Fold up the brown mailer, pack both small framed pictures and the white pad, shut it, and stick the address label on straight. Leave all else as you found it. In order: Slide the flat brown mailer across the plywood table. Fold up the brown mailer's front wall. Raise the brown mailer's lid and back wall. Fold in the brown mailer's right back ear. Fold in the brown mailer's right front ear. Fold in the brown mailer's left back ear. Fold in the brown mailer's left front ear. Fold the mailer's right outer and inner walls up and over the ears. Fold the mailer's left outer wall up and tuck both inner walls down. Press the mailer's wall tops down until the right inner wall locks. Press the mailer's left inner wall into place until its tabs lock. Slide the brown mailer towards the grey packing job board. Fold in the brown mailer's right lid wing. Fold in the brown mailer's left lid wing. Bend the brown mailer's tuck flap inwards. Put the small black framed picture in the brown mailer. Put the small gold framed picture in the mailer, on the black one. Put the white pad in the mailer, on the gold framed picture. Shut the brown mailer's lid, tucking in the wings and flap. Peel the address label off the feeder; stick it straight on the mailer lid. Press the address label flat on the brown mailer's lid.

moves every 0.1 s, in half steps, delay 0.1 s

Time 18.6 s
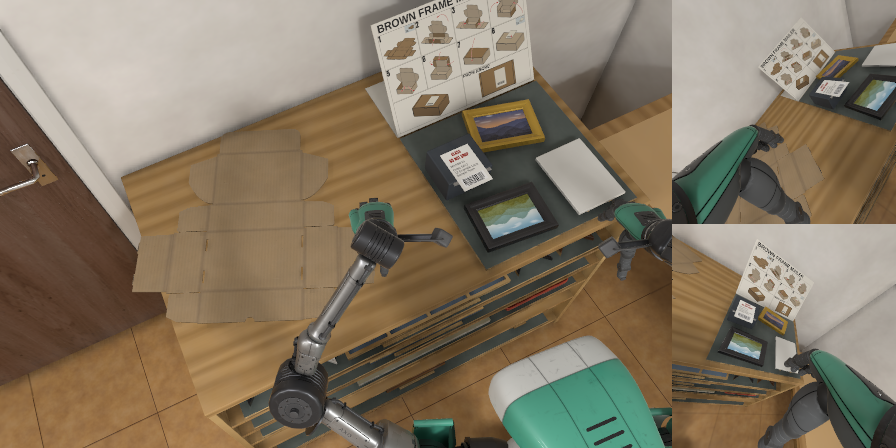C561 R613752380500600500496500600096t515488623i521606624m504606625r487607622l472604602e677756333 L508751383500600500504500400096t515512623i521394624m504394625r487393622l472396602e470765317

hold
B502503504
B508512516
B515523530
L485506505 B520533544
B525541555
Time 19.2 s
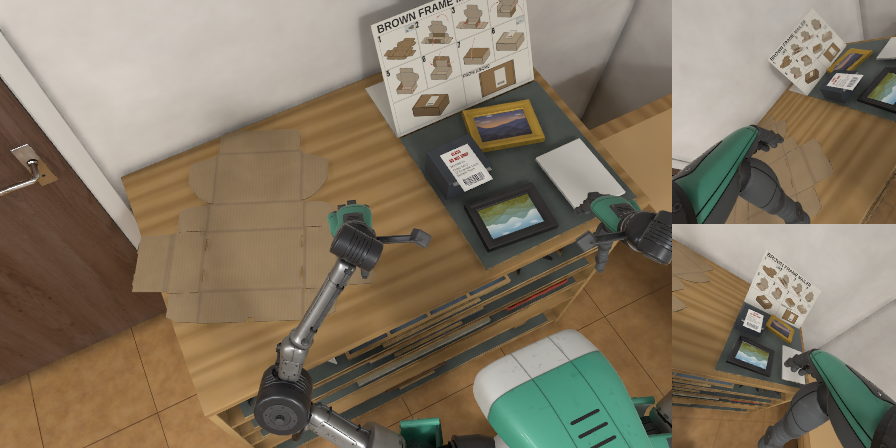C561 R599752385499600500489500599096t515488623i521606624m504606625r487607622l472604602e669756341 L494750381499600500511500401096t515512623i521394624m504394625r487393622l472396602e462765314

B528547562
R498496496 B529550565
B529549565
B527545561
B523539552
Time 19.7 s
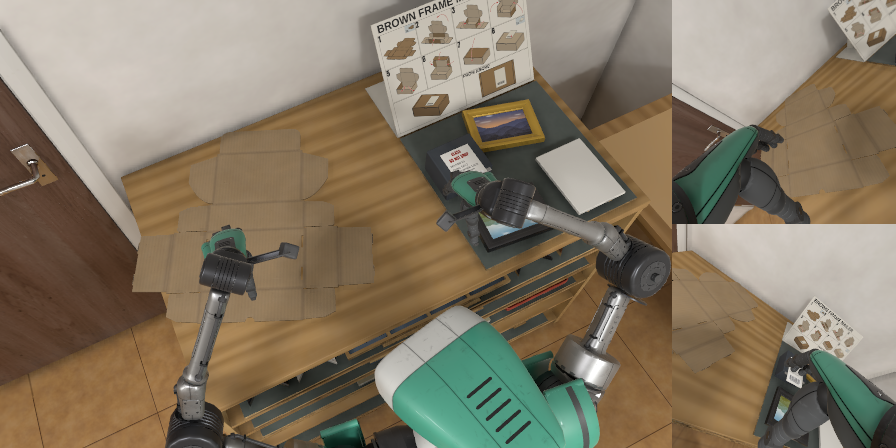C561 R540752398500600500466500594096t515488623i521606624m504606625r487607622l472604602e621756370 L439751370500600500534500406096t515512623i521394624m504394625r487393622l472396602e426765297

B519530540
B513520527
hold
hold
hold
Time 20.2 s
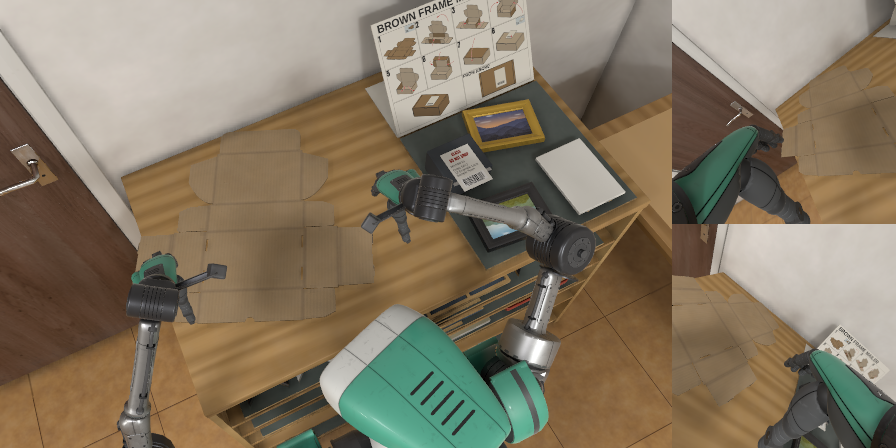C561 R513752399501600500457501590096t515488623i521606624m504606625r487607622l472604602e592756382 L416751360500600500543500410096t515512623i521394624m504394625r487393622l472396602e408765284

hold
hold
hold
hold
hold
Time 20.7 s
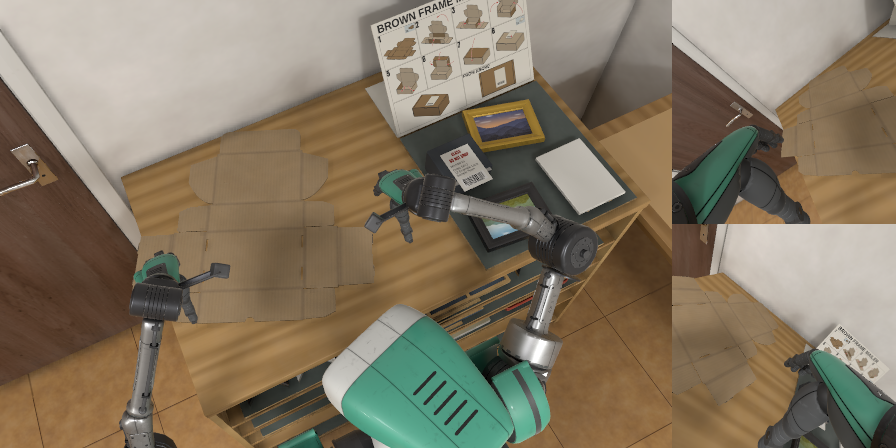C561 R514752399500600500457500590096t515488623i521606624m504606625r487607622l472604602e592756382 L416751360500600500543500410096t515512623i521394624m504394625r487393622l472396602e408765284

R501496498 L501494498
R500486496e495494504 L500486496e499496509
R501472494502500501500e494484506 L501474494502500501500e497488512
R503462495e497470501 L503462495e499476509
R506454494e498462496 L504454493e503466507
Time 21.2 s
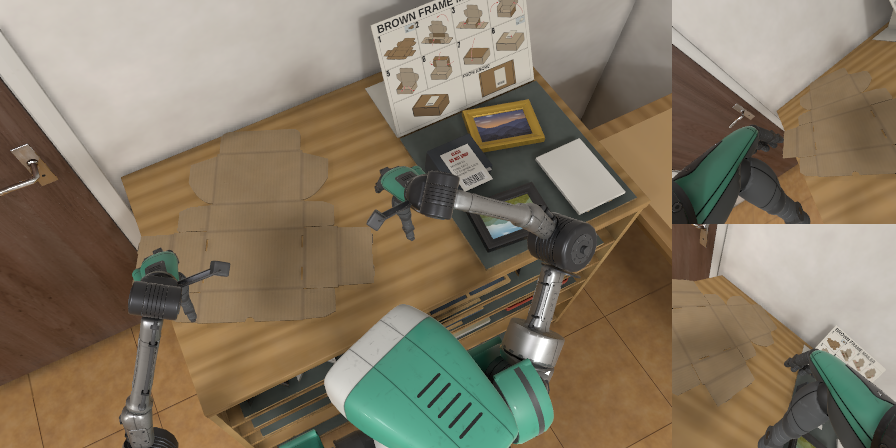C561 R515747398500600501457499590096t515488623i521606624m504606625r487607622l472604602e591754382 L417746359499600501543501410096t515512623i521394624m504394625r487393622l472396602e408764286

R502448497e495456492 L502448497e508460510
R498448499e493456491 L500448500500500500500e510458511
R500460500e500460493 L499458502e507462504
R500460500e502460492 L500460500e505462499
R500456500502500501500e503458490 L501458498e505460499
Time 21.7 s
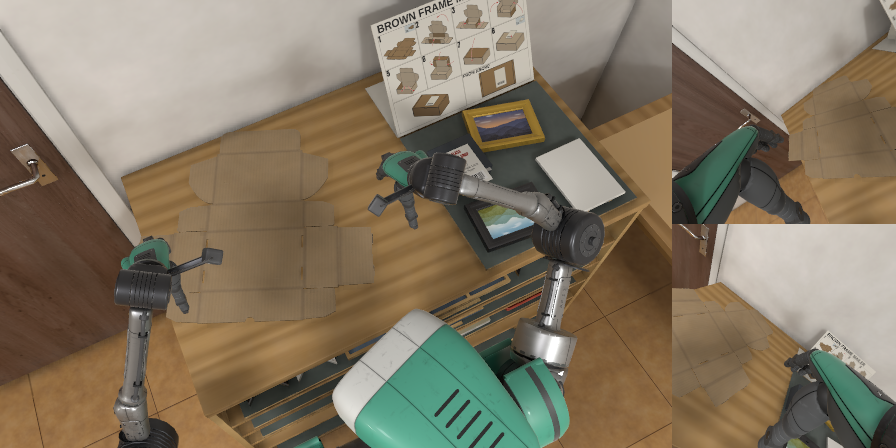C561 R515734398500600500457500590096t515488623i521606624m504606625r487607622l472604602e590743380 L417733359499600501543501410096t515512623i521394624m504394625r487393622l472396602e410753288

R500460500e505458491 L501460498e505460496
R500460500e503456490 L500458500e507458497
R500456500e502454489 L499456502e508456498
R500458500e502454489 L501458503e508458498
R500460500e502456489 L500460500e508460498
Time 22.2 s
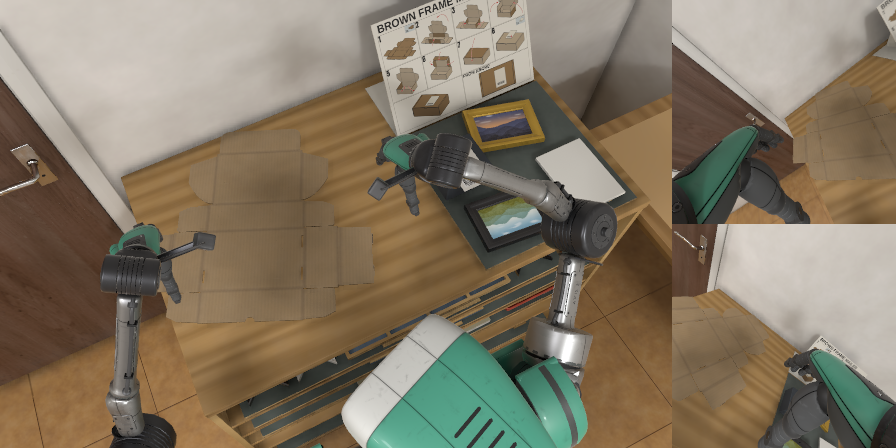C561 R515722397499600501457499590096t515488623i521606624m504606625r487607622l472604602e591731377 L418721359499600501543501410096t515512623i521394624m504394625r487393622l472396602e412741288

R499460502e502458489 L500462500e507462500
R499460502e501460491 L499462502e509462501
R499462502e501460491 L499462502e509462501
R499466502498500499500e500462493 L499464502e508466502
R499462502e500460493 L499462502e508464502
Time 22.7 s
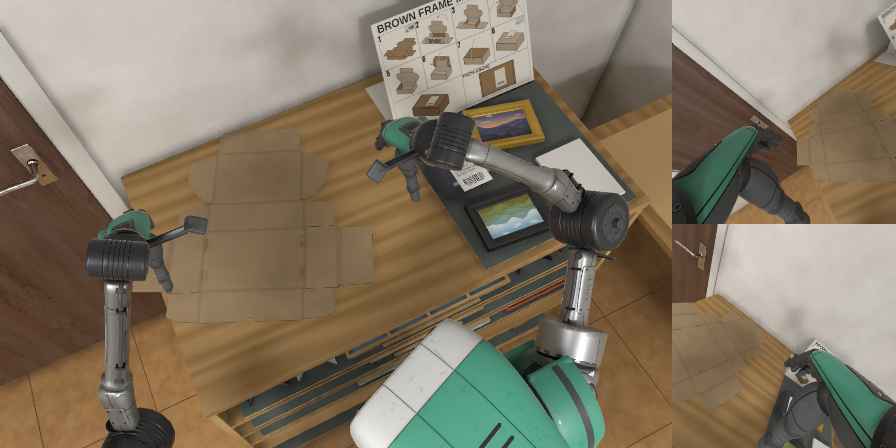C561 R515712398500600501457499590096t515488623i521606624m504606625r487607622l472604602e591719375 L417710359499600501543501410096t515512623i521394624m504394625r487393622l472396602e414731287

R499458502e501458491 L499460502e510462503
R499462502e500462493 L499462502498500499500e510464506
R499468502e501466494 L499470502e508470507
R500476504e505470496 L500478504e504478505
R500488504e502484501 L500488504e503490507
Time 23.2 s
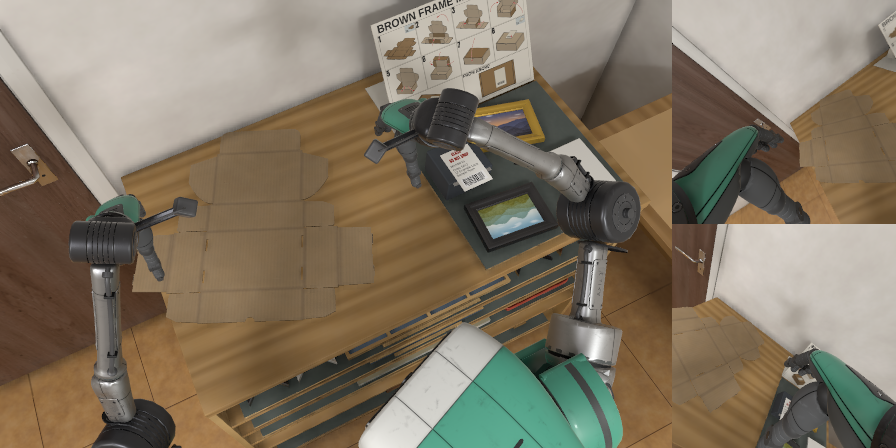C561 R515702398500600500457500590096t515488623i521606624m504606625r487607622l472604602e591708373 L417701360500600500543500410096t515512623i521394624m504394625r487393622l472396602e416721289

R499498502 L499498502
R499502502498500499500
hold
hold
hold
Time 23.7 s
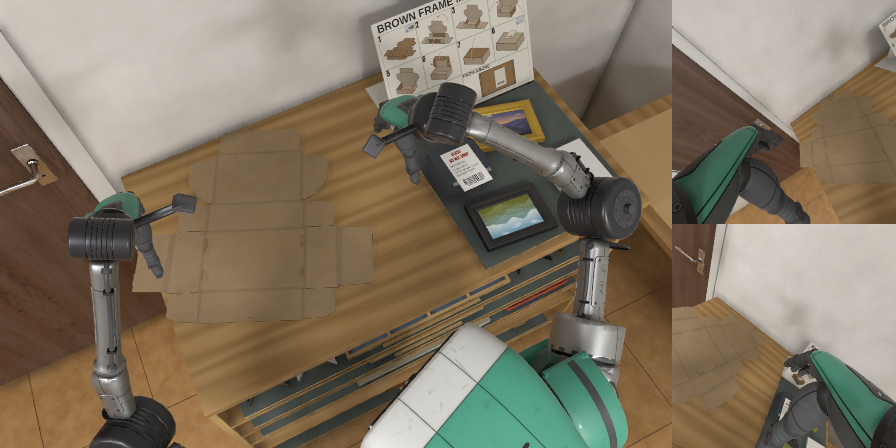C561 R514702399501600499457501590096t515488623i521606624m504606625r487607622l472604602e591707373 L417700360500600500543500410096t515512623i521394624m504394625r487393622l472396602e416720289

L501496498
R497498498501500503500
R488504497498500508500
R480510495493500512500
R472514492488500516500e506506501
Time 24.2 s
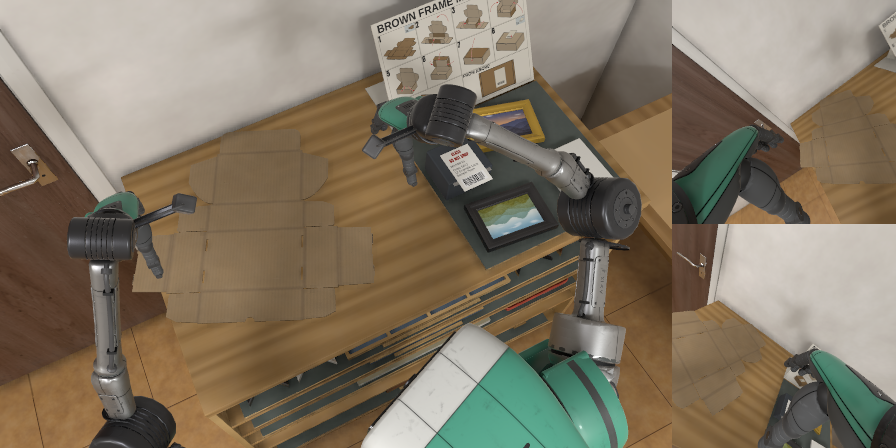C561 R512702399497600498457500590096t515488623i521606624m504606625r487607622l472604602e591707373 L417700360500600500543500410096t515512623i521394624m504394625r487393622l472396602e417720289

R462518489485502521500e509506501
R455522485482504526500e507510504
R450526479475504529500e508516507
R444526473468504534500e509520508
R438526467460508539500e513518506
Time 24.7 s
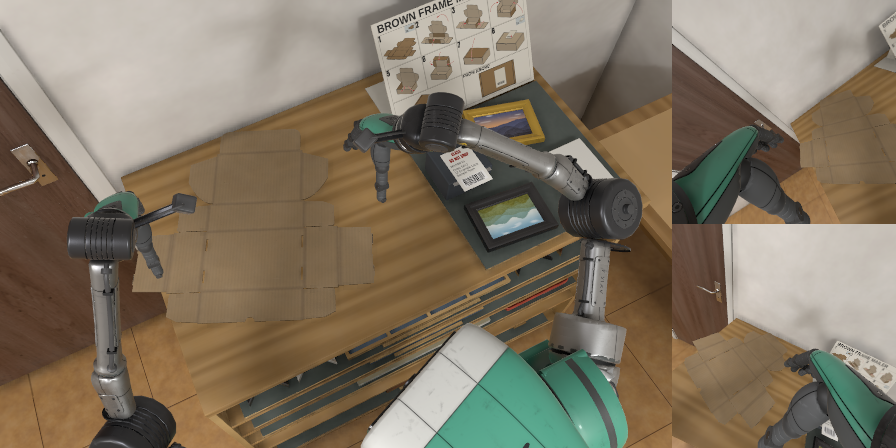C561 R500708394474595481458507591096t515488623i521606624m504606625r487607622l472604602e592710374 L417700360500600500543501410096t515512623i521394624m504394625r487393622l472396602e417720290

R437524462452510541500e512522507
R438520456444512543500e514526508
R439514454432516543500e514528508
R445508455423520542500e516530508
R449502460412522541500e517528506
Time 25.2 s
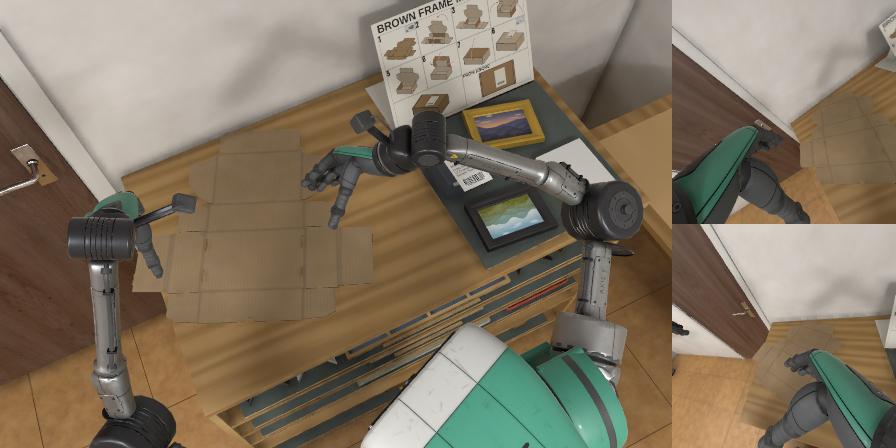C561 R481713382438557446461537584096t515488623i521606624m504606625r487607622l472604602e595716376 L417700360500600500543501410096t515512623i521394624m504394625r487393622l472396602e417720290

R456496469402524539500e520532505
R463492480392528536500e520534505
R472492500383530532500e521536503
R480492518375532530500e520532502
R487498537368534526500e520536502
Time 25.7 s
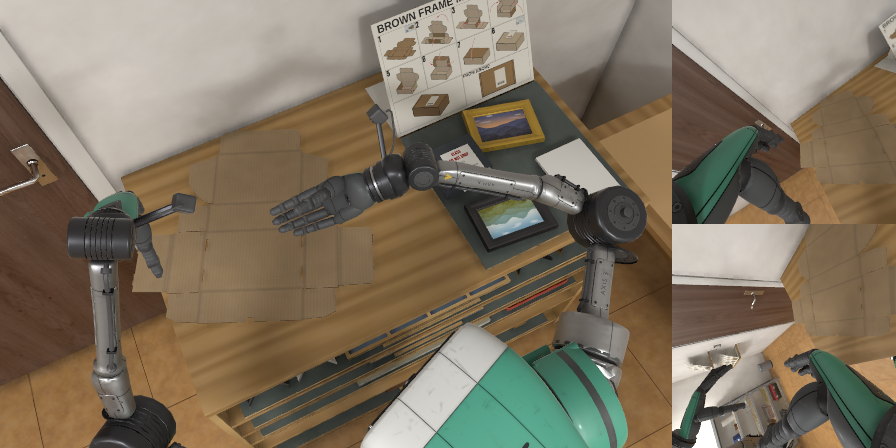C561 R469708377417473452455584531096t515488623i521606624m504606625r487607622l472604602e600724378 L417700360500600500543501410096t515512623i521394624m504394625r487393622l472396602e417720290

R492500551362532524500e513526501
R494514564358530522500e505528503
R495522570360528523500
R499538572363524523500
R503548569364524524500
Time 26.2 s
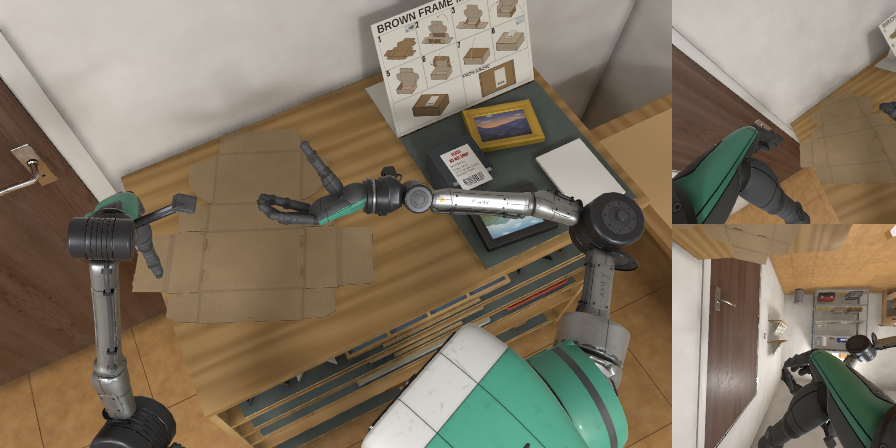C561 R468710396426447541433551446096t515488623i521606624m504606625r487607622l472604602e602732378 L417700360500600500543501410096t515512623i521394624m504394625r487393622l472396602e417720290

R507564565368526526500e492522505
R510578557371528528500e492520505
R514588550378530529500e488518504
R518596544382534529500e491516504
R524604538385540529500e486516503
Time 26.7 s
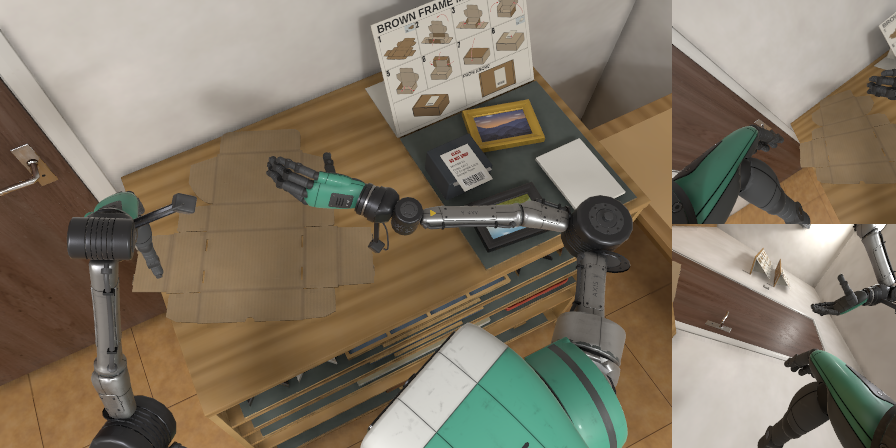C561 R472733415451516586417460460096t515488623i521606624m504606625r487607622l472604602e600737380 L417700360500600500543501410096t515512623i521394624m504394625r487393622l472396602e417720290

R528610535390548527500e481518505
R529614534398556523500e473518507
R529614529408560513500e463518508
R527602521422556502500e458514508
R524590510436550494500
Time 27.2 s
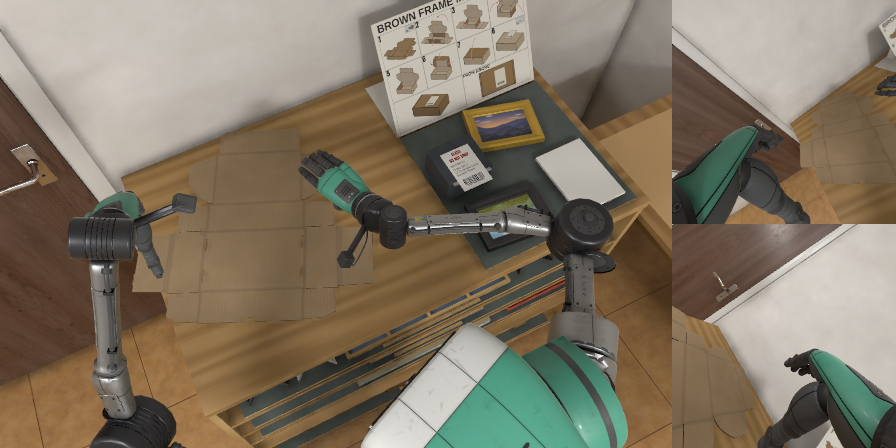C561 R481767422478581554433447552096t515488623i521606624m504606625r487607622l472604602e595743381 L417700360500600500543501410096t515512623i521394624m504394625r487393622l472396602e417720290

R521580496443544489500
R518568485450538486500
R518556478455532485500
R516548473462526486500
R514538473468520488500
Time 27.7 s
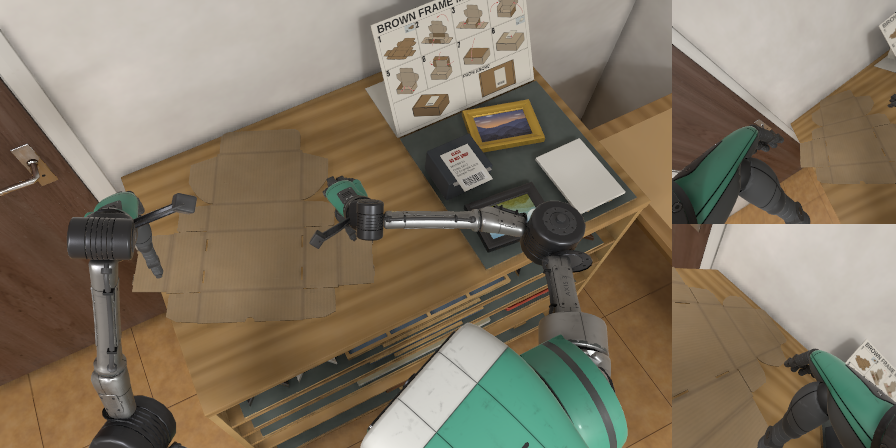C561 R487787418500599513457489590096t515488623i521606624m504606625r487607622l472604602e584746382 L417700360500600500543501410096t515512623i521394624m504394625r487393622l472396602e417720290

R511530474472516488500
R509522477477514491500
R506514483485510493500
R503508490491504495500
R501502494497502498500
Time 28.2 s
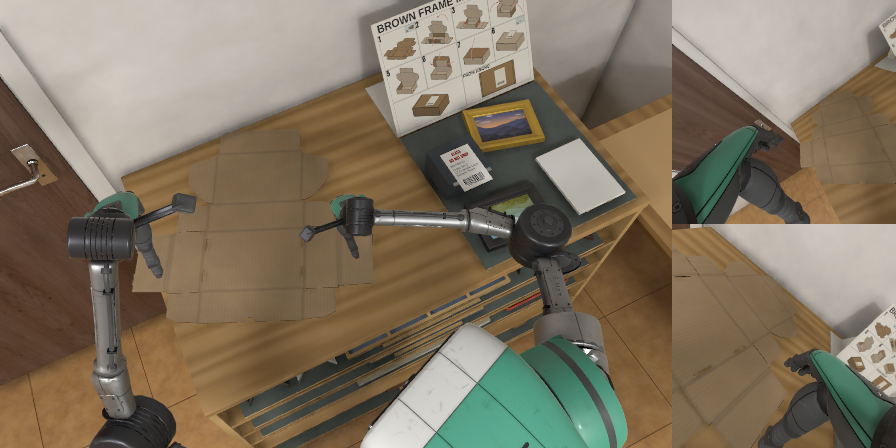C561 R490794411508599491470511595096t515488623i521606624m504606625r487607622l472604602e579749382 L417700360500600500543501410096t515512623i521394624m504394625r487393622l472396602e417720290

R501500498
hold
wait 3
R498498499
hold
hold
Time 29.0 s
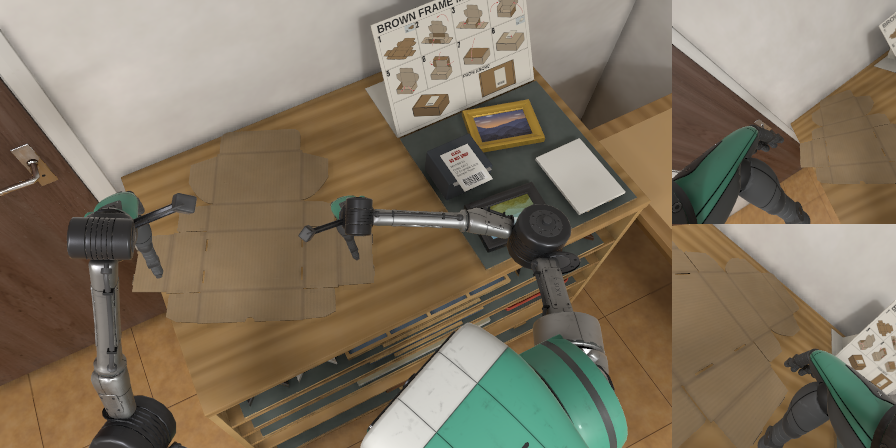C561 R490795411509599490470512595096t515488623i521606624m504606625r487607622l472604602e579749382 L417700360500600500543501410096t515512623i521394624m504394625r487393622l472396602e417720290

R510500499 L496540519497502501500e490510482
R521502496 L492582537497504501500e480526472
R525504497 L489598542497506501500e480540479
R525502497 L490598543497508501500e486542489
R525506497 L490602543496506500500e490544494
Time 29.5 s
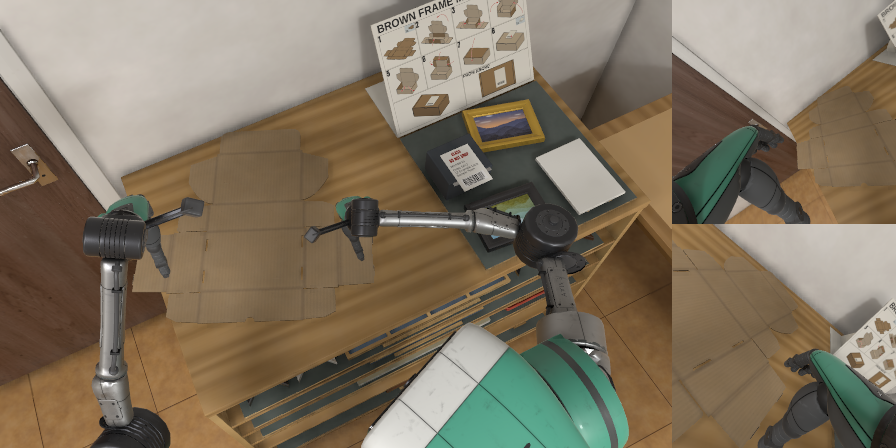C561 R493794410508599490470512595096t515488623i521606624m504606625r487607622l472604602e582748382 L415714366499600499541499409096t515512623i521394624m504394625r487393622l472396602e414725286

R524502498 L489598545497506501500
R527500498 L490594543497506501500
R526504495 L490598543497506501500
R525502497 L490596543498506499500
R525504497 L489598542497506501500
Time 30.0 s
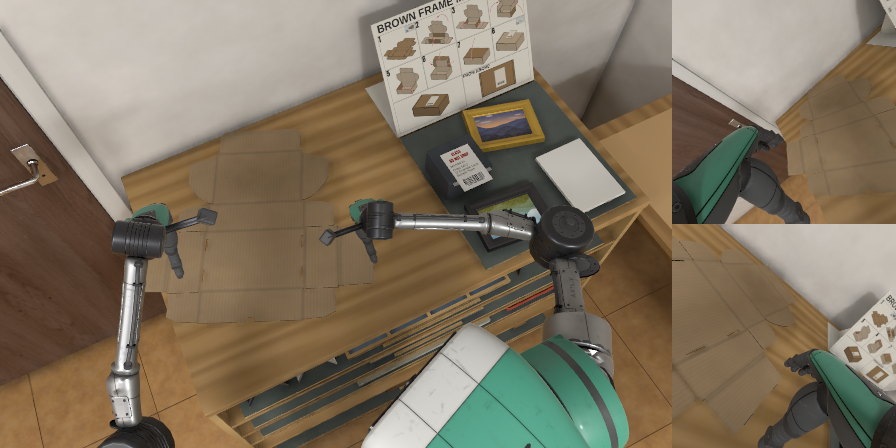C561 R500796409509599490470512595096t515488623i521606624m504606625r487607622l472604602e589749381 L413741378498600495535496406096t515512623i521394624m504394625r487393622l472396602e412736286

R525504497 L489598542497506501500
R525502497 L490596543497506501500
R525502497 L490596543497506501500
R525504497 L490598543499506502500
R525504497 L490596543499506502500
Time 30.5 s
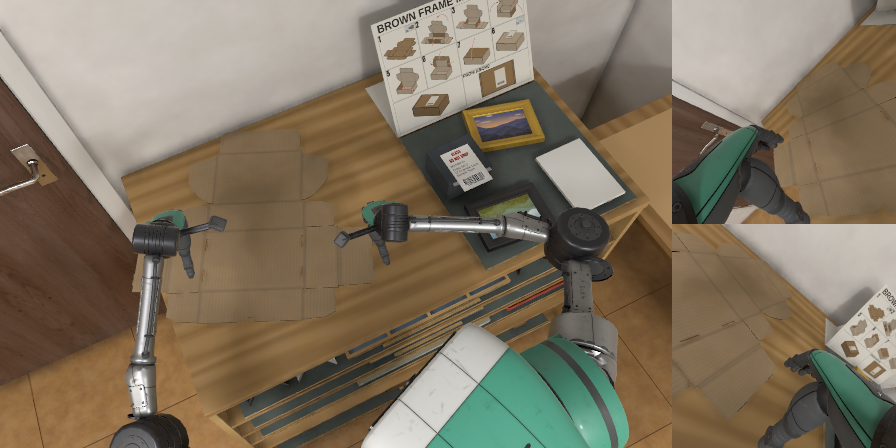C561 R507797408508599490470512595096t515488623i521606624m504606625r487607622l472604602e596749380 L410768390498600491529492405096t515512623i521394624m504394625r487393622l472396602e414746291

R525502497 L490596543497506501500
R525502497 L490596543497506501500
R524504496 L491590539499506502500
R515502498 L494556525
hold
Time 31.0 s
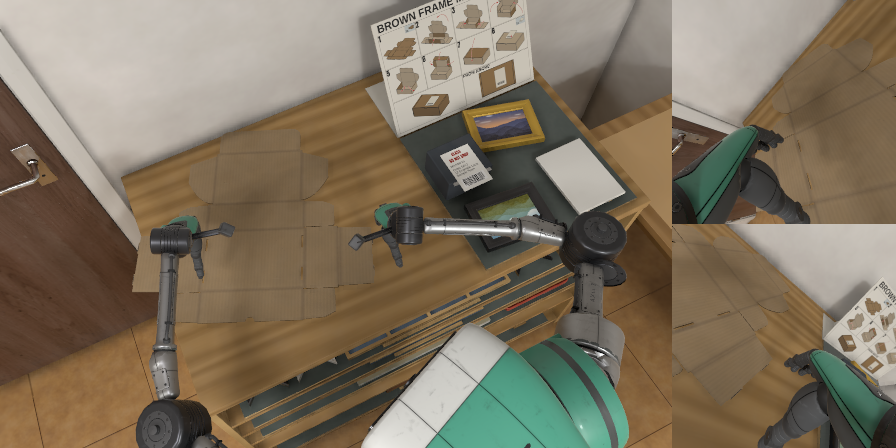C561 R514798407509599490470512595096t515488623i521606624m504606625r487607622l472604602e603750378 L407794402497599489523490403096t515512623i521394624m504394625r487393622l472396602e420755300

hold
hold
hold
hold
R501500503
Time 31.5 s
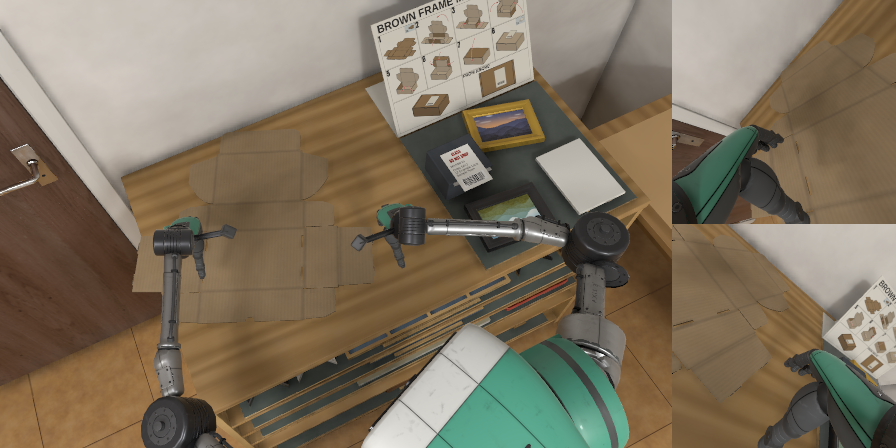C561 R515798407509599490470512595096t515488623i521606624m504606625r487607622l472604602e603750378 L407796403497599489523490403096t515512623i521394624m504394625r487393622l472396602e421756301

L498498499
hold
hold
hold
B503503501
B509512501
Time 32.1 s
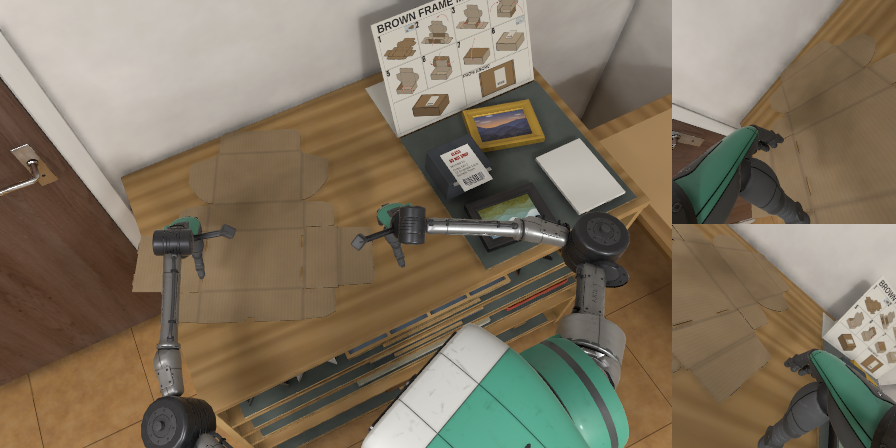C561 R515798407509599490470512595096t515488623i521606624m504606625r487607622l472604602e603750378 L407796403497599489523490403096t515512623i521394624m504394625r487393622l472396602e421756301

B517523500
B524532500
B528535501
B526533501
B521527500
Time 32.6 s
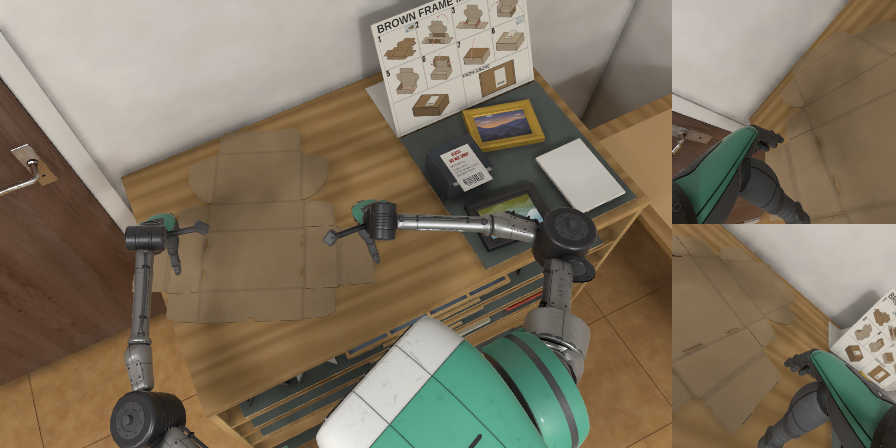C561 R498798410509599490470512595096t515488623i521606624m504606625r487607622l472604602e587750381 L390796406497599489524490403096t515512623i521394624m504394625r487393622l472396602e405756304

B513516500
L511490497
hold
hold
hold
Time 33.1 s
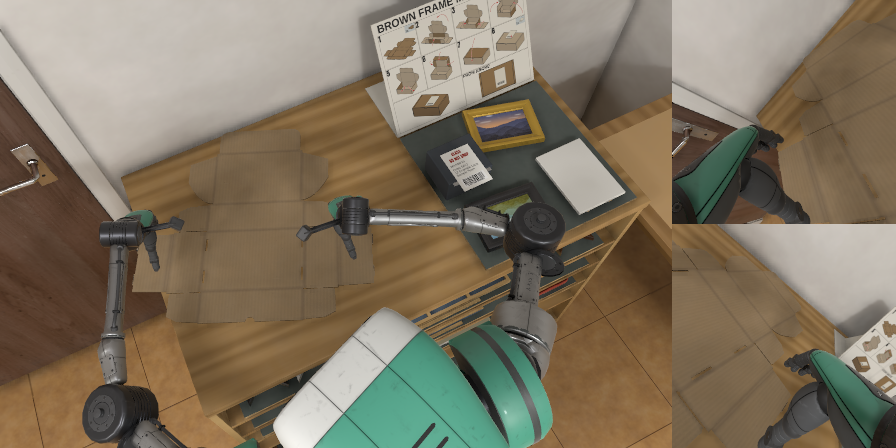C561 R489798413509599490470512595096t515488623i521606624m504606625r487607622l472604602e578750384 L381796408497599489524490403096t515512623i521394624m504394625r487393622l472396602e396756306

hold
hold
hold
hold
R502532515 L504532516
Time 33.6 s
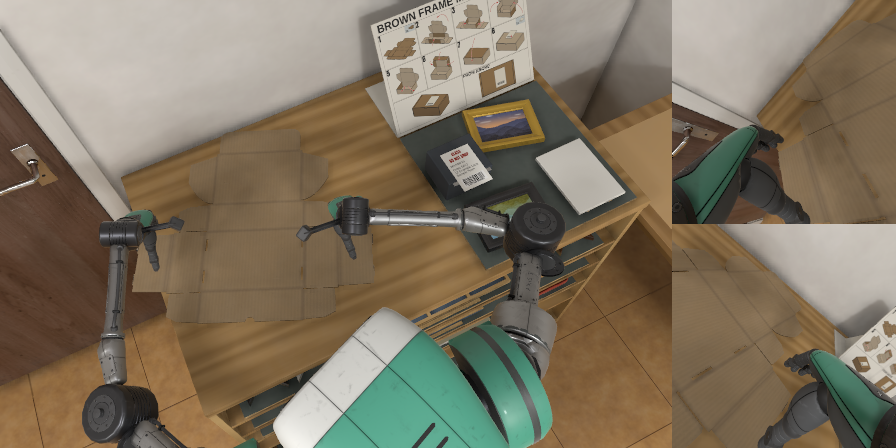C561 R488798413509599490470512594096t515488623i521606624m504606625r487607622l472604602e577750384 L381796408497599489524490403096t515512623i521394624m504394625r487393622l472396602e396756306

R502566532 L504568535
R503576534500498500500 L504582540
R503566530 L503572534500502500500
R504550516 L502556520
R502536504 L501538510
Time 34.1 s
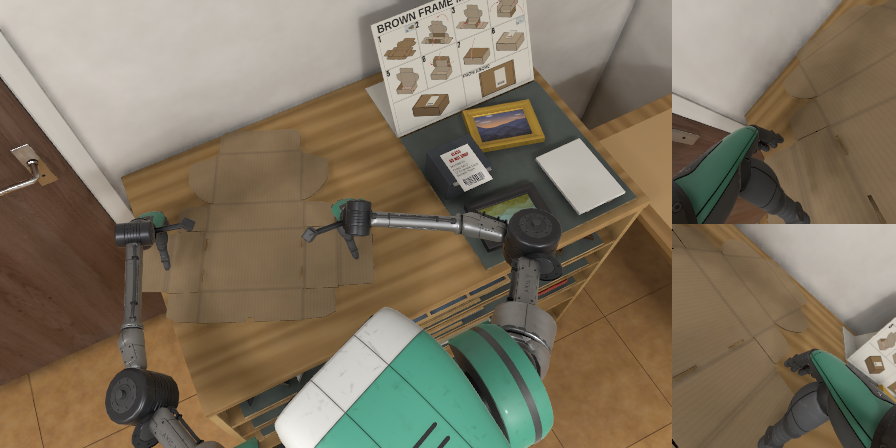C561 R489812419509599490469513594096t515488623i521606624m504606625r487607622l472604602e577755383 L382812416497599489523490403096t515512623i521394624m504394625r487393622l472396602e403760314

R500524500 L499526502
R500518500 L500520500
hold
R500512500 L498514499
hold
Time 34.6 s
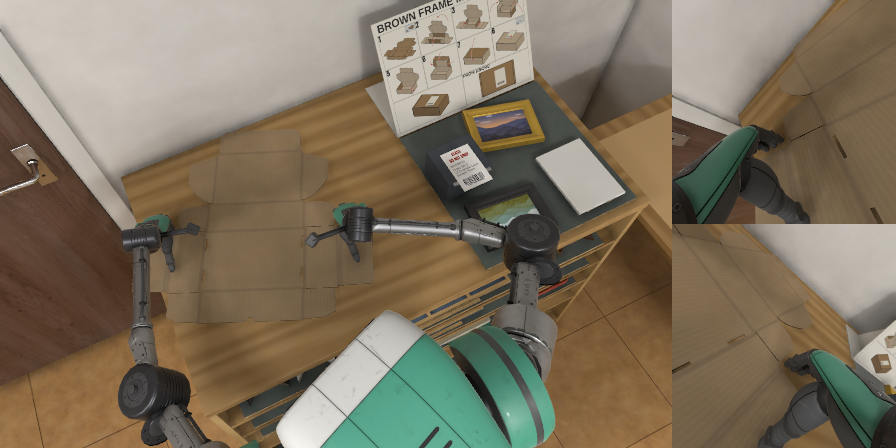C561 R490818420508599492469510594096t515488623i521606624m504606625r487607622l472604602e577757382 L382817417496600491523492403096t515512623i521394624m504394625r487393622l472396602e406762316

hold
R493506491 L506506490
R490502485 L513500478m500499501
R501502482m502500501e502492501 L520500470497498498500
R518502483 L526500464497496498500m501502501
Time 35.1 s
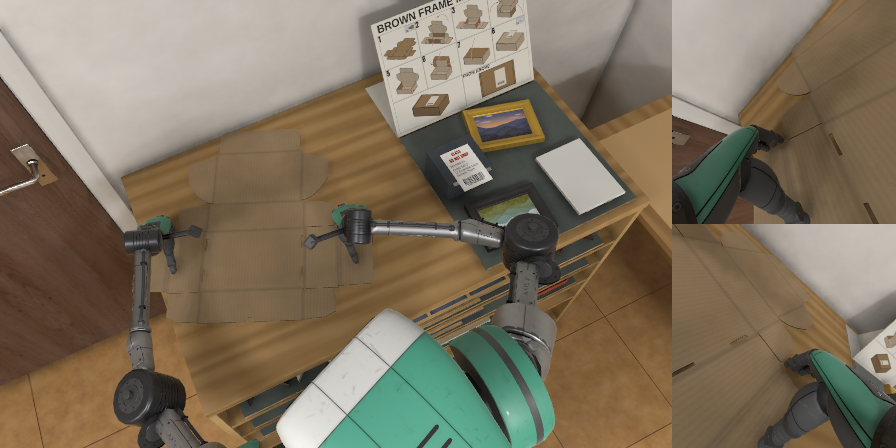C561 R489818419508599492469510595096t515488623i521606624m502608624r487607622l472604602e576758383 L383817415496599491523492403096t515512623i521394624m503391625r487393622l472396602e403763313

R529502483m502497502 L536500456497496498500m501503501
R536504482m500495502 L542500450497496498500e470504454
R541504483 L544502447496494500500
R544504482m499494501 L548504443496492500500m500503501
R546504478 L553502439497492498500m500504501
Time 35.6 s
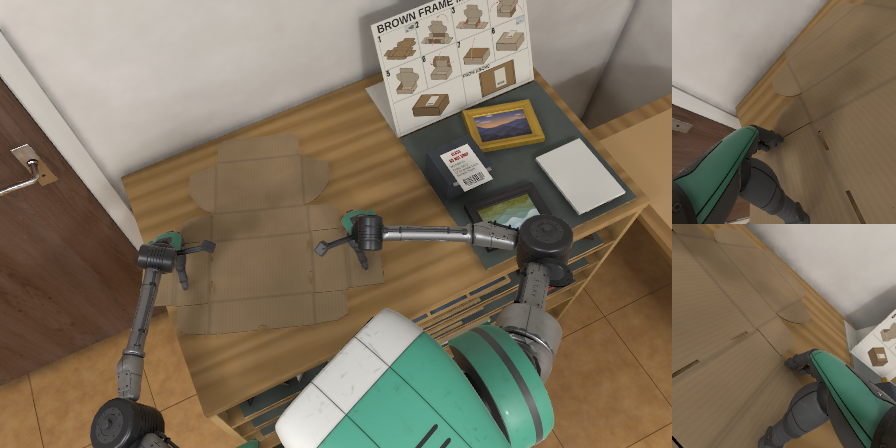C561 R496817415508599492468510594096t515488623i521606624m505609626r487607622l472604602e584756380 L392816403497599490527491404096t515512623i521394624m504392625r487393622l472396602e395765300

R548504478m499495501 L558502435495494497500
R551504477m499496501 L561502429495494497500
R552506475i500499500 L565502427495492497500m501503500
R551506473m498496500 L566502425495492497500e487498460
R551504473495500497500 L568502426495492497500e490496466
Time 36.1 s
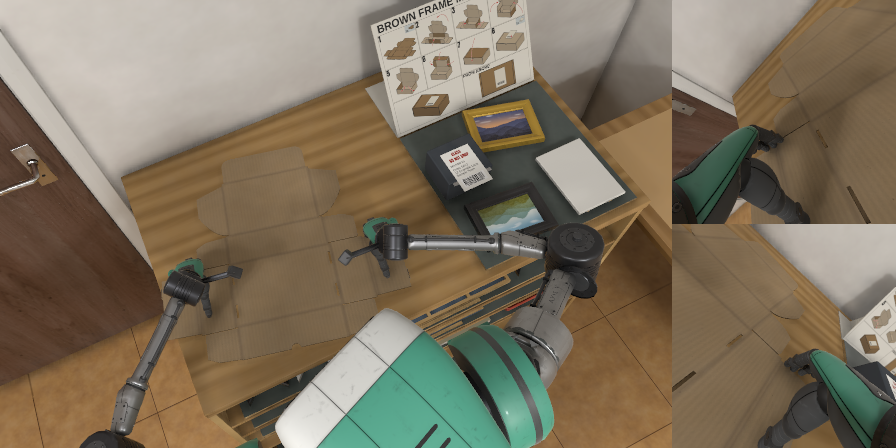C561 R508817409508599492468510594096t515488623i521606624m505607626r487607622l472604602e596754374 L408816385498599489534490406096t515512623i521394624m503394626r487393622l472396602e390767286

R552502475490498497500 L568500429490492497500e492498474
R551500477487494494500 L568498429487492494500
R550500479487490494500m500498501 L566496432485492493500
R550500479487488494500m500498501 L562496435487492494500
R547500479487488494500 L560498438487494494500m501502501
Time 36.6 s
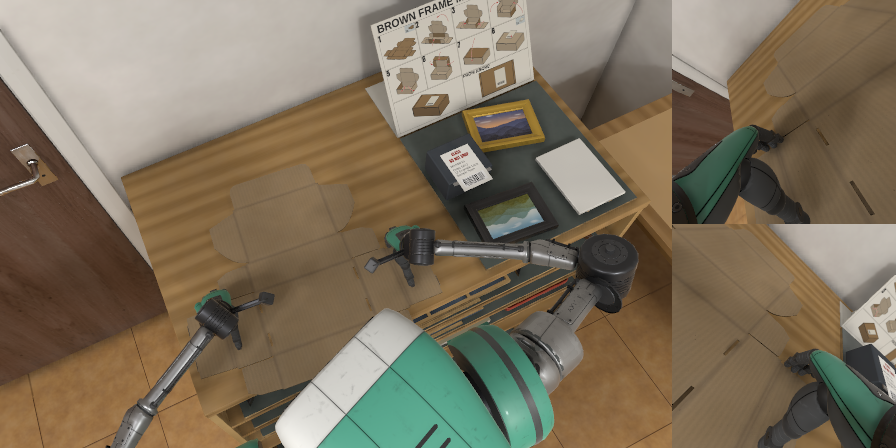C561 R521817403511599487464516592096t515488623i521605624m503605625r487607622l472604602e607749365 L426815366502598483541483410096t515512623i521394624m504394625r487393622l472396602e388767280

R543500479487490494500m500498501 L556498442488494493500
R543500479487492494500 L549498453490496494500
R542502476489496496500 L544500461489500496500
R538502476491498495500 L539500470490502497500m501501500
R532500477491500495500 L532498477493502496500
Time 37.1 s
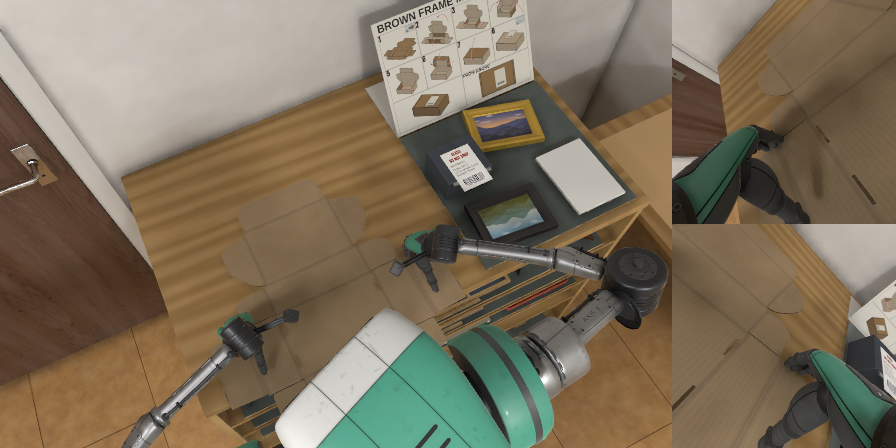C561 R532815397515597480457525587096t515488623i521606624m504607625r487607622l472604602e615745357 L440814351507597475544475414096t515512623i521394624m504395626r487393622l472396602e389769279

R519488488 L518484490e500492512
R507474500495500497500 L506472501497502498500m501500500
R500478504m499500500 L500478504m500499500
Rm500502499 L498492503m499499500
Lm499499500
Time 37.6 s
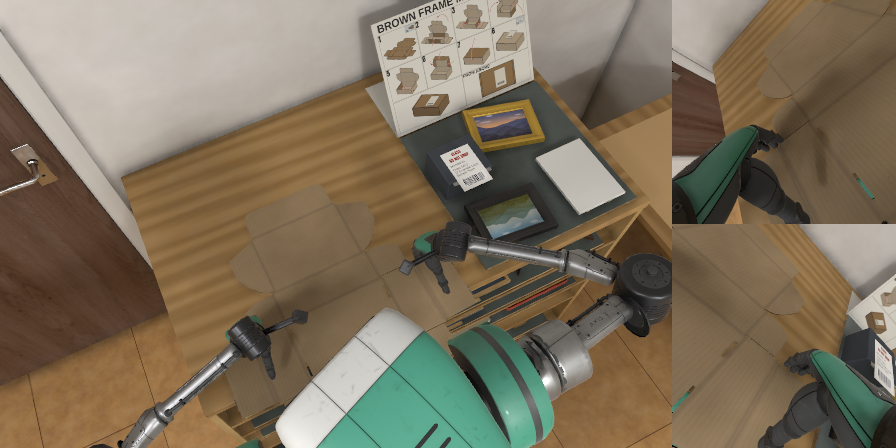C561 R537812395517596477458529586096t515488623i521605624m504604626r487607622l472604602e617743353 L444810349508596472542471414096t515512623i521394624m505395625r487393622l472396602e389768282

hold
R500498500 L500498500
R500490500e501492498 L500490500e505502496
R500476500e501480498 L500478500e511498493
R501464498e500466496 L501464498e513486489
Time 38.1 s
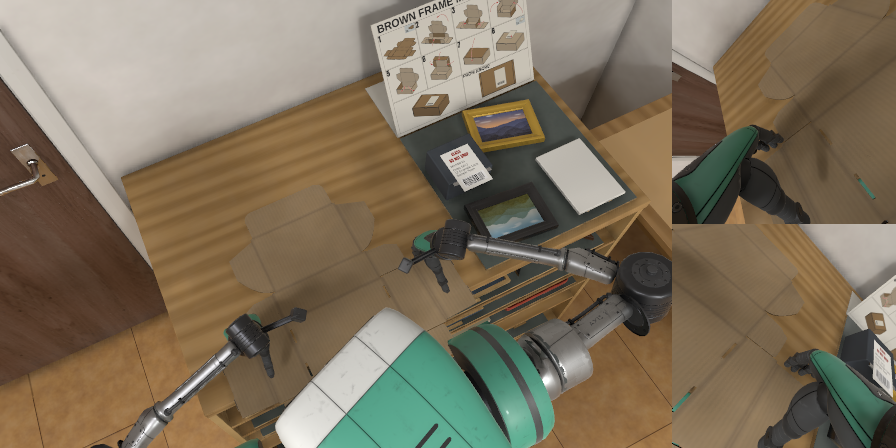C561 R536810395518596476457529586096t515488623i521605624m504606625r487607622l472604602e617742354 L444808349508596472542471414096t515512623i521394624m504394625r487393622l472396602e389768282

R501454498e500460496 L501454498e515476490
R500446500e500458496 L499446497e514470492
R500450500500500500500e500460496 L501450498e513470494
R500454500e500462496 L500454500e510470495
R500462500e499464497 L499462502e509470493
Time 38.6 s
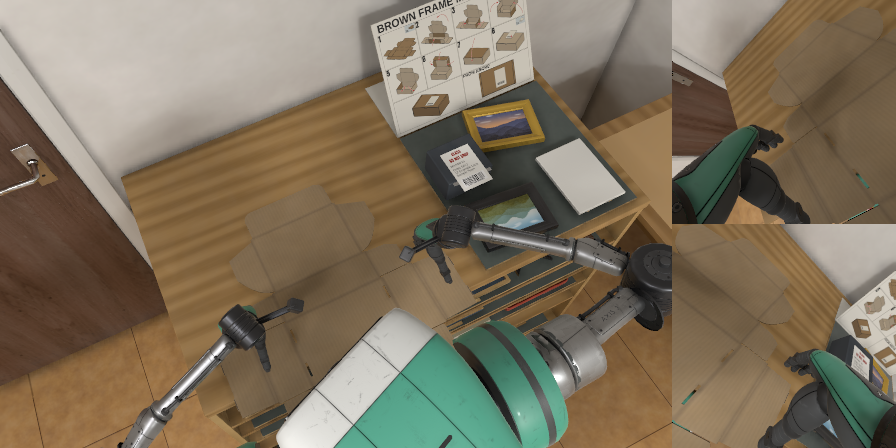C561 R537796395518596476457529586096t515488623i521605624m504606625r487607622l472604602e617732353 L444795349508596472542471414096t515512623i521394624m504394625r487393622l472396602e393762280

R500464500e499466497 L500464500e509470493
R500464500e499466497 L500464500e509470493
R498460499e499466497 L500462500e510470495
R498460499e499464497 L500462500e510470495
R500462500e499464497 L500462500e511472493
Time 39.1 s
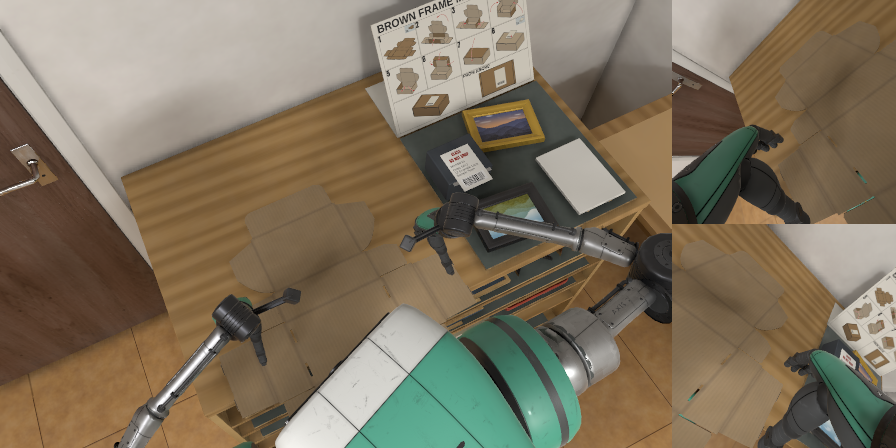C561 R536786395517596476457529586096t515488623i521605624m504606625r487607622l472604602e617722352 L444784349508596472542471414096t515512623i521394624m504394625r487393622l472396602e396753278

R502464501e499466497 L500464500e513474494
R500470500e499468497 L501470498e512474491
R500482500e498480499 L500482500e512486491
L500496500e510502495
hold
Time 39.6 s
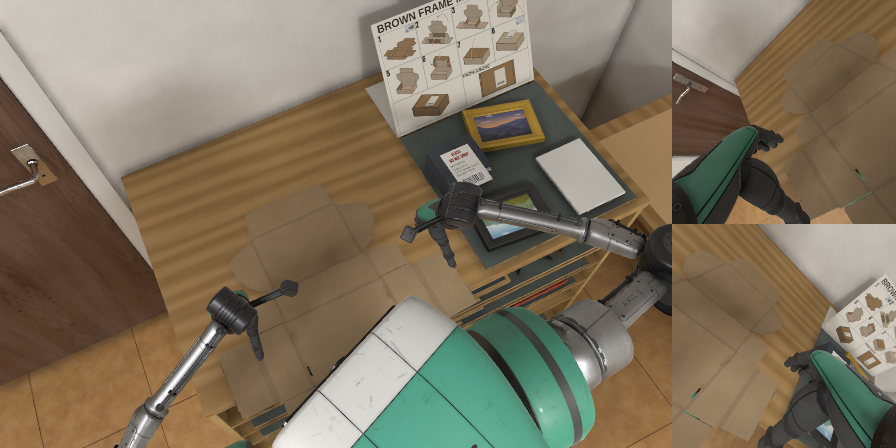C561 R536778395518596476457529586096t515488623i521605624m504606625r487607622l472604602e617714352 L444777349508596472542471414096t515512623i521394624m504394625r487393622l472396602e399747276

hold
hold
R500498500
B499499500
B494495500
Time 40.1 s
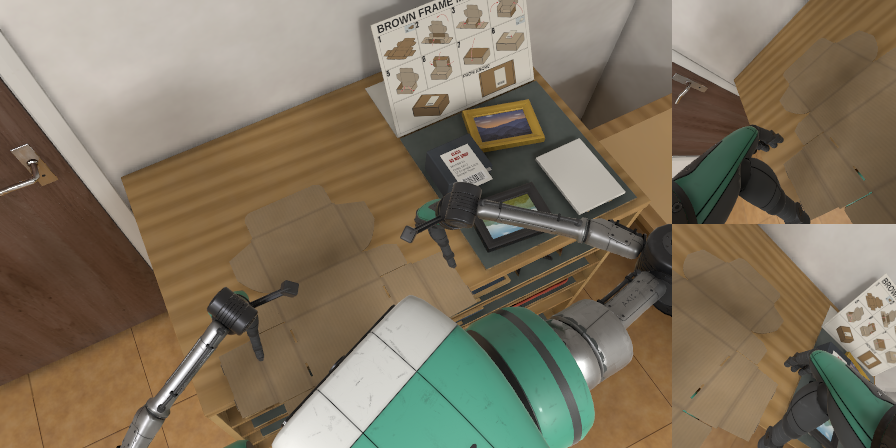C561 R536779395518596476457529586096t515488623i521605624m504606625r487607622l472604602e617714352 L444777349508596472542471414096t515512623i521394624m504394625r487393622l472396602e400748276

B487488500
B480481500
B474476500
B470473500
B470472501
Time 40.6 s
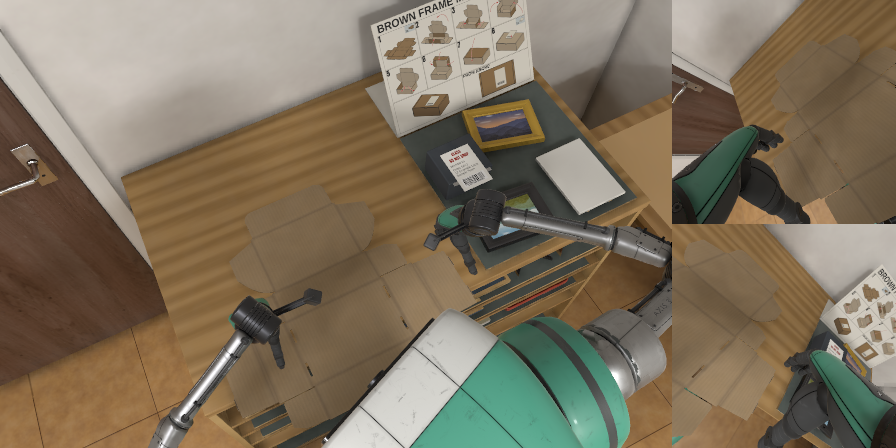C561 R549779390518596476457529586096t515488623i521605624m504606625r487607622l472604602e627714348 L456777344508596472542471414096t515512623i521394624m504394625r487393622l472396602e410748272

B472474501
B476478500
B481483500
L495500501 B489489500
hold
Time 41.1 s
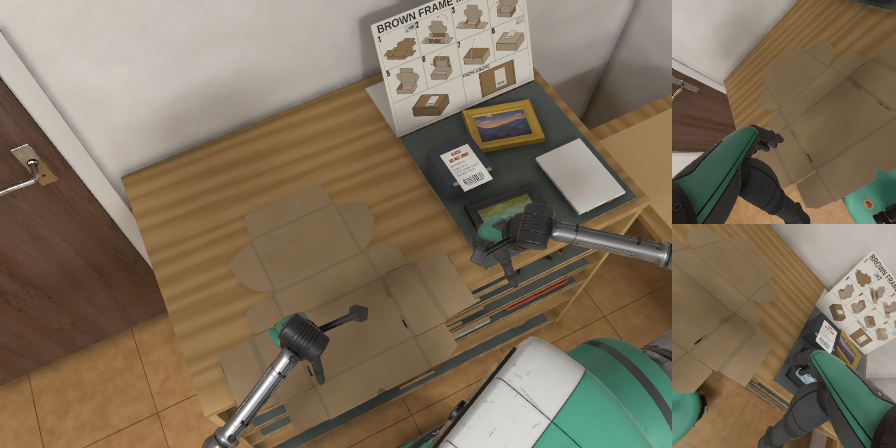C561 R566779383517596477457529586096t515488623i521605624m504606625r487607622l472604602e645714341 L473777337508596472543471414096t515512623i521394624m504394625r487393622l472396602e428748265

hold
hold
hold
hold
hold
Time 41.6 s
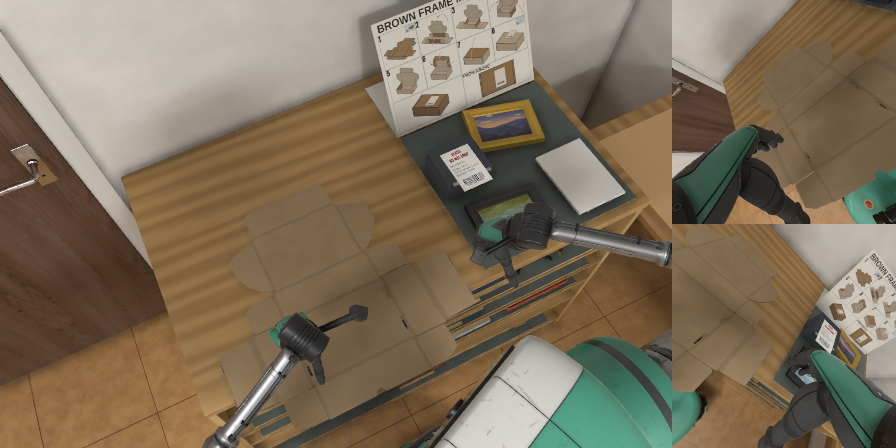C561 R565779384518596476457529586096t515488623i521605624m504606625r487607622l472604602e646714340 L473777338508596472543471414096t515512623i521394624m504394625r487393622l472396602e429748265

hold
hold
hold
hold
R505510496501488505500 L504510509503514499500
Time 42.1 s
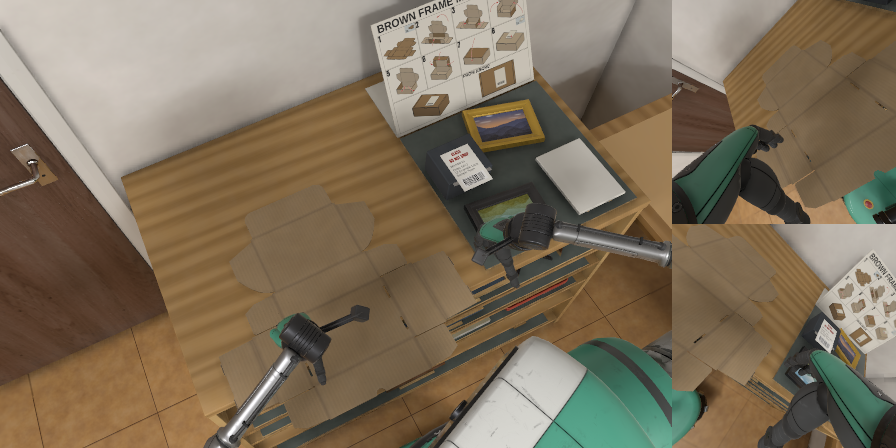C561 R566779384518596476457529586096t515488623i521605624m504606625r487607622l472604602e646714340 L473777338508596472543471414096t515512623i521394624m504394625r487393622l472396602e429748265

R509522493501476510500 L506522520508530498500
R510526492503472511500 L508526526509534496500
R510524492503472511500 L506526525509534496500
R509524493502474513500 L506526525511536497500
R509526493502474513500 L506528525511536497500
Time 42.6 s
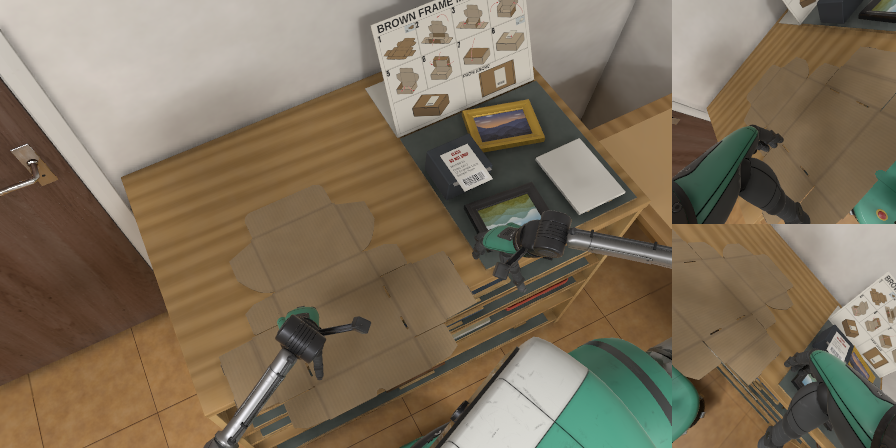C561 R568784382514597482437523574096t515488623i521605624m504606625r487607622l472604602e649709336 L475783343503597477517476404096t515512623i521394624m504394625r487393622l472396602e429748263

R509526493502472513500 L506526525509534496500
R510526492500472512500 L506526525509534496500
R511526493501472510500 L506526525509534496500
R509526493503472511500 L506528525509534496500
R509526493502474513500 L504526524511534497500
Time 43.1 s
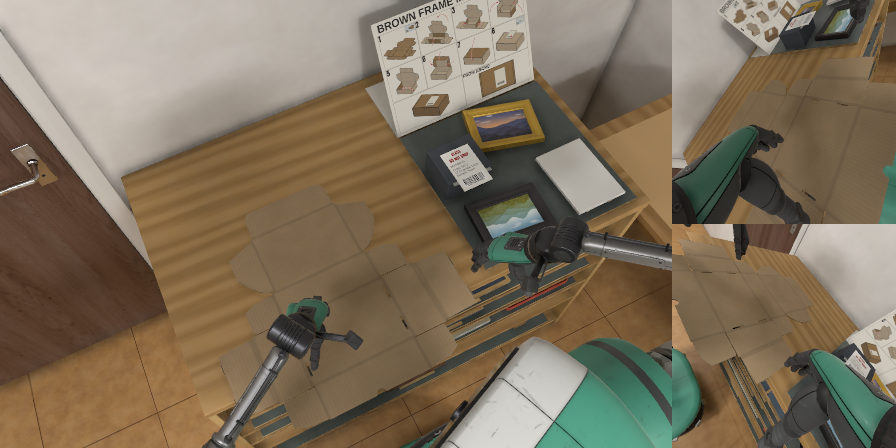C561 R570792380508599486418515555096t515488623i521605624m504606625r487607622l472604602e651706333 L476790351499599484484484403096t515512623i521394624m504394625r487393622l472396602e429748262

R509524493502474513500 L504526524511534497500
R510524495503472511500 L506526525509534496500
R510526495503472511500 L506526525509534496500
R510528492503472511500 L506526525509534496500
R510526492503472511500 L506528525509534496500
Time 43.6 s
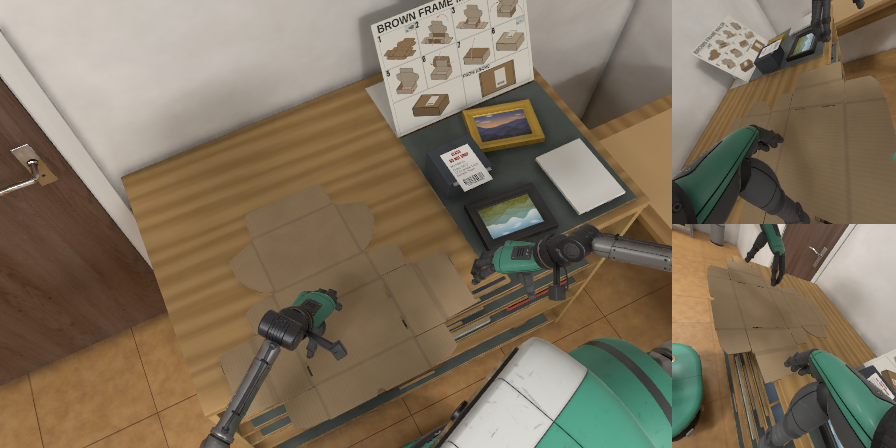C561 R572799378500599489405504532096t515488623i521605624m504606625r487607622l472604602e651706333 L478798358499600493453493412096t515512623i521394624m504394625r487393622l472396602e430749263

R510526495500472512500 L509534524507534492500
R510526495500472512500 L512540523503534490500
R508526495503472511500 L515548521499530486500
R509526493503472511500 L517554518494526483500
R509526493503472511500 L514552511494518487500
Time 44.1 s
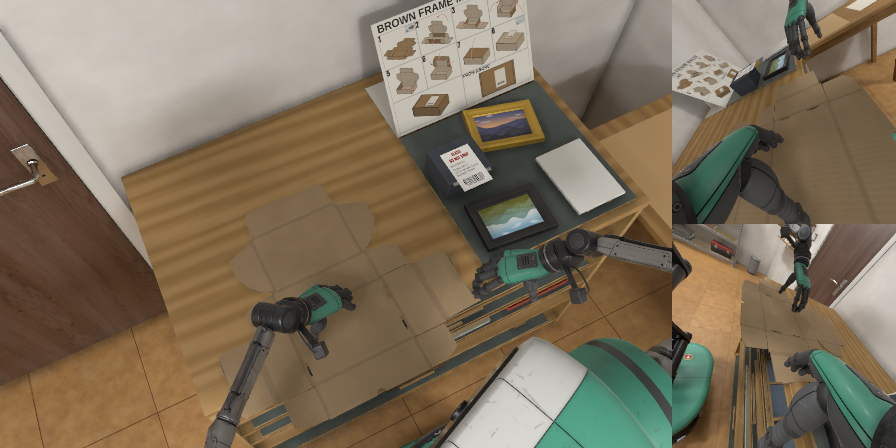C561 R574806377492599489400493506096t515488623i521605624m504606625r487607622l472604602e650711335 L482809364507600495428502430096t515512623i521394624m504394625r487393622l472396602e435752271

R510526495503472511500 L510542506495510492500
R509526493502472513500 L504534500498504496500
R509524493503474511500 L501526498
R505514496501484505500 L498516499
hold
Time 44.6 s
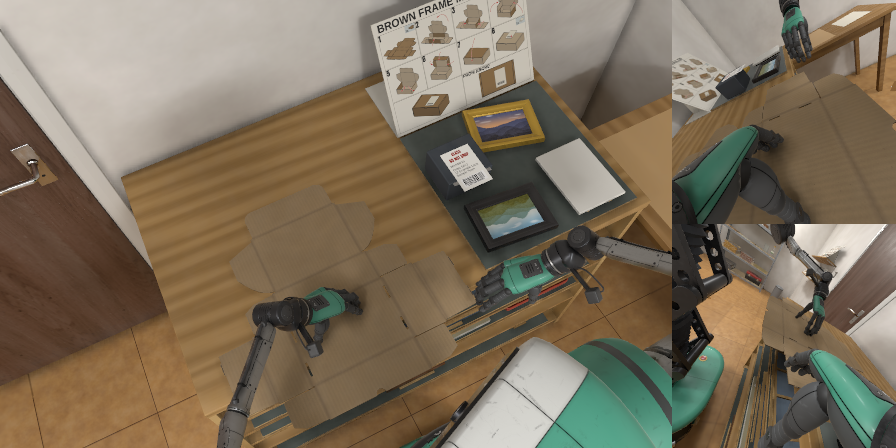C561 R577813375484598488403483482096t515488623i521605624m504606625r487607622l472604602e647718338 L484818366512599493424505436096t515513623i521394624m505394625r487393622l472396602e441756276

L499514497m499499501
R501502503 Lm498499501
hold
Ri500498501 Lm498498501
Rt517508502i501506498m500503500r500501500
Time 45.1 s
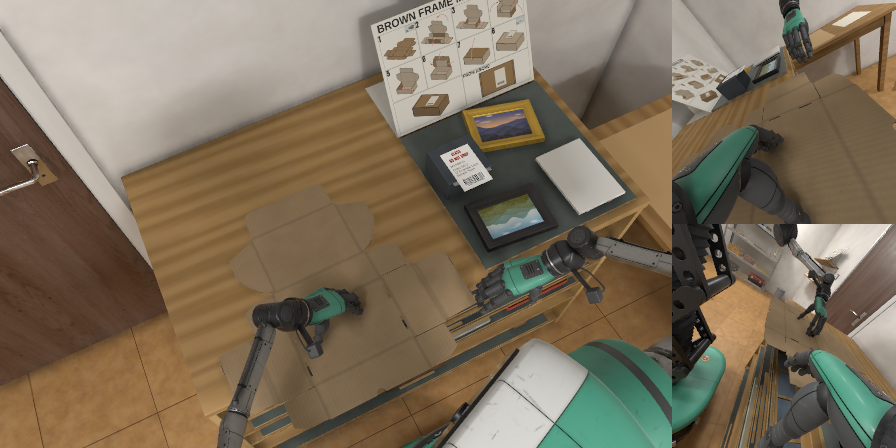C561 R577813375485598488403483481096t515488623i521605624m504606625r487607622l472604602e647719338 L484818366513599493424505436096t515513623i521394624m505395625r487393622l472396602e441756275

Rt548539497i502520490m500516497r499508497l499502499
Rt559569480i504528483m500529491r498521491l496506496 Lt500498500m498497500
Rt538589460i505530476m501538482r496526486l492512490
Rt497582454m501525486r496527482l491514488 Lt500498501
Rt479553468i502510490m500514489r497517486l492513486 Lm497497501
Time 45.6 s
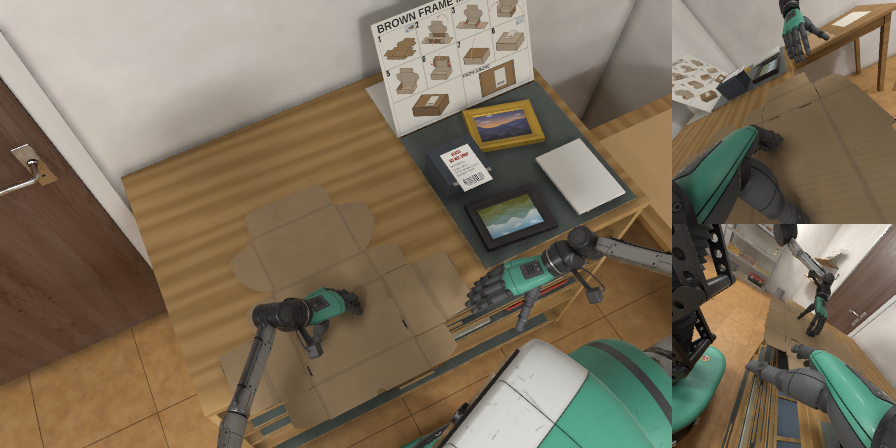C561 R577813375485598488403483481058t580566597i526637604m504642613r485630611l467612597e647719338 L484818366512599493424505436096t515513622i521394624m505394625r487393622l472396602e441756275

Rt482522487i500504496m500508492r499510490l495508491
Rt489507497l498504495
R498504499499498502500l499503496
R501530482491488507500 Lm497496500
R506558464484476511500
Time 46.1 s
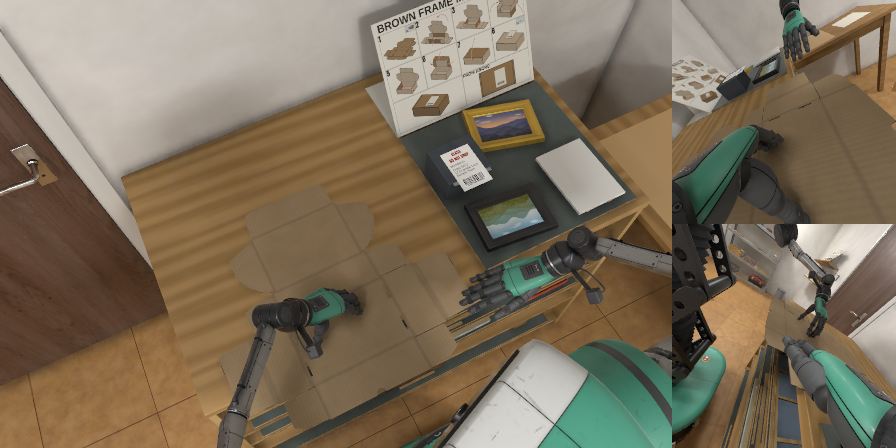C561 R577814374484598487404481479030t556603575i526643597m504653602r483642602l461621588e647720338 L484817365513599493424506436096t515512623i521394624m504394626r487393622l472396602e441756275

R503572455482472515500
R502574454483472513500r499503496 Lt500498500
R491572460487480511500e458564512
R477570465490488508500
R463564473494494506500
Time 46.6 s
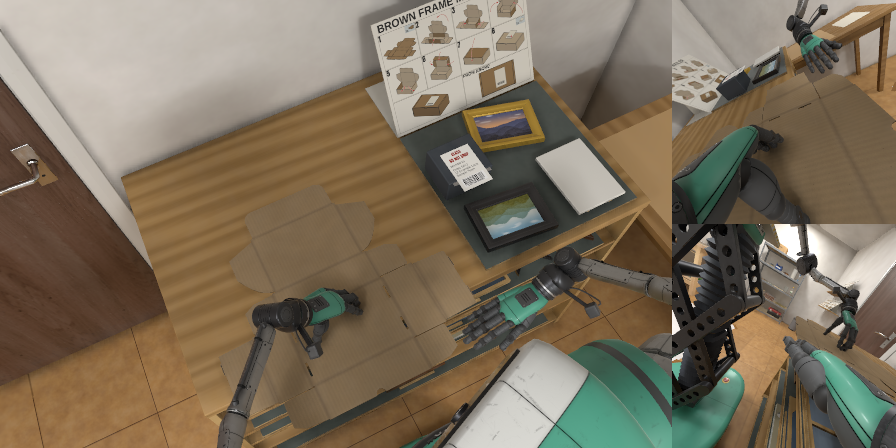C561 R576833361477592468414466463030t555604575i526643597m504653602r483642601l461621588e638737341 L484817365513599493424505436096t515513622i521394624m504394626r487393622l472396602e441756275

R451554473496498502500 Lt501497501
R439532470499500502500 Lt501496501m498497500
R427512466
R420502462 Lt501495501
R420502462e483510506
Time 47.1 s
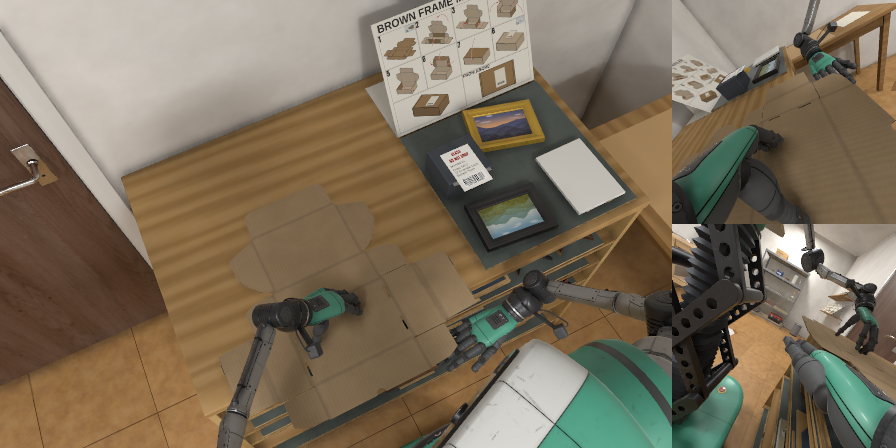C561 R560843352475591466415462462030t555604575i526643597m504653602r482642601l461621588e629748341 L484817365512599493423505436096t515512622i521394624m504393625r487393622l472396602e441756275

R423500461
R431494463m500501499
R452480464501502498500m500500499
R476464467502504497500 Lm497499500
R494450475505510496500m500501499
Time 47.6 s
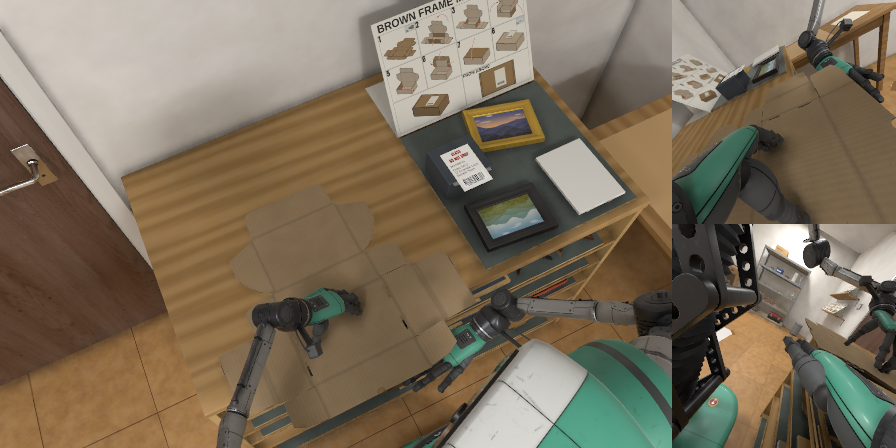C561 R543840341476591467414464463030t555604575i526643597m504653602r482642601l461621588e626750341 L483817365512599493423505436096t516511623i521394624m504392625r487393622l472396602e441756276

R501442482509514493500m500501499
R501438491515518490500
R495438497521522489500m500499501r500504495 Lm499500500
R488438509522522490500r500504494 Lm499500501
R480440521522520490500r500503496e513446517 Lt500496501
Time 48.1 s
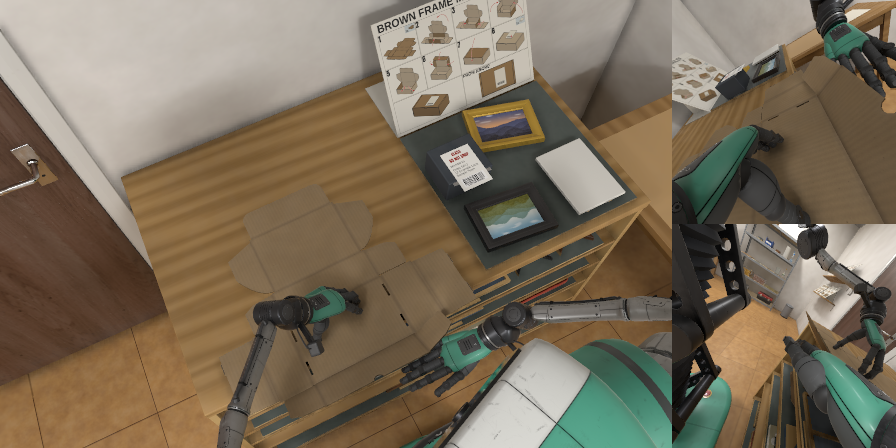C561 R543826338480596482406476474030t555604575i526643597m504654602r482642601l461619590e638737341 L484817366511599492424503436096t516512623i521394624m502392625r487393622l472396602e441755276

R476450528521518489500l499504495e500456523 Lm501501501
R475460534519516488500r500499500l498504494 Lt499497500m502502501
R474470543519512488500r500503496l497504493 Lm502504501
R475480550520510486500l496505492 Lm503504501
R475492550520508486500l495505492 Lm502505501
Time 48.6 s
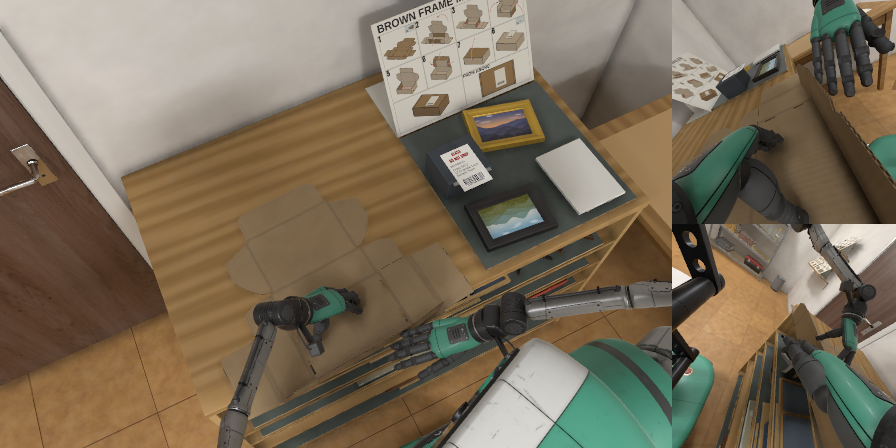C561 R537815347490599502402491485030t555604575i526643597m504654602r483641603l463620589e638728345 L484817366511599492424504435096t515509623i521394624m502390625r487393622l472396602e441756276

R478502548517506487500l495504492 Lm503506501
R485504533512504491500l495503493 Lt501498501
R494502517l494503492 Lm502507502
R508496495496502502500l494503493 Lm502507502
R522490476488502504500l494502495 Lm502507502
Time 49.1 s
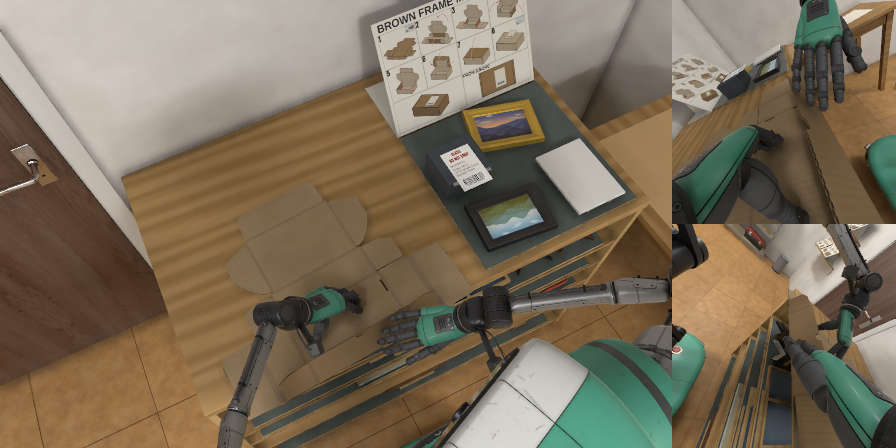C561 R534814354497599512401499488030t555604575i526643597m504654602r483642601l461624582e634731348 L484817366512599493424504435096t515510623i521394624m504391624r487393622l472396602e441756276

R534478474488504497500 Lm502507502
R541464483492508486500l502498504 Lt501498500
R541454494492514479500r497504495l504498506 Lm501506502
R539452505489520475500r496504494 Lm501507502
R532456512486522477500r496504494l502498503
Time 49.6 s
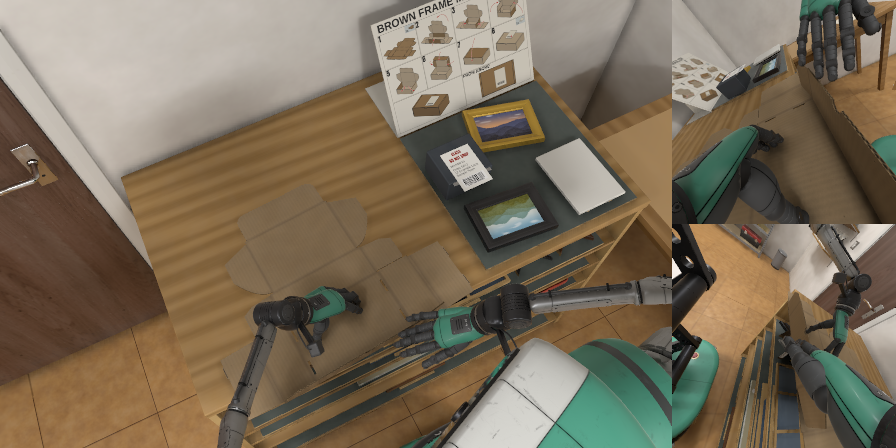C561 R543805349506600504400506495030t555604575i526643597m504654602r483643601l459624583e641724344 L484817366512599493424504435096t515510623i521394624m505392625r487393622l472396602e441756276

R524462514481522481500r499500500
R519466516479524485500r501499500
R516468516478524487500
R516470516478524487500r501500500 Lm500508501
R516472516478522487500r500505494
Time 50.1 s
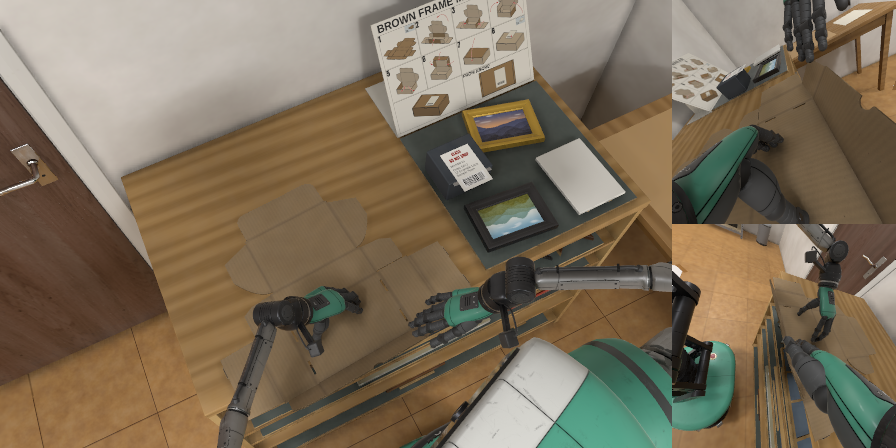C561 R550795352519597483403521515030t555604575i526643597m504654602r483640604l460623585e643718343 L484817366512599493424505435096t515510622i521394624m505393626r487393622l472396602e441756276

R514470515477522488500r500505494
R514470515477524488500
R514470515478524487500
R515470518478522487500
R515470518478522489500 Lm500508501
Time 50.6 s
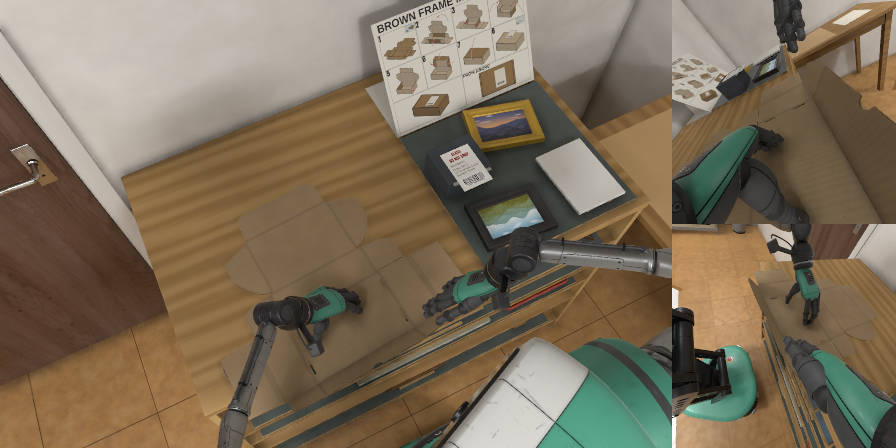C561 R554786355523588458412537529030t555604575i526643597m504654602r483642601l460623585e643716344 L484817366512599493424504435096t515510622i521394624m504393625r487393622l472396602e441756276

R514472515479524488500
R510480511485516491500
hold
Lm500508502
hold
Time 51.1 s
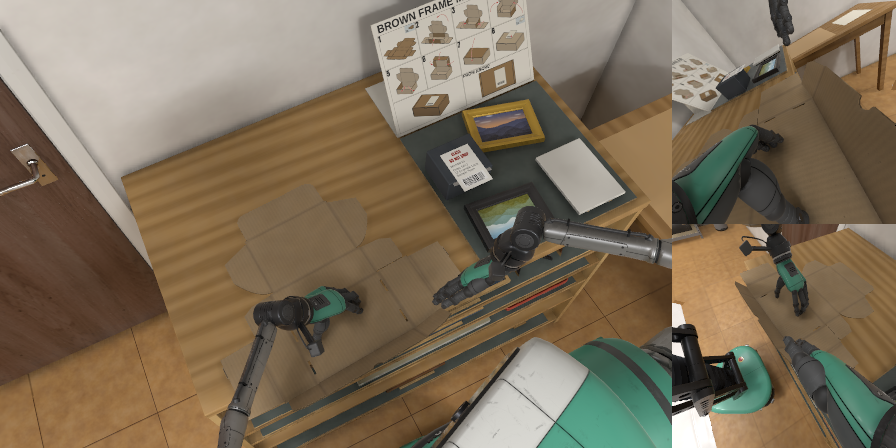C561 R557781357522580444419546535030t555604575i526643597m504654602r483642601l460623585e643715344 L484817366512599493424504436096t515510622i521394624m504393625r487393622l472396602e441756276

hold
Lt502498501
hold
R502500501
Lm500508501
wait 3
Rr499504495
Rt507496502i500497503m500498501
Rt522473516i498487513m500490509r500499501l500500501
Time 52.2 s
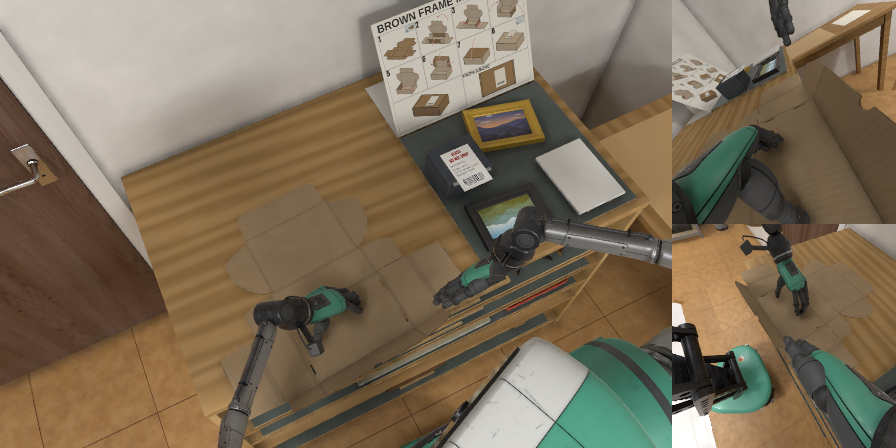C561 R557781357522580444419546535030t555604575i526643597m504654602r483642601l460623585e643715344 L484817366512599493424504436096t515511623i521394624m504394625r487393622l472396602e441756276

Rt518444535i496476521m500474519r502491509l502498503
Rt489418545i495468522m500470518r504475517l506492510
Rt443409534m500470513r504472516l510484515
Rt446440518i498485507m500480507r503478510l508488511 Lm500507502
Rt461465501m500485503r501489504l505493506
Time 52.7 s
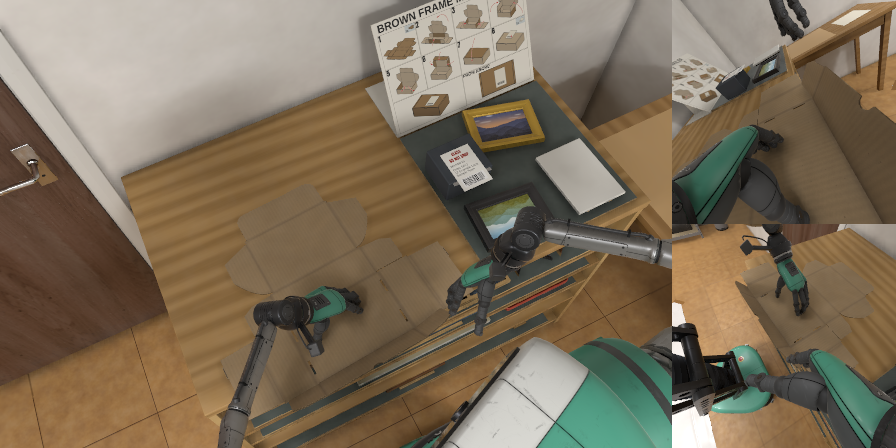C561 R557781357522580444419546535077t556523623i521610623m504621622r486620617l466615594e643715344 L484817366512599493424504436096t515510623i521394624m504394625r487393622l472396602e441756276

Rt486487497r501494502l503495504 Lt502497501
Rt493493498
hold
Rr500499500
Lt502498500
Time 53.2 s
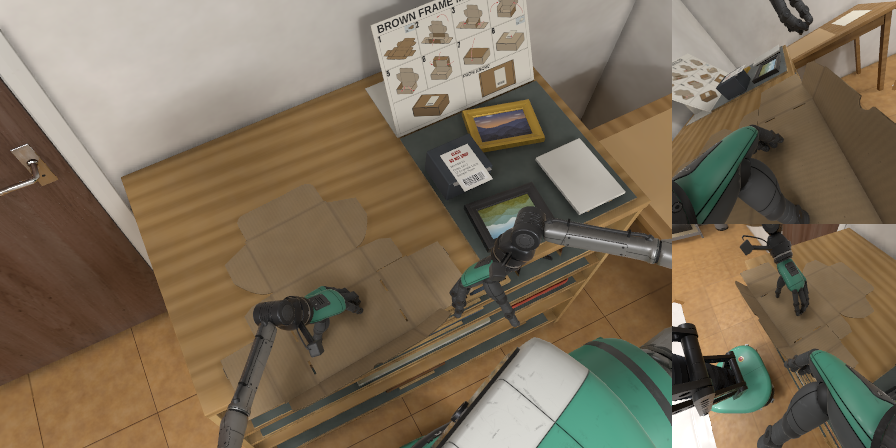C561 R557781357522580444419546535096t516489623i521604625m504606625r488607622l472605602e643715344 L484817366512599493424505436096t515510623i521394624m504394625r487393622l472396602e441756276

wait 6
Lm500508501
hold
hold
hold
R490502524493514500500t500505502i500499501m500499500r500499500 L498506492
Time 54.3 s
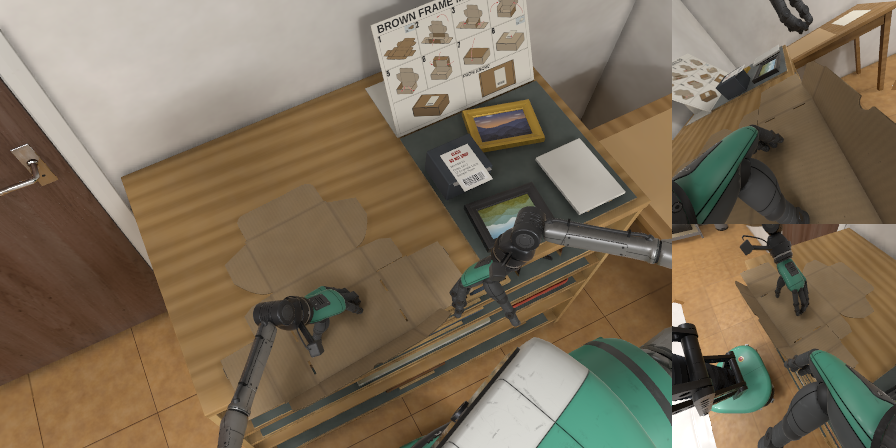C561 R557781357522580444419546535096t515488623i521604625m504606625r488607622l472605602e643715344 L484817366512599493424505436096t515510622i521394624m504394625r487393622l472396602e441756276

R482506545486528501500t500509502i500495501m500495500r500495500l500497502 L498498492
R480506553483534501500t500508501 L498490496t500500501
R479506550483534501500i500495500m500495500r500496500 L498482499500498500500t499503500m500503500
R480506549483534501500m500495500r500496500l500497502e484508516 L499476497503492502500t498503500m500496499
R482506550485534502500t500501501i500499500m500499500r500496500l500496502e481506516 L500478493506488501500m500494499e481490477
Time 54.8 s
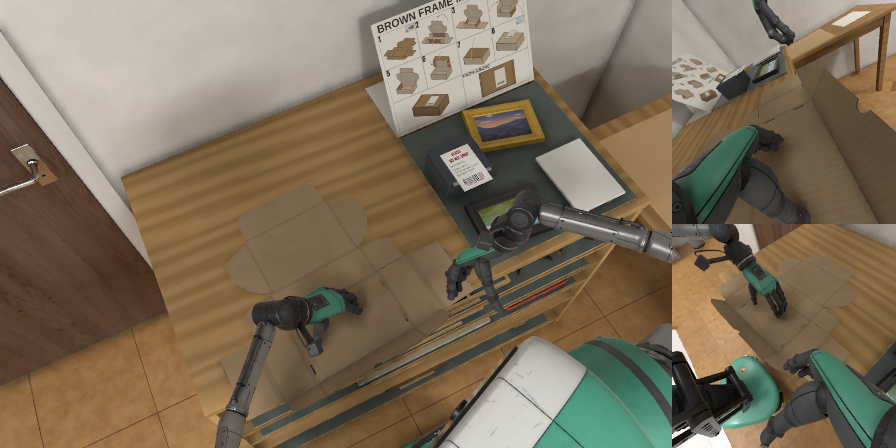C561 R553782367507573432428551547089t515495624i521599626m505601625r488602622l472602604e639718347 L484815365512599492424504435096t516510623i521394624m504401626r487393622l472396602e440755275

R482504550485532502500t500511502i500494501m500497500 L501484491508488502500t499501500m500494499e480492474
R480506549485532502500t500499499i501500500 L500488493510486503500
R482508550485534502500t500503500i500497500 L501492491508486502500
R482506550485534502500t500493498i500503499m499500500l500501500 L500490493509486501500
R483506548483532501500t500496499 L502492492509486501500
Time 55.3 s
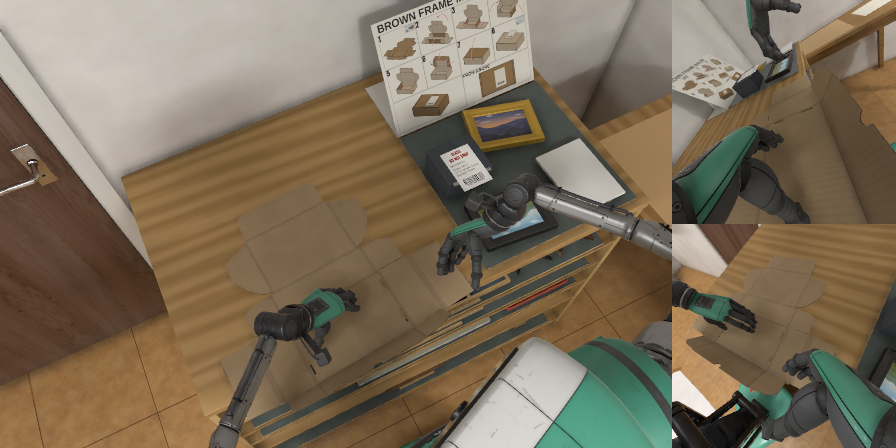C561 R547783380482561423444558559081t515500626i521595626m505597625r488598622l472598606e634722352 L483811364510599501432507427096t515512623i521394624m504394625r487393622l472396602e435754268

R481506547483532501500 L501494491508486502500
R481506547485534502500 L501494491510486503500
R481506547485534502500 L501494491511486502500
R482506545485534502500l500501500 L502494492509486501500
R479506546485532502500 L501494494508486502500
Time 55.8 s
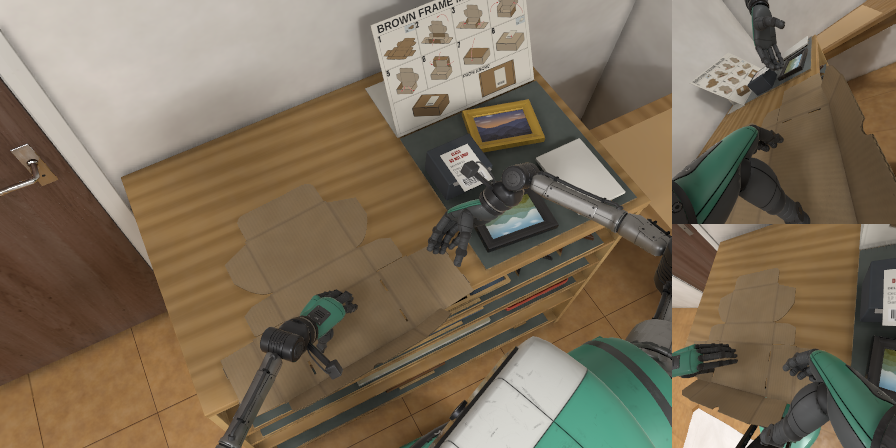C561 R541785394457548424462567564085t515496625i521597625m504597625r488598622l472597606e629726355 L484809362508599511443513419096t515512623i521394624m504394625r487393622l472396602e434755260

R481506547483532501500 L502494492508486502500
R481506547483534501500e478504513 L501496491508484502500
R480504544485534502500 L500496493510484503500
R480504544485534502500 L501496491510486503500
R480506544483534501500 L502494492511486502500
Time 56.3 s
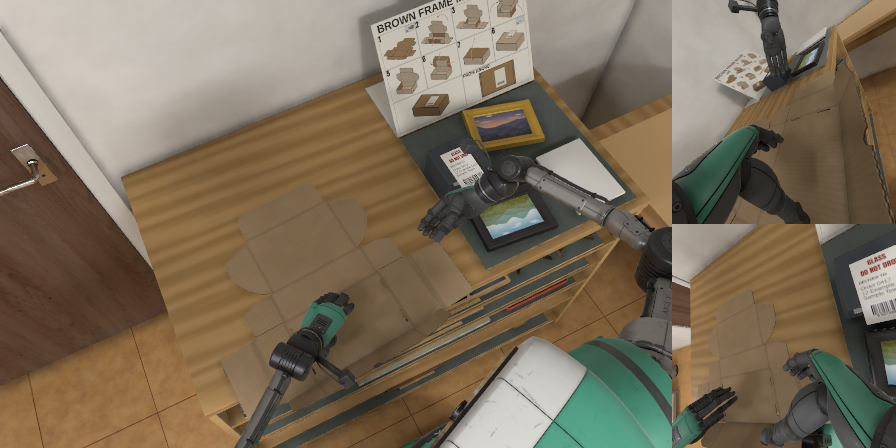C561 R535786407434535434480576561086t515496625i521597625m504597625r488598622l472598606e623728358 L484808360504598520455519413096t515512623i521394624m504394625r487393622l472396602e435757254

R480506544483532501500 L502496492509486501500
R480506544485532502500 L502498492508486502500
R479506546486534501500 L502498492508486502500
R480506544484534500500 L501500494510486503500
R479504543483534501500 L501504494510486503500
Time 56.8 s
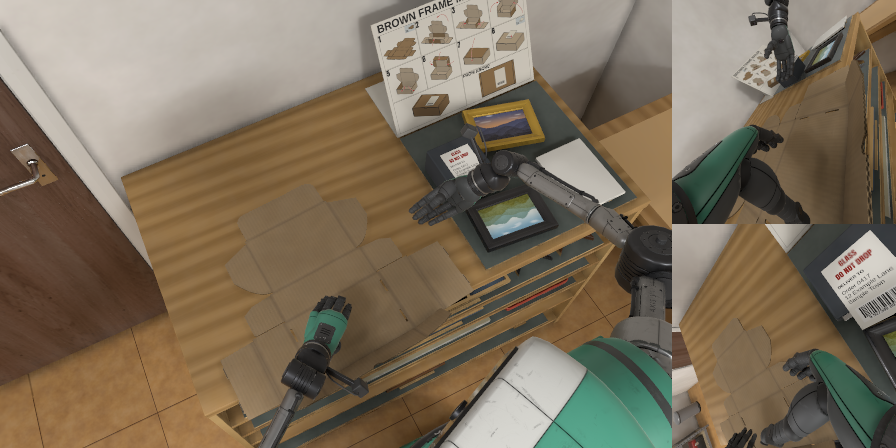C561 R529787420415525453497585552086t515496625i521597625m504597625r488598622l472598606e616731360 L484807358499596528466526410096t515512623i521394624m504394625r487393622l472396602e439762247

R480506541483532501500 L501510494506490501500
R479504543483532501500 L500516496504494500500
R479504543483534501500 L501520498
R478504540485532502500 L501520498
R487504525492520502500 L500512500
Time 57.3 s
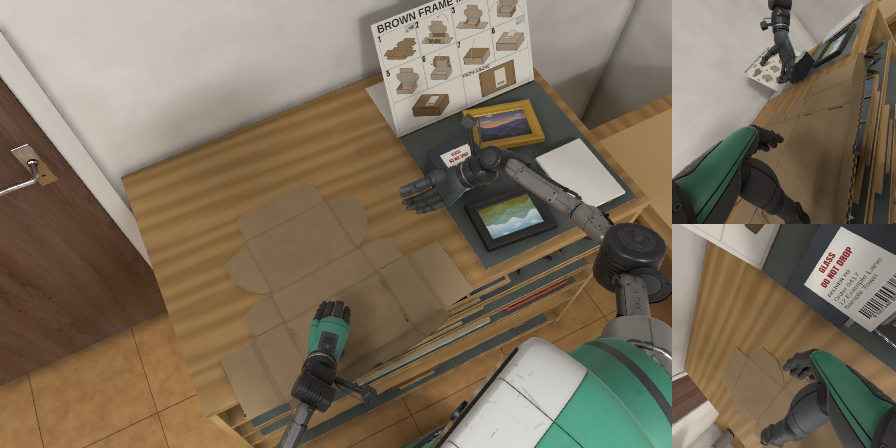C561 R523788433404518478509593536086t515496625i521597625m504597625r488598622l472598606e608733363 L484810358496594533473531409096t515512623i521394624m504394625r487393622l472396602e445766242

hold
L501500498
R501498498
hold
hold
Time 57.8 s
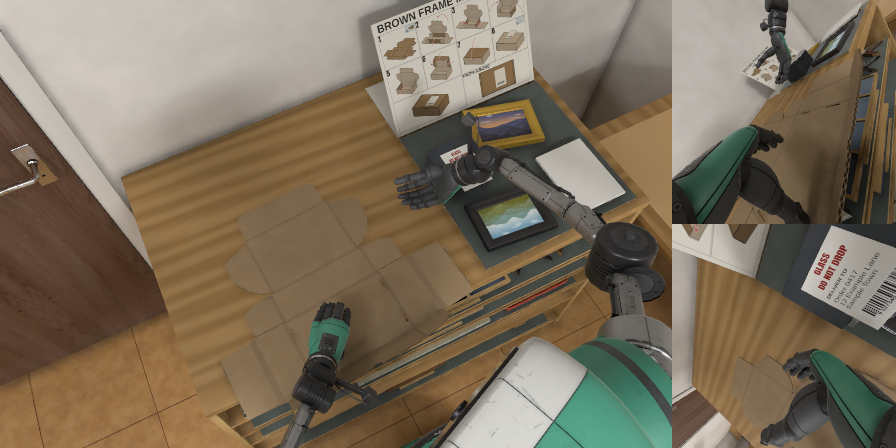C561 R521789436402517486511594532086t515496625i521597625m504597625r488598622l472598606e606733363 L484811357496594533473531409096t515512623i521394624m504394625r487393622l472396602e445766242

hold
R500498500 L500500500
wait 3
R488512500 L500504500
R477526500 L500508500
R469532500 L500512500
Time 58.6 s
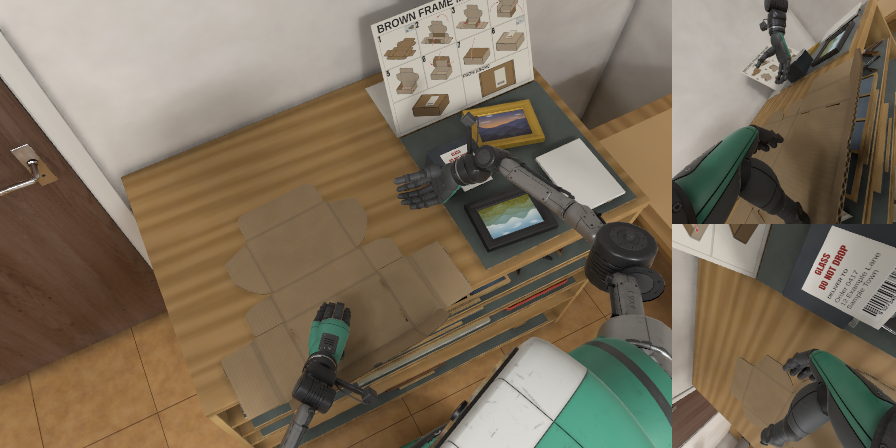C561 R520789437402517486511594532086t515496625i521597625m504597625r488598622l472598606e605733363 L484812357496594533473531409096t515512623i521394624m504394625r487393622l472396602e445766242

R470530503 L500512500
R471530501 L500510500
R471532501 L501512498
R471532501 L501514498
R471528501 L498514499
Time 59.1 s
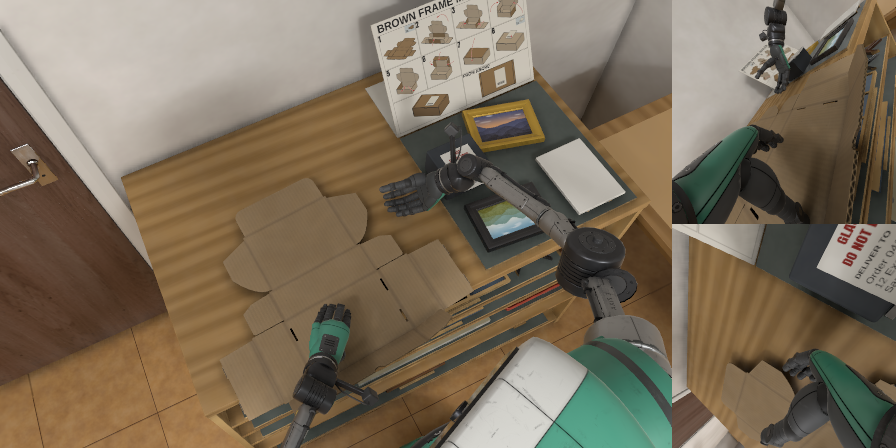C561 R512798437402517486511594532086t515496625i521597625m504597625r488598622l472598606e593738364 L484814358495594533473531409096t514512623i521394624m504394625r487393622l472396602e446767242

R481518500 L498512499t502500500
R489506498
R477500488e499494502
R456500476
R444500469
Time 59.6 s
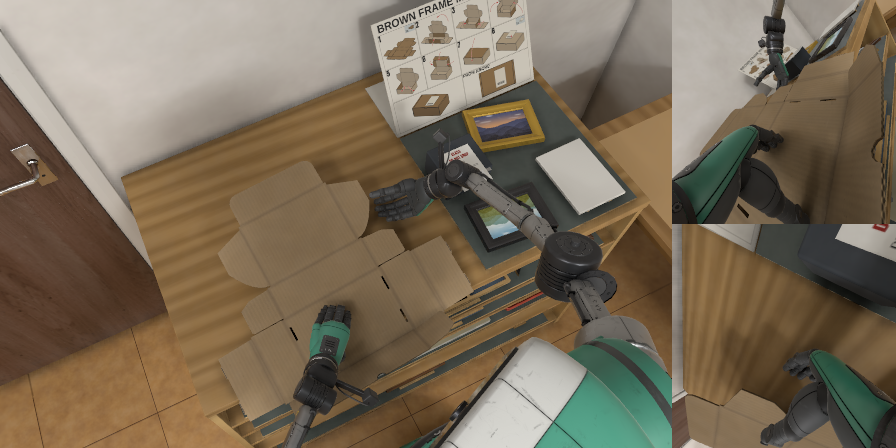C561 R506802436402517486511594532086t515496625i521597625m504597625r488598622l472598606e586739363 L484816358495594533473531409096t514513623i521394624m504394625r487393622l472396602e447767242

R442500468 Lt502499501
R442500468
R442500468
R442500468 Lt502499500
R449500469498500499500l500499500
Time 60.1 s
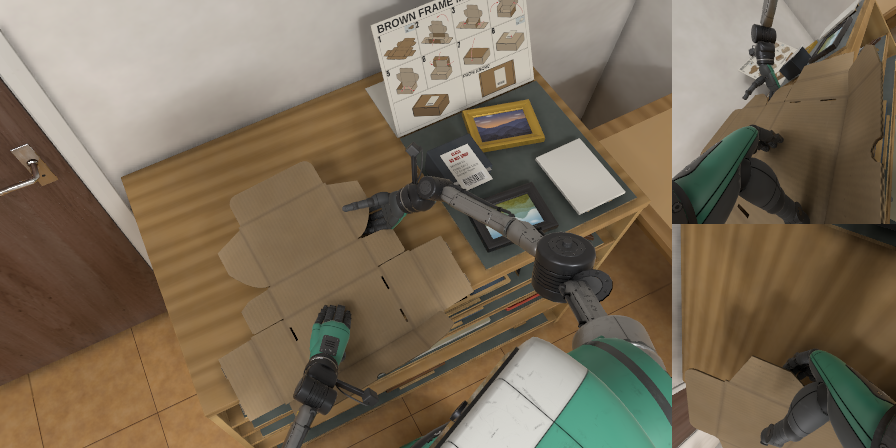C561 R491802427402517486511594532086t515496625i521597625m504597625r488598622l472598606e583740363 L484816358495594533473530409096t515513623i521394624m504394625r487393622l472396602e447767242

R466500479 Lt502496501
R486500492 Lt502494502
Ri500501500l499502499 Lt501494502
Rl499503499 Lt501493502
Rl499503499 Lt500493502
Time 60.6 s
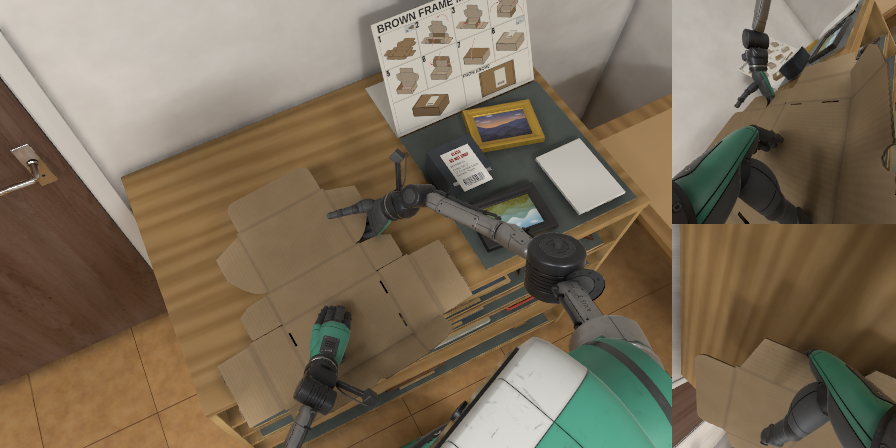C561 R484802424403517486512594532086t515496625i521597625m504597625r488598622l472597605e580739363 L484816357495594532473530408096t516516622i521394624m504394625r487393622l472396602e447767242

Lt500492502
Rl500499500 Lt500491502
Ri501500501l500498501 Lt500491502
Lt500491502
hold
Ri500499500l500498501 Lt500495501
Rl501497501 Lt499496500
Ri500499500l501496501
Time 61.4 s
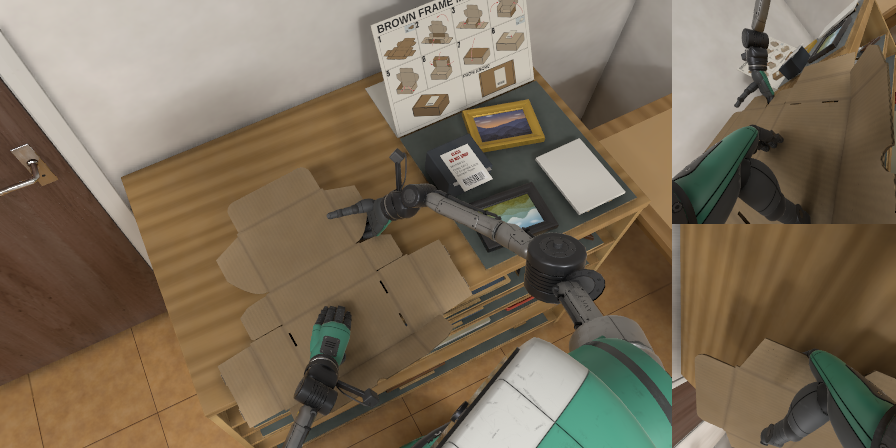C561 R484802424403517485512594532086t515496625i522597626m504597625r488598622l472598606e580739363 L484816357495595532474530408096t516511623i521394624m504394625r487393622l472396602e447767242

Rt500494499i499503500m500505500r500506500l501501499 L499504506499500502500
R498498496499502502500t500493499i499504500m500507500r500507500l500504498 L499504509488500504500t499495501
R498496496i499506499 L499506509478500505500t499496501e489496542
R499494497498500503500i500506498 L499508509474500508500e492496549
R503492499i500505498l500502499 L502512508473500507500
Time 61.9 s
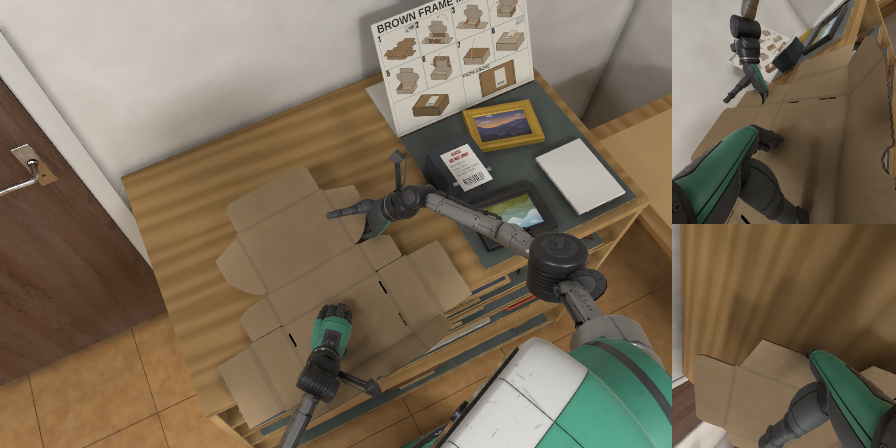C561 R483801423402516485511594532096t515489624i521603625m504604625r488604622l473599604e581739363 L484816358492597521473518405096t515509623i521394624m504394625r487393622l472396602e446766247

R503490499501500503500l499503499 L503518507472500509500
R504486498506498506500l499504499 L502520504474502508500t500501500m501499501
R508478491512492514500l499502499e535504500 L501518498482502503500t500503500
R514472485520488521500i501502499l500498501
R519470481522486525500i501501500l501498501 Lt500503500m504498502
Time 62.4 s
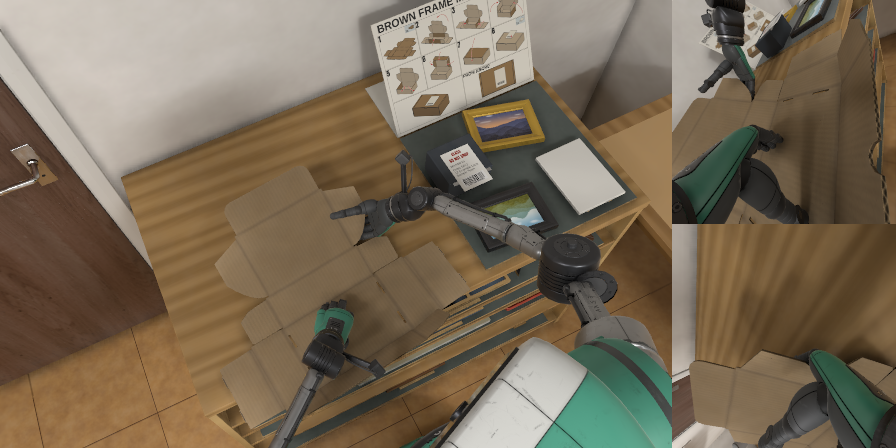C561 R485797421402509482501593538096t515489623i521603625m504604625r488605622l471604602e586740363 L484818359486599505473501404096t515510623i521394624m501394624r487393622l472396602e446766257

R519468481523484523500l501499501
R518470483524482519500
R516472484524480514500i500501500l502499500 Lm505499501
R516476484524478510500 Lm505500501
R514480485526476507500l502497501 Lm506500501
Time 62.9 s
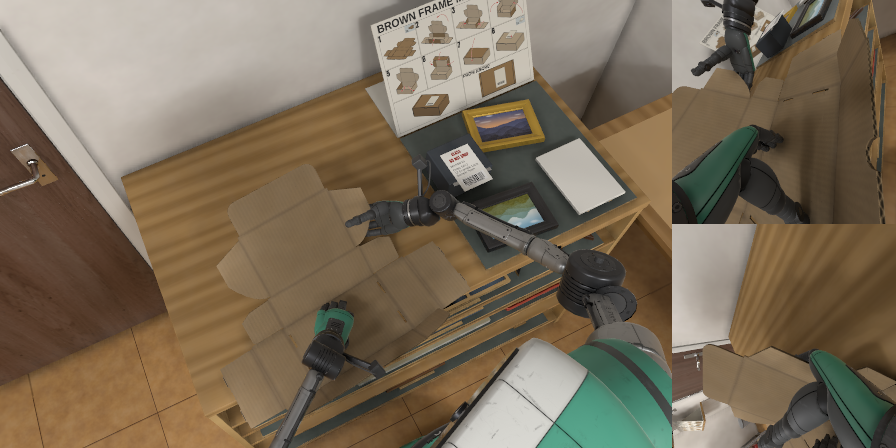C561 R490789415406497466477580556096t515489624i521604625m504604625r488605622l471604602e597747358 L484818359486599505473502404096t515512623i521394624m502393625r487393622l472396602e446766257

R513482482527476502500l501499501
R513480482528476500500l501498501
R516480477529476499500l501499501
R519478472529480499500l501497501
R522476464532484498500i500499500l501498501e548482498 Lm505501501
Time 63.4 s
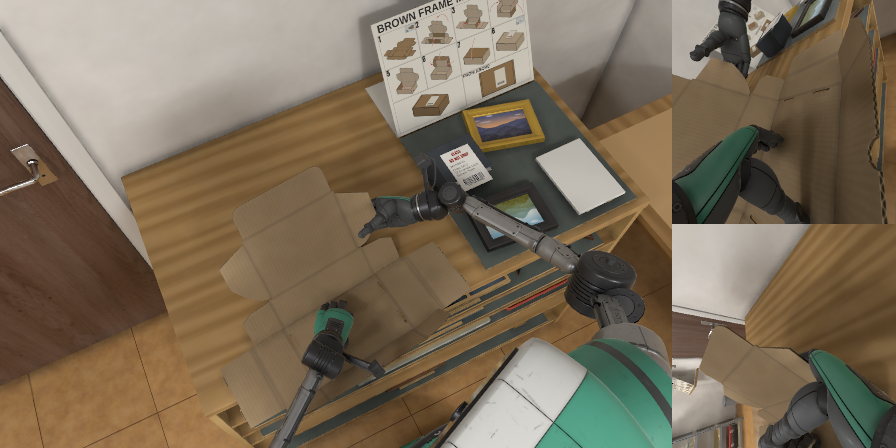C561 R494784409416507446462562568096t515489624i521605624m504604625r488605622l473602603e600747357 L484818359486599505473502404096t515512623i521394624m503393625r487393622l472396602e446766257

R525476459534486497500l500499500
R525478459534486497500i499499501l500501499 Lm505501501
R523484462532484498500
R521492468532480498500l500501500
R519498472532478498500i500497501l499502500
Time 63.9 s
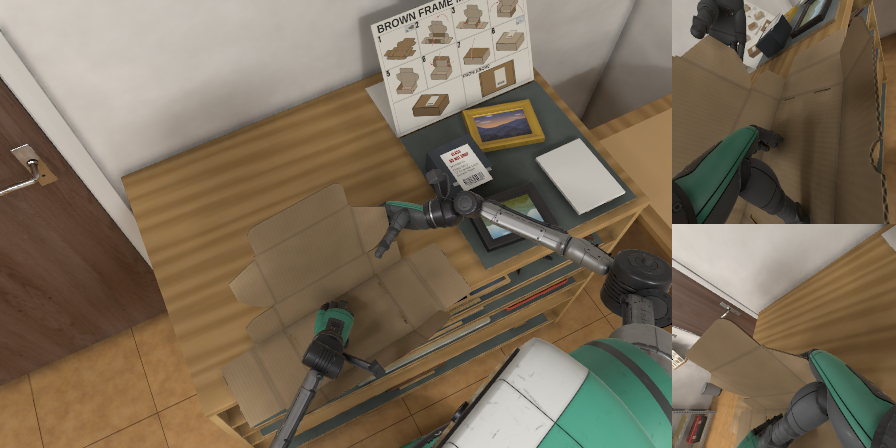C561 R501780398424527441453540578096t515489624i520605624m504605625r488605622l473601603e614742355 L484818359486599506473502404096t515512623i521394624m505393625r487393622l472396602e446766257

R518502474531478500500i501498500
R517506475529478499500
R516506477529474499500
R515508479527472498500
R514514488523470497500i500503499 Lm503500501
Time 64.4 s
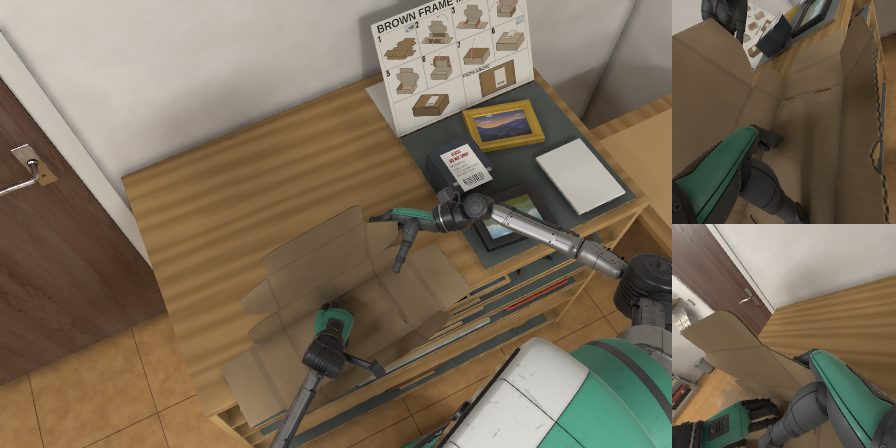C561 R507781392438545436437519575096t515489624i521600626m504605625r488605622l472603603e619742353 L484818359486599506473502404096t515512623i521394624m505393625r487393622l472396602e446766257

R514516497519468495500i500505499
R513516498519468495500i500506498 Lm503501501
R512518500518468497500
R511518502515468498500 Lm503501501
R510520503514468499500
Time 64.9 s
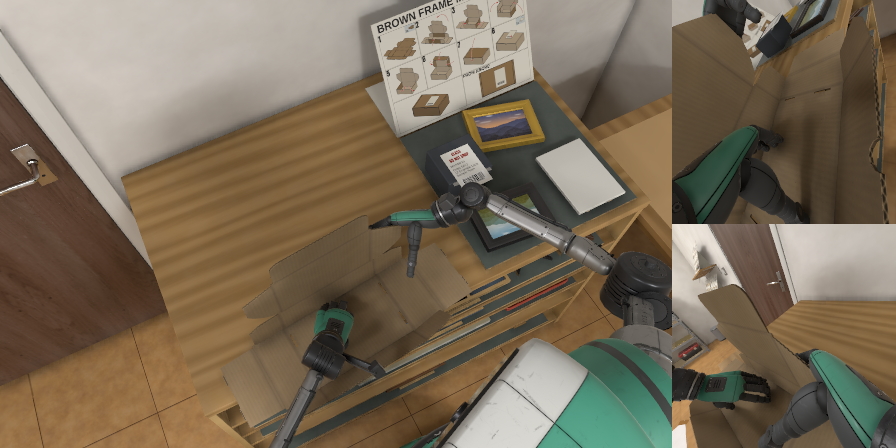C561 R512786390459559430417509556096t515489624i521607624m504605625r488605622l472603603e614743355 L484818359486599505473502404096t515512623i521394624m504393625r487393622l472396602e446766257

R508522507513466501500
R507524509514466504500i500497501m501499500 Lm503502501
R505524508514466504500i500496501
R505524508517468503500i500495502e456494515
R503524507520470505500i500495502e465492512 Lm502502501
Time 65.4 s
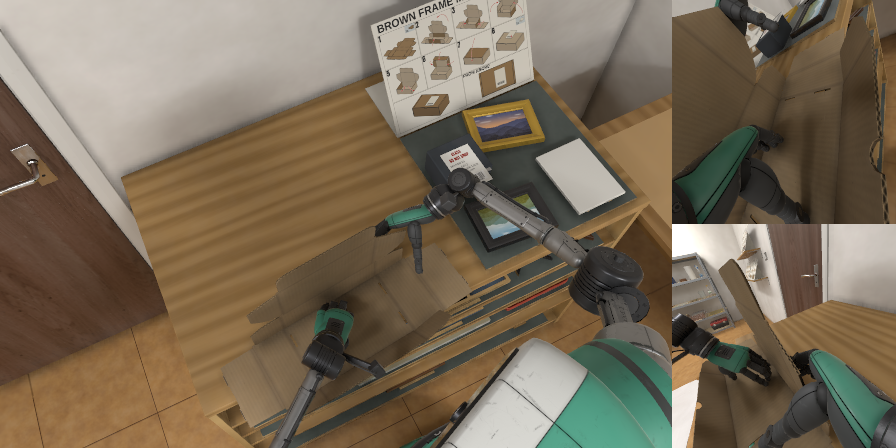C561 R514792391480568430404500528096t515489624i521607623m504604625r488605622l472603603e602745358 L484818359487599506473502404096t515512623i521394624m504393625r487393622l472396602e446766257

R502524508523474509500i500494502
R501522505526476511500
R501520505529478510500i500495501
R501522505529478510500
R500522504527478509500i500496501
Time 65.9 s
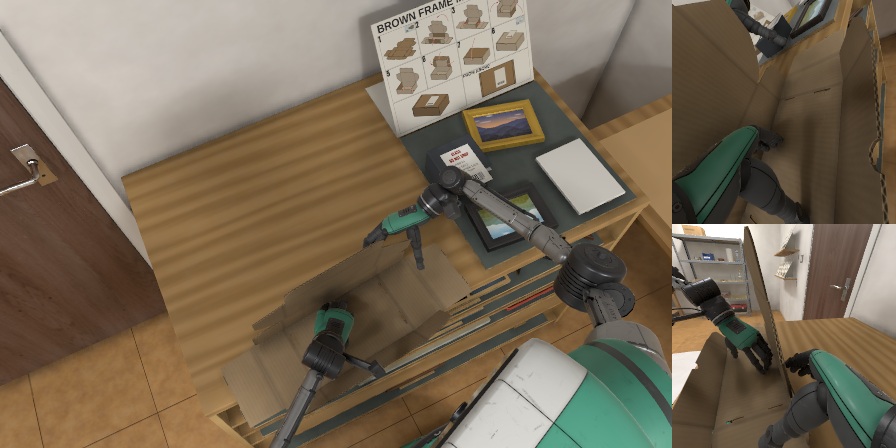C561 R515798394488582444401488503096t515489624i521604624m505604625r488605622l472603603e596744360 L484818359487599505472502404096t515512623i521394624m504393625r487393622l472396602e446766257

R501520503527476505500i500494502 Lt501500500
R499518502528476503500i500493502
R497516501528476500500i500492502
R498516499528476496500i500493502
R498516499529478494500i501493502
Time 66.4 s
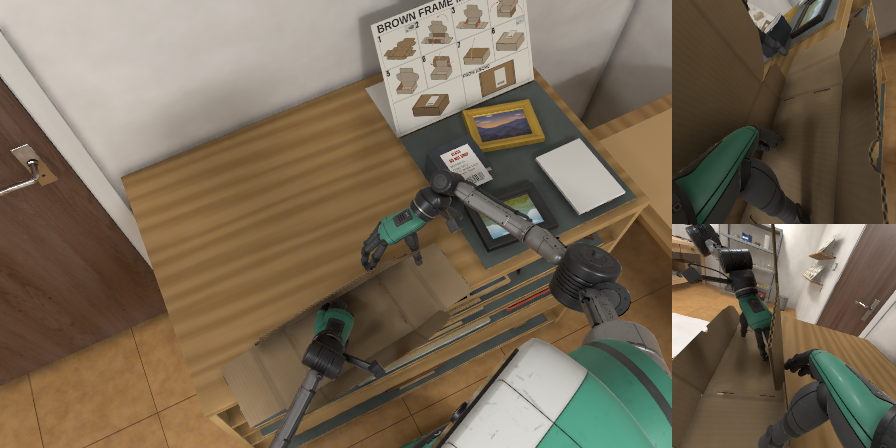C561 R515803395495594465403487478096t515489624i520600625m505604625r488605622l472603603e594744360 L484818359487599505472502404096t515512623i521394624m504393625r487393622l473396602e446766257

R500516500524480496500i501493502
R500510500513488498500
R503506499498500499500i502493501 L501514498493500500500m504504502l497497498
R505502503484512500500 Ll496497498
R506496506474520501500i503495501 Ll496496498
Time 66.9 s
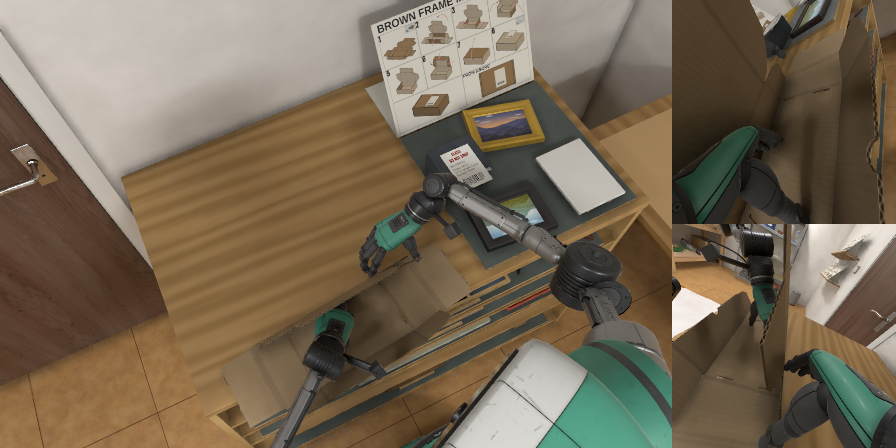C561 R515805395498597475406491468096t515489624i520598626m505604625r488605622l472603603e594744360 L484818359486599506473502404096t515512623i521394624m503393625r488393622l474398603e447767257

R505488508471524501500i502494501 Ll496496498
R503486507469524500500i502494502 Ll497496498
R502484504469524498500i502495501 Ll498497498
R501482503470524496500i502497501
R499482502470522491500i501500500e500492504
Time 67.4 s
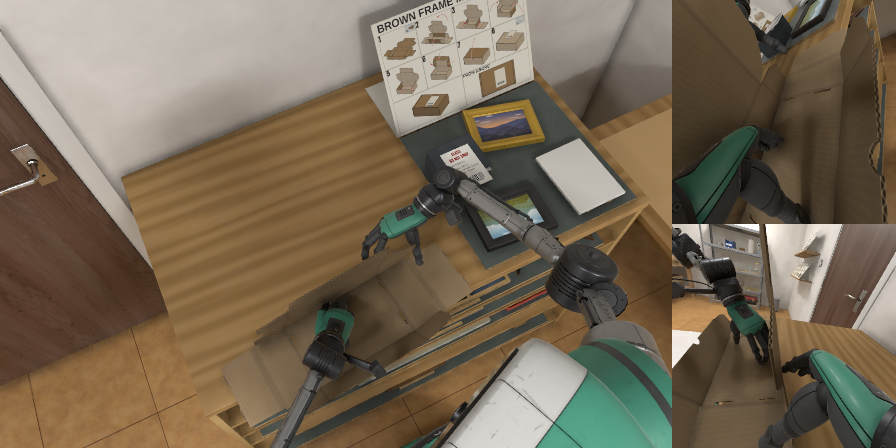C561 R515801396491587452401486493094t515489624i521593628m505604625r488605622l472603603e592744360 L484818359487599506473502404096t515513623i521394624m504394625r488393622l470395602e447767257

R499484502475518492500i501502499 Lm503503501l501499500
R501490503486510496500i500502499 Ll501500500
Ri500502499
R499500502i500500501 Ll501500500
R499500502500500500500i500498501 Lt500499500l501500500
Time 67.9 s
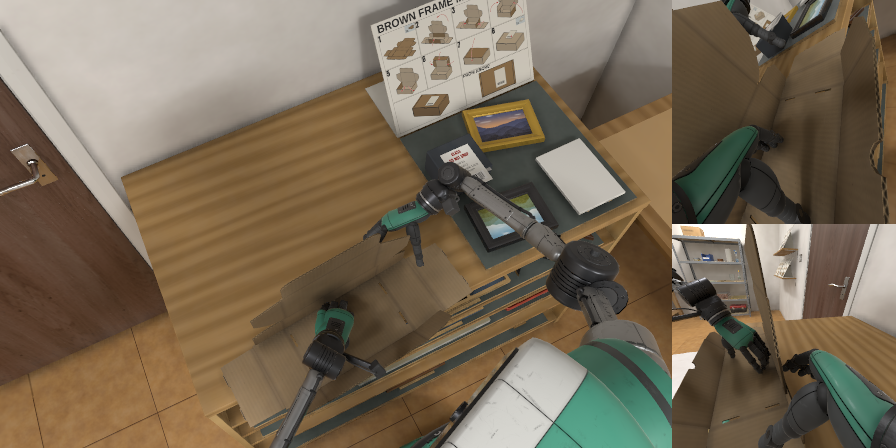C561 R515798396488580441401490506096t515489624i521596626m505604625r488605622l472603603e592744361 L484818359487599506473502404096t515513623i521394624m504394625r488393622l471395602e447767257

Ri500499500
R500498500497504498500i500500499
R498490499485512493500i500501499
R497484501476520490500i500501500
R497482501475526492500
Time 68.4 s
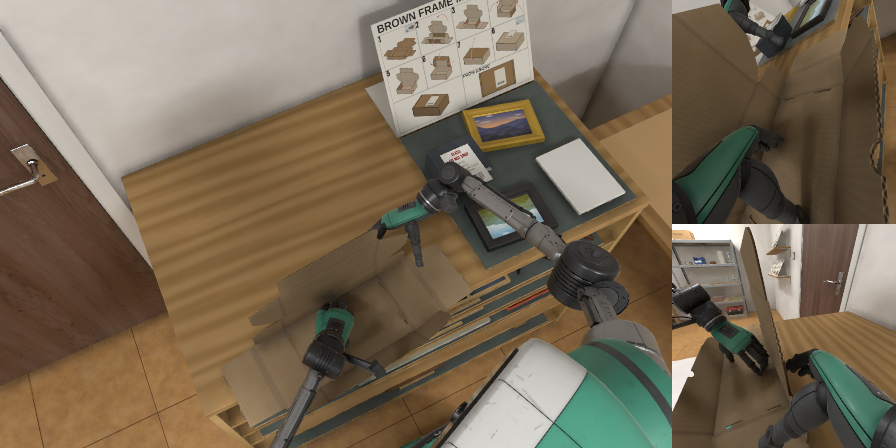C561 R515796395487576436401494513096t515489624i521597626m505604625r488605622l472603603e593743361 L484818359487599506473502404096t515512623i521394624m504394625r488393622l472395602e447767257

R497482501478530494500i500498501
R496482500480532495500i500497501
R493482500481532496500 Lm502502501
R494484499485534498500
R493486500485534498500i501498500
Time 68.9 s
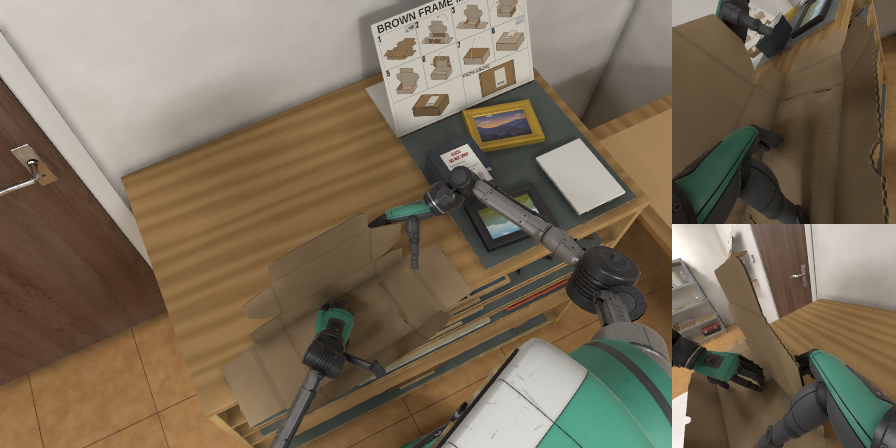C561 R512791395470564429409504542096t515489624i520597627m505604625r488605622l472603603e601745359 L484818359487599506473502404096t515512623i521394624m504394625r488393622l472395602e447767257

R492486502484534500500i501499500e538496490 Lt500501500
R489488507484534500500
R488492509482534499500
R487494511480532498500
R486492512480532498500i500505499 Lt500499500
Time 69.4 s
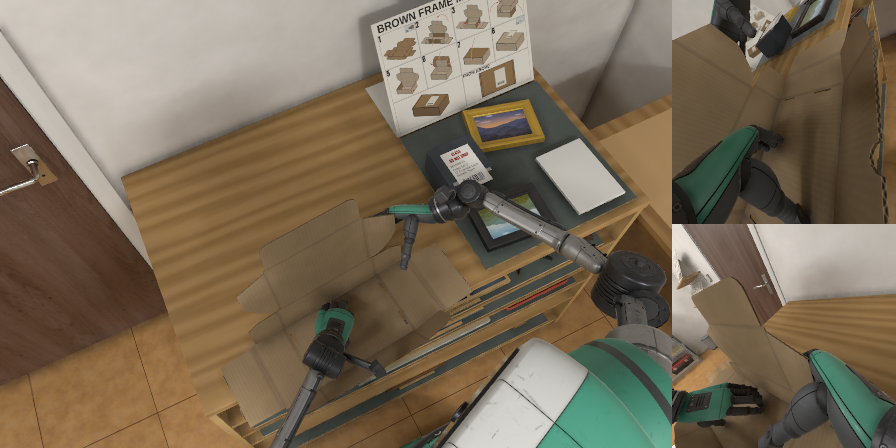C561 R509787396449554433427514567096t515489624i521596627m505604625r488605622l472603603e611744356 L484818359487599506473502404096t515513623i521394624m504394625r488393622l472395602e447766257

R483494513479532499500i500507498
R484496516478530498500i500507498 Lm502502502
R486498520477528496500
R485502528475522492500
R488512539469516489500
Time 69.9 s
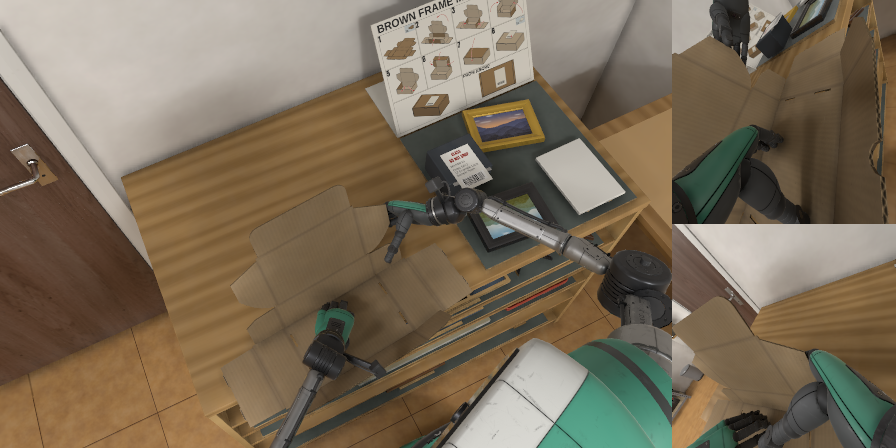C561 R504786401432542440449531580096t515489624i521604625m505604625r488605622l472603603e613743356 L485818359487599506473502404096t515512623i521394624m504394626r488393622l472395602e447766257

R491520550467510485500
R501528552473504484500
R523540547484502484500
R547546542491502483500
R566538537500496481500
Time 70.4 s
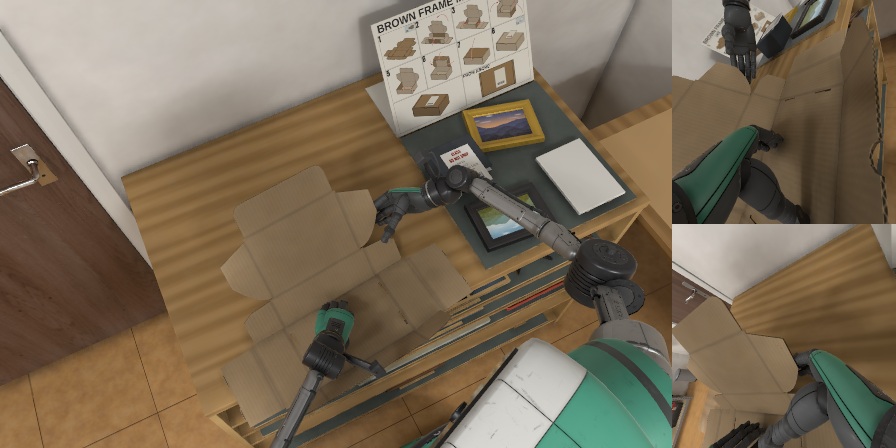C561 R506793413433537435460556573096t515489624i521604625m505604625r488605622l472603603e599742361 L484818359487599506473502404096t515512623i521394624m504394626r488393622l472395602e447766257

R576528532503490479500
R579522531504488477500e494474513
R566516526504488481500 Lm503502500
R536508514502494489500
hold
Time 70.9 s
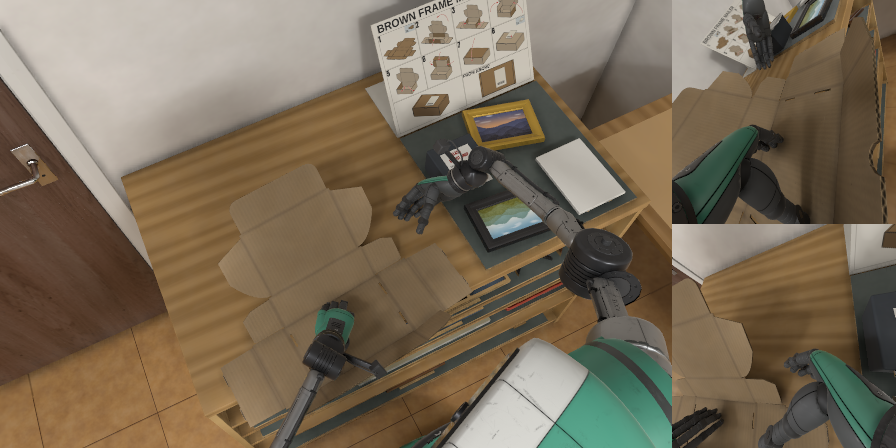C561 R526800420446549431465561571096t515489624i521604625m505604625r488605622l472603603e596737363 L484818359487599506473502404096t515512623i521394624m504394625r488393622l472395602e447766257

hold
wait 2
Lm503502502
R500502504
hold
R499500502
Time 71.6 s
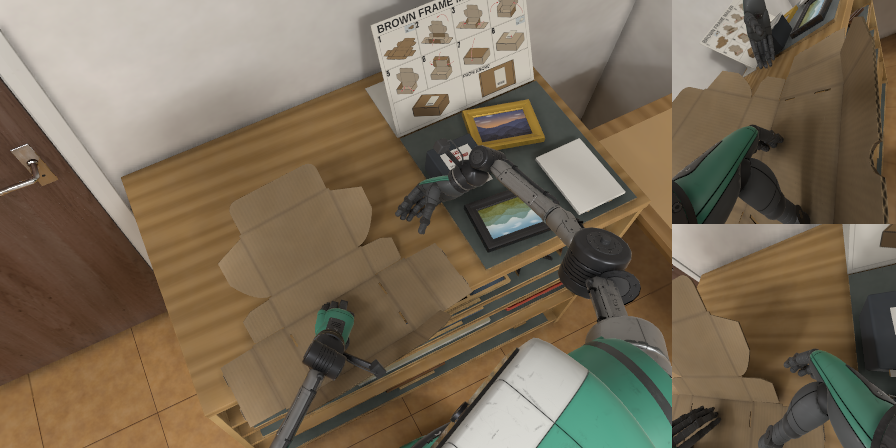C561 R526800420446549431465561571096t515489624i521604625m505604625r488605622l472603603e596737363 L484818359487599505473502404096t515512623i521394624m504394625r488393622l472395602e447766257

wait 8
Lm502502501
hold
hold
hold
hold
hold
hold
R501502491512492491500 L500504496
R503502479524486484500t500498500i500502500m499502500r500502500l500502499 L500496496
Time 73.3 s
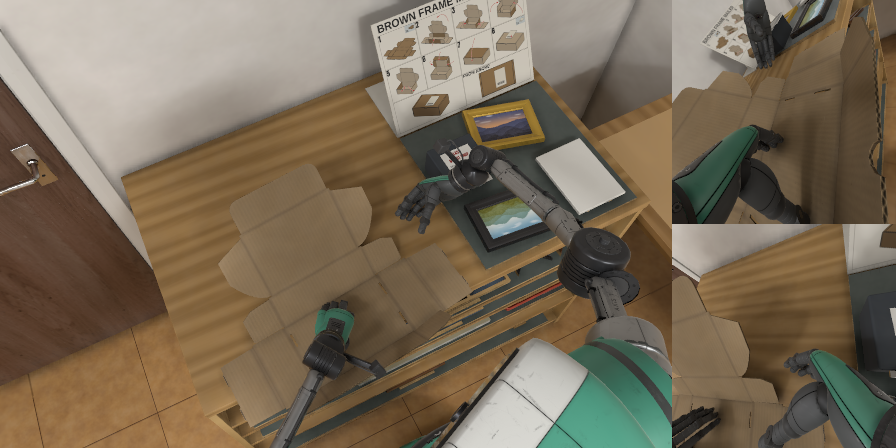C561 R526800421446549431465561571096t515489624i521604625m505604625r488605622l472603603e596737363 L484818359487599506473502404096t515512623i521394624m504394625r488393622l472395602e447766257

R504500474529484483500 L499494497
R505498473529484483500
R503498472529484483500m500501500
R503500472527486482500 Lm499500500
R503502472527486482500 Lm498499499
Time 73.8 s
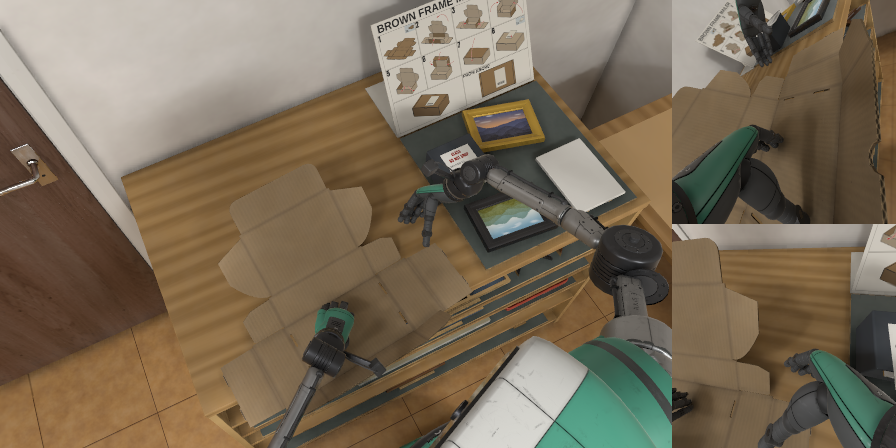C561 R528801415466573441463548580096t515488623i521606624m504606625r488607622l472605602e608733362 L484817359486599503472499404096t515512623i521394624m506395626r488393622l472395602e446766258

R503502472527484482500
R503502472527484482500
R503502472527484482500
R503502472527484482500e513484501
R503502472527484482500
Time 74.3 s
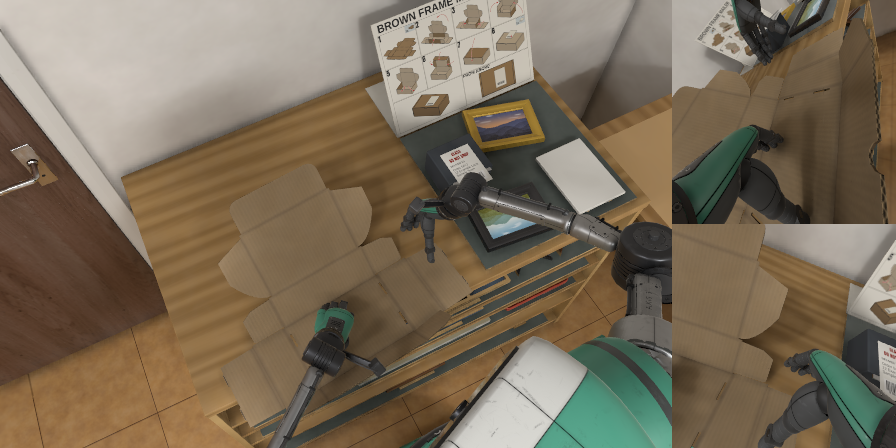C561 R530802408488591459459532585096t515488623i521606624m504606625r488607622l472605602e615729361 L484817359486599502472498404096t515512623i521394624m504394625r488393622l472395602e446766258

R503504472527484482500
R503506472527484482500
R504516474525486482500
R503528479520488486500
R501544487511494493500
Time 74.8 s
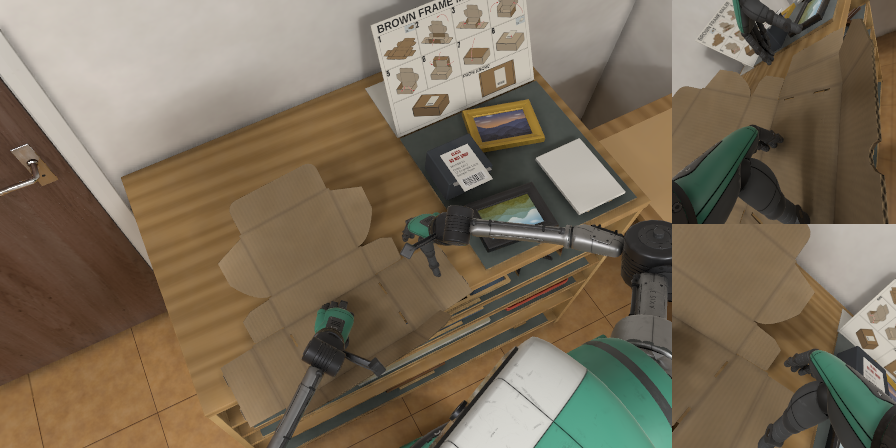C561 R531805401509598484451518585096t515488623i521606624m504606625r488607622l472605602e617728361 L484817359486599502472498404096t515512623i521394624m504394625r488393622l472395602e446766258

R499554495504498498500
R501546498
R501532498
R503520495
R506514490
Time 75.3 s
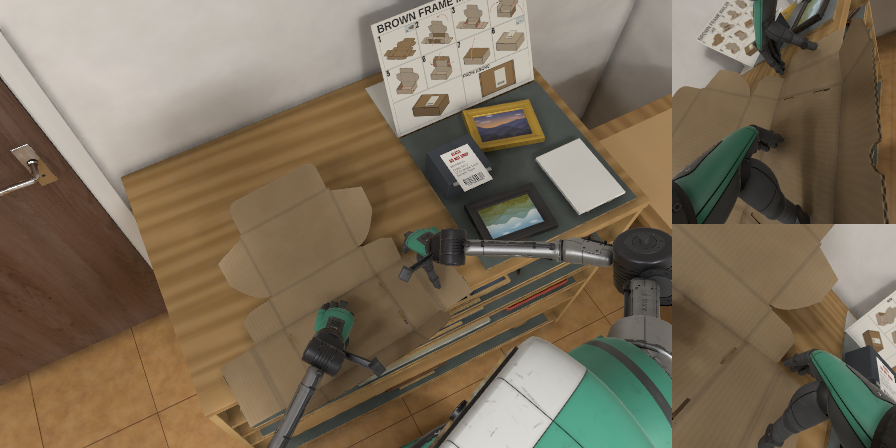C561 R532816400512599489449516584096t515488623i521606624m504606625r488607622l472605602e614733360 L484817359486599502472498404096t515512623i521394624m504394625r488393622l472395602e446766258

R511508486
R514506480
R514506480m501496501
R511504481m501495501
R512496484m501494501
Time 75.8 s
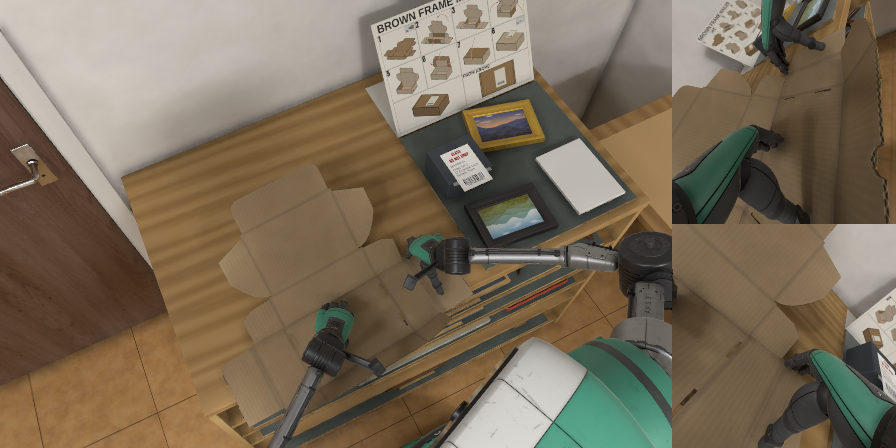C561 R534817396511599491448514585096t515488623i521606624m504610624r488607622l472605602e617733359 L484817359486599502472499404096t515512623i521394624m504394625r488393622l472395602e446766258

R508484491e506486501 L500500500
R498462503m500498501e503478507 L500510500
R490440517m499501500 L501518498
R484422527m499502500 L499518497
R478412533 Lm501498501
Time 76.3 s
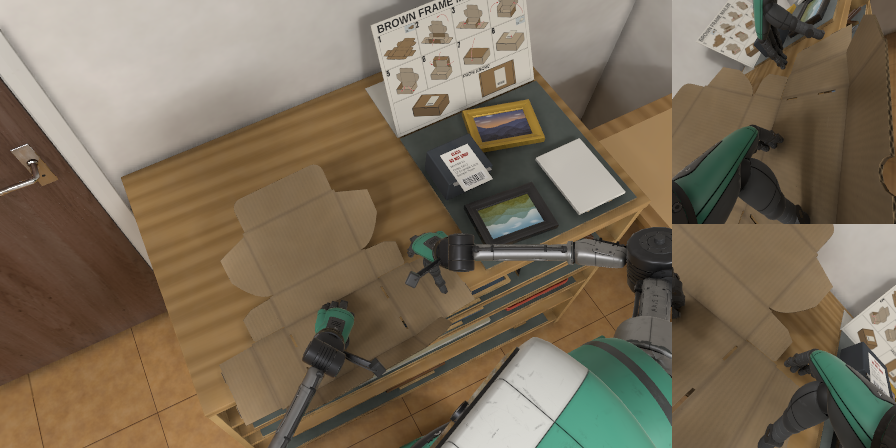C561 R534810396512599490449515585096t515488623i521606624m504605626r488607622l472605602e619729359 L485817359487599504472500404096t515512623i521394624m503395625r488393622l472395602e446766258

R484444523m500501500
R494482510
hold
hold
Lm501497501
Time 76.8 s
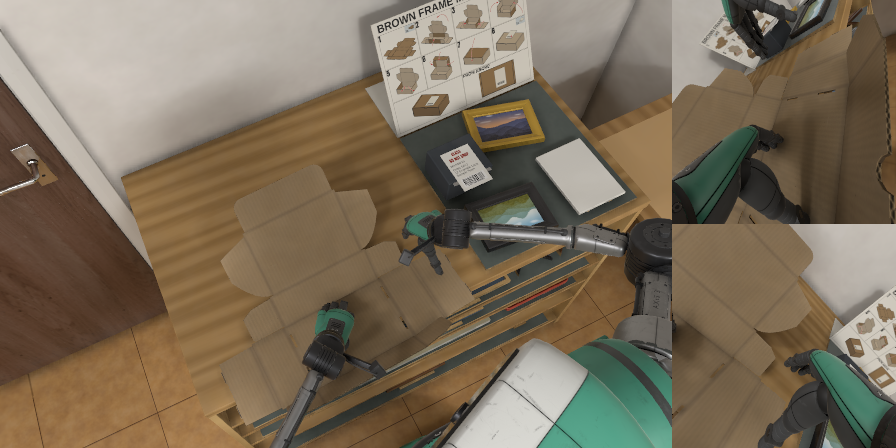C561 R531797400512599489449516584096t515488623i521606624m504606625r488607622l472605602e618726361 L485818359487599505472502404096t515512623i521394624m503395625r488393622l472395602e446766257

hold
hold
Lm502496501
hold
hold
Lm502495500
hold
hold
Lm501495500
hold
hold
Lm501494500
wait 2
R500506512488506504500
R502512520473512510500
R502514524468514514500 Lm501494499
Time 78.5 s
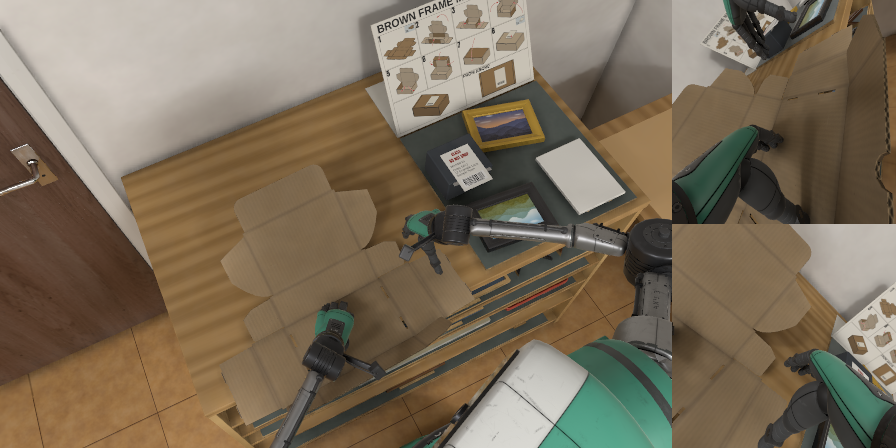C561 R531798401509598483451519585096t515488623i521606624m504606625r488607622l472605602e618726361 L484818359487599506473502404096t515512623i521394624m504394626r488393622l472395602e446766257

R502512524468514514500
R501512522469514512500 Lm501493499
R501514522469514512500
R502514524468514514500 Lm501494500
R500514523468514514500
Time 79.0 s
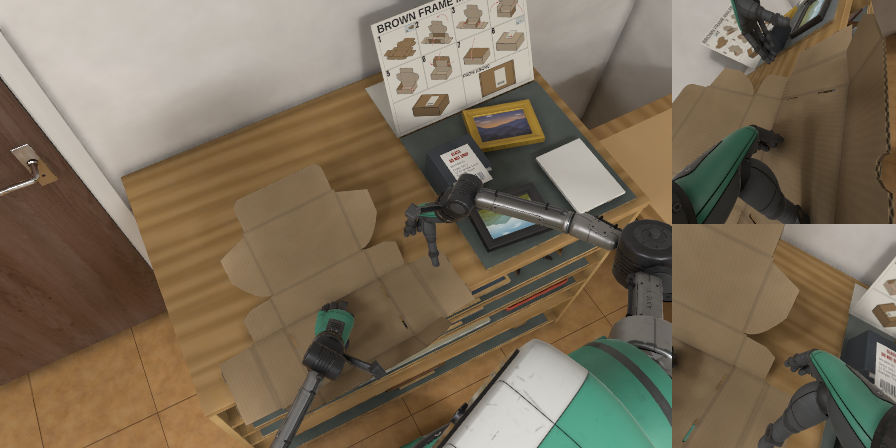C561 R531801405494589455459539582096t515488623i521606624m504606625r488607622l472605602e614728362 L484818359487599505473502404096t515512623i521394624m504393625r488393622l472395602e446766257

R501516522469516512500
R501514522469516512500
R501514522471514513500
R500516519471514513500 Lm501496500
R497516517469514512500
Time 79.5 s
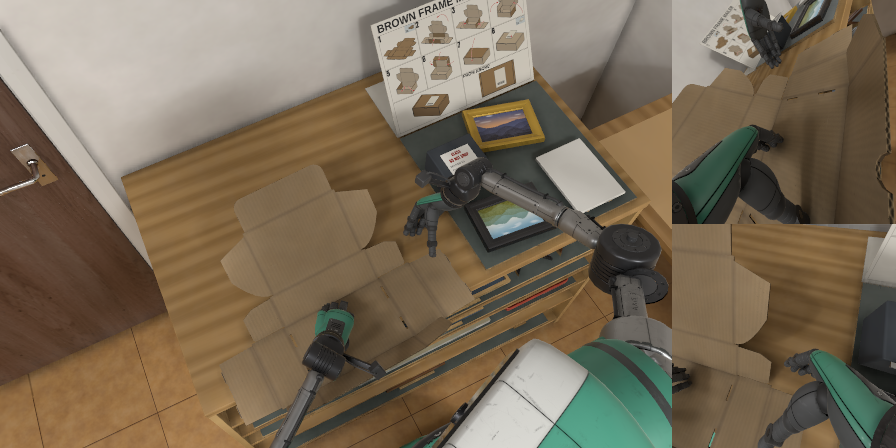C561 R531804410476570433463557574096t515488623i521606624m504606625r488607622l472605602e607733363 L484818359487599505473502404096t515512623i521394624m504392625r488393622l472395602e446766257

R491516511469514512500 Lt500500499
R475514494478510510500 Lm501496501
R460508478488506504500e481506500 Lt500500501m501497501
R457498467e504498500
R463486461e523494500 Lt500499501
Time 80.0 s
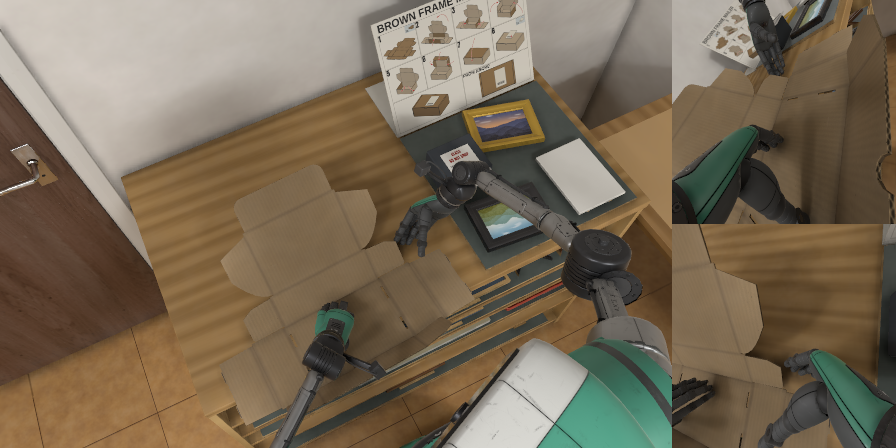C561 R524806407464553424464568564096t515488623i521606624m504606625r488607622l472605602e597738363 L484818359487599506472502404096t515512622i521394624m504393626r488393622l472395602e446766257

R483472455502498497500 Lt500500501
R498458450502494497500
R495460443505492496500
R481470439507492497500
R466484440510494499500
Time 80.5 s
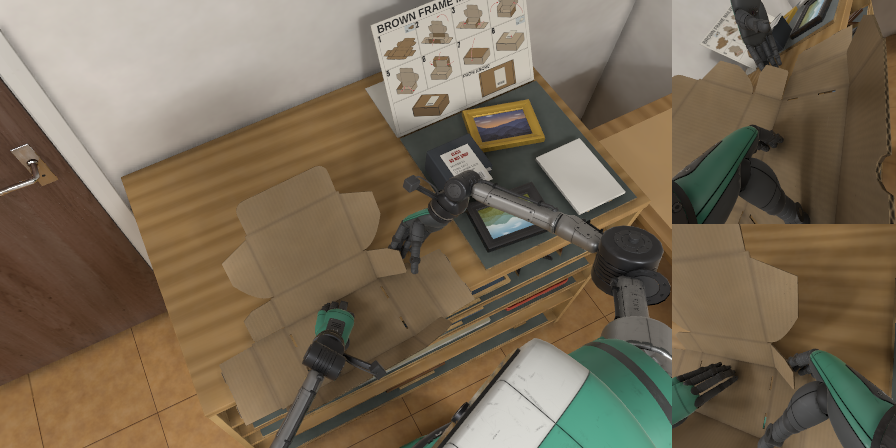C561 R520798393468557425464566566096t515488623i521607624m504606625r488607622l472605602e608734362 L485818359487599506472502404096t515512623i521394624m504393626r488393622l472395602e446766257

R455500443512496503500i500498501
R449516453515498507500 Lm502497500
R446530465517498510500i500497501
R447544480517498510500i501498501e480518498
R455548489515500509500e475520499
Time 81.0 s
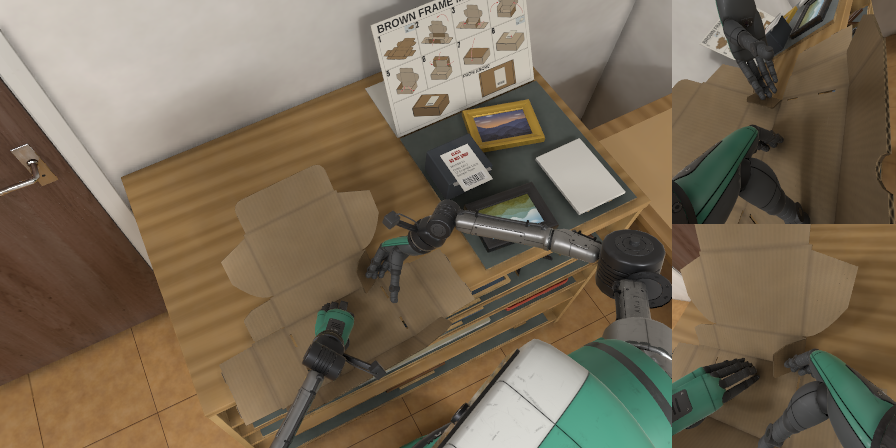C561 R507801381467566433459554574096t515488623i520604625m504606625r488607622l472605602e609735361 L484818359487599506473502404096t515512623i521394624m504393625r488393622l472395602e446766257

R473532498510500506500e485514498
R490512501i501502499 Lm501498500
Ri500501500
Ri500502500
hold
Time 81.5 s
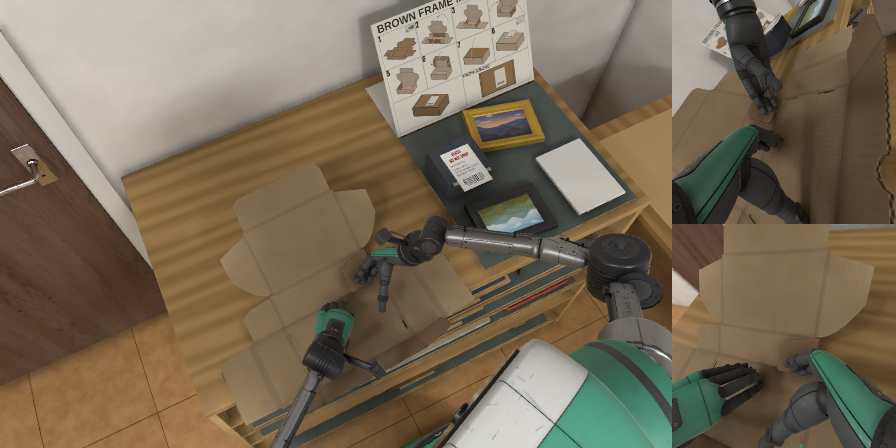C561 R502807380465569437457548577096t515488623i522605624m504606625r488606622l472605602e606738361 L484818359487599505473502404096t515512623i521394624m504393625r488393622l472395602e446766257

hold
R500502504r500502499 Lm501499500
hold
R500502504
Lm501499501
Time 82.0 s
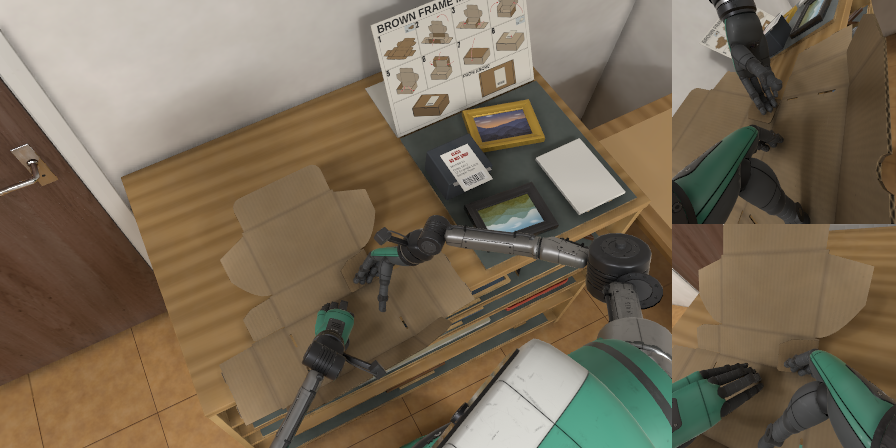C561 R502807380465569437457548577096t515488623i521605625m504606626r488606622l472605602e606738361 L484818359487599505473501404096t515512623i521394624m504393624r488393622l472395602e446767257

Rm500501499 L499514497
Rr499503499
R511488504497500498500t500509502i500494501m500495500r500495500l500496502
R532468510490500494500t500515502i500488501m500489501r500489500l500492504 Lm501500501
R551456512491500492500m500487500r500487500l500492504
R564456510504496493500t500509500i500494499m500488500r500488500
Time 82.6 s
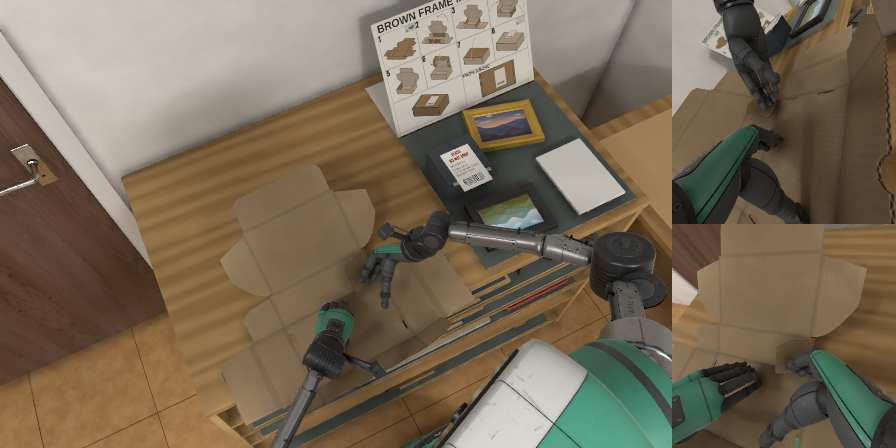C561 R505804381466568435459552575090t515495624i521598627m504601625r488601622l472601604e608736361 L484818359487599505472502404096t515512623i521394624m504393625r488393622l472395602e446767257

R569464506517492494500i500493499m500488500r500488500l501495503
R566474502527492498500i500490499m500488500r500487500l501491503
R561484499533492499500t500501498i500490500m500494500r500495500
R559490498535492500500t500507500i500496500m500495500r500495500l500492501
R559502496535492500500t500503500i500498500m500499500l499497499 Lm502500502
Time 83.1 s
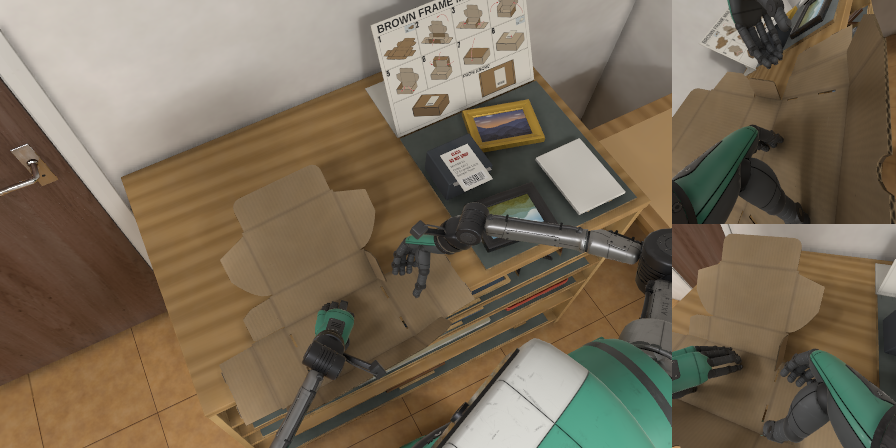C561 R523795383472580447457539581063t515504624i521583625m504582625r488582621l473586610e625728357 L485818359487599505472502404096t515512623i521394624m504393625r488393622l472395602e446766257

R560520489534494497500t500514499i500493499m500495499l499498499
R559540484534496497500t500502500i500498500m500498500l499503498
R557554483534496497500t500504500l499500499
R557558471532496498500
R556552454525498497500l500498500 Lm501500500
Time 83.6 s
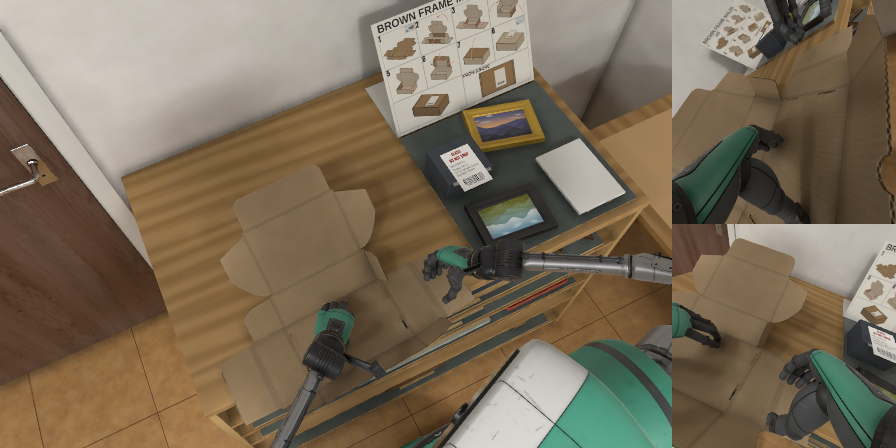C561 R540802380476594475453511587050t515513624i521579625m504579625r488580621l472584609e639723347 L485817359487599506473502404096t515512623i521394624m504393626r488393622l472395602e446766257

R545536441517500499500
R530520431
R500510434
R466504447
R449498481e473532521
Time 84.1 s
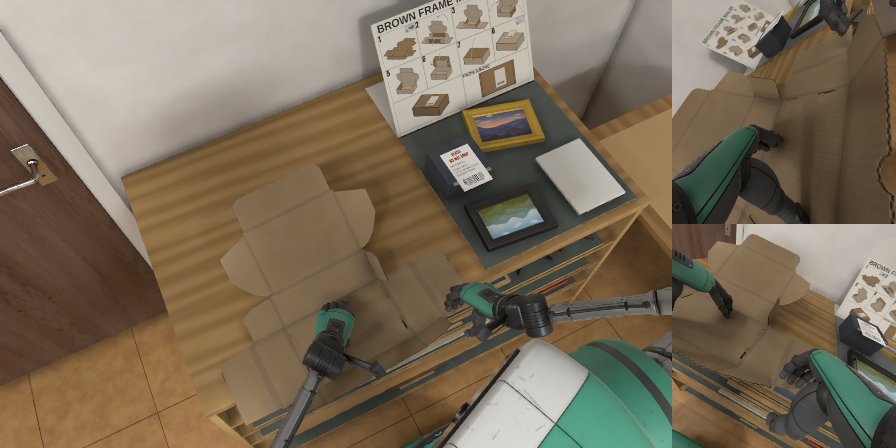C561 R549811364477597488452499588050t515514624i521579625m504579625r488580621l472582609e645722339 L485818359487599506473502404096t515512623i521394624m504393625r488393622l472395602e446767257

R451492524e469522528 Lm502500501
R453486551
R454482554
R448480544
R438480530
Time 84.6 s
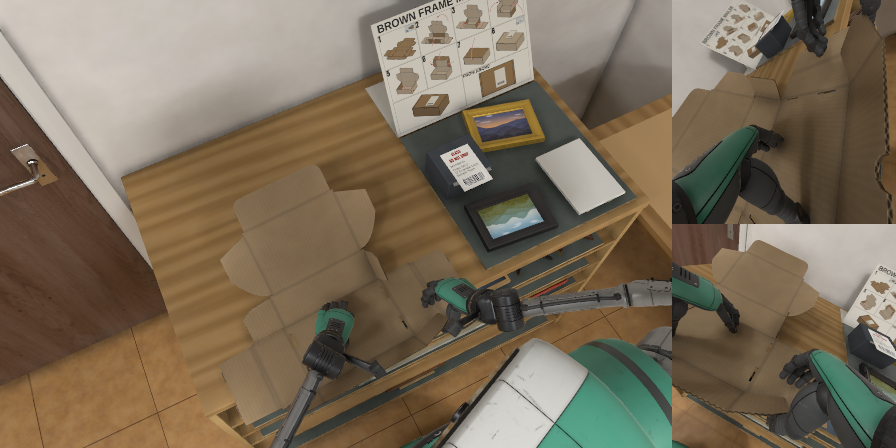C561 R536808369477597487452500588050t515514624i521579625m504579625r488580621l472582609e637729346 L484818359487599506473502404096t515512623i521394624m504393625r488393622l472395602e447766257

R432488513
R428496496 Lm502500501
R432506480
R443518466t502502500e451536512
R457528455500500500500
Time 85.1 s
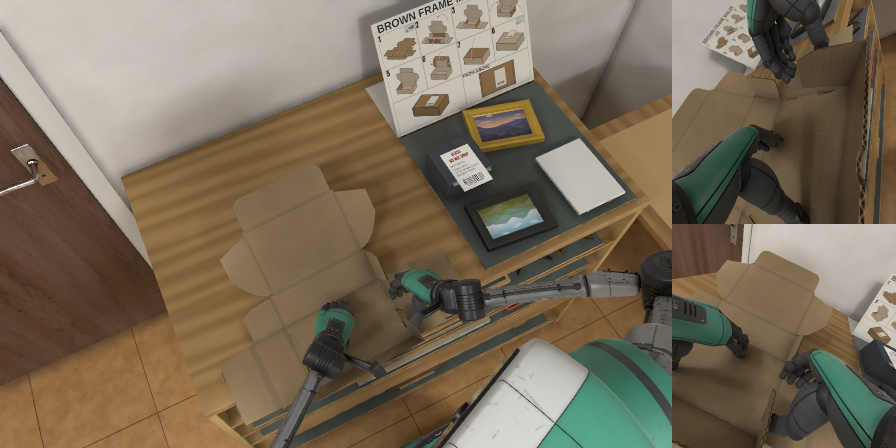C561 R518806371477597487452500588051t514513624i521579625m504579625r488580621l472582609e624737353 L484818359487599506473502404096t515512623i521394624m504393625r488393622l472395602e447766257

R470536449
R484532457t502500500
R494516480t502499500 Lm501501501
hold
Lm501501501
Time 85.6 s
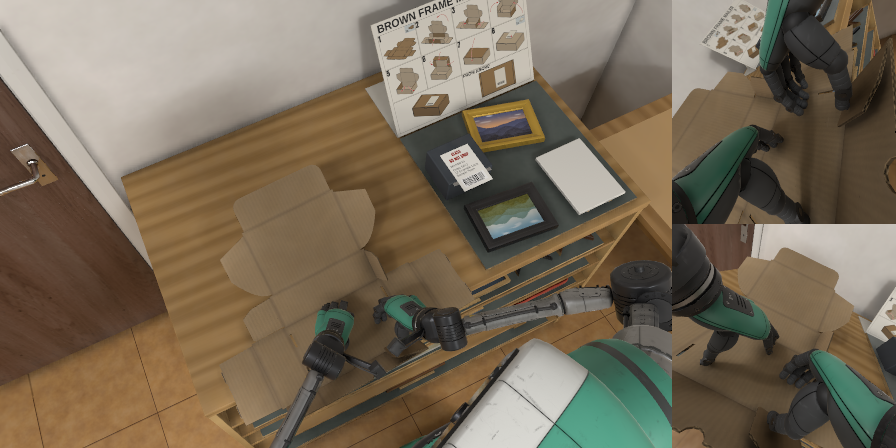C561 R511813360477597488452500588048t516516624i521579625m504579625r488580621l472582609e617745352 L484818359487599506473502404096t515512623i521394624m504393625r488393622l472395602e447766257

Rt500498500
hold
hold
Rt499498500
hold
R502502501t499498500
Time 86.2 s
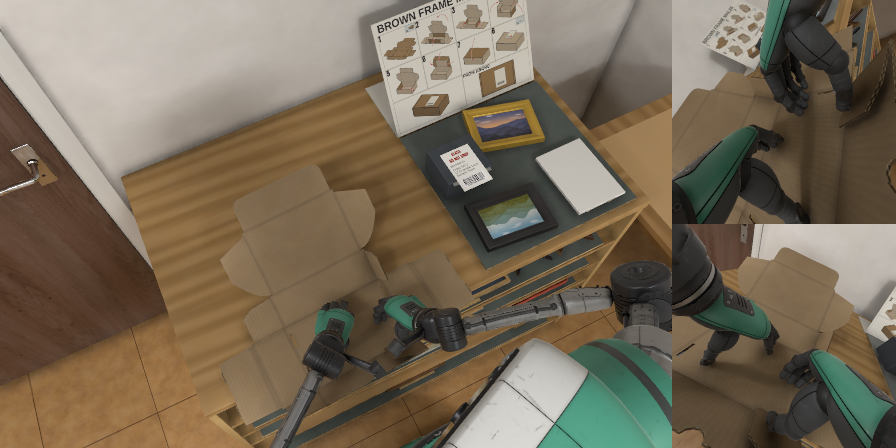C561 R511813360477597488452500588049t516515624i521579625m504579625r488580621l472582609e617745352 L485818359487599506472502404096t515512623i521394624m504394625r488393622l472395602e447766257

Rt499498500
hold
Rt499498500
Rt498497500
R501498505t498495500i500502500m500503500r500503500l500503500
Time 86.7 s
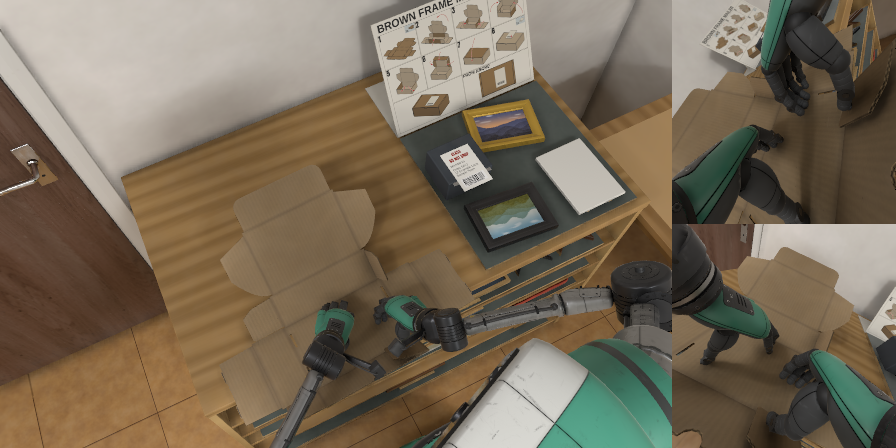C561 R511813360477597488452500588050t516515624i521579625m504579625r488580621l472582609e617745352 L485818359487599506472502404096t515512623i521394624m504394625r488393622l472395602e447766257

R510484522t498488500i500508500m500508500r500508500l500508500
R519468542t499481500i500513500m500514500r500513500l501509499 Lt501499500
R519456546t500476498i500517500m500517500r500515500l501511497
R515448537t501476495i500514500m500518500r500516500l501510495
R509440520t501487497i500510500m500514500r500514500l500509496
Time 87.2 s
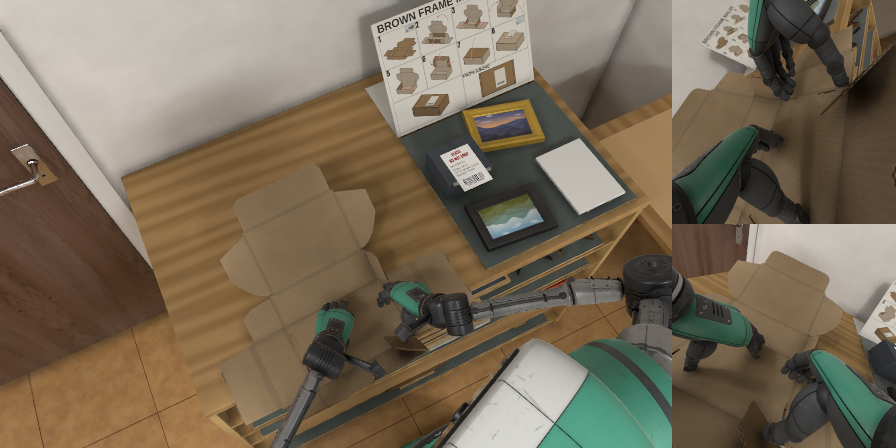C561 R515807367477597488452500588082t514496624i521593626m504593626r488593622l473591608e621740353 L485818359487599506472502404096t516512623i521394624m504394625r488393622l472395602e447766257

R504432509t501498500i500507499l499507497e512466512 L499510497
R499430502t501504502i500504499l499507497 L499488497
R497436501500496500500l499506497 L497462498493500500500
R488462500504484498500 L483440501491494495500t499501500
R480490498507472497500 L472442500489486487500m499500499
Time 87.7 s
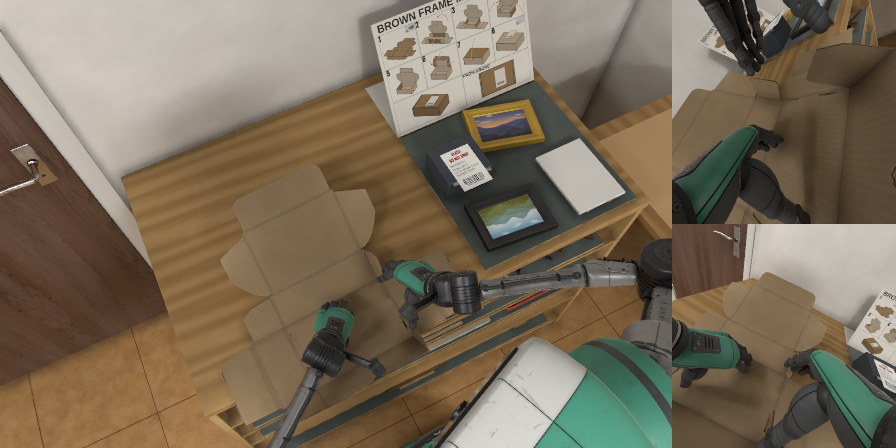C561 R516789370477597488451500587096t515486623i521605624m504606626r488607622l472602603e624732355 L484814359487599503473499404096t516511623i521394624m505394626r488393622l472395602e445766258

R474504496507466497500 L461456500487480483500
R473504498508466495500 L452472499486476480500
R473504498508466495500 L447480499487474478500
R474504496508464498500 L450484498487476478500
R475504494508464498500 L450484498486476480500
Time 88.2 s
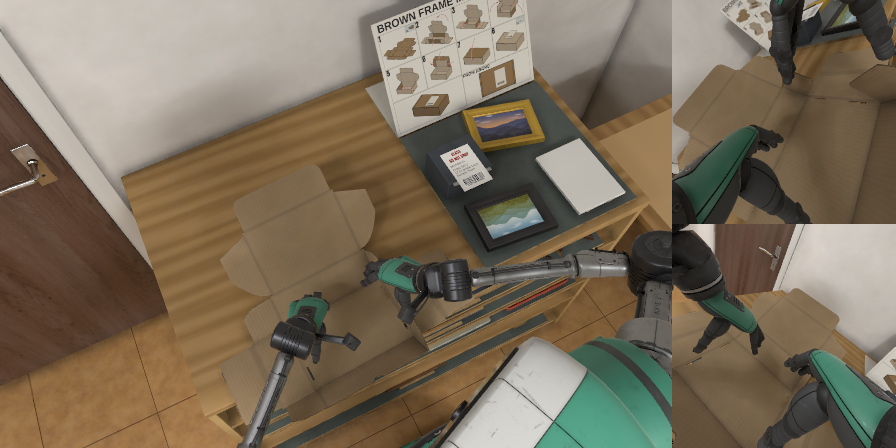C561 R510789369485598488427497569096t516487623i521605624m504607626r488607622l472605602e620731358 L474803358503600491490491401096t515513623i521394624m504394625r488393622l472395602e441762259

R476504497507466497500e476488516 L450484498486476480500
R476504497507466497500 L451488496486476477500
R476504497509466496500 L454490495486476477500
R474504496509466496500 L455490494487476478500
R474504496507466497500 L455490494487476478500
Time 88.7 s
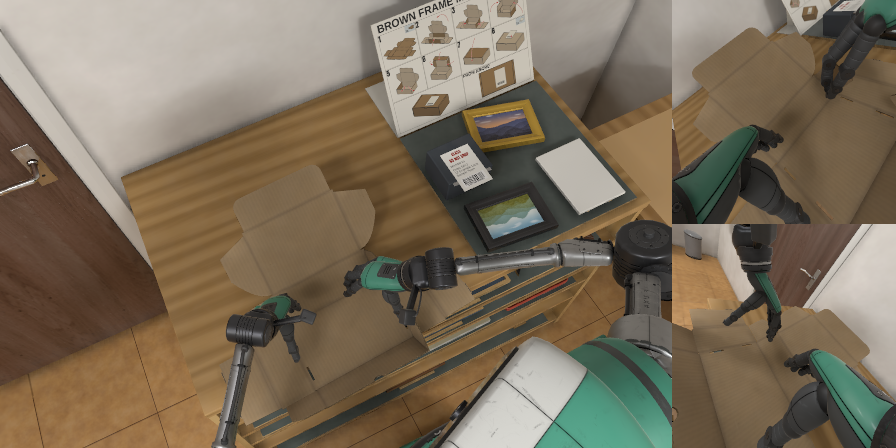C561 R503790368492599491409496541096t516487623i521605624m504607626r488607622l472605602e613729362 L461800357527594481509478403096t515513623i521394624m504394625r488393622l472395602e439760259

R475504494507466497500 L457492493486478477500
R477506496507466497500 L457494493486478477500
R476508497508466495500 L455496494487476478500
R476514497509466496500 L454496495487476478500
R480532495507470497500 L453498497486478477500
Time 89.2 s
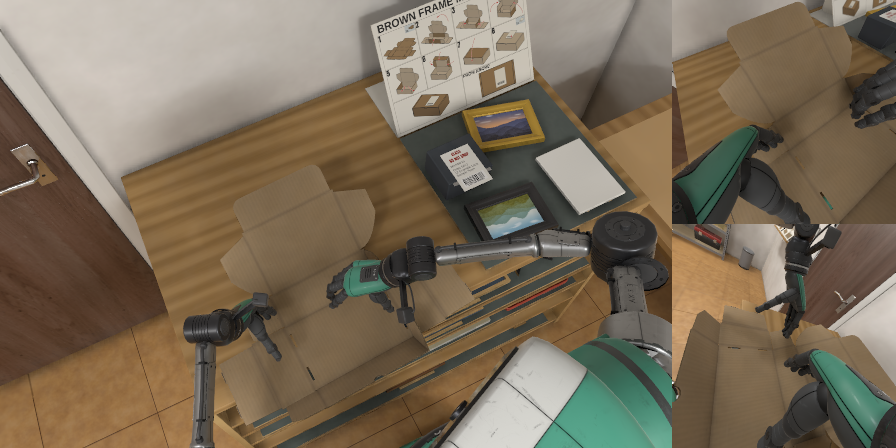C561 R496792368498600496400498509096t516487623i521605624m504607626r488607622l472605602e604728366 L450797355551583478524462411096t515513623i521394624m504394625r488393622l472395602e437758259

R483548497504476498500 L452502499486478477500
R491564499503488499500e474520496 L451508501487476478500
R498572499e484524492 L450510502487476478500
R500570500e487528490 L448510501487476478500
R501562498e489528491 L447510503487476478500
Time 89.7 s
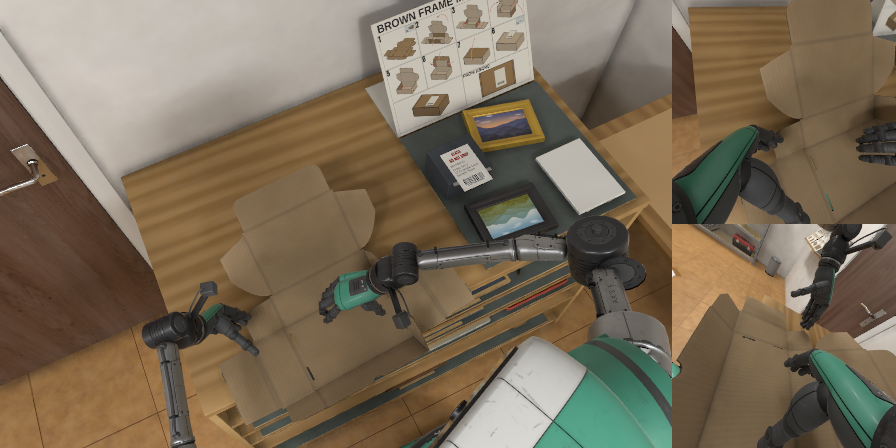C561 R493806367500600500400500491096t516487623i521605624m504607626r488607622l472605602e596732365 L437798355572567482532445423096t515513623i521394624m504394625r488393622l472395602e436756264

R500548500e491520492 L449510504487476478500
R500536500 L452508502488478481500
R502528501 L471504501493486489500
R503526499
R503518499
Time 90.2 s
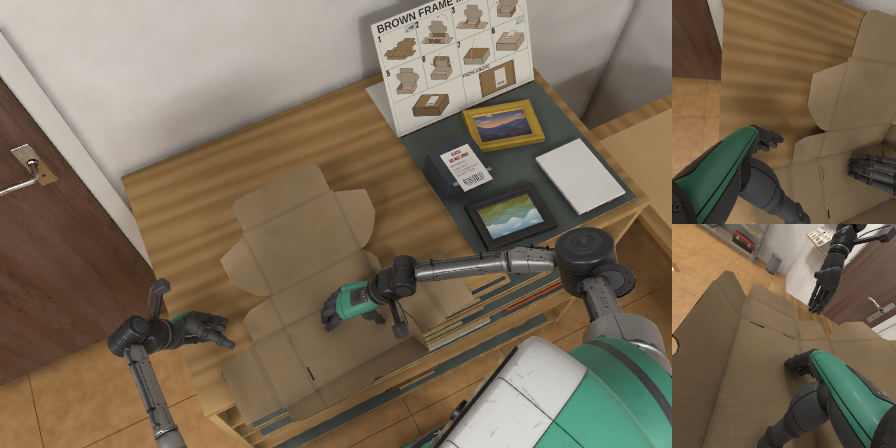C561 R493819367500600500400500492096t516487623i521605624m504606625r488607622l472605602e594738363 L425799357585551491535431436096t515513623i521394624m504394625r488393622l472395602e435752272

hold
Rt500501500 L497502501
hold
hold
Rt502501501
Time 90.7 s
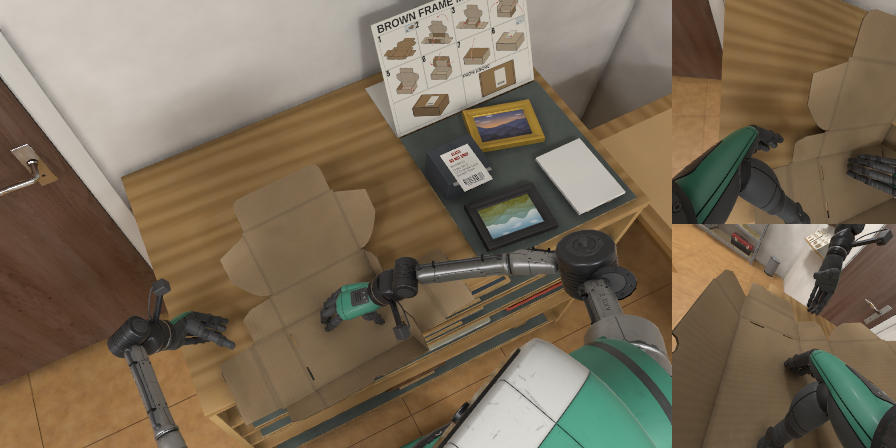C561 R493819367498600501400498491096t515487623i521605624m505605625r488607622l472605602e594738363 L426799356585552491535431436096t515513623i521394624m504394625r488393622l472395602e435752272

Rt501501501m499502501
Rt502501501 L498502503
Rt500502501
hold
hold
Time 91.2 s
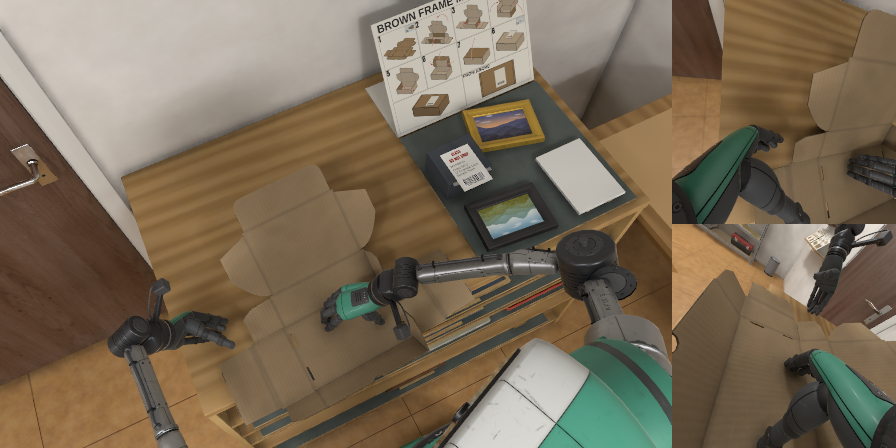C561 R493819367498600501400498491096t516487623i521605624m504606625r488607622l472605602e594738363 L426800357585552491535431436096t515513623i521394624m504394625r488393622l472395602e435752272

Rt499502501 L511526504
L524546510
Rm499503502 L539536517
L548510522
L549492511
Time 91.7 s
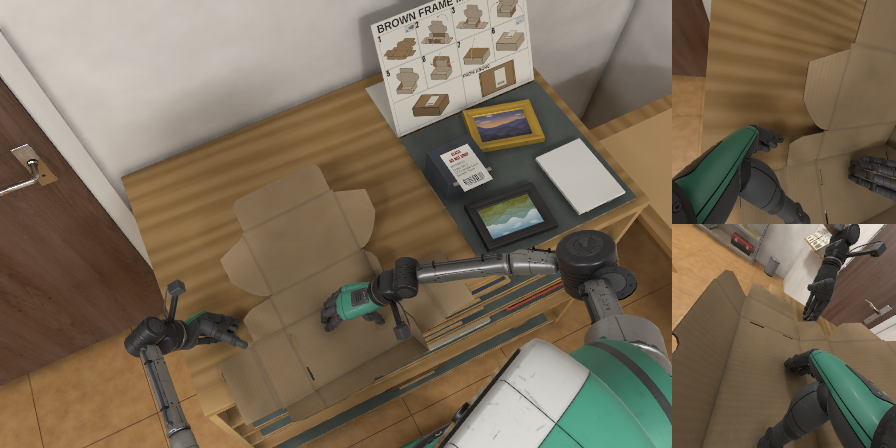C561 R493819367498600501400498491096t515487623i521605624m504606626r488607622l472605602e594738363 L432806359585552491535432436096t515513623i521394624m504394625r488395622l472395602e438754273

L548478498499502502500
Rm498503500 L543464486498504503500
L543460479495508504500e488504465
L549464485495508504500e491502476
Rm499504500 L559472496497508505500
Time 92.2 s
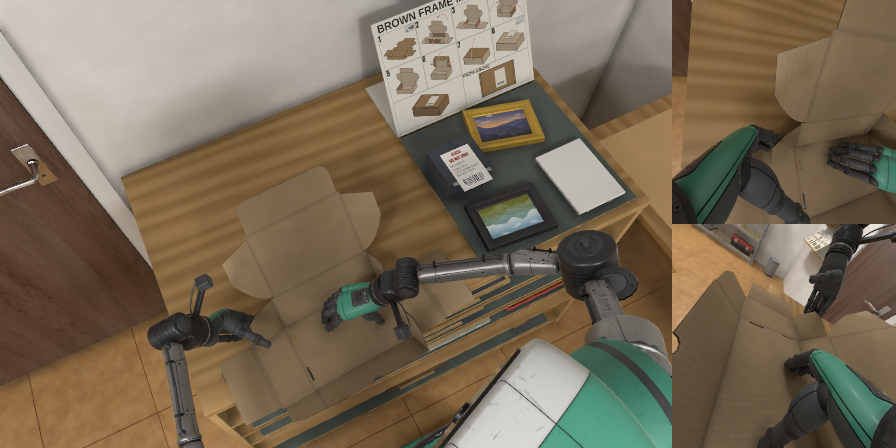C561 R493819367497600501400497491096t515487623i521605624m504606626r488607622l472605602e594738363 L445798356583555487536431436096t515513623i521393624m504394625r488393622l472395602e438758265

Rt500503501 L564486506500506507500i501502501
Rm499504499 L566502514505506508500
L561518523512504507500
L553530527516502508500
Rm499504500 L541542529518500509500
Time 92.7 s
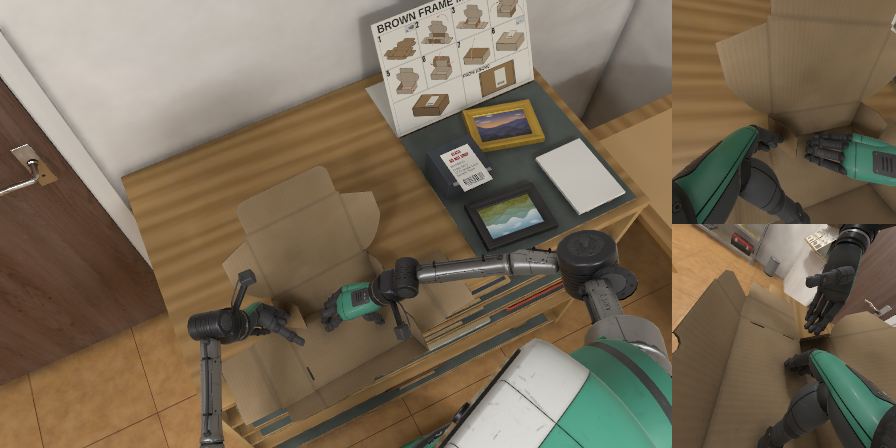C561 R493819367498600500400498491096t515488623i521605624m504606625r488607622l472605602e594738363 L461797358578561486538437432096t515513623i521394624m504394625r488393622l472395602e441761263

L529548529515500509500
L515534521509500505500
hold
Li500499500m500499500
Rt500502500
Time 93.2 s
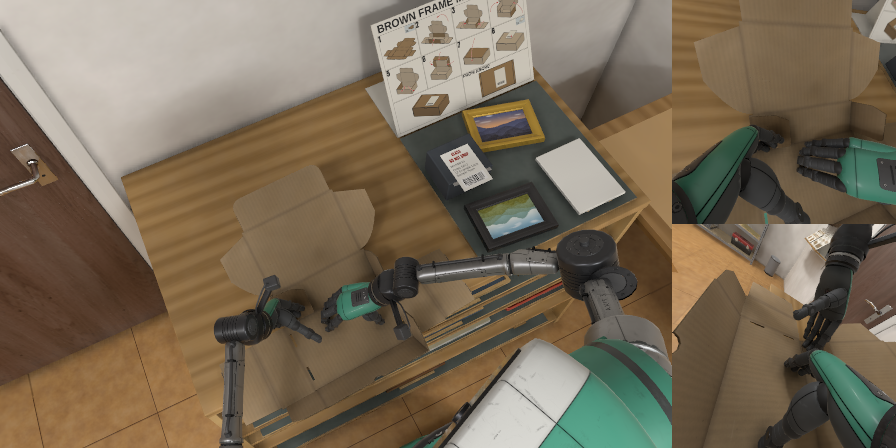C561 R493819367498600501400498491096t515488623i521605624m504607625r488607622l472605602e594738363 L468805363574567493541447426096t515513623i521395625m504394625r487394622l472395602e446765263

hold
Rm499504501 Lr500498500
L496502502
Rm499503501
Rt500503501 L496504502
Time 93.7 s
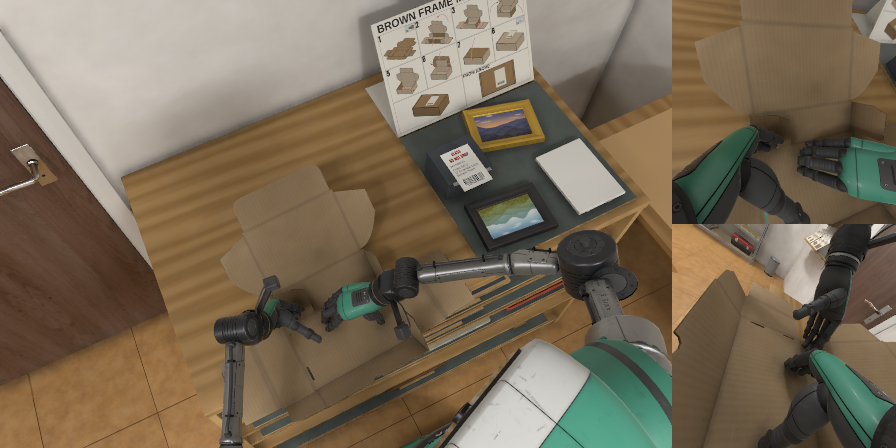C561 R493819367498600501400498491096t515488623i521605624m504607625r488607622l472605602e594738363 L468805363574567493541447426096t515513623i521396625m504394625r488394622l472395602e446765263

Lr499498499
Rt500504501 L496502502
Lr499497498
Rt501505501
Rt500504501 L496498500t500498501i500502501m500503500r500500499l500502501
L481480489493500496500t500492501i500508500m500508500r500507500l500506503
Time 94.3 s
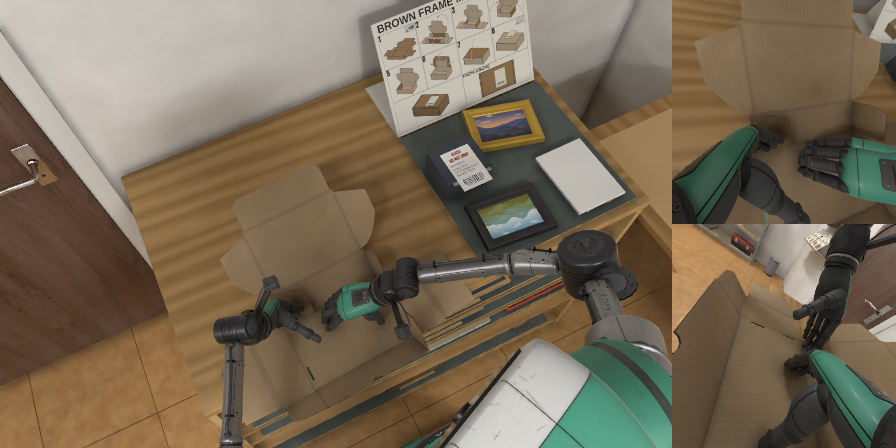C561 R493819367498600501400498491096t515489623i521605624m504607625r488607622l472605602e594738363 L468805363574567493541447426096t515513623i521396625m504394625r487393621l472395602e446765263

L467460473487500494500t500488501i500511500m500512500r500513501l500508504
L459454459492504502500t500486501i500511500m500512500r500514501
L458460446503508514500i500511500m500512500r500513500l500504502
L461470444513508522500i500513500m500512500r500512500l500506503
L467480445518508527500t500497498m500512500r500511500l500511503
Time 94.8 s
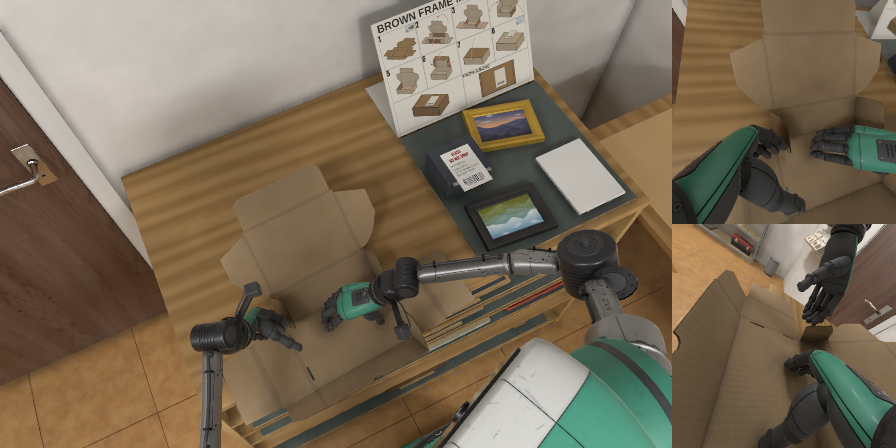C561 R493819367498600501400498491096t515489623i521605624m504607625r488607622l472605602e594738363 L458796353570571490542447426069t515496626i521413626m504411625r488411622l472404606e440761257

L471488447519508530500t500492499i500504500m500505500r500505500l500511502
Rm498503500 L473494449519508530500t500498500m499500500r500504500l500508501
L476508446519508530500t500492500i500506500m500502500l500504500
L481526442519508530500t500499500i500501500m500502500
L486550438516506531500t500495500m500503500
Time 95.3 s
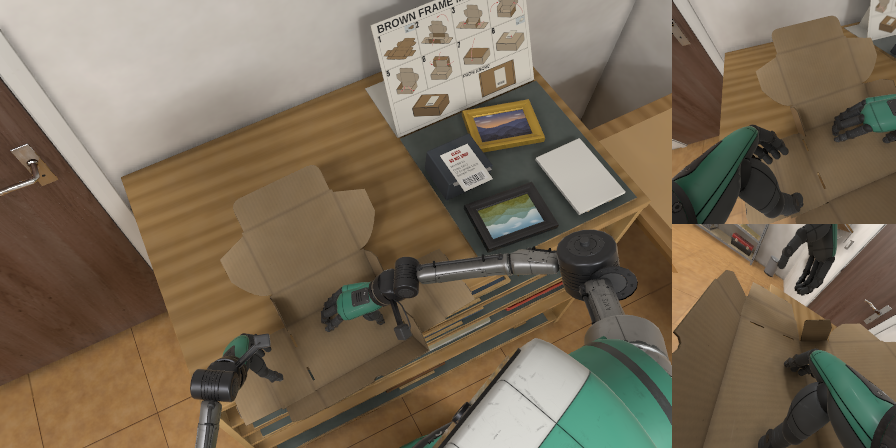C561 R493819367498600500400498491096t515489623i521605624m504607625r488607622l472605602e594738363 L451795338546589501548476416054t515490624i521422625m504419625r488420622l472417609e435755234

L491566434515504533500t500494500i500501500m500502500
Rt501503501 L502564427514502527500t501484498i499508499m500504499
L514554422511502521500t500499500i499500500m500501500
L534536427504502512500i500497500m500499500
L549520441
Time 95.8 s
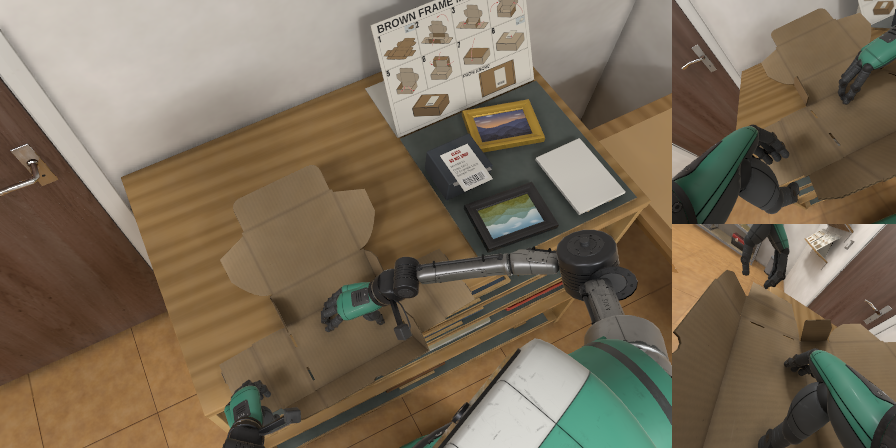C561 R493819367498600501400498491096t515488623i521605624m504606625r488607622l472605602e594738363 L451810318523596513548500412042t516480624i520425625m504422625r488420622l473418609e440746210

Rt501504500 L559510475
L562506514i500499500
Rm499502501 L532496545
L493486561500500500500
R498516499 L476480567
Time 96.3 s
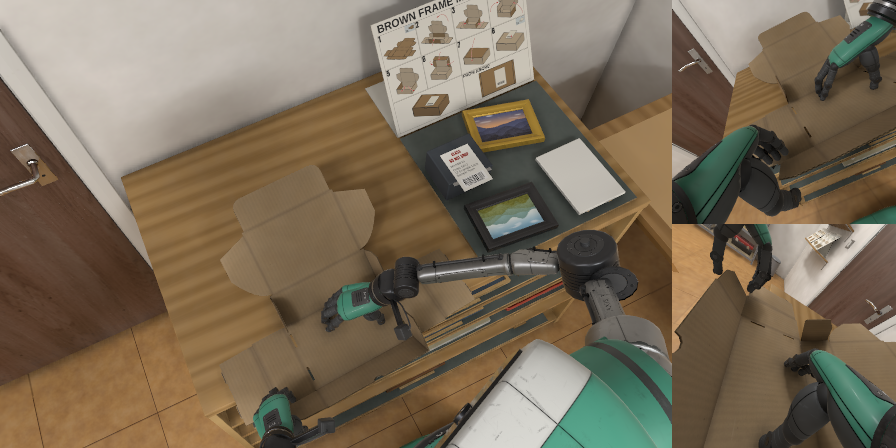C561 R493819367498600501400498491096t515490622i521605624m504607625r488607622l472605602e594738363 L463810319522597513548500412050t515485624i521421625m504421625r488420622l473418609e450752206

L479478567
L497476568
L514478567
L530486562
L544498555t502498500
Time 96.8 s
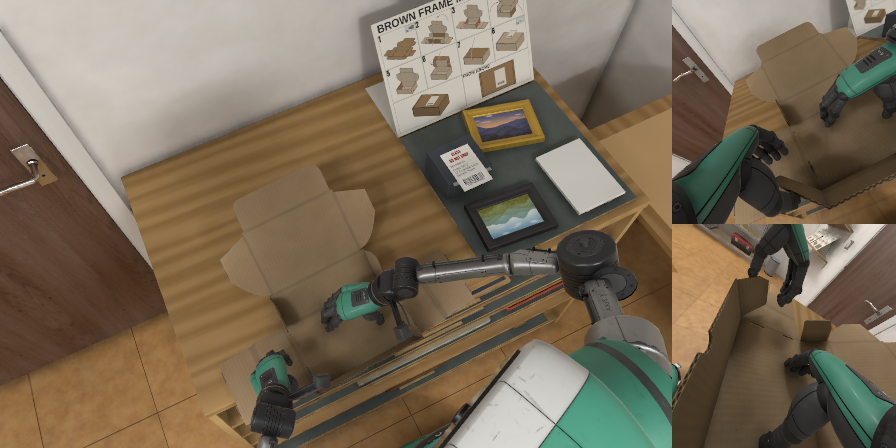C561 R493819367498600501400498491096t515490622i521605624m504606626r488607622l472605602e594738363 L462805336522597513548500412051t513487624i521421625m504421625r488420622l473418609e448762223

L554512542t503498500
Rm500503500 L560522529
L560536513t504498500
L554544500
L532530494t502500500
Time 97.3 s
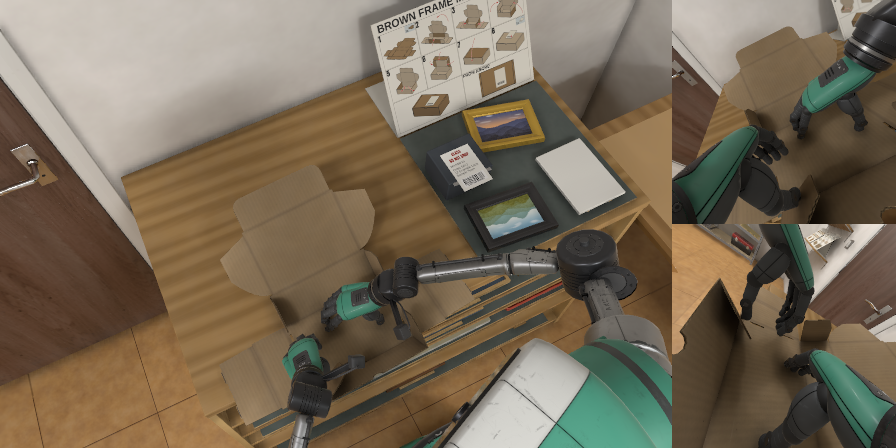C561 R493819367498600501400498491096t516490622i521605624m504606625r488607622l472605602e594738363 L478810344523597513548500412048t515484624i521421625m504421625r488420622l473418609e457771233

L509510496t501501500
L499504502t501503500
hold
Lt500504501
hold
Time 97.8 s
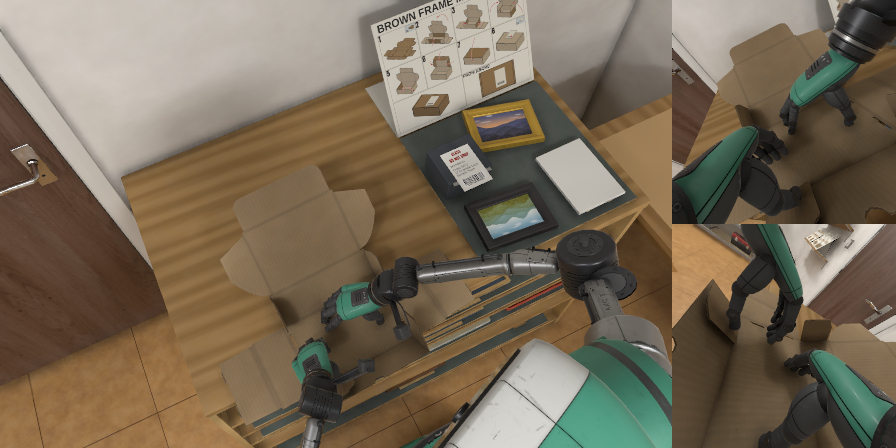C561 R493819367498600501400498492096t516490622i521605624m504606625r488607622l472605602e594738363 L481812343523597513548500412048t516484624i521421625m504421625r488420622l473418609e460772232

Rm499503501
Rt500502501 Lt499503500
hold
Rm499504500
Lt499504500
hold
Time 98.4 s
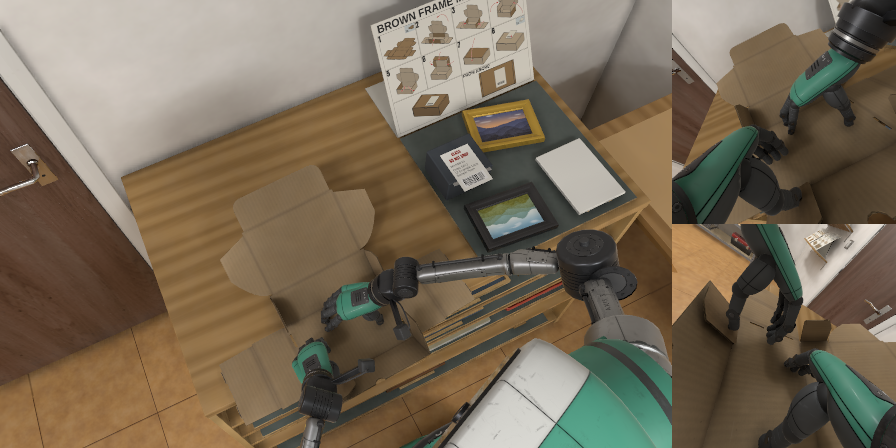C561 R493819367498600501400498492096t516490623i521605624m504606626r488607622l472605602e594738363 L481812343523597513548500412049t516485625i521421625m504421625r488420622l473418609e460772232

Lt498504500
hold
hold
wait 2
Lt498504500
Rm499505500
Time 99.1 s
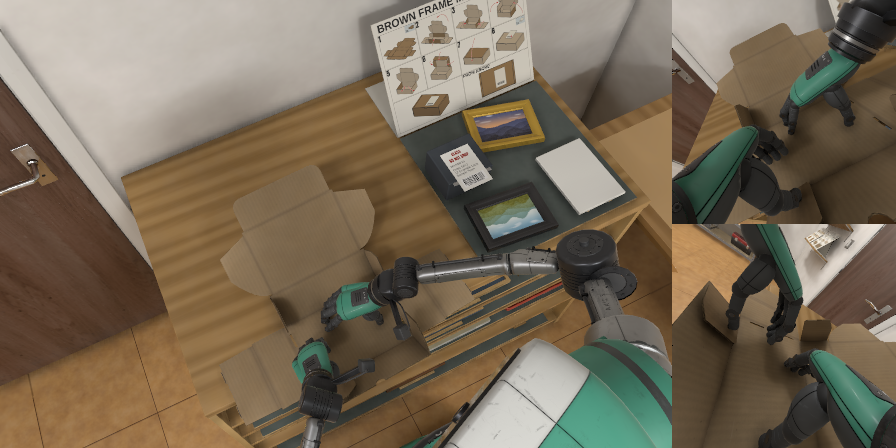C561 R493819367498600501400498492096t516490623i521605624m504606625r488607622l472605602e594738363 L481812343523597513548500412050t516486624i521421625m504421625r488420622l473418609e460772232

hold
L488494500t498508500i500495500m500495500r500495500l500497500
L466478503t498515499i500490500m500490500r500490500l500490499
Rt500502500 L450460505t499521498i500485500m500485500r500485500l500487497e461482502
L453448504t500525496i500483500m500483500r500485500l500486495
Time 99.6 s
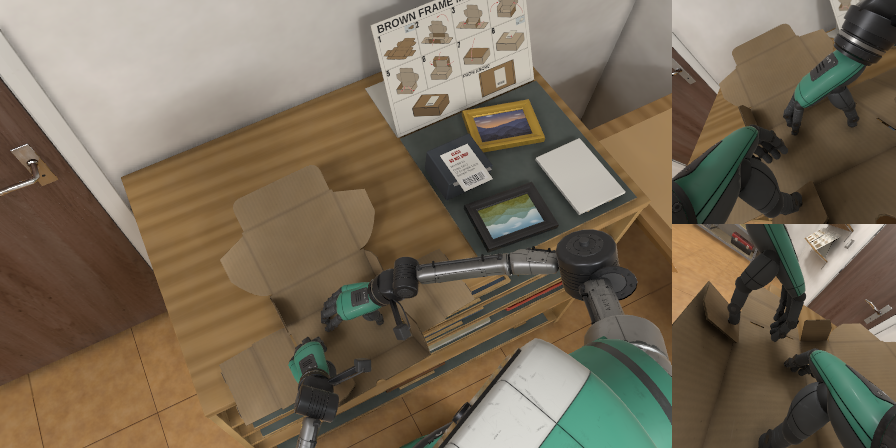C561 R493819367498600501400498492096t515491623i521605624m504606625r488607622l472605602e594738363 L478810343523597513548500412062t514493624i521416625m504416625r488416622l472413609e458772232

L467450504t501519497i500484499m500482500r500482500l500491496
Re502530485 L485472502t502506500
Re508550472 Li500495499l499493496
Re506554466 Lt501496502
R500516500e503552464 Lt501497501
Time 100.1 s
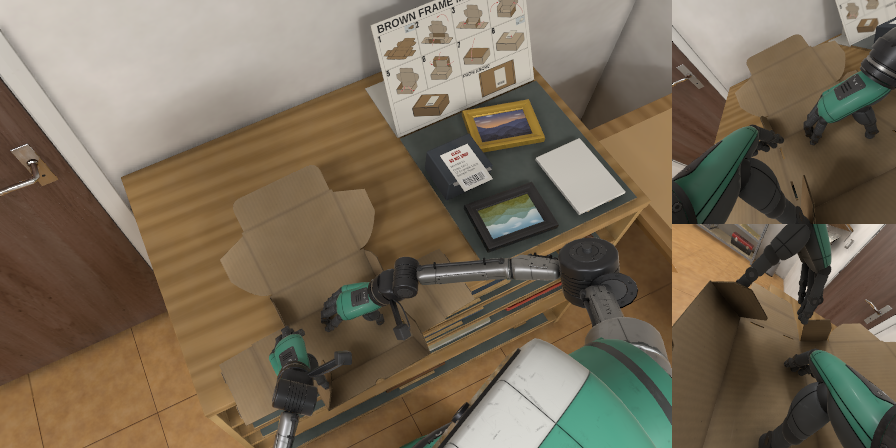C561 R493819367498600500400498491096t515490622i521605624m504606625r488607622l472605602e595743361 L471801343522597513548500412096t514515622i521395624m504394625r487393622l472399604e452769233

Re501552463 Lt501497501
Re499552460 Lt501498501
R502516501e495550457
Re492548455
Re488546453
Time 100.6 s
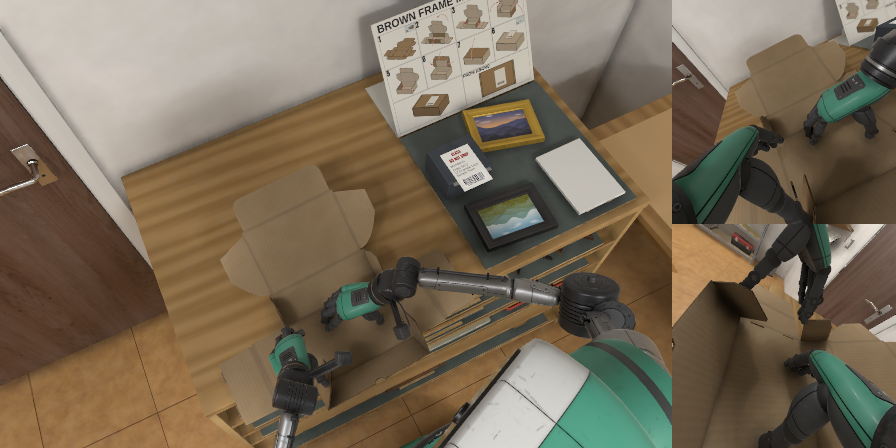C561 R493819367498600500400498491096t516490622i521605624m504607625r488607622l472605602e597756351 L471801343523597513548500412096t515511623i521395624m504394625r487393622l473398604e452769233

R502500501e493532465 L496482502t500501500
R503474499t499502501 L496452502
R503448502498508496500t499498501 L499432502
R510434503498520496500t499496500m501497500 L502428501
R516440500495528497500m501496500 L502444501499506502500
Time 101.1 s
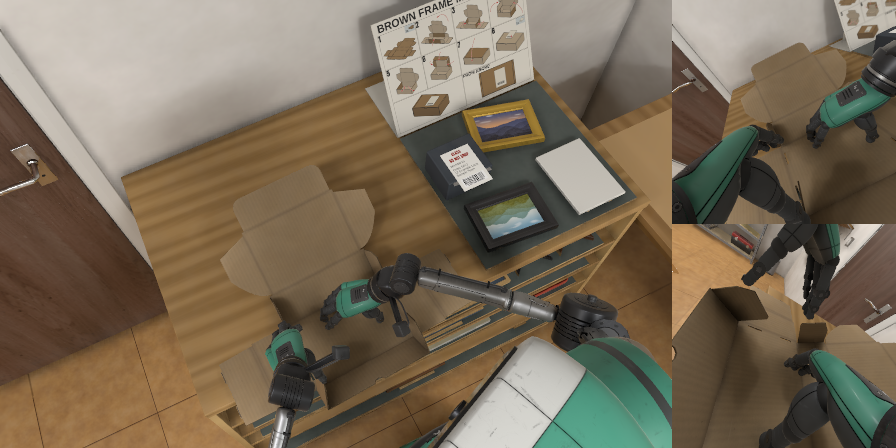C561 R493814367500600499400500494096t515491623i521605624m503611625r488607622l472605602e596762345 L470792344523597513548500412096t515512623i521395624m504394625r487393622l473398604e450768235

R517454499493532496500 L502472504495516504500
R516464500493536496500m500498500 L501490505493522508500
R516468500493536496500 L500496507493524508500
R520468502491534495500 L501498505493524508500
R523468504490534497500 L501496505493524508500
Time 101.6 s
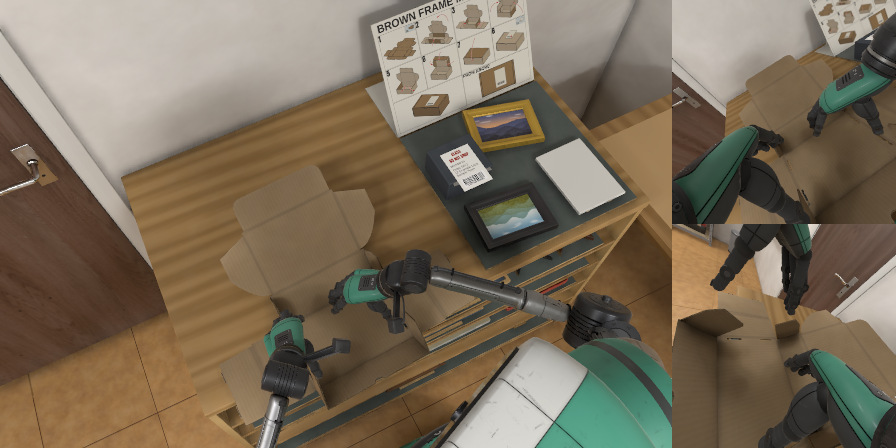C561 R498801367502600494403503524096t515488623i521605624m504607625r488607622l472605602e601761344 L471784345519598506535499406096t515512623i521395624m504394625r487393622l473398604e446766242

R528470508489534498500 L501494505495522509500
R535472512489534498500 L503494507496522507500
R541474518487534499500 L504496505494524506500
R546476521486534501500 L502496504493524508500
R548476524486532501500 L501496505495522509500
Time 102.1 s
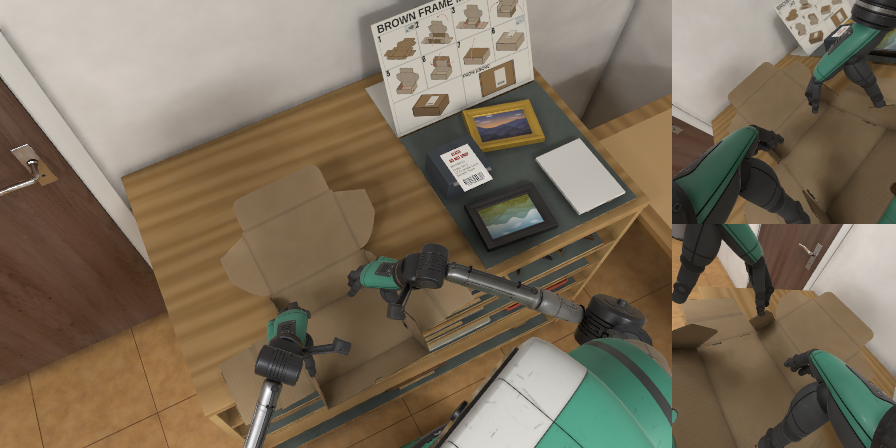C561 R506793369499599483416509554096t515488623i521605624m504606625r488607622l472605602e607761343 L471783346512599497513495401096t515512623i521395624m504394625r487393622l473398604e442764247

R549478523486532501500 L503494507495524509500
R557480522485532502500 L504496505493524508500
R567486521485530505500 L502496504494522506500
R581498521485528510500 L502496504496522507500
R597512517485524514500 L503494507495524509500
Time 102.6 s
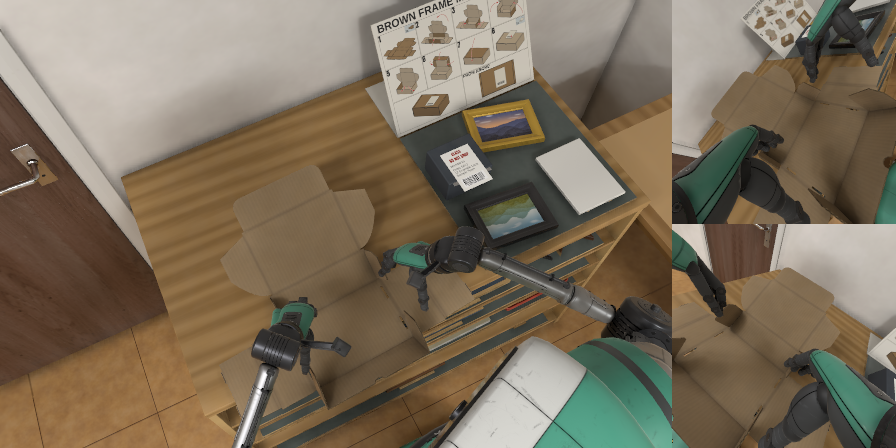C561 R521787375489595471436515575096t515488623i521605624m504606625r488607622l472605602e619758339 L471782347503599490492490401096t515512623i521395624m504394625r487393622l473398604e439761253

R606520515485520517500 L504494505493524508500
R607522513486520520500 L504496505493524508500
R603528511485518521500e578448433 L501496505495522509500
R600536509484514523500e553474424 L502496504495522509500
R596548504483512525500e526506418 L502494504495524509500
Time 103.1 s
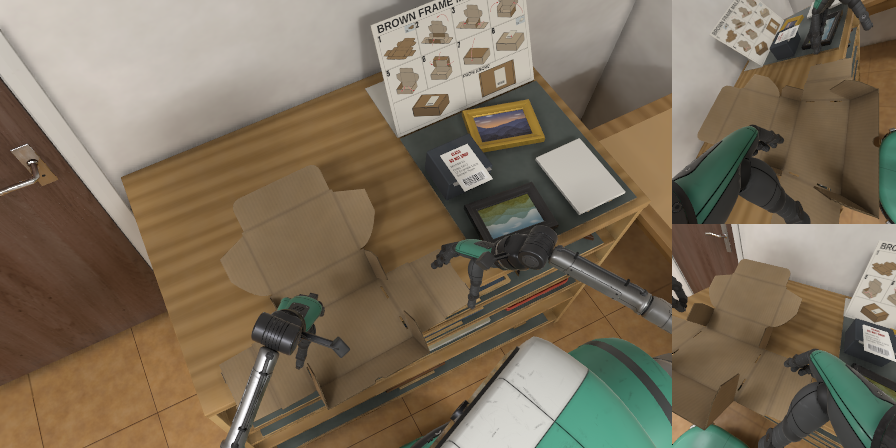C561 R548792378466587463449517585096t515488623i521605624m504606625r488607622l472605602e644745324 L472781348492599485471483406096t515512623i521395624m504394625r487393622l473398604e437759260

R592560499484510527500 L502496504493524508500
R591566496482506529500 L501496505494522506500
R589568495481506531500 L504496505494522506500
R563548496486504524500 L502496504496518507500
R527520498
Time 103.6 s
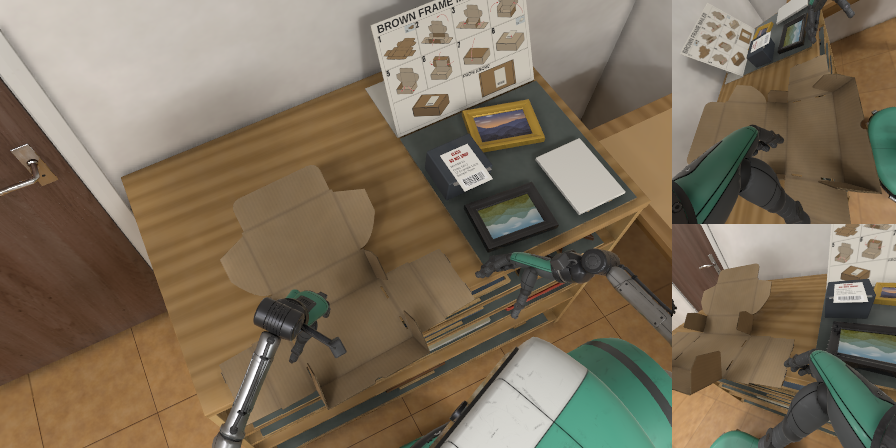C561 R572807378442567454452517586096t515488623i521605624m504606625r488607622l472605602e645751304 L472780349481597482453475415096t515512623i521395624m504394625r487393622l473398604e437756266

R503504499
hold
hold
hold
hold
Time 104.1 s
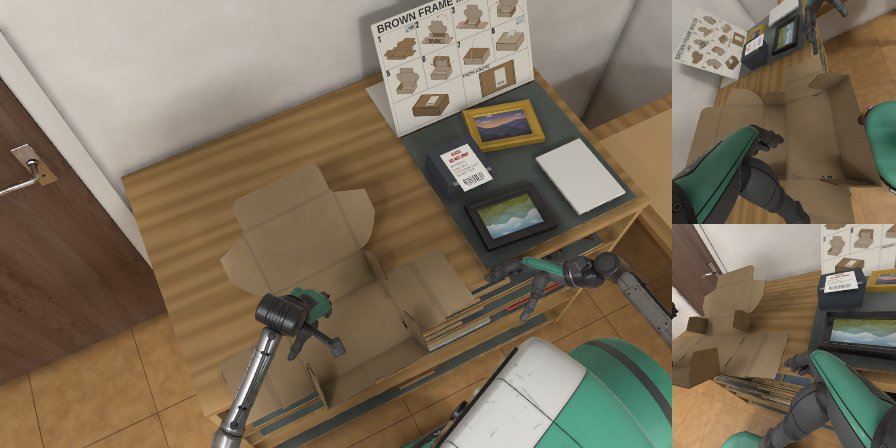C561 R575809377439563453452518586096t515488623i521605624m504606625r488607622l472605602e644752303 L472780349479596483450474417096t515512623i521395624m504394625r487393622l473398604e437756267

R499498497 L504498498
R499498497
hold
hold
hold
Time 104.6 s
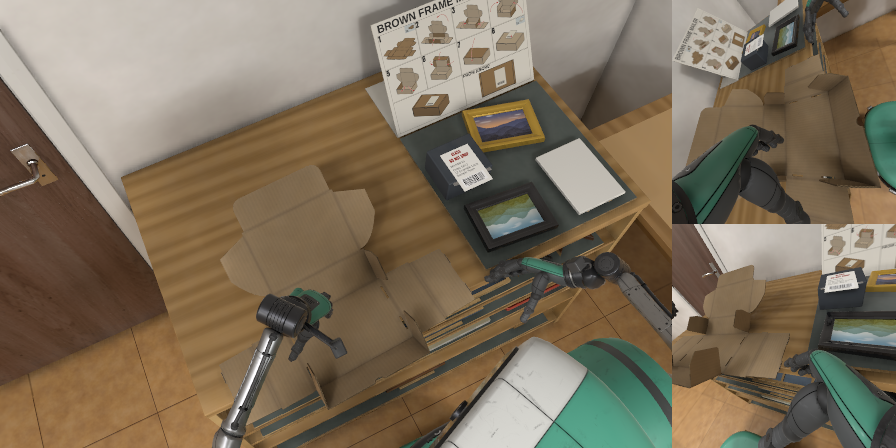C561 R575809377439563453452518586096t515488623i521605624m504606625r488607622l472605602e644752303 L473780349479596483450474417096t515512623i521395624m504394625r487393622l473398604e437756267

hold
Lt500503499i500495498m500498499
Lt498511495i500487493m500492495r500496497l499495497
Lt498518490i500479487m500484490r500487492l499492495
Lt503520486i500480485m500482487r500484489l498484488
Lt503514488i500487489m500488491r500484488l498483485
Lt502507492i500493492m500491492
Lt497502497i500497497r500492493
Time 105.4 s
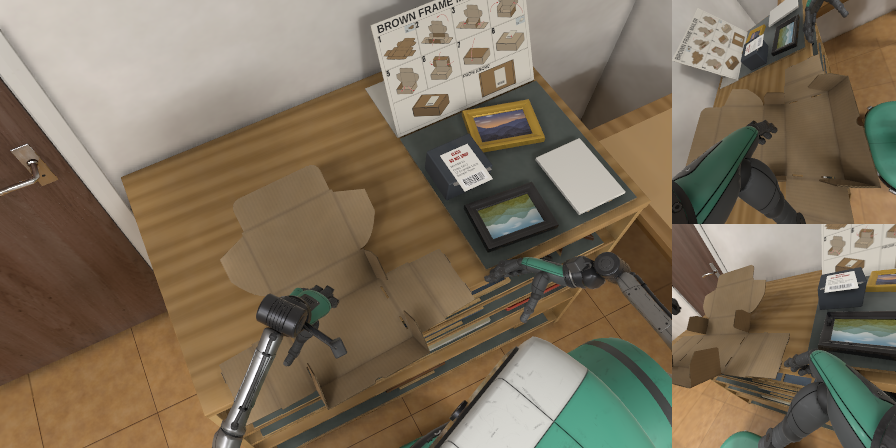C561 R575809377439563453452518586096t515488623i521605624m504606625r488607622l472605602e644752303 L473780349479596483450474417096t517534610i521373610m504375613r487377611l471384594e437756267

Lt498501498l499496496
Lt499501499
Ll499496496
Ll499496495
hold
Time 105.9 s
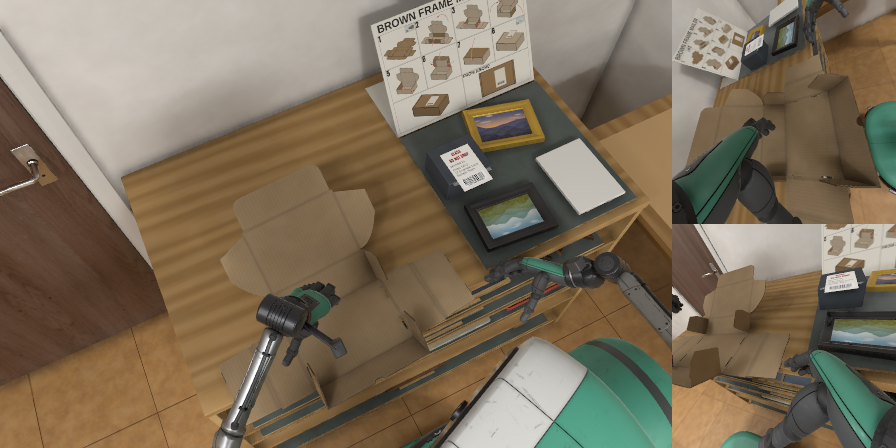C561 R575809377439563453452518586096t515488623i521605624m504606625r488607622l472605602e644752303 L473780349479596483450474417096t515537606i521370607m504370608r487369604l470377585e437756267

hold
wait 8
L497506510497516501500t500498502i500502502m500501502r500502502l500501501
L493514519495532501500i500502501m500500501
L492516525495536501500t500495504i500504502m500501501
L492516525495536501500t500499500i500501501
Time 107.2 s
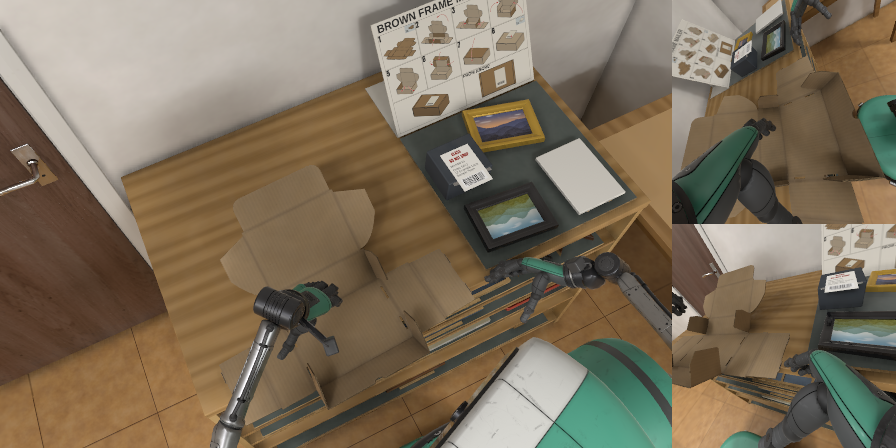C561 R575809377439563453452518586096t515488623i521605624m504606625r488607622l472605602e644752303 L472782352475596483439472426096t515535607i521372608m504370609r487371606l470378587e437755269

L491516523495536501500t500501500
L491514523495538501500t500501499
L491514523495538501500
L491514523495536501500
L491516523495536501500
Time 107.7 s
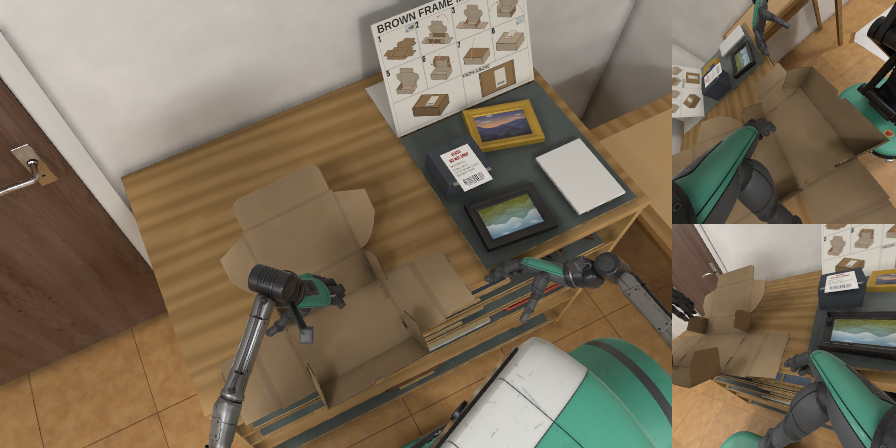C561 R575809377439563453452518586096t515488623i521605624m504606625r488607622l472605602e644752303 L469786358469594488418467454096t515534608i521372609m504371609r487371606l470378587e438752278

L491516523495536501500
L491516523495536501500
L491514523496536502500
L491514523496536502500
L489516522495536501500
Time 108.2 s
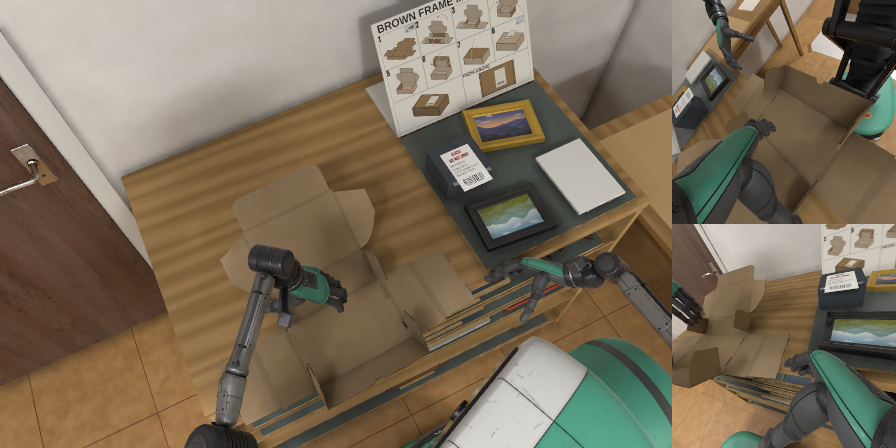C561 R575809377439563453452518586096t515488623i521605624m504606625r488607622l472605602e644752303 L466790365464593495408463487096t515534608i521372609m504371609r487371606l470378587e442748287

L491516523495538501500
L491516523495538501500
L491516523495536501500
L489522522496534502500
L493538515497524501500
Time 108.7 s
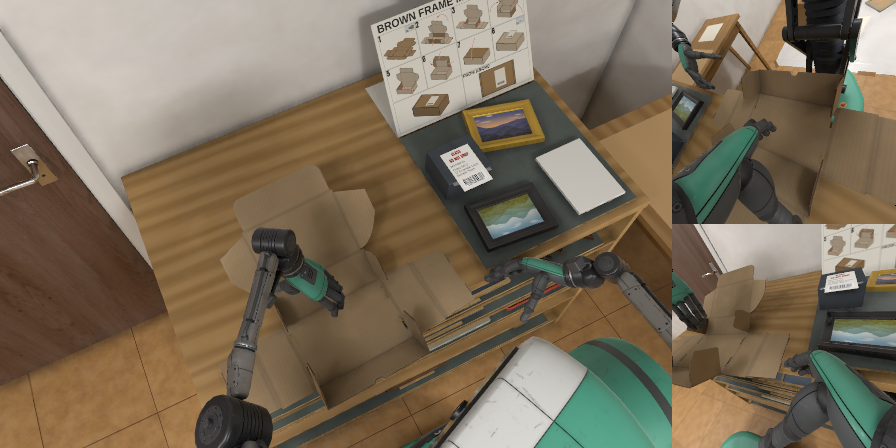C561 R575809377439563453452518586096t515488623i521605624m504606625r488607622l472605602e644752303 L464795372462592503410462521096t515534608i521372609m504371609r487371606l470378587e447744297

L497556505
L500562500500504500500
L501556498502502501500
L502542497
L501528494
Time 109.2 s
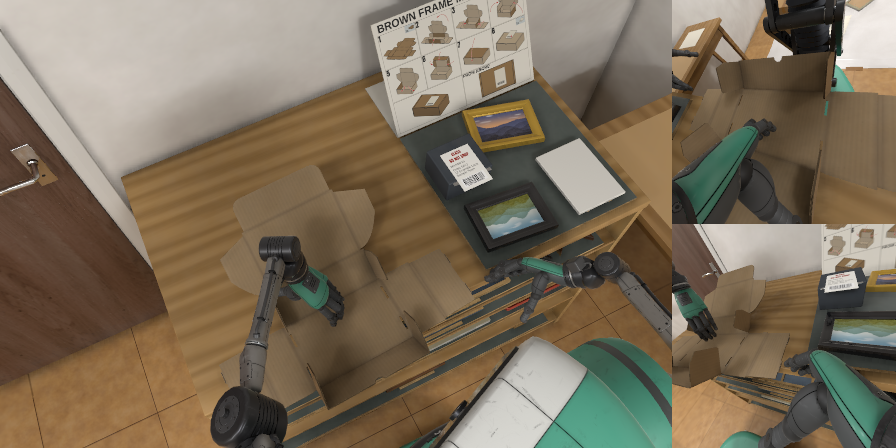C561 R575809377439563453452518586096t515488623i521605624m504606625r488607622l472605602e644752303 L463810373462592505412462529096t515534608i521372609m504371609r487371606l470378587e453745300

L503518495
L504514493502496501500
L508508491501490505500
L511504486502486508500
L514504485505484510500m500498501
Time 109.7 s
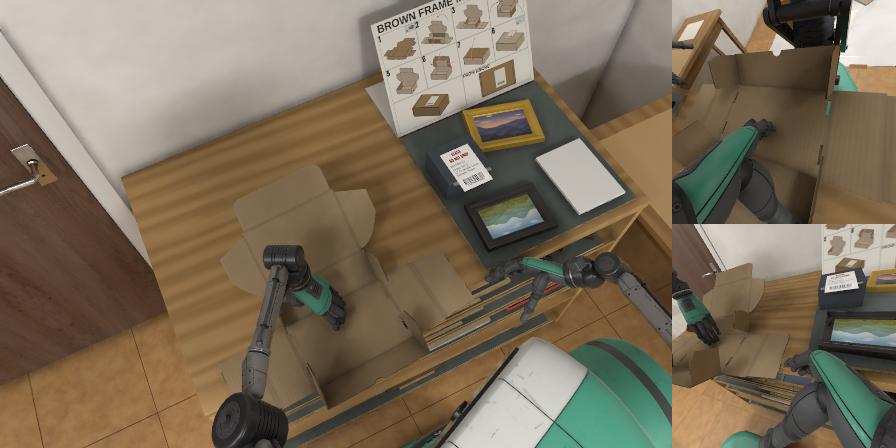C561 R575809377439563453452518586096t515488623i521605624m504606625r488607622l472605602e644752303 L464813371460592504411460524096t515535607i521372609m504374610r487371606l470378587e453747298

L514504485507484509500
L509504489505488508500t501499501m500494499
Lm499492498
L504508498t502499502m499490498
L504508498499500502500m499489497
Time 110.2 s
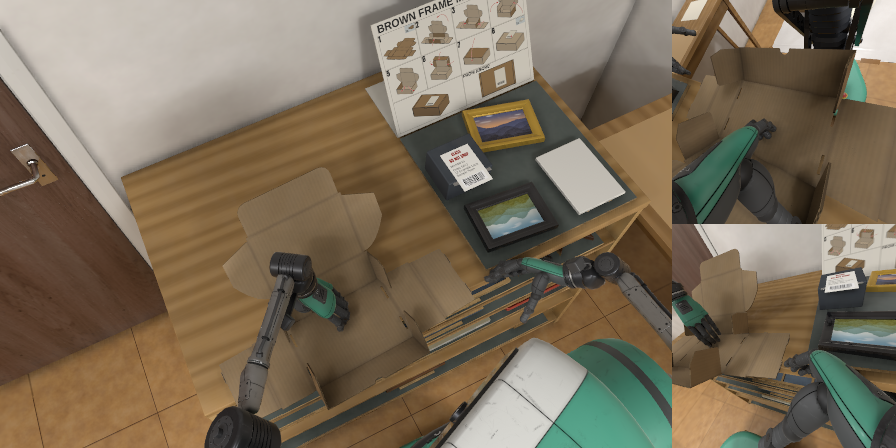C561 R575809377439563453452518586096t515488623i521605624m504606625r488607622l472605602e644752303 L466812369456590504411456514096t514535607i521372609m504378612r487371606l470377586e450750293

Lm499488496
Lm499489495
Lm499488495
Lt501498501
Lm500490496
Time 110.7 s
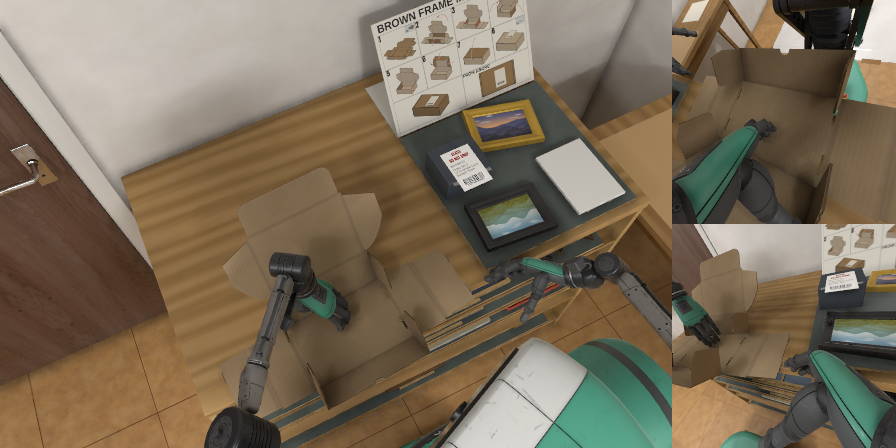C561 R575809377439563453452518586096t515488623i521605624m504606625r488607622l472605602e644752303 L466812369457590504411456514096t515535608i521372609m504371610r487371606l470377586e450750293

hold
Lt502498501
Lm500492497
hold
Lm500493498
Lt501498502m500494498
hold
Lm500495498
Lt501497502
Lm500496499
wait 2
Lm501497499
hold
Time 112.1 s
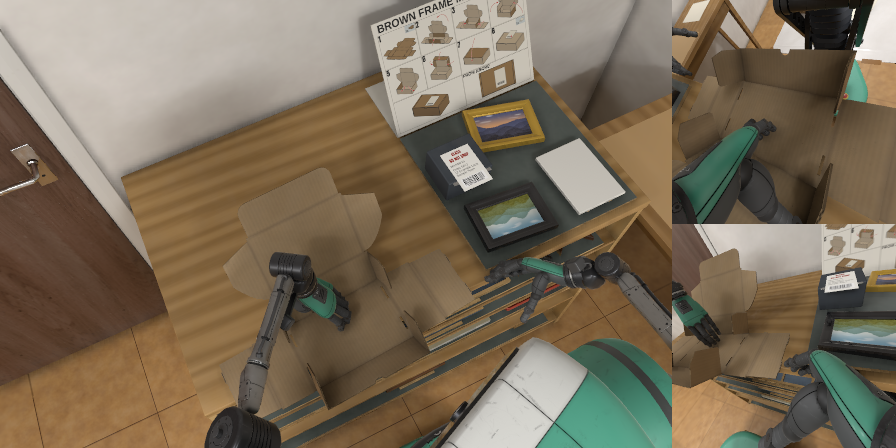C561 R575809377439563453452518586096t515488623i521605624m504606625r488607622l472605602e644752303 L466812369457590504411457514096t515535608i521372609m504370609r487371606l470377586e450750293

hold
hold
Lm500498500
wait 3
Lt501497502m500498500
Lm501499501
hold
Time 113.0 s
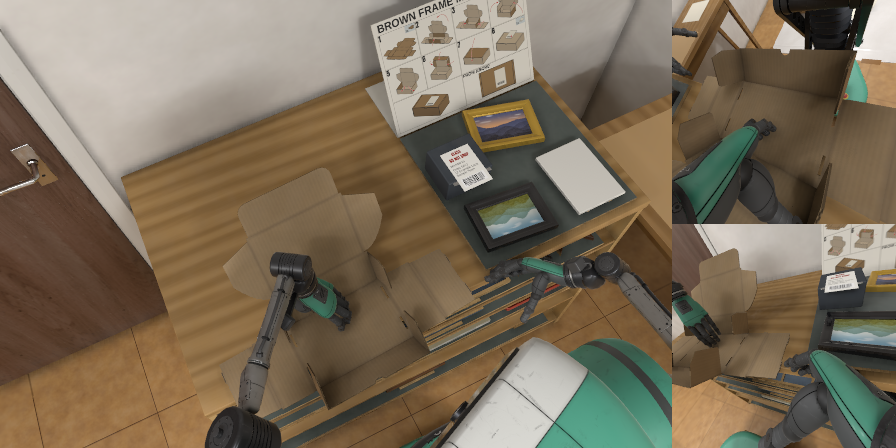C561 R575809377439563453452518586096t515488623i521605624m504606625r488607622l472605602e644752303 L467812369457590504411456514096t515535608i521372609m504370609r487371606l470377586e450750293

hold
hold
Lt501497503
L498508496500500507500t500500501i500506505m500505505r500505504l502505505
L494504494503498511500t500501500m500506505
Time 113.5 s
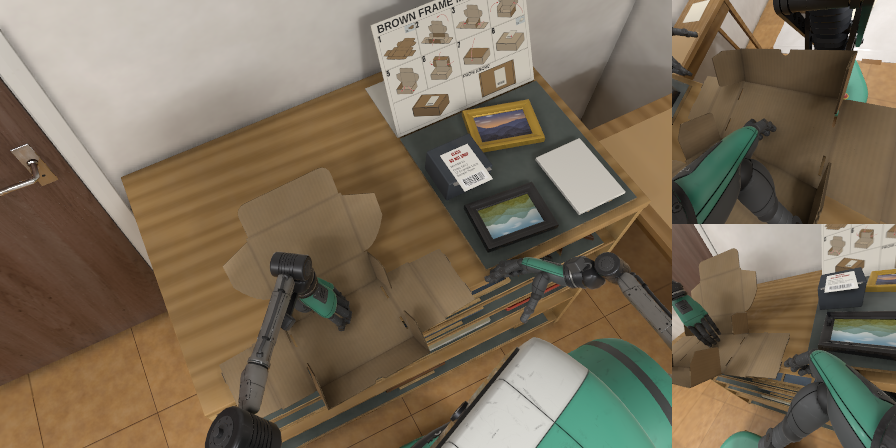C561 R575809377439563453452518586096t515488623i521605624m504606625r488607622l472605602e644752303 L467812369457590505411456514096t515535608i521373609m504371610r487371606l470378587e450750293

L493502491508496514500i500506505r500505504l501504504
L495504490511494516500i500504502m500508505r500504504
L498504487512494514500
L499506486514494511500
L501508487518494509500m500507504
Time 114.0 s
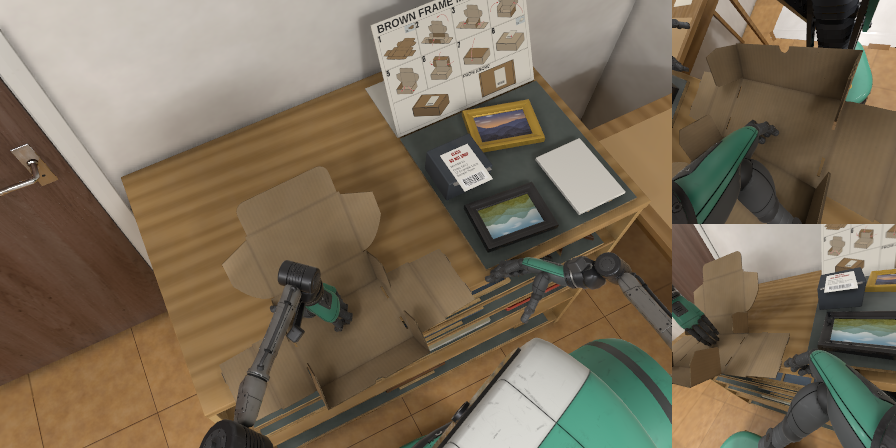C561 R575809377439563453452517586096t515488623i521605624m504606625r488607622l472605602e644752303 L468810367450586512414449506096t515536608i521381615m504373612r487378613l472385594e447752289

L503510488519492507500t501494504i500502501m500503501r500503502l500501501
L504510489519490504500
L506512490517488503500t501493504r500503502
L507512492515488502500
L506514494514488499500
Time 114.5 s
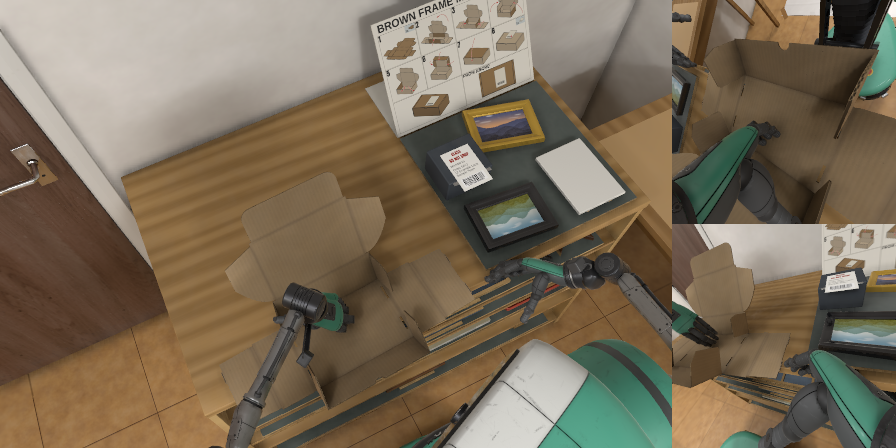C561 R575809376439563453452517586096t515488623i521605624m504606625r488607622l472605602e644752303 L469810364448583522414449490096t514533609i522385617m504377614r488382615l472386595e442755279

L506514494513488498500
L506514494510490499500
L504514498508490498500
L503514499504492498500
L500514500501494498500
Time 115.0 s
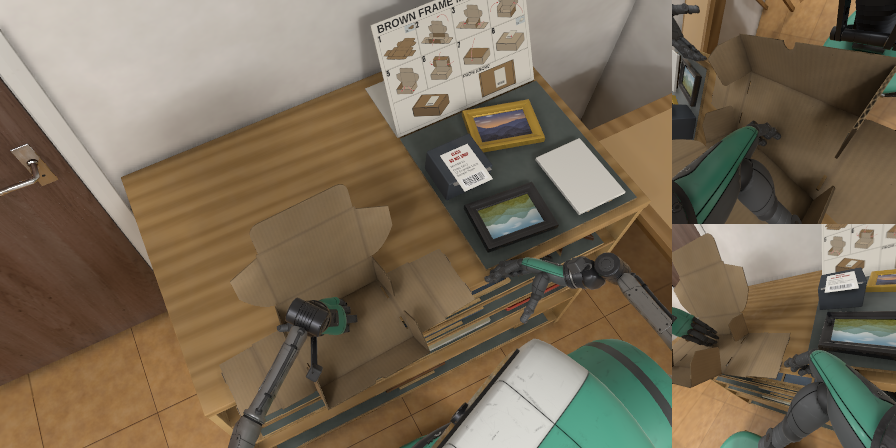C561 R575809377439563453452517586096t515488623i521605624m504606625r488607622l472605602e644752303 L471811363448582525415453478096t514533609i521388618m504377614r488382615l472386595e441757273

hold
hold
L499512502500500500500
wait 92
L499514502499500497500
L501514503500500496500
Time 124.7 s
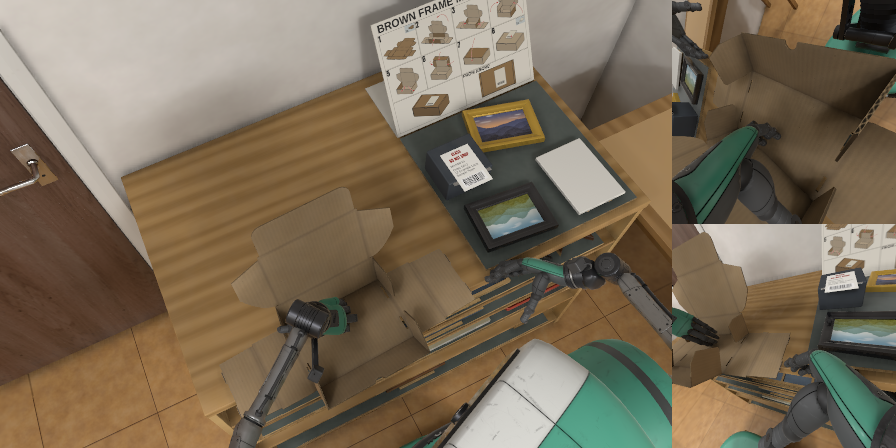C561 R575809377439563453452517586096t515488623i521605624m504606625r488607622l472605602e644752303 L471811363448582525415453476096t514533609i521388618m504377614r488382615l472386595e441758272

L501516503501500494500
L502516501501498494500
L503516499502496492500i501496499r500497497l499497497
L504516498504494493500t501492506m500501500
L504518498506492494500r500501500l500501501
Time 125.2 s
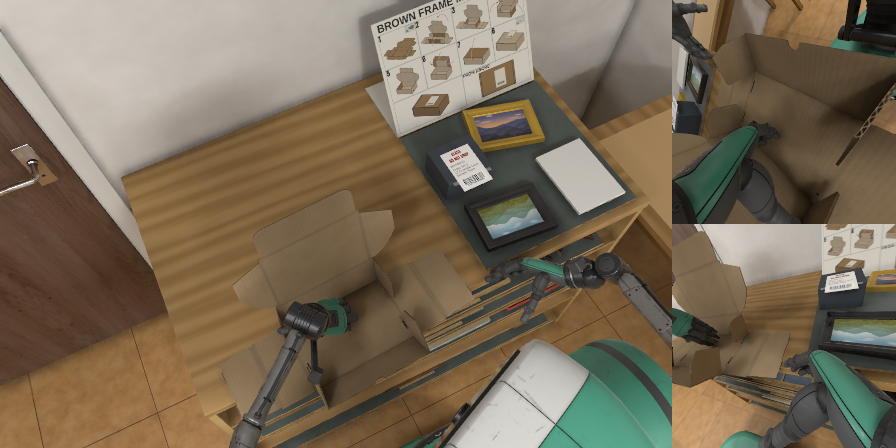C561 R575809376439563453452517586096t515488623i521605624m504606625r488607622l472605602e644752303 L472811363451583526414457474096t514536606i520387618m504377614r488382615l472385594e441758271

L504518498507492492500
L501518498504492493500
L501518498504494493500
L501520498504496493500
L500518500504496493500
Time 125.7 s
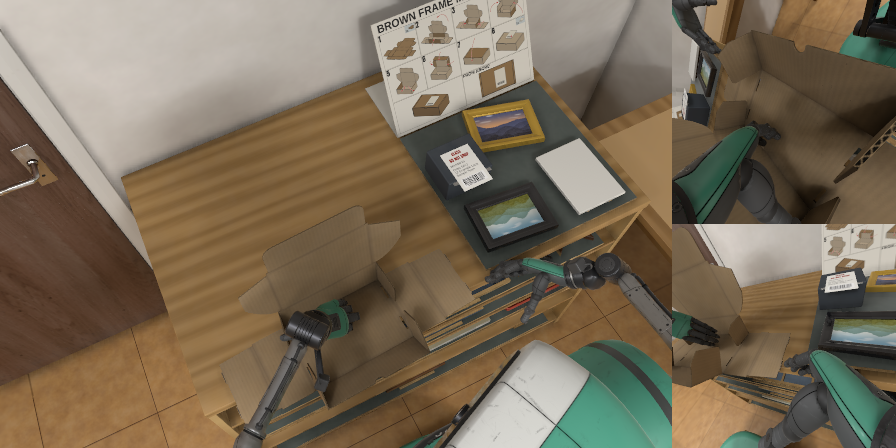C561 R575809376439563453452517586096t515488623i521605624m504606625r488607622l472605602e644752303 L473812362452583527415462465096t515536607i520388619m504378614r488383615l472386595e441760267

L501518503e496500495
Le497498501
hold
L497514501
hold
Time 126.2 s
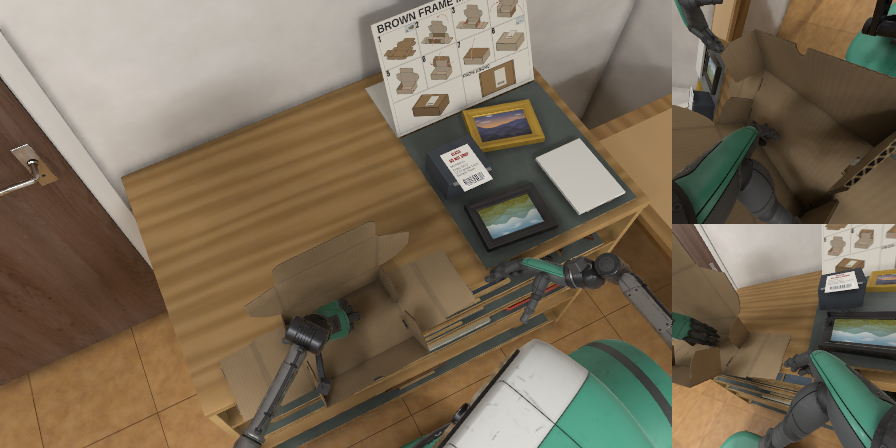C561 R575809376439563453452517586096t515488623i521605624m504606625r488607622l472605602e644752303 L474813362453584528415465462096t515534608i519388618m504378614r488383615l472386595e440760266

hold
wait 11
R495538497494504510500
R491576492488508523500 L497514501496504500500
R480586486487510525500 L496512502
R471572482489508519500 L496512502496504500500
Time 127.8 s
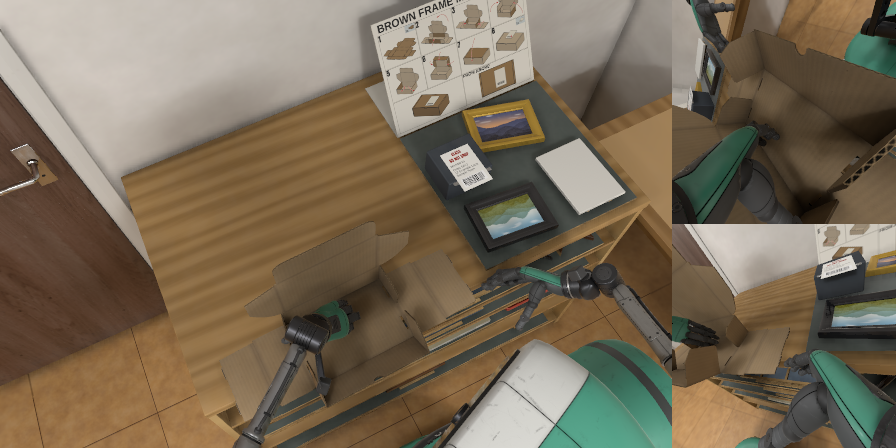C561 R574819375430553452453517587096t515488623i521605624m504606625r488607622l472605602e639758302 L473813362453584528414465462096t516534608i518387618m504378614r488383615l472386595e440760266

R459542475493504512500 L496512502497504501500
R448510474 L496512502497504501500
R452476478500506500500 L496512502495504501500
R462450482499510497500 L496512502495504501500
R468440488504514493500
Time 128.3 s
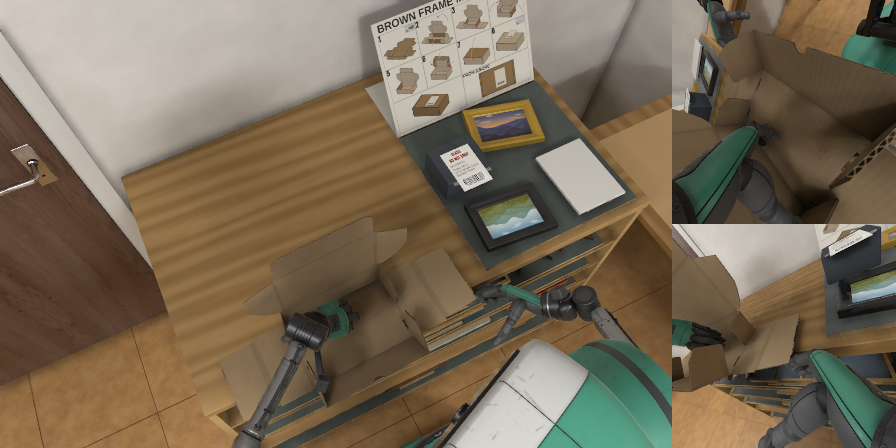C561 R562822369424546454457517589096t515488623i521605624m504606625r488607622l472605602e632764298 L473812362452584527414463464096t516534608i518386618m504378614r488383615l472386595e440759267

R467440489507516488500
R461448488512518484500i500501500e539458477
R455460485517520480500e535462484
R455474482518520478500e509486473
R453486481520520479500e468522444
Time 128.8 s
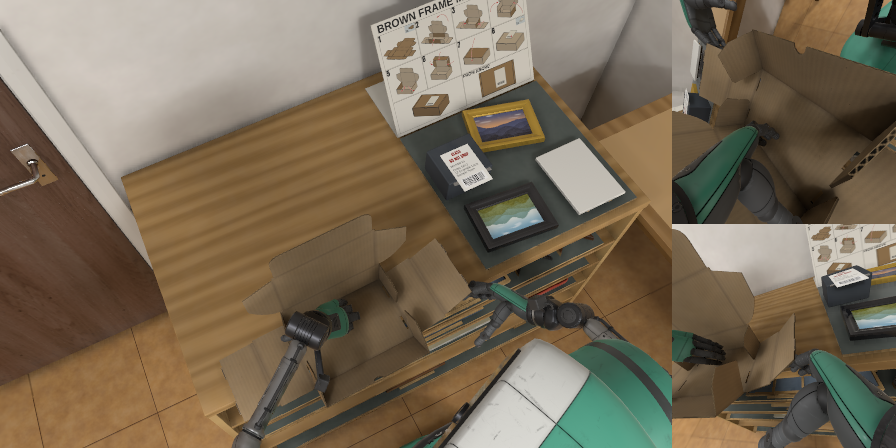C561 R552809365426561473475512596096t515488623i521605624m504606625r488607622l472605602e642755290 L473812362452584527414462465096t516534608i518386618m504378614r488383615l472386595e440759268

R455498482520522479500
R455508482520524479500
R451512480520522479500e387542404
R443512478516518481500e398526425
R437508476509512485500e426516456
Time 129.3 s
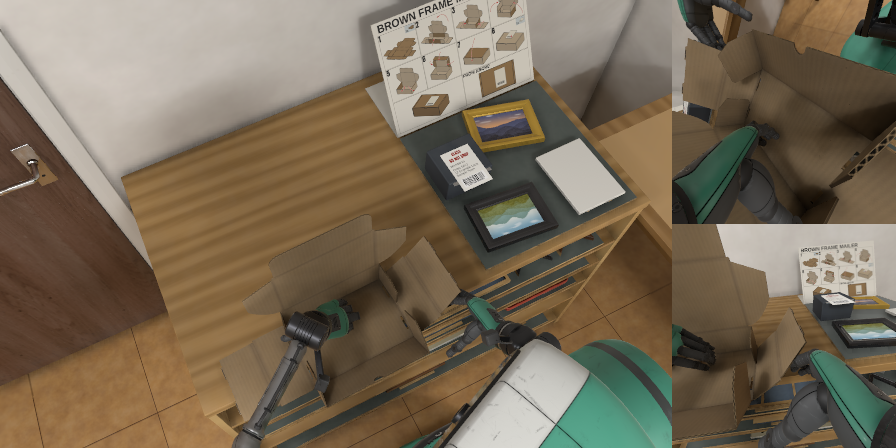C561 R540809361436577500496496600096t515488623i521605624m504606625r488607622l472605602e623764269 L473812362452584527414462465096t515534608i518386618m504378614r488383615l472386595e440759268

R439504477504504489500i501502499e455512482
R462506486501500494500e477508496
Re493504500
hold
Ri501504499
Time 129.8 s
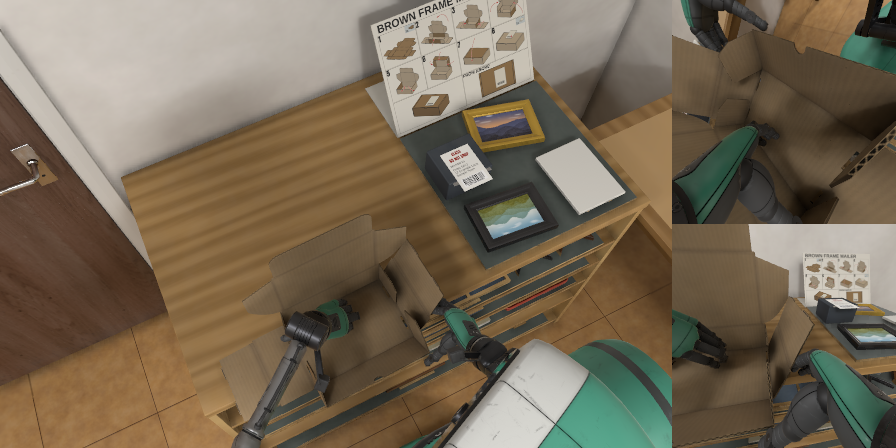C561 R531810357441580505499493600096t515488623i521604625m504606625r488607622l472605602e611767263 L473812362452584527414462465096t515534608i518386618m504378614r488383615l472386595e440759268

hold
hold
Ri500502499
R498500503 L497512501498504499500
Ri500501500 L496512502496506500500
Ri500499500
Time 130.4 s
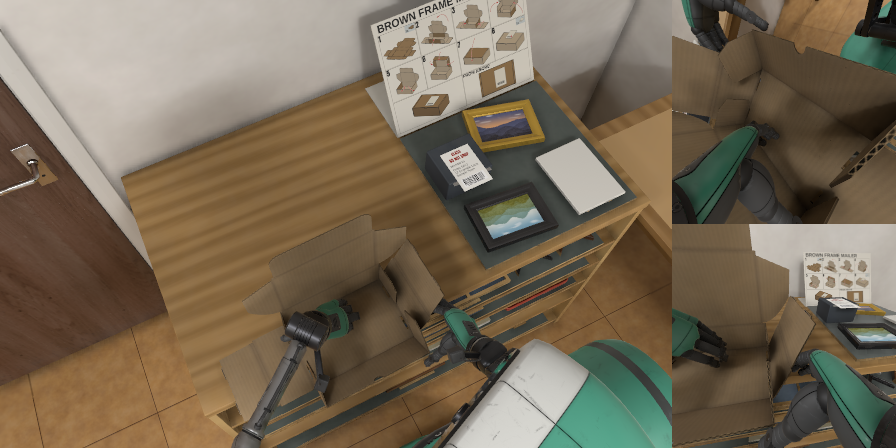C561 R531810357441581505499493600096t515488623i521608623m504606625r488607622l472605602e611767263 L473812362452584527414462465096t516534608i518386617m504378614r488383615l472386595e440759268

Ri500498501 L496512502496504500500
R493496508497498501500e509504517
R486490520495494501500e524514549
R479486532493492503500i500498501e524520568
R476488537492492502500t501500500e512524570
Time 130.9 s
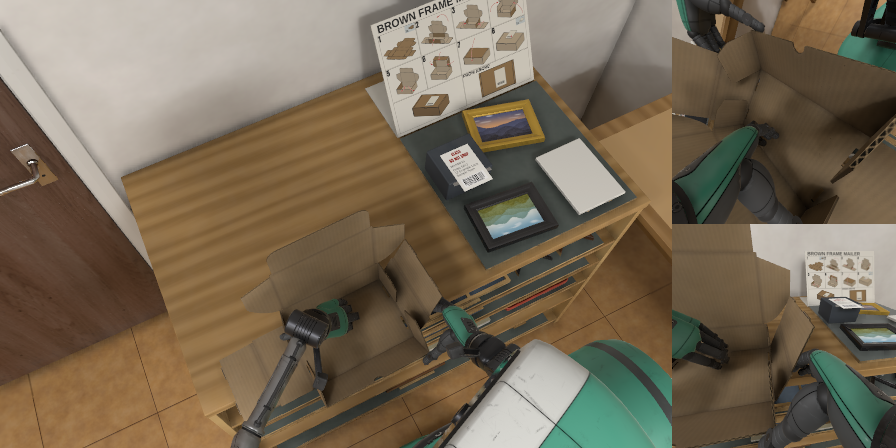C561 R529809358440580502497495600096t514488623i521607624m504606625r488607622l472605602e614768268 L473812362452584527414461467096t516534608i518385617m504378614r488383615l472386595e440759269

R473490537493492503500
R474492536495490504500
R474492531499490506500
R474494528503490507500t501503501i502500500
R477492519512492503500t500504501
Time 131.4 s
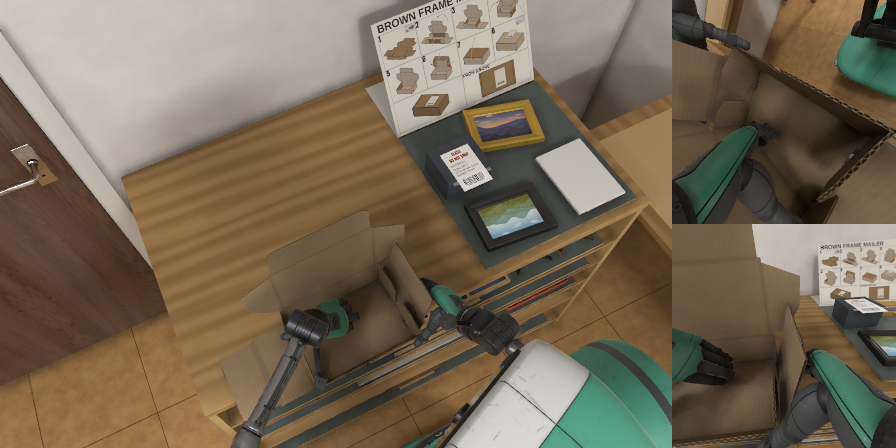C561 R523806367437578493489500599096t515485622i520605624m504606625r488607622l472605602e615773285 L473812362452583527414461467096t516534608i518385617m504378614r488383615l472386595e440759269

R487488506525496501500
R493484496535498500500t500504501i502500500
R493484491536498498500t501504501i502500500
R493484491536498494500
R492484493536496491500t502504501
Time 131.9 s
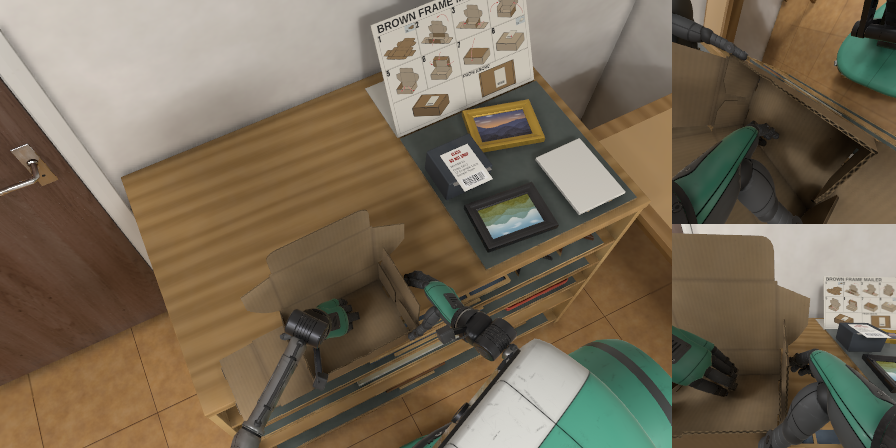C561 R521803369437577508484477596096t514488622i521606624m504606625r488607622l472605602e615773282 L473812362452584527414461467096t516534608i518385617m504378614r488383615l472386595e440759269

R488486493533494485500t502504501 L498514499
R485490493525494478500i501499500e496500495 L498514499499500497500
R483494494519492472500e498504515 L498514499
R480498498512492468500e490510520 L498516499500500496500
R481502500504496465500i503497501e477514523 L498516499500498496500
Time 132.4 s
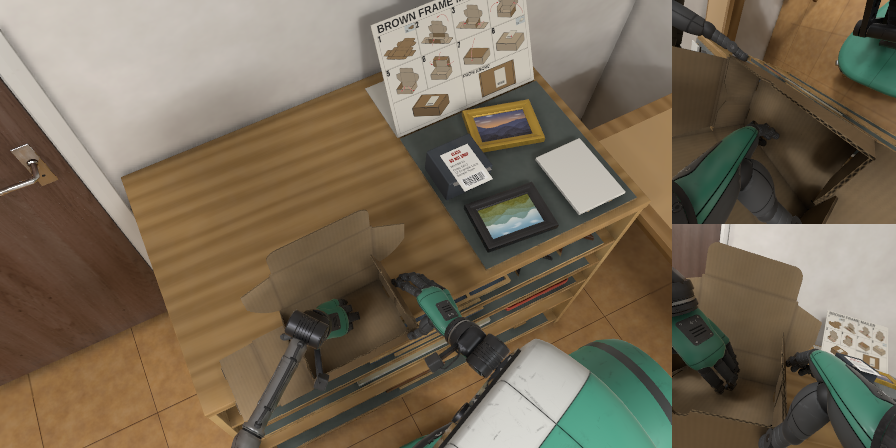C561 R519800367450583526473457586096t515490623i520607623m504606625r488607622l472605602e613772278 L473812362452583527414462466096t515534608i518386617m504378614r488383615l472386595e440759268

R481504500498498464500i503495502e475518534 L499516497500498496500
R481508500494498464500i503493503e476518551
R484514504488500465500i502493502e472520558
R488516509483502466500i502493502e464518560
R490520508477502468500e462514568
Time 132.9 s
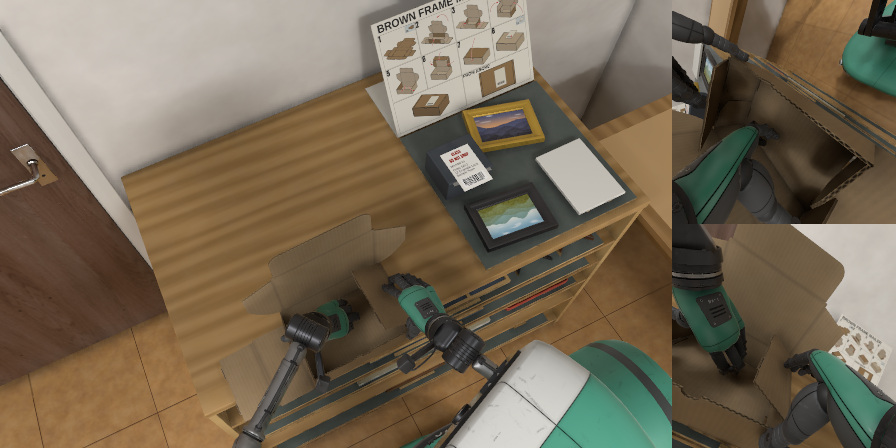C561 R516801367478595524460469586096t515491623i522602625m504606625r488607622l472605602e607777288 L473812362453584527414463463096t514534608i518386618m504378614r488383615l472386595e440759267

R493518508479502476500t502501500i499496501e470508557 L497514501498502499500
R498516503488500486500
Ri498499500
hold
R501516503492500498500t500501500m501496502
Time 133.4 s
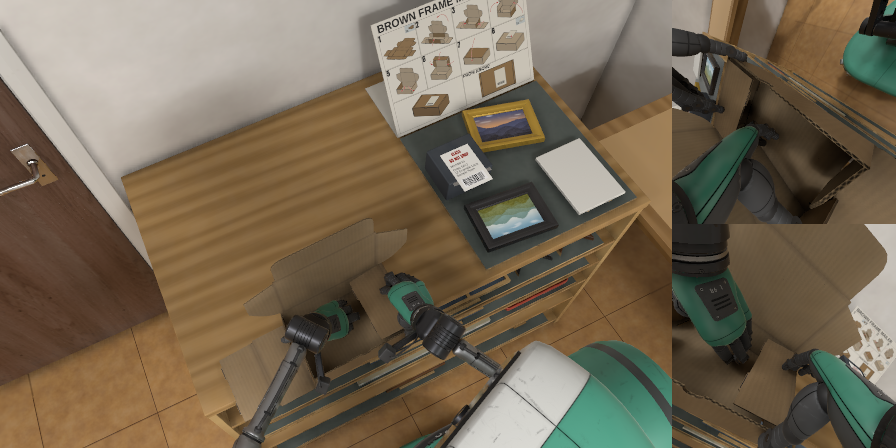C561 R515802367493599515457484589096t517491623i523598626m503609624r488607622l472605602e601778298 L473813362453584528414464463096t515534608i517386618m504378614r488383615l472386595e440759267

Rt500502500i499498500m501495502
hold
Rt499501500i498498500m502494502
Rm502493503
Ri499498501
Rm501492503
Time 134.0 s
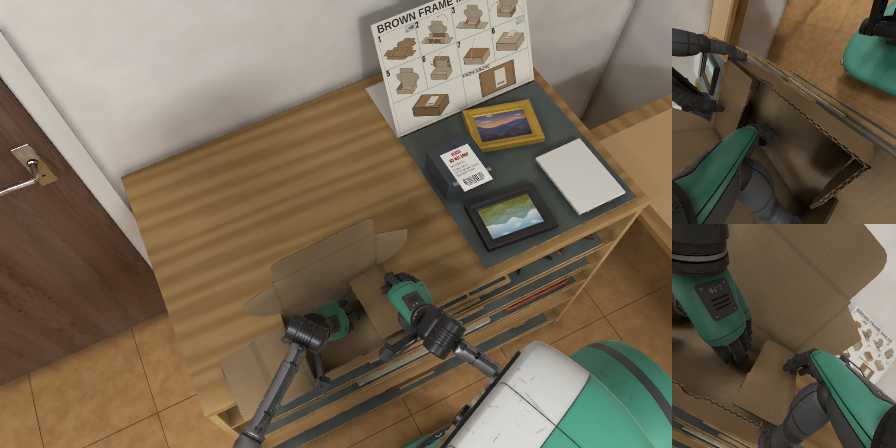C561 R515802368493599515457483589096t516490623i520597626m504609624r488607622l472605602e601778298 L473813362453584528414464463096t515534608i517386618m504378614r488383615l472386595e440760267

Ri500498501
Rm501492502
Rt499502501i500499500
Rm501491503
Ri500501499m501491502
R501518503m501490502
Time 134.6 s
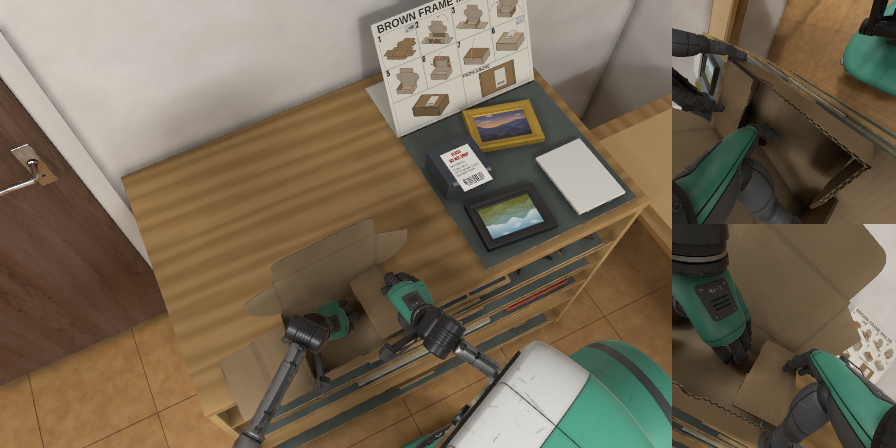C561 R515802368493599515457483589096t516489623i520596627m504608625r488607622l472605602e601778298 L473813362453584528414464463096t515534608i517386618m504378614r488383615l472386595e440760267

Rt499503500m501490502
Ri501505499
Ri501508498m500490502
Rt499503501i501507499
Ri500505499
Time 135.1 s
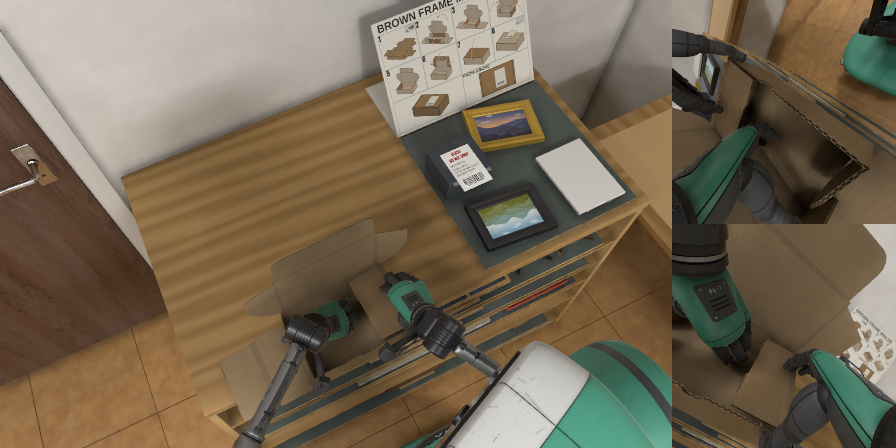C561 R515802368493599515457483589096t516490623i521601625m505608625r488607622l472605602e601778298 L473813362453584528414464463096t515534608i517386618m504378614r488383615l472386595e440760267

Rm500489502
hold
hold
hold
Rt499502500
R502518501m500489502
Rm500488502
Rt500502500
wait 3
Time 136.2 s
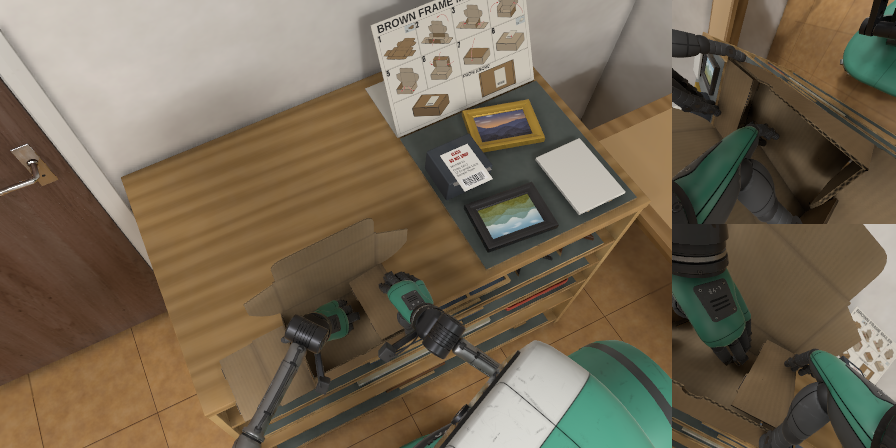C561 R515802368493599515457483589096t515490622i521606624m504607625r488607622l472605602e601778298 L473813362453584528414464463096t515534608i518386618m504378614r488383615l472386595e440760267

hold
Rm499488503
hold
Rm500487503
hold
hold
Rm501487502
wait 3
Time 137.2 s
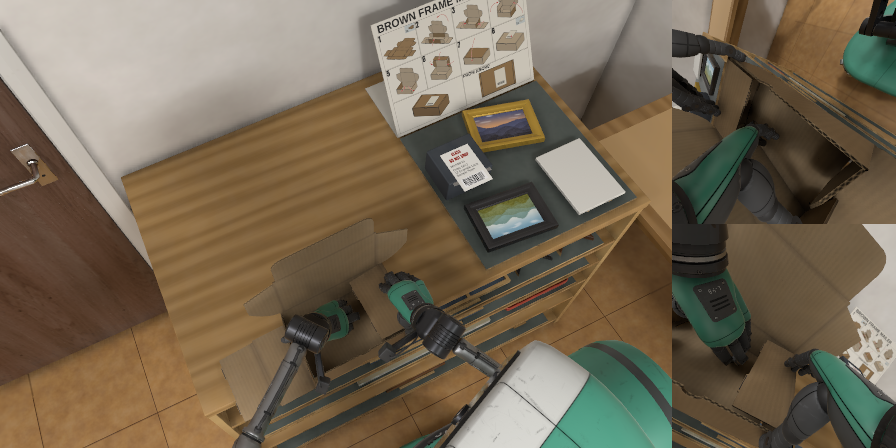C561 R515802368493599515457483589096t515490622i521606624m504607625r488607622l472605602e601778298 L473813362453584528414464463096t515534608i518386618m504378614r488383615l472386595e440760267

Rm501487502
hold
Rt500502501
hold
L499512502
Rm500487502 L499500502
L499482502
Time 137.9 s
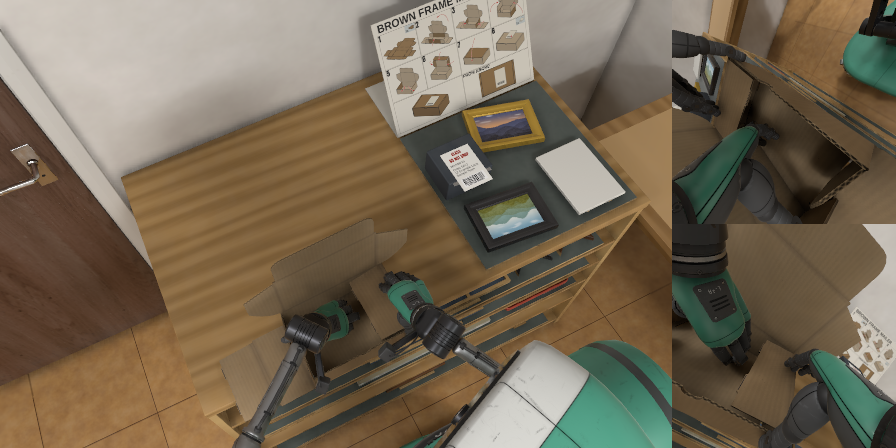C561 R515802368493599515457483589096t515490623i521606624m504607625r488607622l472605602e601778298 L473813362453584527414464463096t515534608i518386618m504378614r488383615l472386595e440760267

L497460505t500496503
L498446503t500498502r500500501
L497436498498494496500t500498501r500496498l500497497
L495432492497484493500t500504498i500496498m500499500
L493444489495474490500t501499501i500497499m500500502
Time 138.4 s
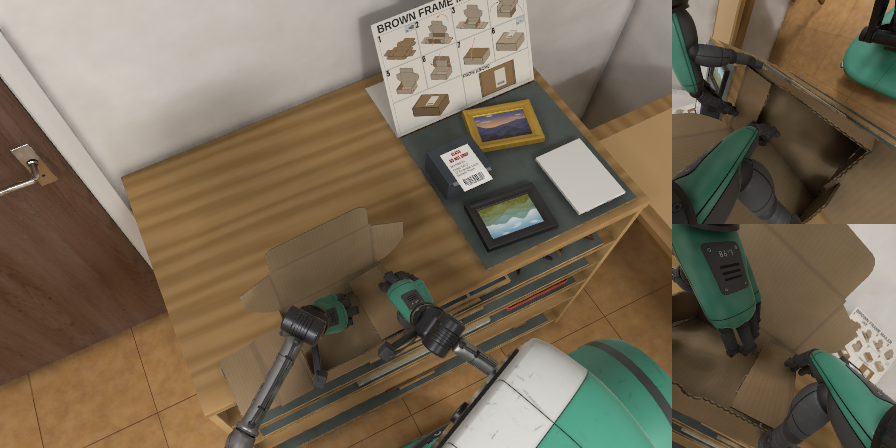C561 R515801368493599515457483589096t515489623i521606624m504606625r488607622l472605602e601778298 L473801361454585526414464463096t514527614i521384617m504378614r488382615l472386595e438757268

L490460485492470486500t500490505i500503502m500502502
L491478488495474490500t500499501i500499500m500500501
Lt500500499i499500500m500501501
Lt500505497i500497498m500501501
Rm501488502
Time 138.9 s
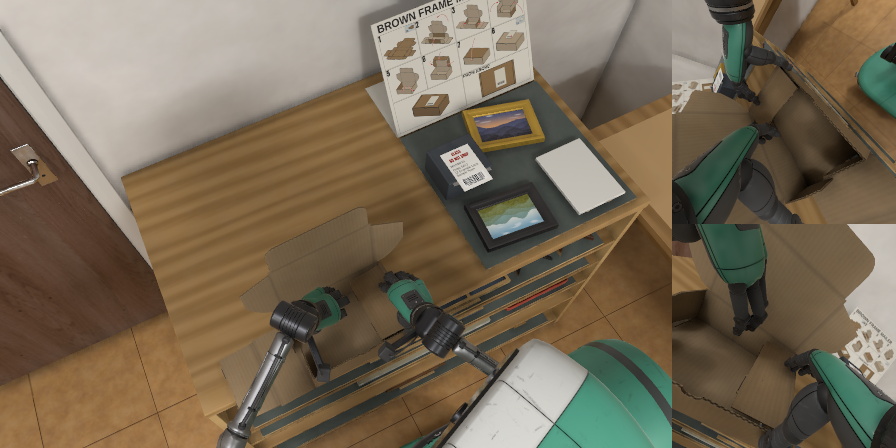C561 R515801368493599515457483589096t515490623i521606624m504606625r488607622l472605602e601778298 L471792357457589513421470447096t515525616i521382617m504378615r488379613l473385594e436756267

R499500502500500500500 L499500502500500500500
L499500502
Rm500492501
Rm500496500
Rm500497500 Ll499498498
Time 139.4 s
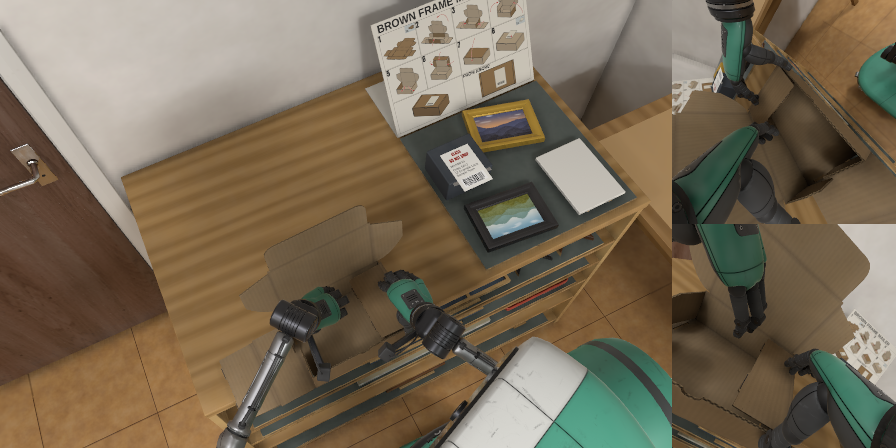C561 R515801369492598517457481588096t515489623i521606624m504600626r488607622l472605602e602778298 L471792358457589513421470447096t515527614i521380615m504379616r488379613l472385594e436756267

Rm500499500
Rm500500501
R503514499492500498500m500501500 L498494496498492496500
R505528499487502494500m500501500 L492488490493480491500
R507530497487502494500m500502500 L489484487491472488500
L489482484491468488500
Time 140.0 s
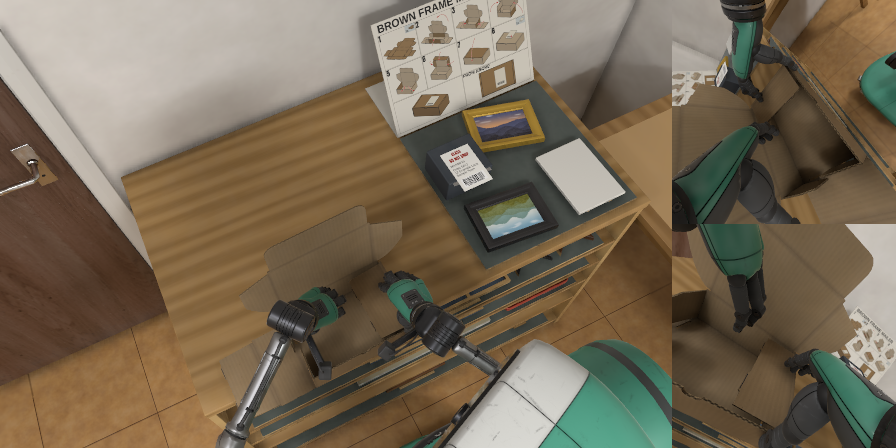C561 R515801368493599514457484589096t515490623i521606624m505604624r488607622l472605602e601779299 L470790355460591507425471440096t515527614i521380615m504379616r488379613l472385595e436755266

R505528503m499499502 L488482486491466488500
R504526505490502494500m499498503 L487482487492466486500
L488484486492466486500
L488484486491466488500
Rm498499503 L486484485491466488500
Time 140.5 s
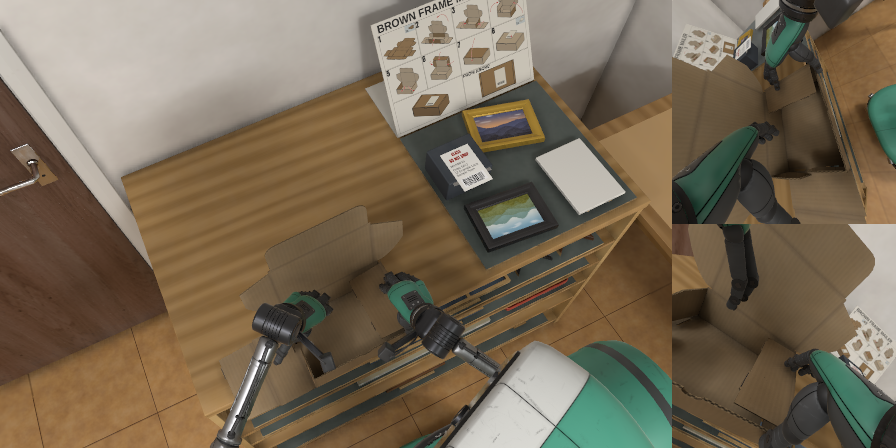C561 R515801368494599515457484589096t515490623i521606624m505606624r488607622l472605602e601779298 L468785349473596489444475421096t515527614i521380615m504379616r488379613l472385595e435756263

L486484485492466486500
Rt501502500m498499503 L484486484495468485500
L483488482495468485500
Rt501500500 L477494479495466485500
Rt500497501m499496503 L474498477498468485500
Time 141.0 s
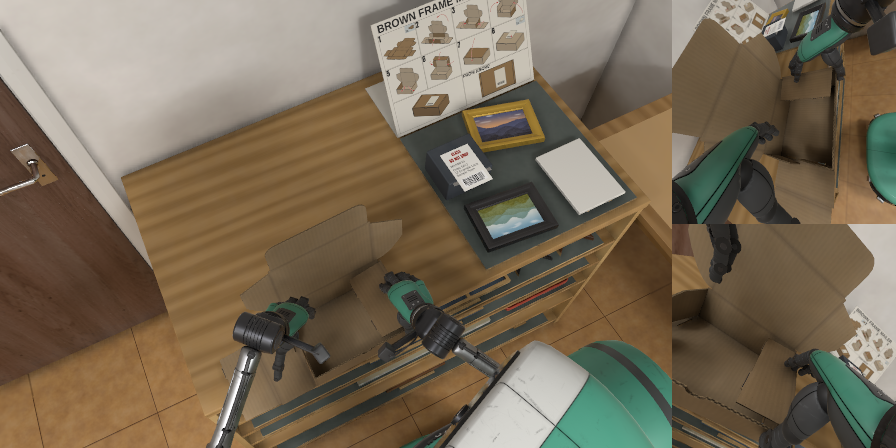C561 R515802368494599515457484589096t516492623i521606624m504608625r488607622l472605602e601779298 L464781343491597478468476408096t515527614i521380615m504379616r488379613l472385595e434756258

Rt499496500 L468504476500468484500
Rm499495502 L467508473501468482500
L465510472501468482500
L464512471503468483500
Rm499494502 L464512471503468483500
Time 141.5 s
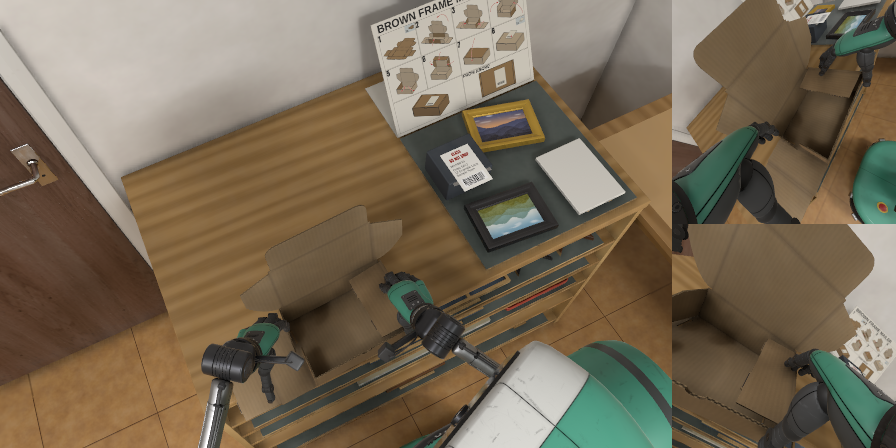C561 R515802368493599515457484589096t515488623i521606624m504608625r488607622l472605602e601779298 L456782334514597480494481402096t515527614i521380615m504379616r488379613l472385595e433755243

L464512471503470483500
L464512471504470481500e518498439
Rm499494502 L465514469504468481500
Rm499493502 L465514469503468483500
L465514469503468483500
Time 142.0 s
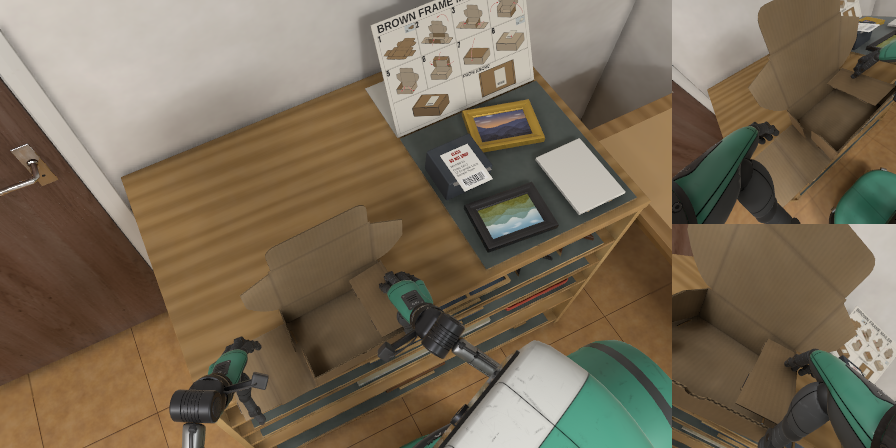C561 R515802368494599515457484589096t515487623i521606624m504608625r488607622l472605602e601779298 L448785326533594491518484403096t515527614i521380615m504379616r488379613l472385595e436753225

Rm499493503 L463518464503470479500
Rm499493503 L460524455506474478500
Rm499492503 L454532444508478475500
L450542435510482471500
L449548430513486471500
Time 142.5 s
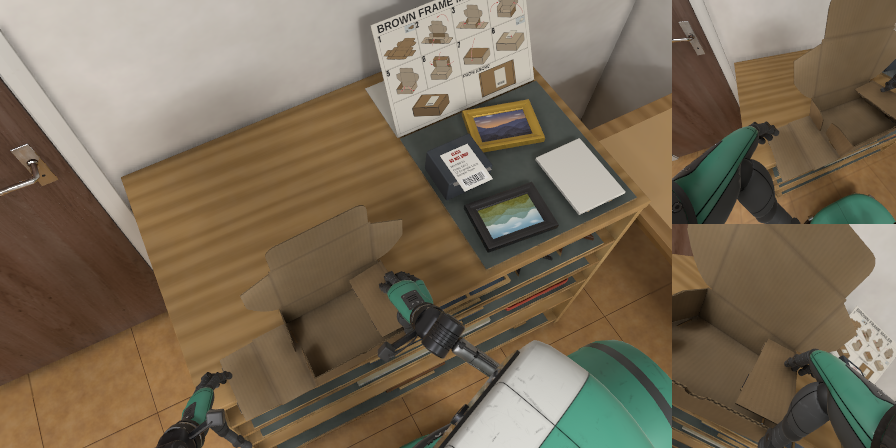C561 R515802368494599515457484589096t515487623i521606624m504608625r488607622l472605602e601779298 L437791313555583509541483410096t515527614i521380615m504379616r488379613l472385595e449755210

Rm500491503 L450548428513488471500
L466534452508490479500
L487516483503496490500
hold
Rm500490503 L499500506
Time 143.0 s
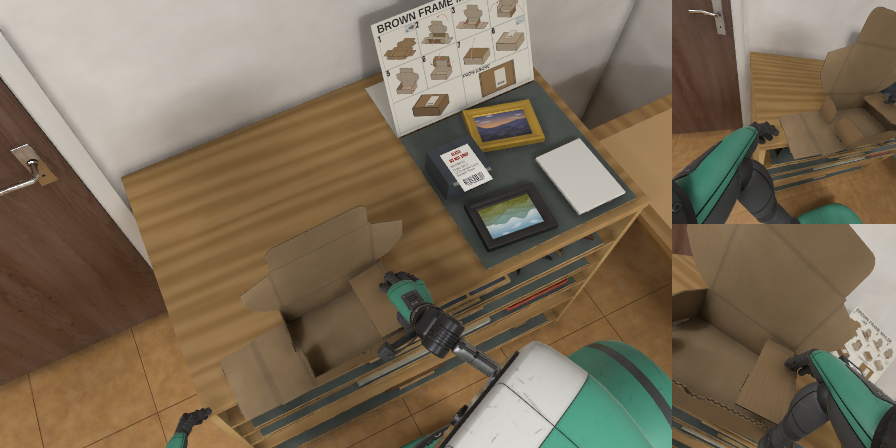C561 R515802368494599515457484589096t515487623i521606624m504608625r488607622l472605602e601779298 L429799300568570521545483412096t515527614i521380615m504379616r488379613l472385595e460758204

hold
Lt500499501i500501501
Lt502496503i500505504m500503502r500502501
Lt501492506i500511507m500508505r500506504l499500500
Lt498488507i500509506m500510507r500510507l500505504
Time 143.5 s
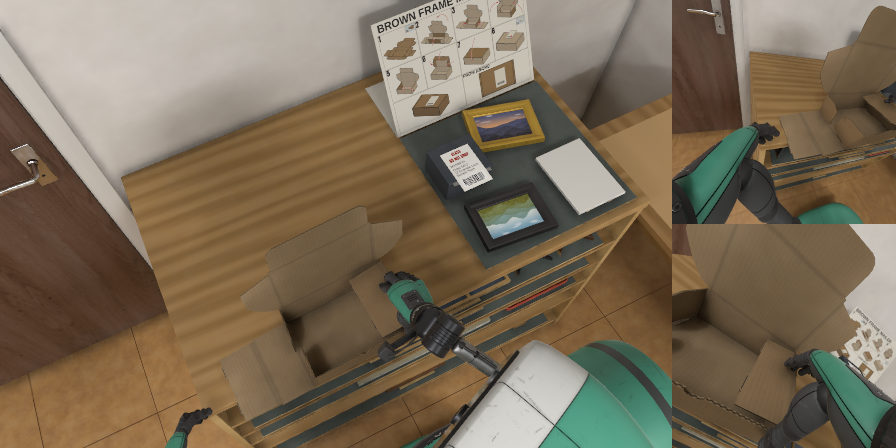C561 R515802368494599515458484589096t515487623i521606624m504607625r488607622l472605602e601779298 L428799300568571521545483412096t516525616i521383618m504381617r488380613l472386595e459758205

Rm499490502 Lt501489506i500509505m500511507r500510507l500508506
Lt501493503r500509505l500508506
Lt500497501
Rm499489503
L501502503
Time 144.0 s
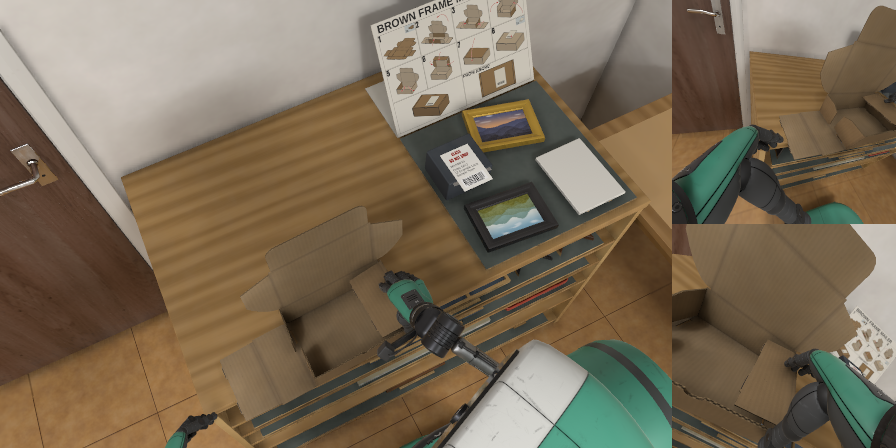C561 R515802368494599515457484589096t515487623i521606624m504607625r488607622l472605602e601779298 L428799300568571521545483412096t516513623i521394624m504393625r488393622l472396602e459758205

L506530506502496492500
R504528500m500489503 L513572510510492480500
L514592511514492473500
R504530500 L513592510514492473500
L518580513513494478500
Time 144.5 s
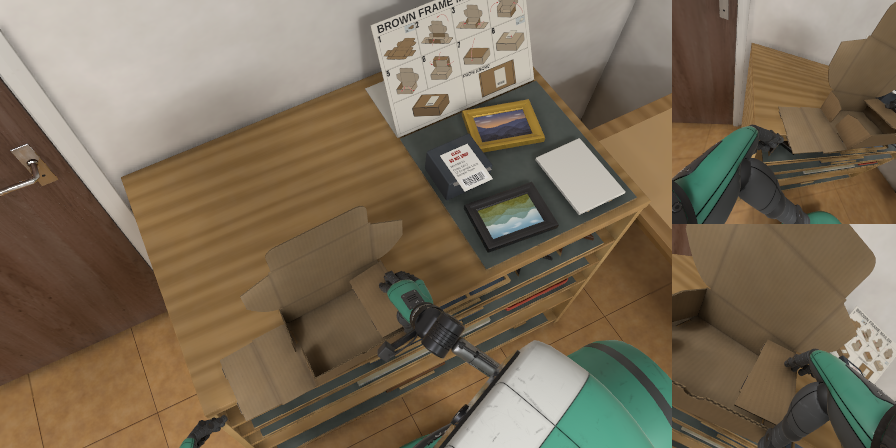C561 R515802368494599515457484589096t515487623i521606624m504607625r488607622l472605602e601779298 L431811302575560528546482413096t515512623i521394624m504393625r488393622l472396602e463763209

L528566519511494481500
R505532499 L541542525504496489500
L550514530
L545482527502498501500
R504530500 L533456522503496502500
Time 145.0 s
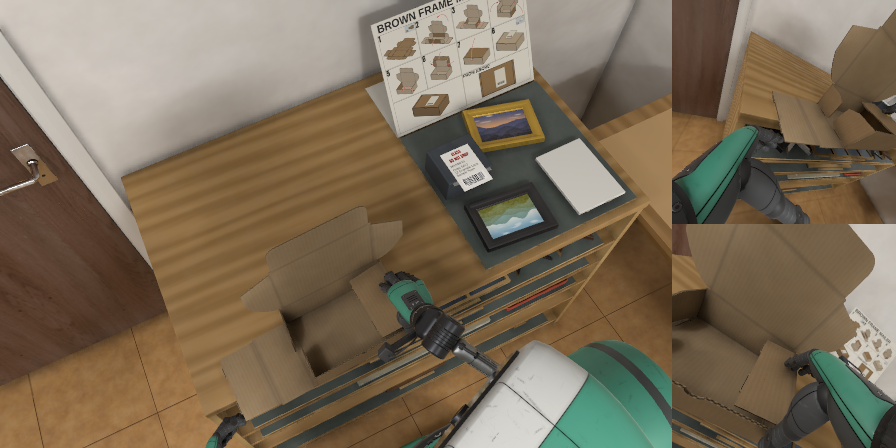C561 R515802368493599516458483589096t515487623i521606624m504607625r488607622l472605602e601779298 L441824307581546535547483413096t515513623i521394624m504393625r488393622l472396602e469770216

Rm500488503 L527442521505496508500
L526440523507500516500
L528448526512504523500
L534462532514508527500
Rm501488504 L540480538514512527500
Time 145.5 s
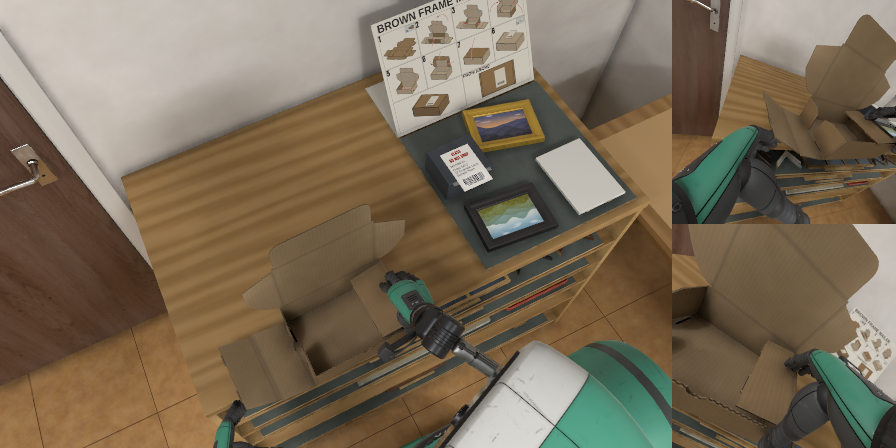C561 R515802368493599516458483589096t515487623i521606624m502607625r488607622l472605602e601779298 L449810313574554539549497413096t515513623i521394624m504393625r488393622l472396602e476768210

Rm502488504 L542496542516516528500i501501500
Rm503488504 L542504542517518526500
L538504542519518523500
Rm504487503 L527502540520518521500
Rm505487503 L517498538521520520500i501499500
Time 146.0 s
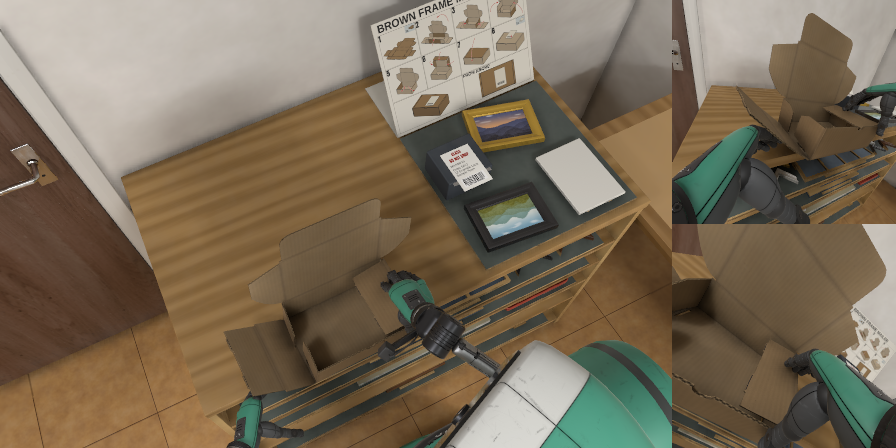C561 R516802369494598516459483589096t515487623i521606624m501608625r487607622l472605602e601779298 L460809323565565539533522408096t515513623i521395624m504393625r488393622l472396602e480770213

Rm505486503 L508496537521522520500
L504496535519522519500
Rm506486503 L502498524513516513500i502498499
Rm507485502 L500498512507506504500i502498499
Rt501501501m504487502
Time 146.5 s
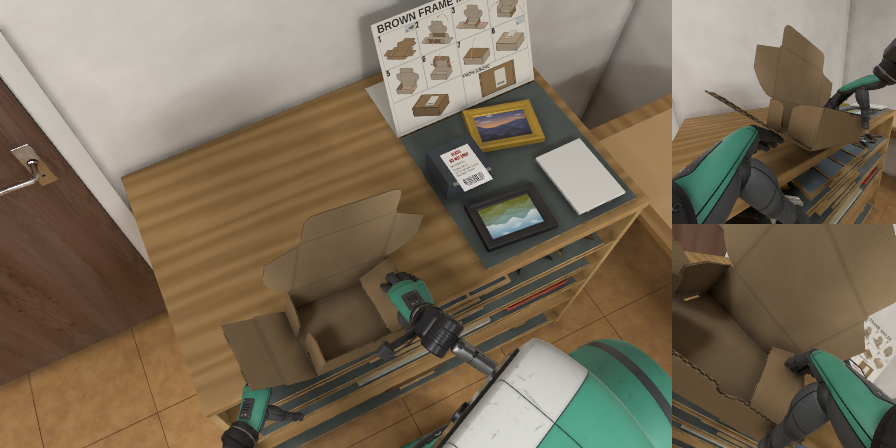C561 R516804368495599514458485590096t514487622i521606624m505603627r488608621l472605602e601779298 L462808330562568539513540409096t515512623i521395624m504393625r488393622l472396602e477774220

Rm502492500 Li501500500
Rt502503501m501496500 Li500502501
Rt502505502m499498500r500496501 Li500504501
Rm498501500 Li500504501
Rt502506502m498502499r500494502 Li500504501
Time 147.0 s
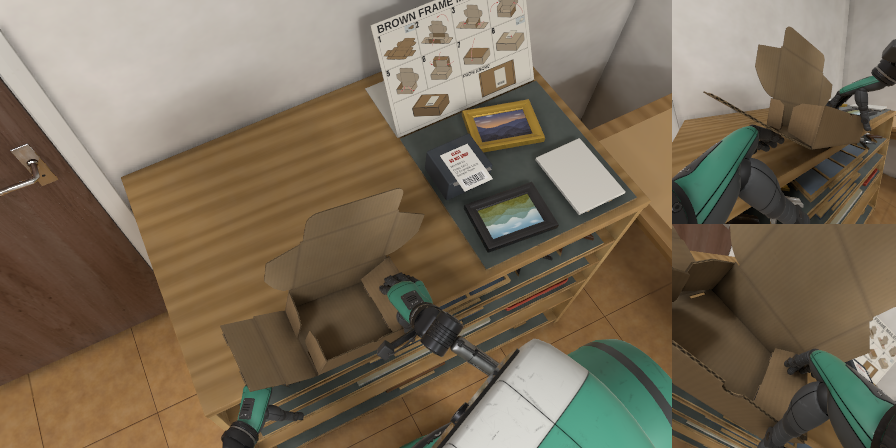C561 R516804368495599512457487589096t514486622i521606624m508598627r488610620l472605602e601779299 L462808330562568540514541410096t515512623i522397625m504393625r488393622l472396602e478774221

Rm497504499 Li500505502
Rm499505499r499493502 Li499506502
Rt502502501m498506499r499492502 Li500497499
Rm498505500 Li500493498
Rm497505500r499491503 Li500492498
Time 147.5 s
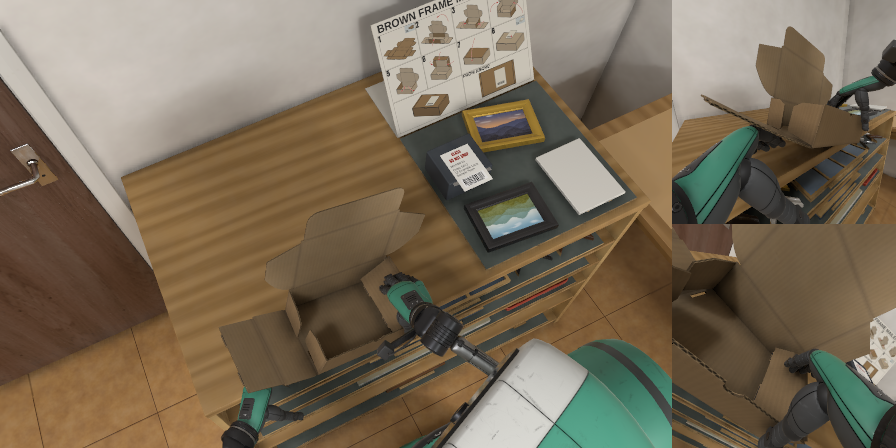C561 R516804368495599512457487589096t515488623i521606624m506603625r488610620l472605602e601779299 L462808330562568540514541410096t515513623i521401626m504393625r488393622l472396602e478774221

Rm497503500 Li500496499
Rm497503500r500490503
Rt501503501r500489503
L498502499498498499500
R500514500496502495500r500489503 L497506486489490491500
R499514497497502493500m499500499r499488503 L493508473481482484500
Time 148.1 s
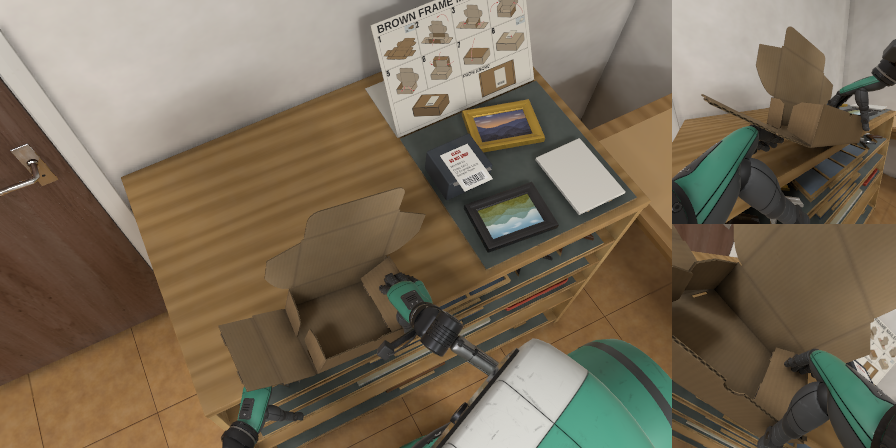C561 R515804368495599512457487589096t516488623i521606624m504607626r488609621l472605602e601779299 L462808330562568540514540410096t515513623i521394624m504393625r488393622l472396602e478774220

R496516495499502490500e491500511 L488510465476478481500
R493516496501502487500r499487504e490500520 L483510466477478479500
R493518496502502485500m500499500e489500522 L476508467478480478500
R494518494500502484500r500487504e486502520 L465508465479482476500
R494518494500502484500t500503501m501499501r500487503e483502513 L459508464480484474500
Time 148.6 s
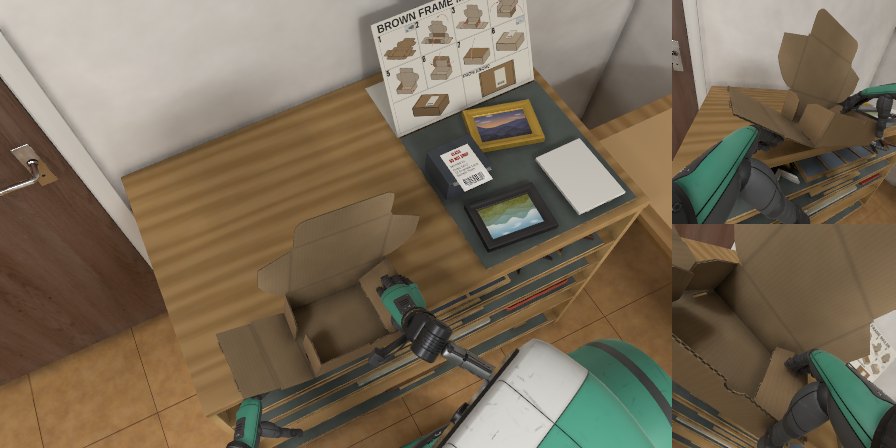C561 R514804367502599517456486589096t516488623i521606624m503608625r487609621l472605602e599779302 L459810322566565539535520408096t515513623i521394624m504393625r488393622l472396602e480770213

R493518496500502484500r500486503e480502509 L456512464482486475500
R494520494499502486500r500486503e482500510 L457516467485488475500
R494520494501502487500r500486503e485500517 L456522469486492477500
R496518495501502487500e489500519 L451524468485496482500
R497512498500502488500t500501500e489500519 L445518467486498489500
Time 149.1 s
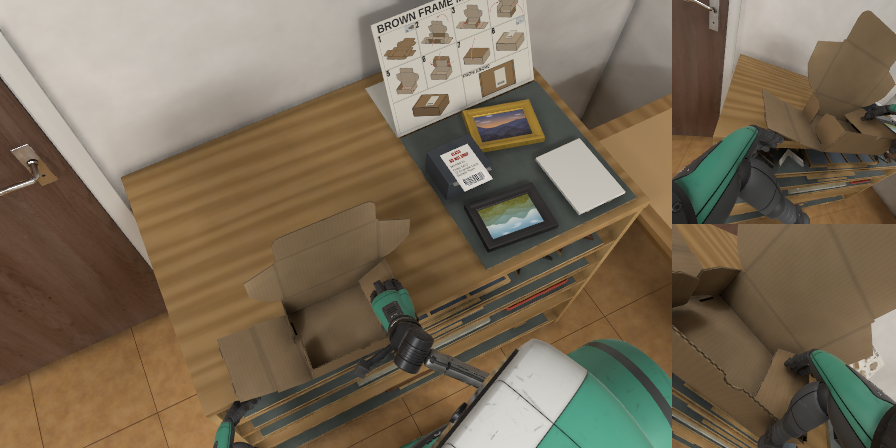C561 R512807366516596523454486588096t515489624i521606624m504607625r488603623l472605602e595779306 L446814311576553538549493413096t515513623i521394624m504393625r488393622l472396602e475768211

R497506498501502491500t500499500r500497501 L438502467486504501500
R498506496t500498499r500499500 L440484468485508510500
R499504497499500497500t500497499r500501500 L457450481481508519500
Rr500502499 L485424502479508527500
Rr500504499 L512432531480512530500
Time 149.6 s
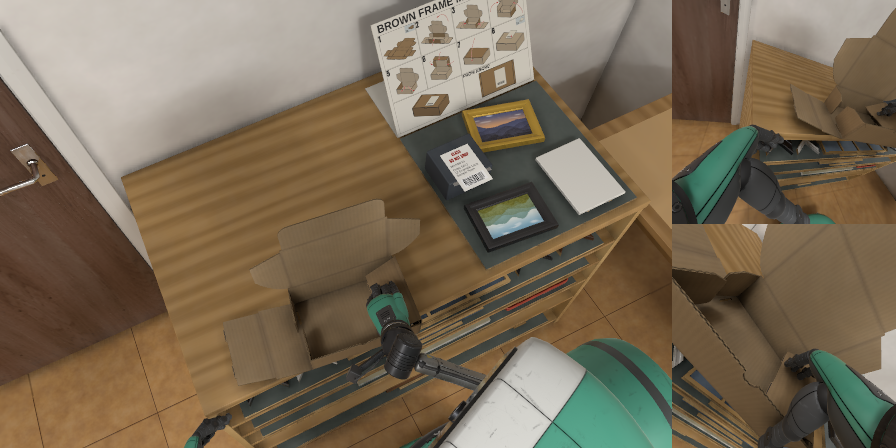C561 R511808365523594525454488588096t516489623i521606624m504607626r487599624l472605602e593779309 L432812303575560527547481414096t515513623i521394624m504393625r488393622l472396602e463763209

Rr500505499 L533454555482514529500
Rr500505499 L549474574484516527500
Rr500504499 L561488585484520527500
L563494589485520528500
R500502500 L564494588487518529500e461518584
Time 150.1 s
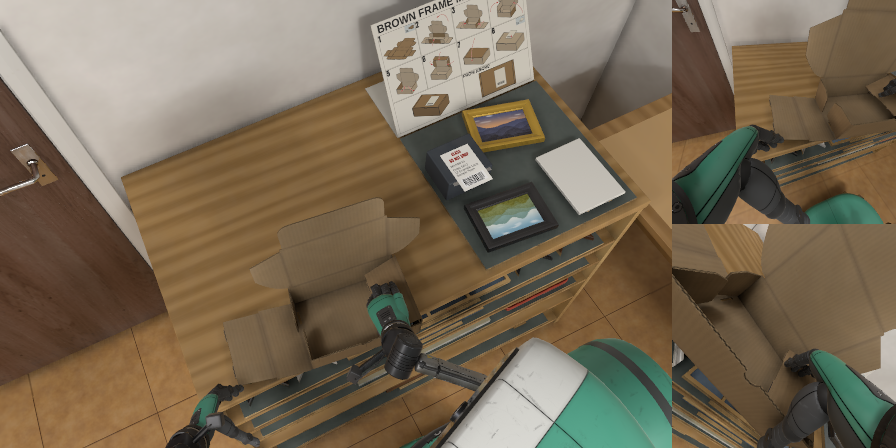C561 R511808365523594525453488588096t516487623i521606624m504606625r487605622l472605602e593779309 L441801317558582506540478411096t515513623i521394624m504393625r488393622l472396602e450758213

L565494586487518529500e475528599
L561502581487518525500
L540528554492512516500
L520548526498506508500
Rm500499500 L508550507
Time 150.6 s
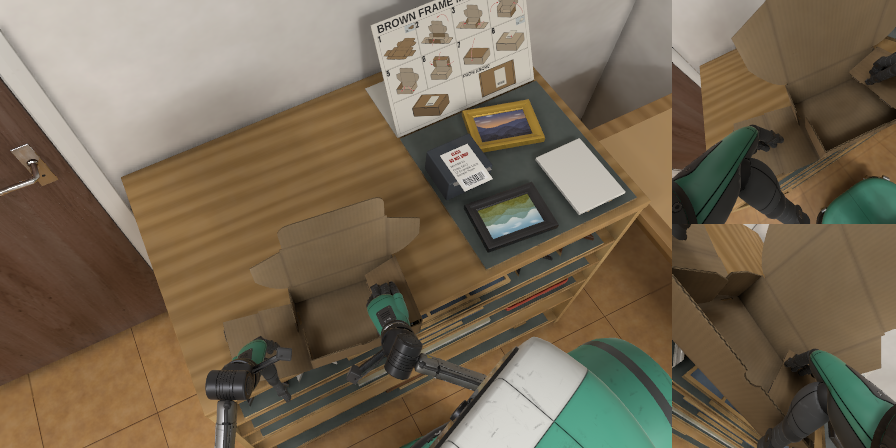C561 R511808365523594525453488588096t515487623i521606624m504607625r487606622l472605602e593779309 L455804338536592488531476408096t515513623i521394624m504393625r488393622l472396602e444764236

L501540498
L499532497
Rm501498500 L500524500
L502514501
hold
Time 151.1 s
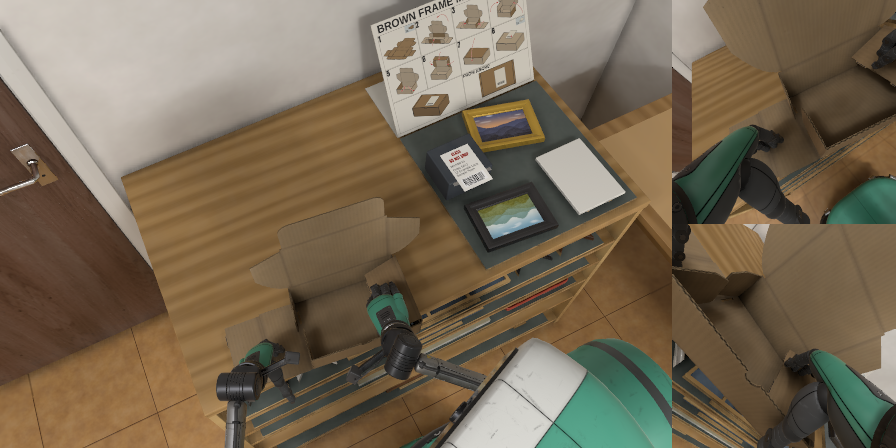C561 R511808365523594525453488588096t515487623i521606624m504607625r487606622l472605602e593779309 L456813339535593488531477408096t515513623i521394624m504394625r488394622l472396602e446766237

hold
Rm500497500 L501510498495500497500r499498500
hold
hold
Rm499498501 Lm500498500r499497499
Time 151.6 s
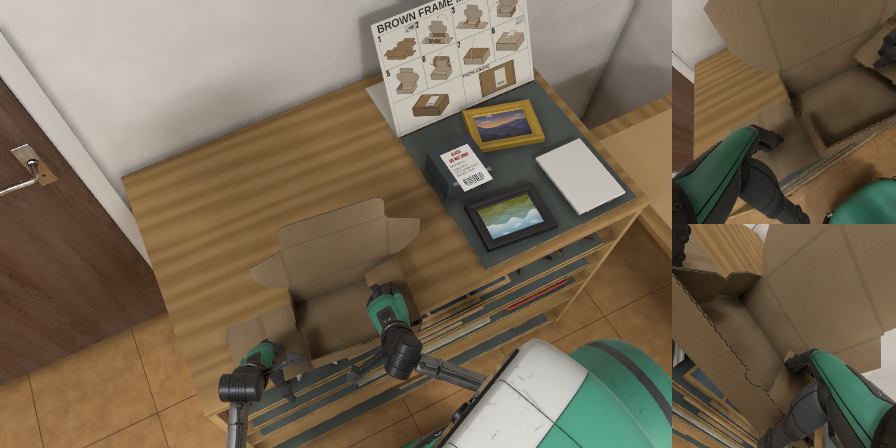C561 R511808365523594525453488588096t515487623i521606624m505606624r487606622l472605602e593779309 L456813339533594489531478408096t515513623i521394624m504395625r488395622l472396602e447766236

hold
hold
Lm499498500r499497499
hold
Lr498497500
Rm499498501 L501510498
Lm499497500r499497500
hold
Lr499497499
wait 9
Rm499499500 Lr499496499
hold
hold
Lm499497499
hold
hold
Rm500499500 Lm500498500
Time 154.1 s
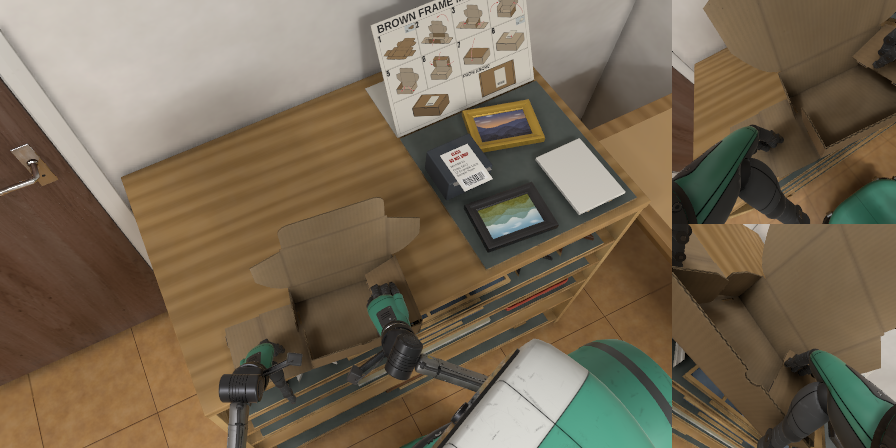C561 R511808365523594525453488588096t515487623i521606624m504606625r487606622l472605602e593779309 L456813339533594489531478408096t515513623i521394624m504392625r488393622l472396602e447766236

hold
hold
Lm500499500
hold
hold
Lm500500501
hold
hold
Lr498497499
Lm500500501
hold
Lr498499500
Lm501500500
Lr499500500
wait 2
Lr498501500
hold
Lr498501501
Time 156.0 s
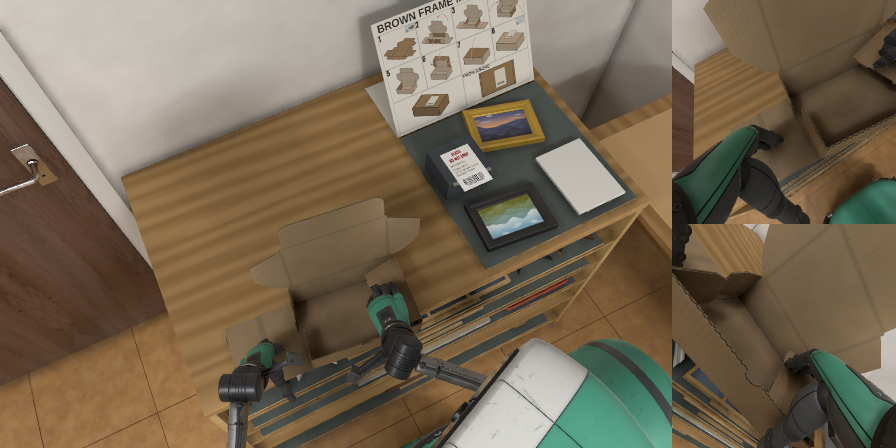C561 R511808365523594525453488588096t515487623i521606624m504606625r487606622l472605602e593779309 L456813339534594489531478408096t515513623i521394624m504394625r488392621l472396602e447766236

Lr498502501
hold
Lm500500501
hold
Rm499500500 Lr498503501
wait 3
Rm500500501 Lr499503502
hold
Lm501499500
Lr499504501
hold
Lm500499500
Rm500500499
Lr498504501
hold
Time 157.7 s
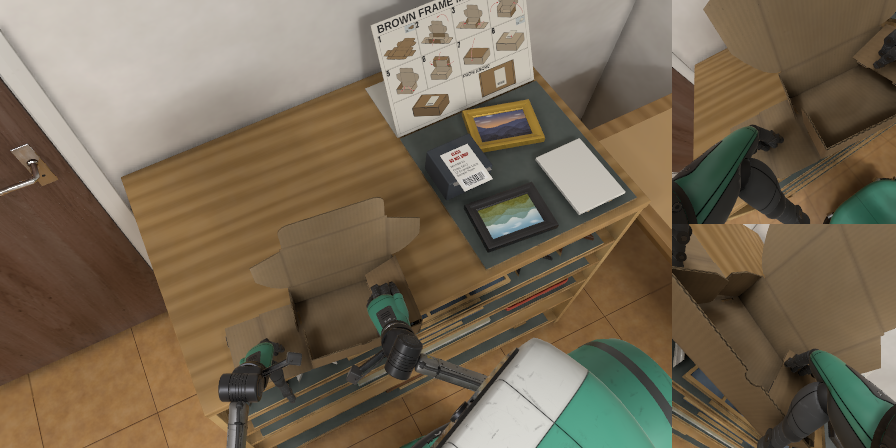C561 R511808365523594525453488588096t515487623i521606624m504606625r487606622l472605602e593779309 L456813339533594489531478407096t515513623i521394624m504394625r488392622l472396602e447766236

Lm500498500
hold
Lm500498500r498505501
Rm500500501
hold
hold
Lr499503501
hold
Lm499498500
Lr499502501
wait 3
Lr499502501
hold
hold
Rm500500499
Lr499501501
hold
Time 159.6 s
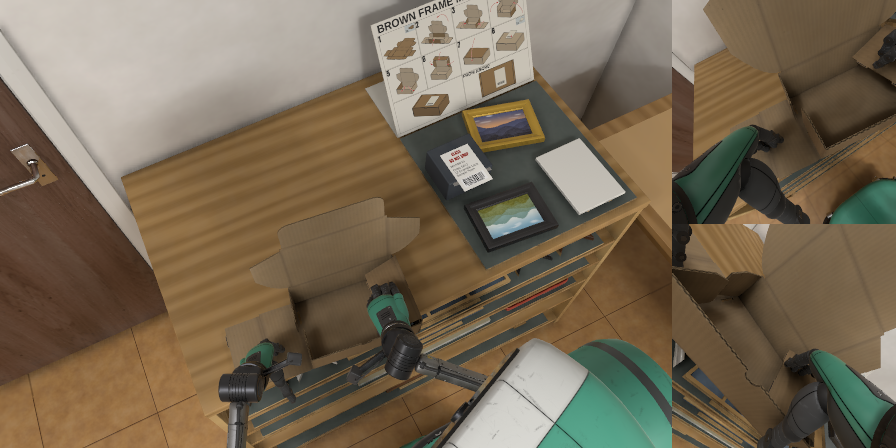C561 R511808365523594525453488588096t515487623i521606624m504607625r487606622l472605602e593779309 L456813339534594489531478407096t515513623i521394624m504393625r487394622l472396602e447766236

Lr499501500
hold
Rm500499501
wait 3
Rm499499501
Lm500499500
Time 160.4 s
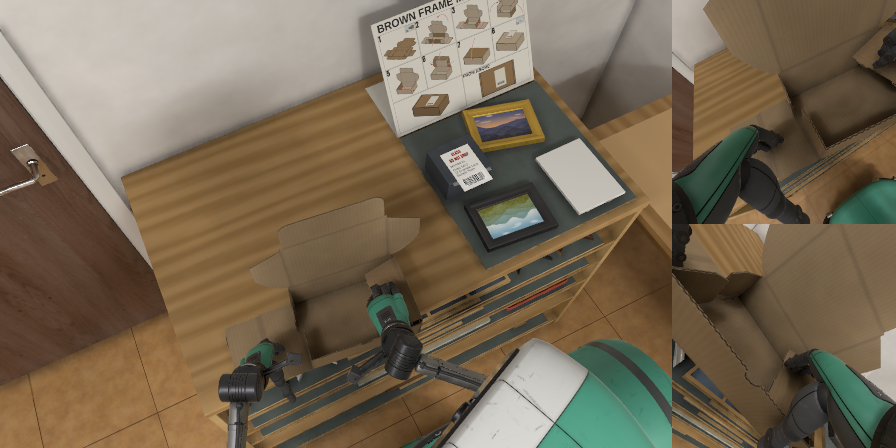C561 R511808365523594525453488588096t515487623i521606624m504607625r487606622l472605602e593779309 L456813339534594489531478407096t515513623i521394624m504393625r487394622l472396602e447766236

R501498503495500497500 Lr500500501
R501492505482498491500e488494532
R504484509472494485500m500499500e479490550
R504482509468492483500e474490547 Lm499500500
R504484509470490484500e477490542 Lr499500500
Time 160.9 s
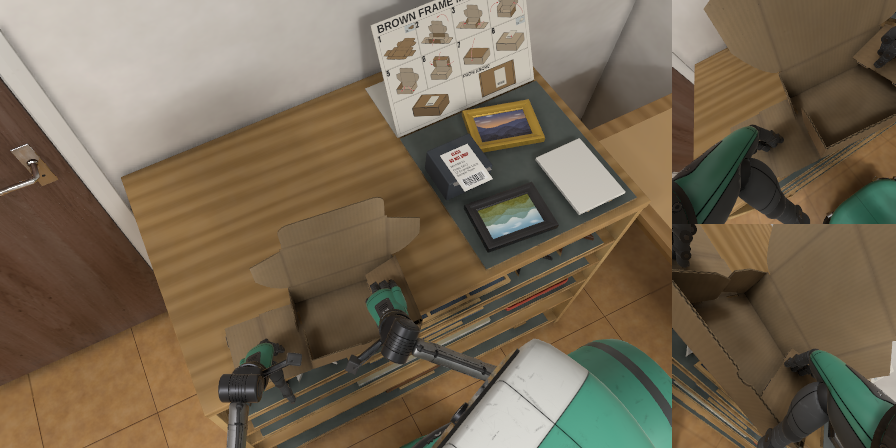C561 R512806366529595513450504587096t515487623i521606624m504607626r487606622l472605602e591778314 L456813339533594489531478408096t515513623i521394624m504393625r488393622l472396602e447766236

R508484510473482486500e487488537
R512486512478476487500m500498500 Lm499500500
R513488510481474489500
R513492510484474492500 Lm499501500r499500499
R514496511489470498500m499498500
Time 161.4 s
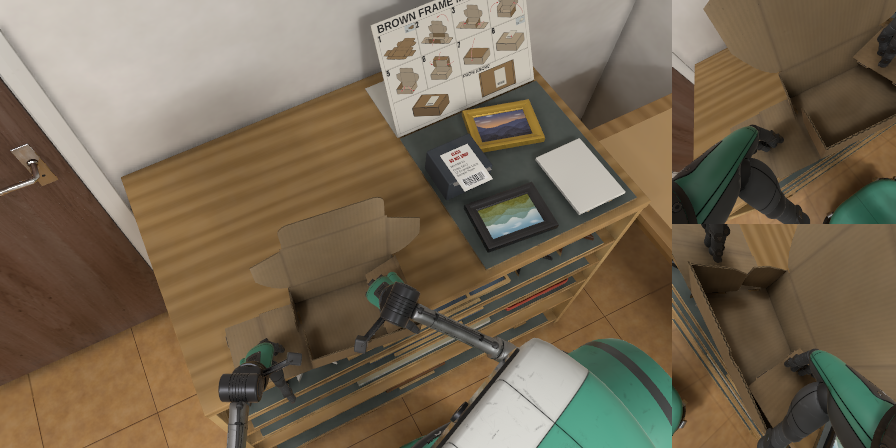C561 R515802367540592499436528572096t515487623i521606624m504607625r487606622l472605602e588775324 L456813339533594489531478408096t515513623i521394624m504393625r488394622l472396602e447766236

R517498510493468503500 Lr499499500
R518498509494468506500
R518500509496468507500r500501500
R517504510498468511500 L502510497m500501501r498499500
R514508511498470515500m500498501
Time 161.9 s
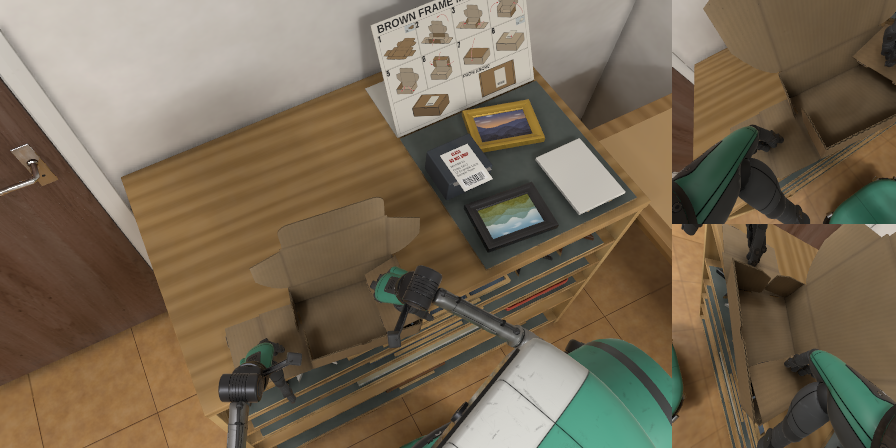C561 R520801370535593506417528547096t515487623i521606624m503607625r487607622l472605602e596773327 L456813339534594489531478408096t515513623i521394624m504393625r488393622l472396602e447766236

R514510511499470518500 Lm500502501
R514510511500472519500
R514510511499472521500
R510508511499476518500m501499500 Lr499498500
R506506506
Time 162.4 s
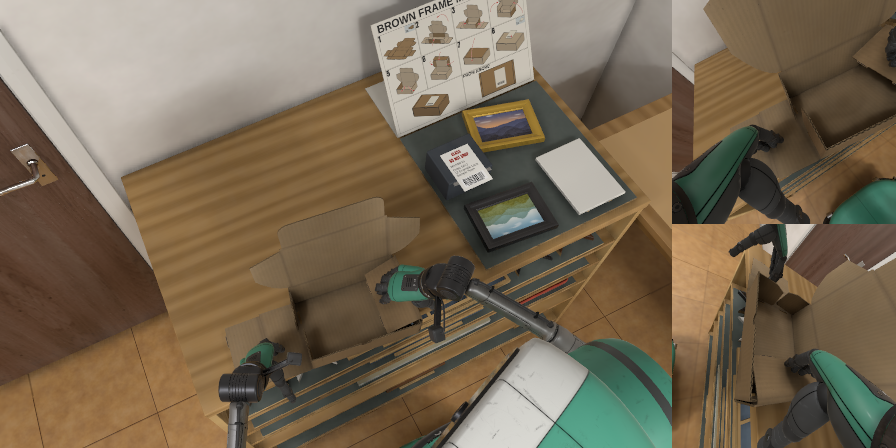C561 R523803373515598513403512522096t515487623i521606624m503606625r487607622l472605602e610770325 L456813339534594489531478408096t515513623i521394624m503393625r487394622l472396602e447766236

R501504503499498502500
R499502502 Lm501502501
hold
hold
Rm501499501 Lm500503501r498498499
hold
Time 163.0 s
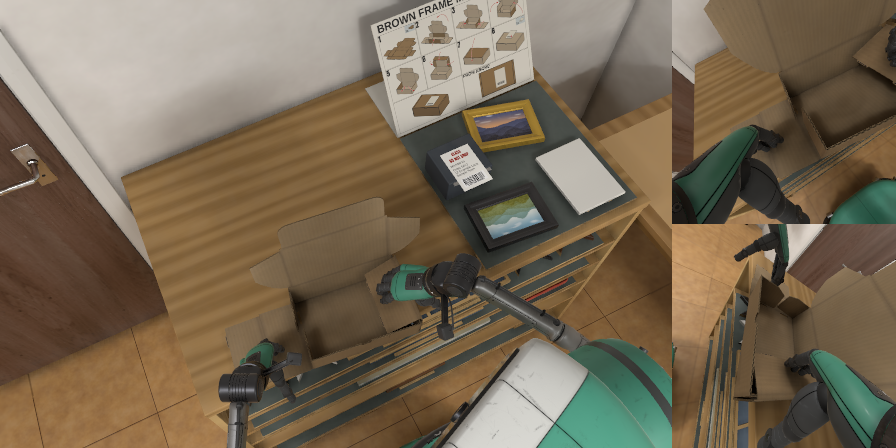C561 R523804373513598513402510519096t515487623i521606624m504606625r487607622l472605602e612770325 L456813339533594489531478408096t515513623i521394624m504393625r488394622l472396602e447766236

hold
Lm501503501r498497499
hold
Rm500499500
Rm500500499
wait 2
Rm500500501 Lr499498500
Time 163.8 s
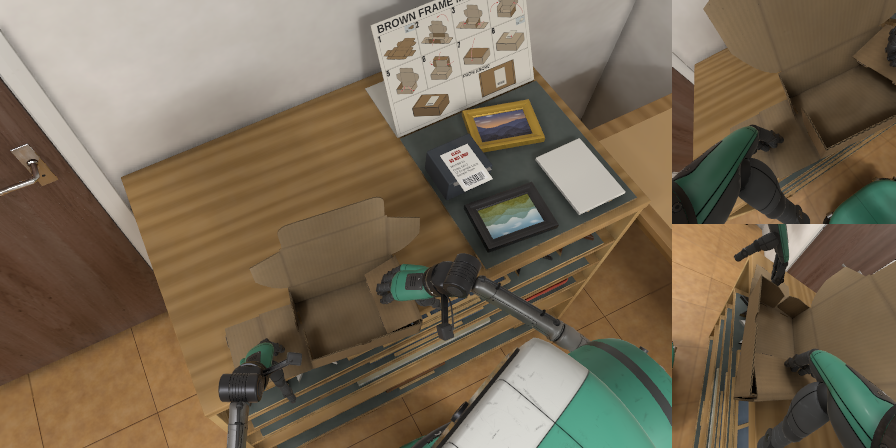C561 R523804373513598513402510519096t515487623i521606624m504606625r487607622l472605602e612770325 L456813339534594489531478408096t515513623i521394624m504394625r487393621l472396602e447766236

Rt500505502i500499501m500497501r500499500l500499500
R500504504498492503500t500512502i500494502m500491501r500493500l500495503
R499508509496484511500t500517501i500488501m500488500r500488500l500492504
R502508513494480517500i500486500m500488500r500489500l500493504
R502510513493478519500t499510499i500490499m500488500r500489500l500493503 Lr498498500
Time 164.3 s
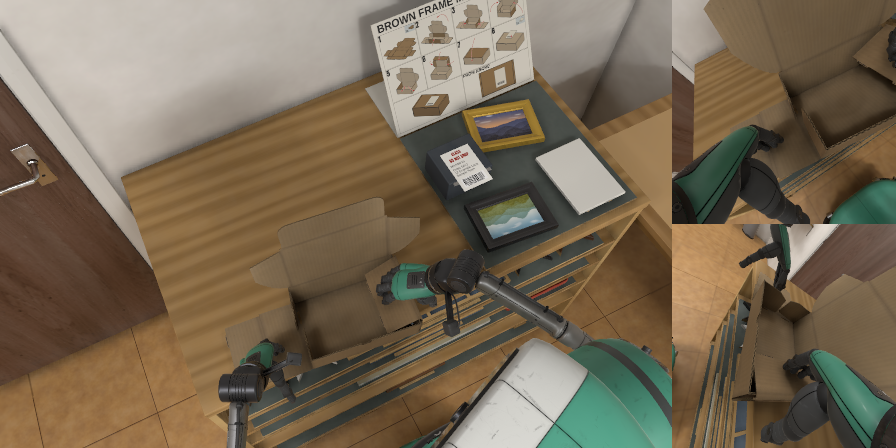C561 R523805374506599512401504511081t516501625i521596626m504600625r487598622l472598605e614769325 L456813339534594489531478408096t515513623i521394624m505394625r488393622l472396602e447766236

R502510513494478517500t499510500i500491500m500488500r500488500l500493503 Lm499502501
R502510513494478517500i500488500m500488500r500488500l500492503
R500508512492478516500t500506500i500494500m500501500r500490500l501491502
R499508513491478515500t501506500i500499500m500501500r500499500l501496501
R499508513490476513500t501506499i500501500m500502500r501500500
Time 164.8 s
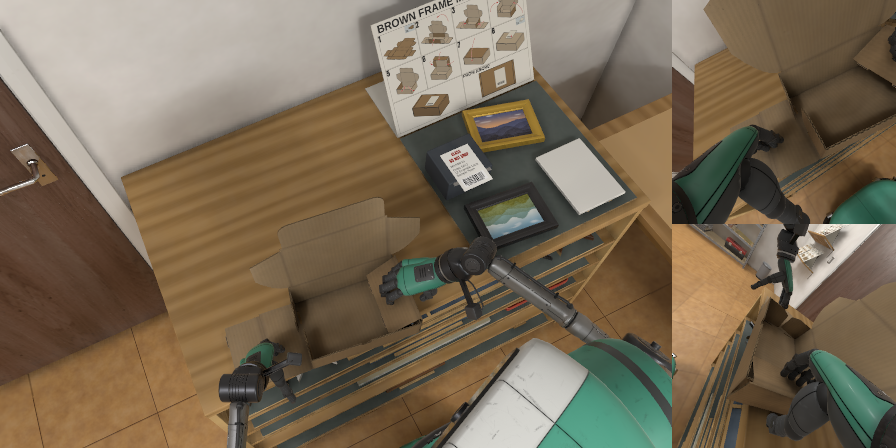C561 R522806376487599505401487490058t515513624i521584625m504590625r487583622l473586610e616767327 L456813339534594489531478408096t515513623i521394624m504394626r487393622l472396602e447766236

R497508512491474511500t500507499i500498500m500497500r500499500l500500499
R494508510491474511500m500496500r500499500l500498500
R494508510489476510500t500504500i500496500m500496500l500497500
R493504508493484508500t500503500i500496500m500497500r500499500l500497500 Lr499498499
R492502502t500503500i500495500m500497500l500497500 Lm499502500
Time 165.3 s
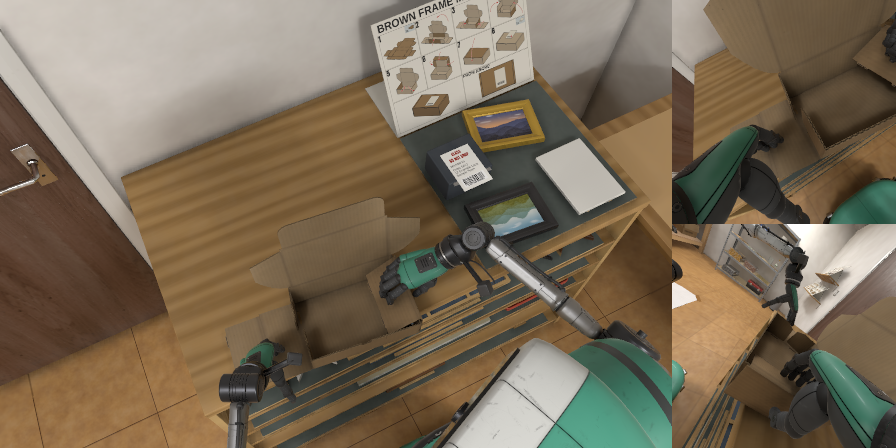C561 R521808379476597493408475470048t515521623i521583625m504587625r487583622l473584610e611766332 L456813339533594489531478408096t515513623i521394624m504394626r487393622l472396602e447766236

R491502499500498500500t500503500l500497500
R492500498t500492501m500494500r500497500l499500500
R492500498498500499500t500491501
R491500499t500491501l500501500
R493502500t500496500 Lr500499500
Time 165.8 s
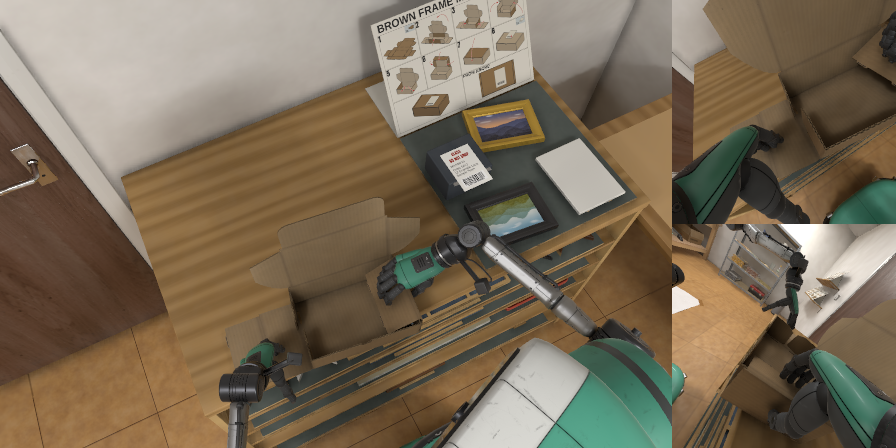C561 R519807378475597491409474469049t515516624i521579625m504581625r488580622l472582609e609767333 L456813339534594489531478408096t515513623i521394624m504394625r487393621l472396602e447766236

R494502499t500499500m500499500
R496500500
Ri500500501
Rm500499500
hold
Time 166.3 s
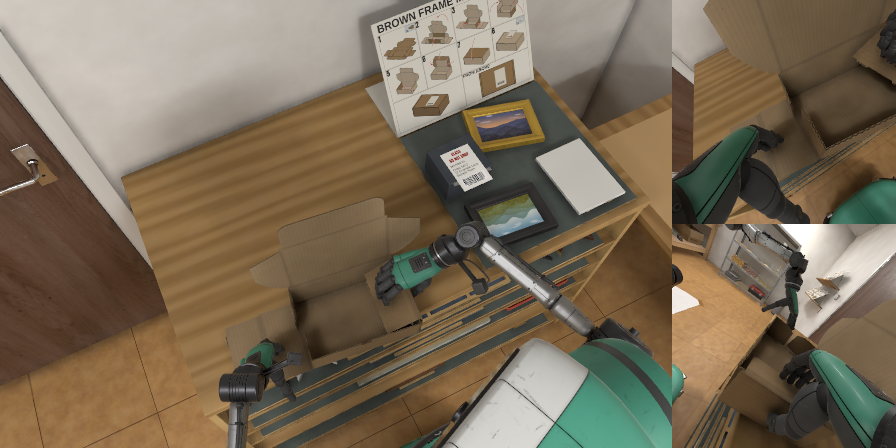C561 R518807378475597491409474469050t515514624i521579626m504580625r488580622l473582610e608767334 L456813339534594489531478408096t515513623i521394624m504394625r487393621l472396602e447766236

hold
hold
R497502501i500500499
R496504502
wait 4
Rm499499500
hold
Lm499501501r500499501
Rm500499500
hold
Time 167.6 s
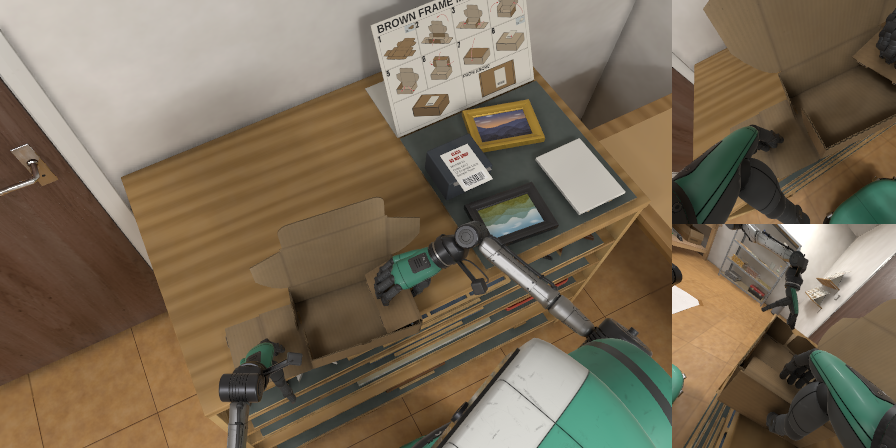C561 R517808378475597491409474469050t515514624i521579625m503579625r488580622l473582610e608767334 L456813339533594489531478408096t515513623i521394624m504394626r487393622l472396602e447766236

hold
Lr500500499
hold
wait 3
Rt499501499m501499500
R499504502501500498500i500497500r500496500l500498500 Lm498500500
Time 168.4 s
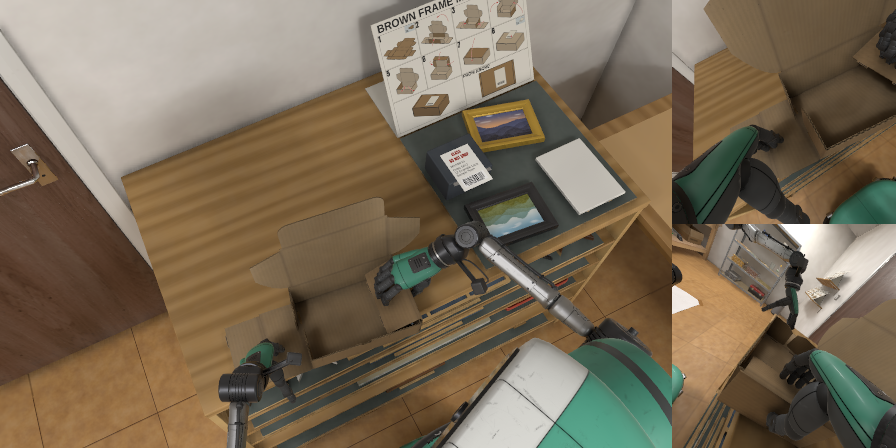C561 R517808378475597491409474469050t515514624i521579625m504579625r488580622l473582610e608767334 L456813339534594489531478408096t515513623i521394624m504394625r488393621l472396602e447766236

R500512500501500494500i500495500r500495500l500496500
R500520500503500490500i500499500m499500500r500495500
R502520501506500487500t501507500i500498500m500498500l500496500
R502518501504500486500t501507500
R503518502504500486500t501507500i500497500m500498500l500497500
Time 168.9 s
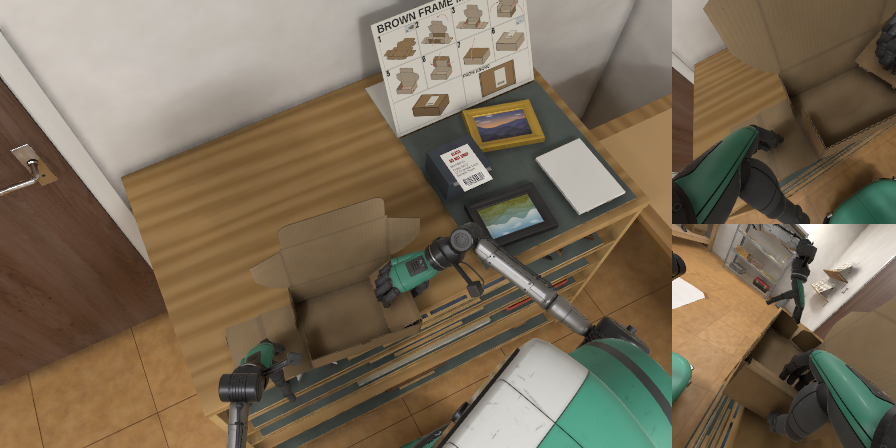C561 R518811378483598494407482468045t515518624i521577625m504578625r487575622l472577609e607767334 L456813339534594489531478408096t515513623i521394624m504394625r487393621l472396602e447766236

R502516504506500487500t500505500i500496500m500497500r500498500l500497500
R502516504506500487500t500504500i500496500r500499500l500497500 Lr500500501
R502516504504500486500t500504500i500496500m500497500r500499500l500497500
R502516504504500486500t500504500i500496500m500497500r500499500l500497500 Lm499500501
R501514505504500489500i500496500m500497500l500497500
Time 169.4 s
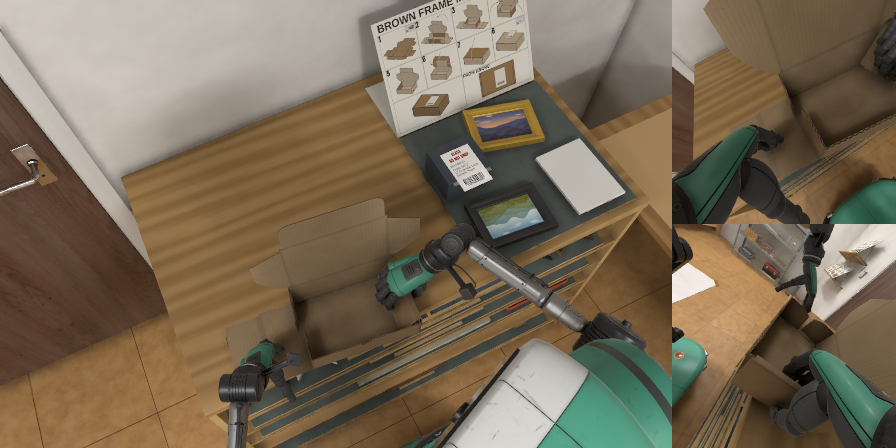C561 R519815378495600498406495467034t515525624i521574625m504575625r488574622l472573609e606766336 L456813339534594489531478408096t515513623i521394624m503394625r488393622l472396602e447766236

R502510504502500492500t500504499i500495499m500496499r500499500l500497500
R505506503t500505499i500494499m500496499r500498500l500497500 Lm499499500
Rt500506499m500496500
Rt500505499i500495500m500497500l500498500
R499500502t500506499i500493500m500496500r500498500l500498500 L499500502500500500500m500499500
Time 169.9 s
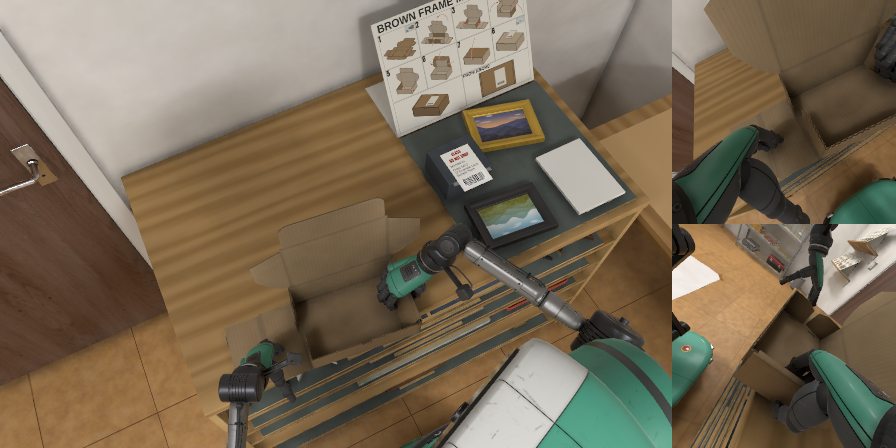C561 R520817379500600500405500467025t516531623i521570625m504571625r488571622l472569610e605765337 L456813339534594489531478408096t515513623i521394624m504394625r488393622l472396602e447766236

Rt501507498i499492499m500495499l500498500 Lr499500499
Rt501509498i499492498m500495499r500498499l500498500
Rt501511497i499491498m500495499r500498499l500498500 L500500500
Rt501513497i500491498m500495499
Rt501514496i500491498m500495499 Lr501500500
Rt501515495i500490497m500494498l500499500
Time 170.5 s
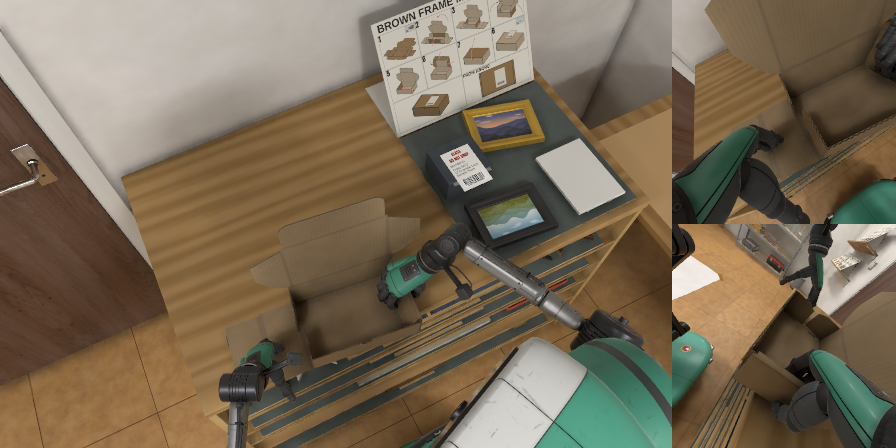C561 R520817379500600500405500467023t515531623i521568625m504569625r488569621l472566610e605765337 L456813339533594490531479407096t515513623i521394624m504393625r487393621l472396602e447766236

R503502499t501517495i500488497m500493498 L501502498498500499500
R504502500 L502506497495500497500m500501500
R505502499t502518494i499488497r500499500l501499500 L503510495493500496500
R504502500t502519494i499487497m500492498l501498500
R502504501t502519493i499486496r500498500
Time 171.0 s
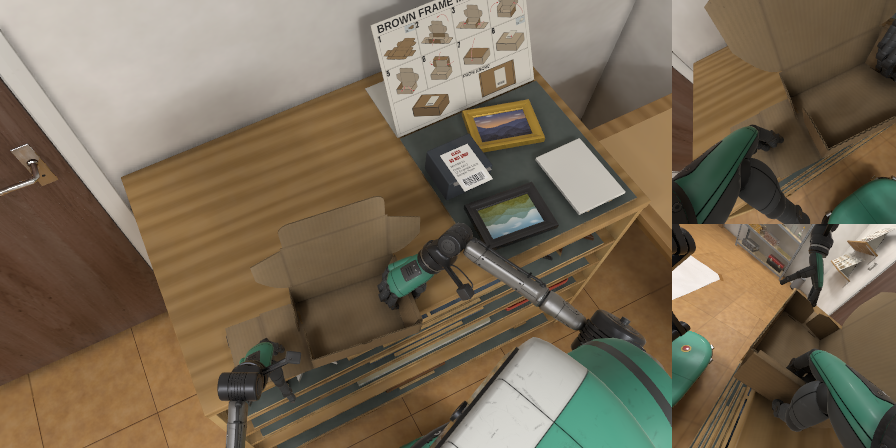C561 R521817379500600500405500467020t515533623i521568625m504568625r488568621l472565610e606765337 L456813339534593488531477408096t515513623i521394624m504392625r488393621l472396602e446766237

Rt502520492i500485496m501491497l500497499 Lr499501501
Rt502521492i500485496r500498500 Lm499503501
Rt503522491r500498500
R500502500t503523491i499485496m500492498r500498500 Lm499504501
Rt503524490r500498500 Lr498502501
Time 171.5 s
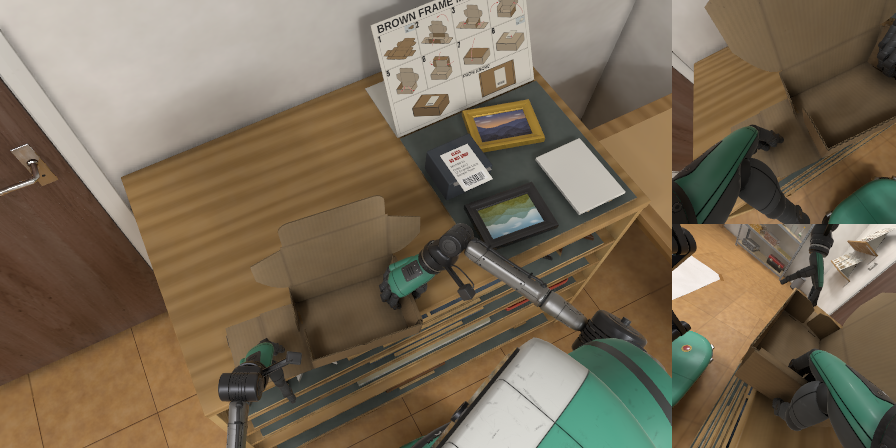C561 R521817379500600500405500467015t516535623i521564625m505565624r488566621l472562609e606765337 L456813339534593489531478408096t515513623i521394624m504392625r488392621l472396602e447766237

Rt503524490i499485495r500498500
Rt503526489i499484495m500492498r500498500
Rt503527488i499484494m500492497r500497500 Lm500503501
Rt503528487i499484494m500492497
Rt504528486i500484494m500492497r500497499 Lm500502500
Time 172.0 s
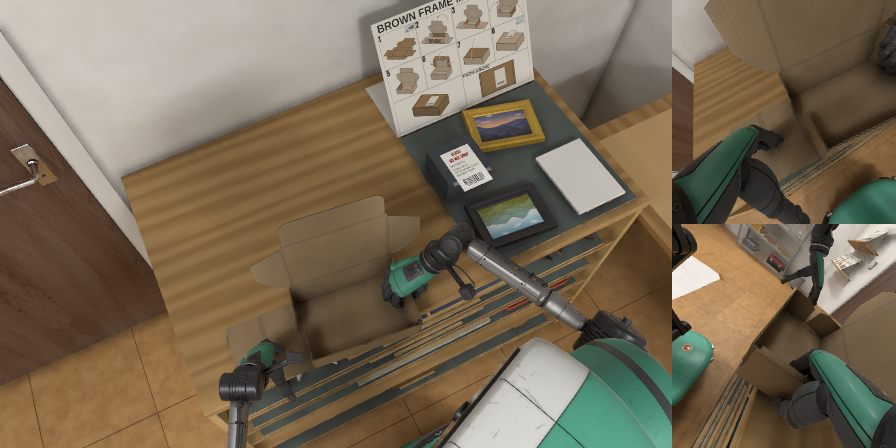C561 R522817379500600500405500467007t515538622i521560624m504561624r488563621l472562609e606765337 L456813339534594489531478408096t515513623i521394624m504394625r487392621l472396602e447766237

Rt504527486r500497499l500499500 Lm500501500
Rt504526487i499484494m501493498 Lr500502501
Lm500499500
hold
Lm500498500r500503501
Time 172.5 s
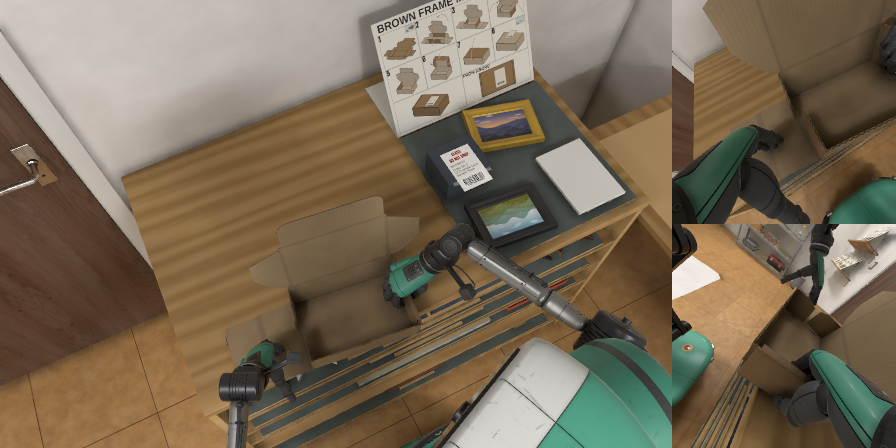C561 R522817379500600500405500467004t515540622i520558624m505559624r487560620l473561609e606765337 L456813339534594489532478408096t515513623i521394624m504396626r487392621l472396602e447766236

hold
L502512497496502495500
Lm500497500
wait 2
Lm500496499r500504501
hold
Lm500495499
Lr500504502
hold
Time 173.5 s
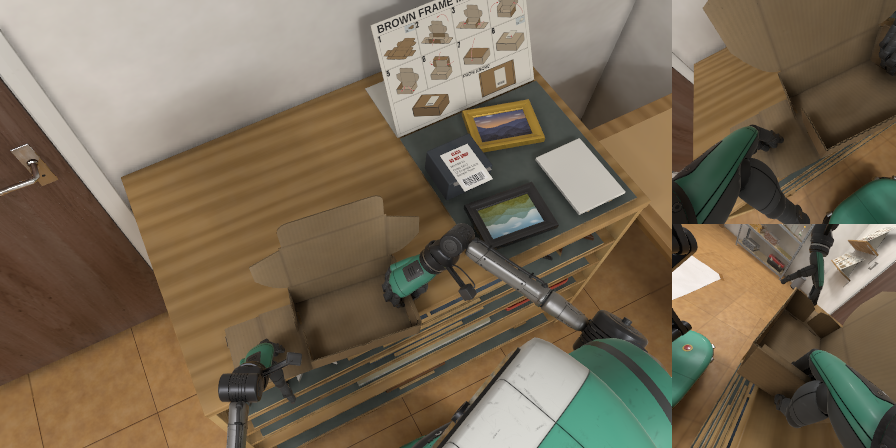C561 R522817379500600500405500467004t515540622i520558624m505559624r487560620l473561609e606765337 L456813339534594489531478408096t515513623i521394624m504394625r487393621l472396602e446766236

hold
hold
Lr500504501
Lm499500500
Lm499501501
hold
Lm500502501
hold
hold
Lm500503501
hold
hold
Lm499504501
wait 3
Lm500505501
hold
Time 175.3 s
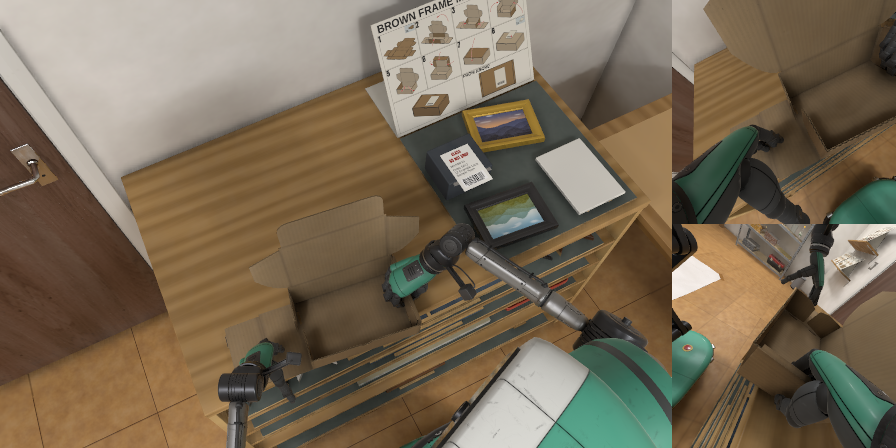C561 R522817379500600500405500467004t515540622i520558624m505559624r487560620l473561609e606765337 L456813339534594489531478408096t515513623i521394624m504392625r487394622l472396602e446766236

Lr500502501
hold
Lm499502500
Lm499501500
hold
Lm500498500r500503500
hold
Lm501497500
Lm501496500
Lr500503501
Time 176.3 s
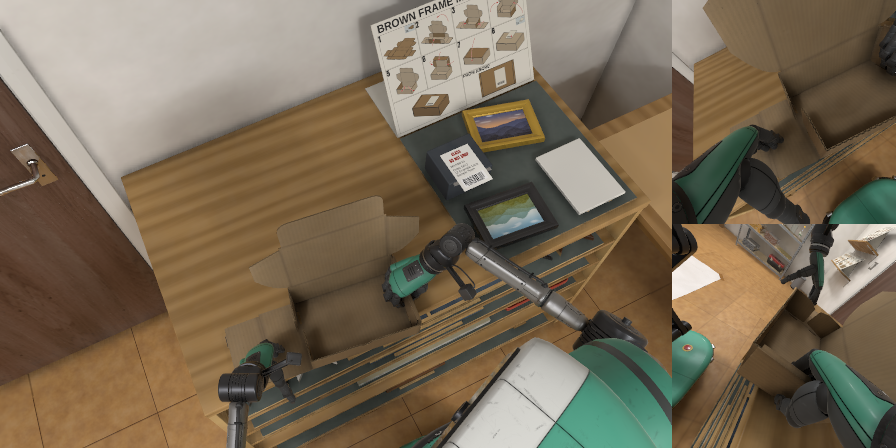C561 R522817379500600500405500467004t515540622i520558624m505559624r487560620l473561609e606765337 L456813339534593489531478408096t515513623i521394624m504396625r488393621l472396602e446766236

L504504498m501495500
L504486498
L503466499r500502501
L499448502m500500499r500499500
Rt504525488m500493497r500498499 L493446491500498496500m500502500r500498500
R500500500501498498500 L477456468507494488500
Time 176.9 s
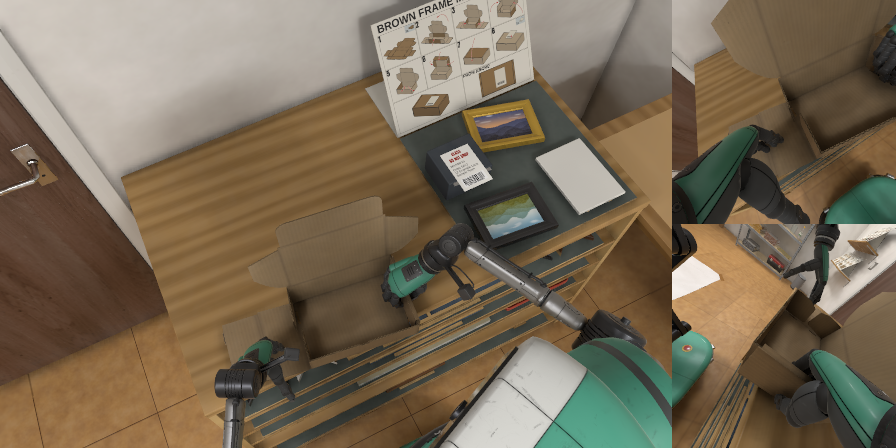C561 R521817379500600499406500467003t515540622i520559624m505559624r487560620l473561609e606765337 L456806338535593487531476408096t515513623i521394624m505392625r488396622l472396602e445765237

R500502500502494497500 L463472445511488481500r500498500
R500502500503492495500 L453488430514486476500
R500502500503490495500 L448500424516484473500e527476409
R502504501503490495500 L446506423516484473500e542484418
R503504499503492495500 L448508424516484473500e547490433
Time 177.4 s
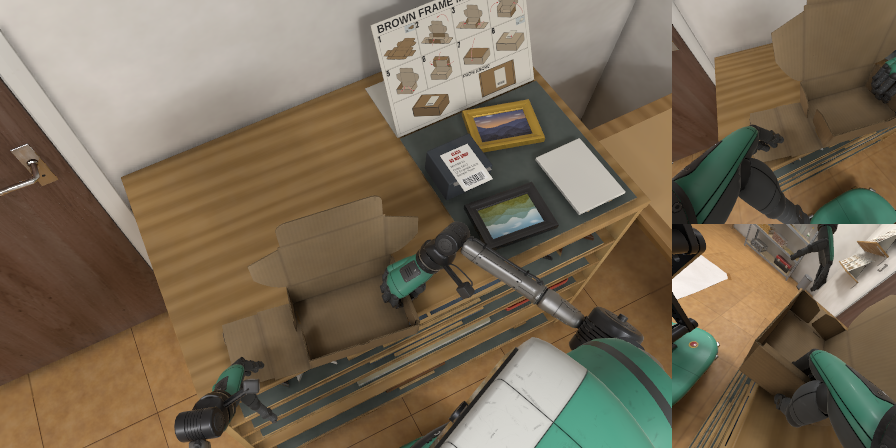C561 R521817379503600501408503462003t516540622i519559625m504559624r487559620l473561609e605765338 L447800324552586502536480409096t515513623i521394624m505394625r487393622l472396602e446758218

R503504499501492494500 L449508425515484472500e551494447
R500504500501492494500 L455518431514484473500
R500504500503492495500 L468542448515488474500
R503504499502494497500t502524488i501482493r500500501 L485552467513492478500
L496530488507494485500
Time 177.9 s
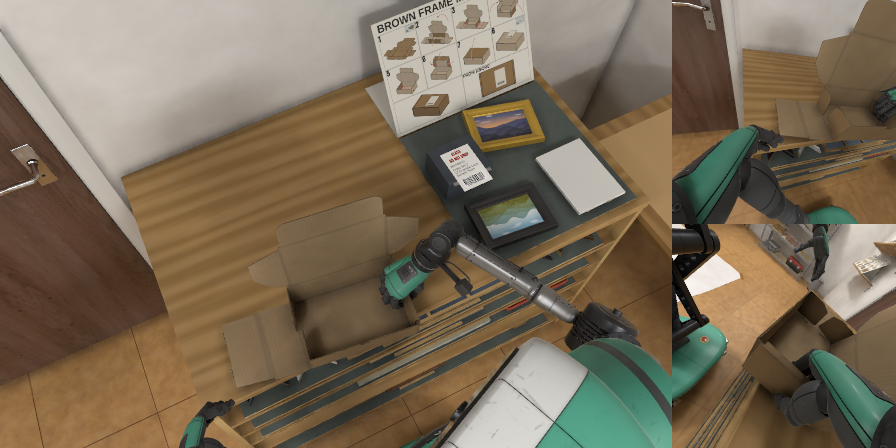C561 R521817379507600504411508455003t516541622i519560625m504558624r487558619l473561609e603764340 L435804307570568522544483412096t515513623i521394624m505394625r487393622l472396602e459758206

L499508497500498496500
Rt500524488i499484493r500498500
R503504499
hold
hold
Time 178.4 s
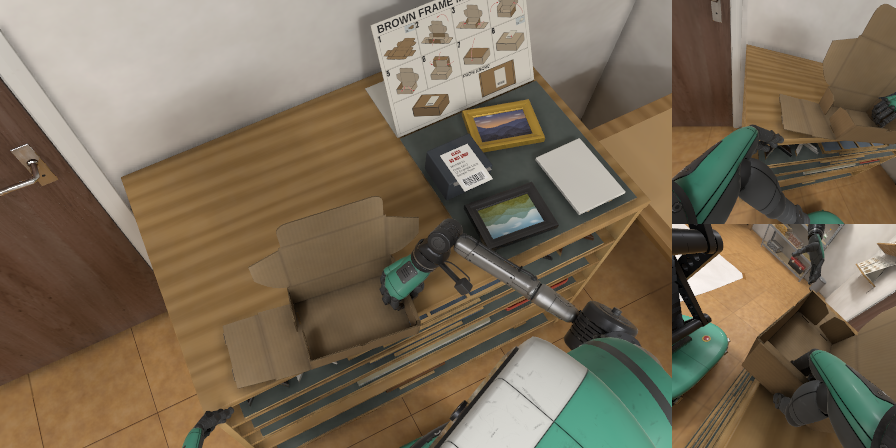C561 R521817379507600504411508454003t517540622i522560625m505558624r487557620l473561609e603764341 L434808305573563525545483413096t515513623i521394624m505394625r487393622l472396602e461760207

Ri498484494r501498500
hold
hold
Rt500526488i499481493m500493497r500498499
hold
hold
hold
hold
hold
hold
hold
Rt499526487
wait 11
Rt498526487m500494498
hold
hold
hold
hold
hold
hold
L485484540494510510500
L470470580489520522500
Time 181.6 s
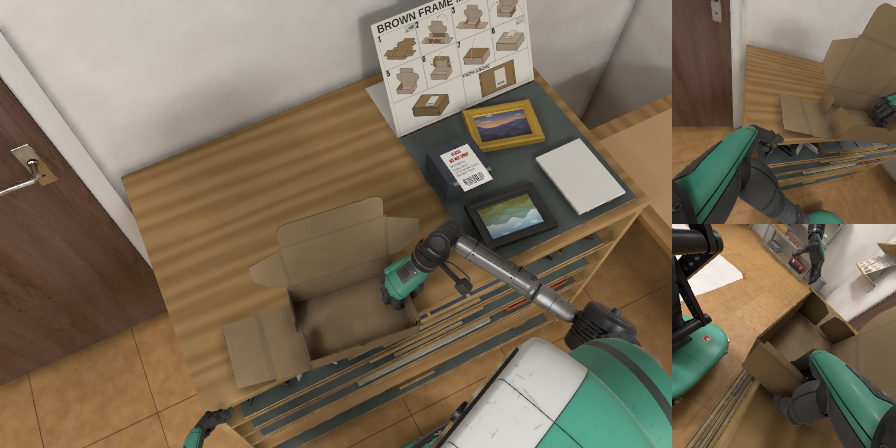C561 R521817379507600504411508454003t517540623i522560625m504558624r488556620l473561609e603763341 L434808306573564524545482412096t515513623i521394624m505394625r487393622l472396602e461760207

L463464597487522525500
L467466597487520525500
L483474597488518528500
L501486599487516529500
Rt497526487 L518498602489512531500
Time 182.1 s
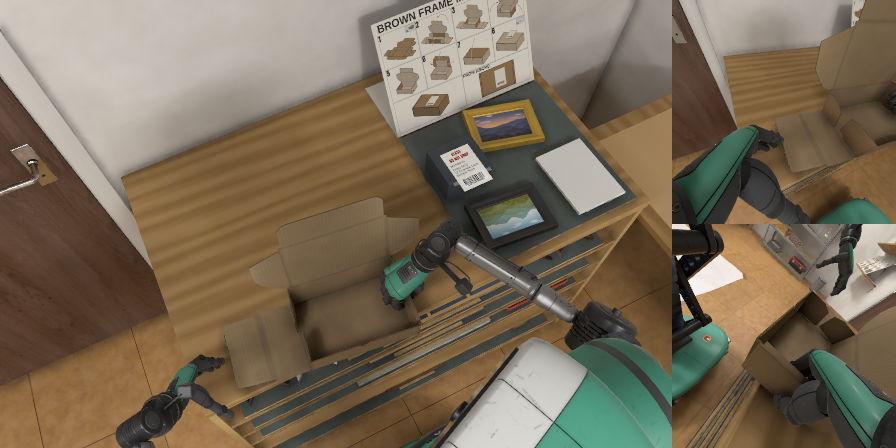C561 R522817379508600504411509454003t517540623i522560625m504558625r488556620l473561609e603763341 L427800331558581502531480407096t515513623i521394624m505394625r487393622l472396602e440757227

L526502604490512532500
L529506604490512532500
L529510599490512532500
L524526573493508524500
L515542544497504512500
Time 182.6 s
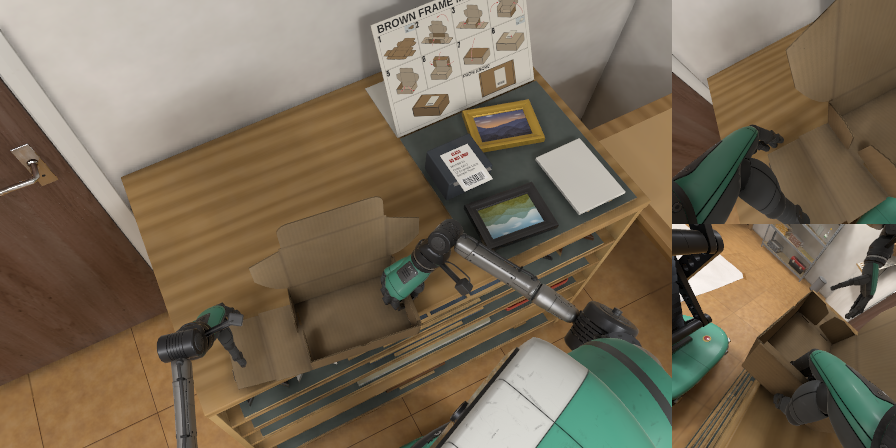C561 R522817379508600504411508454003t517540623i522560625m504558625r488556620l473561609e603763341 L433802357533594488526479406096t515513623i521394624m505394625r487393622l472396602e436758254

L508550521500502504500
L503548507
L505530491
L510512480502498501500
L510502471502494501500
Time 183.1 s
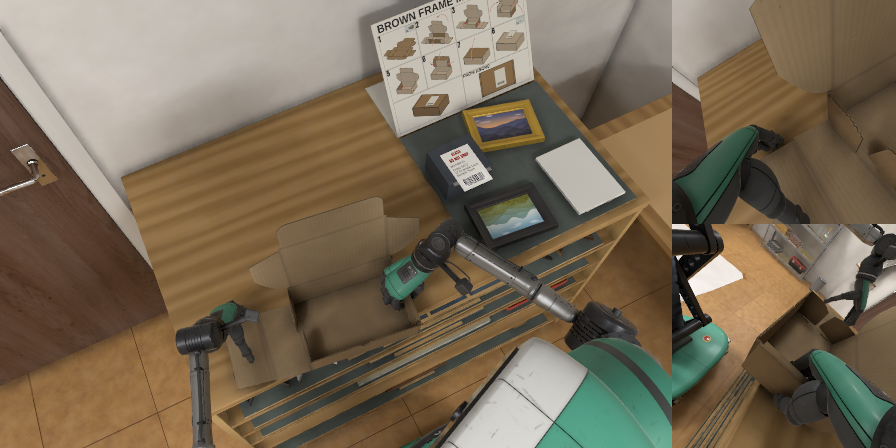C561 R522817379508600504411508454003t516540623i522560625m504558625r488556620l473561609e603763341 L434813359529595486525479406096t515513623i521394624m505394625r487393622l472396602e440760260

L511500467500492500500
L510500464500490500500
L511500467500490500500m499500500
L511500469498490499500
L512500472498490499500
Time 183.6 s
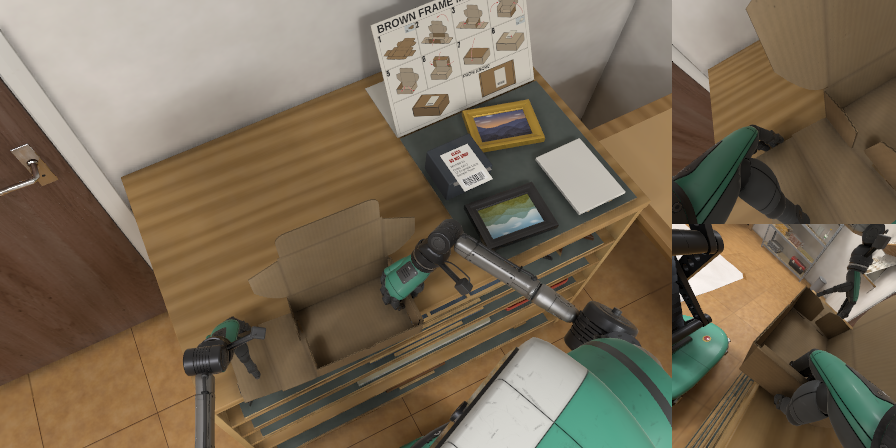C561 R521817379507600504412508454003t515540623i522559625m504558625r488557621l473561609e603763341 L437813351530595490534480408096t515513623i521394624m504393625r487393622l472396602e439761249

L509492477498490499500m500501500
L505480484500492500500
L503458490
L503444488499498497500
L499452462503496490500
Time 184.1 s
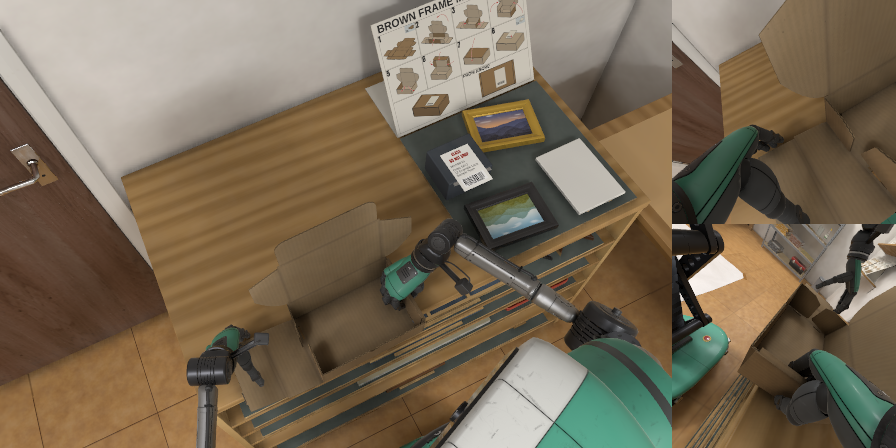C561 R521817379507600504412508454004t515540623i522558625m504559625r488558621l473561609e603763341 L439806346530595492540480410096t515513623i521394624m504394625r487393622l472396602e439760243

L492472432510494480500
L489488414514492473500e507474395
L486498407518490471500e524474391
L485502405518488471500e537476396
L484504406516488470500e550482409
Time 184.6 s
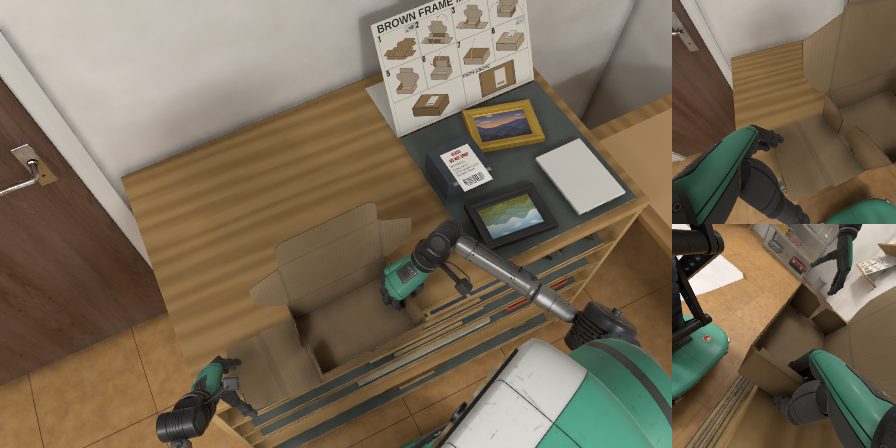C561 R521817379507600504412508454004t515540623i522558625m504559625r488558621l473561609e603764341 L437801326549587506543482411096t515513623i521394624m504394625r487393622l472396602e439754221

L485508409516490470500e561494425
L484514414516490470500
L489534433516490470500
Rt500526487i498484493r501495498 L494548459516492470500
L499536483510496480500
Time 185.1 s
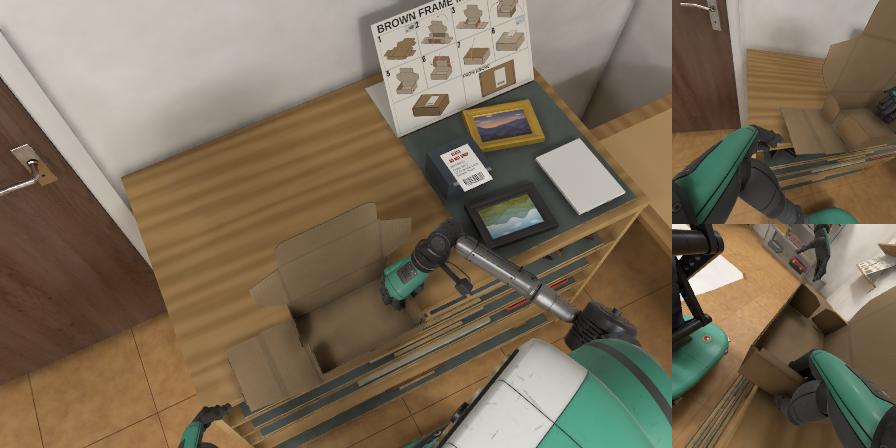C561 R521817379507600504412508454004t515540623i522558625m504559625r488558621l473561609e603764341 L434805305569568524546483413096t515513623i521394624m504394625r487393622l472396602e455753203

L500514496
hold
Ri500483493r500495498
hold
hold
L499500502
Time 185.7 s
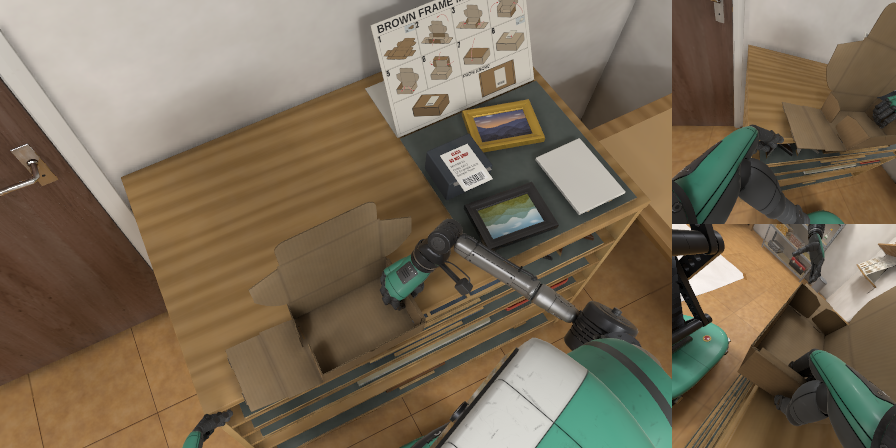C561 R521817379507600504412508454004t515540623i523558625m504559625r488558621l473561609e603764341 L434808304573563526546483413096t515513623i521394624m504394625r487393622l472396602e458756204

Rt501527487i498484493
L499500502
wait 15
L502506501501500498500
L506534506506498487500
L516562512512496477500
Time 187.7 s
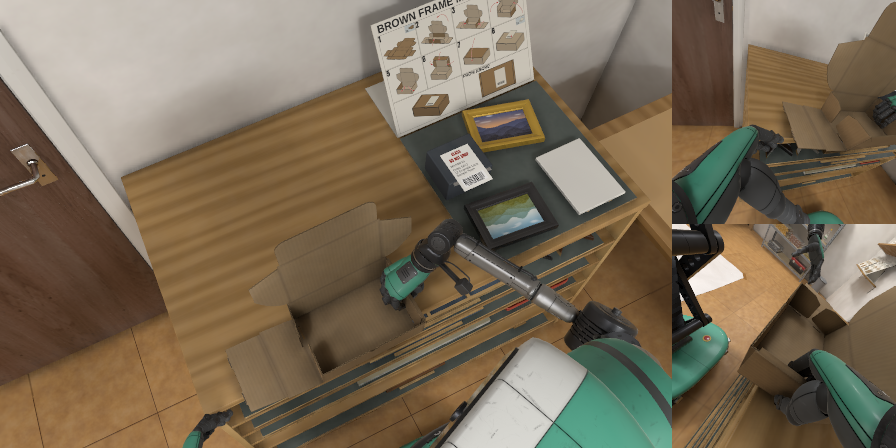C561 R521817379507600504412508454004t515540623i523558625m504559625r488558621l473561609e603764341 L434809304574562527546483413096t515513623i521394624m504394625r487393622l472396602e458757204

Rt502527487 L533556520513496478500
L546532528509496485500
L549500527507496492500
L546474525505494499500
L539456521508496507500
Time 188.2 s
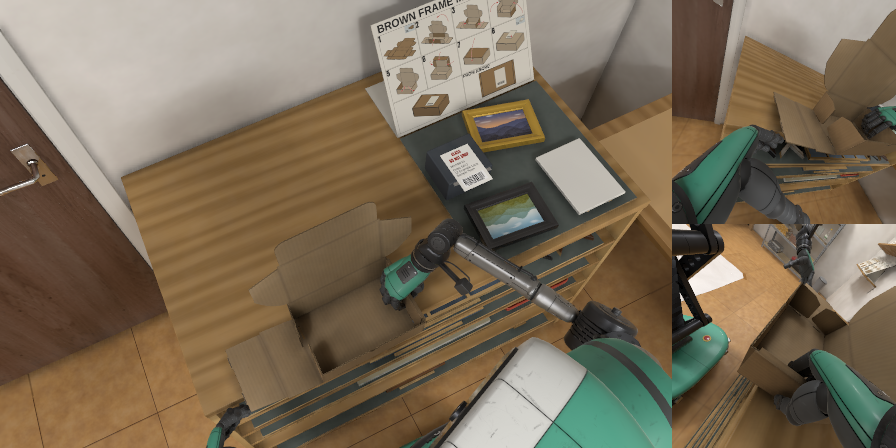C561 R521817379507600504412508454004t515540623i523558625m504559625r488558621l473561609e603764341 L444817310581547535547484413096t515513623i521394624m504394625r487393622l472396602e464765210

L533444522511500516500
L531446523512506523500
L529456525513510529500
L527468528516512528500
L529476529517514526500
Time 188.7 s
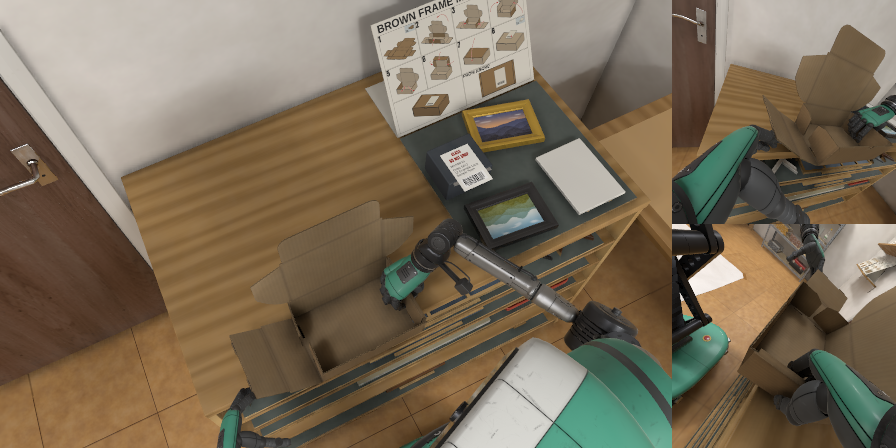C561 R521817379507600504412509454004t515539623i523558625m504559625r488558621l473561609e603764341 L453804317572558538545502411096t515513623i521394624m504394625r487393622l472396602e469763205

L526482530520516526500
L524486531521518524500
L522492534520520521500
Rt503529485 L519496535521522520500i501499500
L516498535522522518500
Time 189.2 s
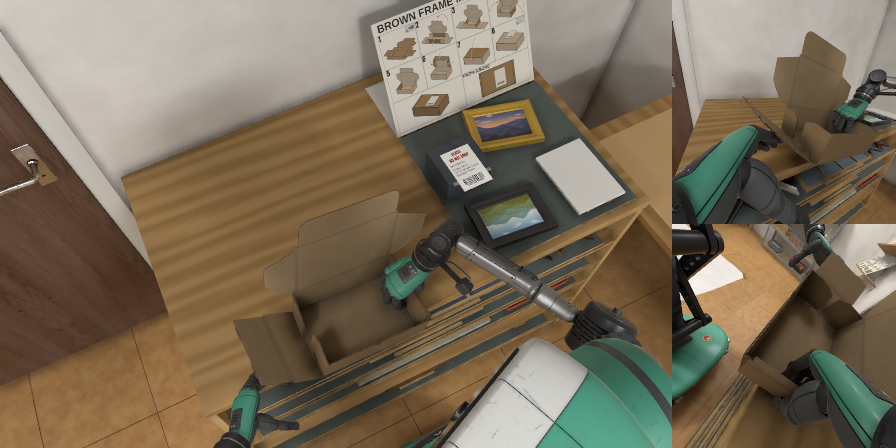C561 R522817380507600504412508454004t515538624i523557624m504558624r488557620l473561609e603764341 L459801325564567538526528408096t515513623i520395624m504394625r487393622l472396602e470766209

L515498533521520515500
L511498521513512510500
hold
Li502497499
hold
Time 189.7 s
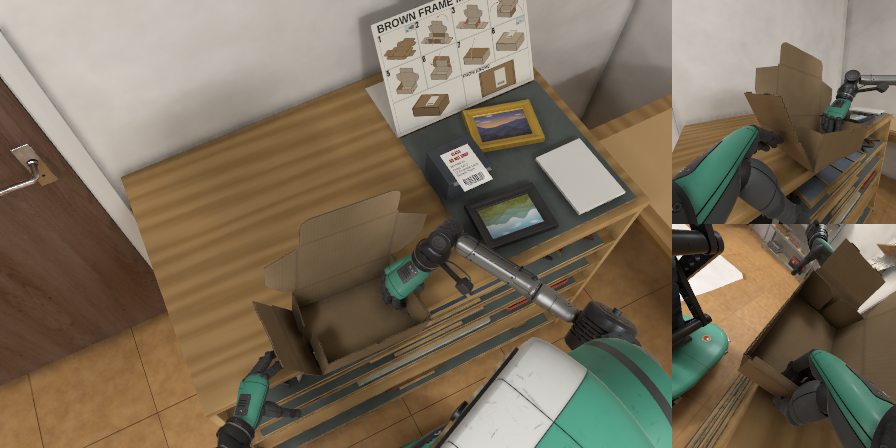C561 R522817380507600504412508454004t516538623i523557624m504558624r488556620l473561609e603764341 L462801330562568539513541409096t515513623i521395625m504394625r487393622l472396602e469769216

Li502496499
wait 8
Rt503530485m500496499
hold
Li501499499
Li501499500
hold
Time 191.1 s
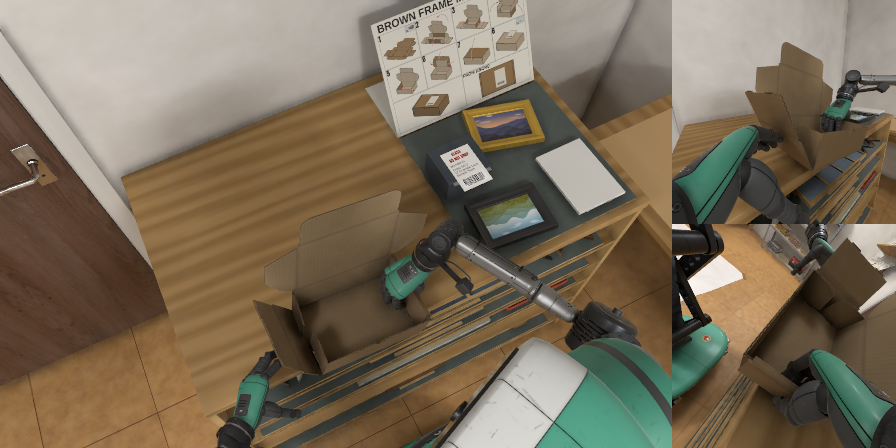C561 R522817380507600504411508454004t516538623i523557624m504558624r488556620l473561609e603764341 L462801330562568539513540409096t515513623i521393624m504394625r487393622l472396602e470769216

Li501500500
hold
hold
hold
Li501501500
Li501502500
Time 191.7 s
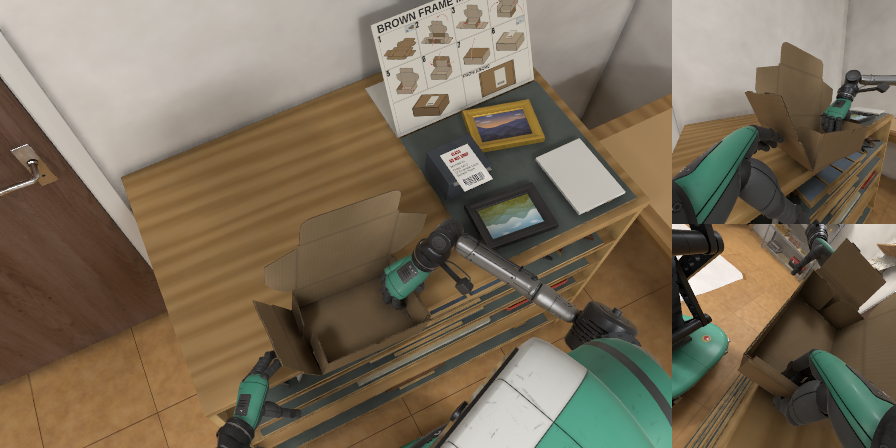C561 R522817380507600504412508454004t516538623i523557624m504558624r488556620l473561609e603764341 L462801330562568539513540409096t515513623i521394624m504394625r487393622l472396602e469769216

Li501504501
Li501507502
Li500508503
Li500507502
Li501505502
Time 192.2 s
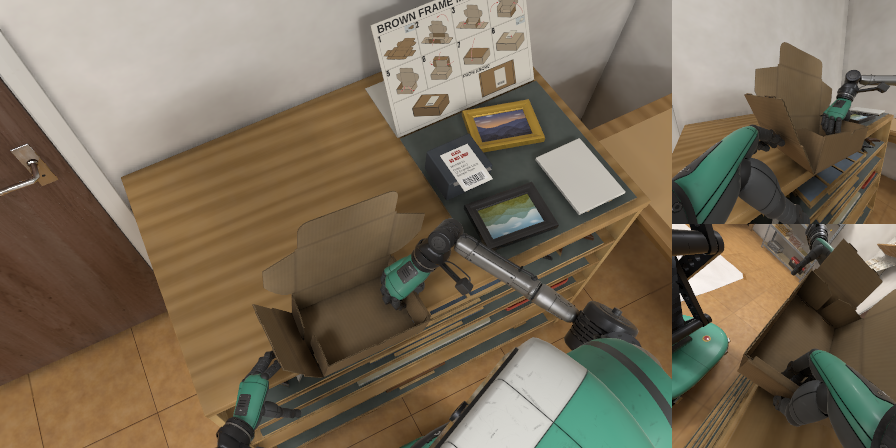C561 R521817379507600504412508454004t516538623i523557624m504558624r488557620l473561609e603764341 L462801330562568539513540409096t515513623i520402626m504394625r487393622l472396602e469769216

Li501502500
Li501500500
Li501498499
Li501497499
Li501496499
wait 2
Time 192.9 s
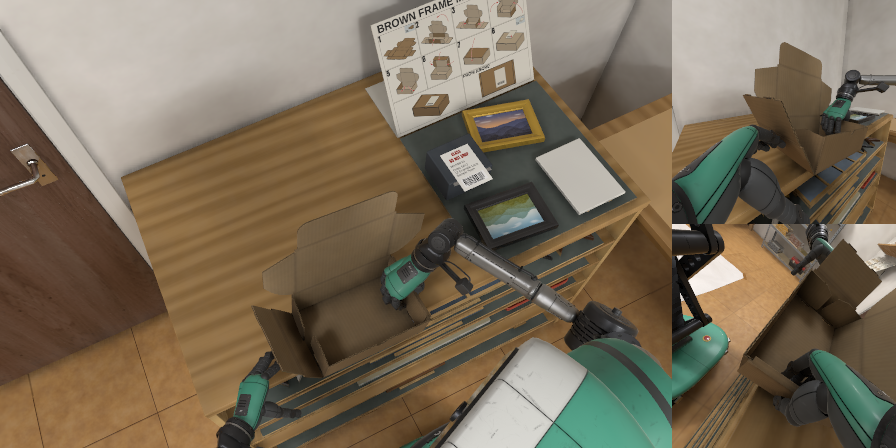C561 R521817379507600504412508454004t516538623i523557624m504558624r488557620l473561609e603764341 L462801330562568539513540409096t515513623i521404626m504394625r487393622l472396602e469769216

hold
Rt503531484i497485494 Li501499500
hold
hold
Li501500500
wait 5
Li501500500
hold
Li501501500
hold
hold
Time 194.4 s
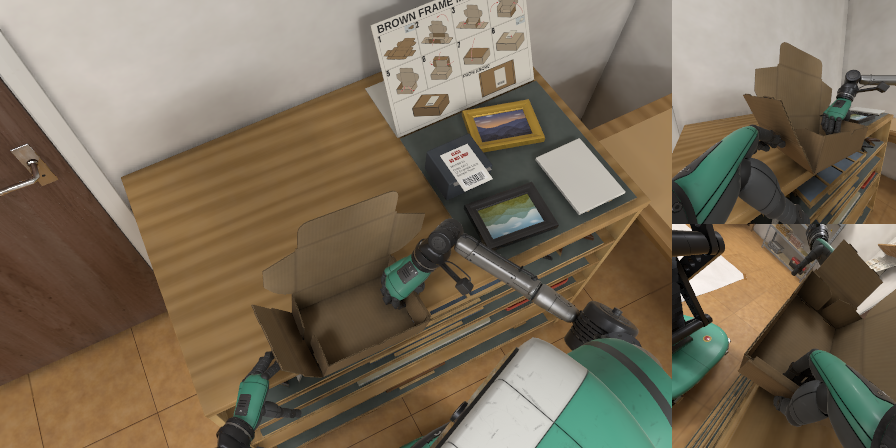C561 R522817379507600504412508454004t515538623i520557624m504558624r488557620l473561609e603764341 L462801330562568539513540409096t515513623i521404626m504394625r487393622l472396602e469769216

hold
hold
Li501501501
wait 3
Li502500500
Li502499499
Li502498499
Li501498500
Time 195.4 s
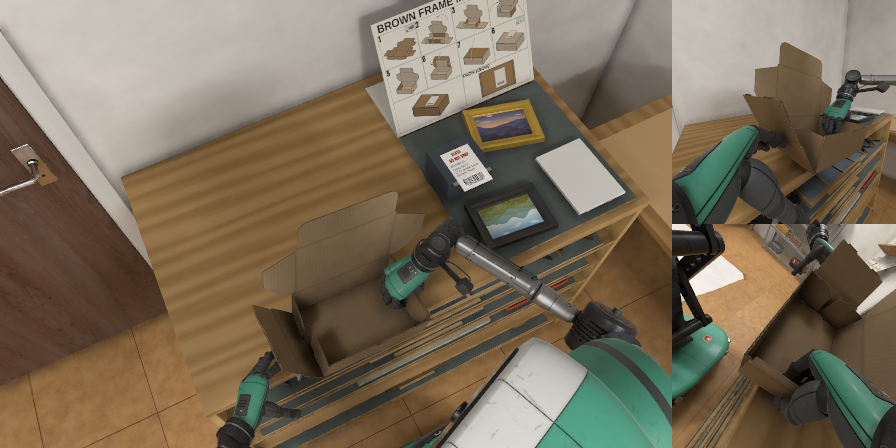C561 R522817379507600504412508454004t515538623i520557624m504558624r488557620l473561609e603764341 L462801330562568539513540409096t515513623i521405627m504394625r487393622l472396602e469769216

Li500500501
hold
Ri500486494r500497499 Li500498499
Li501496498
Li501494498
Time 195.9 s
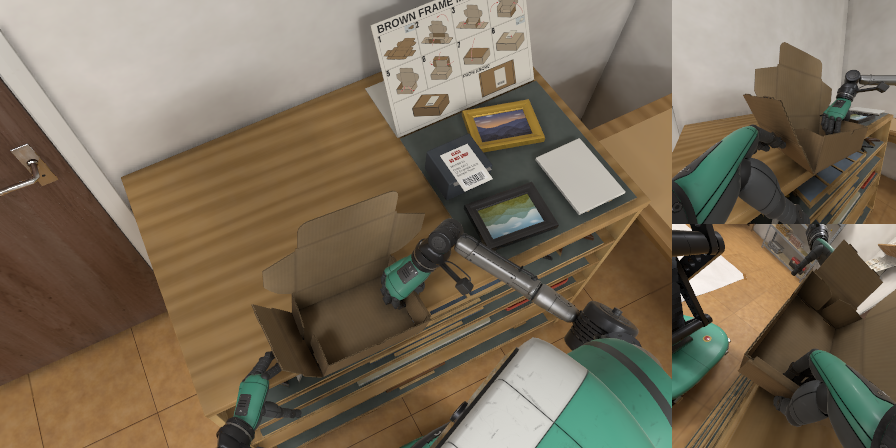C561 R522817379507600504412508454004t515538623i520557624m504558624r487557620l473561609e603764341 L462801330562568539513540409096t515513623i521405627m504394625r487393622l472396602e469769216

Li501493498
Li501495499
R498504499501502498500 L501500503i501497499
R498504499504502493500 L500500504502504501500i501499500
R497504498504500489500 L501500505i501501500
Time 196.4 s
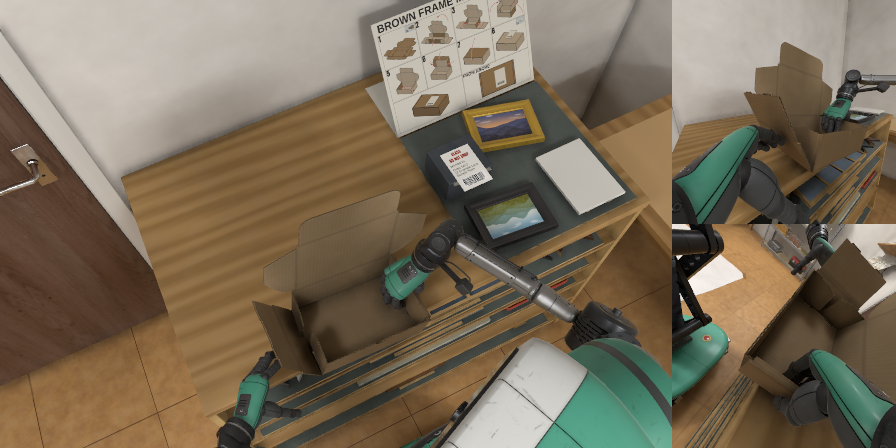C561 R522817379508600505411509454004t515538623i520557624m504558624r487557620l473561609e603764341 L462801330562568539512541409096t515513623i521400625m504394625r487393622l472396602e469769216

R495506497507500485500 L501498505502504504500
R493506496509500482500 L500498504502504504500i501501500
R493506496510500480500 L500498504503504502500i501500500
R495506497509500482500 L499500506502504501500i500501501
R497506498508502486500 L500500507501504503500
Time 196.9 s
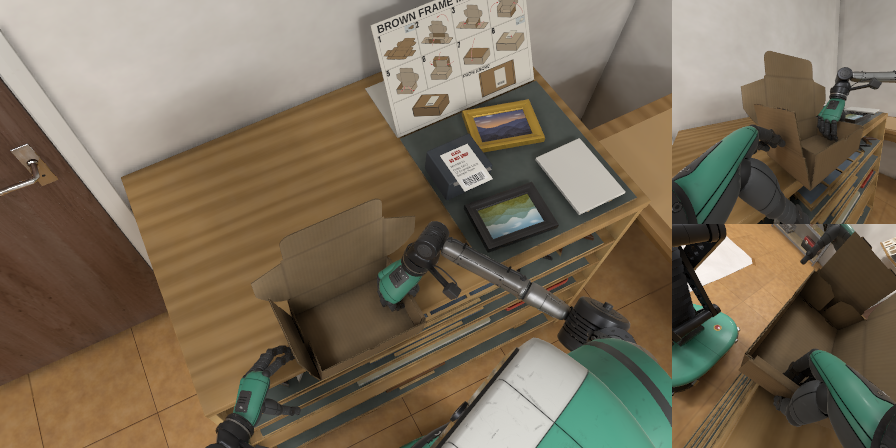C561 R521817379522597511414524455004t515538623i520557624m504558624r487557620l473561609e600763343 L462800331562568538508543410096t515512623i521403626m504394625r487393622l472396602e468770217

R498506499506502490500 L501498505502504504500i500501501
Li500502500
Li501500500
Li501499499
hold
Li501498499
Li501498500
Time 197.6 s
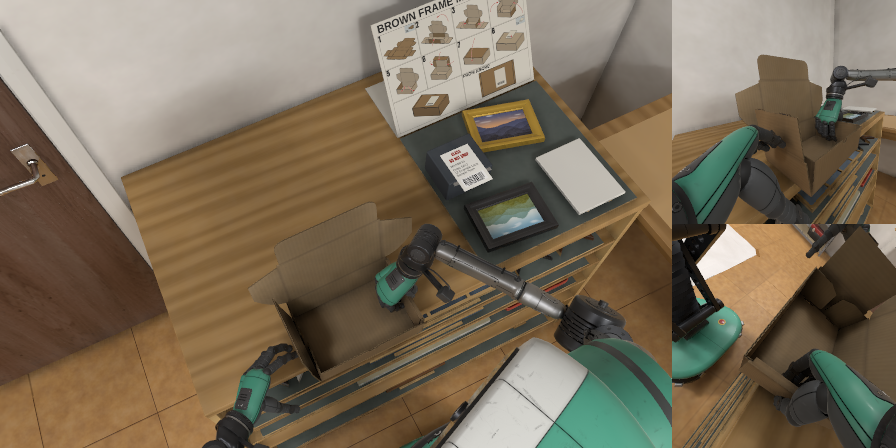C561 R521817379526596514415529456004t515538623i520558624m504558624r487557620l473561609e598763343 L462800332562569538506544410096t515512623i521405626m504394625r487393622l472396602e468770218

hold
Li500499500
hold
L499500502
Li501500500
hold
hold
Li500501500
hold
hold
hold
Li500501501
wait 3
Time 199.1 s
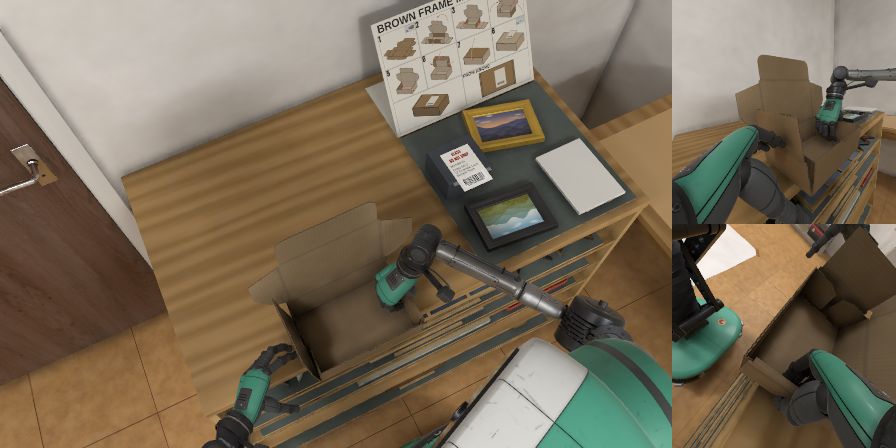C561 R521817379526596514415529456004t515538623i520558624m504558624r487557620l473561609e598763343 L462800332562569538506544410096t515513623i521405627m504394625r487393622l472396602e468770219

Li500499499
Rt503531483i500486495
Li500498499
Li500500501
hold
Li501500500
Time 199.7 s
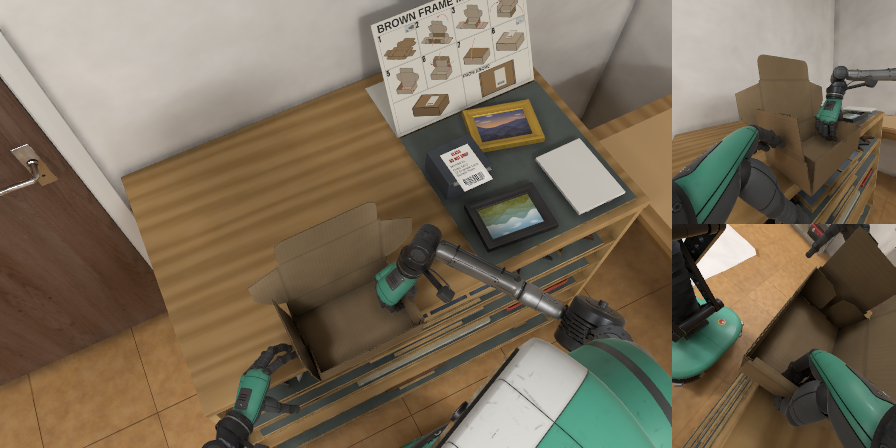C561 R521817379526596514415530456005t515538623i521558625m504558624r487557620l473561609e598763343 L462800332562569538506544410096t515513623i520405627m504394625r487393622l472396602e468770219

Li501497499
Li501495498
Li501491497
Li501488496
Li501487496
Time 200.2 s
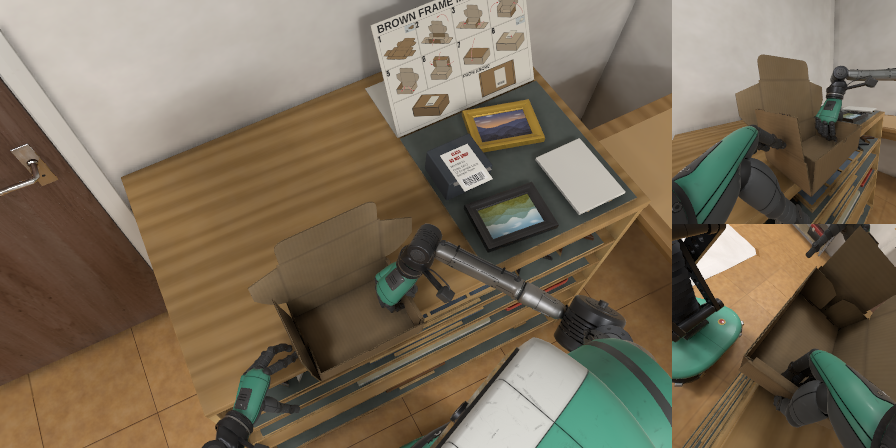C561 R521817379526596514415530456005t515538623i521558625m504558624r487557620l473561609e598763343 L462800332562569538506544410096t515513623i520405627m504394625r487393622l472396602e468770219

Li501487495
Li501489496
Li501491496
Li501492497
hold
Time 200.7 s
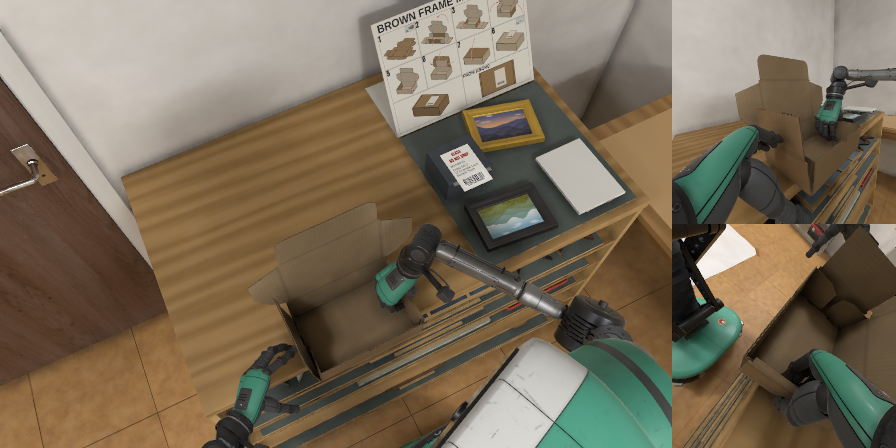C561 R521817379526596514415530456005t515538623i521558625m504558624r487557620l473561609e598763343 L462800332562569538506544410096t515512623i521394624m504394625r487393622l472396602e468770219

hold
Li501498499
Li501500500
Li501502500
Li501503501
Li500504501
Li500504502
Li500505502
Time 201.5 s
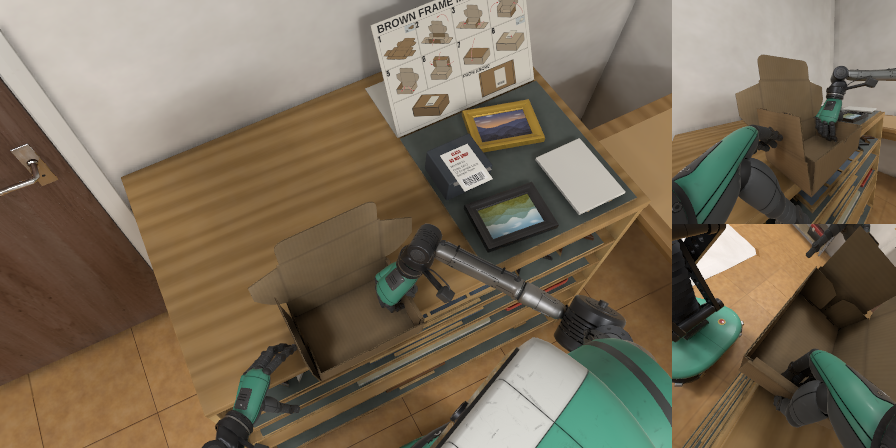C561 R521817379526596514415530456005t515538623i521558625m504558624r487557620l473561609e598763343 L462800332562569538506544410096t515513623i522391622m504394625r487393622l472396602e468770219

Li500506502
hold
Li500504501
Li500505501
Li500504501
Li500504501
hold
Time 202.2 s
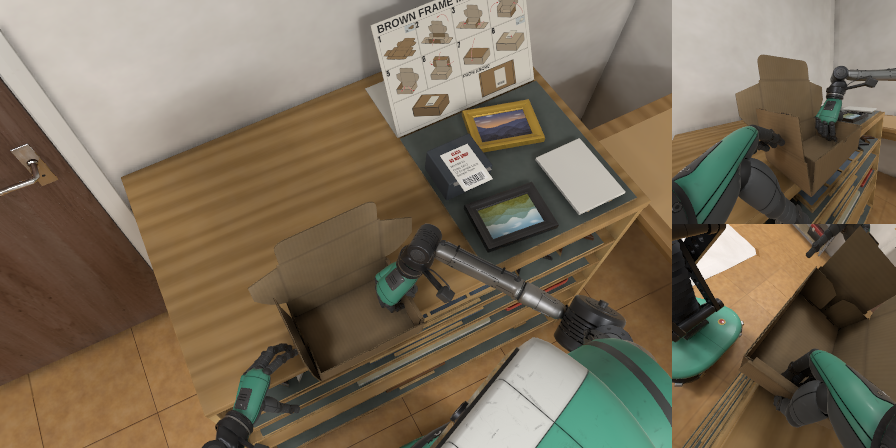C561 R521817379526596514415530456005t515538623i521558625m504558624r487557620l473561609e598763343 L462800332562569538506544410096t515512623i521402626m504394625r487393622l472396602e468770219

Li500503501
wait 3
Li500502500
hold
Li500499500
hold
hold
Li500499500
Li500499499
Li501498499
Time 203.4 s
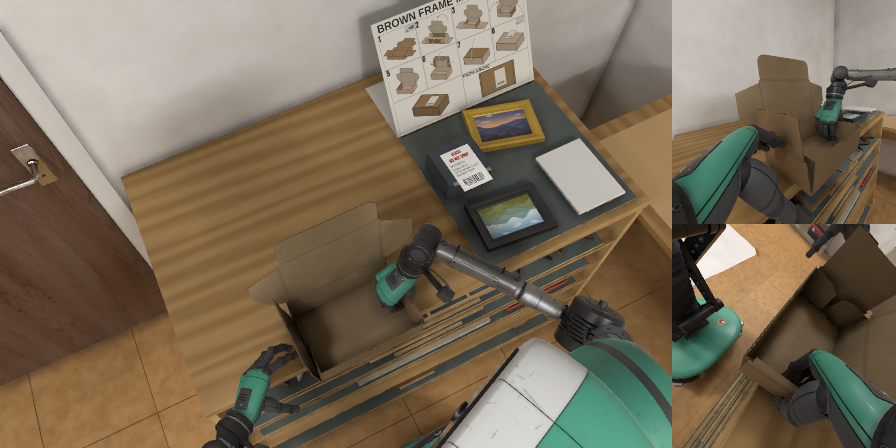C561 R521817379526596514415530456005t515538623i521558625m504558624r487557620l473561609e598763343 L462800332562569538506544410096t515513623i520405627m504394625r487393622l472396602e468770219

hold
L500500504502502501500t500491502i501502501m500503500r500504500l500502501
L499496521509510508500t500485502i500506500m500509500r500509500l500506503
L498494538517518515500t500483501i500508499m500512500r500511500l500508504
L497488545517522518500t500488500m500512500r500511500
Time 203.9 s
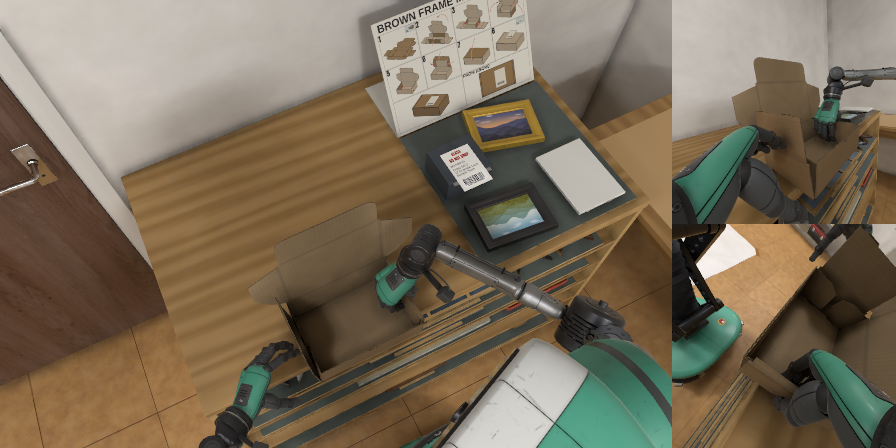C561 R521817379526596514415530456005t515538623i521558625m504558625r487557620l473561609e598763343 L462800335561570538499548413083t515502625i521409627m504400625r488399622l472400604e467771221

L497484540515526518500t500490500i500506499m500512500r500511500l500505502
L502484536512526519500t500494500m500512500r500511500l500507503
L506486536510526518500t500493500m500501500r500509500l500510503
L511490537510528518500t501483499i500507500m500501500r500506500l500509502
L516496535511528516500t502474496i500511499m500503500
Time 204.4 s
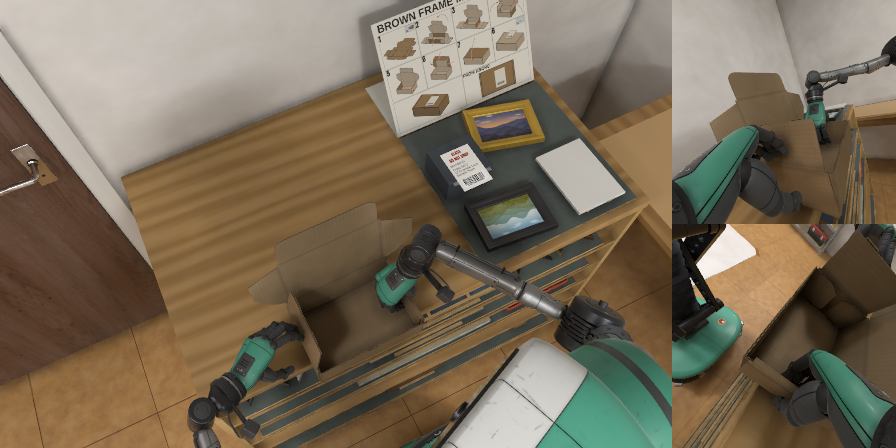C561 R521817379526595514415530456005t515538623i521558625m504558624r487557620l473561609e598763343 L462796345557575533470557423056t515488624i520420625m504413625r488416622l472412609e459772235

L521506527512526514500t501480496i500508499m500506499
L525514520511526513500t499512501i501491501m500504500
L527518514511528513500i501486501
L525518513513528513500i501484501
L521514512514528511500i500490500m500499501
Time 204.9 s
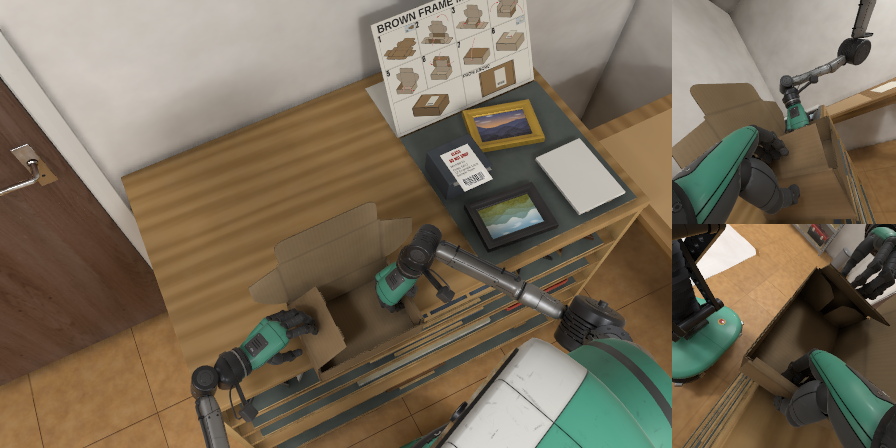C561 R521817379526595514415530456005t515538623i521558625m504558624r487557620l473561609e598763343 L468798351555579528445559442050t515484624i521419626m504420624r488417622l472415609e455772247

L516512512514526511500i499500500
L513514510506522517500i500504500m501498501
Rt504532483i499487495r500498499 L509514508499516525500m501498501
L507514509494512529500
L504512505492508528500i500501500
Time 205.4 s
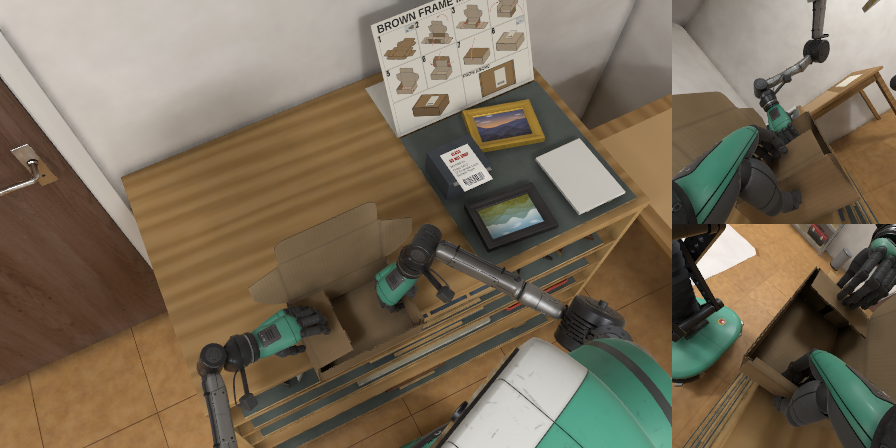C561 R521817379526596514415530456005t515538623i521558625m504558625r487557620l473561609e598763343 L471802353546586523425552459055t515488625i521418625m504418626r488417622l472415609e452770256

L501508503
L502506501497500505500
Lm499501500
hold
L499506502t500497500i500503500m499500500r500503500l500503500
L499512502495500509500t500495500i500501500r500505500l500504500
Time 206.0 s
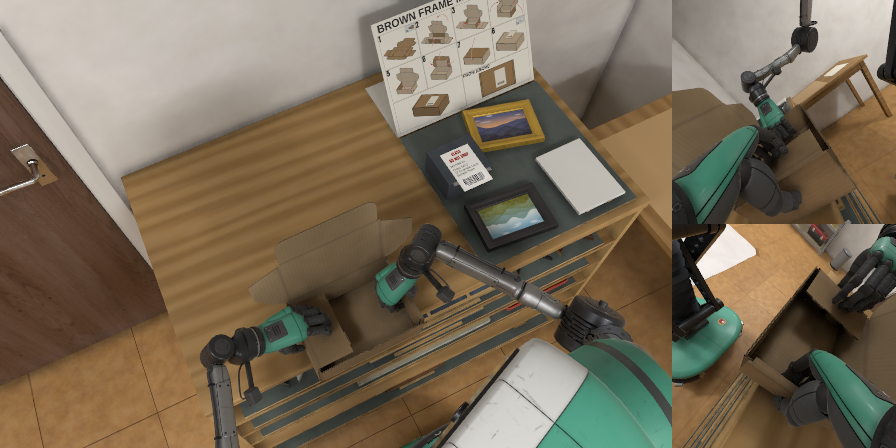C561 R521817379526595514415530456005t515538623i521558625m504558625r487557620l473561609e598763343 L471803354538590520419543459056t515488625i521418625m504417625r488417622l472415609e451769257

L501518503491500515500r500505500l500504500
L501520503490500517500t500496500r500505500l500504500
L499522502489500519500t501494499i500504500m500502500r500501500l500501500
L499524502489500519500r500501500
L499524502490498517500t500494499i500506500m500503500r500502500l500501500
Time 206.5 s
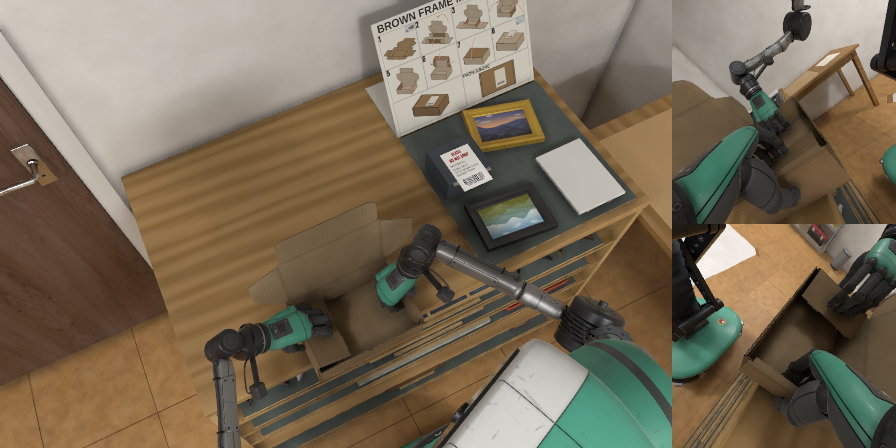C561 R521817379526595514415530456005t515538623i521558625m504558625r487557620l473561609e598763343 L471806354527595514414530458050t515483625i521419625m504417625r488422622l472421609e449768258

L499522502490498517500i500505500m500503500l500503500
L497520501490500517500t500496500
L496520502490500517500t500496500i500504500m500503500r500501500l500503500
L496520502491500518500t500496500i500504500r500501500
L496520502492500516500i500505500m500503500l500503500
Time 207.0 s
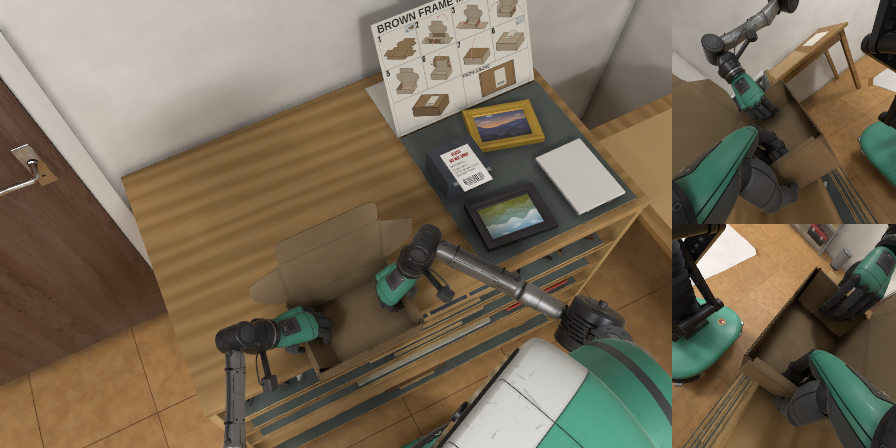C561 R521817379526596514415530456005t515538623i521558625m504558625r487557620l473561609e598763343 L470812354511599505411512455040t515477624i521424625m504421625r488424622l473424609e448767261

L495518501493500515500t500496499i500505499m500503499r500501500l500503500
L494512499495500509500t500494499i500505499m500503500r500502500l500503500
L492506498498500503500t500493499i499505499m500503500
Lt500493499i499505500m500503500r500502499
L495504497t501493499i500506500m500503500r500502499l500502500
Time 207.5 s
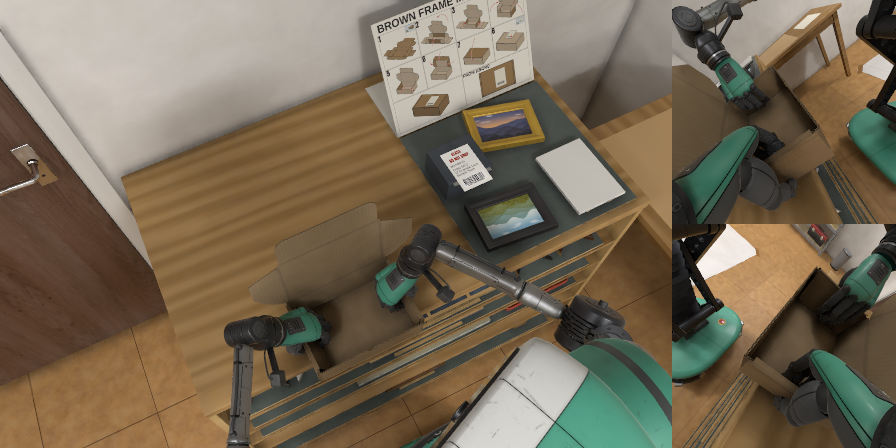C561 R521817379526596514415530456005t515538623i521558625m504558625r487557620l473561609e598763343 L468815354500600500411500455029t515471623i521428625m504425625r488426622l473428609e448766263

Lt501493498i500507499m500504499l500503500
Lt501492498i500508498m500504499l500504500
Lt501492498i500509498m500504499r500501500
Lt501491498
Lt501489497i500509498l500501500
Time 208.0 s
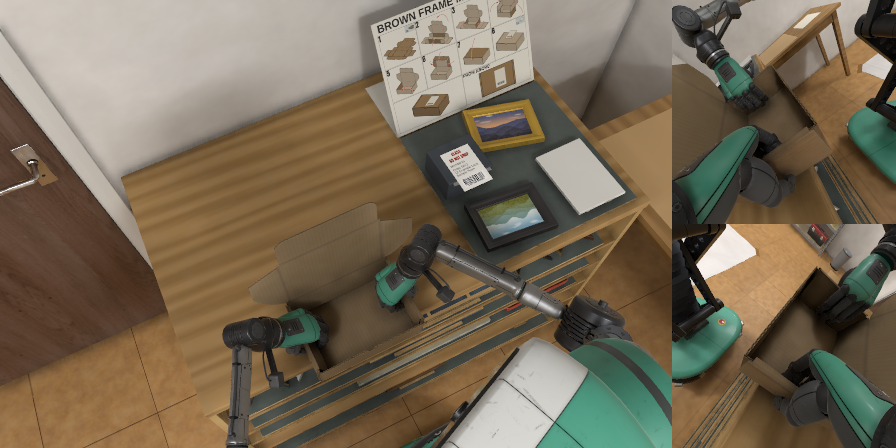C561 R521817379526596514415530456005t515538623i521558625m504558625r487557620l473561609e598763343 L468816353500600500411500455021t516467623i521431625m504430624r488428621l473431609e447766263

L500502500t501488496i499510498m500503500r500501500l500501500
Lt501487496i499511498
Lt501486495i499512497m500504499r500501500l500501500
Lt502484495i500512497m500504499r500501500l500502500
Lt502483494i500513497m501504499r500502500
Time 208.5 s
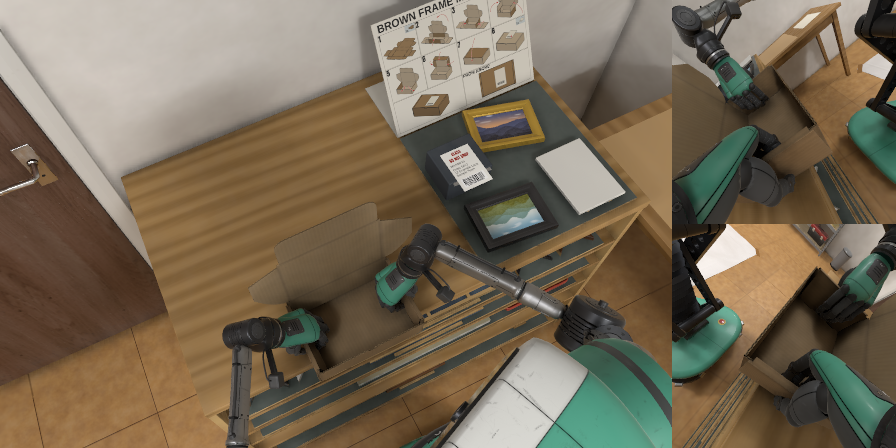C561 R521817379526595514415530456005t515538623i521558625m504558625r487557620l473561609e598763343 L468816353500600500411500455019t515466623i521433625m504431625r488429621l473433609e447766262

Lt502482493m501504499
Lt502481493i499513496m500504499r500502500l500501500
Lt502479492i499513496m500504499r500502500l500501500
Lt502479492i499513496m500504499
Lt503478491i500513496m500504499r500502500l500501500
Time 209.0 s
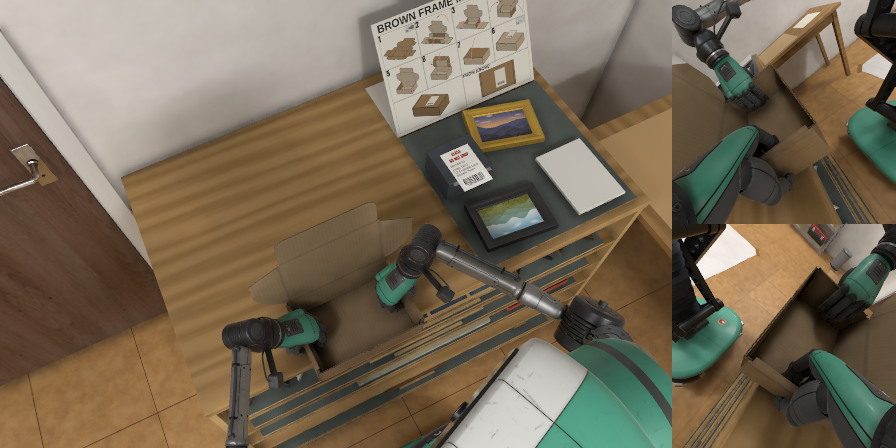C561 R521817379526595514415530456005t515538623i521558625m504558625r487557620l473561609e598763343 L467816353500600500411500455014t515464622i521436625m504435624r488432621l473435609e447766262

Lt503477490i500513496m500504499r500502500l500502500
Lt503476490i500513496r500502500
R498504499 Lt503476489i499512496m500504499r500502500l500502500
Lt503476489i499512496m500504499r500503500l500502500
Lt503474487i499513495m500504499l500502500
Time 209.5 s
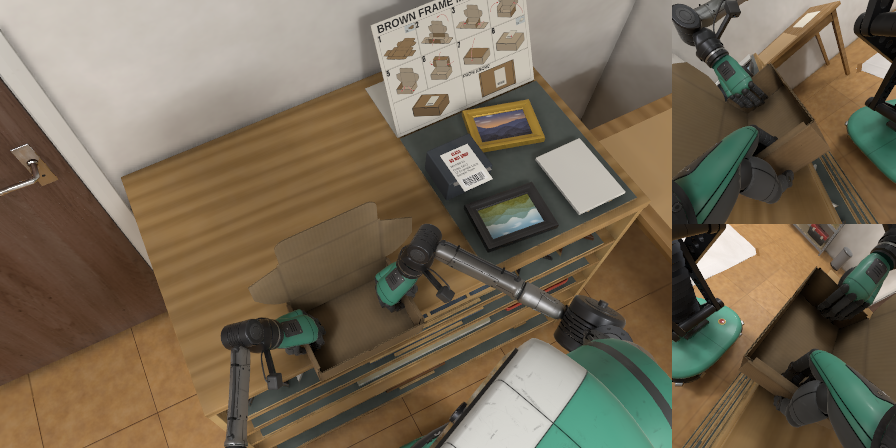C561 R521817379526595514415530456005t515538623i521558625m504558625r487557620l473561609e598763343 L467816353500600500411500455005t516460622i521441624m504439623r488435621l473437609e447766262

Lt504473487i499514495m500504499r500503499l500502500
Lt504472486r500503499
hold
Li500514494
hold
Lr500501500
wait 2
L507498504t503479491i500510496m500503499
L505494503t501494498i500503499m500501500
L504492505t500501500i500499500m500499500r500499500l500499500
L502490504t500501500i500499500m500498500r500498500l500498500
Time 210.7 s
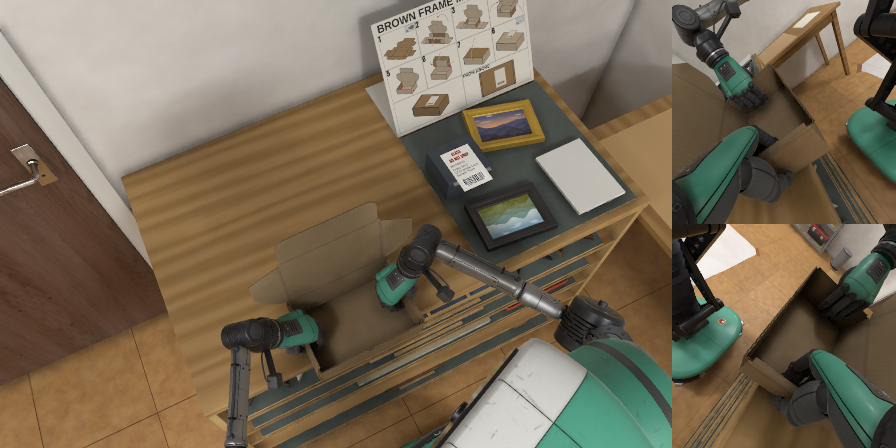C561 R521817379526595514415530456005t515538623i521558625m504558625r487557620l473561609e598763343 L467816353500600500411500455005t515461623i521442624m504440623r488440620l473440609e447766262

L502490501t500500499i500498500m500497500r500497500l500497500
L500490500t500500499i500497500m500497500r500497500l500497500
Rt503533482r501499500 L498490499t500507500i500493501m500493501r500493501l500492500
L497488501t500516501i500487501m500487501r500488501l500490500
L497484501t500521501i500482501m500484501r500487501l500486500
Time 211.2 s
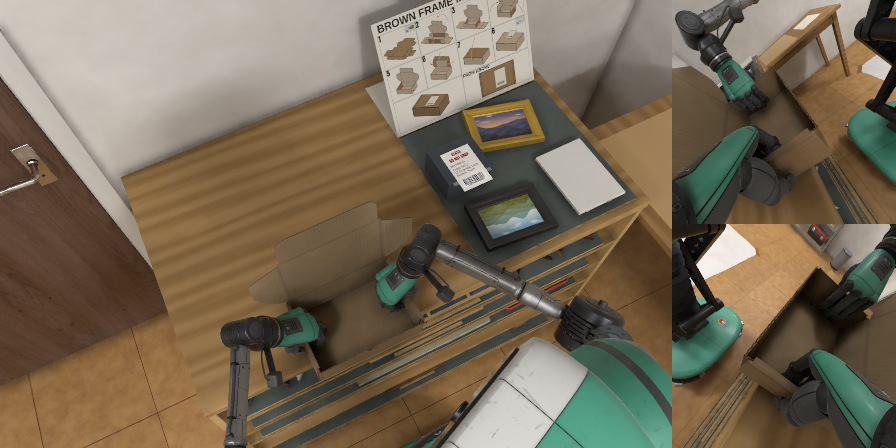C561 R521817379526595514415530456005t515538623i521558625m504558625r487557620l473561609e598763343 L467813353500600500411500455014t515466623i521438624m504436624r488435620l473435609e447766262

L499476502t500521501i500480500m500483501r500482501l500481500
L496460502t500517501i500483500m500483501r500482500l500484500
L496448502t500511500i500490500m500489500r500488500
L493438503m500495500r500495500l500496499
L492436502l500497499
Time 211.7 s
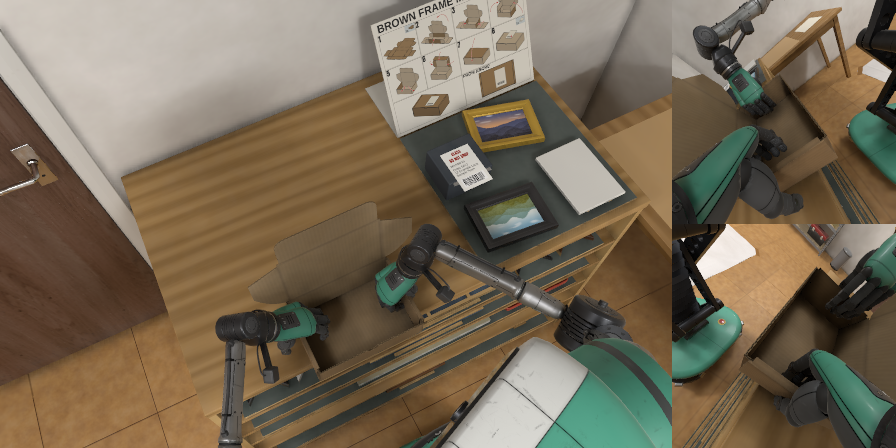C561 R521817379526595514415530456005t515538623i521558625m504558625r488558620l473561609e598763343 L467805353500600500411500455067t515494625i521412625m504411625r488411621l473411609e445764263

L495460501
L497488501
hold
hold
Lt501500500i500499500
Lt516491502i501490498m500496501
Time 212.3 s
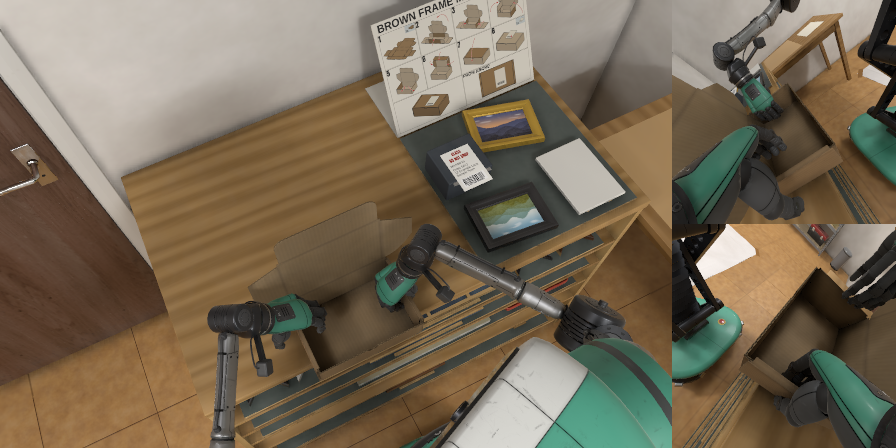C561 R521817379526595514415530456005t515538623i521558625m504558625r488558620l473561609e598763343 L466796353500600500411500455070t515496624i521411626m504410625r488410622l473408608e443762264

Lt545467494i502473493m500483501r499490499l499497499
Lt555442477i504461484m500460494r498475496l495488494
Lt538426459i504462479m501451485r496455483l490477486
Lt500429455i504473480m501461482r496461482l489474480
Lt485455470i502485487r497477486l492481484
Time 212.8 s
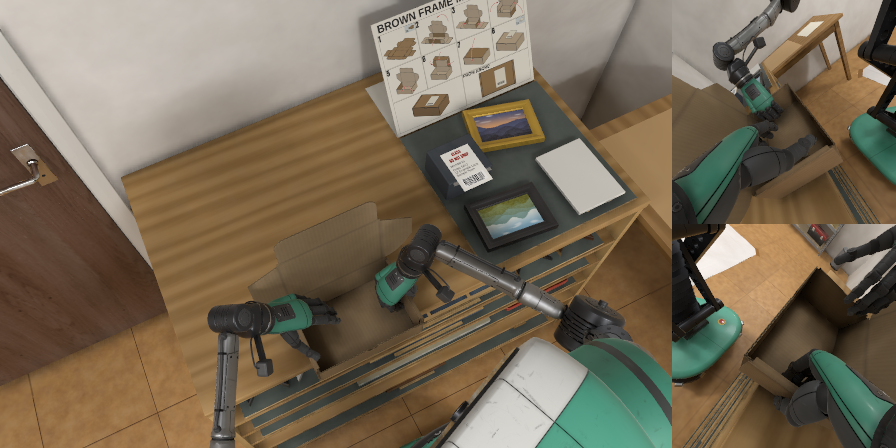C561 R521817379526595514415530456005t515538623i521558625m504558625r488558620l473561609e598763343 L466796353500600500411500455050t576430596i525367608m504364617r485374613l466393600e443762264

Lt482478486i501496496m500491492r499490491
Lt494497500i499521514m500503502r499497496
Lt499510510i496571517m500550519r501522514l500506504
Lt494522520i495595482m501598499r505579513l506544516
Lt482531523i496573450m501596457r507601475l515577495
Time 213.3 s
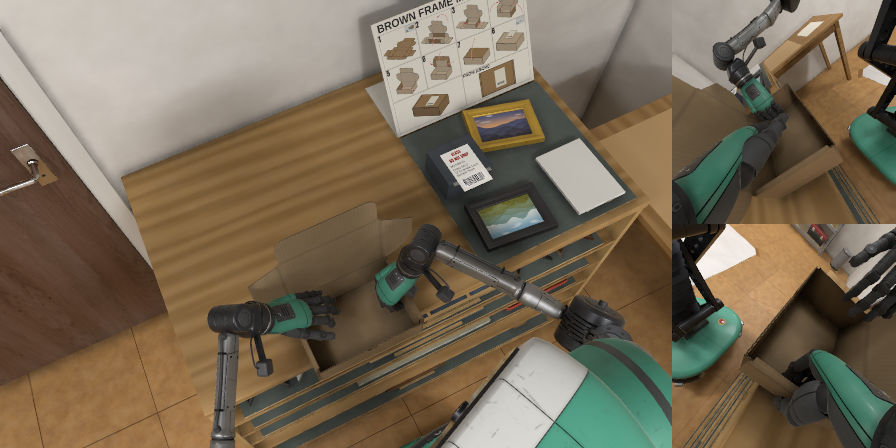C561 R521817379526595514415530456005t515538623i521558625m504558625r488558620l473561609e598763343 L466796353500600500411500455000t559403582i524406619m505381624r483372611l461384593e443762264

Lt477524516i498530449m500557442r506574445l516572460
Lr503527445l518535450
Lt491505501l506505469
Lt498505502i500500498m500500493l499500490
L500502500m500499495l500499497
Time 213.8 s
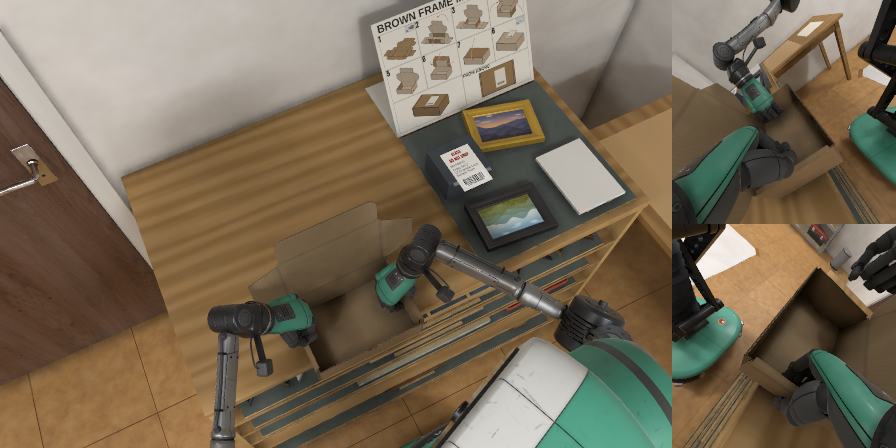C561 R521817379526595514415530456005t515538623i521558625m504558625r488558620l473561609e598763343 L466796353500600500411500455000t535431601i520458564m506461569r491462560l478463556e443762264

L497520493
L497540486t499501500l500500499
L497538489
L498526496
L500520500
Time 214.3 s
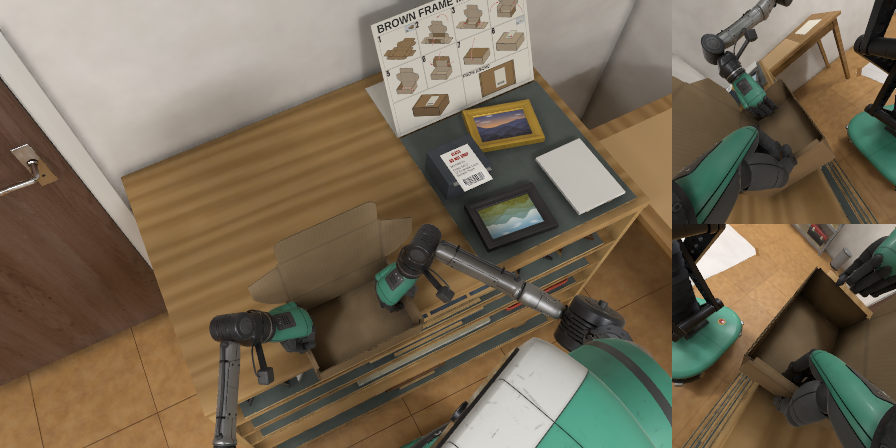C561 R521817379526595514415530456005t515538623i521558625m504558625r488558620l473561609e598763343 L465803351500600500411500455000t535434602i521458564m506460564r491463559l478463554e443763261

L500516500
L500520500t499501501
L500524500t499502503
L502524501t499503504
hold
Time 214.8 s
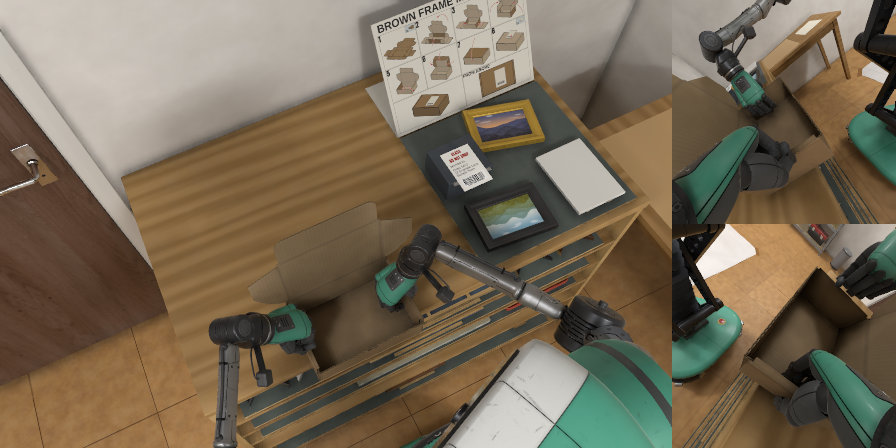C561 R521817379526595514415530457005t515538623i521558625m504558625r488558620l473561609e598763343 L465804351501600500411501455000t535432597i521458563m506460564r491463559l478463554e444764261

hold
R502502501496500502500t502518493i500493498m501497499 Lt498505508
R503500502495500509500t499500500i500499500m500499500r500499500 Lt498506509
R504498505494500510500t500499500i500501500m500501500r500501500l500501500
R506494506493502512500t500499500i500502500m500502500r500502500l500502500 Lt497507509
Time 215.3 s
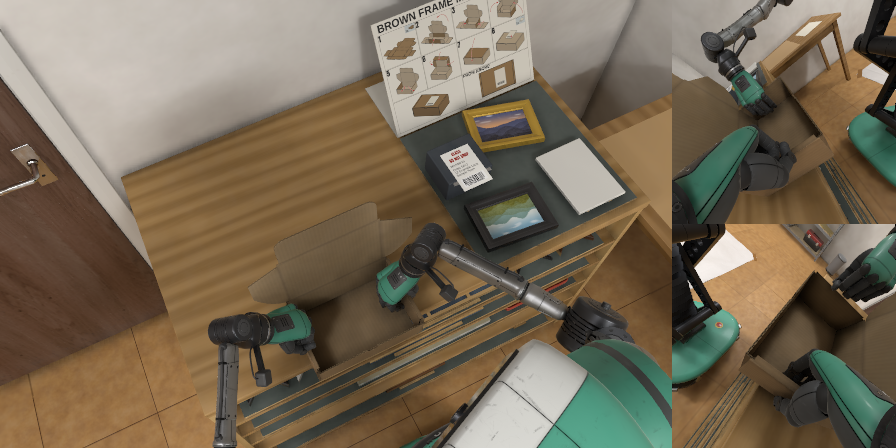C561 R521817379522597512414525456007t515537624i521559625m504559625r488558621l473561609e599763343 L465804351502600500410502456000t535432597i521458563m506460564r491463559l478463554e444764261

R505490508493502515500t500499500i500502500m500503500r500503500l500503500 Lt497506509
R505488508492502516500t500497500i500502500m500502500r500503500l500504500
R505484508491500515500t500490501i500509500m500508500r500509500l500509500 Lt497507510
R501478505491500515500t500484501i500516500m500510500r500513500l500512501
R501470505492500514500t500481500i500520499m500516499r500513501l500514500 Lt497508511
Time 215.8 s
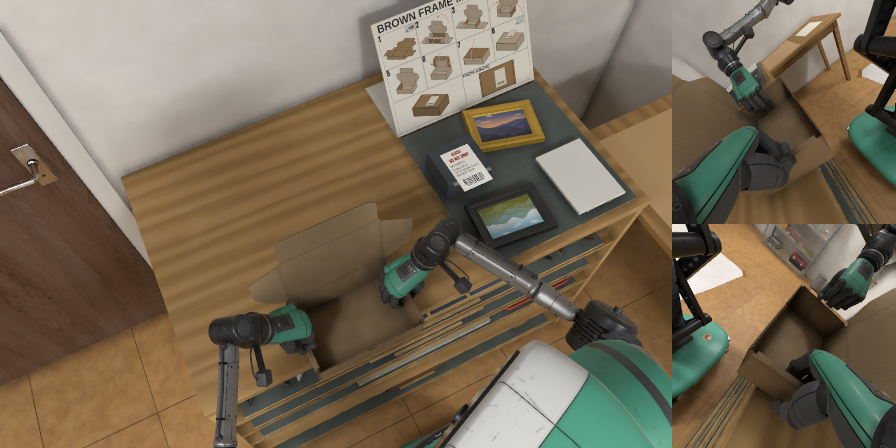C561 R522814379508600504411509455020t515531624i521566625m504566625r488565621l473568609e603763341 L465804351502600500410502456000t535432598i521458563m506460564r491463559l478463554e444764261

R501458505493502512500t500480500i500518500m500517500r500515501l500518500 Lt496508511
R505440508491504507500t500481500i500516500m500518500r500516501l500515499 Lt496509512
R508432510488508500500t500481500i500514500m500519500r500518501l500514498 Lt496510512
R516444512482516499500t500483500i500516499m500519500r500518499l500512496 Lt496510512
R525466508477522500500t500484499i500513499m500516500r500516499l500512495
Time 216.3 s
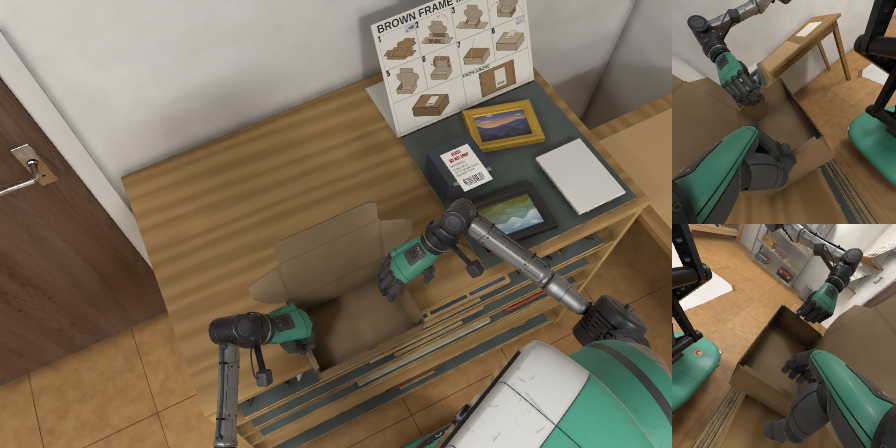C561 R523799380501600496409499460077t515501624i521594625m504593625r488591623l473593608e606761343 L465804351502600500410502456000t534433600i521458564m506460564r491463559l478463554e444764261

R531484507474526501500m500510500l499510495 L500526500t496511512
R531494507474528501500i500503500r500507500 Lt496511512
R533498508476528502500i500501500r500504500
R531498507476528502500 Lt496512512
R528500508474528501500
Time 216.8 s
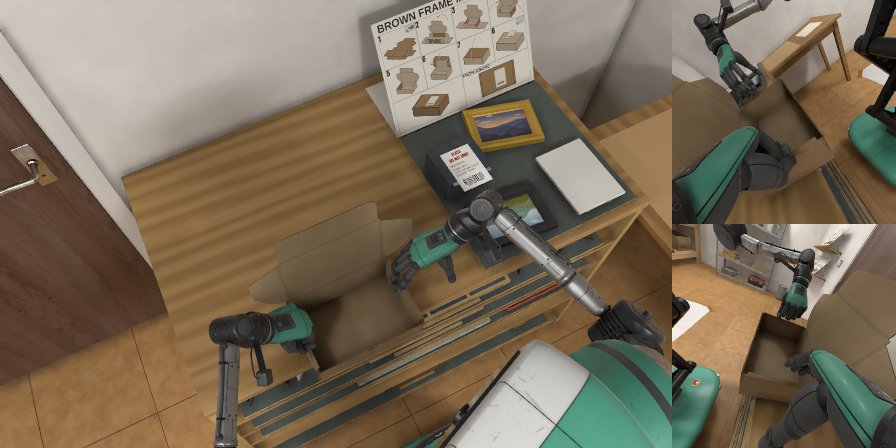C561 R532795380495596473402491485096t515488623i521605624m504606625r487606622l472605602e612761340 L465804351502600500410502456000t534433601i521458564m506460564r491463559l478463554e444764261

R526504511474528501500 Lt496512513
R522510513476528502500 Lt496513513
R519512516476528502500
R516514516474528501500
R515516518474526501500
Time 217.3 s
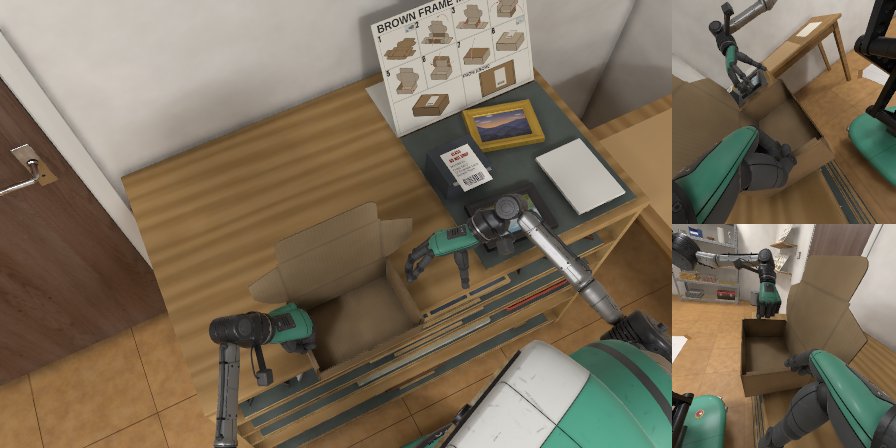C561 R538796382483587454402489515096t515488623i521606624m504606625r487607622l472605602e617762336 L466804351502600500410502455000t534434602i521458564m506460564r491463559l478463554e444764261

R515518518476526502500 Lt496513512
R515516518475528503500
R515516518476528502500
R513516517476528502500 Lt496514512
R510514518474528501500
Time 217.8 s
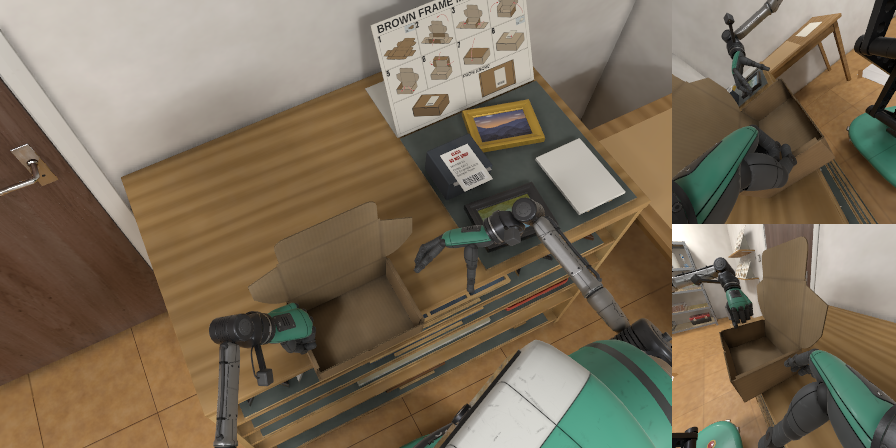C561 R542799385468574442409493542096t515488623i521606624m504606625r487607622l472605602e618763332 L466804351502600500411502455000t534434602i521458564m506460564r491463559l478463554e444764261

R503512518474528501500
R487510522476528502500
R472508523477528500500
R464504525477528500500 Lt496514512
R460502525477528500500
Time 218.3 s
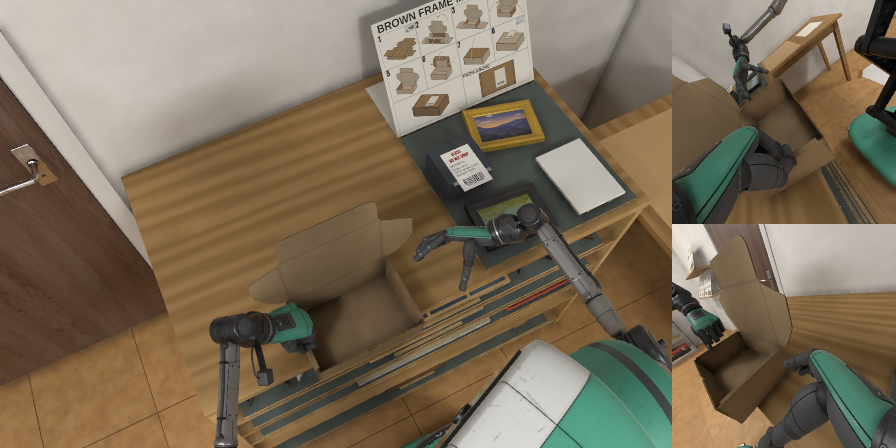C561 R539801390450559437424505565096t515488623i521606624m504606625r487607622l472605602e616765330 L466803351502600500411502455000t534434602i521458564m506460564r491463559l478463554e444764262

R456502523477528500500
R456502523477528500500
R451502515479526499500
R446502507482522499500
R446502493488512500500
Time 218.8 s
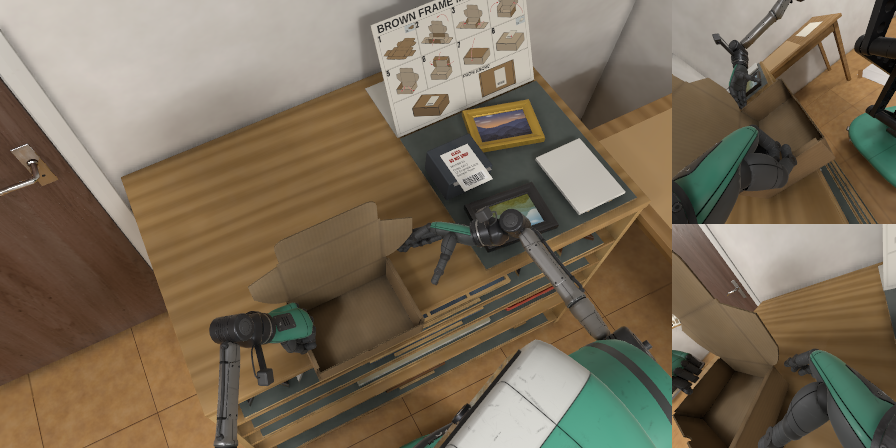C561 R526801395435546440442520579096t515488623i521606624m504606625r487607622l472605602e611768330 L466803352502600500411502455000t534434602i521458564m506460564r491463559l478463554e444764262

R449502483
R457502481500502500500 Lt496515511
R469504486
R481502493
Lt496514512
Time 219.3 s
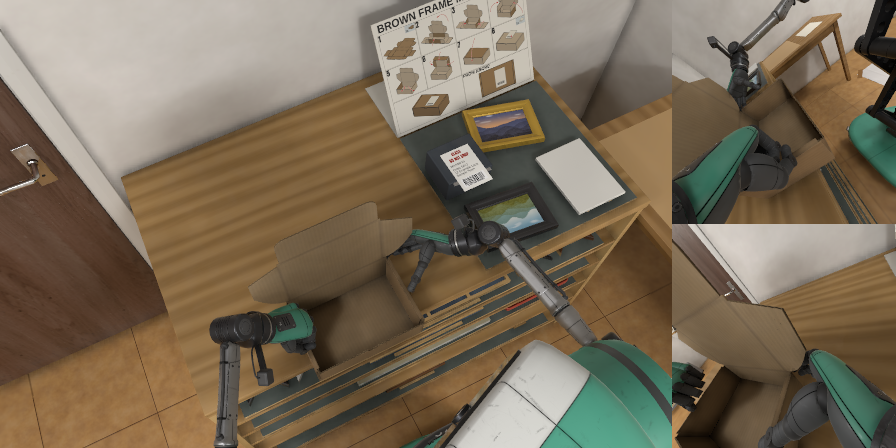C561 R515801390432544441445522581096t515488623i521606624m504606625r487607622l472605602e607770328 L466804351502600500411502455000t534435601i521458564m506460564r491463559l478463554e444764262

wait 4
R497504505 Lt497513513
hold
R497502505
hold
Lt497513512
R498504503
R496508502 L496526500
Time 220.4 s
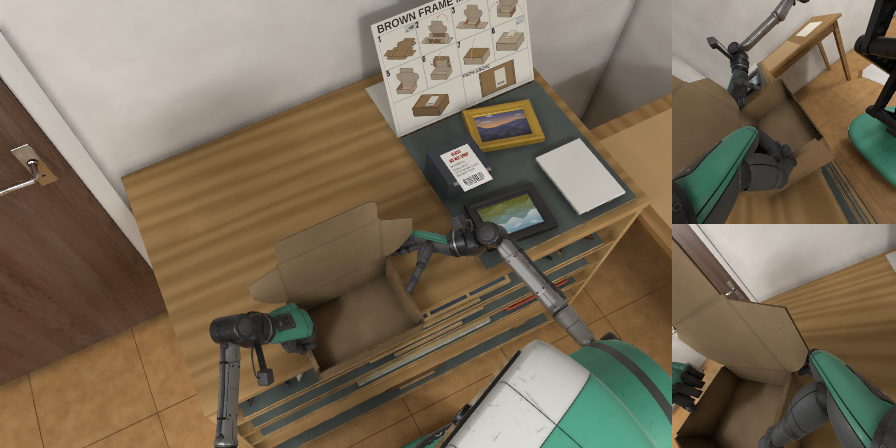C561 R515801390432544441445522581096t515488623i521606624m504606625r487607622l472605602e606770329 L466804351502600500411502455000t534435601i521458564m506460564r491463559l478463554e444764262

R495514501
R495516501500502500500 L496524500
R495516501
R496514502 L496522500t497512512
R496512502t499500500
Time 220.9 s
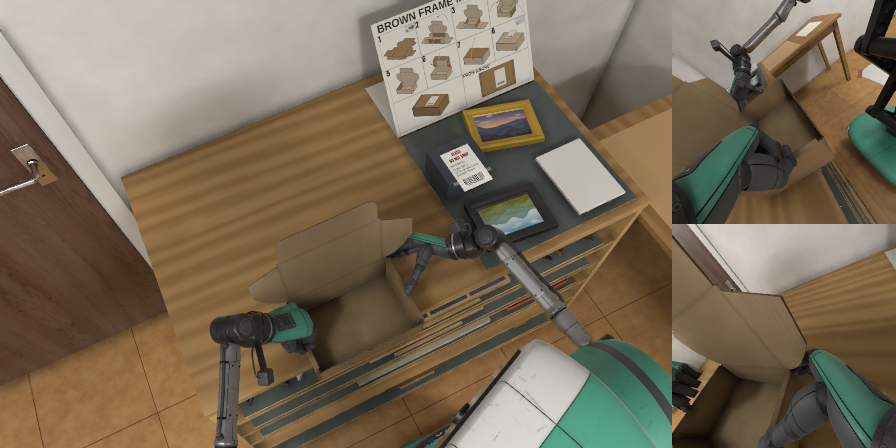C561 R514804390431544442446522581096t516488623i521606624m504606625r487607622l472605602e605771328 L466803351502600500411502455000t534435602i521458564m506460564r491463559l478463554e444764262

R497510501 L496524500
Rt496502500
Rt495503501 Lt497512510
R497506501t494503500
Rt495510502i500498501m500497500r500497500l500498501 Lt497511510
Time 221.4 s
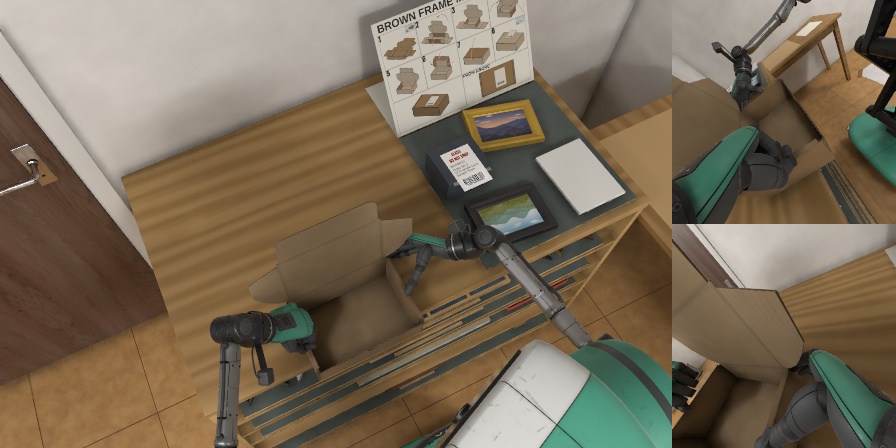C561 R514805390432544442446523581096t519486623i521606624m504606625r487607622l472605602e605771328 L466803352502600500411502455000t534435603i521458564m506460564r491463559l478463554e444764262

R498508499t496512502i500492501m500492500r500492500l500494503 Lt498511510
R499510497t496511502i500495501m500499500r500494500l500496502
R499510497t496522503i500495501m500497500r500496500l500497502
R500512496t496536503i499490502m500495501 Lt498511509
R500510493t496546500i499484503m500490501
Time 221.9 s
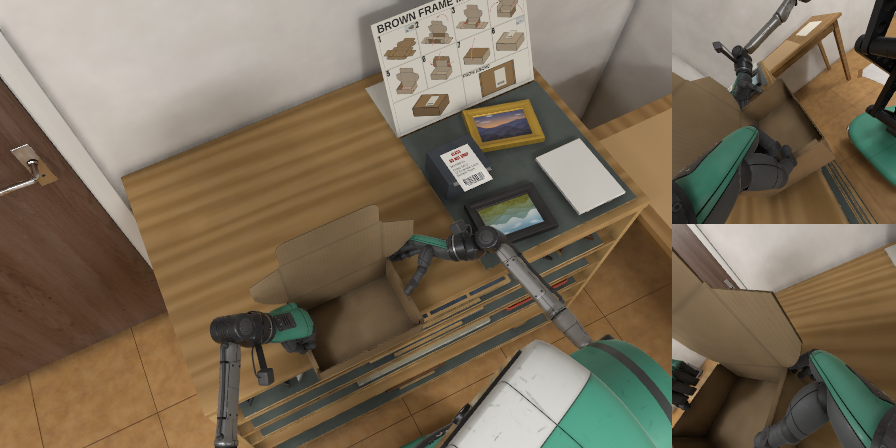C561 R515805390432544441446523581094t522491623i521598627m504602625r488600622l472600605e605771328 L466803352502600500411502455000t534435603i521458564m506460564r491463559l478463554e444764262

R500510493t495542499
R501510494t493531496i500487501m500494500r500497500l500498501
R502510492t492526491i500477496m500482498r500492500l501494503
Rt490513495i500481497m500484498r500487500l501489504 Lt498511510
R502510497t489502498i500488497m501489499r500485500l500486503
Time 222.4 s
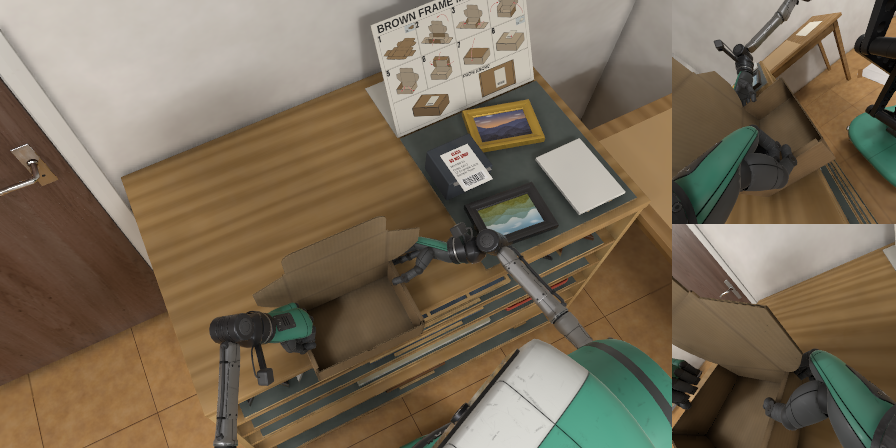C561 R515805389431544443446523581041t528531623i520586627m503589625r488594622l472595607e606771326 L466803352502600500411502455000t534435602i521458564m506460564r491463559l478463554e444764262

Rt489493501i501497499m501497500
Rt489492502i501500500m501499500
Rt489497501i501496500m500495500r500499500l500496500
Rt489497501i500497500m500496500l500495500
Rt489488502i500498500m500498500l500502500
Rt489496501m500498500l500498500
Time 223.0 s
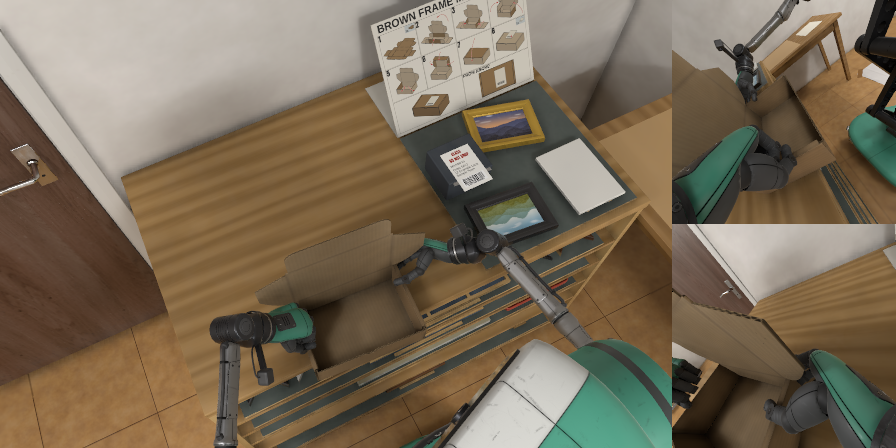C561 R515805389431544442446522581040t526526623i521580625m504582625r487584622l472580609e607771326 L466803352502600500411502455000t534435602i521458564m506460564r491463559l478463554e444764262

Rt492496501i500501500m500499500
R504508498501500498500t491490502i500507501m500505501r500505501l500503500
R504504498t490477502i500514502m500515501r500512500l500515497
R505502499500502500500t491471500i500520500m500523500r500521500l500521495
R504500500t491472496i500519497m500519499r500517499l500519493
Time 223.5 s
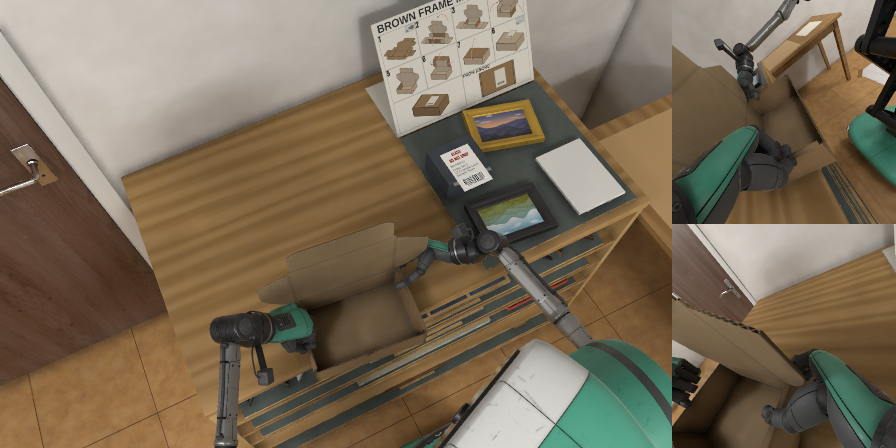C561 R516805388431545443447523581058t524514626i521587627m504587626r487589622l472585609e607771326 L466803352502600500411502455000t534435602i521458564m506460564r491463559l478463554e444764262

R502498501500502500500t490476494m500511499r500511499
R502496501500504500500t490481494
R503496502t491488495i500503499
R503494502500502500500t494495497
R502492504500502500500t499502501 Lt499511509
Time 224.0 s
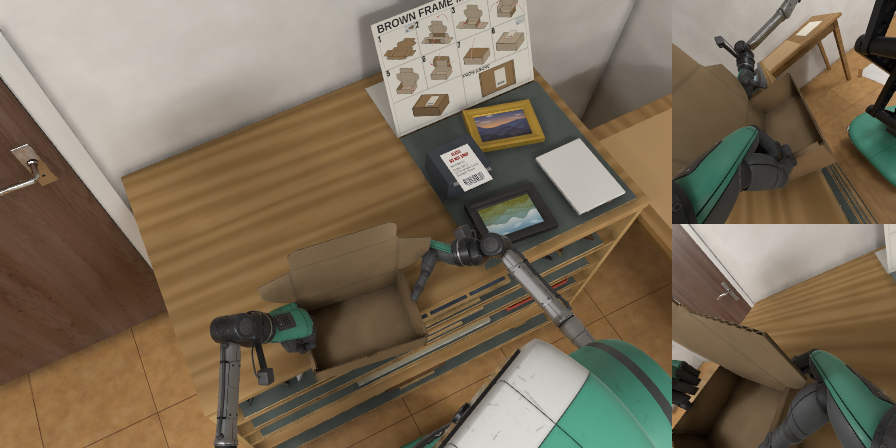C561 R517804388429544445449523583096t513480620i521603625m504606625r487607621l473602603e609771324 L466803352502600500411502455000t534435602i521458564m506460564r491463559l478463554e444764262

R502492504500504500500t503508503l499502499
R505492503t504508504
R509494505500502500500l499502499
R515496509500502500500
R524498514
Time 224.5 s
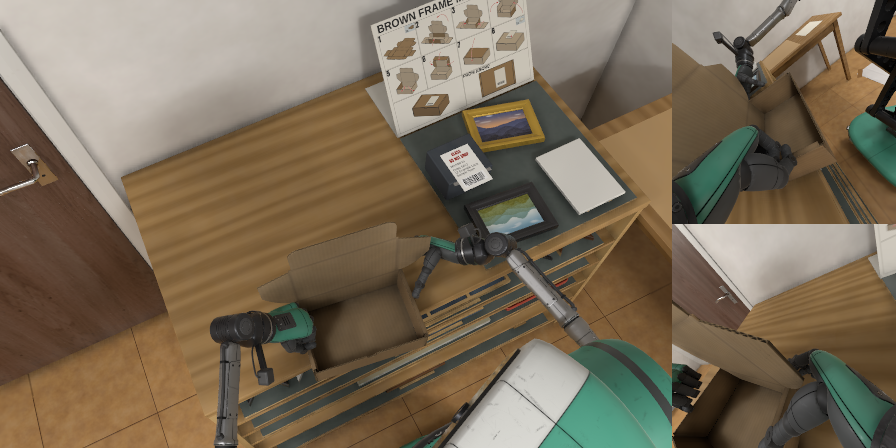C561 R519802388428544447451523584096t514487623i521604625m504606625r487607621l472604602e611771323 L466804352502600500411501455000t534435601i521458564m506460564r491463559l478463554e444764262

R535498519t501500500
R548498517500498500500
R563496500507492497500
R573494476515484495500
R580490457519478495500 Lt498511510
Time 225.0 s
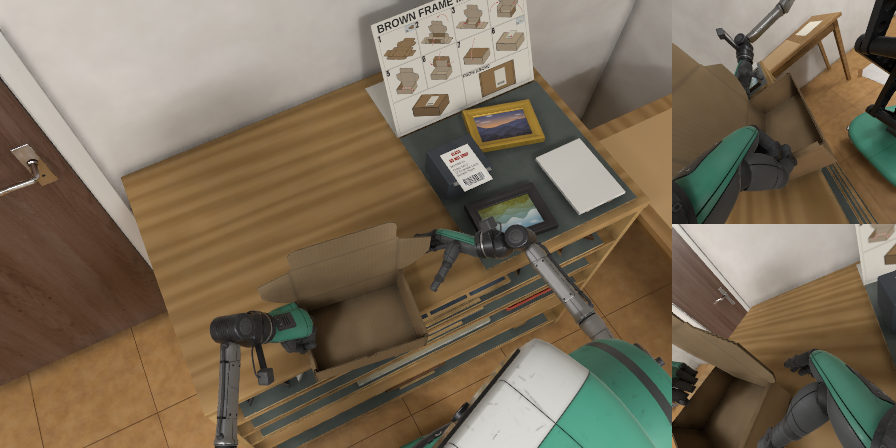C561 R531801391429546446450521584096t515487623i521605625m504606625r487607621l472604602e617769322 L466804352502600500411502455000t535435601i521458564m506460564r491463559l478463554e444764262

R581490446522476495500
R572490446525474494500
R559490452527474493500
R535492470527476493500
R511492486529478494500
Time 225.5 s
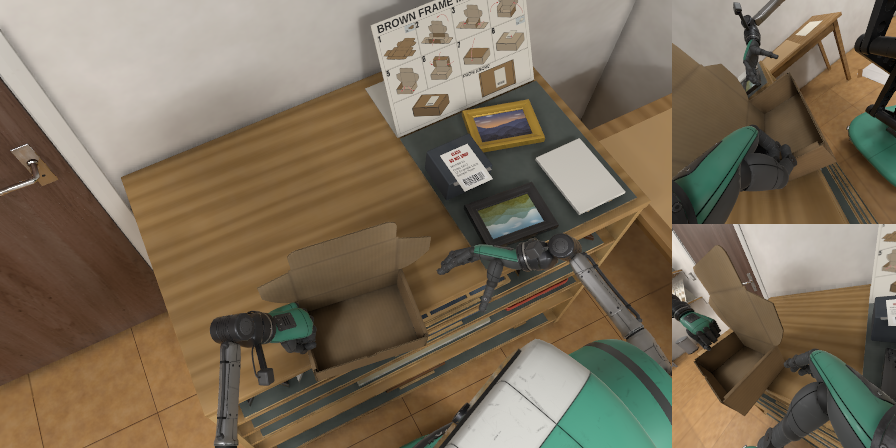C561 R552798377444562445434506575096t515487623i521605625m504606625r487607621l472604602e632763312 L466804352502600500411501455000t534435601i521458564m506460564r491463559l478463554e444764262

R497494493530478492500 L497522498
R494496494530480492500
R493496496532480494500
R493494496532480494500
R493494496532480494500 Lt499510510
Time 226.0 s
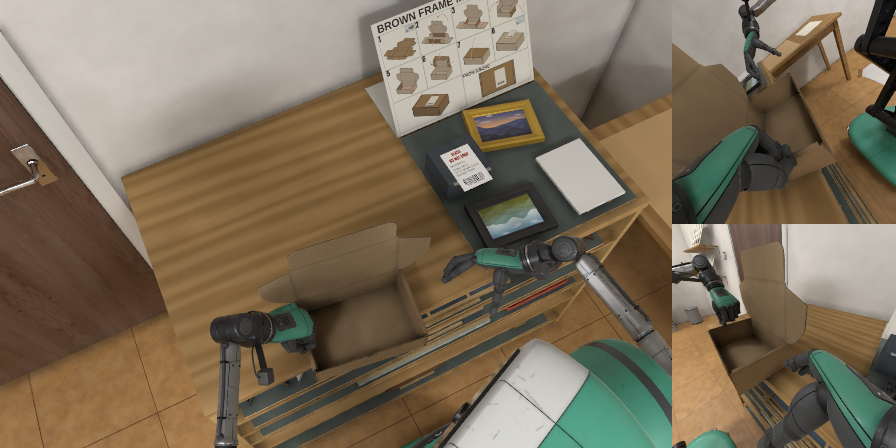C561 R553797374459580457420491560096t515487623i521605625m504606625r487607621l472604602e635761311 L466804352502600500411501455000t534435601i521458564m506460564r491463559l478463554e444764262

R493496496532480494500
R491496495529480494500
R489496496529480494500
R485496498530478492500
R478494501527476490500
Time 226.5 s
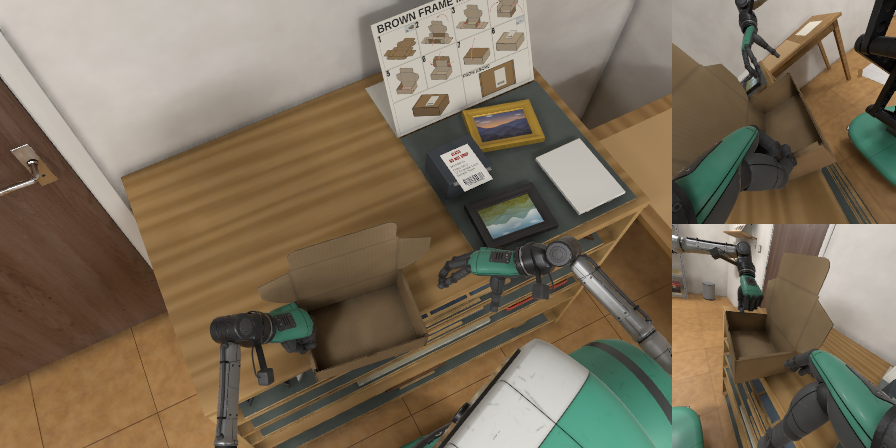C561 R552796373471593476410482539096t515487623i521605625m504606625r487607621l472604602e637759310 L466804352502600500411501455000t534435601i521458564m506460564r491463559l478463554e444764262

R464492506521472492500
R450490510515468490500 Lt499511511
R444490511513468489500
R443490513513468489500
R444490511513468489500
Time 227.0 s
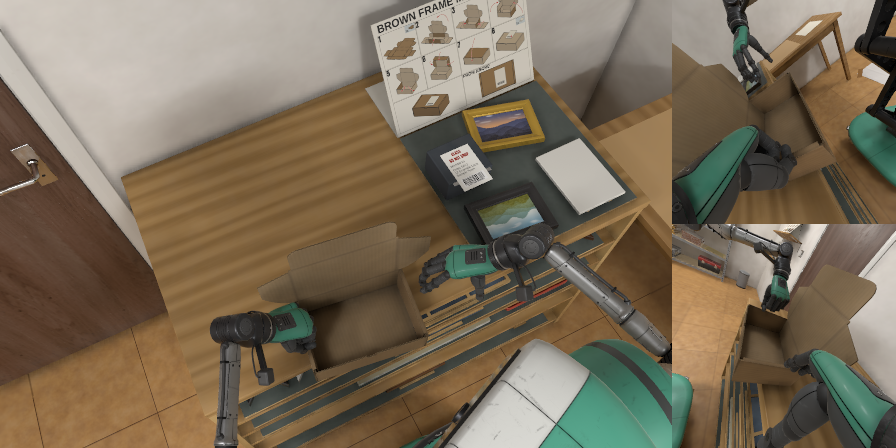C561 R542794375484598488402485509096t515487623i521605625m504606625r487607621l472604602e632759323 L466804352502600500411501455000t534435602i521458564m506460564r491463559l478463554e444764262

R443490510513468487500
R443490510513466487500
R444494511513466489500
R451514508510468495500
R457530505505470496500 Lt499511510
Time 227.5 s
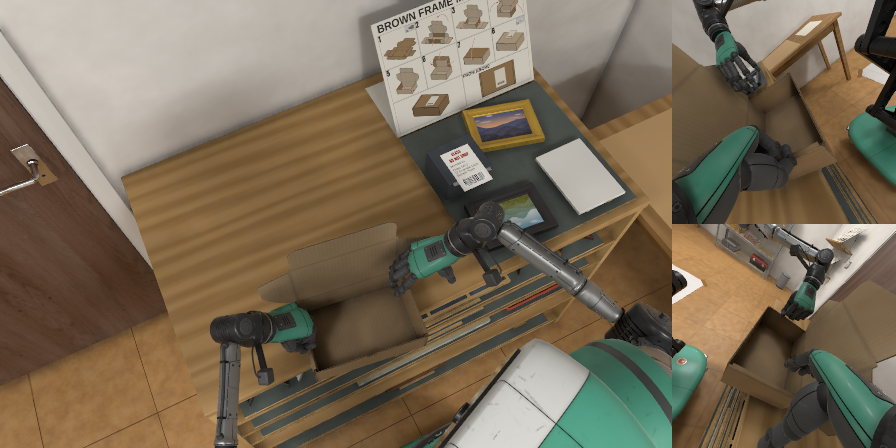C561 R528792378498600498403498476096t515487623i521605625m504606625r487607621l472604602e617759339 L466803352502600500411501455000t534435602i521458564m506460564r491463559l478463554e444764262

R475524503501482498500
hold
hold
hold
R498500503500500500500
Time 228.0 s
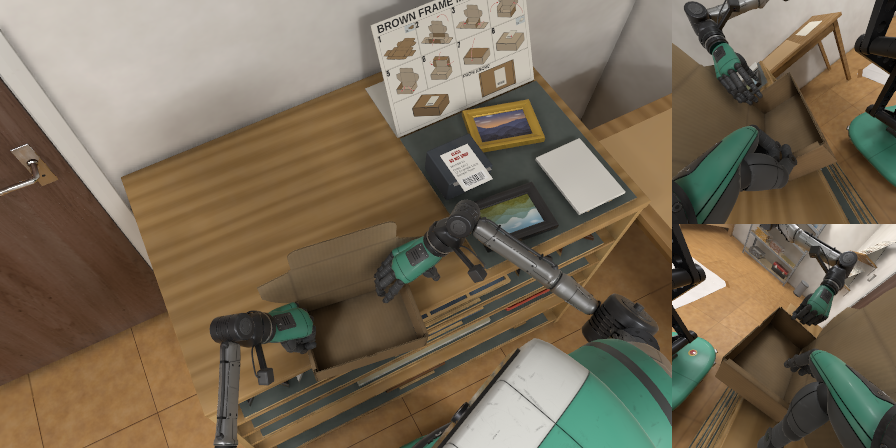C561 R523796378500600500407500463096t515487623i521605625m504606625r487607621l472604602e610760342 L466803352502600500411501455000t534434602i521458564m506460564r491463559l478463554e444764262

hold
hold
R497502501t505503501i500504499m500501500
Rt532522502i501509496m500509499r500503499
Rt556553490i503523487m500522494r499513495l498504497
Rt554579470i505529480m500536485r497526487l494507495
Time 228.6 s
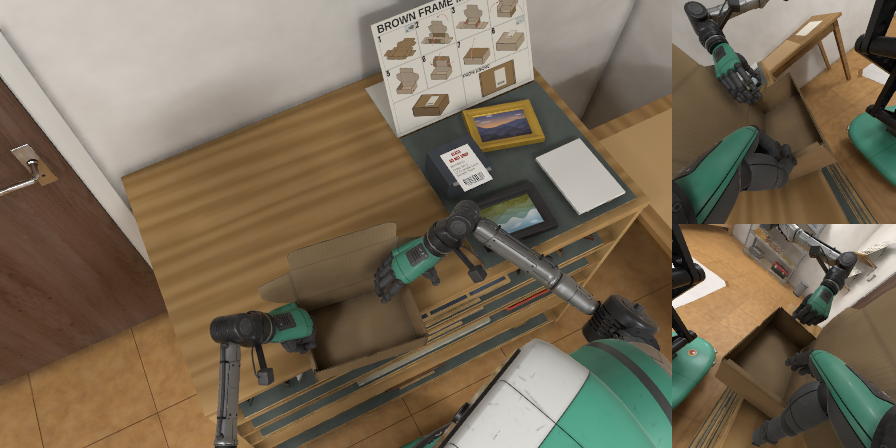C561 R523796378500600500407500463096t535498625i521610622m504612625r487609621l472605602e610760342 L466803352502600500411502455000t534434602i521458564m506460564r491463559l478463554e444764262

Rt518589454i504527479m500532483r496528484l491513489
Rt485569460i503516486m500521486r496524482l490515486
Ri501507492m500510491l493511489
Rt486514491i500496503m500503497r499505494l497506494
Rt498497504i498455521m500480512r500493506l499502498
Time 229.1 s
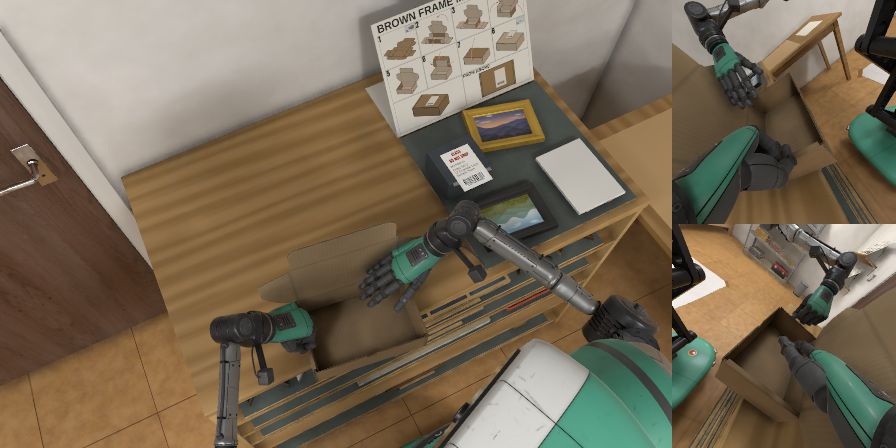C561 R523796378500600500407500463030t560601576i526641599m504650605r482643599l461618592e610760342 L466803352502600500411502455000t534434602i521458564m506460564r491463559l478463554e444764262

Rt499484515i495412504m501424517r503445522l502478512
Rt490473523i495410462m501395480r506403498l511435508
Rt477470520i497447445m501417446r507408456l516421475
Rt479481511m501464445r507449442l512445454
Rt488489504l507482458
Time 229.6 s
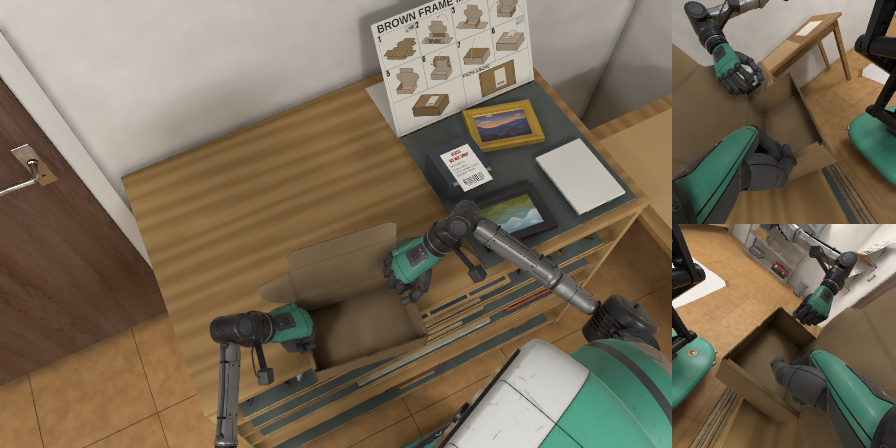C561 R523796378500600500407500463000t543574600i521541570m505541580r490540585l473542586e610760342 L466803352502600500411502455000t534434602i521458564m506460564r491463559l478463554e444764262

Rt495496502i500500497m500500491r500500488
Rt499496501r499501494l501501494 Lt499512510
R504508498500502500500i500500499l501501497
R513524487500506500500t500498500
R519534481500508500500r500500499
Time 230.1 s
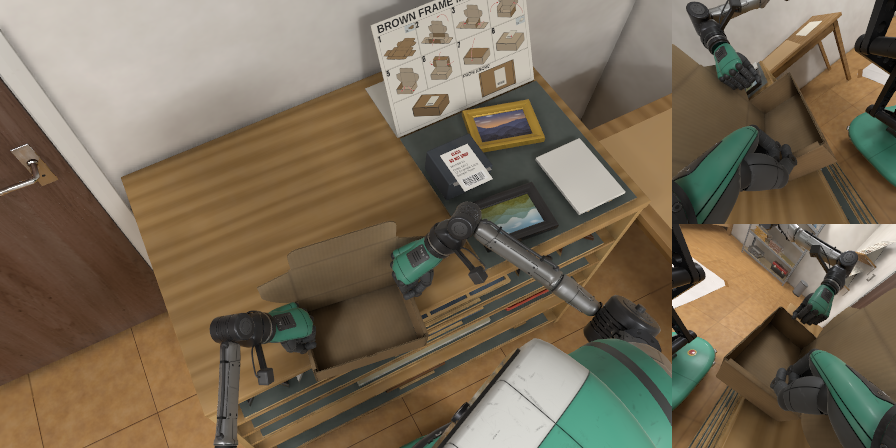C561 R524797378500600500407500464000t535565602i521542564m505540564r490538559l478538555e610760342 L466804352502600500411502455000t535435602i521458564m506460564r491463559l478463554e444764262

R518534483500508500500
R512530488500506500500
R505524496
R499518502
R499516502 Lt499511510
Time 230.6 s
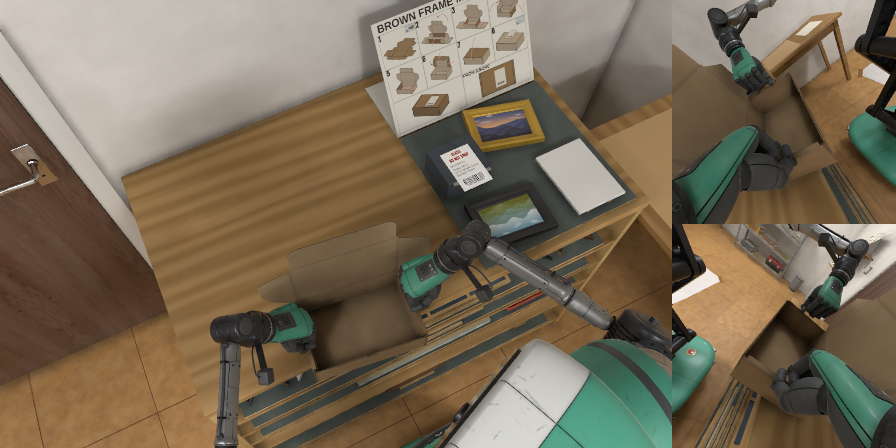C561 R527805374500600501405500469000t535566601i521542564m505540564r490538559l478538554e616762336 L466803352502600500411501455000t534435602i521458564m506460564r491463559l478463554e444764262

R499520502t499499502
R497524501
R496524500
Rt498498505
Rt498497505 Lt500511509
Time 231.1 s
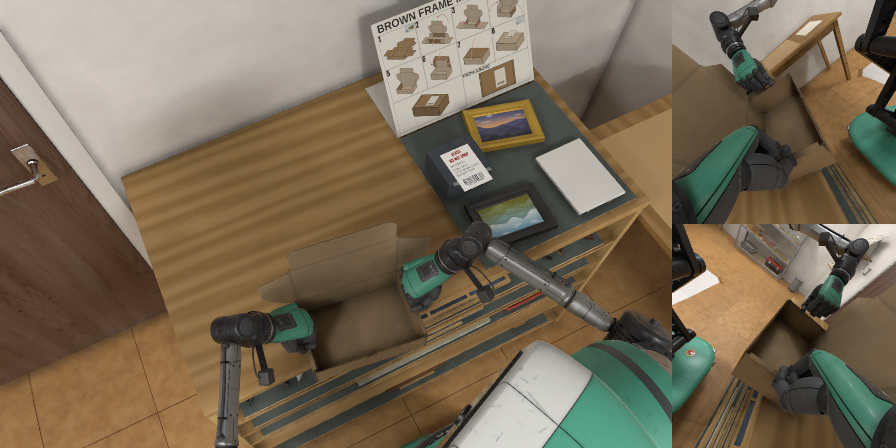C561 R528806374499600500405499468000t535568597i521542563m505540564r490538559l478538554e616762336 L466803352501600500411501455000t534435602i521458564m506460564r491463559l478463554e444764262

Rt498497506
hold
Rt497496507
Rt497496508
R496508500502502497500t497495508 L497512501498506503500t500510509
R495490497t497495509 L496494507499514502500
R495470497502510497500t497494509 L497474510
R498456496501520498500t498495507 L499456506501496503500
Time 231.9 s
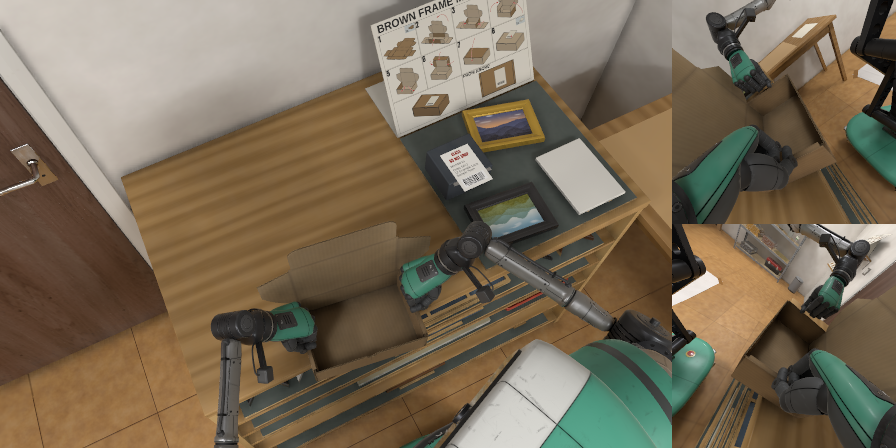C561 R527805374499600500405499469000t533565602i521542564m505540564r490538559l478538554e616762336 L466803352501600499409501460000t534438605i521458564m506460564r491463559l478463554e444763263

R500452493501528498500t501500500 L503452499501482503500t500497498
R502458489500532500500t502503496 L505458496502472501500t500492493
R501466491500532500500t502504495 L507466497500470500500t500491492
R499470495500532500500t501503496 L504472498500470500500
R498472496500532500500 L503474499500468500500
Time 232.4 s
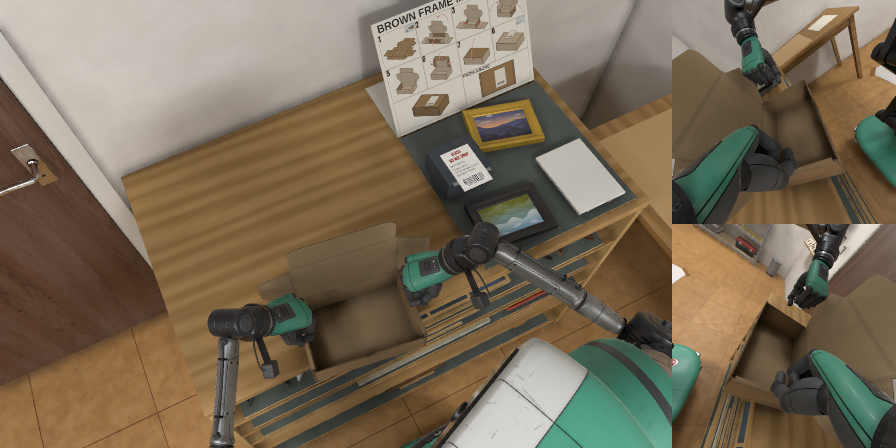C561 R527794372500600500400500494000t534563604i521542564m505540564r490538559l478538554e621761334 L466792352500600500417500445000t534437604i521458564m506460564r491463559l478463554e442762261

R498472496500532500500 L504476498500468500500
R499474495500532500500e499508486 L504474498500470500500
R500472493500532500500t500501499 L505472496500470500500
R499478495500524500500 L502478497500476500500
L501492498
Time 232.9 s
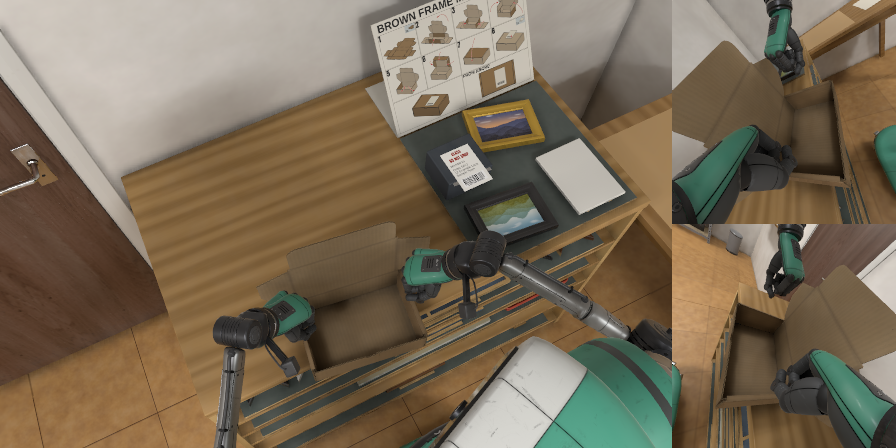C561 R526786371500600500403500524000t534564603i521542563m505540564r490538559l478538554e622762331 L467784352500600500436500423000t534436603i521458564m506460564r491463559l478463554e442763256

R500498500500502500500
hold
hold
hold
hold
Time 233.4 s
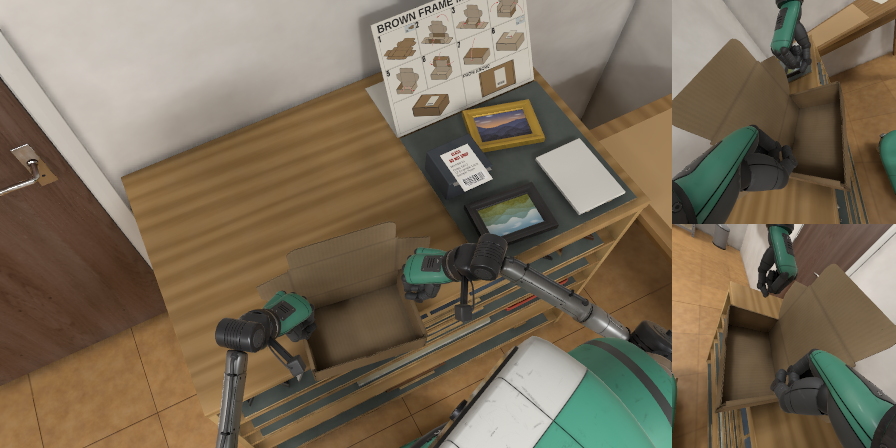C561 R526785371500600500404500529000t534564603i521542563m505540564r490538559l478538554e622762330 L468783352501600500440500420000t534436603i521458564m506460564r491463559l478463554e442763256

R502500497
R502498497 L501500498
hold
hold
hold
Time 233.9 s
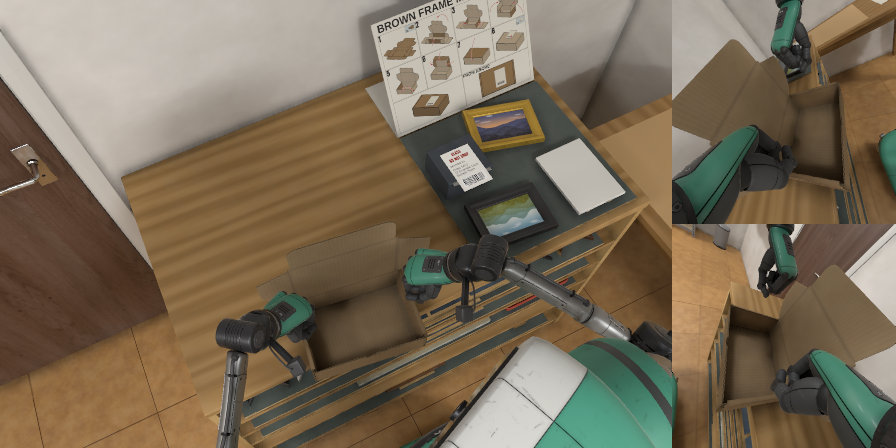C561 R526784370500600500404500529000t534564603i521542563m505540564r490538559l478538554e622762330 L468783351500600500440500420000t534436603i521458564m506460564r491463559l478463554e442763256

Lt500500501i500502504
Lt499512510i500506524m500502511r500502505l501500501
Lt497538522i501488552m499490540r499501527l502504515
Lt486559521i502450558m499459557r498479555l500493541
Lt487558511i502436539m498435547r497444556l494460552
Lt487542500i500447508m499444522r498431534l493431532
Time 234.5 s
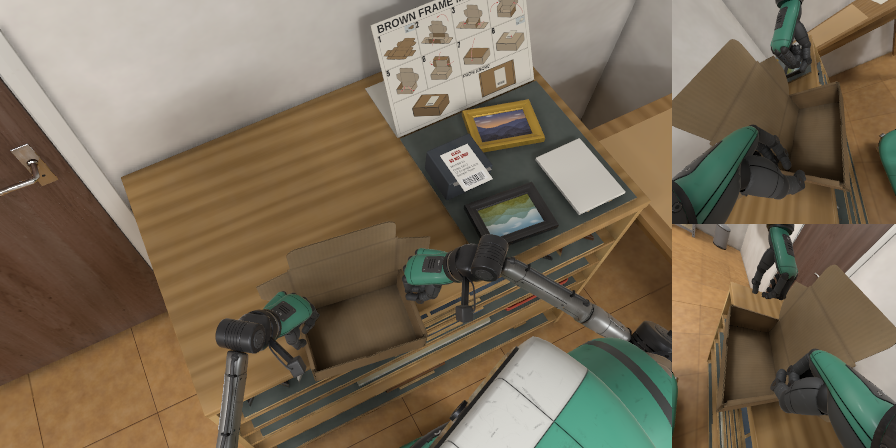C561 R526784370500600500404500529000t534564603i521542563m505540564r490538559l478538554e622762330 L468783351500600500440500420029t527480626i522432625m504440615r489457602l477465584e442763256

L500498500t491522496l496444509
Li499491497m500489499
Lr500492499l499490495
Rt500499501i500497504m500500501 Ll499494497
Rt499488510i499494524m500498511r500498504l500499501
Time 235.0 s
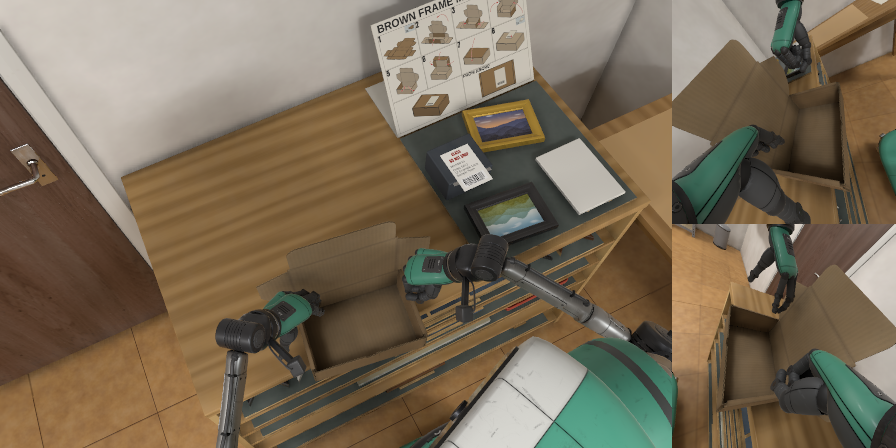C561 R526784370500600500404500529000t534564603i521542564m505540564r490538559l478538554e622762330 L468783351501600500440500420096t516512623i521397625m504394625r488394622l472399604e442763256

Rt497462522i500512552m500511541r500499529l502495514
Rt484436521i502550558m499542557r498520555l500506541
Rt484442511i503564539m499565547r497564556l496540552
Rt486459499i500553508m499556521r498564534l493570533
Rt492481496r500544509l496556509
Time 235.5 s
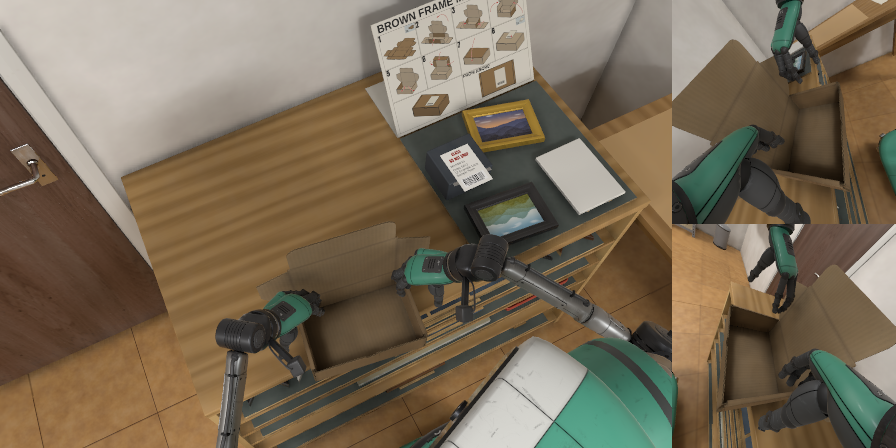C561 R526785370500600500404500529073t521501627i522590628m504587626r487573622l478556605e622762330 L468783351500600500440500420096t516512623i521397625m504394625r488393622l472396602e442763256

Ri499510497m500511499r500517498
Rr500510498l499509496
hold
hold
Rr500501500
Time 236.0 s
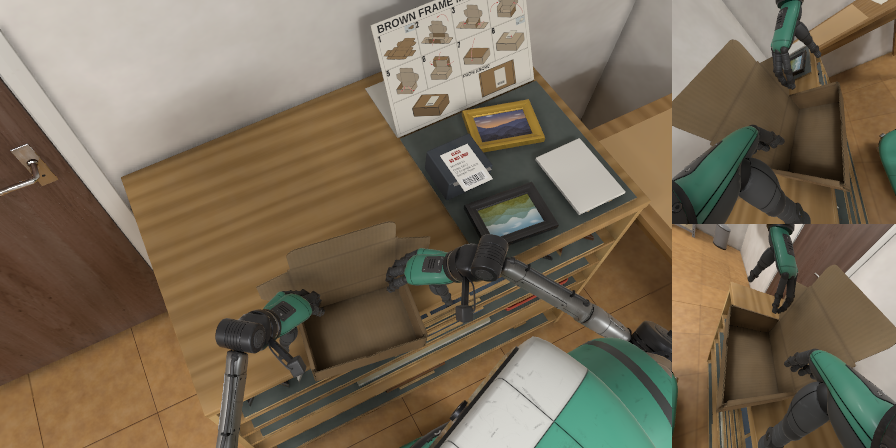C561 R526784370500600500404500529096t515488623i521606624m504606625r488607621l472603603e622762330 L468783351500600500440500420096t516512623i521397625m504394625r488393622l472396602e442763256

Rl500501500
hold
Rl500501499
Rl500501499
hold
Rl500499501
hold
Rl500499501
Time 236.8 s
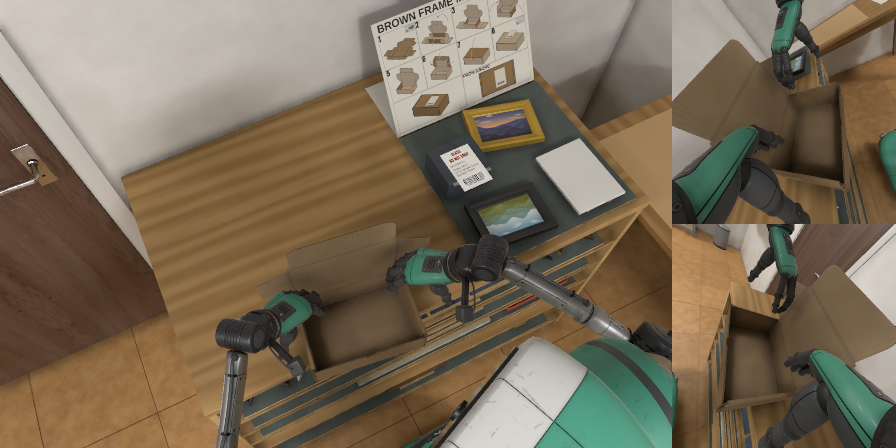C561 R526785370500600500404500529096t515488623i521606624m504606625r488607621l472604602e622762330 L468783351500600500440500420096t516512623i521397625m504394625r488393622l472396602e442763256

Rl500501499
hold
hold
hold
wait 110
R486508496497516498500 L513506506497484501500
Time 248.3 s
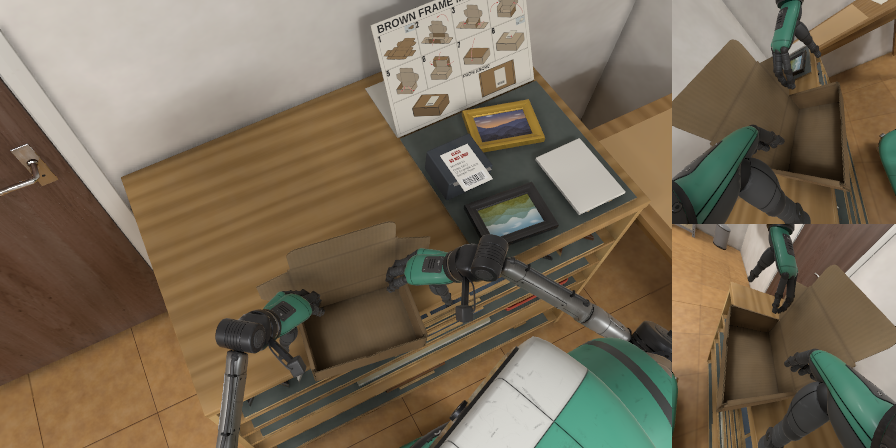C561 R526785370500600500404500529096t515488623i521606624m504606625r488607621l473601604e622762330 L468783351500600500440500420096t516512623i521397625m504394625r488393622l472396602e442763256

R472514492493530496500 L525514513493470500500
R466516491493536496500 L529516513491464499500
R467516492495536497500 L529516513493464500500
R467518492493536496500 L531520514494464499500
R467522492493536496500 L529524513494466499500
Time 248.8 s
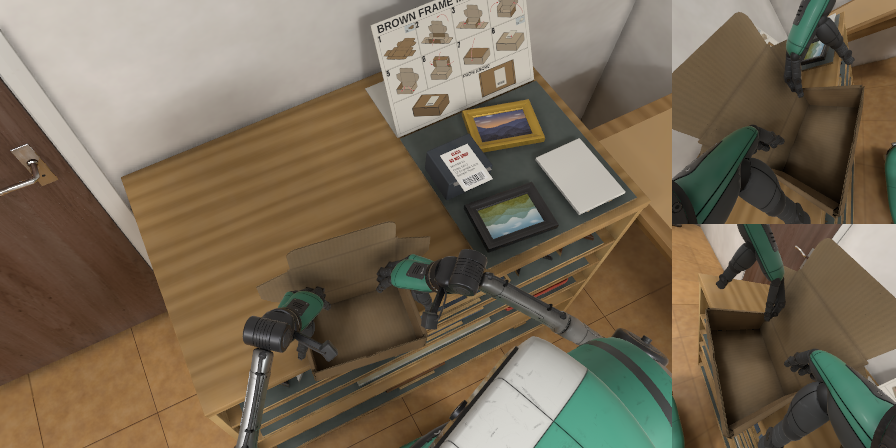C561 R519789368502600494416505555096t515488623i521606624m504606625r488607621l473601604e614767329 L474787354502600494465495407096t515512623i521397625m504394625r488393622l472396602e447766258

R471538494494530499500 L526542511494472499500
R477558496496524500500 L522560511495478497500
R483570497497516501500 L514570508498484496500
R488574500498508503500 L510574503499490497500
R493568503498504503500 L506566506
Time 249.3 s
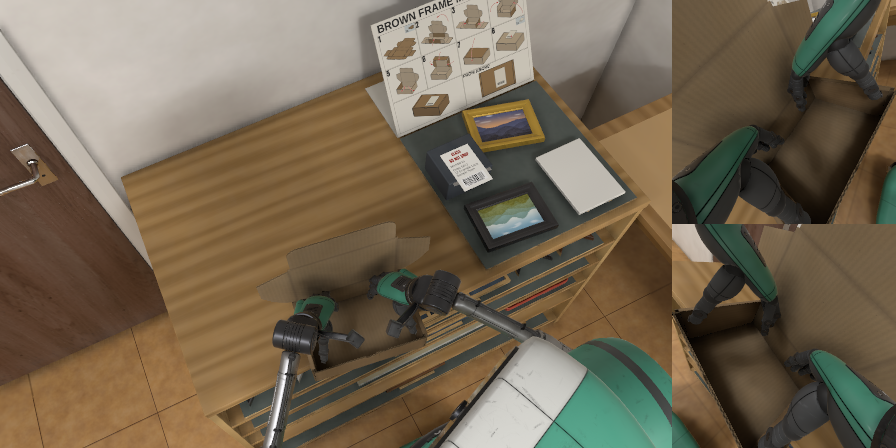C561 R513803367501599489431509572096t515488623i521606624m504606625r488607621l473601604e605772324 L480802357507599490486491401096t515512623i521397625m504394625r488393622l472396602e455771258

R495558504 L503556507501498498500
R496544507500502500500 L499544506
R496534507 L498534508
R498530508 L498528508
R498526508 L499524506
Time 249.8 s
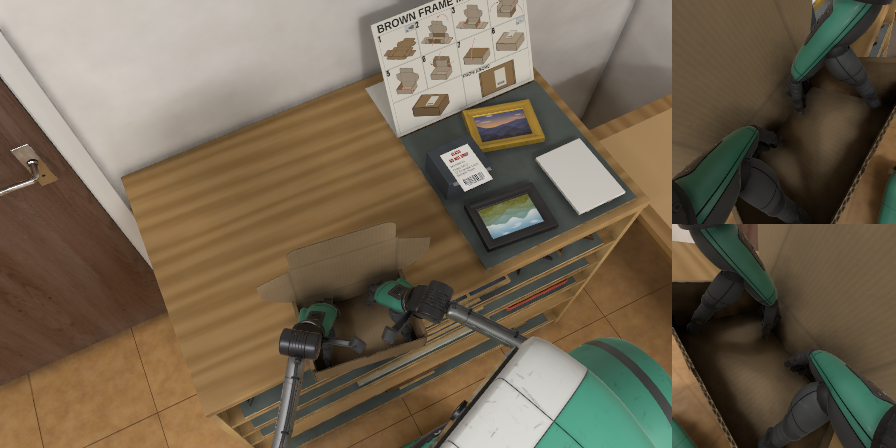C561 R511816368500599488432509573096t515488623i521606624m504606625r488607621l473601604e605774320 L480815359508599490487491401096t515512623i521397625m504394625r488393622l472396602e458773257

R500516504 L499518502
R501514503498500499500 L498516499497498501500
R497514510497494498500m499503501 L495514501496494500500t499501500m500497501
R492512516495490497500 L492514502494490499500
R491512518495488497500m499506501 L489514503494488499500t498501500m499496501
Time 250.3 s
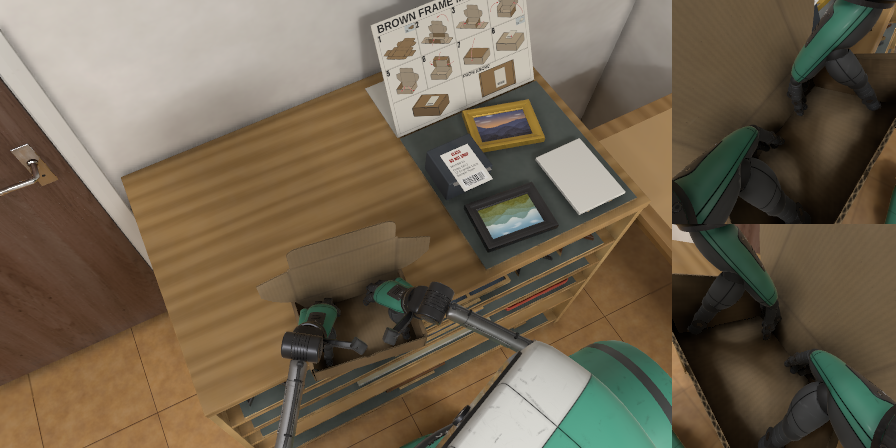C561 R510817370499600490430506571096t515488623i521606624m504601625r488606622l473601604e604774321 L480816360508599493491494401096t516512623i521397625m505396625r488393622l472396602e459773257

R489512519495486497500m499508500l499504498 L489514503493488500500
R487512518495486497500m500509500r500502500l499505497 L487514502493486500500m498497500
R487512518495488497500m500510500l499504498 L488514500494486499500
R490512513496492495500m501510500l499505497
Rm501510500l499505497 Lm497501501
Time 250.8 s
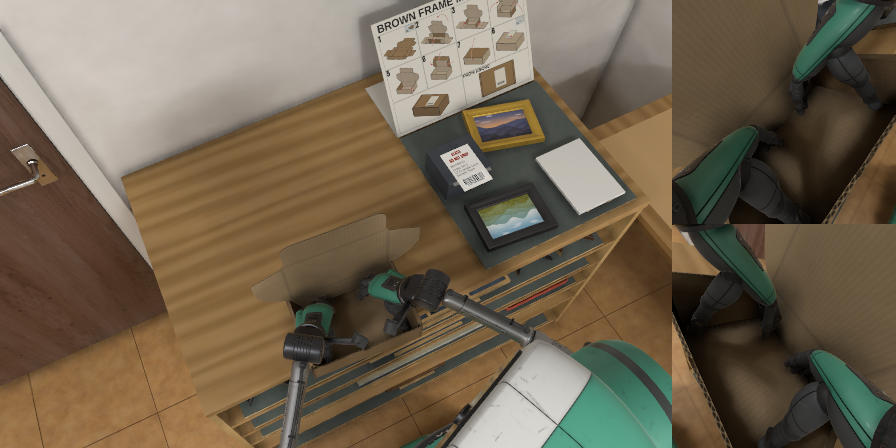C561 R508817374499600490423506564096t515488623i521606624m503604625r488608622l473602604e602772326 L479816361509599495502494400096t515512623i521397625m505390624r488393622l472396602e461774256

R499512502495498497500m501509500r500499500l499505497 Lm498503502
Rm501506500l498505497 L498512499m498505502
R502512501m501503500 Lm499506502
Rm501501500 Lm500507502
Rm501499500 Lm500508502
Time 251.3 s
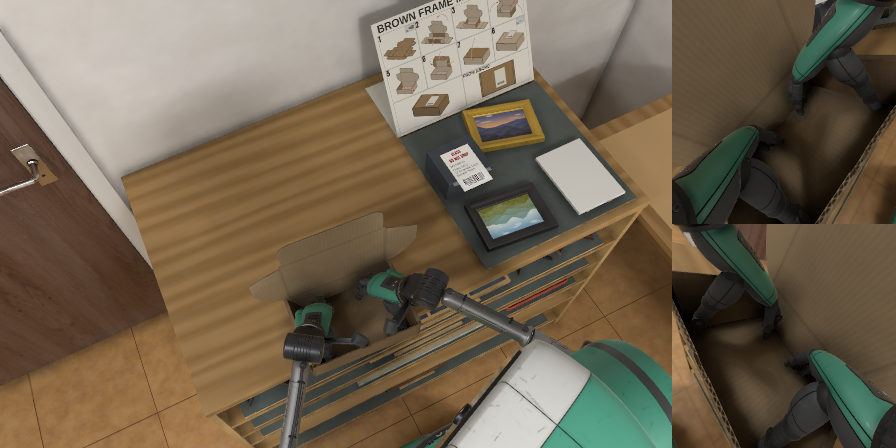C561 R507817374499600490422506563096t515488623i521606624m504612625r488606622l472606601e602772326 L479816361509599495502494400096t515513623i521397625m503389624r488393622l472396602e461774256

Rm501498500 Lm500509502
Rm501497501l498502499 Lm500509502
Rm501496501 Lt499499499m500510502
Rm501495502 Lt499499500m501511503
Rm501494502 Lt499498500
Rm501493502 Lm501512503
Rm501493502l497502499 Lt499497500
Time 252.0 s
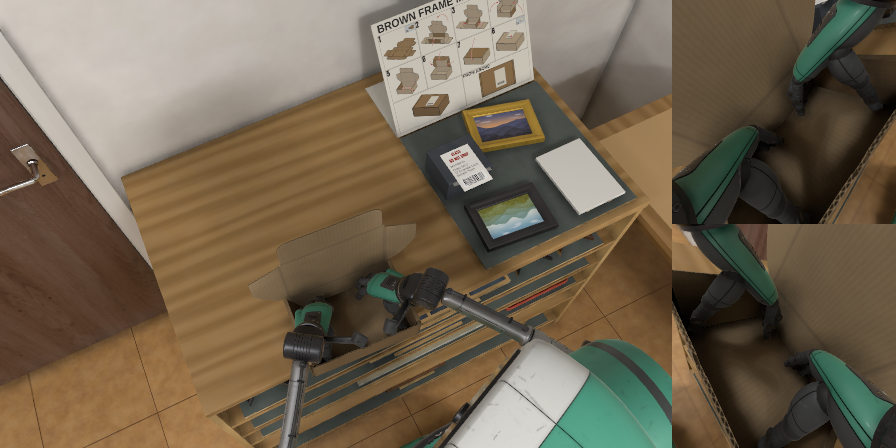C561 R507818374499600490423506563096t515488623i521606624m504611624r488606622l473605602e602772326 L478816361509599495502495400096t515512622i521396625m503390625r488393622l472396602e461774256

Rm501492502 Lt500497500m500512502
Rm501491502l497502499 Lt500497501m500513502
Rm501490502
Lt499499500m500513502
Rm500489502 Lm500513502
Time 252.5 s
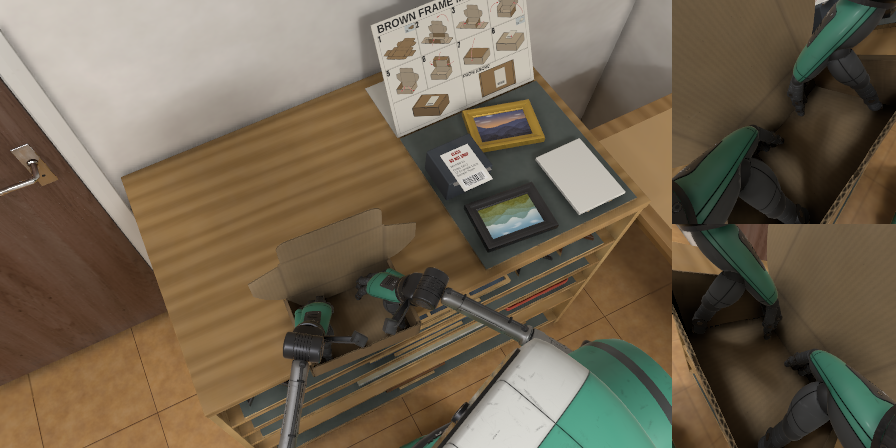C561 R507817374499600490422505563096t515488623i521606624m504610624r488606622l472604602e602772326 L478816361509599495502495400096t516508624i521396625m504392625r488393622l472396602e461774256

hold
Rm500489503
Rm500489503
Lm500511502
Rm500489502
Rm500489502
Rm500488502 Lm500509502
Lt498500500
hold
Rl498504497 Lm500508502
hold
Rm500487502
Lm500507502
Rl498506496
L499514495491500499500
Lm500506502
Rm500488502l498506496
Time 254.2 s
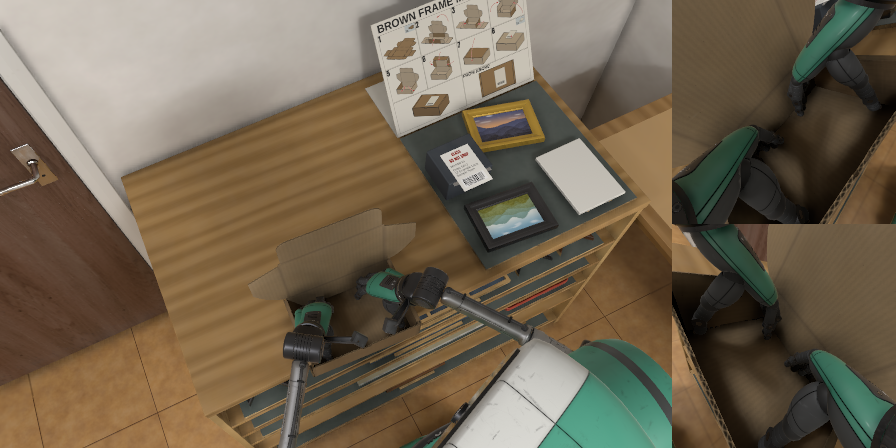C561 R507817374499600490422505563096t515488623i521606624m504606625r488606622l472603603e602772326 L478816361509600495502495400096t516507623i521396625m504395626r488393622l472396602e461774256

hold
Rl498507496
Lm500505502
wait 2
Rl498506496 Lm499505501
Rm499490502 Lm499504501
hold
Rl498507495
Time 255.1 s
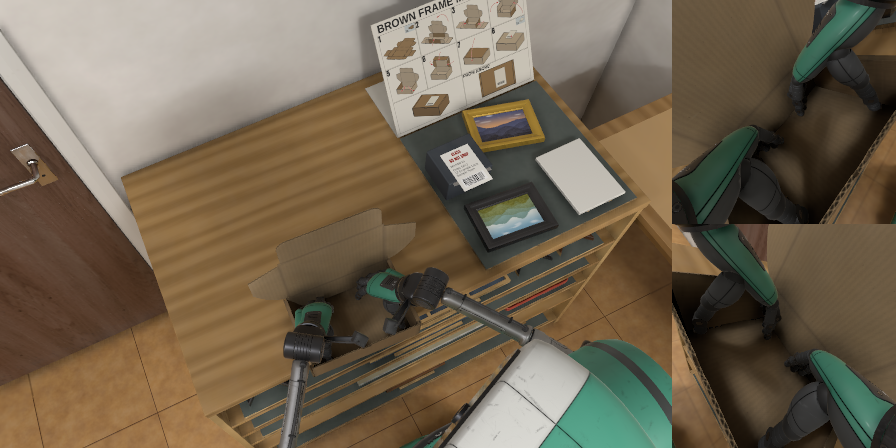C561 R507817374499600490422505563096t515488623i521606624m504606625r488606622l471605602e602772326 L478816361508600495502495400096t515507623i521396625m504395626r488393622l472396602e461774256

hold
Lm500504501
Rm500491502l499508495
Rl500503498 Lm500503501
hold
Rl500501499 Lt499501500
Lm499503501
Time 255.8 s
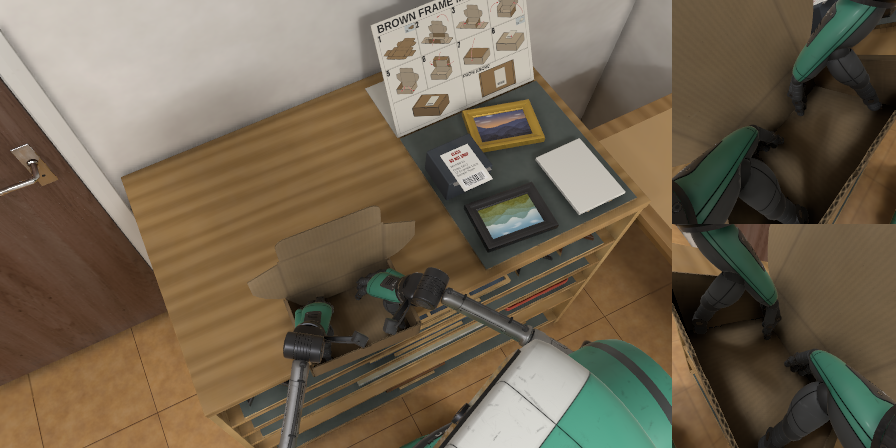C561 R507817374499600490422505563096t515488623i521606624m504605625r488606622l472605601e602772326 L478816361508600495502494400096t515507623i521396625m504394625r488393622l472396602e461774256

Rm499492502l499500500
Rl500499501
Rl500498502 Lm499502501
Rm499493502l500501500
Rm499494501l500497502
Rl501498501
Rm499495501l501500500
Rl500502499 Lt500501500
hold
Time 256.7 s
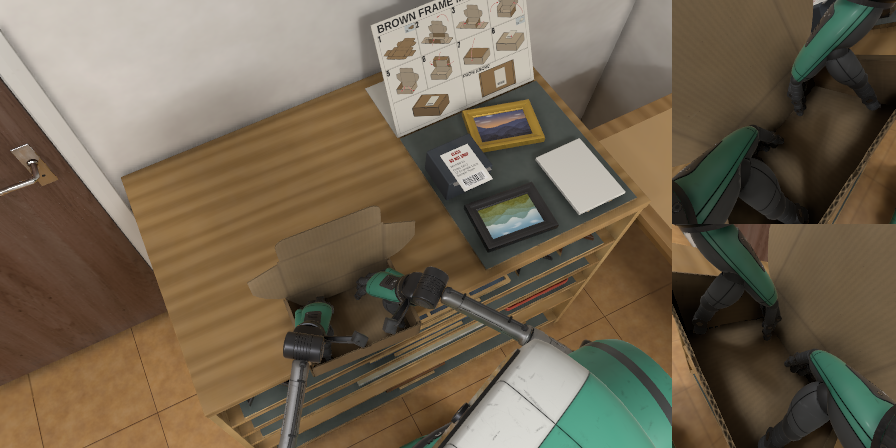C561 R507817374499600490422505563096t515488623i521606624m504605626r488606622l472602603e602772326 L478816361508599495502494400096t515507624i521396625m504394625r488393622l472396602e461774256

Rm499496501
L498514496494502499500m500502501
R504512500494498494500 L499510497500512504500
R506512501494494494500m499496501 L501504498507522511500m500501501
R506514501496494495500m499497501 L502502501509528512500
R508514502496494495500 L499498502509532512500
R508512502496492495500l499502499 L498496503509534512500t498501499m500499499
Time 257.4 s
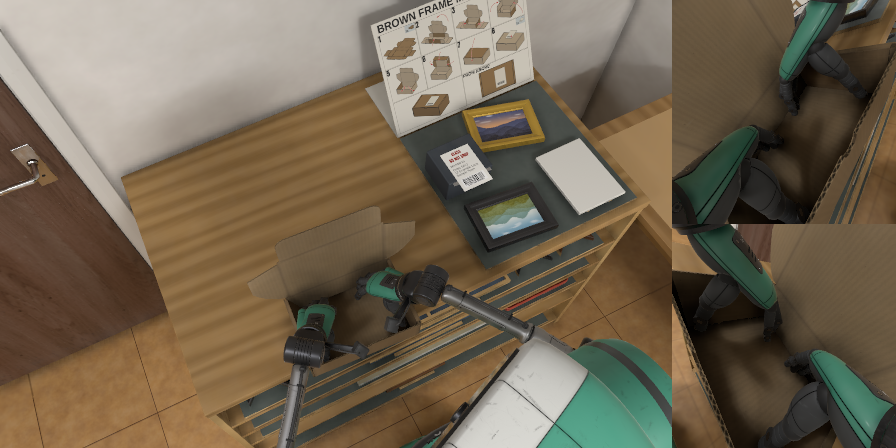C561 R507817375500600490420506560096t515488623i521606624m504604625r488606622l472603603e602772327 L478816361501600499489500401096t517507624i521396625m504395626r488393622l472396602e458773255

R508512502496492495500m498498502 L496496502508534510500
R506512501494494494500l499503498 L493496500505530508500t497500499
R505512503494494494500 L491494499503526507500t497500501m500499500
R505514503 L491494499501518505500
R505514503496498495500m499498501l499505497 L491496499t497500500
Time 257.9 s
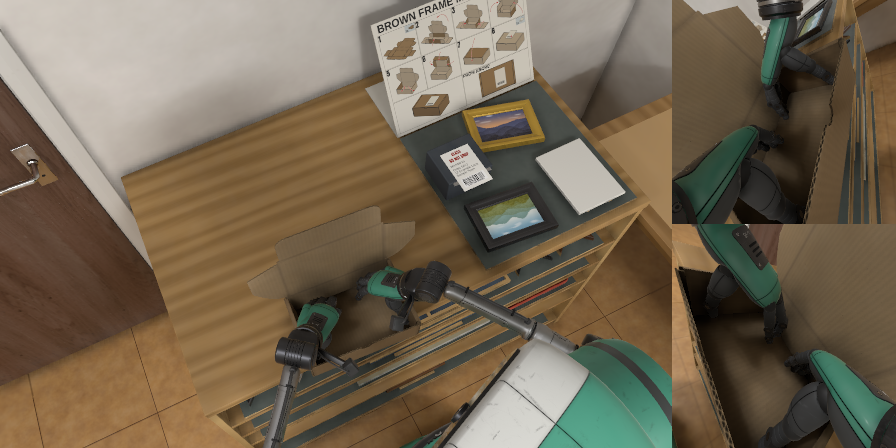C561 R508817375501600490416506555096t515488623i521606624m504606626r488606622l472602603e603771329 L477815361493599507461504408096t516506623i521396625m504394625r488393622l472396602e451770254

R506514501496498495500t499499500 L493498500500502500500t497503499
Lt496504498
Rt498498499l498505497
Rl498505497
Rt497497499m500497501l498505497 Lt496504499
Rl498506497 Lt496503499
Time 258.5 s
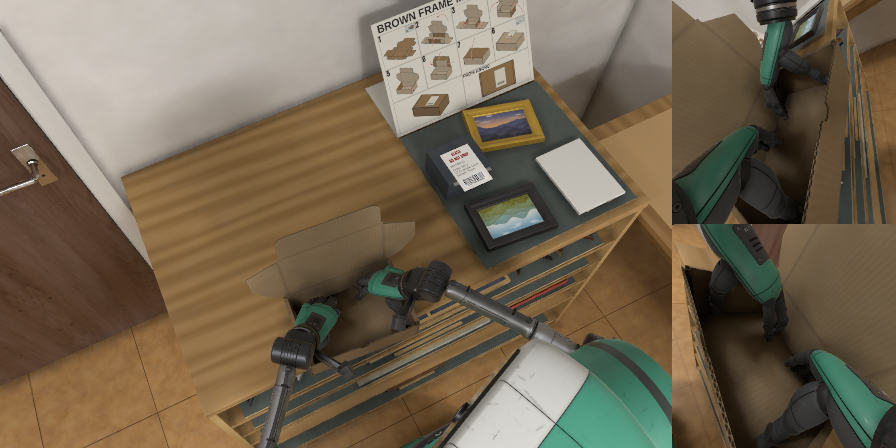C561 R508817375500600490416505554096t517490624i521606624m503607625r488606622l472603603e604771329 L477815361492599508458504409094t517503624i521396625m504394625r488393622l472396602e450769254

Rt497496498
Rt496496498
Rt496495498
Rt494496498m501496501
Rt493495498l498506496
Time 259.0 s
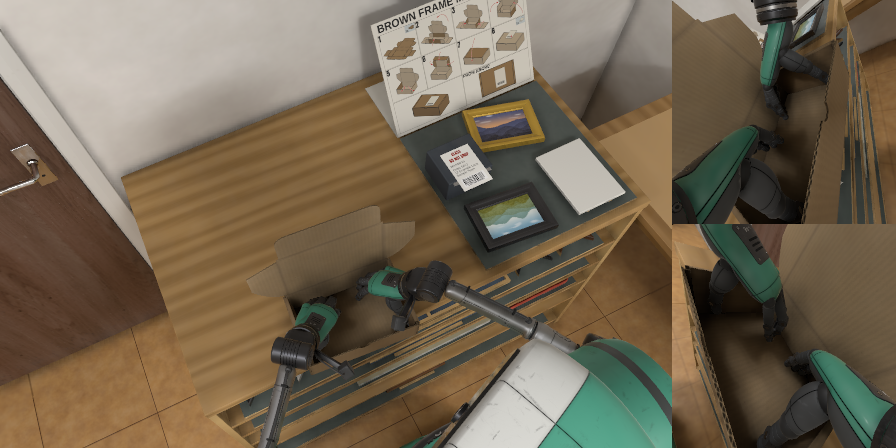C561 R508817375500600490416505554096t517489623i521606624m503607625r488606622l472604603e604771329 L477815361492599508458504409094t516503624i521396625m504394625r488393622l472396602e450769254

Rt495495498
Rm501496502
Rt495494497
Rm501495502l497506496 L497500501
hold
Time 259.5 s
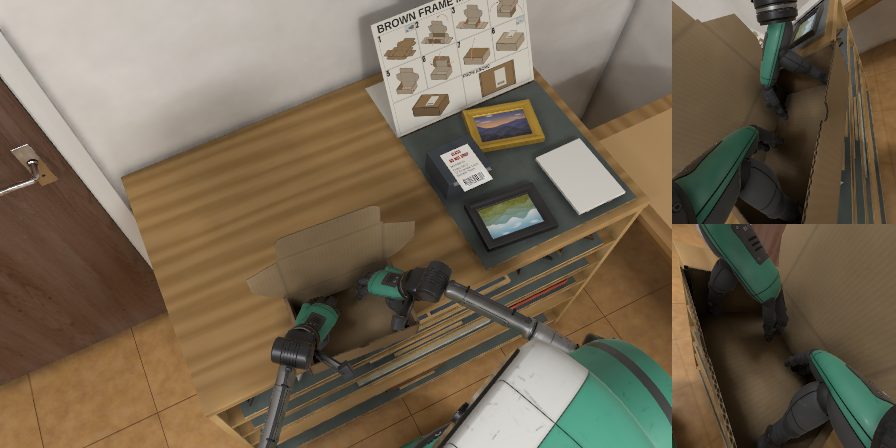C561 R508817375500600490416505554096t516489624i521606624m503607625r488606622l472604602e603771329 L477814361492599508458504409094t517503624i521396625m504394625r488393622l472396602e450769254

Rt495493497m502495502
Lt496503499
hold
Rt494492497
hold
Rl496507496
Rt494492496m502495502
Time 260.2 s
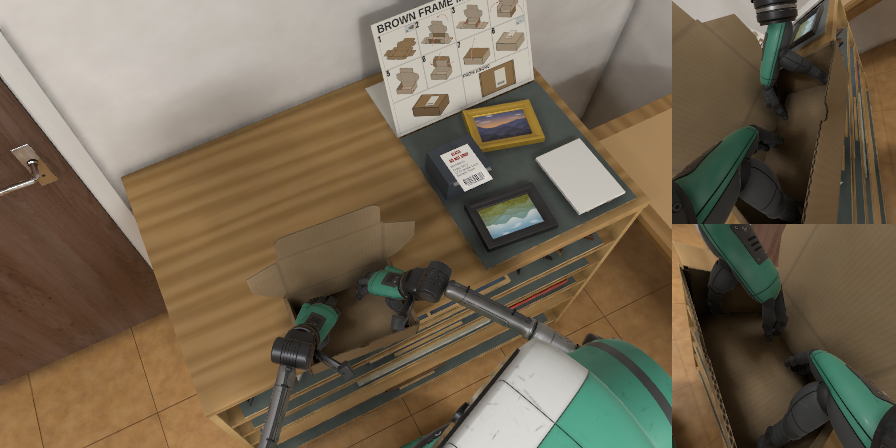C561 R508817375500600490416505555096t516489623i521606624m503607625r488606622l473604602e603771329 L477814361492599508458504409093t517503624i521396625m504394625r488393622l472396602e450769254

hold
Rt494491496m502494502l497505497
Lt495504500
Rm503494502
Rl496505497
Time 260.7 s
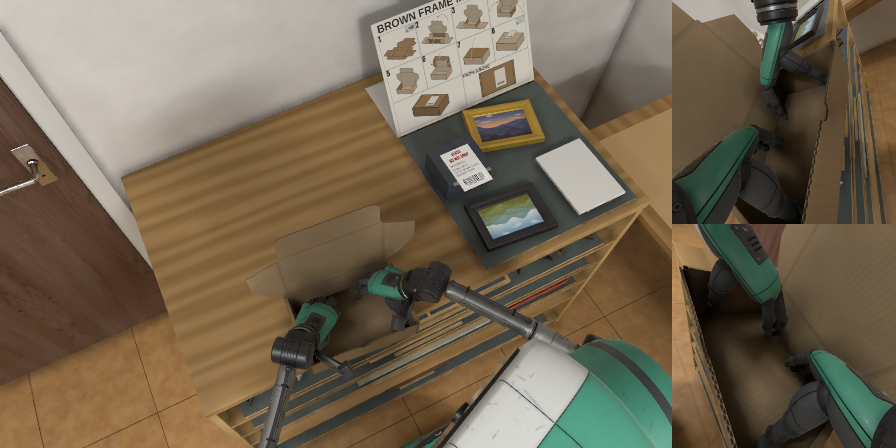C561 R508817375500600491416505555096t515489623i521606624m503607625r488606622l472604602e603771328 L477814361492599508458504409094t516503625i521396625m504394625r488393622l472396602e450769254

Rl496506496 Lt495504498
Rt494491495
hold
Rt494490495m503494501l496507495
Rt493490495l495507495
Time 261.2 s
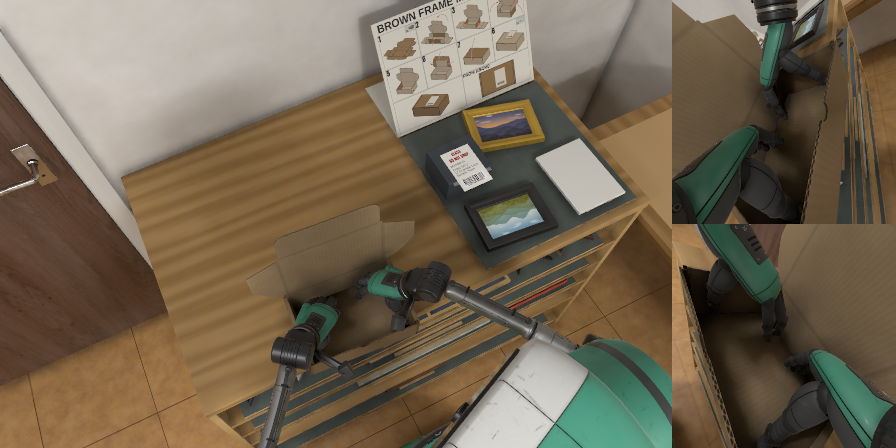C561 R508817376500600491416505555096t516488623i521606624m504606625r488606622l473604603e603771328 L477814361492599508458504409093t516503624i521396625m504394625r488393622l472396602e450769254

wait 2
Rl495508495
Rm502495501 Lt495504499
hold
Rm501496501
Rm500496502 Lt495504499
hold
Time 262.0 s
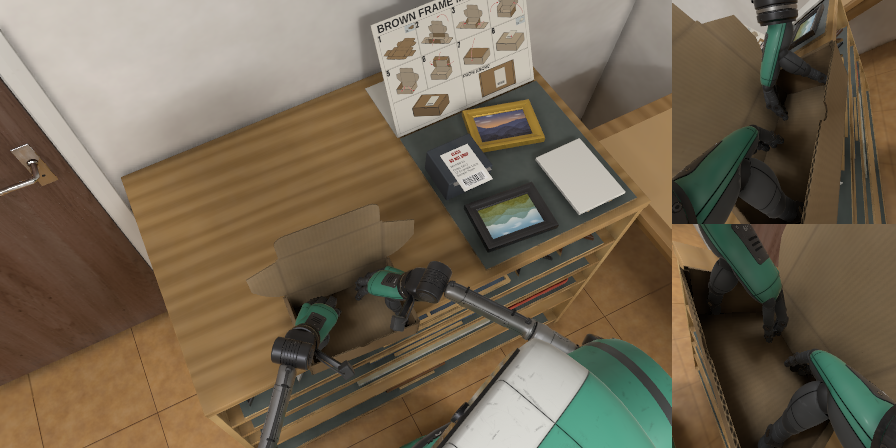C561 R508817375500600490416505555096t515488623i521606624m505606625r488606622l471605602e603771328 L477814361492599508458504409093t516502624i521396625m504394625r488393622l472396602e450769254

Rm499496502l497506496
Rl497505496
Rl498505496
Rl498504497
Rl499505497
hold
Rt495492495m499497501l499504498
hold
Rt495492496l500503498
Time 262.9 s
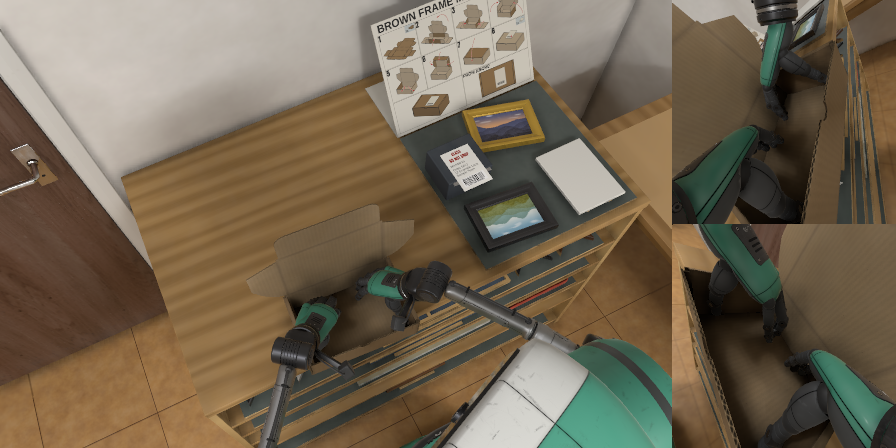C561 R508817375499600490416505554096t515488623i521606624m505606625r488606622l471606601e603771328 L477814361492599508458504409093t516502624i521396625m504394625r488393622l472396602e450769254

Rt496492496l500501498
Rt496493497m498497502l500501499
Rt496494497m498498502
Rl501500501
Rt496495497l501498501
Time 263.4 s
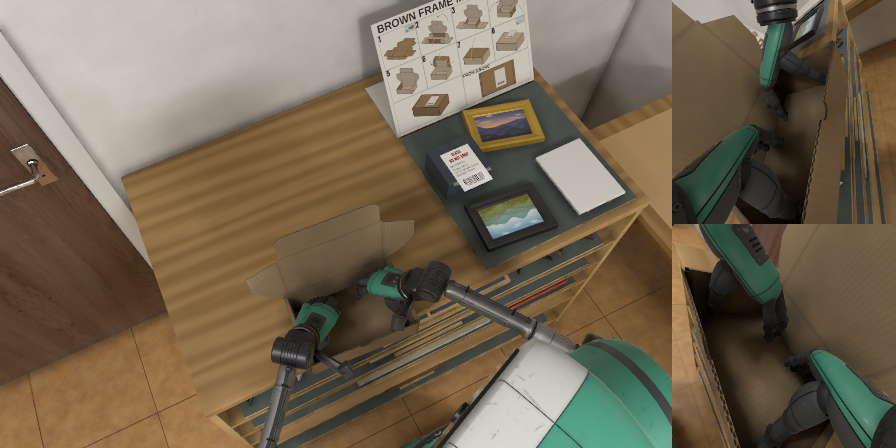C561 R508817375500600490416505554096t516487622i521606624m505605626r488606622l471605601e603771329 L477814361492599508458504409093t516502624i521396625m504394625r488393622l472396602e450769254

Rl501497502
Rm498499501l500498501
Rt495496497l500499501
Rl500501500
Rt495497498
Rm498500500l500501499
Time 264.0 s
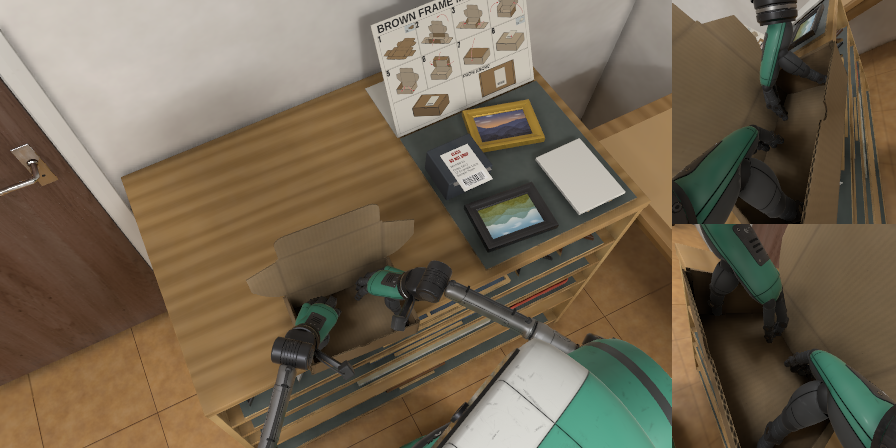C561 R508817375499600490416505554096t516487622i521606624m504605626r488606622l472603603e603771329 L477814361492599508458504409093t516502624i521396625m504394625r488393622l472396602e450769254

hold
hold
hold
Rm498500501
hold
hold
hold
hold
hold
hold
Rm498501501
Lt496504499
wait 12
Rm497502500
hold
hold
hold
Rt496496498
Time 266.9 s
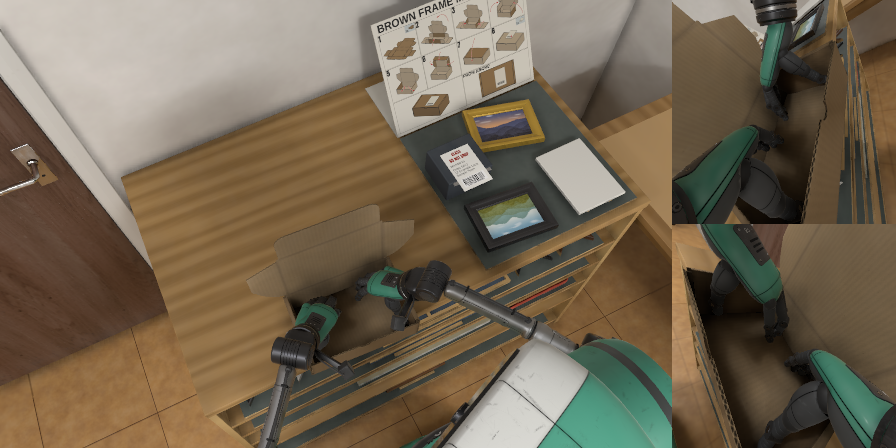C561 R508817375500600490416505554096t516488622i521606624m504606626r488606622l472602603e603771329 L477814361492599508458504409093t516502624i521396625m504394625r488393622l472396602e450769254

Rm498502501
hold
hold
hold
hold
hold
hold
Rm499502500
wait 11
Rm498503500
hold
hold
Lt483511496
Lt482518493
Lt483519492
Lt486522489
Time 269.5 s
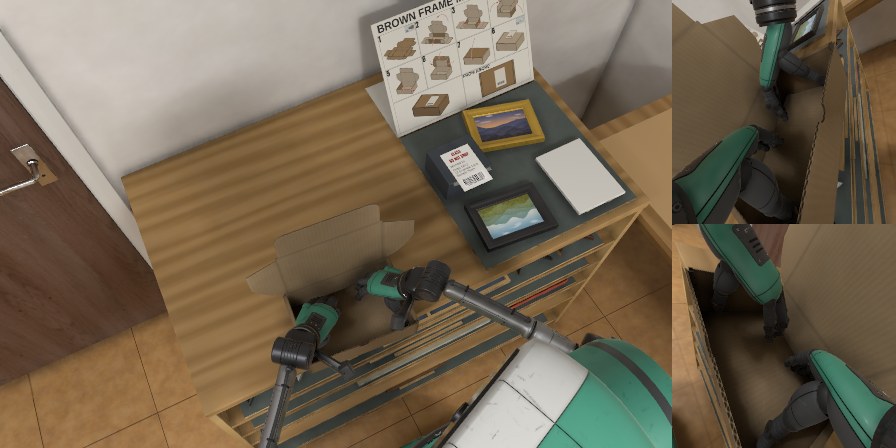C561 R508817375500599490416506554096t517488622i521606624m504607625r488606622l472603603e603771329 L477815361492599508458504409096t509505624i521396625m504394625r488393622l472396602e450769254

Lt486521488
Rm498501501 Lt484520488
Lt483518487
Lt485519486
Rm498497501
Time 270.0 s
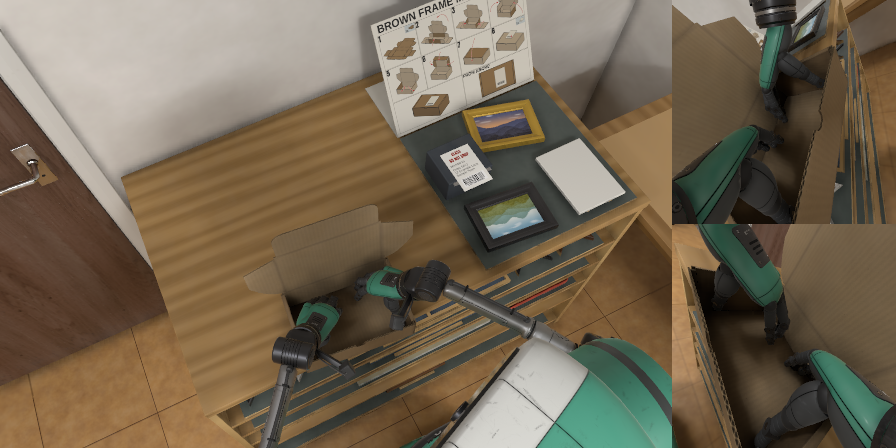C561 R507817375500599489416506554096t521490623i521606624m504610625r488606622l472603603e603771329 L477815361493599508458505409096t503510622i521396625m504394625r488393622l472396602e450769254

Rt490494496 Lt489518488
Rm499495501 Lt494517490
Rt488493496 Lt499516493
Rm499494502 Lt503515493
Rt488494497m498493502 Lt503514494
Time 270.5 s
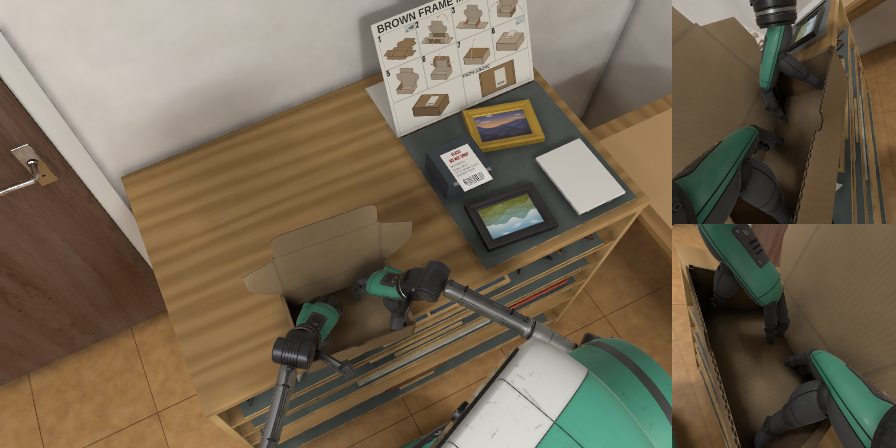C561 R507817375500599490416506554096t521490623i521606624m504610624r488606622l472603603e603771329 L477815361493599508458505409096t506513622i521396625m504394625r488393622l472396602e450769254

Lt502513494
Rm498493502 Lt497512494
Rt490495497m498492502 Lt497512493
Lt497512493
hold
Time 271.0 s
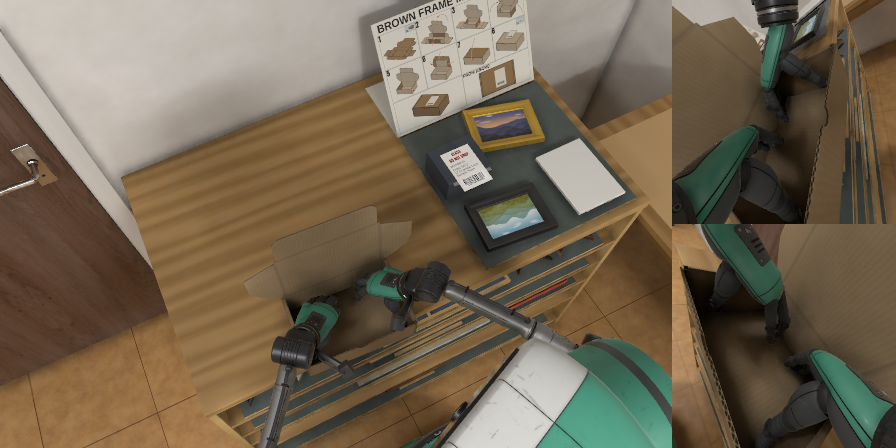C561 R507817375499599490416505554096t519488622i521606624m505609625r488606622l472603603e603771329 L477814361492599508458504409096t514514622i521396625m504394625r488393622l472396602e450769254

Rm497492502 Lt494514492
Rm497491502 Lt494515492
hold
Lt493515492
Rm497491502 Lt492514493
Lt491513493
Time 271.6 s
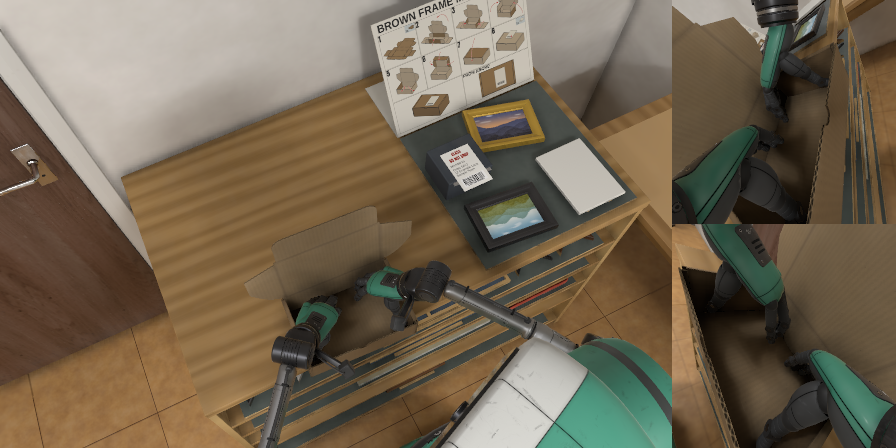C561 R507817375499599490416505554096t518488622i521606624m504608625r488606622l472603603e603771329 L477814361492599508458504409096t516515622i521396625m504394625r488393622l472396602e450769254

Rm497490502 Lt491511493
Lt490510494
Lt489510494
Lt490511493
hold
Rm499491502
hold
Lt493512493
Lt494512493
Rt490496497
Rm499492503 Lt493513493
Lt493513493
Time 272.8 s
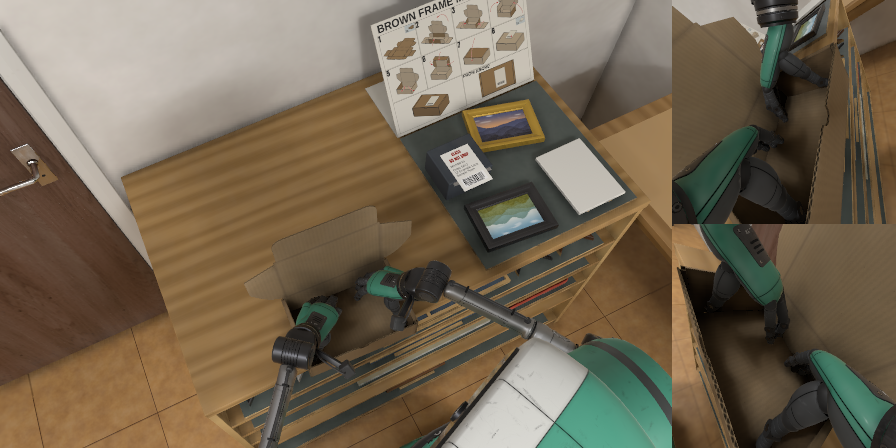C561 R507817375499600490416505554096t518488622i521606624m503605626r488606622l472603603e603771329 L477814361493599508458504409096t516515622i521396625m504394625r488393622l472396602e450769254

Lt494513493
Lt494512493
hold
Rm500493501
Lt494513493
Rm500494501
Rm499494501
Lt492512493
Rm499494501
Lt491512493
Rm499495501
Lt491513493
Lt491512493
hold
Lt491511494
hold
Rm499495501
Lt491510494
Lt490510494
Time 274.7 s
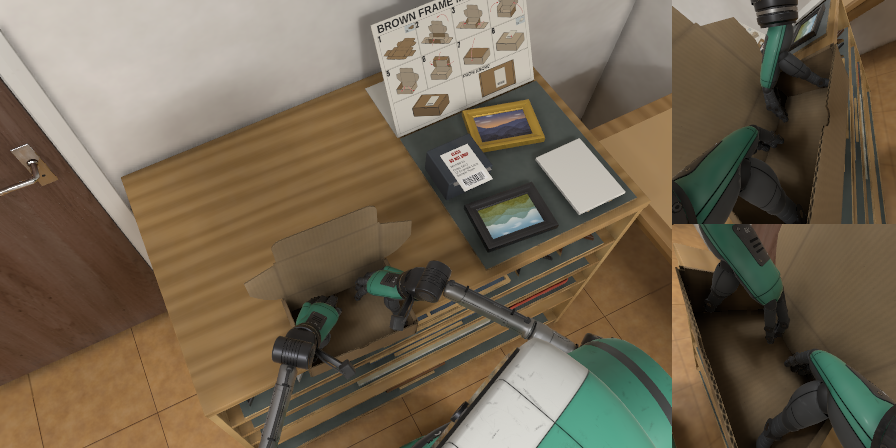C561 R508817375500599490416505554096t518488622i521606624m504606625r488606622l472603603e603771329 L477814361492599508458504409096t516515622i521396625m504394625r488393622l472396602e450769254

Rm499496502 Lt489510494
hold
Lt488510494
hold
Lt488510493
Lt486509493
Lt484509493
Rt490495497 L491504499t483510492
L491506499t485510492
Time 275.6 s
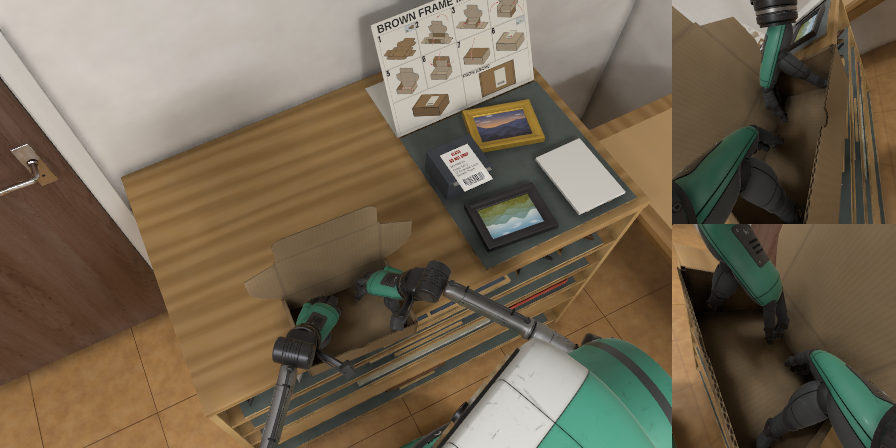C561 R508817375500599490416505555096t518489622i521606624m504606625r488606622l472603603e603771329 L477814361493599508458504409096t513515622i521396625m504394625r488393622l472396602e450769254

L491510499t487510493
L489512498499504502500t490510493
L488514497t493510494
L487514499t496510494
Rm500495501 L488512497t497511494
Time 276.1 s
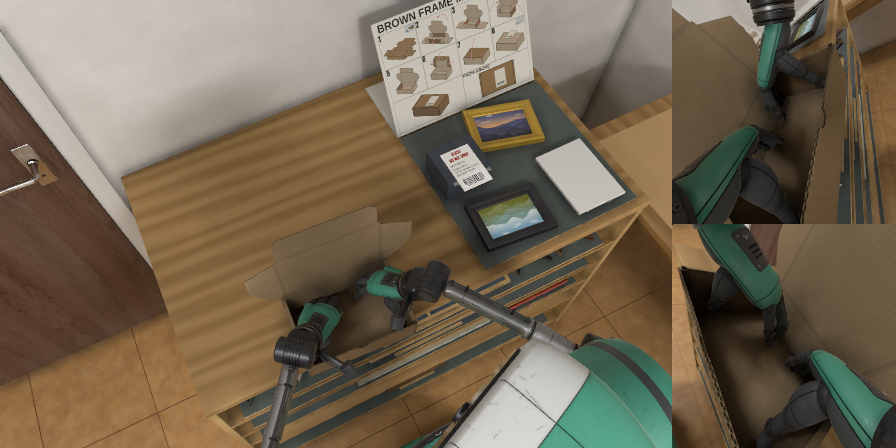C561 R508817375500599490416506555096t518490623i521606624m504607626r488606622l472603603e603771329 L478815361492599508458504409096t511516621i521396625m504394625r488393622l472396602e451769255

hold
Lt494511494
Lt495512494
Lt495511494
Lt496510494
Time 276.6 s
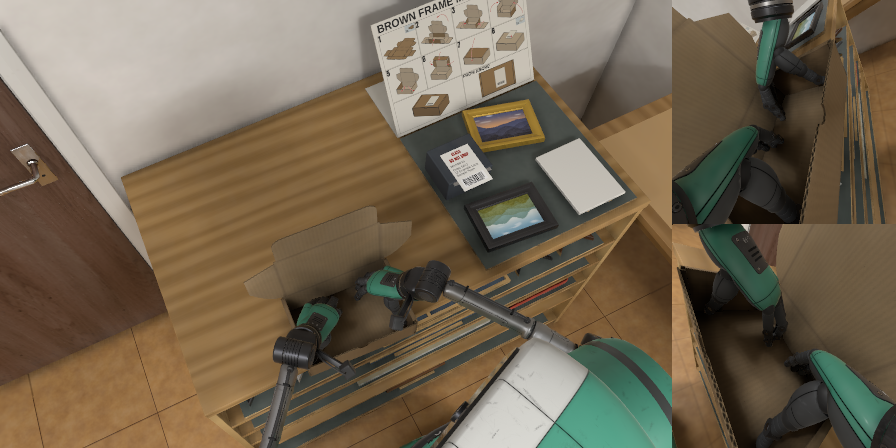C561 R508817375500599490416505555096t518489623i521606624m504606625r488606622l472603603e603771329 L477816361492599508458504409096t515516621i521396625m504394625r488393622l472396602e450769255

Lt494510494
Rt489495497 Lt493511494
Lt493512493
hold
Lt492511493
hold
Lt493512493
Rm499496501 Lt494512493
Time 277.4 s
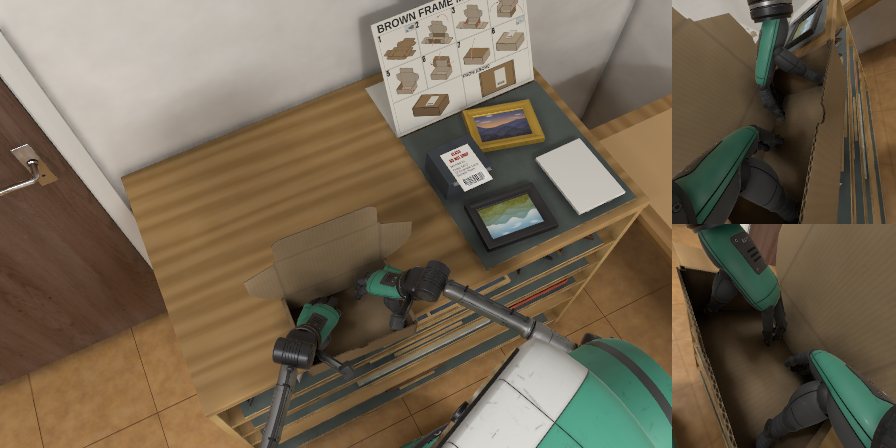C561 R507817375500599490416506555096t518489623i521606624m504606625r488606622l472603603e603771329 L477816361492599508458504410096t515516621i521396625m504394625r488393622l472396602e450769255

Lt495512493
hold
hold
Lt494513493
hold
Lt493512493
hold
Lt492511494
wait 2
Lt492510494
Lt491509494
hold
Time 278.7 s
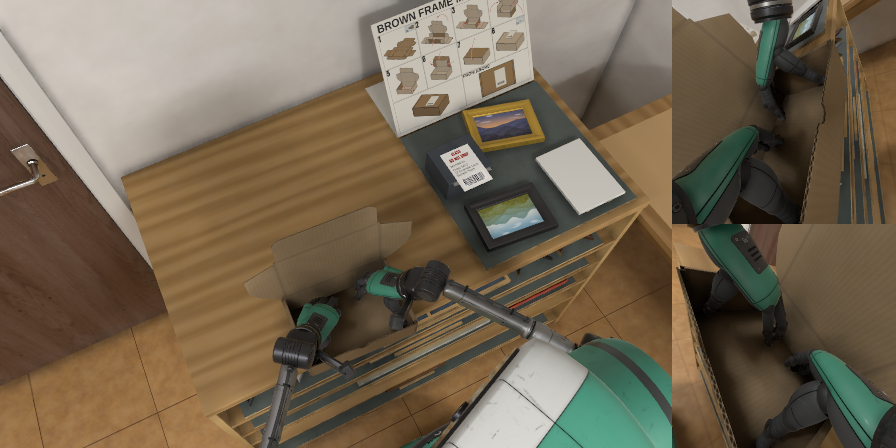C561 R507817375500599490416506555096t518489623i521606624m504606625r488606622l472603603e603771329 L477816361492599508458504409096t515517621i521396625m504394625r488393622l472396602e450769255

Lt490510494
Lt491511494
Lt493511494
Lt494510494
Lt493509494
Lt491509494
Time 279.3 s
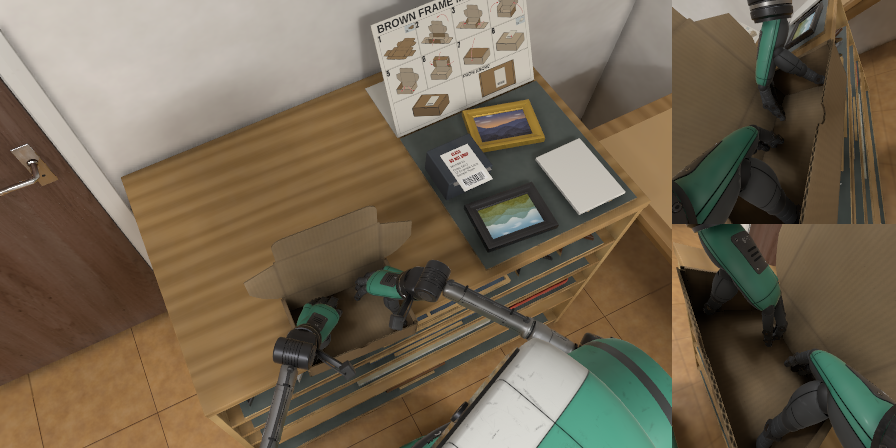C561 R507817375500599489416506555096t518489623i521606624m504606625r488606622l472603603e603771329 L477816361492599508458504409096t515517621i521396625m504394625r488393622l472396602e450769255

Lt490510494
L492504498t491512493
Lt493511493
Rm500496502 Lt493510494
Lt494511494
Lt493512493
Lt494512493
hold
Rt490495497 Lt495511494
hold
Rm499497501
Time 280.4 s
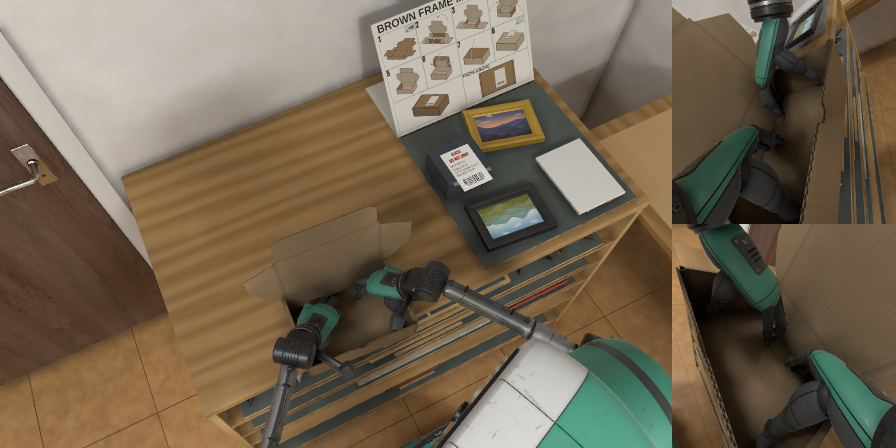C561 R508817375500599490416506555096t518489623i521606624m504606626r488606622l472603603e603771329 L477816361492599508458504410096t516517621i521396625m504394625r488393622l472396602e450769255

hold
Lt493510494
hold
Rm499497500 Lt492510494
Lt492511494
hold
Lt492510494
Lt492509494
Lt499495502
Rt490496497m499496502 L492502498t499494502
L492498498t499494502
Rt491496497 L497494501t497497501
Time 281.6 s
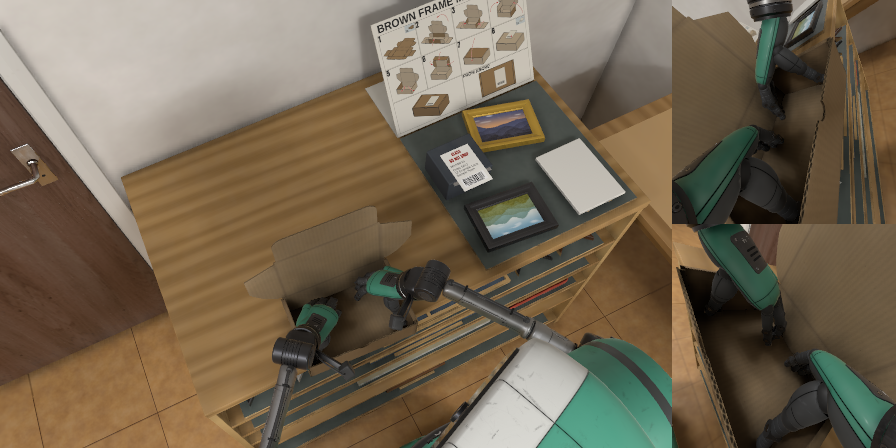C561 R508817375500599490416506554096t517489623i521606624m504606625r488606622l472603603e603771329 L477817361492599507458503409096t517512623i521396625m504394625r488393622l472396602e450769254

L499494502t496501500
Rt494495497 L499494502t496502499
Rm501497502 L499494502t495504499
Lt495505498
Lt495506498
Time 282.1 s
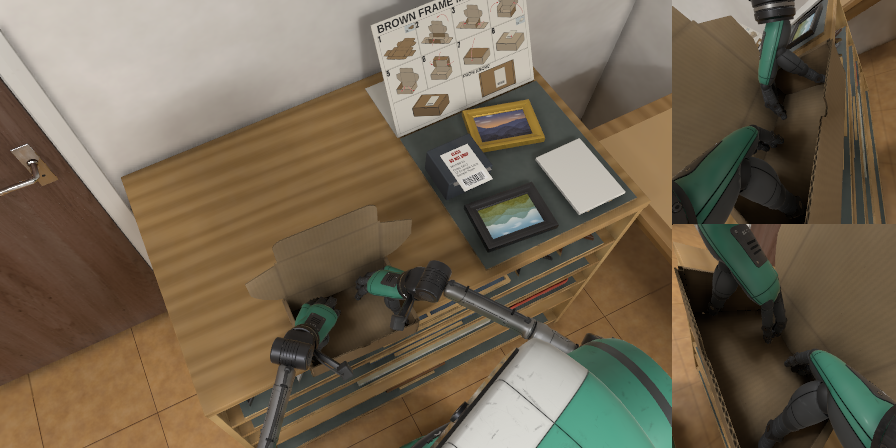C561 R508817375500600490416505554096t515488622i521606624m503606625r488606622l472603603e603771329 L476815361492599508457504410096t517507625i521396625m504394625r488393622l472396602e450769254

Rt494495497m501497501 Lt494507498
Lt494508497
Rt495495497 Lt494508497
Lt494508497
Rm500498501 Lt494509496
Lt493509496
Lt493510496
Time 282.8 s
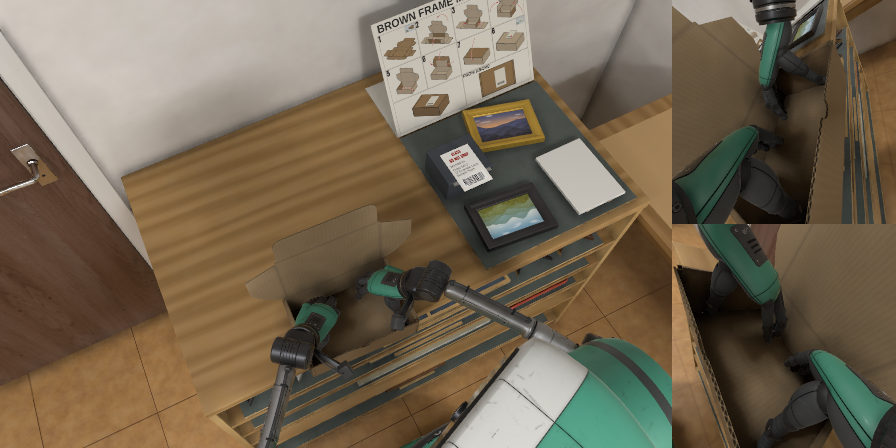C561 R508817376500600490416505554096t516488622i521606624m504606625r488606622l472603603e603771329 L477815361492599508457504410096t516509624i521396625m504394625r488393622l472396602e450769254

Rt494495498 Lt493511495
hold
Rm500498501 Lt493512495
hold
Lt492512495
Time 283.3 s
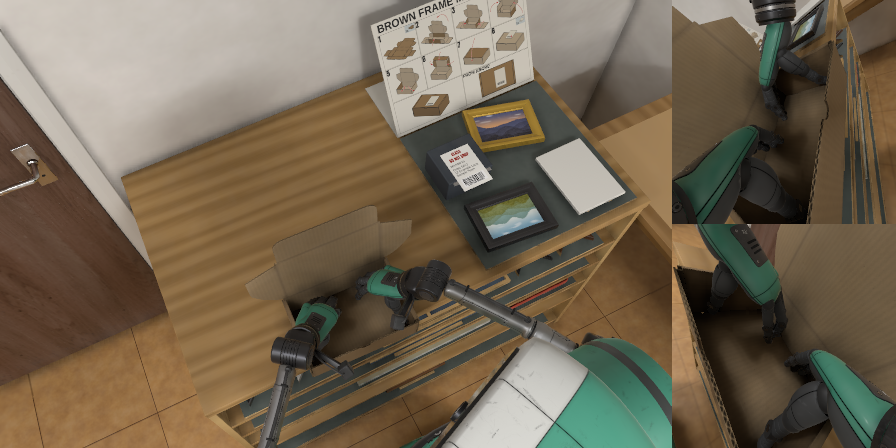C561 R508817376500600490416505554096t516488622i521606624m504606625r488606622l472603603e603771329 L477815361493599508457504410096t516510624i521396625m504394625r488393622l472396602e450769254

Lt492513494
Rm500499501
hold
L494498499t492513494
L495484501499498502500
L495468501t492514493
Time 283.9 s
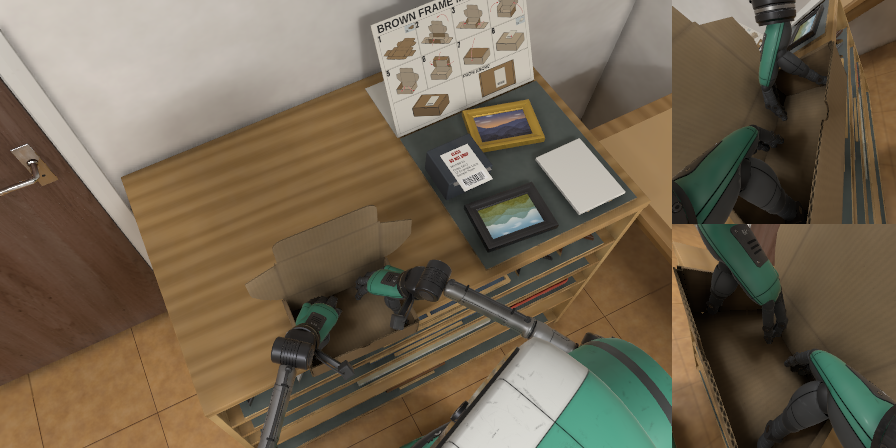C561 R508817376500599490416506554096t516488622i521606624m504606625r488606622l472603603e603771329 L477815361493599508458504410096t516510624i521396625m504394625r488393622l472396602e450769254

Rm499499501 L498450503502506497500
L501438503507514492500
L497430501512520488500
Rt494495497 L496428500515522483500t492509495
L492442498514520480500
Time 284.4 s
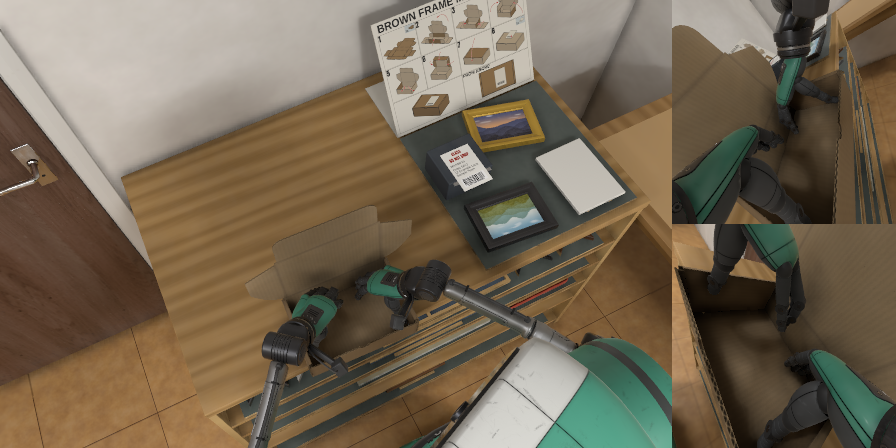C561 R508817376500599490416506554096t516489623i521606624m504606625r488606622l472603603e603771329 L478802362499599514452512413096t516515622i521396625m504394625r488393622l472396602e446766254

L488460497510518483500t492508496
Rm500499501 L489476498507514485500t499499500
Rt497496498 L490490501503508490500t505492504
L495504501500504496500t506491504
Rm501500501 L499510502t505494503
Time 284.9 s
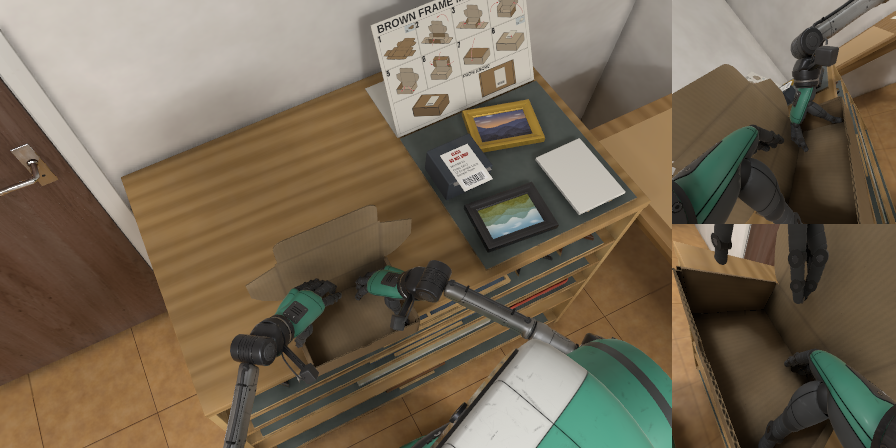C561 R508817376500600490416505554096t515487622i521606624m503606625r488606622l472603603e603771329 L476792361516596523444528422096t510519620i521396625m504394625r488393622l472396602e441763251

L502514501
L500516500t501498501
L499516502
L502518501
L502518501
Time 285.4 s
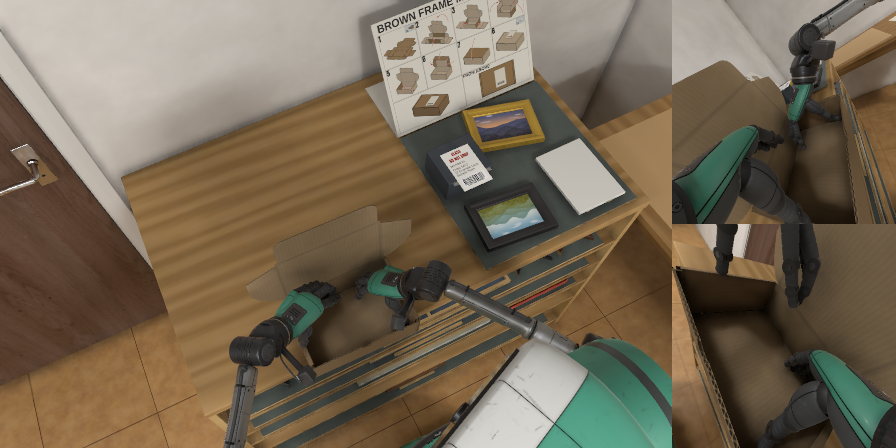C561 R508817376500600490416505554096t515488622i521606624m504606625r488606622l472603603e603771329 L476794361516596522443528422096t515513623i521396625m504394625r488393622l472396602e442763251

hold
Lt501498501
hold
hold
Lt502497501
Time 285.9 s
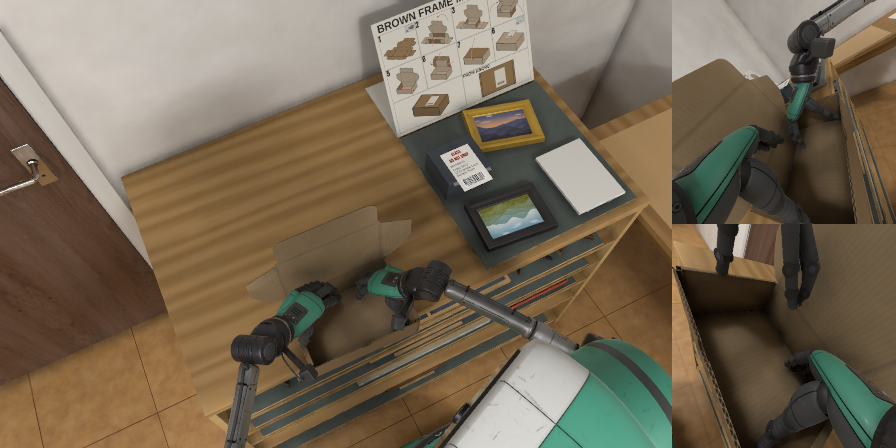C561 R508817376500600490416505554096t515488622i521606624m504607625r488606622l472603603e603771329 L476795361515597521443526422096t514513623i521396625m504394625r488393622l472396602e442763252

hold
hold
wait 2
Lt502496501
hold
hold
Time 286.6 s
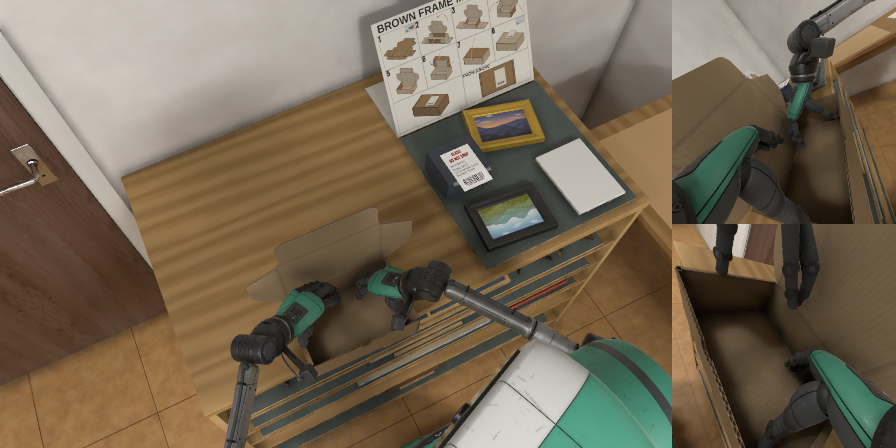C561 R508817376500600490416505554096t515488622i521606624m504607625r488606622l472603603e603771329 L476795361515597521443526422096t515513623i521396625m504394625r488393622l472396602e442763252

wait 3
Lt502495502
hold
Lt502495501
hold
hold
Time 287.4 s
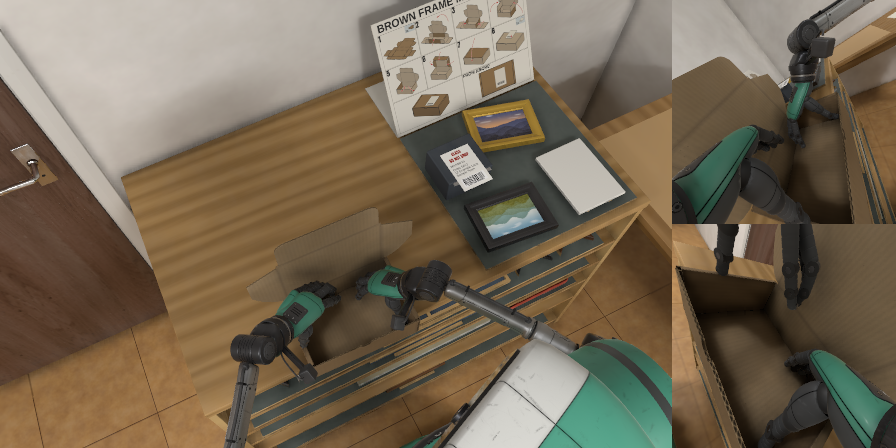C561 R508817376500600490416505554096t515488622i521606624m504607625r488606622l472603603e603771329 L476795361515597521443526422096t515513623i521396625m504394625r488393622l472396602e442763252

hold
Lt501495501
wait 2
Rm501499501 L505518503
L505520503
L507522504
hold
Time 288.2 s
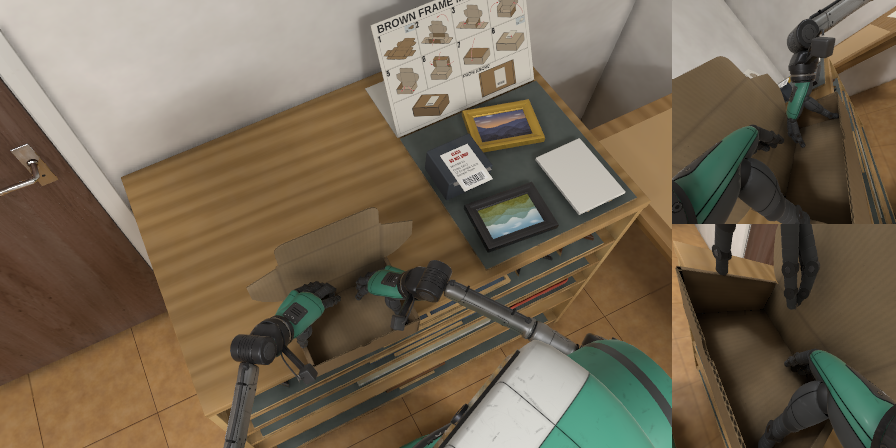C561 R508817375500600490416505554096t515488622i521606624m504607625r488606622l472603603e603771329 L476795361514597520443525422096t515512623i521396625m504394625r488393622l472396602e441763252

L505522503t501496501
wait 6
Lt502495501
Rm501498500
L503514502
L504502505502500497500
Rm501498501 L504490505498494499500
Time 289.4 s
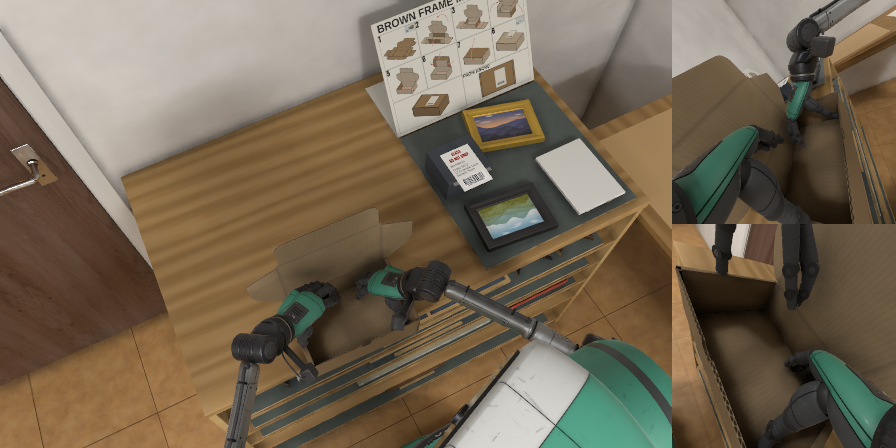C561 R508817376500600490416506554096t515488622i521606624m504607625r488606622l472603603e603771329 L476795361514597520443524422096t515512623i521396625m504394625r488393622l472396602e441763252

L503478502493484500500
L501476498487478502500t499502500
Rm500499502 L498482496484474504500t499504500e507504511
L498488496481472505500
L497488498481472505500t499502500
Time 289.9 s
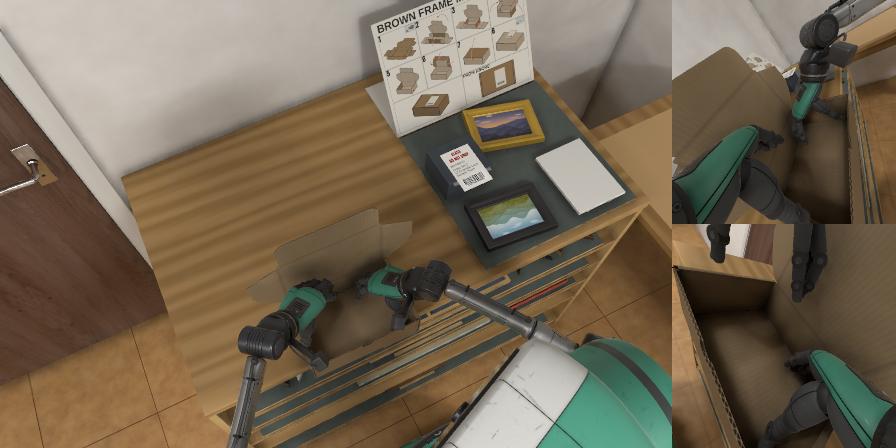C561 R508817376500600490416506554096t515487622i521606624m505606624r488606622l472603603e603771329 L476791361511599513453516414096t516509623i521396625m504394625r488393622l472396602e442763254

L497488498481472505500
L498492496481472505500
L499494497485478505500
hold
Rm500500501 L499500502
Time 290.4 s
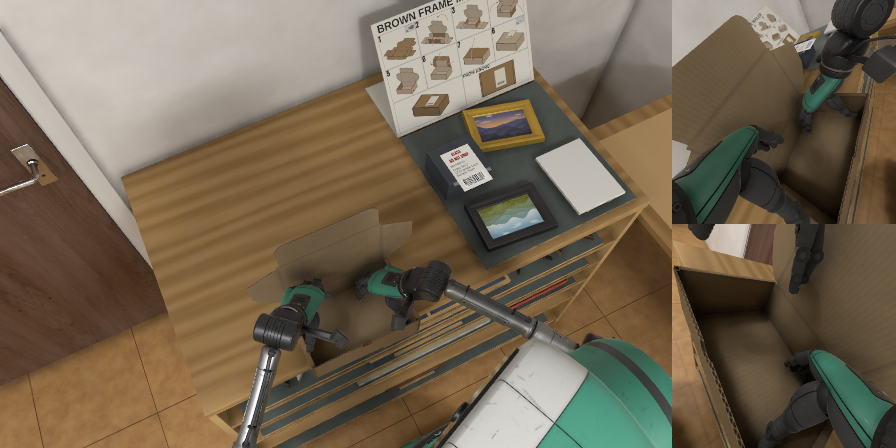C561 R508817376500600490416505554096t515487622i521606624m504606625r488606622l472603603e603771329 L475788359504600496478498402096t515512623i521396625m504394625r488393622l472396602e444764260

hold
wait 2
L499500502498500499500
L500502504
hold
hold
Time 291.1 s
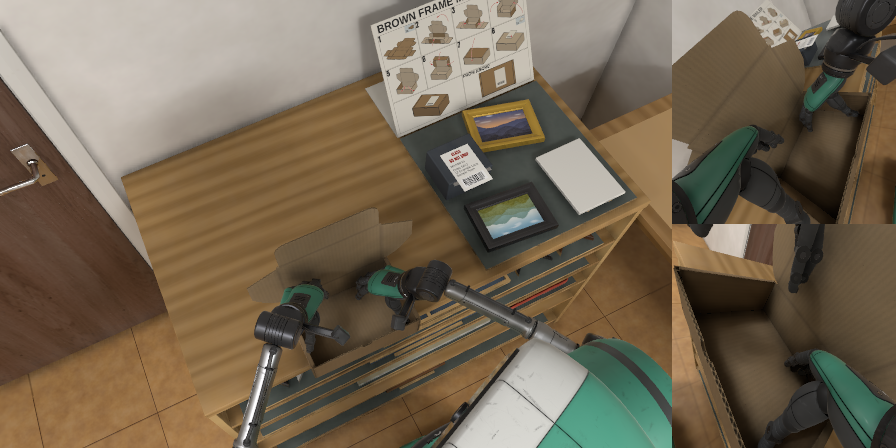C561 R508817376500600490416505554096t515487622i521606624m504606625r488606622l472603603e603771329 L475788359504600495479496402096t515512623i521396625m504394625r488393622l472396602e444764261

Rm500501501
hold
hold
hold
hold
Rm499501501
hold
hold
hold
Rm500502501
hold
hold
hold
Rm500502500
hold
hold
hold
hold
hold
hold
hold
hold
Rm500503500
hold
hold
hold
hold
hold
hold
hold
hold
hold
hold
Rm501503500
hold
hold
hold
hold
hold
Rm500503501
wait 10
Rm500504500
L499504502
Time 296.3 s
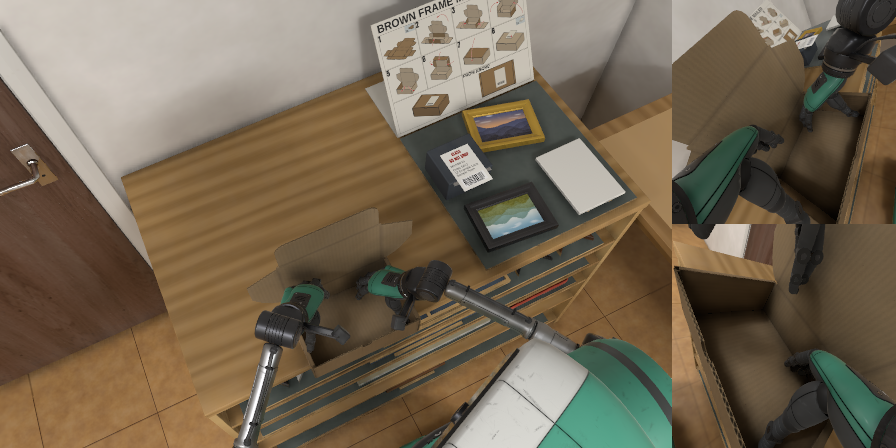C561 R508817376500600490416505554096t515487622i521606624m504606626r488606622l472603603e603771329 L475788359504600495479496402096t515512623i521396625m504394625r488393622l472396602e444764261

L505526503496486500500
L510552506491472499500
L512572507491474499500
L510580506497482498500
L506574506499488497500
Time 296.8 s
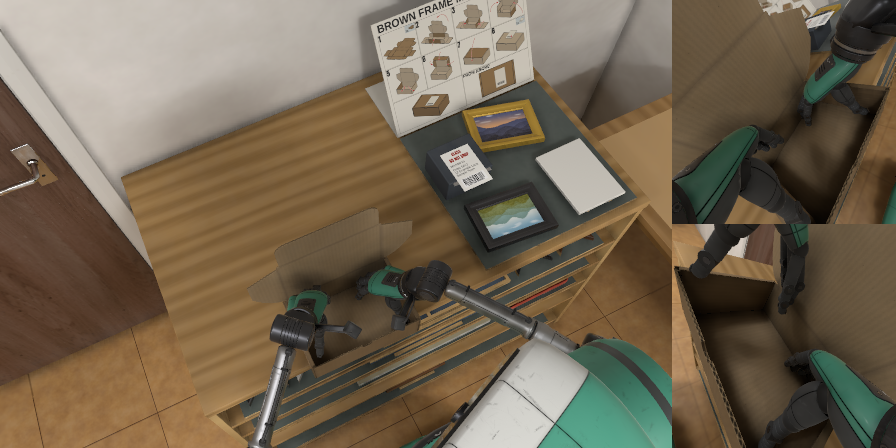C561 R508817376500600490416505554096t515487622i521606624m504606625r488606622l472603603e603771329 L477800360506599491495491401096t515512623i521396625m504394625r488393622l472396602e448767261

Rm500504499 L503564507499492497500
L499550509
L498538508
L498530508
L496528507
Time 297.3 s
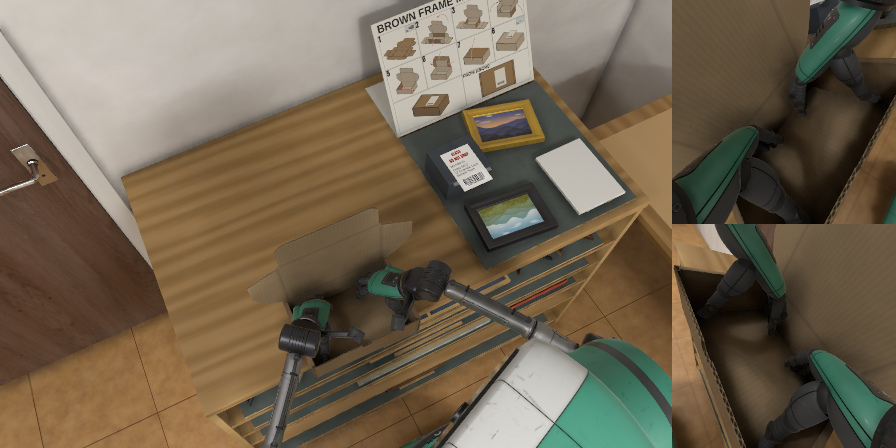C561 R508817376500600490416506554096t515487622i521606624m504607624r488606622l472603603e603771329 L477815361509599491500491400096t515512623i521396625m504394625r488393622l472396602e453770259

Rm500503501 L497518505
L498518499
Rm500502501 L498516499m500496500
Lm500495500
Rm500501501 Lm500494500
Lm500493501
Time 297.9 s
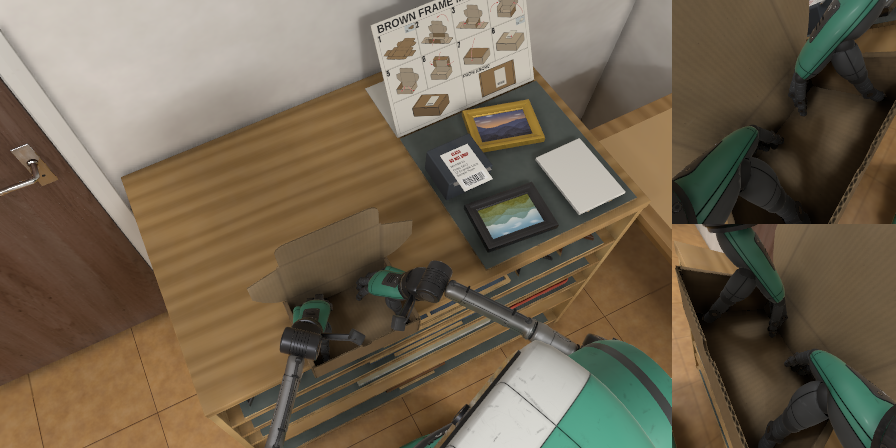C561 R508817375500600490416505554096t515487622i521606624m503607625r488606622l472603603e603771329 L477816362508600494500494400096t515513623i521396625m504397625r488393622l472396602e453770259

hold
Rm501501501 Lm500492501 B500499500
Lm500491500 B501498500
B502496500
Lm500490499 B502495500
Rm500500501 Lm500490499 B502494501
Rm500499500 Lm500491499 B503493501
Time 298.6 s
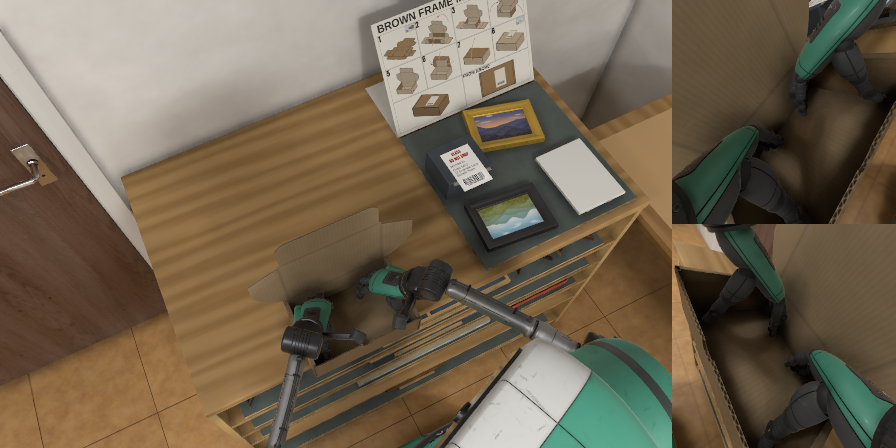C561 R509817376500600490416505554096t515488622i521606624m505608625r488606622l472603603e604771330 L478816363508600494500494400096t515512623i521396625m504395625r488393622l472396603e454770260

Rm499499500 Ll500499499 B503492500
Rm499498500 B503492500
Rm499497501 Lm501494500l500498499 B504491501
Lm501495500 B504490501
Rm498496502 Lm502496501l499498499 B504490501
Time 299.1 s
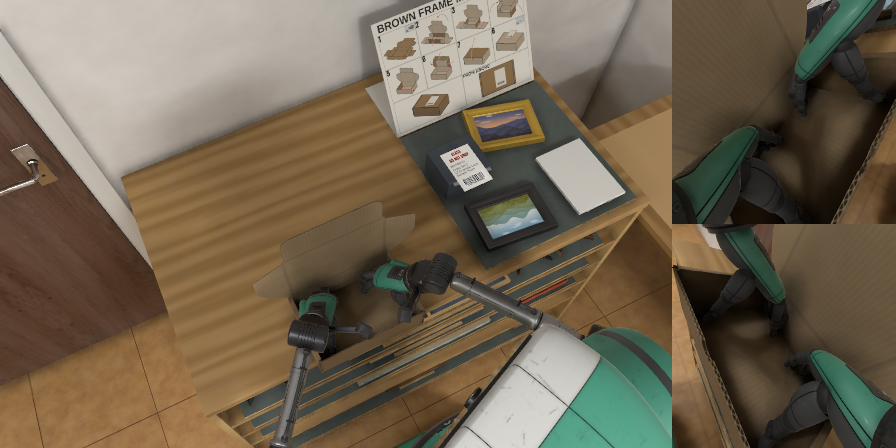C561 R512817379501599490416506553096t515488622i521606624m505609624r488606622l472603603e607771334 L481816367508600494500494400096t515512623i521396625m503391625r488393622l473398603e458770263

Rm498495502 Ll499498499 B504491501
Lm502499501l499498499 B504491500
Rm498494501 Lm501500501l499497498 B503491500
Lm501501501 B503491501
Rm497493502 Lm501502501l499496498 B503492501
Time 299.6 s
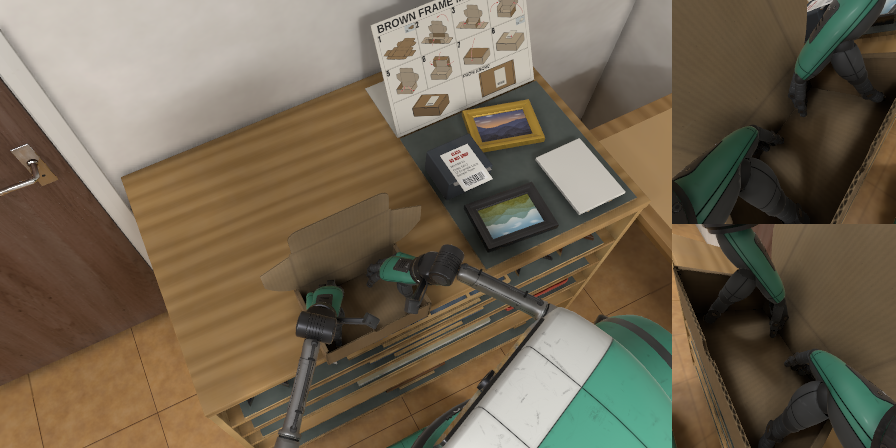C561 R515817384500600490415506553096t515488622i521606624m505609625r488606622l472603603e611771338 L484816371508600495501495400096t515512623i521396625m504389625r488393622l473397603e461770267

Lm501503501 B503493501
Rm497493502 Lm501504501l498495497 B503494500
Rm498492502 Lm501505501l498495497 B503495500
Lm501506501 B502496500
Lm501507502l498495497 B501497501
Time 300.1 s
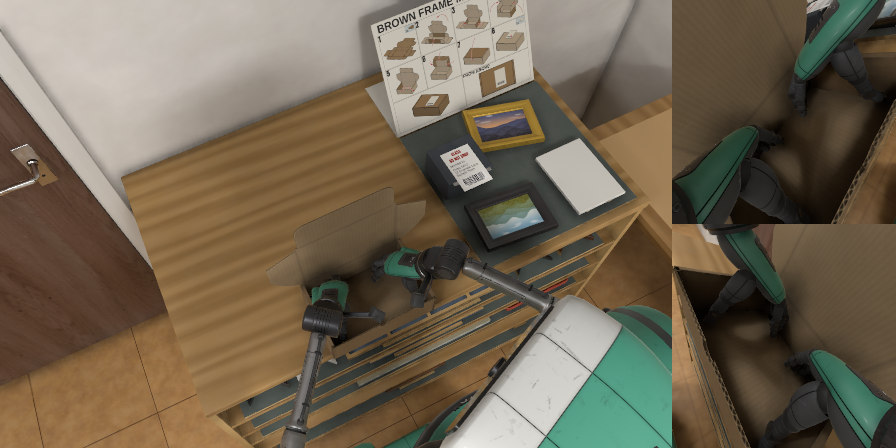C561 R517817387500600490415505553096t515487622i521606624m504608625r488606622l472603603e613771341 L487816374508600495501495400096t515512623i521396625m504389624r488393622l473397603e464770270

Rm498492501 Lm501508502
Lm501509502 B500499500
Lm501510503l497494497 B500498500
Rm498492502 B501497500
Lm501511503 B502496500
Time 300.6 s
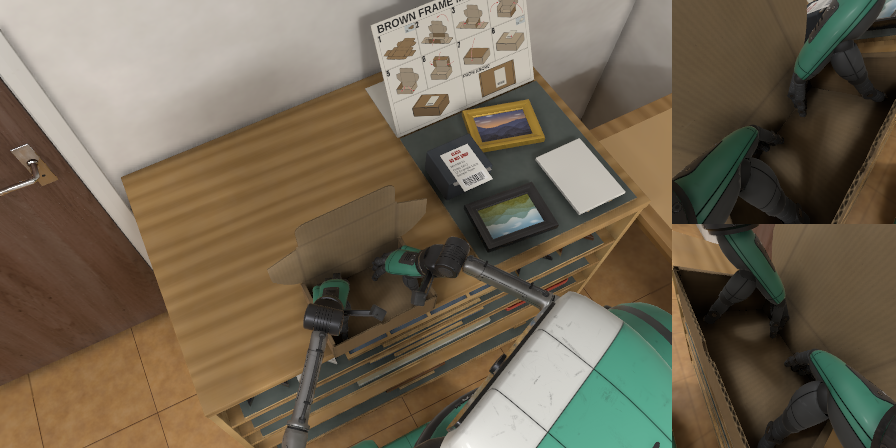C561 R518817387500600490415506553096t515486621i521606624m504607625r488606622l472603603e614771342 L487816374508600495501495400096t515512623i521396625m504389624r488393622l473397603e465770270

Rm499492502 Lm501512503 B502495500
Lm501513503l497493495 B502494501
Lm501513503l497492495 B503493501
Rm499493502 Lm501514503 B504492500
Lm502514503l497491494 B504491500
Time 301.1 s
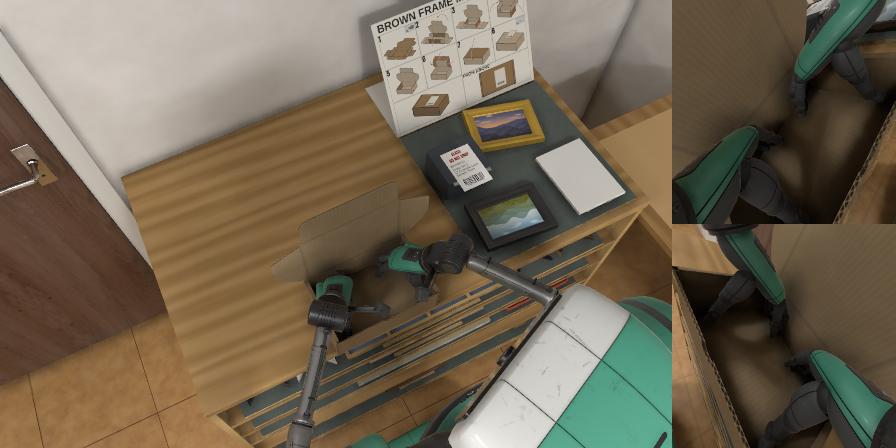C561 R520817390500600490415505553096t515486621i521606624m504605625r488606622l472603603e616771345 L489816377508600495502495400096t515512623i521396625m504390625r488393622l472398604e467770273

Lm502515502r500500499l497490494 B503491501
Ll497490493 B504491501
Rm499495501 L498514499492502498500m502515502l497489493 B504490501
Ll497491494 B504490501
Lm500513503l497490494 B504491501
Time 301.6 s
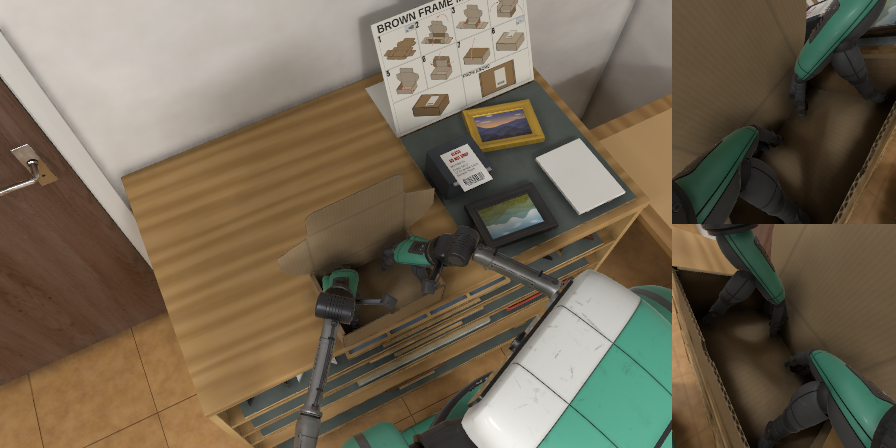C561 R523817394500600490415505552096t516487622i521606624m504605626r488606622l472603603e619771349 L493816381508600495502495400096t515512623i521396625m505393625r488394621l472397603e471770276

L500514500m500513503l497491494 B503492500
B503492500
Ll498491494 B503493501
Rm498495502 Lm500512503 B502494501
Rm498496502 Ll499491495 B502496500
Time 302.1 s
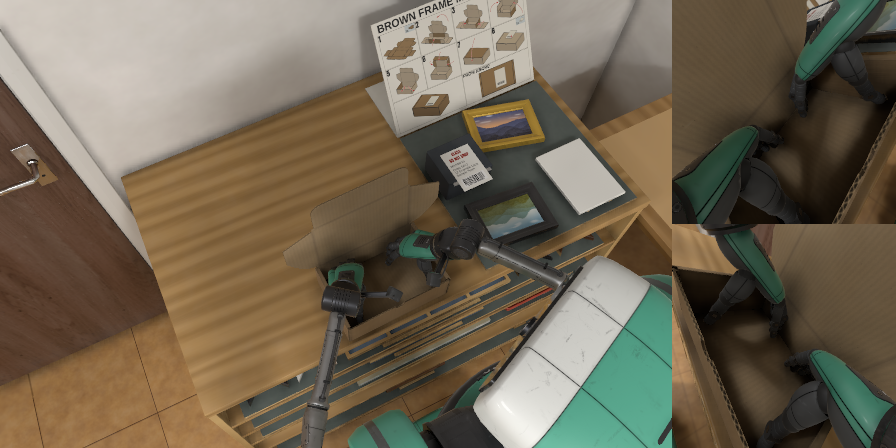C561 R526817397500600490415505552096t517487622i521606624m504605625r488606622l472603603e622771353 L496816384509600495502495400096t515512623i521396625m505394625r488393621l471398603e474770280

Ll499493496 B502497500
Rt495497498 Ll499494496
Lm500511502l499496497 B500499500
Ll499495497 B500499500
Rm498496501 Lr500499500 B501498500
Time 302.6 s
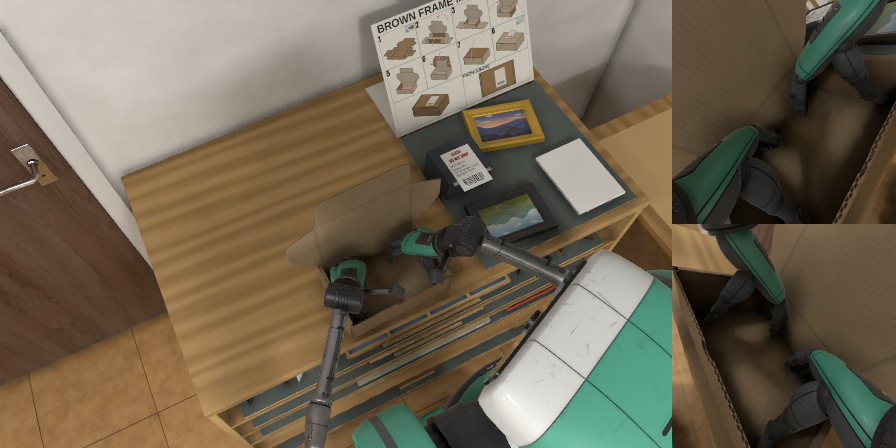C561 R527817398500600490415505552096t516487622i521606624m504606626r488606622l472603603e623771354 L497816386508600496502495400096t515512623i521396625m504395626r488394621l472398602e475770281

Ll500497499 B502496501
Lm499509501r500499501 B502495501
Ll500498499 B502494500
Ll501500500 B503493500
Lm500507501r499499499l501500500 B503492501
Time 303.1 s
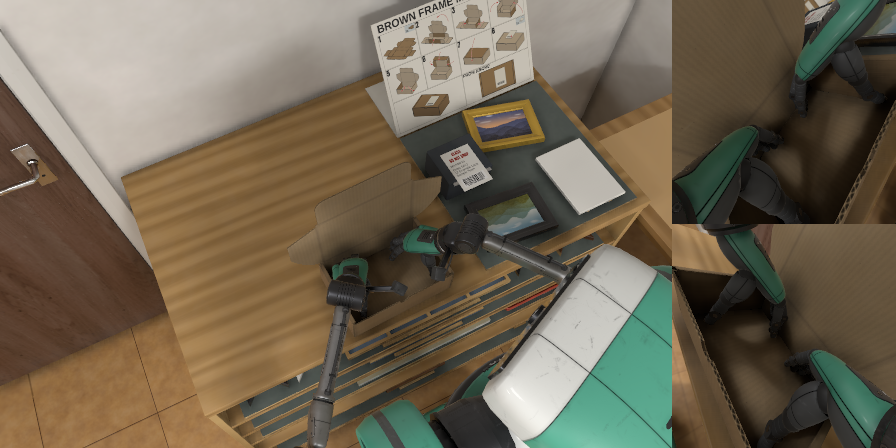C561 R528817400500600490415505552096t516487622i521606624m504606626r488606622l472603603e625771356 L498816387508600496502495400096t515512623i521396625m504396626r488394622l473399604e476770283

Rm499496500 Lm501506502l500500501 B503491501
L500514500m501504502 B504490501
Lm501503502r499495498l499500500 B504490501
Rm498497501 Lm501502501r499494498l499499499 B504491500
Rl500502499 Lm501501501r499493498 B504491500
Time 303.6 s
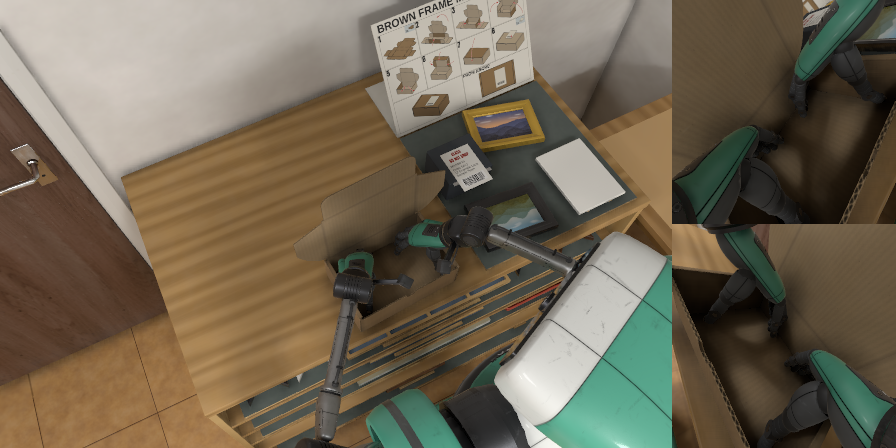C561 R531817404501599490415506552096t516487622i521606624m504606625r488606622l472603603e628771360 L501816391508600495502495400096t515512623i521396625m503398626r488397623l474401605e480770286

Lm501500501r499492497l499498499 B504491501
Lm502499501r499492497 B503491501
Rm499497502 Lm502499502r498492497l499499500 B503492501
Lm502498502r498491497l499500501 B503494501
Rm499497502l500499500 Ll499501501 B502495500
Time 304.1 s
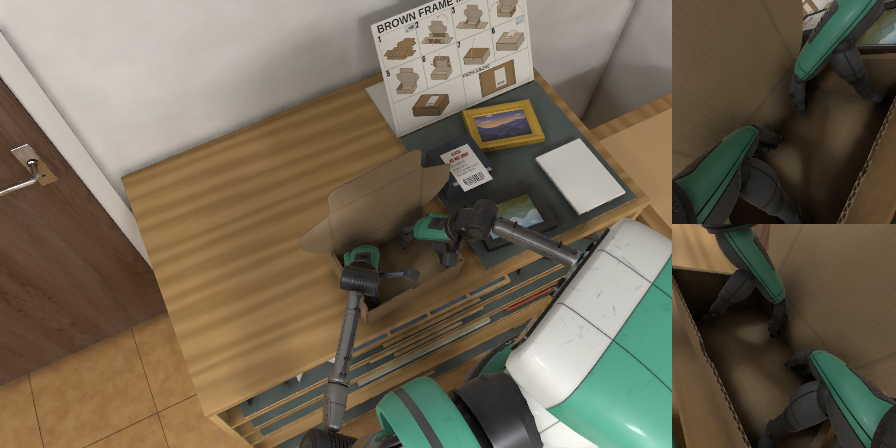C561 R535817408501599490414506551096t516488622i521606624m503606625r488606622l472605602e631771364 L504816394508600495503495400096t515512623i521396625m503397625r488395622l473400604e483770290

Lm502498501l499498499 B502495500
Lm502498501r498492497l499496498
Rm500497501 Lm502498501 B501499500
Lm502498501r498494498l500497498 B500499500
Rm501496501 Ll500497498 B501497500
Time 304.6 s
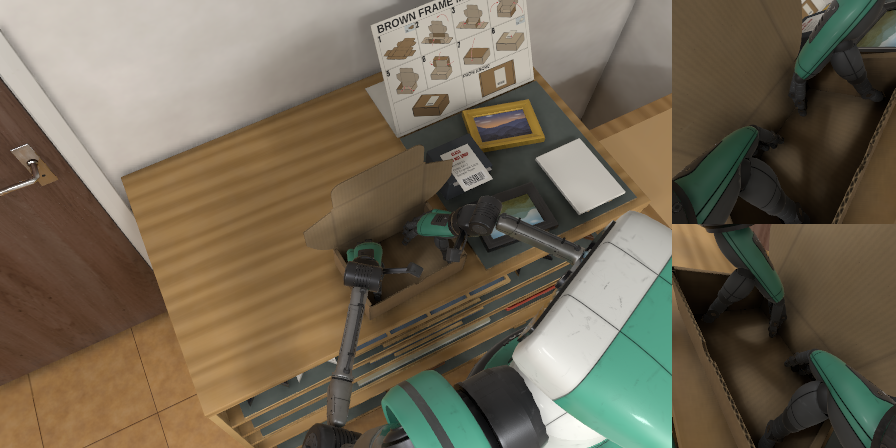C561 R536817410500600490415505552096t515487622i521606624m502607625r488606622l472604602e632771366 L506816396508600495503495400096t515512623i521396625m504394626r488391621l472398604e484770292

Lr498496499
Rm501495501 Lm503498500
Lr498497499
Rm502494501 Ll499498499
Lr498498499l499497499
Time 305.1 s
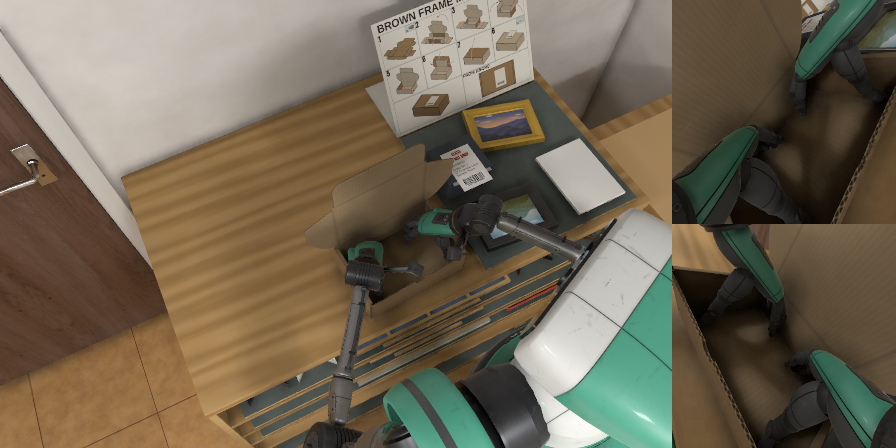C561 R537817411501600490415506552096t515487621i521606624m503608625r488606622l472604602e633771367 L506816397508600495503495400096t515512623i521396625m504394625r488391621l473398603e485770292

Lr498499499
hold
Rm502493502 Lr498499500l499497499
Lr498499500
hold
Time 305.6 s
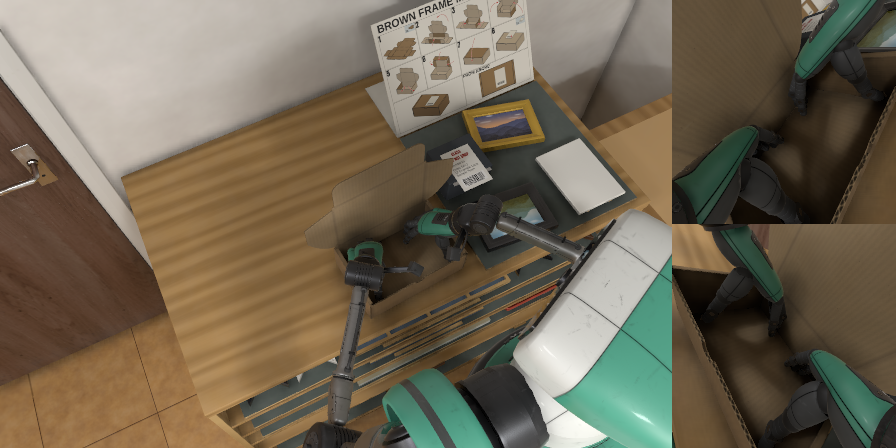C561 R537817411501600490415506552096t515487621i521606624m503608625r488606622l472604602e633771367 L506816397508600495503495400096t515512623i521396625m504394625r488391621l473397603e485770292

Rm502492502 Lr498500500l498497498
R500502504500500500500 L500502504500500500500l498496498
Lr499500500
Ll498495497
Rm500498501 Lm500500501r501501500
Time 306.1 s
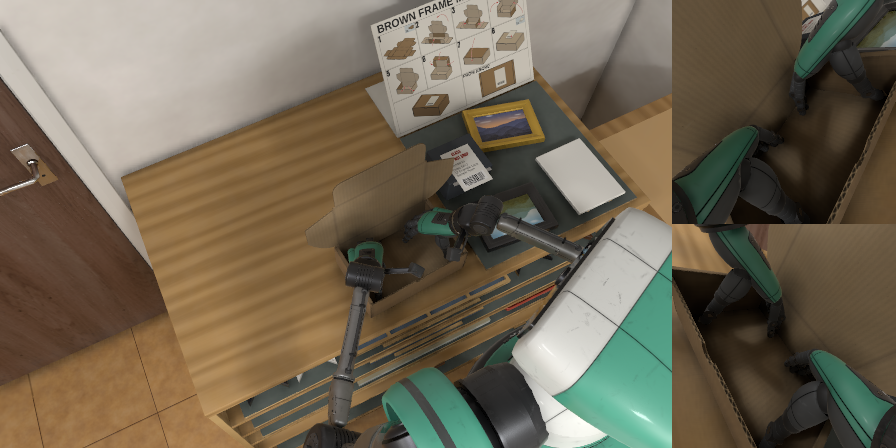C561 R536817411500600492415504553096t514486621i521606624m505602626r488606622l472604602e633771366 L506816397508600497503496400096t515512623i521396625m506392625r486392621l472397603e485771291

Rm500499500 Lm499501500r502501500
Rm500500501
Rt498498499m500501500 Lm499502500
Lm498503500l498496498
Rm500502500 Lm498503501
Rt499498499 Lm498504501
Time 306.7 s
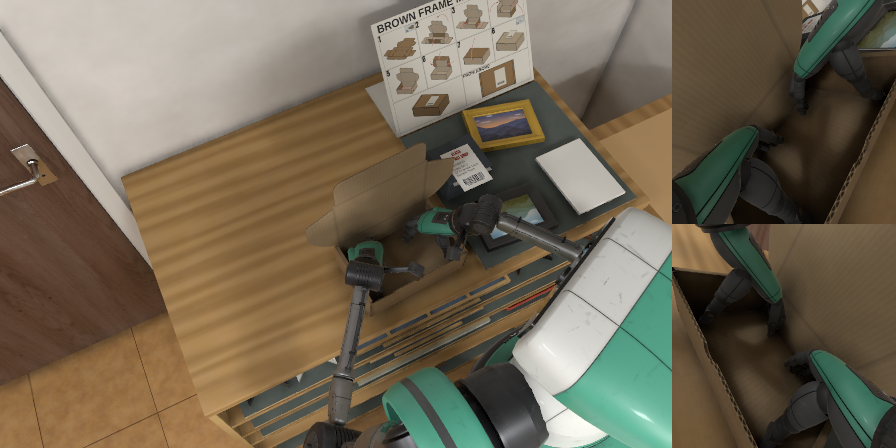C561 R536817411500600491415505553096t514486621i521606624m504603626r488606622l472604602e633771366 L506816397508600496503495400096t515512623i521396625m505392625r488393621l472395602e485771292

Rm500503499 Ll499498499
Rm500504499
hold
Rm500504499 Lm499504500
Rt499498499
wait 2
Lm500502501
hold
Rt499498499
Lm500501501
Rt500498499
Rm499501501 L498502499m501501500
hold
Lm501501500
R500502500m499500500
R499498502 L497500501m500501500
R493480500495508497500 L498492496496496500500l499499499
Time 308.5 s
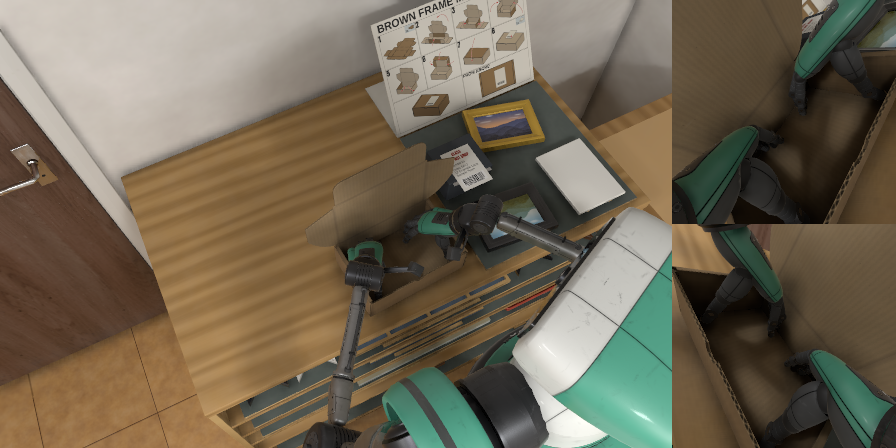C561 R537817411500600491415505552096t515485620i521606624m504607626r488606622l472604602e633771366 L506816397508600496503495400096t515512623i521396625m504394625r488393621l472395602e485770292

R487456499494514494500 L498484492494494499500
R490432497t500501502m501499500 L508484495496508500500m500499500l500501500
R500416496498504499500t501502503 L514492499501520503500l501502502
R517412503497506505500 L513498501502516501500l501503502
R534418513496510511500t501502501
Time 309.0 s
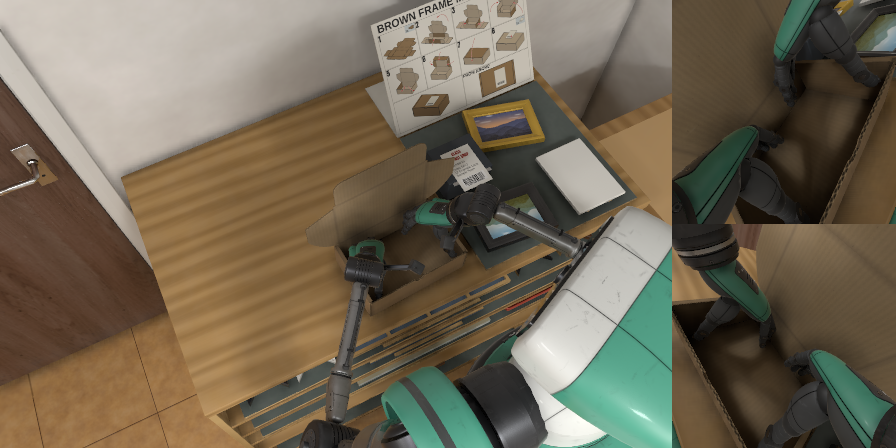C561 R535804411502599488419509558096t515486622i521606624m504606625r488606622l472604602e630770369 L507814396507600493498493400096t515512623i521396625m504394625r488393621l471395601e484770293

R555440526492516516500 L502500501500502500500l500500501
R572460536489522522500 L502500501502504501500
R583476541489526526500 L510500503503514502500l500499499
R588484539489526526500 L520502505505526503500
R590486540489524526500 L525502506507534504500
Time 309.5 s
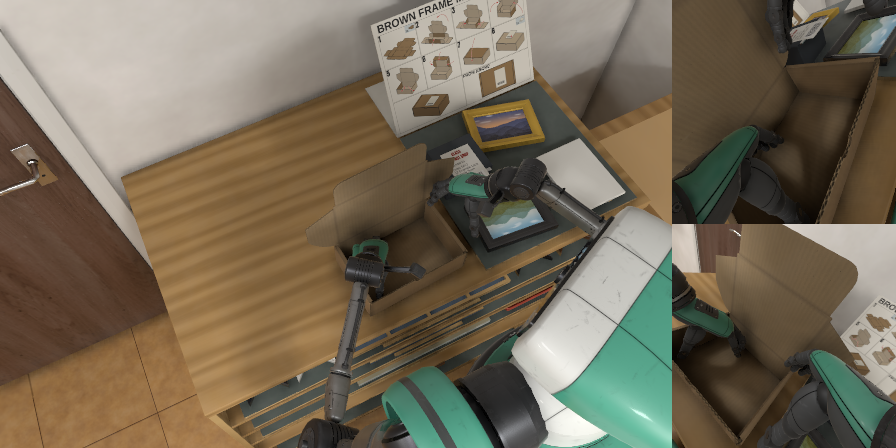C561 R550789418482597483429499571096t515488623i521606624m504606625r488606622l472604602e644768365 L509814397506600494490495401096t515512623i521396625m504394625r488393621l472397603e483769293

R590484545489524526500 L522502506507536504500
R584480551490526524500e536494459 L522502506507534504500
R574476552491524523500e519498469 L522504506507532504500
R545484534493514515500 L514502504503520502500
R514494511
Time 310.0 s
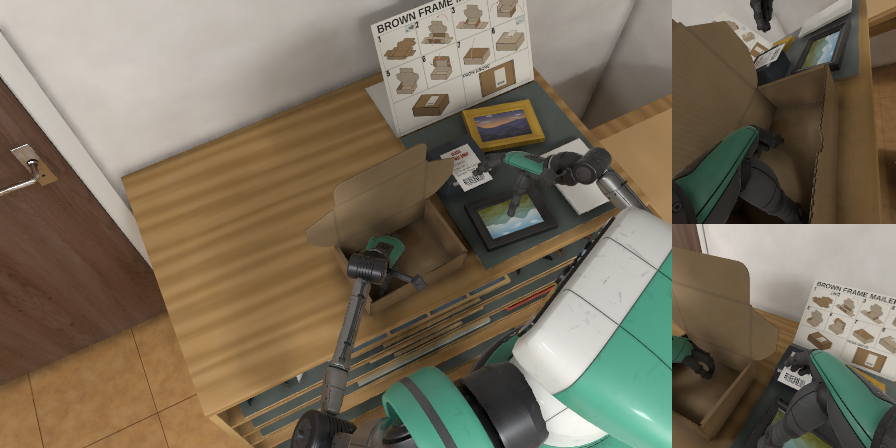C561 R572783430455587482449492586096t516488623i521606624m504606625r488606622l472604602e657765354 L515815398500600499460499409096t515512623i521396625m504394625r488393621l473399604e481767296

hold
hold
hold
hold
L501498498
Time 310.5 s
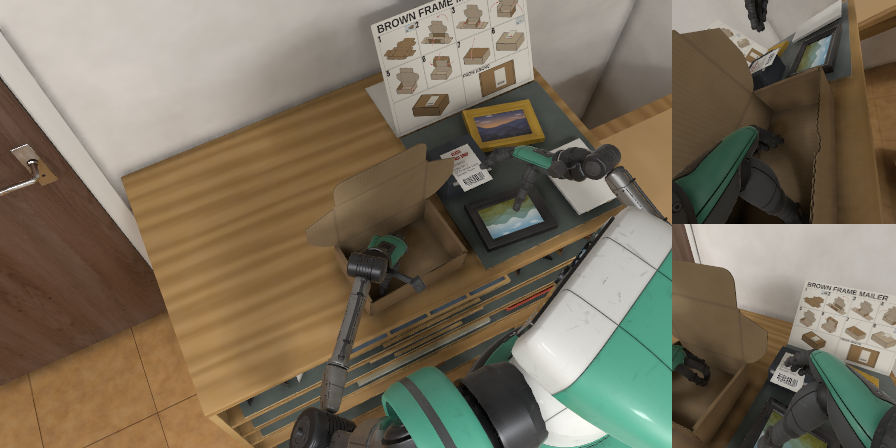C561 R574782431453586481451492587096t515488623i521606624m504606625r488606622l472604602e657765353 L515815398500600500457500410096t515512623i521396625m504394625r488393621l473399604e481767297

R497500501
hold
hold
hold
L501506498500502500500
L501514498
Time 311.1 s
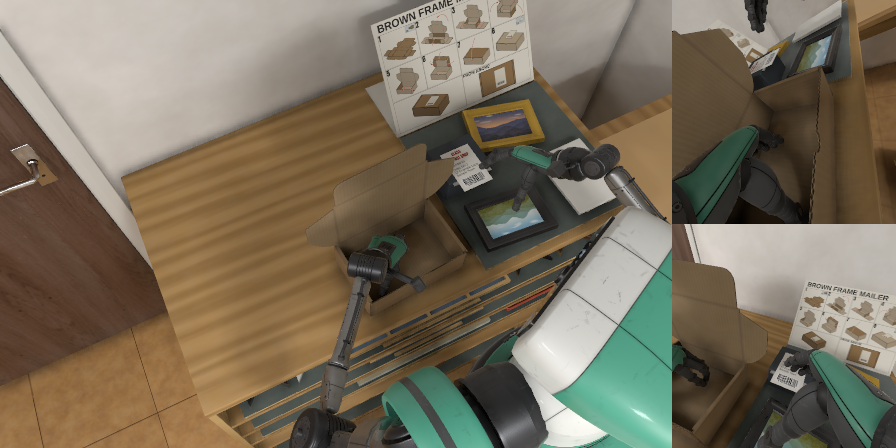C561 R574783432453586481451492587096t515488623i521606624m504606625r488606622l472604602e657765354 L515814398500600500457500410096t515512623i521396625m504394625r488393621l473399604e481767296

L501518498
L503518499
L503516499
L502522497500502500500
L502522497m500498501
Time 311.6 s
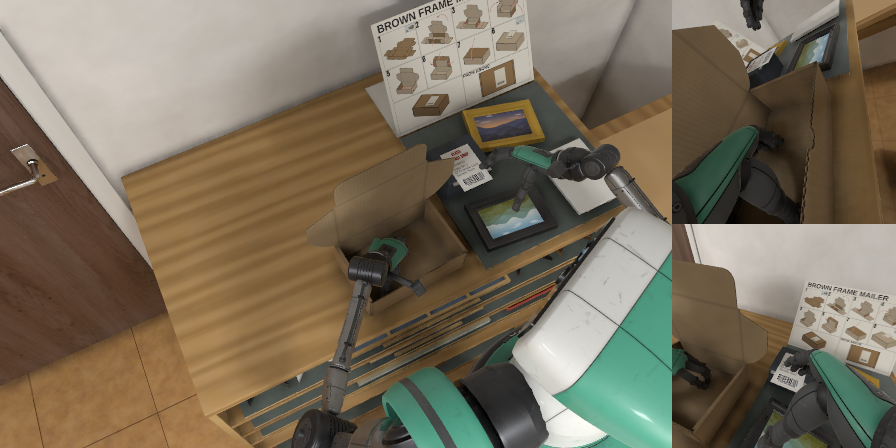C561 R574782431453586481451492587096t515488623i521606624m504606625r488606622l472604602e657765354 L516817398500600501456501410096t515512623i521396625m504395625r488393621l473399604e481768296

R501500503 Lm501497501
hold
hold
R475504522499502502500 Lt501499500m501496501
R449508542499502506500 Lm502495502
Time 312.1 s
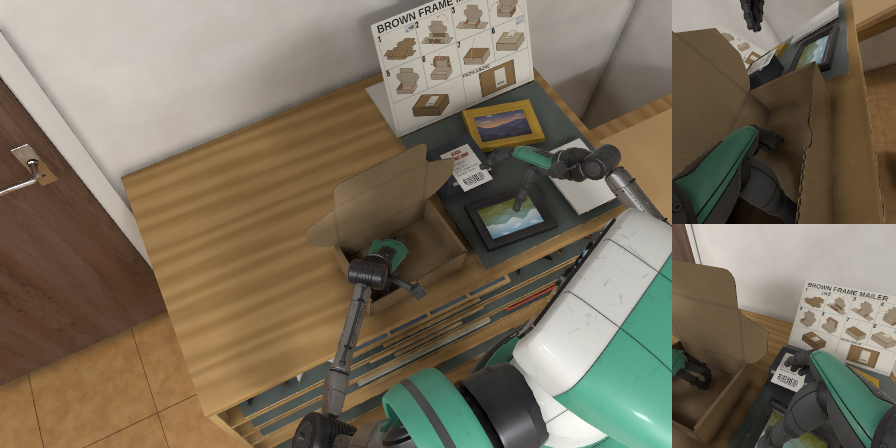C561 R573782432453586482451492587096t515488623i521606624m504606625r488606622l472604602e657765354 L516818398501600503456503410096t515513623i521396625m503396624r488393621l473399604e481768295

R439510547499500506500
R440510538497500505500 Lt501499501m502495502
R444510511498502503500 Lm502494501
R451512485
R459510468 Lt500498501m501493500
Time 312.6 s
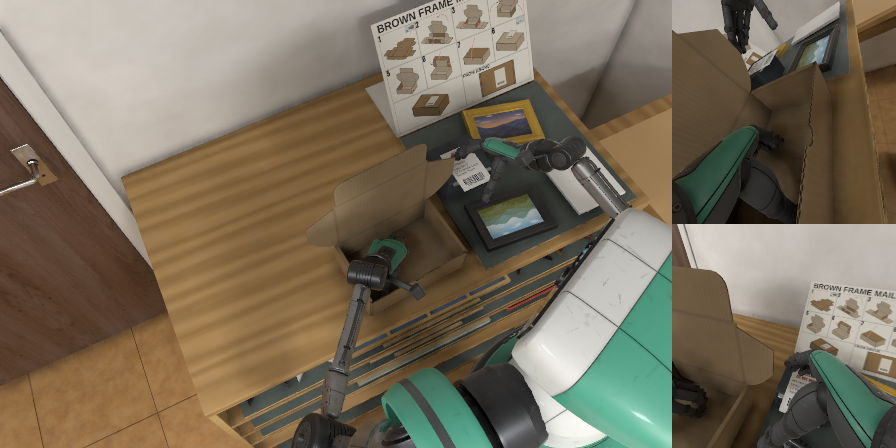C561 R558785438449584480452491587096t516488623i521606624m504606625r488607622l472604602e646768363 L516817398501600504456504410096t515513623i521396625m504396626r488393621l473399604e481768295

R471506459500502500500 Lm501492500
R490506454500506500500
R504504451500508500500 Lm501492499
R504502446500510500500
R498502445500512500500
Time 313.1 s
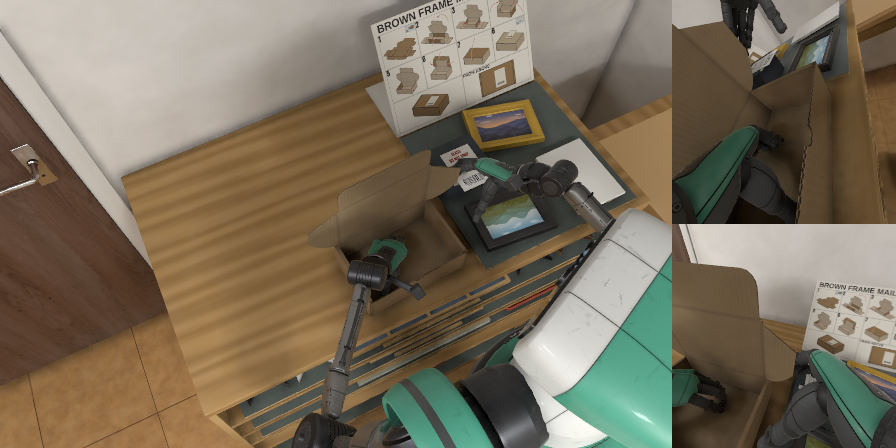C561 R554786426448584484457491590096t515488623i521606624m504606625r488607622l472604602e646771355 L516818398501600504456504410096t515512623i521396625m504394626r488393621l473399604e481768295

R487502448500514500500i501499501
R475502452498514499500
R464502459498514499500
R457502467500514500500i501496501 Lm501497500
R449502476500512500500i502496501 Lm501498501
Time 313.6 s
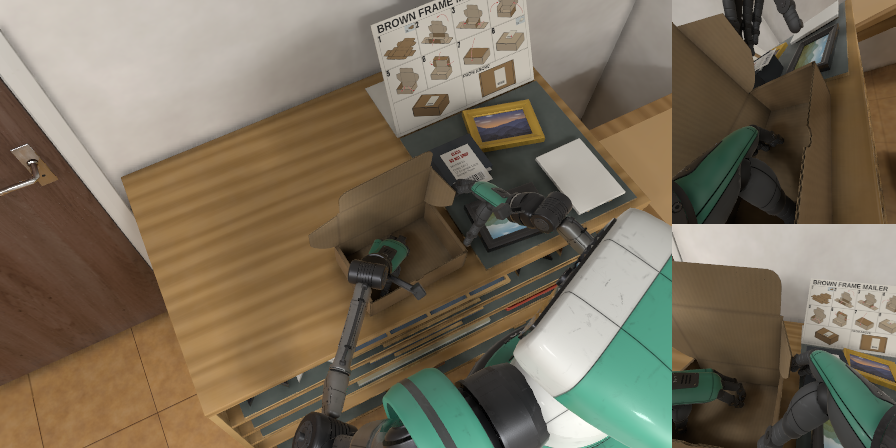C561 R548786413446583491470491595096t516488623i520607623m504606625r488607622l472604602e643775341 L516818398501600503456503410096t515513623i521396625m504390625r488393621l473399604e481768295

R444502488498512499500 Lm501499501
R443502498498512499500e448514506 Lm500500501
R442504507498512499500i503496501e458508524 Lm500501501
R443502517500512500500i503495502e463504538 Lt502498500m500502501
R449500523500510500500i502494502e466500540 Lm501503502
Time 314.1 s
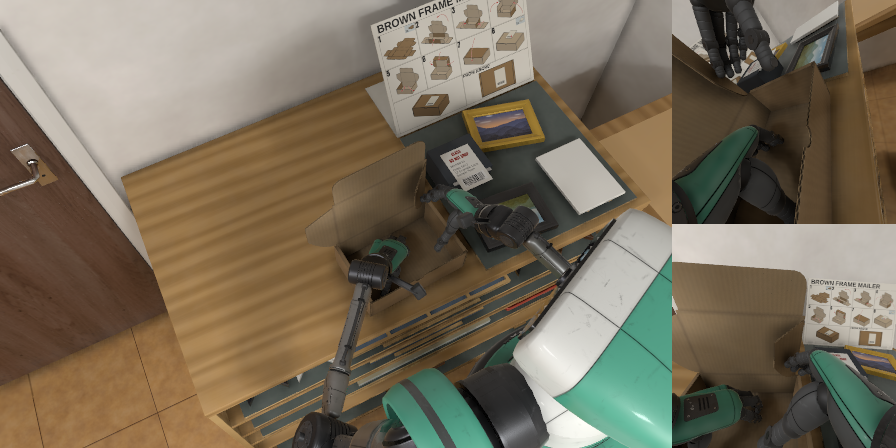C561 R534786412445583498483491598096t516488623i521603624m504606625r488606622l472604602e630779340 L516818398501600503456503410096t514513623i521396625m504390625r488393621l473398604e481768295

R469502516500506500500i501494502e479498527 Lm501504502
Ri501497501 Lt502497501
R500502504i501498501 Lm500505502
R503502502i500501500 Lt502496501m500506502
R522502495500494500500i500502499 Lt502495501
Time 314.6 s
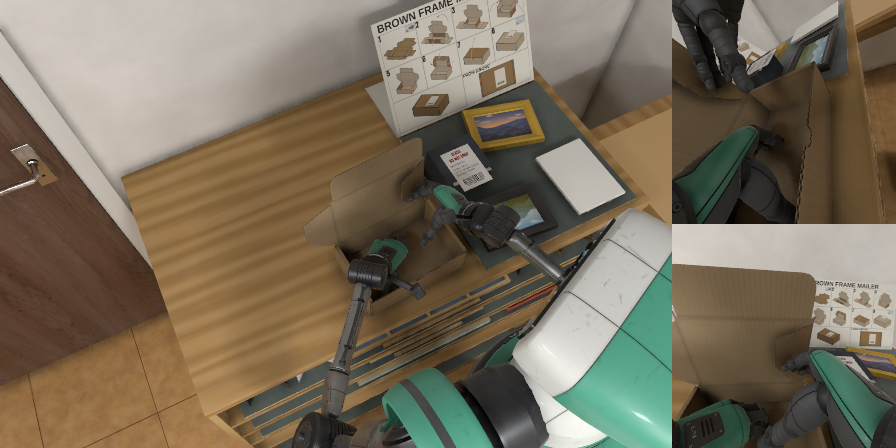C561 R529786414445583501487491599096t516488623i522596627m504606625r488607622l472604602e625779345 L516818398501600503456503410096t515513622i521396625m504390625r488393621l473398604e481768295

R544500489498488499500i500503499 Lm500507502
R561498492498484499500i500504499 Lt502494502m500508502
R567494501497482501500i499504499 Lt501496501m500509502
R574486517493480500500 Lm500510502
R577480530490478501500i499505499
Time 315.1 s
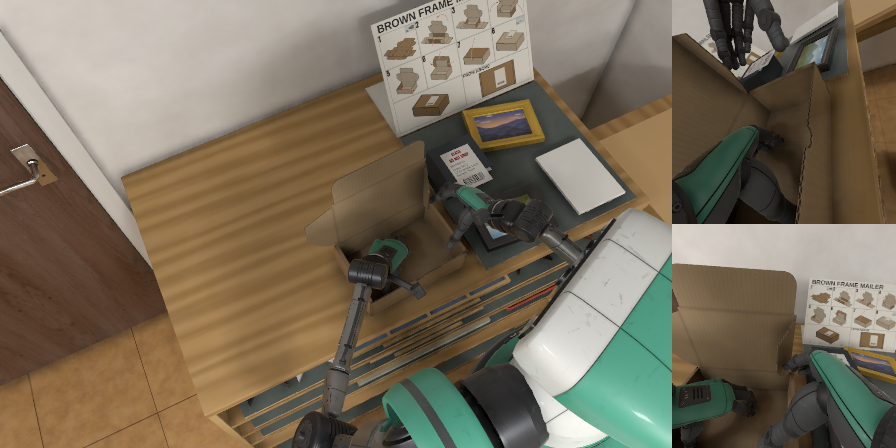C561 R543785412445583492475492596096t516488623i521599626m504606625r488606622l472604602e640776345 L516818399501600503455503411096t515512623i521396625m504391625r488393621l473398604e481768295

R580478538488478500500i500505499 Lm500510502
R576478541488480500500i500504499 Lm500511502
R546484528493488500500i500502499
R514492511 Lm501511502
R499498502 Lm501511502
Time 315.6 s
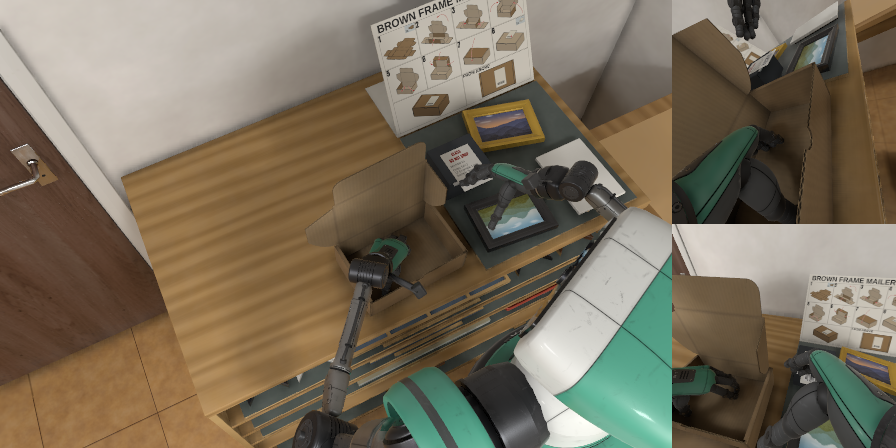C561 R561780420447582477460500592096t516488623i521604625m504606625r488607622l472604602e657765354 L517818399501600503455503411096t515511623i521396625m503392625r488393621l473398603e481768295

Lm501512502
hold
hold
R499502502 Lm501513503
hold
Lm501513503
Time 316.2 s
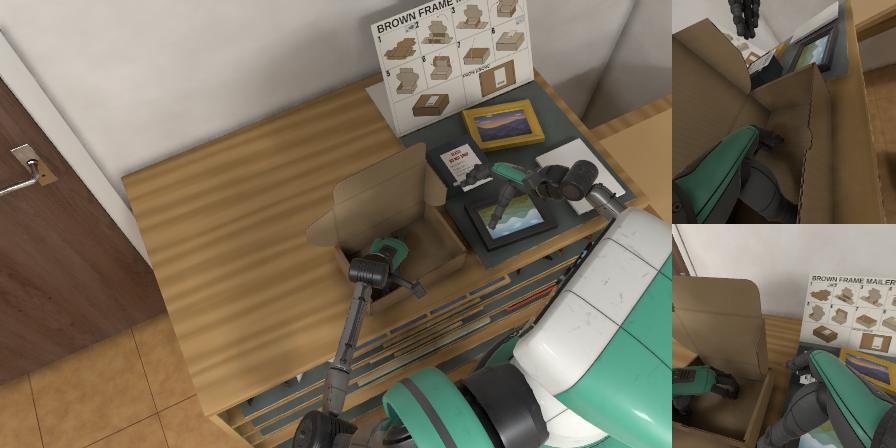C561 R560780419447582477460500592096t516488623i521602625m504606625r488607622l472604602e657765354 L517818399501600503456503410096t516511623i521396625m504392625r488393621l473398603e482768296

hold
Lm501514502
Lt500497500
Lm501515502
hold
Lm501515503
hold
Lm501516503
hold
hold
Lm501516502
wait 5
R479514497507502500500 Lt499497501
R459528487512506500500 Lm501516502
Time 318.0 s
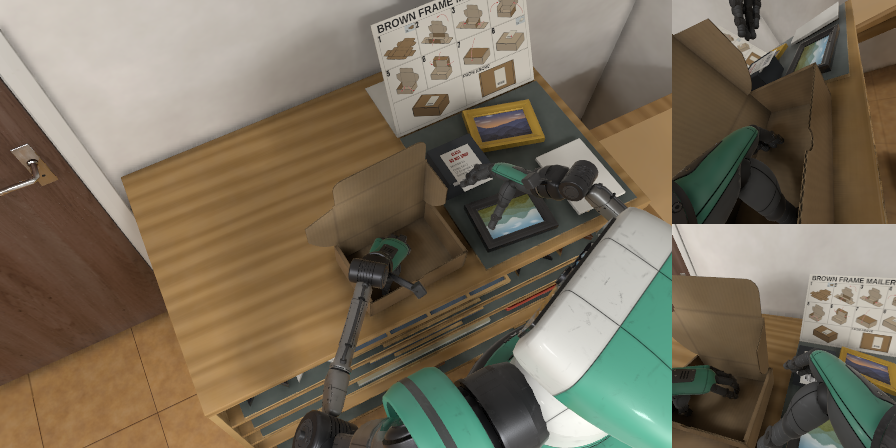C561 R560780420447582477460500592096t516488623i521602625m504606625r488607622l472604602e657765354 L517818399501600503456504410096t516511622i521396625m504393625r488393621l473397603e482768296

R451530480512508500500
R450524475512510500500
R449514472507512500500 Lm502516501
R450504470502516501500
R446500477500516500500
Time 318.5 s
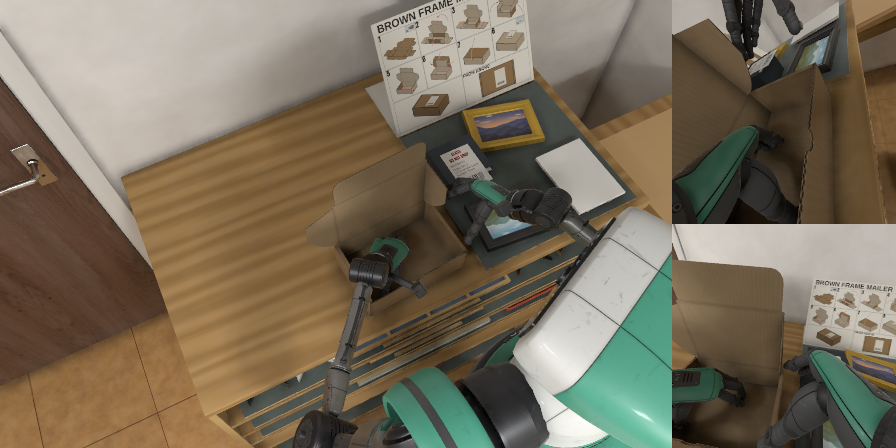C561 R548786414446584490467491594096t516488623i521602625m504606625r488607622l472604602e648772347 L517818399501600503456504410096t515511623i521396625m504394625r488393621l472397603e482768296

R442500488500514500500i501505498
R443500501498514499500i501506498 Lm501513502
R448502509498512499500i502507498 Lm500512502
R457502514498510499500i502507498 Lm500511503
R465502516498508499500i502505498e470502522 Lm500510503
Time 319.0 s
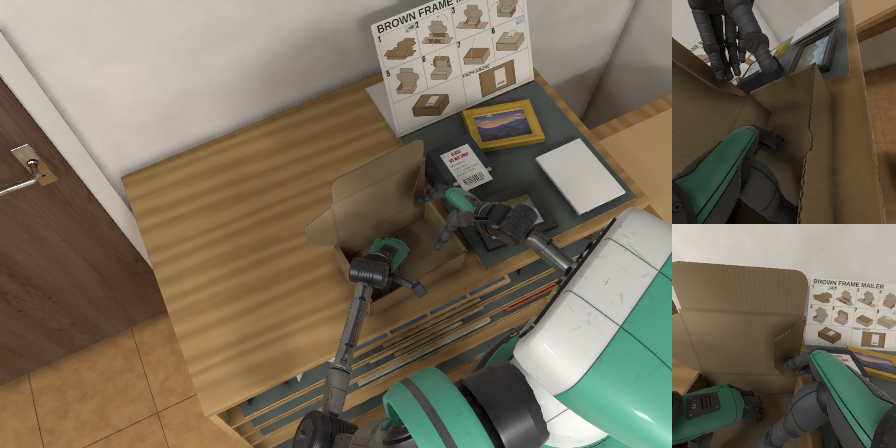C561 R534786412445584497481491598096t516488623i520605625m504606625r488607622l472604602e631778344 L517818399501600503456503410096t515510623i521396625m505397625r488393621l472397603e482768296

R471502517499508502500e487496534
R474502520499506502500e486498527 Lt500498500m500509502
R479504520499502502500
R481504519499500502500 Lm500508502
R487502513499500502500
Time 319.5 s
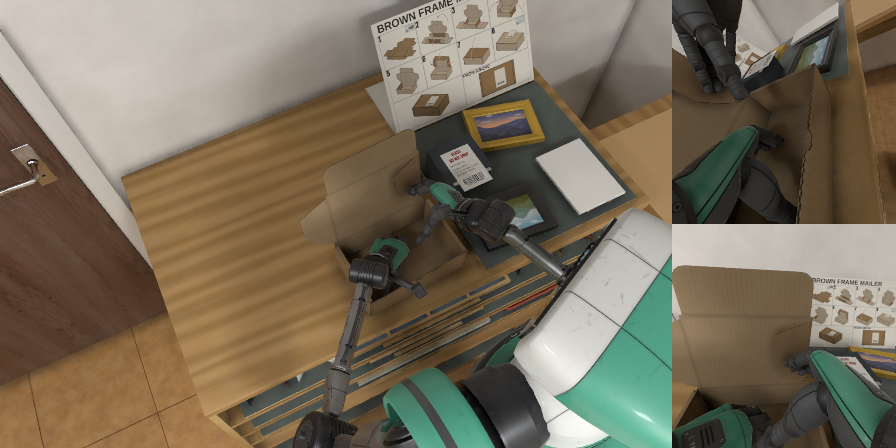C561 R527787417444583499487492599096t516488623i521606624m504606625r488607622l472604602e625778350 L517817399501600504456504410096t515510623i521396625m504396626r488393621l472397603e482768295

Lm500508502
Lt501498501m500507502
R500502500
R513502489501496498500i503505498 Lm500506502
R528500480501492498500
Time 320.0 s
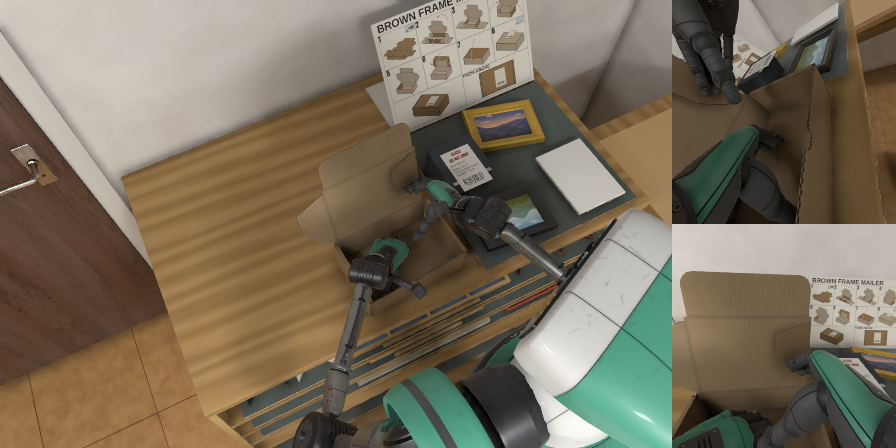C561 R526787418444583500488492599096t516488623i520605625m504606625r488607622l472604602e623778350 L517817399501600504456504411096t515510623i521396625m504396626r488393621l472397603e482768295

R539498477501490498500i502506498 Lm500505501
R547498479501488498500i500506498 Lt501499500
R554498488501486498500 Lt501498500m500505501
R561494499498484499500 Lm500504501
R571488517494480499500i499501500
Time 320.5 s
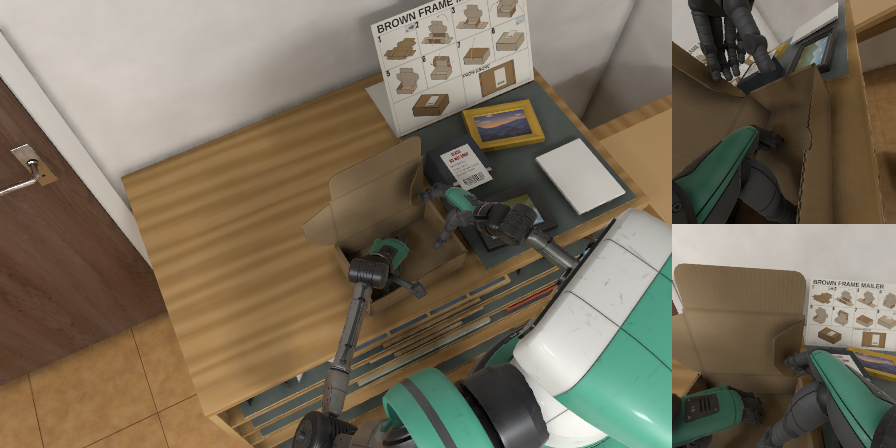C561 R536786412445583496479491597096t516488623i522609623m504606625r488607622l472604602e637776347 L517817399501600503455503411096t515509623i521396625m504396625r488393621l472397603e481768295

R580480534491478499500i499498501 Lt501498501
R584476543488478500500i499496502 Lm500504502
R577476542488480500500
R546482528493488500500 Lm499503502
Lt501498500m499502502
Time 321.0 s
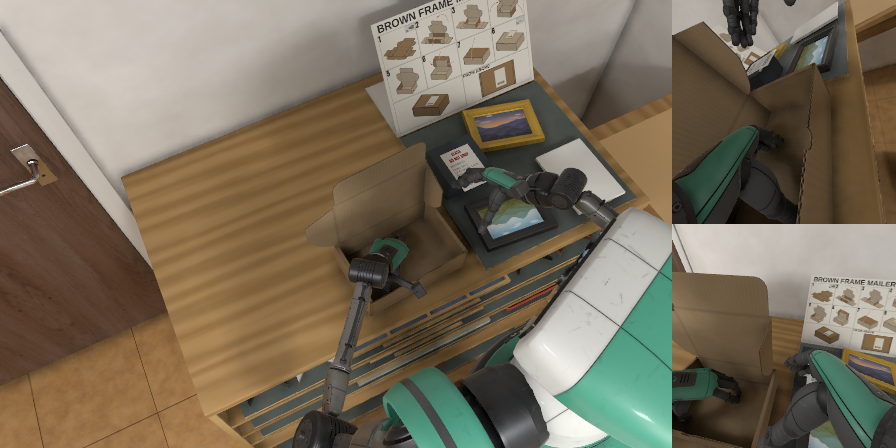C561 R558781419447582479461498592096t516488623i521606624m504606625r488607622l472604602e657764356 L517817399501600503455503411096t515509623i521396625m504396625r488393621l472397603e481768295

R499500502 Lt501499500
hold
Lt502499500m499502501
Lm499501501
hold
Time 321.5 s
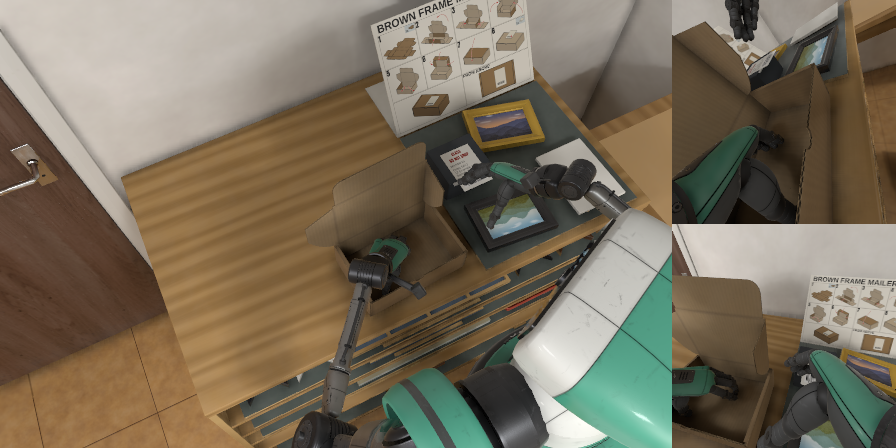C561 R560780420448582477459499591096t516488623i521606624m504606625r488607622l472604602e659763357 L517817399501600503455503411096t515509623i521396625m504395626r488393621l472397603e481768295

hold
hold
Lm499500501
hold
hold
hold
Lm499499501
hold
hold
hold
L498520496
Lt503500500m499498500
hold
hold
Lm499498501
hold
hold
hold
hold
hold
Lm499497501
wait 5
Lm499497500
hold
L498508496
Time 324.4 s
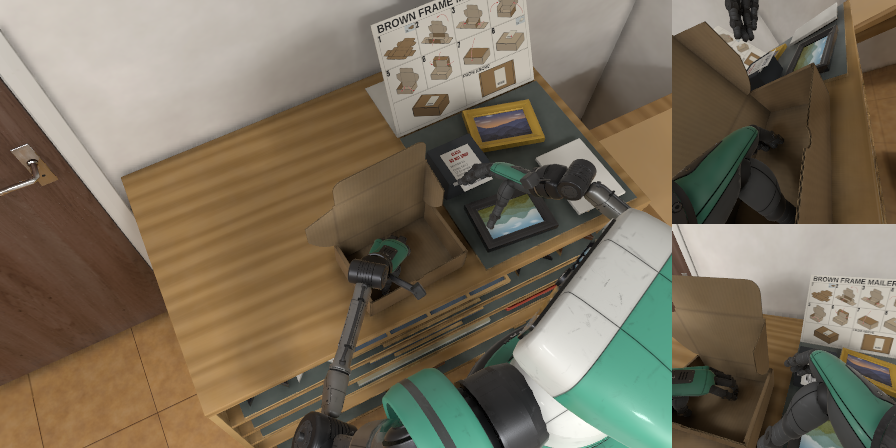C561 R560780420448582477460499591096t516488623i521606624m504606625r488607622l472604602e659763357 L516817398501600503455503411096t516508623i521396625m504394625r488393621l472397603e481768295

L498486496
L497456501495498501500t499502501
L498430503t498503501m500501500
L498420499497498501500t498503500m501502500
L497416498500496500500
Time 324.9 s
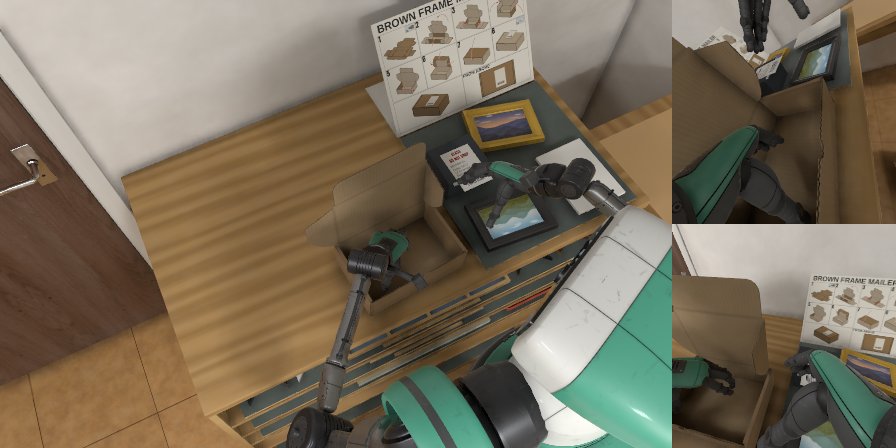C561 R560780420448582477460500591096t516488623i521606624m504606625r488607622l472604602e659763357 L516807398500600500456500410096t516512623i521396625m503392625r488393621l472397603e479766296

R498504487502492497500 L484424492500490496500t499500500
R494512468507480492500 L463442480500482488500m500501500
R490516454511472490500 L449462472503474483500
R489516449513468489500 L444478469504470481500
R487516452513468489500 L444486469503470483500
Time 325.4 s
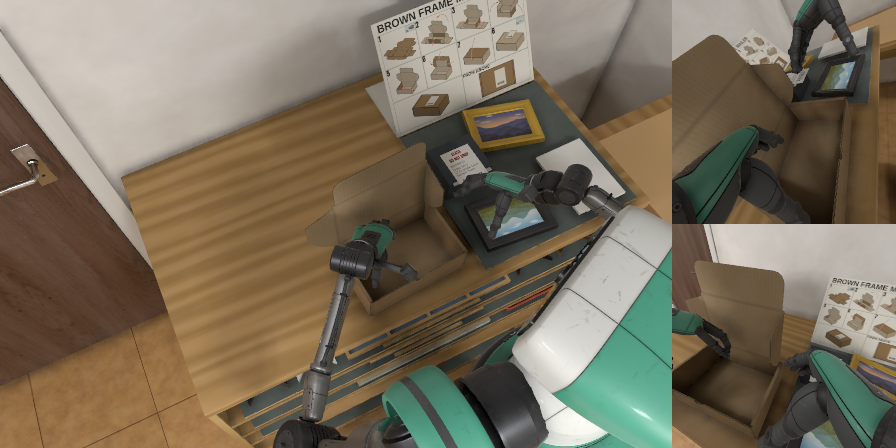C561 R558783413456586474445497584096t516488623i521606624m504606625r488607622l472604602e661761357 L508791394509600503472506404096t515512623i521396625m504393625r488393621l472397603e474763292

R485516458513470489500 L444488469503472483500
R481514465516470489500 L443488470503472483500
R479512469516470489500 L443488470503470483500
R474510473518472490500 L444488469503470483500
R472510476518472490500 L447486468504470481500
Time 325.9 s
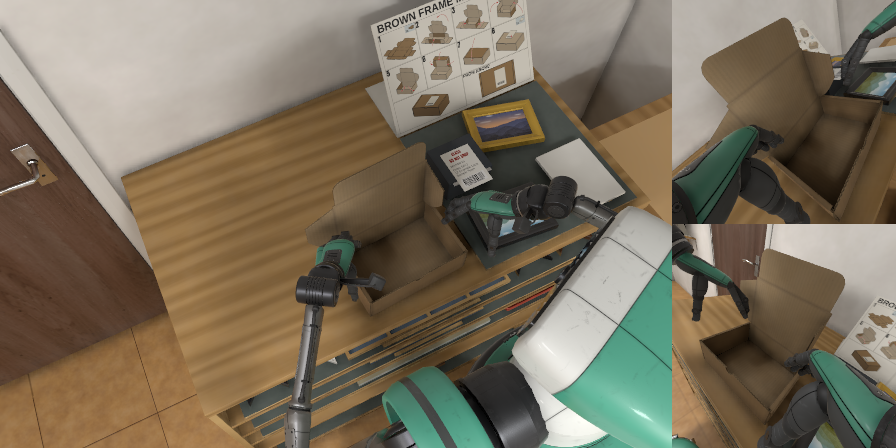C561 R554787403473594478423493564096t516488623i521606624m504606625r488607622l472604602e661759361 L493787386524597511501511401096t515512623i521396625m504394625r488393621l472397603e471761275

R468510479518472490500 L444486469501470482500
R465512484518472490500 L444488469501470482500
R457514493518472490500 L446488470503470483500
R448516501515470490500 L446488470503472483500
R438516510515470490500 L444488469503472483500
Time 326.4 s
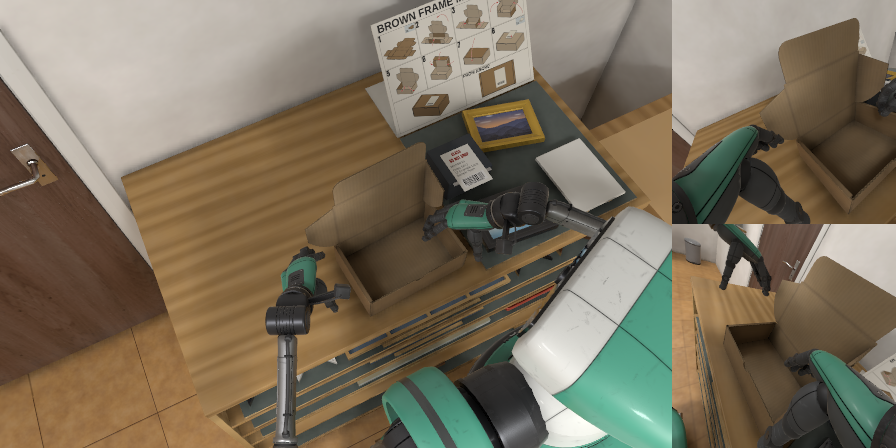C561 R545791399488599489408493540096t516488623i521606624m504606625r488607622l472604602e653761368 L478783377535591522531511405096t515512623i521396625m504394625r488393621l472397603e471757261

R433516514515470490500 L444488469503470483500e522500464
R433524514513470489500 L459492475503476488500
R439538512512472491500 L482496487501490494500
R456554511510480495500
R479568508
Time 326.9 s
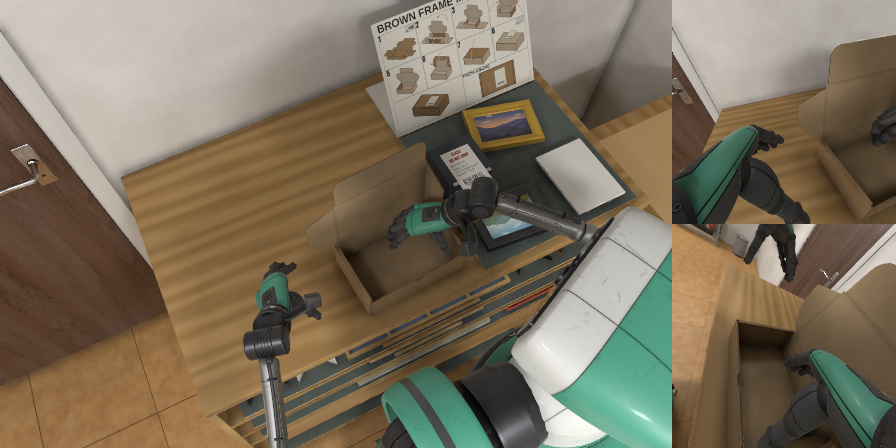C561 R528799403500600499401500512096t516488623i521606624m504606625r488607622l472604602e633764378 L468781372540586532549509413096t515512623i521396625m504394625r488393621l472397603e475756253

R495572501502498501500 L502500501
R501566498
R503554499
R502544501
R500536500
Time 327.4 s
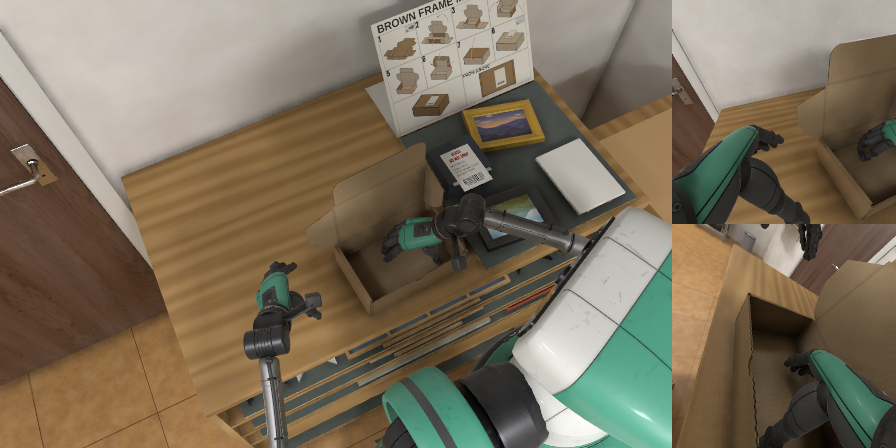C561 R526816404500600500400500510096t516488623i521606624m504606625r488607622l472604602e629766375 L468781372540586531548509413096t515512623i521396625m504394625r488393621l472397603e475756253

R500528500
R503522499
hold
Rm499502501
hold
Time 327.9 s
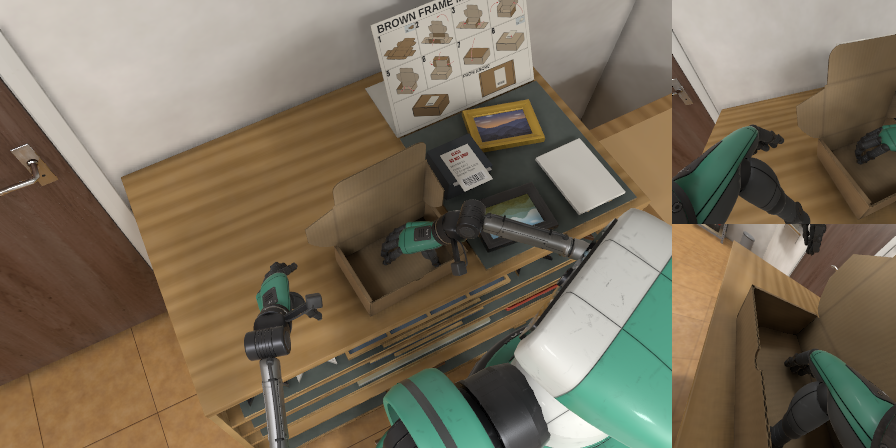C561 R526819404498600501401498510096t515487623i521606624m504605625r488607622l472604602e629767374 L468781372540586531548509413096t515512623i521396625m504394625r488393621l472397603e475756253

Rt500501500
Rm499503501
L498500503
Rm499503501 L497502505
Rm499503501 L497502505
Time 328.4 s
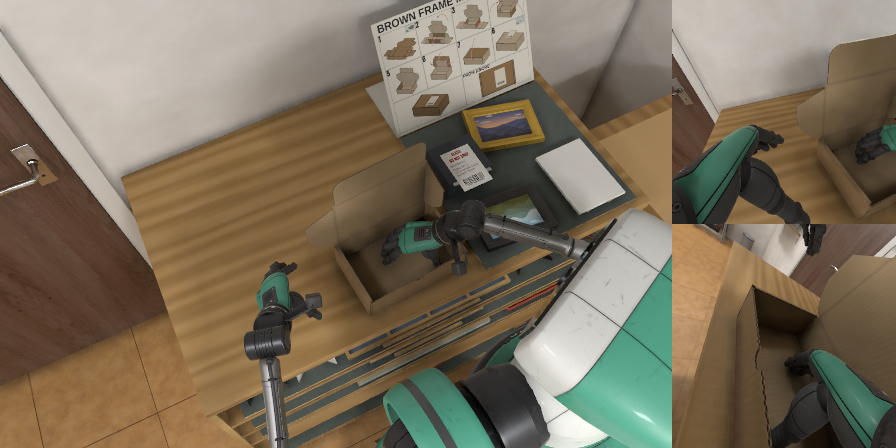C561 R526819404498600502401497510096t515487623i521606624m504605625r488607622l472604602e629767374 L468781372540586531548509413096t515512623i521396625m504394625r488393621l472397603e475756253

Rm499504501
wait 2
Rt500502500
Rm499505500
hold
Rt500503501
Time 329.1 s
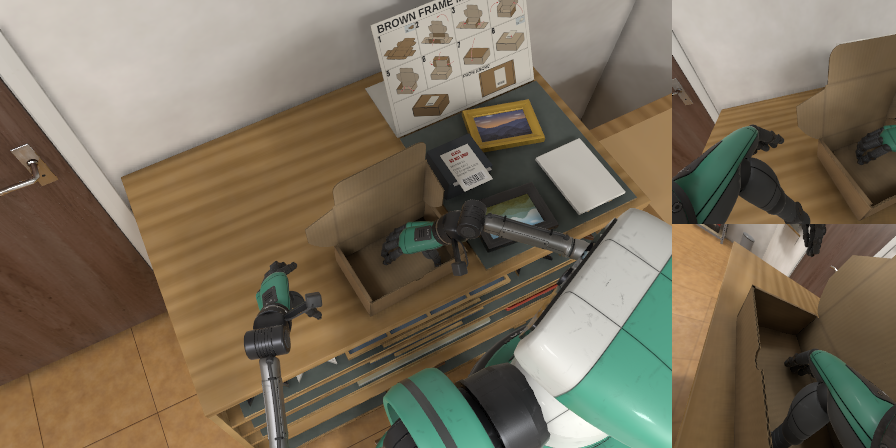C561 R526819404497600502401497510096t515488622i521606624m504606625r488607622l472604602e630767374 L468781372540586531548509413096t515512623i521396625m504394625r488393621l472397603e475756253

Rt500504501
Rt500505501m499505500
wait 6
L489506538499500497500
L484510570501500494500
R499520502 L481510582504500493500
Rm499503500 L490510578503500495500
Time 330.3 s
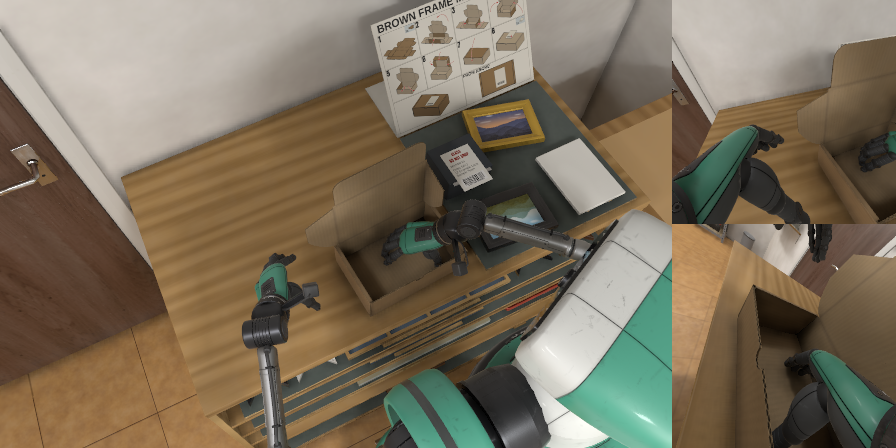C561 R526819404498600502400498510096t515489622i521606624m504607625r488607622l472604602e629767374 L467782379542585531548509413096t515512623i521396625m504394625r488393621l472397603e473758261

L515512560502500497500
Rt500504501 L539512540
L550510521
Rm499501501 L552506506502498501500
L548506487500494500500
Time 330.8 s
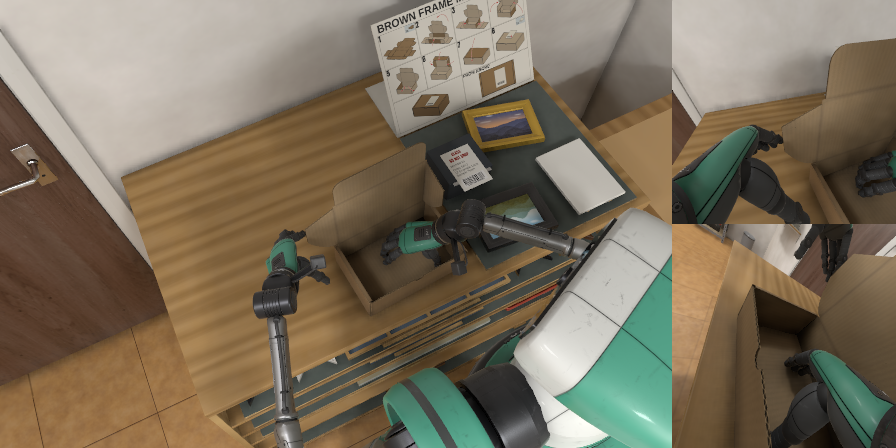C561 R526819404498600501400498510096t515488622i521606624m504608625r488607622l472604602e629767374 L473784392544583533548509413096t515512623i521396625m504394625r488393621l472397603e474763273

L545504471500490500500
Rm499501501 L547502468500488500500
Rm499501501 L551502473500486500500
L555502486500486500500
Rm499500501 L558502500497486501500
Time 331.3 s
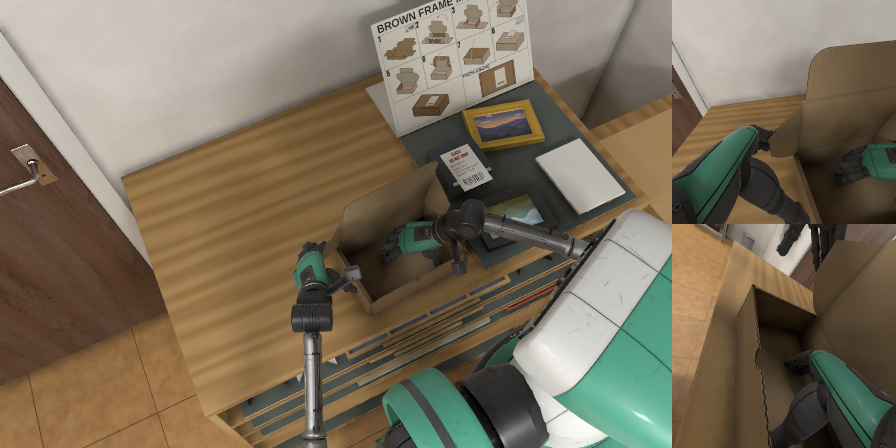C561 R526819404498600501400498510096t515488622i521606624m504607625r488607622l472604602e629767374 L486785386541583538557509418096t515512623i521395624m504394625r488393621l472397603e483767264

L556502515497484501500i501499500
L553502527500486500500i502500500
L549502539500486500500
Rm499499501 L541502548500488500500i503503501
L530504551498490499500
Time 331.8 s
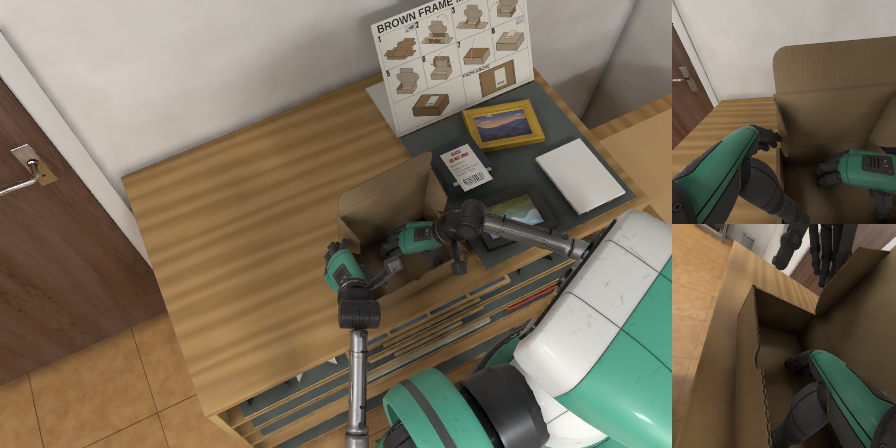C561 R526819404498600502400498510096t515488622i521606624m504607625r488607622l472604602e629767374 L500784389534583543569509428096t515512623i519390622m504394625r488393621l472397603e497775270

Rt500504501m500499501 L518504551498490499500i504504502
L509504547498490499500
Rm500498501 L504504540498492499500i503502501
L500504535498494499500e494500534
L497504533499496497500i502499500e475494529
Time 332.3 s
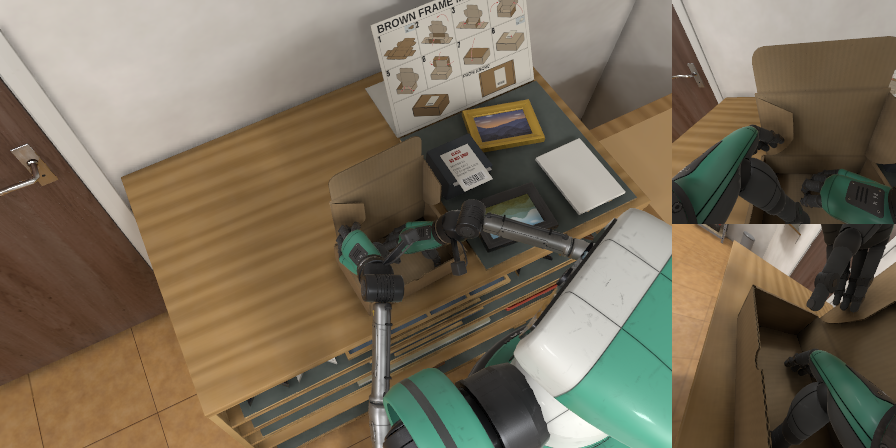C561 R526819404498600501400498510096t515488622i521606624m504608625r488607622l472604602e629767374 L505785401530584546576508435096t515512623i522396625m504394625r488393621l472397603e505778283

L491504530501498498500i501498499e479494523
Rm500497501 L490504524501498498500i500497499
L495504516501500498500i500496499
Li500494498
Rm500497502 L497502505i500494498
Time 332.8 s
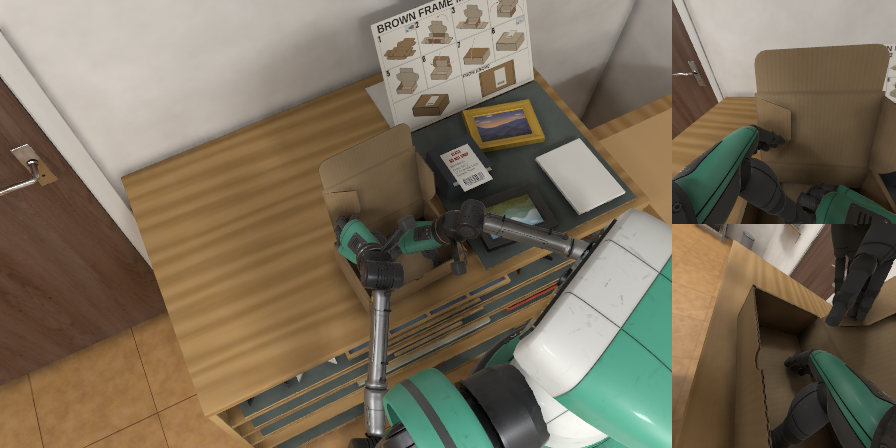C561 R526819404498600502401498510096t515488622i521606624m504608625r488607622l472604602e629767374 L504785407530583547578507438096t515512623i522398626m504394625r488393621l472397603e502777288

L496502502i501494498
Rm501496502 L499502486500504500500i501493498
L500500465499508502500
L497498454499510502500i500494498
Rm500495501 L493498449499512502500
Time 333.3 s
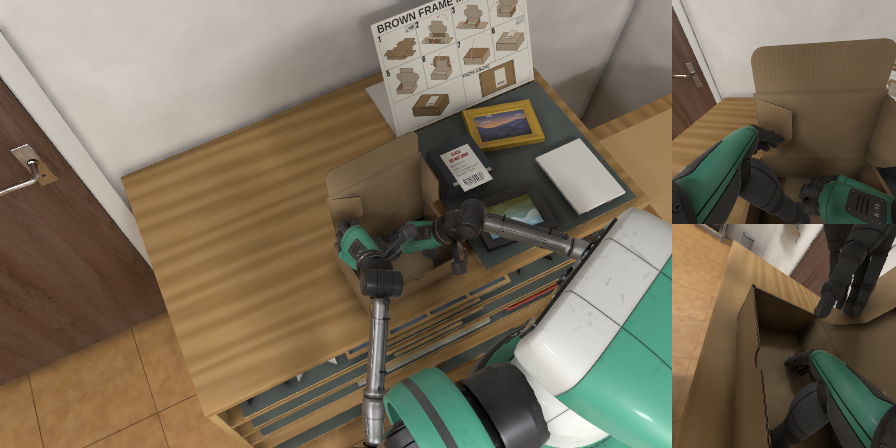C561 R526819404498600501401498510096t516488623i521606624m504608625r488607622l472604602e629767374 L504785402531583546575508435096t515512623i522394624m504394625r488393621l472397603e501777284

L483498448499514502500i499496498
Rt499504500 L466494447498516499500
Rm500495502 L448488447497518493500i499499500
L430480449493520491500i500502501
Rt499505501m500494502 L420476450495522490500i500504502
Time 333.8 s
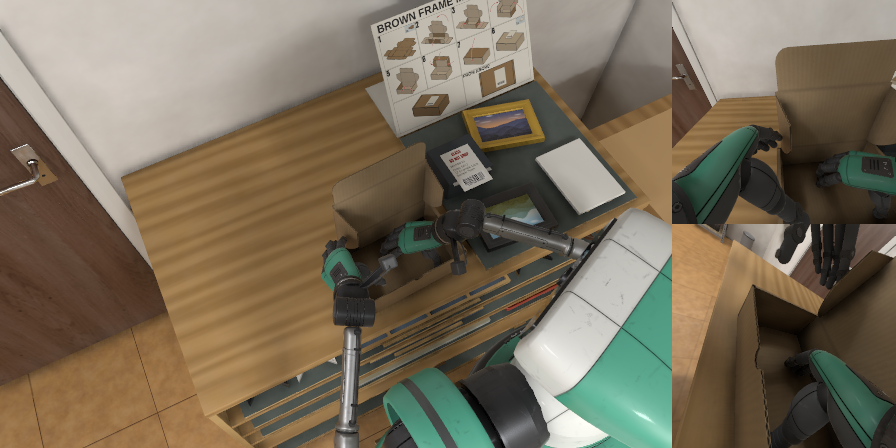C561 R526819404498600501401498510096t516488622i521606624m504608625r488607622l472604602e629767374 L496783387539583540565506424096t515512623i521390622m504394625r488393621l472397603e491772269

L425474455495520490500
L451484473497512493500e455458473
Rt499505502m500494502
L499500502498502499500
hold
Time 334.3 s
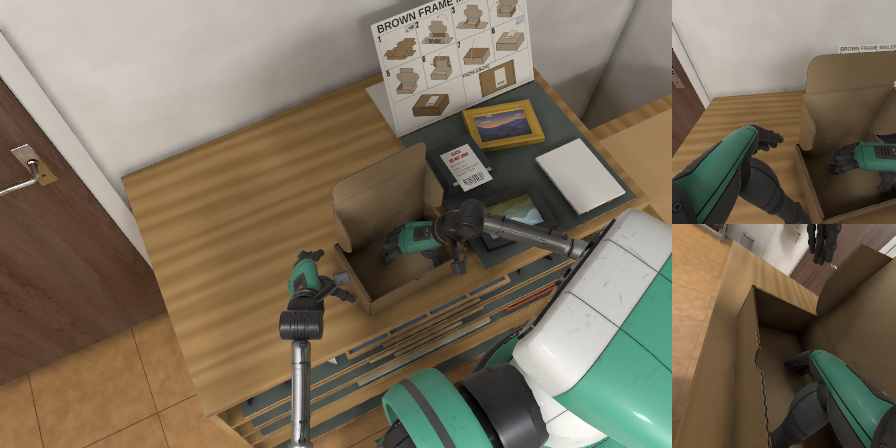C561 R526819404498600502401498510096t515488622i521606624m504607625r488607622l472604602e629767374 L484779379548582533556501417096t515512623i521394624m504394625r488393621l472397603e477761260

Rt499505501m501494502
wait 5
Rm500493501
Rt498504500
hold
hold
Rt498505501m501492502
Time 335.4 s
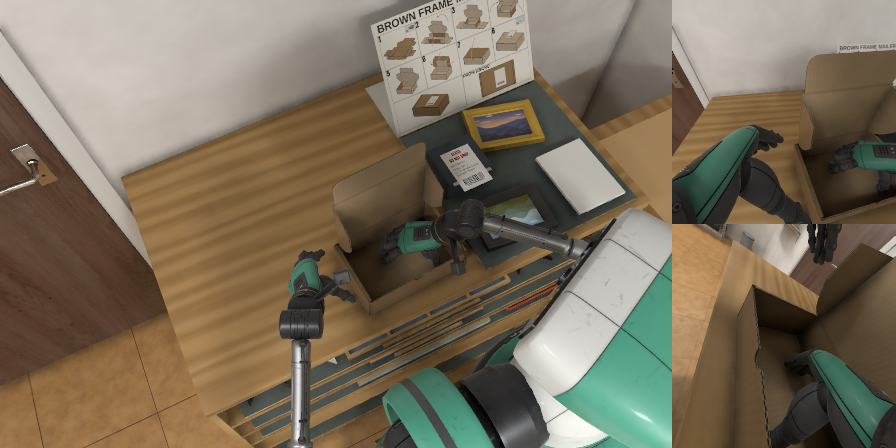C561 R526819404498600501401498510096t515488622i521606624m504607625r488607622l472604602e629767374 L484779378548582532556500417096t515512623i521394624m504394625r488393621l472397603e477761260

hold
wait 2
Rm500492502 L495498504i500501500r500501500l500501501
L485488510501502498500t500495501i500506501m500506500r500507500l500505503
L474478517499504497500t500489501i500511501m500512500r500512500l500509505
L469474521498504496500t500488501i500515501m500512500r500513500
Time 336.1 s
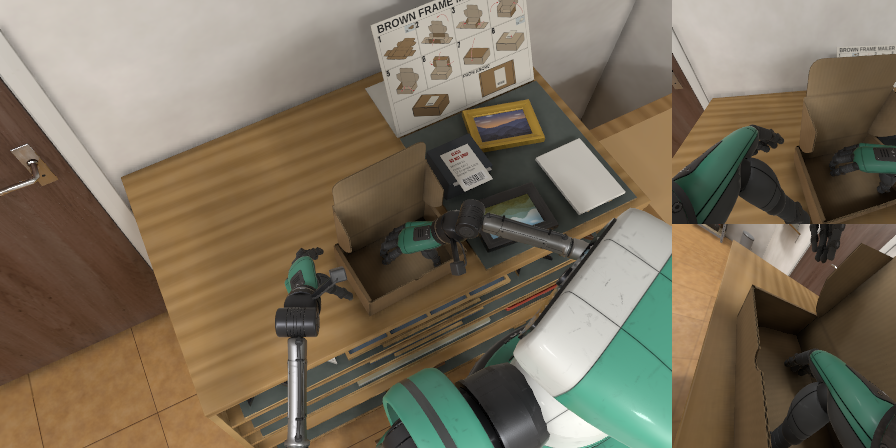C561 R526819404498600501401498510096t515488622i521606624m504607625r488607622l472604602e629767374 L482777379549581532555500416096t515509624i521398625m504397625r488397621l472400604e476761261

L468472523499504495500t500487500i500513500m500512500r500513500l500509504
L468474523499506495500t500488500i500512500m500512500r500513500l500508502
L468472523t500488500i500512500m500512500r500513500l500509502
L468472523499504497500t500489500i500505500m500512500r500506500
Rm501491503 L470472522499506497500t500496500i500505500m500505500r500505500l500505500
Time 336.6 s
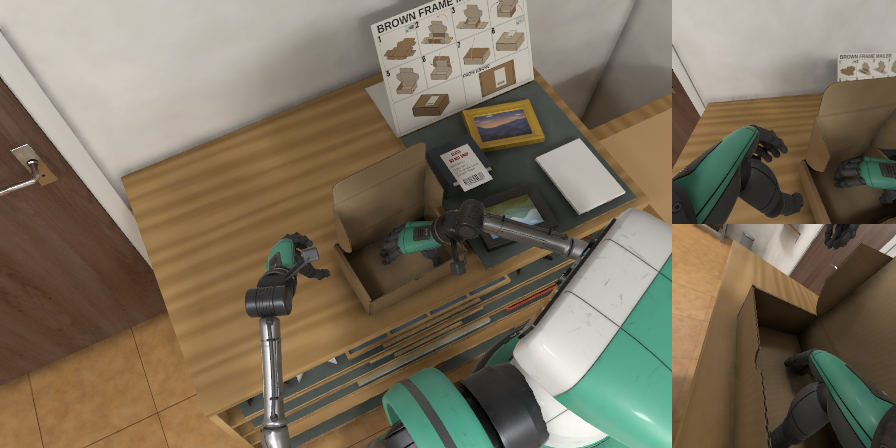C561 R526819404498600501401498510096t515488622i521606624m504607625r488607622l472604602e629767374 L474769385553580529551497414057t515489624i521419625m504417625r488418621l473414609e469758269

Rt499505501 L476472525501506498500t500497500i500503500m500504500r500503500l500504500
L480472530503506502500t500499500i500502500m500501500l500504500
L485470533504506505500t500491499i500505499m500504499
L491470534506506506500t499500500i500501500m500501500
L493470535506504506500t500493500i500504500m500502500
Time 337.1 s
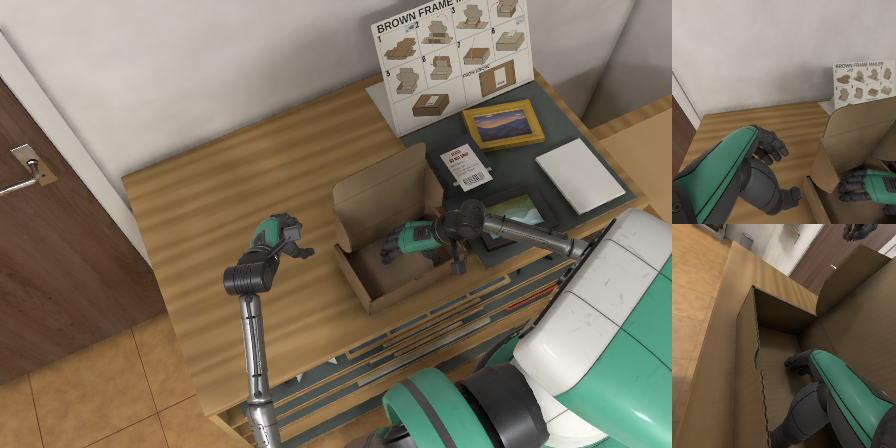C561 R526819404497600502401497510096t515488622i521606624m504606626r488607622l472604602e629767374 L469761392554580527546499411043t515482624i521424625m504423625r488422621l473420609e465755278

L494472536507504509500t500503500i500498500m500499500
Rm501492501 L494472536507506509500
L497474533508506507500i500498500
L497484521
L498494508
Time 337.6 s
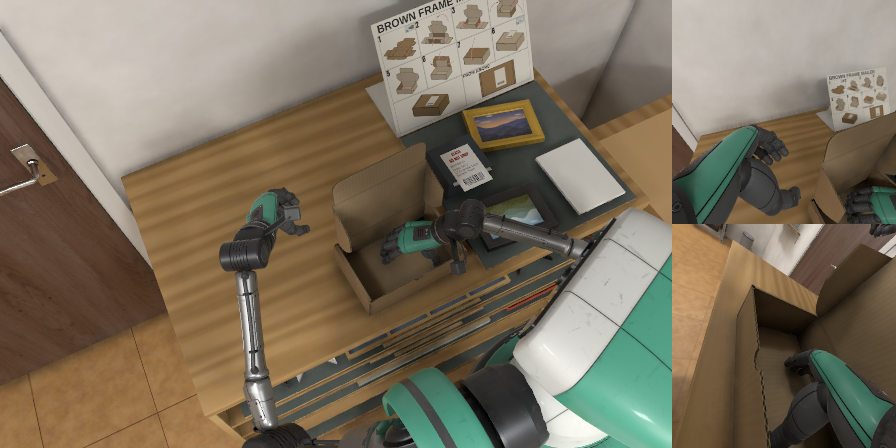C561 R526819404498600501401498510096t515488622i521606624m504606625r488607622l472604602e629767374 L468753401550582529541508409046t515484624i521423625m504423625r488422621l473420609e463753288

L499498502500500500500
L499500502
Rm500491502
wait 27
Rt500505501 L503502507
L524502522
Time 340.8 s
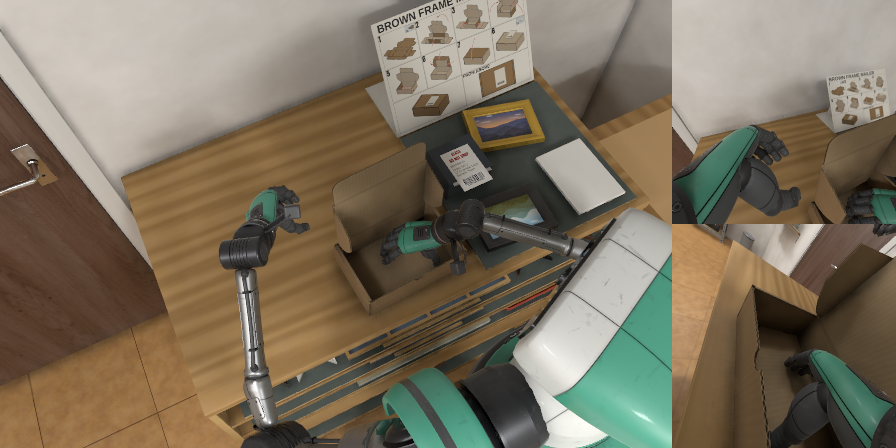C561 R526819404498600501401498510096t515488622i521606624m504606625r488607622l472604602e629767374 L468753401550582529541508409046t515484624i521423625m504423625r488422621l473420609e463753289

L548502536498500499500
L560502543
L565500546498502499500
L570500547
L573502546
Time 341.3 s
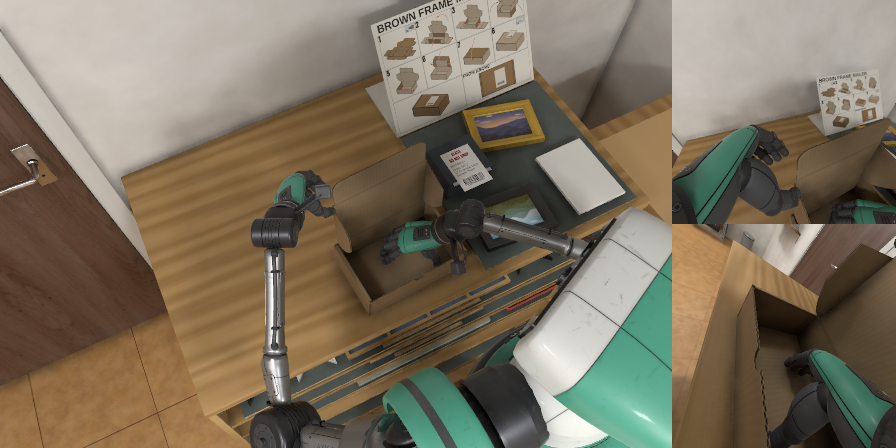C561 R526819404498600502401498510096t515488622i521606624m504607625r488607622l472604602e629767374 L482753410551582528540506408046t515484624i521423625m504423625r488422621l473420609e466755297

L577502546
L579500547
L577500546
L572502543
L545502527
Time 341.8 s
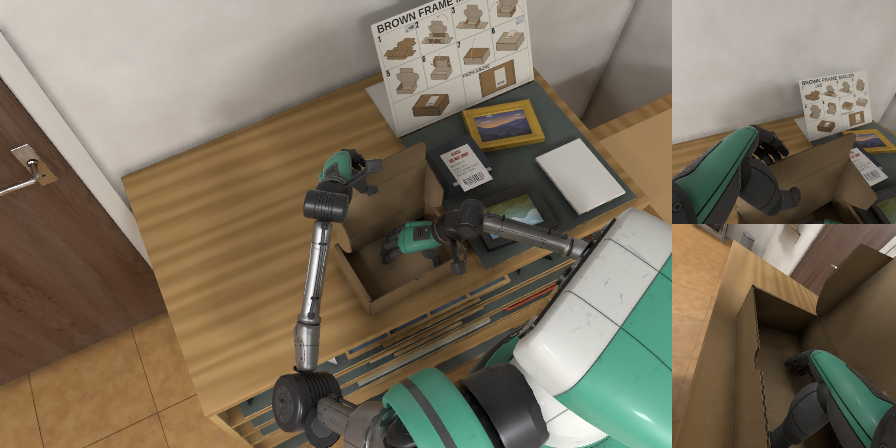C561 R526819404498600502401498510096t515488622i521606624m504607625r488607622l472604602e629767374 L504753422551582528540506408046t515484624i521423625m504423625r488422621l473420609e474756311

L514502511
L499500502
Rt499505501
hold
Lt500499500l500499500
Lt500495500i500504500m500505500r500505500l500504500
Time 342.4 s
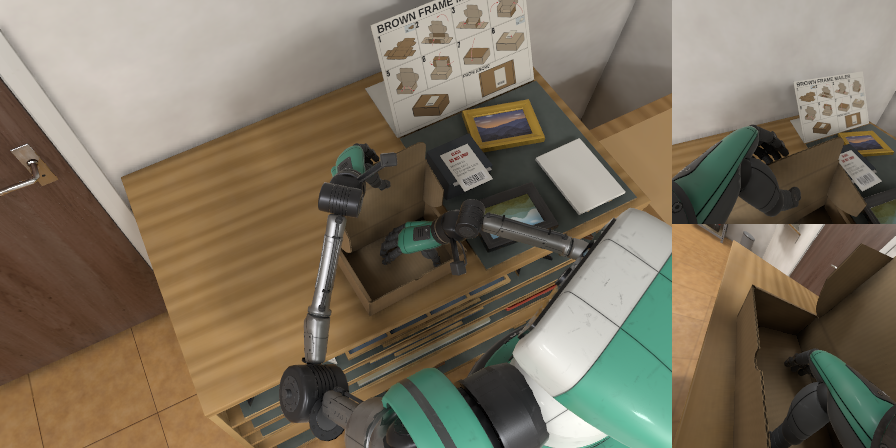C561 R526819404498600501401498510096t515488622i521606624m504607625r488607622l472604602e629767374 L508753424551582528540507409046t515484624i521423625m504423625r488422621l473420609e477757315

hold
Lt500495500i500504500r500505500
Lt500496500i500504500m500505500r500505500l500504500
Lt500497500i500504500r500505500l500504500
Lt500497500i500504500m500504500r500505500
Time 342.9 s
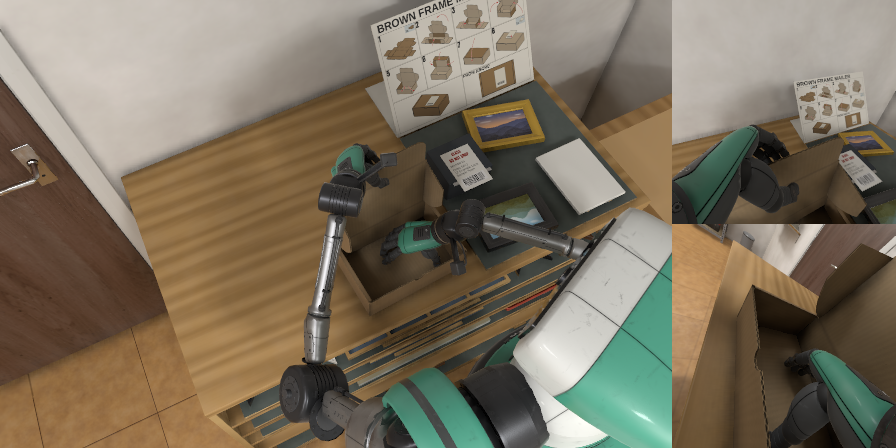C561 R526819404498600501401498510096t515488622i521606624m504607625r488607622l472604602e629767374 L508753424551582528540507409034t515478624i521429625m504429625r488429621l473425609e477757315

Lt500497500i500504500m500505500r500505500l500504500
Lt500496500i500504500r500505500l500504500
Lt500496500i500504500m500505500r500505500l500504500
Lt500496500i500504500m500505500r500505500l500505500
Lt500496500i500504500m500505500r500505500l500505500
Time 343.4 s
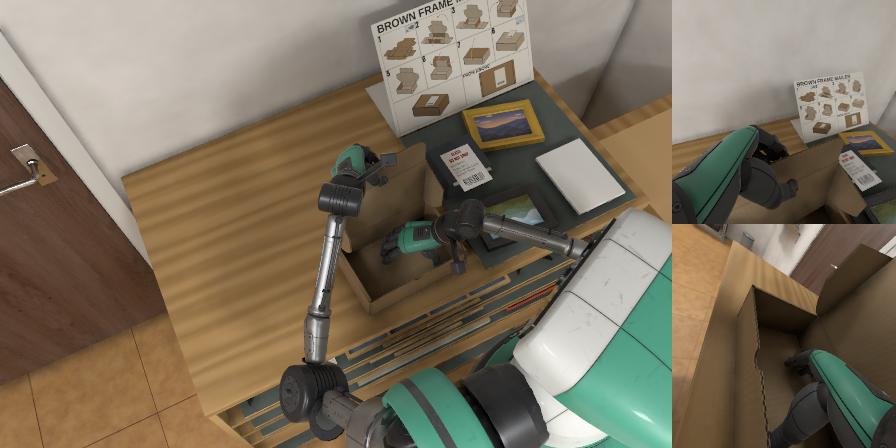C561 R526819404498600501401498510096t515488622i521606624m504607625r488607622l472604602e629767374 L508753424551582528540507409023t515473624i521435625m504436625r488436621l473431609e477757315

Lt500496500i500504500m500505500r500505500l500505500
Lt500496500i500504500m500505500r500505500l500506500
Lt500496500i500504500m500505500r500505500l500506500
Lt499496500i500504500m500505500r500505500l500506500
Lt499496500i500505500m500505500r500505500l500506500
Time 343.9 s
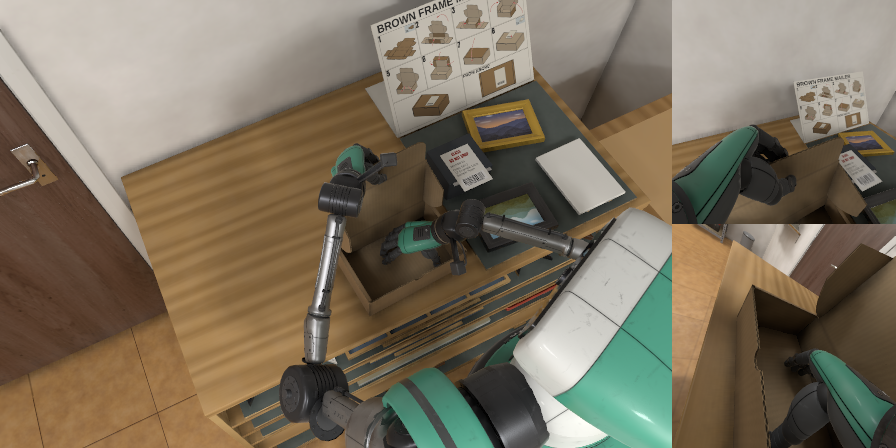C561 R526819404498600501401498510096t515488622i521606624m504607625r488607622l472604602e629767374 L508753424551582528540507409010t516467624i521441625m504444625r488444622l473440610e477757315

Lt500496500i500505500m500505500r500504500l500506500
Rm500490502 Lt500495500i500505500
Lt500495500i500505500
Lt500498500i500501500r500503500l500503500
Lt502486494i500507496m500504497r500504500l500504500
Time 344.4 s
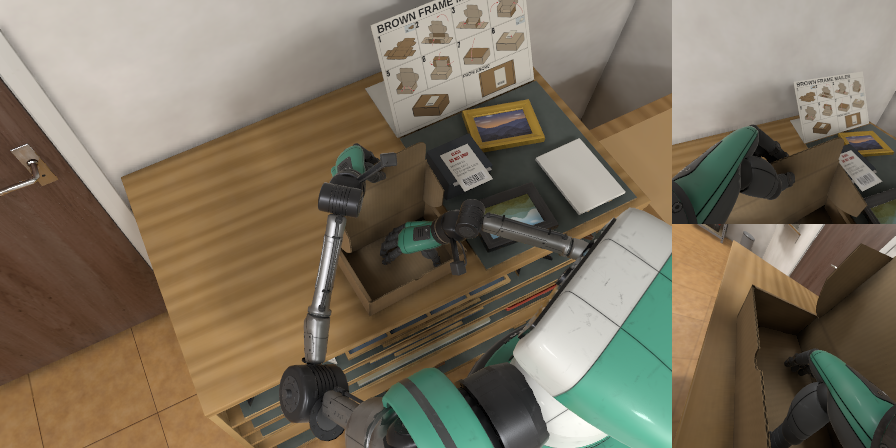C561 R526819404498600502401498510096t515488622i521606624m504606625r488607622l472604602e629767374 L508753424551582528540507409000t515463625i521447626m504448626r488449622l473447610e477757315

L498502503497500501500t503473487i499513493m500508495
Lt504467482i499517491m501510494r501505498
Lt504469484r501506497
Li500517492
Lm500510495
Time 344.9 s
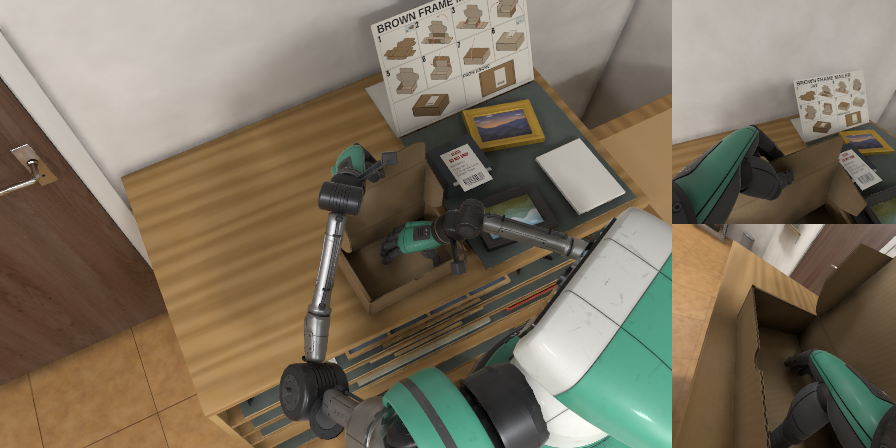C561 R526819404498600501401498510096t515488622i521606624m504606625r488607622l472604602e629767374 L508753424550582527540506408000t515460623i517448624m505449625r488451622l473450610e477756315

hold
Lt503470484
hold
Rt500505501
Rm501490502
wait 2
Rm501490503
Lt502470485r501506497
hold
Rm500490502
hold
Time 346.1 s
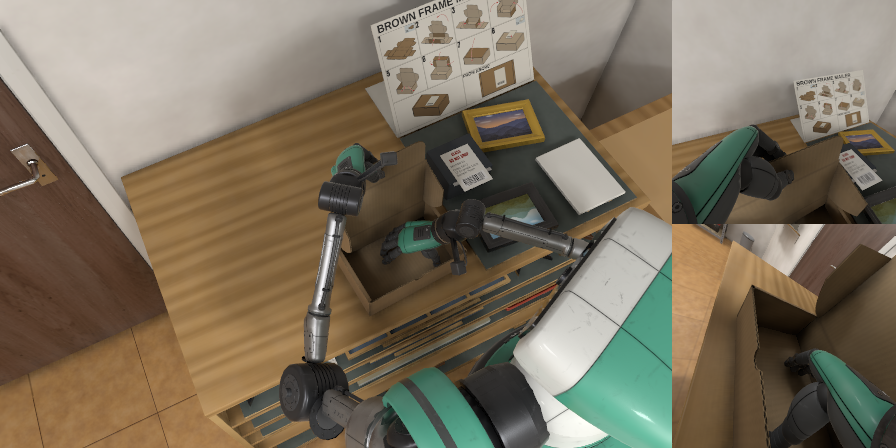C561 R526819404497600502401497510096t515488622i521606624m504606626r488607622l472604602e629767374 L508753424550582527540506408000t515460623i519447625m503449625r487451622l473450610e477756315

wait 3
Rm500491501 L498502499513498506500
L499506497527498514500
L501506494529500518500t501471485r502506497
Rt499505501 L502508492529500518500
L504508493529500518500
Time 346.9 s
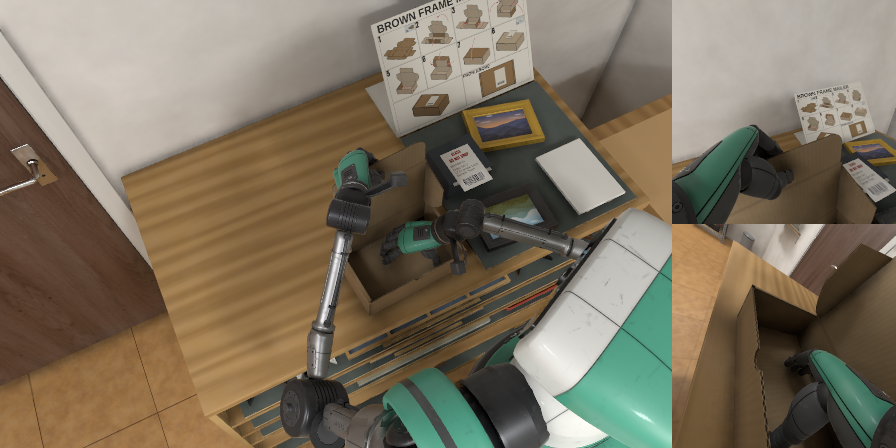C561 R526819404498600501401498510096t515489622i521606624m504606625r488607622l472604602e629767374 L508753424542580542538527411000t516459623i519447625m503450625r488453621l473450610e477760309

L505508491531500519500i501519491
L505510491532500517500
L505510491530500516500
L505512491529500518500t499473486i501521490r500503498
L505514491531498519500l500502499
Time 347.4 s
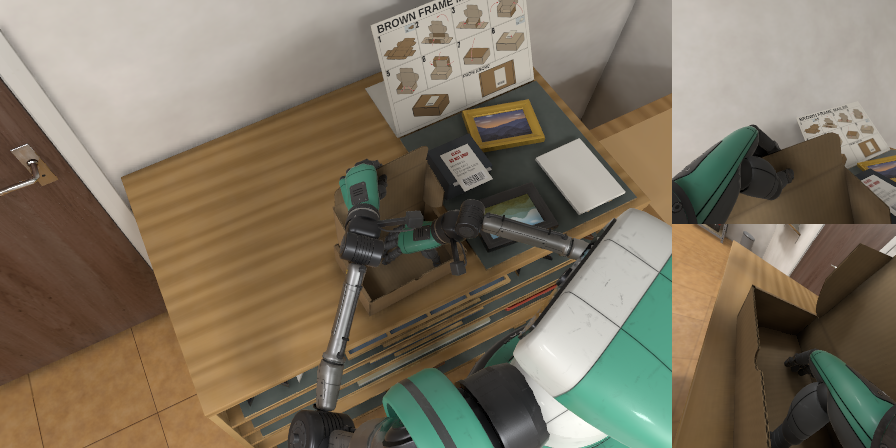C561 R526819404498600502401498510096t515489622i521606624m504606625r488607622l472604602e629767374 L509753421531570565531557424000t516459623i518446625m503450625r488454621l473450610e480766297

L505516491531498519500
L508518491531500519500i499520491
L508520491532500517500
Rt500505501 L507522492532500517500
L506526494529500518500t496473486i500522490m502509495
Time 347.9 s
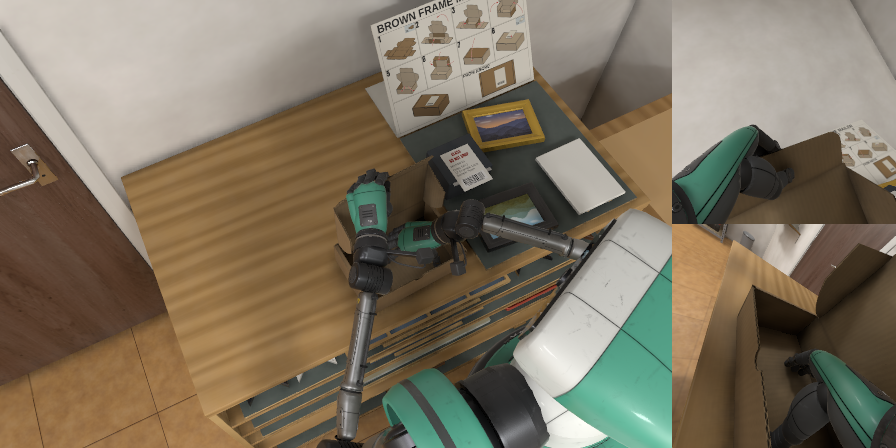C561 R526819404498600502401498510096t515489622i521606624m504606625r488607622l472604602e629767374 L511754418521552583521581444000t517458623i519445625m503450625r488454620l473452609e489773286

L505530496529498518500
Rt501504501 L505532496530498516500
L504534498530500516500t496474487i499522490
Rm501490502 L504536500529500518500
L503536502529500518500
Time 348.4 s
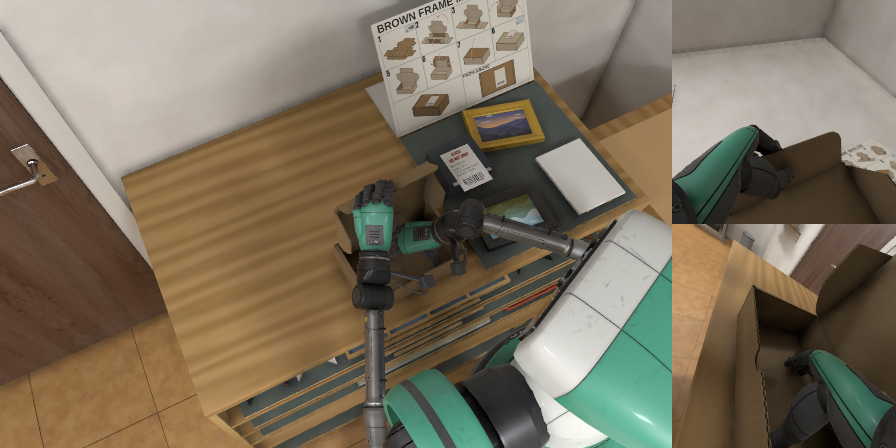C561 R526819404498600502401498510096t515489622i521606624m503606625r488607622l472604602e629767374 L512757415514528595506596471000t517457623i521444626m506449625r487453621l473452609e504778281

Rm502491502 L502536504527500516500t495476487m499512493
L501538505527500516500
L502538508527500516500
Rt501504501 L501536510524500514500t495474487i498519491r501505497l501500500e503500534
L499526509514500508500e496498523
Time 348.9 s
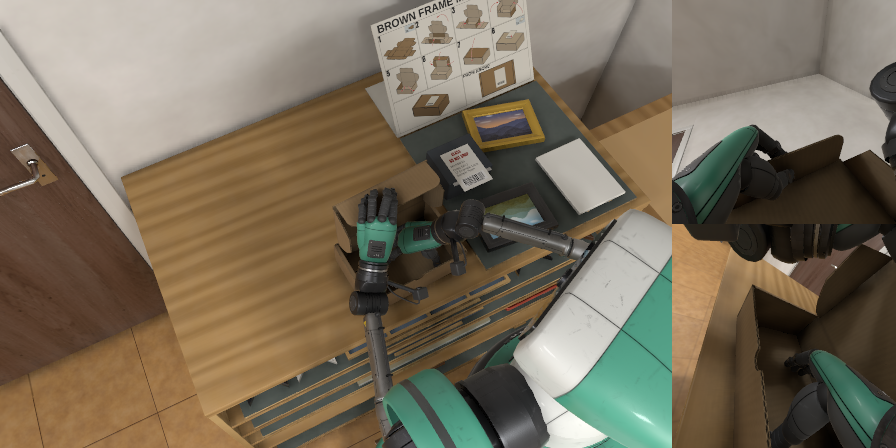C561 R526819404498600502401498510096t515489622i521606624m504606625r488607622l472604602e629767374 L512762415511501599490600500000t516460623i522447625m509449625r487451621l473452609e513779285

L499518509503500502500e497500510
hold
hold
hold
Lt497472486m497513493r502507497l502501499
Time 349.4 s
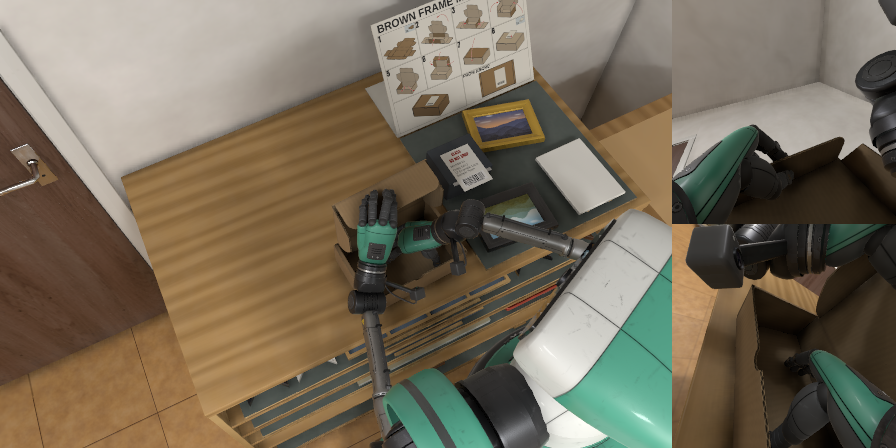C561 R526819404498600502401498510096t515489622i521606624m504606625r488607622l472604602e629767374 L512763415511496599487599506000t515460623i520448625m508449625r487451621l473451609e512779288

hold
L499506506491500495500t498484494i500510496m499507497r501504498l501501500
Rt501504501 L497498505479500488500t501499500i501501500m504502500r500501500l499500500e485498475
Rm500490502 L498492503468500483500t501501500i500499500m505499500r500499500l499499500
L501490503465500481500t500501500i500499500m503499500r500498500l499498500
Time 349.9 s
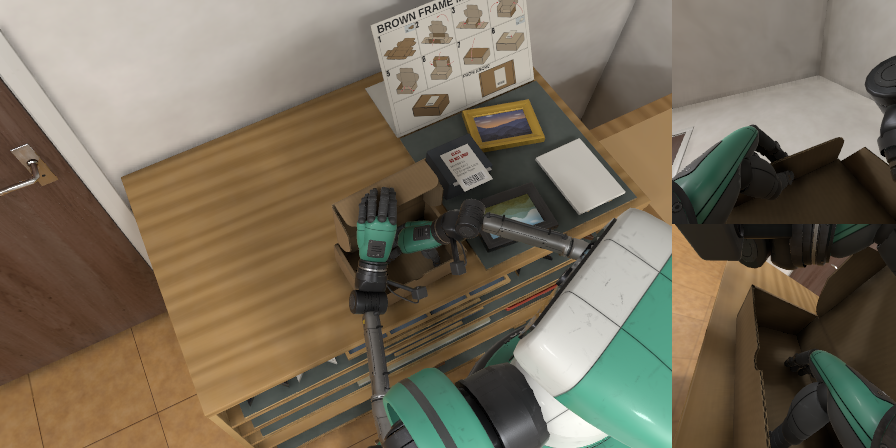C561 R526819404498600502401498510096t515489622i521606624m504606625r488607622l472604602e629767374 L512762415511505599492600496000t515461624i520447625m507448626r487450622l473451609e510779286

L501488503466500479500t500502499i500498499m501498499r500497500l500498500
L500486504467500480500t500503499i500498499m501498499r500497500l500497500
L499486506466498482500t500508500i500491499m500493499r500490499l499488501
L497484505466498482500t500513501i500484500m499486501r500484500l499481501
L498482503469500481500t500517501i500481500m499484500r500481500l498479501
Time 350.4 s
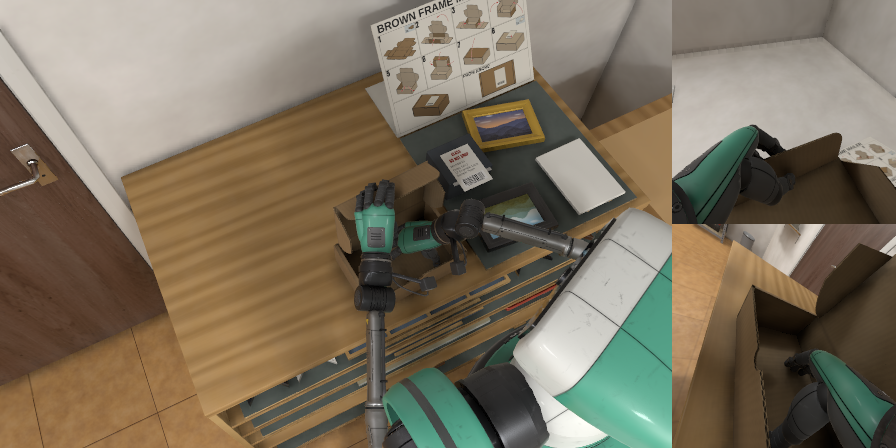C561 R526819404498600502401498510096t515488622i521606624m504606625r488607622l472604602e629767374 L512759416514533593509593465011t515467623i521441624m508441625r487442621l472443609e504778280

Rm500491502 L499480502469500481500t500517501i500482501m499486500r501482500l500483500
L499476497468500483500t500511500m497491499l500488499
L506468490468500483500i500495501m498493500r501493500l501492499
L513458478472500485500m498496500
L520448463478500487500
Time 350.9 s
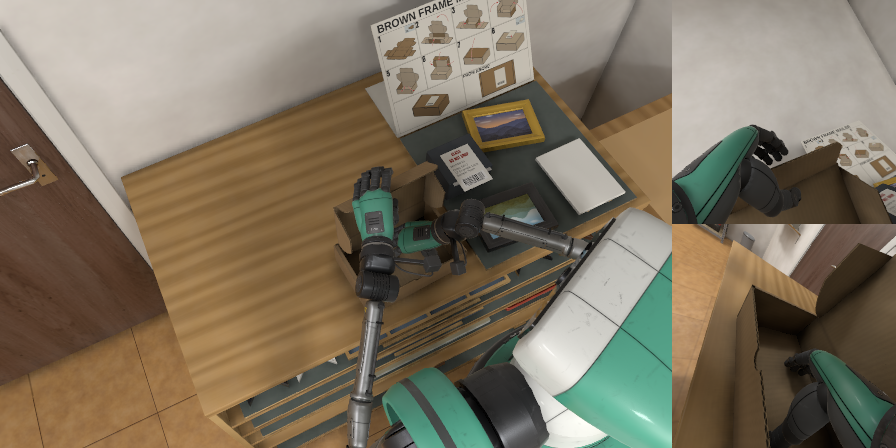C561 R526819404498600502400498510096t515488622i521606624m504606625r488607622l472604602e629767374 L514752413522556580523577440049t515485624i521420625m505422626r488421622l472420609e494775282

L505446456483498490500m499499500
L466452459486496492500
L432458462488494493500
L413464466489492491500
R505508499 L406468469489492491500
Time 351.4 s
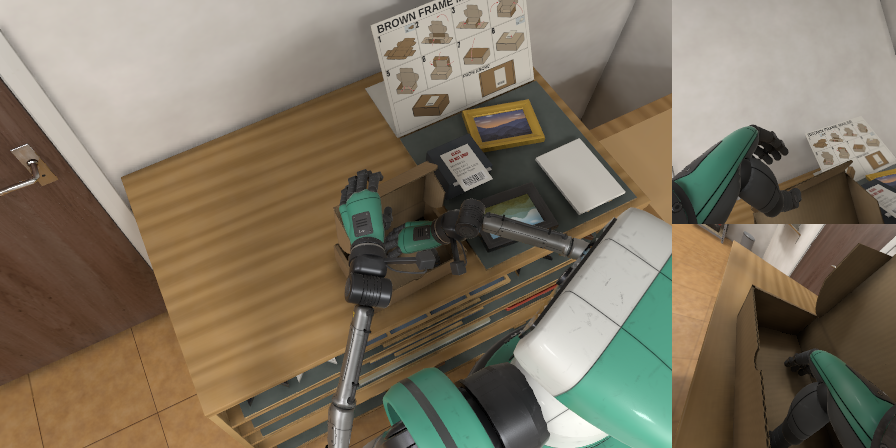C561 R526819404498600501400498510096t515489622i521606624m504606625r488607622l472604602e629767374 L506739401525565572532565431050t515486624i521421626m504421626r488420622l472419609e485771281

R504484500499504495500 L404470470489492491500
R504452500498506496500 L406482467487492494500
R505418496498506499500t499497500m500502499 L411504463481490496500
R515406490498508499500t499496500m500507498 L415522458476488497500
R531404488498514499500m500508498 L417532455472488500500
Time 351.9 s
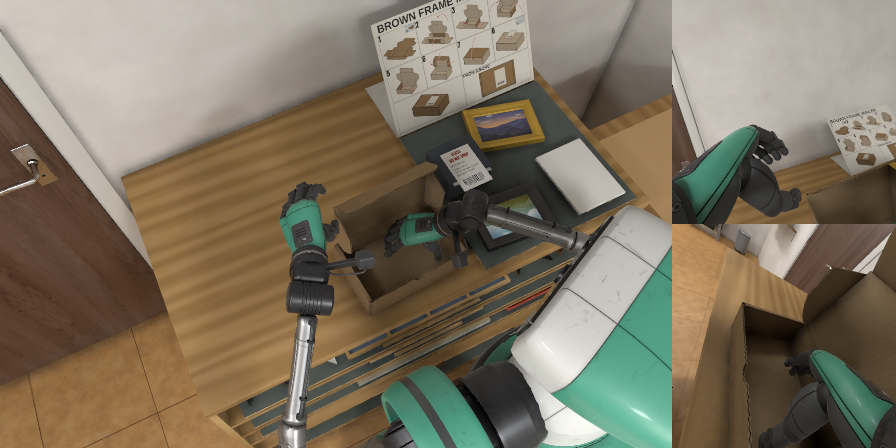C561 R527807404499600501401499514096t516490623i521606624m504600627r488607622l472604602e630766376 L481737392523573564542552426050t515486624i521421626m504420626r488420622l472419609e471760271

R551412489501520498500 L419538456471488501500
R571426491501524498500 L418540458472486500500
R584436492498526499500 L419538456472486500500
R590440494498528499500 L421540457471488501500
R588444504498530499500 L425544455471488501500
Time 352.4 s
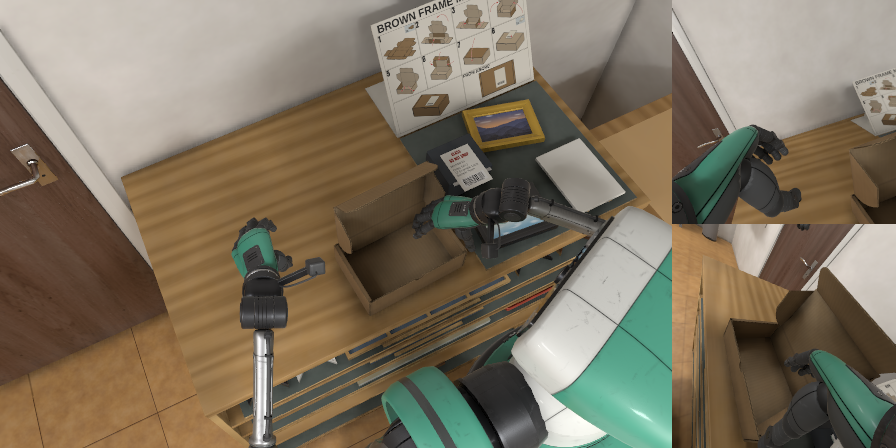C561 R544785401499600501406499534096t515488623i521606624m504606625r488607622l472604602e644761375 L458748379517587545551532420050t515486624i521421626m504420626r488420622l472419609e465750261

R585454525498532499500 L429550451472490500500
R582464549498532499500 L433556448472490500500
R579474566498532499500 L436558447472490500500
R576478576499534497500e538470490 L438558448472490500500
R572480578499534497500 L438558448472490500500
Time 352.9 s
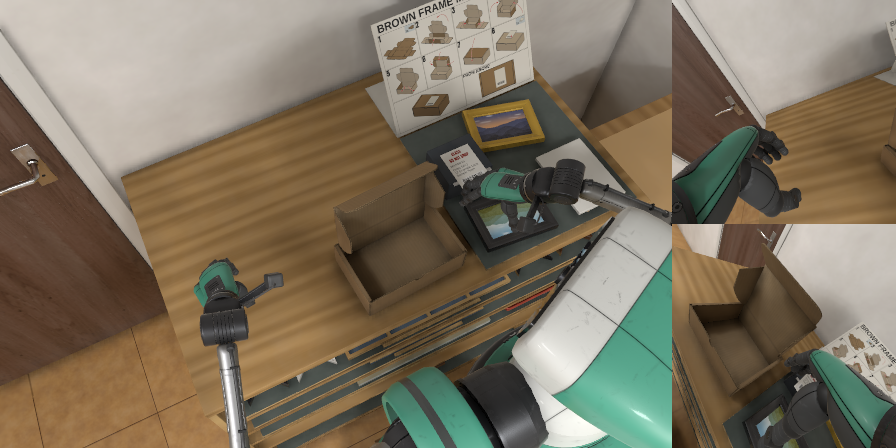C561 R566775412499600501420499561096t515488623i521606624m504606625r488607622l472604602e663751372 L439763365514596523559511420050t515486624i521421626m504420626r488420622l472419609e464745255

R558484563500528500500 L451548457477492500500
R530492532 L476524478488496500500
R508498507
hold
hold
L500500500
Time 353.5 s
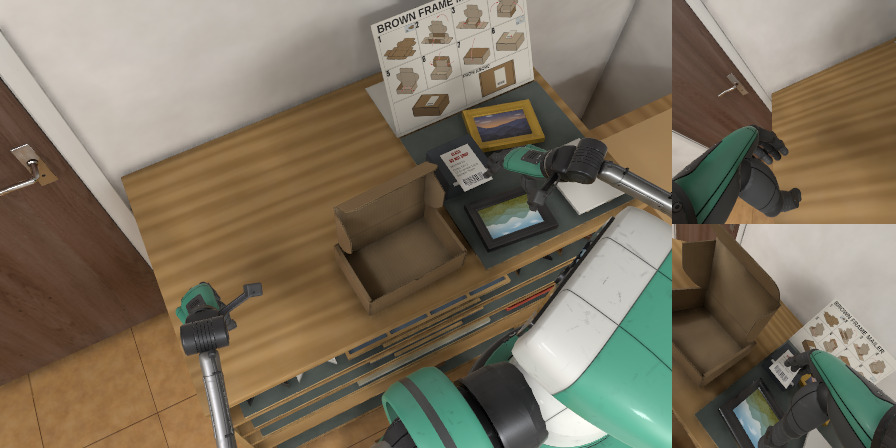C561 R576772422499600501431499572096t515488623i521606624m504606625r488607622l472604602e667747370 L431771357514598511562500422050t515486624i521421626m504420626r488420622l472419609e463742253

hold
R501498498
hold
R501500498
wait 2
R473474491500504500500 L481470470500498500500
R449450481500506500500 L463440438
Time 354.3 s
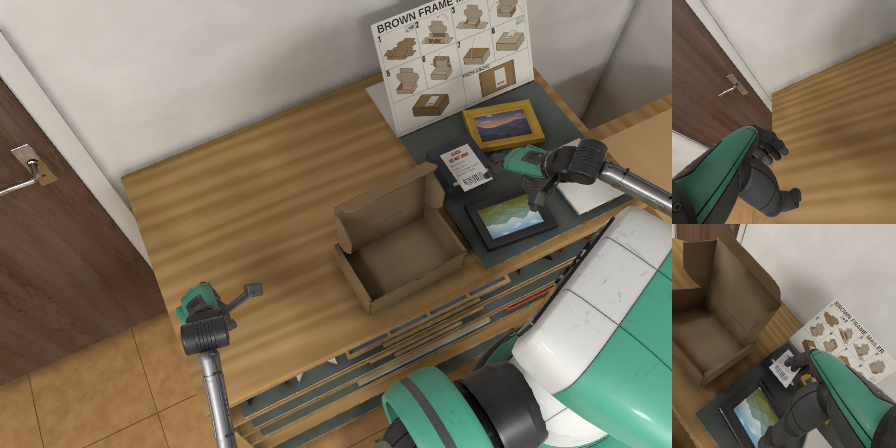C561 R576772422500600501431499572096t515488623i521606624m504606625r488607622l472604602e668747370 L431771357514598511562500422050t515486624i521421626m504420626r488420622l472419609e463742253

R437438476500504500500 L457430425498496499500
R436440475498504499500 L459436429
R437440476500506500500 L475460457
R439440477500506500500 L492486486
R440440480500506500500
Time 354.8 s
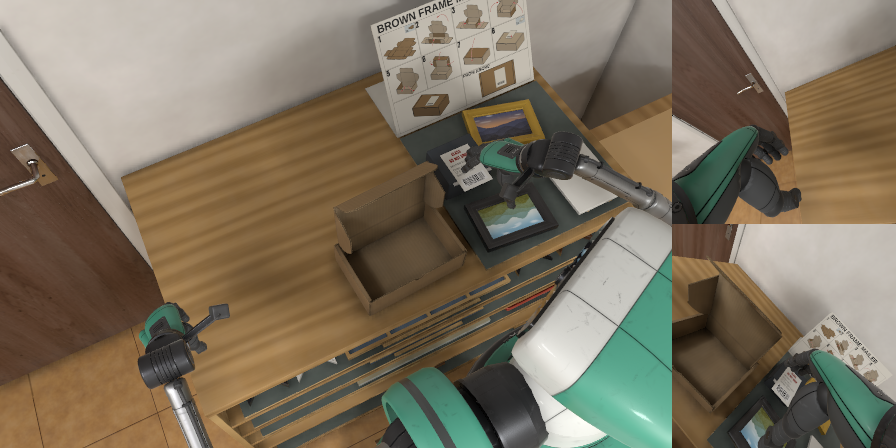C561 R560757416500600501435500576096t515488623i521606624m504606625r488607622l472604602e649751384 L421756342514598511564500424050t515486624i521421626m504420626r488420622l472419609e466742248

R438440479500504500500 L500498500500500500500
R437440476500504500500e419464549
R443444475500504500500e441442551
R466466487e470458531
R490488497e492484509
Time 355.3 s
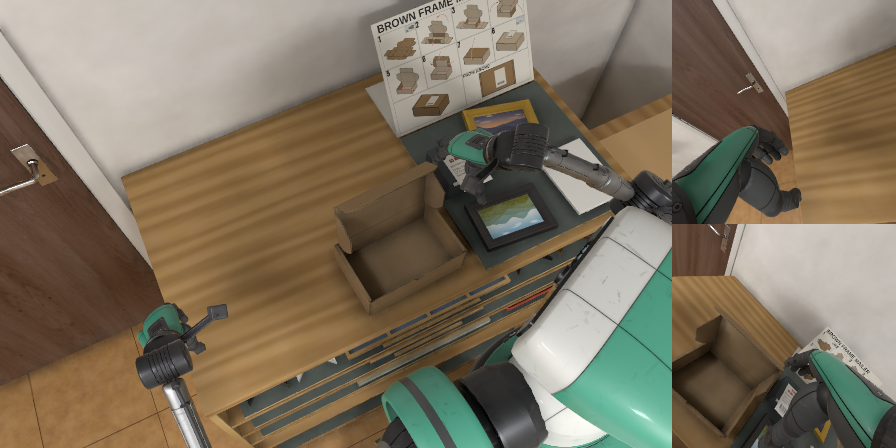C561 R544741410500600501439500579096t515488623i521606624m504606625r488607622l472604602e627743398 L421756341514598511565500424050t515486624i521421626m504420626r488420622l472419609e466742248

R500498500499500502500
R503500499
hold
hold
hold
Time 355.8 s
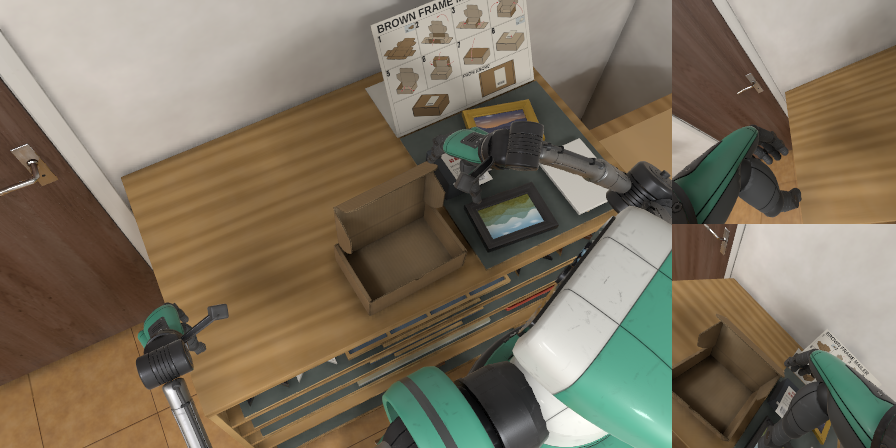C561 R543739410500600501439500579096t515488623i521606624m504606625r488607622l472604602e626741399 L421756341513598511564500424050t515486624i521421626m504420626r488420622l472419609e466742248

L499500497
hold
hold
hold
hold
B500497500
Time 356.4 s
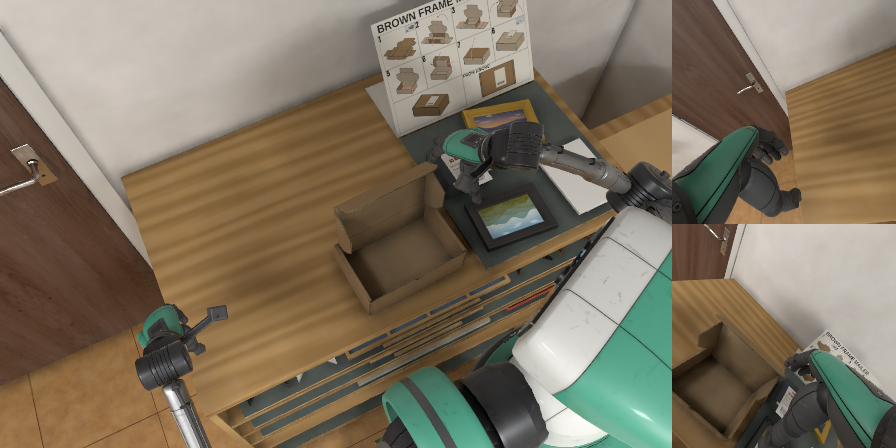C561 R542739410500600501439500579096t515488623i521606624m504606625r488607622l472604602e626741399 L421756341514598511564500424050t515486624i521421626m504420626r488420622l472419609e466742248

B501488499
B503475498
B504463497
B505454497
B505448496
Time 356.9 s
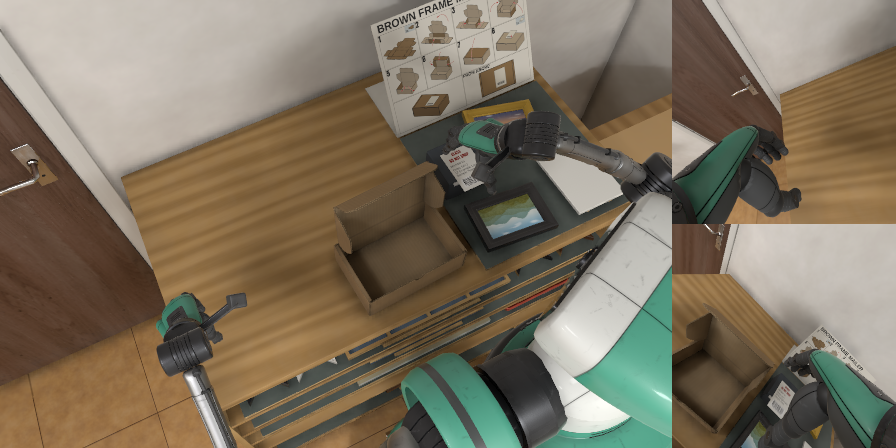C561 R553739416500600501439500580096t515488623i521606624m504606625r488607622l472604602e635741404 L431756348514598511564500423050t515486624i521421626m504420626r488420622l472419609e474742254

B505446496
B505447496
B505452496
B504461497
B503472498
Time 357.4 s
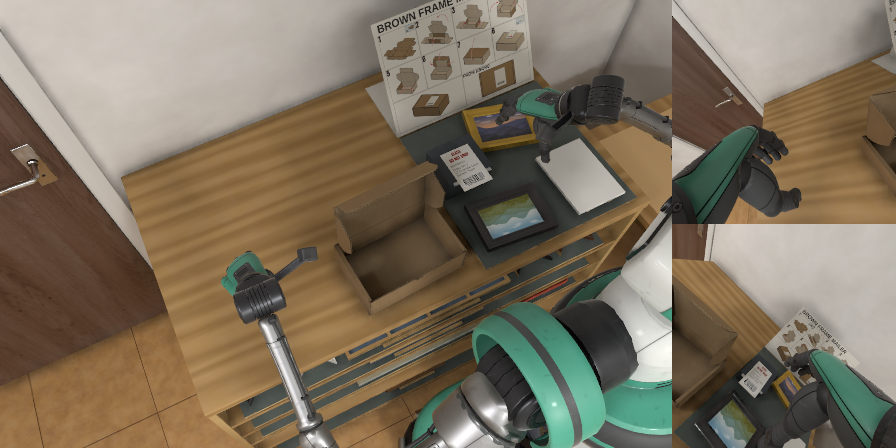C561 R579739433500600500441499580096t515488623i521606624m504606625r488607622l472604602e660741418 L456755366514598511563500422050t515486624i521421626m504420626r488420622l472419609e497742271

L493502496 B502484499
hold
hold
hold
hold
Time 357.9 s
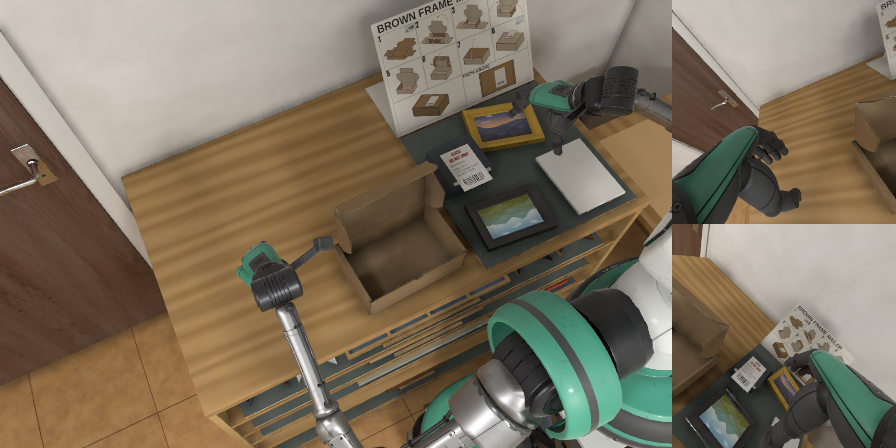C561 R583739435500600501441500581096t515488623i521606624m504606625r488607622l472604602e667741422 L460756369514598511563500422050t515486624i521421626m504420626r488420622l472419609e503742276

hold
L505498503
R500508500e497512498 L500508500e503518507
R497522498e492532498 L497524498e503542514
R497538498e491550499 L497540498e504560516
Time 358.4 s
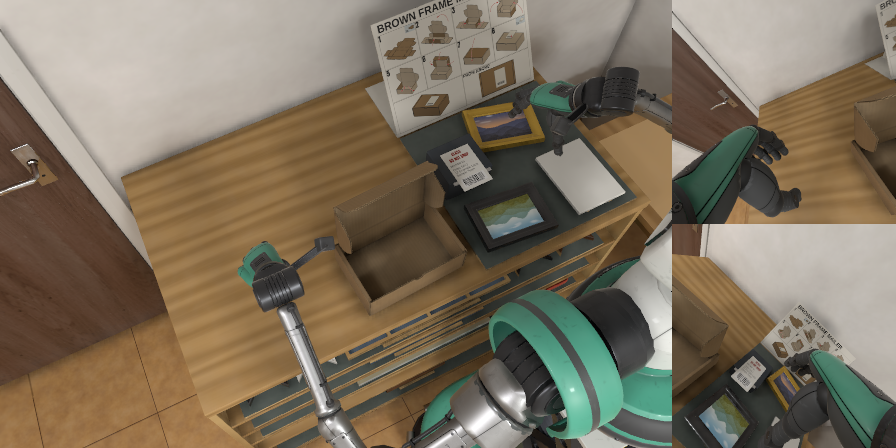C561 R584741436500600500441500581096t515488623i521606624m504606625r488607622l472604602e667742422 L461757370514598511563500422050t515486624i521421626m504420626r488420622l472419609e504743276

R499550502e491558499 L500550500e507568516
R501554503e494560499 L501552503e508566514
R502548501e494556499 L501548503e506560513
R502540501e492550502 L503540499498500499500e503554511
R500540500e492548505 L501538498e501552510
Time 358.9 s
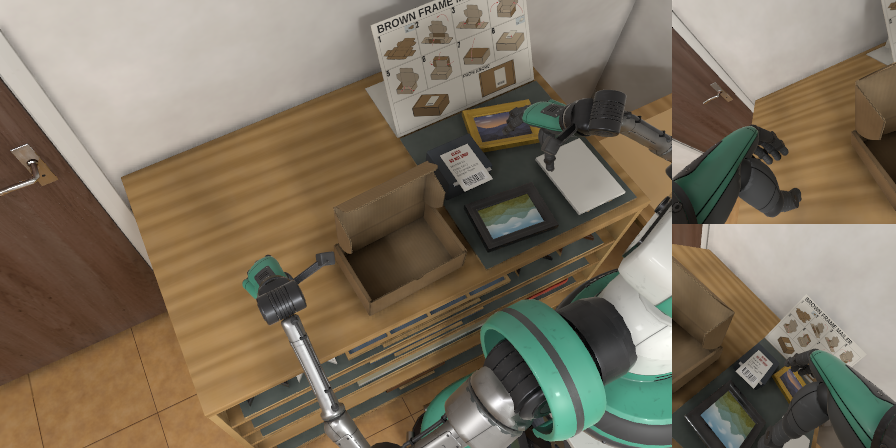C561 R583755436500600500441500581096t515488623i521606624m504606625r488607622l472604602e665757421 L460771370514598511563499422050t515486624i521421626m504420626r488420622l472419609e506760280

R498540499e490550505 L498540499e503554511
R500538500e488550504 L500540500e503554511
R502538501e490550505 L500538500e504554512
R503534499e486548508 L500534500e502552513
R501520498e480538509 L502520501502500501500e499544513
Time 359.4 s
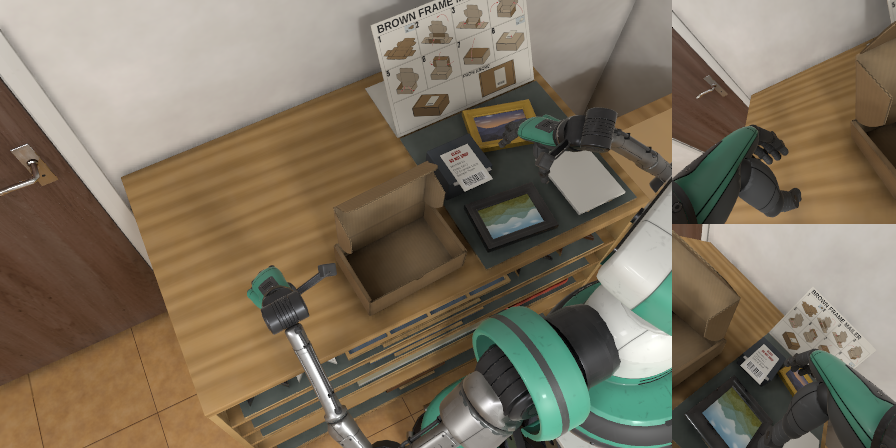C561 R583766436500600500441500581096t515488623i521606624m504606625r488607622l472604602e663771423 L460782370514598510563499422050t515486624i521421626m504420626r488420622l472419609e506775283

R499504497e485520505 L500504500e499524509
Le501506505
L501498498
hold
hold
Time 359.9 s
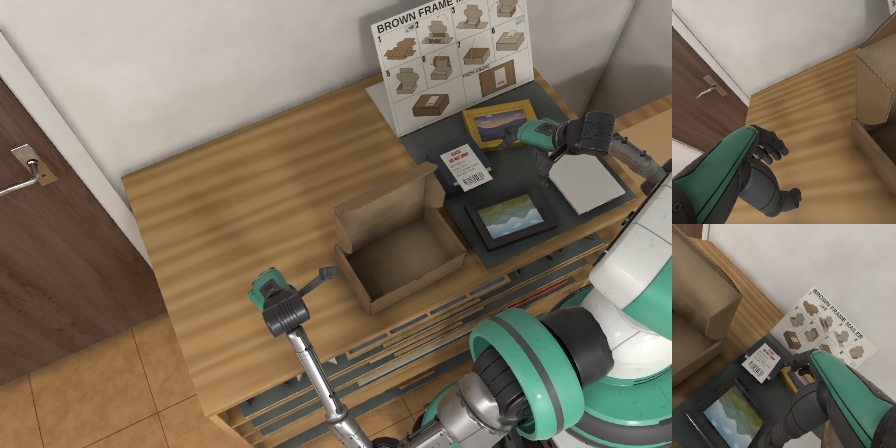C561 R583767435500600501441499581096t515488623i521606624m504606625r488607622l472604602e660776424 L460783370514598511563500422050t515486624i521421626m504420626r488420622l472419609e506781285

Rt500499500l501497502
Rt500495498i500505498m500503499r500501499
Rt497487494i500514493m500510495r500507497l500501500
Rt500481488i500518488m500516490r500511494l498511493
Rt501481486i500518485m500517487r500519487l498517487
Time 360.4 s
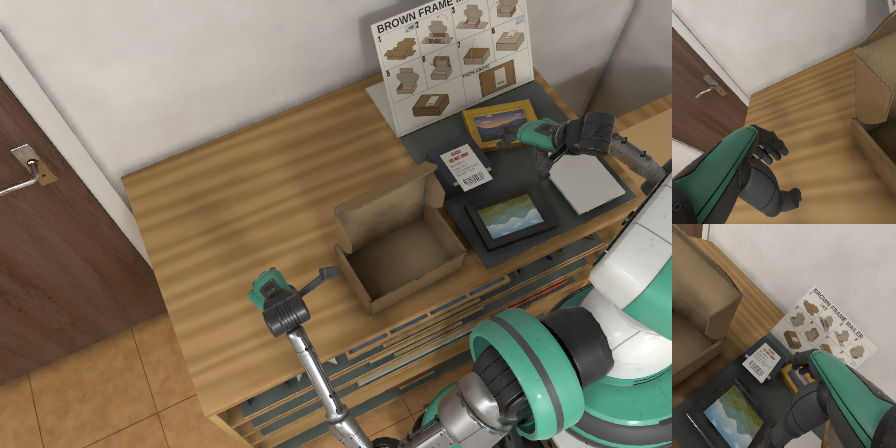C561 R583767435500600501441499581096t514480620i521615620m504612622r488610620l472604603e660776424 L460783370514598511563500422050t515486624i521421626m504420626r488420622l472419609e506781285

Rt501487489m500511491r500514489l498517485
Rt502494494m500509492
Rt498498498r500507494
Rt498500499l499504495
R504510498500502500500t500500499
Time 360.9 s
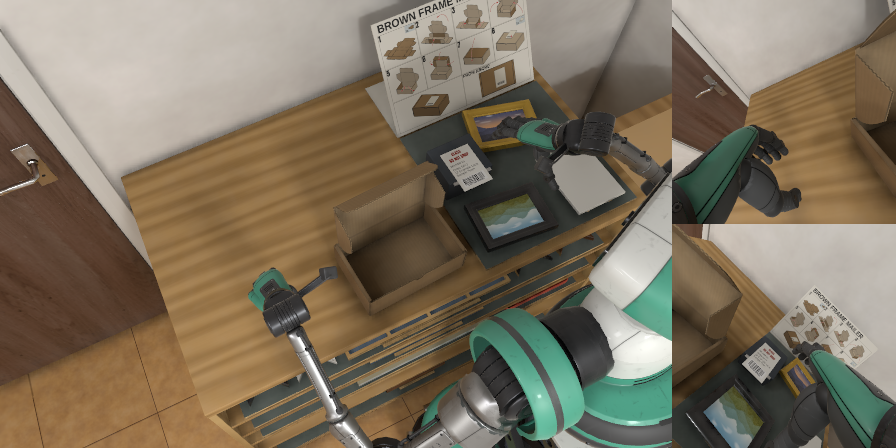C561 R583767435500600501441500581096t515464607i521630607m504629608r488629606l470623586e660776424 L460783370514598511563500422050t515486624i521421626m504420626r488420622l472419609e506781285

R511544493503512502500t501500499e550496495
R521574489505520503500e580492492
R527586486507524504500e573506479
R525588485504524505500e557522467
R523586486504524505500e548524463
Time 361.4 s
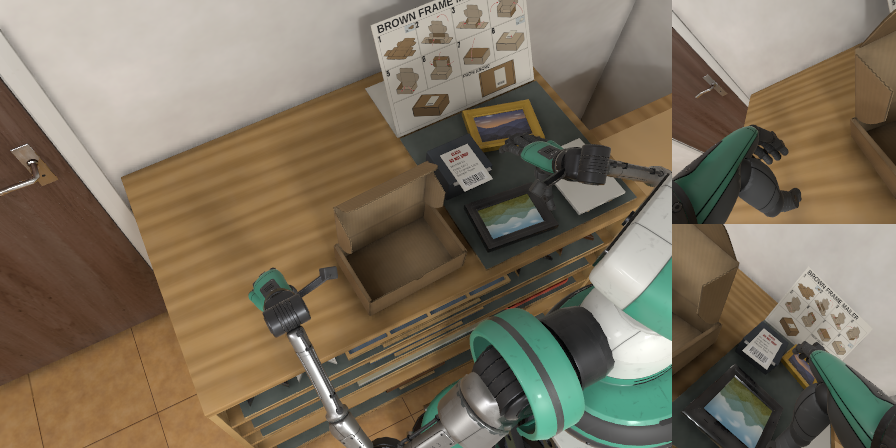C561 R588783433498600505454495589096t515464606i521630607m504630608r488631604l469625584e673776421 L460783370514598511563500422050t515486624i521421626m504420626r488420622l472419609e506781285

R520576486505520503500
R511542490
R502512497500504500500
hold
hold
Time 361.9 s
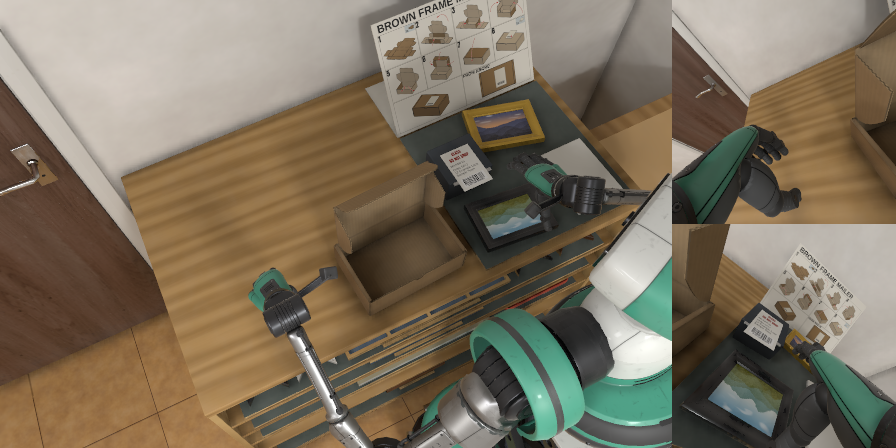C561 R591796431497600508465492593096t515464606i521630607m504630608r488631604l469625584e681781414 L460783370514598511563500422050t515486624i521421626m504420626r488420622l472419609e506781285

hold
R497536512504500500500
R494574522506500501500
R493586524505500503500
R495580520505500503500
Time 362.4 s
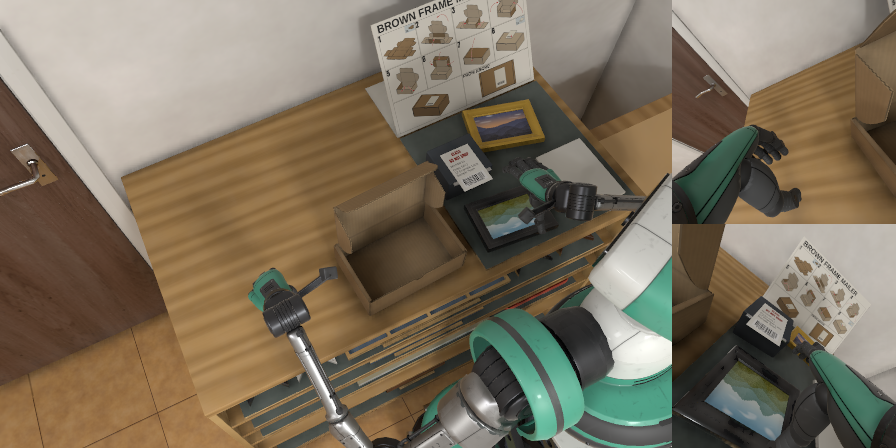C561 R590806434496599510465489593096t515464606i521630607m504630608r488631604l469625584e683782412 L460783370514598511563500422050t515486624i521421626m504420626r488420622l472419609e506781285

R497562512
R498540503
R500528500502500501500
R502530501e505500496
R501530503t501501502
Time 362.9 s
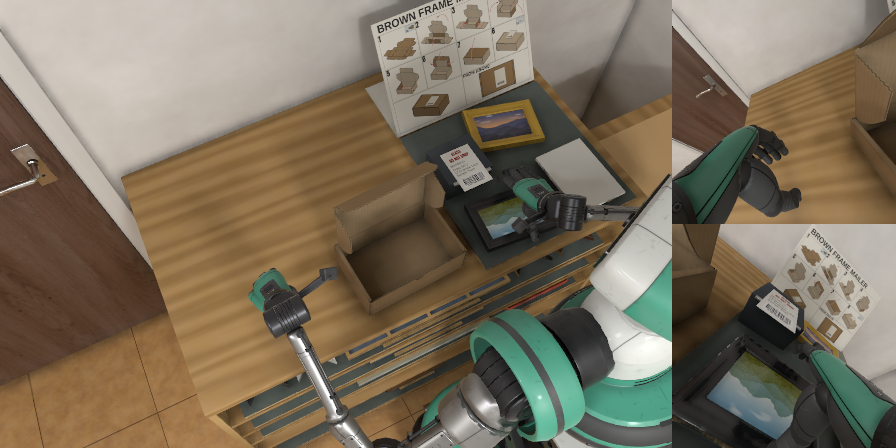C561 R589817436495599511465488593096t514463604i521630607m504630608r488631604l469625583e685784408 L460783369514598511563500422050t515486624i521421626m504420626r488420622l472419609e506781285

hold
Rt502502503
hold
R502520504508502502500t502504505i500497503m500498503r500497503l501497503
R505512499503502499500t501506507i500495505m500495505r500495505l502495505
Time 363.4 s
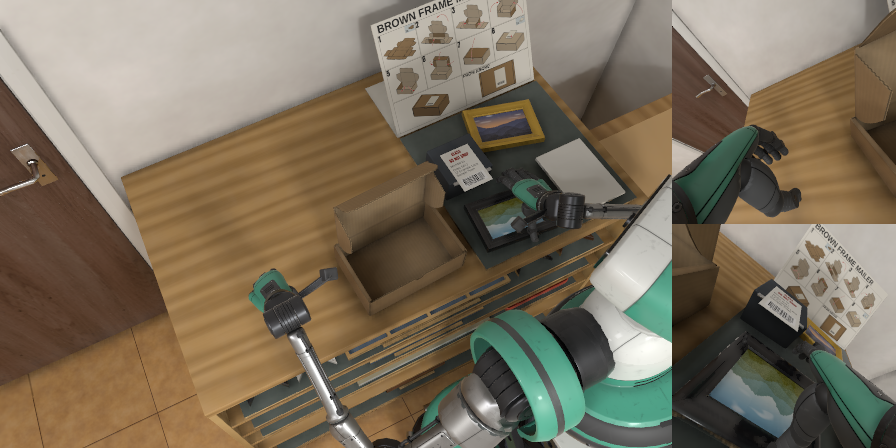C561 R589817435496600508464491593096t514463605i521630607m504630608r488631604l469625584e685783409 L460783369514598511563500422050t515486624i521421626m504420626r488420622l472419609e506781285

R507504492497502498500t501504504r500494505l502495506
R502502497493500496500t500500499i500495504m500495504r500494505l501495506
R501506503493500496500i500494504m500495504r500494504l500495505
R501504503496500500500i500495504m500495504r500494504l500495504
R500500500i500495504m500495504r500494504l500496504
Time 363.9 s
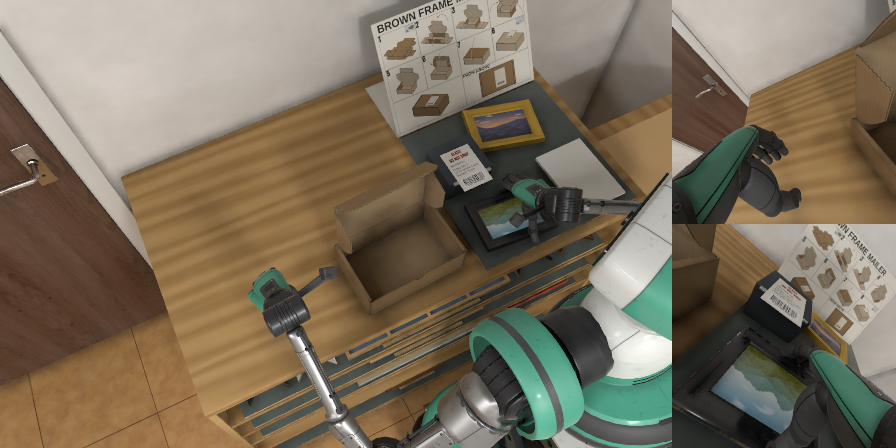C561 R590818434500600501464499593096t515464606i521623613m504623614r488623611l472616593e684784410 L460783370514598511563500422050t515486624i521421626m504420626r488420622l472419609e506781285

Ri500496504m500495504r500495504l500495504
Ri500495504m500495504r500496503l500495504
Ri500493504m500494504r500495503l500495503
Ri500497501m500494503r500494503l500496503
Rm500493503r500495503l500496503
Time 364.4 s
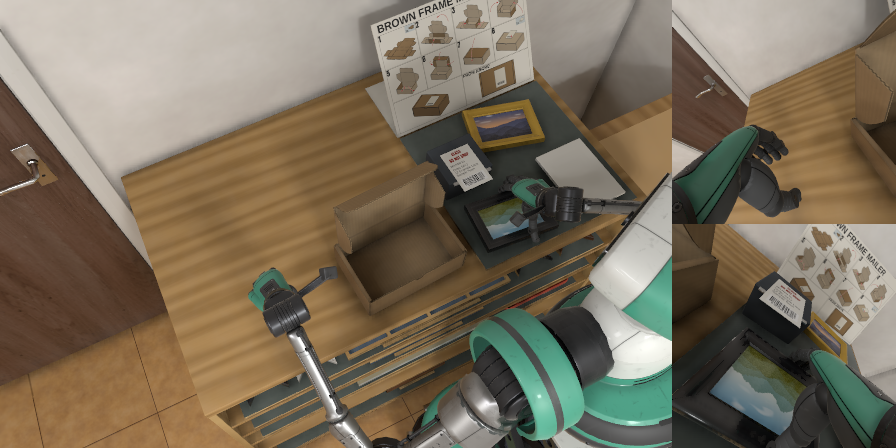C561 R590818435499600501464499593096t515463606i521615619m504617620r488614617l472607600e684784410 L460783370514598511563500422050t515486624i521421626m504420626r488420622l472419609e506781285

Rm500492504r500496503l500496503
Rr500501500l501496503
Rm500492503l501497502
Rm500490503
R502504497497500498500
Rl500496502
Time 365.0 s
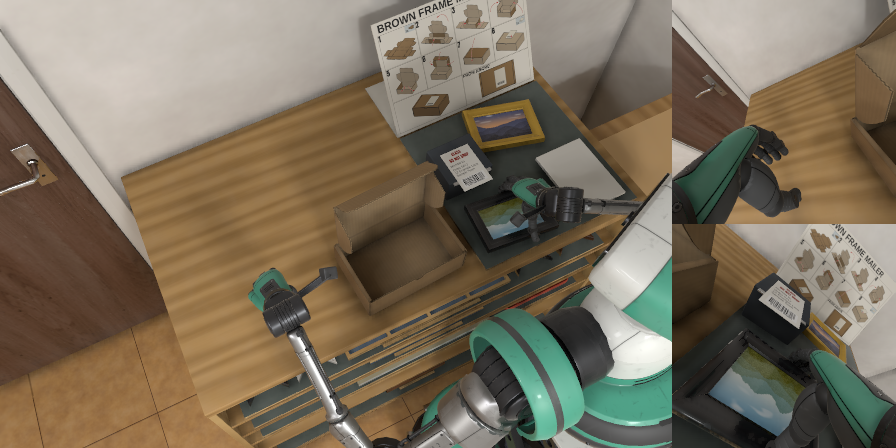C561 R590818435499600502464498593096t515463606i521615619m504615622r488612619l472602604e684783410 L460783370514598511563500422050t515486624i521421626m504420626r488420622l472419609e506781285

Rm500490503l500496502
Rt500504504i500509493m500504494r500512491l499509494
R500504496498500499500t500500501i500513490m500518485r500516487l495527477
R500500496t500499500i500514489m500518483r500513489l495529474
R502496497502500501500t499499499m500512490r500508493l498518483
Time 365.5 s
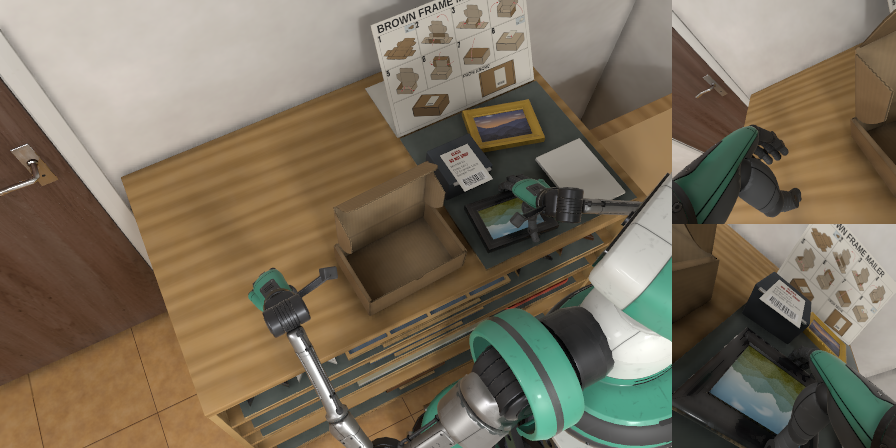C561 R590818434500600502464498593096t515465607i521622613m504619617r488622612l472608600e684784410 L460783370514598511563500422050t515486624i521421626m504420626r488420622l472419609e506781285

R502496497503500502500r500504497l500505494
R501498494503500502500t500500499r500503498l501500500
R501500494m500500501
R503502495502500501500t501500500
R503502495503500502500
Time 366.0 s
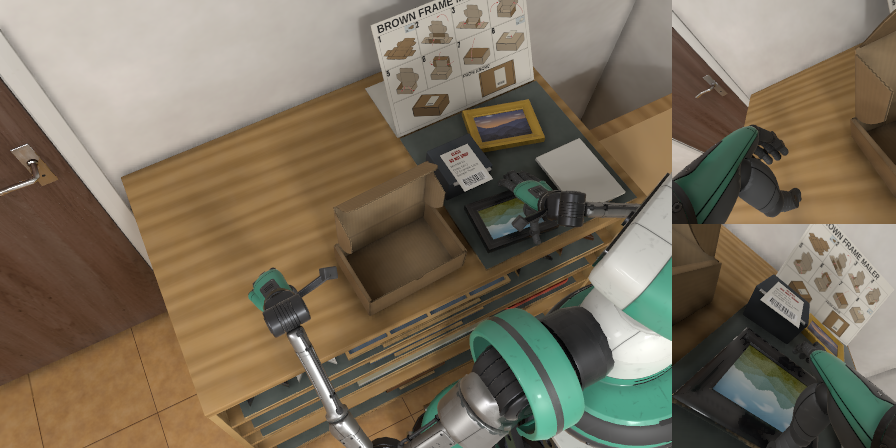C561 R590817433498600504464496593096t514464606i521630607m504631608r488631605l469625583e685784409 L460783370514598511563500422050t515486624i521421626m504420626r488420622l472419609e506781285

R503500495503500502500
R503500495504500500500
R501502494
R500502496502500501500
R501500498502500501500
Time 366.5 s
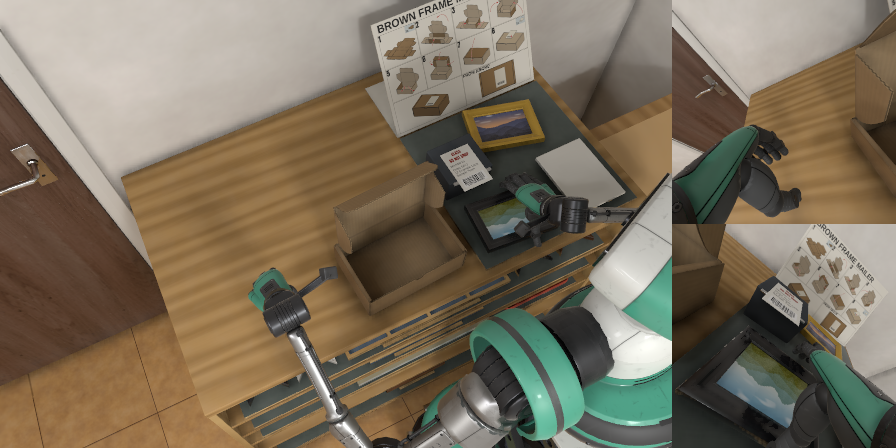C561 R591818432498600507464492593096t515464606i521630607m504631608r488631604l469625583e686784408 L460783370514598511563500422050t515486624i521421626m504420626r488420622l472419609e506781285

R503500499
hold
hold
R498498508498500499500t500503503i500497503m500497503r500497503l501497503
R495498516496500500500t500505505i500494505m500494505r500495505l501496505
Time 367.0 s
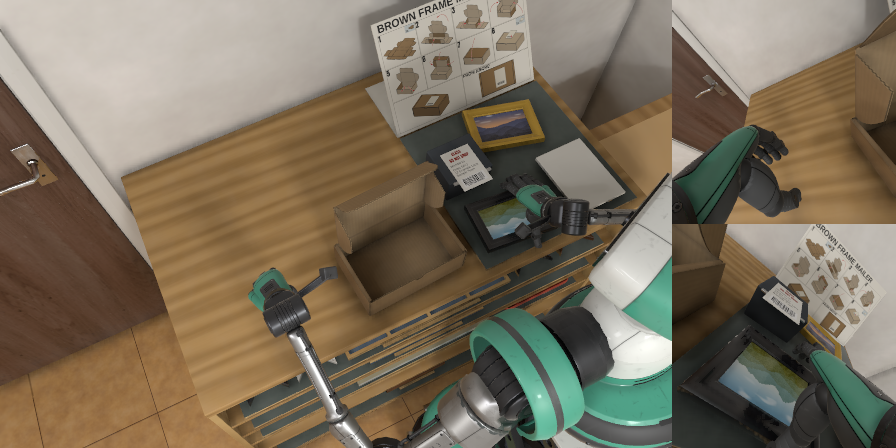C561 R591818432497600508464491593096t515464606i521630607m504631608r488631604l469625583e687784408 L460783370514598511563500422050t515486624i521421626m504420626r488420622l472419609e506781285

R495500516490500497500r500495505
R498504508489500496500i500494505m500494505r500494505l501498503
R498504503492500498500t500498497i500495504m500495504r500493505l501496504
Ri500495504m500495504r500493504l501495505
Rt500498498i500494504m500494504r500494504l501496504
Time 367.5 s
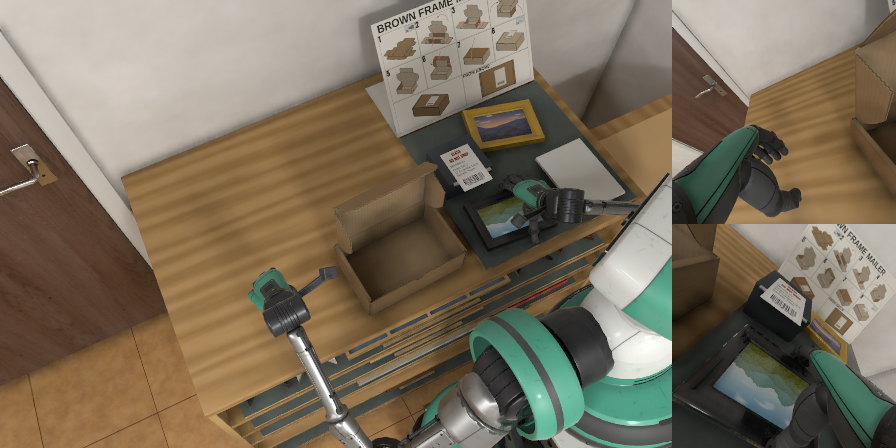C561 R590818434500600501464499593096t515467610i521622614m504623615r488623612l471620589e685784409 L460783370514598511563500422050t515486624i521421626m504420626r488420622l472419609e506781285

Rt500499499i500499500m500495503r500495504l501497503
Rt500499499m500495503r500496503l500496504
R501500498m500495503r500495503l500495504
Rm500495503r500499500l500495504
Ri500502499m500494503l500495504
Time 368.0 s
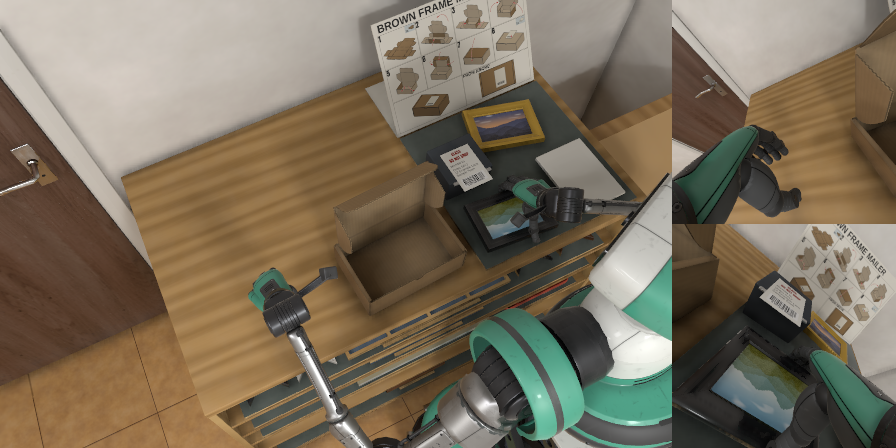C561 R590818434499600501464499593096t515464607i521620615m504617620r488616617l472613596e685784409 L460783370514598511563500422050t515486624i521421626m504420626r488420622l472419609e506781285

Rm500493503l500495504
Rm500493503
Rm500492503l500494504
Rm500492503l500494504
Rm500491503
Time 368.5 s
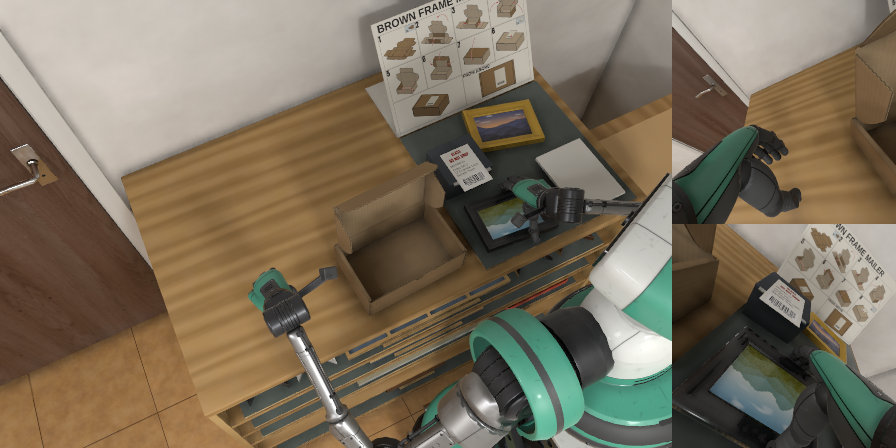C561 R590818434499600502464498593096t515464606i521622614m504616621r488616616l472606601e685784409 L460783370514598511563500422050t515486624i521421626m504420626r488420622l472419609e506781285

Rm500491503l500497502
Rm500491503l500497501
Rt500500501i500507494m500513488r500510492l498521483
R502502497t500499500i500508493m500522481r500515488l496523481
Rm500519480l498522481
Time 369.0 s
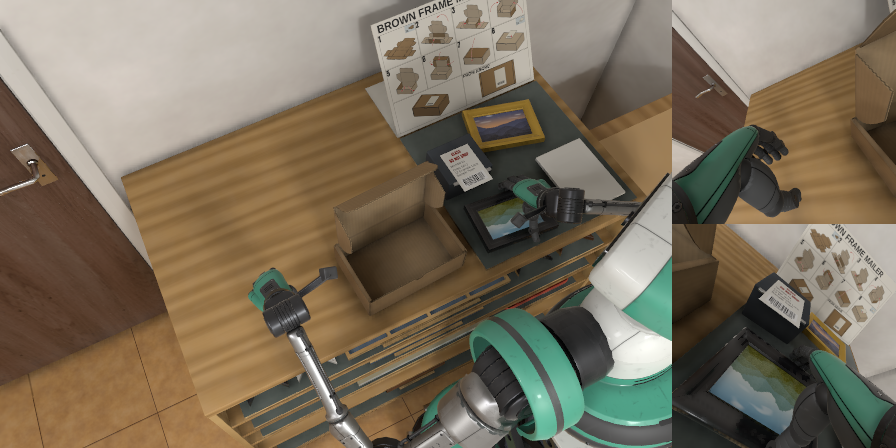C561 R590818434499600502464498593096t515464607i521623613m504616621r488618615l472603603e685784409 L460783370514598511563500422050t515486624i521421626m504420626r488420622l472419609e506781285

R500496500m500507493l500506493
R500494500m500498501l500503496
R500494500m500497505
R500496500
R500496500
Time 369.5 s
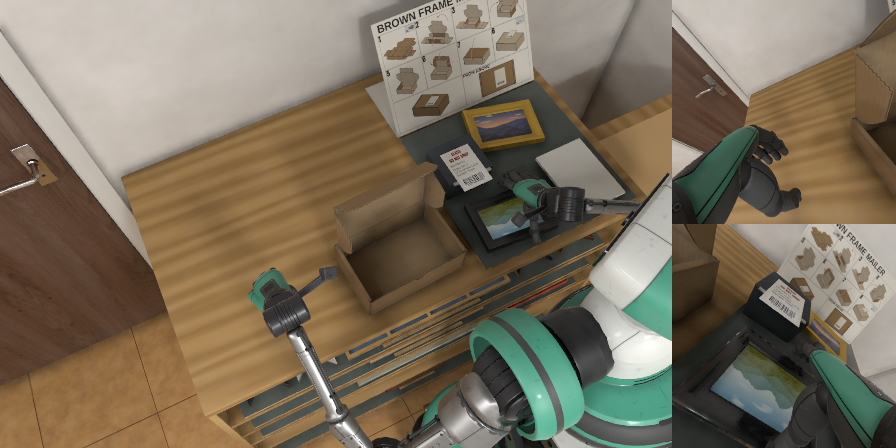C561 R591817434499600501464499593096t515463607i521630607m504632607r488631604l469624584e685783409 L460783370514598511563500422050t515486624i521421626m504420626r488420622l472419609e506781285

R500496500
R500496500
R501496498
hold
hold
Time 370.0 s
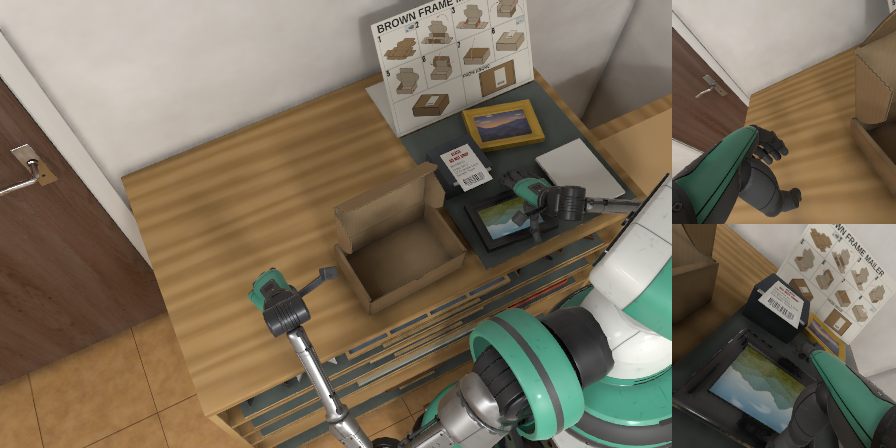C561 R591816434499600501464499593096t515463606i521630607m504631608r488631604l469625583e685783410 L460783370514598511563500422050t515486624i521421626m504420626r488420622l472419609e506781285

hold
Rt500505505i500495505m500494505r500495504l501497504
hold
Ri500495505m500494505r500496504l501497504
Rt500503502i500494504m500494504r500496504l501496505
Rt500503502i500493505m500495504r500496504l501495505
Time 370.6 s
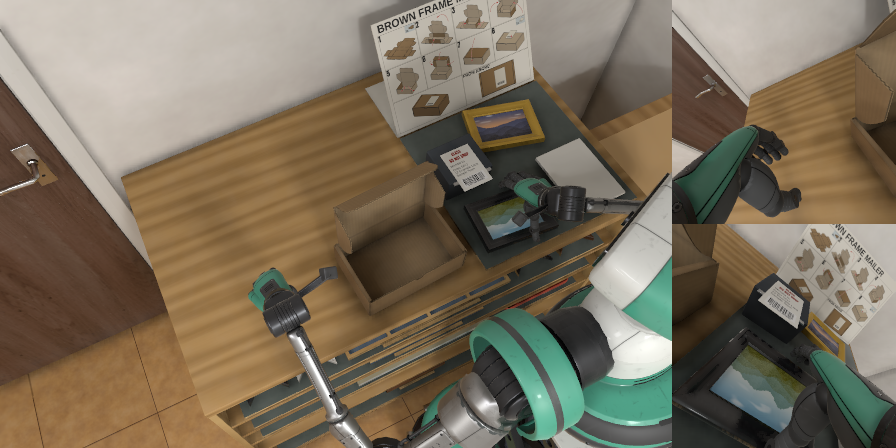C561 R591816434499600501464499593096t515468611i521625612m504624614r488626609l470622588e685783410 L460783370514598511563500422050t515486624i521421626m504420626r488420622l472419609e506781285

Rt500503502i500494505m500495504r500495504l501495505
Rt500503502i500495504m500495504r500494504l501496504
Rt500503502i500494504m500495504r500494504l501496503
Rt500503502i500496502m500494504r500495504l500496504
R500500500t500501500i500498501m500494503r500495503l500495504
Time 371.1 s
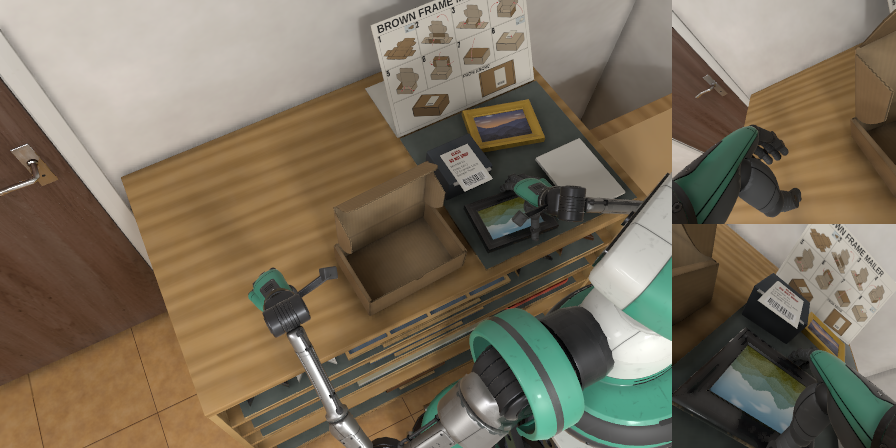C561 R591816434499600501464499593096t515472614i521617618m504617620r488618615l472614595e685783410 L460783370514598511563500422050t515486624i521421626m504420626r488420622l472419609e506781285

Rt500504502i500494503m500497501r500493504l500494505
Rt500516507i499487505m500494501r500493503l500494504
Rt501529509i499480506m500490501r500495502
Rt501532509i499477506m500488501r500493502
Rm500488502
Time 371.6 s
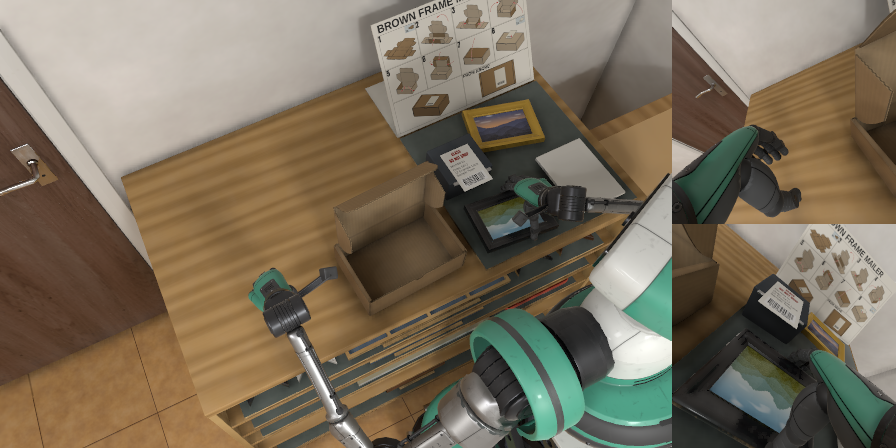C561 R591816434499600501464499593096t516476617i521616619m504616620r488615617l472606600e685783410 L460783370514598511563500422050t515486624i521421626m504420626r488420622l472419609e506781285

Rt499531508i500477507
Rr500494502
R499504502
R499506502
Rt498530508r501494502
R499508502
hold
hold
Rt497530508m501488502
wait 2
Rt500517506i500489504m500494501r500497501
Rt501500500i499500500m499500500r499500500
Rt498499499i500501499m500501499r500501499l500501499
Rt501498499i500501499m500501499r500502499l500502499
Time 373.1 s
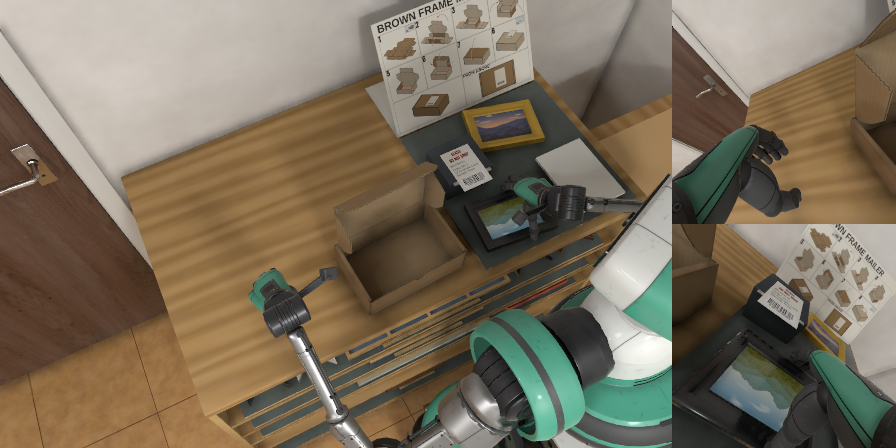C561 R591816434499600500464500593096t516475617i521617618m504616620r487616617l472606600e684783410 L460783369514598511563500422050t515486624i521421626m504420626r488420622l472419609e506781285

Rt502498498i500501499m500502498r501502498l500503498
Rt498498498i500502498m500503498r500503498l500503498
Rt499496496i500506495m500506495r500506495l500508493
Rt496496496i500505496m500504496l499510492
Rt499498497i500503498m500503498
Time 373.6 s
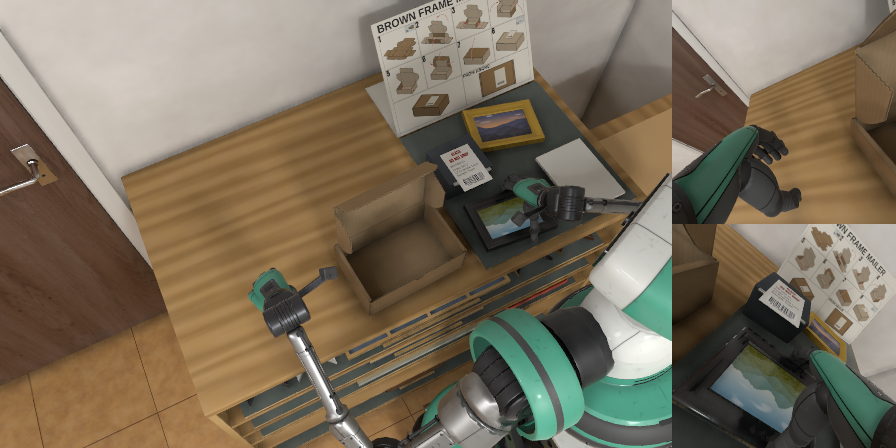C561 R590817434500600500464500593096t516471613i521620615m504620617r488620614l472611597e684784410 L460783370514598511563500422050t515486624i521421626m504420626r488420622l472419609e506781285

Rt500501501
Rt501503502i500499501
hold
R500500500
R500502500
R500504500
R500504500
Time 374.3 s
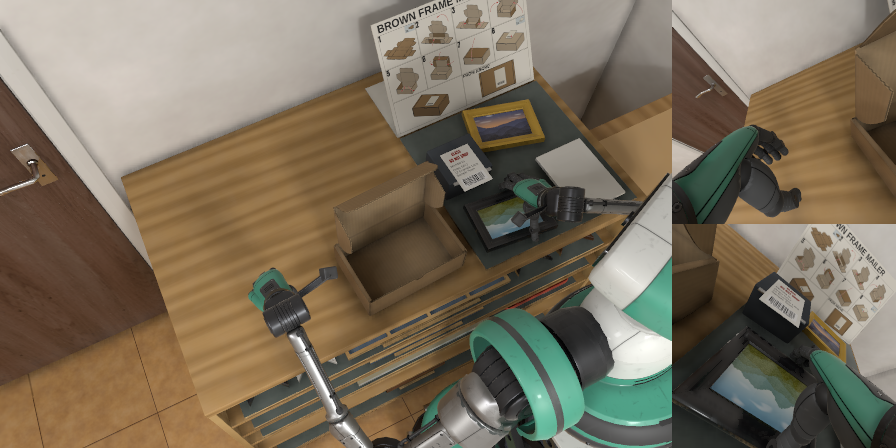C561 R590817434499600501464499593096t515470612i521623614m504623615r487623611l471619590e685784409 L460783370514598511563500422050t515486624i521421626m504420626r488420622l472419609e506781285

R500504500
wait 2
R500502500500500500500
Rt501500500
Rt500498499i500494504m500494504r500495504l501495505
hold
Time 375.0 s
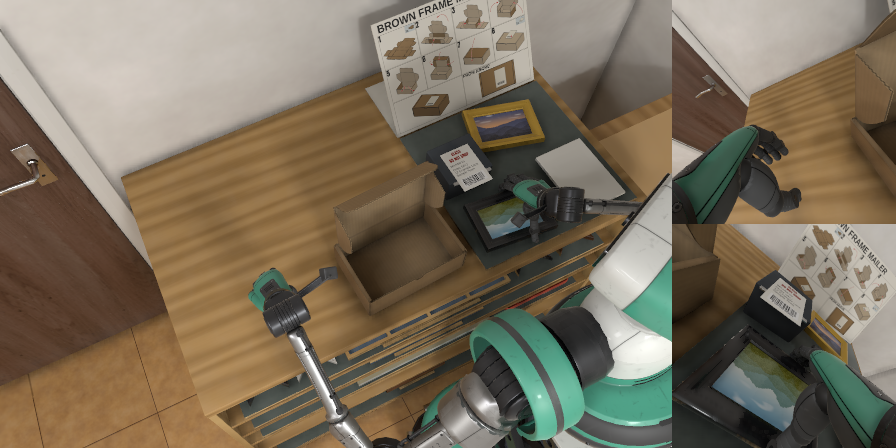C561 R590818434500600500464500593096t515470612i521623614m504623615r487623611l471619590e685784409 L460783370514598511563500422050t515486624i521421626m504420626r488420622l472419609e506781285

Ri500494504r500495504l501495504
Ri501500500m500495503r500495503l500495504
Ri500500499m500495503r500495503l500495504
Rm500498501r500495503l500495504
Rt500511506i500492504m500497500r500499500l500498501
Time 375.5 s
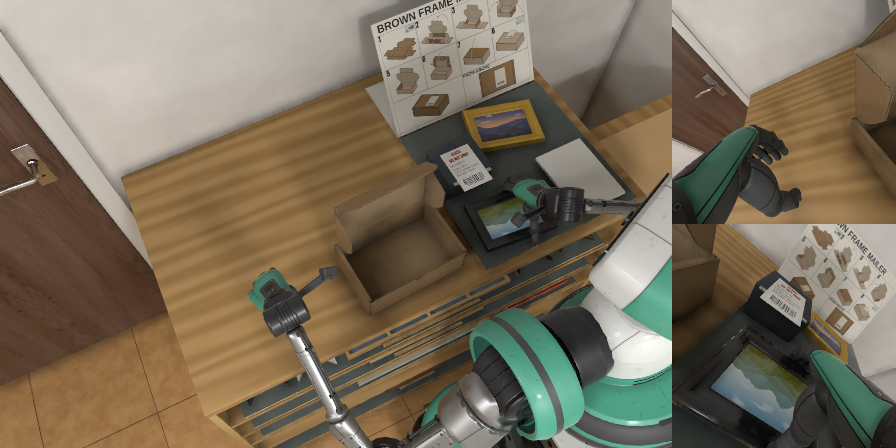C561 R590818434499600500464499593096t515468611i521619616m504616620r488616616l472611597e685784409 L460783370514598511563500422050t515486624i521421626m504420626r488420622l472419609e506781285

Rt501522511i500486506m500494501r500497501
Rt501532512i500481507m501490501r500495502
Rt500527510i499479507m501488502r500493502
Rr500492503
Rt499524508m500487503
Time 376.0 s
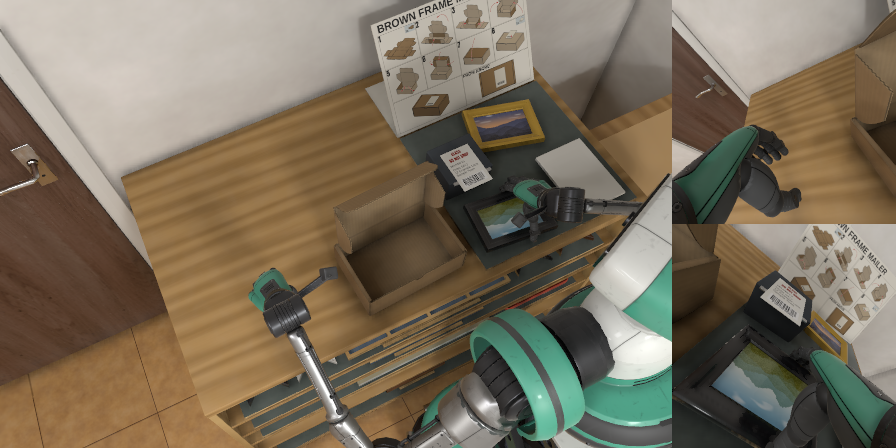C561 R591818434500600500464500593096t516475616i521618616m504617619r487617616l472609598e685784409 L460783370514598511563500422050t515486624i521421626m504420626r488420622l472419609e506781285

hold
hold
Rt498523507i500479507r501492503
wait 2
R500484500t497521507i500478507e497492510
R500462500
R499436502
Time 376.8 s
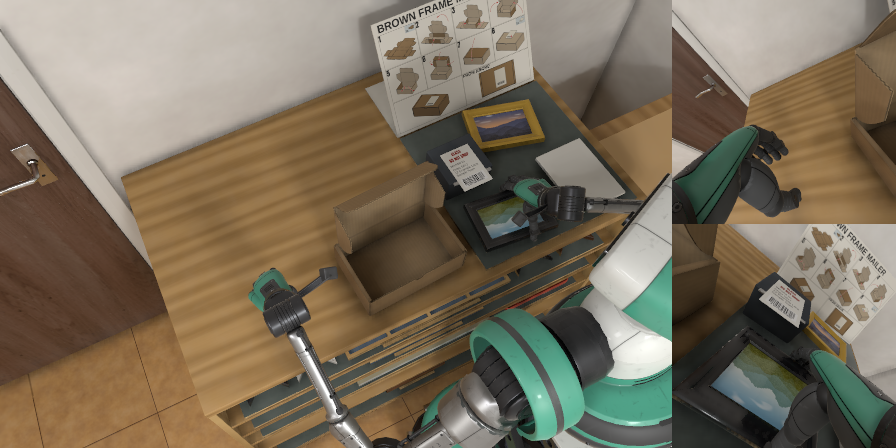C561 R591816434500600500464500593096t516475617i521618617m503616619r488616616l472609598e685783410 L460783370514598511563500422050t515486624i521421626m504420626r488420622l472419609e506781285

R501414503t495520507m501487503r501491503
R500402500
R501406498
R500440500
R500478500t496520506
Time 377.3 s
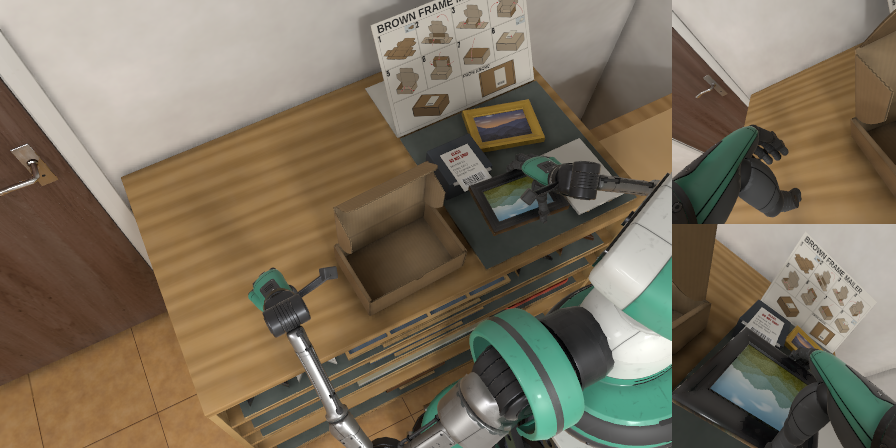C561 R591793434499600501464499593096t515474616i522616617m504616620r488615616l472609598e679780416 L460783370514598511563500422050t515486624i521421626m504420626r488420622l472419609e506781285

hold
hold
R481502465497490498500
R461506430493482496500t496517506m501486503
R446506419495482497500
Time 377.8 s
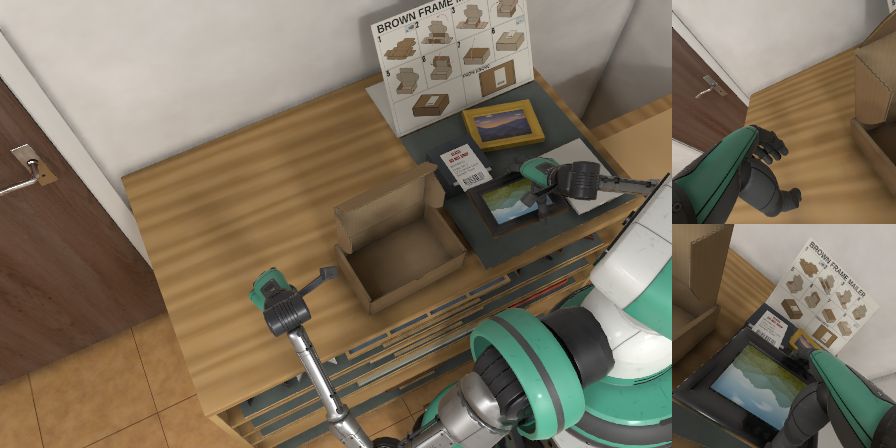C561 R588793429501600498460502592096t515475617i522617617m504616620r488616616l472609598e676780417 L460783370514598511563500422050t515486624i521421626m504420626r488420622l472419609e506781285

R440504424497486498500e428516503
R431502435500490500500e417510502
R424498445502496504500e408510498
R419494449506498506500e405506492
R418494451507500504500t496517506r500490504e405494494
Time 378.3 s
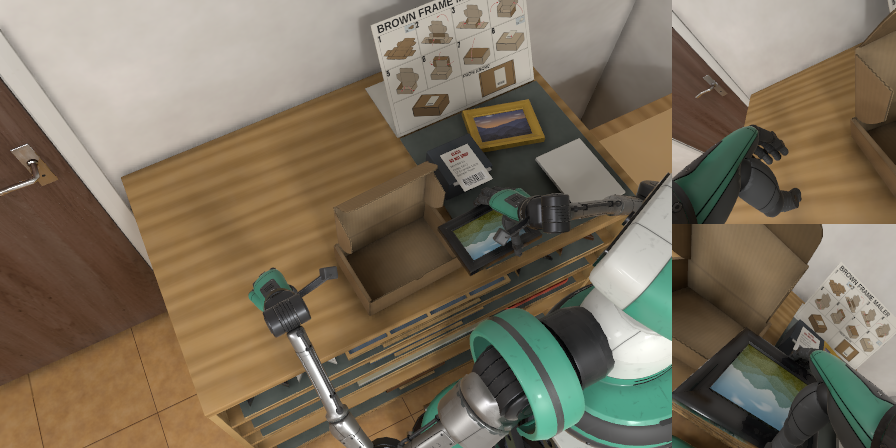C561 R569794411501600499452502587096t515474616i522617617m504616620r488616616l472609598e654784417 L460784370514598511563500422050t515486624i521421626m504420626r488420622l472419609e506781285

R418494451507500504500e410476502
R419496449506500506500e414470500
R419494449506500506500e416472489
R419494449506500506500i499478507r501489504e417480476
R419496449506500506500e419472475
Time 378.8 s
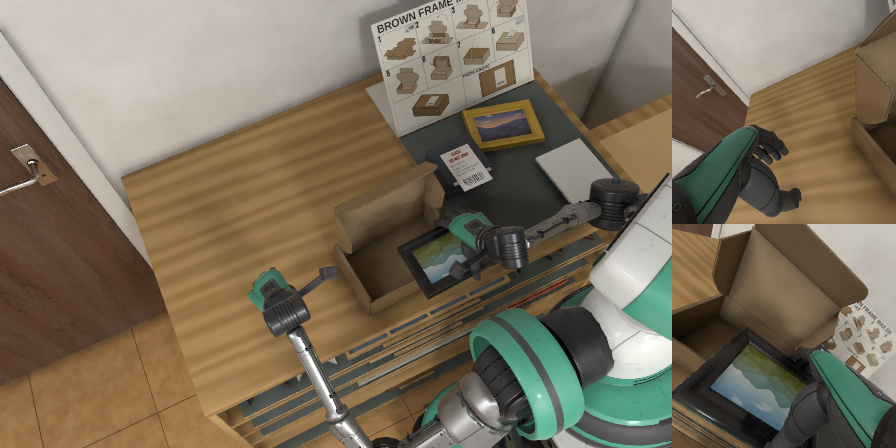C561 R546793398498600506452494587096t515474616i522616617m504615620r488615617l472609598e629779416 L460783370514598511563500422050t515486624i521421626m504420626r488420622l472419609e506781285

R424496452504498505500e426456483
R454496472502498504500e456464492
R486496492
R500498500499500502500
hold
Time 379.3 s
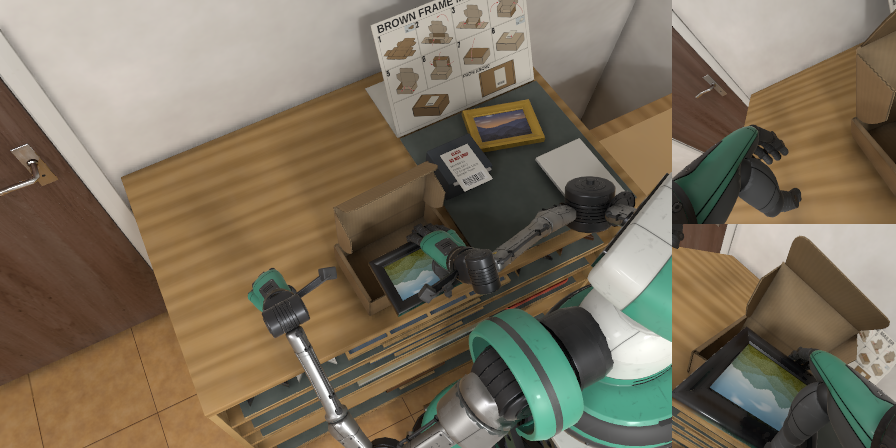C561 R533792390495599509452490587096t516474616i522616618m504615620r488615617l472609598e614771412 L460783370514598511563500422050t515486624i521421626m504420626r488420622l472419609e506781285

hold
R485490526512500507500r500488504e499470521
R467482550524500514500e498438538
R460480562529498518500e497434536
R463488562527498516500e501458522
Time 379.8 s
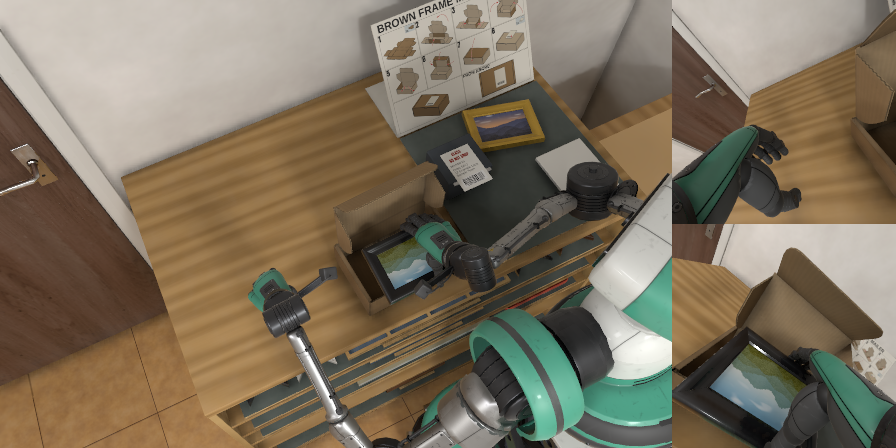C561 R528790397489597521453476585096t516474616i521616618m504615620r488615617l472609598e614765416 L460784370514598511563500422050t515486624i521421626m504420626r488420622l472419609e506781285

R470512550519500511500e504488509
R478536536509500508500e508516498
R488548521504500505500e510528495
R497552510
R501550503498500499500
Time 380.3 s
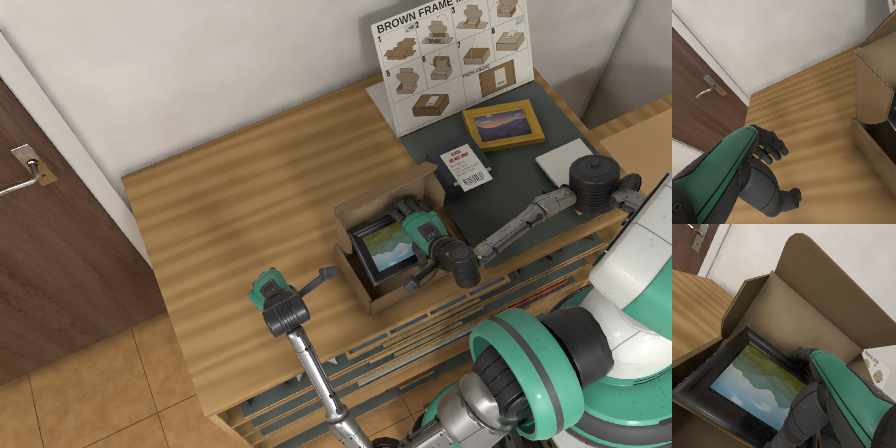C561 R522797409481593533455462581096t516474616i521616618m504615620r488615617l472609598e615763418 L460783370514598511563500422050t515486624i521421626m504420626r488420622l472419609e506781285

R500544500495500497500
R501540498492500498500
R500538500490500497500e506524490
R499532502490500494500
R500526500488500493500
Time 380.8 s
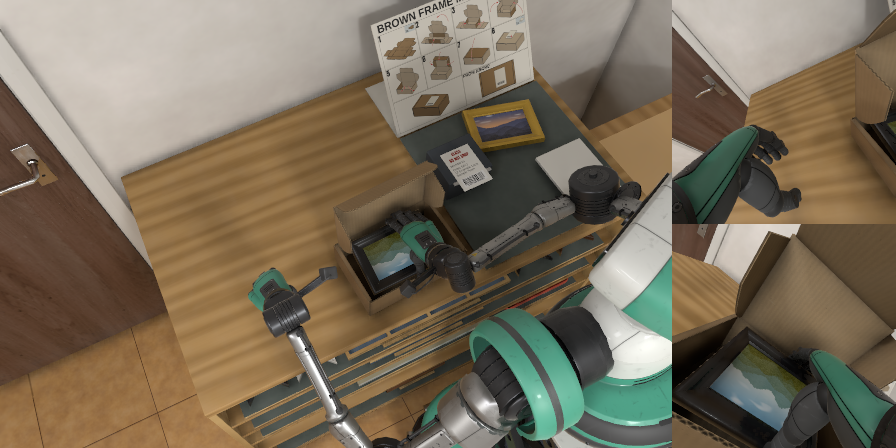C561 R522809409485595527454469583096t516474616i521616618m504615620r488615617l472609598e616769416 L460783370514598511563500422050t515486624i521421626m504420626r488420622l472419609e506781285

R500522500485500493500
R500520500487500494500
R501518503488500493500
R500516500488500493500m501486503r502488504
hold
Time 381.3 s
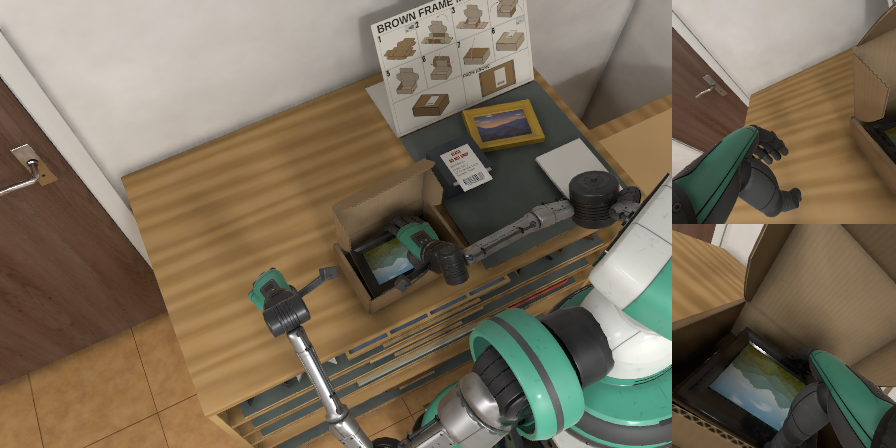C561 R522815409491598516452482586096t516474616i521616618m504615620r488615617l472609598e617771415 L460783370514598511563500422050t515486624i521421626m504420626r488420622l472419609e506781285

R501506498
R501504498498498499500
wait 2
Rt501515506i499484506m501490502r501492503
Rt498504502i500495502m500497501r500497501
Rt500499500i500500499m500501500r500501500
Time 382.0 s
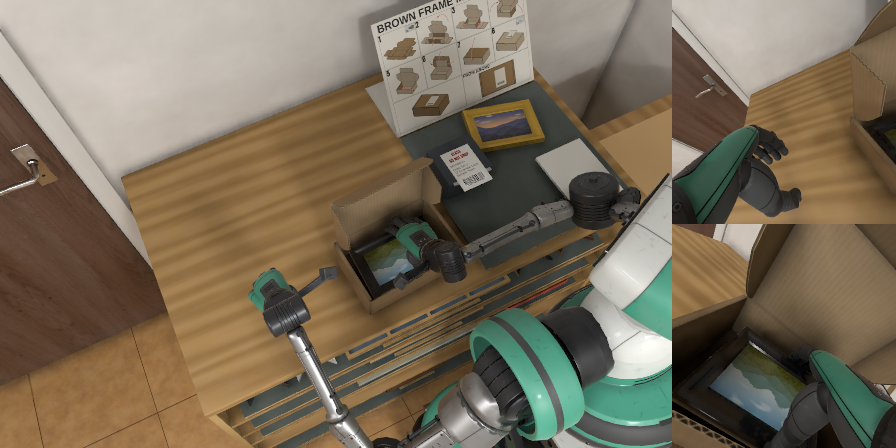C561 R522816409492599514452484586096t517474616i522616618m504615621r488615617l472609598e617772414 L460783370514598511563500422050t515486624i521421626m504420626r488420622l472419609e506781285

Rt499498499i500501499m500501499r500501499l500502499
Rt500498498i500501499m500502498r500501499l500503498
Rt500497497i500502498m500502497r500502498l500503498
Rt499494495i500505496m500507494r500506495l500506495
Rt498493494i499507495m500508493r500506495l499508493
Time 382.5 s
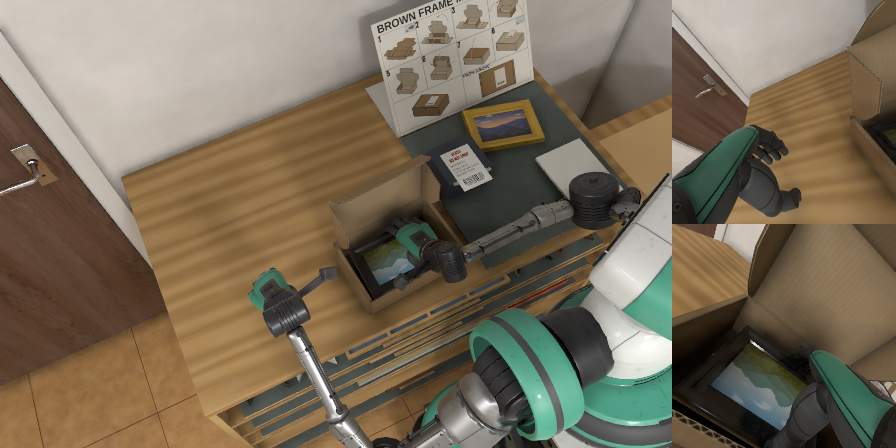C561 R522817408492599514451484586096t517474616i522619615m504617619r488618615l472612597e617772414 L460783370514598511563500422050t515486624i521421626m504420626r488420622l472419609e506781285

R500498500t497491493i499508495m500509492r500507494l499507493
Rt498489492i499508495m499509493r500503497
R500498500502500501500t499487490i499507495m499508494
R501494498507500504500t500485489
R503490499512500507500t501486490i499504497m500504497r500498502l500501499
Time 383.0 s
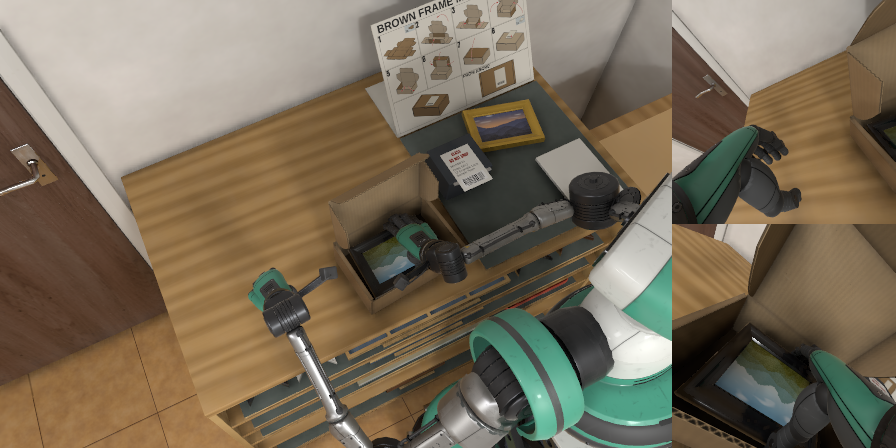C561 R522817408492599514451484586096t513478617i521624612m504623614r488625609l471618591e617772414 L460783370514598511563500422050t515486624i521421626m504420626r488420622l472419609e506781285

R504490498514500508500t502494496i500501500m500501500r500495504l500499501
R502488497516502508500t502498499i500500501m501499501
R502488497516500508500i500499501m500499501r499499501l499501499
R502490497515500509500t501500501m500499501r499504497l499504496
R503490499515500509500t500495497i500501500m500501500e504512493
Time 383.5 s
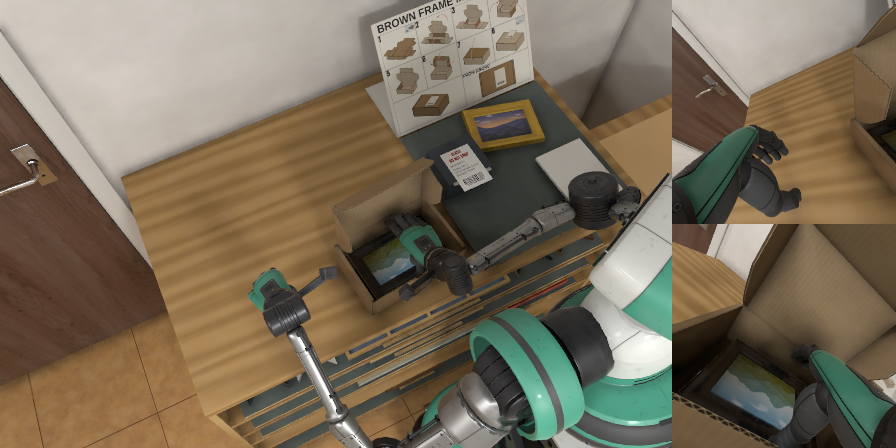C561 R522814408485595528453468583096t515474615i521623612m504623613r488621613l472616593e617772414 L460783370514598511563500422050t515486624i521421626m504420626r488420622l472419609e506781285

R502490497514500508500e505516491
R501494498509500505500
hold
hold
R501500503t500502501i500497503m500498502r500497502l501497503
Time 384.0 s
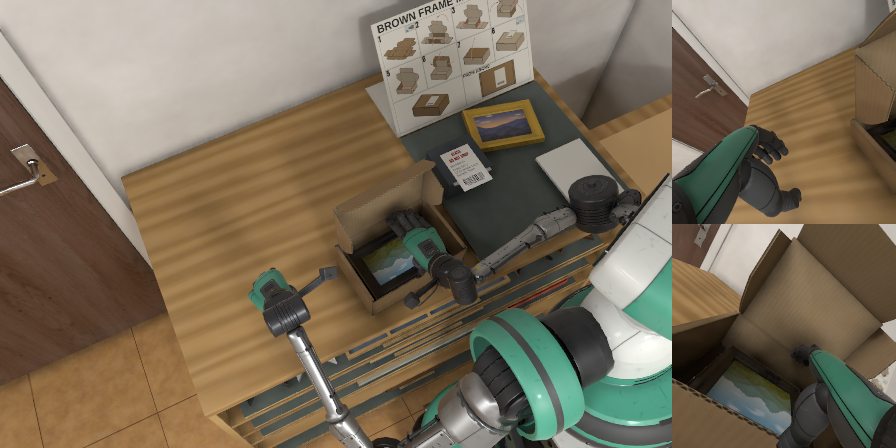C561 R522812408479591537455458579096t515470613i521624612m504624613r487625609l471620589e618774413 L460783370514598511563500422050t515486624i521421626m504420626r488420622l472419609e506781285

R500498504500498500500t500504503i500494505m500496504r500495504l501495505e510510499
R500498507500496500500i500494505m500495504l501495505
R500496507500494500500t500503502i500494504m500495504r500495504l500496503
R501490505497496498500t500500499i500497501m500498501r500495503l500498502
R502484504493498496500t500503501i500494502m500498500r500492505l500495504
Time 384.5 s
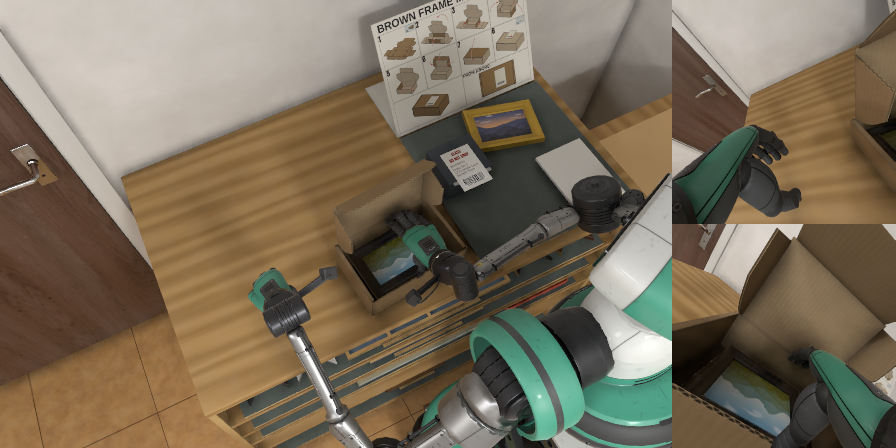C561 R522811410479591536453458578096t515474616i521617618m504619618r487619614l472614595e620775414 L460783370514598511563500422050t515486624i521421626m504420626r488420622l472419609e506781285

R501472503495498497500t500506503i500495502m500497501r500499501l500501500
R499462502t500507503i500496502
R500456500t500499500i500503499m500500501l500502498
R501452498t500500501i500503499
R501444498t500498499i500504498m500501500e492478509
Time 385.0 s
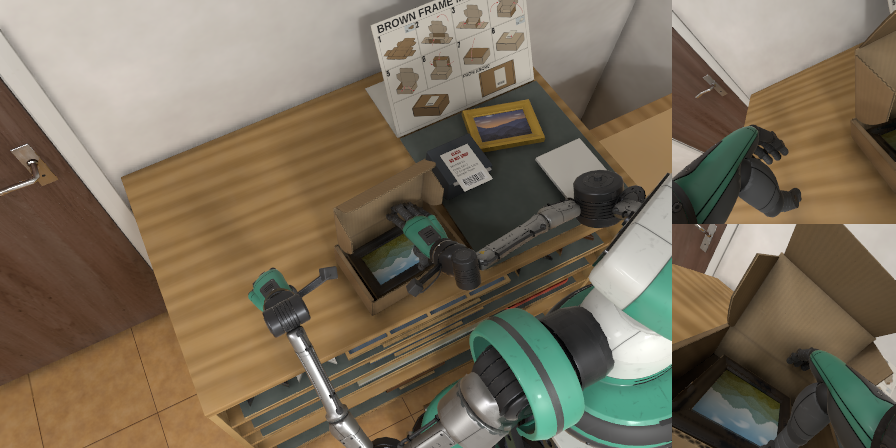C561 R522802410480592533451462579096t515479617i521613619m504616619r487617616l472612597e620772416 L460783370514598511563500422050t515486624i521421626m504420626r488420622l472419609e506781285

R504438493498500499500l499503498e489474510
R519448476488500493500
R536464456476500486500t500499500e493488503
R554486446472500481500l500501499e502500501
R560504447474500482500e509514496
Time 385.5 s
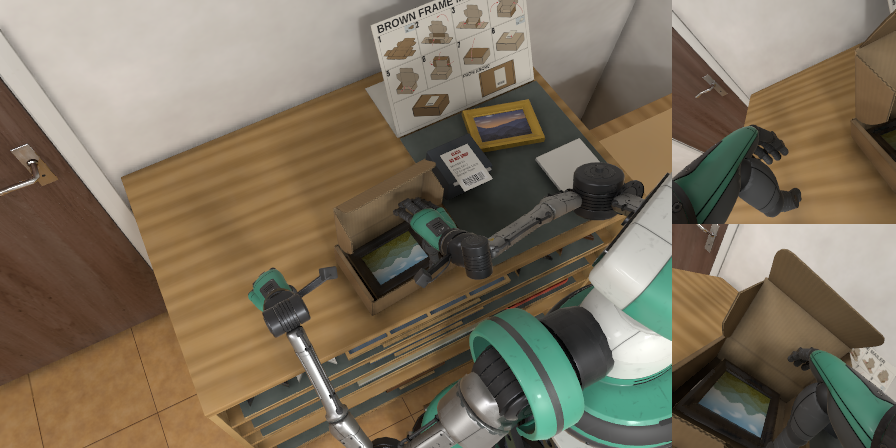C561 R528790403486597521449474582096t515478617i521616618m504617619r487617616l472614595e618768418 L460783370514598511563500422050t515486624i521421626m504420626r488420622l472419609e506781285

R541508466484500488500
R514504488
hold
hold
R540502522493500496500t500498499i500503498m500503498r500503498l499504497
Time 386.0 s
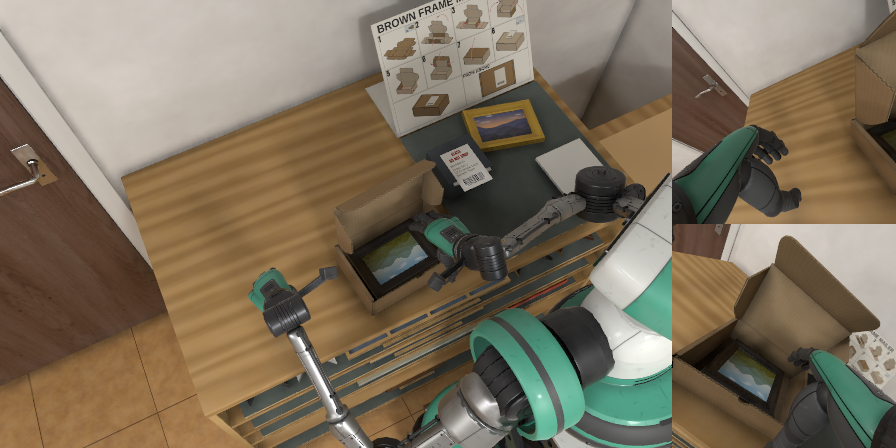C561 R535791396493599512448486584096t515477617i521616618m504617619r487617616l473612597e619770417 L460783370514598511563500422050t515486624i521421626m504420626r488420622l472419609e507781285

R579504543486500492500t500492495i500508494m500508494r500507494l498508493e577488551
R596506551483500490500t499493495r500507494e594464566
R597504552483500490500t498495496r500506495e598472550
R591504555485500491500t500498498l500503497e603490531
R582504561487502490500e603494520
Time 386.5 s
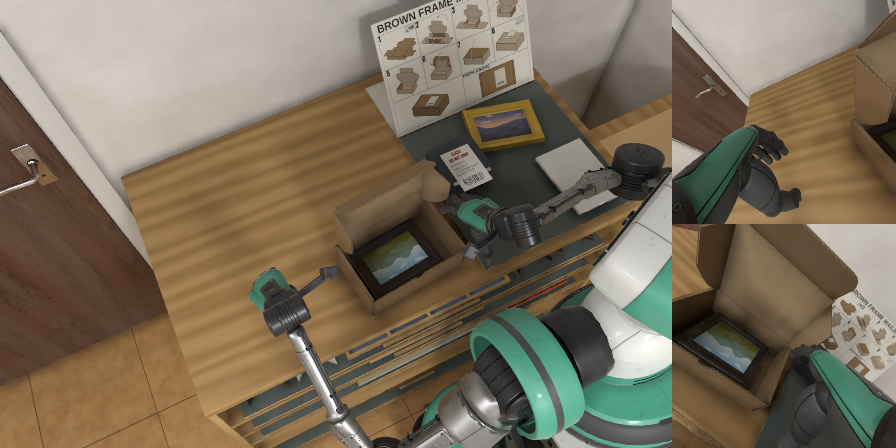C561 R557792407500600499447500585096t514470612i521624612m504624613r487625609l471620590e638766428 L460783370514598511563500422050t515486624i521421626m504420626r488420622l472419609e506781285

R566504577494506494500l500501499
R548504592499510497500
R535504601503512499500
R530502602504512500500
R528502601503512502500
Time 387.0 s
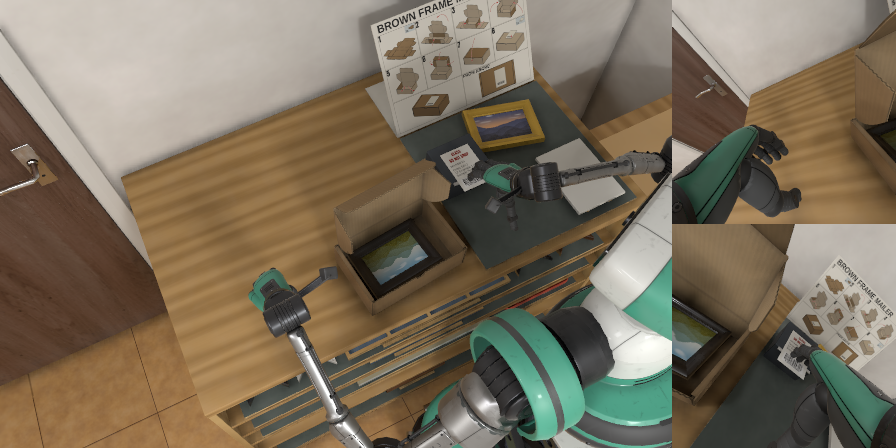C561 R571793430503600496454505589096t515469612i521624612m504625613r487626609l471621588e661764430 L460783370514598511563500422050t515486624i521421626m504420626r488420622l472419609e506781285

R531502600503512502500
R531502600506512501500
R531502600506512501500
R529504599503514502500
R529504599503514502500
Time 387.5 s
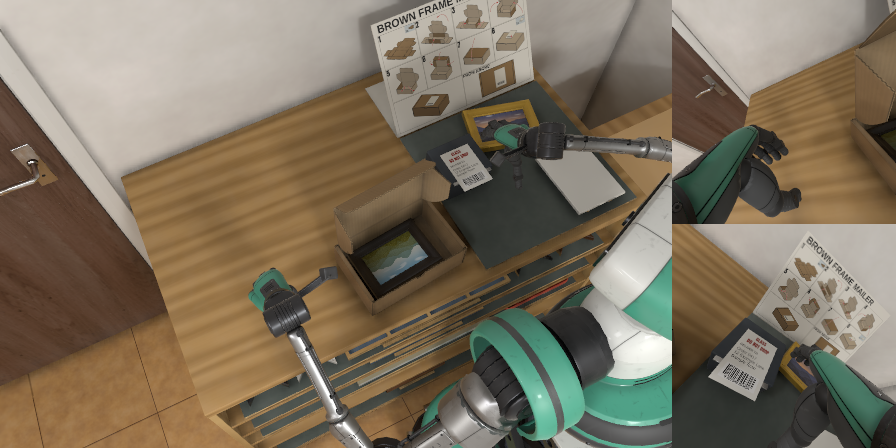C561 R580794458501600499464501593096t515469612i521624612m504625613r487626609l471621588e672761430 L460783370514598511563500422050t515486624i521421626m504420626r488420622l472419609e506781285

R531502600505512503500
R530502602506512501500
R528502601506512501500
R529502599505512503500
R529502599505512503500
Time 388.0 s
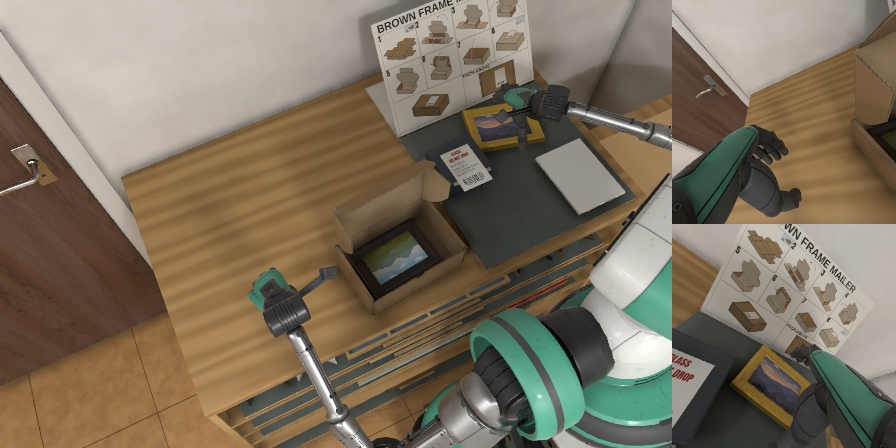C561 R588795485500600502475498597096t515469612i521624612m504625613r487626609l471621588e674759430 L460783370514598511563500422050t515486624i521421626m504420626r488420622l472419609e506781285

R526500593506512501500
R517500557
R505500519
hold
hold
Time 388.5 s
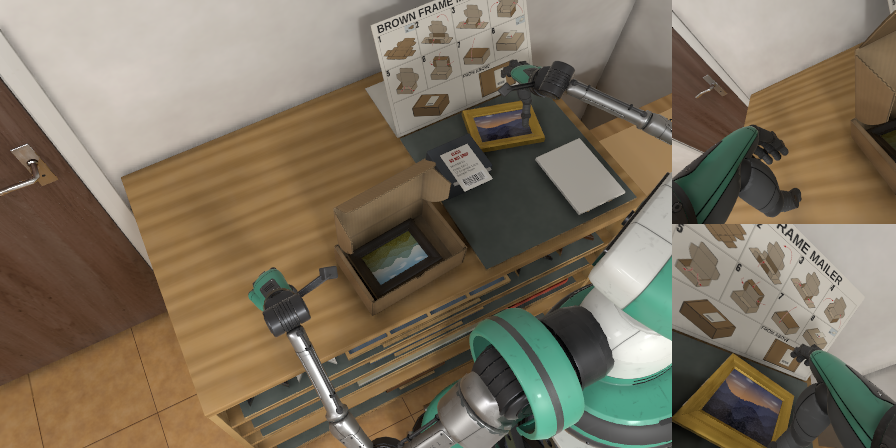C561 R593796501499600505482495598096t515469612i521624612m504625613r487626609l471621588e671758431 L460783370514598511563500422050t515486624i521421626m504420626r488420622l472419609e506781285

hold
hold
R501532498497500501500e501504498
R504564498496500500500e501514494
R507578497494500499500e500522493
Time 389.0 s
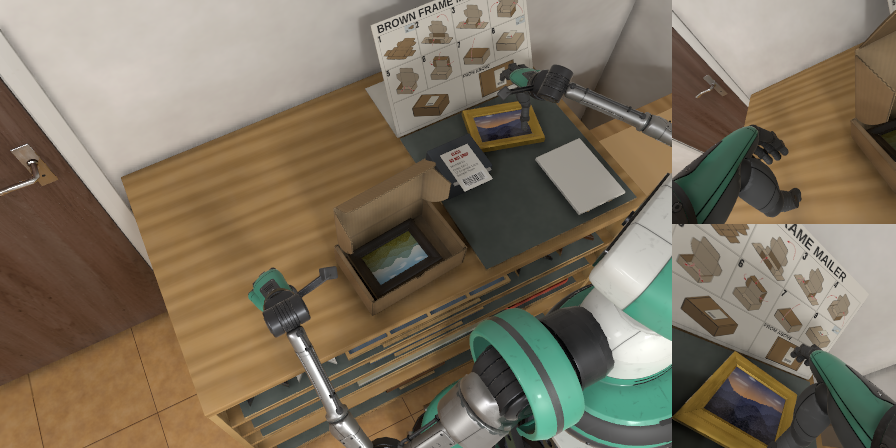C561 R593798501499600504481496598096t515469612i521624612m504625613r487626609l471621588e671759431 L460783370514598511563500422050t515486624i521421626m504420626r488420622l472419609e506781285

R505572496e497522493
R501544498497500501500
R500512500
hold
hold
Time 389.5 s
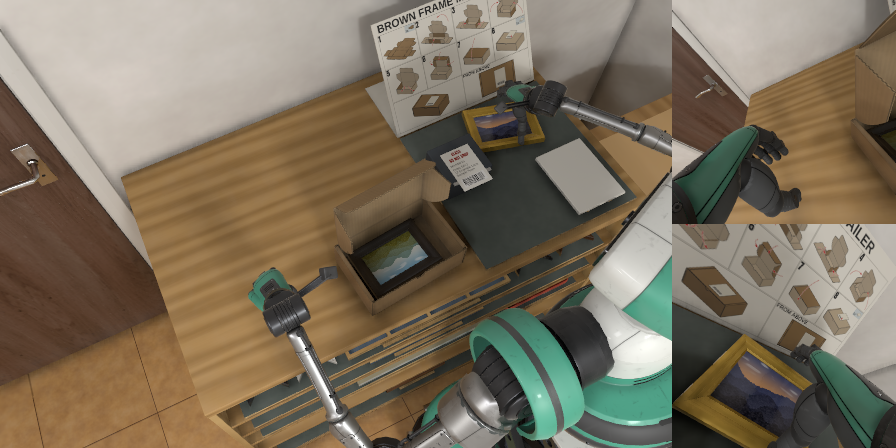C561 R594812500500600501481499598096t515469612i521624612m504625613r487626609l471621588e671763429 L460783370514598511563500422050t515486624i521421626m504420626r488420622l472419609e506781285

hold
hold
R500508500
R501514498
R501516498
R502516501
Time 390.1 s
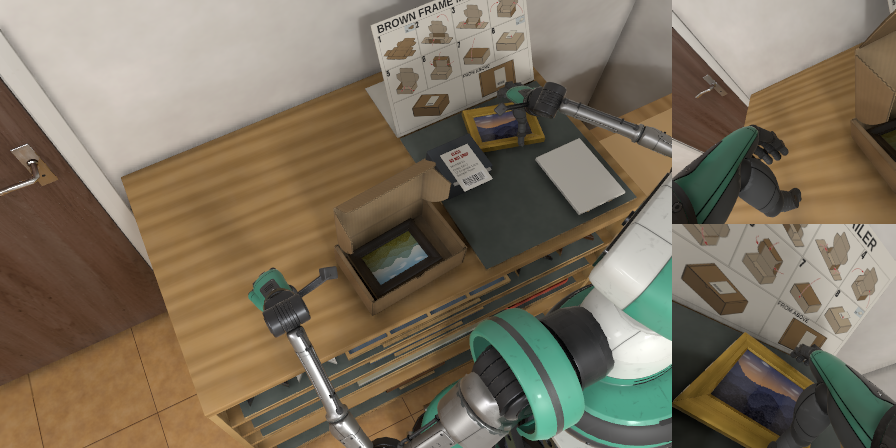C561 R594814500500600501481499598096t515469612i521624612m504625613r487626609l471621588e671763429 L460783370514598511563500422050t515486624i521421626m504420626r488420622l472419609e506781285

R502516501
R500516500
hold
hold
hold
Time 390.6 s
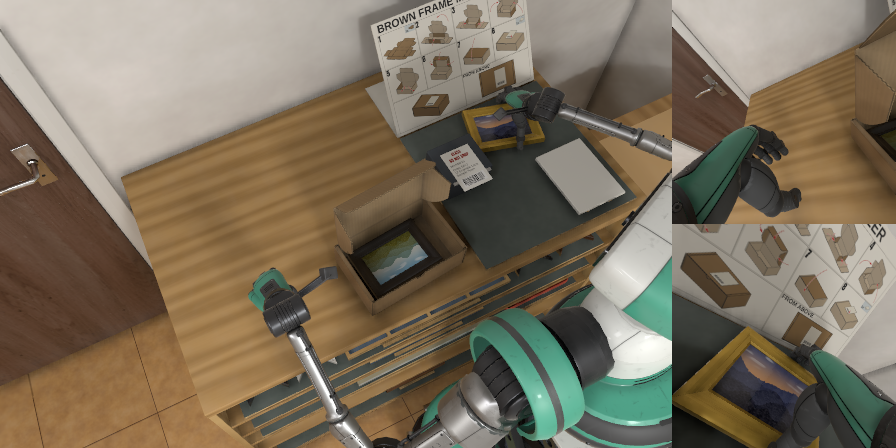C561 R594818500500600501481499598096t515469612i521624612m504625613r487626609l471621588e670765428 L460783370514598511563500422050t515486624i521421626m504420626r488420622l472419609e506781285

Ri500495504m500495504r500495504l501495505
hold
Ri500495504m500495504r500495504l501495505
Ri500495504m500495504r500495504l500496504
Ri500495504m500495504r500495503l500495504
Ri500499500m500494503r500495503l500495504
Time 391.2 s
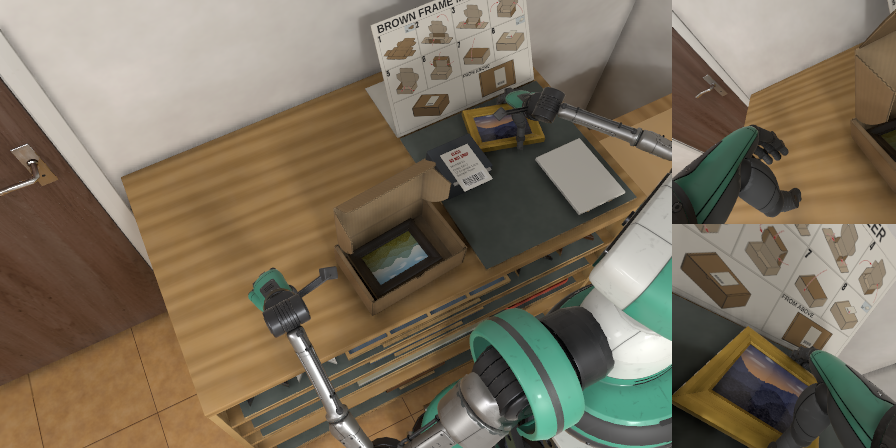C561 R594818500500600501481499598096t515469612i521619617m504619618r487620614l472615594e670765428 L460783370514598511563500422050t515486624i521421626m504420626r488420622l472419609e506781285

Rm500494503r500495503l500495504
R501502498498500499500t500505503i500492504m500497501r500494504l500495504
Rt501516508i500486506m500494501r500498501
Rt501528512i500479508m500490502r500496502
Rt501531512i500477507m500488502r501494502
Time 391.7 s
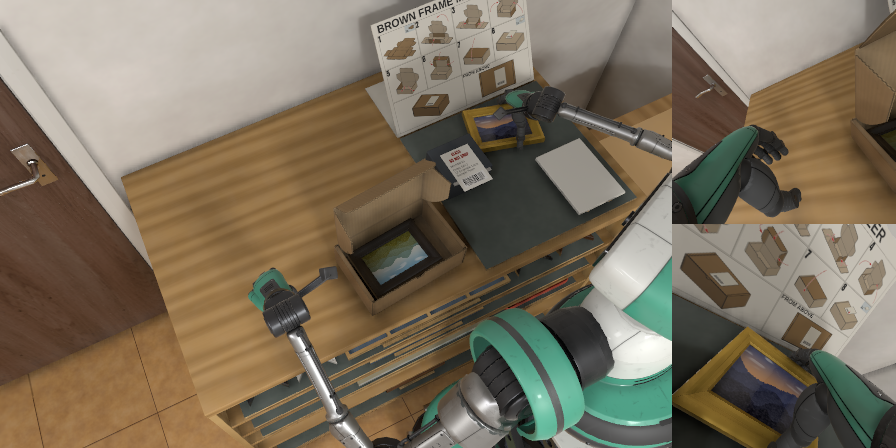C561 R594818501500600501481499598096t515471613i521616618m504615621r487615618l472607600e670764428 L460783370514598511563500422050t515486624i521421626m504420626r488420622l472419609e506781285

Rt500529510
Ri499476507m500487502r500492502
Rt499527508
hold
Ri500475507r501494502
hold
Rt498525508
hold
R499496502
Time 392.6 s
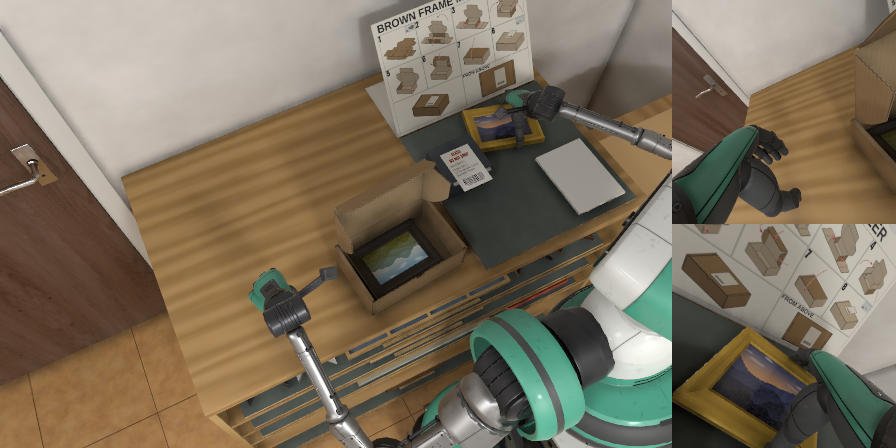C561 R595817500500600499481501598096t516474617i521616618m504615621r488615617l472606601e670764428 L460783370514598511563500422050t515486624i521421626m504420626r488420622l472419609e506781285

R499478502
R499450502t497524507m500486502
R500422500
R501406498
R501400498t495523507i499475507e503462514
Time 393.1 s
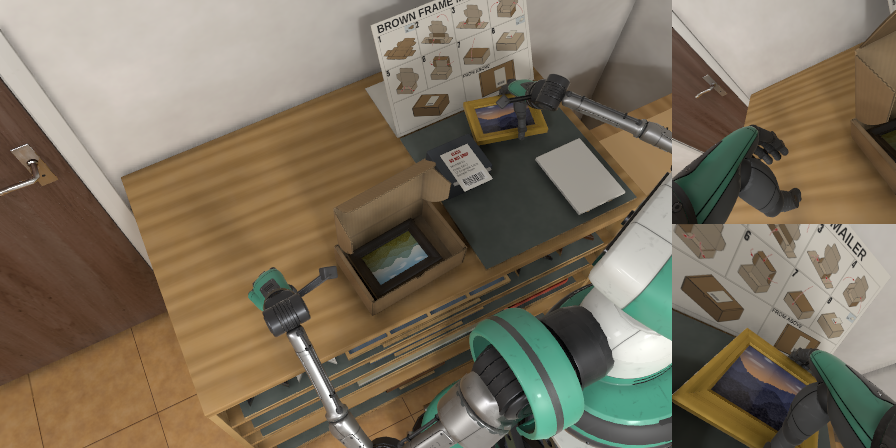C561 R594806500500600500481500598096t516475617i521616618m504615621r488615617l472606601e671762429 L460783370514598511563500422050t515486624i521421626m504420626r488420622l472419609e506781285

R500420500
R500460500
Rt495522507i499474508m501486503r500493502
hold
Rt495521507
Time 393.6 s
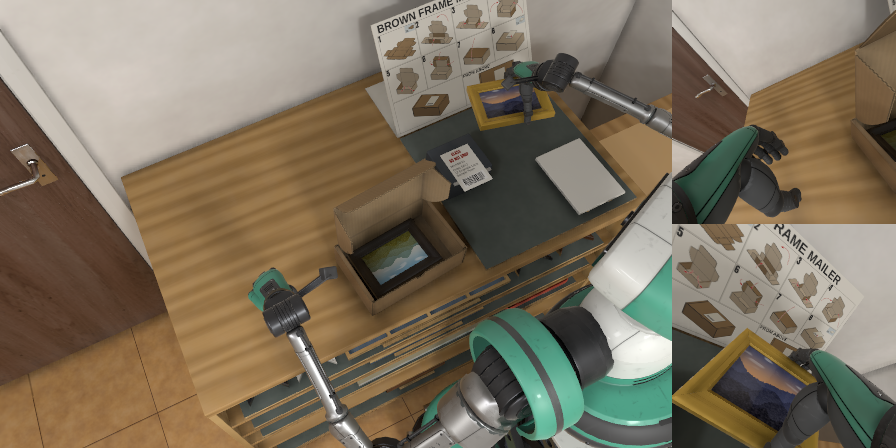C561 R595793500500600500481500598096t516474617i521616618m504615621r488615617l472606601e672756431 L460783370514598511563500422050t515486624i521421626m504420626r488420622l472419609e506781285

R496498476500496500500
R489498437500492500500t495521506r501494502
R486496407500488500500
R485496397498486499500t495520506
R485498397498486499500
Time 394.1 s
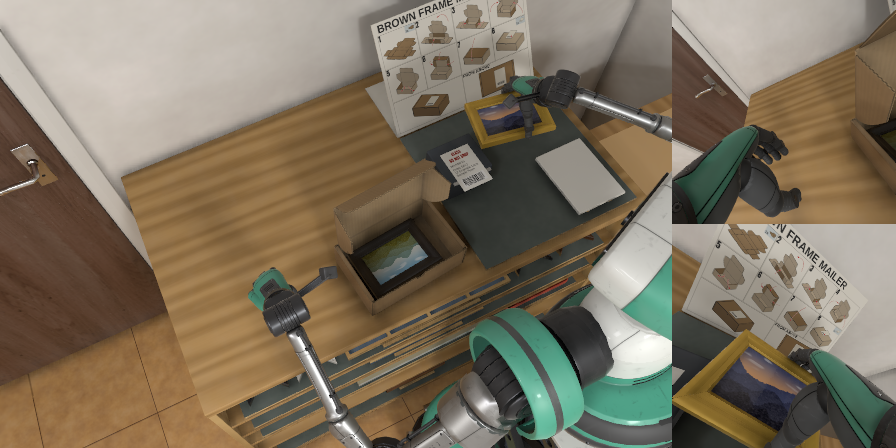C561 R592792486500600500475500597096t515475617i521616619m504615621r488615617l472606601e676757430 L460783370514598511563500422050t515486624i521421626m504420626r488420622l472419609e506781285

R484500399496486500500
R484498399496486500500e515500495
R484498399497486498500t494518506m501485503r500493503e509498496
R485496400498486499500
R485498397496486500500
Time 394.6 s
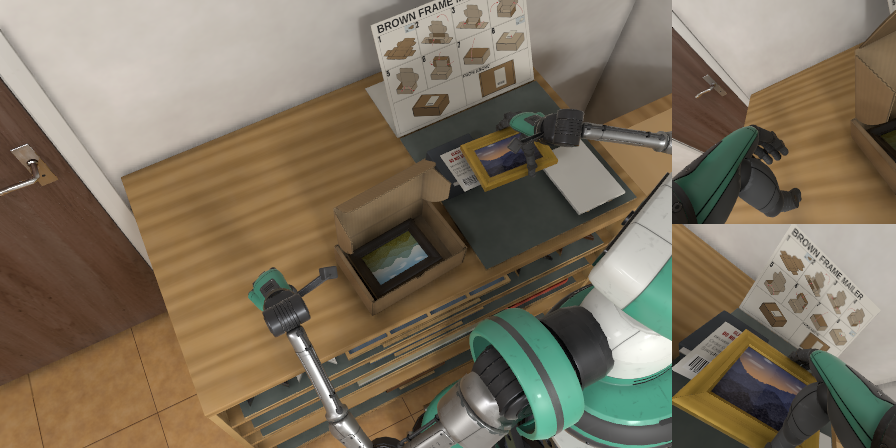C561 R587792459501600499463501593096t515474616i521616619m505615621r488615617l472606601e680758428 L460783370514598511563500422050t515486624i521421626m504420626r488420622l472419609e506781285

R485500397496486500500
R482498398497486498500t496519506i499474507r500492503
R481498400498486499500
R476498399498486499500
R462498407499490502500e440516511
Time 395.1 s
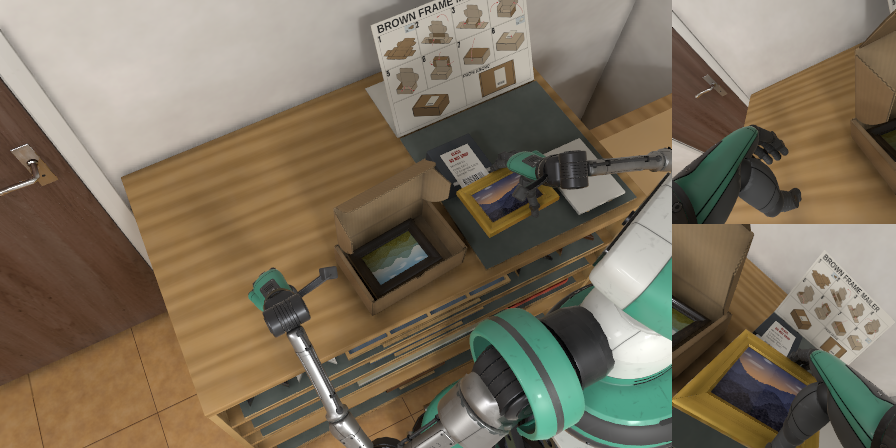C561 R582792431502600498451502587096t514474616i521616619m505614621r488615617l472606601e677762428 L460783370514598511563500422050t515486624i521421626m504420626r488420622l472419609e506781285

R440498424501494503500e414516511
R423500437503496502500t497518506i499473507r500491503e395518507
R416500442505498503500e389516499
R416500442505500503500e391512491
R416500442506500506500e394506483
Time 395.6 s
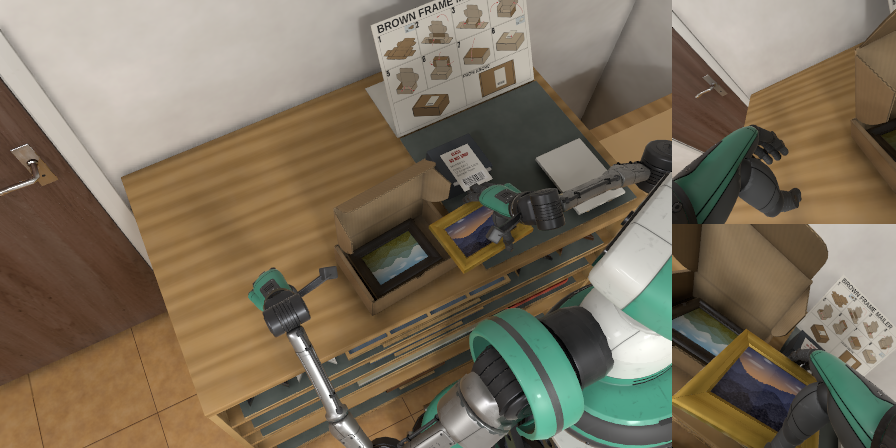C561 R564792413500600501447499585096t515474616i521615619m505614621r488614617l472606601e653767429 L460784370514598511563500422050t515486624i521421626m504420626r488420622l472419609e506781285

R416500442506500506500e398498479
R417500443506500506500e403478479
R416498445506500506500e406472474
R416500445506500506500e411482463
R436500455
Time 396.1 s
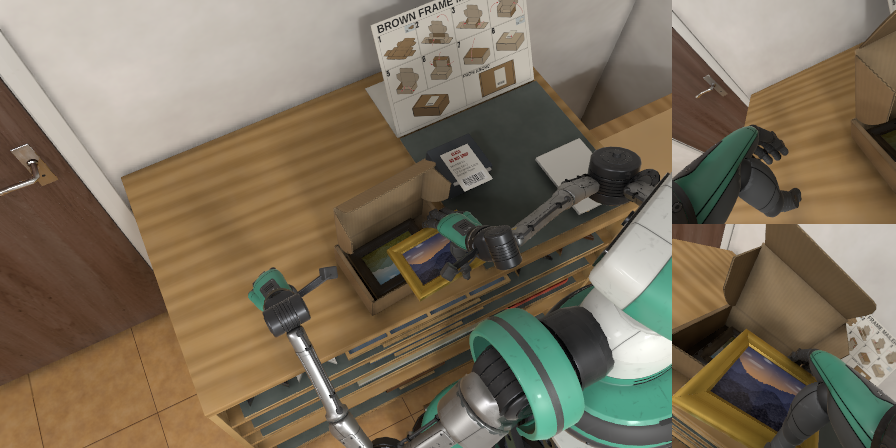C561 R540792398496600507448492585096t516474616i521615619m505614621r488614617l472606601e625764424 L460783370514598511563500422050t515486624i521421626m504420626r488420622l472419609e506781285

R471498478
R495498497
hold
hold
hold
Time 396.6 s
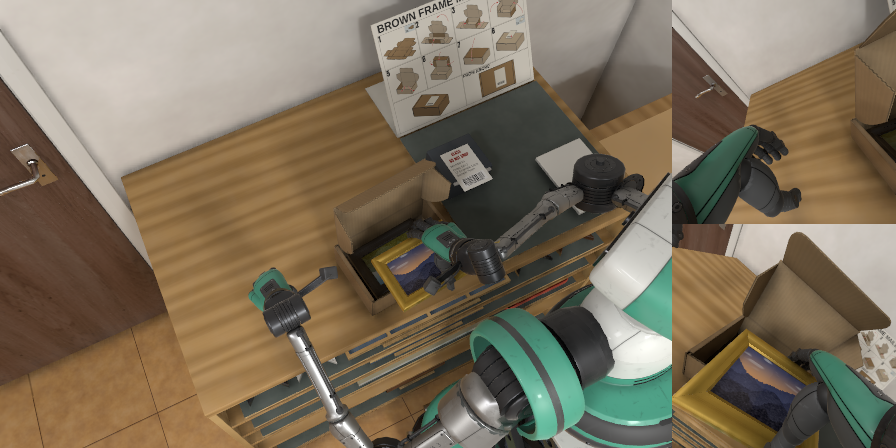C561 R534792393495600508448490585096t516474616i521615619m505614621r488614617l472606601e616763419 L460783370514598511563500422050t515486624i521421626m504420626r488420622l472419609e506781285

R481490524514500508500i499472507m501484503r501491503
R464482548527500516500
R459482560530500520500
R460490558526500518500e499478509
R469514547519500511500
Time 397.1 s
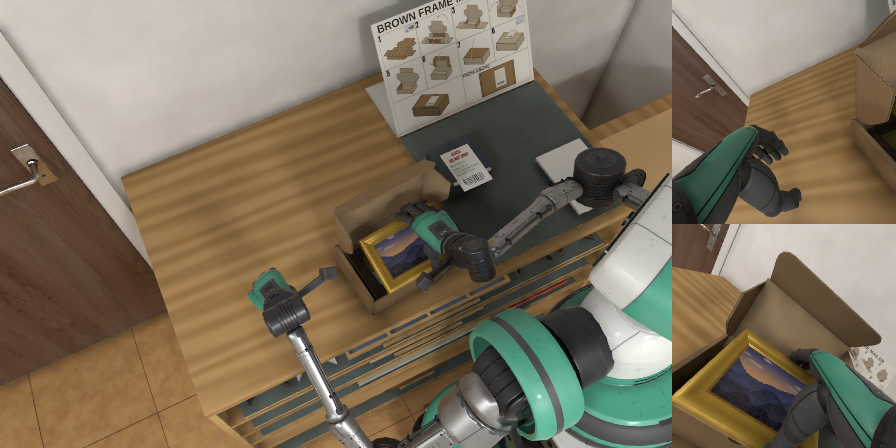C561 R526790404484595526450470581096t516474616i522615619m505614622r488614617l472606601e616760421 L460783370514598511563500422050t515486624i521421626m504420626r488420622l472419609e506781285

R479540532509500505500
R490552517
R496552507499500502500
R499544502494500499500
R501538503490500494500e502510497
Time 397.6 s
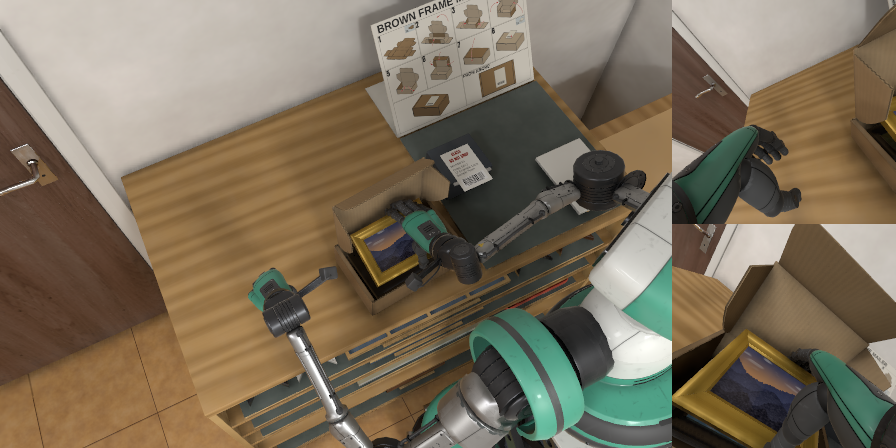C561 R522801410481593531451464579096t516474616i522615619m505614622r488614617l472606601e617762420 L460783370514598511563500422050t515486624i521421626m504420626r488420622l472419609e506781285

R499532502488500493500e501506498
R499528502486500492500e501508498
R500524500486500492500e502508497
R499518502488500493500
R500516500487500494500
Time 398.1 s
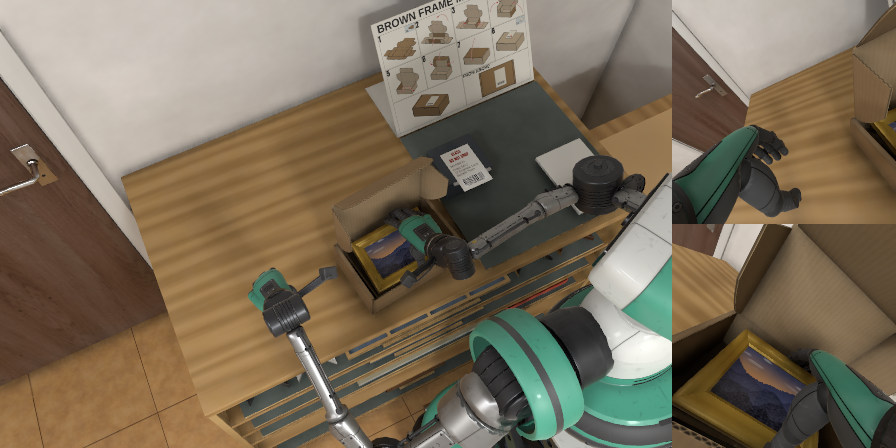C561 R522809410488597520449477583096t516473616i522615619m505614622r488614618l472606601e618765419 L460783370514598511563500422050t515486624i521421626m504420626r488420622l472419609e506781285

R500516500488500493500
R500508500491500495500
R500504500
hold
hold
hold
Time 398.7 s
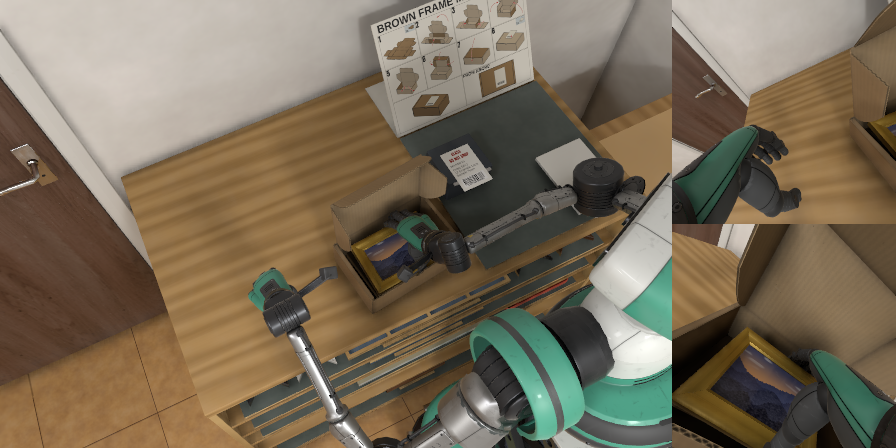C561 R522812410491599513448485584096t516474616i521615619m505614622r488614618l472606601e618766419 L460783370514598511563500422050t515486624i521421626m504420626r488420622l472419609e506781285

Rt497511505i499486505m501492502r500496502
Rt501500500i500500501m500499500r500500501
Rt500499499i500501499m500501499r500501499l500501499
Rt500499499i500501499m500502499r500501498l500502498
Rt500497498i500501498m500502498r500502498l500504497
Rt500496497i500502498m500502498r500502498l499506496
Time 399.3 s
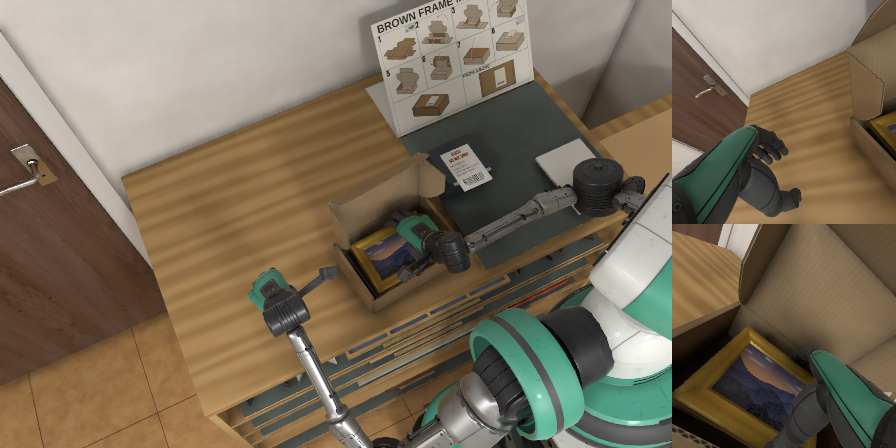C561 R522812410492599513448485584096t517473616i521618617m505616621r488616616l473605601e618766419 L460783370514598511563500422050t515486624i521421626m504420626r488420622l472419609e506781285

Rt502492493i500507494m500507494r500507494l499511491
Rt497492492i500509492m499508492r500509493l498513488
Rt495492492i500509492m499510491r500507495
Rt496491492i500509493m499511491r500503498
R500496500505500503500t498489492m499510493l499504496
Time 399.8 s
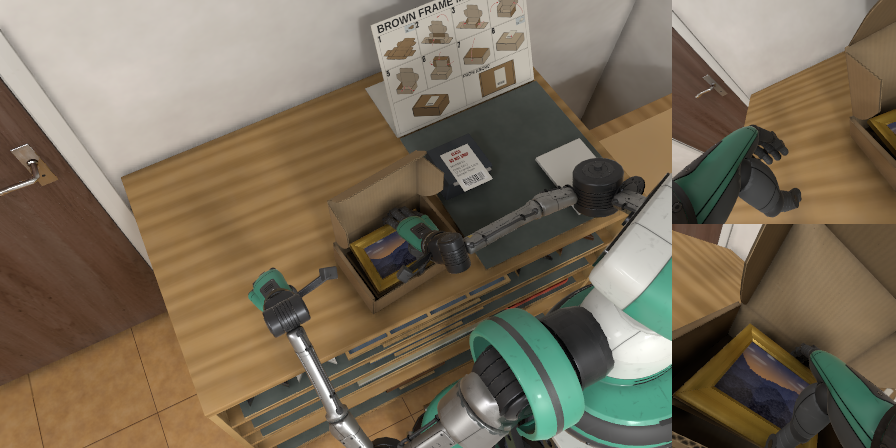C561 R522812410492599513448485584096t514475615i521623611m504621614r488625610l471618592e618766418 L460783370514598511563500422050t515486624i521421626m504420626r488420622l472419609e506781285

R501492498510500506500t501491494m500505498r500499501l500502498
R502490497515500509500t502497498i500502499m500502500r500496503l500499501
R502488497515500509500t502499499i500501500m500500501r500500501l500501499
R502490497515500509500t501501501i500500501m500498502r500501499
R502490497515500509500t501501501i500500501
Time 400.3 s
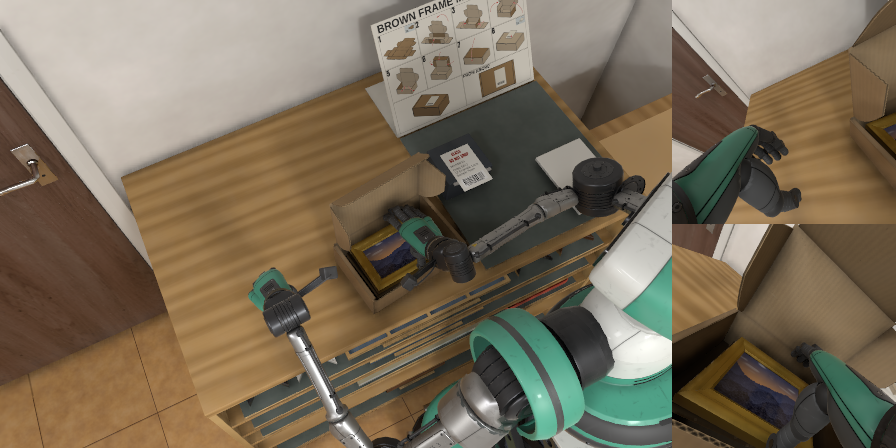C561 R522810410485596523450472582096t514474614i521624611m504624612r488624611l471620590e618766419 L460783370514598511563500422050t515486624i521421626m504420626r488420622l472419609e506781285

R502490497515500509500t500502502i500499501m500498502
R499490497515500509500t500504502i500497502m500498501e495492501
R499492497512500507500t500494496i500500501m500502499
Rt500492496
R500498500502500501500t500493496
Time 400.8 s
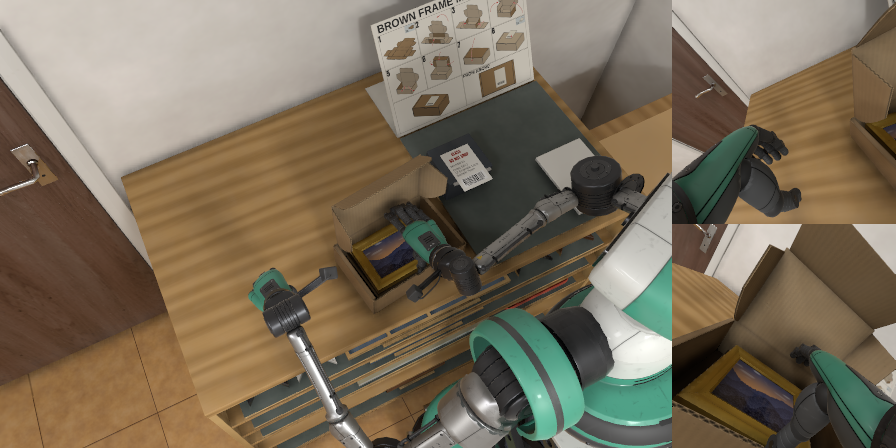C561 R522807410478591536452458577096t515474614i521624612m504623614r488625609l471621589e617765419 L460783370514598511563500422050t515486624i521421626m504420626r488420622l472419609e506781285

hold
R501500498
R500500500t500503502i500494505m500495504r500496504l501495505
R501498503500498500500
R501496505500496500500t500503502i500493505m500495504r500495504l501495505
R500496507500496500500t500502501m500495503r500495503l500497503
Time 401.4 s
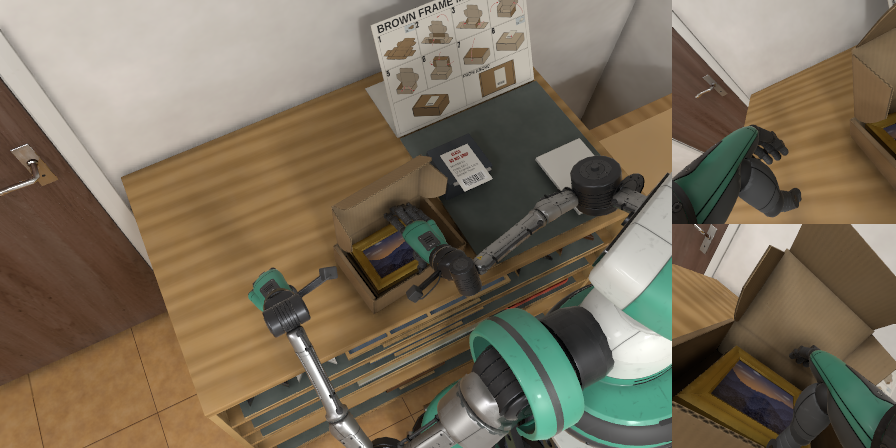C561 R522807410478591536452458577096t515472614i521620616m504621616r488622612l472617592e617765419 L460783370514598511563500422050t515486624i521421626m504420626r488420622l472419609e506781285

R498496508497496498500i500497501
R499490506493496496500t500499500i500498501m500501500r500496502l500498502
R501478503t500502501i500495502m500500499r500494504l500495504
R501466503t500507503m500498501r500500501l500499500
R502454501t500508504i500496502m500496502l500501499
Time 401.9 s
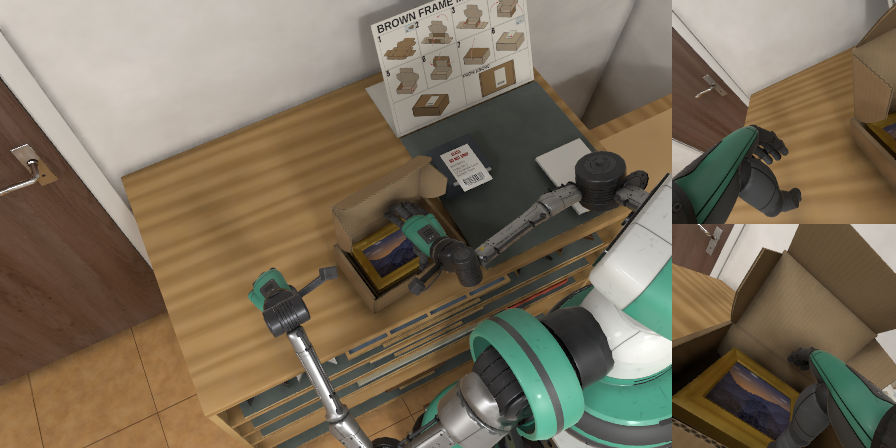C561 R522804412478592532449461577096t515474615i521615619m504618618r488615616l472613596e619763421 L460783370514598511563500422050t515486624i521421626m504420626r488420622l472419609e506781285

R501440498t500499500i500503499m500500501r500503498e495472509
R510440487494500494500t500499500i500503499
R527450467482500487500t500498499i500504498m500501500
R548474452474500482500
R564496445472500481500e514512504
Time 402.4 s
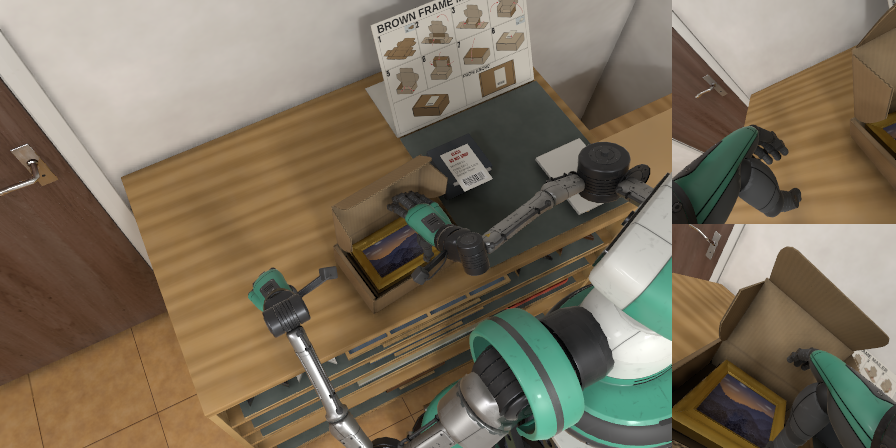C561 R524791408482595526447468579096t515478618i521615619m504617619r488617616l472614595e618758422 L460783370514598511563500422050t515486624i521421626m504420626r488420622l472419609e506781285

R555508456479500485500
R527506479489500491500
hold
R500500500
hold
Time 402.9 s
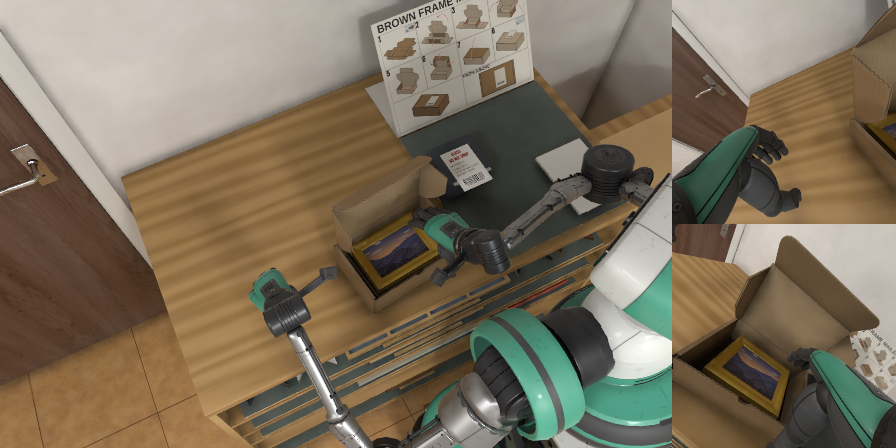C561 R535791399492599511445486582096t515478617i521616618m504616619r488617616l472614595e621760423 L460783370514598511563500422050t515486624i521421626m504420626r488420622l472419609e506781285

R522500511497500498500t498495497i500506496m500506496r500505496l500505495
R559504533490500494500t499492495i500509493m500509493r500508494l499508493
R587506550485500491500t500492495r500508494
R594506554486500489500t501495496e599502534
R594506554486498489500e604494530
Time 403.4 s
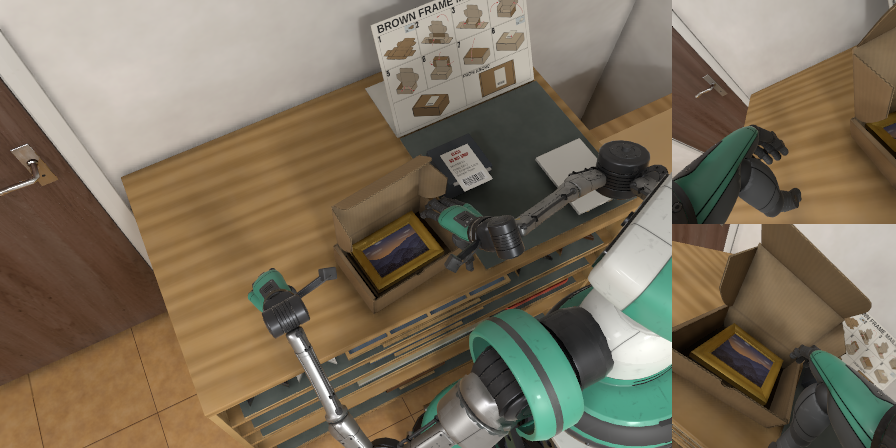C561 R546792404496600505445494583096t514471613i521624612m504624614r488624610l471620589e632762427 L460784370514598511563500422050t515486624i521421626m504420626r488420622l472419609e506781285

R591504555487494490500t501499499e611494520
R584504555491484492500e618492510
R573504553495474497500e621484500
R565504551498466499500
R560502548501464503500
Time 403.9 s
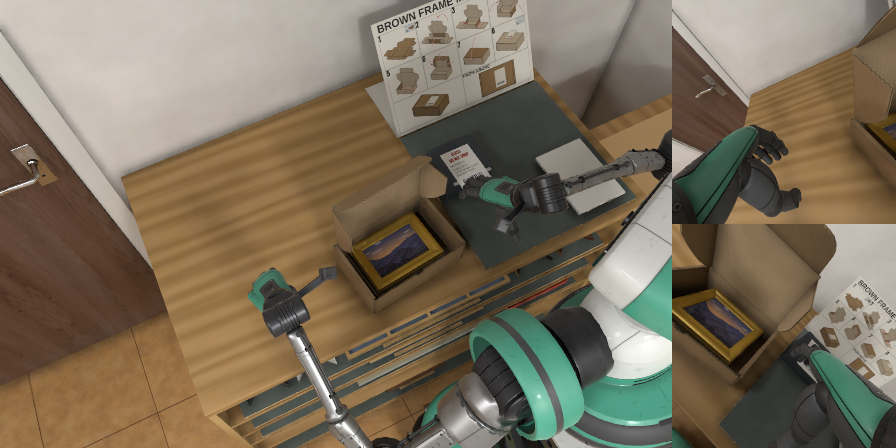C561 R570793419503600495435506576096t515468611i521625611m504625613r488626609l471620589e663760431 L460783370514598511563500422050t515486624i521421626m504420626r488420622l472419609e506781285

R558504547501464503500
R557504548501464503500
R556504547501464503500
R557506546501464503500
R558504547501464503500
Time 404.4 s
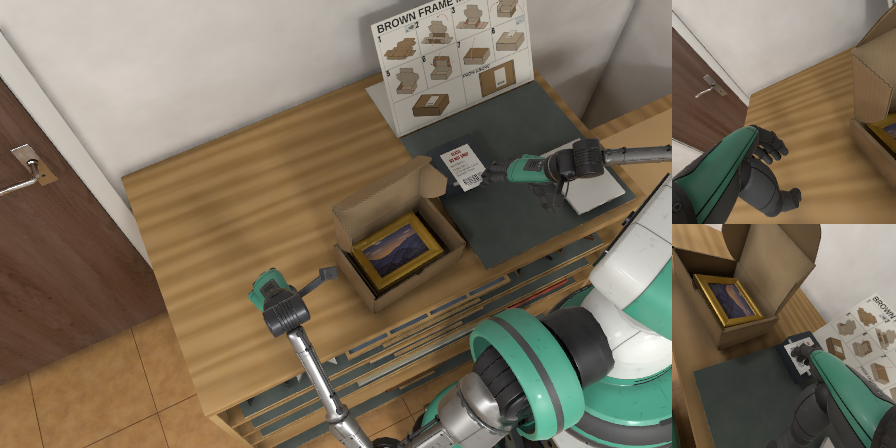C561 R586794431503600497413504549096t515468611i521625611m504625613r488626609l471620589e691753424 L460783370514598511563500422050t515486624i521421626m504420626r488420622l472419609e506781285

R557504548501462503500
R557504548501462503500
R556504547501464503500
R556502547501464503500
R556504547501464503500
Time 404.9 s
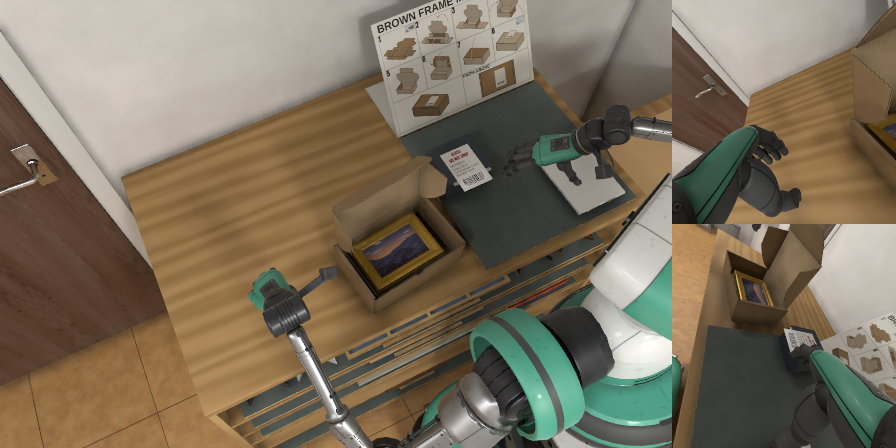C561 R601795444501600498401501516096t515468611i521625611m504625613r488626609l471620589e704747416 L460783370514598511563500422050t515486624i521421626m504420626r488420622l472419609e506781285

R557504546501464503500
R558504547501462503500
R557504548501462503500
R556504547501462503500
R556506547502464501500e485502514
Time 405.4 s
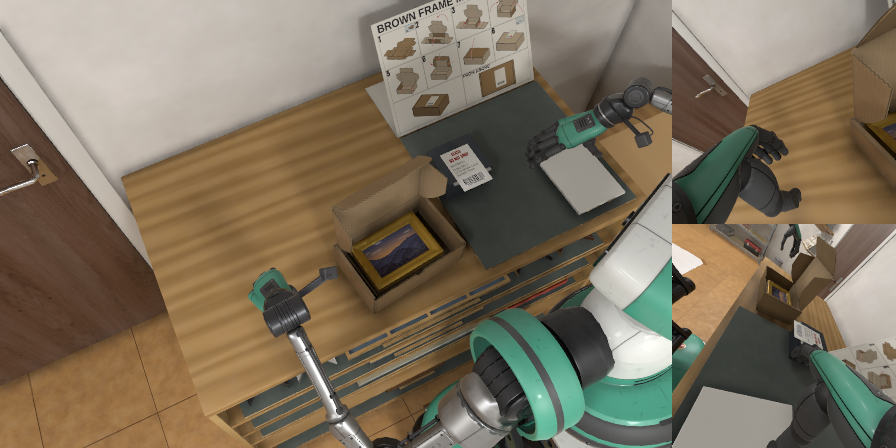C561 R617796457498600498402498482096t515468611i521625611m504625613r488626609l471620589e706746414 L460783370514598511563500422050t515486624i521421626m504420626r488420622l472419609e506781285

R556504547502464501500
R544502536502472501500
R520502517500486500500
hold
hold
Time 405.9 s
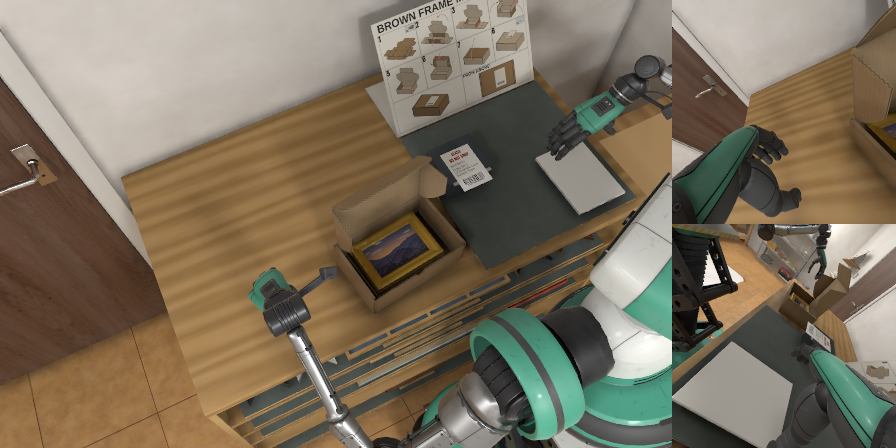C561 R629797467496600498410496456096t515468611i521625611m504625613r488626609l471620589e702747417 L460783370514598511563500422050t515486624i521421626m504420626r488420622l472419609e507781285

hold
R500528493501500498500
R500554484502498497500
R500564481502498497500
R499558483
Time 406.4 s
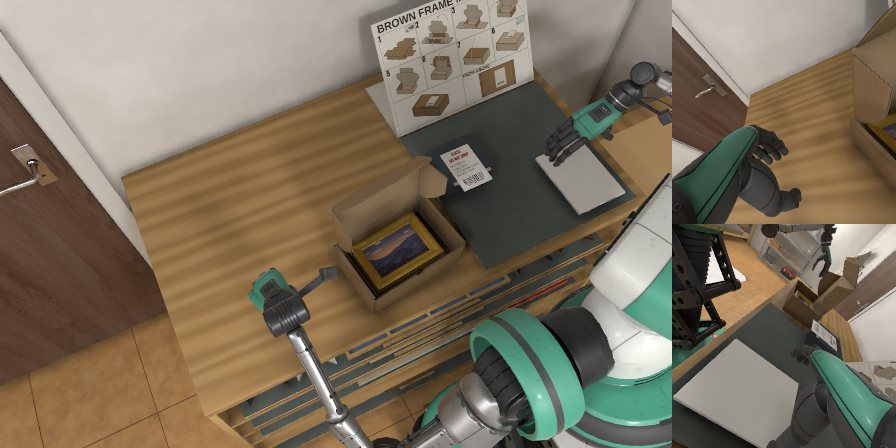C561 R629803465498600498411498455096t515468611i521625611m504625613r488626609l471620589e703749417 L460783370514598511563500422050t515486624i521421626m504420626r488420622l472419609e507781285

R498536487501498498500
hold
hold
R500500500
hold
R500506500
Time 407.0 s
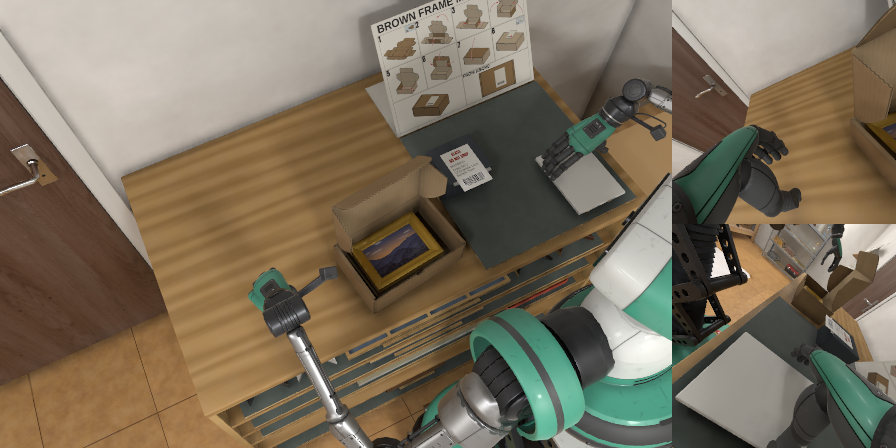C561 R629811463500600499411499454096t515468611i521625611m504625613r488626609l471620589e703750416 L460783370514598511563500422050t515486624i521421626m504420626r488420622l472419609e507781285

R499512497500502500500
R498516496
R497516498
R498516499
R499516497
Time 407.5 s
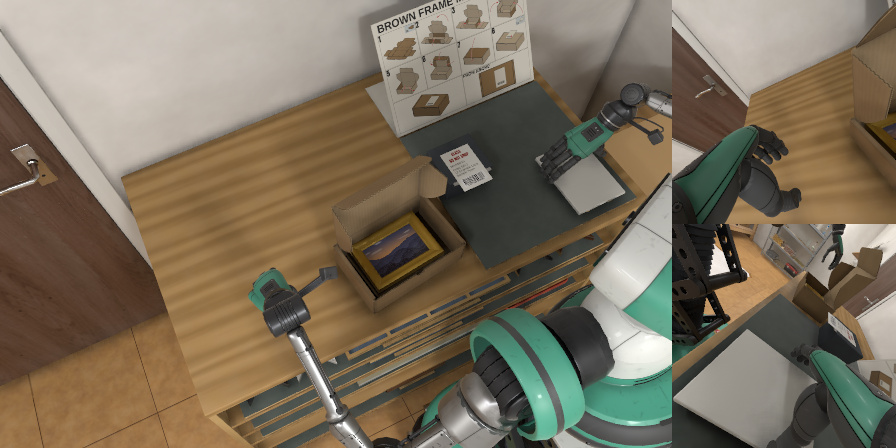C561 R628815462500600499411499455096t515468611i521625611m504625613r488626609l471620589e702751416 L460783370514598511563500422050t515486624i521421626m504420626r488420622l472419609e507781285

hold
R500502500
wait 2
Rt500503502i500497502m500498502r500497503l501497503
Rt500505504i500495504m500495504r500494504l501495505
Rt500505503r500494504l501495505
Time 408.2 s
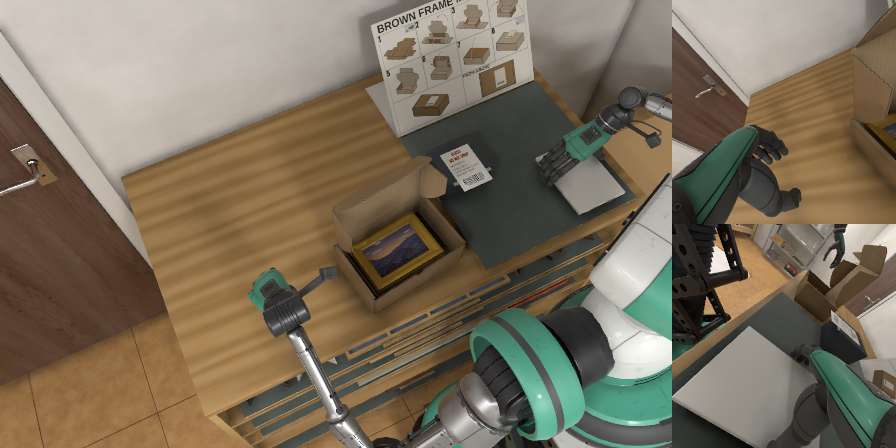C561 R628817462500600499411499455096t515469611i521624612m504625613r488626609l471620590e702752416 L460783370514598511563500422050t515486624i521421626m504420626r488420622l472419609e507781285

Rt500503502i500496503m500495504r500494504l500495505
Rt500497498i500501500m500495504r500495503l500495504
Rm500495504r499500500l500495504
Rt500503502i500497502m500499500r500499500l500499501
Rt501518508i500490504m500498499r500498501
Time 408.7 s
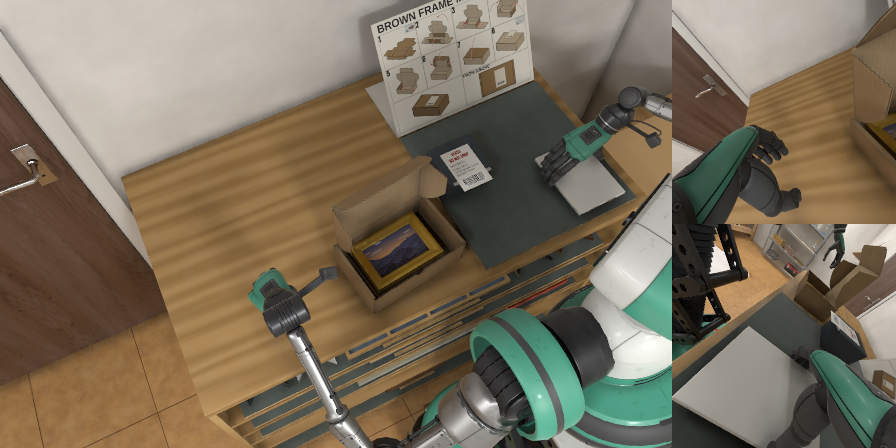C561 R628817462500600499411499455096t515469612i521622614m504618619r487618615l472611598e702752416 L460783370514598511563500422050t515486624i521421626m504420626r488420622l472419609e507781285

Rt501530512i500484506m500495500
Rt501531511i500484506m500491502r500497502
Rt501529509i499482507m500489503r500495502
Rt501530508i499481507m500488503r500494502l500498501
hold
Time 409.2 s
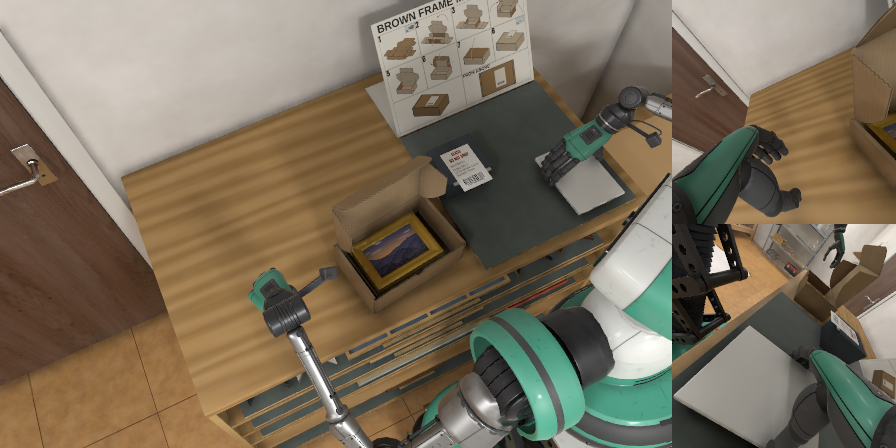C561 R628817462500600499411500455096t516476617i521619616m504618618r487618615l472611597e702752416 L460783370514598511563500422050t515486624i521421626m504420626r488420622l472419609e507781285

Rt500528508
hold
hold
R500484500t499528508
R500464500
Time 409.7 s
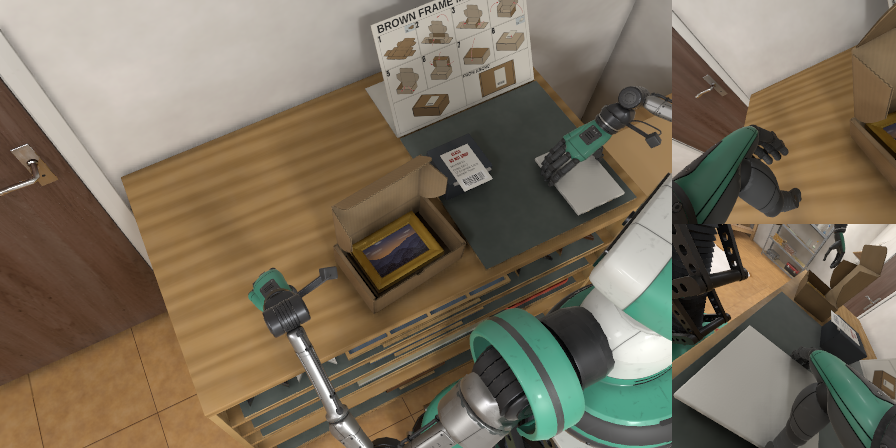C561 R628817462500600499411500455096t516477617i521619616m504618618r487618615l472609598e702752416 L460783370514598511563500422050t515486624i521421626m504420626r488420622l472419609e507781285

R500438500t497528507i500481507
R501422498
R501410498
R500410500e506472501
R500442500
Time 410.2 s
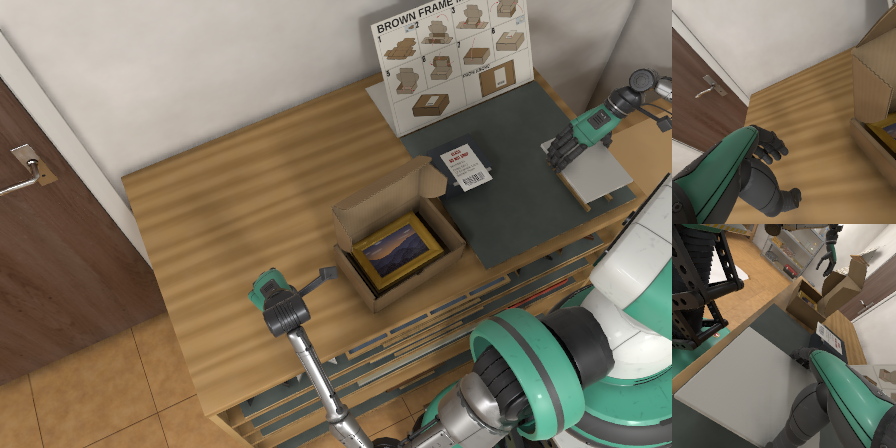C561 R628800462499600500411499455096t516478617i521619616m504618618r487618614l472609598e704748416 L460783370514598511563500422050t515486624i521421626m504420626r488420622l472419609e507781285

Rt497526507i500480507m501488503r501495502
hold
hold
R478500494500516500500
R455498485500532500500
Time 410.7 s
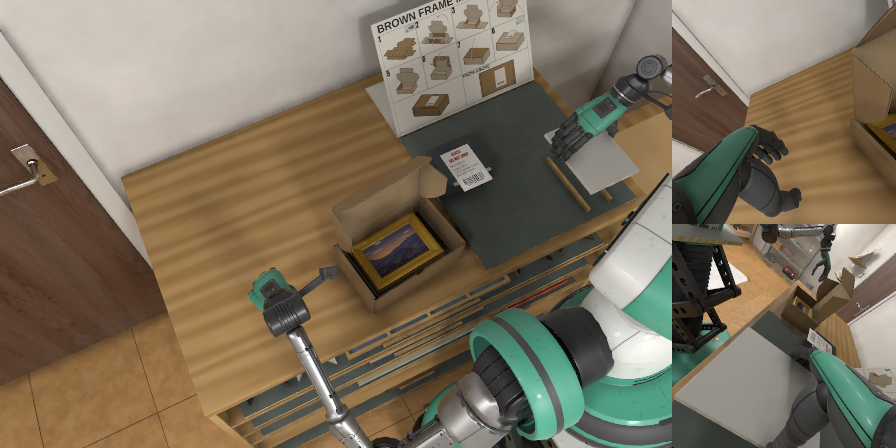C561 R628792462500600499411499455096t515478617i521619616m504618618r488618614l472609598e705745416 L460783370514598511563500422050t515486624i521421626m504420626r488420622l472419609e506781285

R447498480501536498500t498525507r500494503
R447498480501536498500
R446498481500538500500
R448500482500538500500r500492503
R448500482500536500500
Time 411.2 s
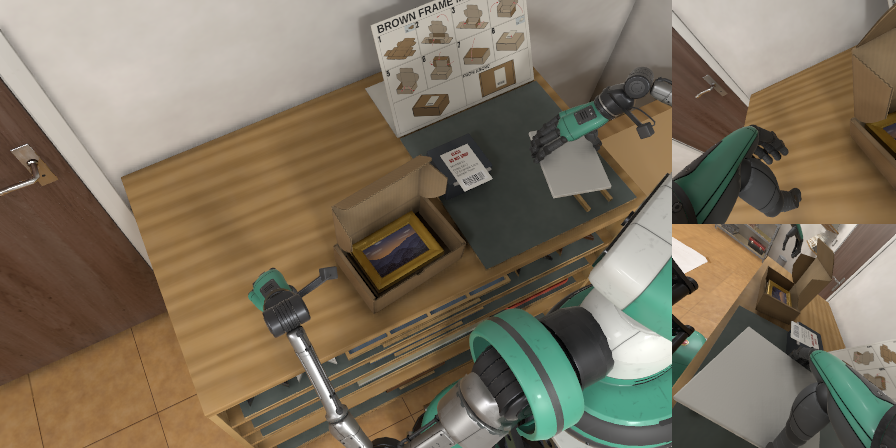C561 R615792458501600499401501486096t515477617i521618616m504618618r488618615l472609598e705745415 L460783370514598511563500422050t515486624i521421626m504420626r488420622l472419609e506781285

R448498482500536500500
R449498481500538500500
R447498480500538500500t498524507i499480507
R447498480500536500500
R448498482500536500500
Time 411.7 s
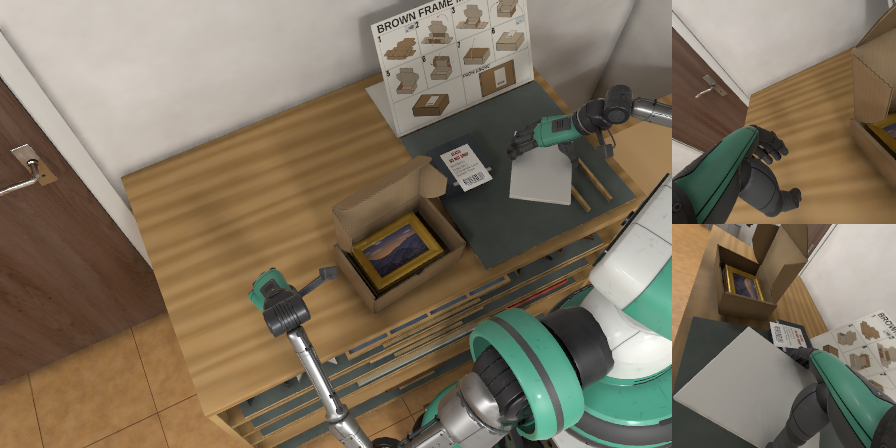C561 R600792453502600499402502522096t515477617i521618616m504618619r487618615l472609598e701747419 L460783370514598511563500422050t515486624i521421626m504420626r488420622l472419609e506781285

R448498482500536500500
R448498482498538499500
R449498481498538499500
R451500477500536500500e445510525
R459500468500536500500t498523507i500480507
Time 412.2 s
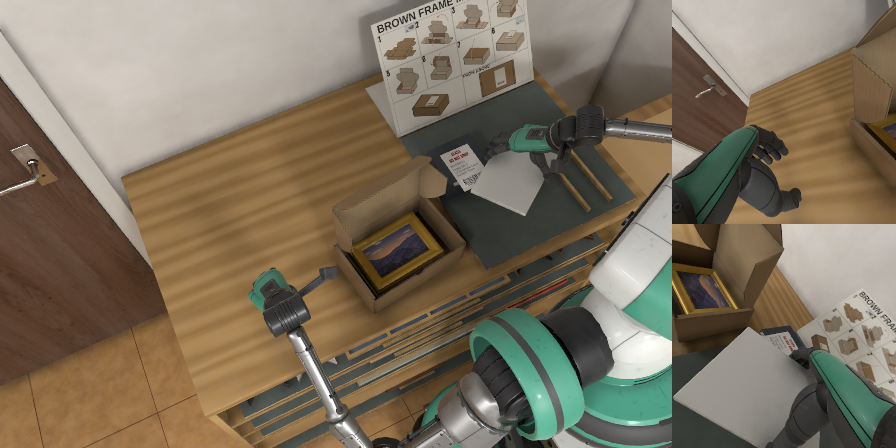C561 R586792448502600498416503554096t515477617i521618617m504617619r487617615l472609598e690751426 L460783370514598511563500422050t515486624i521421626m504420626r488420622l472419609e506781285

R468498455501538498500
R486498431499536497500
R497498412500534500500
R480500409502526501500
R451500415503514502500
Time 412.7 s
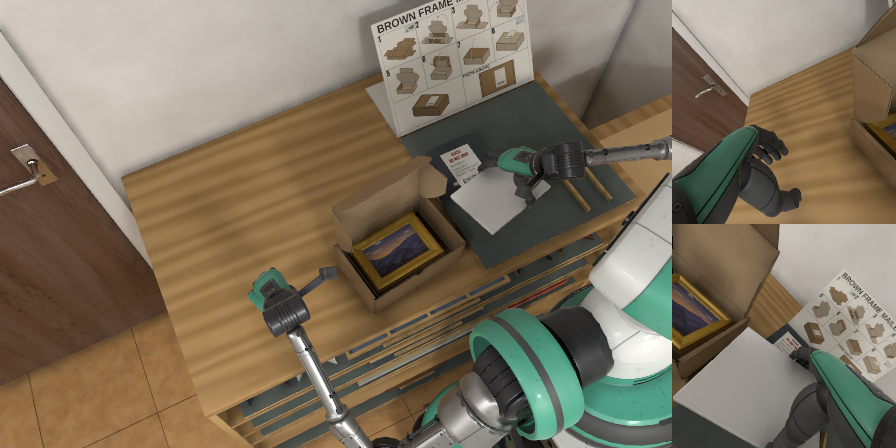C561 R579792433501600497439503579096t515476617i521618617m504617619r487617615l472609598e677755430 L460784370514598511563500422050t515486624i521421626m504420626r488420622l472419609e506781285

R428502426503506502500e391520511
R415502435505502503500t499522507e383510504
R413502436505500503500e384508495
R414500437505498503500
R416502438507498504500
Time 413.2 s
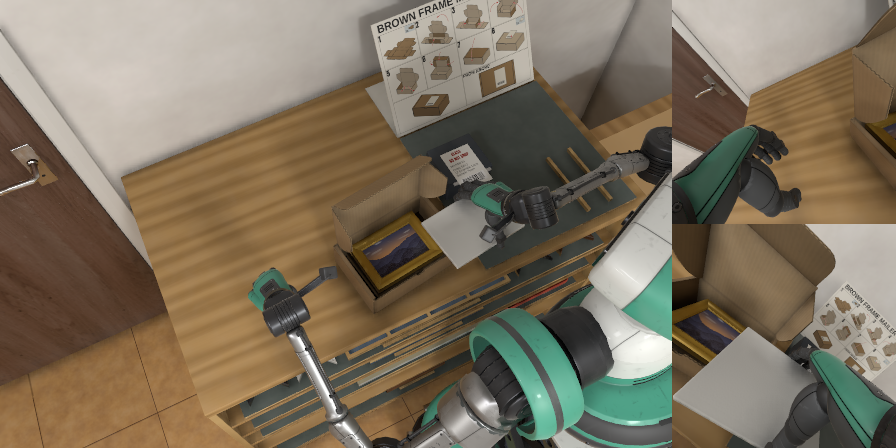C561 R559792413498600502445498583096t516476617i521618617m504617619r487617615l472609598e648760432 L460784370514598511563500422050t515486624i521421626m504420626r488420622l472419609e506781285

R414502437507500504500
R414500437506500506500e400498461
R420500443506500506500t497522507r501493503e414492460
R452500464
hold
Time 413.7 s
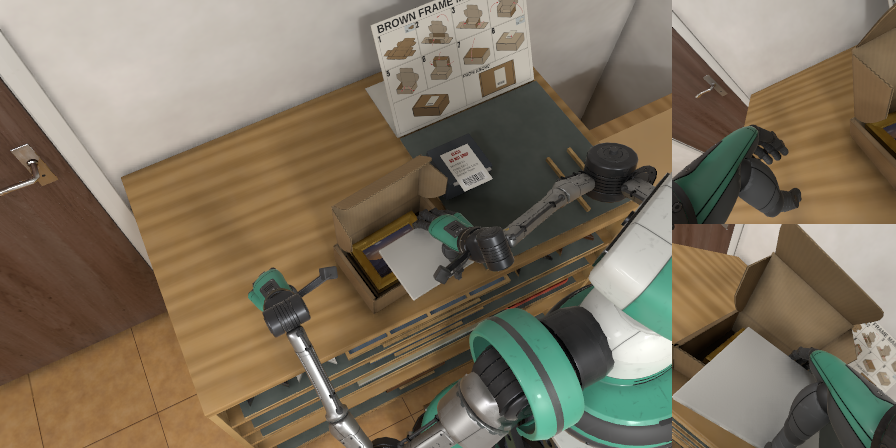C561 R536792397495600508445490583096t516476617i521617617m504617619r488617615l472609598e620760423 L460783370514598511563500422050t515486624i521421626m504420626r488420622l472419609e506781285

R502500501t497522506i499480506r500492503
hold
hold
hold
R482492522511500509500
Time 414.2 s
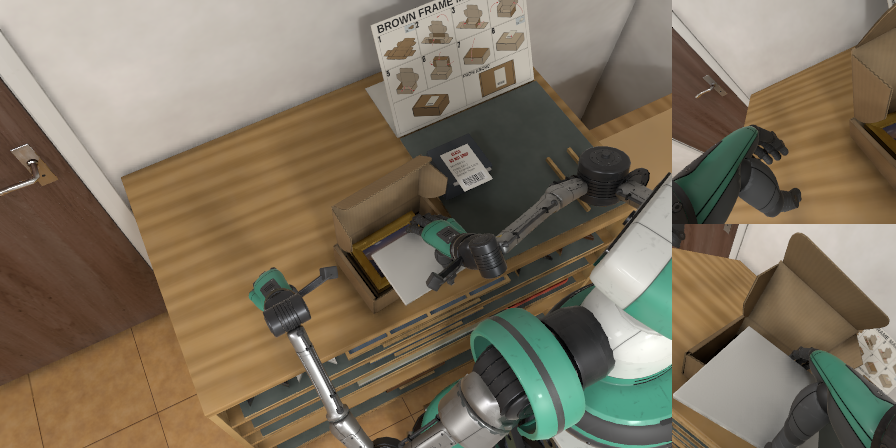C561 R534792396494599508445490583096t516477617i521618617m504617619r487617616l472609598e618760422 L460783370514598511563500422050t515486624i521421626m504420626r488420622l472419609e507781285

R463484546525500517500
R457482556528500519500t495520506i500479507m501488503r501491503
R457488551526500518500
R467512543516500512500e496492502
R477538531505500503500
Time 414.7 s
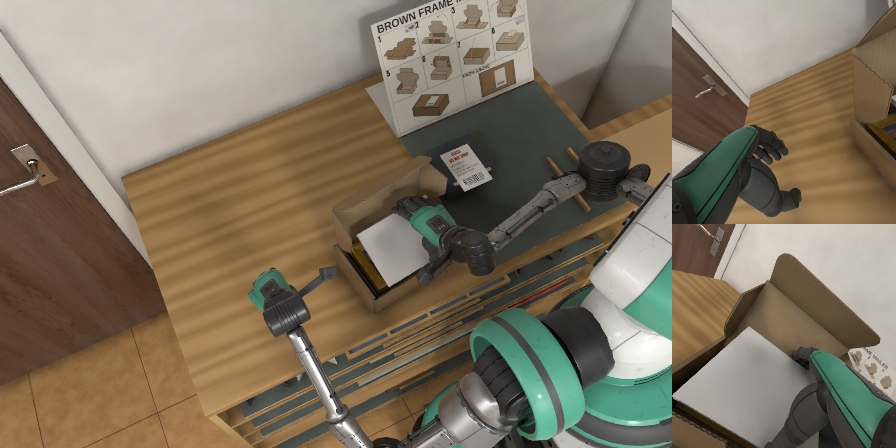C561 R525789407482595527447468579096t516476617i521617617m504617619r488616616l472609598e618757422 L460783370514598511563500422050t515486624i521421626m504420626r488420622l472419609e507781285

R487548518497500498500
R495548509491500495500
R497542505488500493500
R498538503486500492500
R498532503486500492500
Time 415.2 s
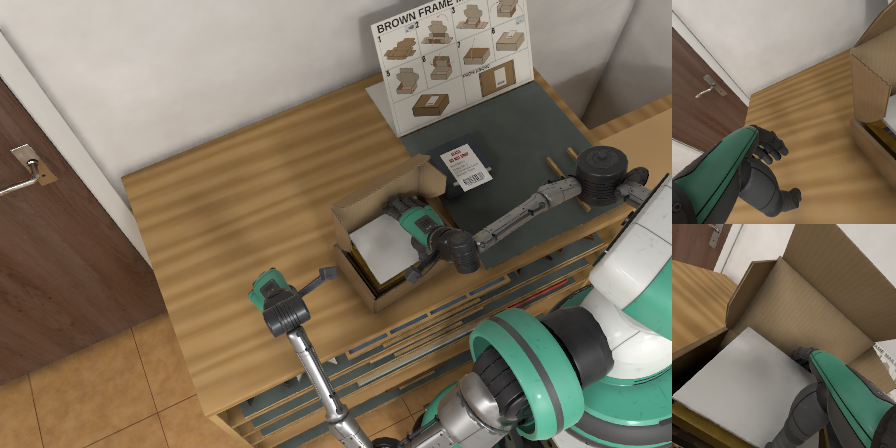C561 R521801412484596524447472580096t516476617i521617617m504617619r488616616l472609598e618760421 L460783370514598511563500422050t515486624i521421626m504420626r488420622l472419609e506781285

R498526503488500493500
R498522503488500493500e498500499
R499520502488500493500
R499518502490500494500
R499516502491500495500
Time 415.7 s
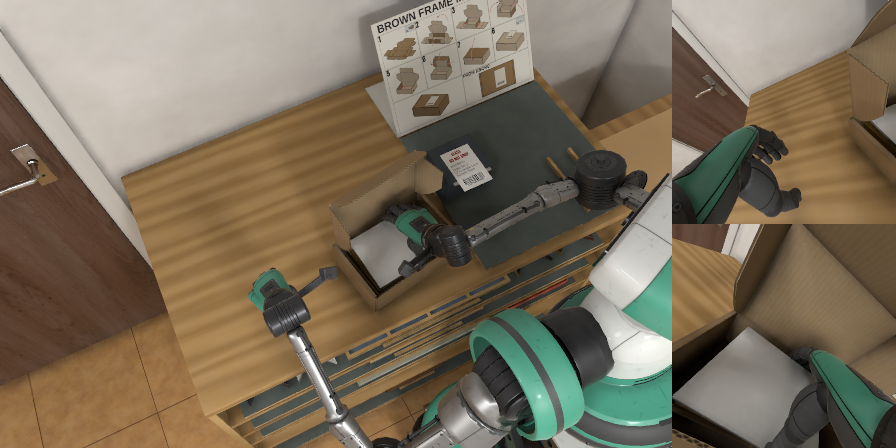C561 R521808412491599512445485582096t516476617i521617617m504617619r488616616l472609598e618762420 L460783370514598511563500422050t515486624i521421626m504420626r488420622l472419609e506781285

R500510500
hold
R500502500498500499500
hold
hold
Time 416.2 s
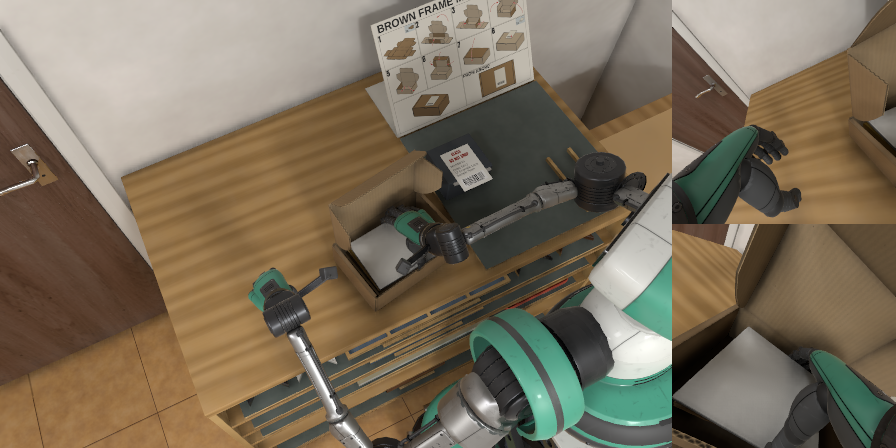C561 R521810412494599509445489583096t516476617i521617617m504617619r488616616l472609598e618763420 L460783370514598511563500422050t515486624i521421626m504420626r488420622l472419609e506781285

Rt499517506i499484506m500491502r500493503
Rt499505502i500495502m500497501r500498501
Rt500499500i500501500m500501500r500501500
Rt501498499i500501499m500501499r500501499l500502499
Rt504497498i500501499m500502498r500501498l500503498
Rt500497498i500501499m500502498r500502498l500503498
Rt500493495i500505495m500506494r500504497l500505495
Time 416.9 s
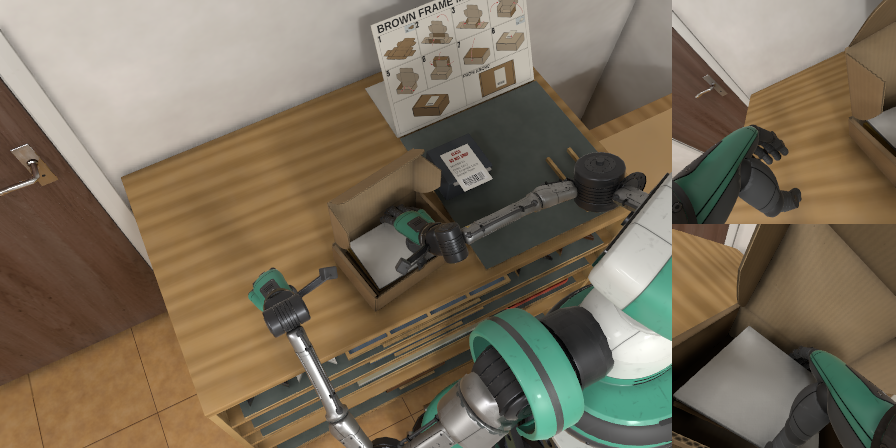C561 R521811412494599508445490583096t516475617i521621615m504618619r488619614l472611597e618763420 L460783370514598511563500422050t515486624i521421626m504420626r488420622l472419609e506781285

Rt496491493i500507493m500508493r500506495l499508493
Rt497490491i500508492m500510491r500506495
Rt498489490i500507494m500509493
R502500501502498501500t498488489i500507495m500510494l499504495
R502494501509498505500t499489491i500505497m500508496
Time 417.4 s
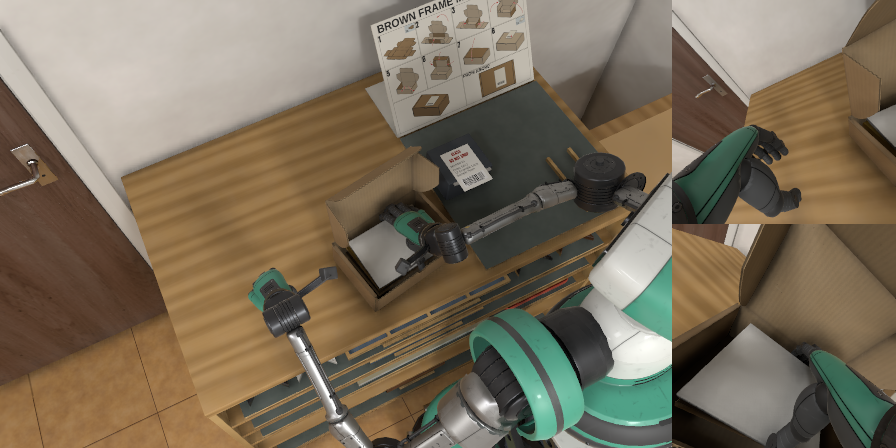C561 R521811412494599508445490583096t515475615i521625609m504622613r488626608l471619590e617763420 L460783370514598511563500422050t515486624i521421626m504420626r488420622l472419609e506781285

R503490499515500509500t500492495i500504498m500505498r500497503l500499500
R502488497519500511500t500497499i500502500m500502500
R503488495519498511500i500501500
R503488495518498513500m500499501r500502498l499505495
R503488495518500513500t500500501i500499500m500498501
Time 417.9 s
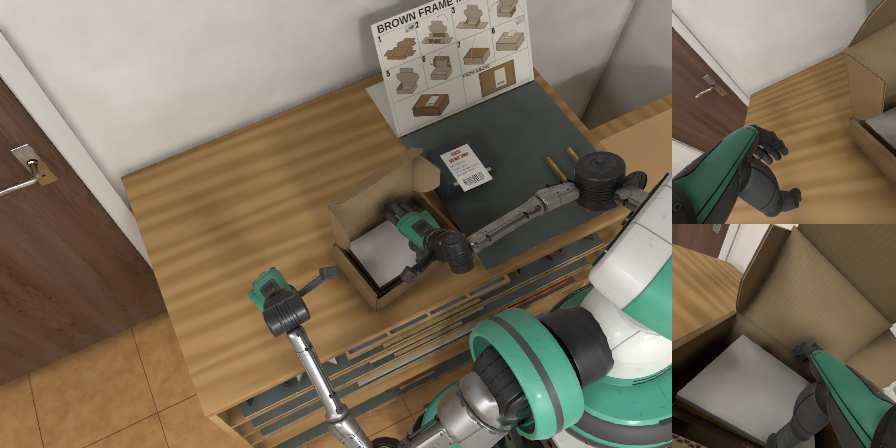C561 R521808412486597521446475580096t515475614i521626610m504626611r488624611l472617593e618763420 L460783370514598511563500422050t515486624i521421626m504420626r488420622l472419609e506781285

R503488495518500513500t500501501i500498501m500498501
R502488497517500510500t500492495i500500502m500501500e497492501
R501492498510500506500i500501501
Rt500494495
Rt500496497
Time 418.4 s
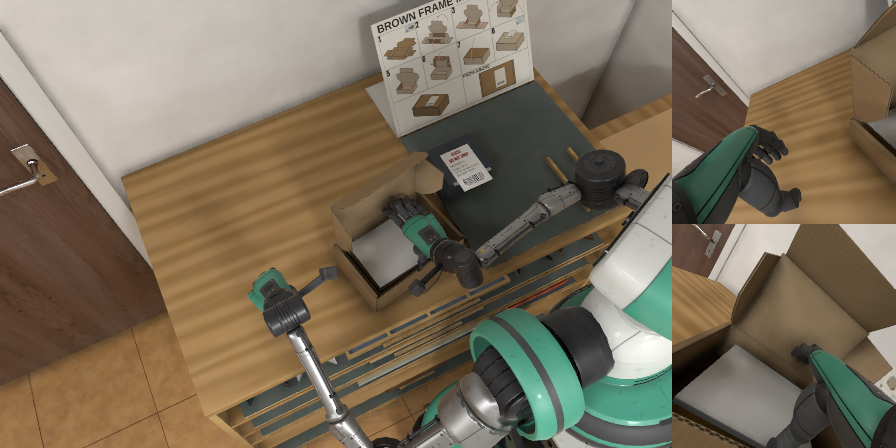C561 R521805412477591535449458575096t515470612i521626611m504626612r487627608l470622587e618762421 L460783370514598511563500422050t515486624i521421626m504420626r488420622l472419609e506781285

hold
Rt500499500i500496503m500497502r500498502l501497503
R501498503500498500500t500506505i500494505m500495504r500492506l501495505
R500498504t500507505m500495504r500495504
R499498506500496500500t500503502i500494504m500495504r500495504l501497503
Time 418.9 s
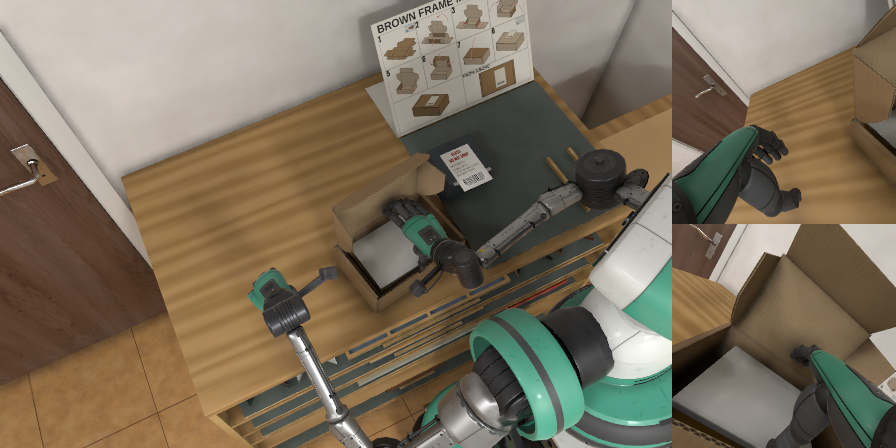C561 R521805412476591535449458575096t515472614i521622614m504623615r488622612l471618591e619762421 L460783370514598511563500422050t515486624i521421626m504420626r488420622l472419609e506781285

R499498509498496499500i500495503m500495504r500496503l500497503
R500494507497496498500t500499499m500495503l500497503
R500488504495494497500t500502501
R500478504t500504503
R501464503498500499500t500506503i500497501m500499500
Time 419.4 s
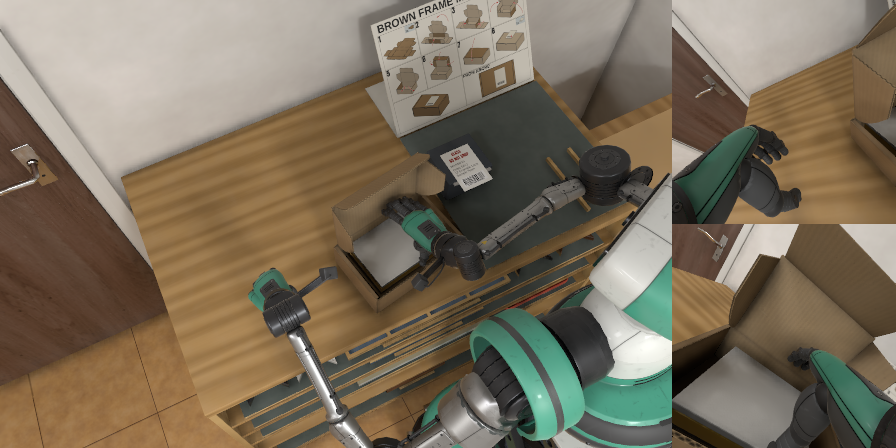C561 R521803413476592531445461574096t515475615i521616618m504616619r488617615l472614595e620761422 L460783370514598511563500422050t515486624i521421626m504420626r488420622l472419609e506781285

R500450500t500514505i500492503m500496501r500494504l500494504
R506442494498500496500t500511504i500494503m500497501e495472509
R523452477487500490500t500505502i500498502r500494504l500494504e499476509
R540466461477500484500t500494498i500506498m500503499r500504497l500504497e505490508
R557486452475500480500m500504499e511504504
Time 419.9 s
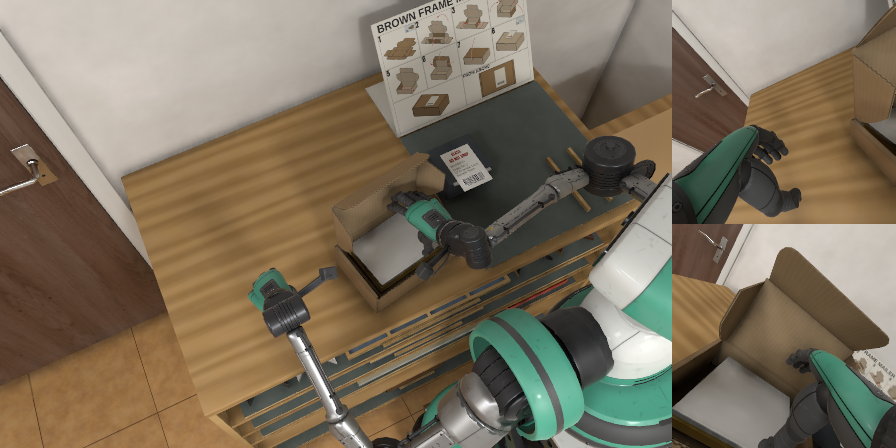C561 R525791410481595525444469576096t515485620i521611621m504613620r488611620l472608599e620756425 L460784370514598511563500422050t515486624i521421626m504420626r488420622l472419609e506781285

R564504452476500481500e517512503
R542508469485500486500
R516504489
hold
hold
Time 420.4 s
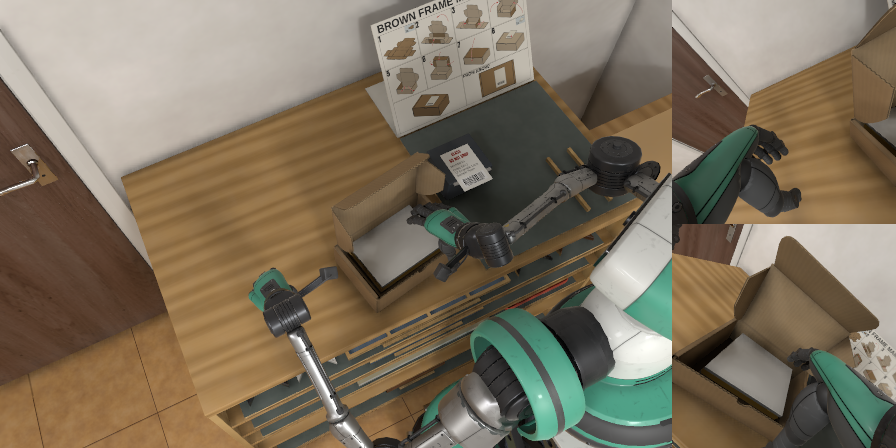C561 R535791401492599511441486580096t515478617i521616619m504617619r488617616l472613595e623757425 L460783370514598511563500422050t515486624i521421626m504420626r488420622l472419609e507781285

R508464484491498504500t500502501i500496502m500497502r500498502l500498502
R520426467483498509500t500508505i500491506m500492505r500493505l500493506e503486507
R522410467482498510500t500511506i500488506m500488506r500488506l500490507e502454515
R515410474483500509500i500488505m500488504r500487504l500491506e502426520
R500408496484500507500t500510503i500489503m500488502r500488502l500491505e508404521
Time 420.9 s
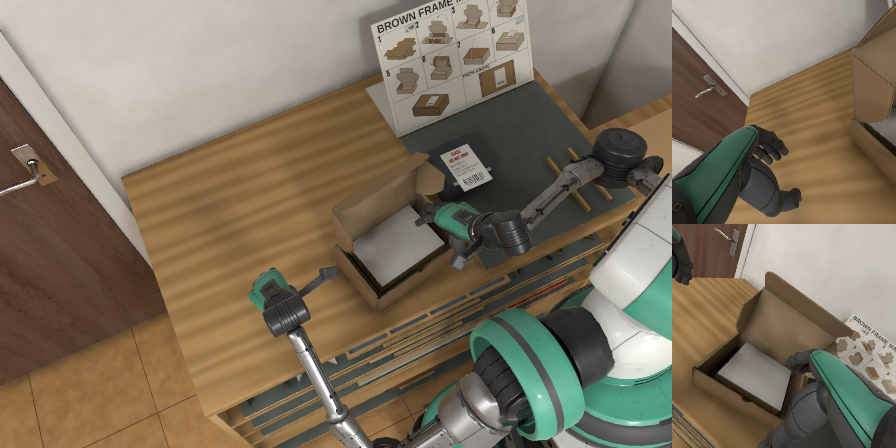C561 R538776395486599500441491580096t515486622i521606624m504607625r488608621l472605602e624753427 L460783370514598511563500422050t515486624i521421626m504420626r488420622l472419609e506781285

R488406516485498505500t500511502i500491501m500489500r500489500l500493504e515404518
R478408529484500504500t500509501i500489500m500488500r500488500e509430508
R471410536480500502500t500504500i500490500m500488500r500488500e500458500
R465414539474500501500t500505500i500490500m500488500r500488500l501494502e491470495
R459420541471500499500t500509500i500489500m500488500r500488500l501490503e492458493
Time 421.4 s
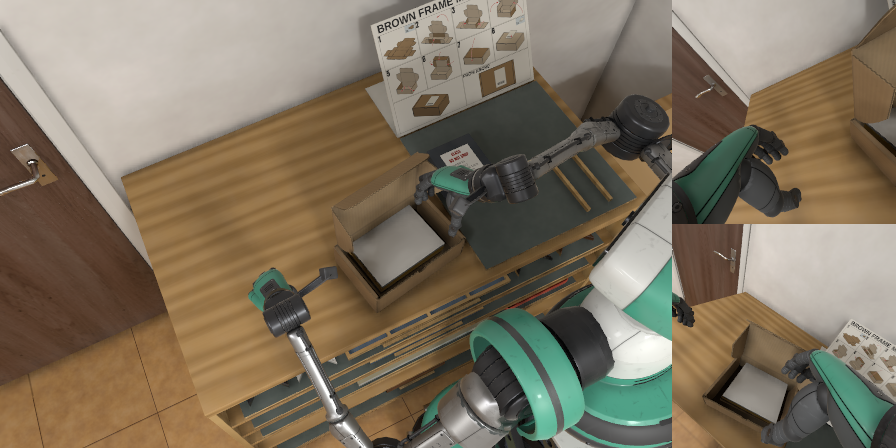C561 R533751400482597484441503581076t515498625i521589626m504589625r488589622l472597606e626733430 L460783370514598511563500422050t515486624i521421626m504420626r488420622l472419609e506781285

R450436549472502500500t500511500i500490500m500495500r500495500e486458489
R442456558477502500500t500510500i500496500m500495500r500495500l500491501e473478484
R436482567484502500500t500510500i500497500m500497500l500493500
R433504569491502499500t500503500i500496500l500493500
R432516571493500500500t501513499i500490499m500494499e463478473
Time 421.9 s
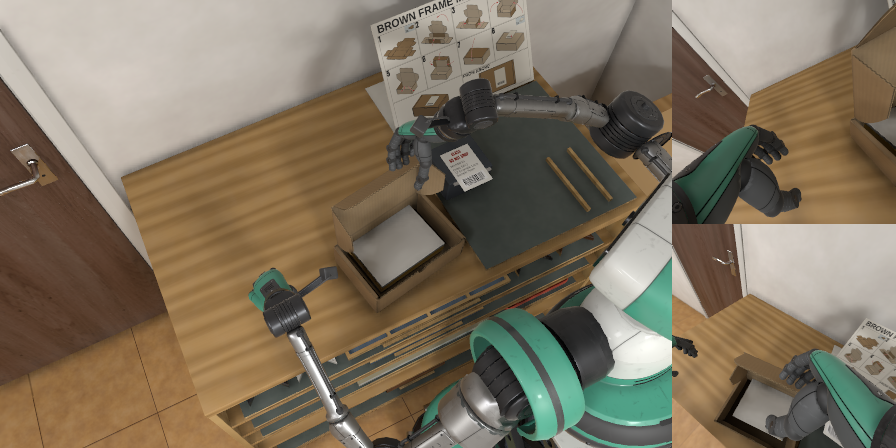C561 R518739415483591463442521579051t515513625i521578626m504578625r488579622l473582609e619725426 L460783370514598511563500422050t515486624i521421626m504420626r488420622l472419609e507781285

R436516567495500501500t500502500i500500499m500499500e463464468
R460508544t500507499i500499499m500498499e477478477
Rt499497500i500505500m500502500e491492492
R501502503502502501500t500498500
hold
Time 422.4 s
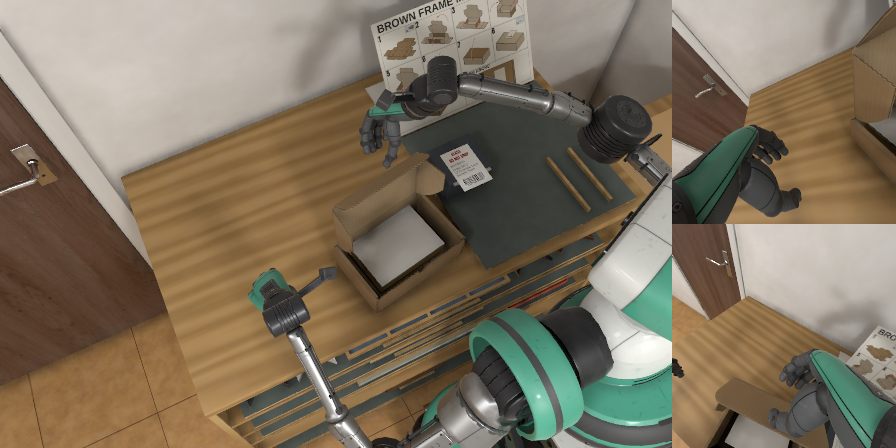C561 R507741426483590460442524578042t515518624i521576625m504576625r488578622l473580609e611720420 L460784370514598511563500422050t515486624i521421626m504420626r488420622l472419609e506782285

R500504500 L502498501500502500500t500503501i500498500m500498500r500497500l500497500
R497524501e504506505 L503500507499510502500t500508501i500492500m500492500r500492500l500492500
R495544501e509510508 L503500514498520503500t500513500i500487500m500487500r500487500l501491499
R496554502500502500500e505522510 L504498516498524503500t500516500i500483500m500483500r500485500l501490497
R500552500e507530511 L504498516500524504500t500518499i500483499m500483500r500484500l500488495
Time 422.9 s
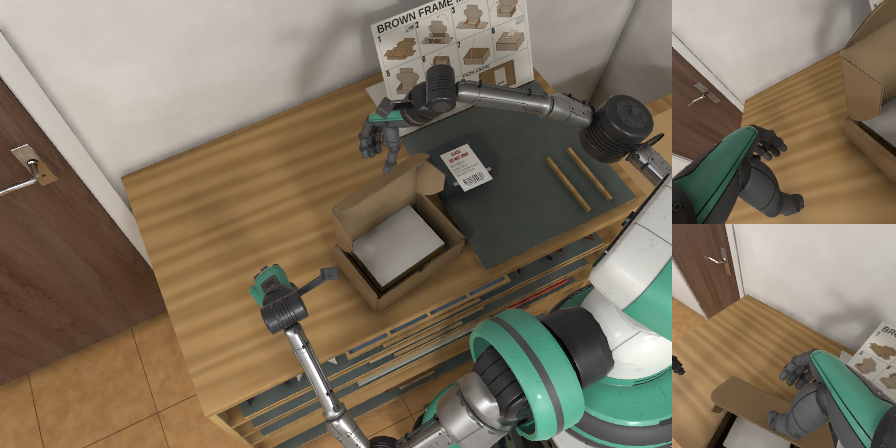C561 R507747426483590460442524578045t515517624i521577625m504577625r488578622l473580609e612721421 L461783371513599509554500416070t515495625i521410626m504411626r488410622l473410609e505780286

R512538484506500501500e522520518 L504498516500524504500t500514498i500487498m500486499r500486500l499487494
R525526466512500503500 L505498515500524504500
R533520457514500504500 L508498514500524504500
R534520455514498504500 L505498515500524504500m500499500
R531522456516498505500 L504498516498524503500
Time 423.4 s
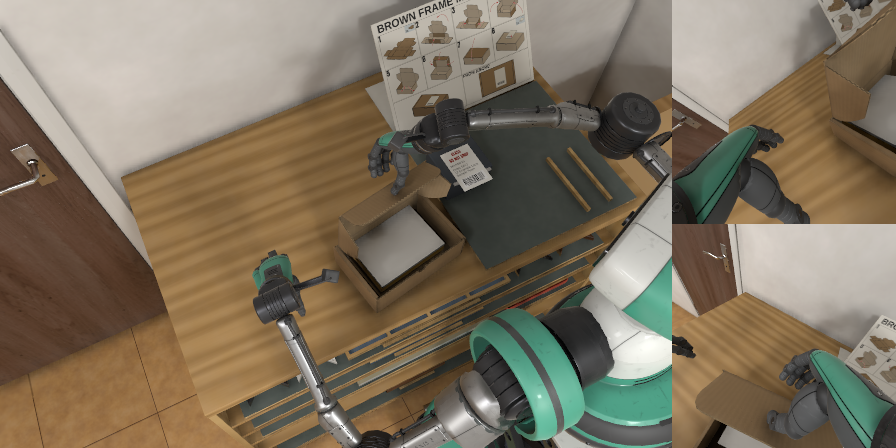C561 R512756419480593468442515580045t516517624i521577625m504577625r488578622l473580609e618726426 L462783376510599505534501406096t515512623i521395624m504394625r488393622l472396602e502777288

R530524457519500504500t499499500 L504500516498524503500
R531526456519500504500t498499500e518496509 L504498516500524504500
R531526456519498504500e515494507 L505498515500524504500
R530528457519498504500t498498500e511494504 L505498515500524504500
R529534459520500502500 L505498515500524504500
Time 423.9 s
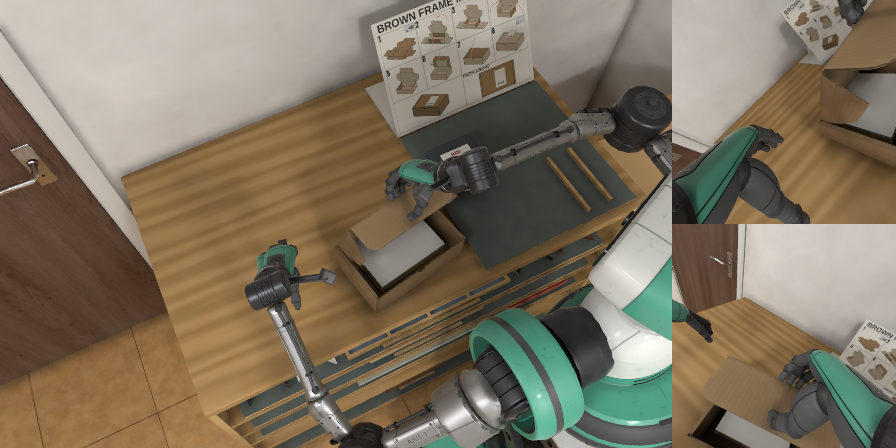C561 R520763408476596485441498581045t515517624i521577625m505578625r488579622l473580609e625726429 L463783380507600501511500401096t515512623i521394624m504394625r488393622l472396602e497773290

R528542461520500502500t499498500 L505498515500524504500
R527554458518500501500m499496501r499496500 L508500519498524503500
R527566458518502501500t500503500i500499500m499498501r499493500l499497500 L519502535499528502500
R529580456517502503500t501508499i500492499m499492500r499499500 L528504550502532501500
R499500502500500500500t501509499r499499500l500501500 L492500493500494500500
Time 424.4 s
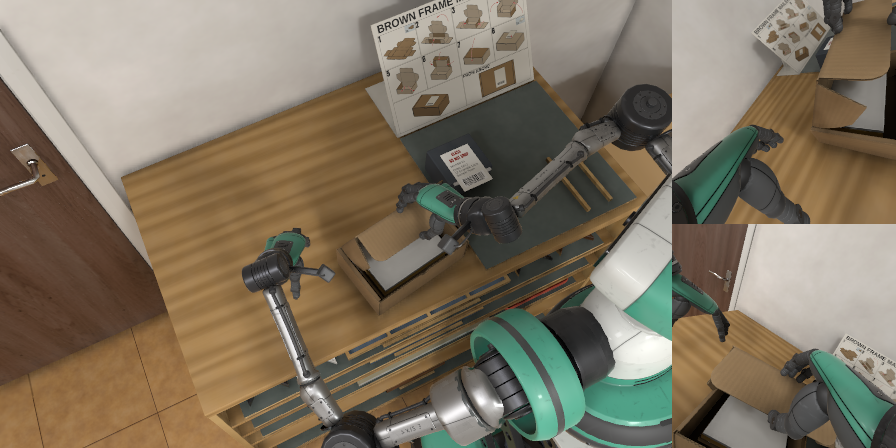C561 R525767401466594510444472578058t515518624i522589625m506595624r488593622l473578609e624724429 L467783387504600499486499401096t515512623i521394624m504394625r488393622l472396602e493769295

R491490511488500493500t500508499i499481500m498481501r499498500l500499500 L479496469
Rt500510499r500498500
R500508496495500497500t500515498i500495500m500486500
R497506501t501517497r500498500
R497504501t501517497i500495500m501485499
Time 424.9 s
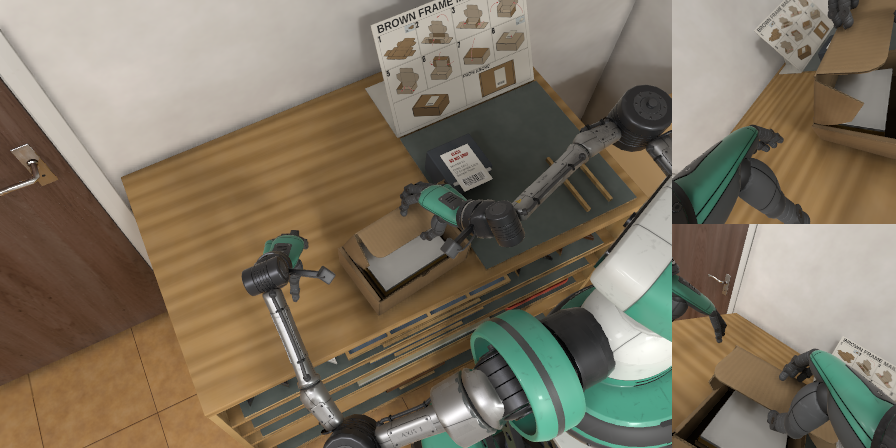C561 R525766401466593510444471578053t515517624i521576625m504594626r487593621l472577609e624724429 L465783384504600499491499400096t515512623i521394624m504394625r488393622l472396602e493768294

R497504501
R497502501t501518496i499494499r500497500
R497500501
Rt501520496i499493499m501483498
Rt501521496m501482498r500497500
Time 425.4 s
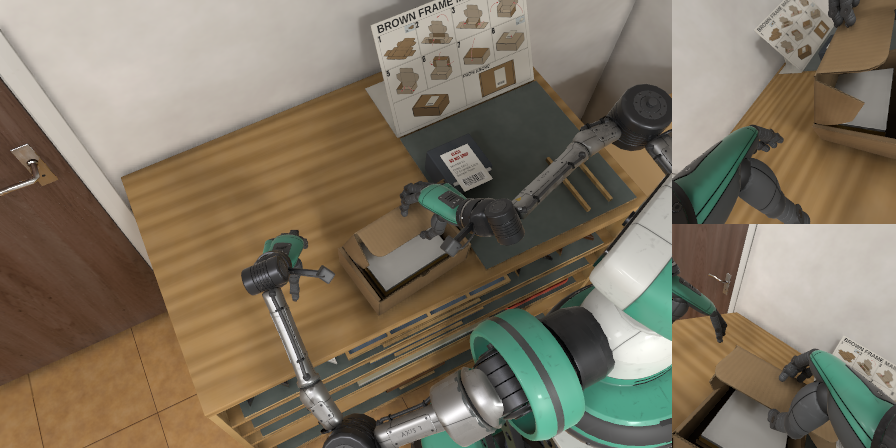C561 R525765401466594508444473578051t515518624i521575625m504595626r487592621l472577609e624724429 L465783384504600499491499400096t515512623i521394624m504394625r488393622l472396602e493768294

Rt501522495i500494499
Rt501523495r500496500
Rt501524494i500493499m501481498
hold
Rt501526493m501480497
Rt501527493
Rt501528492i500494499r500495500
Rt501526493
Rt501525494i500495499
Rt501523495
Rt501522495i499497500r500496500
Rt501521495i499498500m502481497
Ri499499500
Rt500520496m502481498
hold
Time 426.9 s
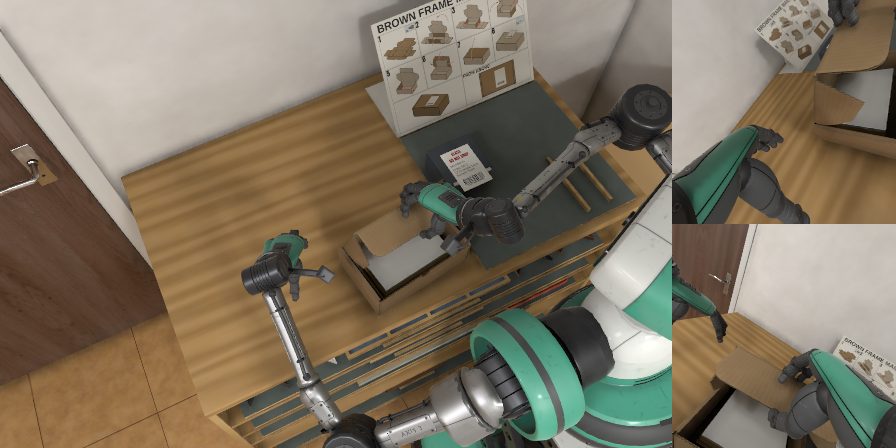C561 R525765401466594508443473578044t515522624i521571624m505590625r487592621l472577609e625724429 L465783384504600499491499400096t515512623i521394624m504394625r488393622l472396602e493768294

Rt501512498i500495500m498488500r500497500l500498500
Rt501506499i500498500
R497510505t501502500i501500500m498490500r500498500
Rt501500500i500503500m499491500
Rt501499500i500504501m499493500
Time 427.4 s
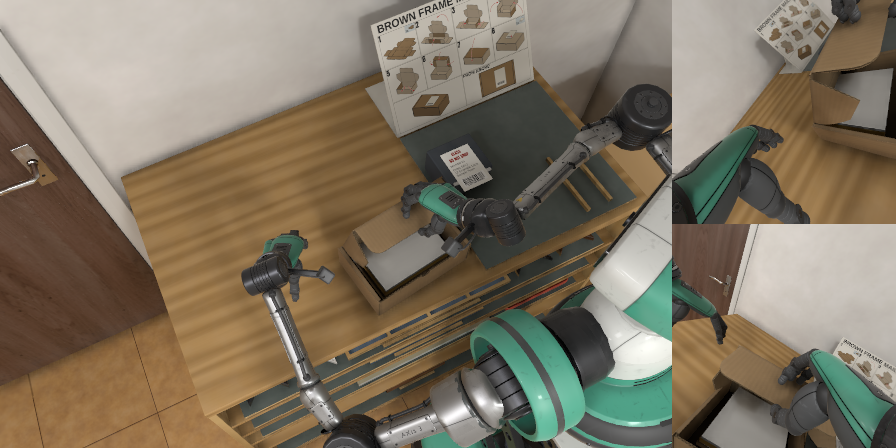C561 R525764401466593509444472577038t515524624i521570624m505585625r487587621l472575609e624723429 L465783384504600499491499400096t515512623i521394624m504394625r488393622l472396602e493768294

Rt501500500
Rt501500500i500502501
Ri500502500
Rt500501500m499497501
Rt500501500
hold
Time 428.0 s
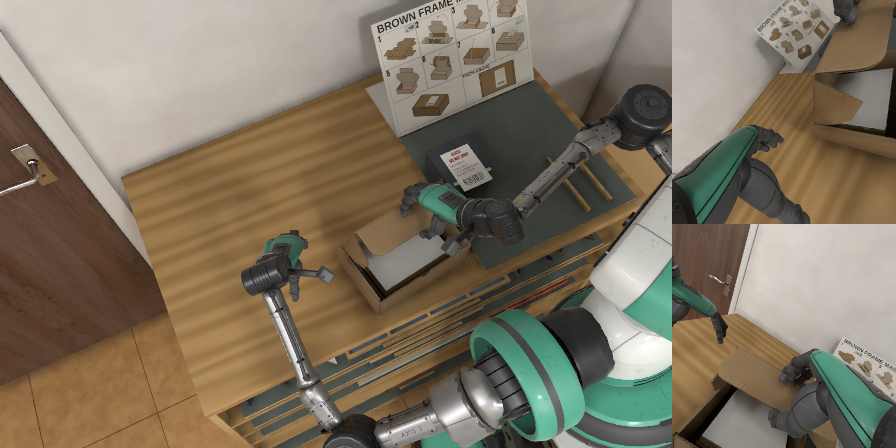C561 R525765401466594509443472578044t515519624i521575625m505581624r487587621l472575609e624724429 L465783384504600499491499400096t515512623i521394624m504394625r488393622l472396602e493768294

Rt501501500
hold
hold
hold
hold
hold
hold
Rt500501500
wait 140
R500504504 L502500501
R499492506 L511500497500496493500
R498478508e503486499 L520502494501490487500
R496466507t500499500i500502500m499499500l500505500e502478497 L526504492501488482500
R494462506497500498500t500497500m499496500r500491500 L528504491501490482500
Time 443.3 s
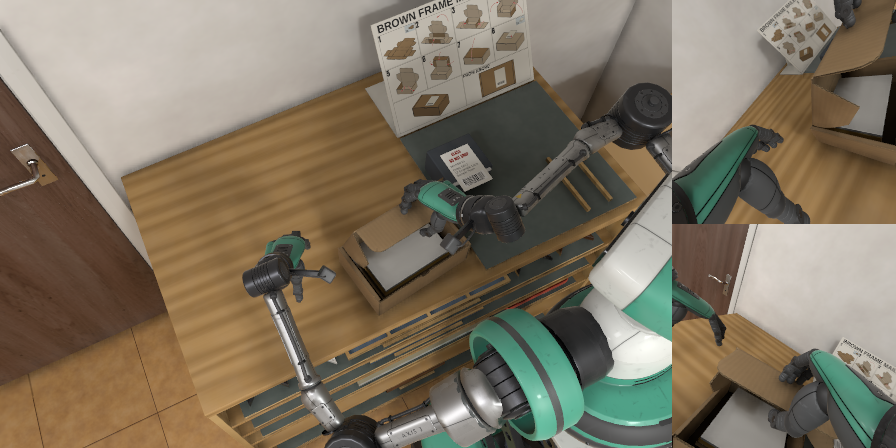C561 R525762402467594508444473578044t515519625i521575625m505580625r487587621l472575609e625722429 L467783384509600500495500400096t515512623i521394624m504394625r488393622l472396602e494770293

R490456513489502496500i500502500 L528500491500490484500
R488458521478502494500 L528504491501490482500
R482458529470502491500m500499500 L526502492501490482500
R481464535467502489500m500501500 L526504492500490484500
R478466536465502488500 L526504492500490484500
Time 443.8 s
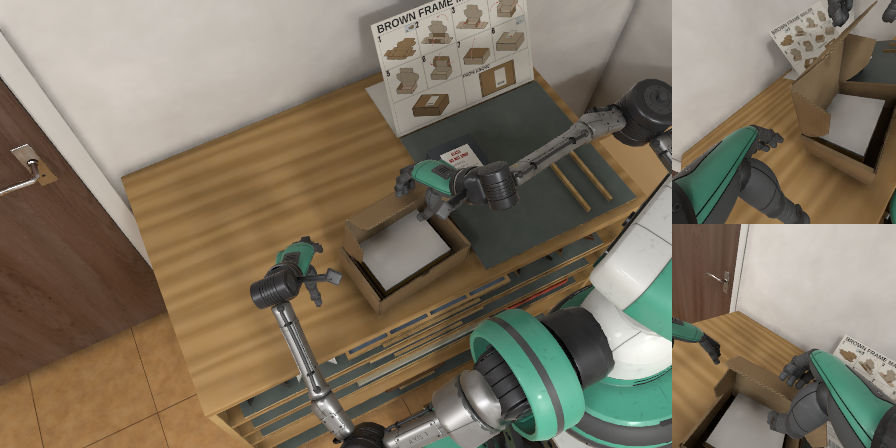C561 R522752406471596495444488582045t515516625i521577625m504577625r487578621l472580609e625720429 L476784381525597503505501400096t515512623i521394624m504394625r488393622l472396602e499775291

R477470538466502491500 L527504490501488482500
R471484544474502493500 L528502491501488482500
R468500549483502497500 L528504491500490484500
R468508549490502501500e484506492 L527504490500490484500
R470512545493502500500 L524504491500490484500
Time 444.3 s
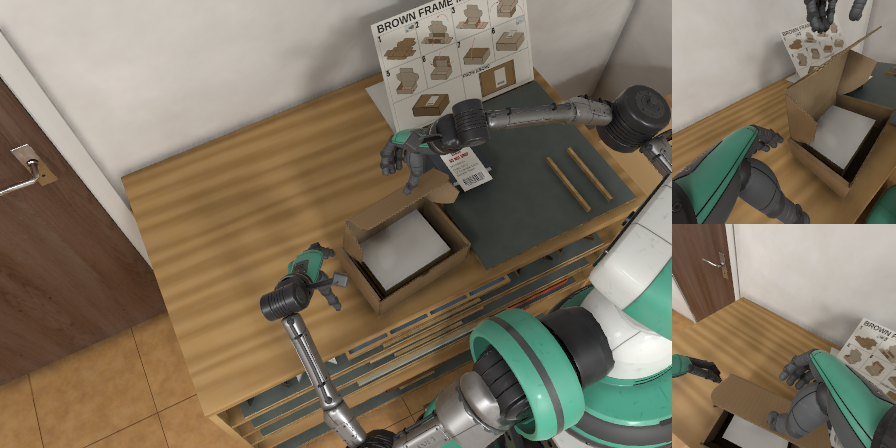C561 R515746416479593469445515582046t515516625i521577625m504578625r487578621l472580609e620722427 L483785379539592507516501401096t515512623i521394624m504394625r488393622l472396602e504781288

R484508527 L515500495502494489500
R495504509499500502500 L507500497
hold
hold
hold
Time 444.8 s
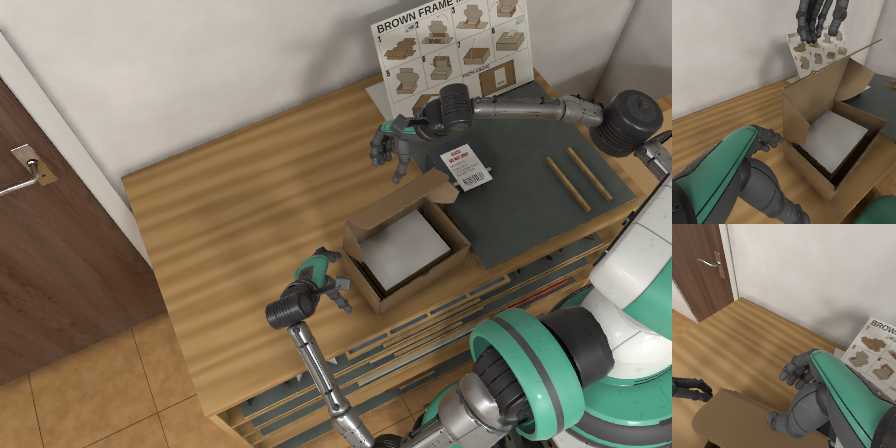C561 R511748422478591466445517582046t515516625i521577625m504578625r487578621l472580609e618724426 L487785378546588510521500402096t515512623i521394624m504394625r488393622l472396602e507783287

hold
L500500500
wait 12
R512508484512502507500 L515504507500502500500
R521516468521502512500 L529508513
R517524475 L533504515
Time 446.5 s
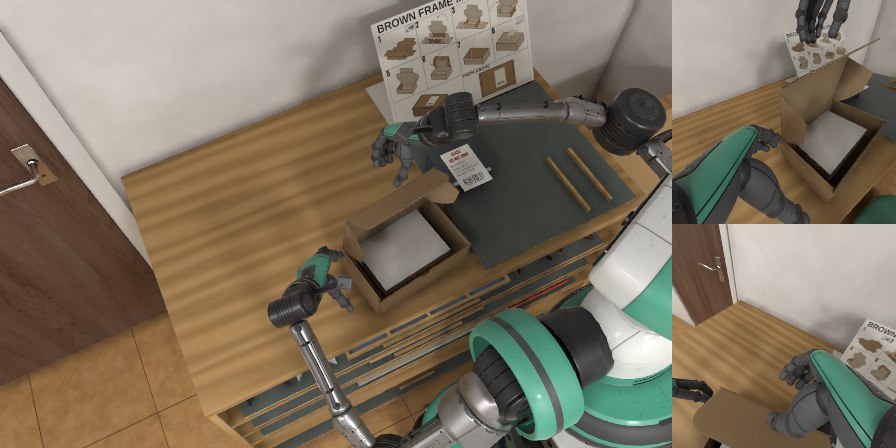C561 R513749420474592472446510583046t515516625i521577625m504578625r487578621l472580609e620724427 L489786379546588509520500402096t515512623i521394624m504394625r488393622l472396602e508783287

R507526492498500499500 L527500514
R500528500492500493500 L519500511
R498524499493500491500 L514502511
R504518489499498495500 L511504504i501500500
R513514478504498498500 L508506495
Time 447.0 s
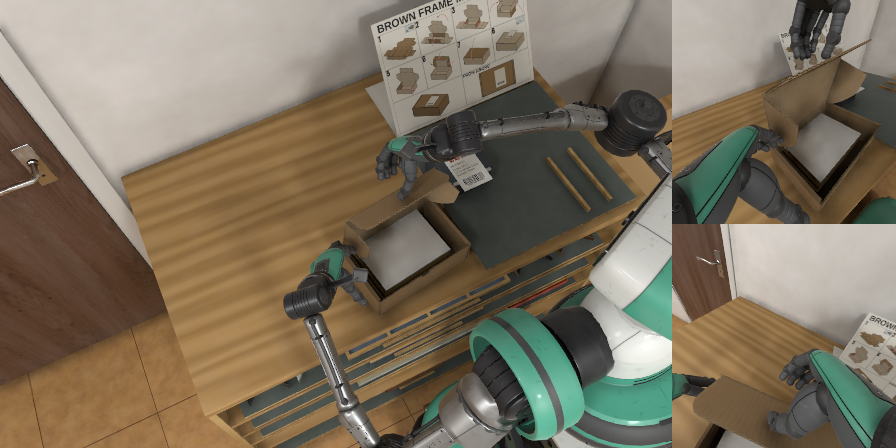C561 R514756418476593471446512583046t515516625i521577625m504578625r487578621l472580609e622727428 L495786382546588509520500402096t515512623i520395624m504394625r488393622l472396602e509784287

R521514468510500499500e511492504 L508510491i501499500
R524516463513500501500 L509512489
R524518463513500501500 L509514489
R524522463514500499500 L506516490
R525526462516500500500 L505516491
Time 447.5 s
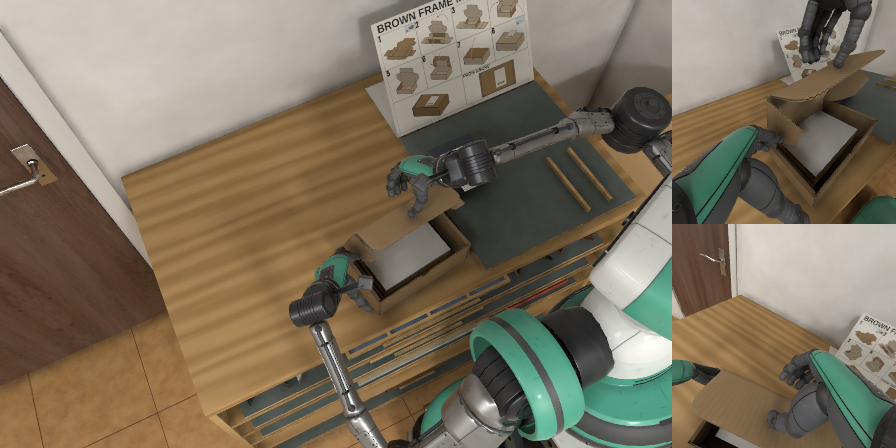C561 R520760409476595481446503584045t515517624i521577625m504578625r487578621l472580609e624726429 L497790379546588509520500402096t515512623i521394624m504394625r488393622l472396602e512786285

R523526462515500502500 L505516491
R513518478509500501500 L504510493
R506512490m500498500 L501504498
R503512495499498497500t499498500m500496500
Rm500495500r500496500
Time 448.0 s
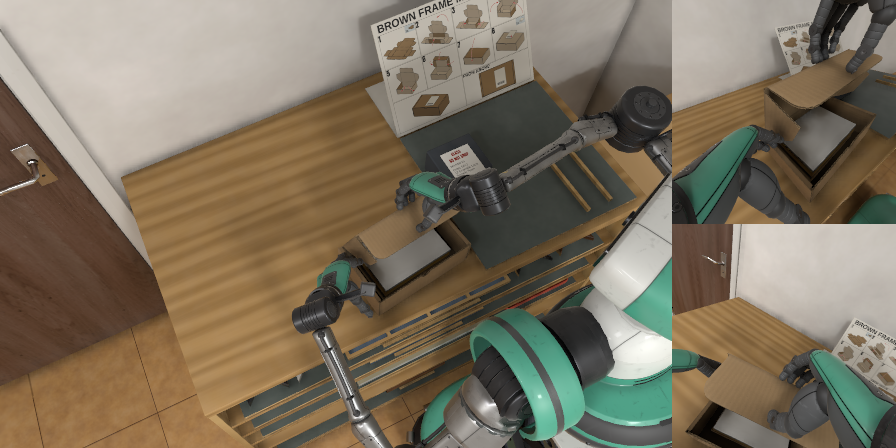C561 R523763404475596491446494584047t515517624i521577625m504581625r487581621l472580609e624725429 L498793378546588509520500402096t515512623i521394624m504394625r488393622l472396602e515788284

Rt499497500m500494500
Rm500493500r500495501
L503498499
R500510496m500493499r500495500
hold
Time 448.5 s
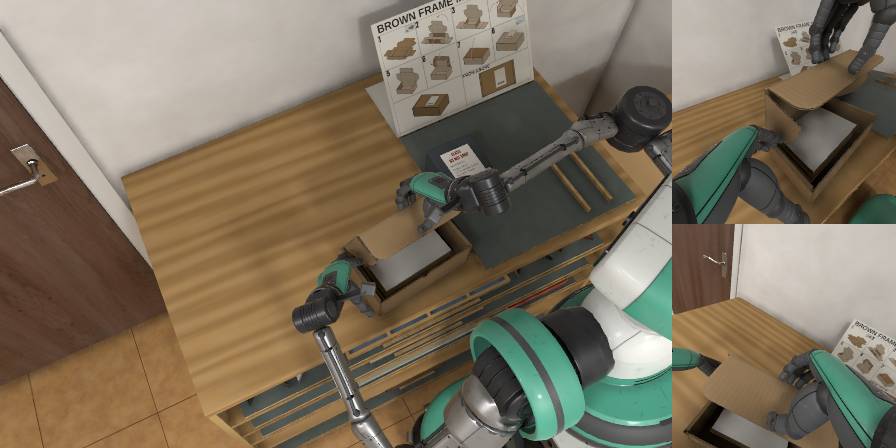C561 R523763404475596491445493583048t515515624i521577625m504579626r488579622l472580609e624725429 L498792378546588509520500402096t515512623i521394624m504394625r488393622l472396602e515788284

hold
Rt499501499m499493499 Li500499500
hold
hold
Rt499502500m500493500 Li500499500
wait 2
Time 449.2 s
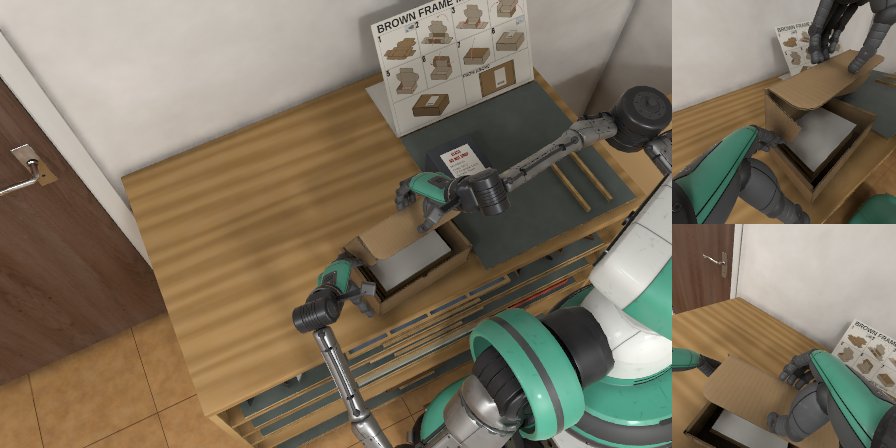C561 R523764404475596491445493583048t515515624i521577625m504579625r488578622l472580609e624725429 L498793378546588509520500402096t515512623i521395624m504394625r488393622l472396602e515788284

Rt500502500m500492499
hold
Rt500503501
hold
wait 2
Rm500491499
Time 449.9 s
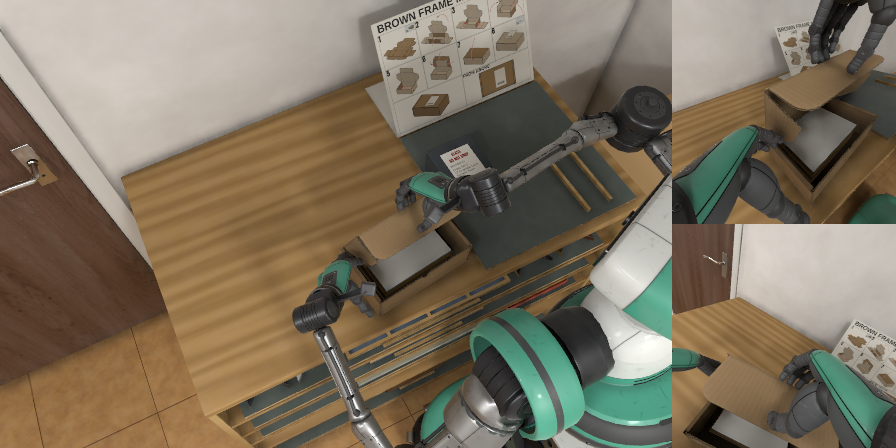C561 R523763404475596491445493583046t515516625i521577625m504578625r488578622l472580609e624725429 L498793378546588509520500402096t515512623i521395624m504394625r488393622l472396602e515788284

Li500499499
Rt500502499
hold
Li500499500
Rm500493499r499500500 L500498500
Li500500501
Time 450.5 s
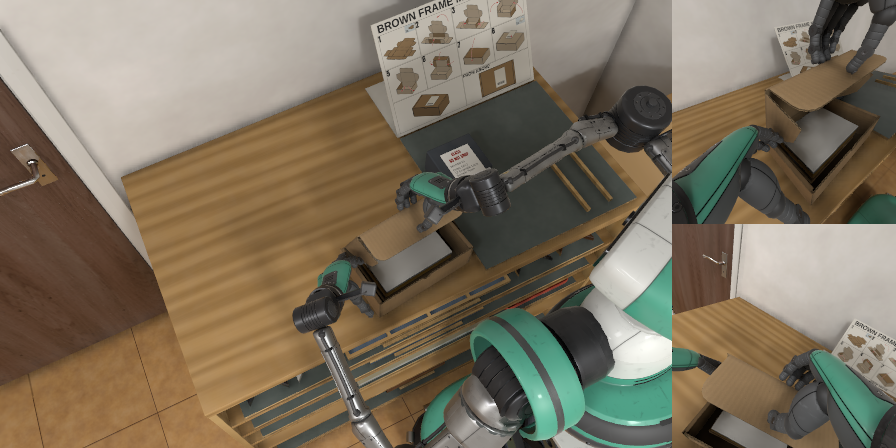C561 R523764404475596491445494583044t515517624i521577625m504576625r488576621l472580609e624725429 L498792378546588509520500402096t515512623i521394624m504394625r488393622l472396602e515788284

Rm500494499
Rt500501500r500501501
Rt500500501
hold
Rm500495499r500501500
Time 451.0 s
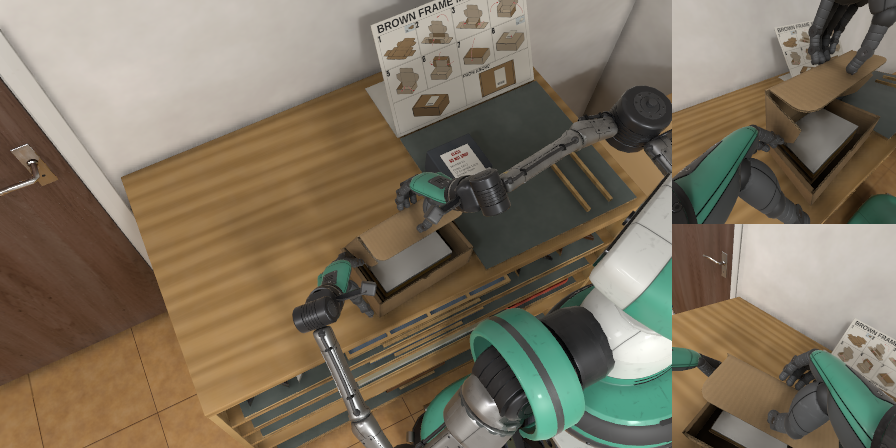C561 R523764404475596491445494583044t515517625i521577625m504576625r487577622l472580609e624725429 L498792378546588509520500402096t515512623i521396625m504394625r488393622l472396602e515788284

hold
Rt500499499
hold
Rm499496500
Rt500499500
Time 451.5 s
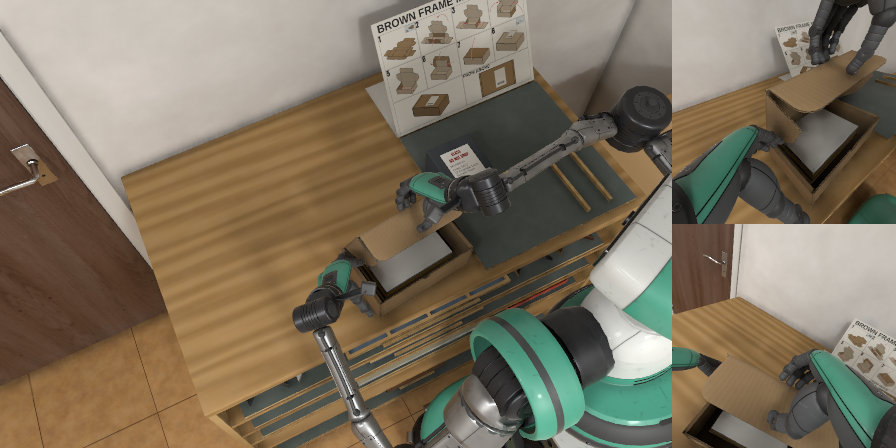C561 R523764404475596491445494583045t515517624i521577625m504576624r487578622l472580609e624725429 L498792378546588509520500402096t515512623i521396625m504394625r488393622l472396602e515788284

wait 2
Rt500498500m500497501
Rr501500499
Li501497499
hold
Rt500499501 Li501497499
Rr499500501
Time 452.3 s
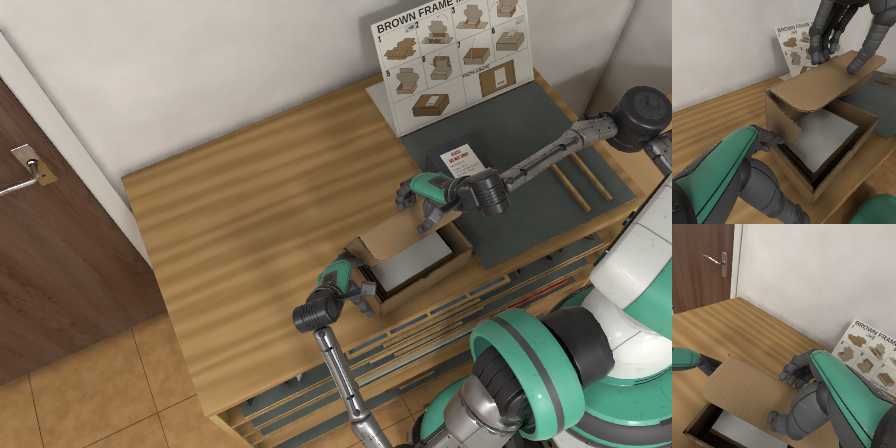C561 R523764404475596491445494583046t515516624i521577625m504577625r488578621l472580609e624725429 L498792378546588509520500402096t515512623i521395625m504394625r488393622l472396602e515788284

hold
hold
Rt500498500m500497500
Rr500499500
hold
hold
Rm500498501
hold
Rr501499499
hold
hold
Rr500499500
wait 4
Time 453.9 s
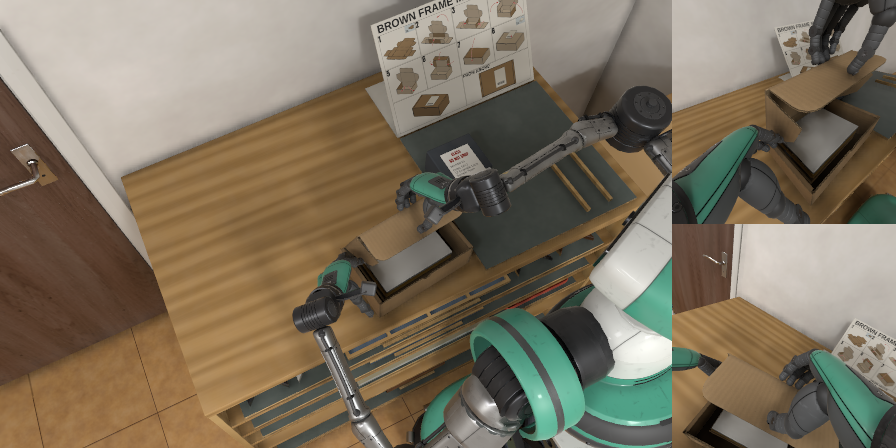C561 R523764404475596491445494583046t515516625i521577625m504577625r488578621l472580609e624725429 L498792378546588509520500402096t515512623i521394624m504394625r488393622l472396602e515788284

hold
Rr499499501
hold
Rm500498500
Li500499500
Rt500499499
hold
Rm500499501
Rr500499499 Lt500498501i500502501m500501500
R493504503496500495500 L494500494t500489501i500510501m500507500r500506500l500504502
R485498514493500489500t499500501 L485498486t500483501i500516501m500512500r500512500l500508504
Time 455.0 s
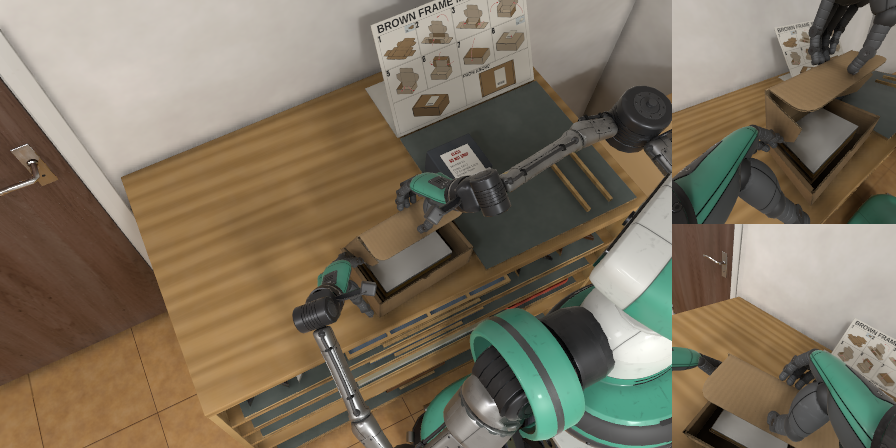C561 R523764404475596491445494583046t515516624i521577625m504577625r487578622l472580609e624725429 L498792378546588509520500402096t515512623i521394624m504394625r488393622l472396602e515788284

R478490524491500488500e483490490 L480496483i500513500m500513500l500508504
R475484529491500488500 L476496481t500489500i500511500m500512500r500511500
R478478529492500490500r500501500 L476494486501500498500t500488500i500512500m500512500r500511500l500505503
R481474528492500493500t501502500m500501499 L476490493502498497500t500493500i500512500m500512500r500511500l500509503
R483470532493500496500t501502500 L477484507504496493500t500495500i500505500m500511500r500511500l500511502
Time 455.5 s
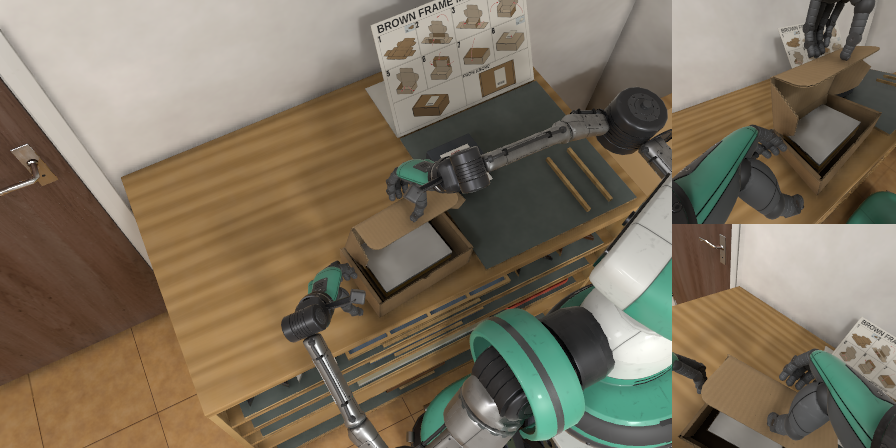C561 R519760409485598484445505583047t514515624i521577625m504576626r487577621l472580609e620723426 L493791374547588510520500402063t515491624i521415625m504412625r488410622l472405607e515787283

R485464537493500496500t501502500 L482480522504494489500t500497500i500503500m500505500r500505500l500510501
R498460550490496501500 L485478528506494487500t500497500m500503500r500505500l500507499
R522454565486490508500 L486478531507494488500t500501500i500501500m500500501l500503499
R547458577484486511500 L489478533507492488500t500495500i500504500m500503500l500502500
R565468579485484514500t500499500e580522538 L490478532507492488500t500498500i500501500m500501500
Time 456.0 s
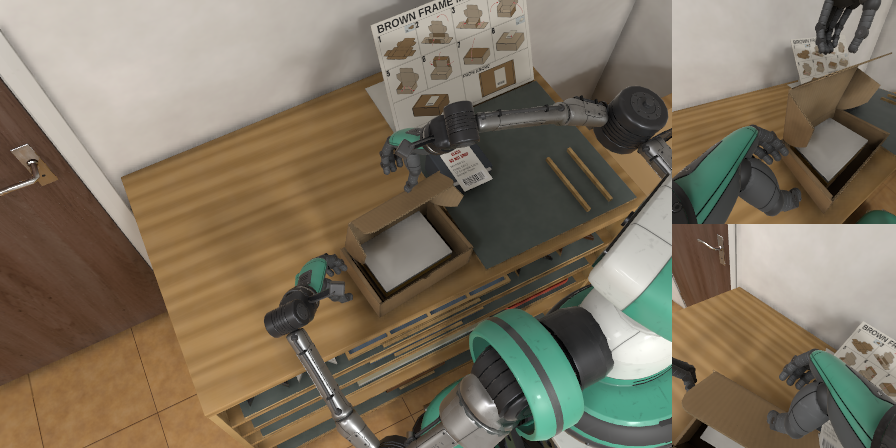C561 R518750421487596474442514580045t515517625i521577625m504577625r487578621l472580609e621722427 L488786380555582516524503403049t515485624i521422625m504422625r488421622l473420609e510786288

R573500565489486514500e592530537 L489478531507492488500t500494500i500503500m500502500
R577536546497490510500 L487478529507492488500t500501500i500499500m500499500
R578560533503492507500 L487478529506492487500t500501500
R579570529504494505500 L487478529507492488500
R579572524503494507500 L488478532507494488500i500499500
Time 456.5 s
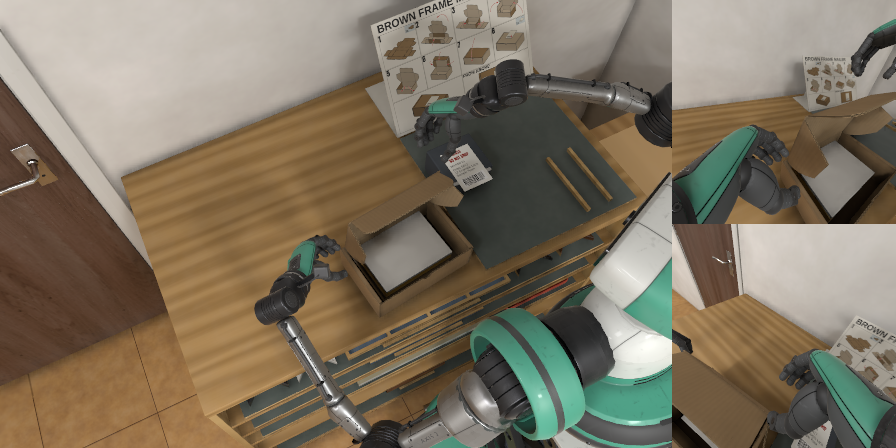C561 R538754436481592467432512572046t515516625i521577625m504577625r487578621l472580609e646732436 L485780389563574525532505405045t515483624i521424625m504423625r488422622l473420609e506785294

R577574519503492507500 L488480532507492488500
R564576501502490508500e588540490 L494482529506492490500
R547580477497486512500e575540484 L503484525505494491500
R527578458494484513500 L511490521504496493500
R511568451493486512500 L520494514
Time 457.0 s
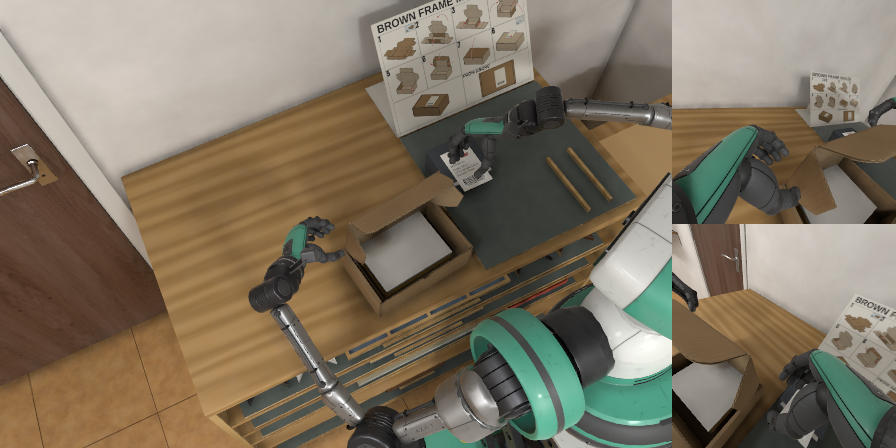C561 R556775438476591466425504566046t515516625i521577625m504577625r487578621l472580609e670744434 L484774397568565533538507408046t515483624i521423625m504422625r488422622l473420609e504785300

R492546455495490509500 L524500507
R472520465 L525502506
R469504477 L519500504
hold
R498500499
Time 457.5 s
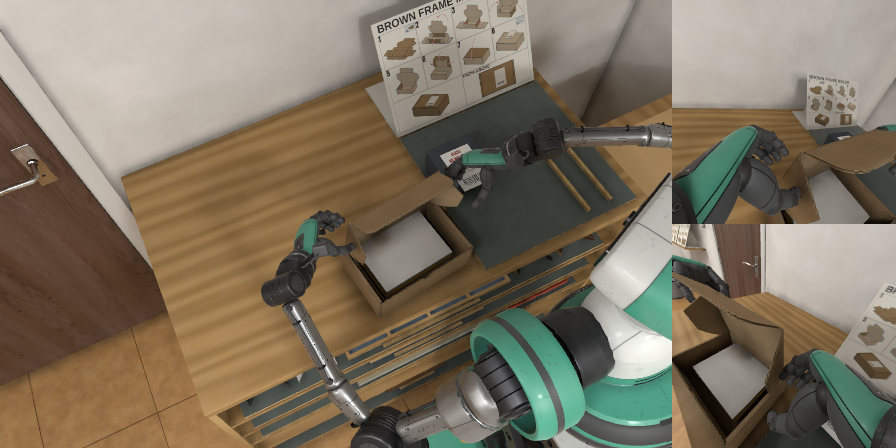C561 R553785427473588461420501560046t515516625i521577625m504577625r487578621l472580609e671751433 L489774400569564534539507408046t515483624i521423625m504422625r488422622l473420609e506787300

hold
hold
hold
hold
L498502499
hold
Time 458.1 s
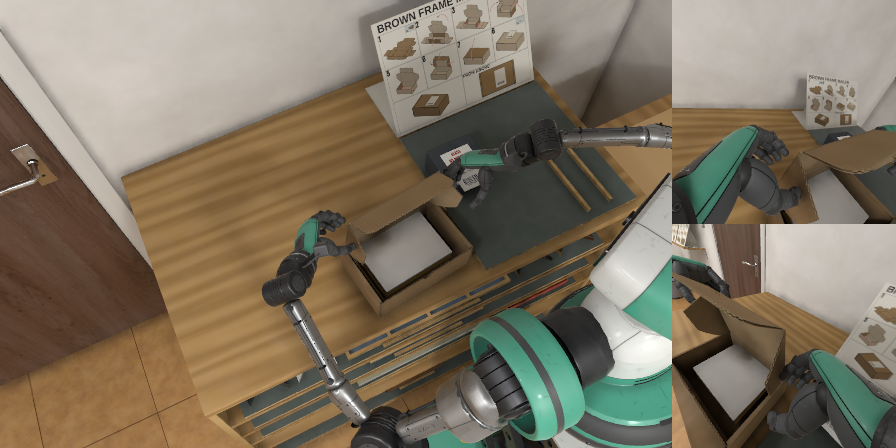C561 R552785427473588462420502560046t515516625i521577625m504577625r487578621l472580609e671751433 L489774400569564534539507408046t515483624i521423625m504422625r488422622l473420609e506787300

L500500500
hold
hold
R495498492 L505500499
R492498486 L511502497
R492500481 L514502497
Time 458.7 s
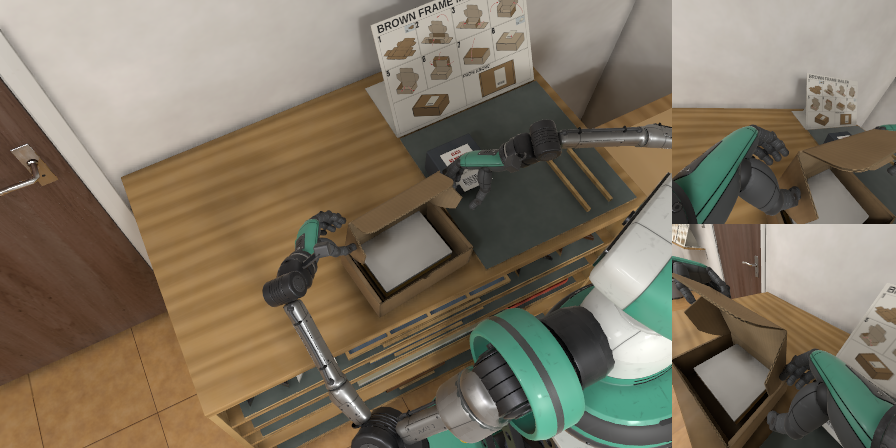C561 R552785426473588461420502560046t515516625i521577625m504577625r487578621l472580609e670751433 L490774400569564534539507408046t515483624i521423625m504422625r488422622l473420609e506787300

R494500483 L514500497502500501500
R493498484500502500500 L515502495502502501500
R493500484i501500500 L515502495502502501500
R499502483 L513504489508500502500
R504506481 L512506484513500506500
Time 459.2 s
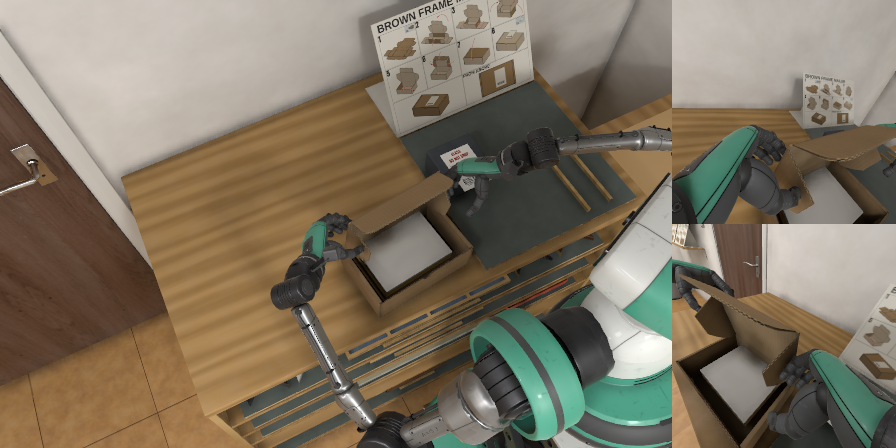C561 R550785422472588462421501561046t515516625i521577625m504577625r487578621l472580609e668752433 L493775398568564535538509408046t515483624i521423625m504422625r488422622l473420609e508789298

R507508485i500501500 L511508481515500507500
R507510488 L513508482515500507500
R506512490 L512510484514502504500
R505512491 L512510484514502504500m500501500
R507512492e505498499 L510510483515500507500
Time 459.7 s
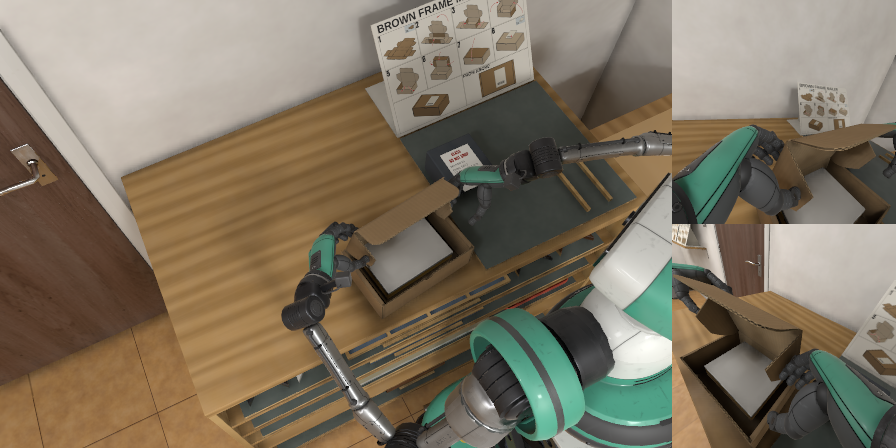C561 R552788418472588462421501561046t515516625i521578625m504577625r487578621l472580609e669753432 L496777394565562544537524410047t515484624i521422625m504422625r488422622l473420609e518794294

R507512492 L512512484515500507500i500502500
R505512491 L511514486515500507500
R505512491 L511514486515500507500i500503500
R504514493 L511516486513502506500
R503514495 L511516486513502506500
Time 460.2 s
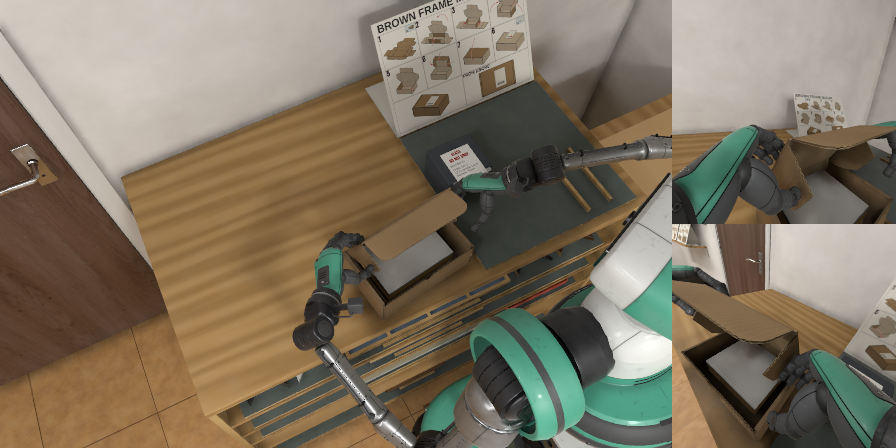C561 R553791416472588462421501561046t515516625i521577625m504577625r487578621l472580609e671754432 L499780390561559553536539415047t515484624i521421625m504422626r488422622l473420609e529799291

R503514495 L509516485515500507500i500504500
R503514495 L508516486513500506500m500502499
L507512492508500502500
R501502498
Li499504499m500502500
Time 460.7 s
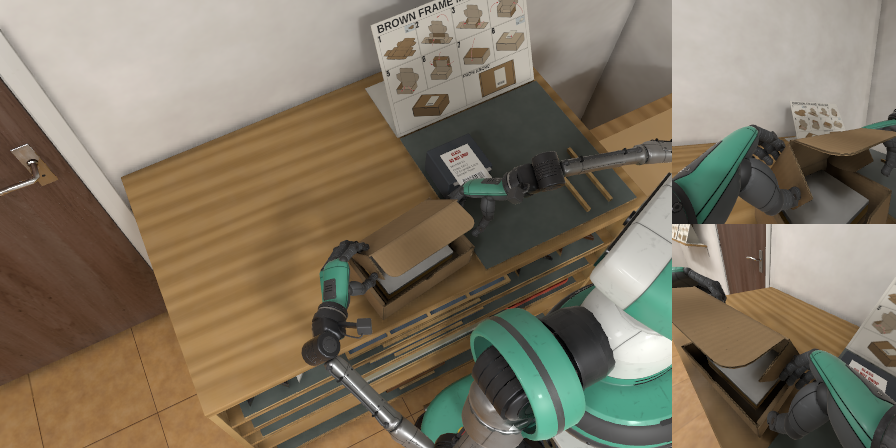C561 R554794415472588462421501561046t515516625i521577625m504577625r487578621l472580609e671756431 L501783387558556559534550420047t515484624i521422626m504422625r488422622l473420609e538802290

Lm500503500
hold
R501500498i500500501 L502506497502502504500
L504510493506500506500
R502498497 L504512493509500505500i500503500m499502500
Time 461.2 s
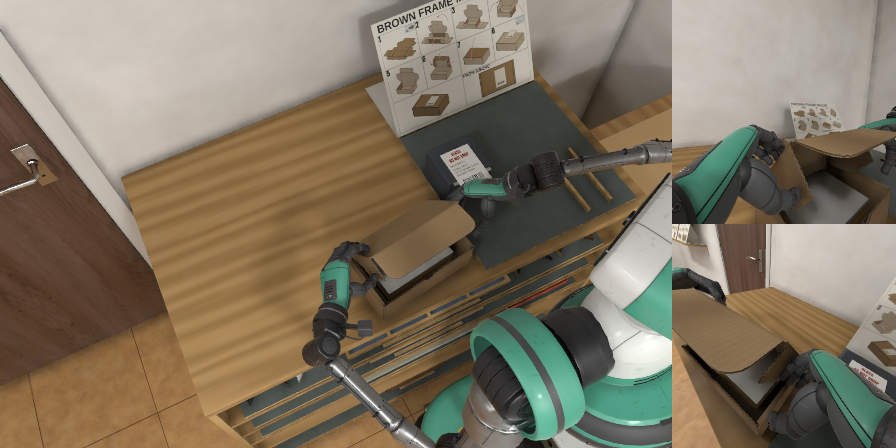C561 R554794415472588462421501561046t515516625i521577625m504577625r487578621l472580609e672756431 L501783387558556559533551420046t515484624i521423625m504423625r488422622l473420609e539802290

L504512493509500505500
Ri500500499 L504512493509500505500
R503498499 L504512493508500507500
R515492509 Li500502500
R528482519 L501504498m500502500
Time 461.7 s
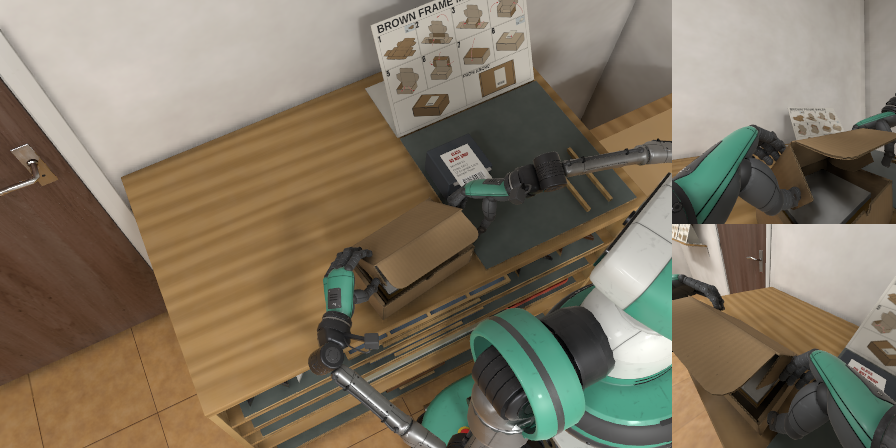C561 R555794415472588462421501561046t515516625i521577625m504577625r487578621l472580609e672756431 L502786386554554565530560426046t515484624i521423625m503423625r488422622l473420609e544803291

R535464523506502501500
R533446522512504503500 Lm501502499
R523428516519506504500
R506418506523508504500e502464508 Li499502500
R472430485515510498500e449468523
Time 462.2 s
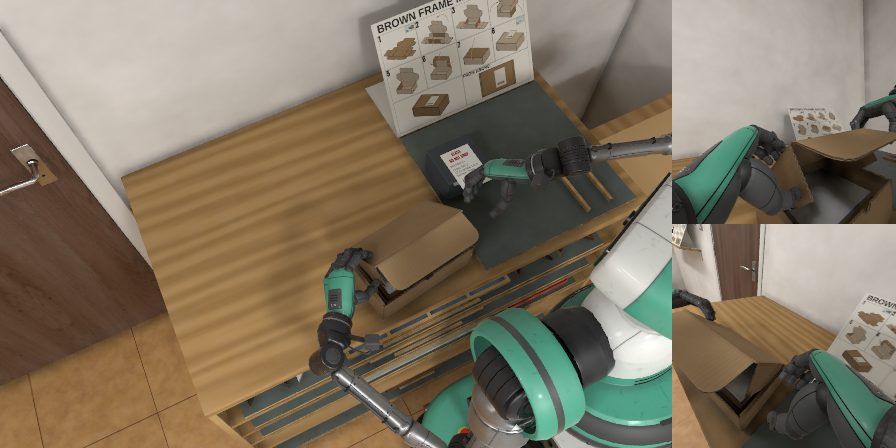C561 R562780421468591473423492564046t515516625i521577625m504577625r487578621l472580609e681750430 L502786385554554565530560425046t515484624i521423625m504423625r488422622l473420609e545803291

R437450465504510489500e394476532
R420460454499510483500e367472527
R419464452497512482500 Li500501500
R422464451499512486500 Lm500501500
R430470446504512489500
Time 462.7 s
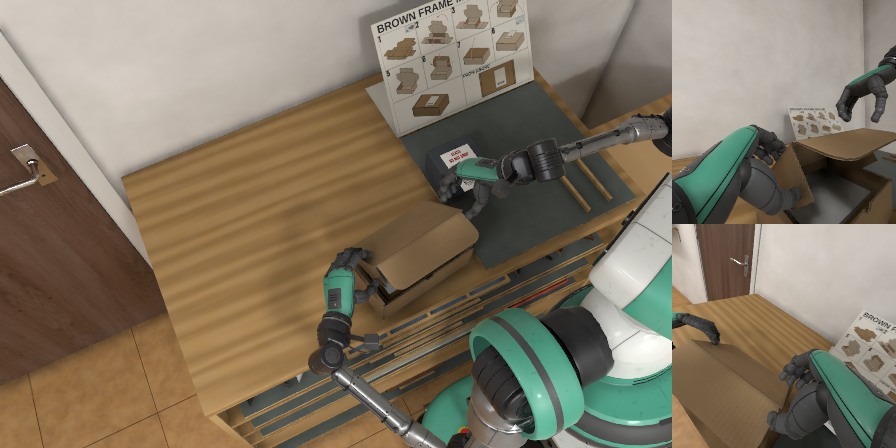C561 R545767411477595479430499571046t515516625i521577625m504577625r487578621l472580609e655742436 L502786386554554564530560425046t515484624i521423626m504423625r488422622l473420609e545803291

R446482442514516497500
R460496439522518506500
R467504438526518511500e422474474 Lm499501500
R472504441526516511500e424472468
R484502465517510506500 Li501501499
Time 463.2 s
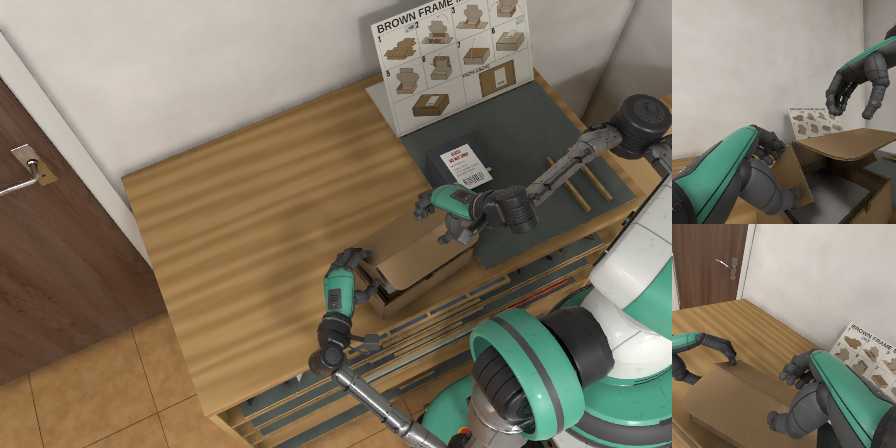C561 R532765396474596498442485580046t515516625i521577625m504577625r487578621l472580609e628734431 L502787385554554564530560425046t515484624i521423626m504423625r488422622l473420609e545804291

R494500487
Lm500502500
Li500501500
hold
hold
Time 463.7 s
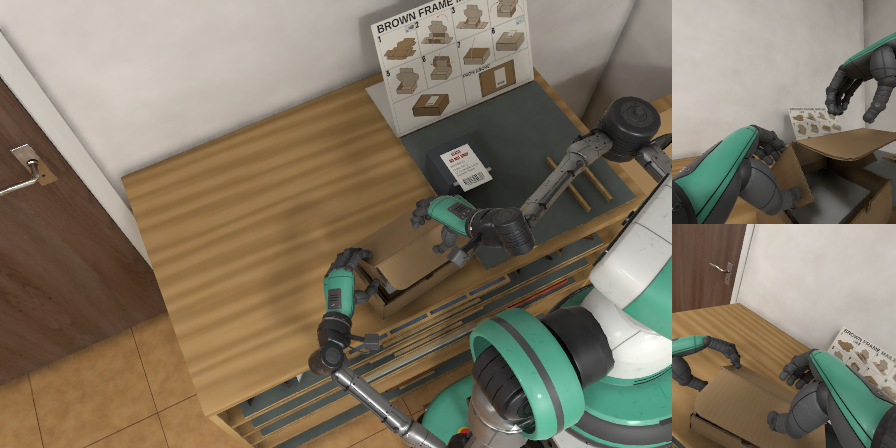C561 R530765393472596504444480581046t515516625i521577625m504577625r487578621l472580609e621731428 L502786385554554564530559425046t515484624i521423625m504423625r488422622l473420609e545804291

R500514500
R501528503
R502532501 Lm501502500
R504530498502500501500
R506524494505500503500 Li499501501
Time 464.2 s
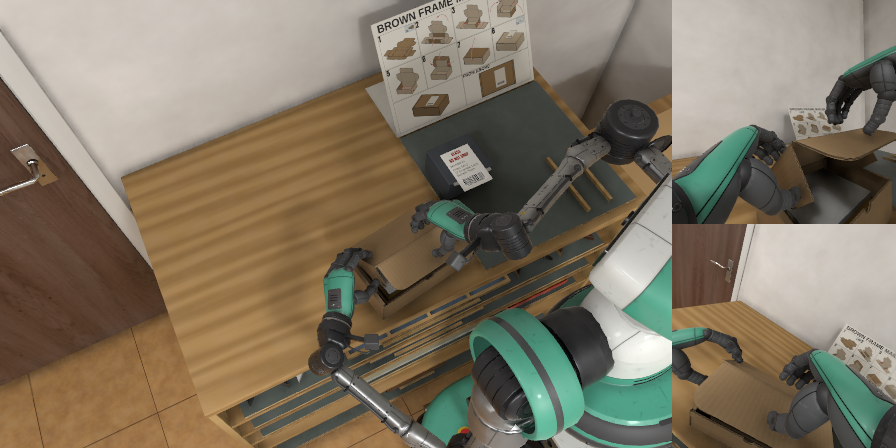C561 R531771393472596504444480581046t515516625i521577625m504577625r487578621l472580609e622734429 L502786385554554564530559425046t515484624i521423625m504423625r488422622l473420609e545804291

R507518492507500504500
R504510493504500505500 Li500499500
R502504497 Lm499500500
Lm500499500
Lm500499500
Lm500499500
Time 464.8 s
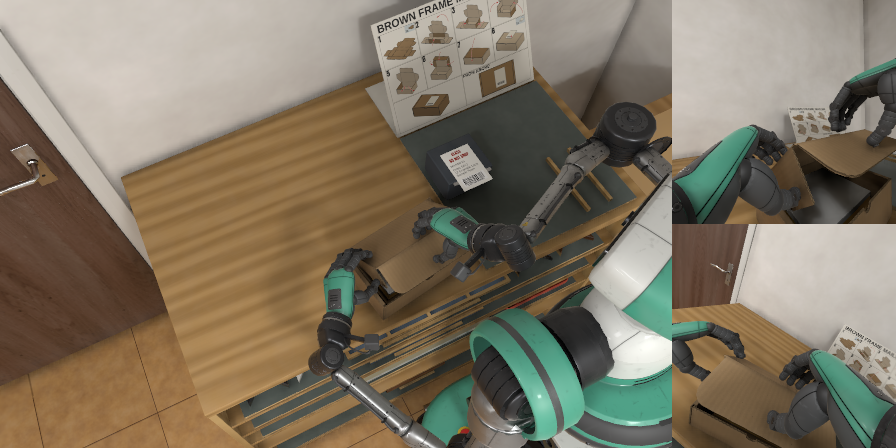C561 R531774392469595507445476580046t515516624i521577625m504577625r487578621l472580609e622736429 L502787385554554564530559425046t515484624i521423625m504423625r488422622l473420609e545804291

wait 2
R501502503
hold
Rt499500500
R500500500
hold
R501504498504500500500 L489494498t500505500i500495500m500494500r500495500l500494500
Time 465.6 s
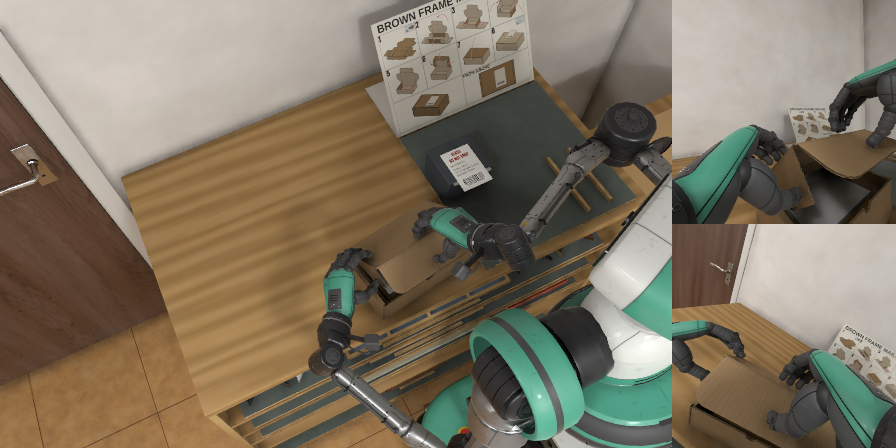C561 R532774392469595507445476580046t516516624i521577625m504577625r487578621l472580609e622736429 L502787385554554564530559425046t515484624i521422625m504423625r488422622l473420609e545804291

R504512493507500504500 L469484493499502502500t500511500i500489500m500489500r500489500l500491500
R506518490509500505500 L457486490496508507500t500516500i500484500m500484500r500484500l500489499
R507520488510500506500t498499499e493498496 L455500494488516516500t500518500i500486500m500483500r500484499l500489497
R509518489509500508500 L460508501484520523500t500518499i500483499m500482500r500484499l499485493
R508518491511500509500t499499500 L466512505483522525500t500513499i500487499m500487500r500490500
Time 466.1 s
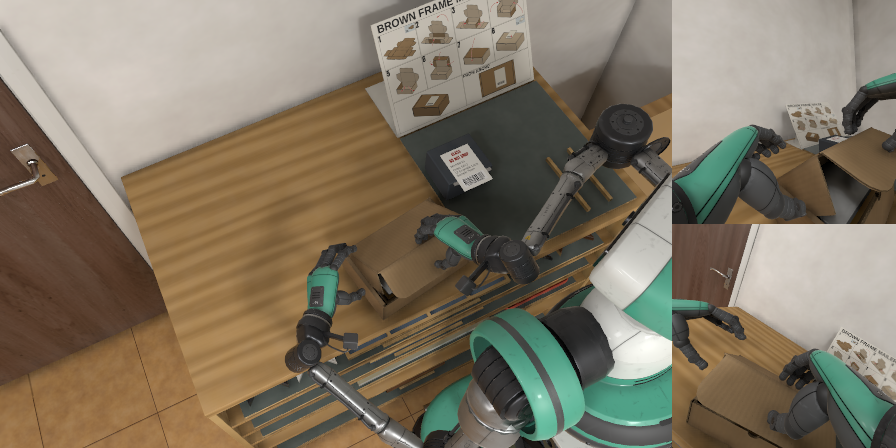C561 R533777390465593514446468578045t515517624i521577625m504577625r487578621l472580609e620736428 L493785384555562556518557420083t515503625i521405625m504404626r488404622l473406607e534801292

R507516492509500505500 L476512513484522527500r500493500l500493496
R503508495 L480504521485522528500r500496500l500495497
L485496526485522528500
L488492532485522528500l499496498
L492490537485520528500
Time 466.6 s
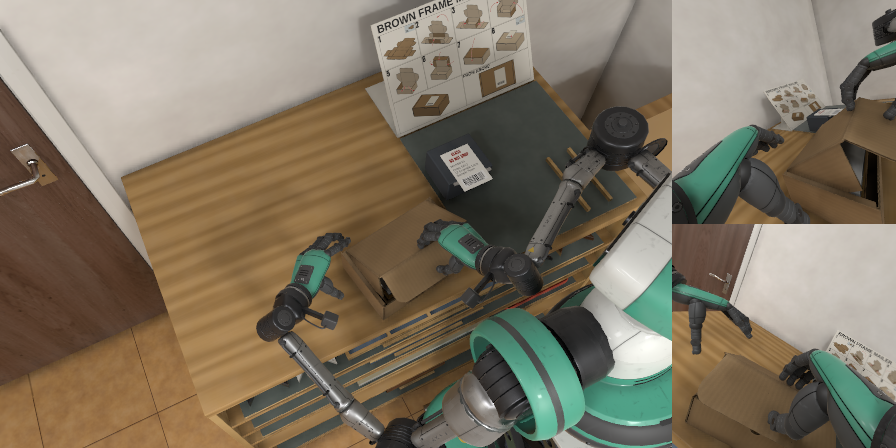C561 R534780389462591518447463576046t514516624i521577625m504577625r487578621l472580609e619737427 L487788388546582535486545412096t515512623i521396625m504394626r488393622l473398603e515793296

L493488538488520528500
L496490537488522528500
L499492537485520528500
Rt500499500 L501498538485518528500
L505502538485518528500
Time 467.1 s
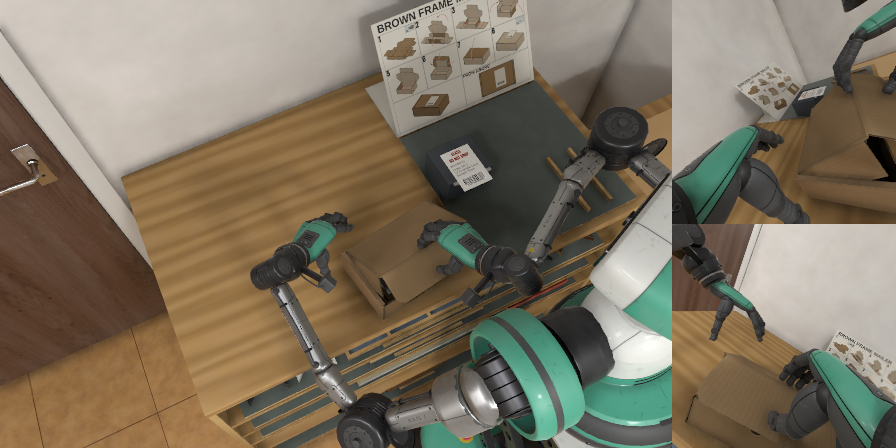C561 R534780389463591518447463576046t514516624i521577625m504577625r487578621l472580609e619737427 L485786398527595515459526412096t515512623i521396625m504394626r488393622l472395602e500782305

Rt501499500 L511510539484518527500
L516516540484516527500
Rt501499501 L521532536486514524500
L524556526492508514500
R500500500 L524570514497504505500
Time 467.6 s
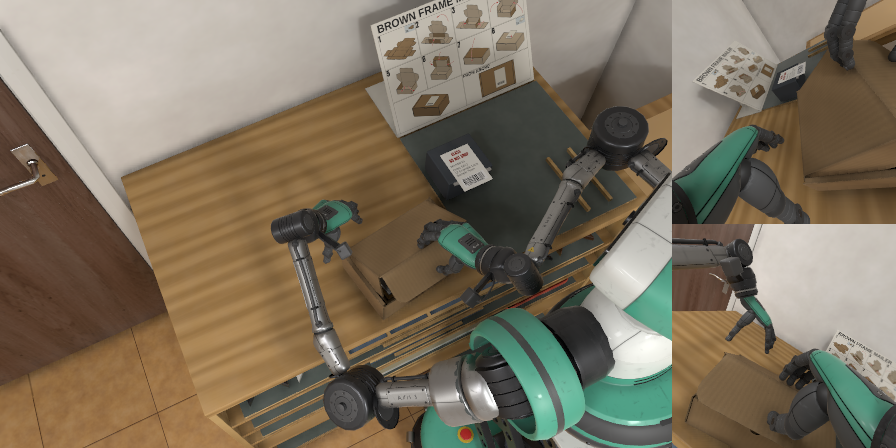C561 R534780389463591518447463576046t515516625i521577625m504577625r487578621l472580609e619737427 L488792407504600498443501418096t515512623i521396625m504394626r488393622l472395602e494775317

L521568503
L518554497502500501500
L516536493
Rt501500499 L512520491
Rt501501499
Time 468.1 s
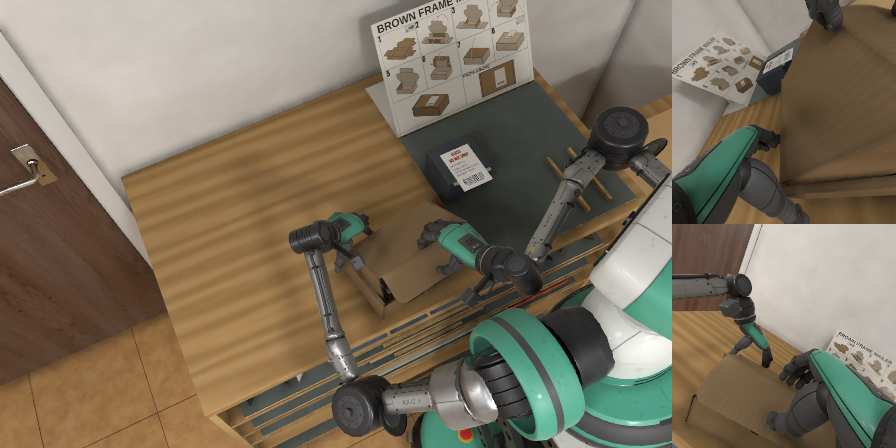C561 R534780389463591518447463576047t515516625i521577625m504577625r487578621l472580609e619737427 L493807407503600498442500419096t515512623i521396625m504394626r488393622l472395602e498780314

hold
hold
hold
hold
hold
Rt500500501
hold
hold
hold
hold
Rt500501499
hold
hold
hold
hold
hold
Rt499500500
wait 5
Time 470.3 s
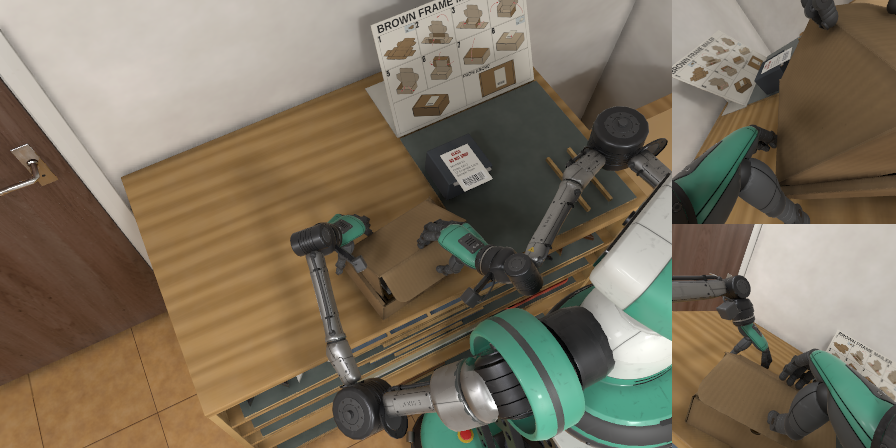C561 R534780389463591518447463576046t515516624i521577625m504577625r487578621l472580609e619737427 L493808407503600498442500419096t515512623i521396625m504394626r488393622l472395602e498781313

Rt500500501
hold
hold
hold
hold
hold
hold
hold
Rt500500499
hold
hold
hold
Rt499500500
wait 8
Rt500500501
hold
hold
hold
hold
hold
R497502501
R491510499493500496500
R484518500488502493500t500500499
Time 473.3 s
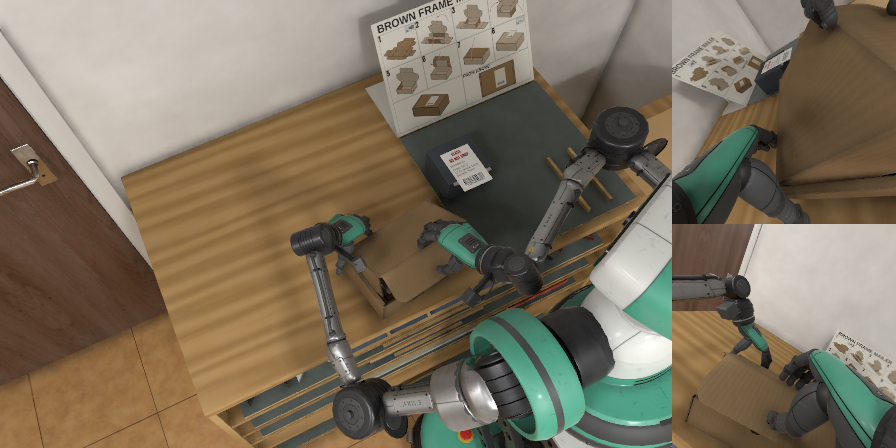C561 R534780389463591518447463576046t515516625i521577625m504577625r487578621l472580609e619737427 L493808407503600498442500419096t515512623i521396625m504394626r488393622l472395602e498781313

R488526497
R496530495502500501500
R503532495505500503500e493508496
R505530496509500505500e491506495
R501526498518500513500t500502500
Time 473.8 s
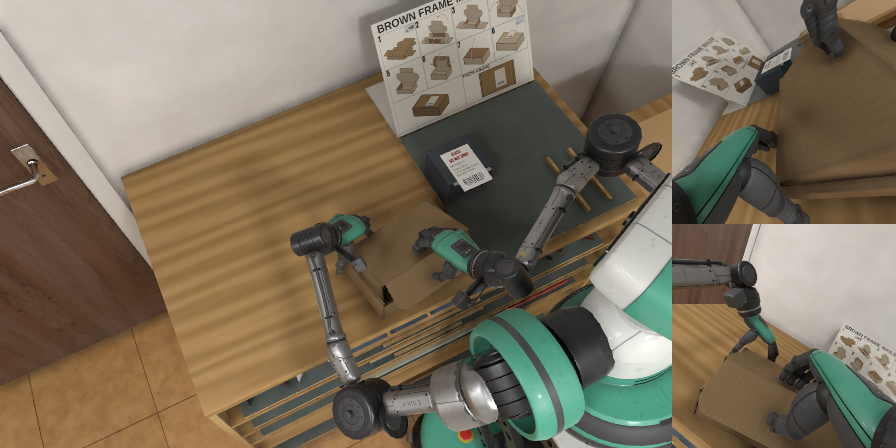C561 R532787388465592515447467578048t515515624i521577625m504578625r487578621l472580609e617740426 L493808407503600498442500419096t515512623i521396625m504394626r488393622l472395602e498781313

R499520502526500518500t500503500e484520488
R497510505530500520500e490534489
R495500509529500522500t500504500e497546489 Li500498499
R491488511520500517500e505536496
R489480514511500509500t501505500e509524501 Li501497499
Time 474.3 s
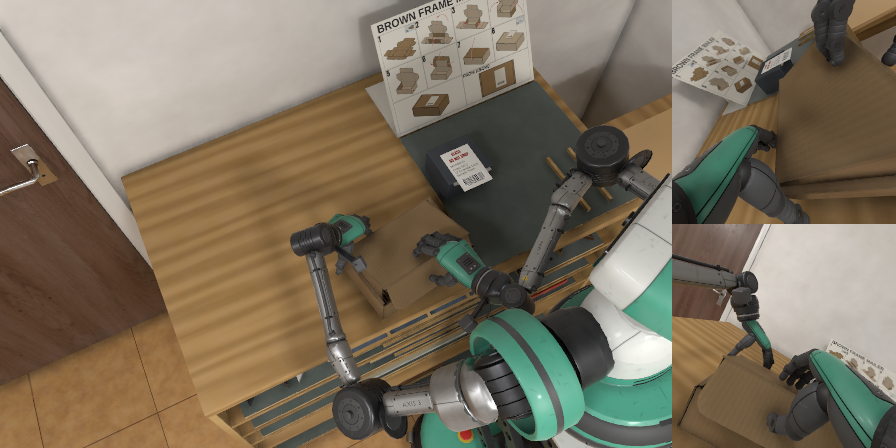C561 R531790389451580535454443567048t515514624i521577625m504577625r487578621l472580609e615747423 L493807407503600498442500418096t515512623i520396625m504394626r488393622l472395602e498781313

R488478521503502502500e511510504
R485480526495502497500t501506500
R481482528490500494500t501506500 Li501498499
R481486528488500493500
R488492521493500496500t501506500
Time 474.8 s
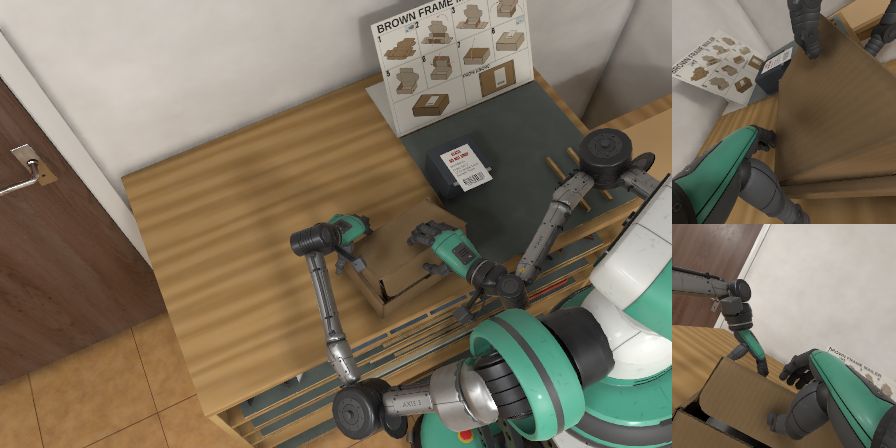C561 R528785394451580535454442567047t515515624i521577625m504577625r487578621l472580609e618749425 L493807407503600498442500418096t515512623i520393624m504394626r488393622l472395602e498781313

Li502499500
hold
hold
hold
R500514500503500502500 Li502500500
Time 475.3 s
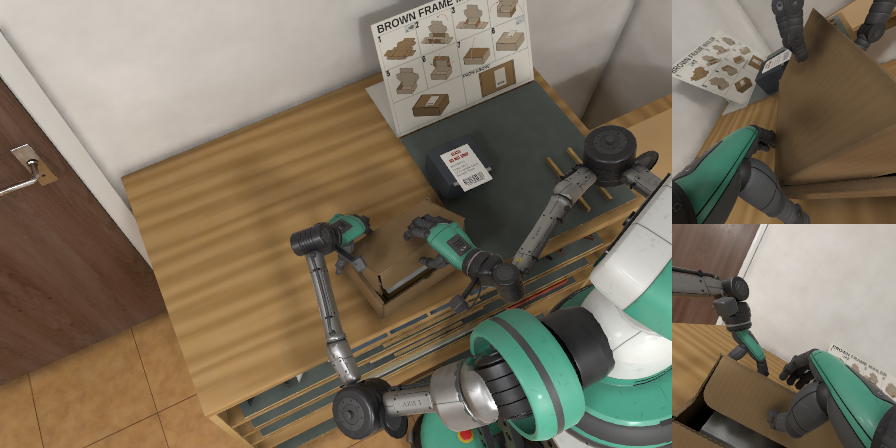C561 R527784396453582532453445569045t515517624i521577625m504577625r487578621l472580609e619749426 L493807407503600498442500418096t515512623i520393624m504394626r488393622l472395602e498781313

R502528497509500505500t501503499
R504532493513502510500e487510490
R503530490515502509500t500502500
R503524490508504498500t500501500 Li502499500
R504516489497506486500e491524488
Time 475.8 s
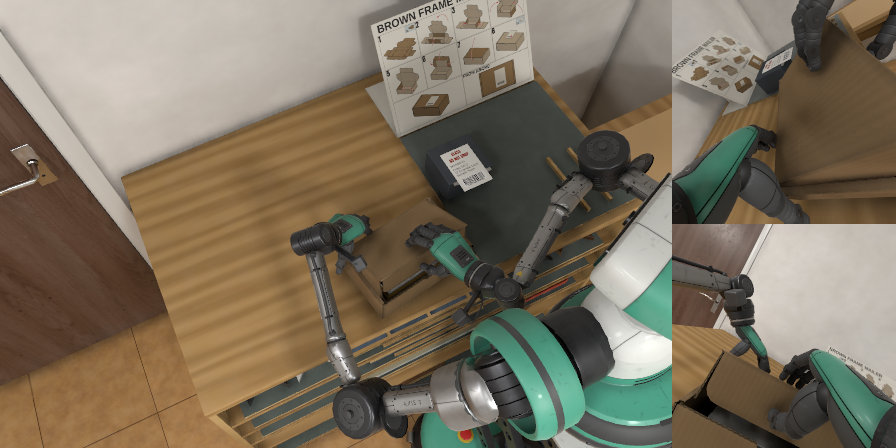C561 R528790394449576539456437564043t516519624i521577625m504577625r487578621l472580609e617751424 L493807407503600498442500418096t515512623i521394624m504394626r488393622l472395602e498781313

R503508490488508477500t499500500e497530489
R503504490483510471500e492514490 Li502500500
R504502493477508472500r500499501e492502493
R504502493473504475500m500497500e499504497
R503502495472500476500t500499500m500496500
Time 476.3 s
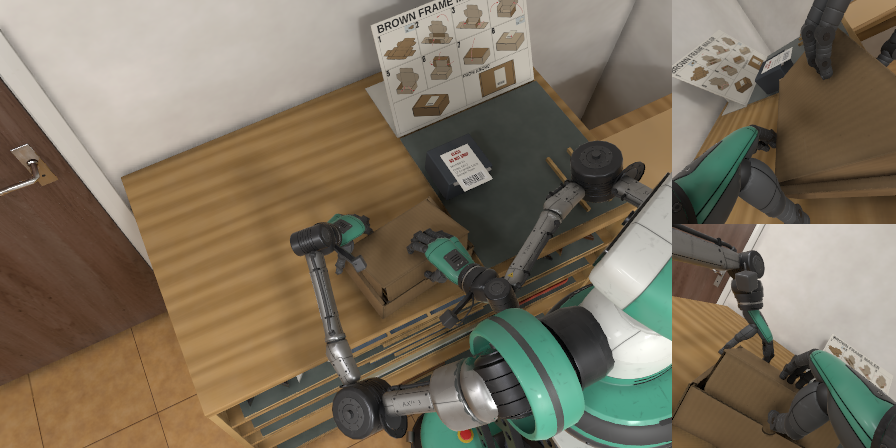C561 R529793391468589532450456574047t515517624i521578625m504580625r487578621l472580609e614755421 L493808407503600498442500418096t515512623i522394624m504394626r488393622l472395602e498781313

R502502497471500478500m500495500 Li499500500
R501504498470500480500m500494499
R501506498472500481500m500494499
R500502500481500489500
hold
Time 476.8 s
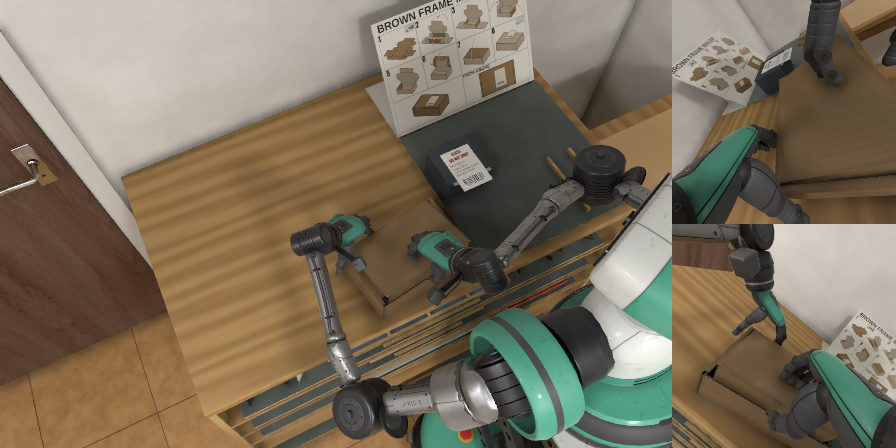C561 R530794390488599506444488582045t515517624i521577625m504577625r487578622l472580609e616758421 L493808407503600498442500419096t515512623i522394624m504394626r488393622l472395602e498781313

R500500500 Li499501500
hold
Rm500499500
hold
Rm500500501
hold
Rm500501500
Rm500501500
hold
Rm500501500
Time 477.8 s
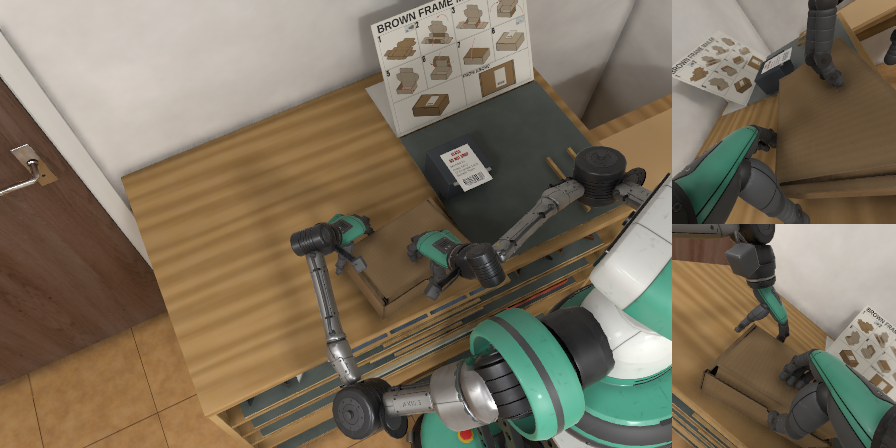C561 R530794389489599503444491582045t515517624i521577625m504576625r487578622l472580609e616759421 L493808407503600498442500419096t515512623i521395624m504394626r488393622l472395602e498781313

Rm500502500
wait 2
R500504500497500498500
R500510500492500493500
R503512499491500492500
R501512498491500495500
R500508500495500497500
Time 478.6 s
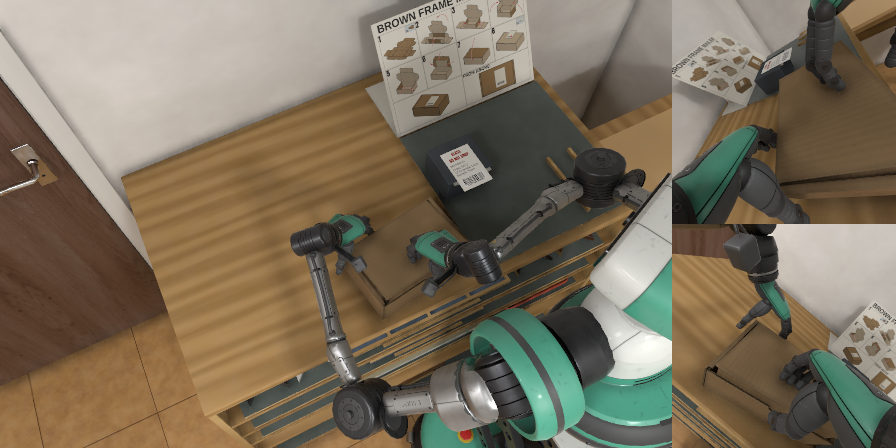C561 R531796389493600499444497583046t515517624i521577625m504578625r487578622l472580609e616760420 L493808407503600498442500419096t515512623i521395624m504394626r488393622l472395602e498781313

Rm500499500
hold
hold
hold
Rm500498501
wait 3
R501500498
hold
Rm500499499
hold
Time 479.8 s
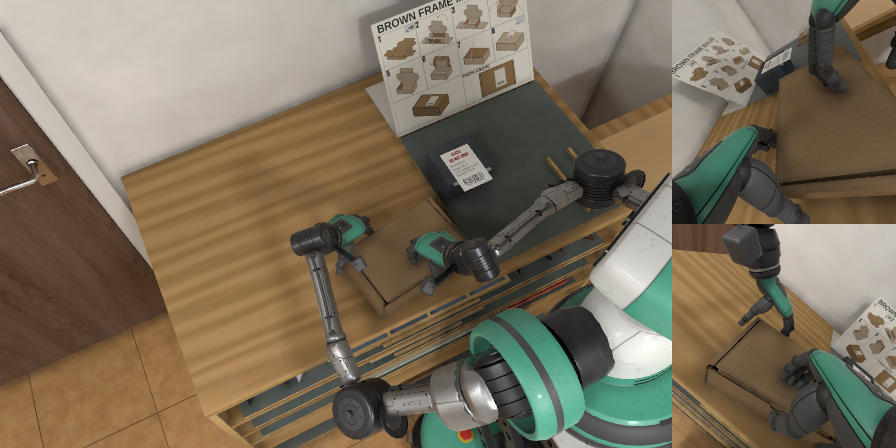C561 R531797389494600497444499583045t515517624i521577625m504576625r487578622l472580609e616760420 L493808407503600498442500419096t515512623i521395624m504394626r488393622l472395602e498781313

hold
R500504500498500499500m500501500e501496503
R500510500
R502514501498500499500
R502512501497500498500
R500508500m500502500
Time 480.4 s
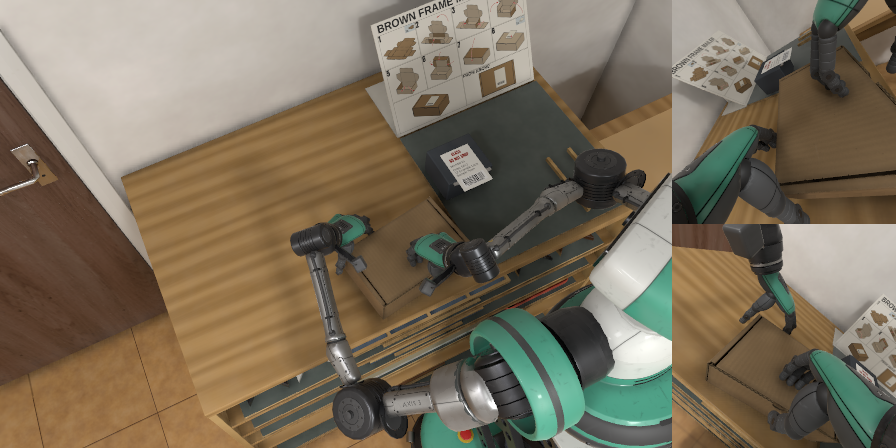C561 R531799389495600496444501583045t515517624i521577625m504576625r487578622l472580609e617760420 L493808407503600498442500419096t515512623i521395624m504394626r488393622l472395602e498781313

Rm500502501
hold
hold
hold
Rm500503501
hold
hold
hold
hold
hold
hold
Rm500504502
hold
hold
hold
hold
hold
hold
Rm500505501
hold
hold
hold
hold
hold
hold
hold
Rm500505501
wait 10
R502498501500500500500m500505502 L499498502
R502478501503500502500 L493488508
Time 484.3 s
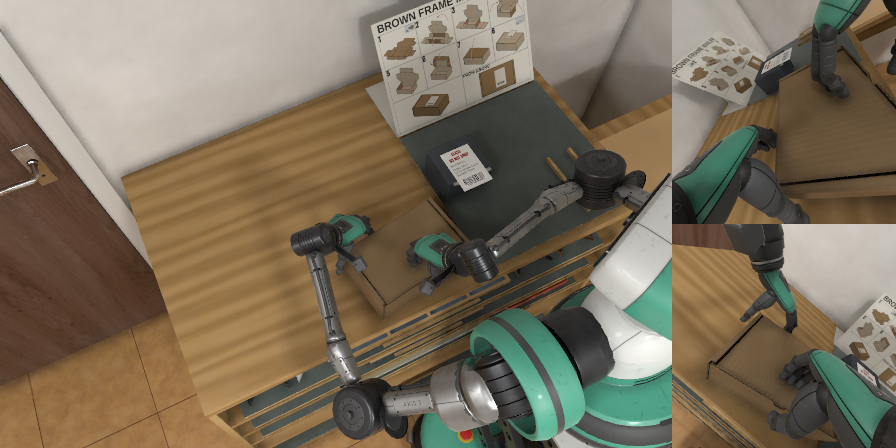C561 R531799389495600495444502583046t515517624i521577625m504578625r487578622l472580609e617761420 L493807407503600498442500419096t515512623i521395624m504394626r488393622l472395602e498781313

R506456506507500504500 L490472513
R522450525513502506500m500498499 L489444510
R543458549517504506500m500496498 L493418503
R557470569520506505500e555474540 L507406492500496500500
R563478578520508505500e569474541 L524410479500490500500
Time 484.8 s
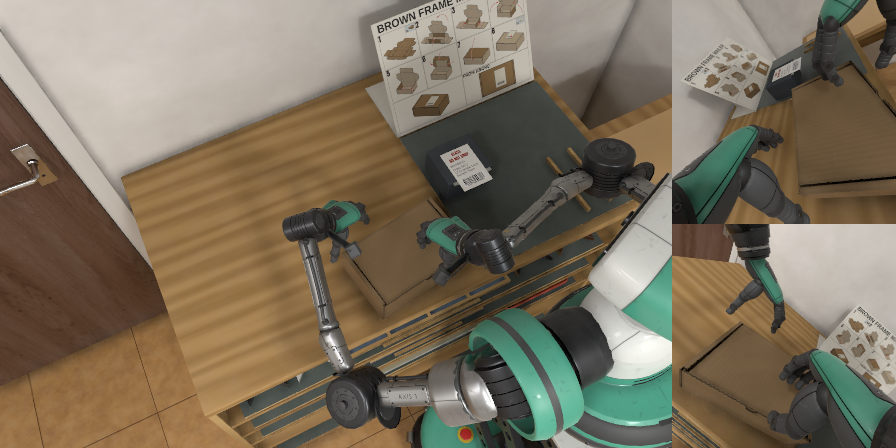C561 R537789397491599506446490583046t515517624i521577625m504579625r487578622l472580609e620757424 L491793409503600498442500418096t515512623i521395624m504394626r488393622l472395602e496777318

R565482581521508503500m500499500e576478536 L546424462500484500500
R565484581521508503500e579480531 L558442453500480500500e500500461
R565484579521508503500e581480528 L543470467498486499500
R564484580521506503500e584480520 L516492489
R563484585521506503500e588480513
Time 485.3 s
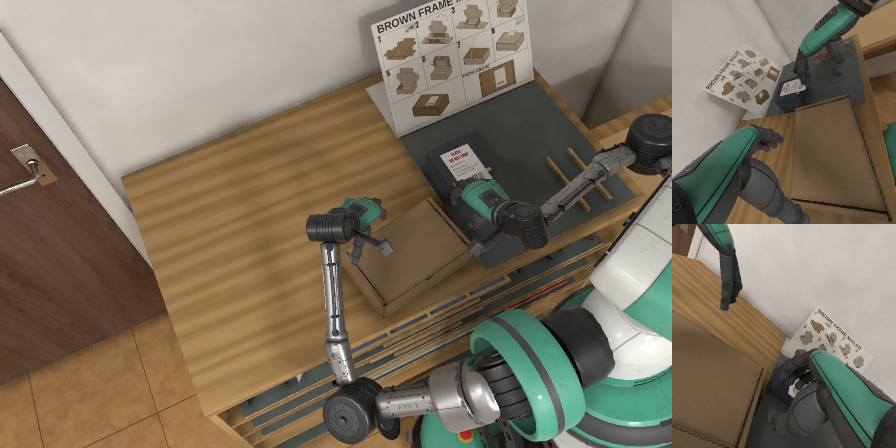C561 R555784419488596527453471583046t515517624i521577625m504578625r487578622l472580609e641751433 L502778400503600498453500412096t515512623i521395624m504394626r488393622l472395602e494775311

R560486578520508502500e582480507
R538492546512506500500 L500500500500500500500
R512496514
hold
hold
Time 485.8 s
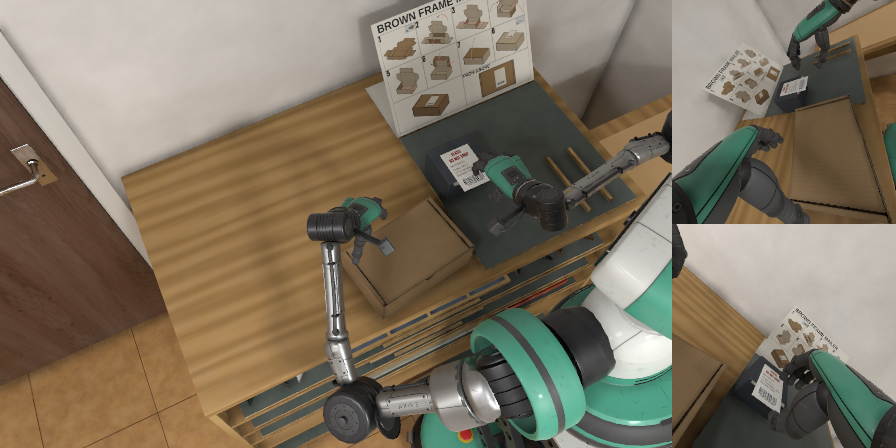C561 R566781433488592538456461581046t515517624i521577625m504578625r487578622l472580609e658747435 L502778400503600498453500411096t515512623i521395624m504394626r488393622l472395602e494775311

hold
hold
hold
L502498501
hold
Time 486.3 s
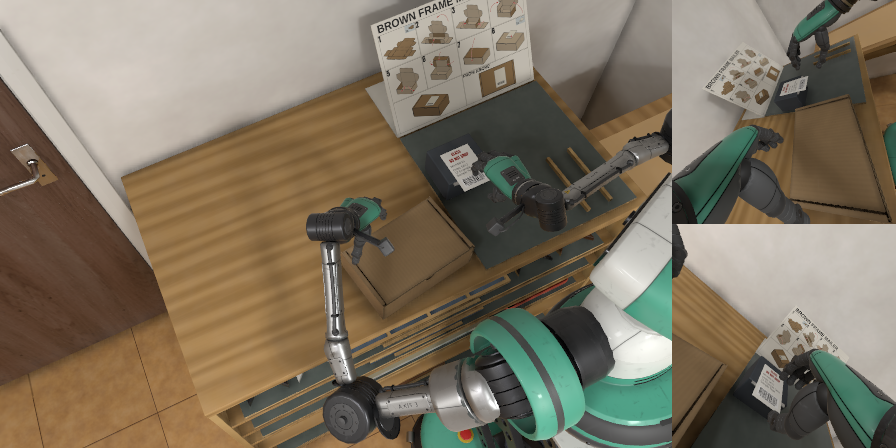C561 R565782433488592538456461581046t515517624i521577625m504578625r487578622l472580609e658747435 L502778400503600498453500411096t515512623i521395624m504394626r488393622l472395602e494775311

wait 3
Rt500499501i500501501m500499500
Rt500493501i499508501m500491497r500495498l500499500
Rt500483501i497518501m501474480r501479487l502484497
Rt500476499i495521499m502468460r502463465l506464482
Rt501478498i496520497m502479460r502470455l506463463
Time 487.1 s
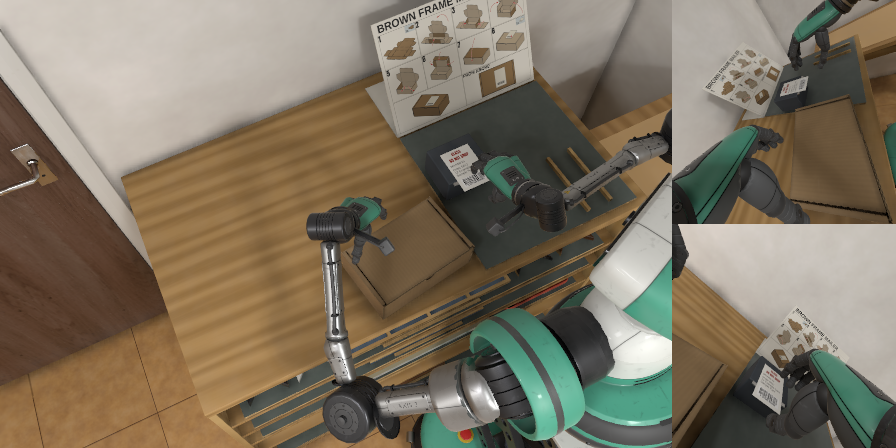C561 R565782433488592538456461581051t514510625i520586627m504566620r487570619l473576609e658747435 L502778400503600498453500412096t515512623i521395624m504394626r488393622l472395602e494775312

Ri497511497m501492471r502485459l504477458
Rr500498478l501494470
Rm500499494r501500492
Ri500501500r500500498
Rr500500499l500500498
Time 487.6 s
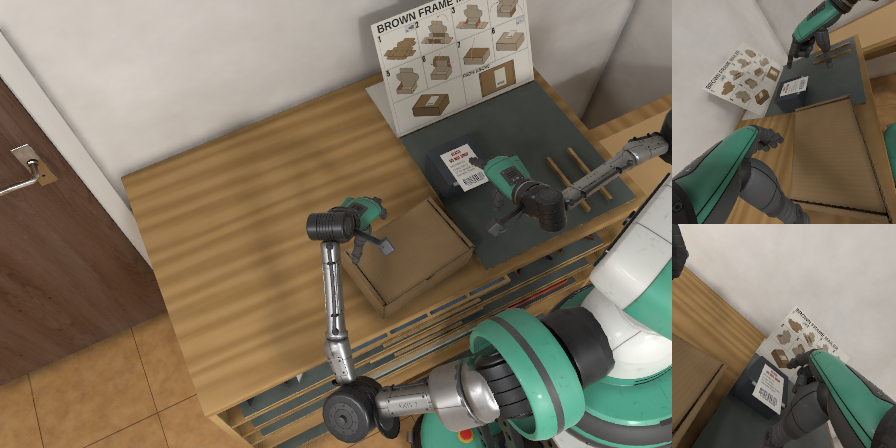C561 R565782433488592538456461581071t515488623i515605624m506544576r490540567l479539562e657747435 L502778400503600498453500412096t515512623i521395624m504394626r488393622l472395602e494775312

hold
hold
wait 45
R503506499507500504500t500507502i500498501
R506514501513500506500t500512502i500493502
R506516501513502506500t500516501i500489502
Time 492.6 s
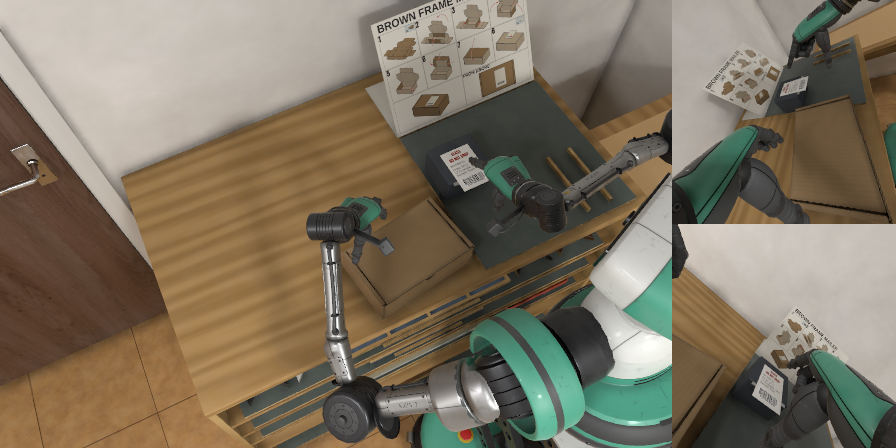C561 R565782433487591539457459580071t516489623i515606624m506544575r490540566l478539560e658747435 L502778400503600498453500412096t515512623i521395624m504394626r488393622l472395602e494775312

R507516500512502507500i500488501
R507518500514502508500t500508499i500488500
R506518501515502507500t499510500i500490500
R506516501513502506500t499514500i499489500
R507516500513500506500t500513500i500489500
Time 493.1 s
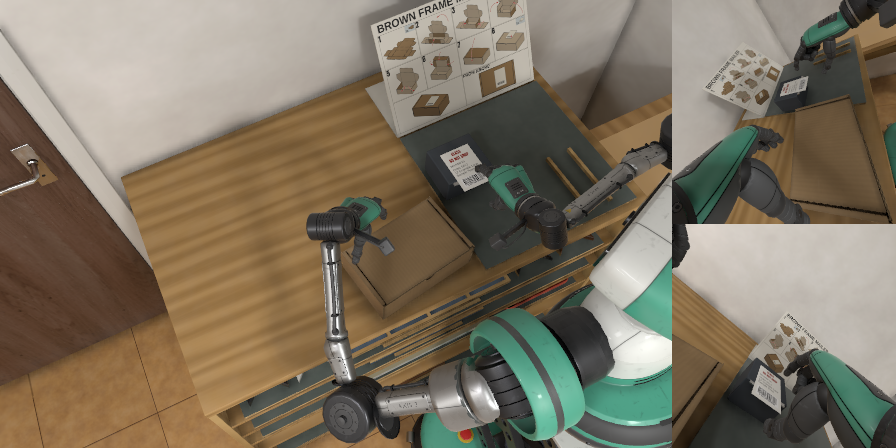C561 R567787434483584551461446575043t516508624i515588626m506544575r490540566l478539560e658751434 L502778400503600498453500412096t515512623i521395624m504394626r488393622l472395602e494775312

R507518500515500507500t500509500i500490500
R506518501514502508500t500502500i500495500
R506516501512502507500t500501500i500495500e492508498
R506518501513502506500i500495499e491506499
R506518501513502506500t501509498i501488498m500500498r500501498l501501498
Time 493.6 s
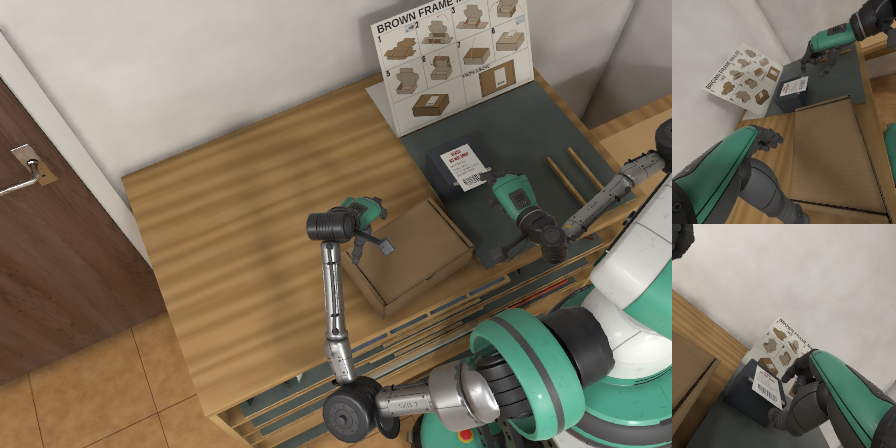C561 R569791434478576561465435568025t515520625i515575626m506543575r490540566l478539560e658754434 L502778400503600498453500411096t515512623i521395624m504394626r488393622l472395602e494775312

R506518501513502506500t500502500i500497500m500500499r500500499l501500499
R506518501515502507500t500499500i500502500m500500501
R506516501512502507500t499496501i499505501m500500501r500500501l500500501
R503508499507500504500
hold
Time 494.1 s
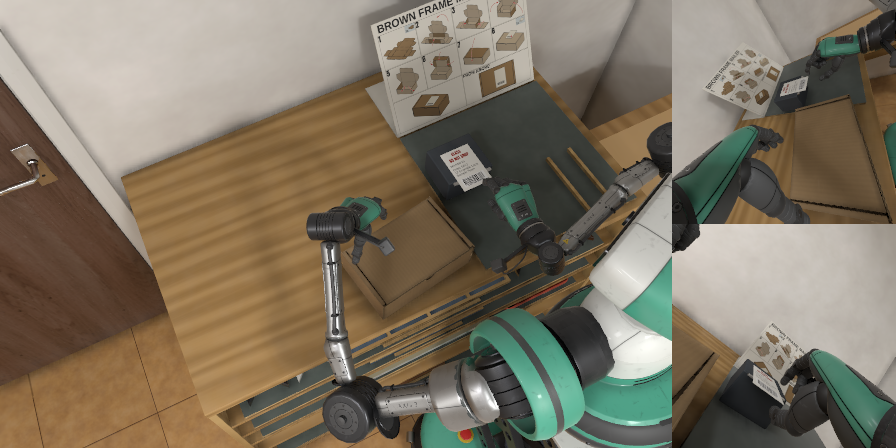C561 R570795435475566571471425559020t515522624i515571625m506543574r490540566l479539559e657757433 L502778400503600498453500412096t515512623i521395624m504394626r488393622l472395602e494775312

R500500500
hold
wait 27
R494508513t500502500i500498500
R488516523t501508499i501493499m500500499r500500499l500500499
R486516527t500504500i500497500m500501500r501500500
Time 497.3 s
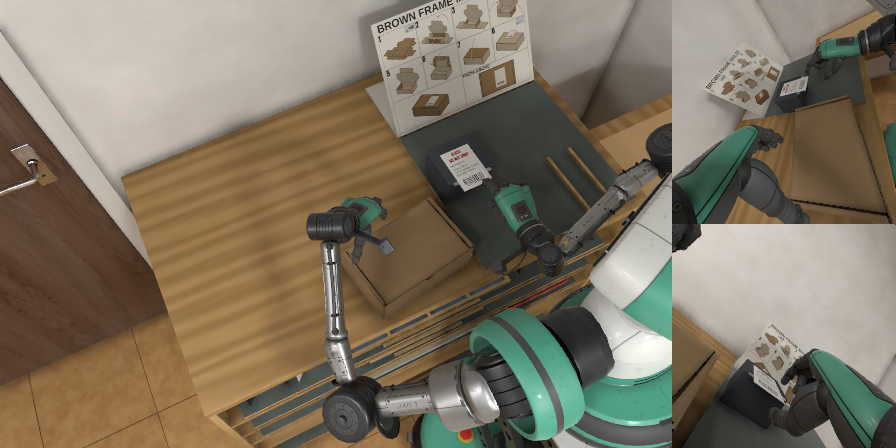C561 R570796436475565571471424559021t515521625i515572626m506543574r490540566l479539560e656758433 L502778400503600498453500412096t515512623i521395624m504394626r488393622l472395602e494775312

R486512527t500506499i500494499m500501500r500500499e496494502
R487508525t501511497i501489497m500500498r500500498l501500498
R489504522t500499500i499500500m500500501r500500501l501500501
R490502520r500500501
R491502518i499507502
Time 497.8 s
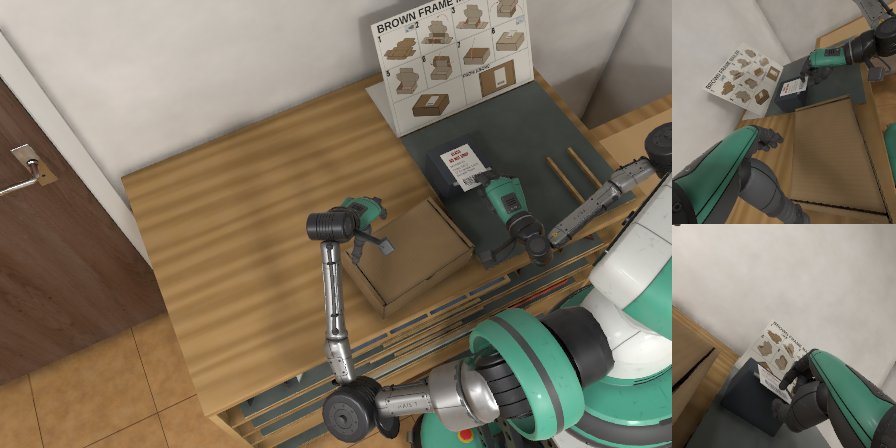C561 R566800443475565571471424559005t516532623i516561624m506544573r490540565l479539558e656757433 L502778400503600498453500412096t515512623i521395624m504394626r488393622l472395602e494775312

R496500511
hold
hold
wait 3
R501498498
hold
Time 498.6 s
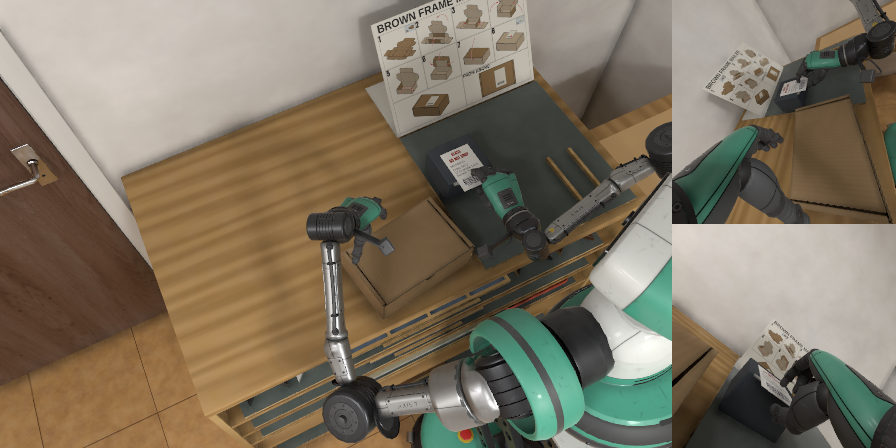C561 R565800446475565571471424559015t515525624i515568626m506544575r490540566l479539560e656757433 L502778400503600498453500411096t515512623i521395624m504394626r488393622l472395602e494775312

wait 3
Rt500503500i500496500
Rt500505500i500494500
Ri500494500
Rt500504500i501494500
Rt500504500i501494500
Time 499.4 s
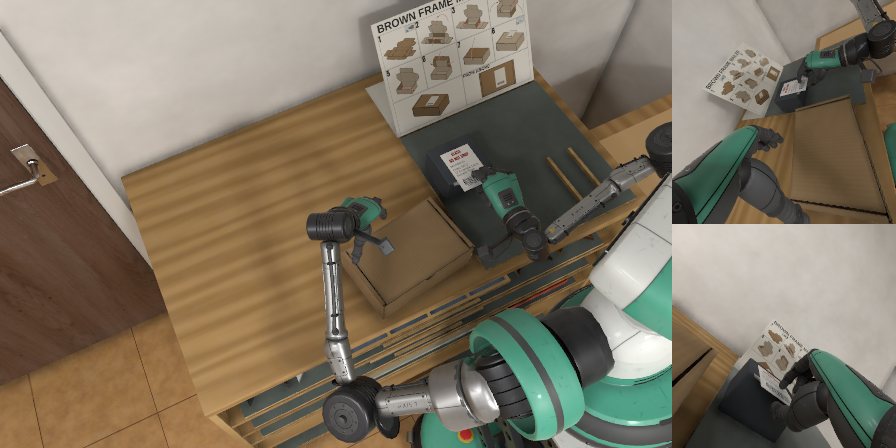C561 R565800445475565571471424559009t515529624i515563626m506544575r490540566l479539560e656757433 L502778400503600498453500412096t515512623i521395624m504394626r488393622l472395602e494775312

Ri501494500
Rt500504500i501494500
Rt500504500i501494500
Rt500504500i501494499
Rt500505500i500498499
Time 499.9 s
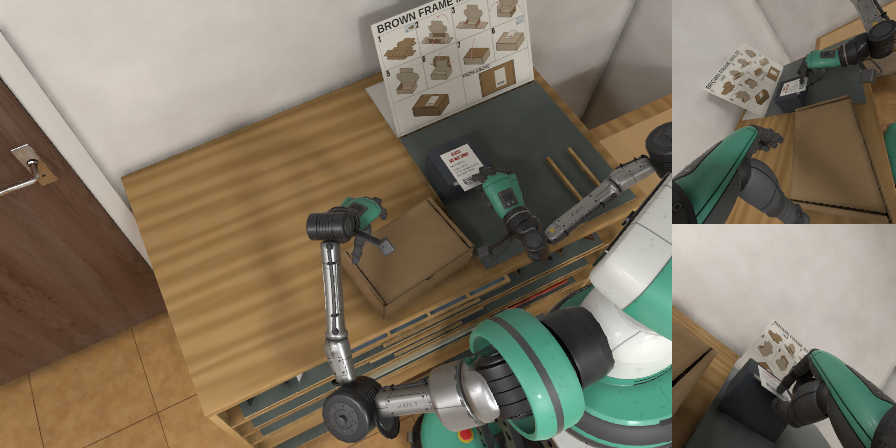C561 R565800445475565571471424559001t515534624i517555626m506544575r490540566l479539560e656757433 L502778400503600498453500412096t515512623i521395624m504394626r488393622l472395602e494775312

Rt500506500
Rt500506498i500492498m500500499l500500499
Rt501508497i502488497m500500497r500500497l500500497
Rt501508497i502487496
R499502502t501510497i502487496m500500497r500500497
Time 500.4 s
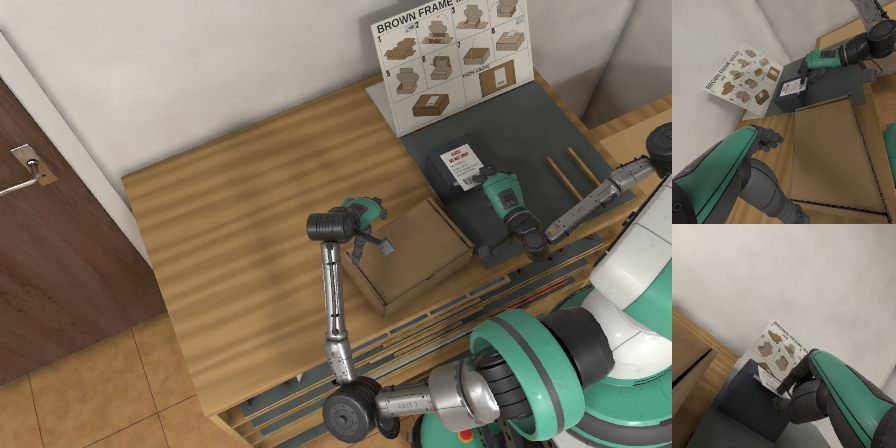C561 R565799445475565572471424558000t515536625i516553626m506544574r490540565l479539559e656757433 L502778400503600498453500411096t515512623i521395624m504394626r488393622l472395602e494775312

Ri502489496m500500497r500500497l500500498
Rt501512496i502488496m500500497l500500498
Rt501514496m500500497r500500497l501501498
Rt501515495i502488495m500500497r500500497l501501498
Rt501516495i502486495m500500497l500501498
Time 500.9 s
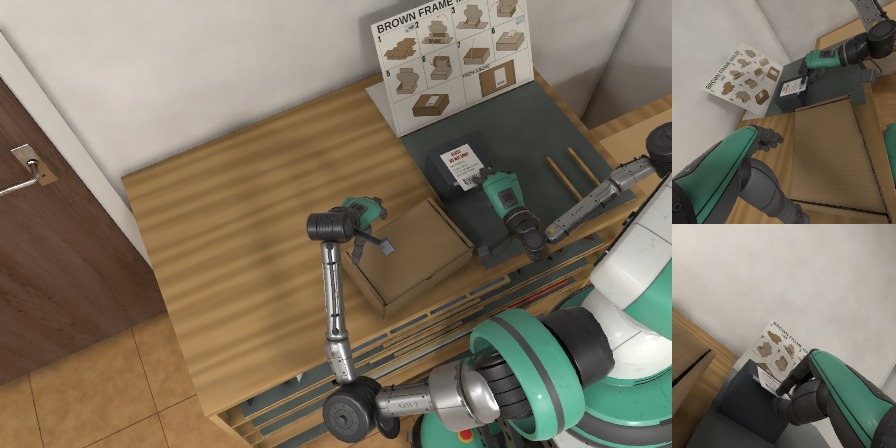C561 R565799445474565572471424558000t515536625i517551625m506544569r490540561l479540555e656757433 L502778400503600498453500412096t515512623i521395624m504394626r488393622l472395602e494775312

Ri503484494m500500497r500501498l500500498
hold
Rt502513495m500500497r500501498l500501498
hold
hold
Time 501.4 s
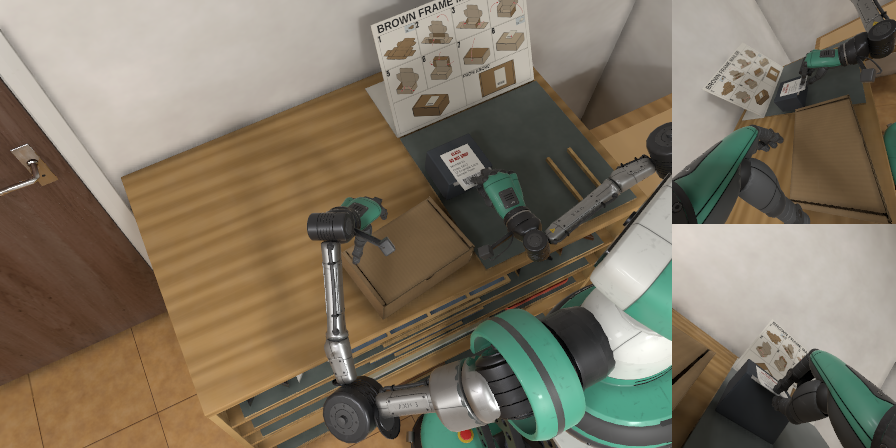C561 R566799446475564572471424558000t517537624i523551626m506544565r490541558l479541552e656757433 L502778400503600498453500412096t515512623i521395624m504394626r488393622l472395602e494775312

Rm500501499r499501499
hold
hold
hold
Rt501516495r500501499
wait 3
Rt503516494i497485493
hold
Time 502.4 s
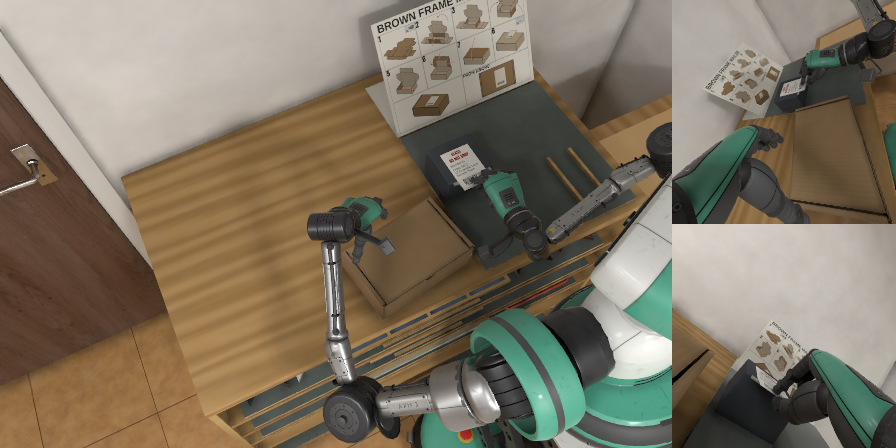C561 R566799446475564572472424558000t517536625i523550626m506545562r490543556l478542551e656757433 L502778400503600498453500412096t515512623i521395624m504394626r488393622l472395602e494775312

hold
Rt506515495i503487495
hold
hold
Rt503514495i500484494
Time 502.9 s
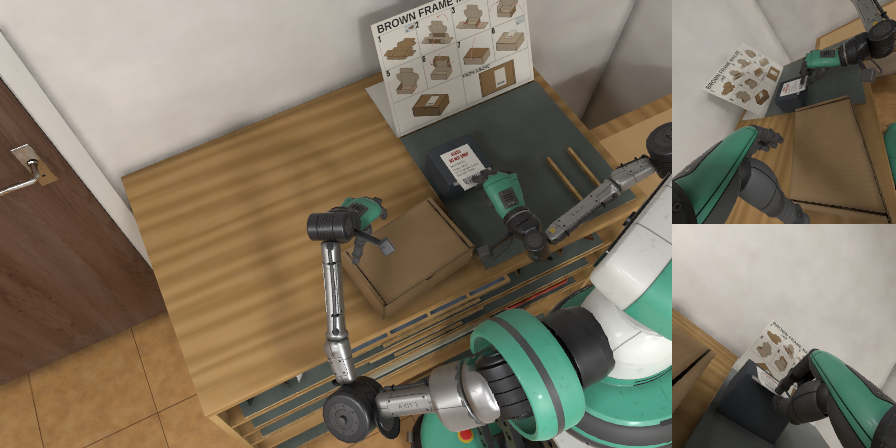C561 R565799445474565572471424558000t517538624i520552626m506545563r490543556l478542551e656757433 L502778400503600498453500412096t515512623i521395624m504394626r488393622l472395602e494775312

hold
hold
Rt505515495i503486495
hold
hold
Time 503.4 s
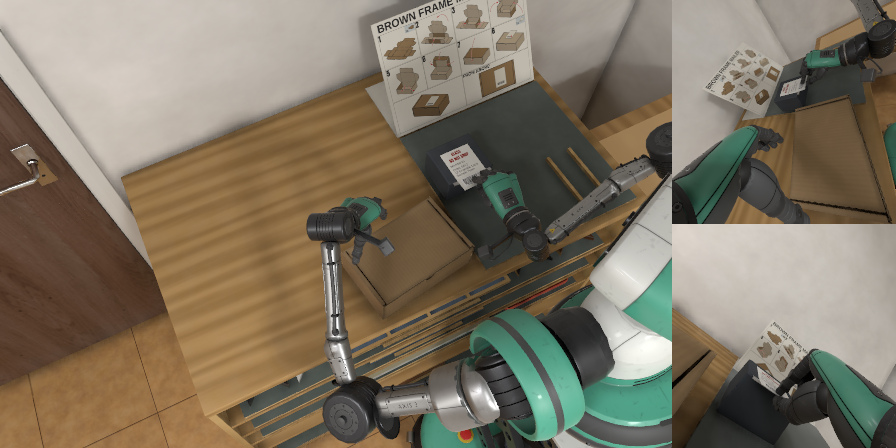C561 R565799445474565572471424558000t516537624i518551626m506545563r490543556l478542551e656757433 L502778400503600498453500412096t515512623i521395624m504394626r488393622l472395602e494775312

Ri500485494
hold
hold
hold
hold
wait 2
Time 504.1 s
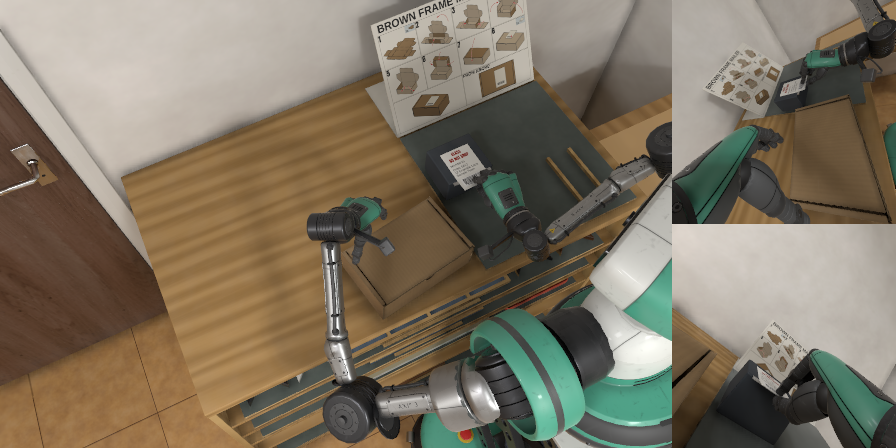C561 R565799445474565572471424558000t516537624i517551626m506545563r490543556l478542551e656757433 L502778400503600498453500412096t515512623i521395624m504394626r488393622l472395602e494775312

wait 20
Rt503515495i502486495
hold
hold
hold
hold
R500498500
R501490498
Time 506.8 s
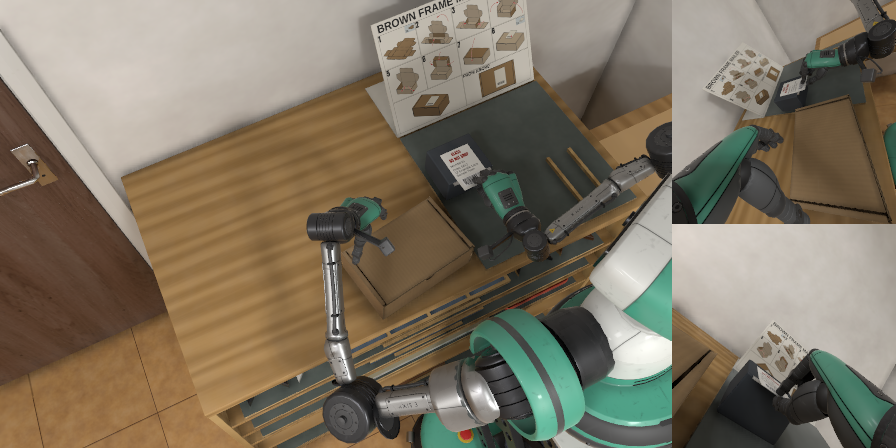C561 R565799445474565572471424558000t516537624i517551625m506545563r490543556l478542551e656757433 L502778400503600498453500411096t515512623i521395624m504394626r488393622l472395602e494775312

R502484497
R501478494
R503472488e500484504
R505466484e500482504
R504464486e502484504
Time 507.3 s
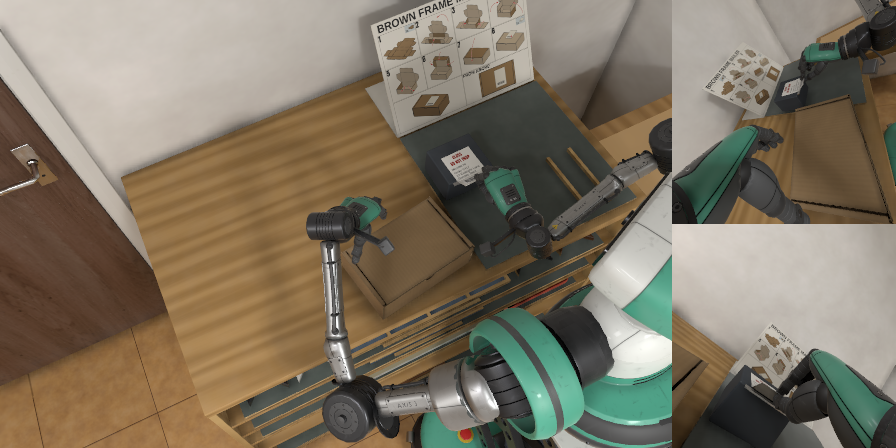C561 R565793444475565571471424559000t516539624i517549625m506545563r490543556l478542551e657755434 L502778401503600498453500412096t515512623i521395624m504394626r488393622l472395602e494775312

R504462486e502486504
R504462486e500486504
R504464486
R501476491
hold
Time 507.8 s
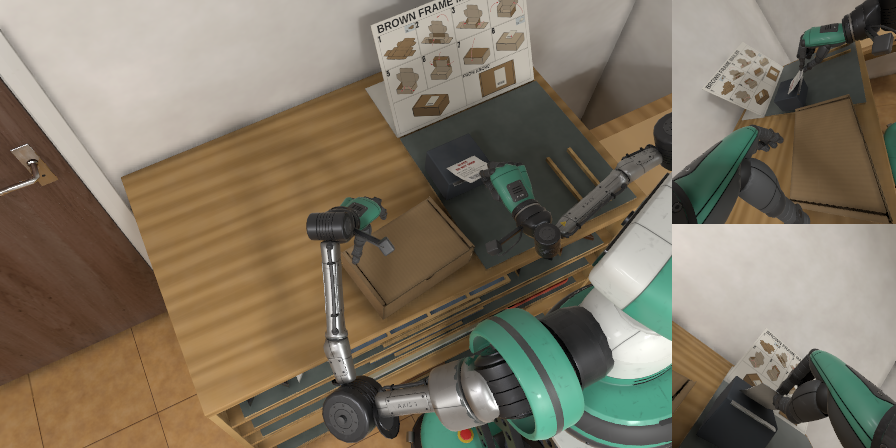C561 R566783440475565571471424559000t516539624i517549625m506545563r490543556l478542551e657751435 L502778400503600498453500412096t515512623i521395624m504394626r488393622l472395602e494775312

hold
Rt502514494i502489496
hold
hold
hold
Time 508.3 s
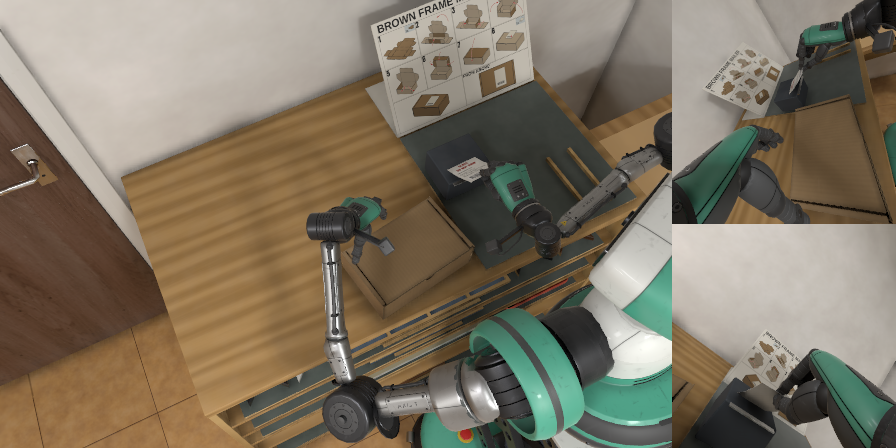C561 R566783440475565571471424559000t516539624i517549625m506545563r490543556l478542551e657751435 L502778400503600498453500412096t515512623i521395624m504394626r488393622l472395602e494775312

hold
hold
hold
hold
hold
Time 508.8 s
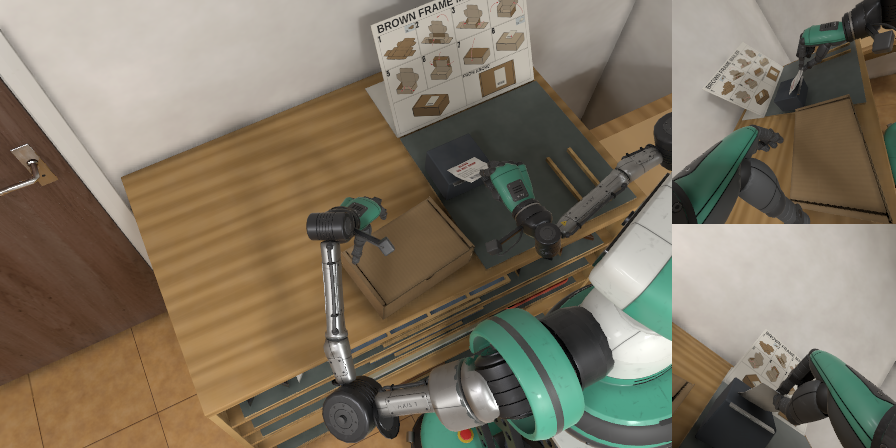C561 R566783440475565571471424559000t516539624i517549625m506545563r490543556l478542551e657751435 L502778400503600498453500411096t515512623i521395624m504394626r488393622l472395602e494775312

hold
hold
hold
Rt501514495
hold
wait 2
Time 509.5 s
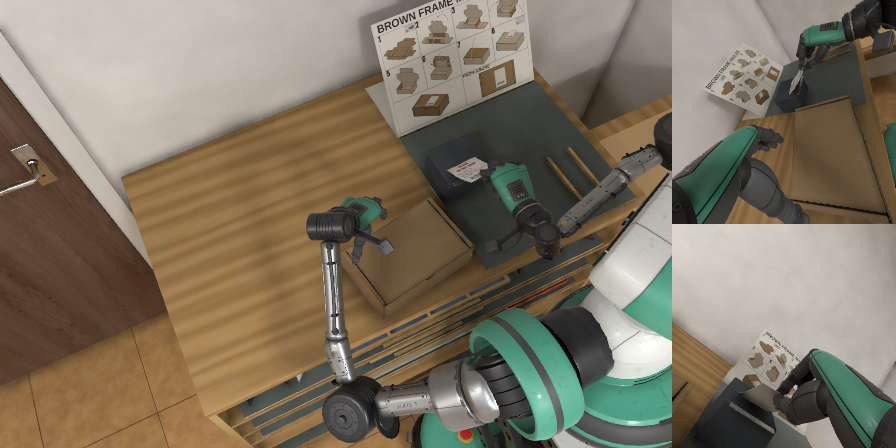C561 R566783440475565571471424559000t516539624i517549625m506545563r490543556l478542551e657751435 L502778400503600498453500412096t515512623i521395624m504394626r488393622l472395602e494775312

hold
hold
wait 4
R498476492 L500498500500504500500
R494454483 L500496500497510501500
R489448472500498500500 L499494502497512501500
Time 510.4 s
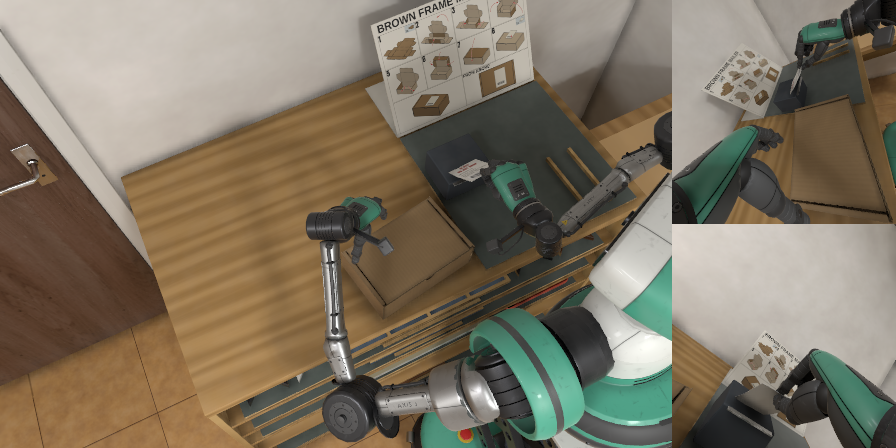C561 R566780439475565571471424559000t516539624i517549625m506545563r490543556l478542551e656750435 L502778400503600498451500413096t515512623i521395624m504394626r488393622l472395602e494775312

R482454464502498501500e466482503 L497494501497512501500
R471472452502496501500 L499494502497512501500
R462490440502492501500 L499496502497512501500
R458502435503492502500 L499496502497510501500
R456504434503492502500 L499494502497510501500
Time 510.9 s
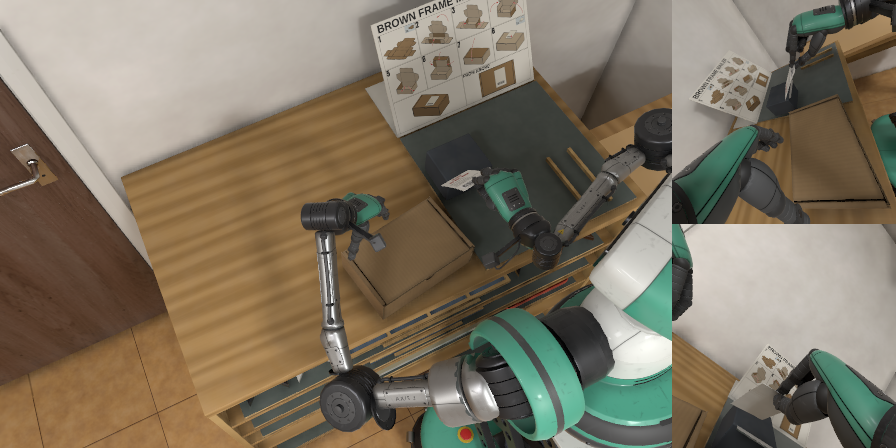C561 R558772426471564571469423556000t516539624i517549625m506545563r490543556l478542551e646749435 L501777401502600495442497419096t515512623i521395624m504394626r488393622l472395602e493773316

R457504432503492502500e442552472 L499494502497512501500
R459504433502492501500e453576462 L499494502497512501500e490482508
R458504435503492502500e455570459 L500494500496512500500
R455504438503492502500e451554457 L499494502497512501500e490480505
R451508445503494502500e456550453 L499494502497510501500
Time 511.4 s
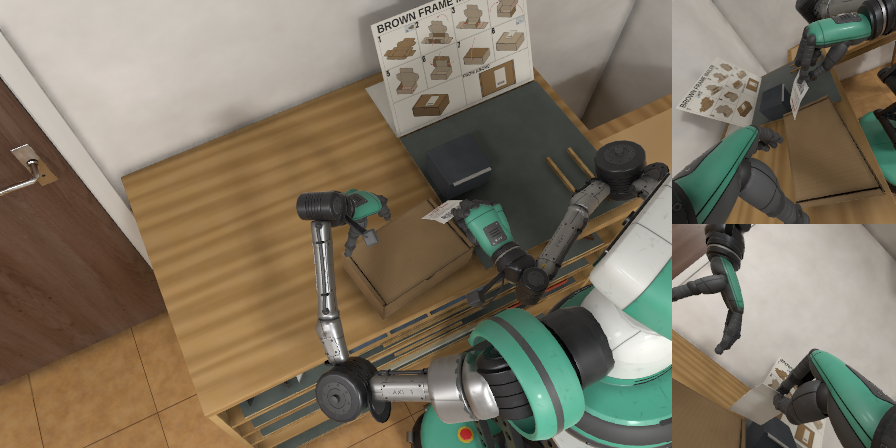C561 R546773408465562571466421552000t516539624i517549625m506545563r490543556l478542551e630763426 L501775401500600491433494426096t515512623i521395624m504394626r488393622l472395602e491770319

R449512453505496503500e462552447 L499494502497510501500e491482507
R448512459504498505500e466554444 L499494502497512501500
R451512466502500504500e472548446 L499494502497510501500e493484508
R470508480e484528465 L500498500499506502500
R491502492t501515494i502490496 L500498500500502500500
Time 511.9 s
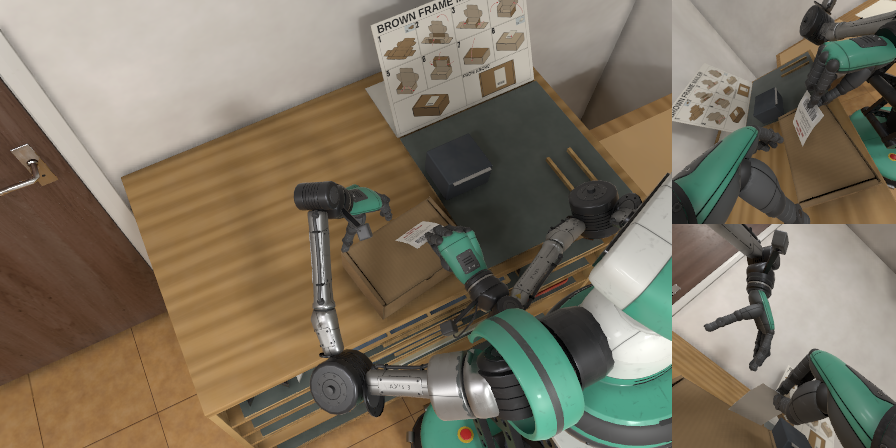C561 R532776397463559572467419549000t516539624i517549625m506545563r490543556l478542551e619777412 L501774402498599489426491433096t515512623i521395624m504394626r488393622l472395602e489765322

hold
hold
hold
hold
L499500497
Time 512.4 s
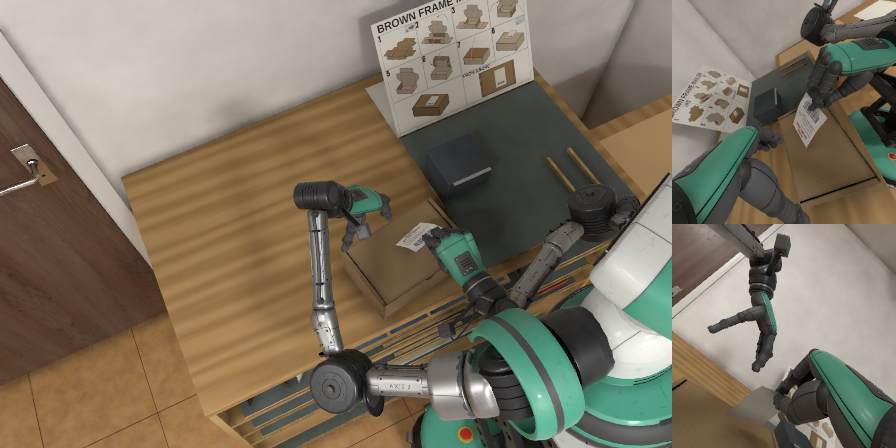C561 R532776397462559572467419549000t516539623i519549625m506545563r490543556l478542551e618778410 L501774402499599489426491433096t515512623i521395624m504394626r488393622l472395602e489765322

hold
L500500500
hold
L500500500
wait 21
R495502509498504503500t502515494
R490506520495508509500e504518486
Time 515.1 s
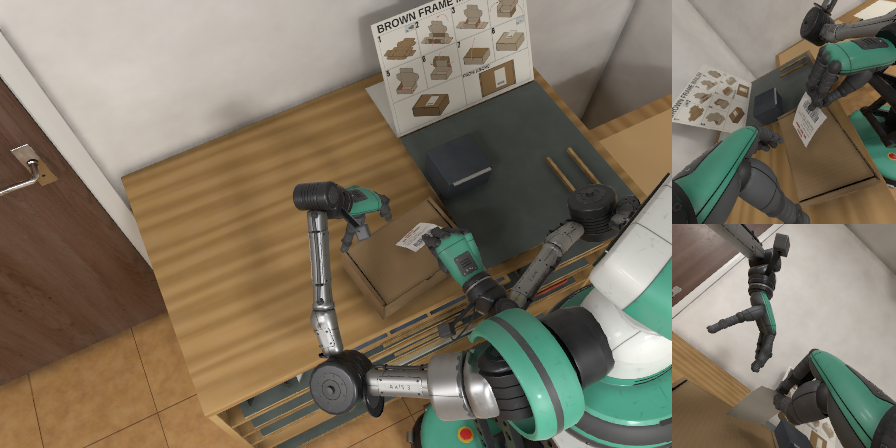C561 R532776397462559572467419549000t516539623i519549625m506545563r490543556l478542551e618778410 L501774401499599489426491433096t515512623i521395624m504394626r488393622l472395602e489765321

R488508523494510510500e505524480
R489508522492510509500e502522480
R489506522492510509500e501518479
R489504522494510510500e500516481
R494504513496506507500e498510487
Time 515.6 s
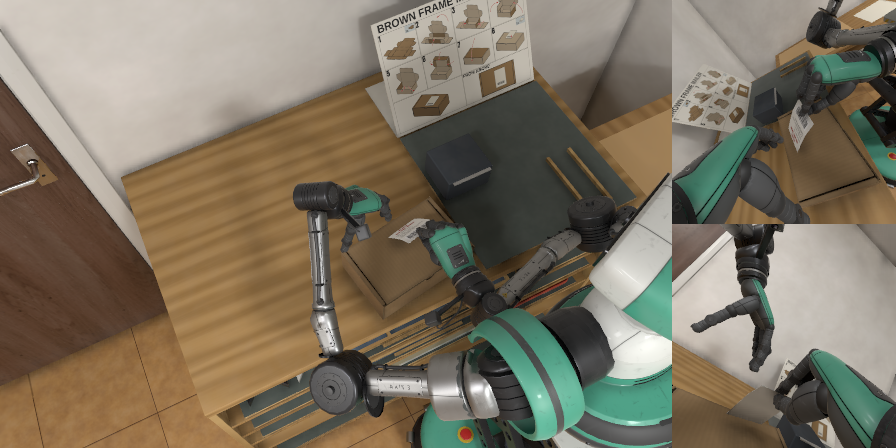C561 R529778402464560571478420556000t516539623i519549625m506545563r490543556l478542551e619783406 L501774401499599489426491433096t515512623i521395624m504394626r488393622l472395602e489765321

hold
hold
hold
hold
hold
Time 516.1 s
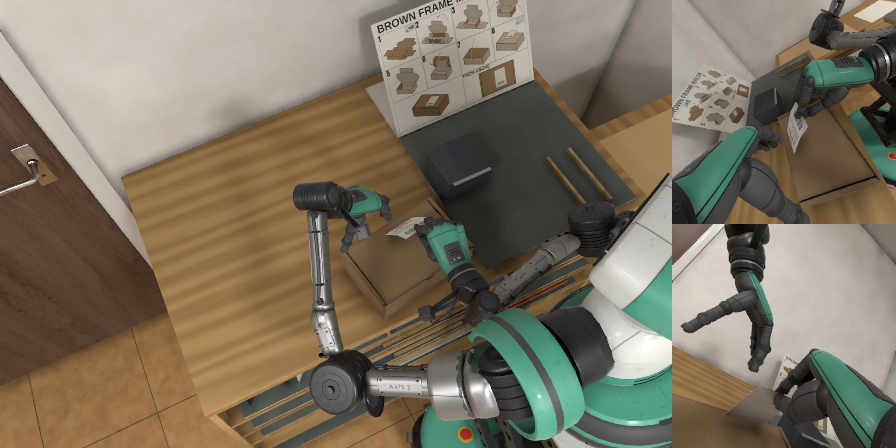C561 R528779404464560571482421558000t516539623i519549625m506545563r490543556l478542551e619784404 L501774401499599489426491433096t515512623i521395624m504394626r488393622l472395602e489765321

hold
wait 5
Rt503514495
hold
hold
hold
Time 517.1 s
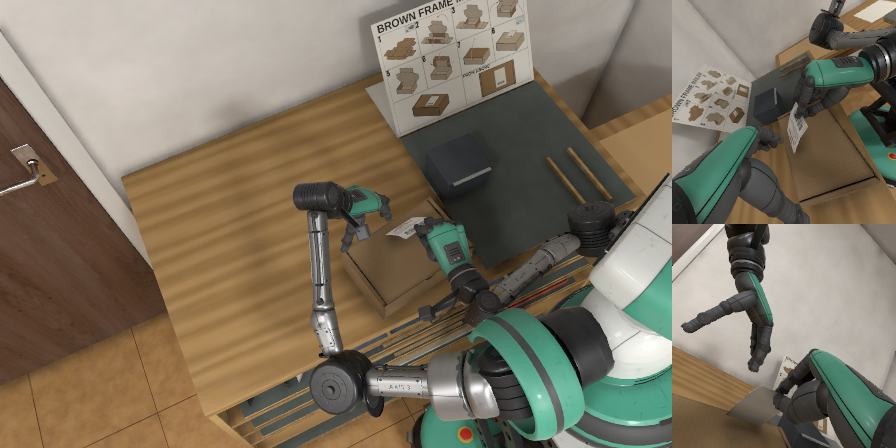C561 R528779404464560571482421558000t516539624i519549625m506545563r490543556l478542551e619784404 L501774401499599489426491433096t515512623i521395624m504394626r488393622l472395602e489765321

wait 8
R501506498 L503506502
R504514498e508516486 L506512501
R507518492e516528477 L506514501
R510520487502500501500e516532473 L505512503
R512522484503502502500e519532472 L507512504
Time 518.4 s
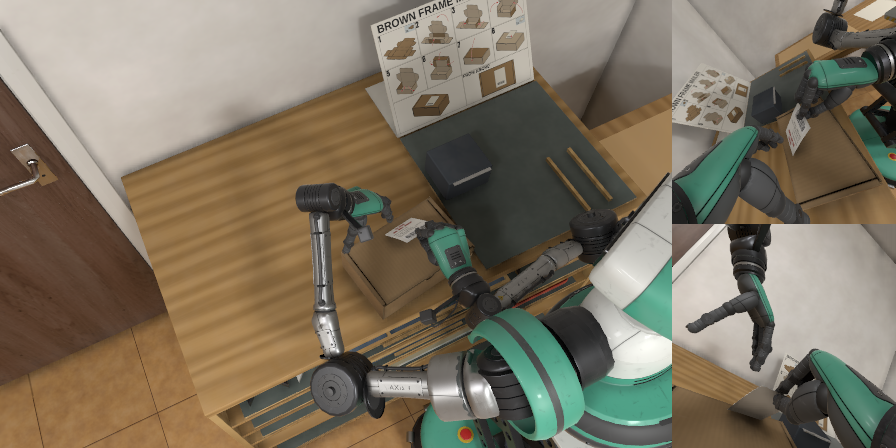C561 R529782403464560571482421558000t516539624i519549625m506545563r490543556l478542551e621787402 L502777402499599489426491433096t515512623i521395624m504394626r488393622l472395602e489766321

R512526484503502502500e521532468 L508514502
R511526486503500502500e523530469 L506514501
R510528487503500502500e525528471 L505514503
R509528489503500502500e523524469 L507512504
R508526491503500502500e517516480 L505512503
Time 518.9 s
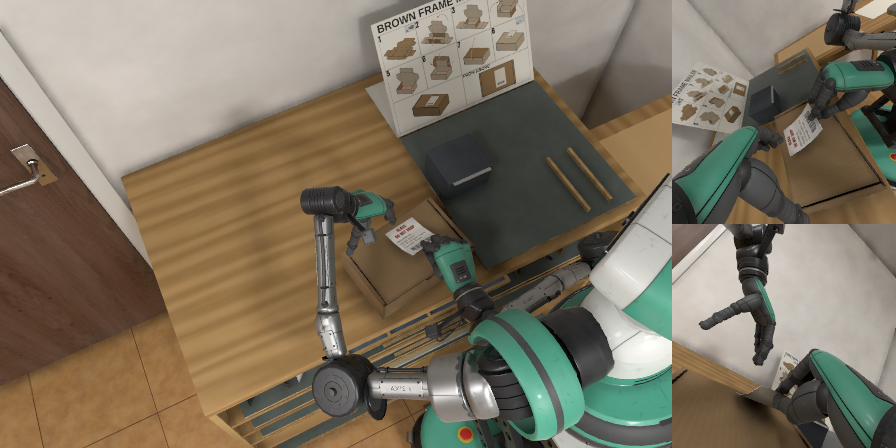C561 R532789399463557573484419556000t516539624i519549625m506545563r490543556l478542551e626795393 L503781403499599489426491433096t515512623i521395624m504394626r488393622l472395602e490767320

R507524492 L506514501
R503524495 L506514501
R503522495 L505512503
R503520495e511510486 L505512503
R502512497 L503508502
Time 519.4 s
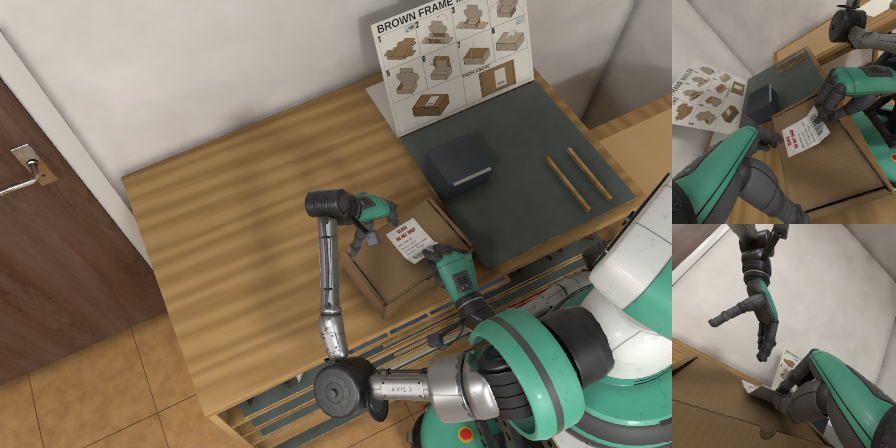C561 R533795397463556574484418555000t517539624i519549625m506545563r490543556l478542551e629798390 L505784403499599489426491433096t515512623i521395624m504394626r488393622l472395602e491769320

R501504498
hold
hold
hold
hold
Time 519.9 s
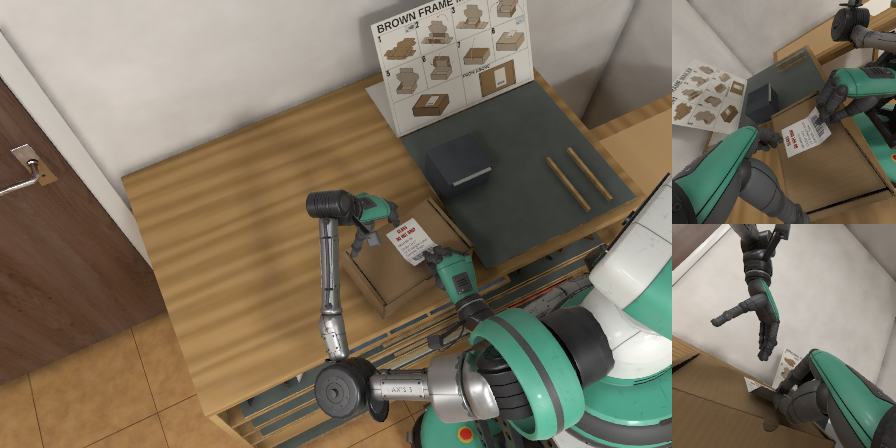C561 R533797397463556574484418555000t516539624i519549625m506545563r490543556l478542551e630799388 L505785404499599489426491433096t515512623i521395624m504394626r488393622l472395602e491769320

hold
hold
hold
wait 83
L521516492
L539534486
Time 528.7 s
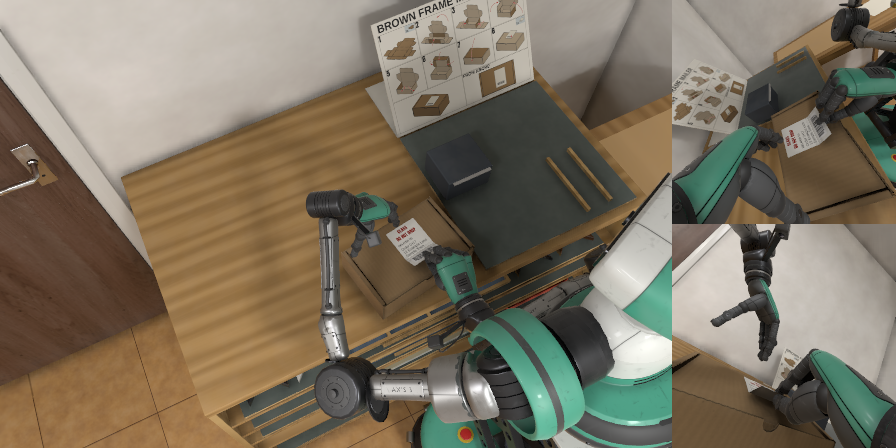C561 R533797397463556574484418555000t516539624i519549625m506545563r490543556l478542551e630799388 L505785404499599489426491433096t515512623i521395624m504394626r488393622l472395602e491769320

L543540484
L536538487
L521532492
L507524497
L501520498
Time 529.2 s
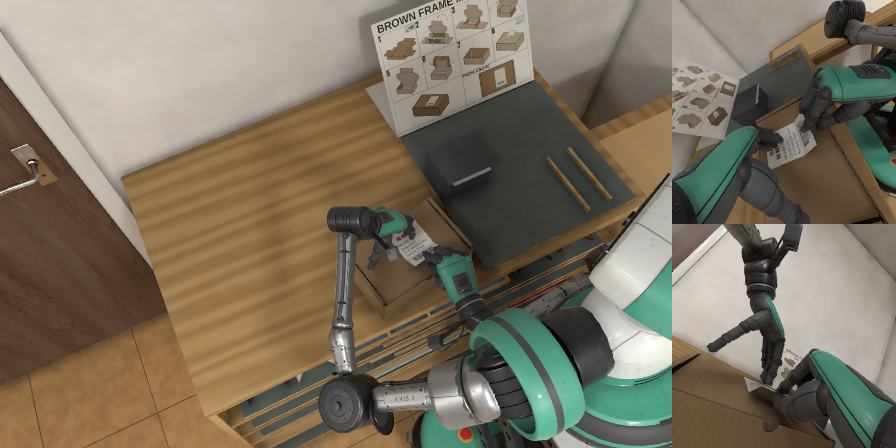C561 R533797397463556574484418555000t517539624i519549625m506545563r490543556l478542551e630799388 L514795400498599489426491433096t515512623i521395624m504394626r488393622l472395602e493773314

L500518500
L500514500
Lm500499500
hold
hold
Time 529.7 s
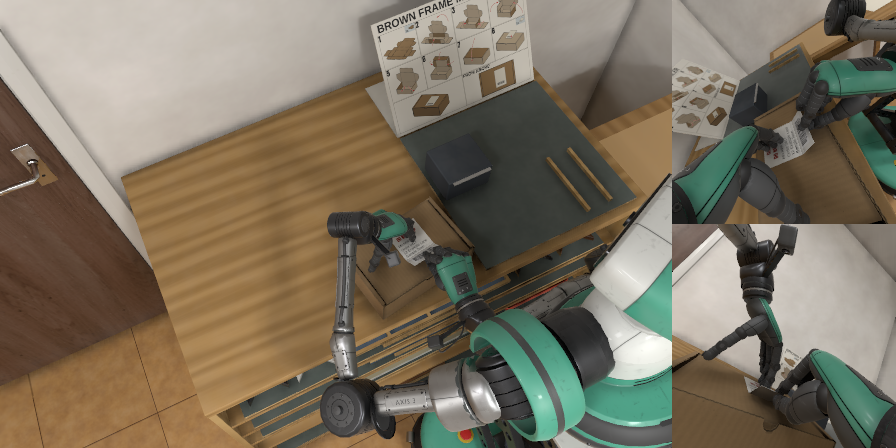C561 R533797397463556574484418555000t517539624i519549625m506545563r490543556l478542551e630799388 L514797400500600491426493433096t515512623i521395624m504395625r488393622l472395602e493773312

Lm499498501
hold
R500496500t502508497i500495498
R499494502t500501500i500501500
R498492503t500499500
R498492503t500499500i500502501
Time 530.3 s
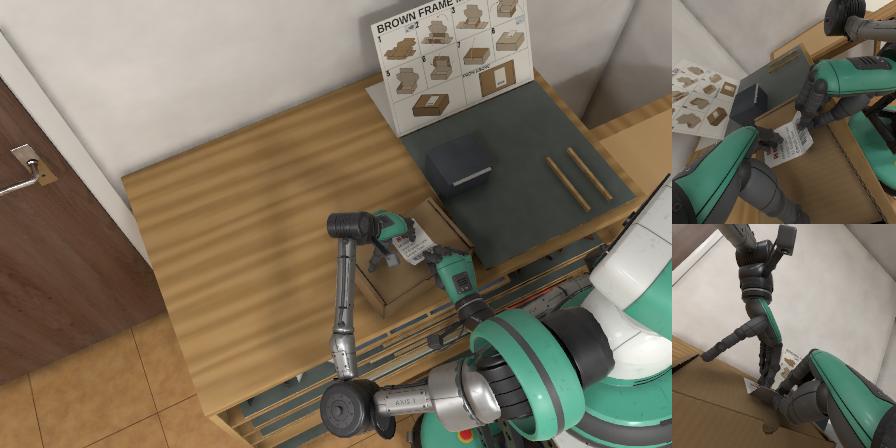C561 R533796397463556574484418555000t516537624i518549625m506545563r490543556l478542551e630799388 L514797400500600491426494433096t515512623i521395624m505395625r488393622l472395602e493774312

R497492505t500499499i500503501 Lm498497501
R497492505t501499499i500505501
R498494503t500492499i498513501m500499504r500500503l500499502
Rt499485500i497518501m500498507r500499503l501498505
Rt499482499i497518500m500499508r500498507l500499504 Lm499496500
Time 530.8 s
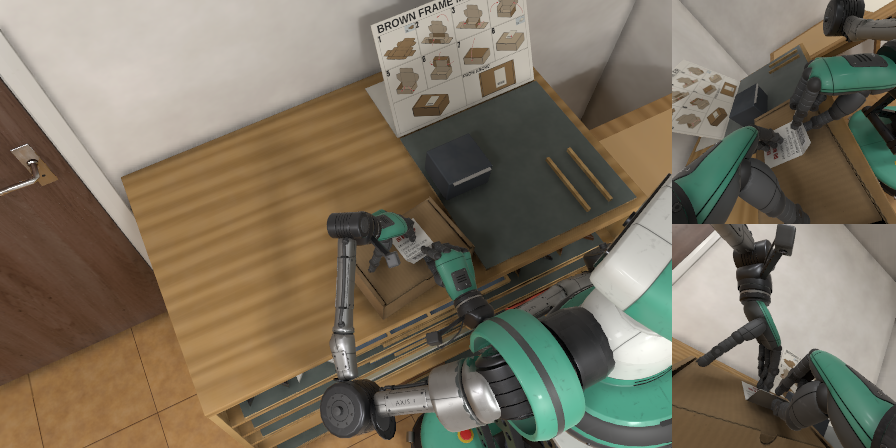C561 R533794398463556574484418555005t515530624i518555626m506544565r490542557l478541552e630799389 L514797400500600491426494433096t515512623i521395624m504395626r488393622l472395602e493774312

Rt500485499i498511499m500500506r500499504 Lm499496500
Rt501490499m500500505l500500502
Rm500500502r500500502
R499500497t502489500i500506500m500500502 Lm498495500
R501500494497500498500t502485500i500509500r500500502l500500502
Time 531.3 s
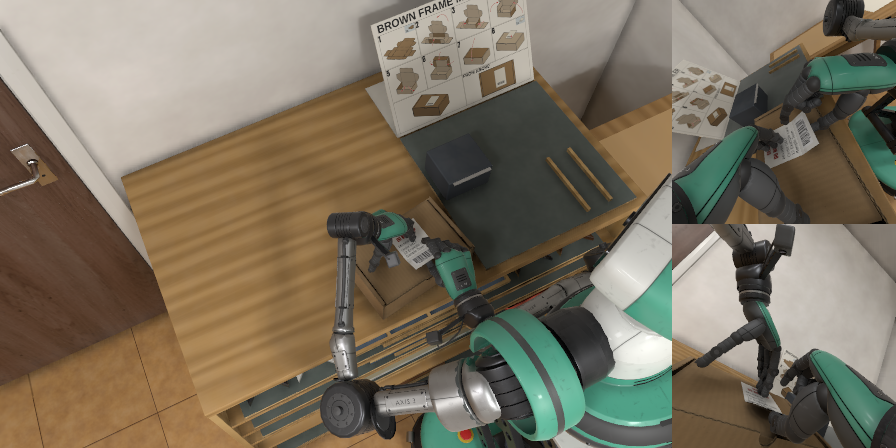C561 R533794398463556574485418555026t514516623i515569625m506543573r490541563l478540557e630799389 L514797400500600491426494433096t515512623i521395624m504395625r488393622l472395602e493774312

R506500490495500497500t502485500r500500502
R509502482493500496500t502485500r500500502
R510502480491498495500t501485500l501500501 L499510497495500504500m498495500
R511500478488498493500 L499510497
R510496483486500489500t500484499 Lm497498500
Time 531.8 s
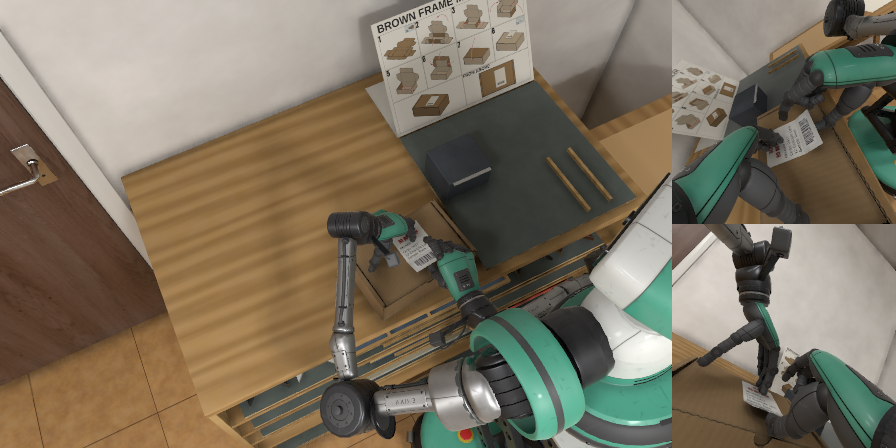C561 R534794396464559572483420558033t516512624i515578625m506544574r490541565l478540559e630799388 L514797400500600491425494434096t515512623i521395624m505391625r488393622l472395602e493773312

R510482492479500485500t499485499l500499501 Lm496500501
R511470504472500481500t498487499 Lm496501501
R512460519470500480500t498498500e478488510 Lm496503501
R514454532472500481500t499510501e473476533 Lm497504501
R522454548480500486500t499514501e488472551 Lm497505501
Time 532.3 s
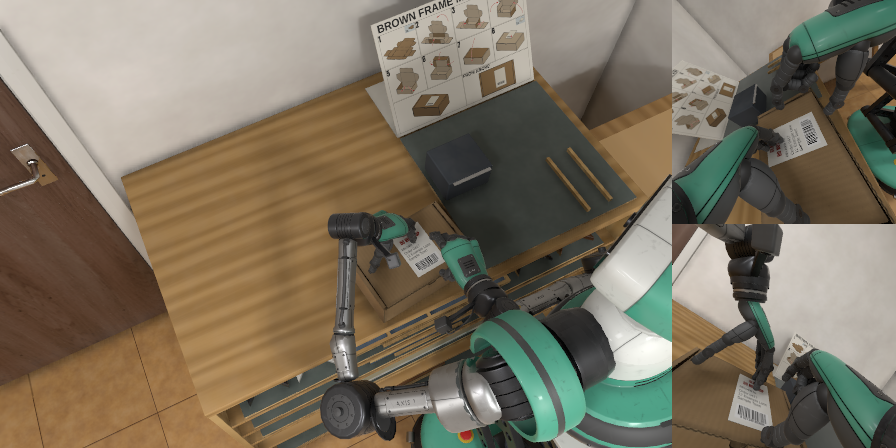C561 R538787396475579555472439574047t515499624i515578625m506544574r490541566l478539560e627799386 L515797400499600491425494434096t515512623i521395624m504389624r488393622l472395602e493774312

R532458563489500491500t500513500e512484547 Lm497505502
R537462574494500494500t500509500 Lm497506502
R539466575496500495500 Lm497506502
R543476580499498495500 Lm497507502
R552490585501496494500
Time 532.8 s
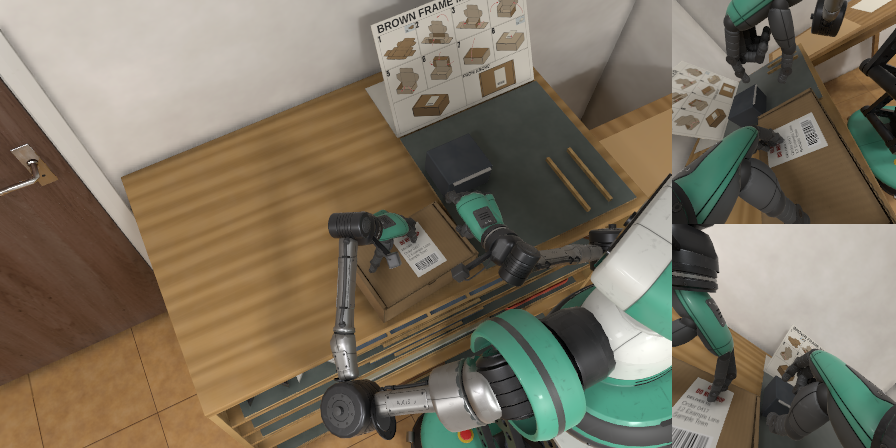C561 R548777413480586548467448579031t515514624i515578625m506544574r490541566l478539560e630795397 L515797400499600491425494434096t515512623i521395624m504390625r488393622l472395602e493774312

R556498585503494495500e579498540 Lm497508502
R556498585506494494500e582492538 Lm497509502
R554498584506496494500e580490530
R550498579505496496500e575488522 Lm498510502
R531500549
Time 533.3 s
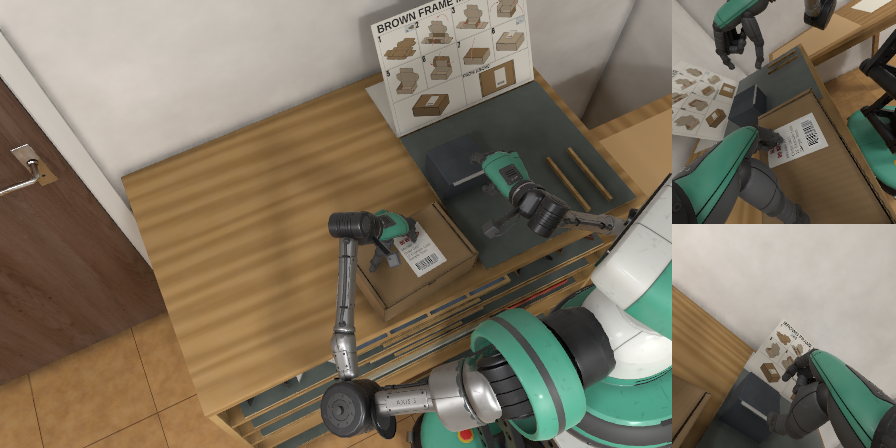C561 R564776436483585550460448576031t515515624i515578625m506544574r490541566l478539560e650794407 L515797400499600491425494434096t515512623i521395624m503391625r488393622l472395602e493774312

Lm498510502
R497500501 L494510499
hold
Lm499510502
hold
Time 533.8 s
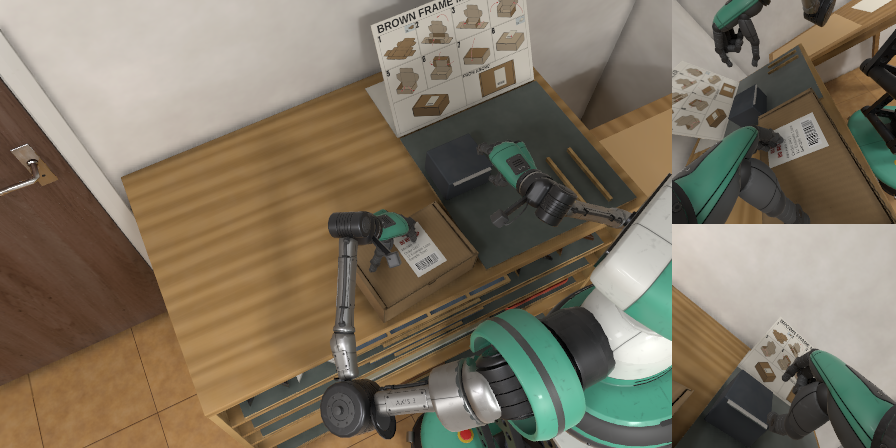C561 R566775440483585550460447575031t515515624i515578625m506544574r490541566l478539560e656793408 L515797400499600491425494434096t515512623i521395624m503392625r488393622l472395602e493774312

R496502502
hold
hold
R497500501
Lm499510502
hold
hold
Lm500509502
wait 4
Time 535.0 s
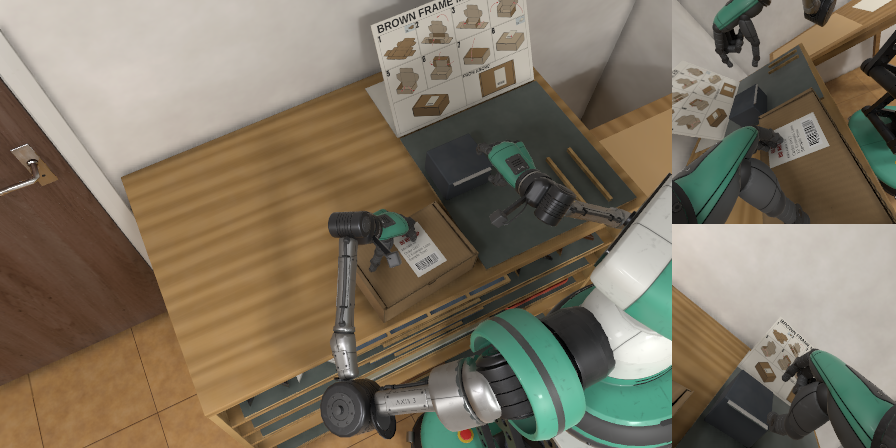C561 R566776441483585550460447575031t515515624i515578625m506544574r490541566l478539560e656793408 L515797401499600491426494433096t515512623i521395624m504394626r488393622l472395602e493774312

Lm500509503
hold
hold
hold
hold
Lm499508501
hold
hold
hold
hold
hold
hold
hold
hold
hold
hold
hold
Lm500507501
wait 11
Lm499507502
hold
hold
hold
L497508498
L497500498
L496492500m500508502
L493490508496504502500
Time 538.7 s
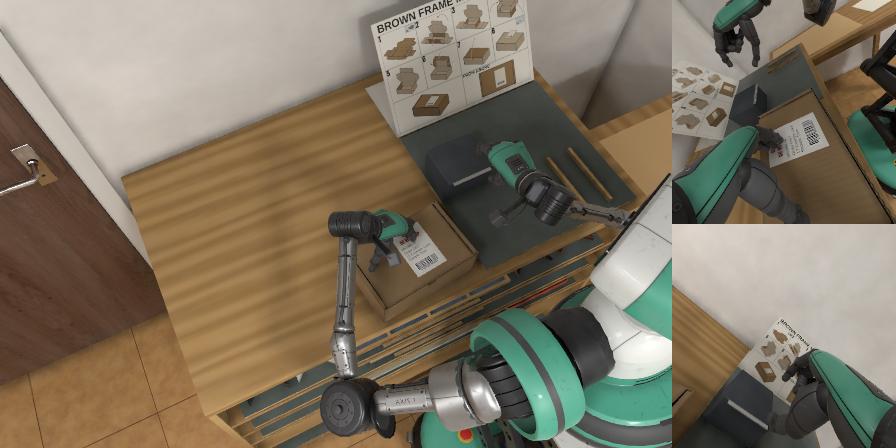C561 R566776441483585550460448575031t515515624i515578625m506544574r490541566l478539560e656793408 L514796400499600490426493433096t515512623i521395624m503397626r488393622l472395602e493773312

L494494517497508501500m500499500
L496506514m500494499
L499516506499502502500m500493498
L500514500
L501510498m500494499
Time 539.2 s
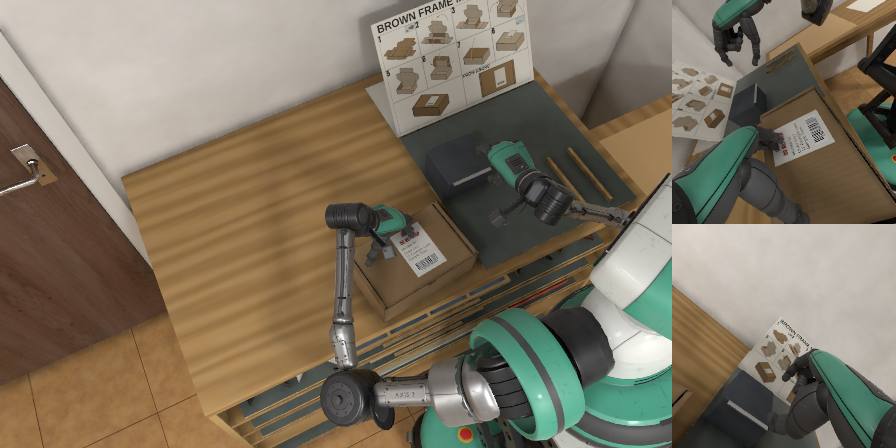C561 R566776441483585550460447575031t515515624i515578625m506544574r490541566l478539560e656793408 L513797403498599490423492436096t515512623i521395624m504399625r488393622l472395602e493774317

L500500500m500493500
L503490499m500493500
L511486486m500495500
L518488471m500501500
L522498464
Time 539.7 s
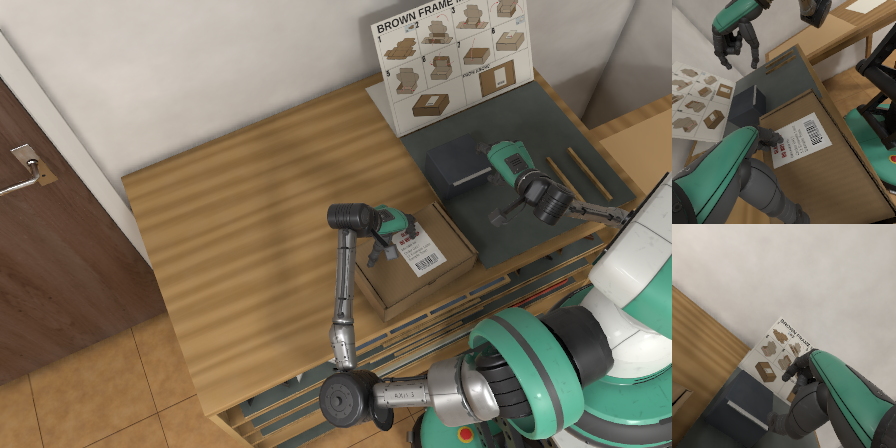C561 R566776441483585550460448575031t515515624i515578625m506544574r490541566l478539560e656793408 L515795401498599489423491436096t515512623i521395624m504391625r488393622l472395602e493773316

L520506467
L511514481m500501500
L504520493
hold
hold
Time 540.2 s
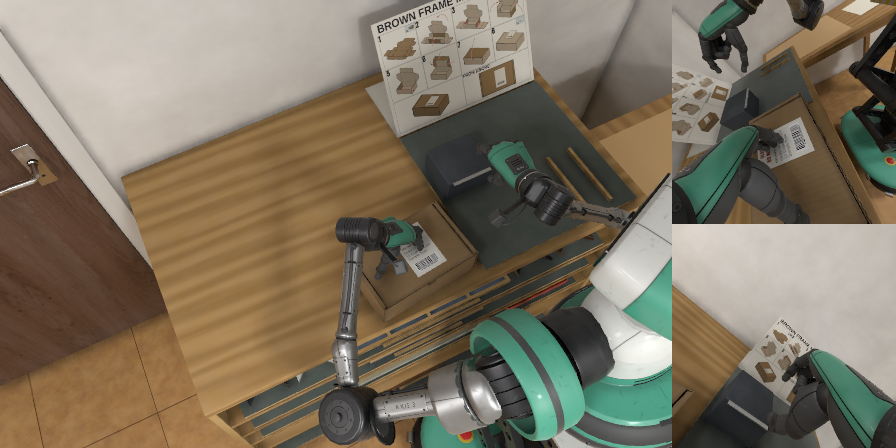C561 R566776441483585550460448575031t515515624i515578625m506544574r490541566l478539560e656793408 L518797395498599490423492436096t515512623i521395624m504393625r488393622l472395602e493773309

L500496500
L501488498
L509488485
L518496471
L516508477
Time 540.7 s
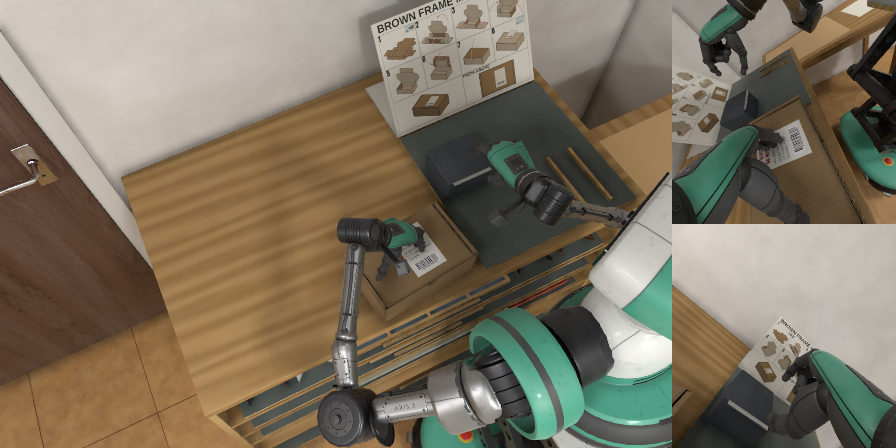C561 R566776441483585550460448575031t515515624i515578625m506544574r490541566l478539560e656793408 L519795393498599489423491436096t515512623i521395624m504393625r488393622l472395602e492772308

L506516490
L501514498
L500506500
L500496500
L501486498m500500501
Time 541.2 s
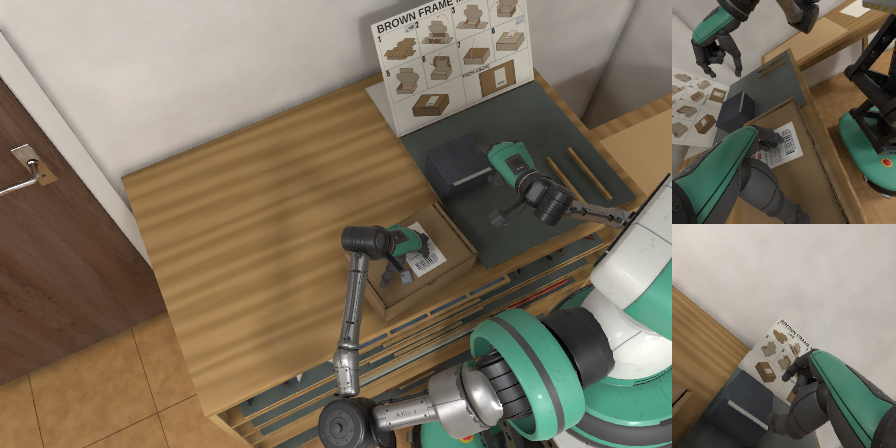C561 R566776441483585550460448575031t515515624i515578625m506544574r490541566l478539560e656793408 L521797391498599490423492436096t515512623i521395624m504393625r488393622l472395602e493771304

L509488485
L518498471
L514510476
L505516491
L500512500
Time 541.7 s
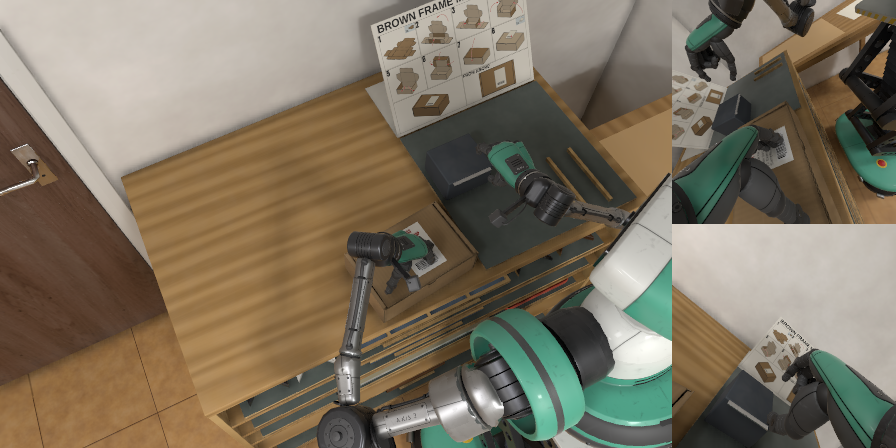C561 R566776441483585550460447575031t515515624i515578625m506544574r490541566l478539560e656793408 L523797386498599489423491436096t515512623i521395624m504393626r488393622l472395602e492769300

L499506502
L500496500
L499486497m499499500
L508488486
L517496475
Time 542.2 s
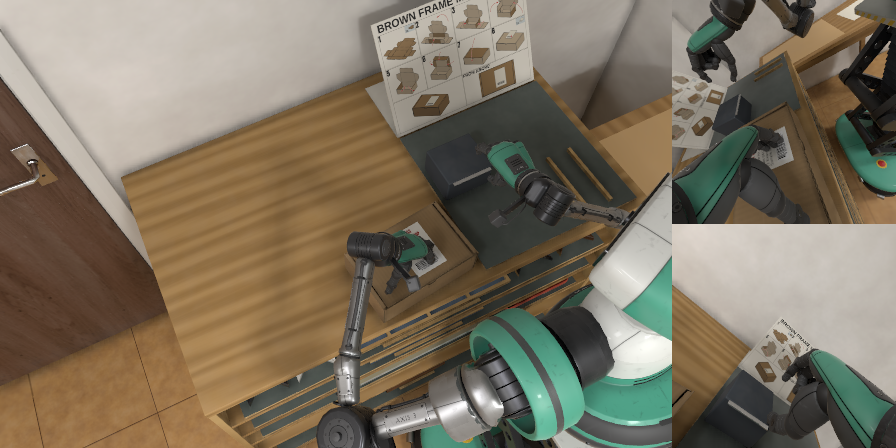C561 R566776441483585550460448575031t515515624i515578625m506544574r490541566l478539560e656793408 L523795386498599489423491436096t515512623i521395624m504393626r488393622l472395602e492769299

L512508479
L503516490
L501514498
hold
hold
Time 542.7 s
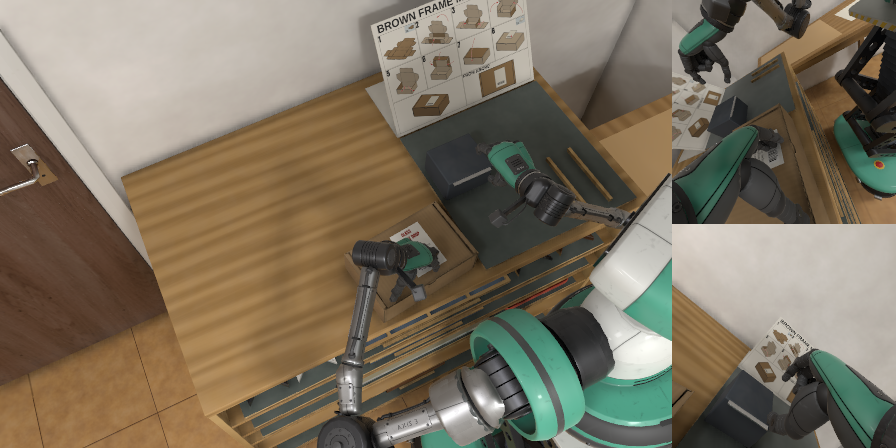C561 R566776441483585550460447575031t515515624i515578625m506544574r490541566l478539560e656793408 L526797383498599489423492436096t515512623i521395624m504394625r488393622l472395602e493768295

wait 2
L500494500
L499482502
L496468502
L490458501500496500500
L470454503504486500500
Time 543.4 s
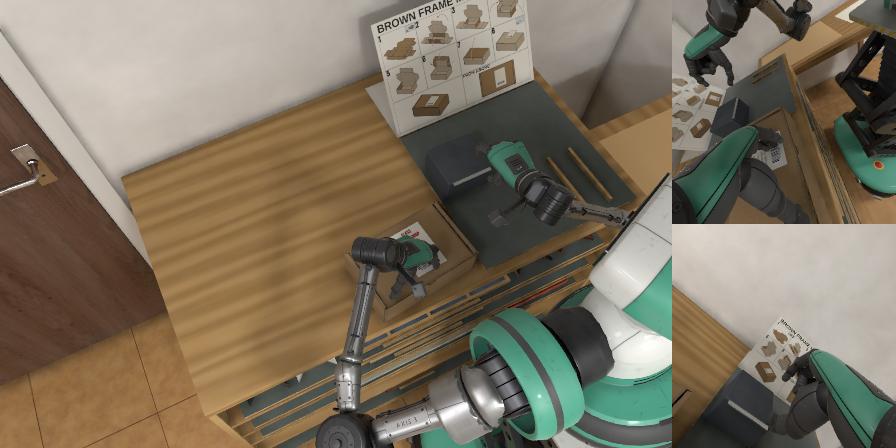C561 R566776441483585550460448575031t515515624i515578625m506544574r490541566l478539560e656793408 L525794383498599489423491436096t515512623i521395624m504393625r488393622l472395602e492767296

L450456505506476501500
L439460508507472500500
L437462509507470500500
L437462509506470501500
L437462509506470501500
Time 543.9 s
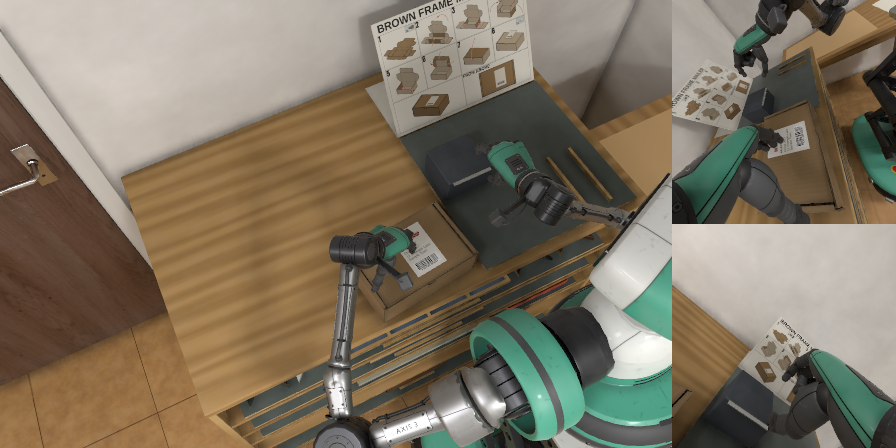C561 R566776441483585550460448575031t515515624i515578625m506544574r490541566l478539560e656793408 L512782385500600494439495421096t515512623i521395624m504393625r488393622l472395602e491762293

L436462510506470501500
L439464508506472501500
L463478503504482500500
L487494502
hold
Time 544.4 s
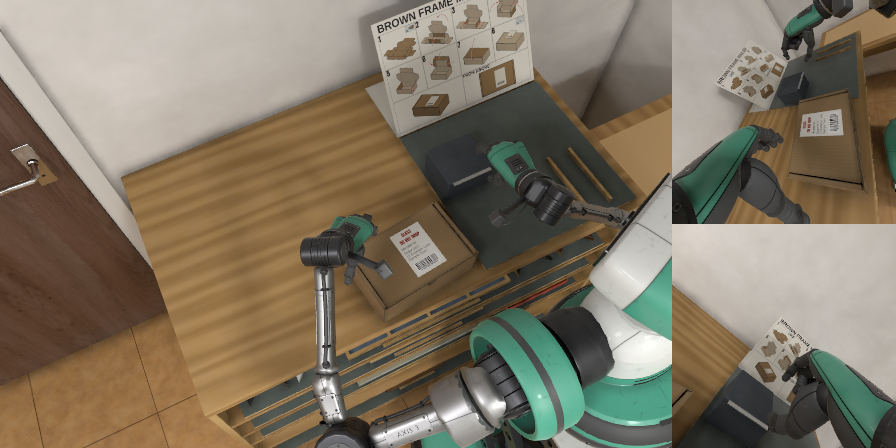C561 R566776441483585550460448575031t515515624i515578625m506544574r490541566l478539560e656793408 L497773387501600500460500408096t515512623i521395624m504393625r488393622l472395602e491761291

hold
hold
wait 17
Rt500497500i500503500
Rt500491500i500509500
Rt500486500i500514500
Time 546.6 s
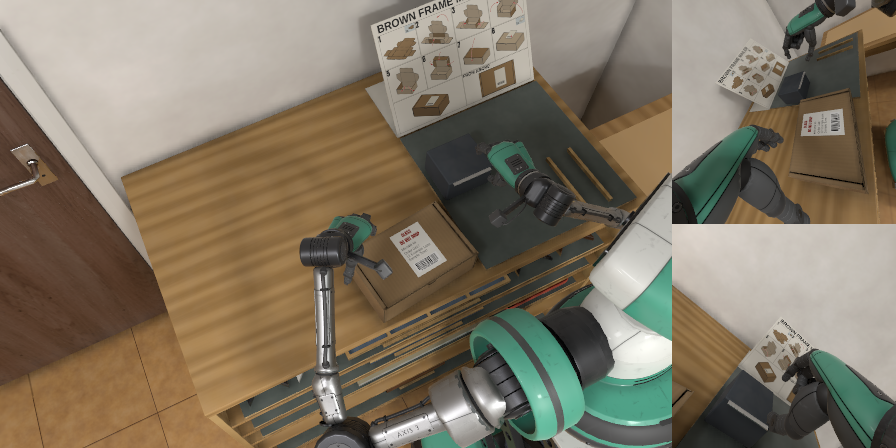C561 R566776441483585550460448575032t515514624i515579625m506544574r490541566l478539560e656793408 L497773387500600500460500408096t515512623i521395624m504393625r488393622l472395602e491760291

Rt500483500i500517500
Rt500483499i500516499
Rt500486498i500513498
hold
hold
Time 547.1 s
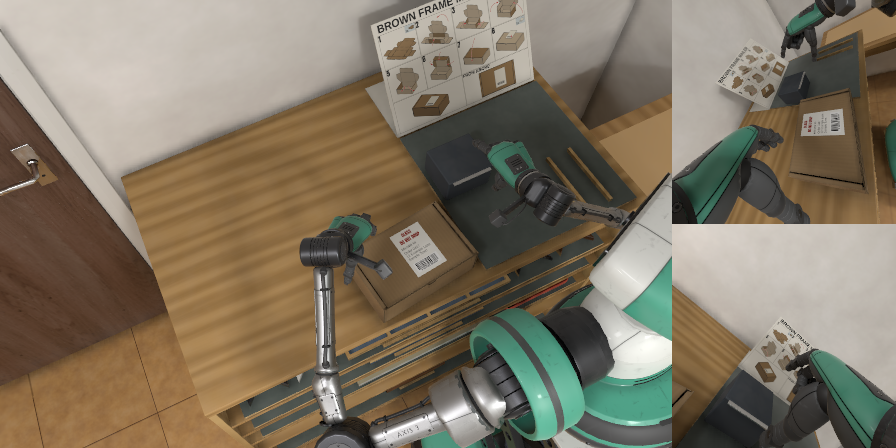C561 R566776441483585550460448575066t515491624i515602625m506544574r490541566l478539560e656793408 L497773387500600500460500408096t515512623i521395624m504393625r488393622l472395602e491760291

hold
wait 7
R503498499
hold
hold
hold
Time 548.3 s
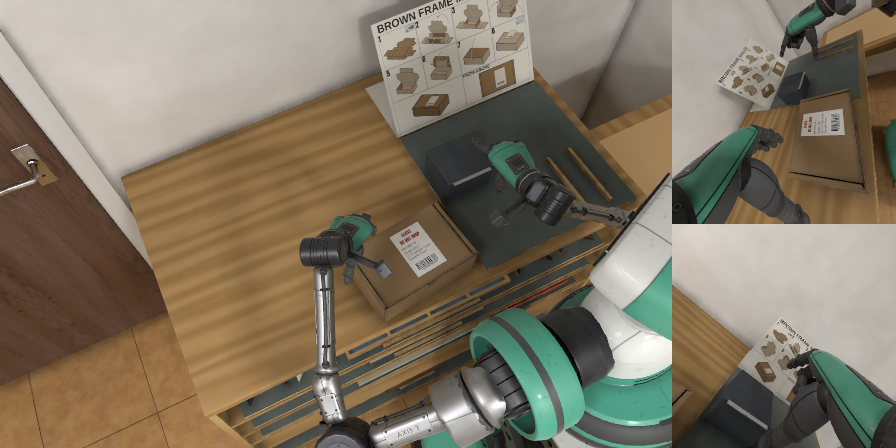C561 R566776441483585550460448575072t515488623i515605624m506544574r490541566l478539560e656793408 L497773387500600500460500408096t515512623i521395624m504393625r488393622l472395602e491760291

hold
hold
hold
hold
hold
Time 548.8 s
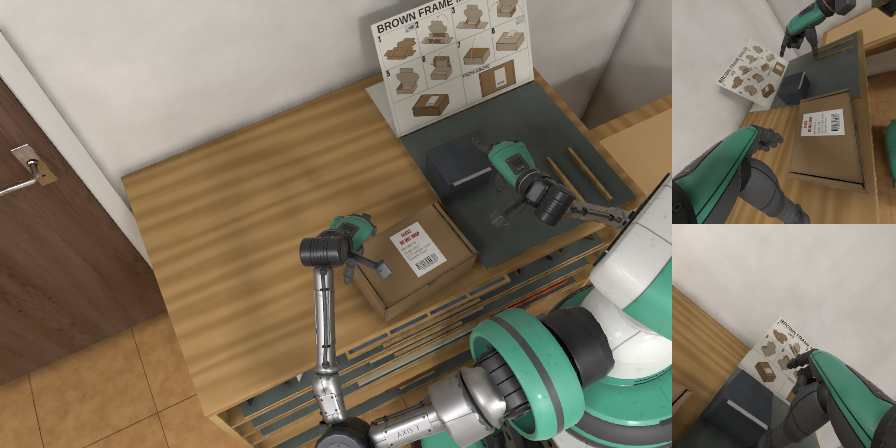C561 R566776441483585550460448575072t515488623i515605624m506544574r490541566l478539560e656793408 L497773387500600500460500408096t515512623i521395624m504393625r488393622l472395602e491760291

hold
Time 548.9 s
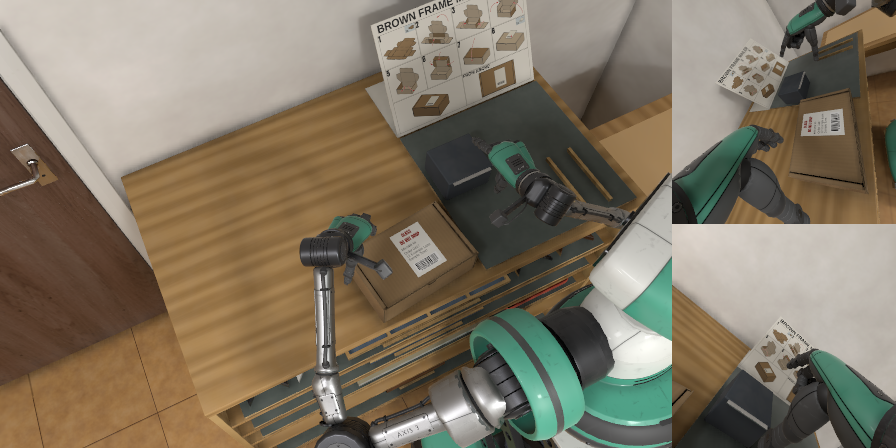C561 R566776441483585550460448575072t515488623i515605624m506544574r490541566l478539560e656793408 L497773387500600500460500408096t515512623i521395624m504393625r488393622l472395602e491760291

hold
hold
hold
hold
hold
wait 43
done
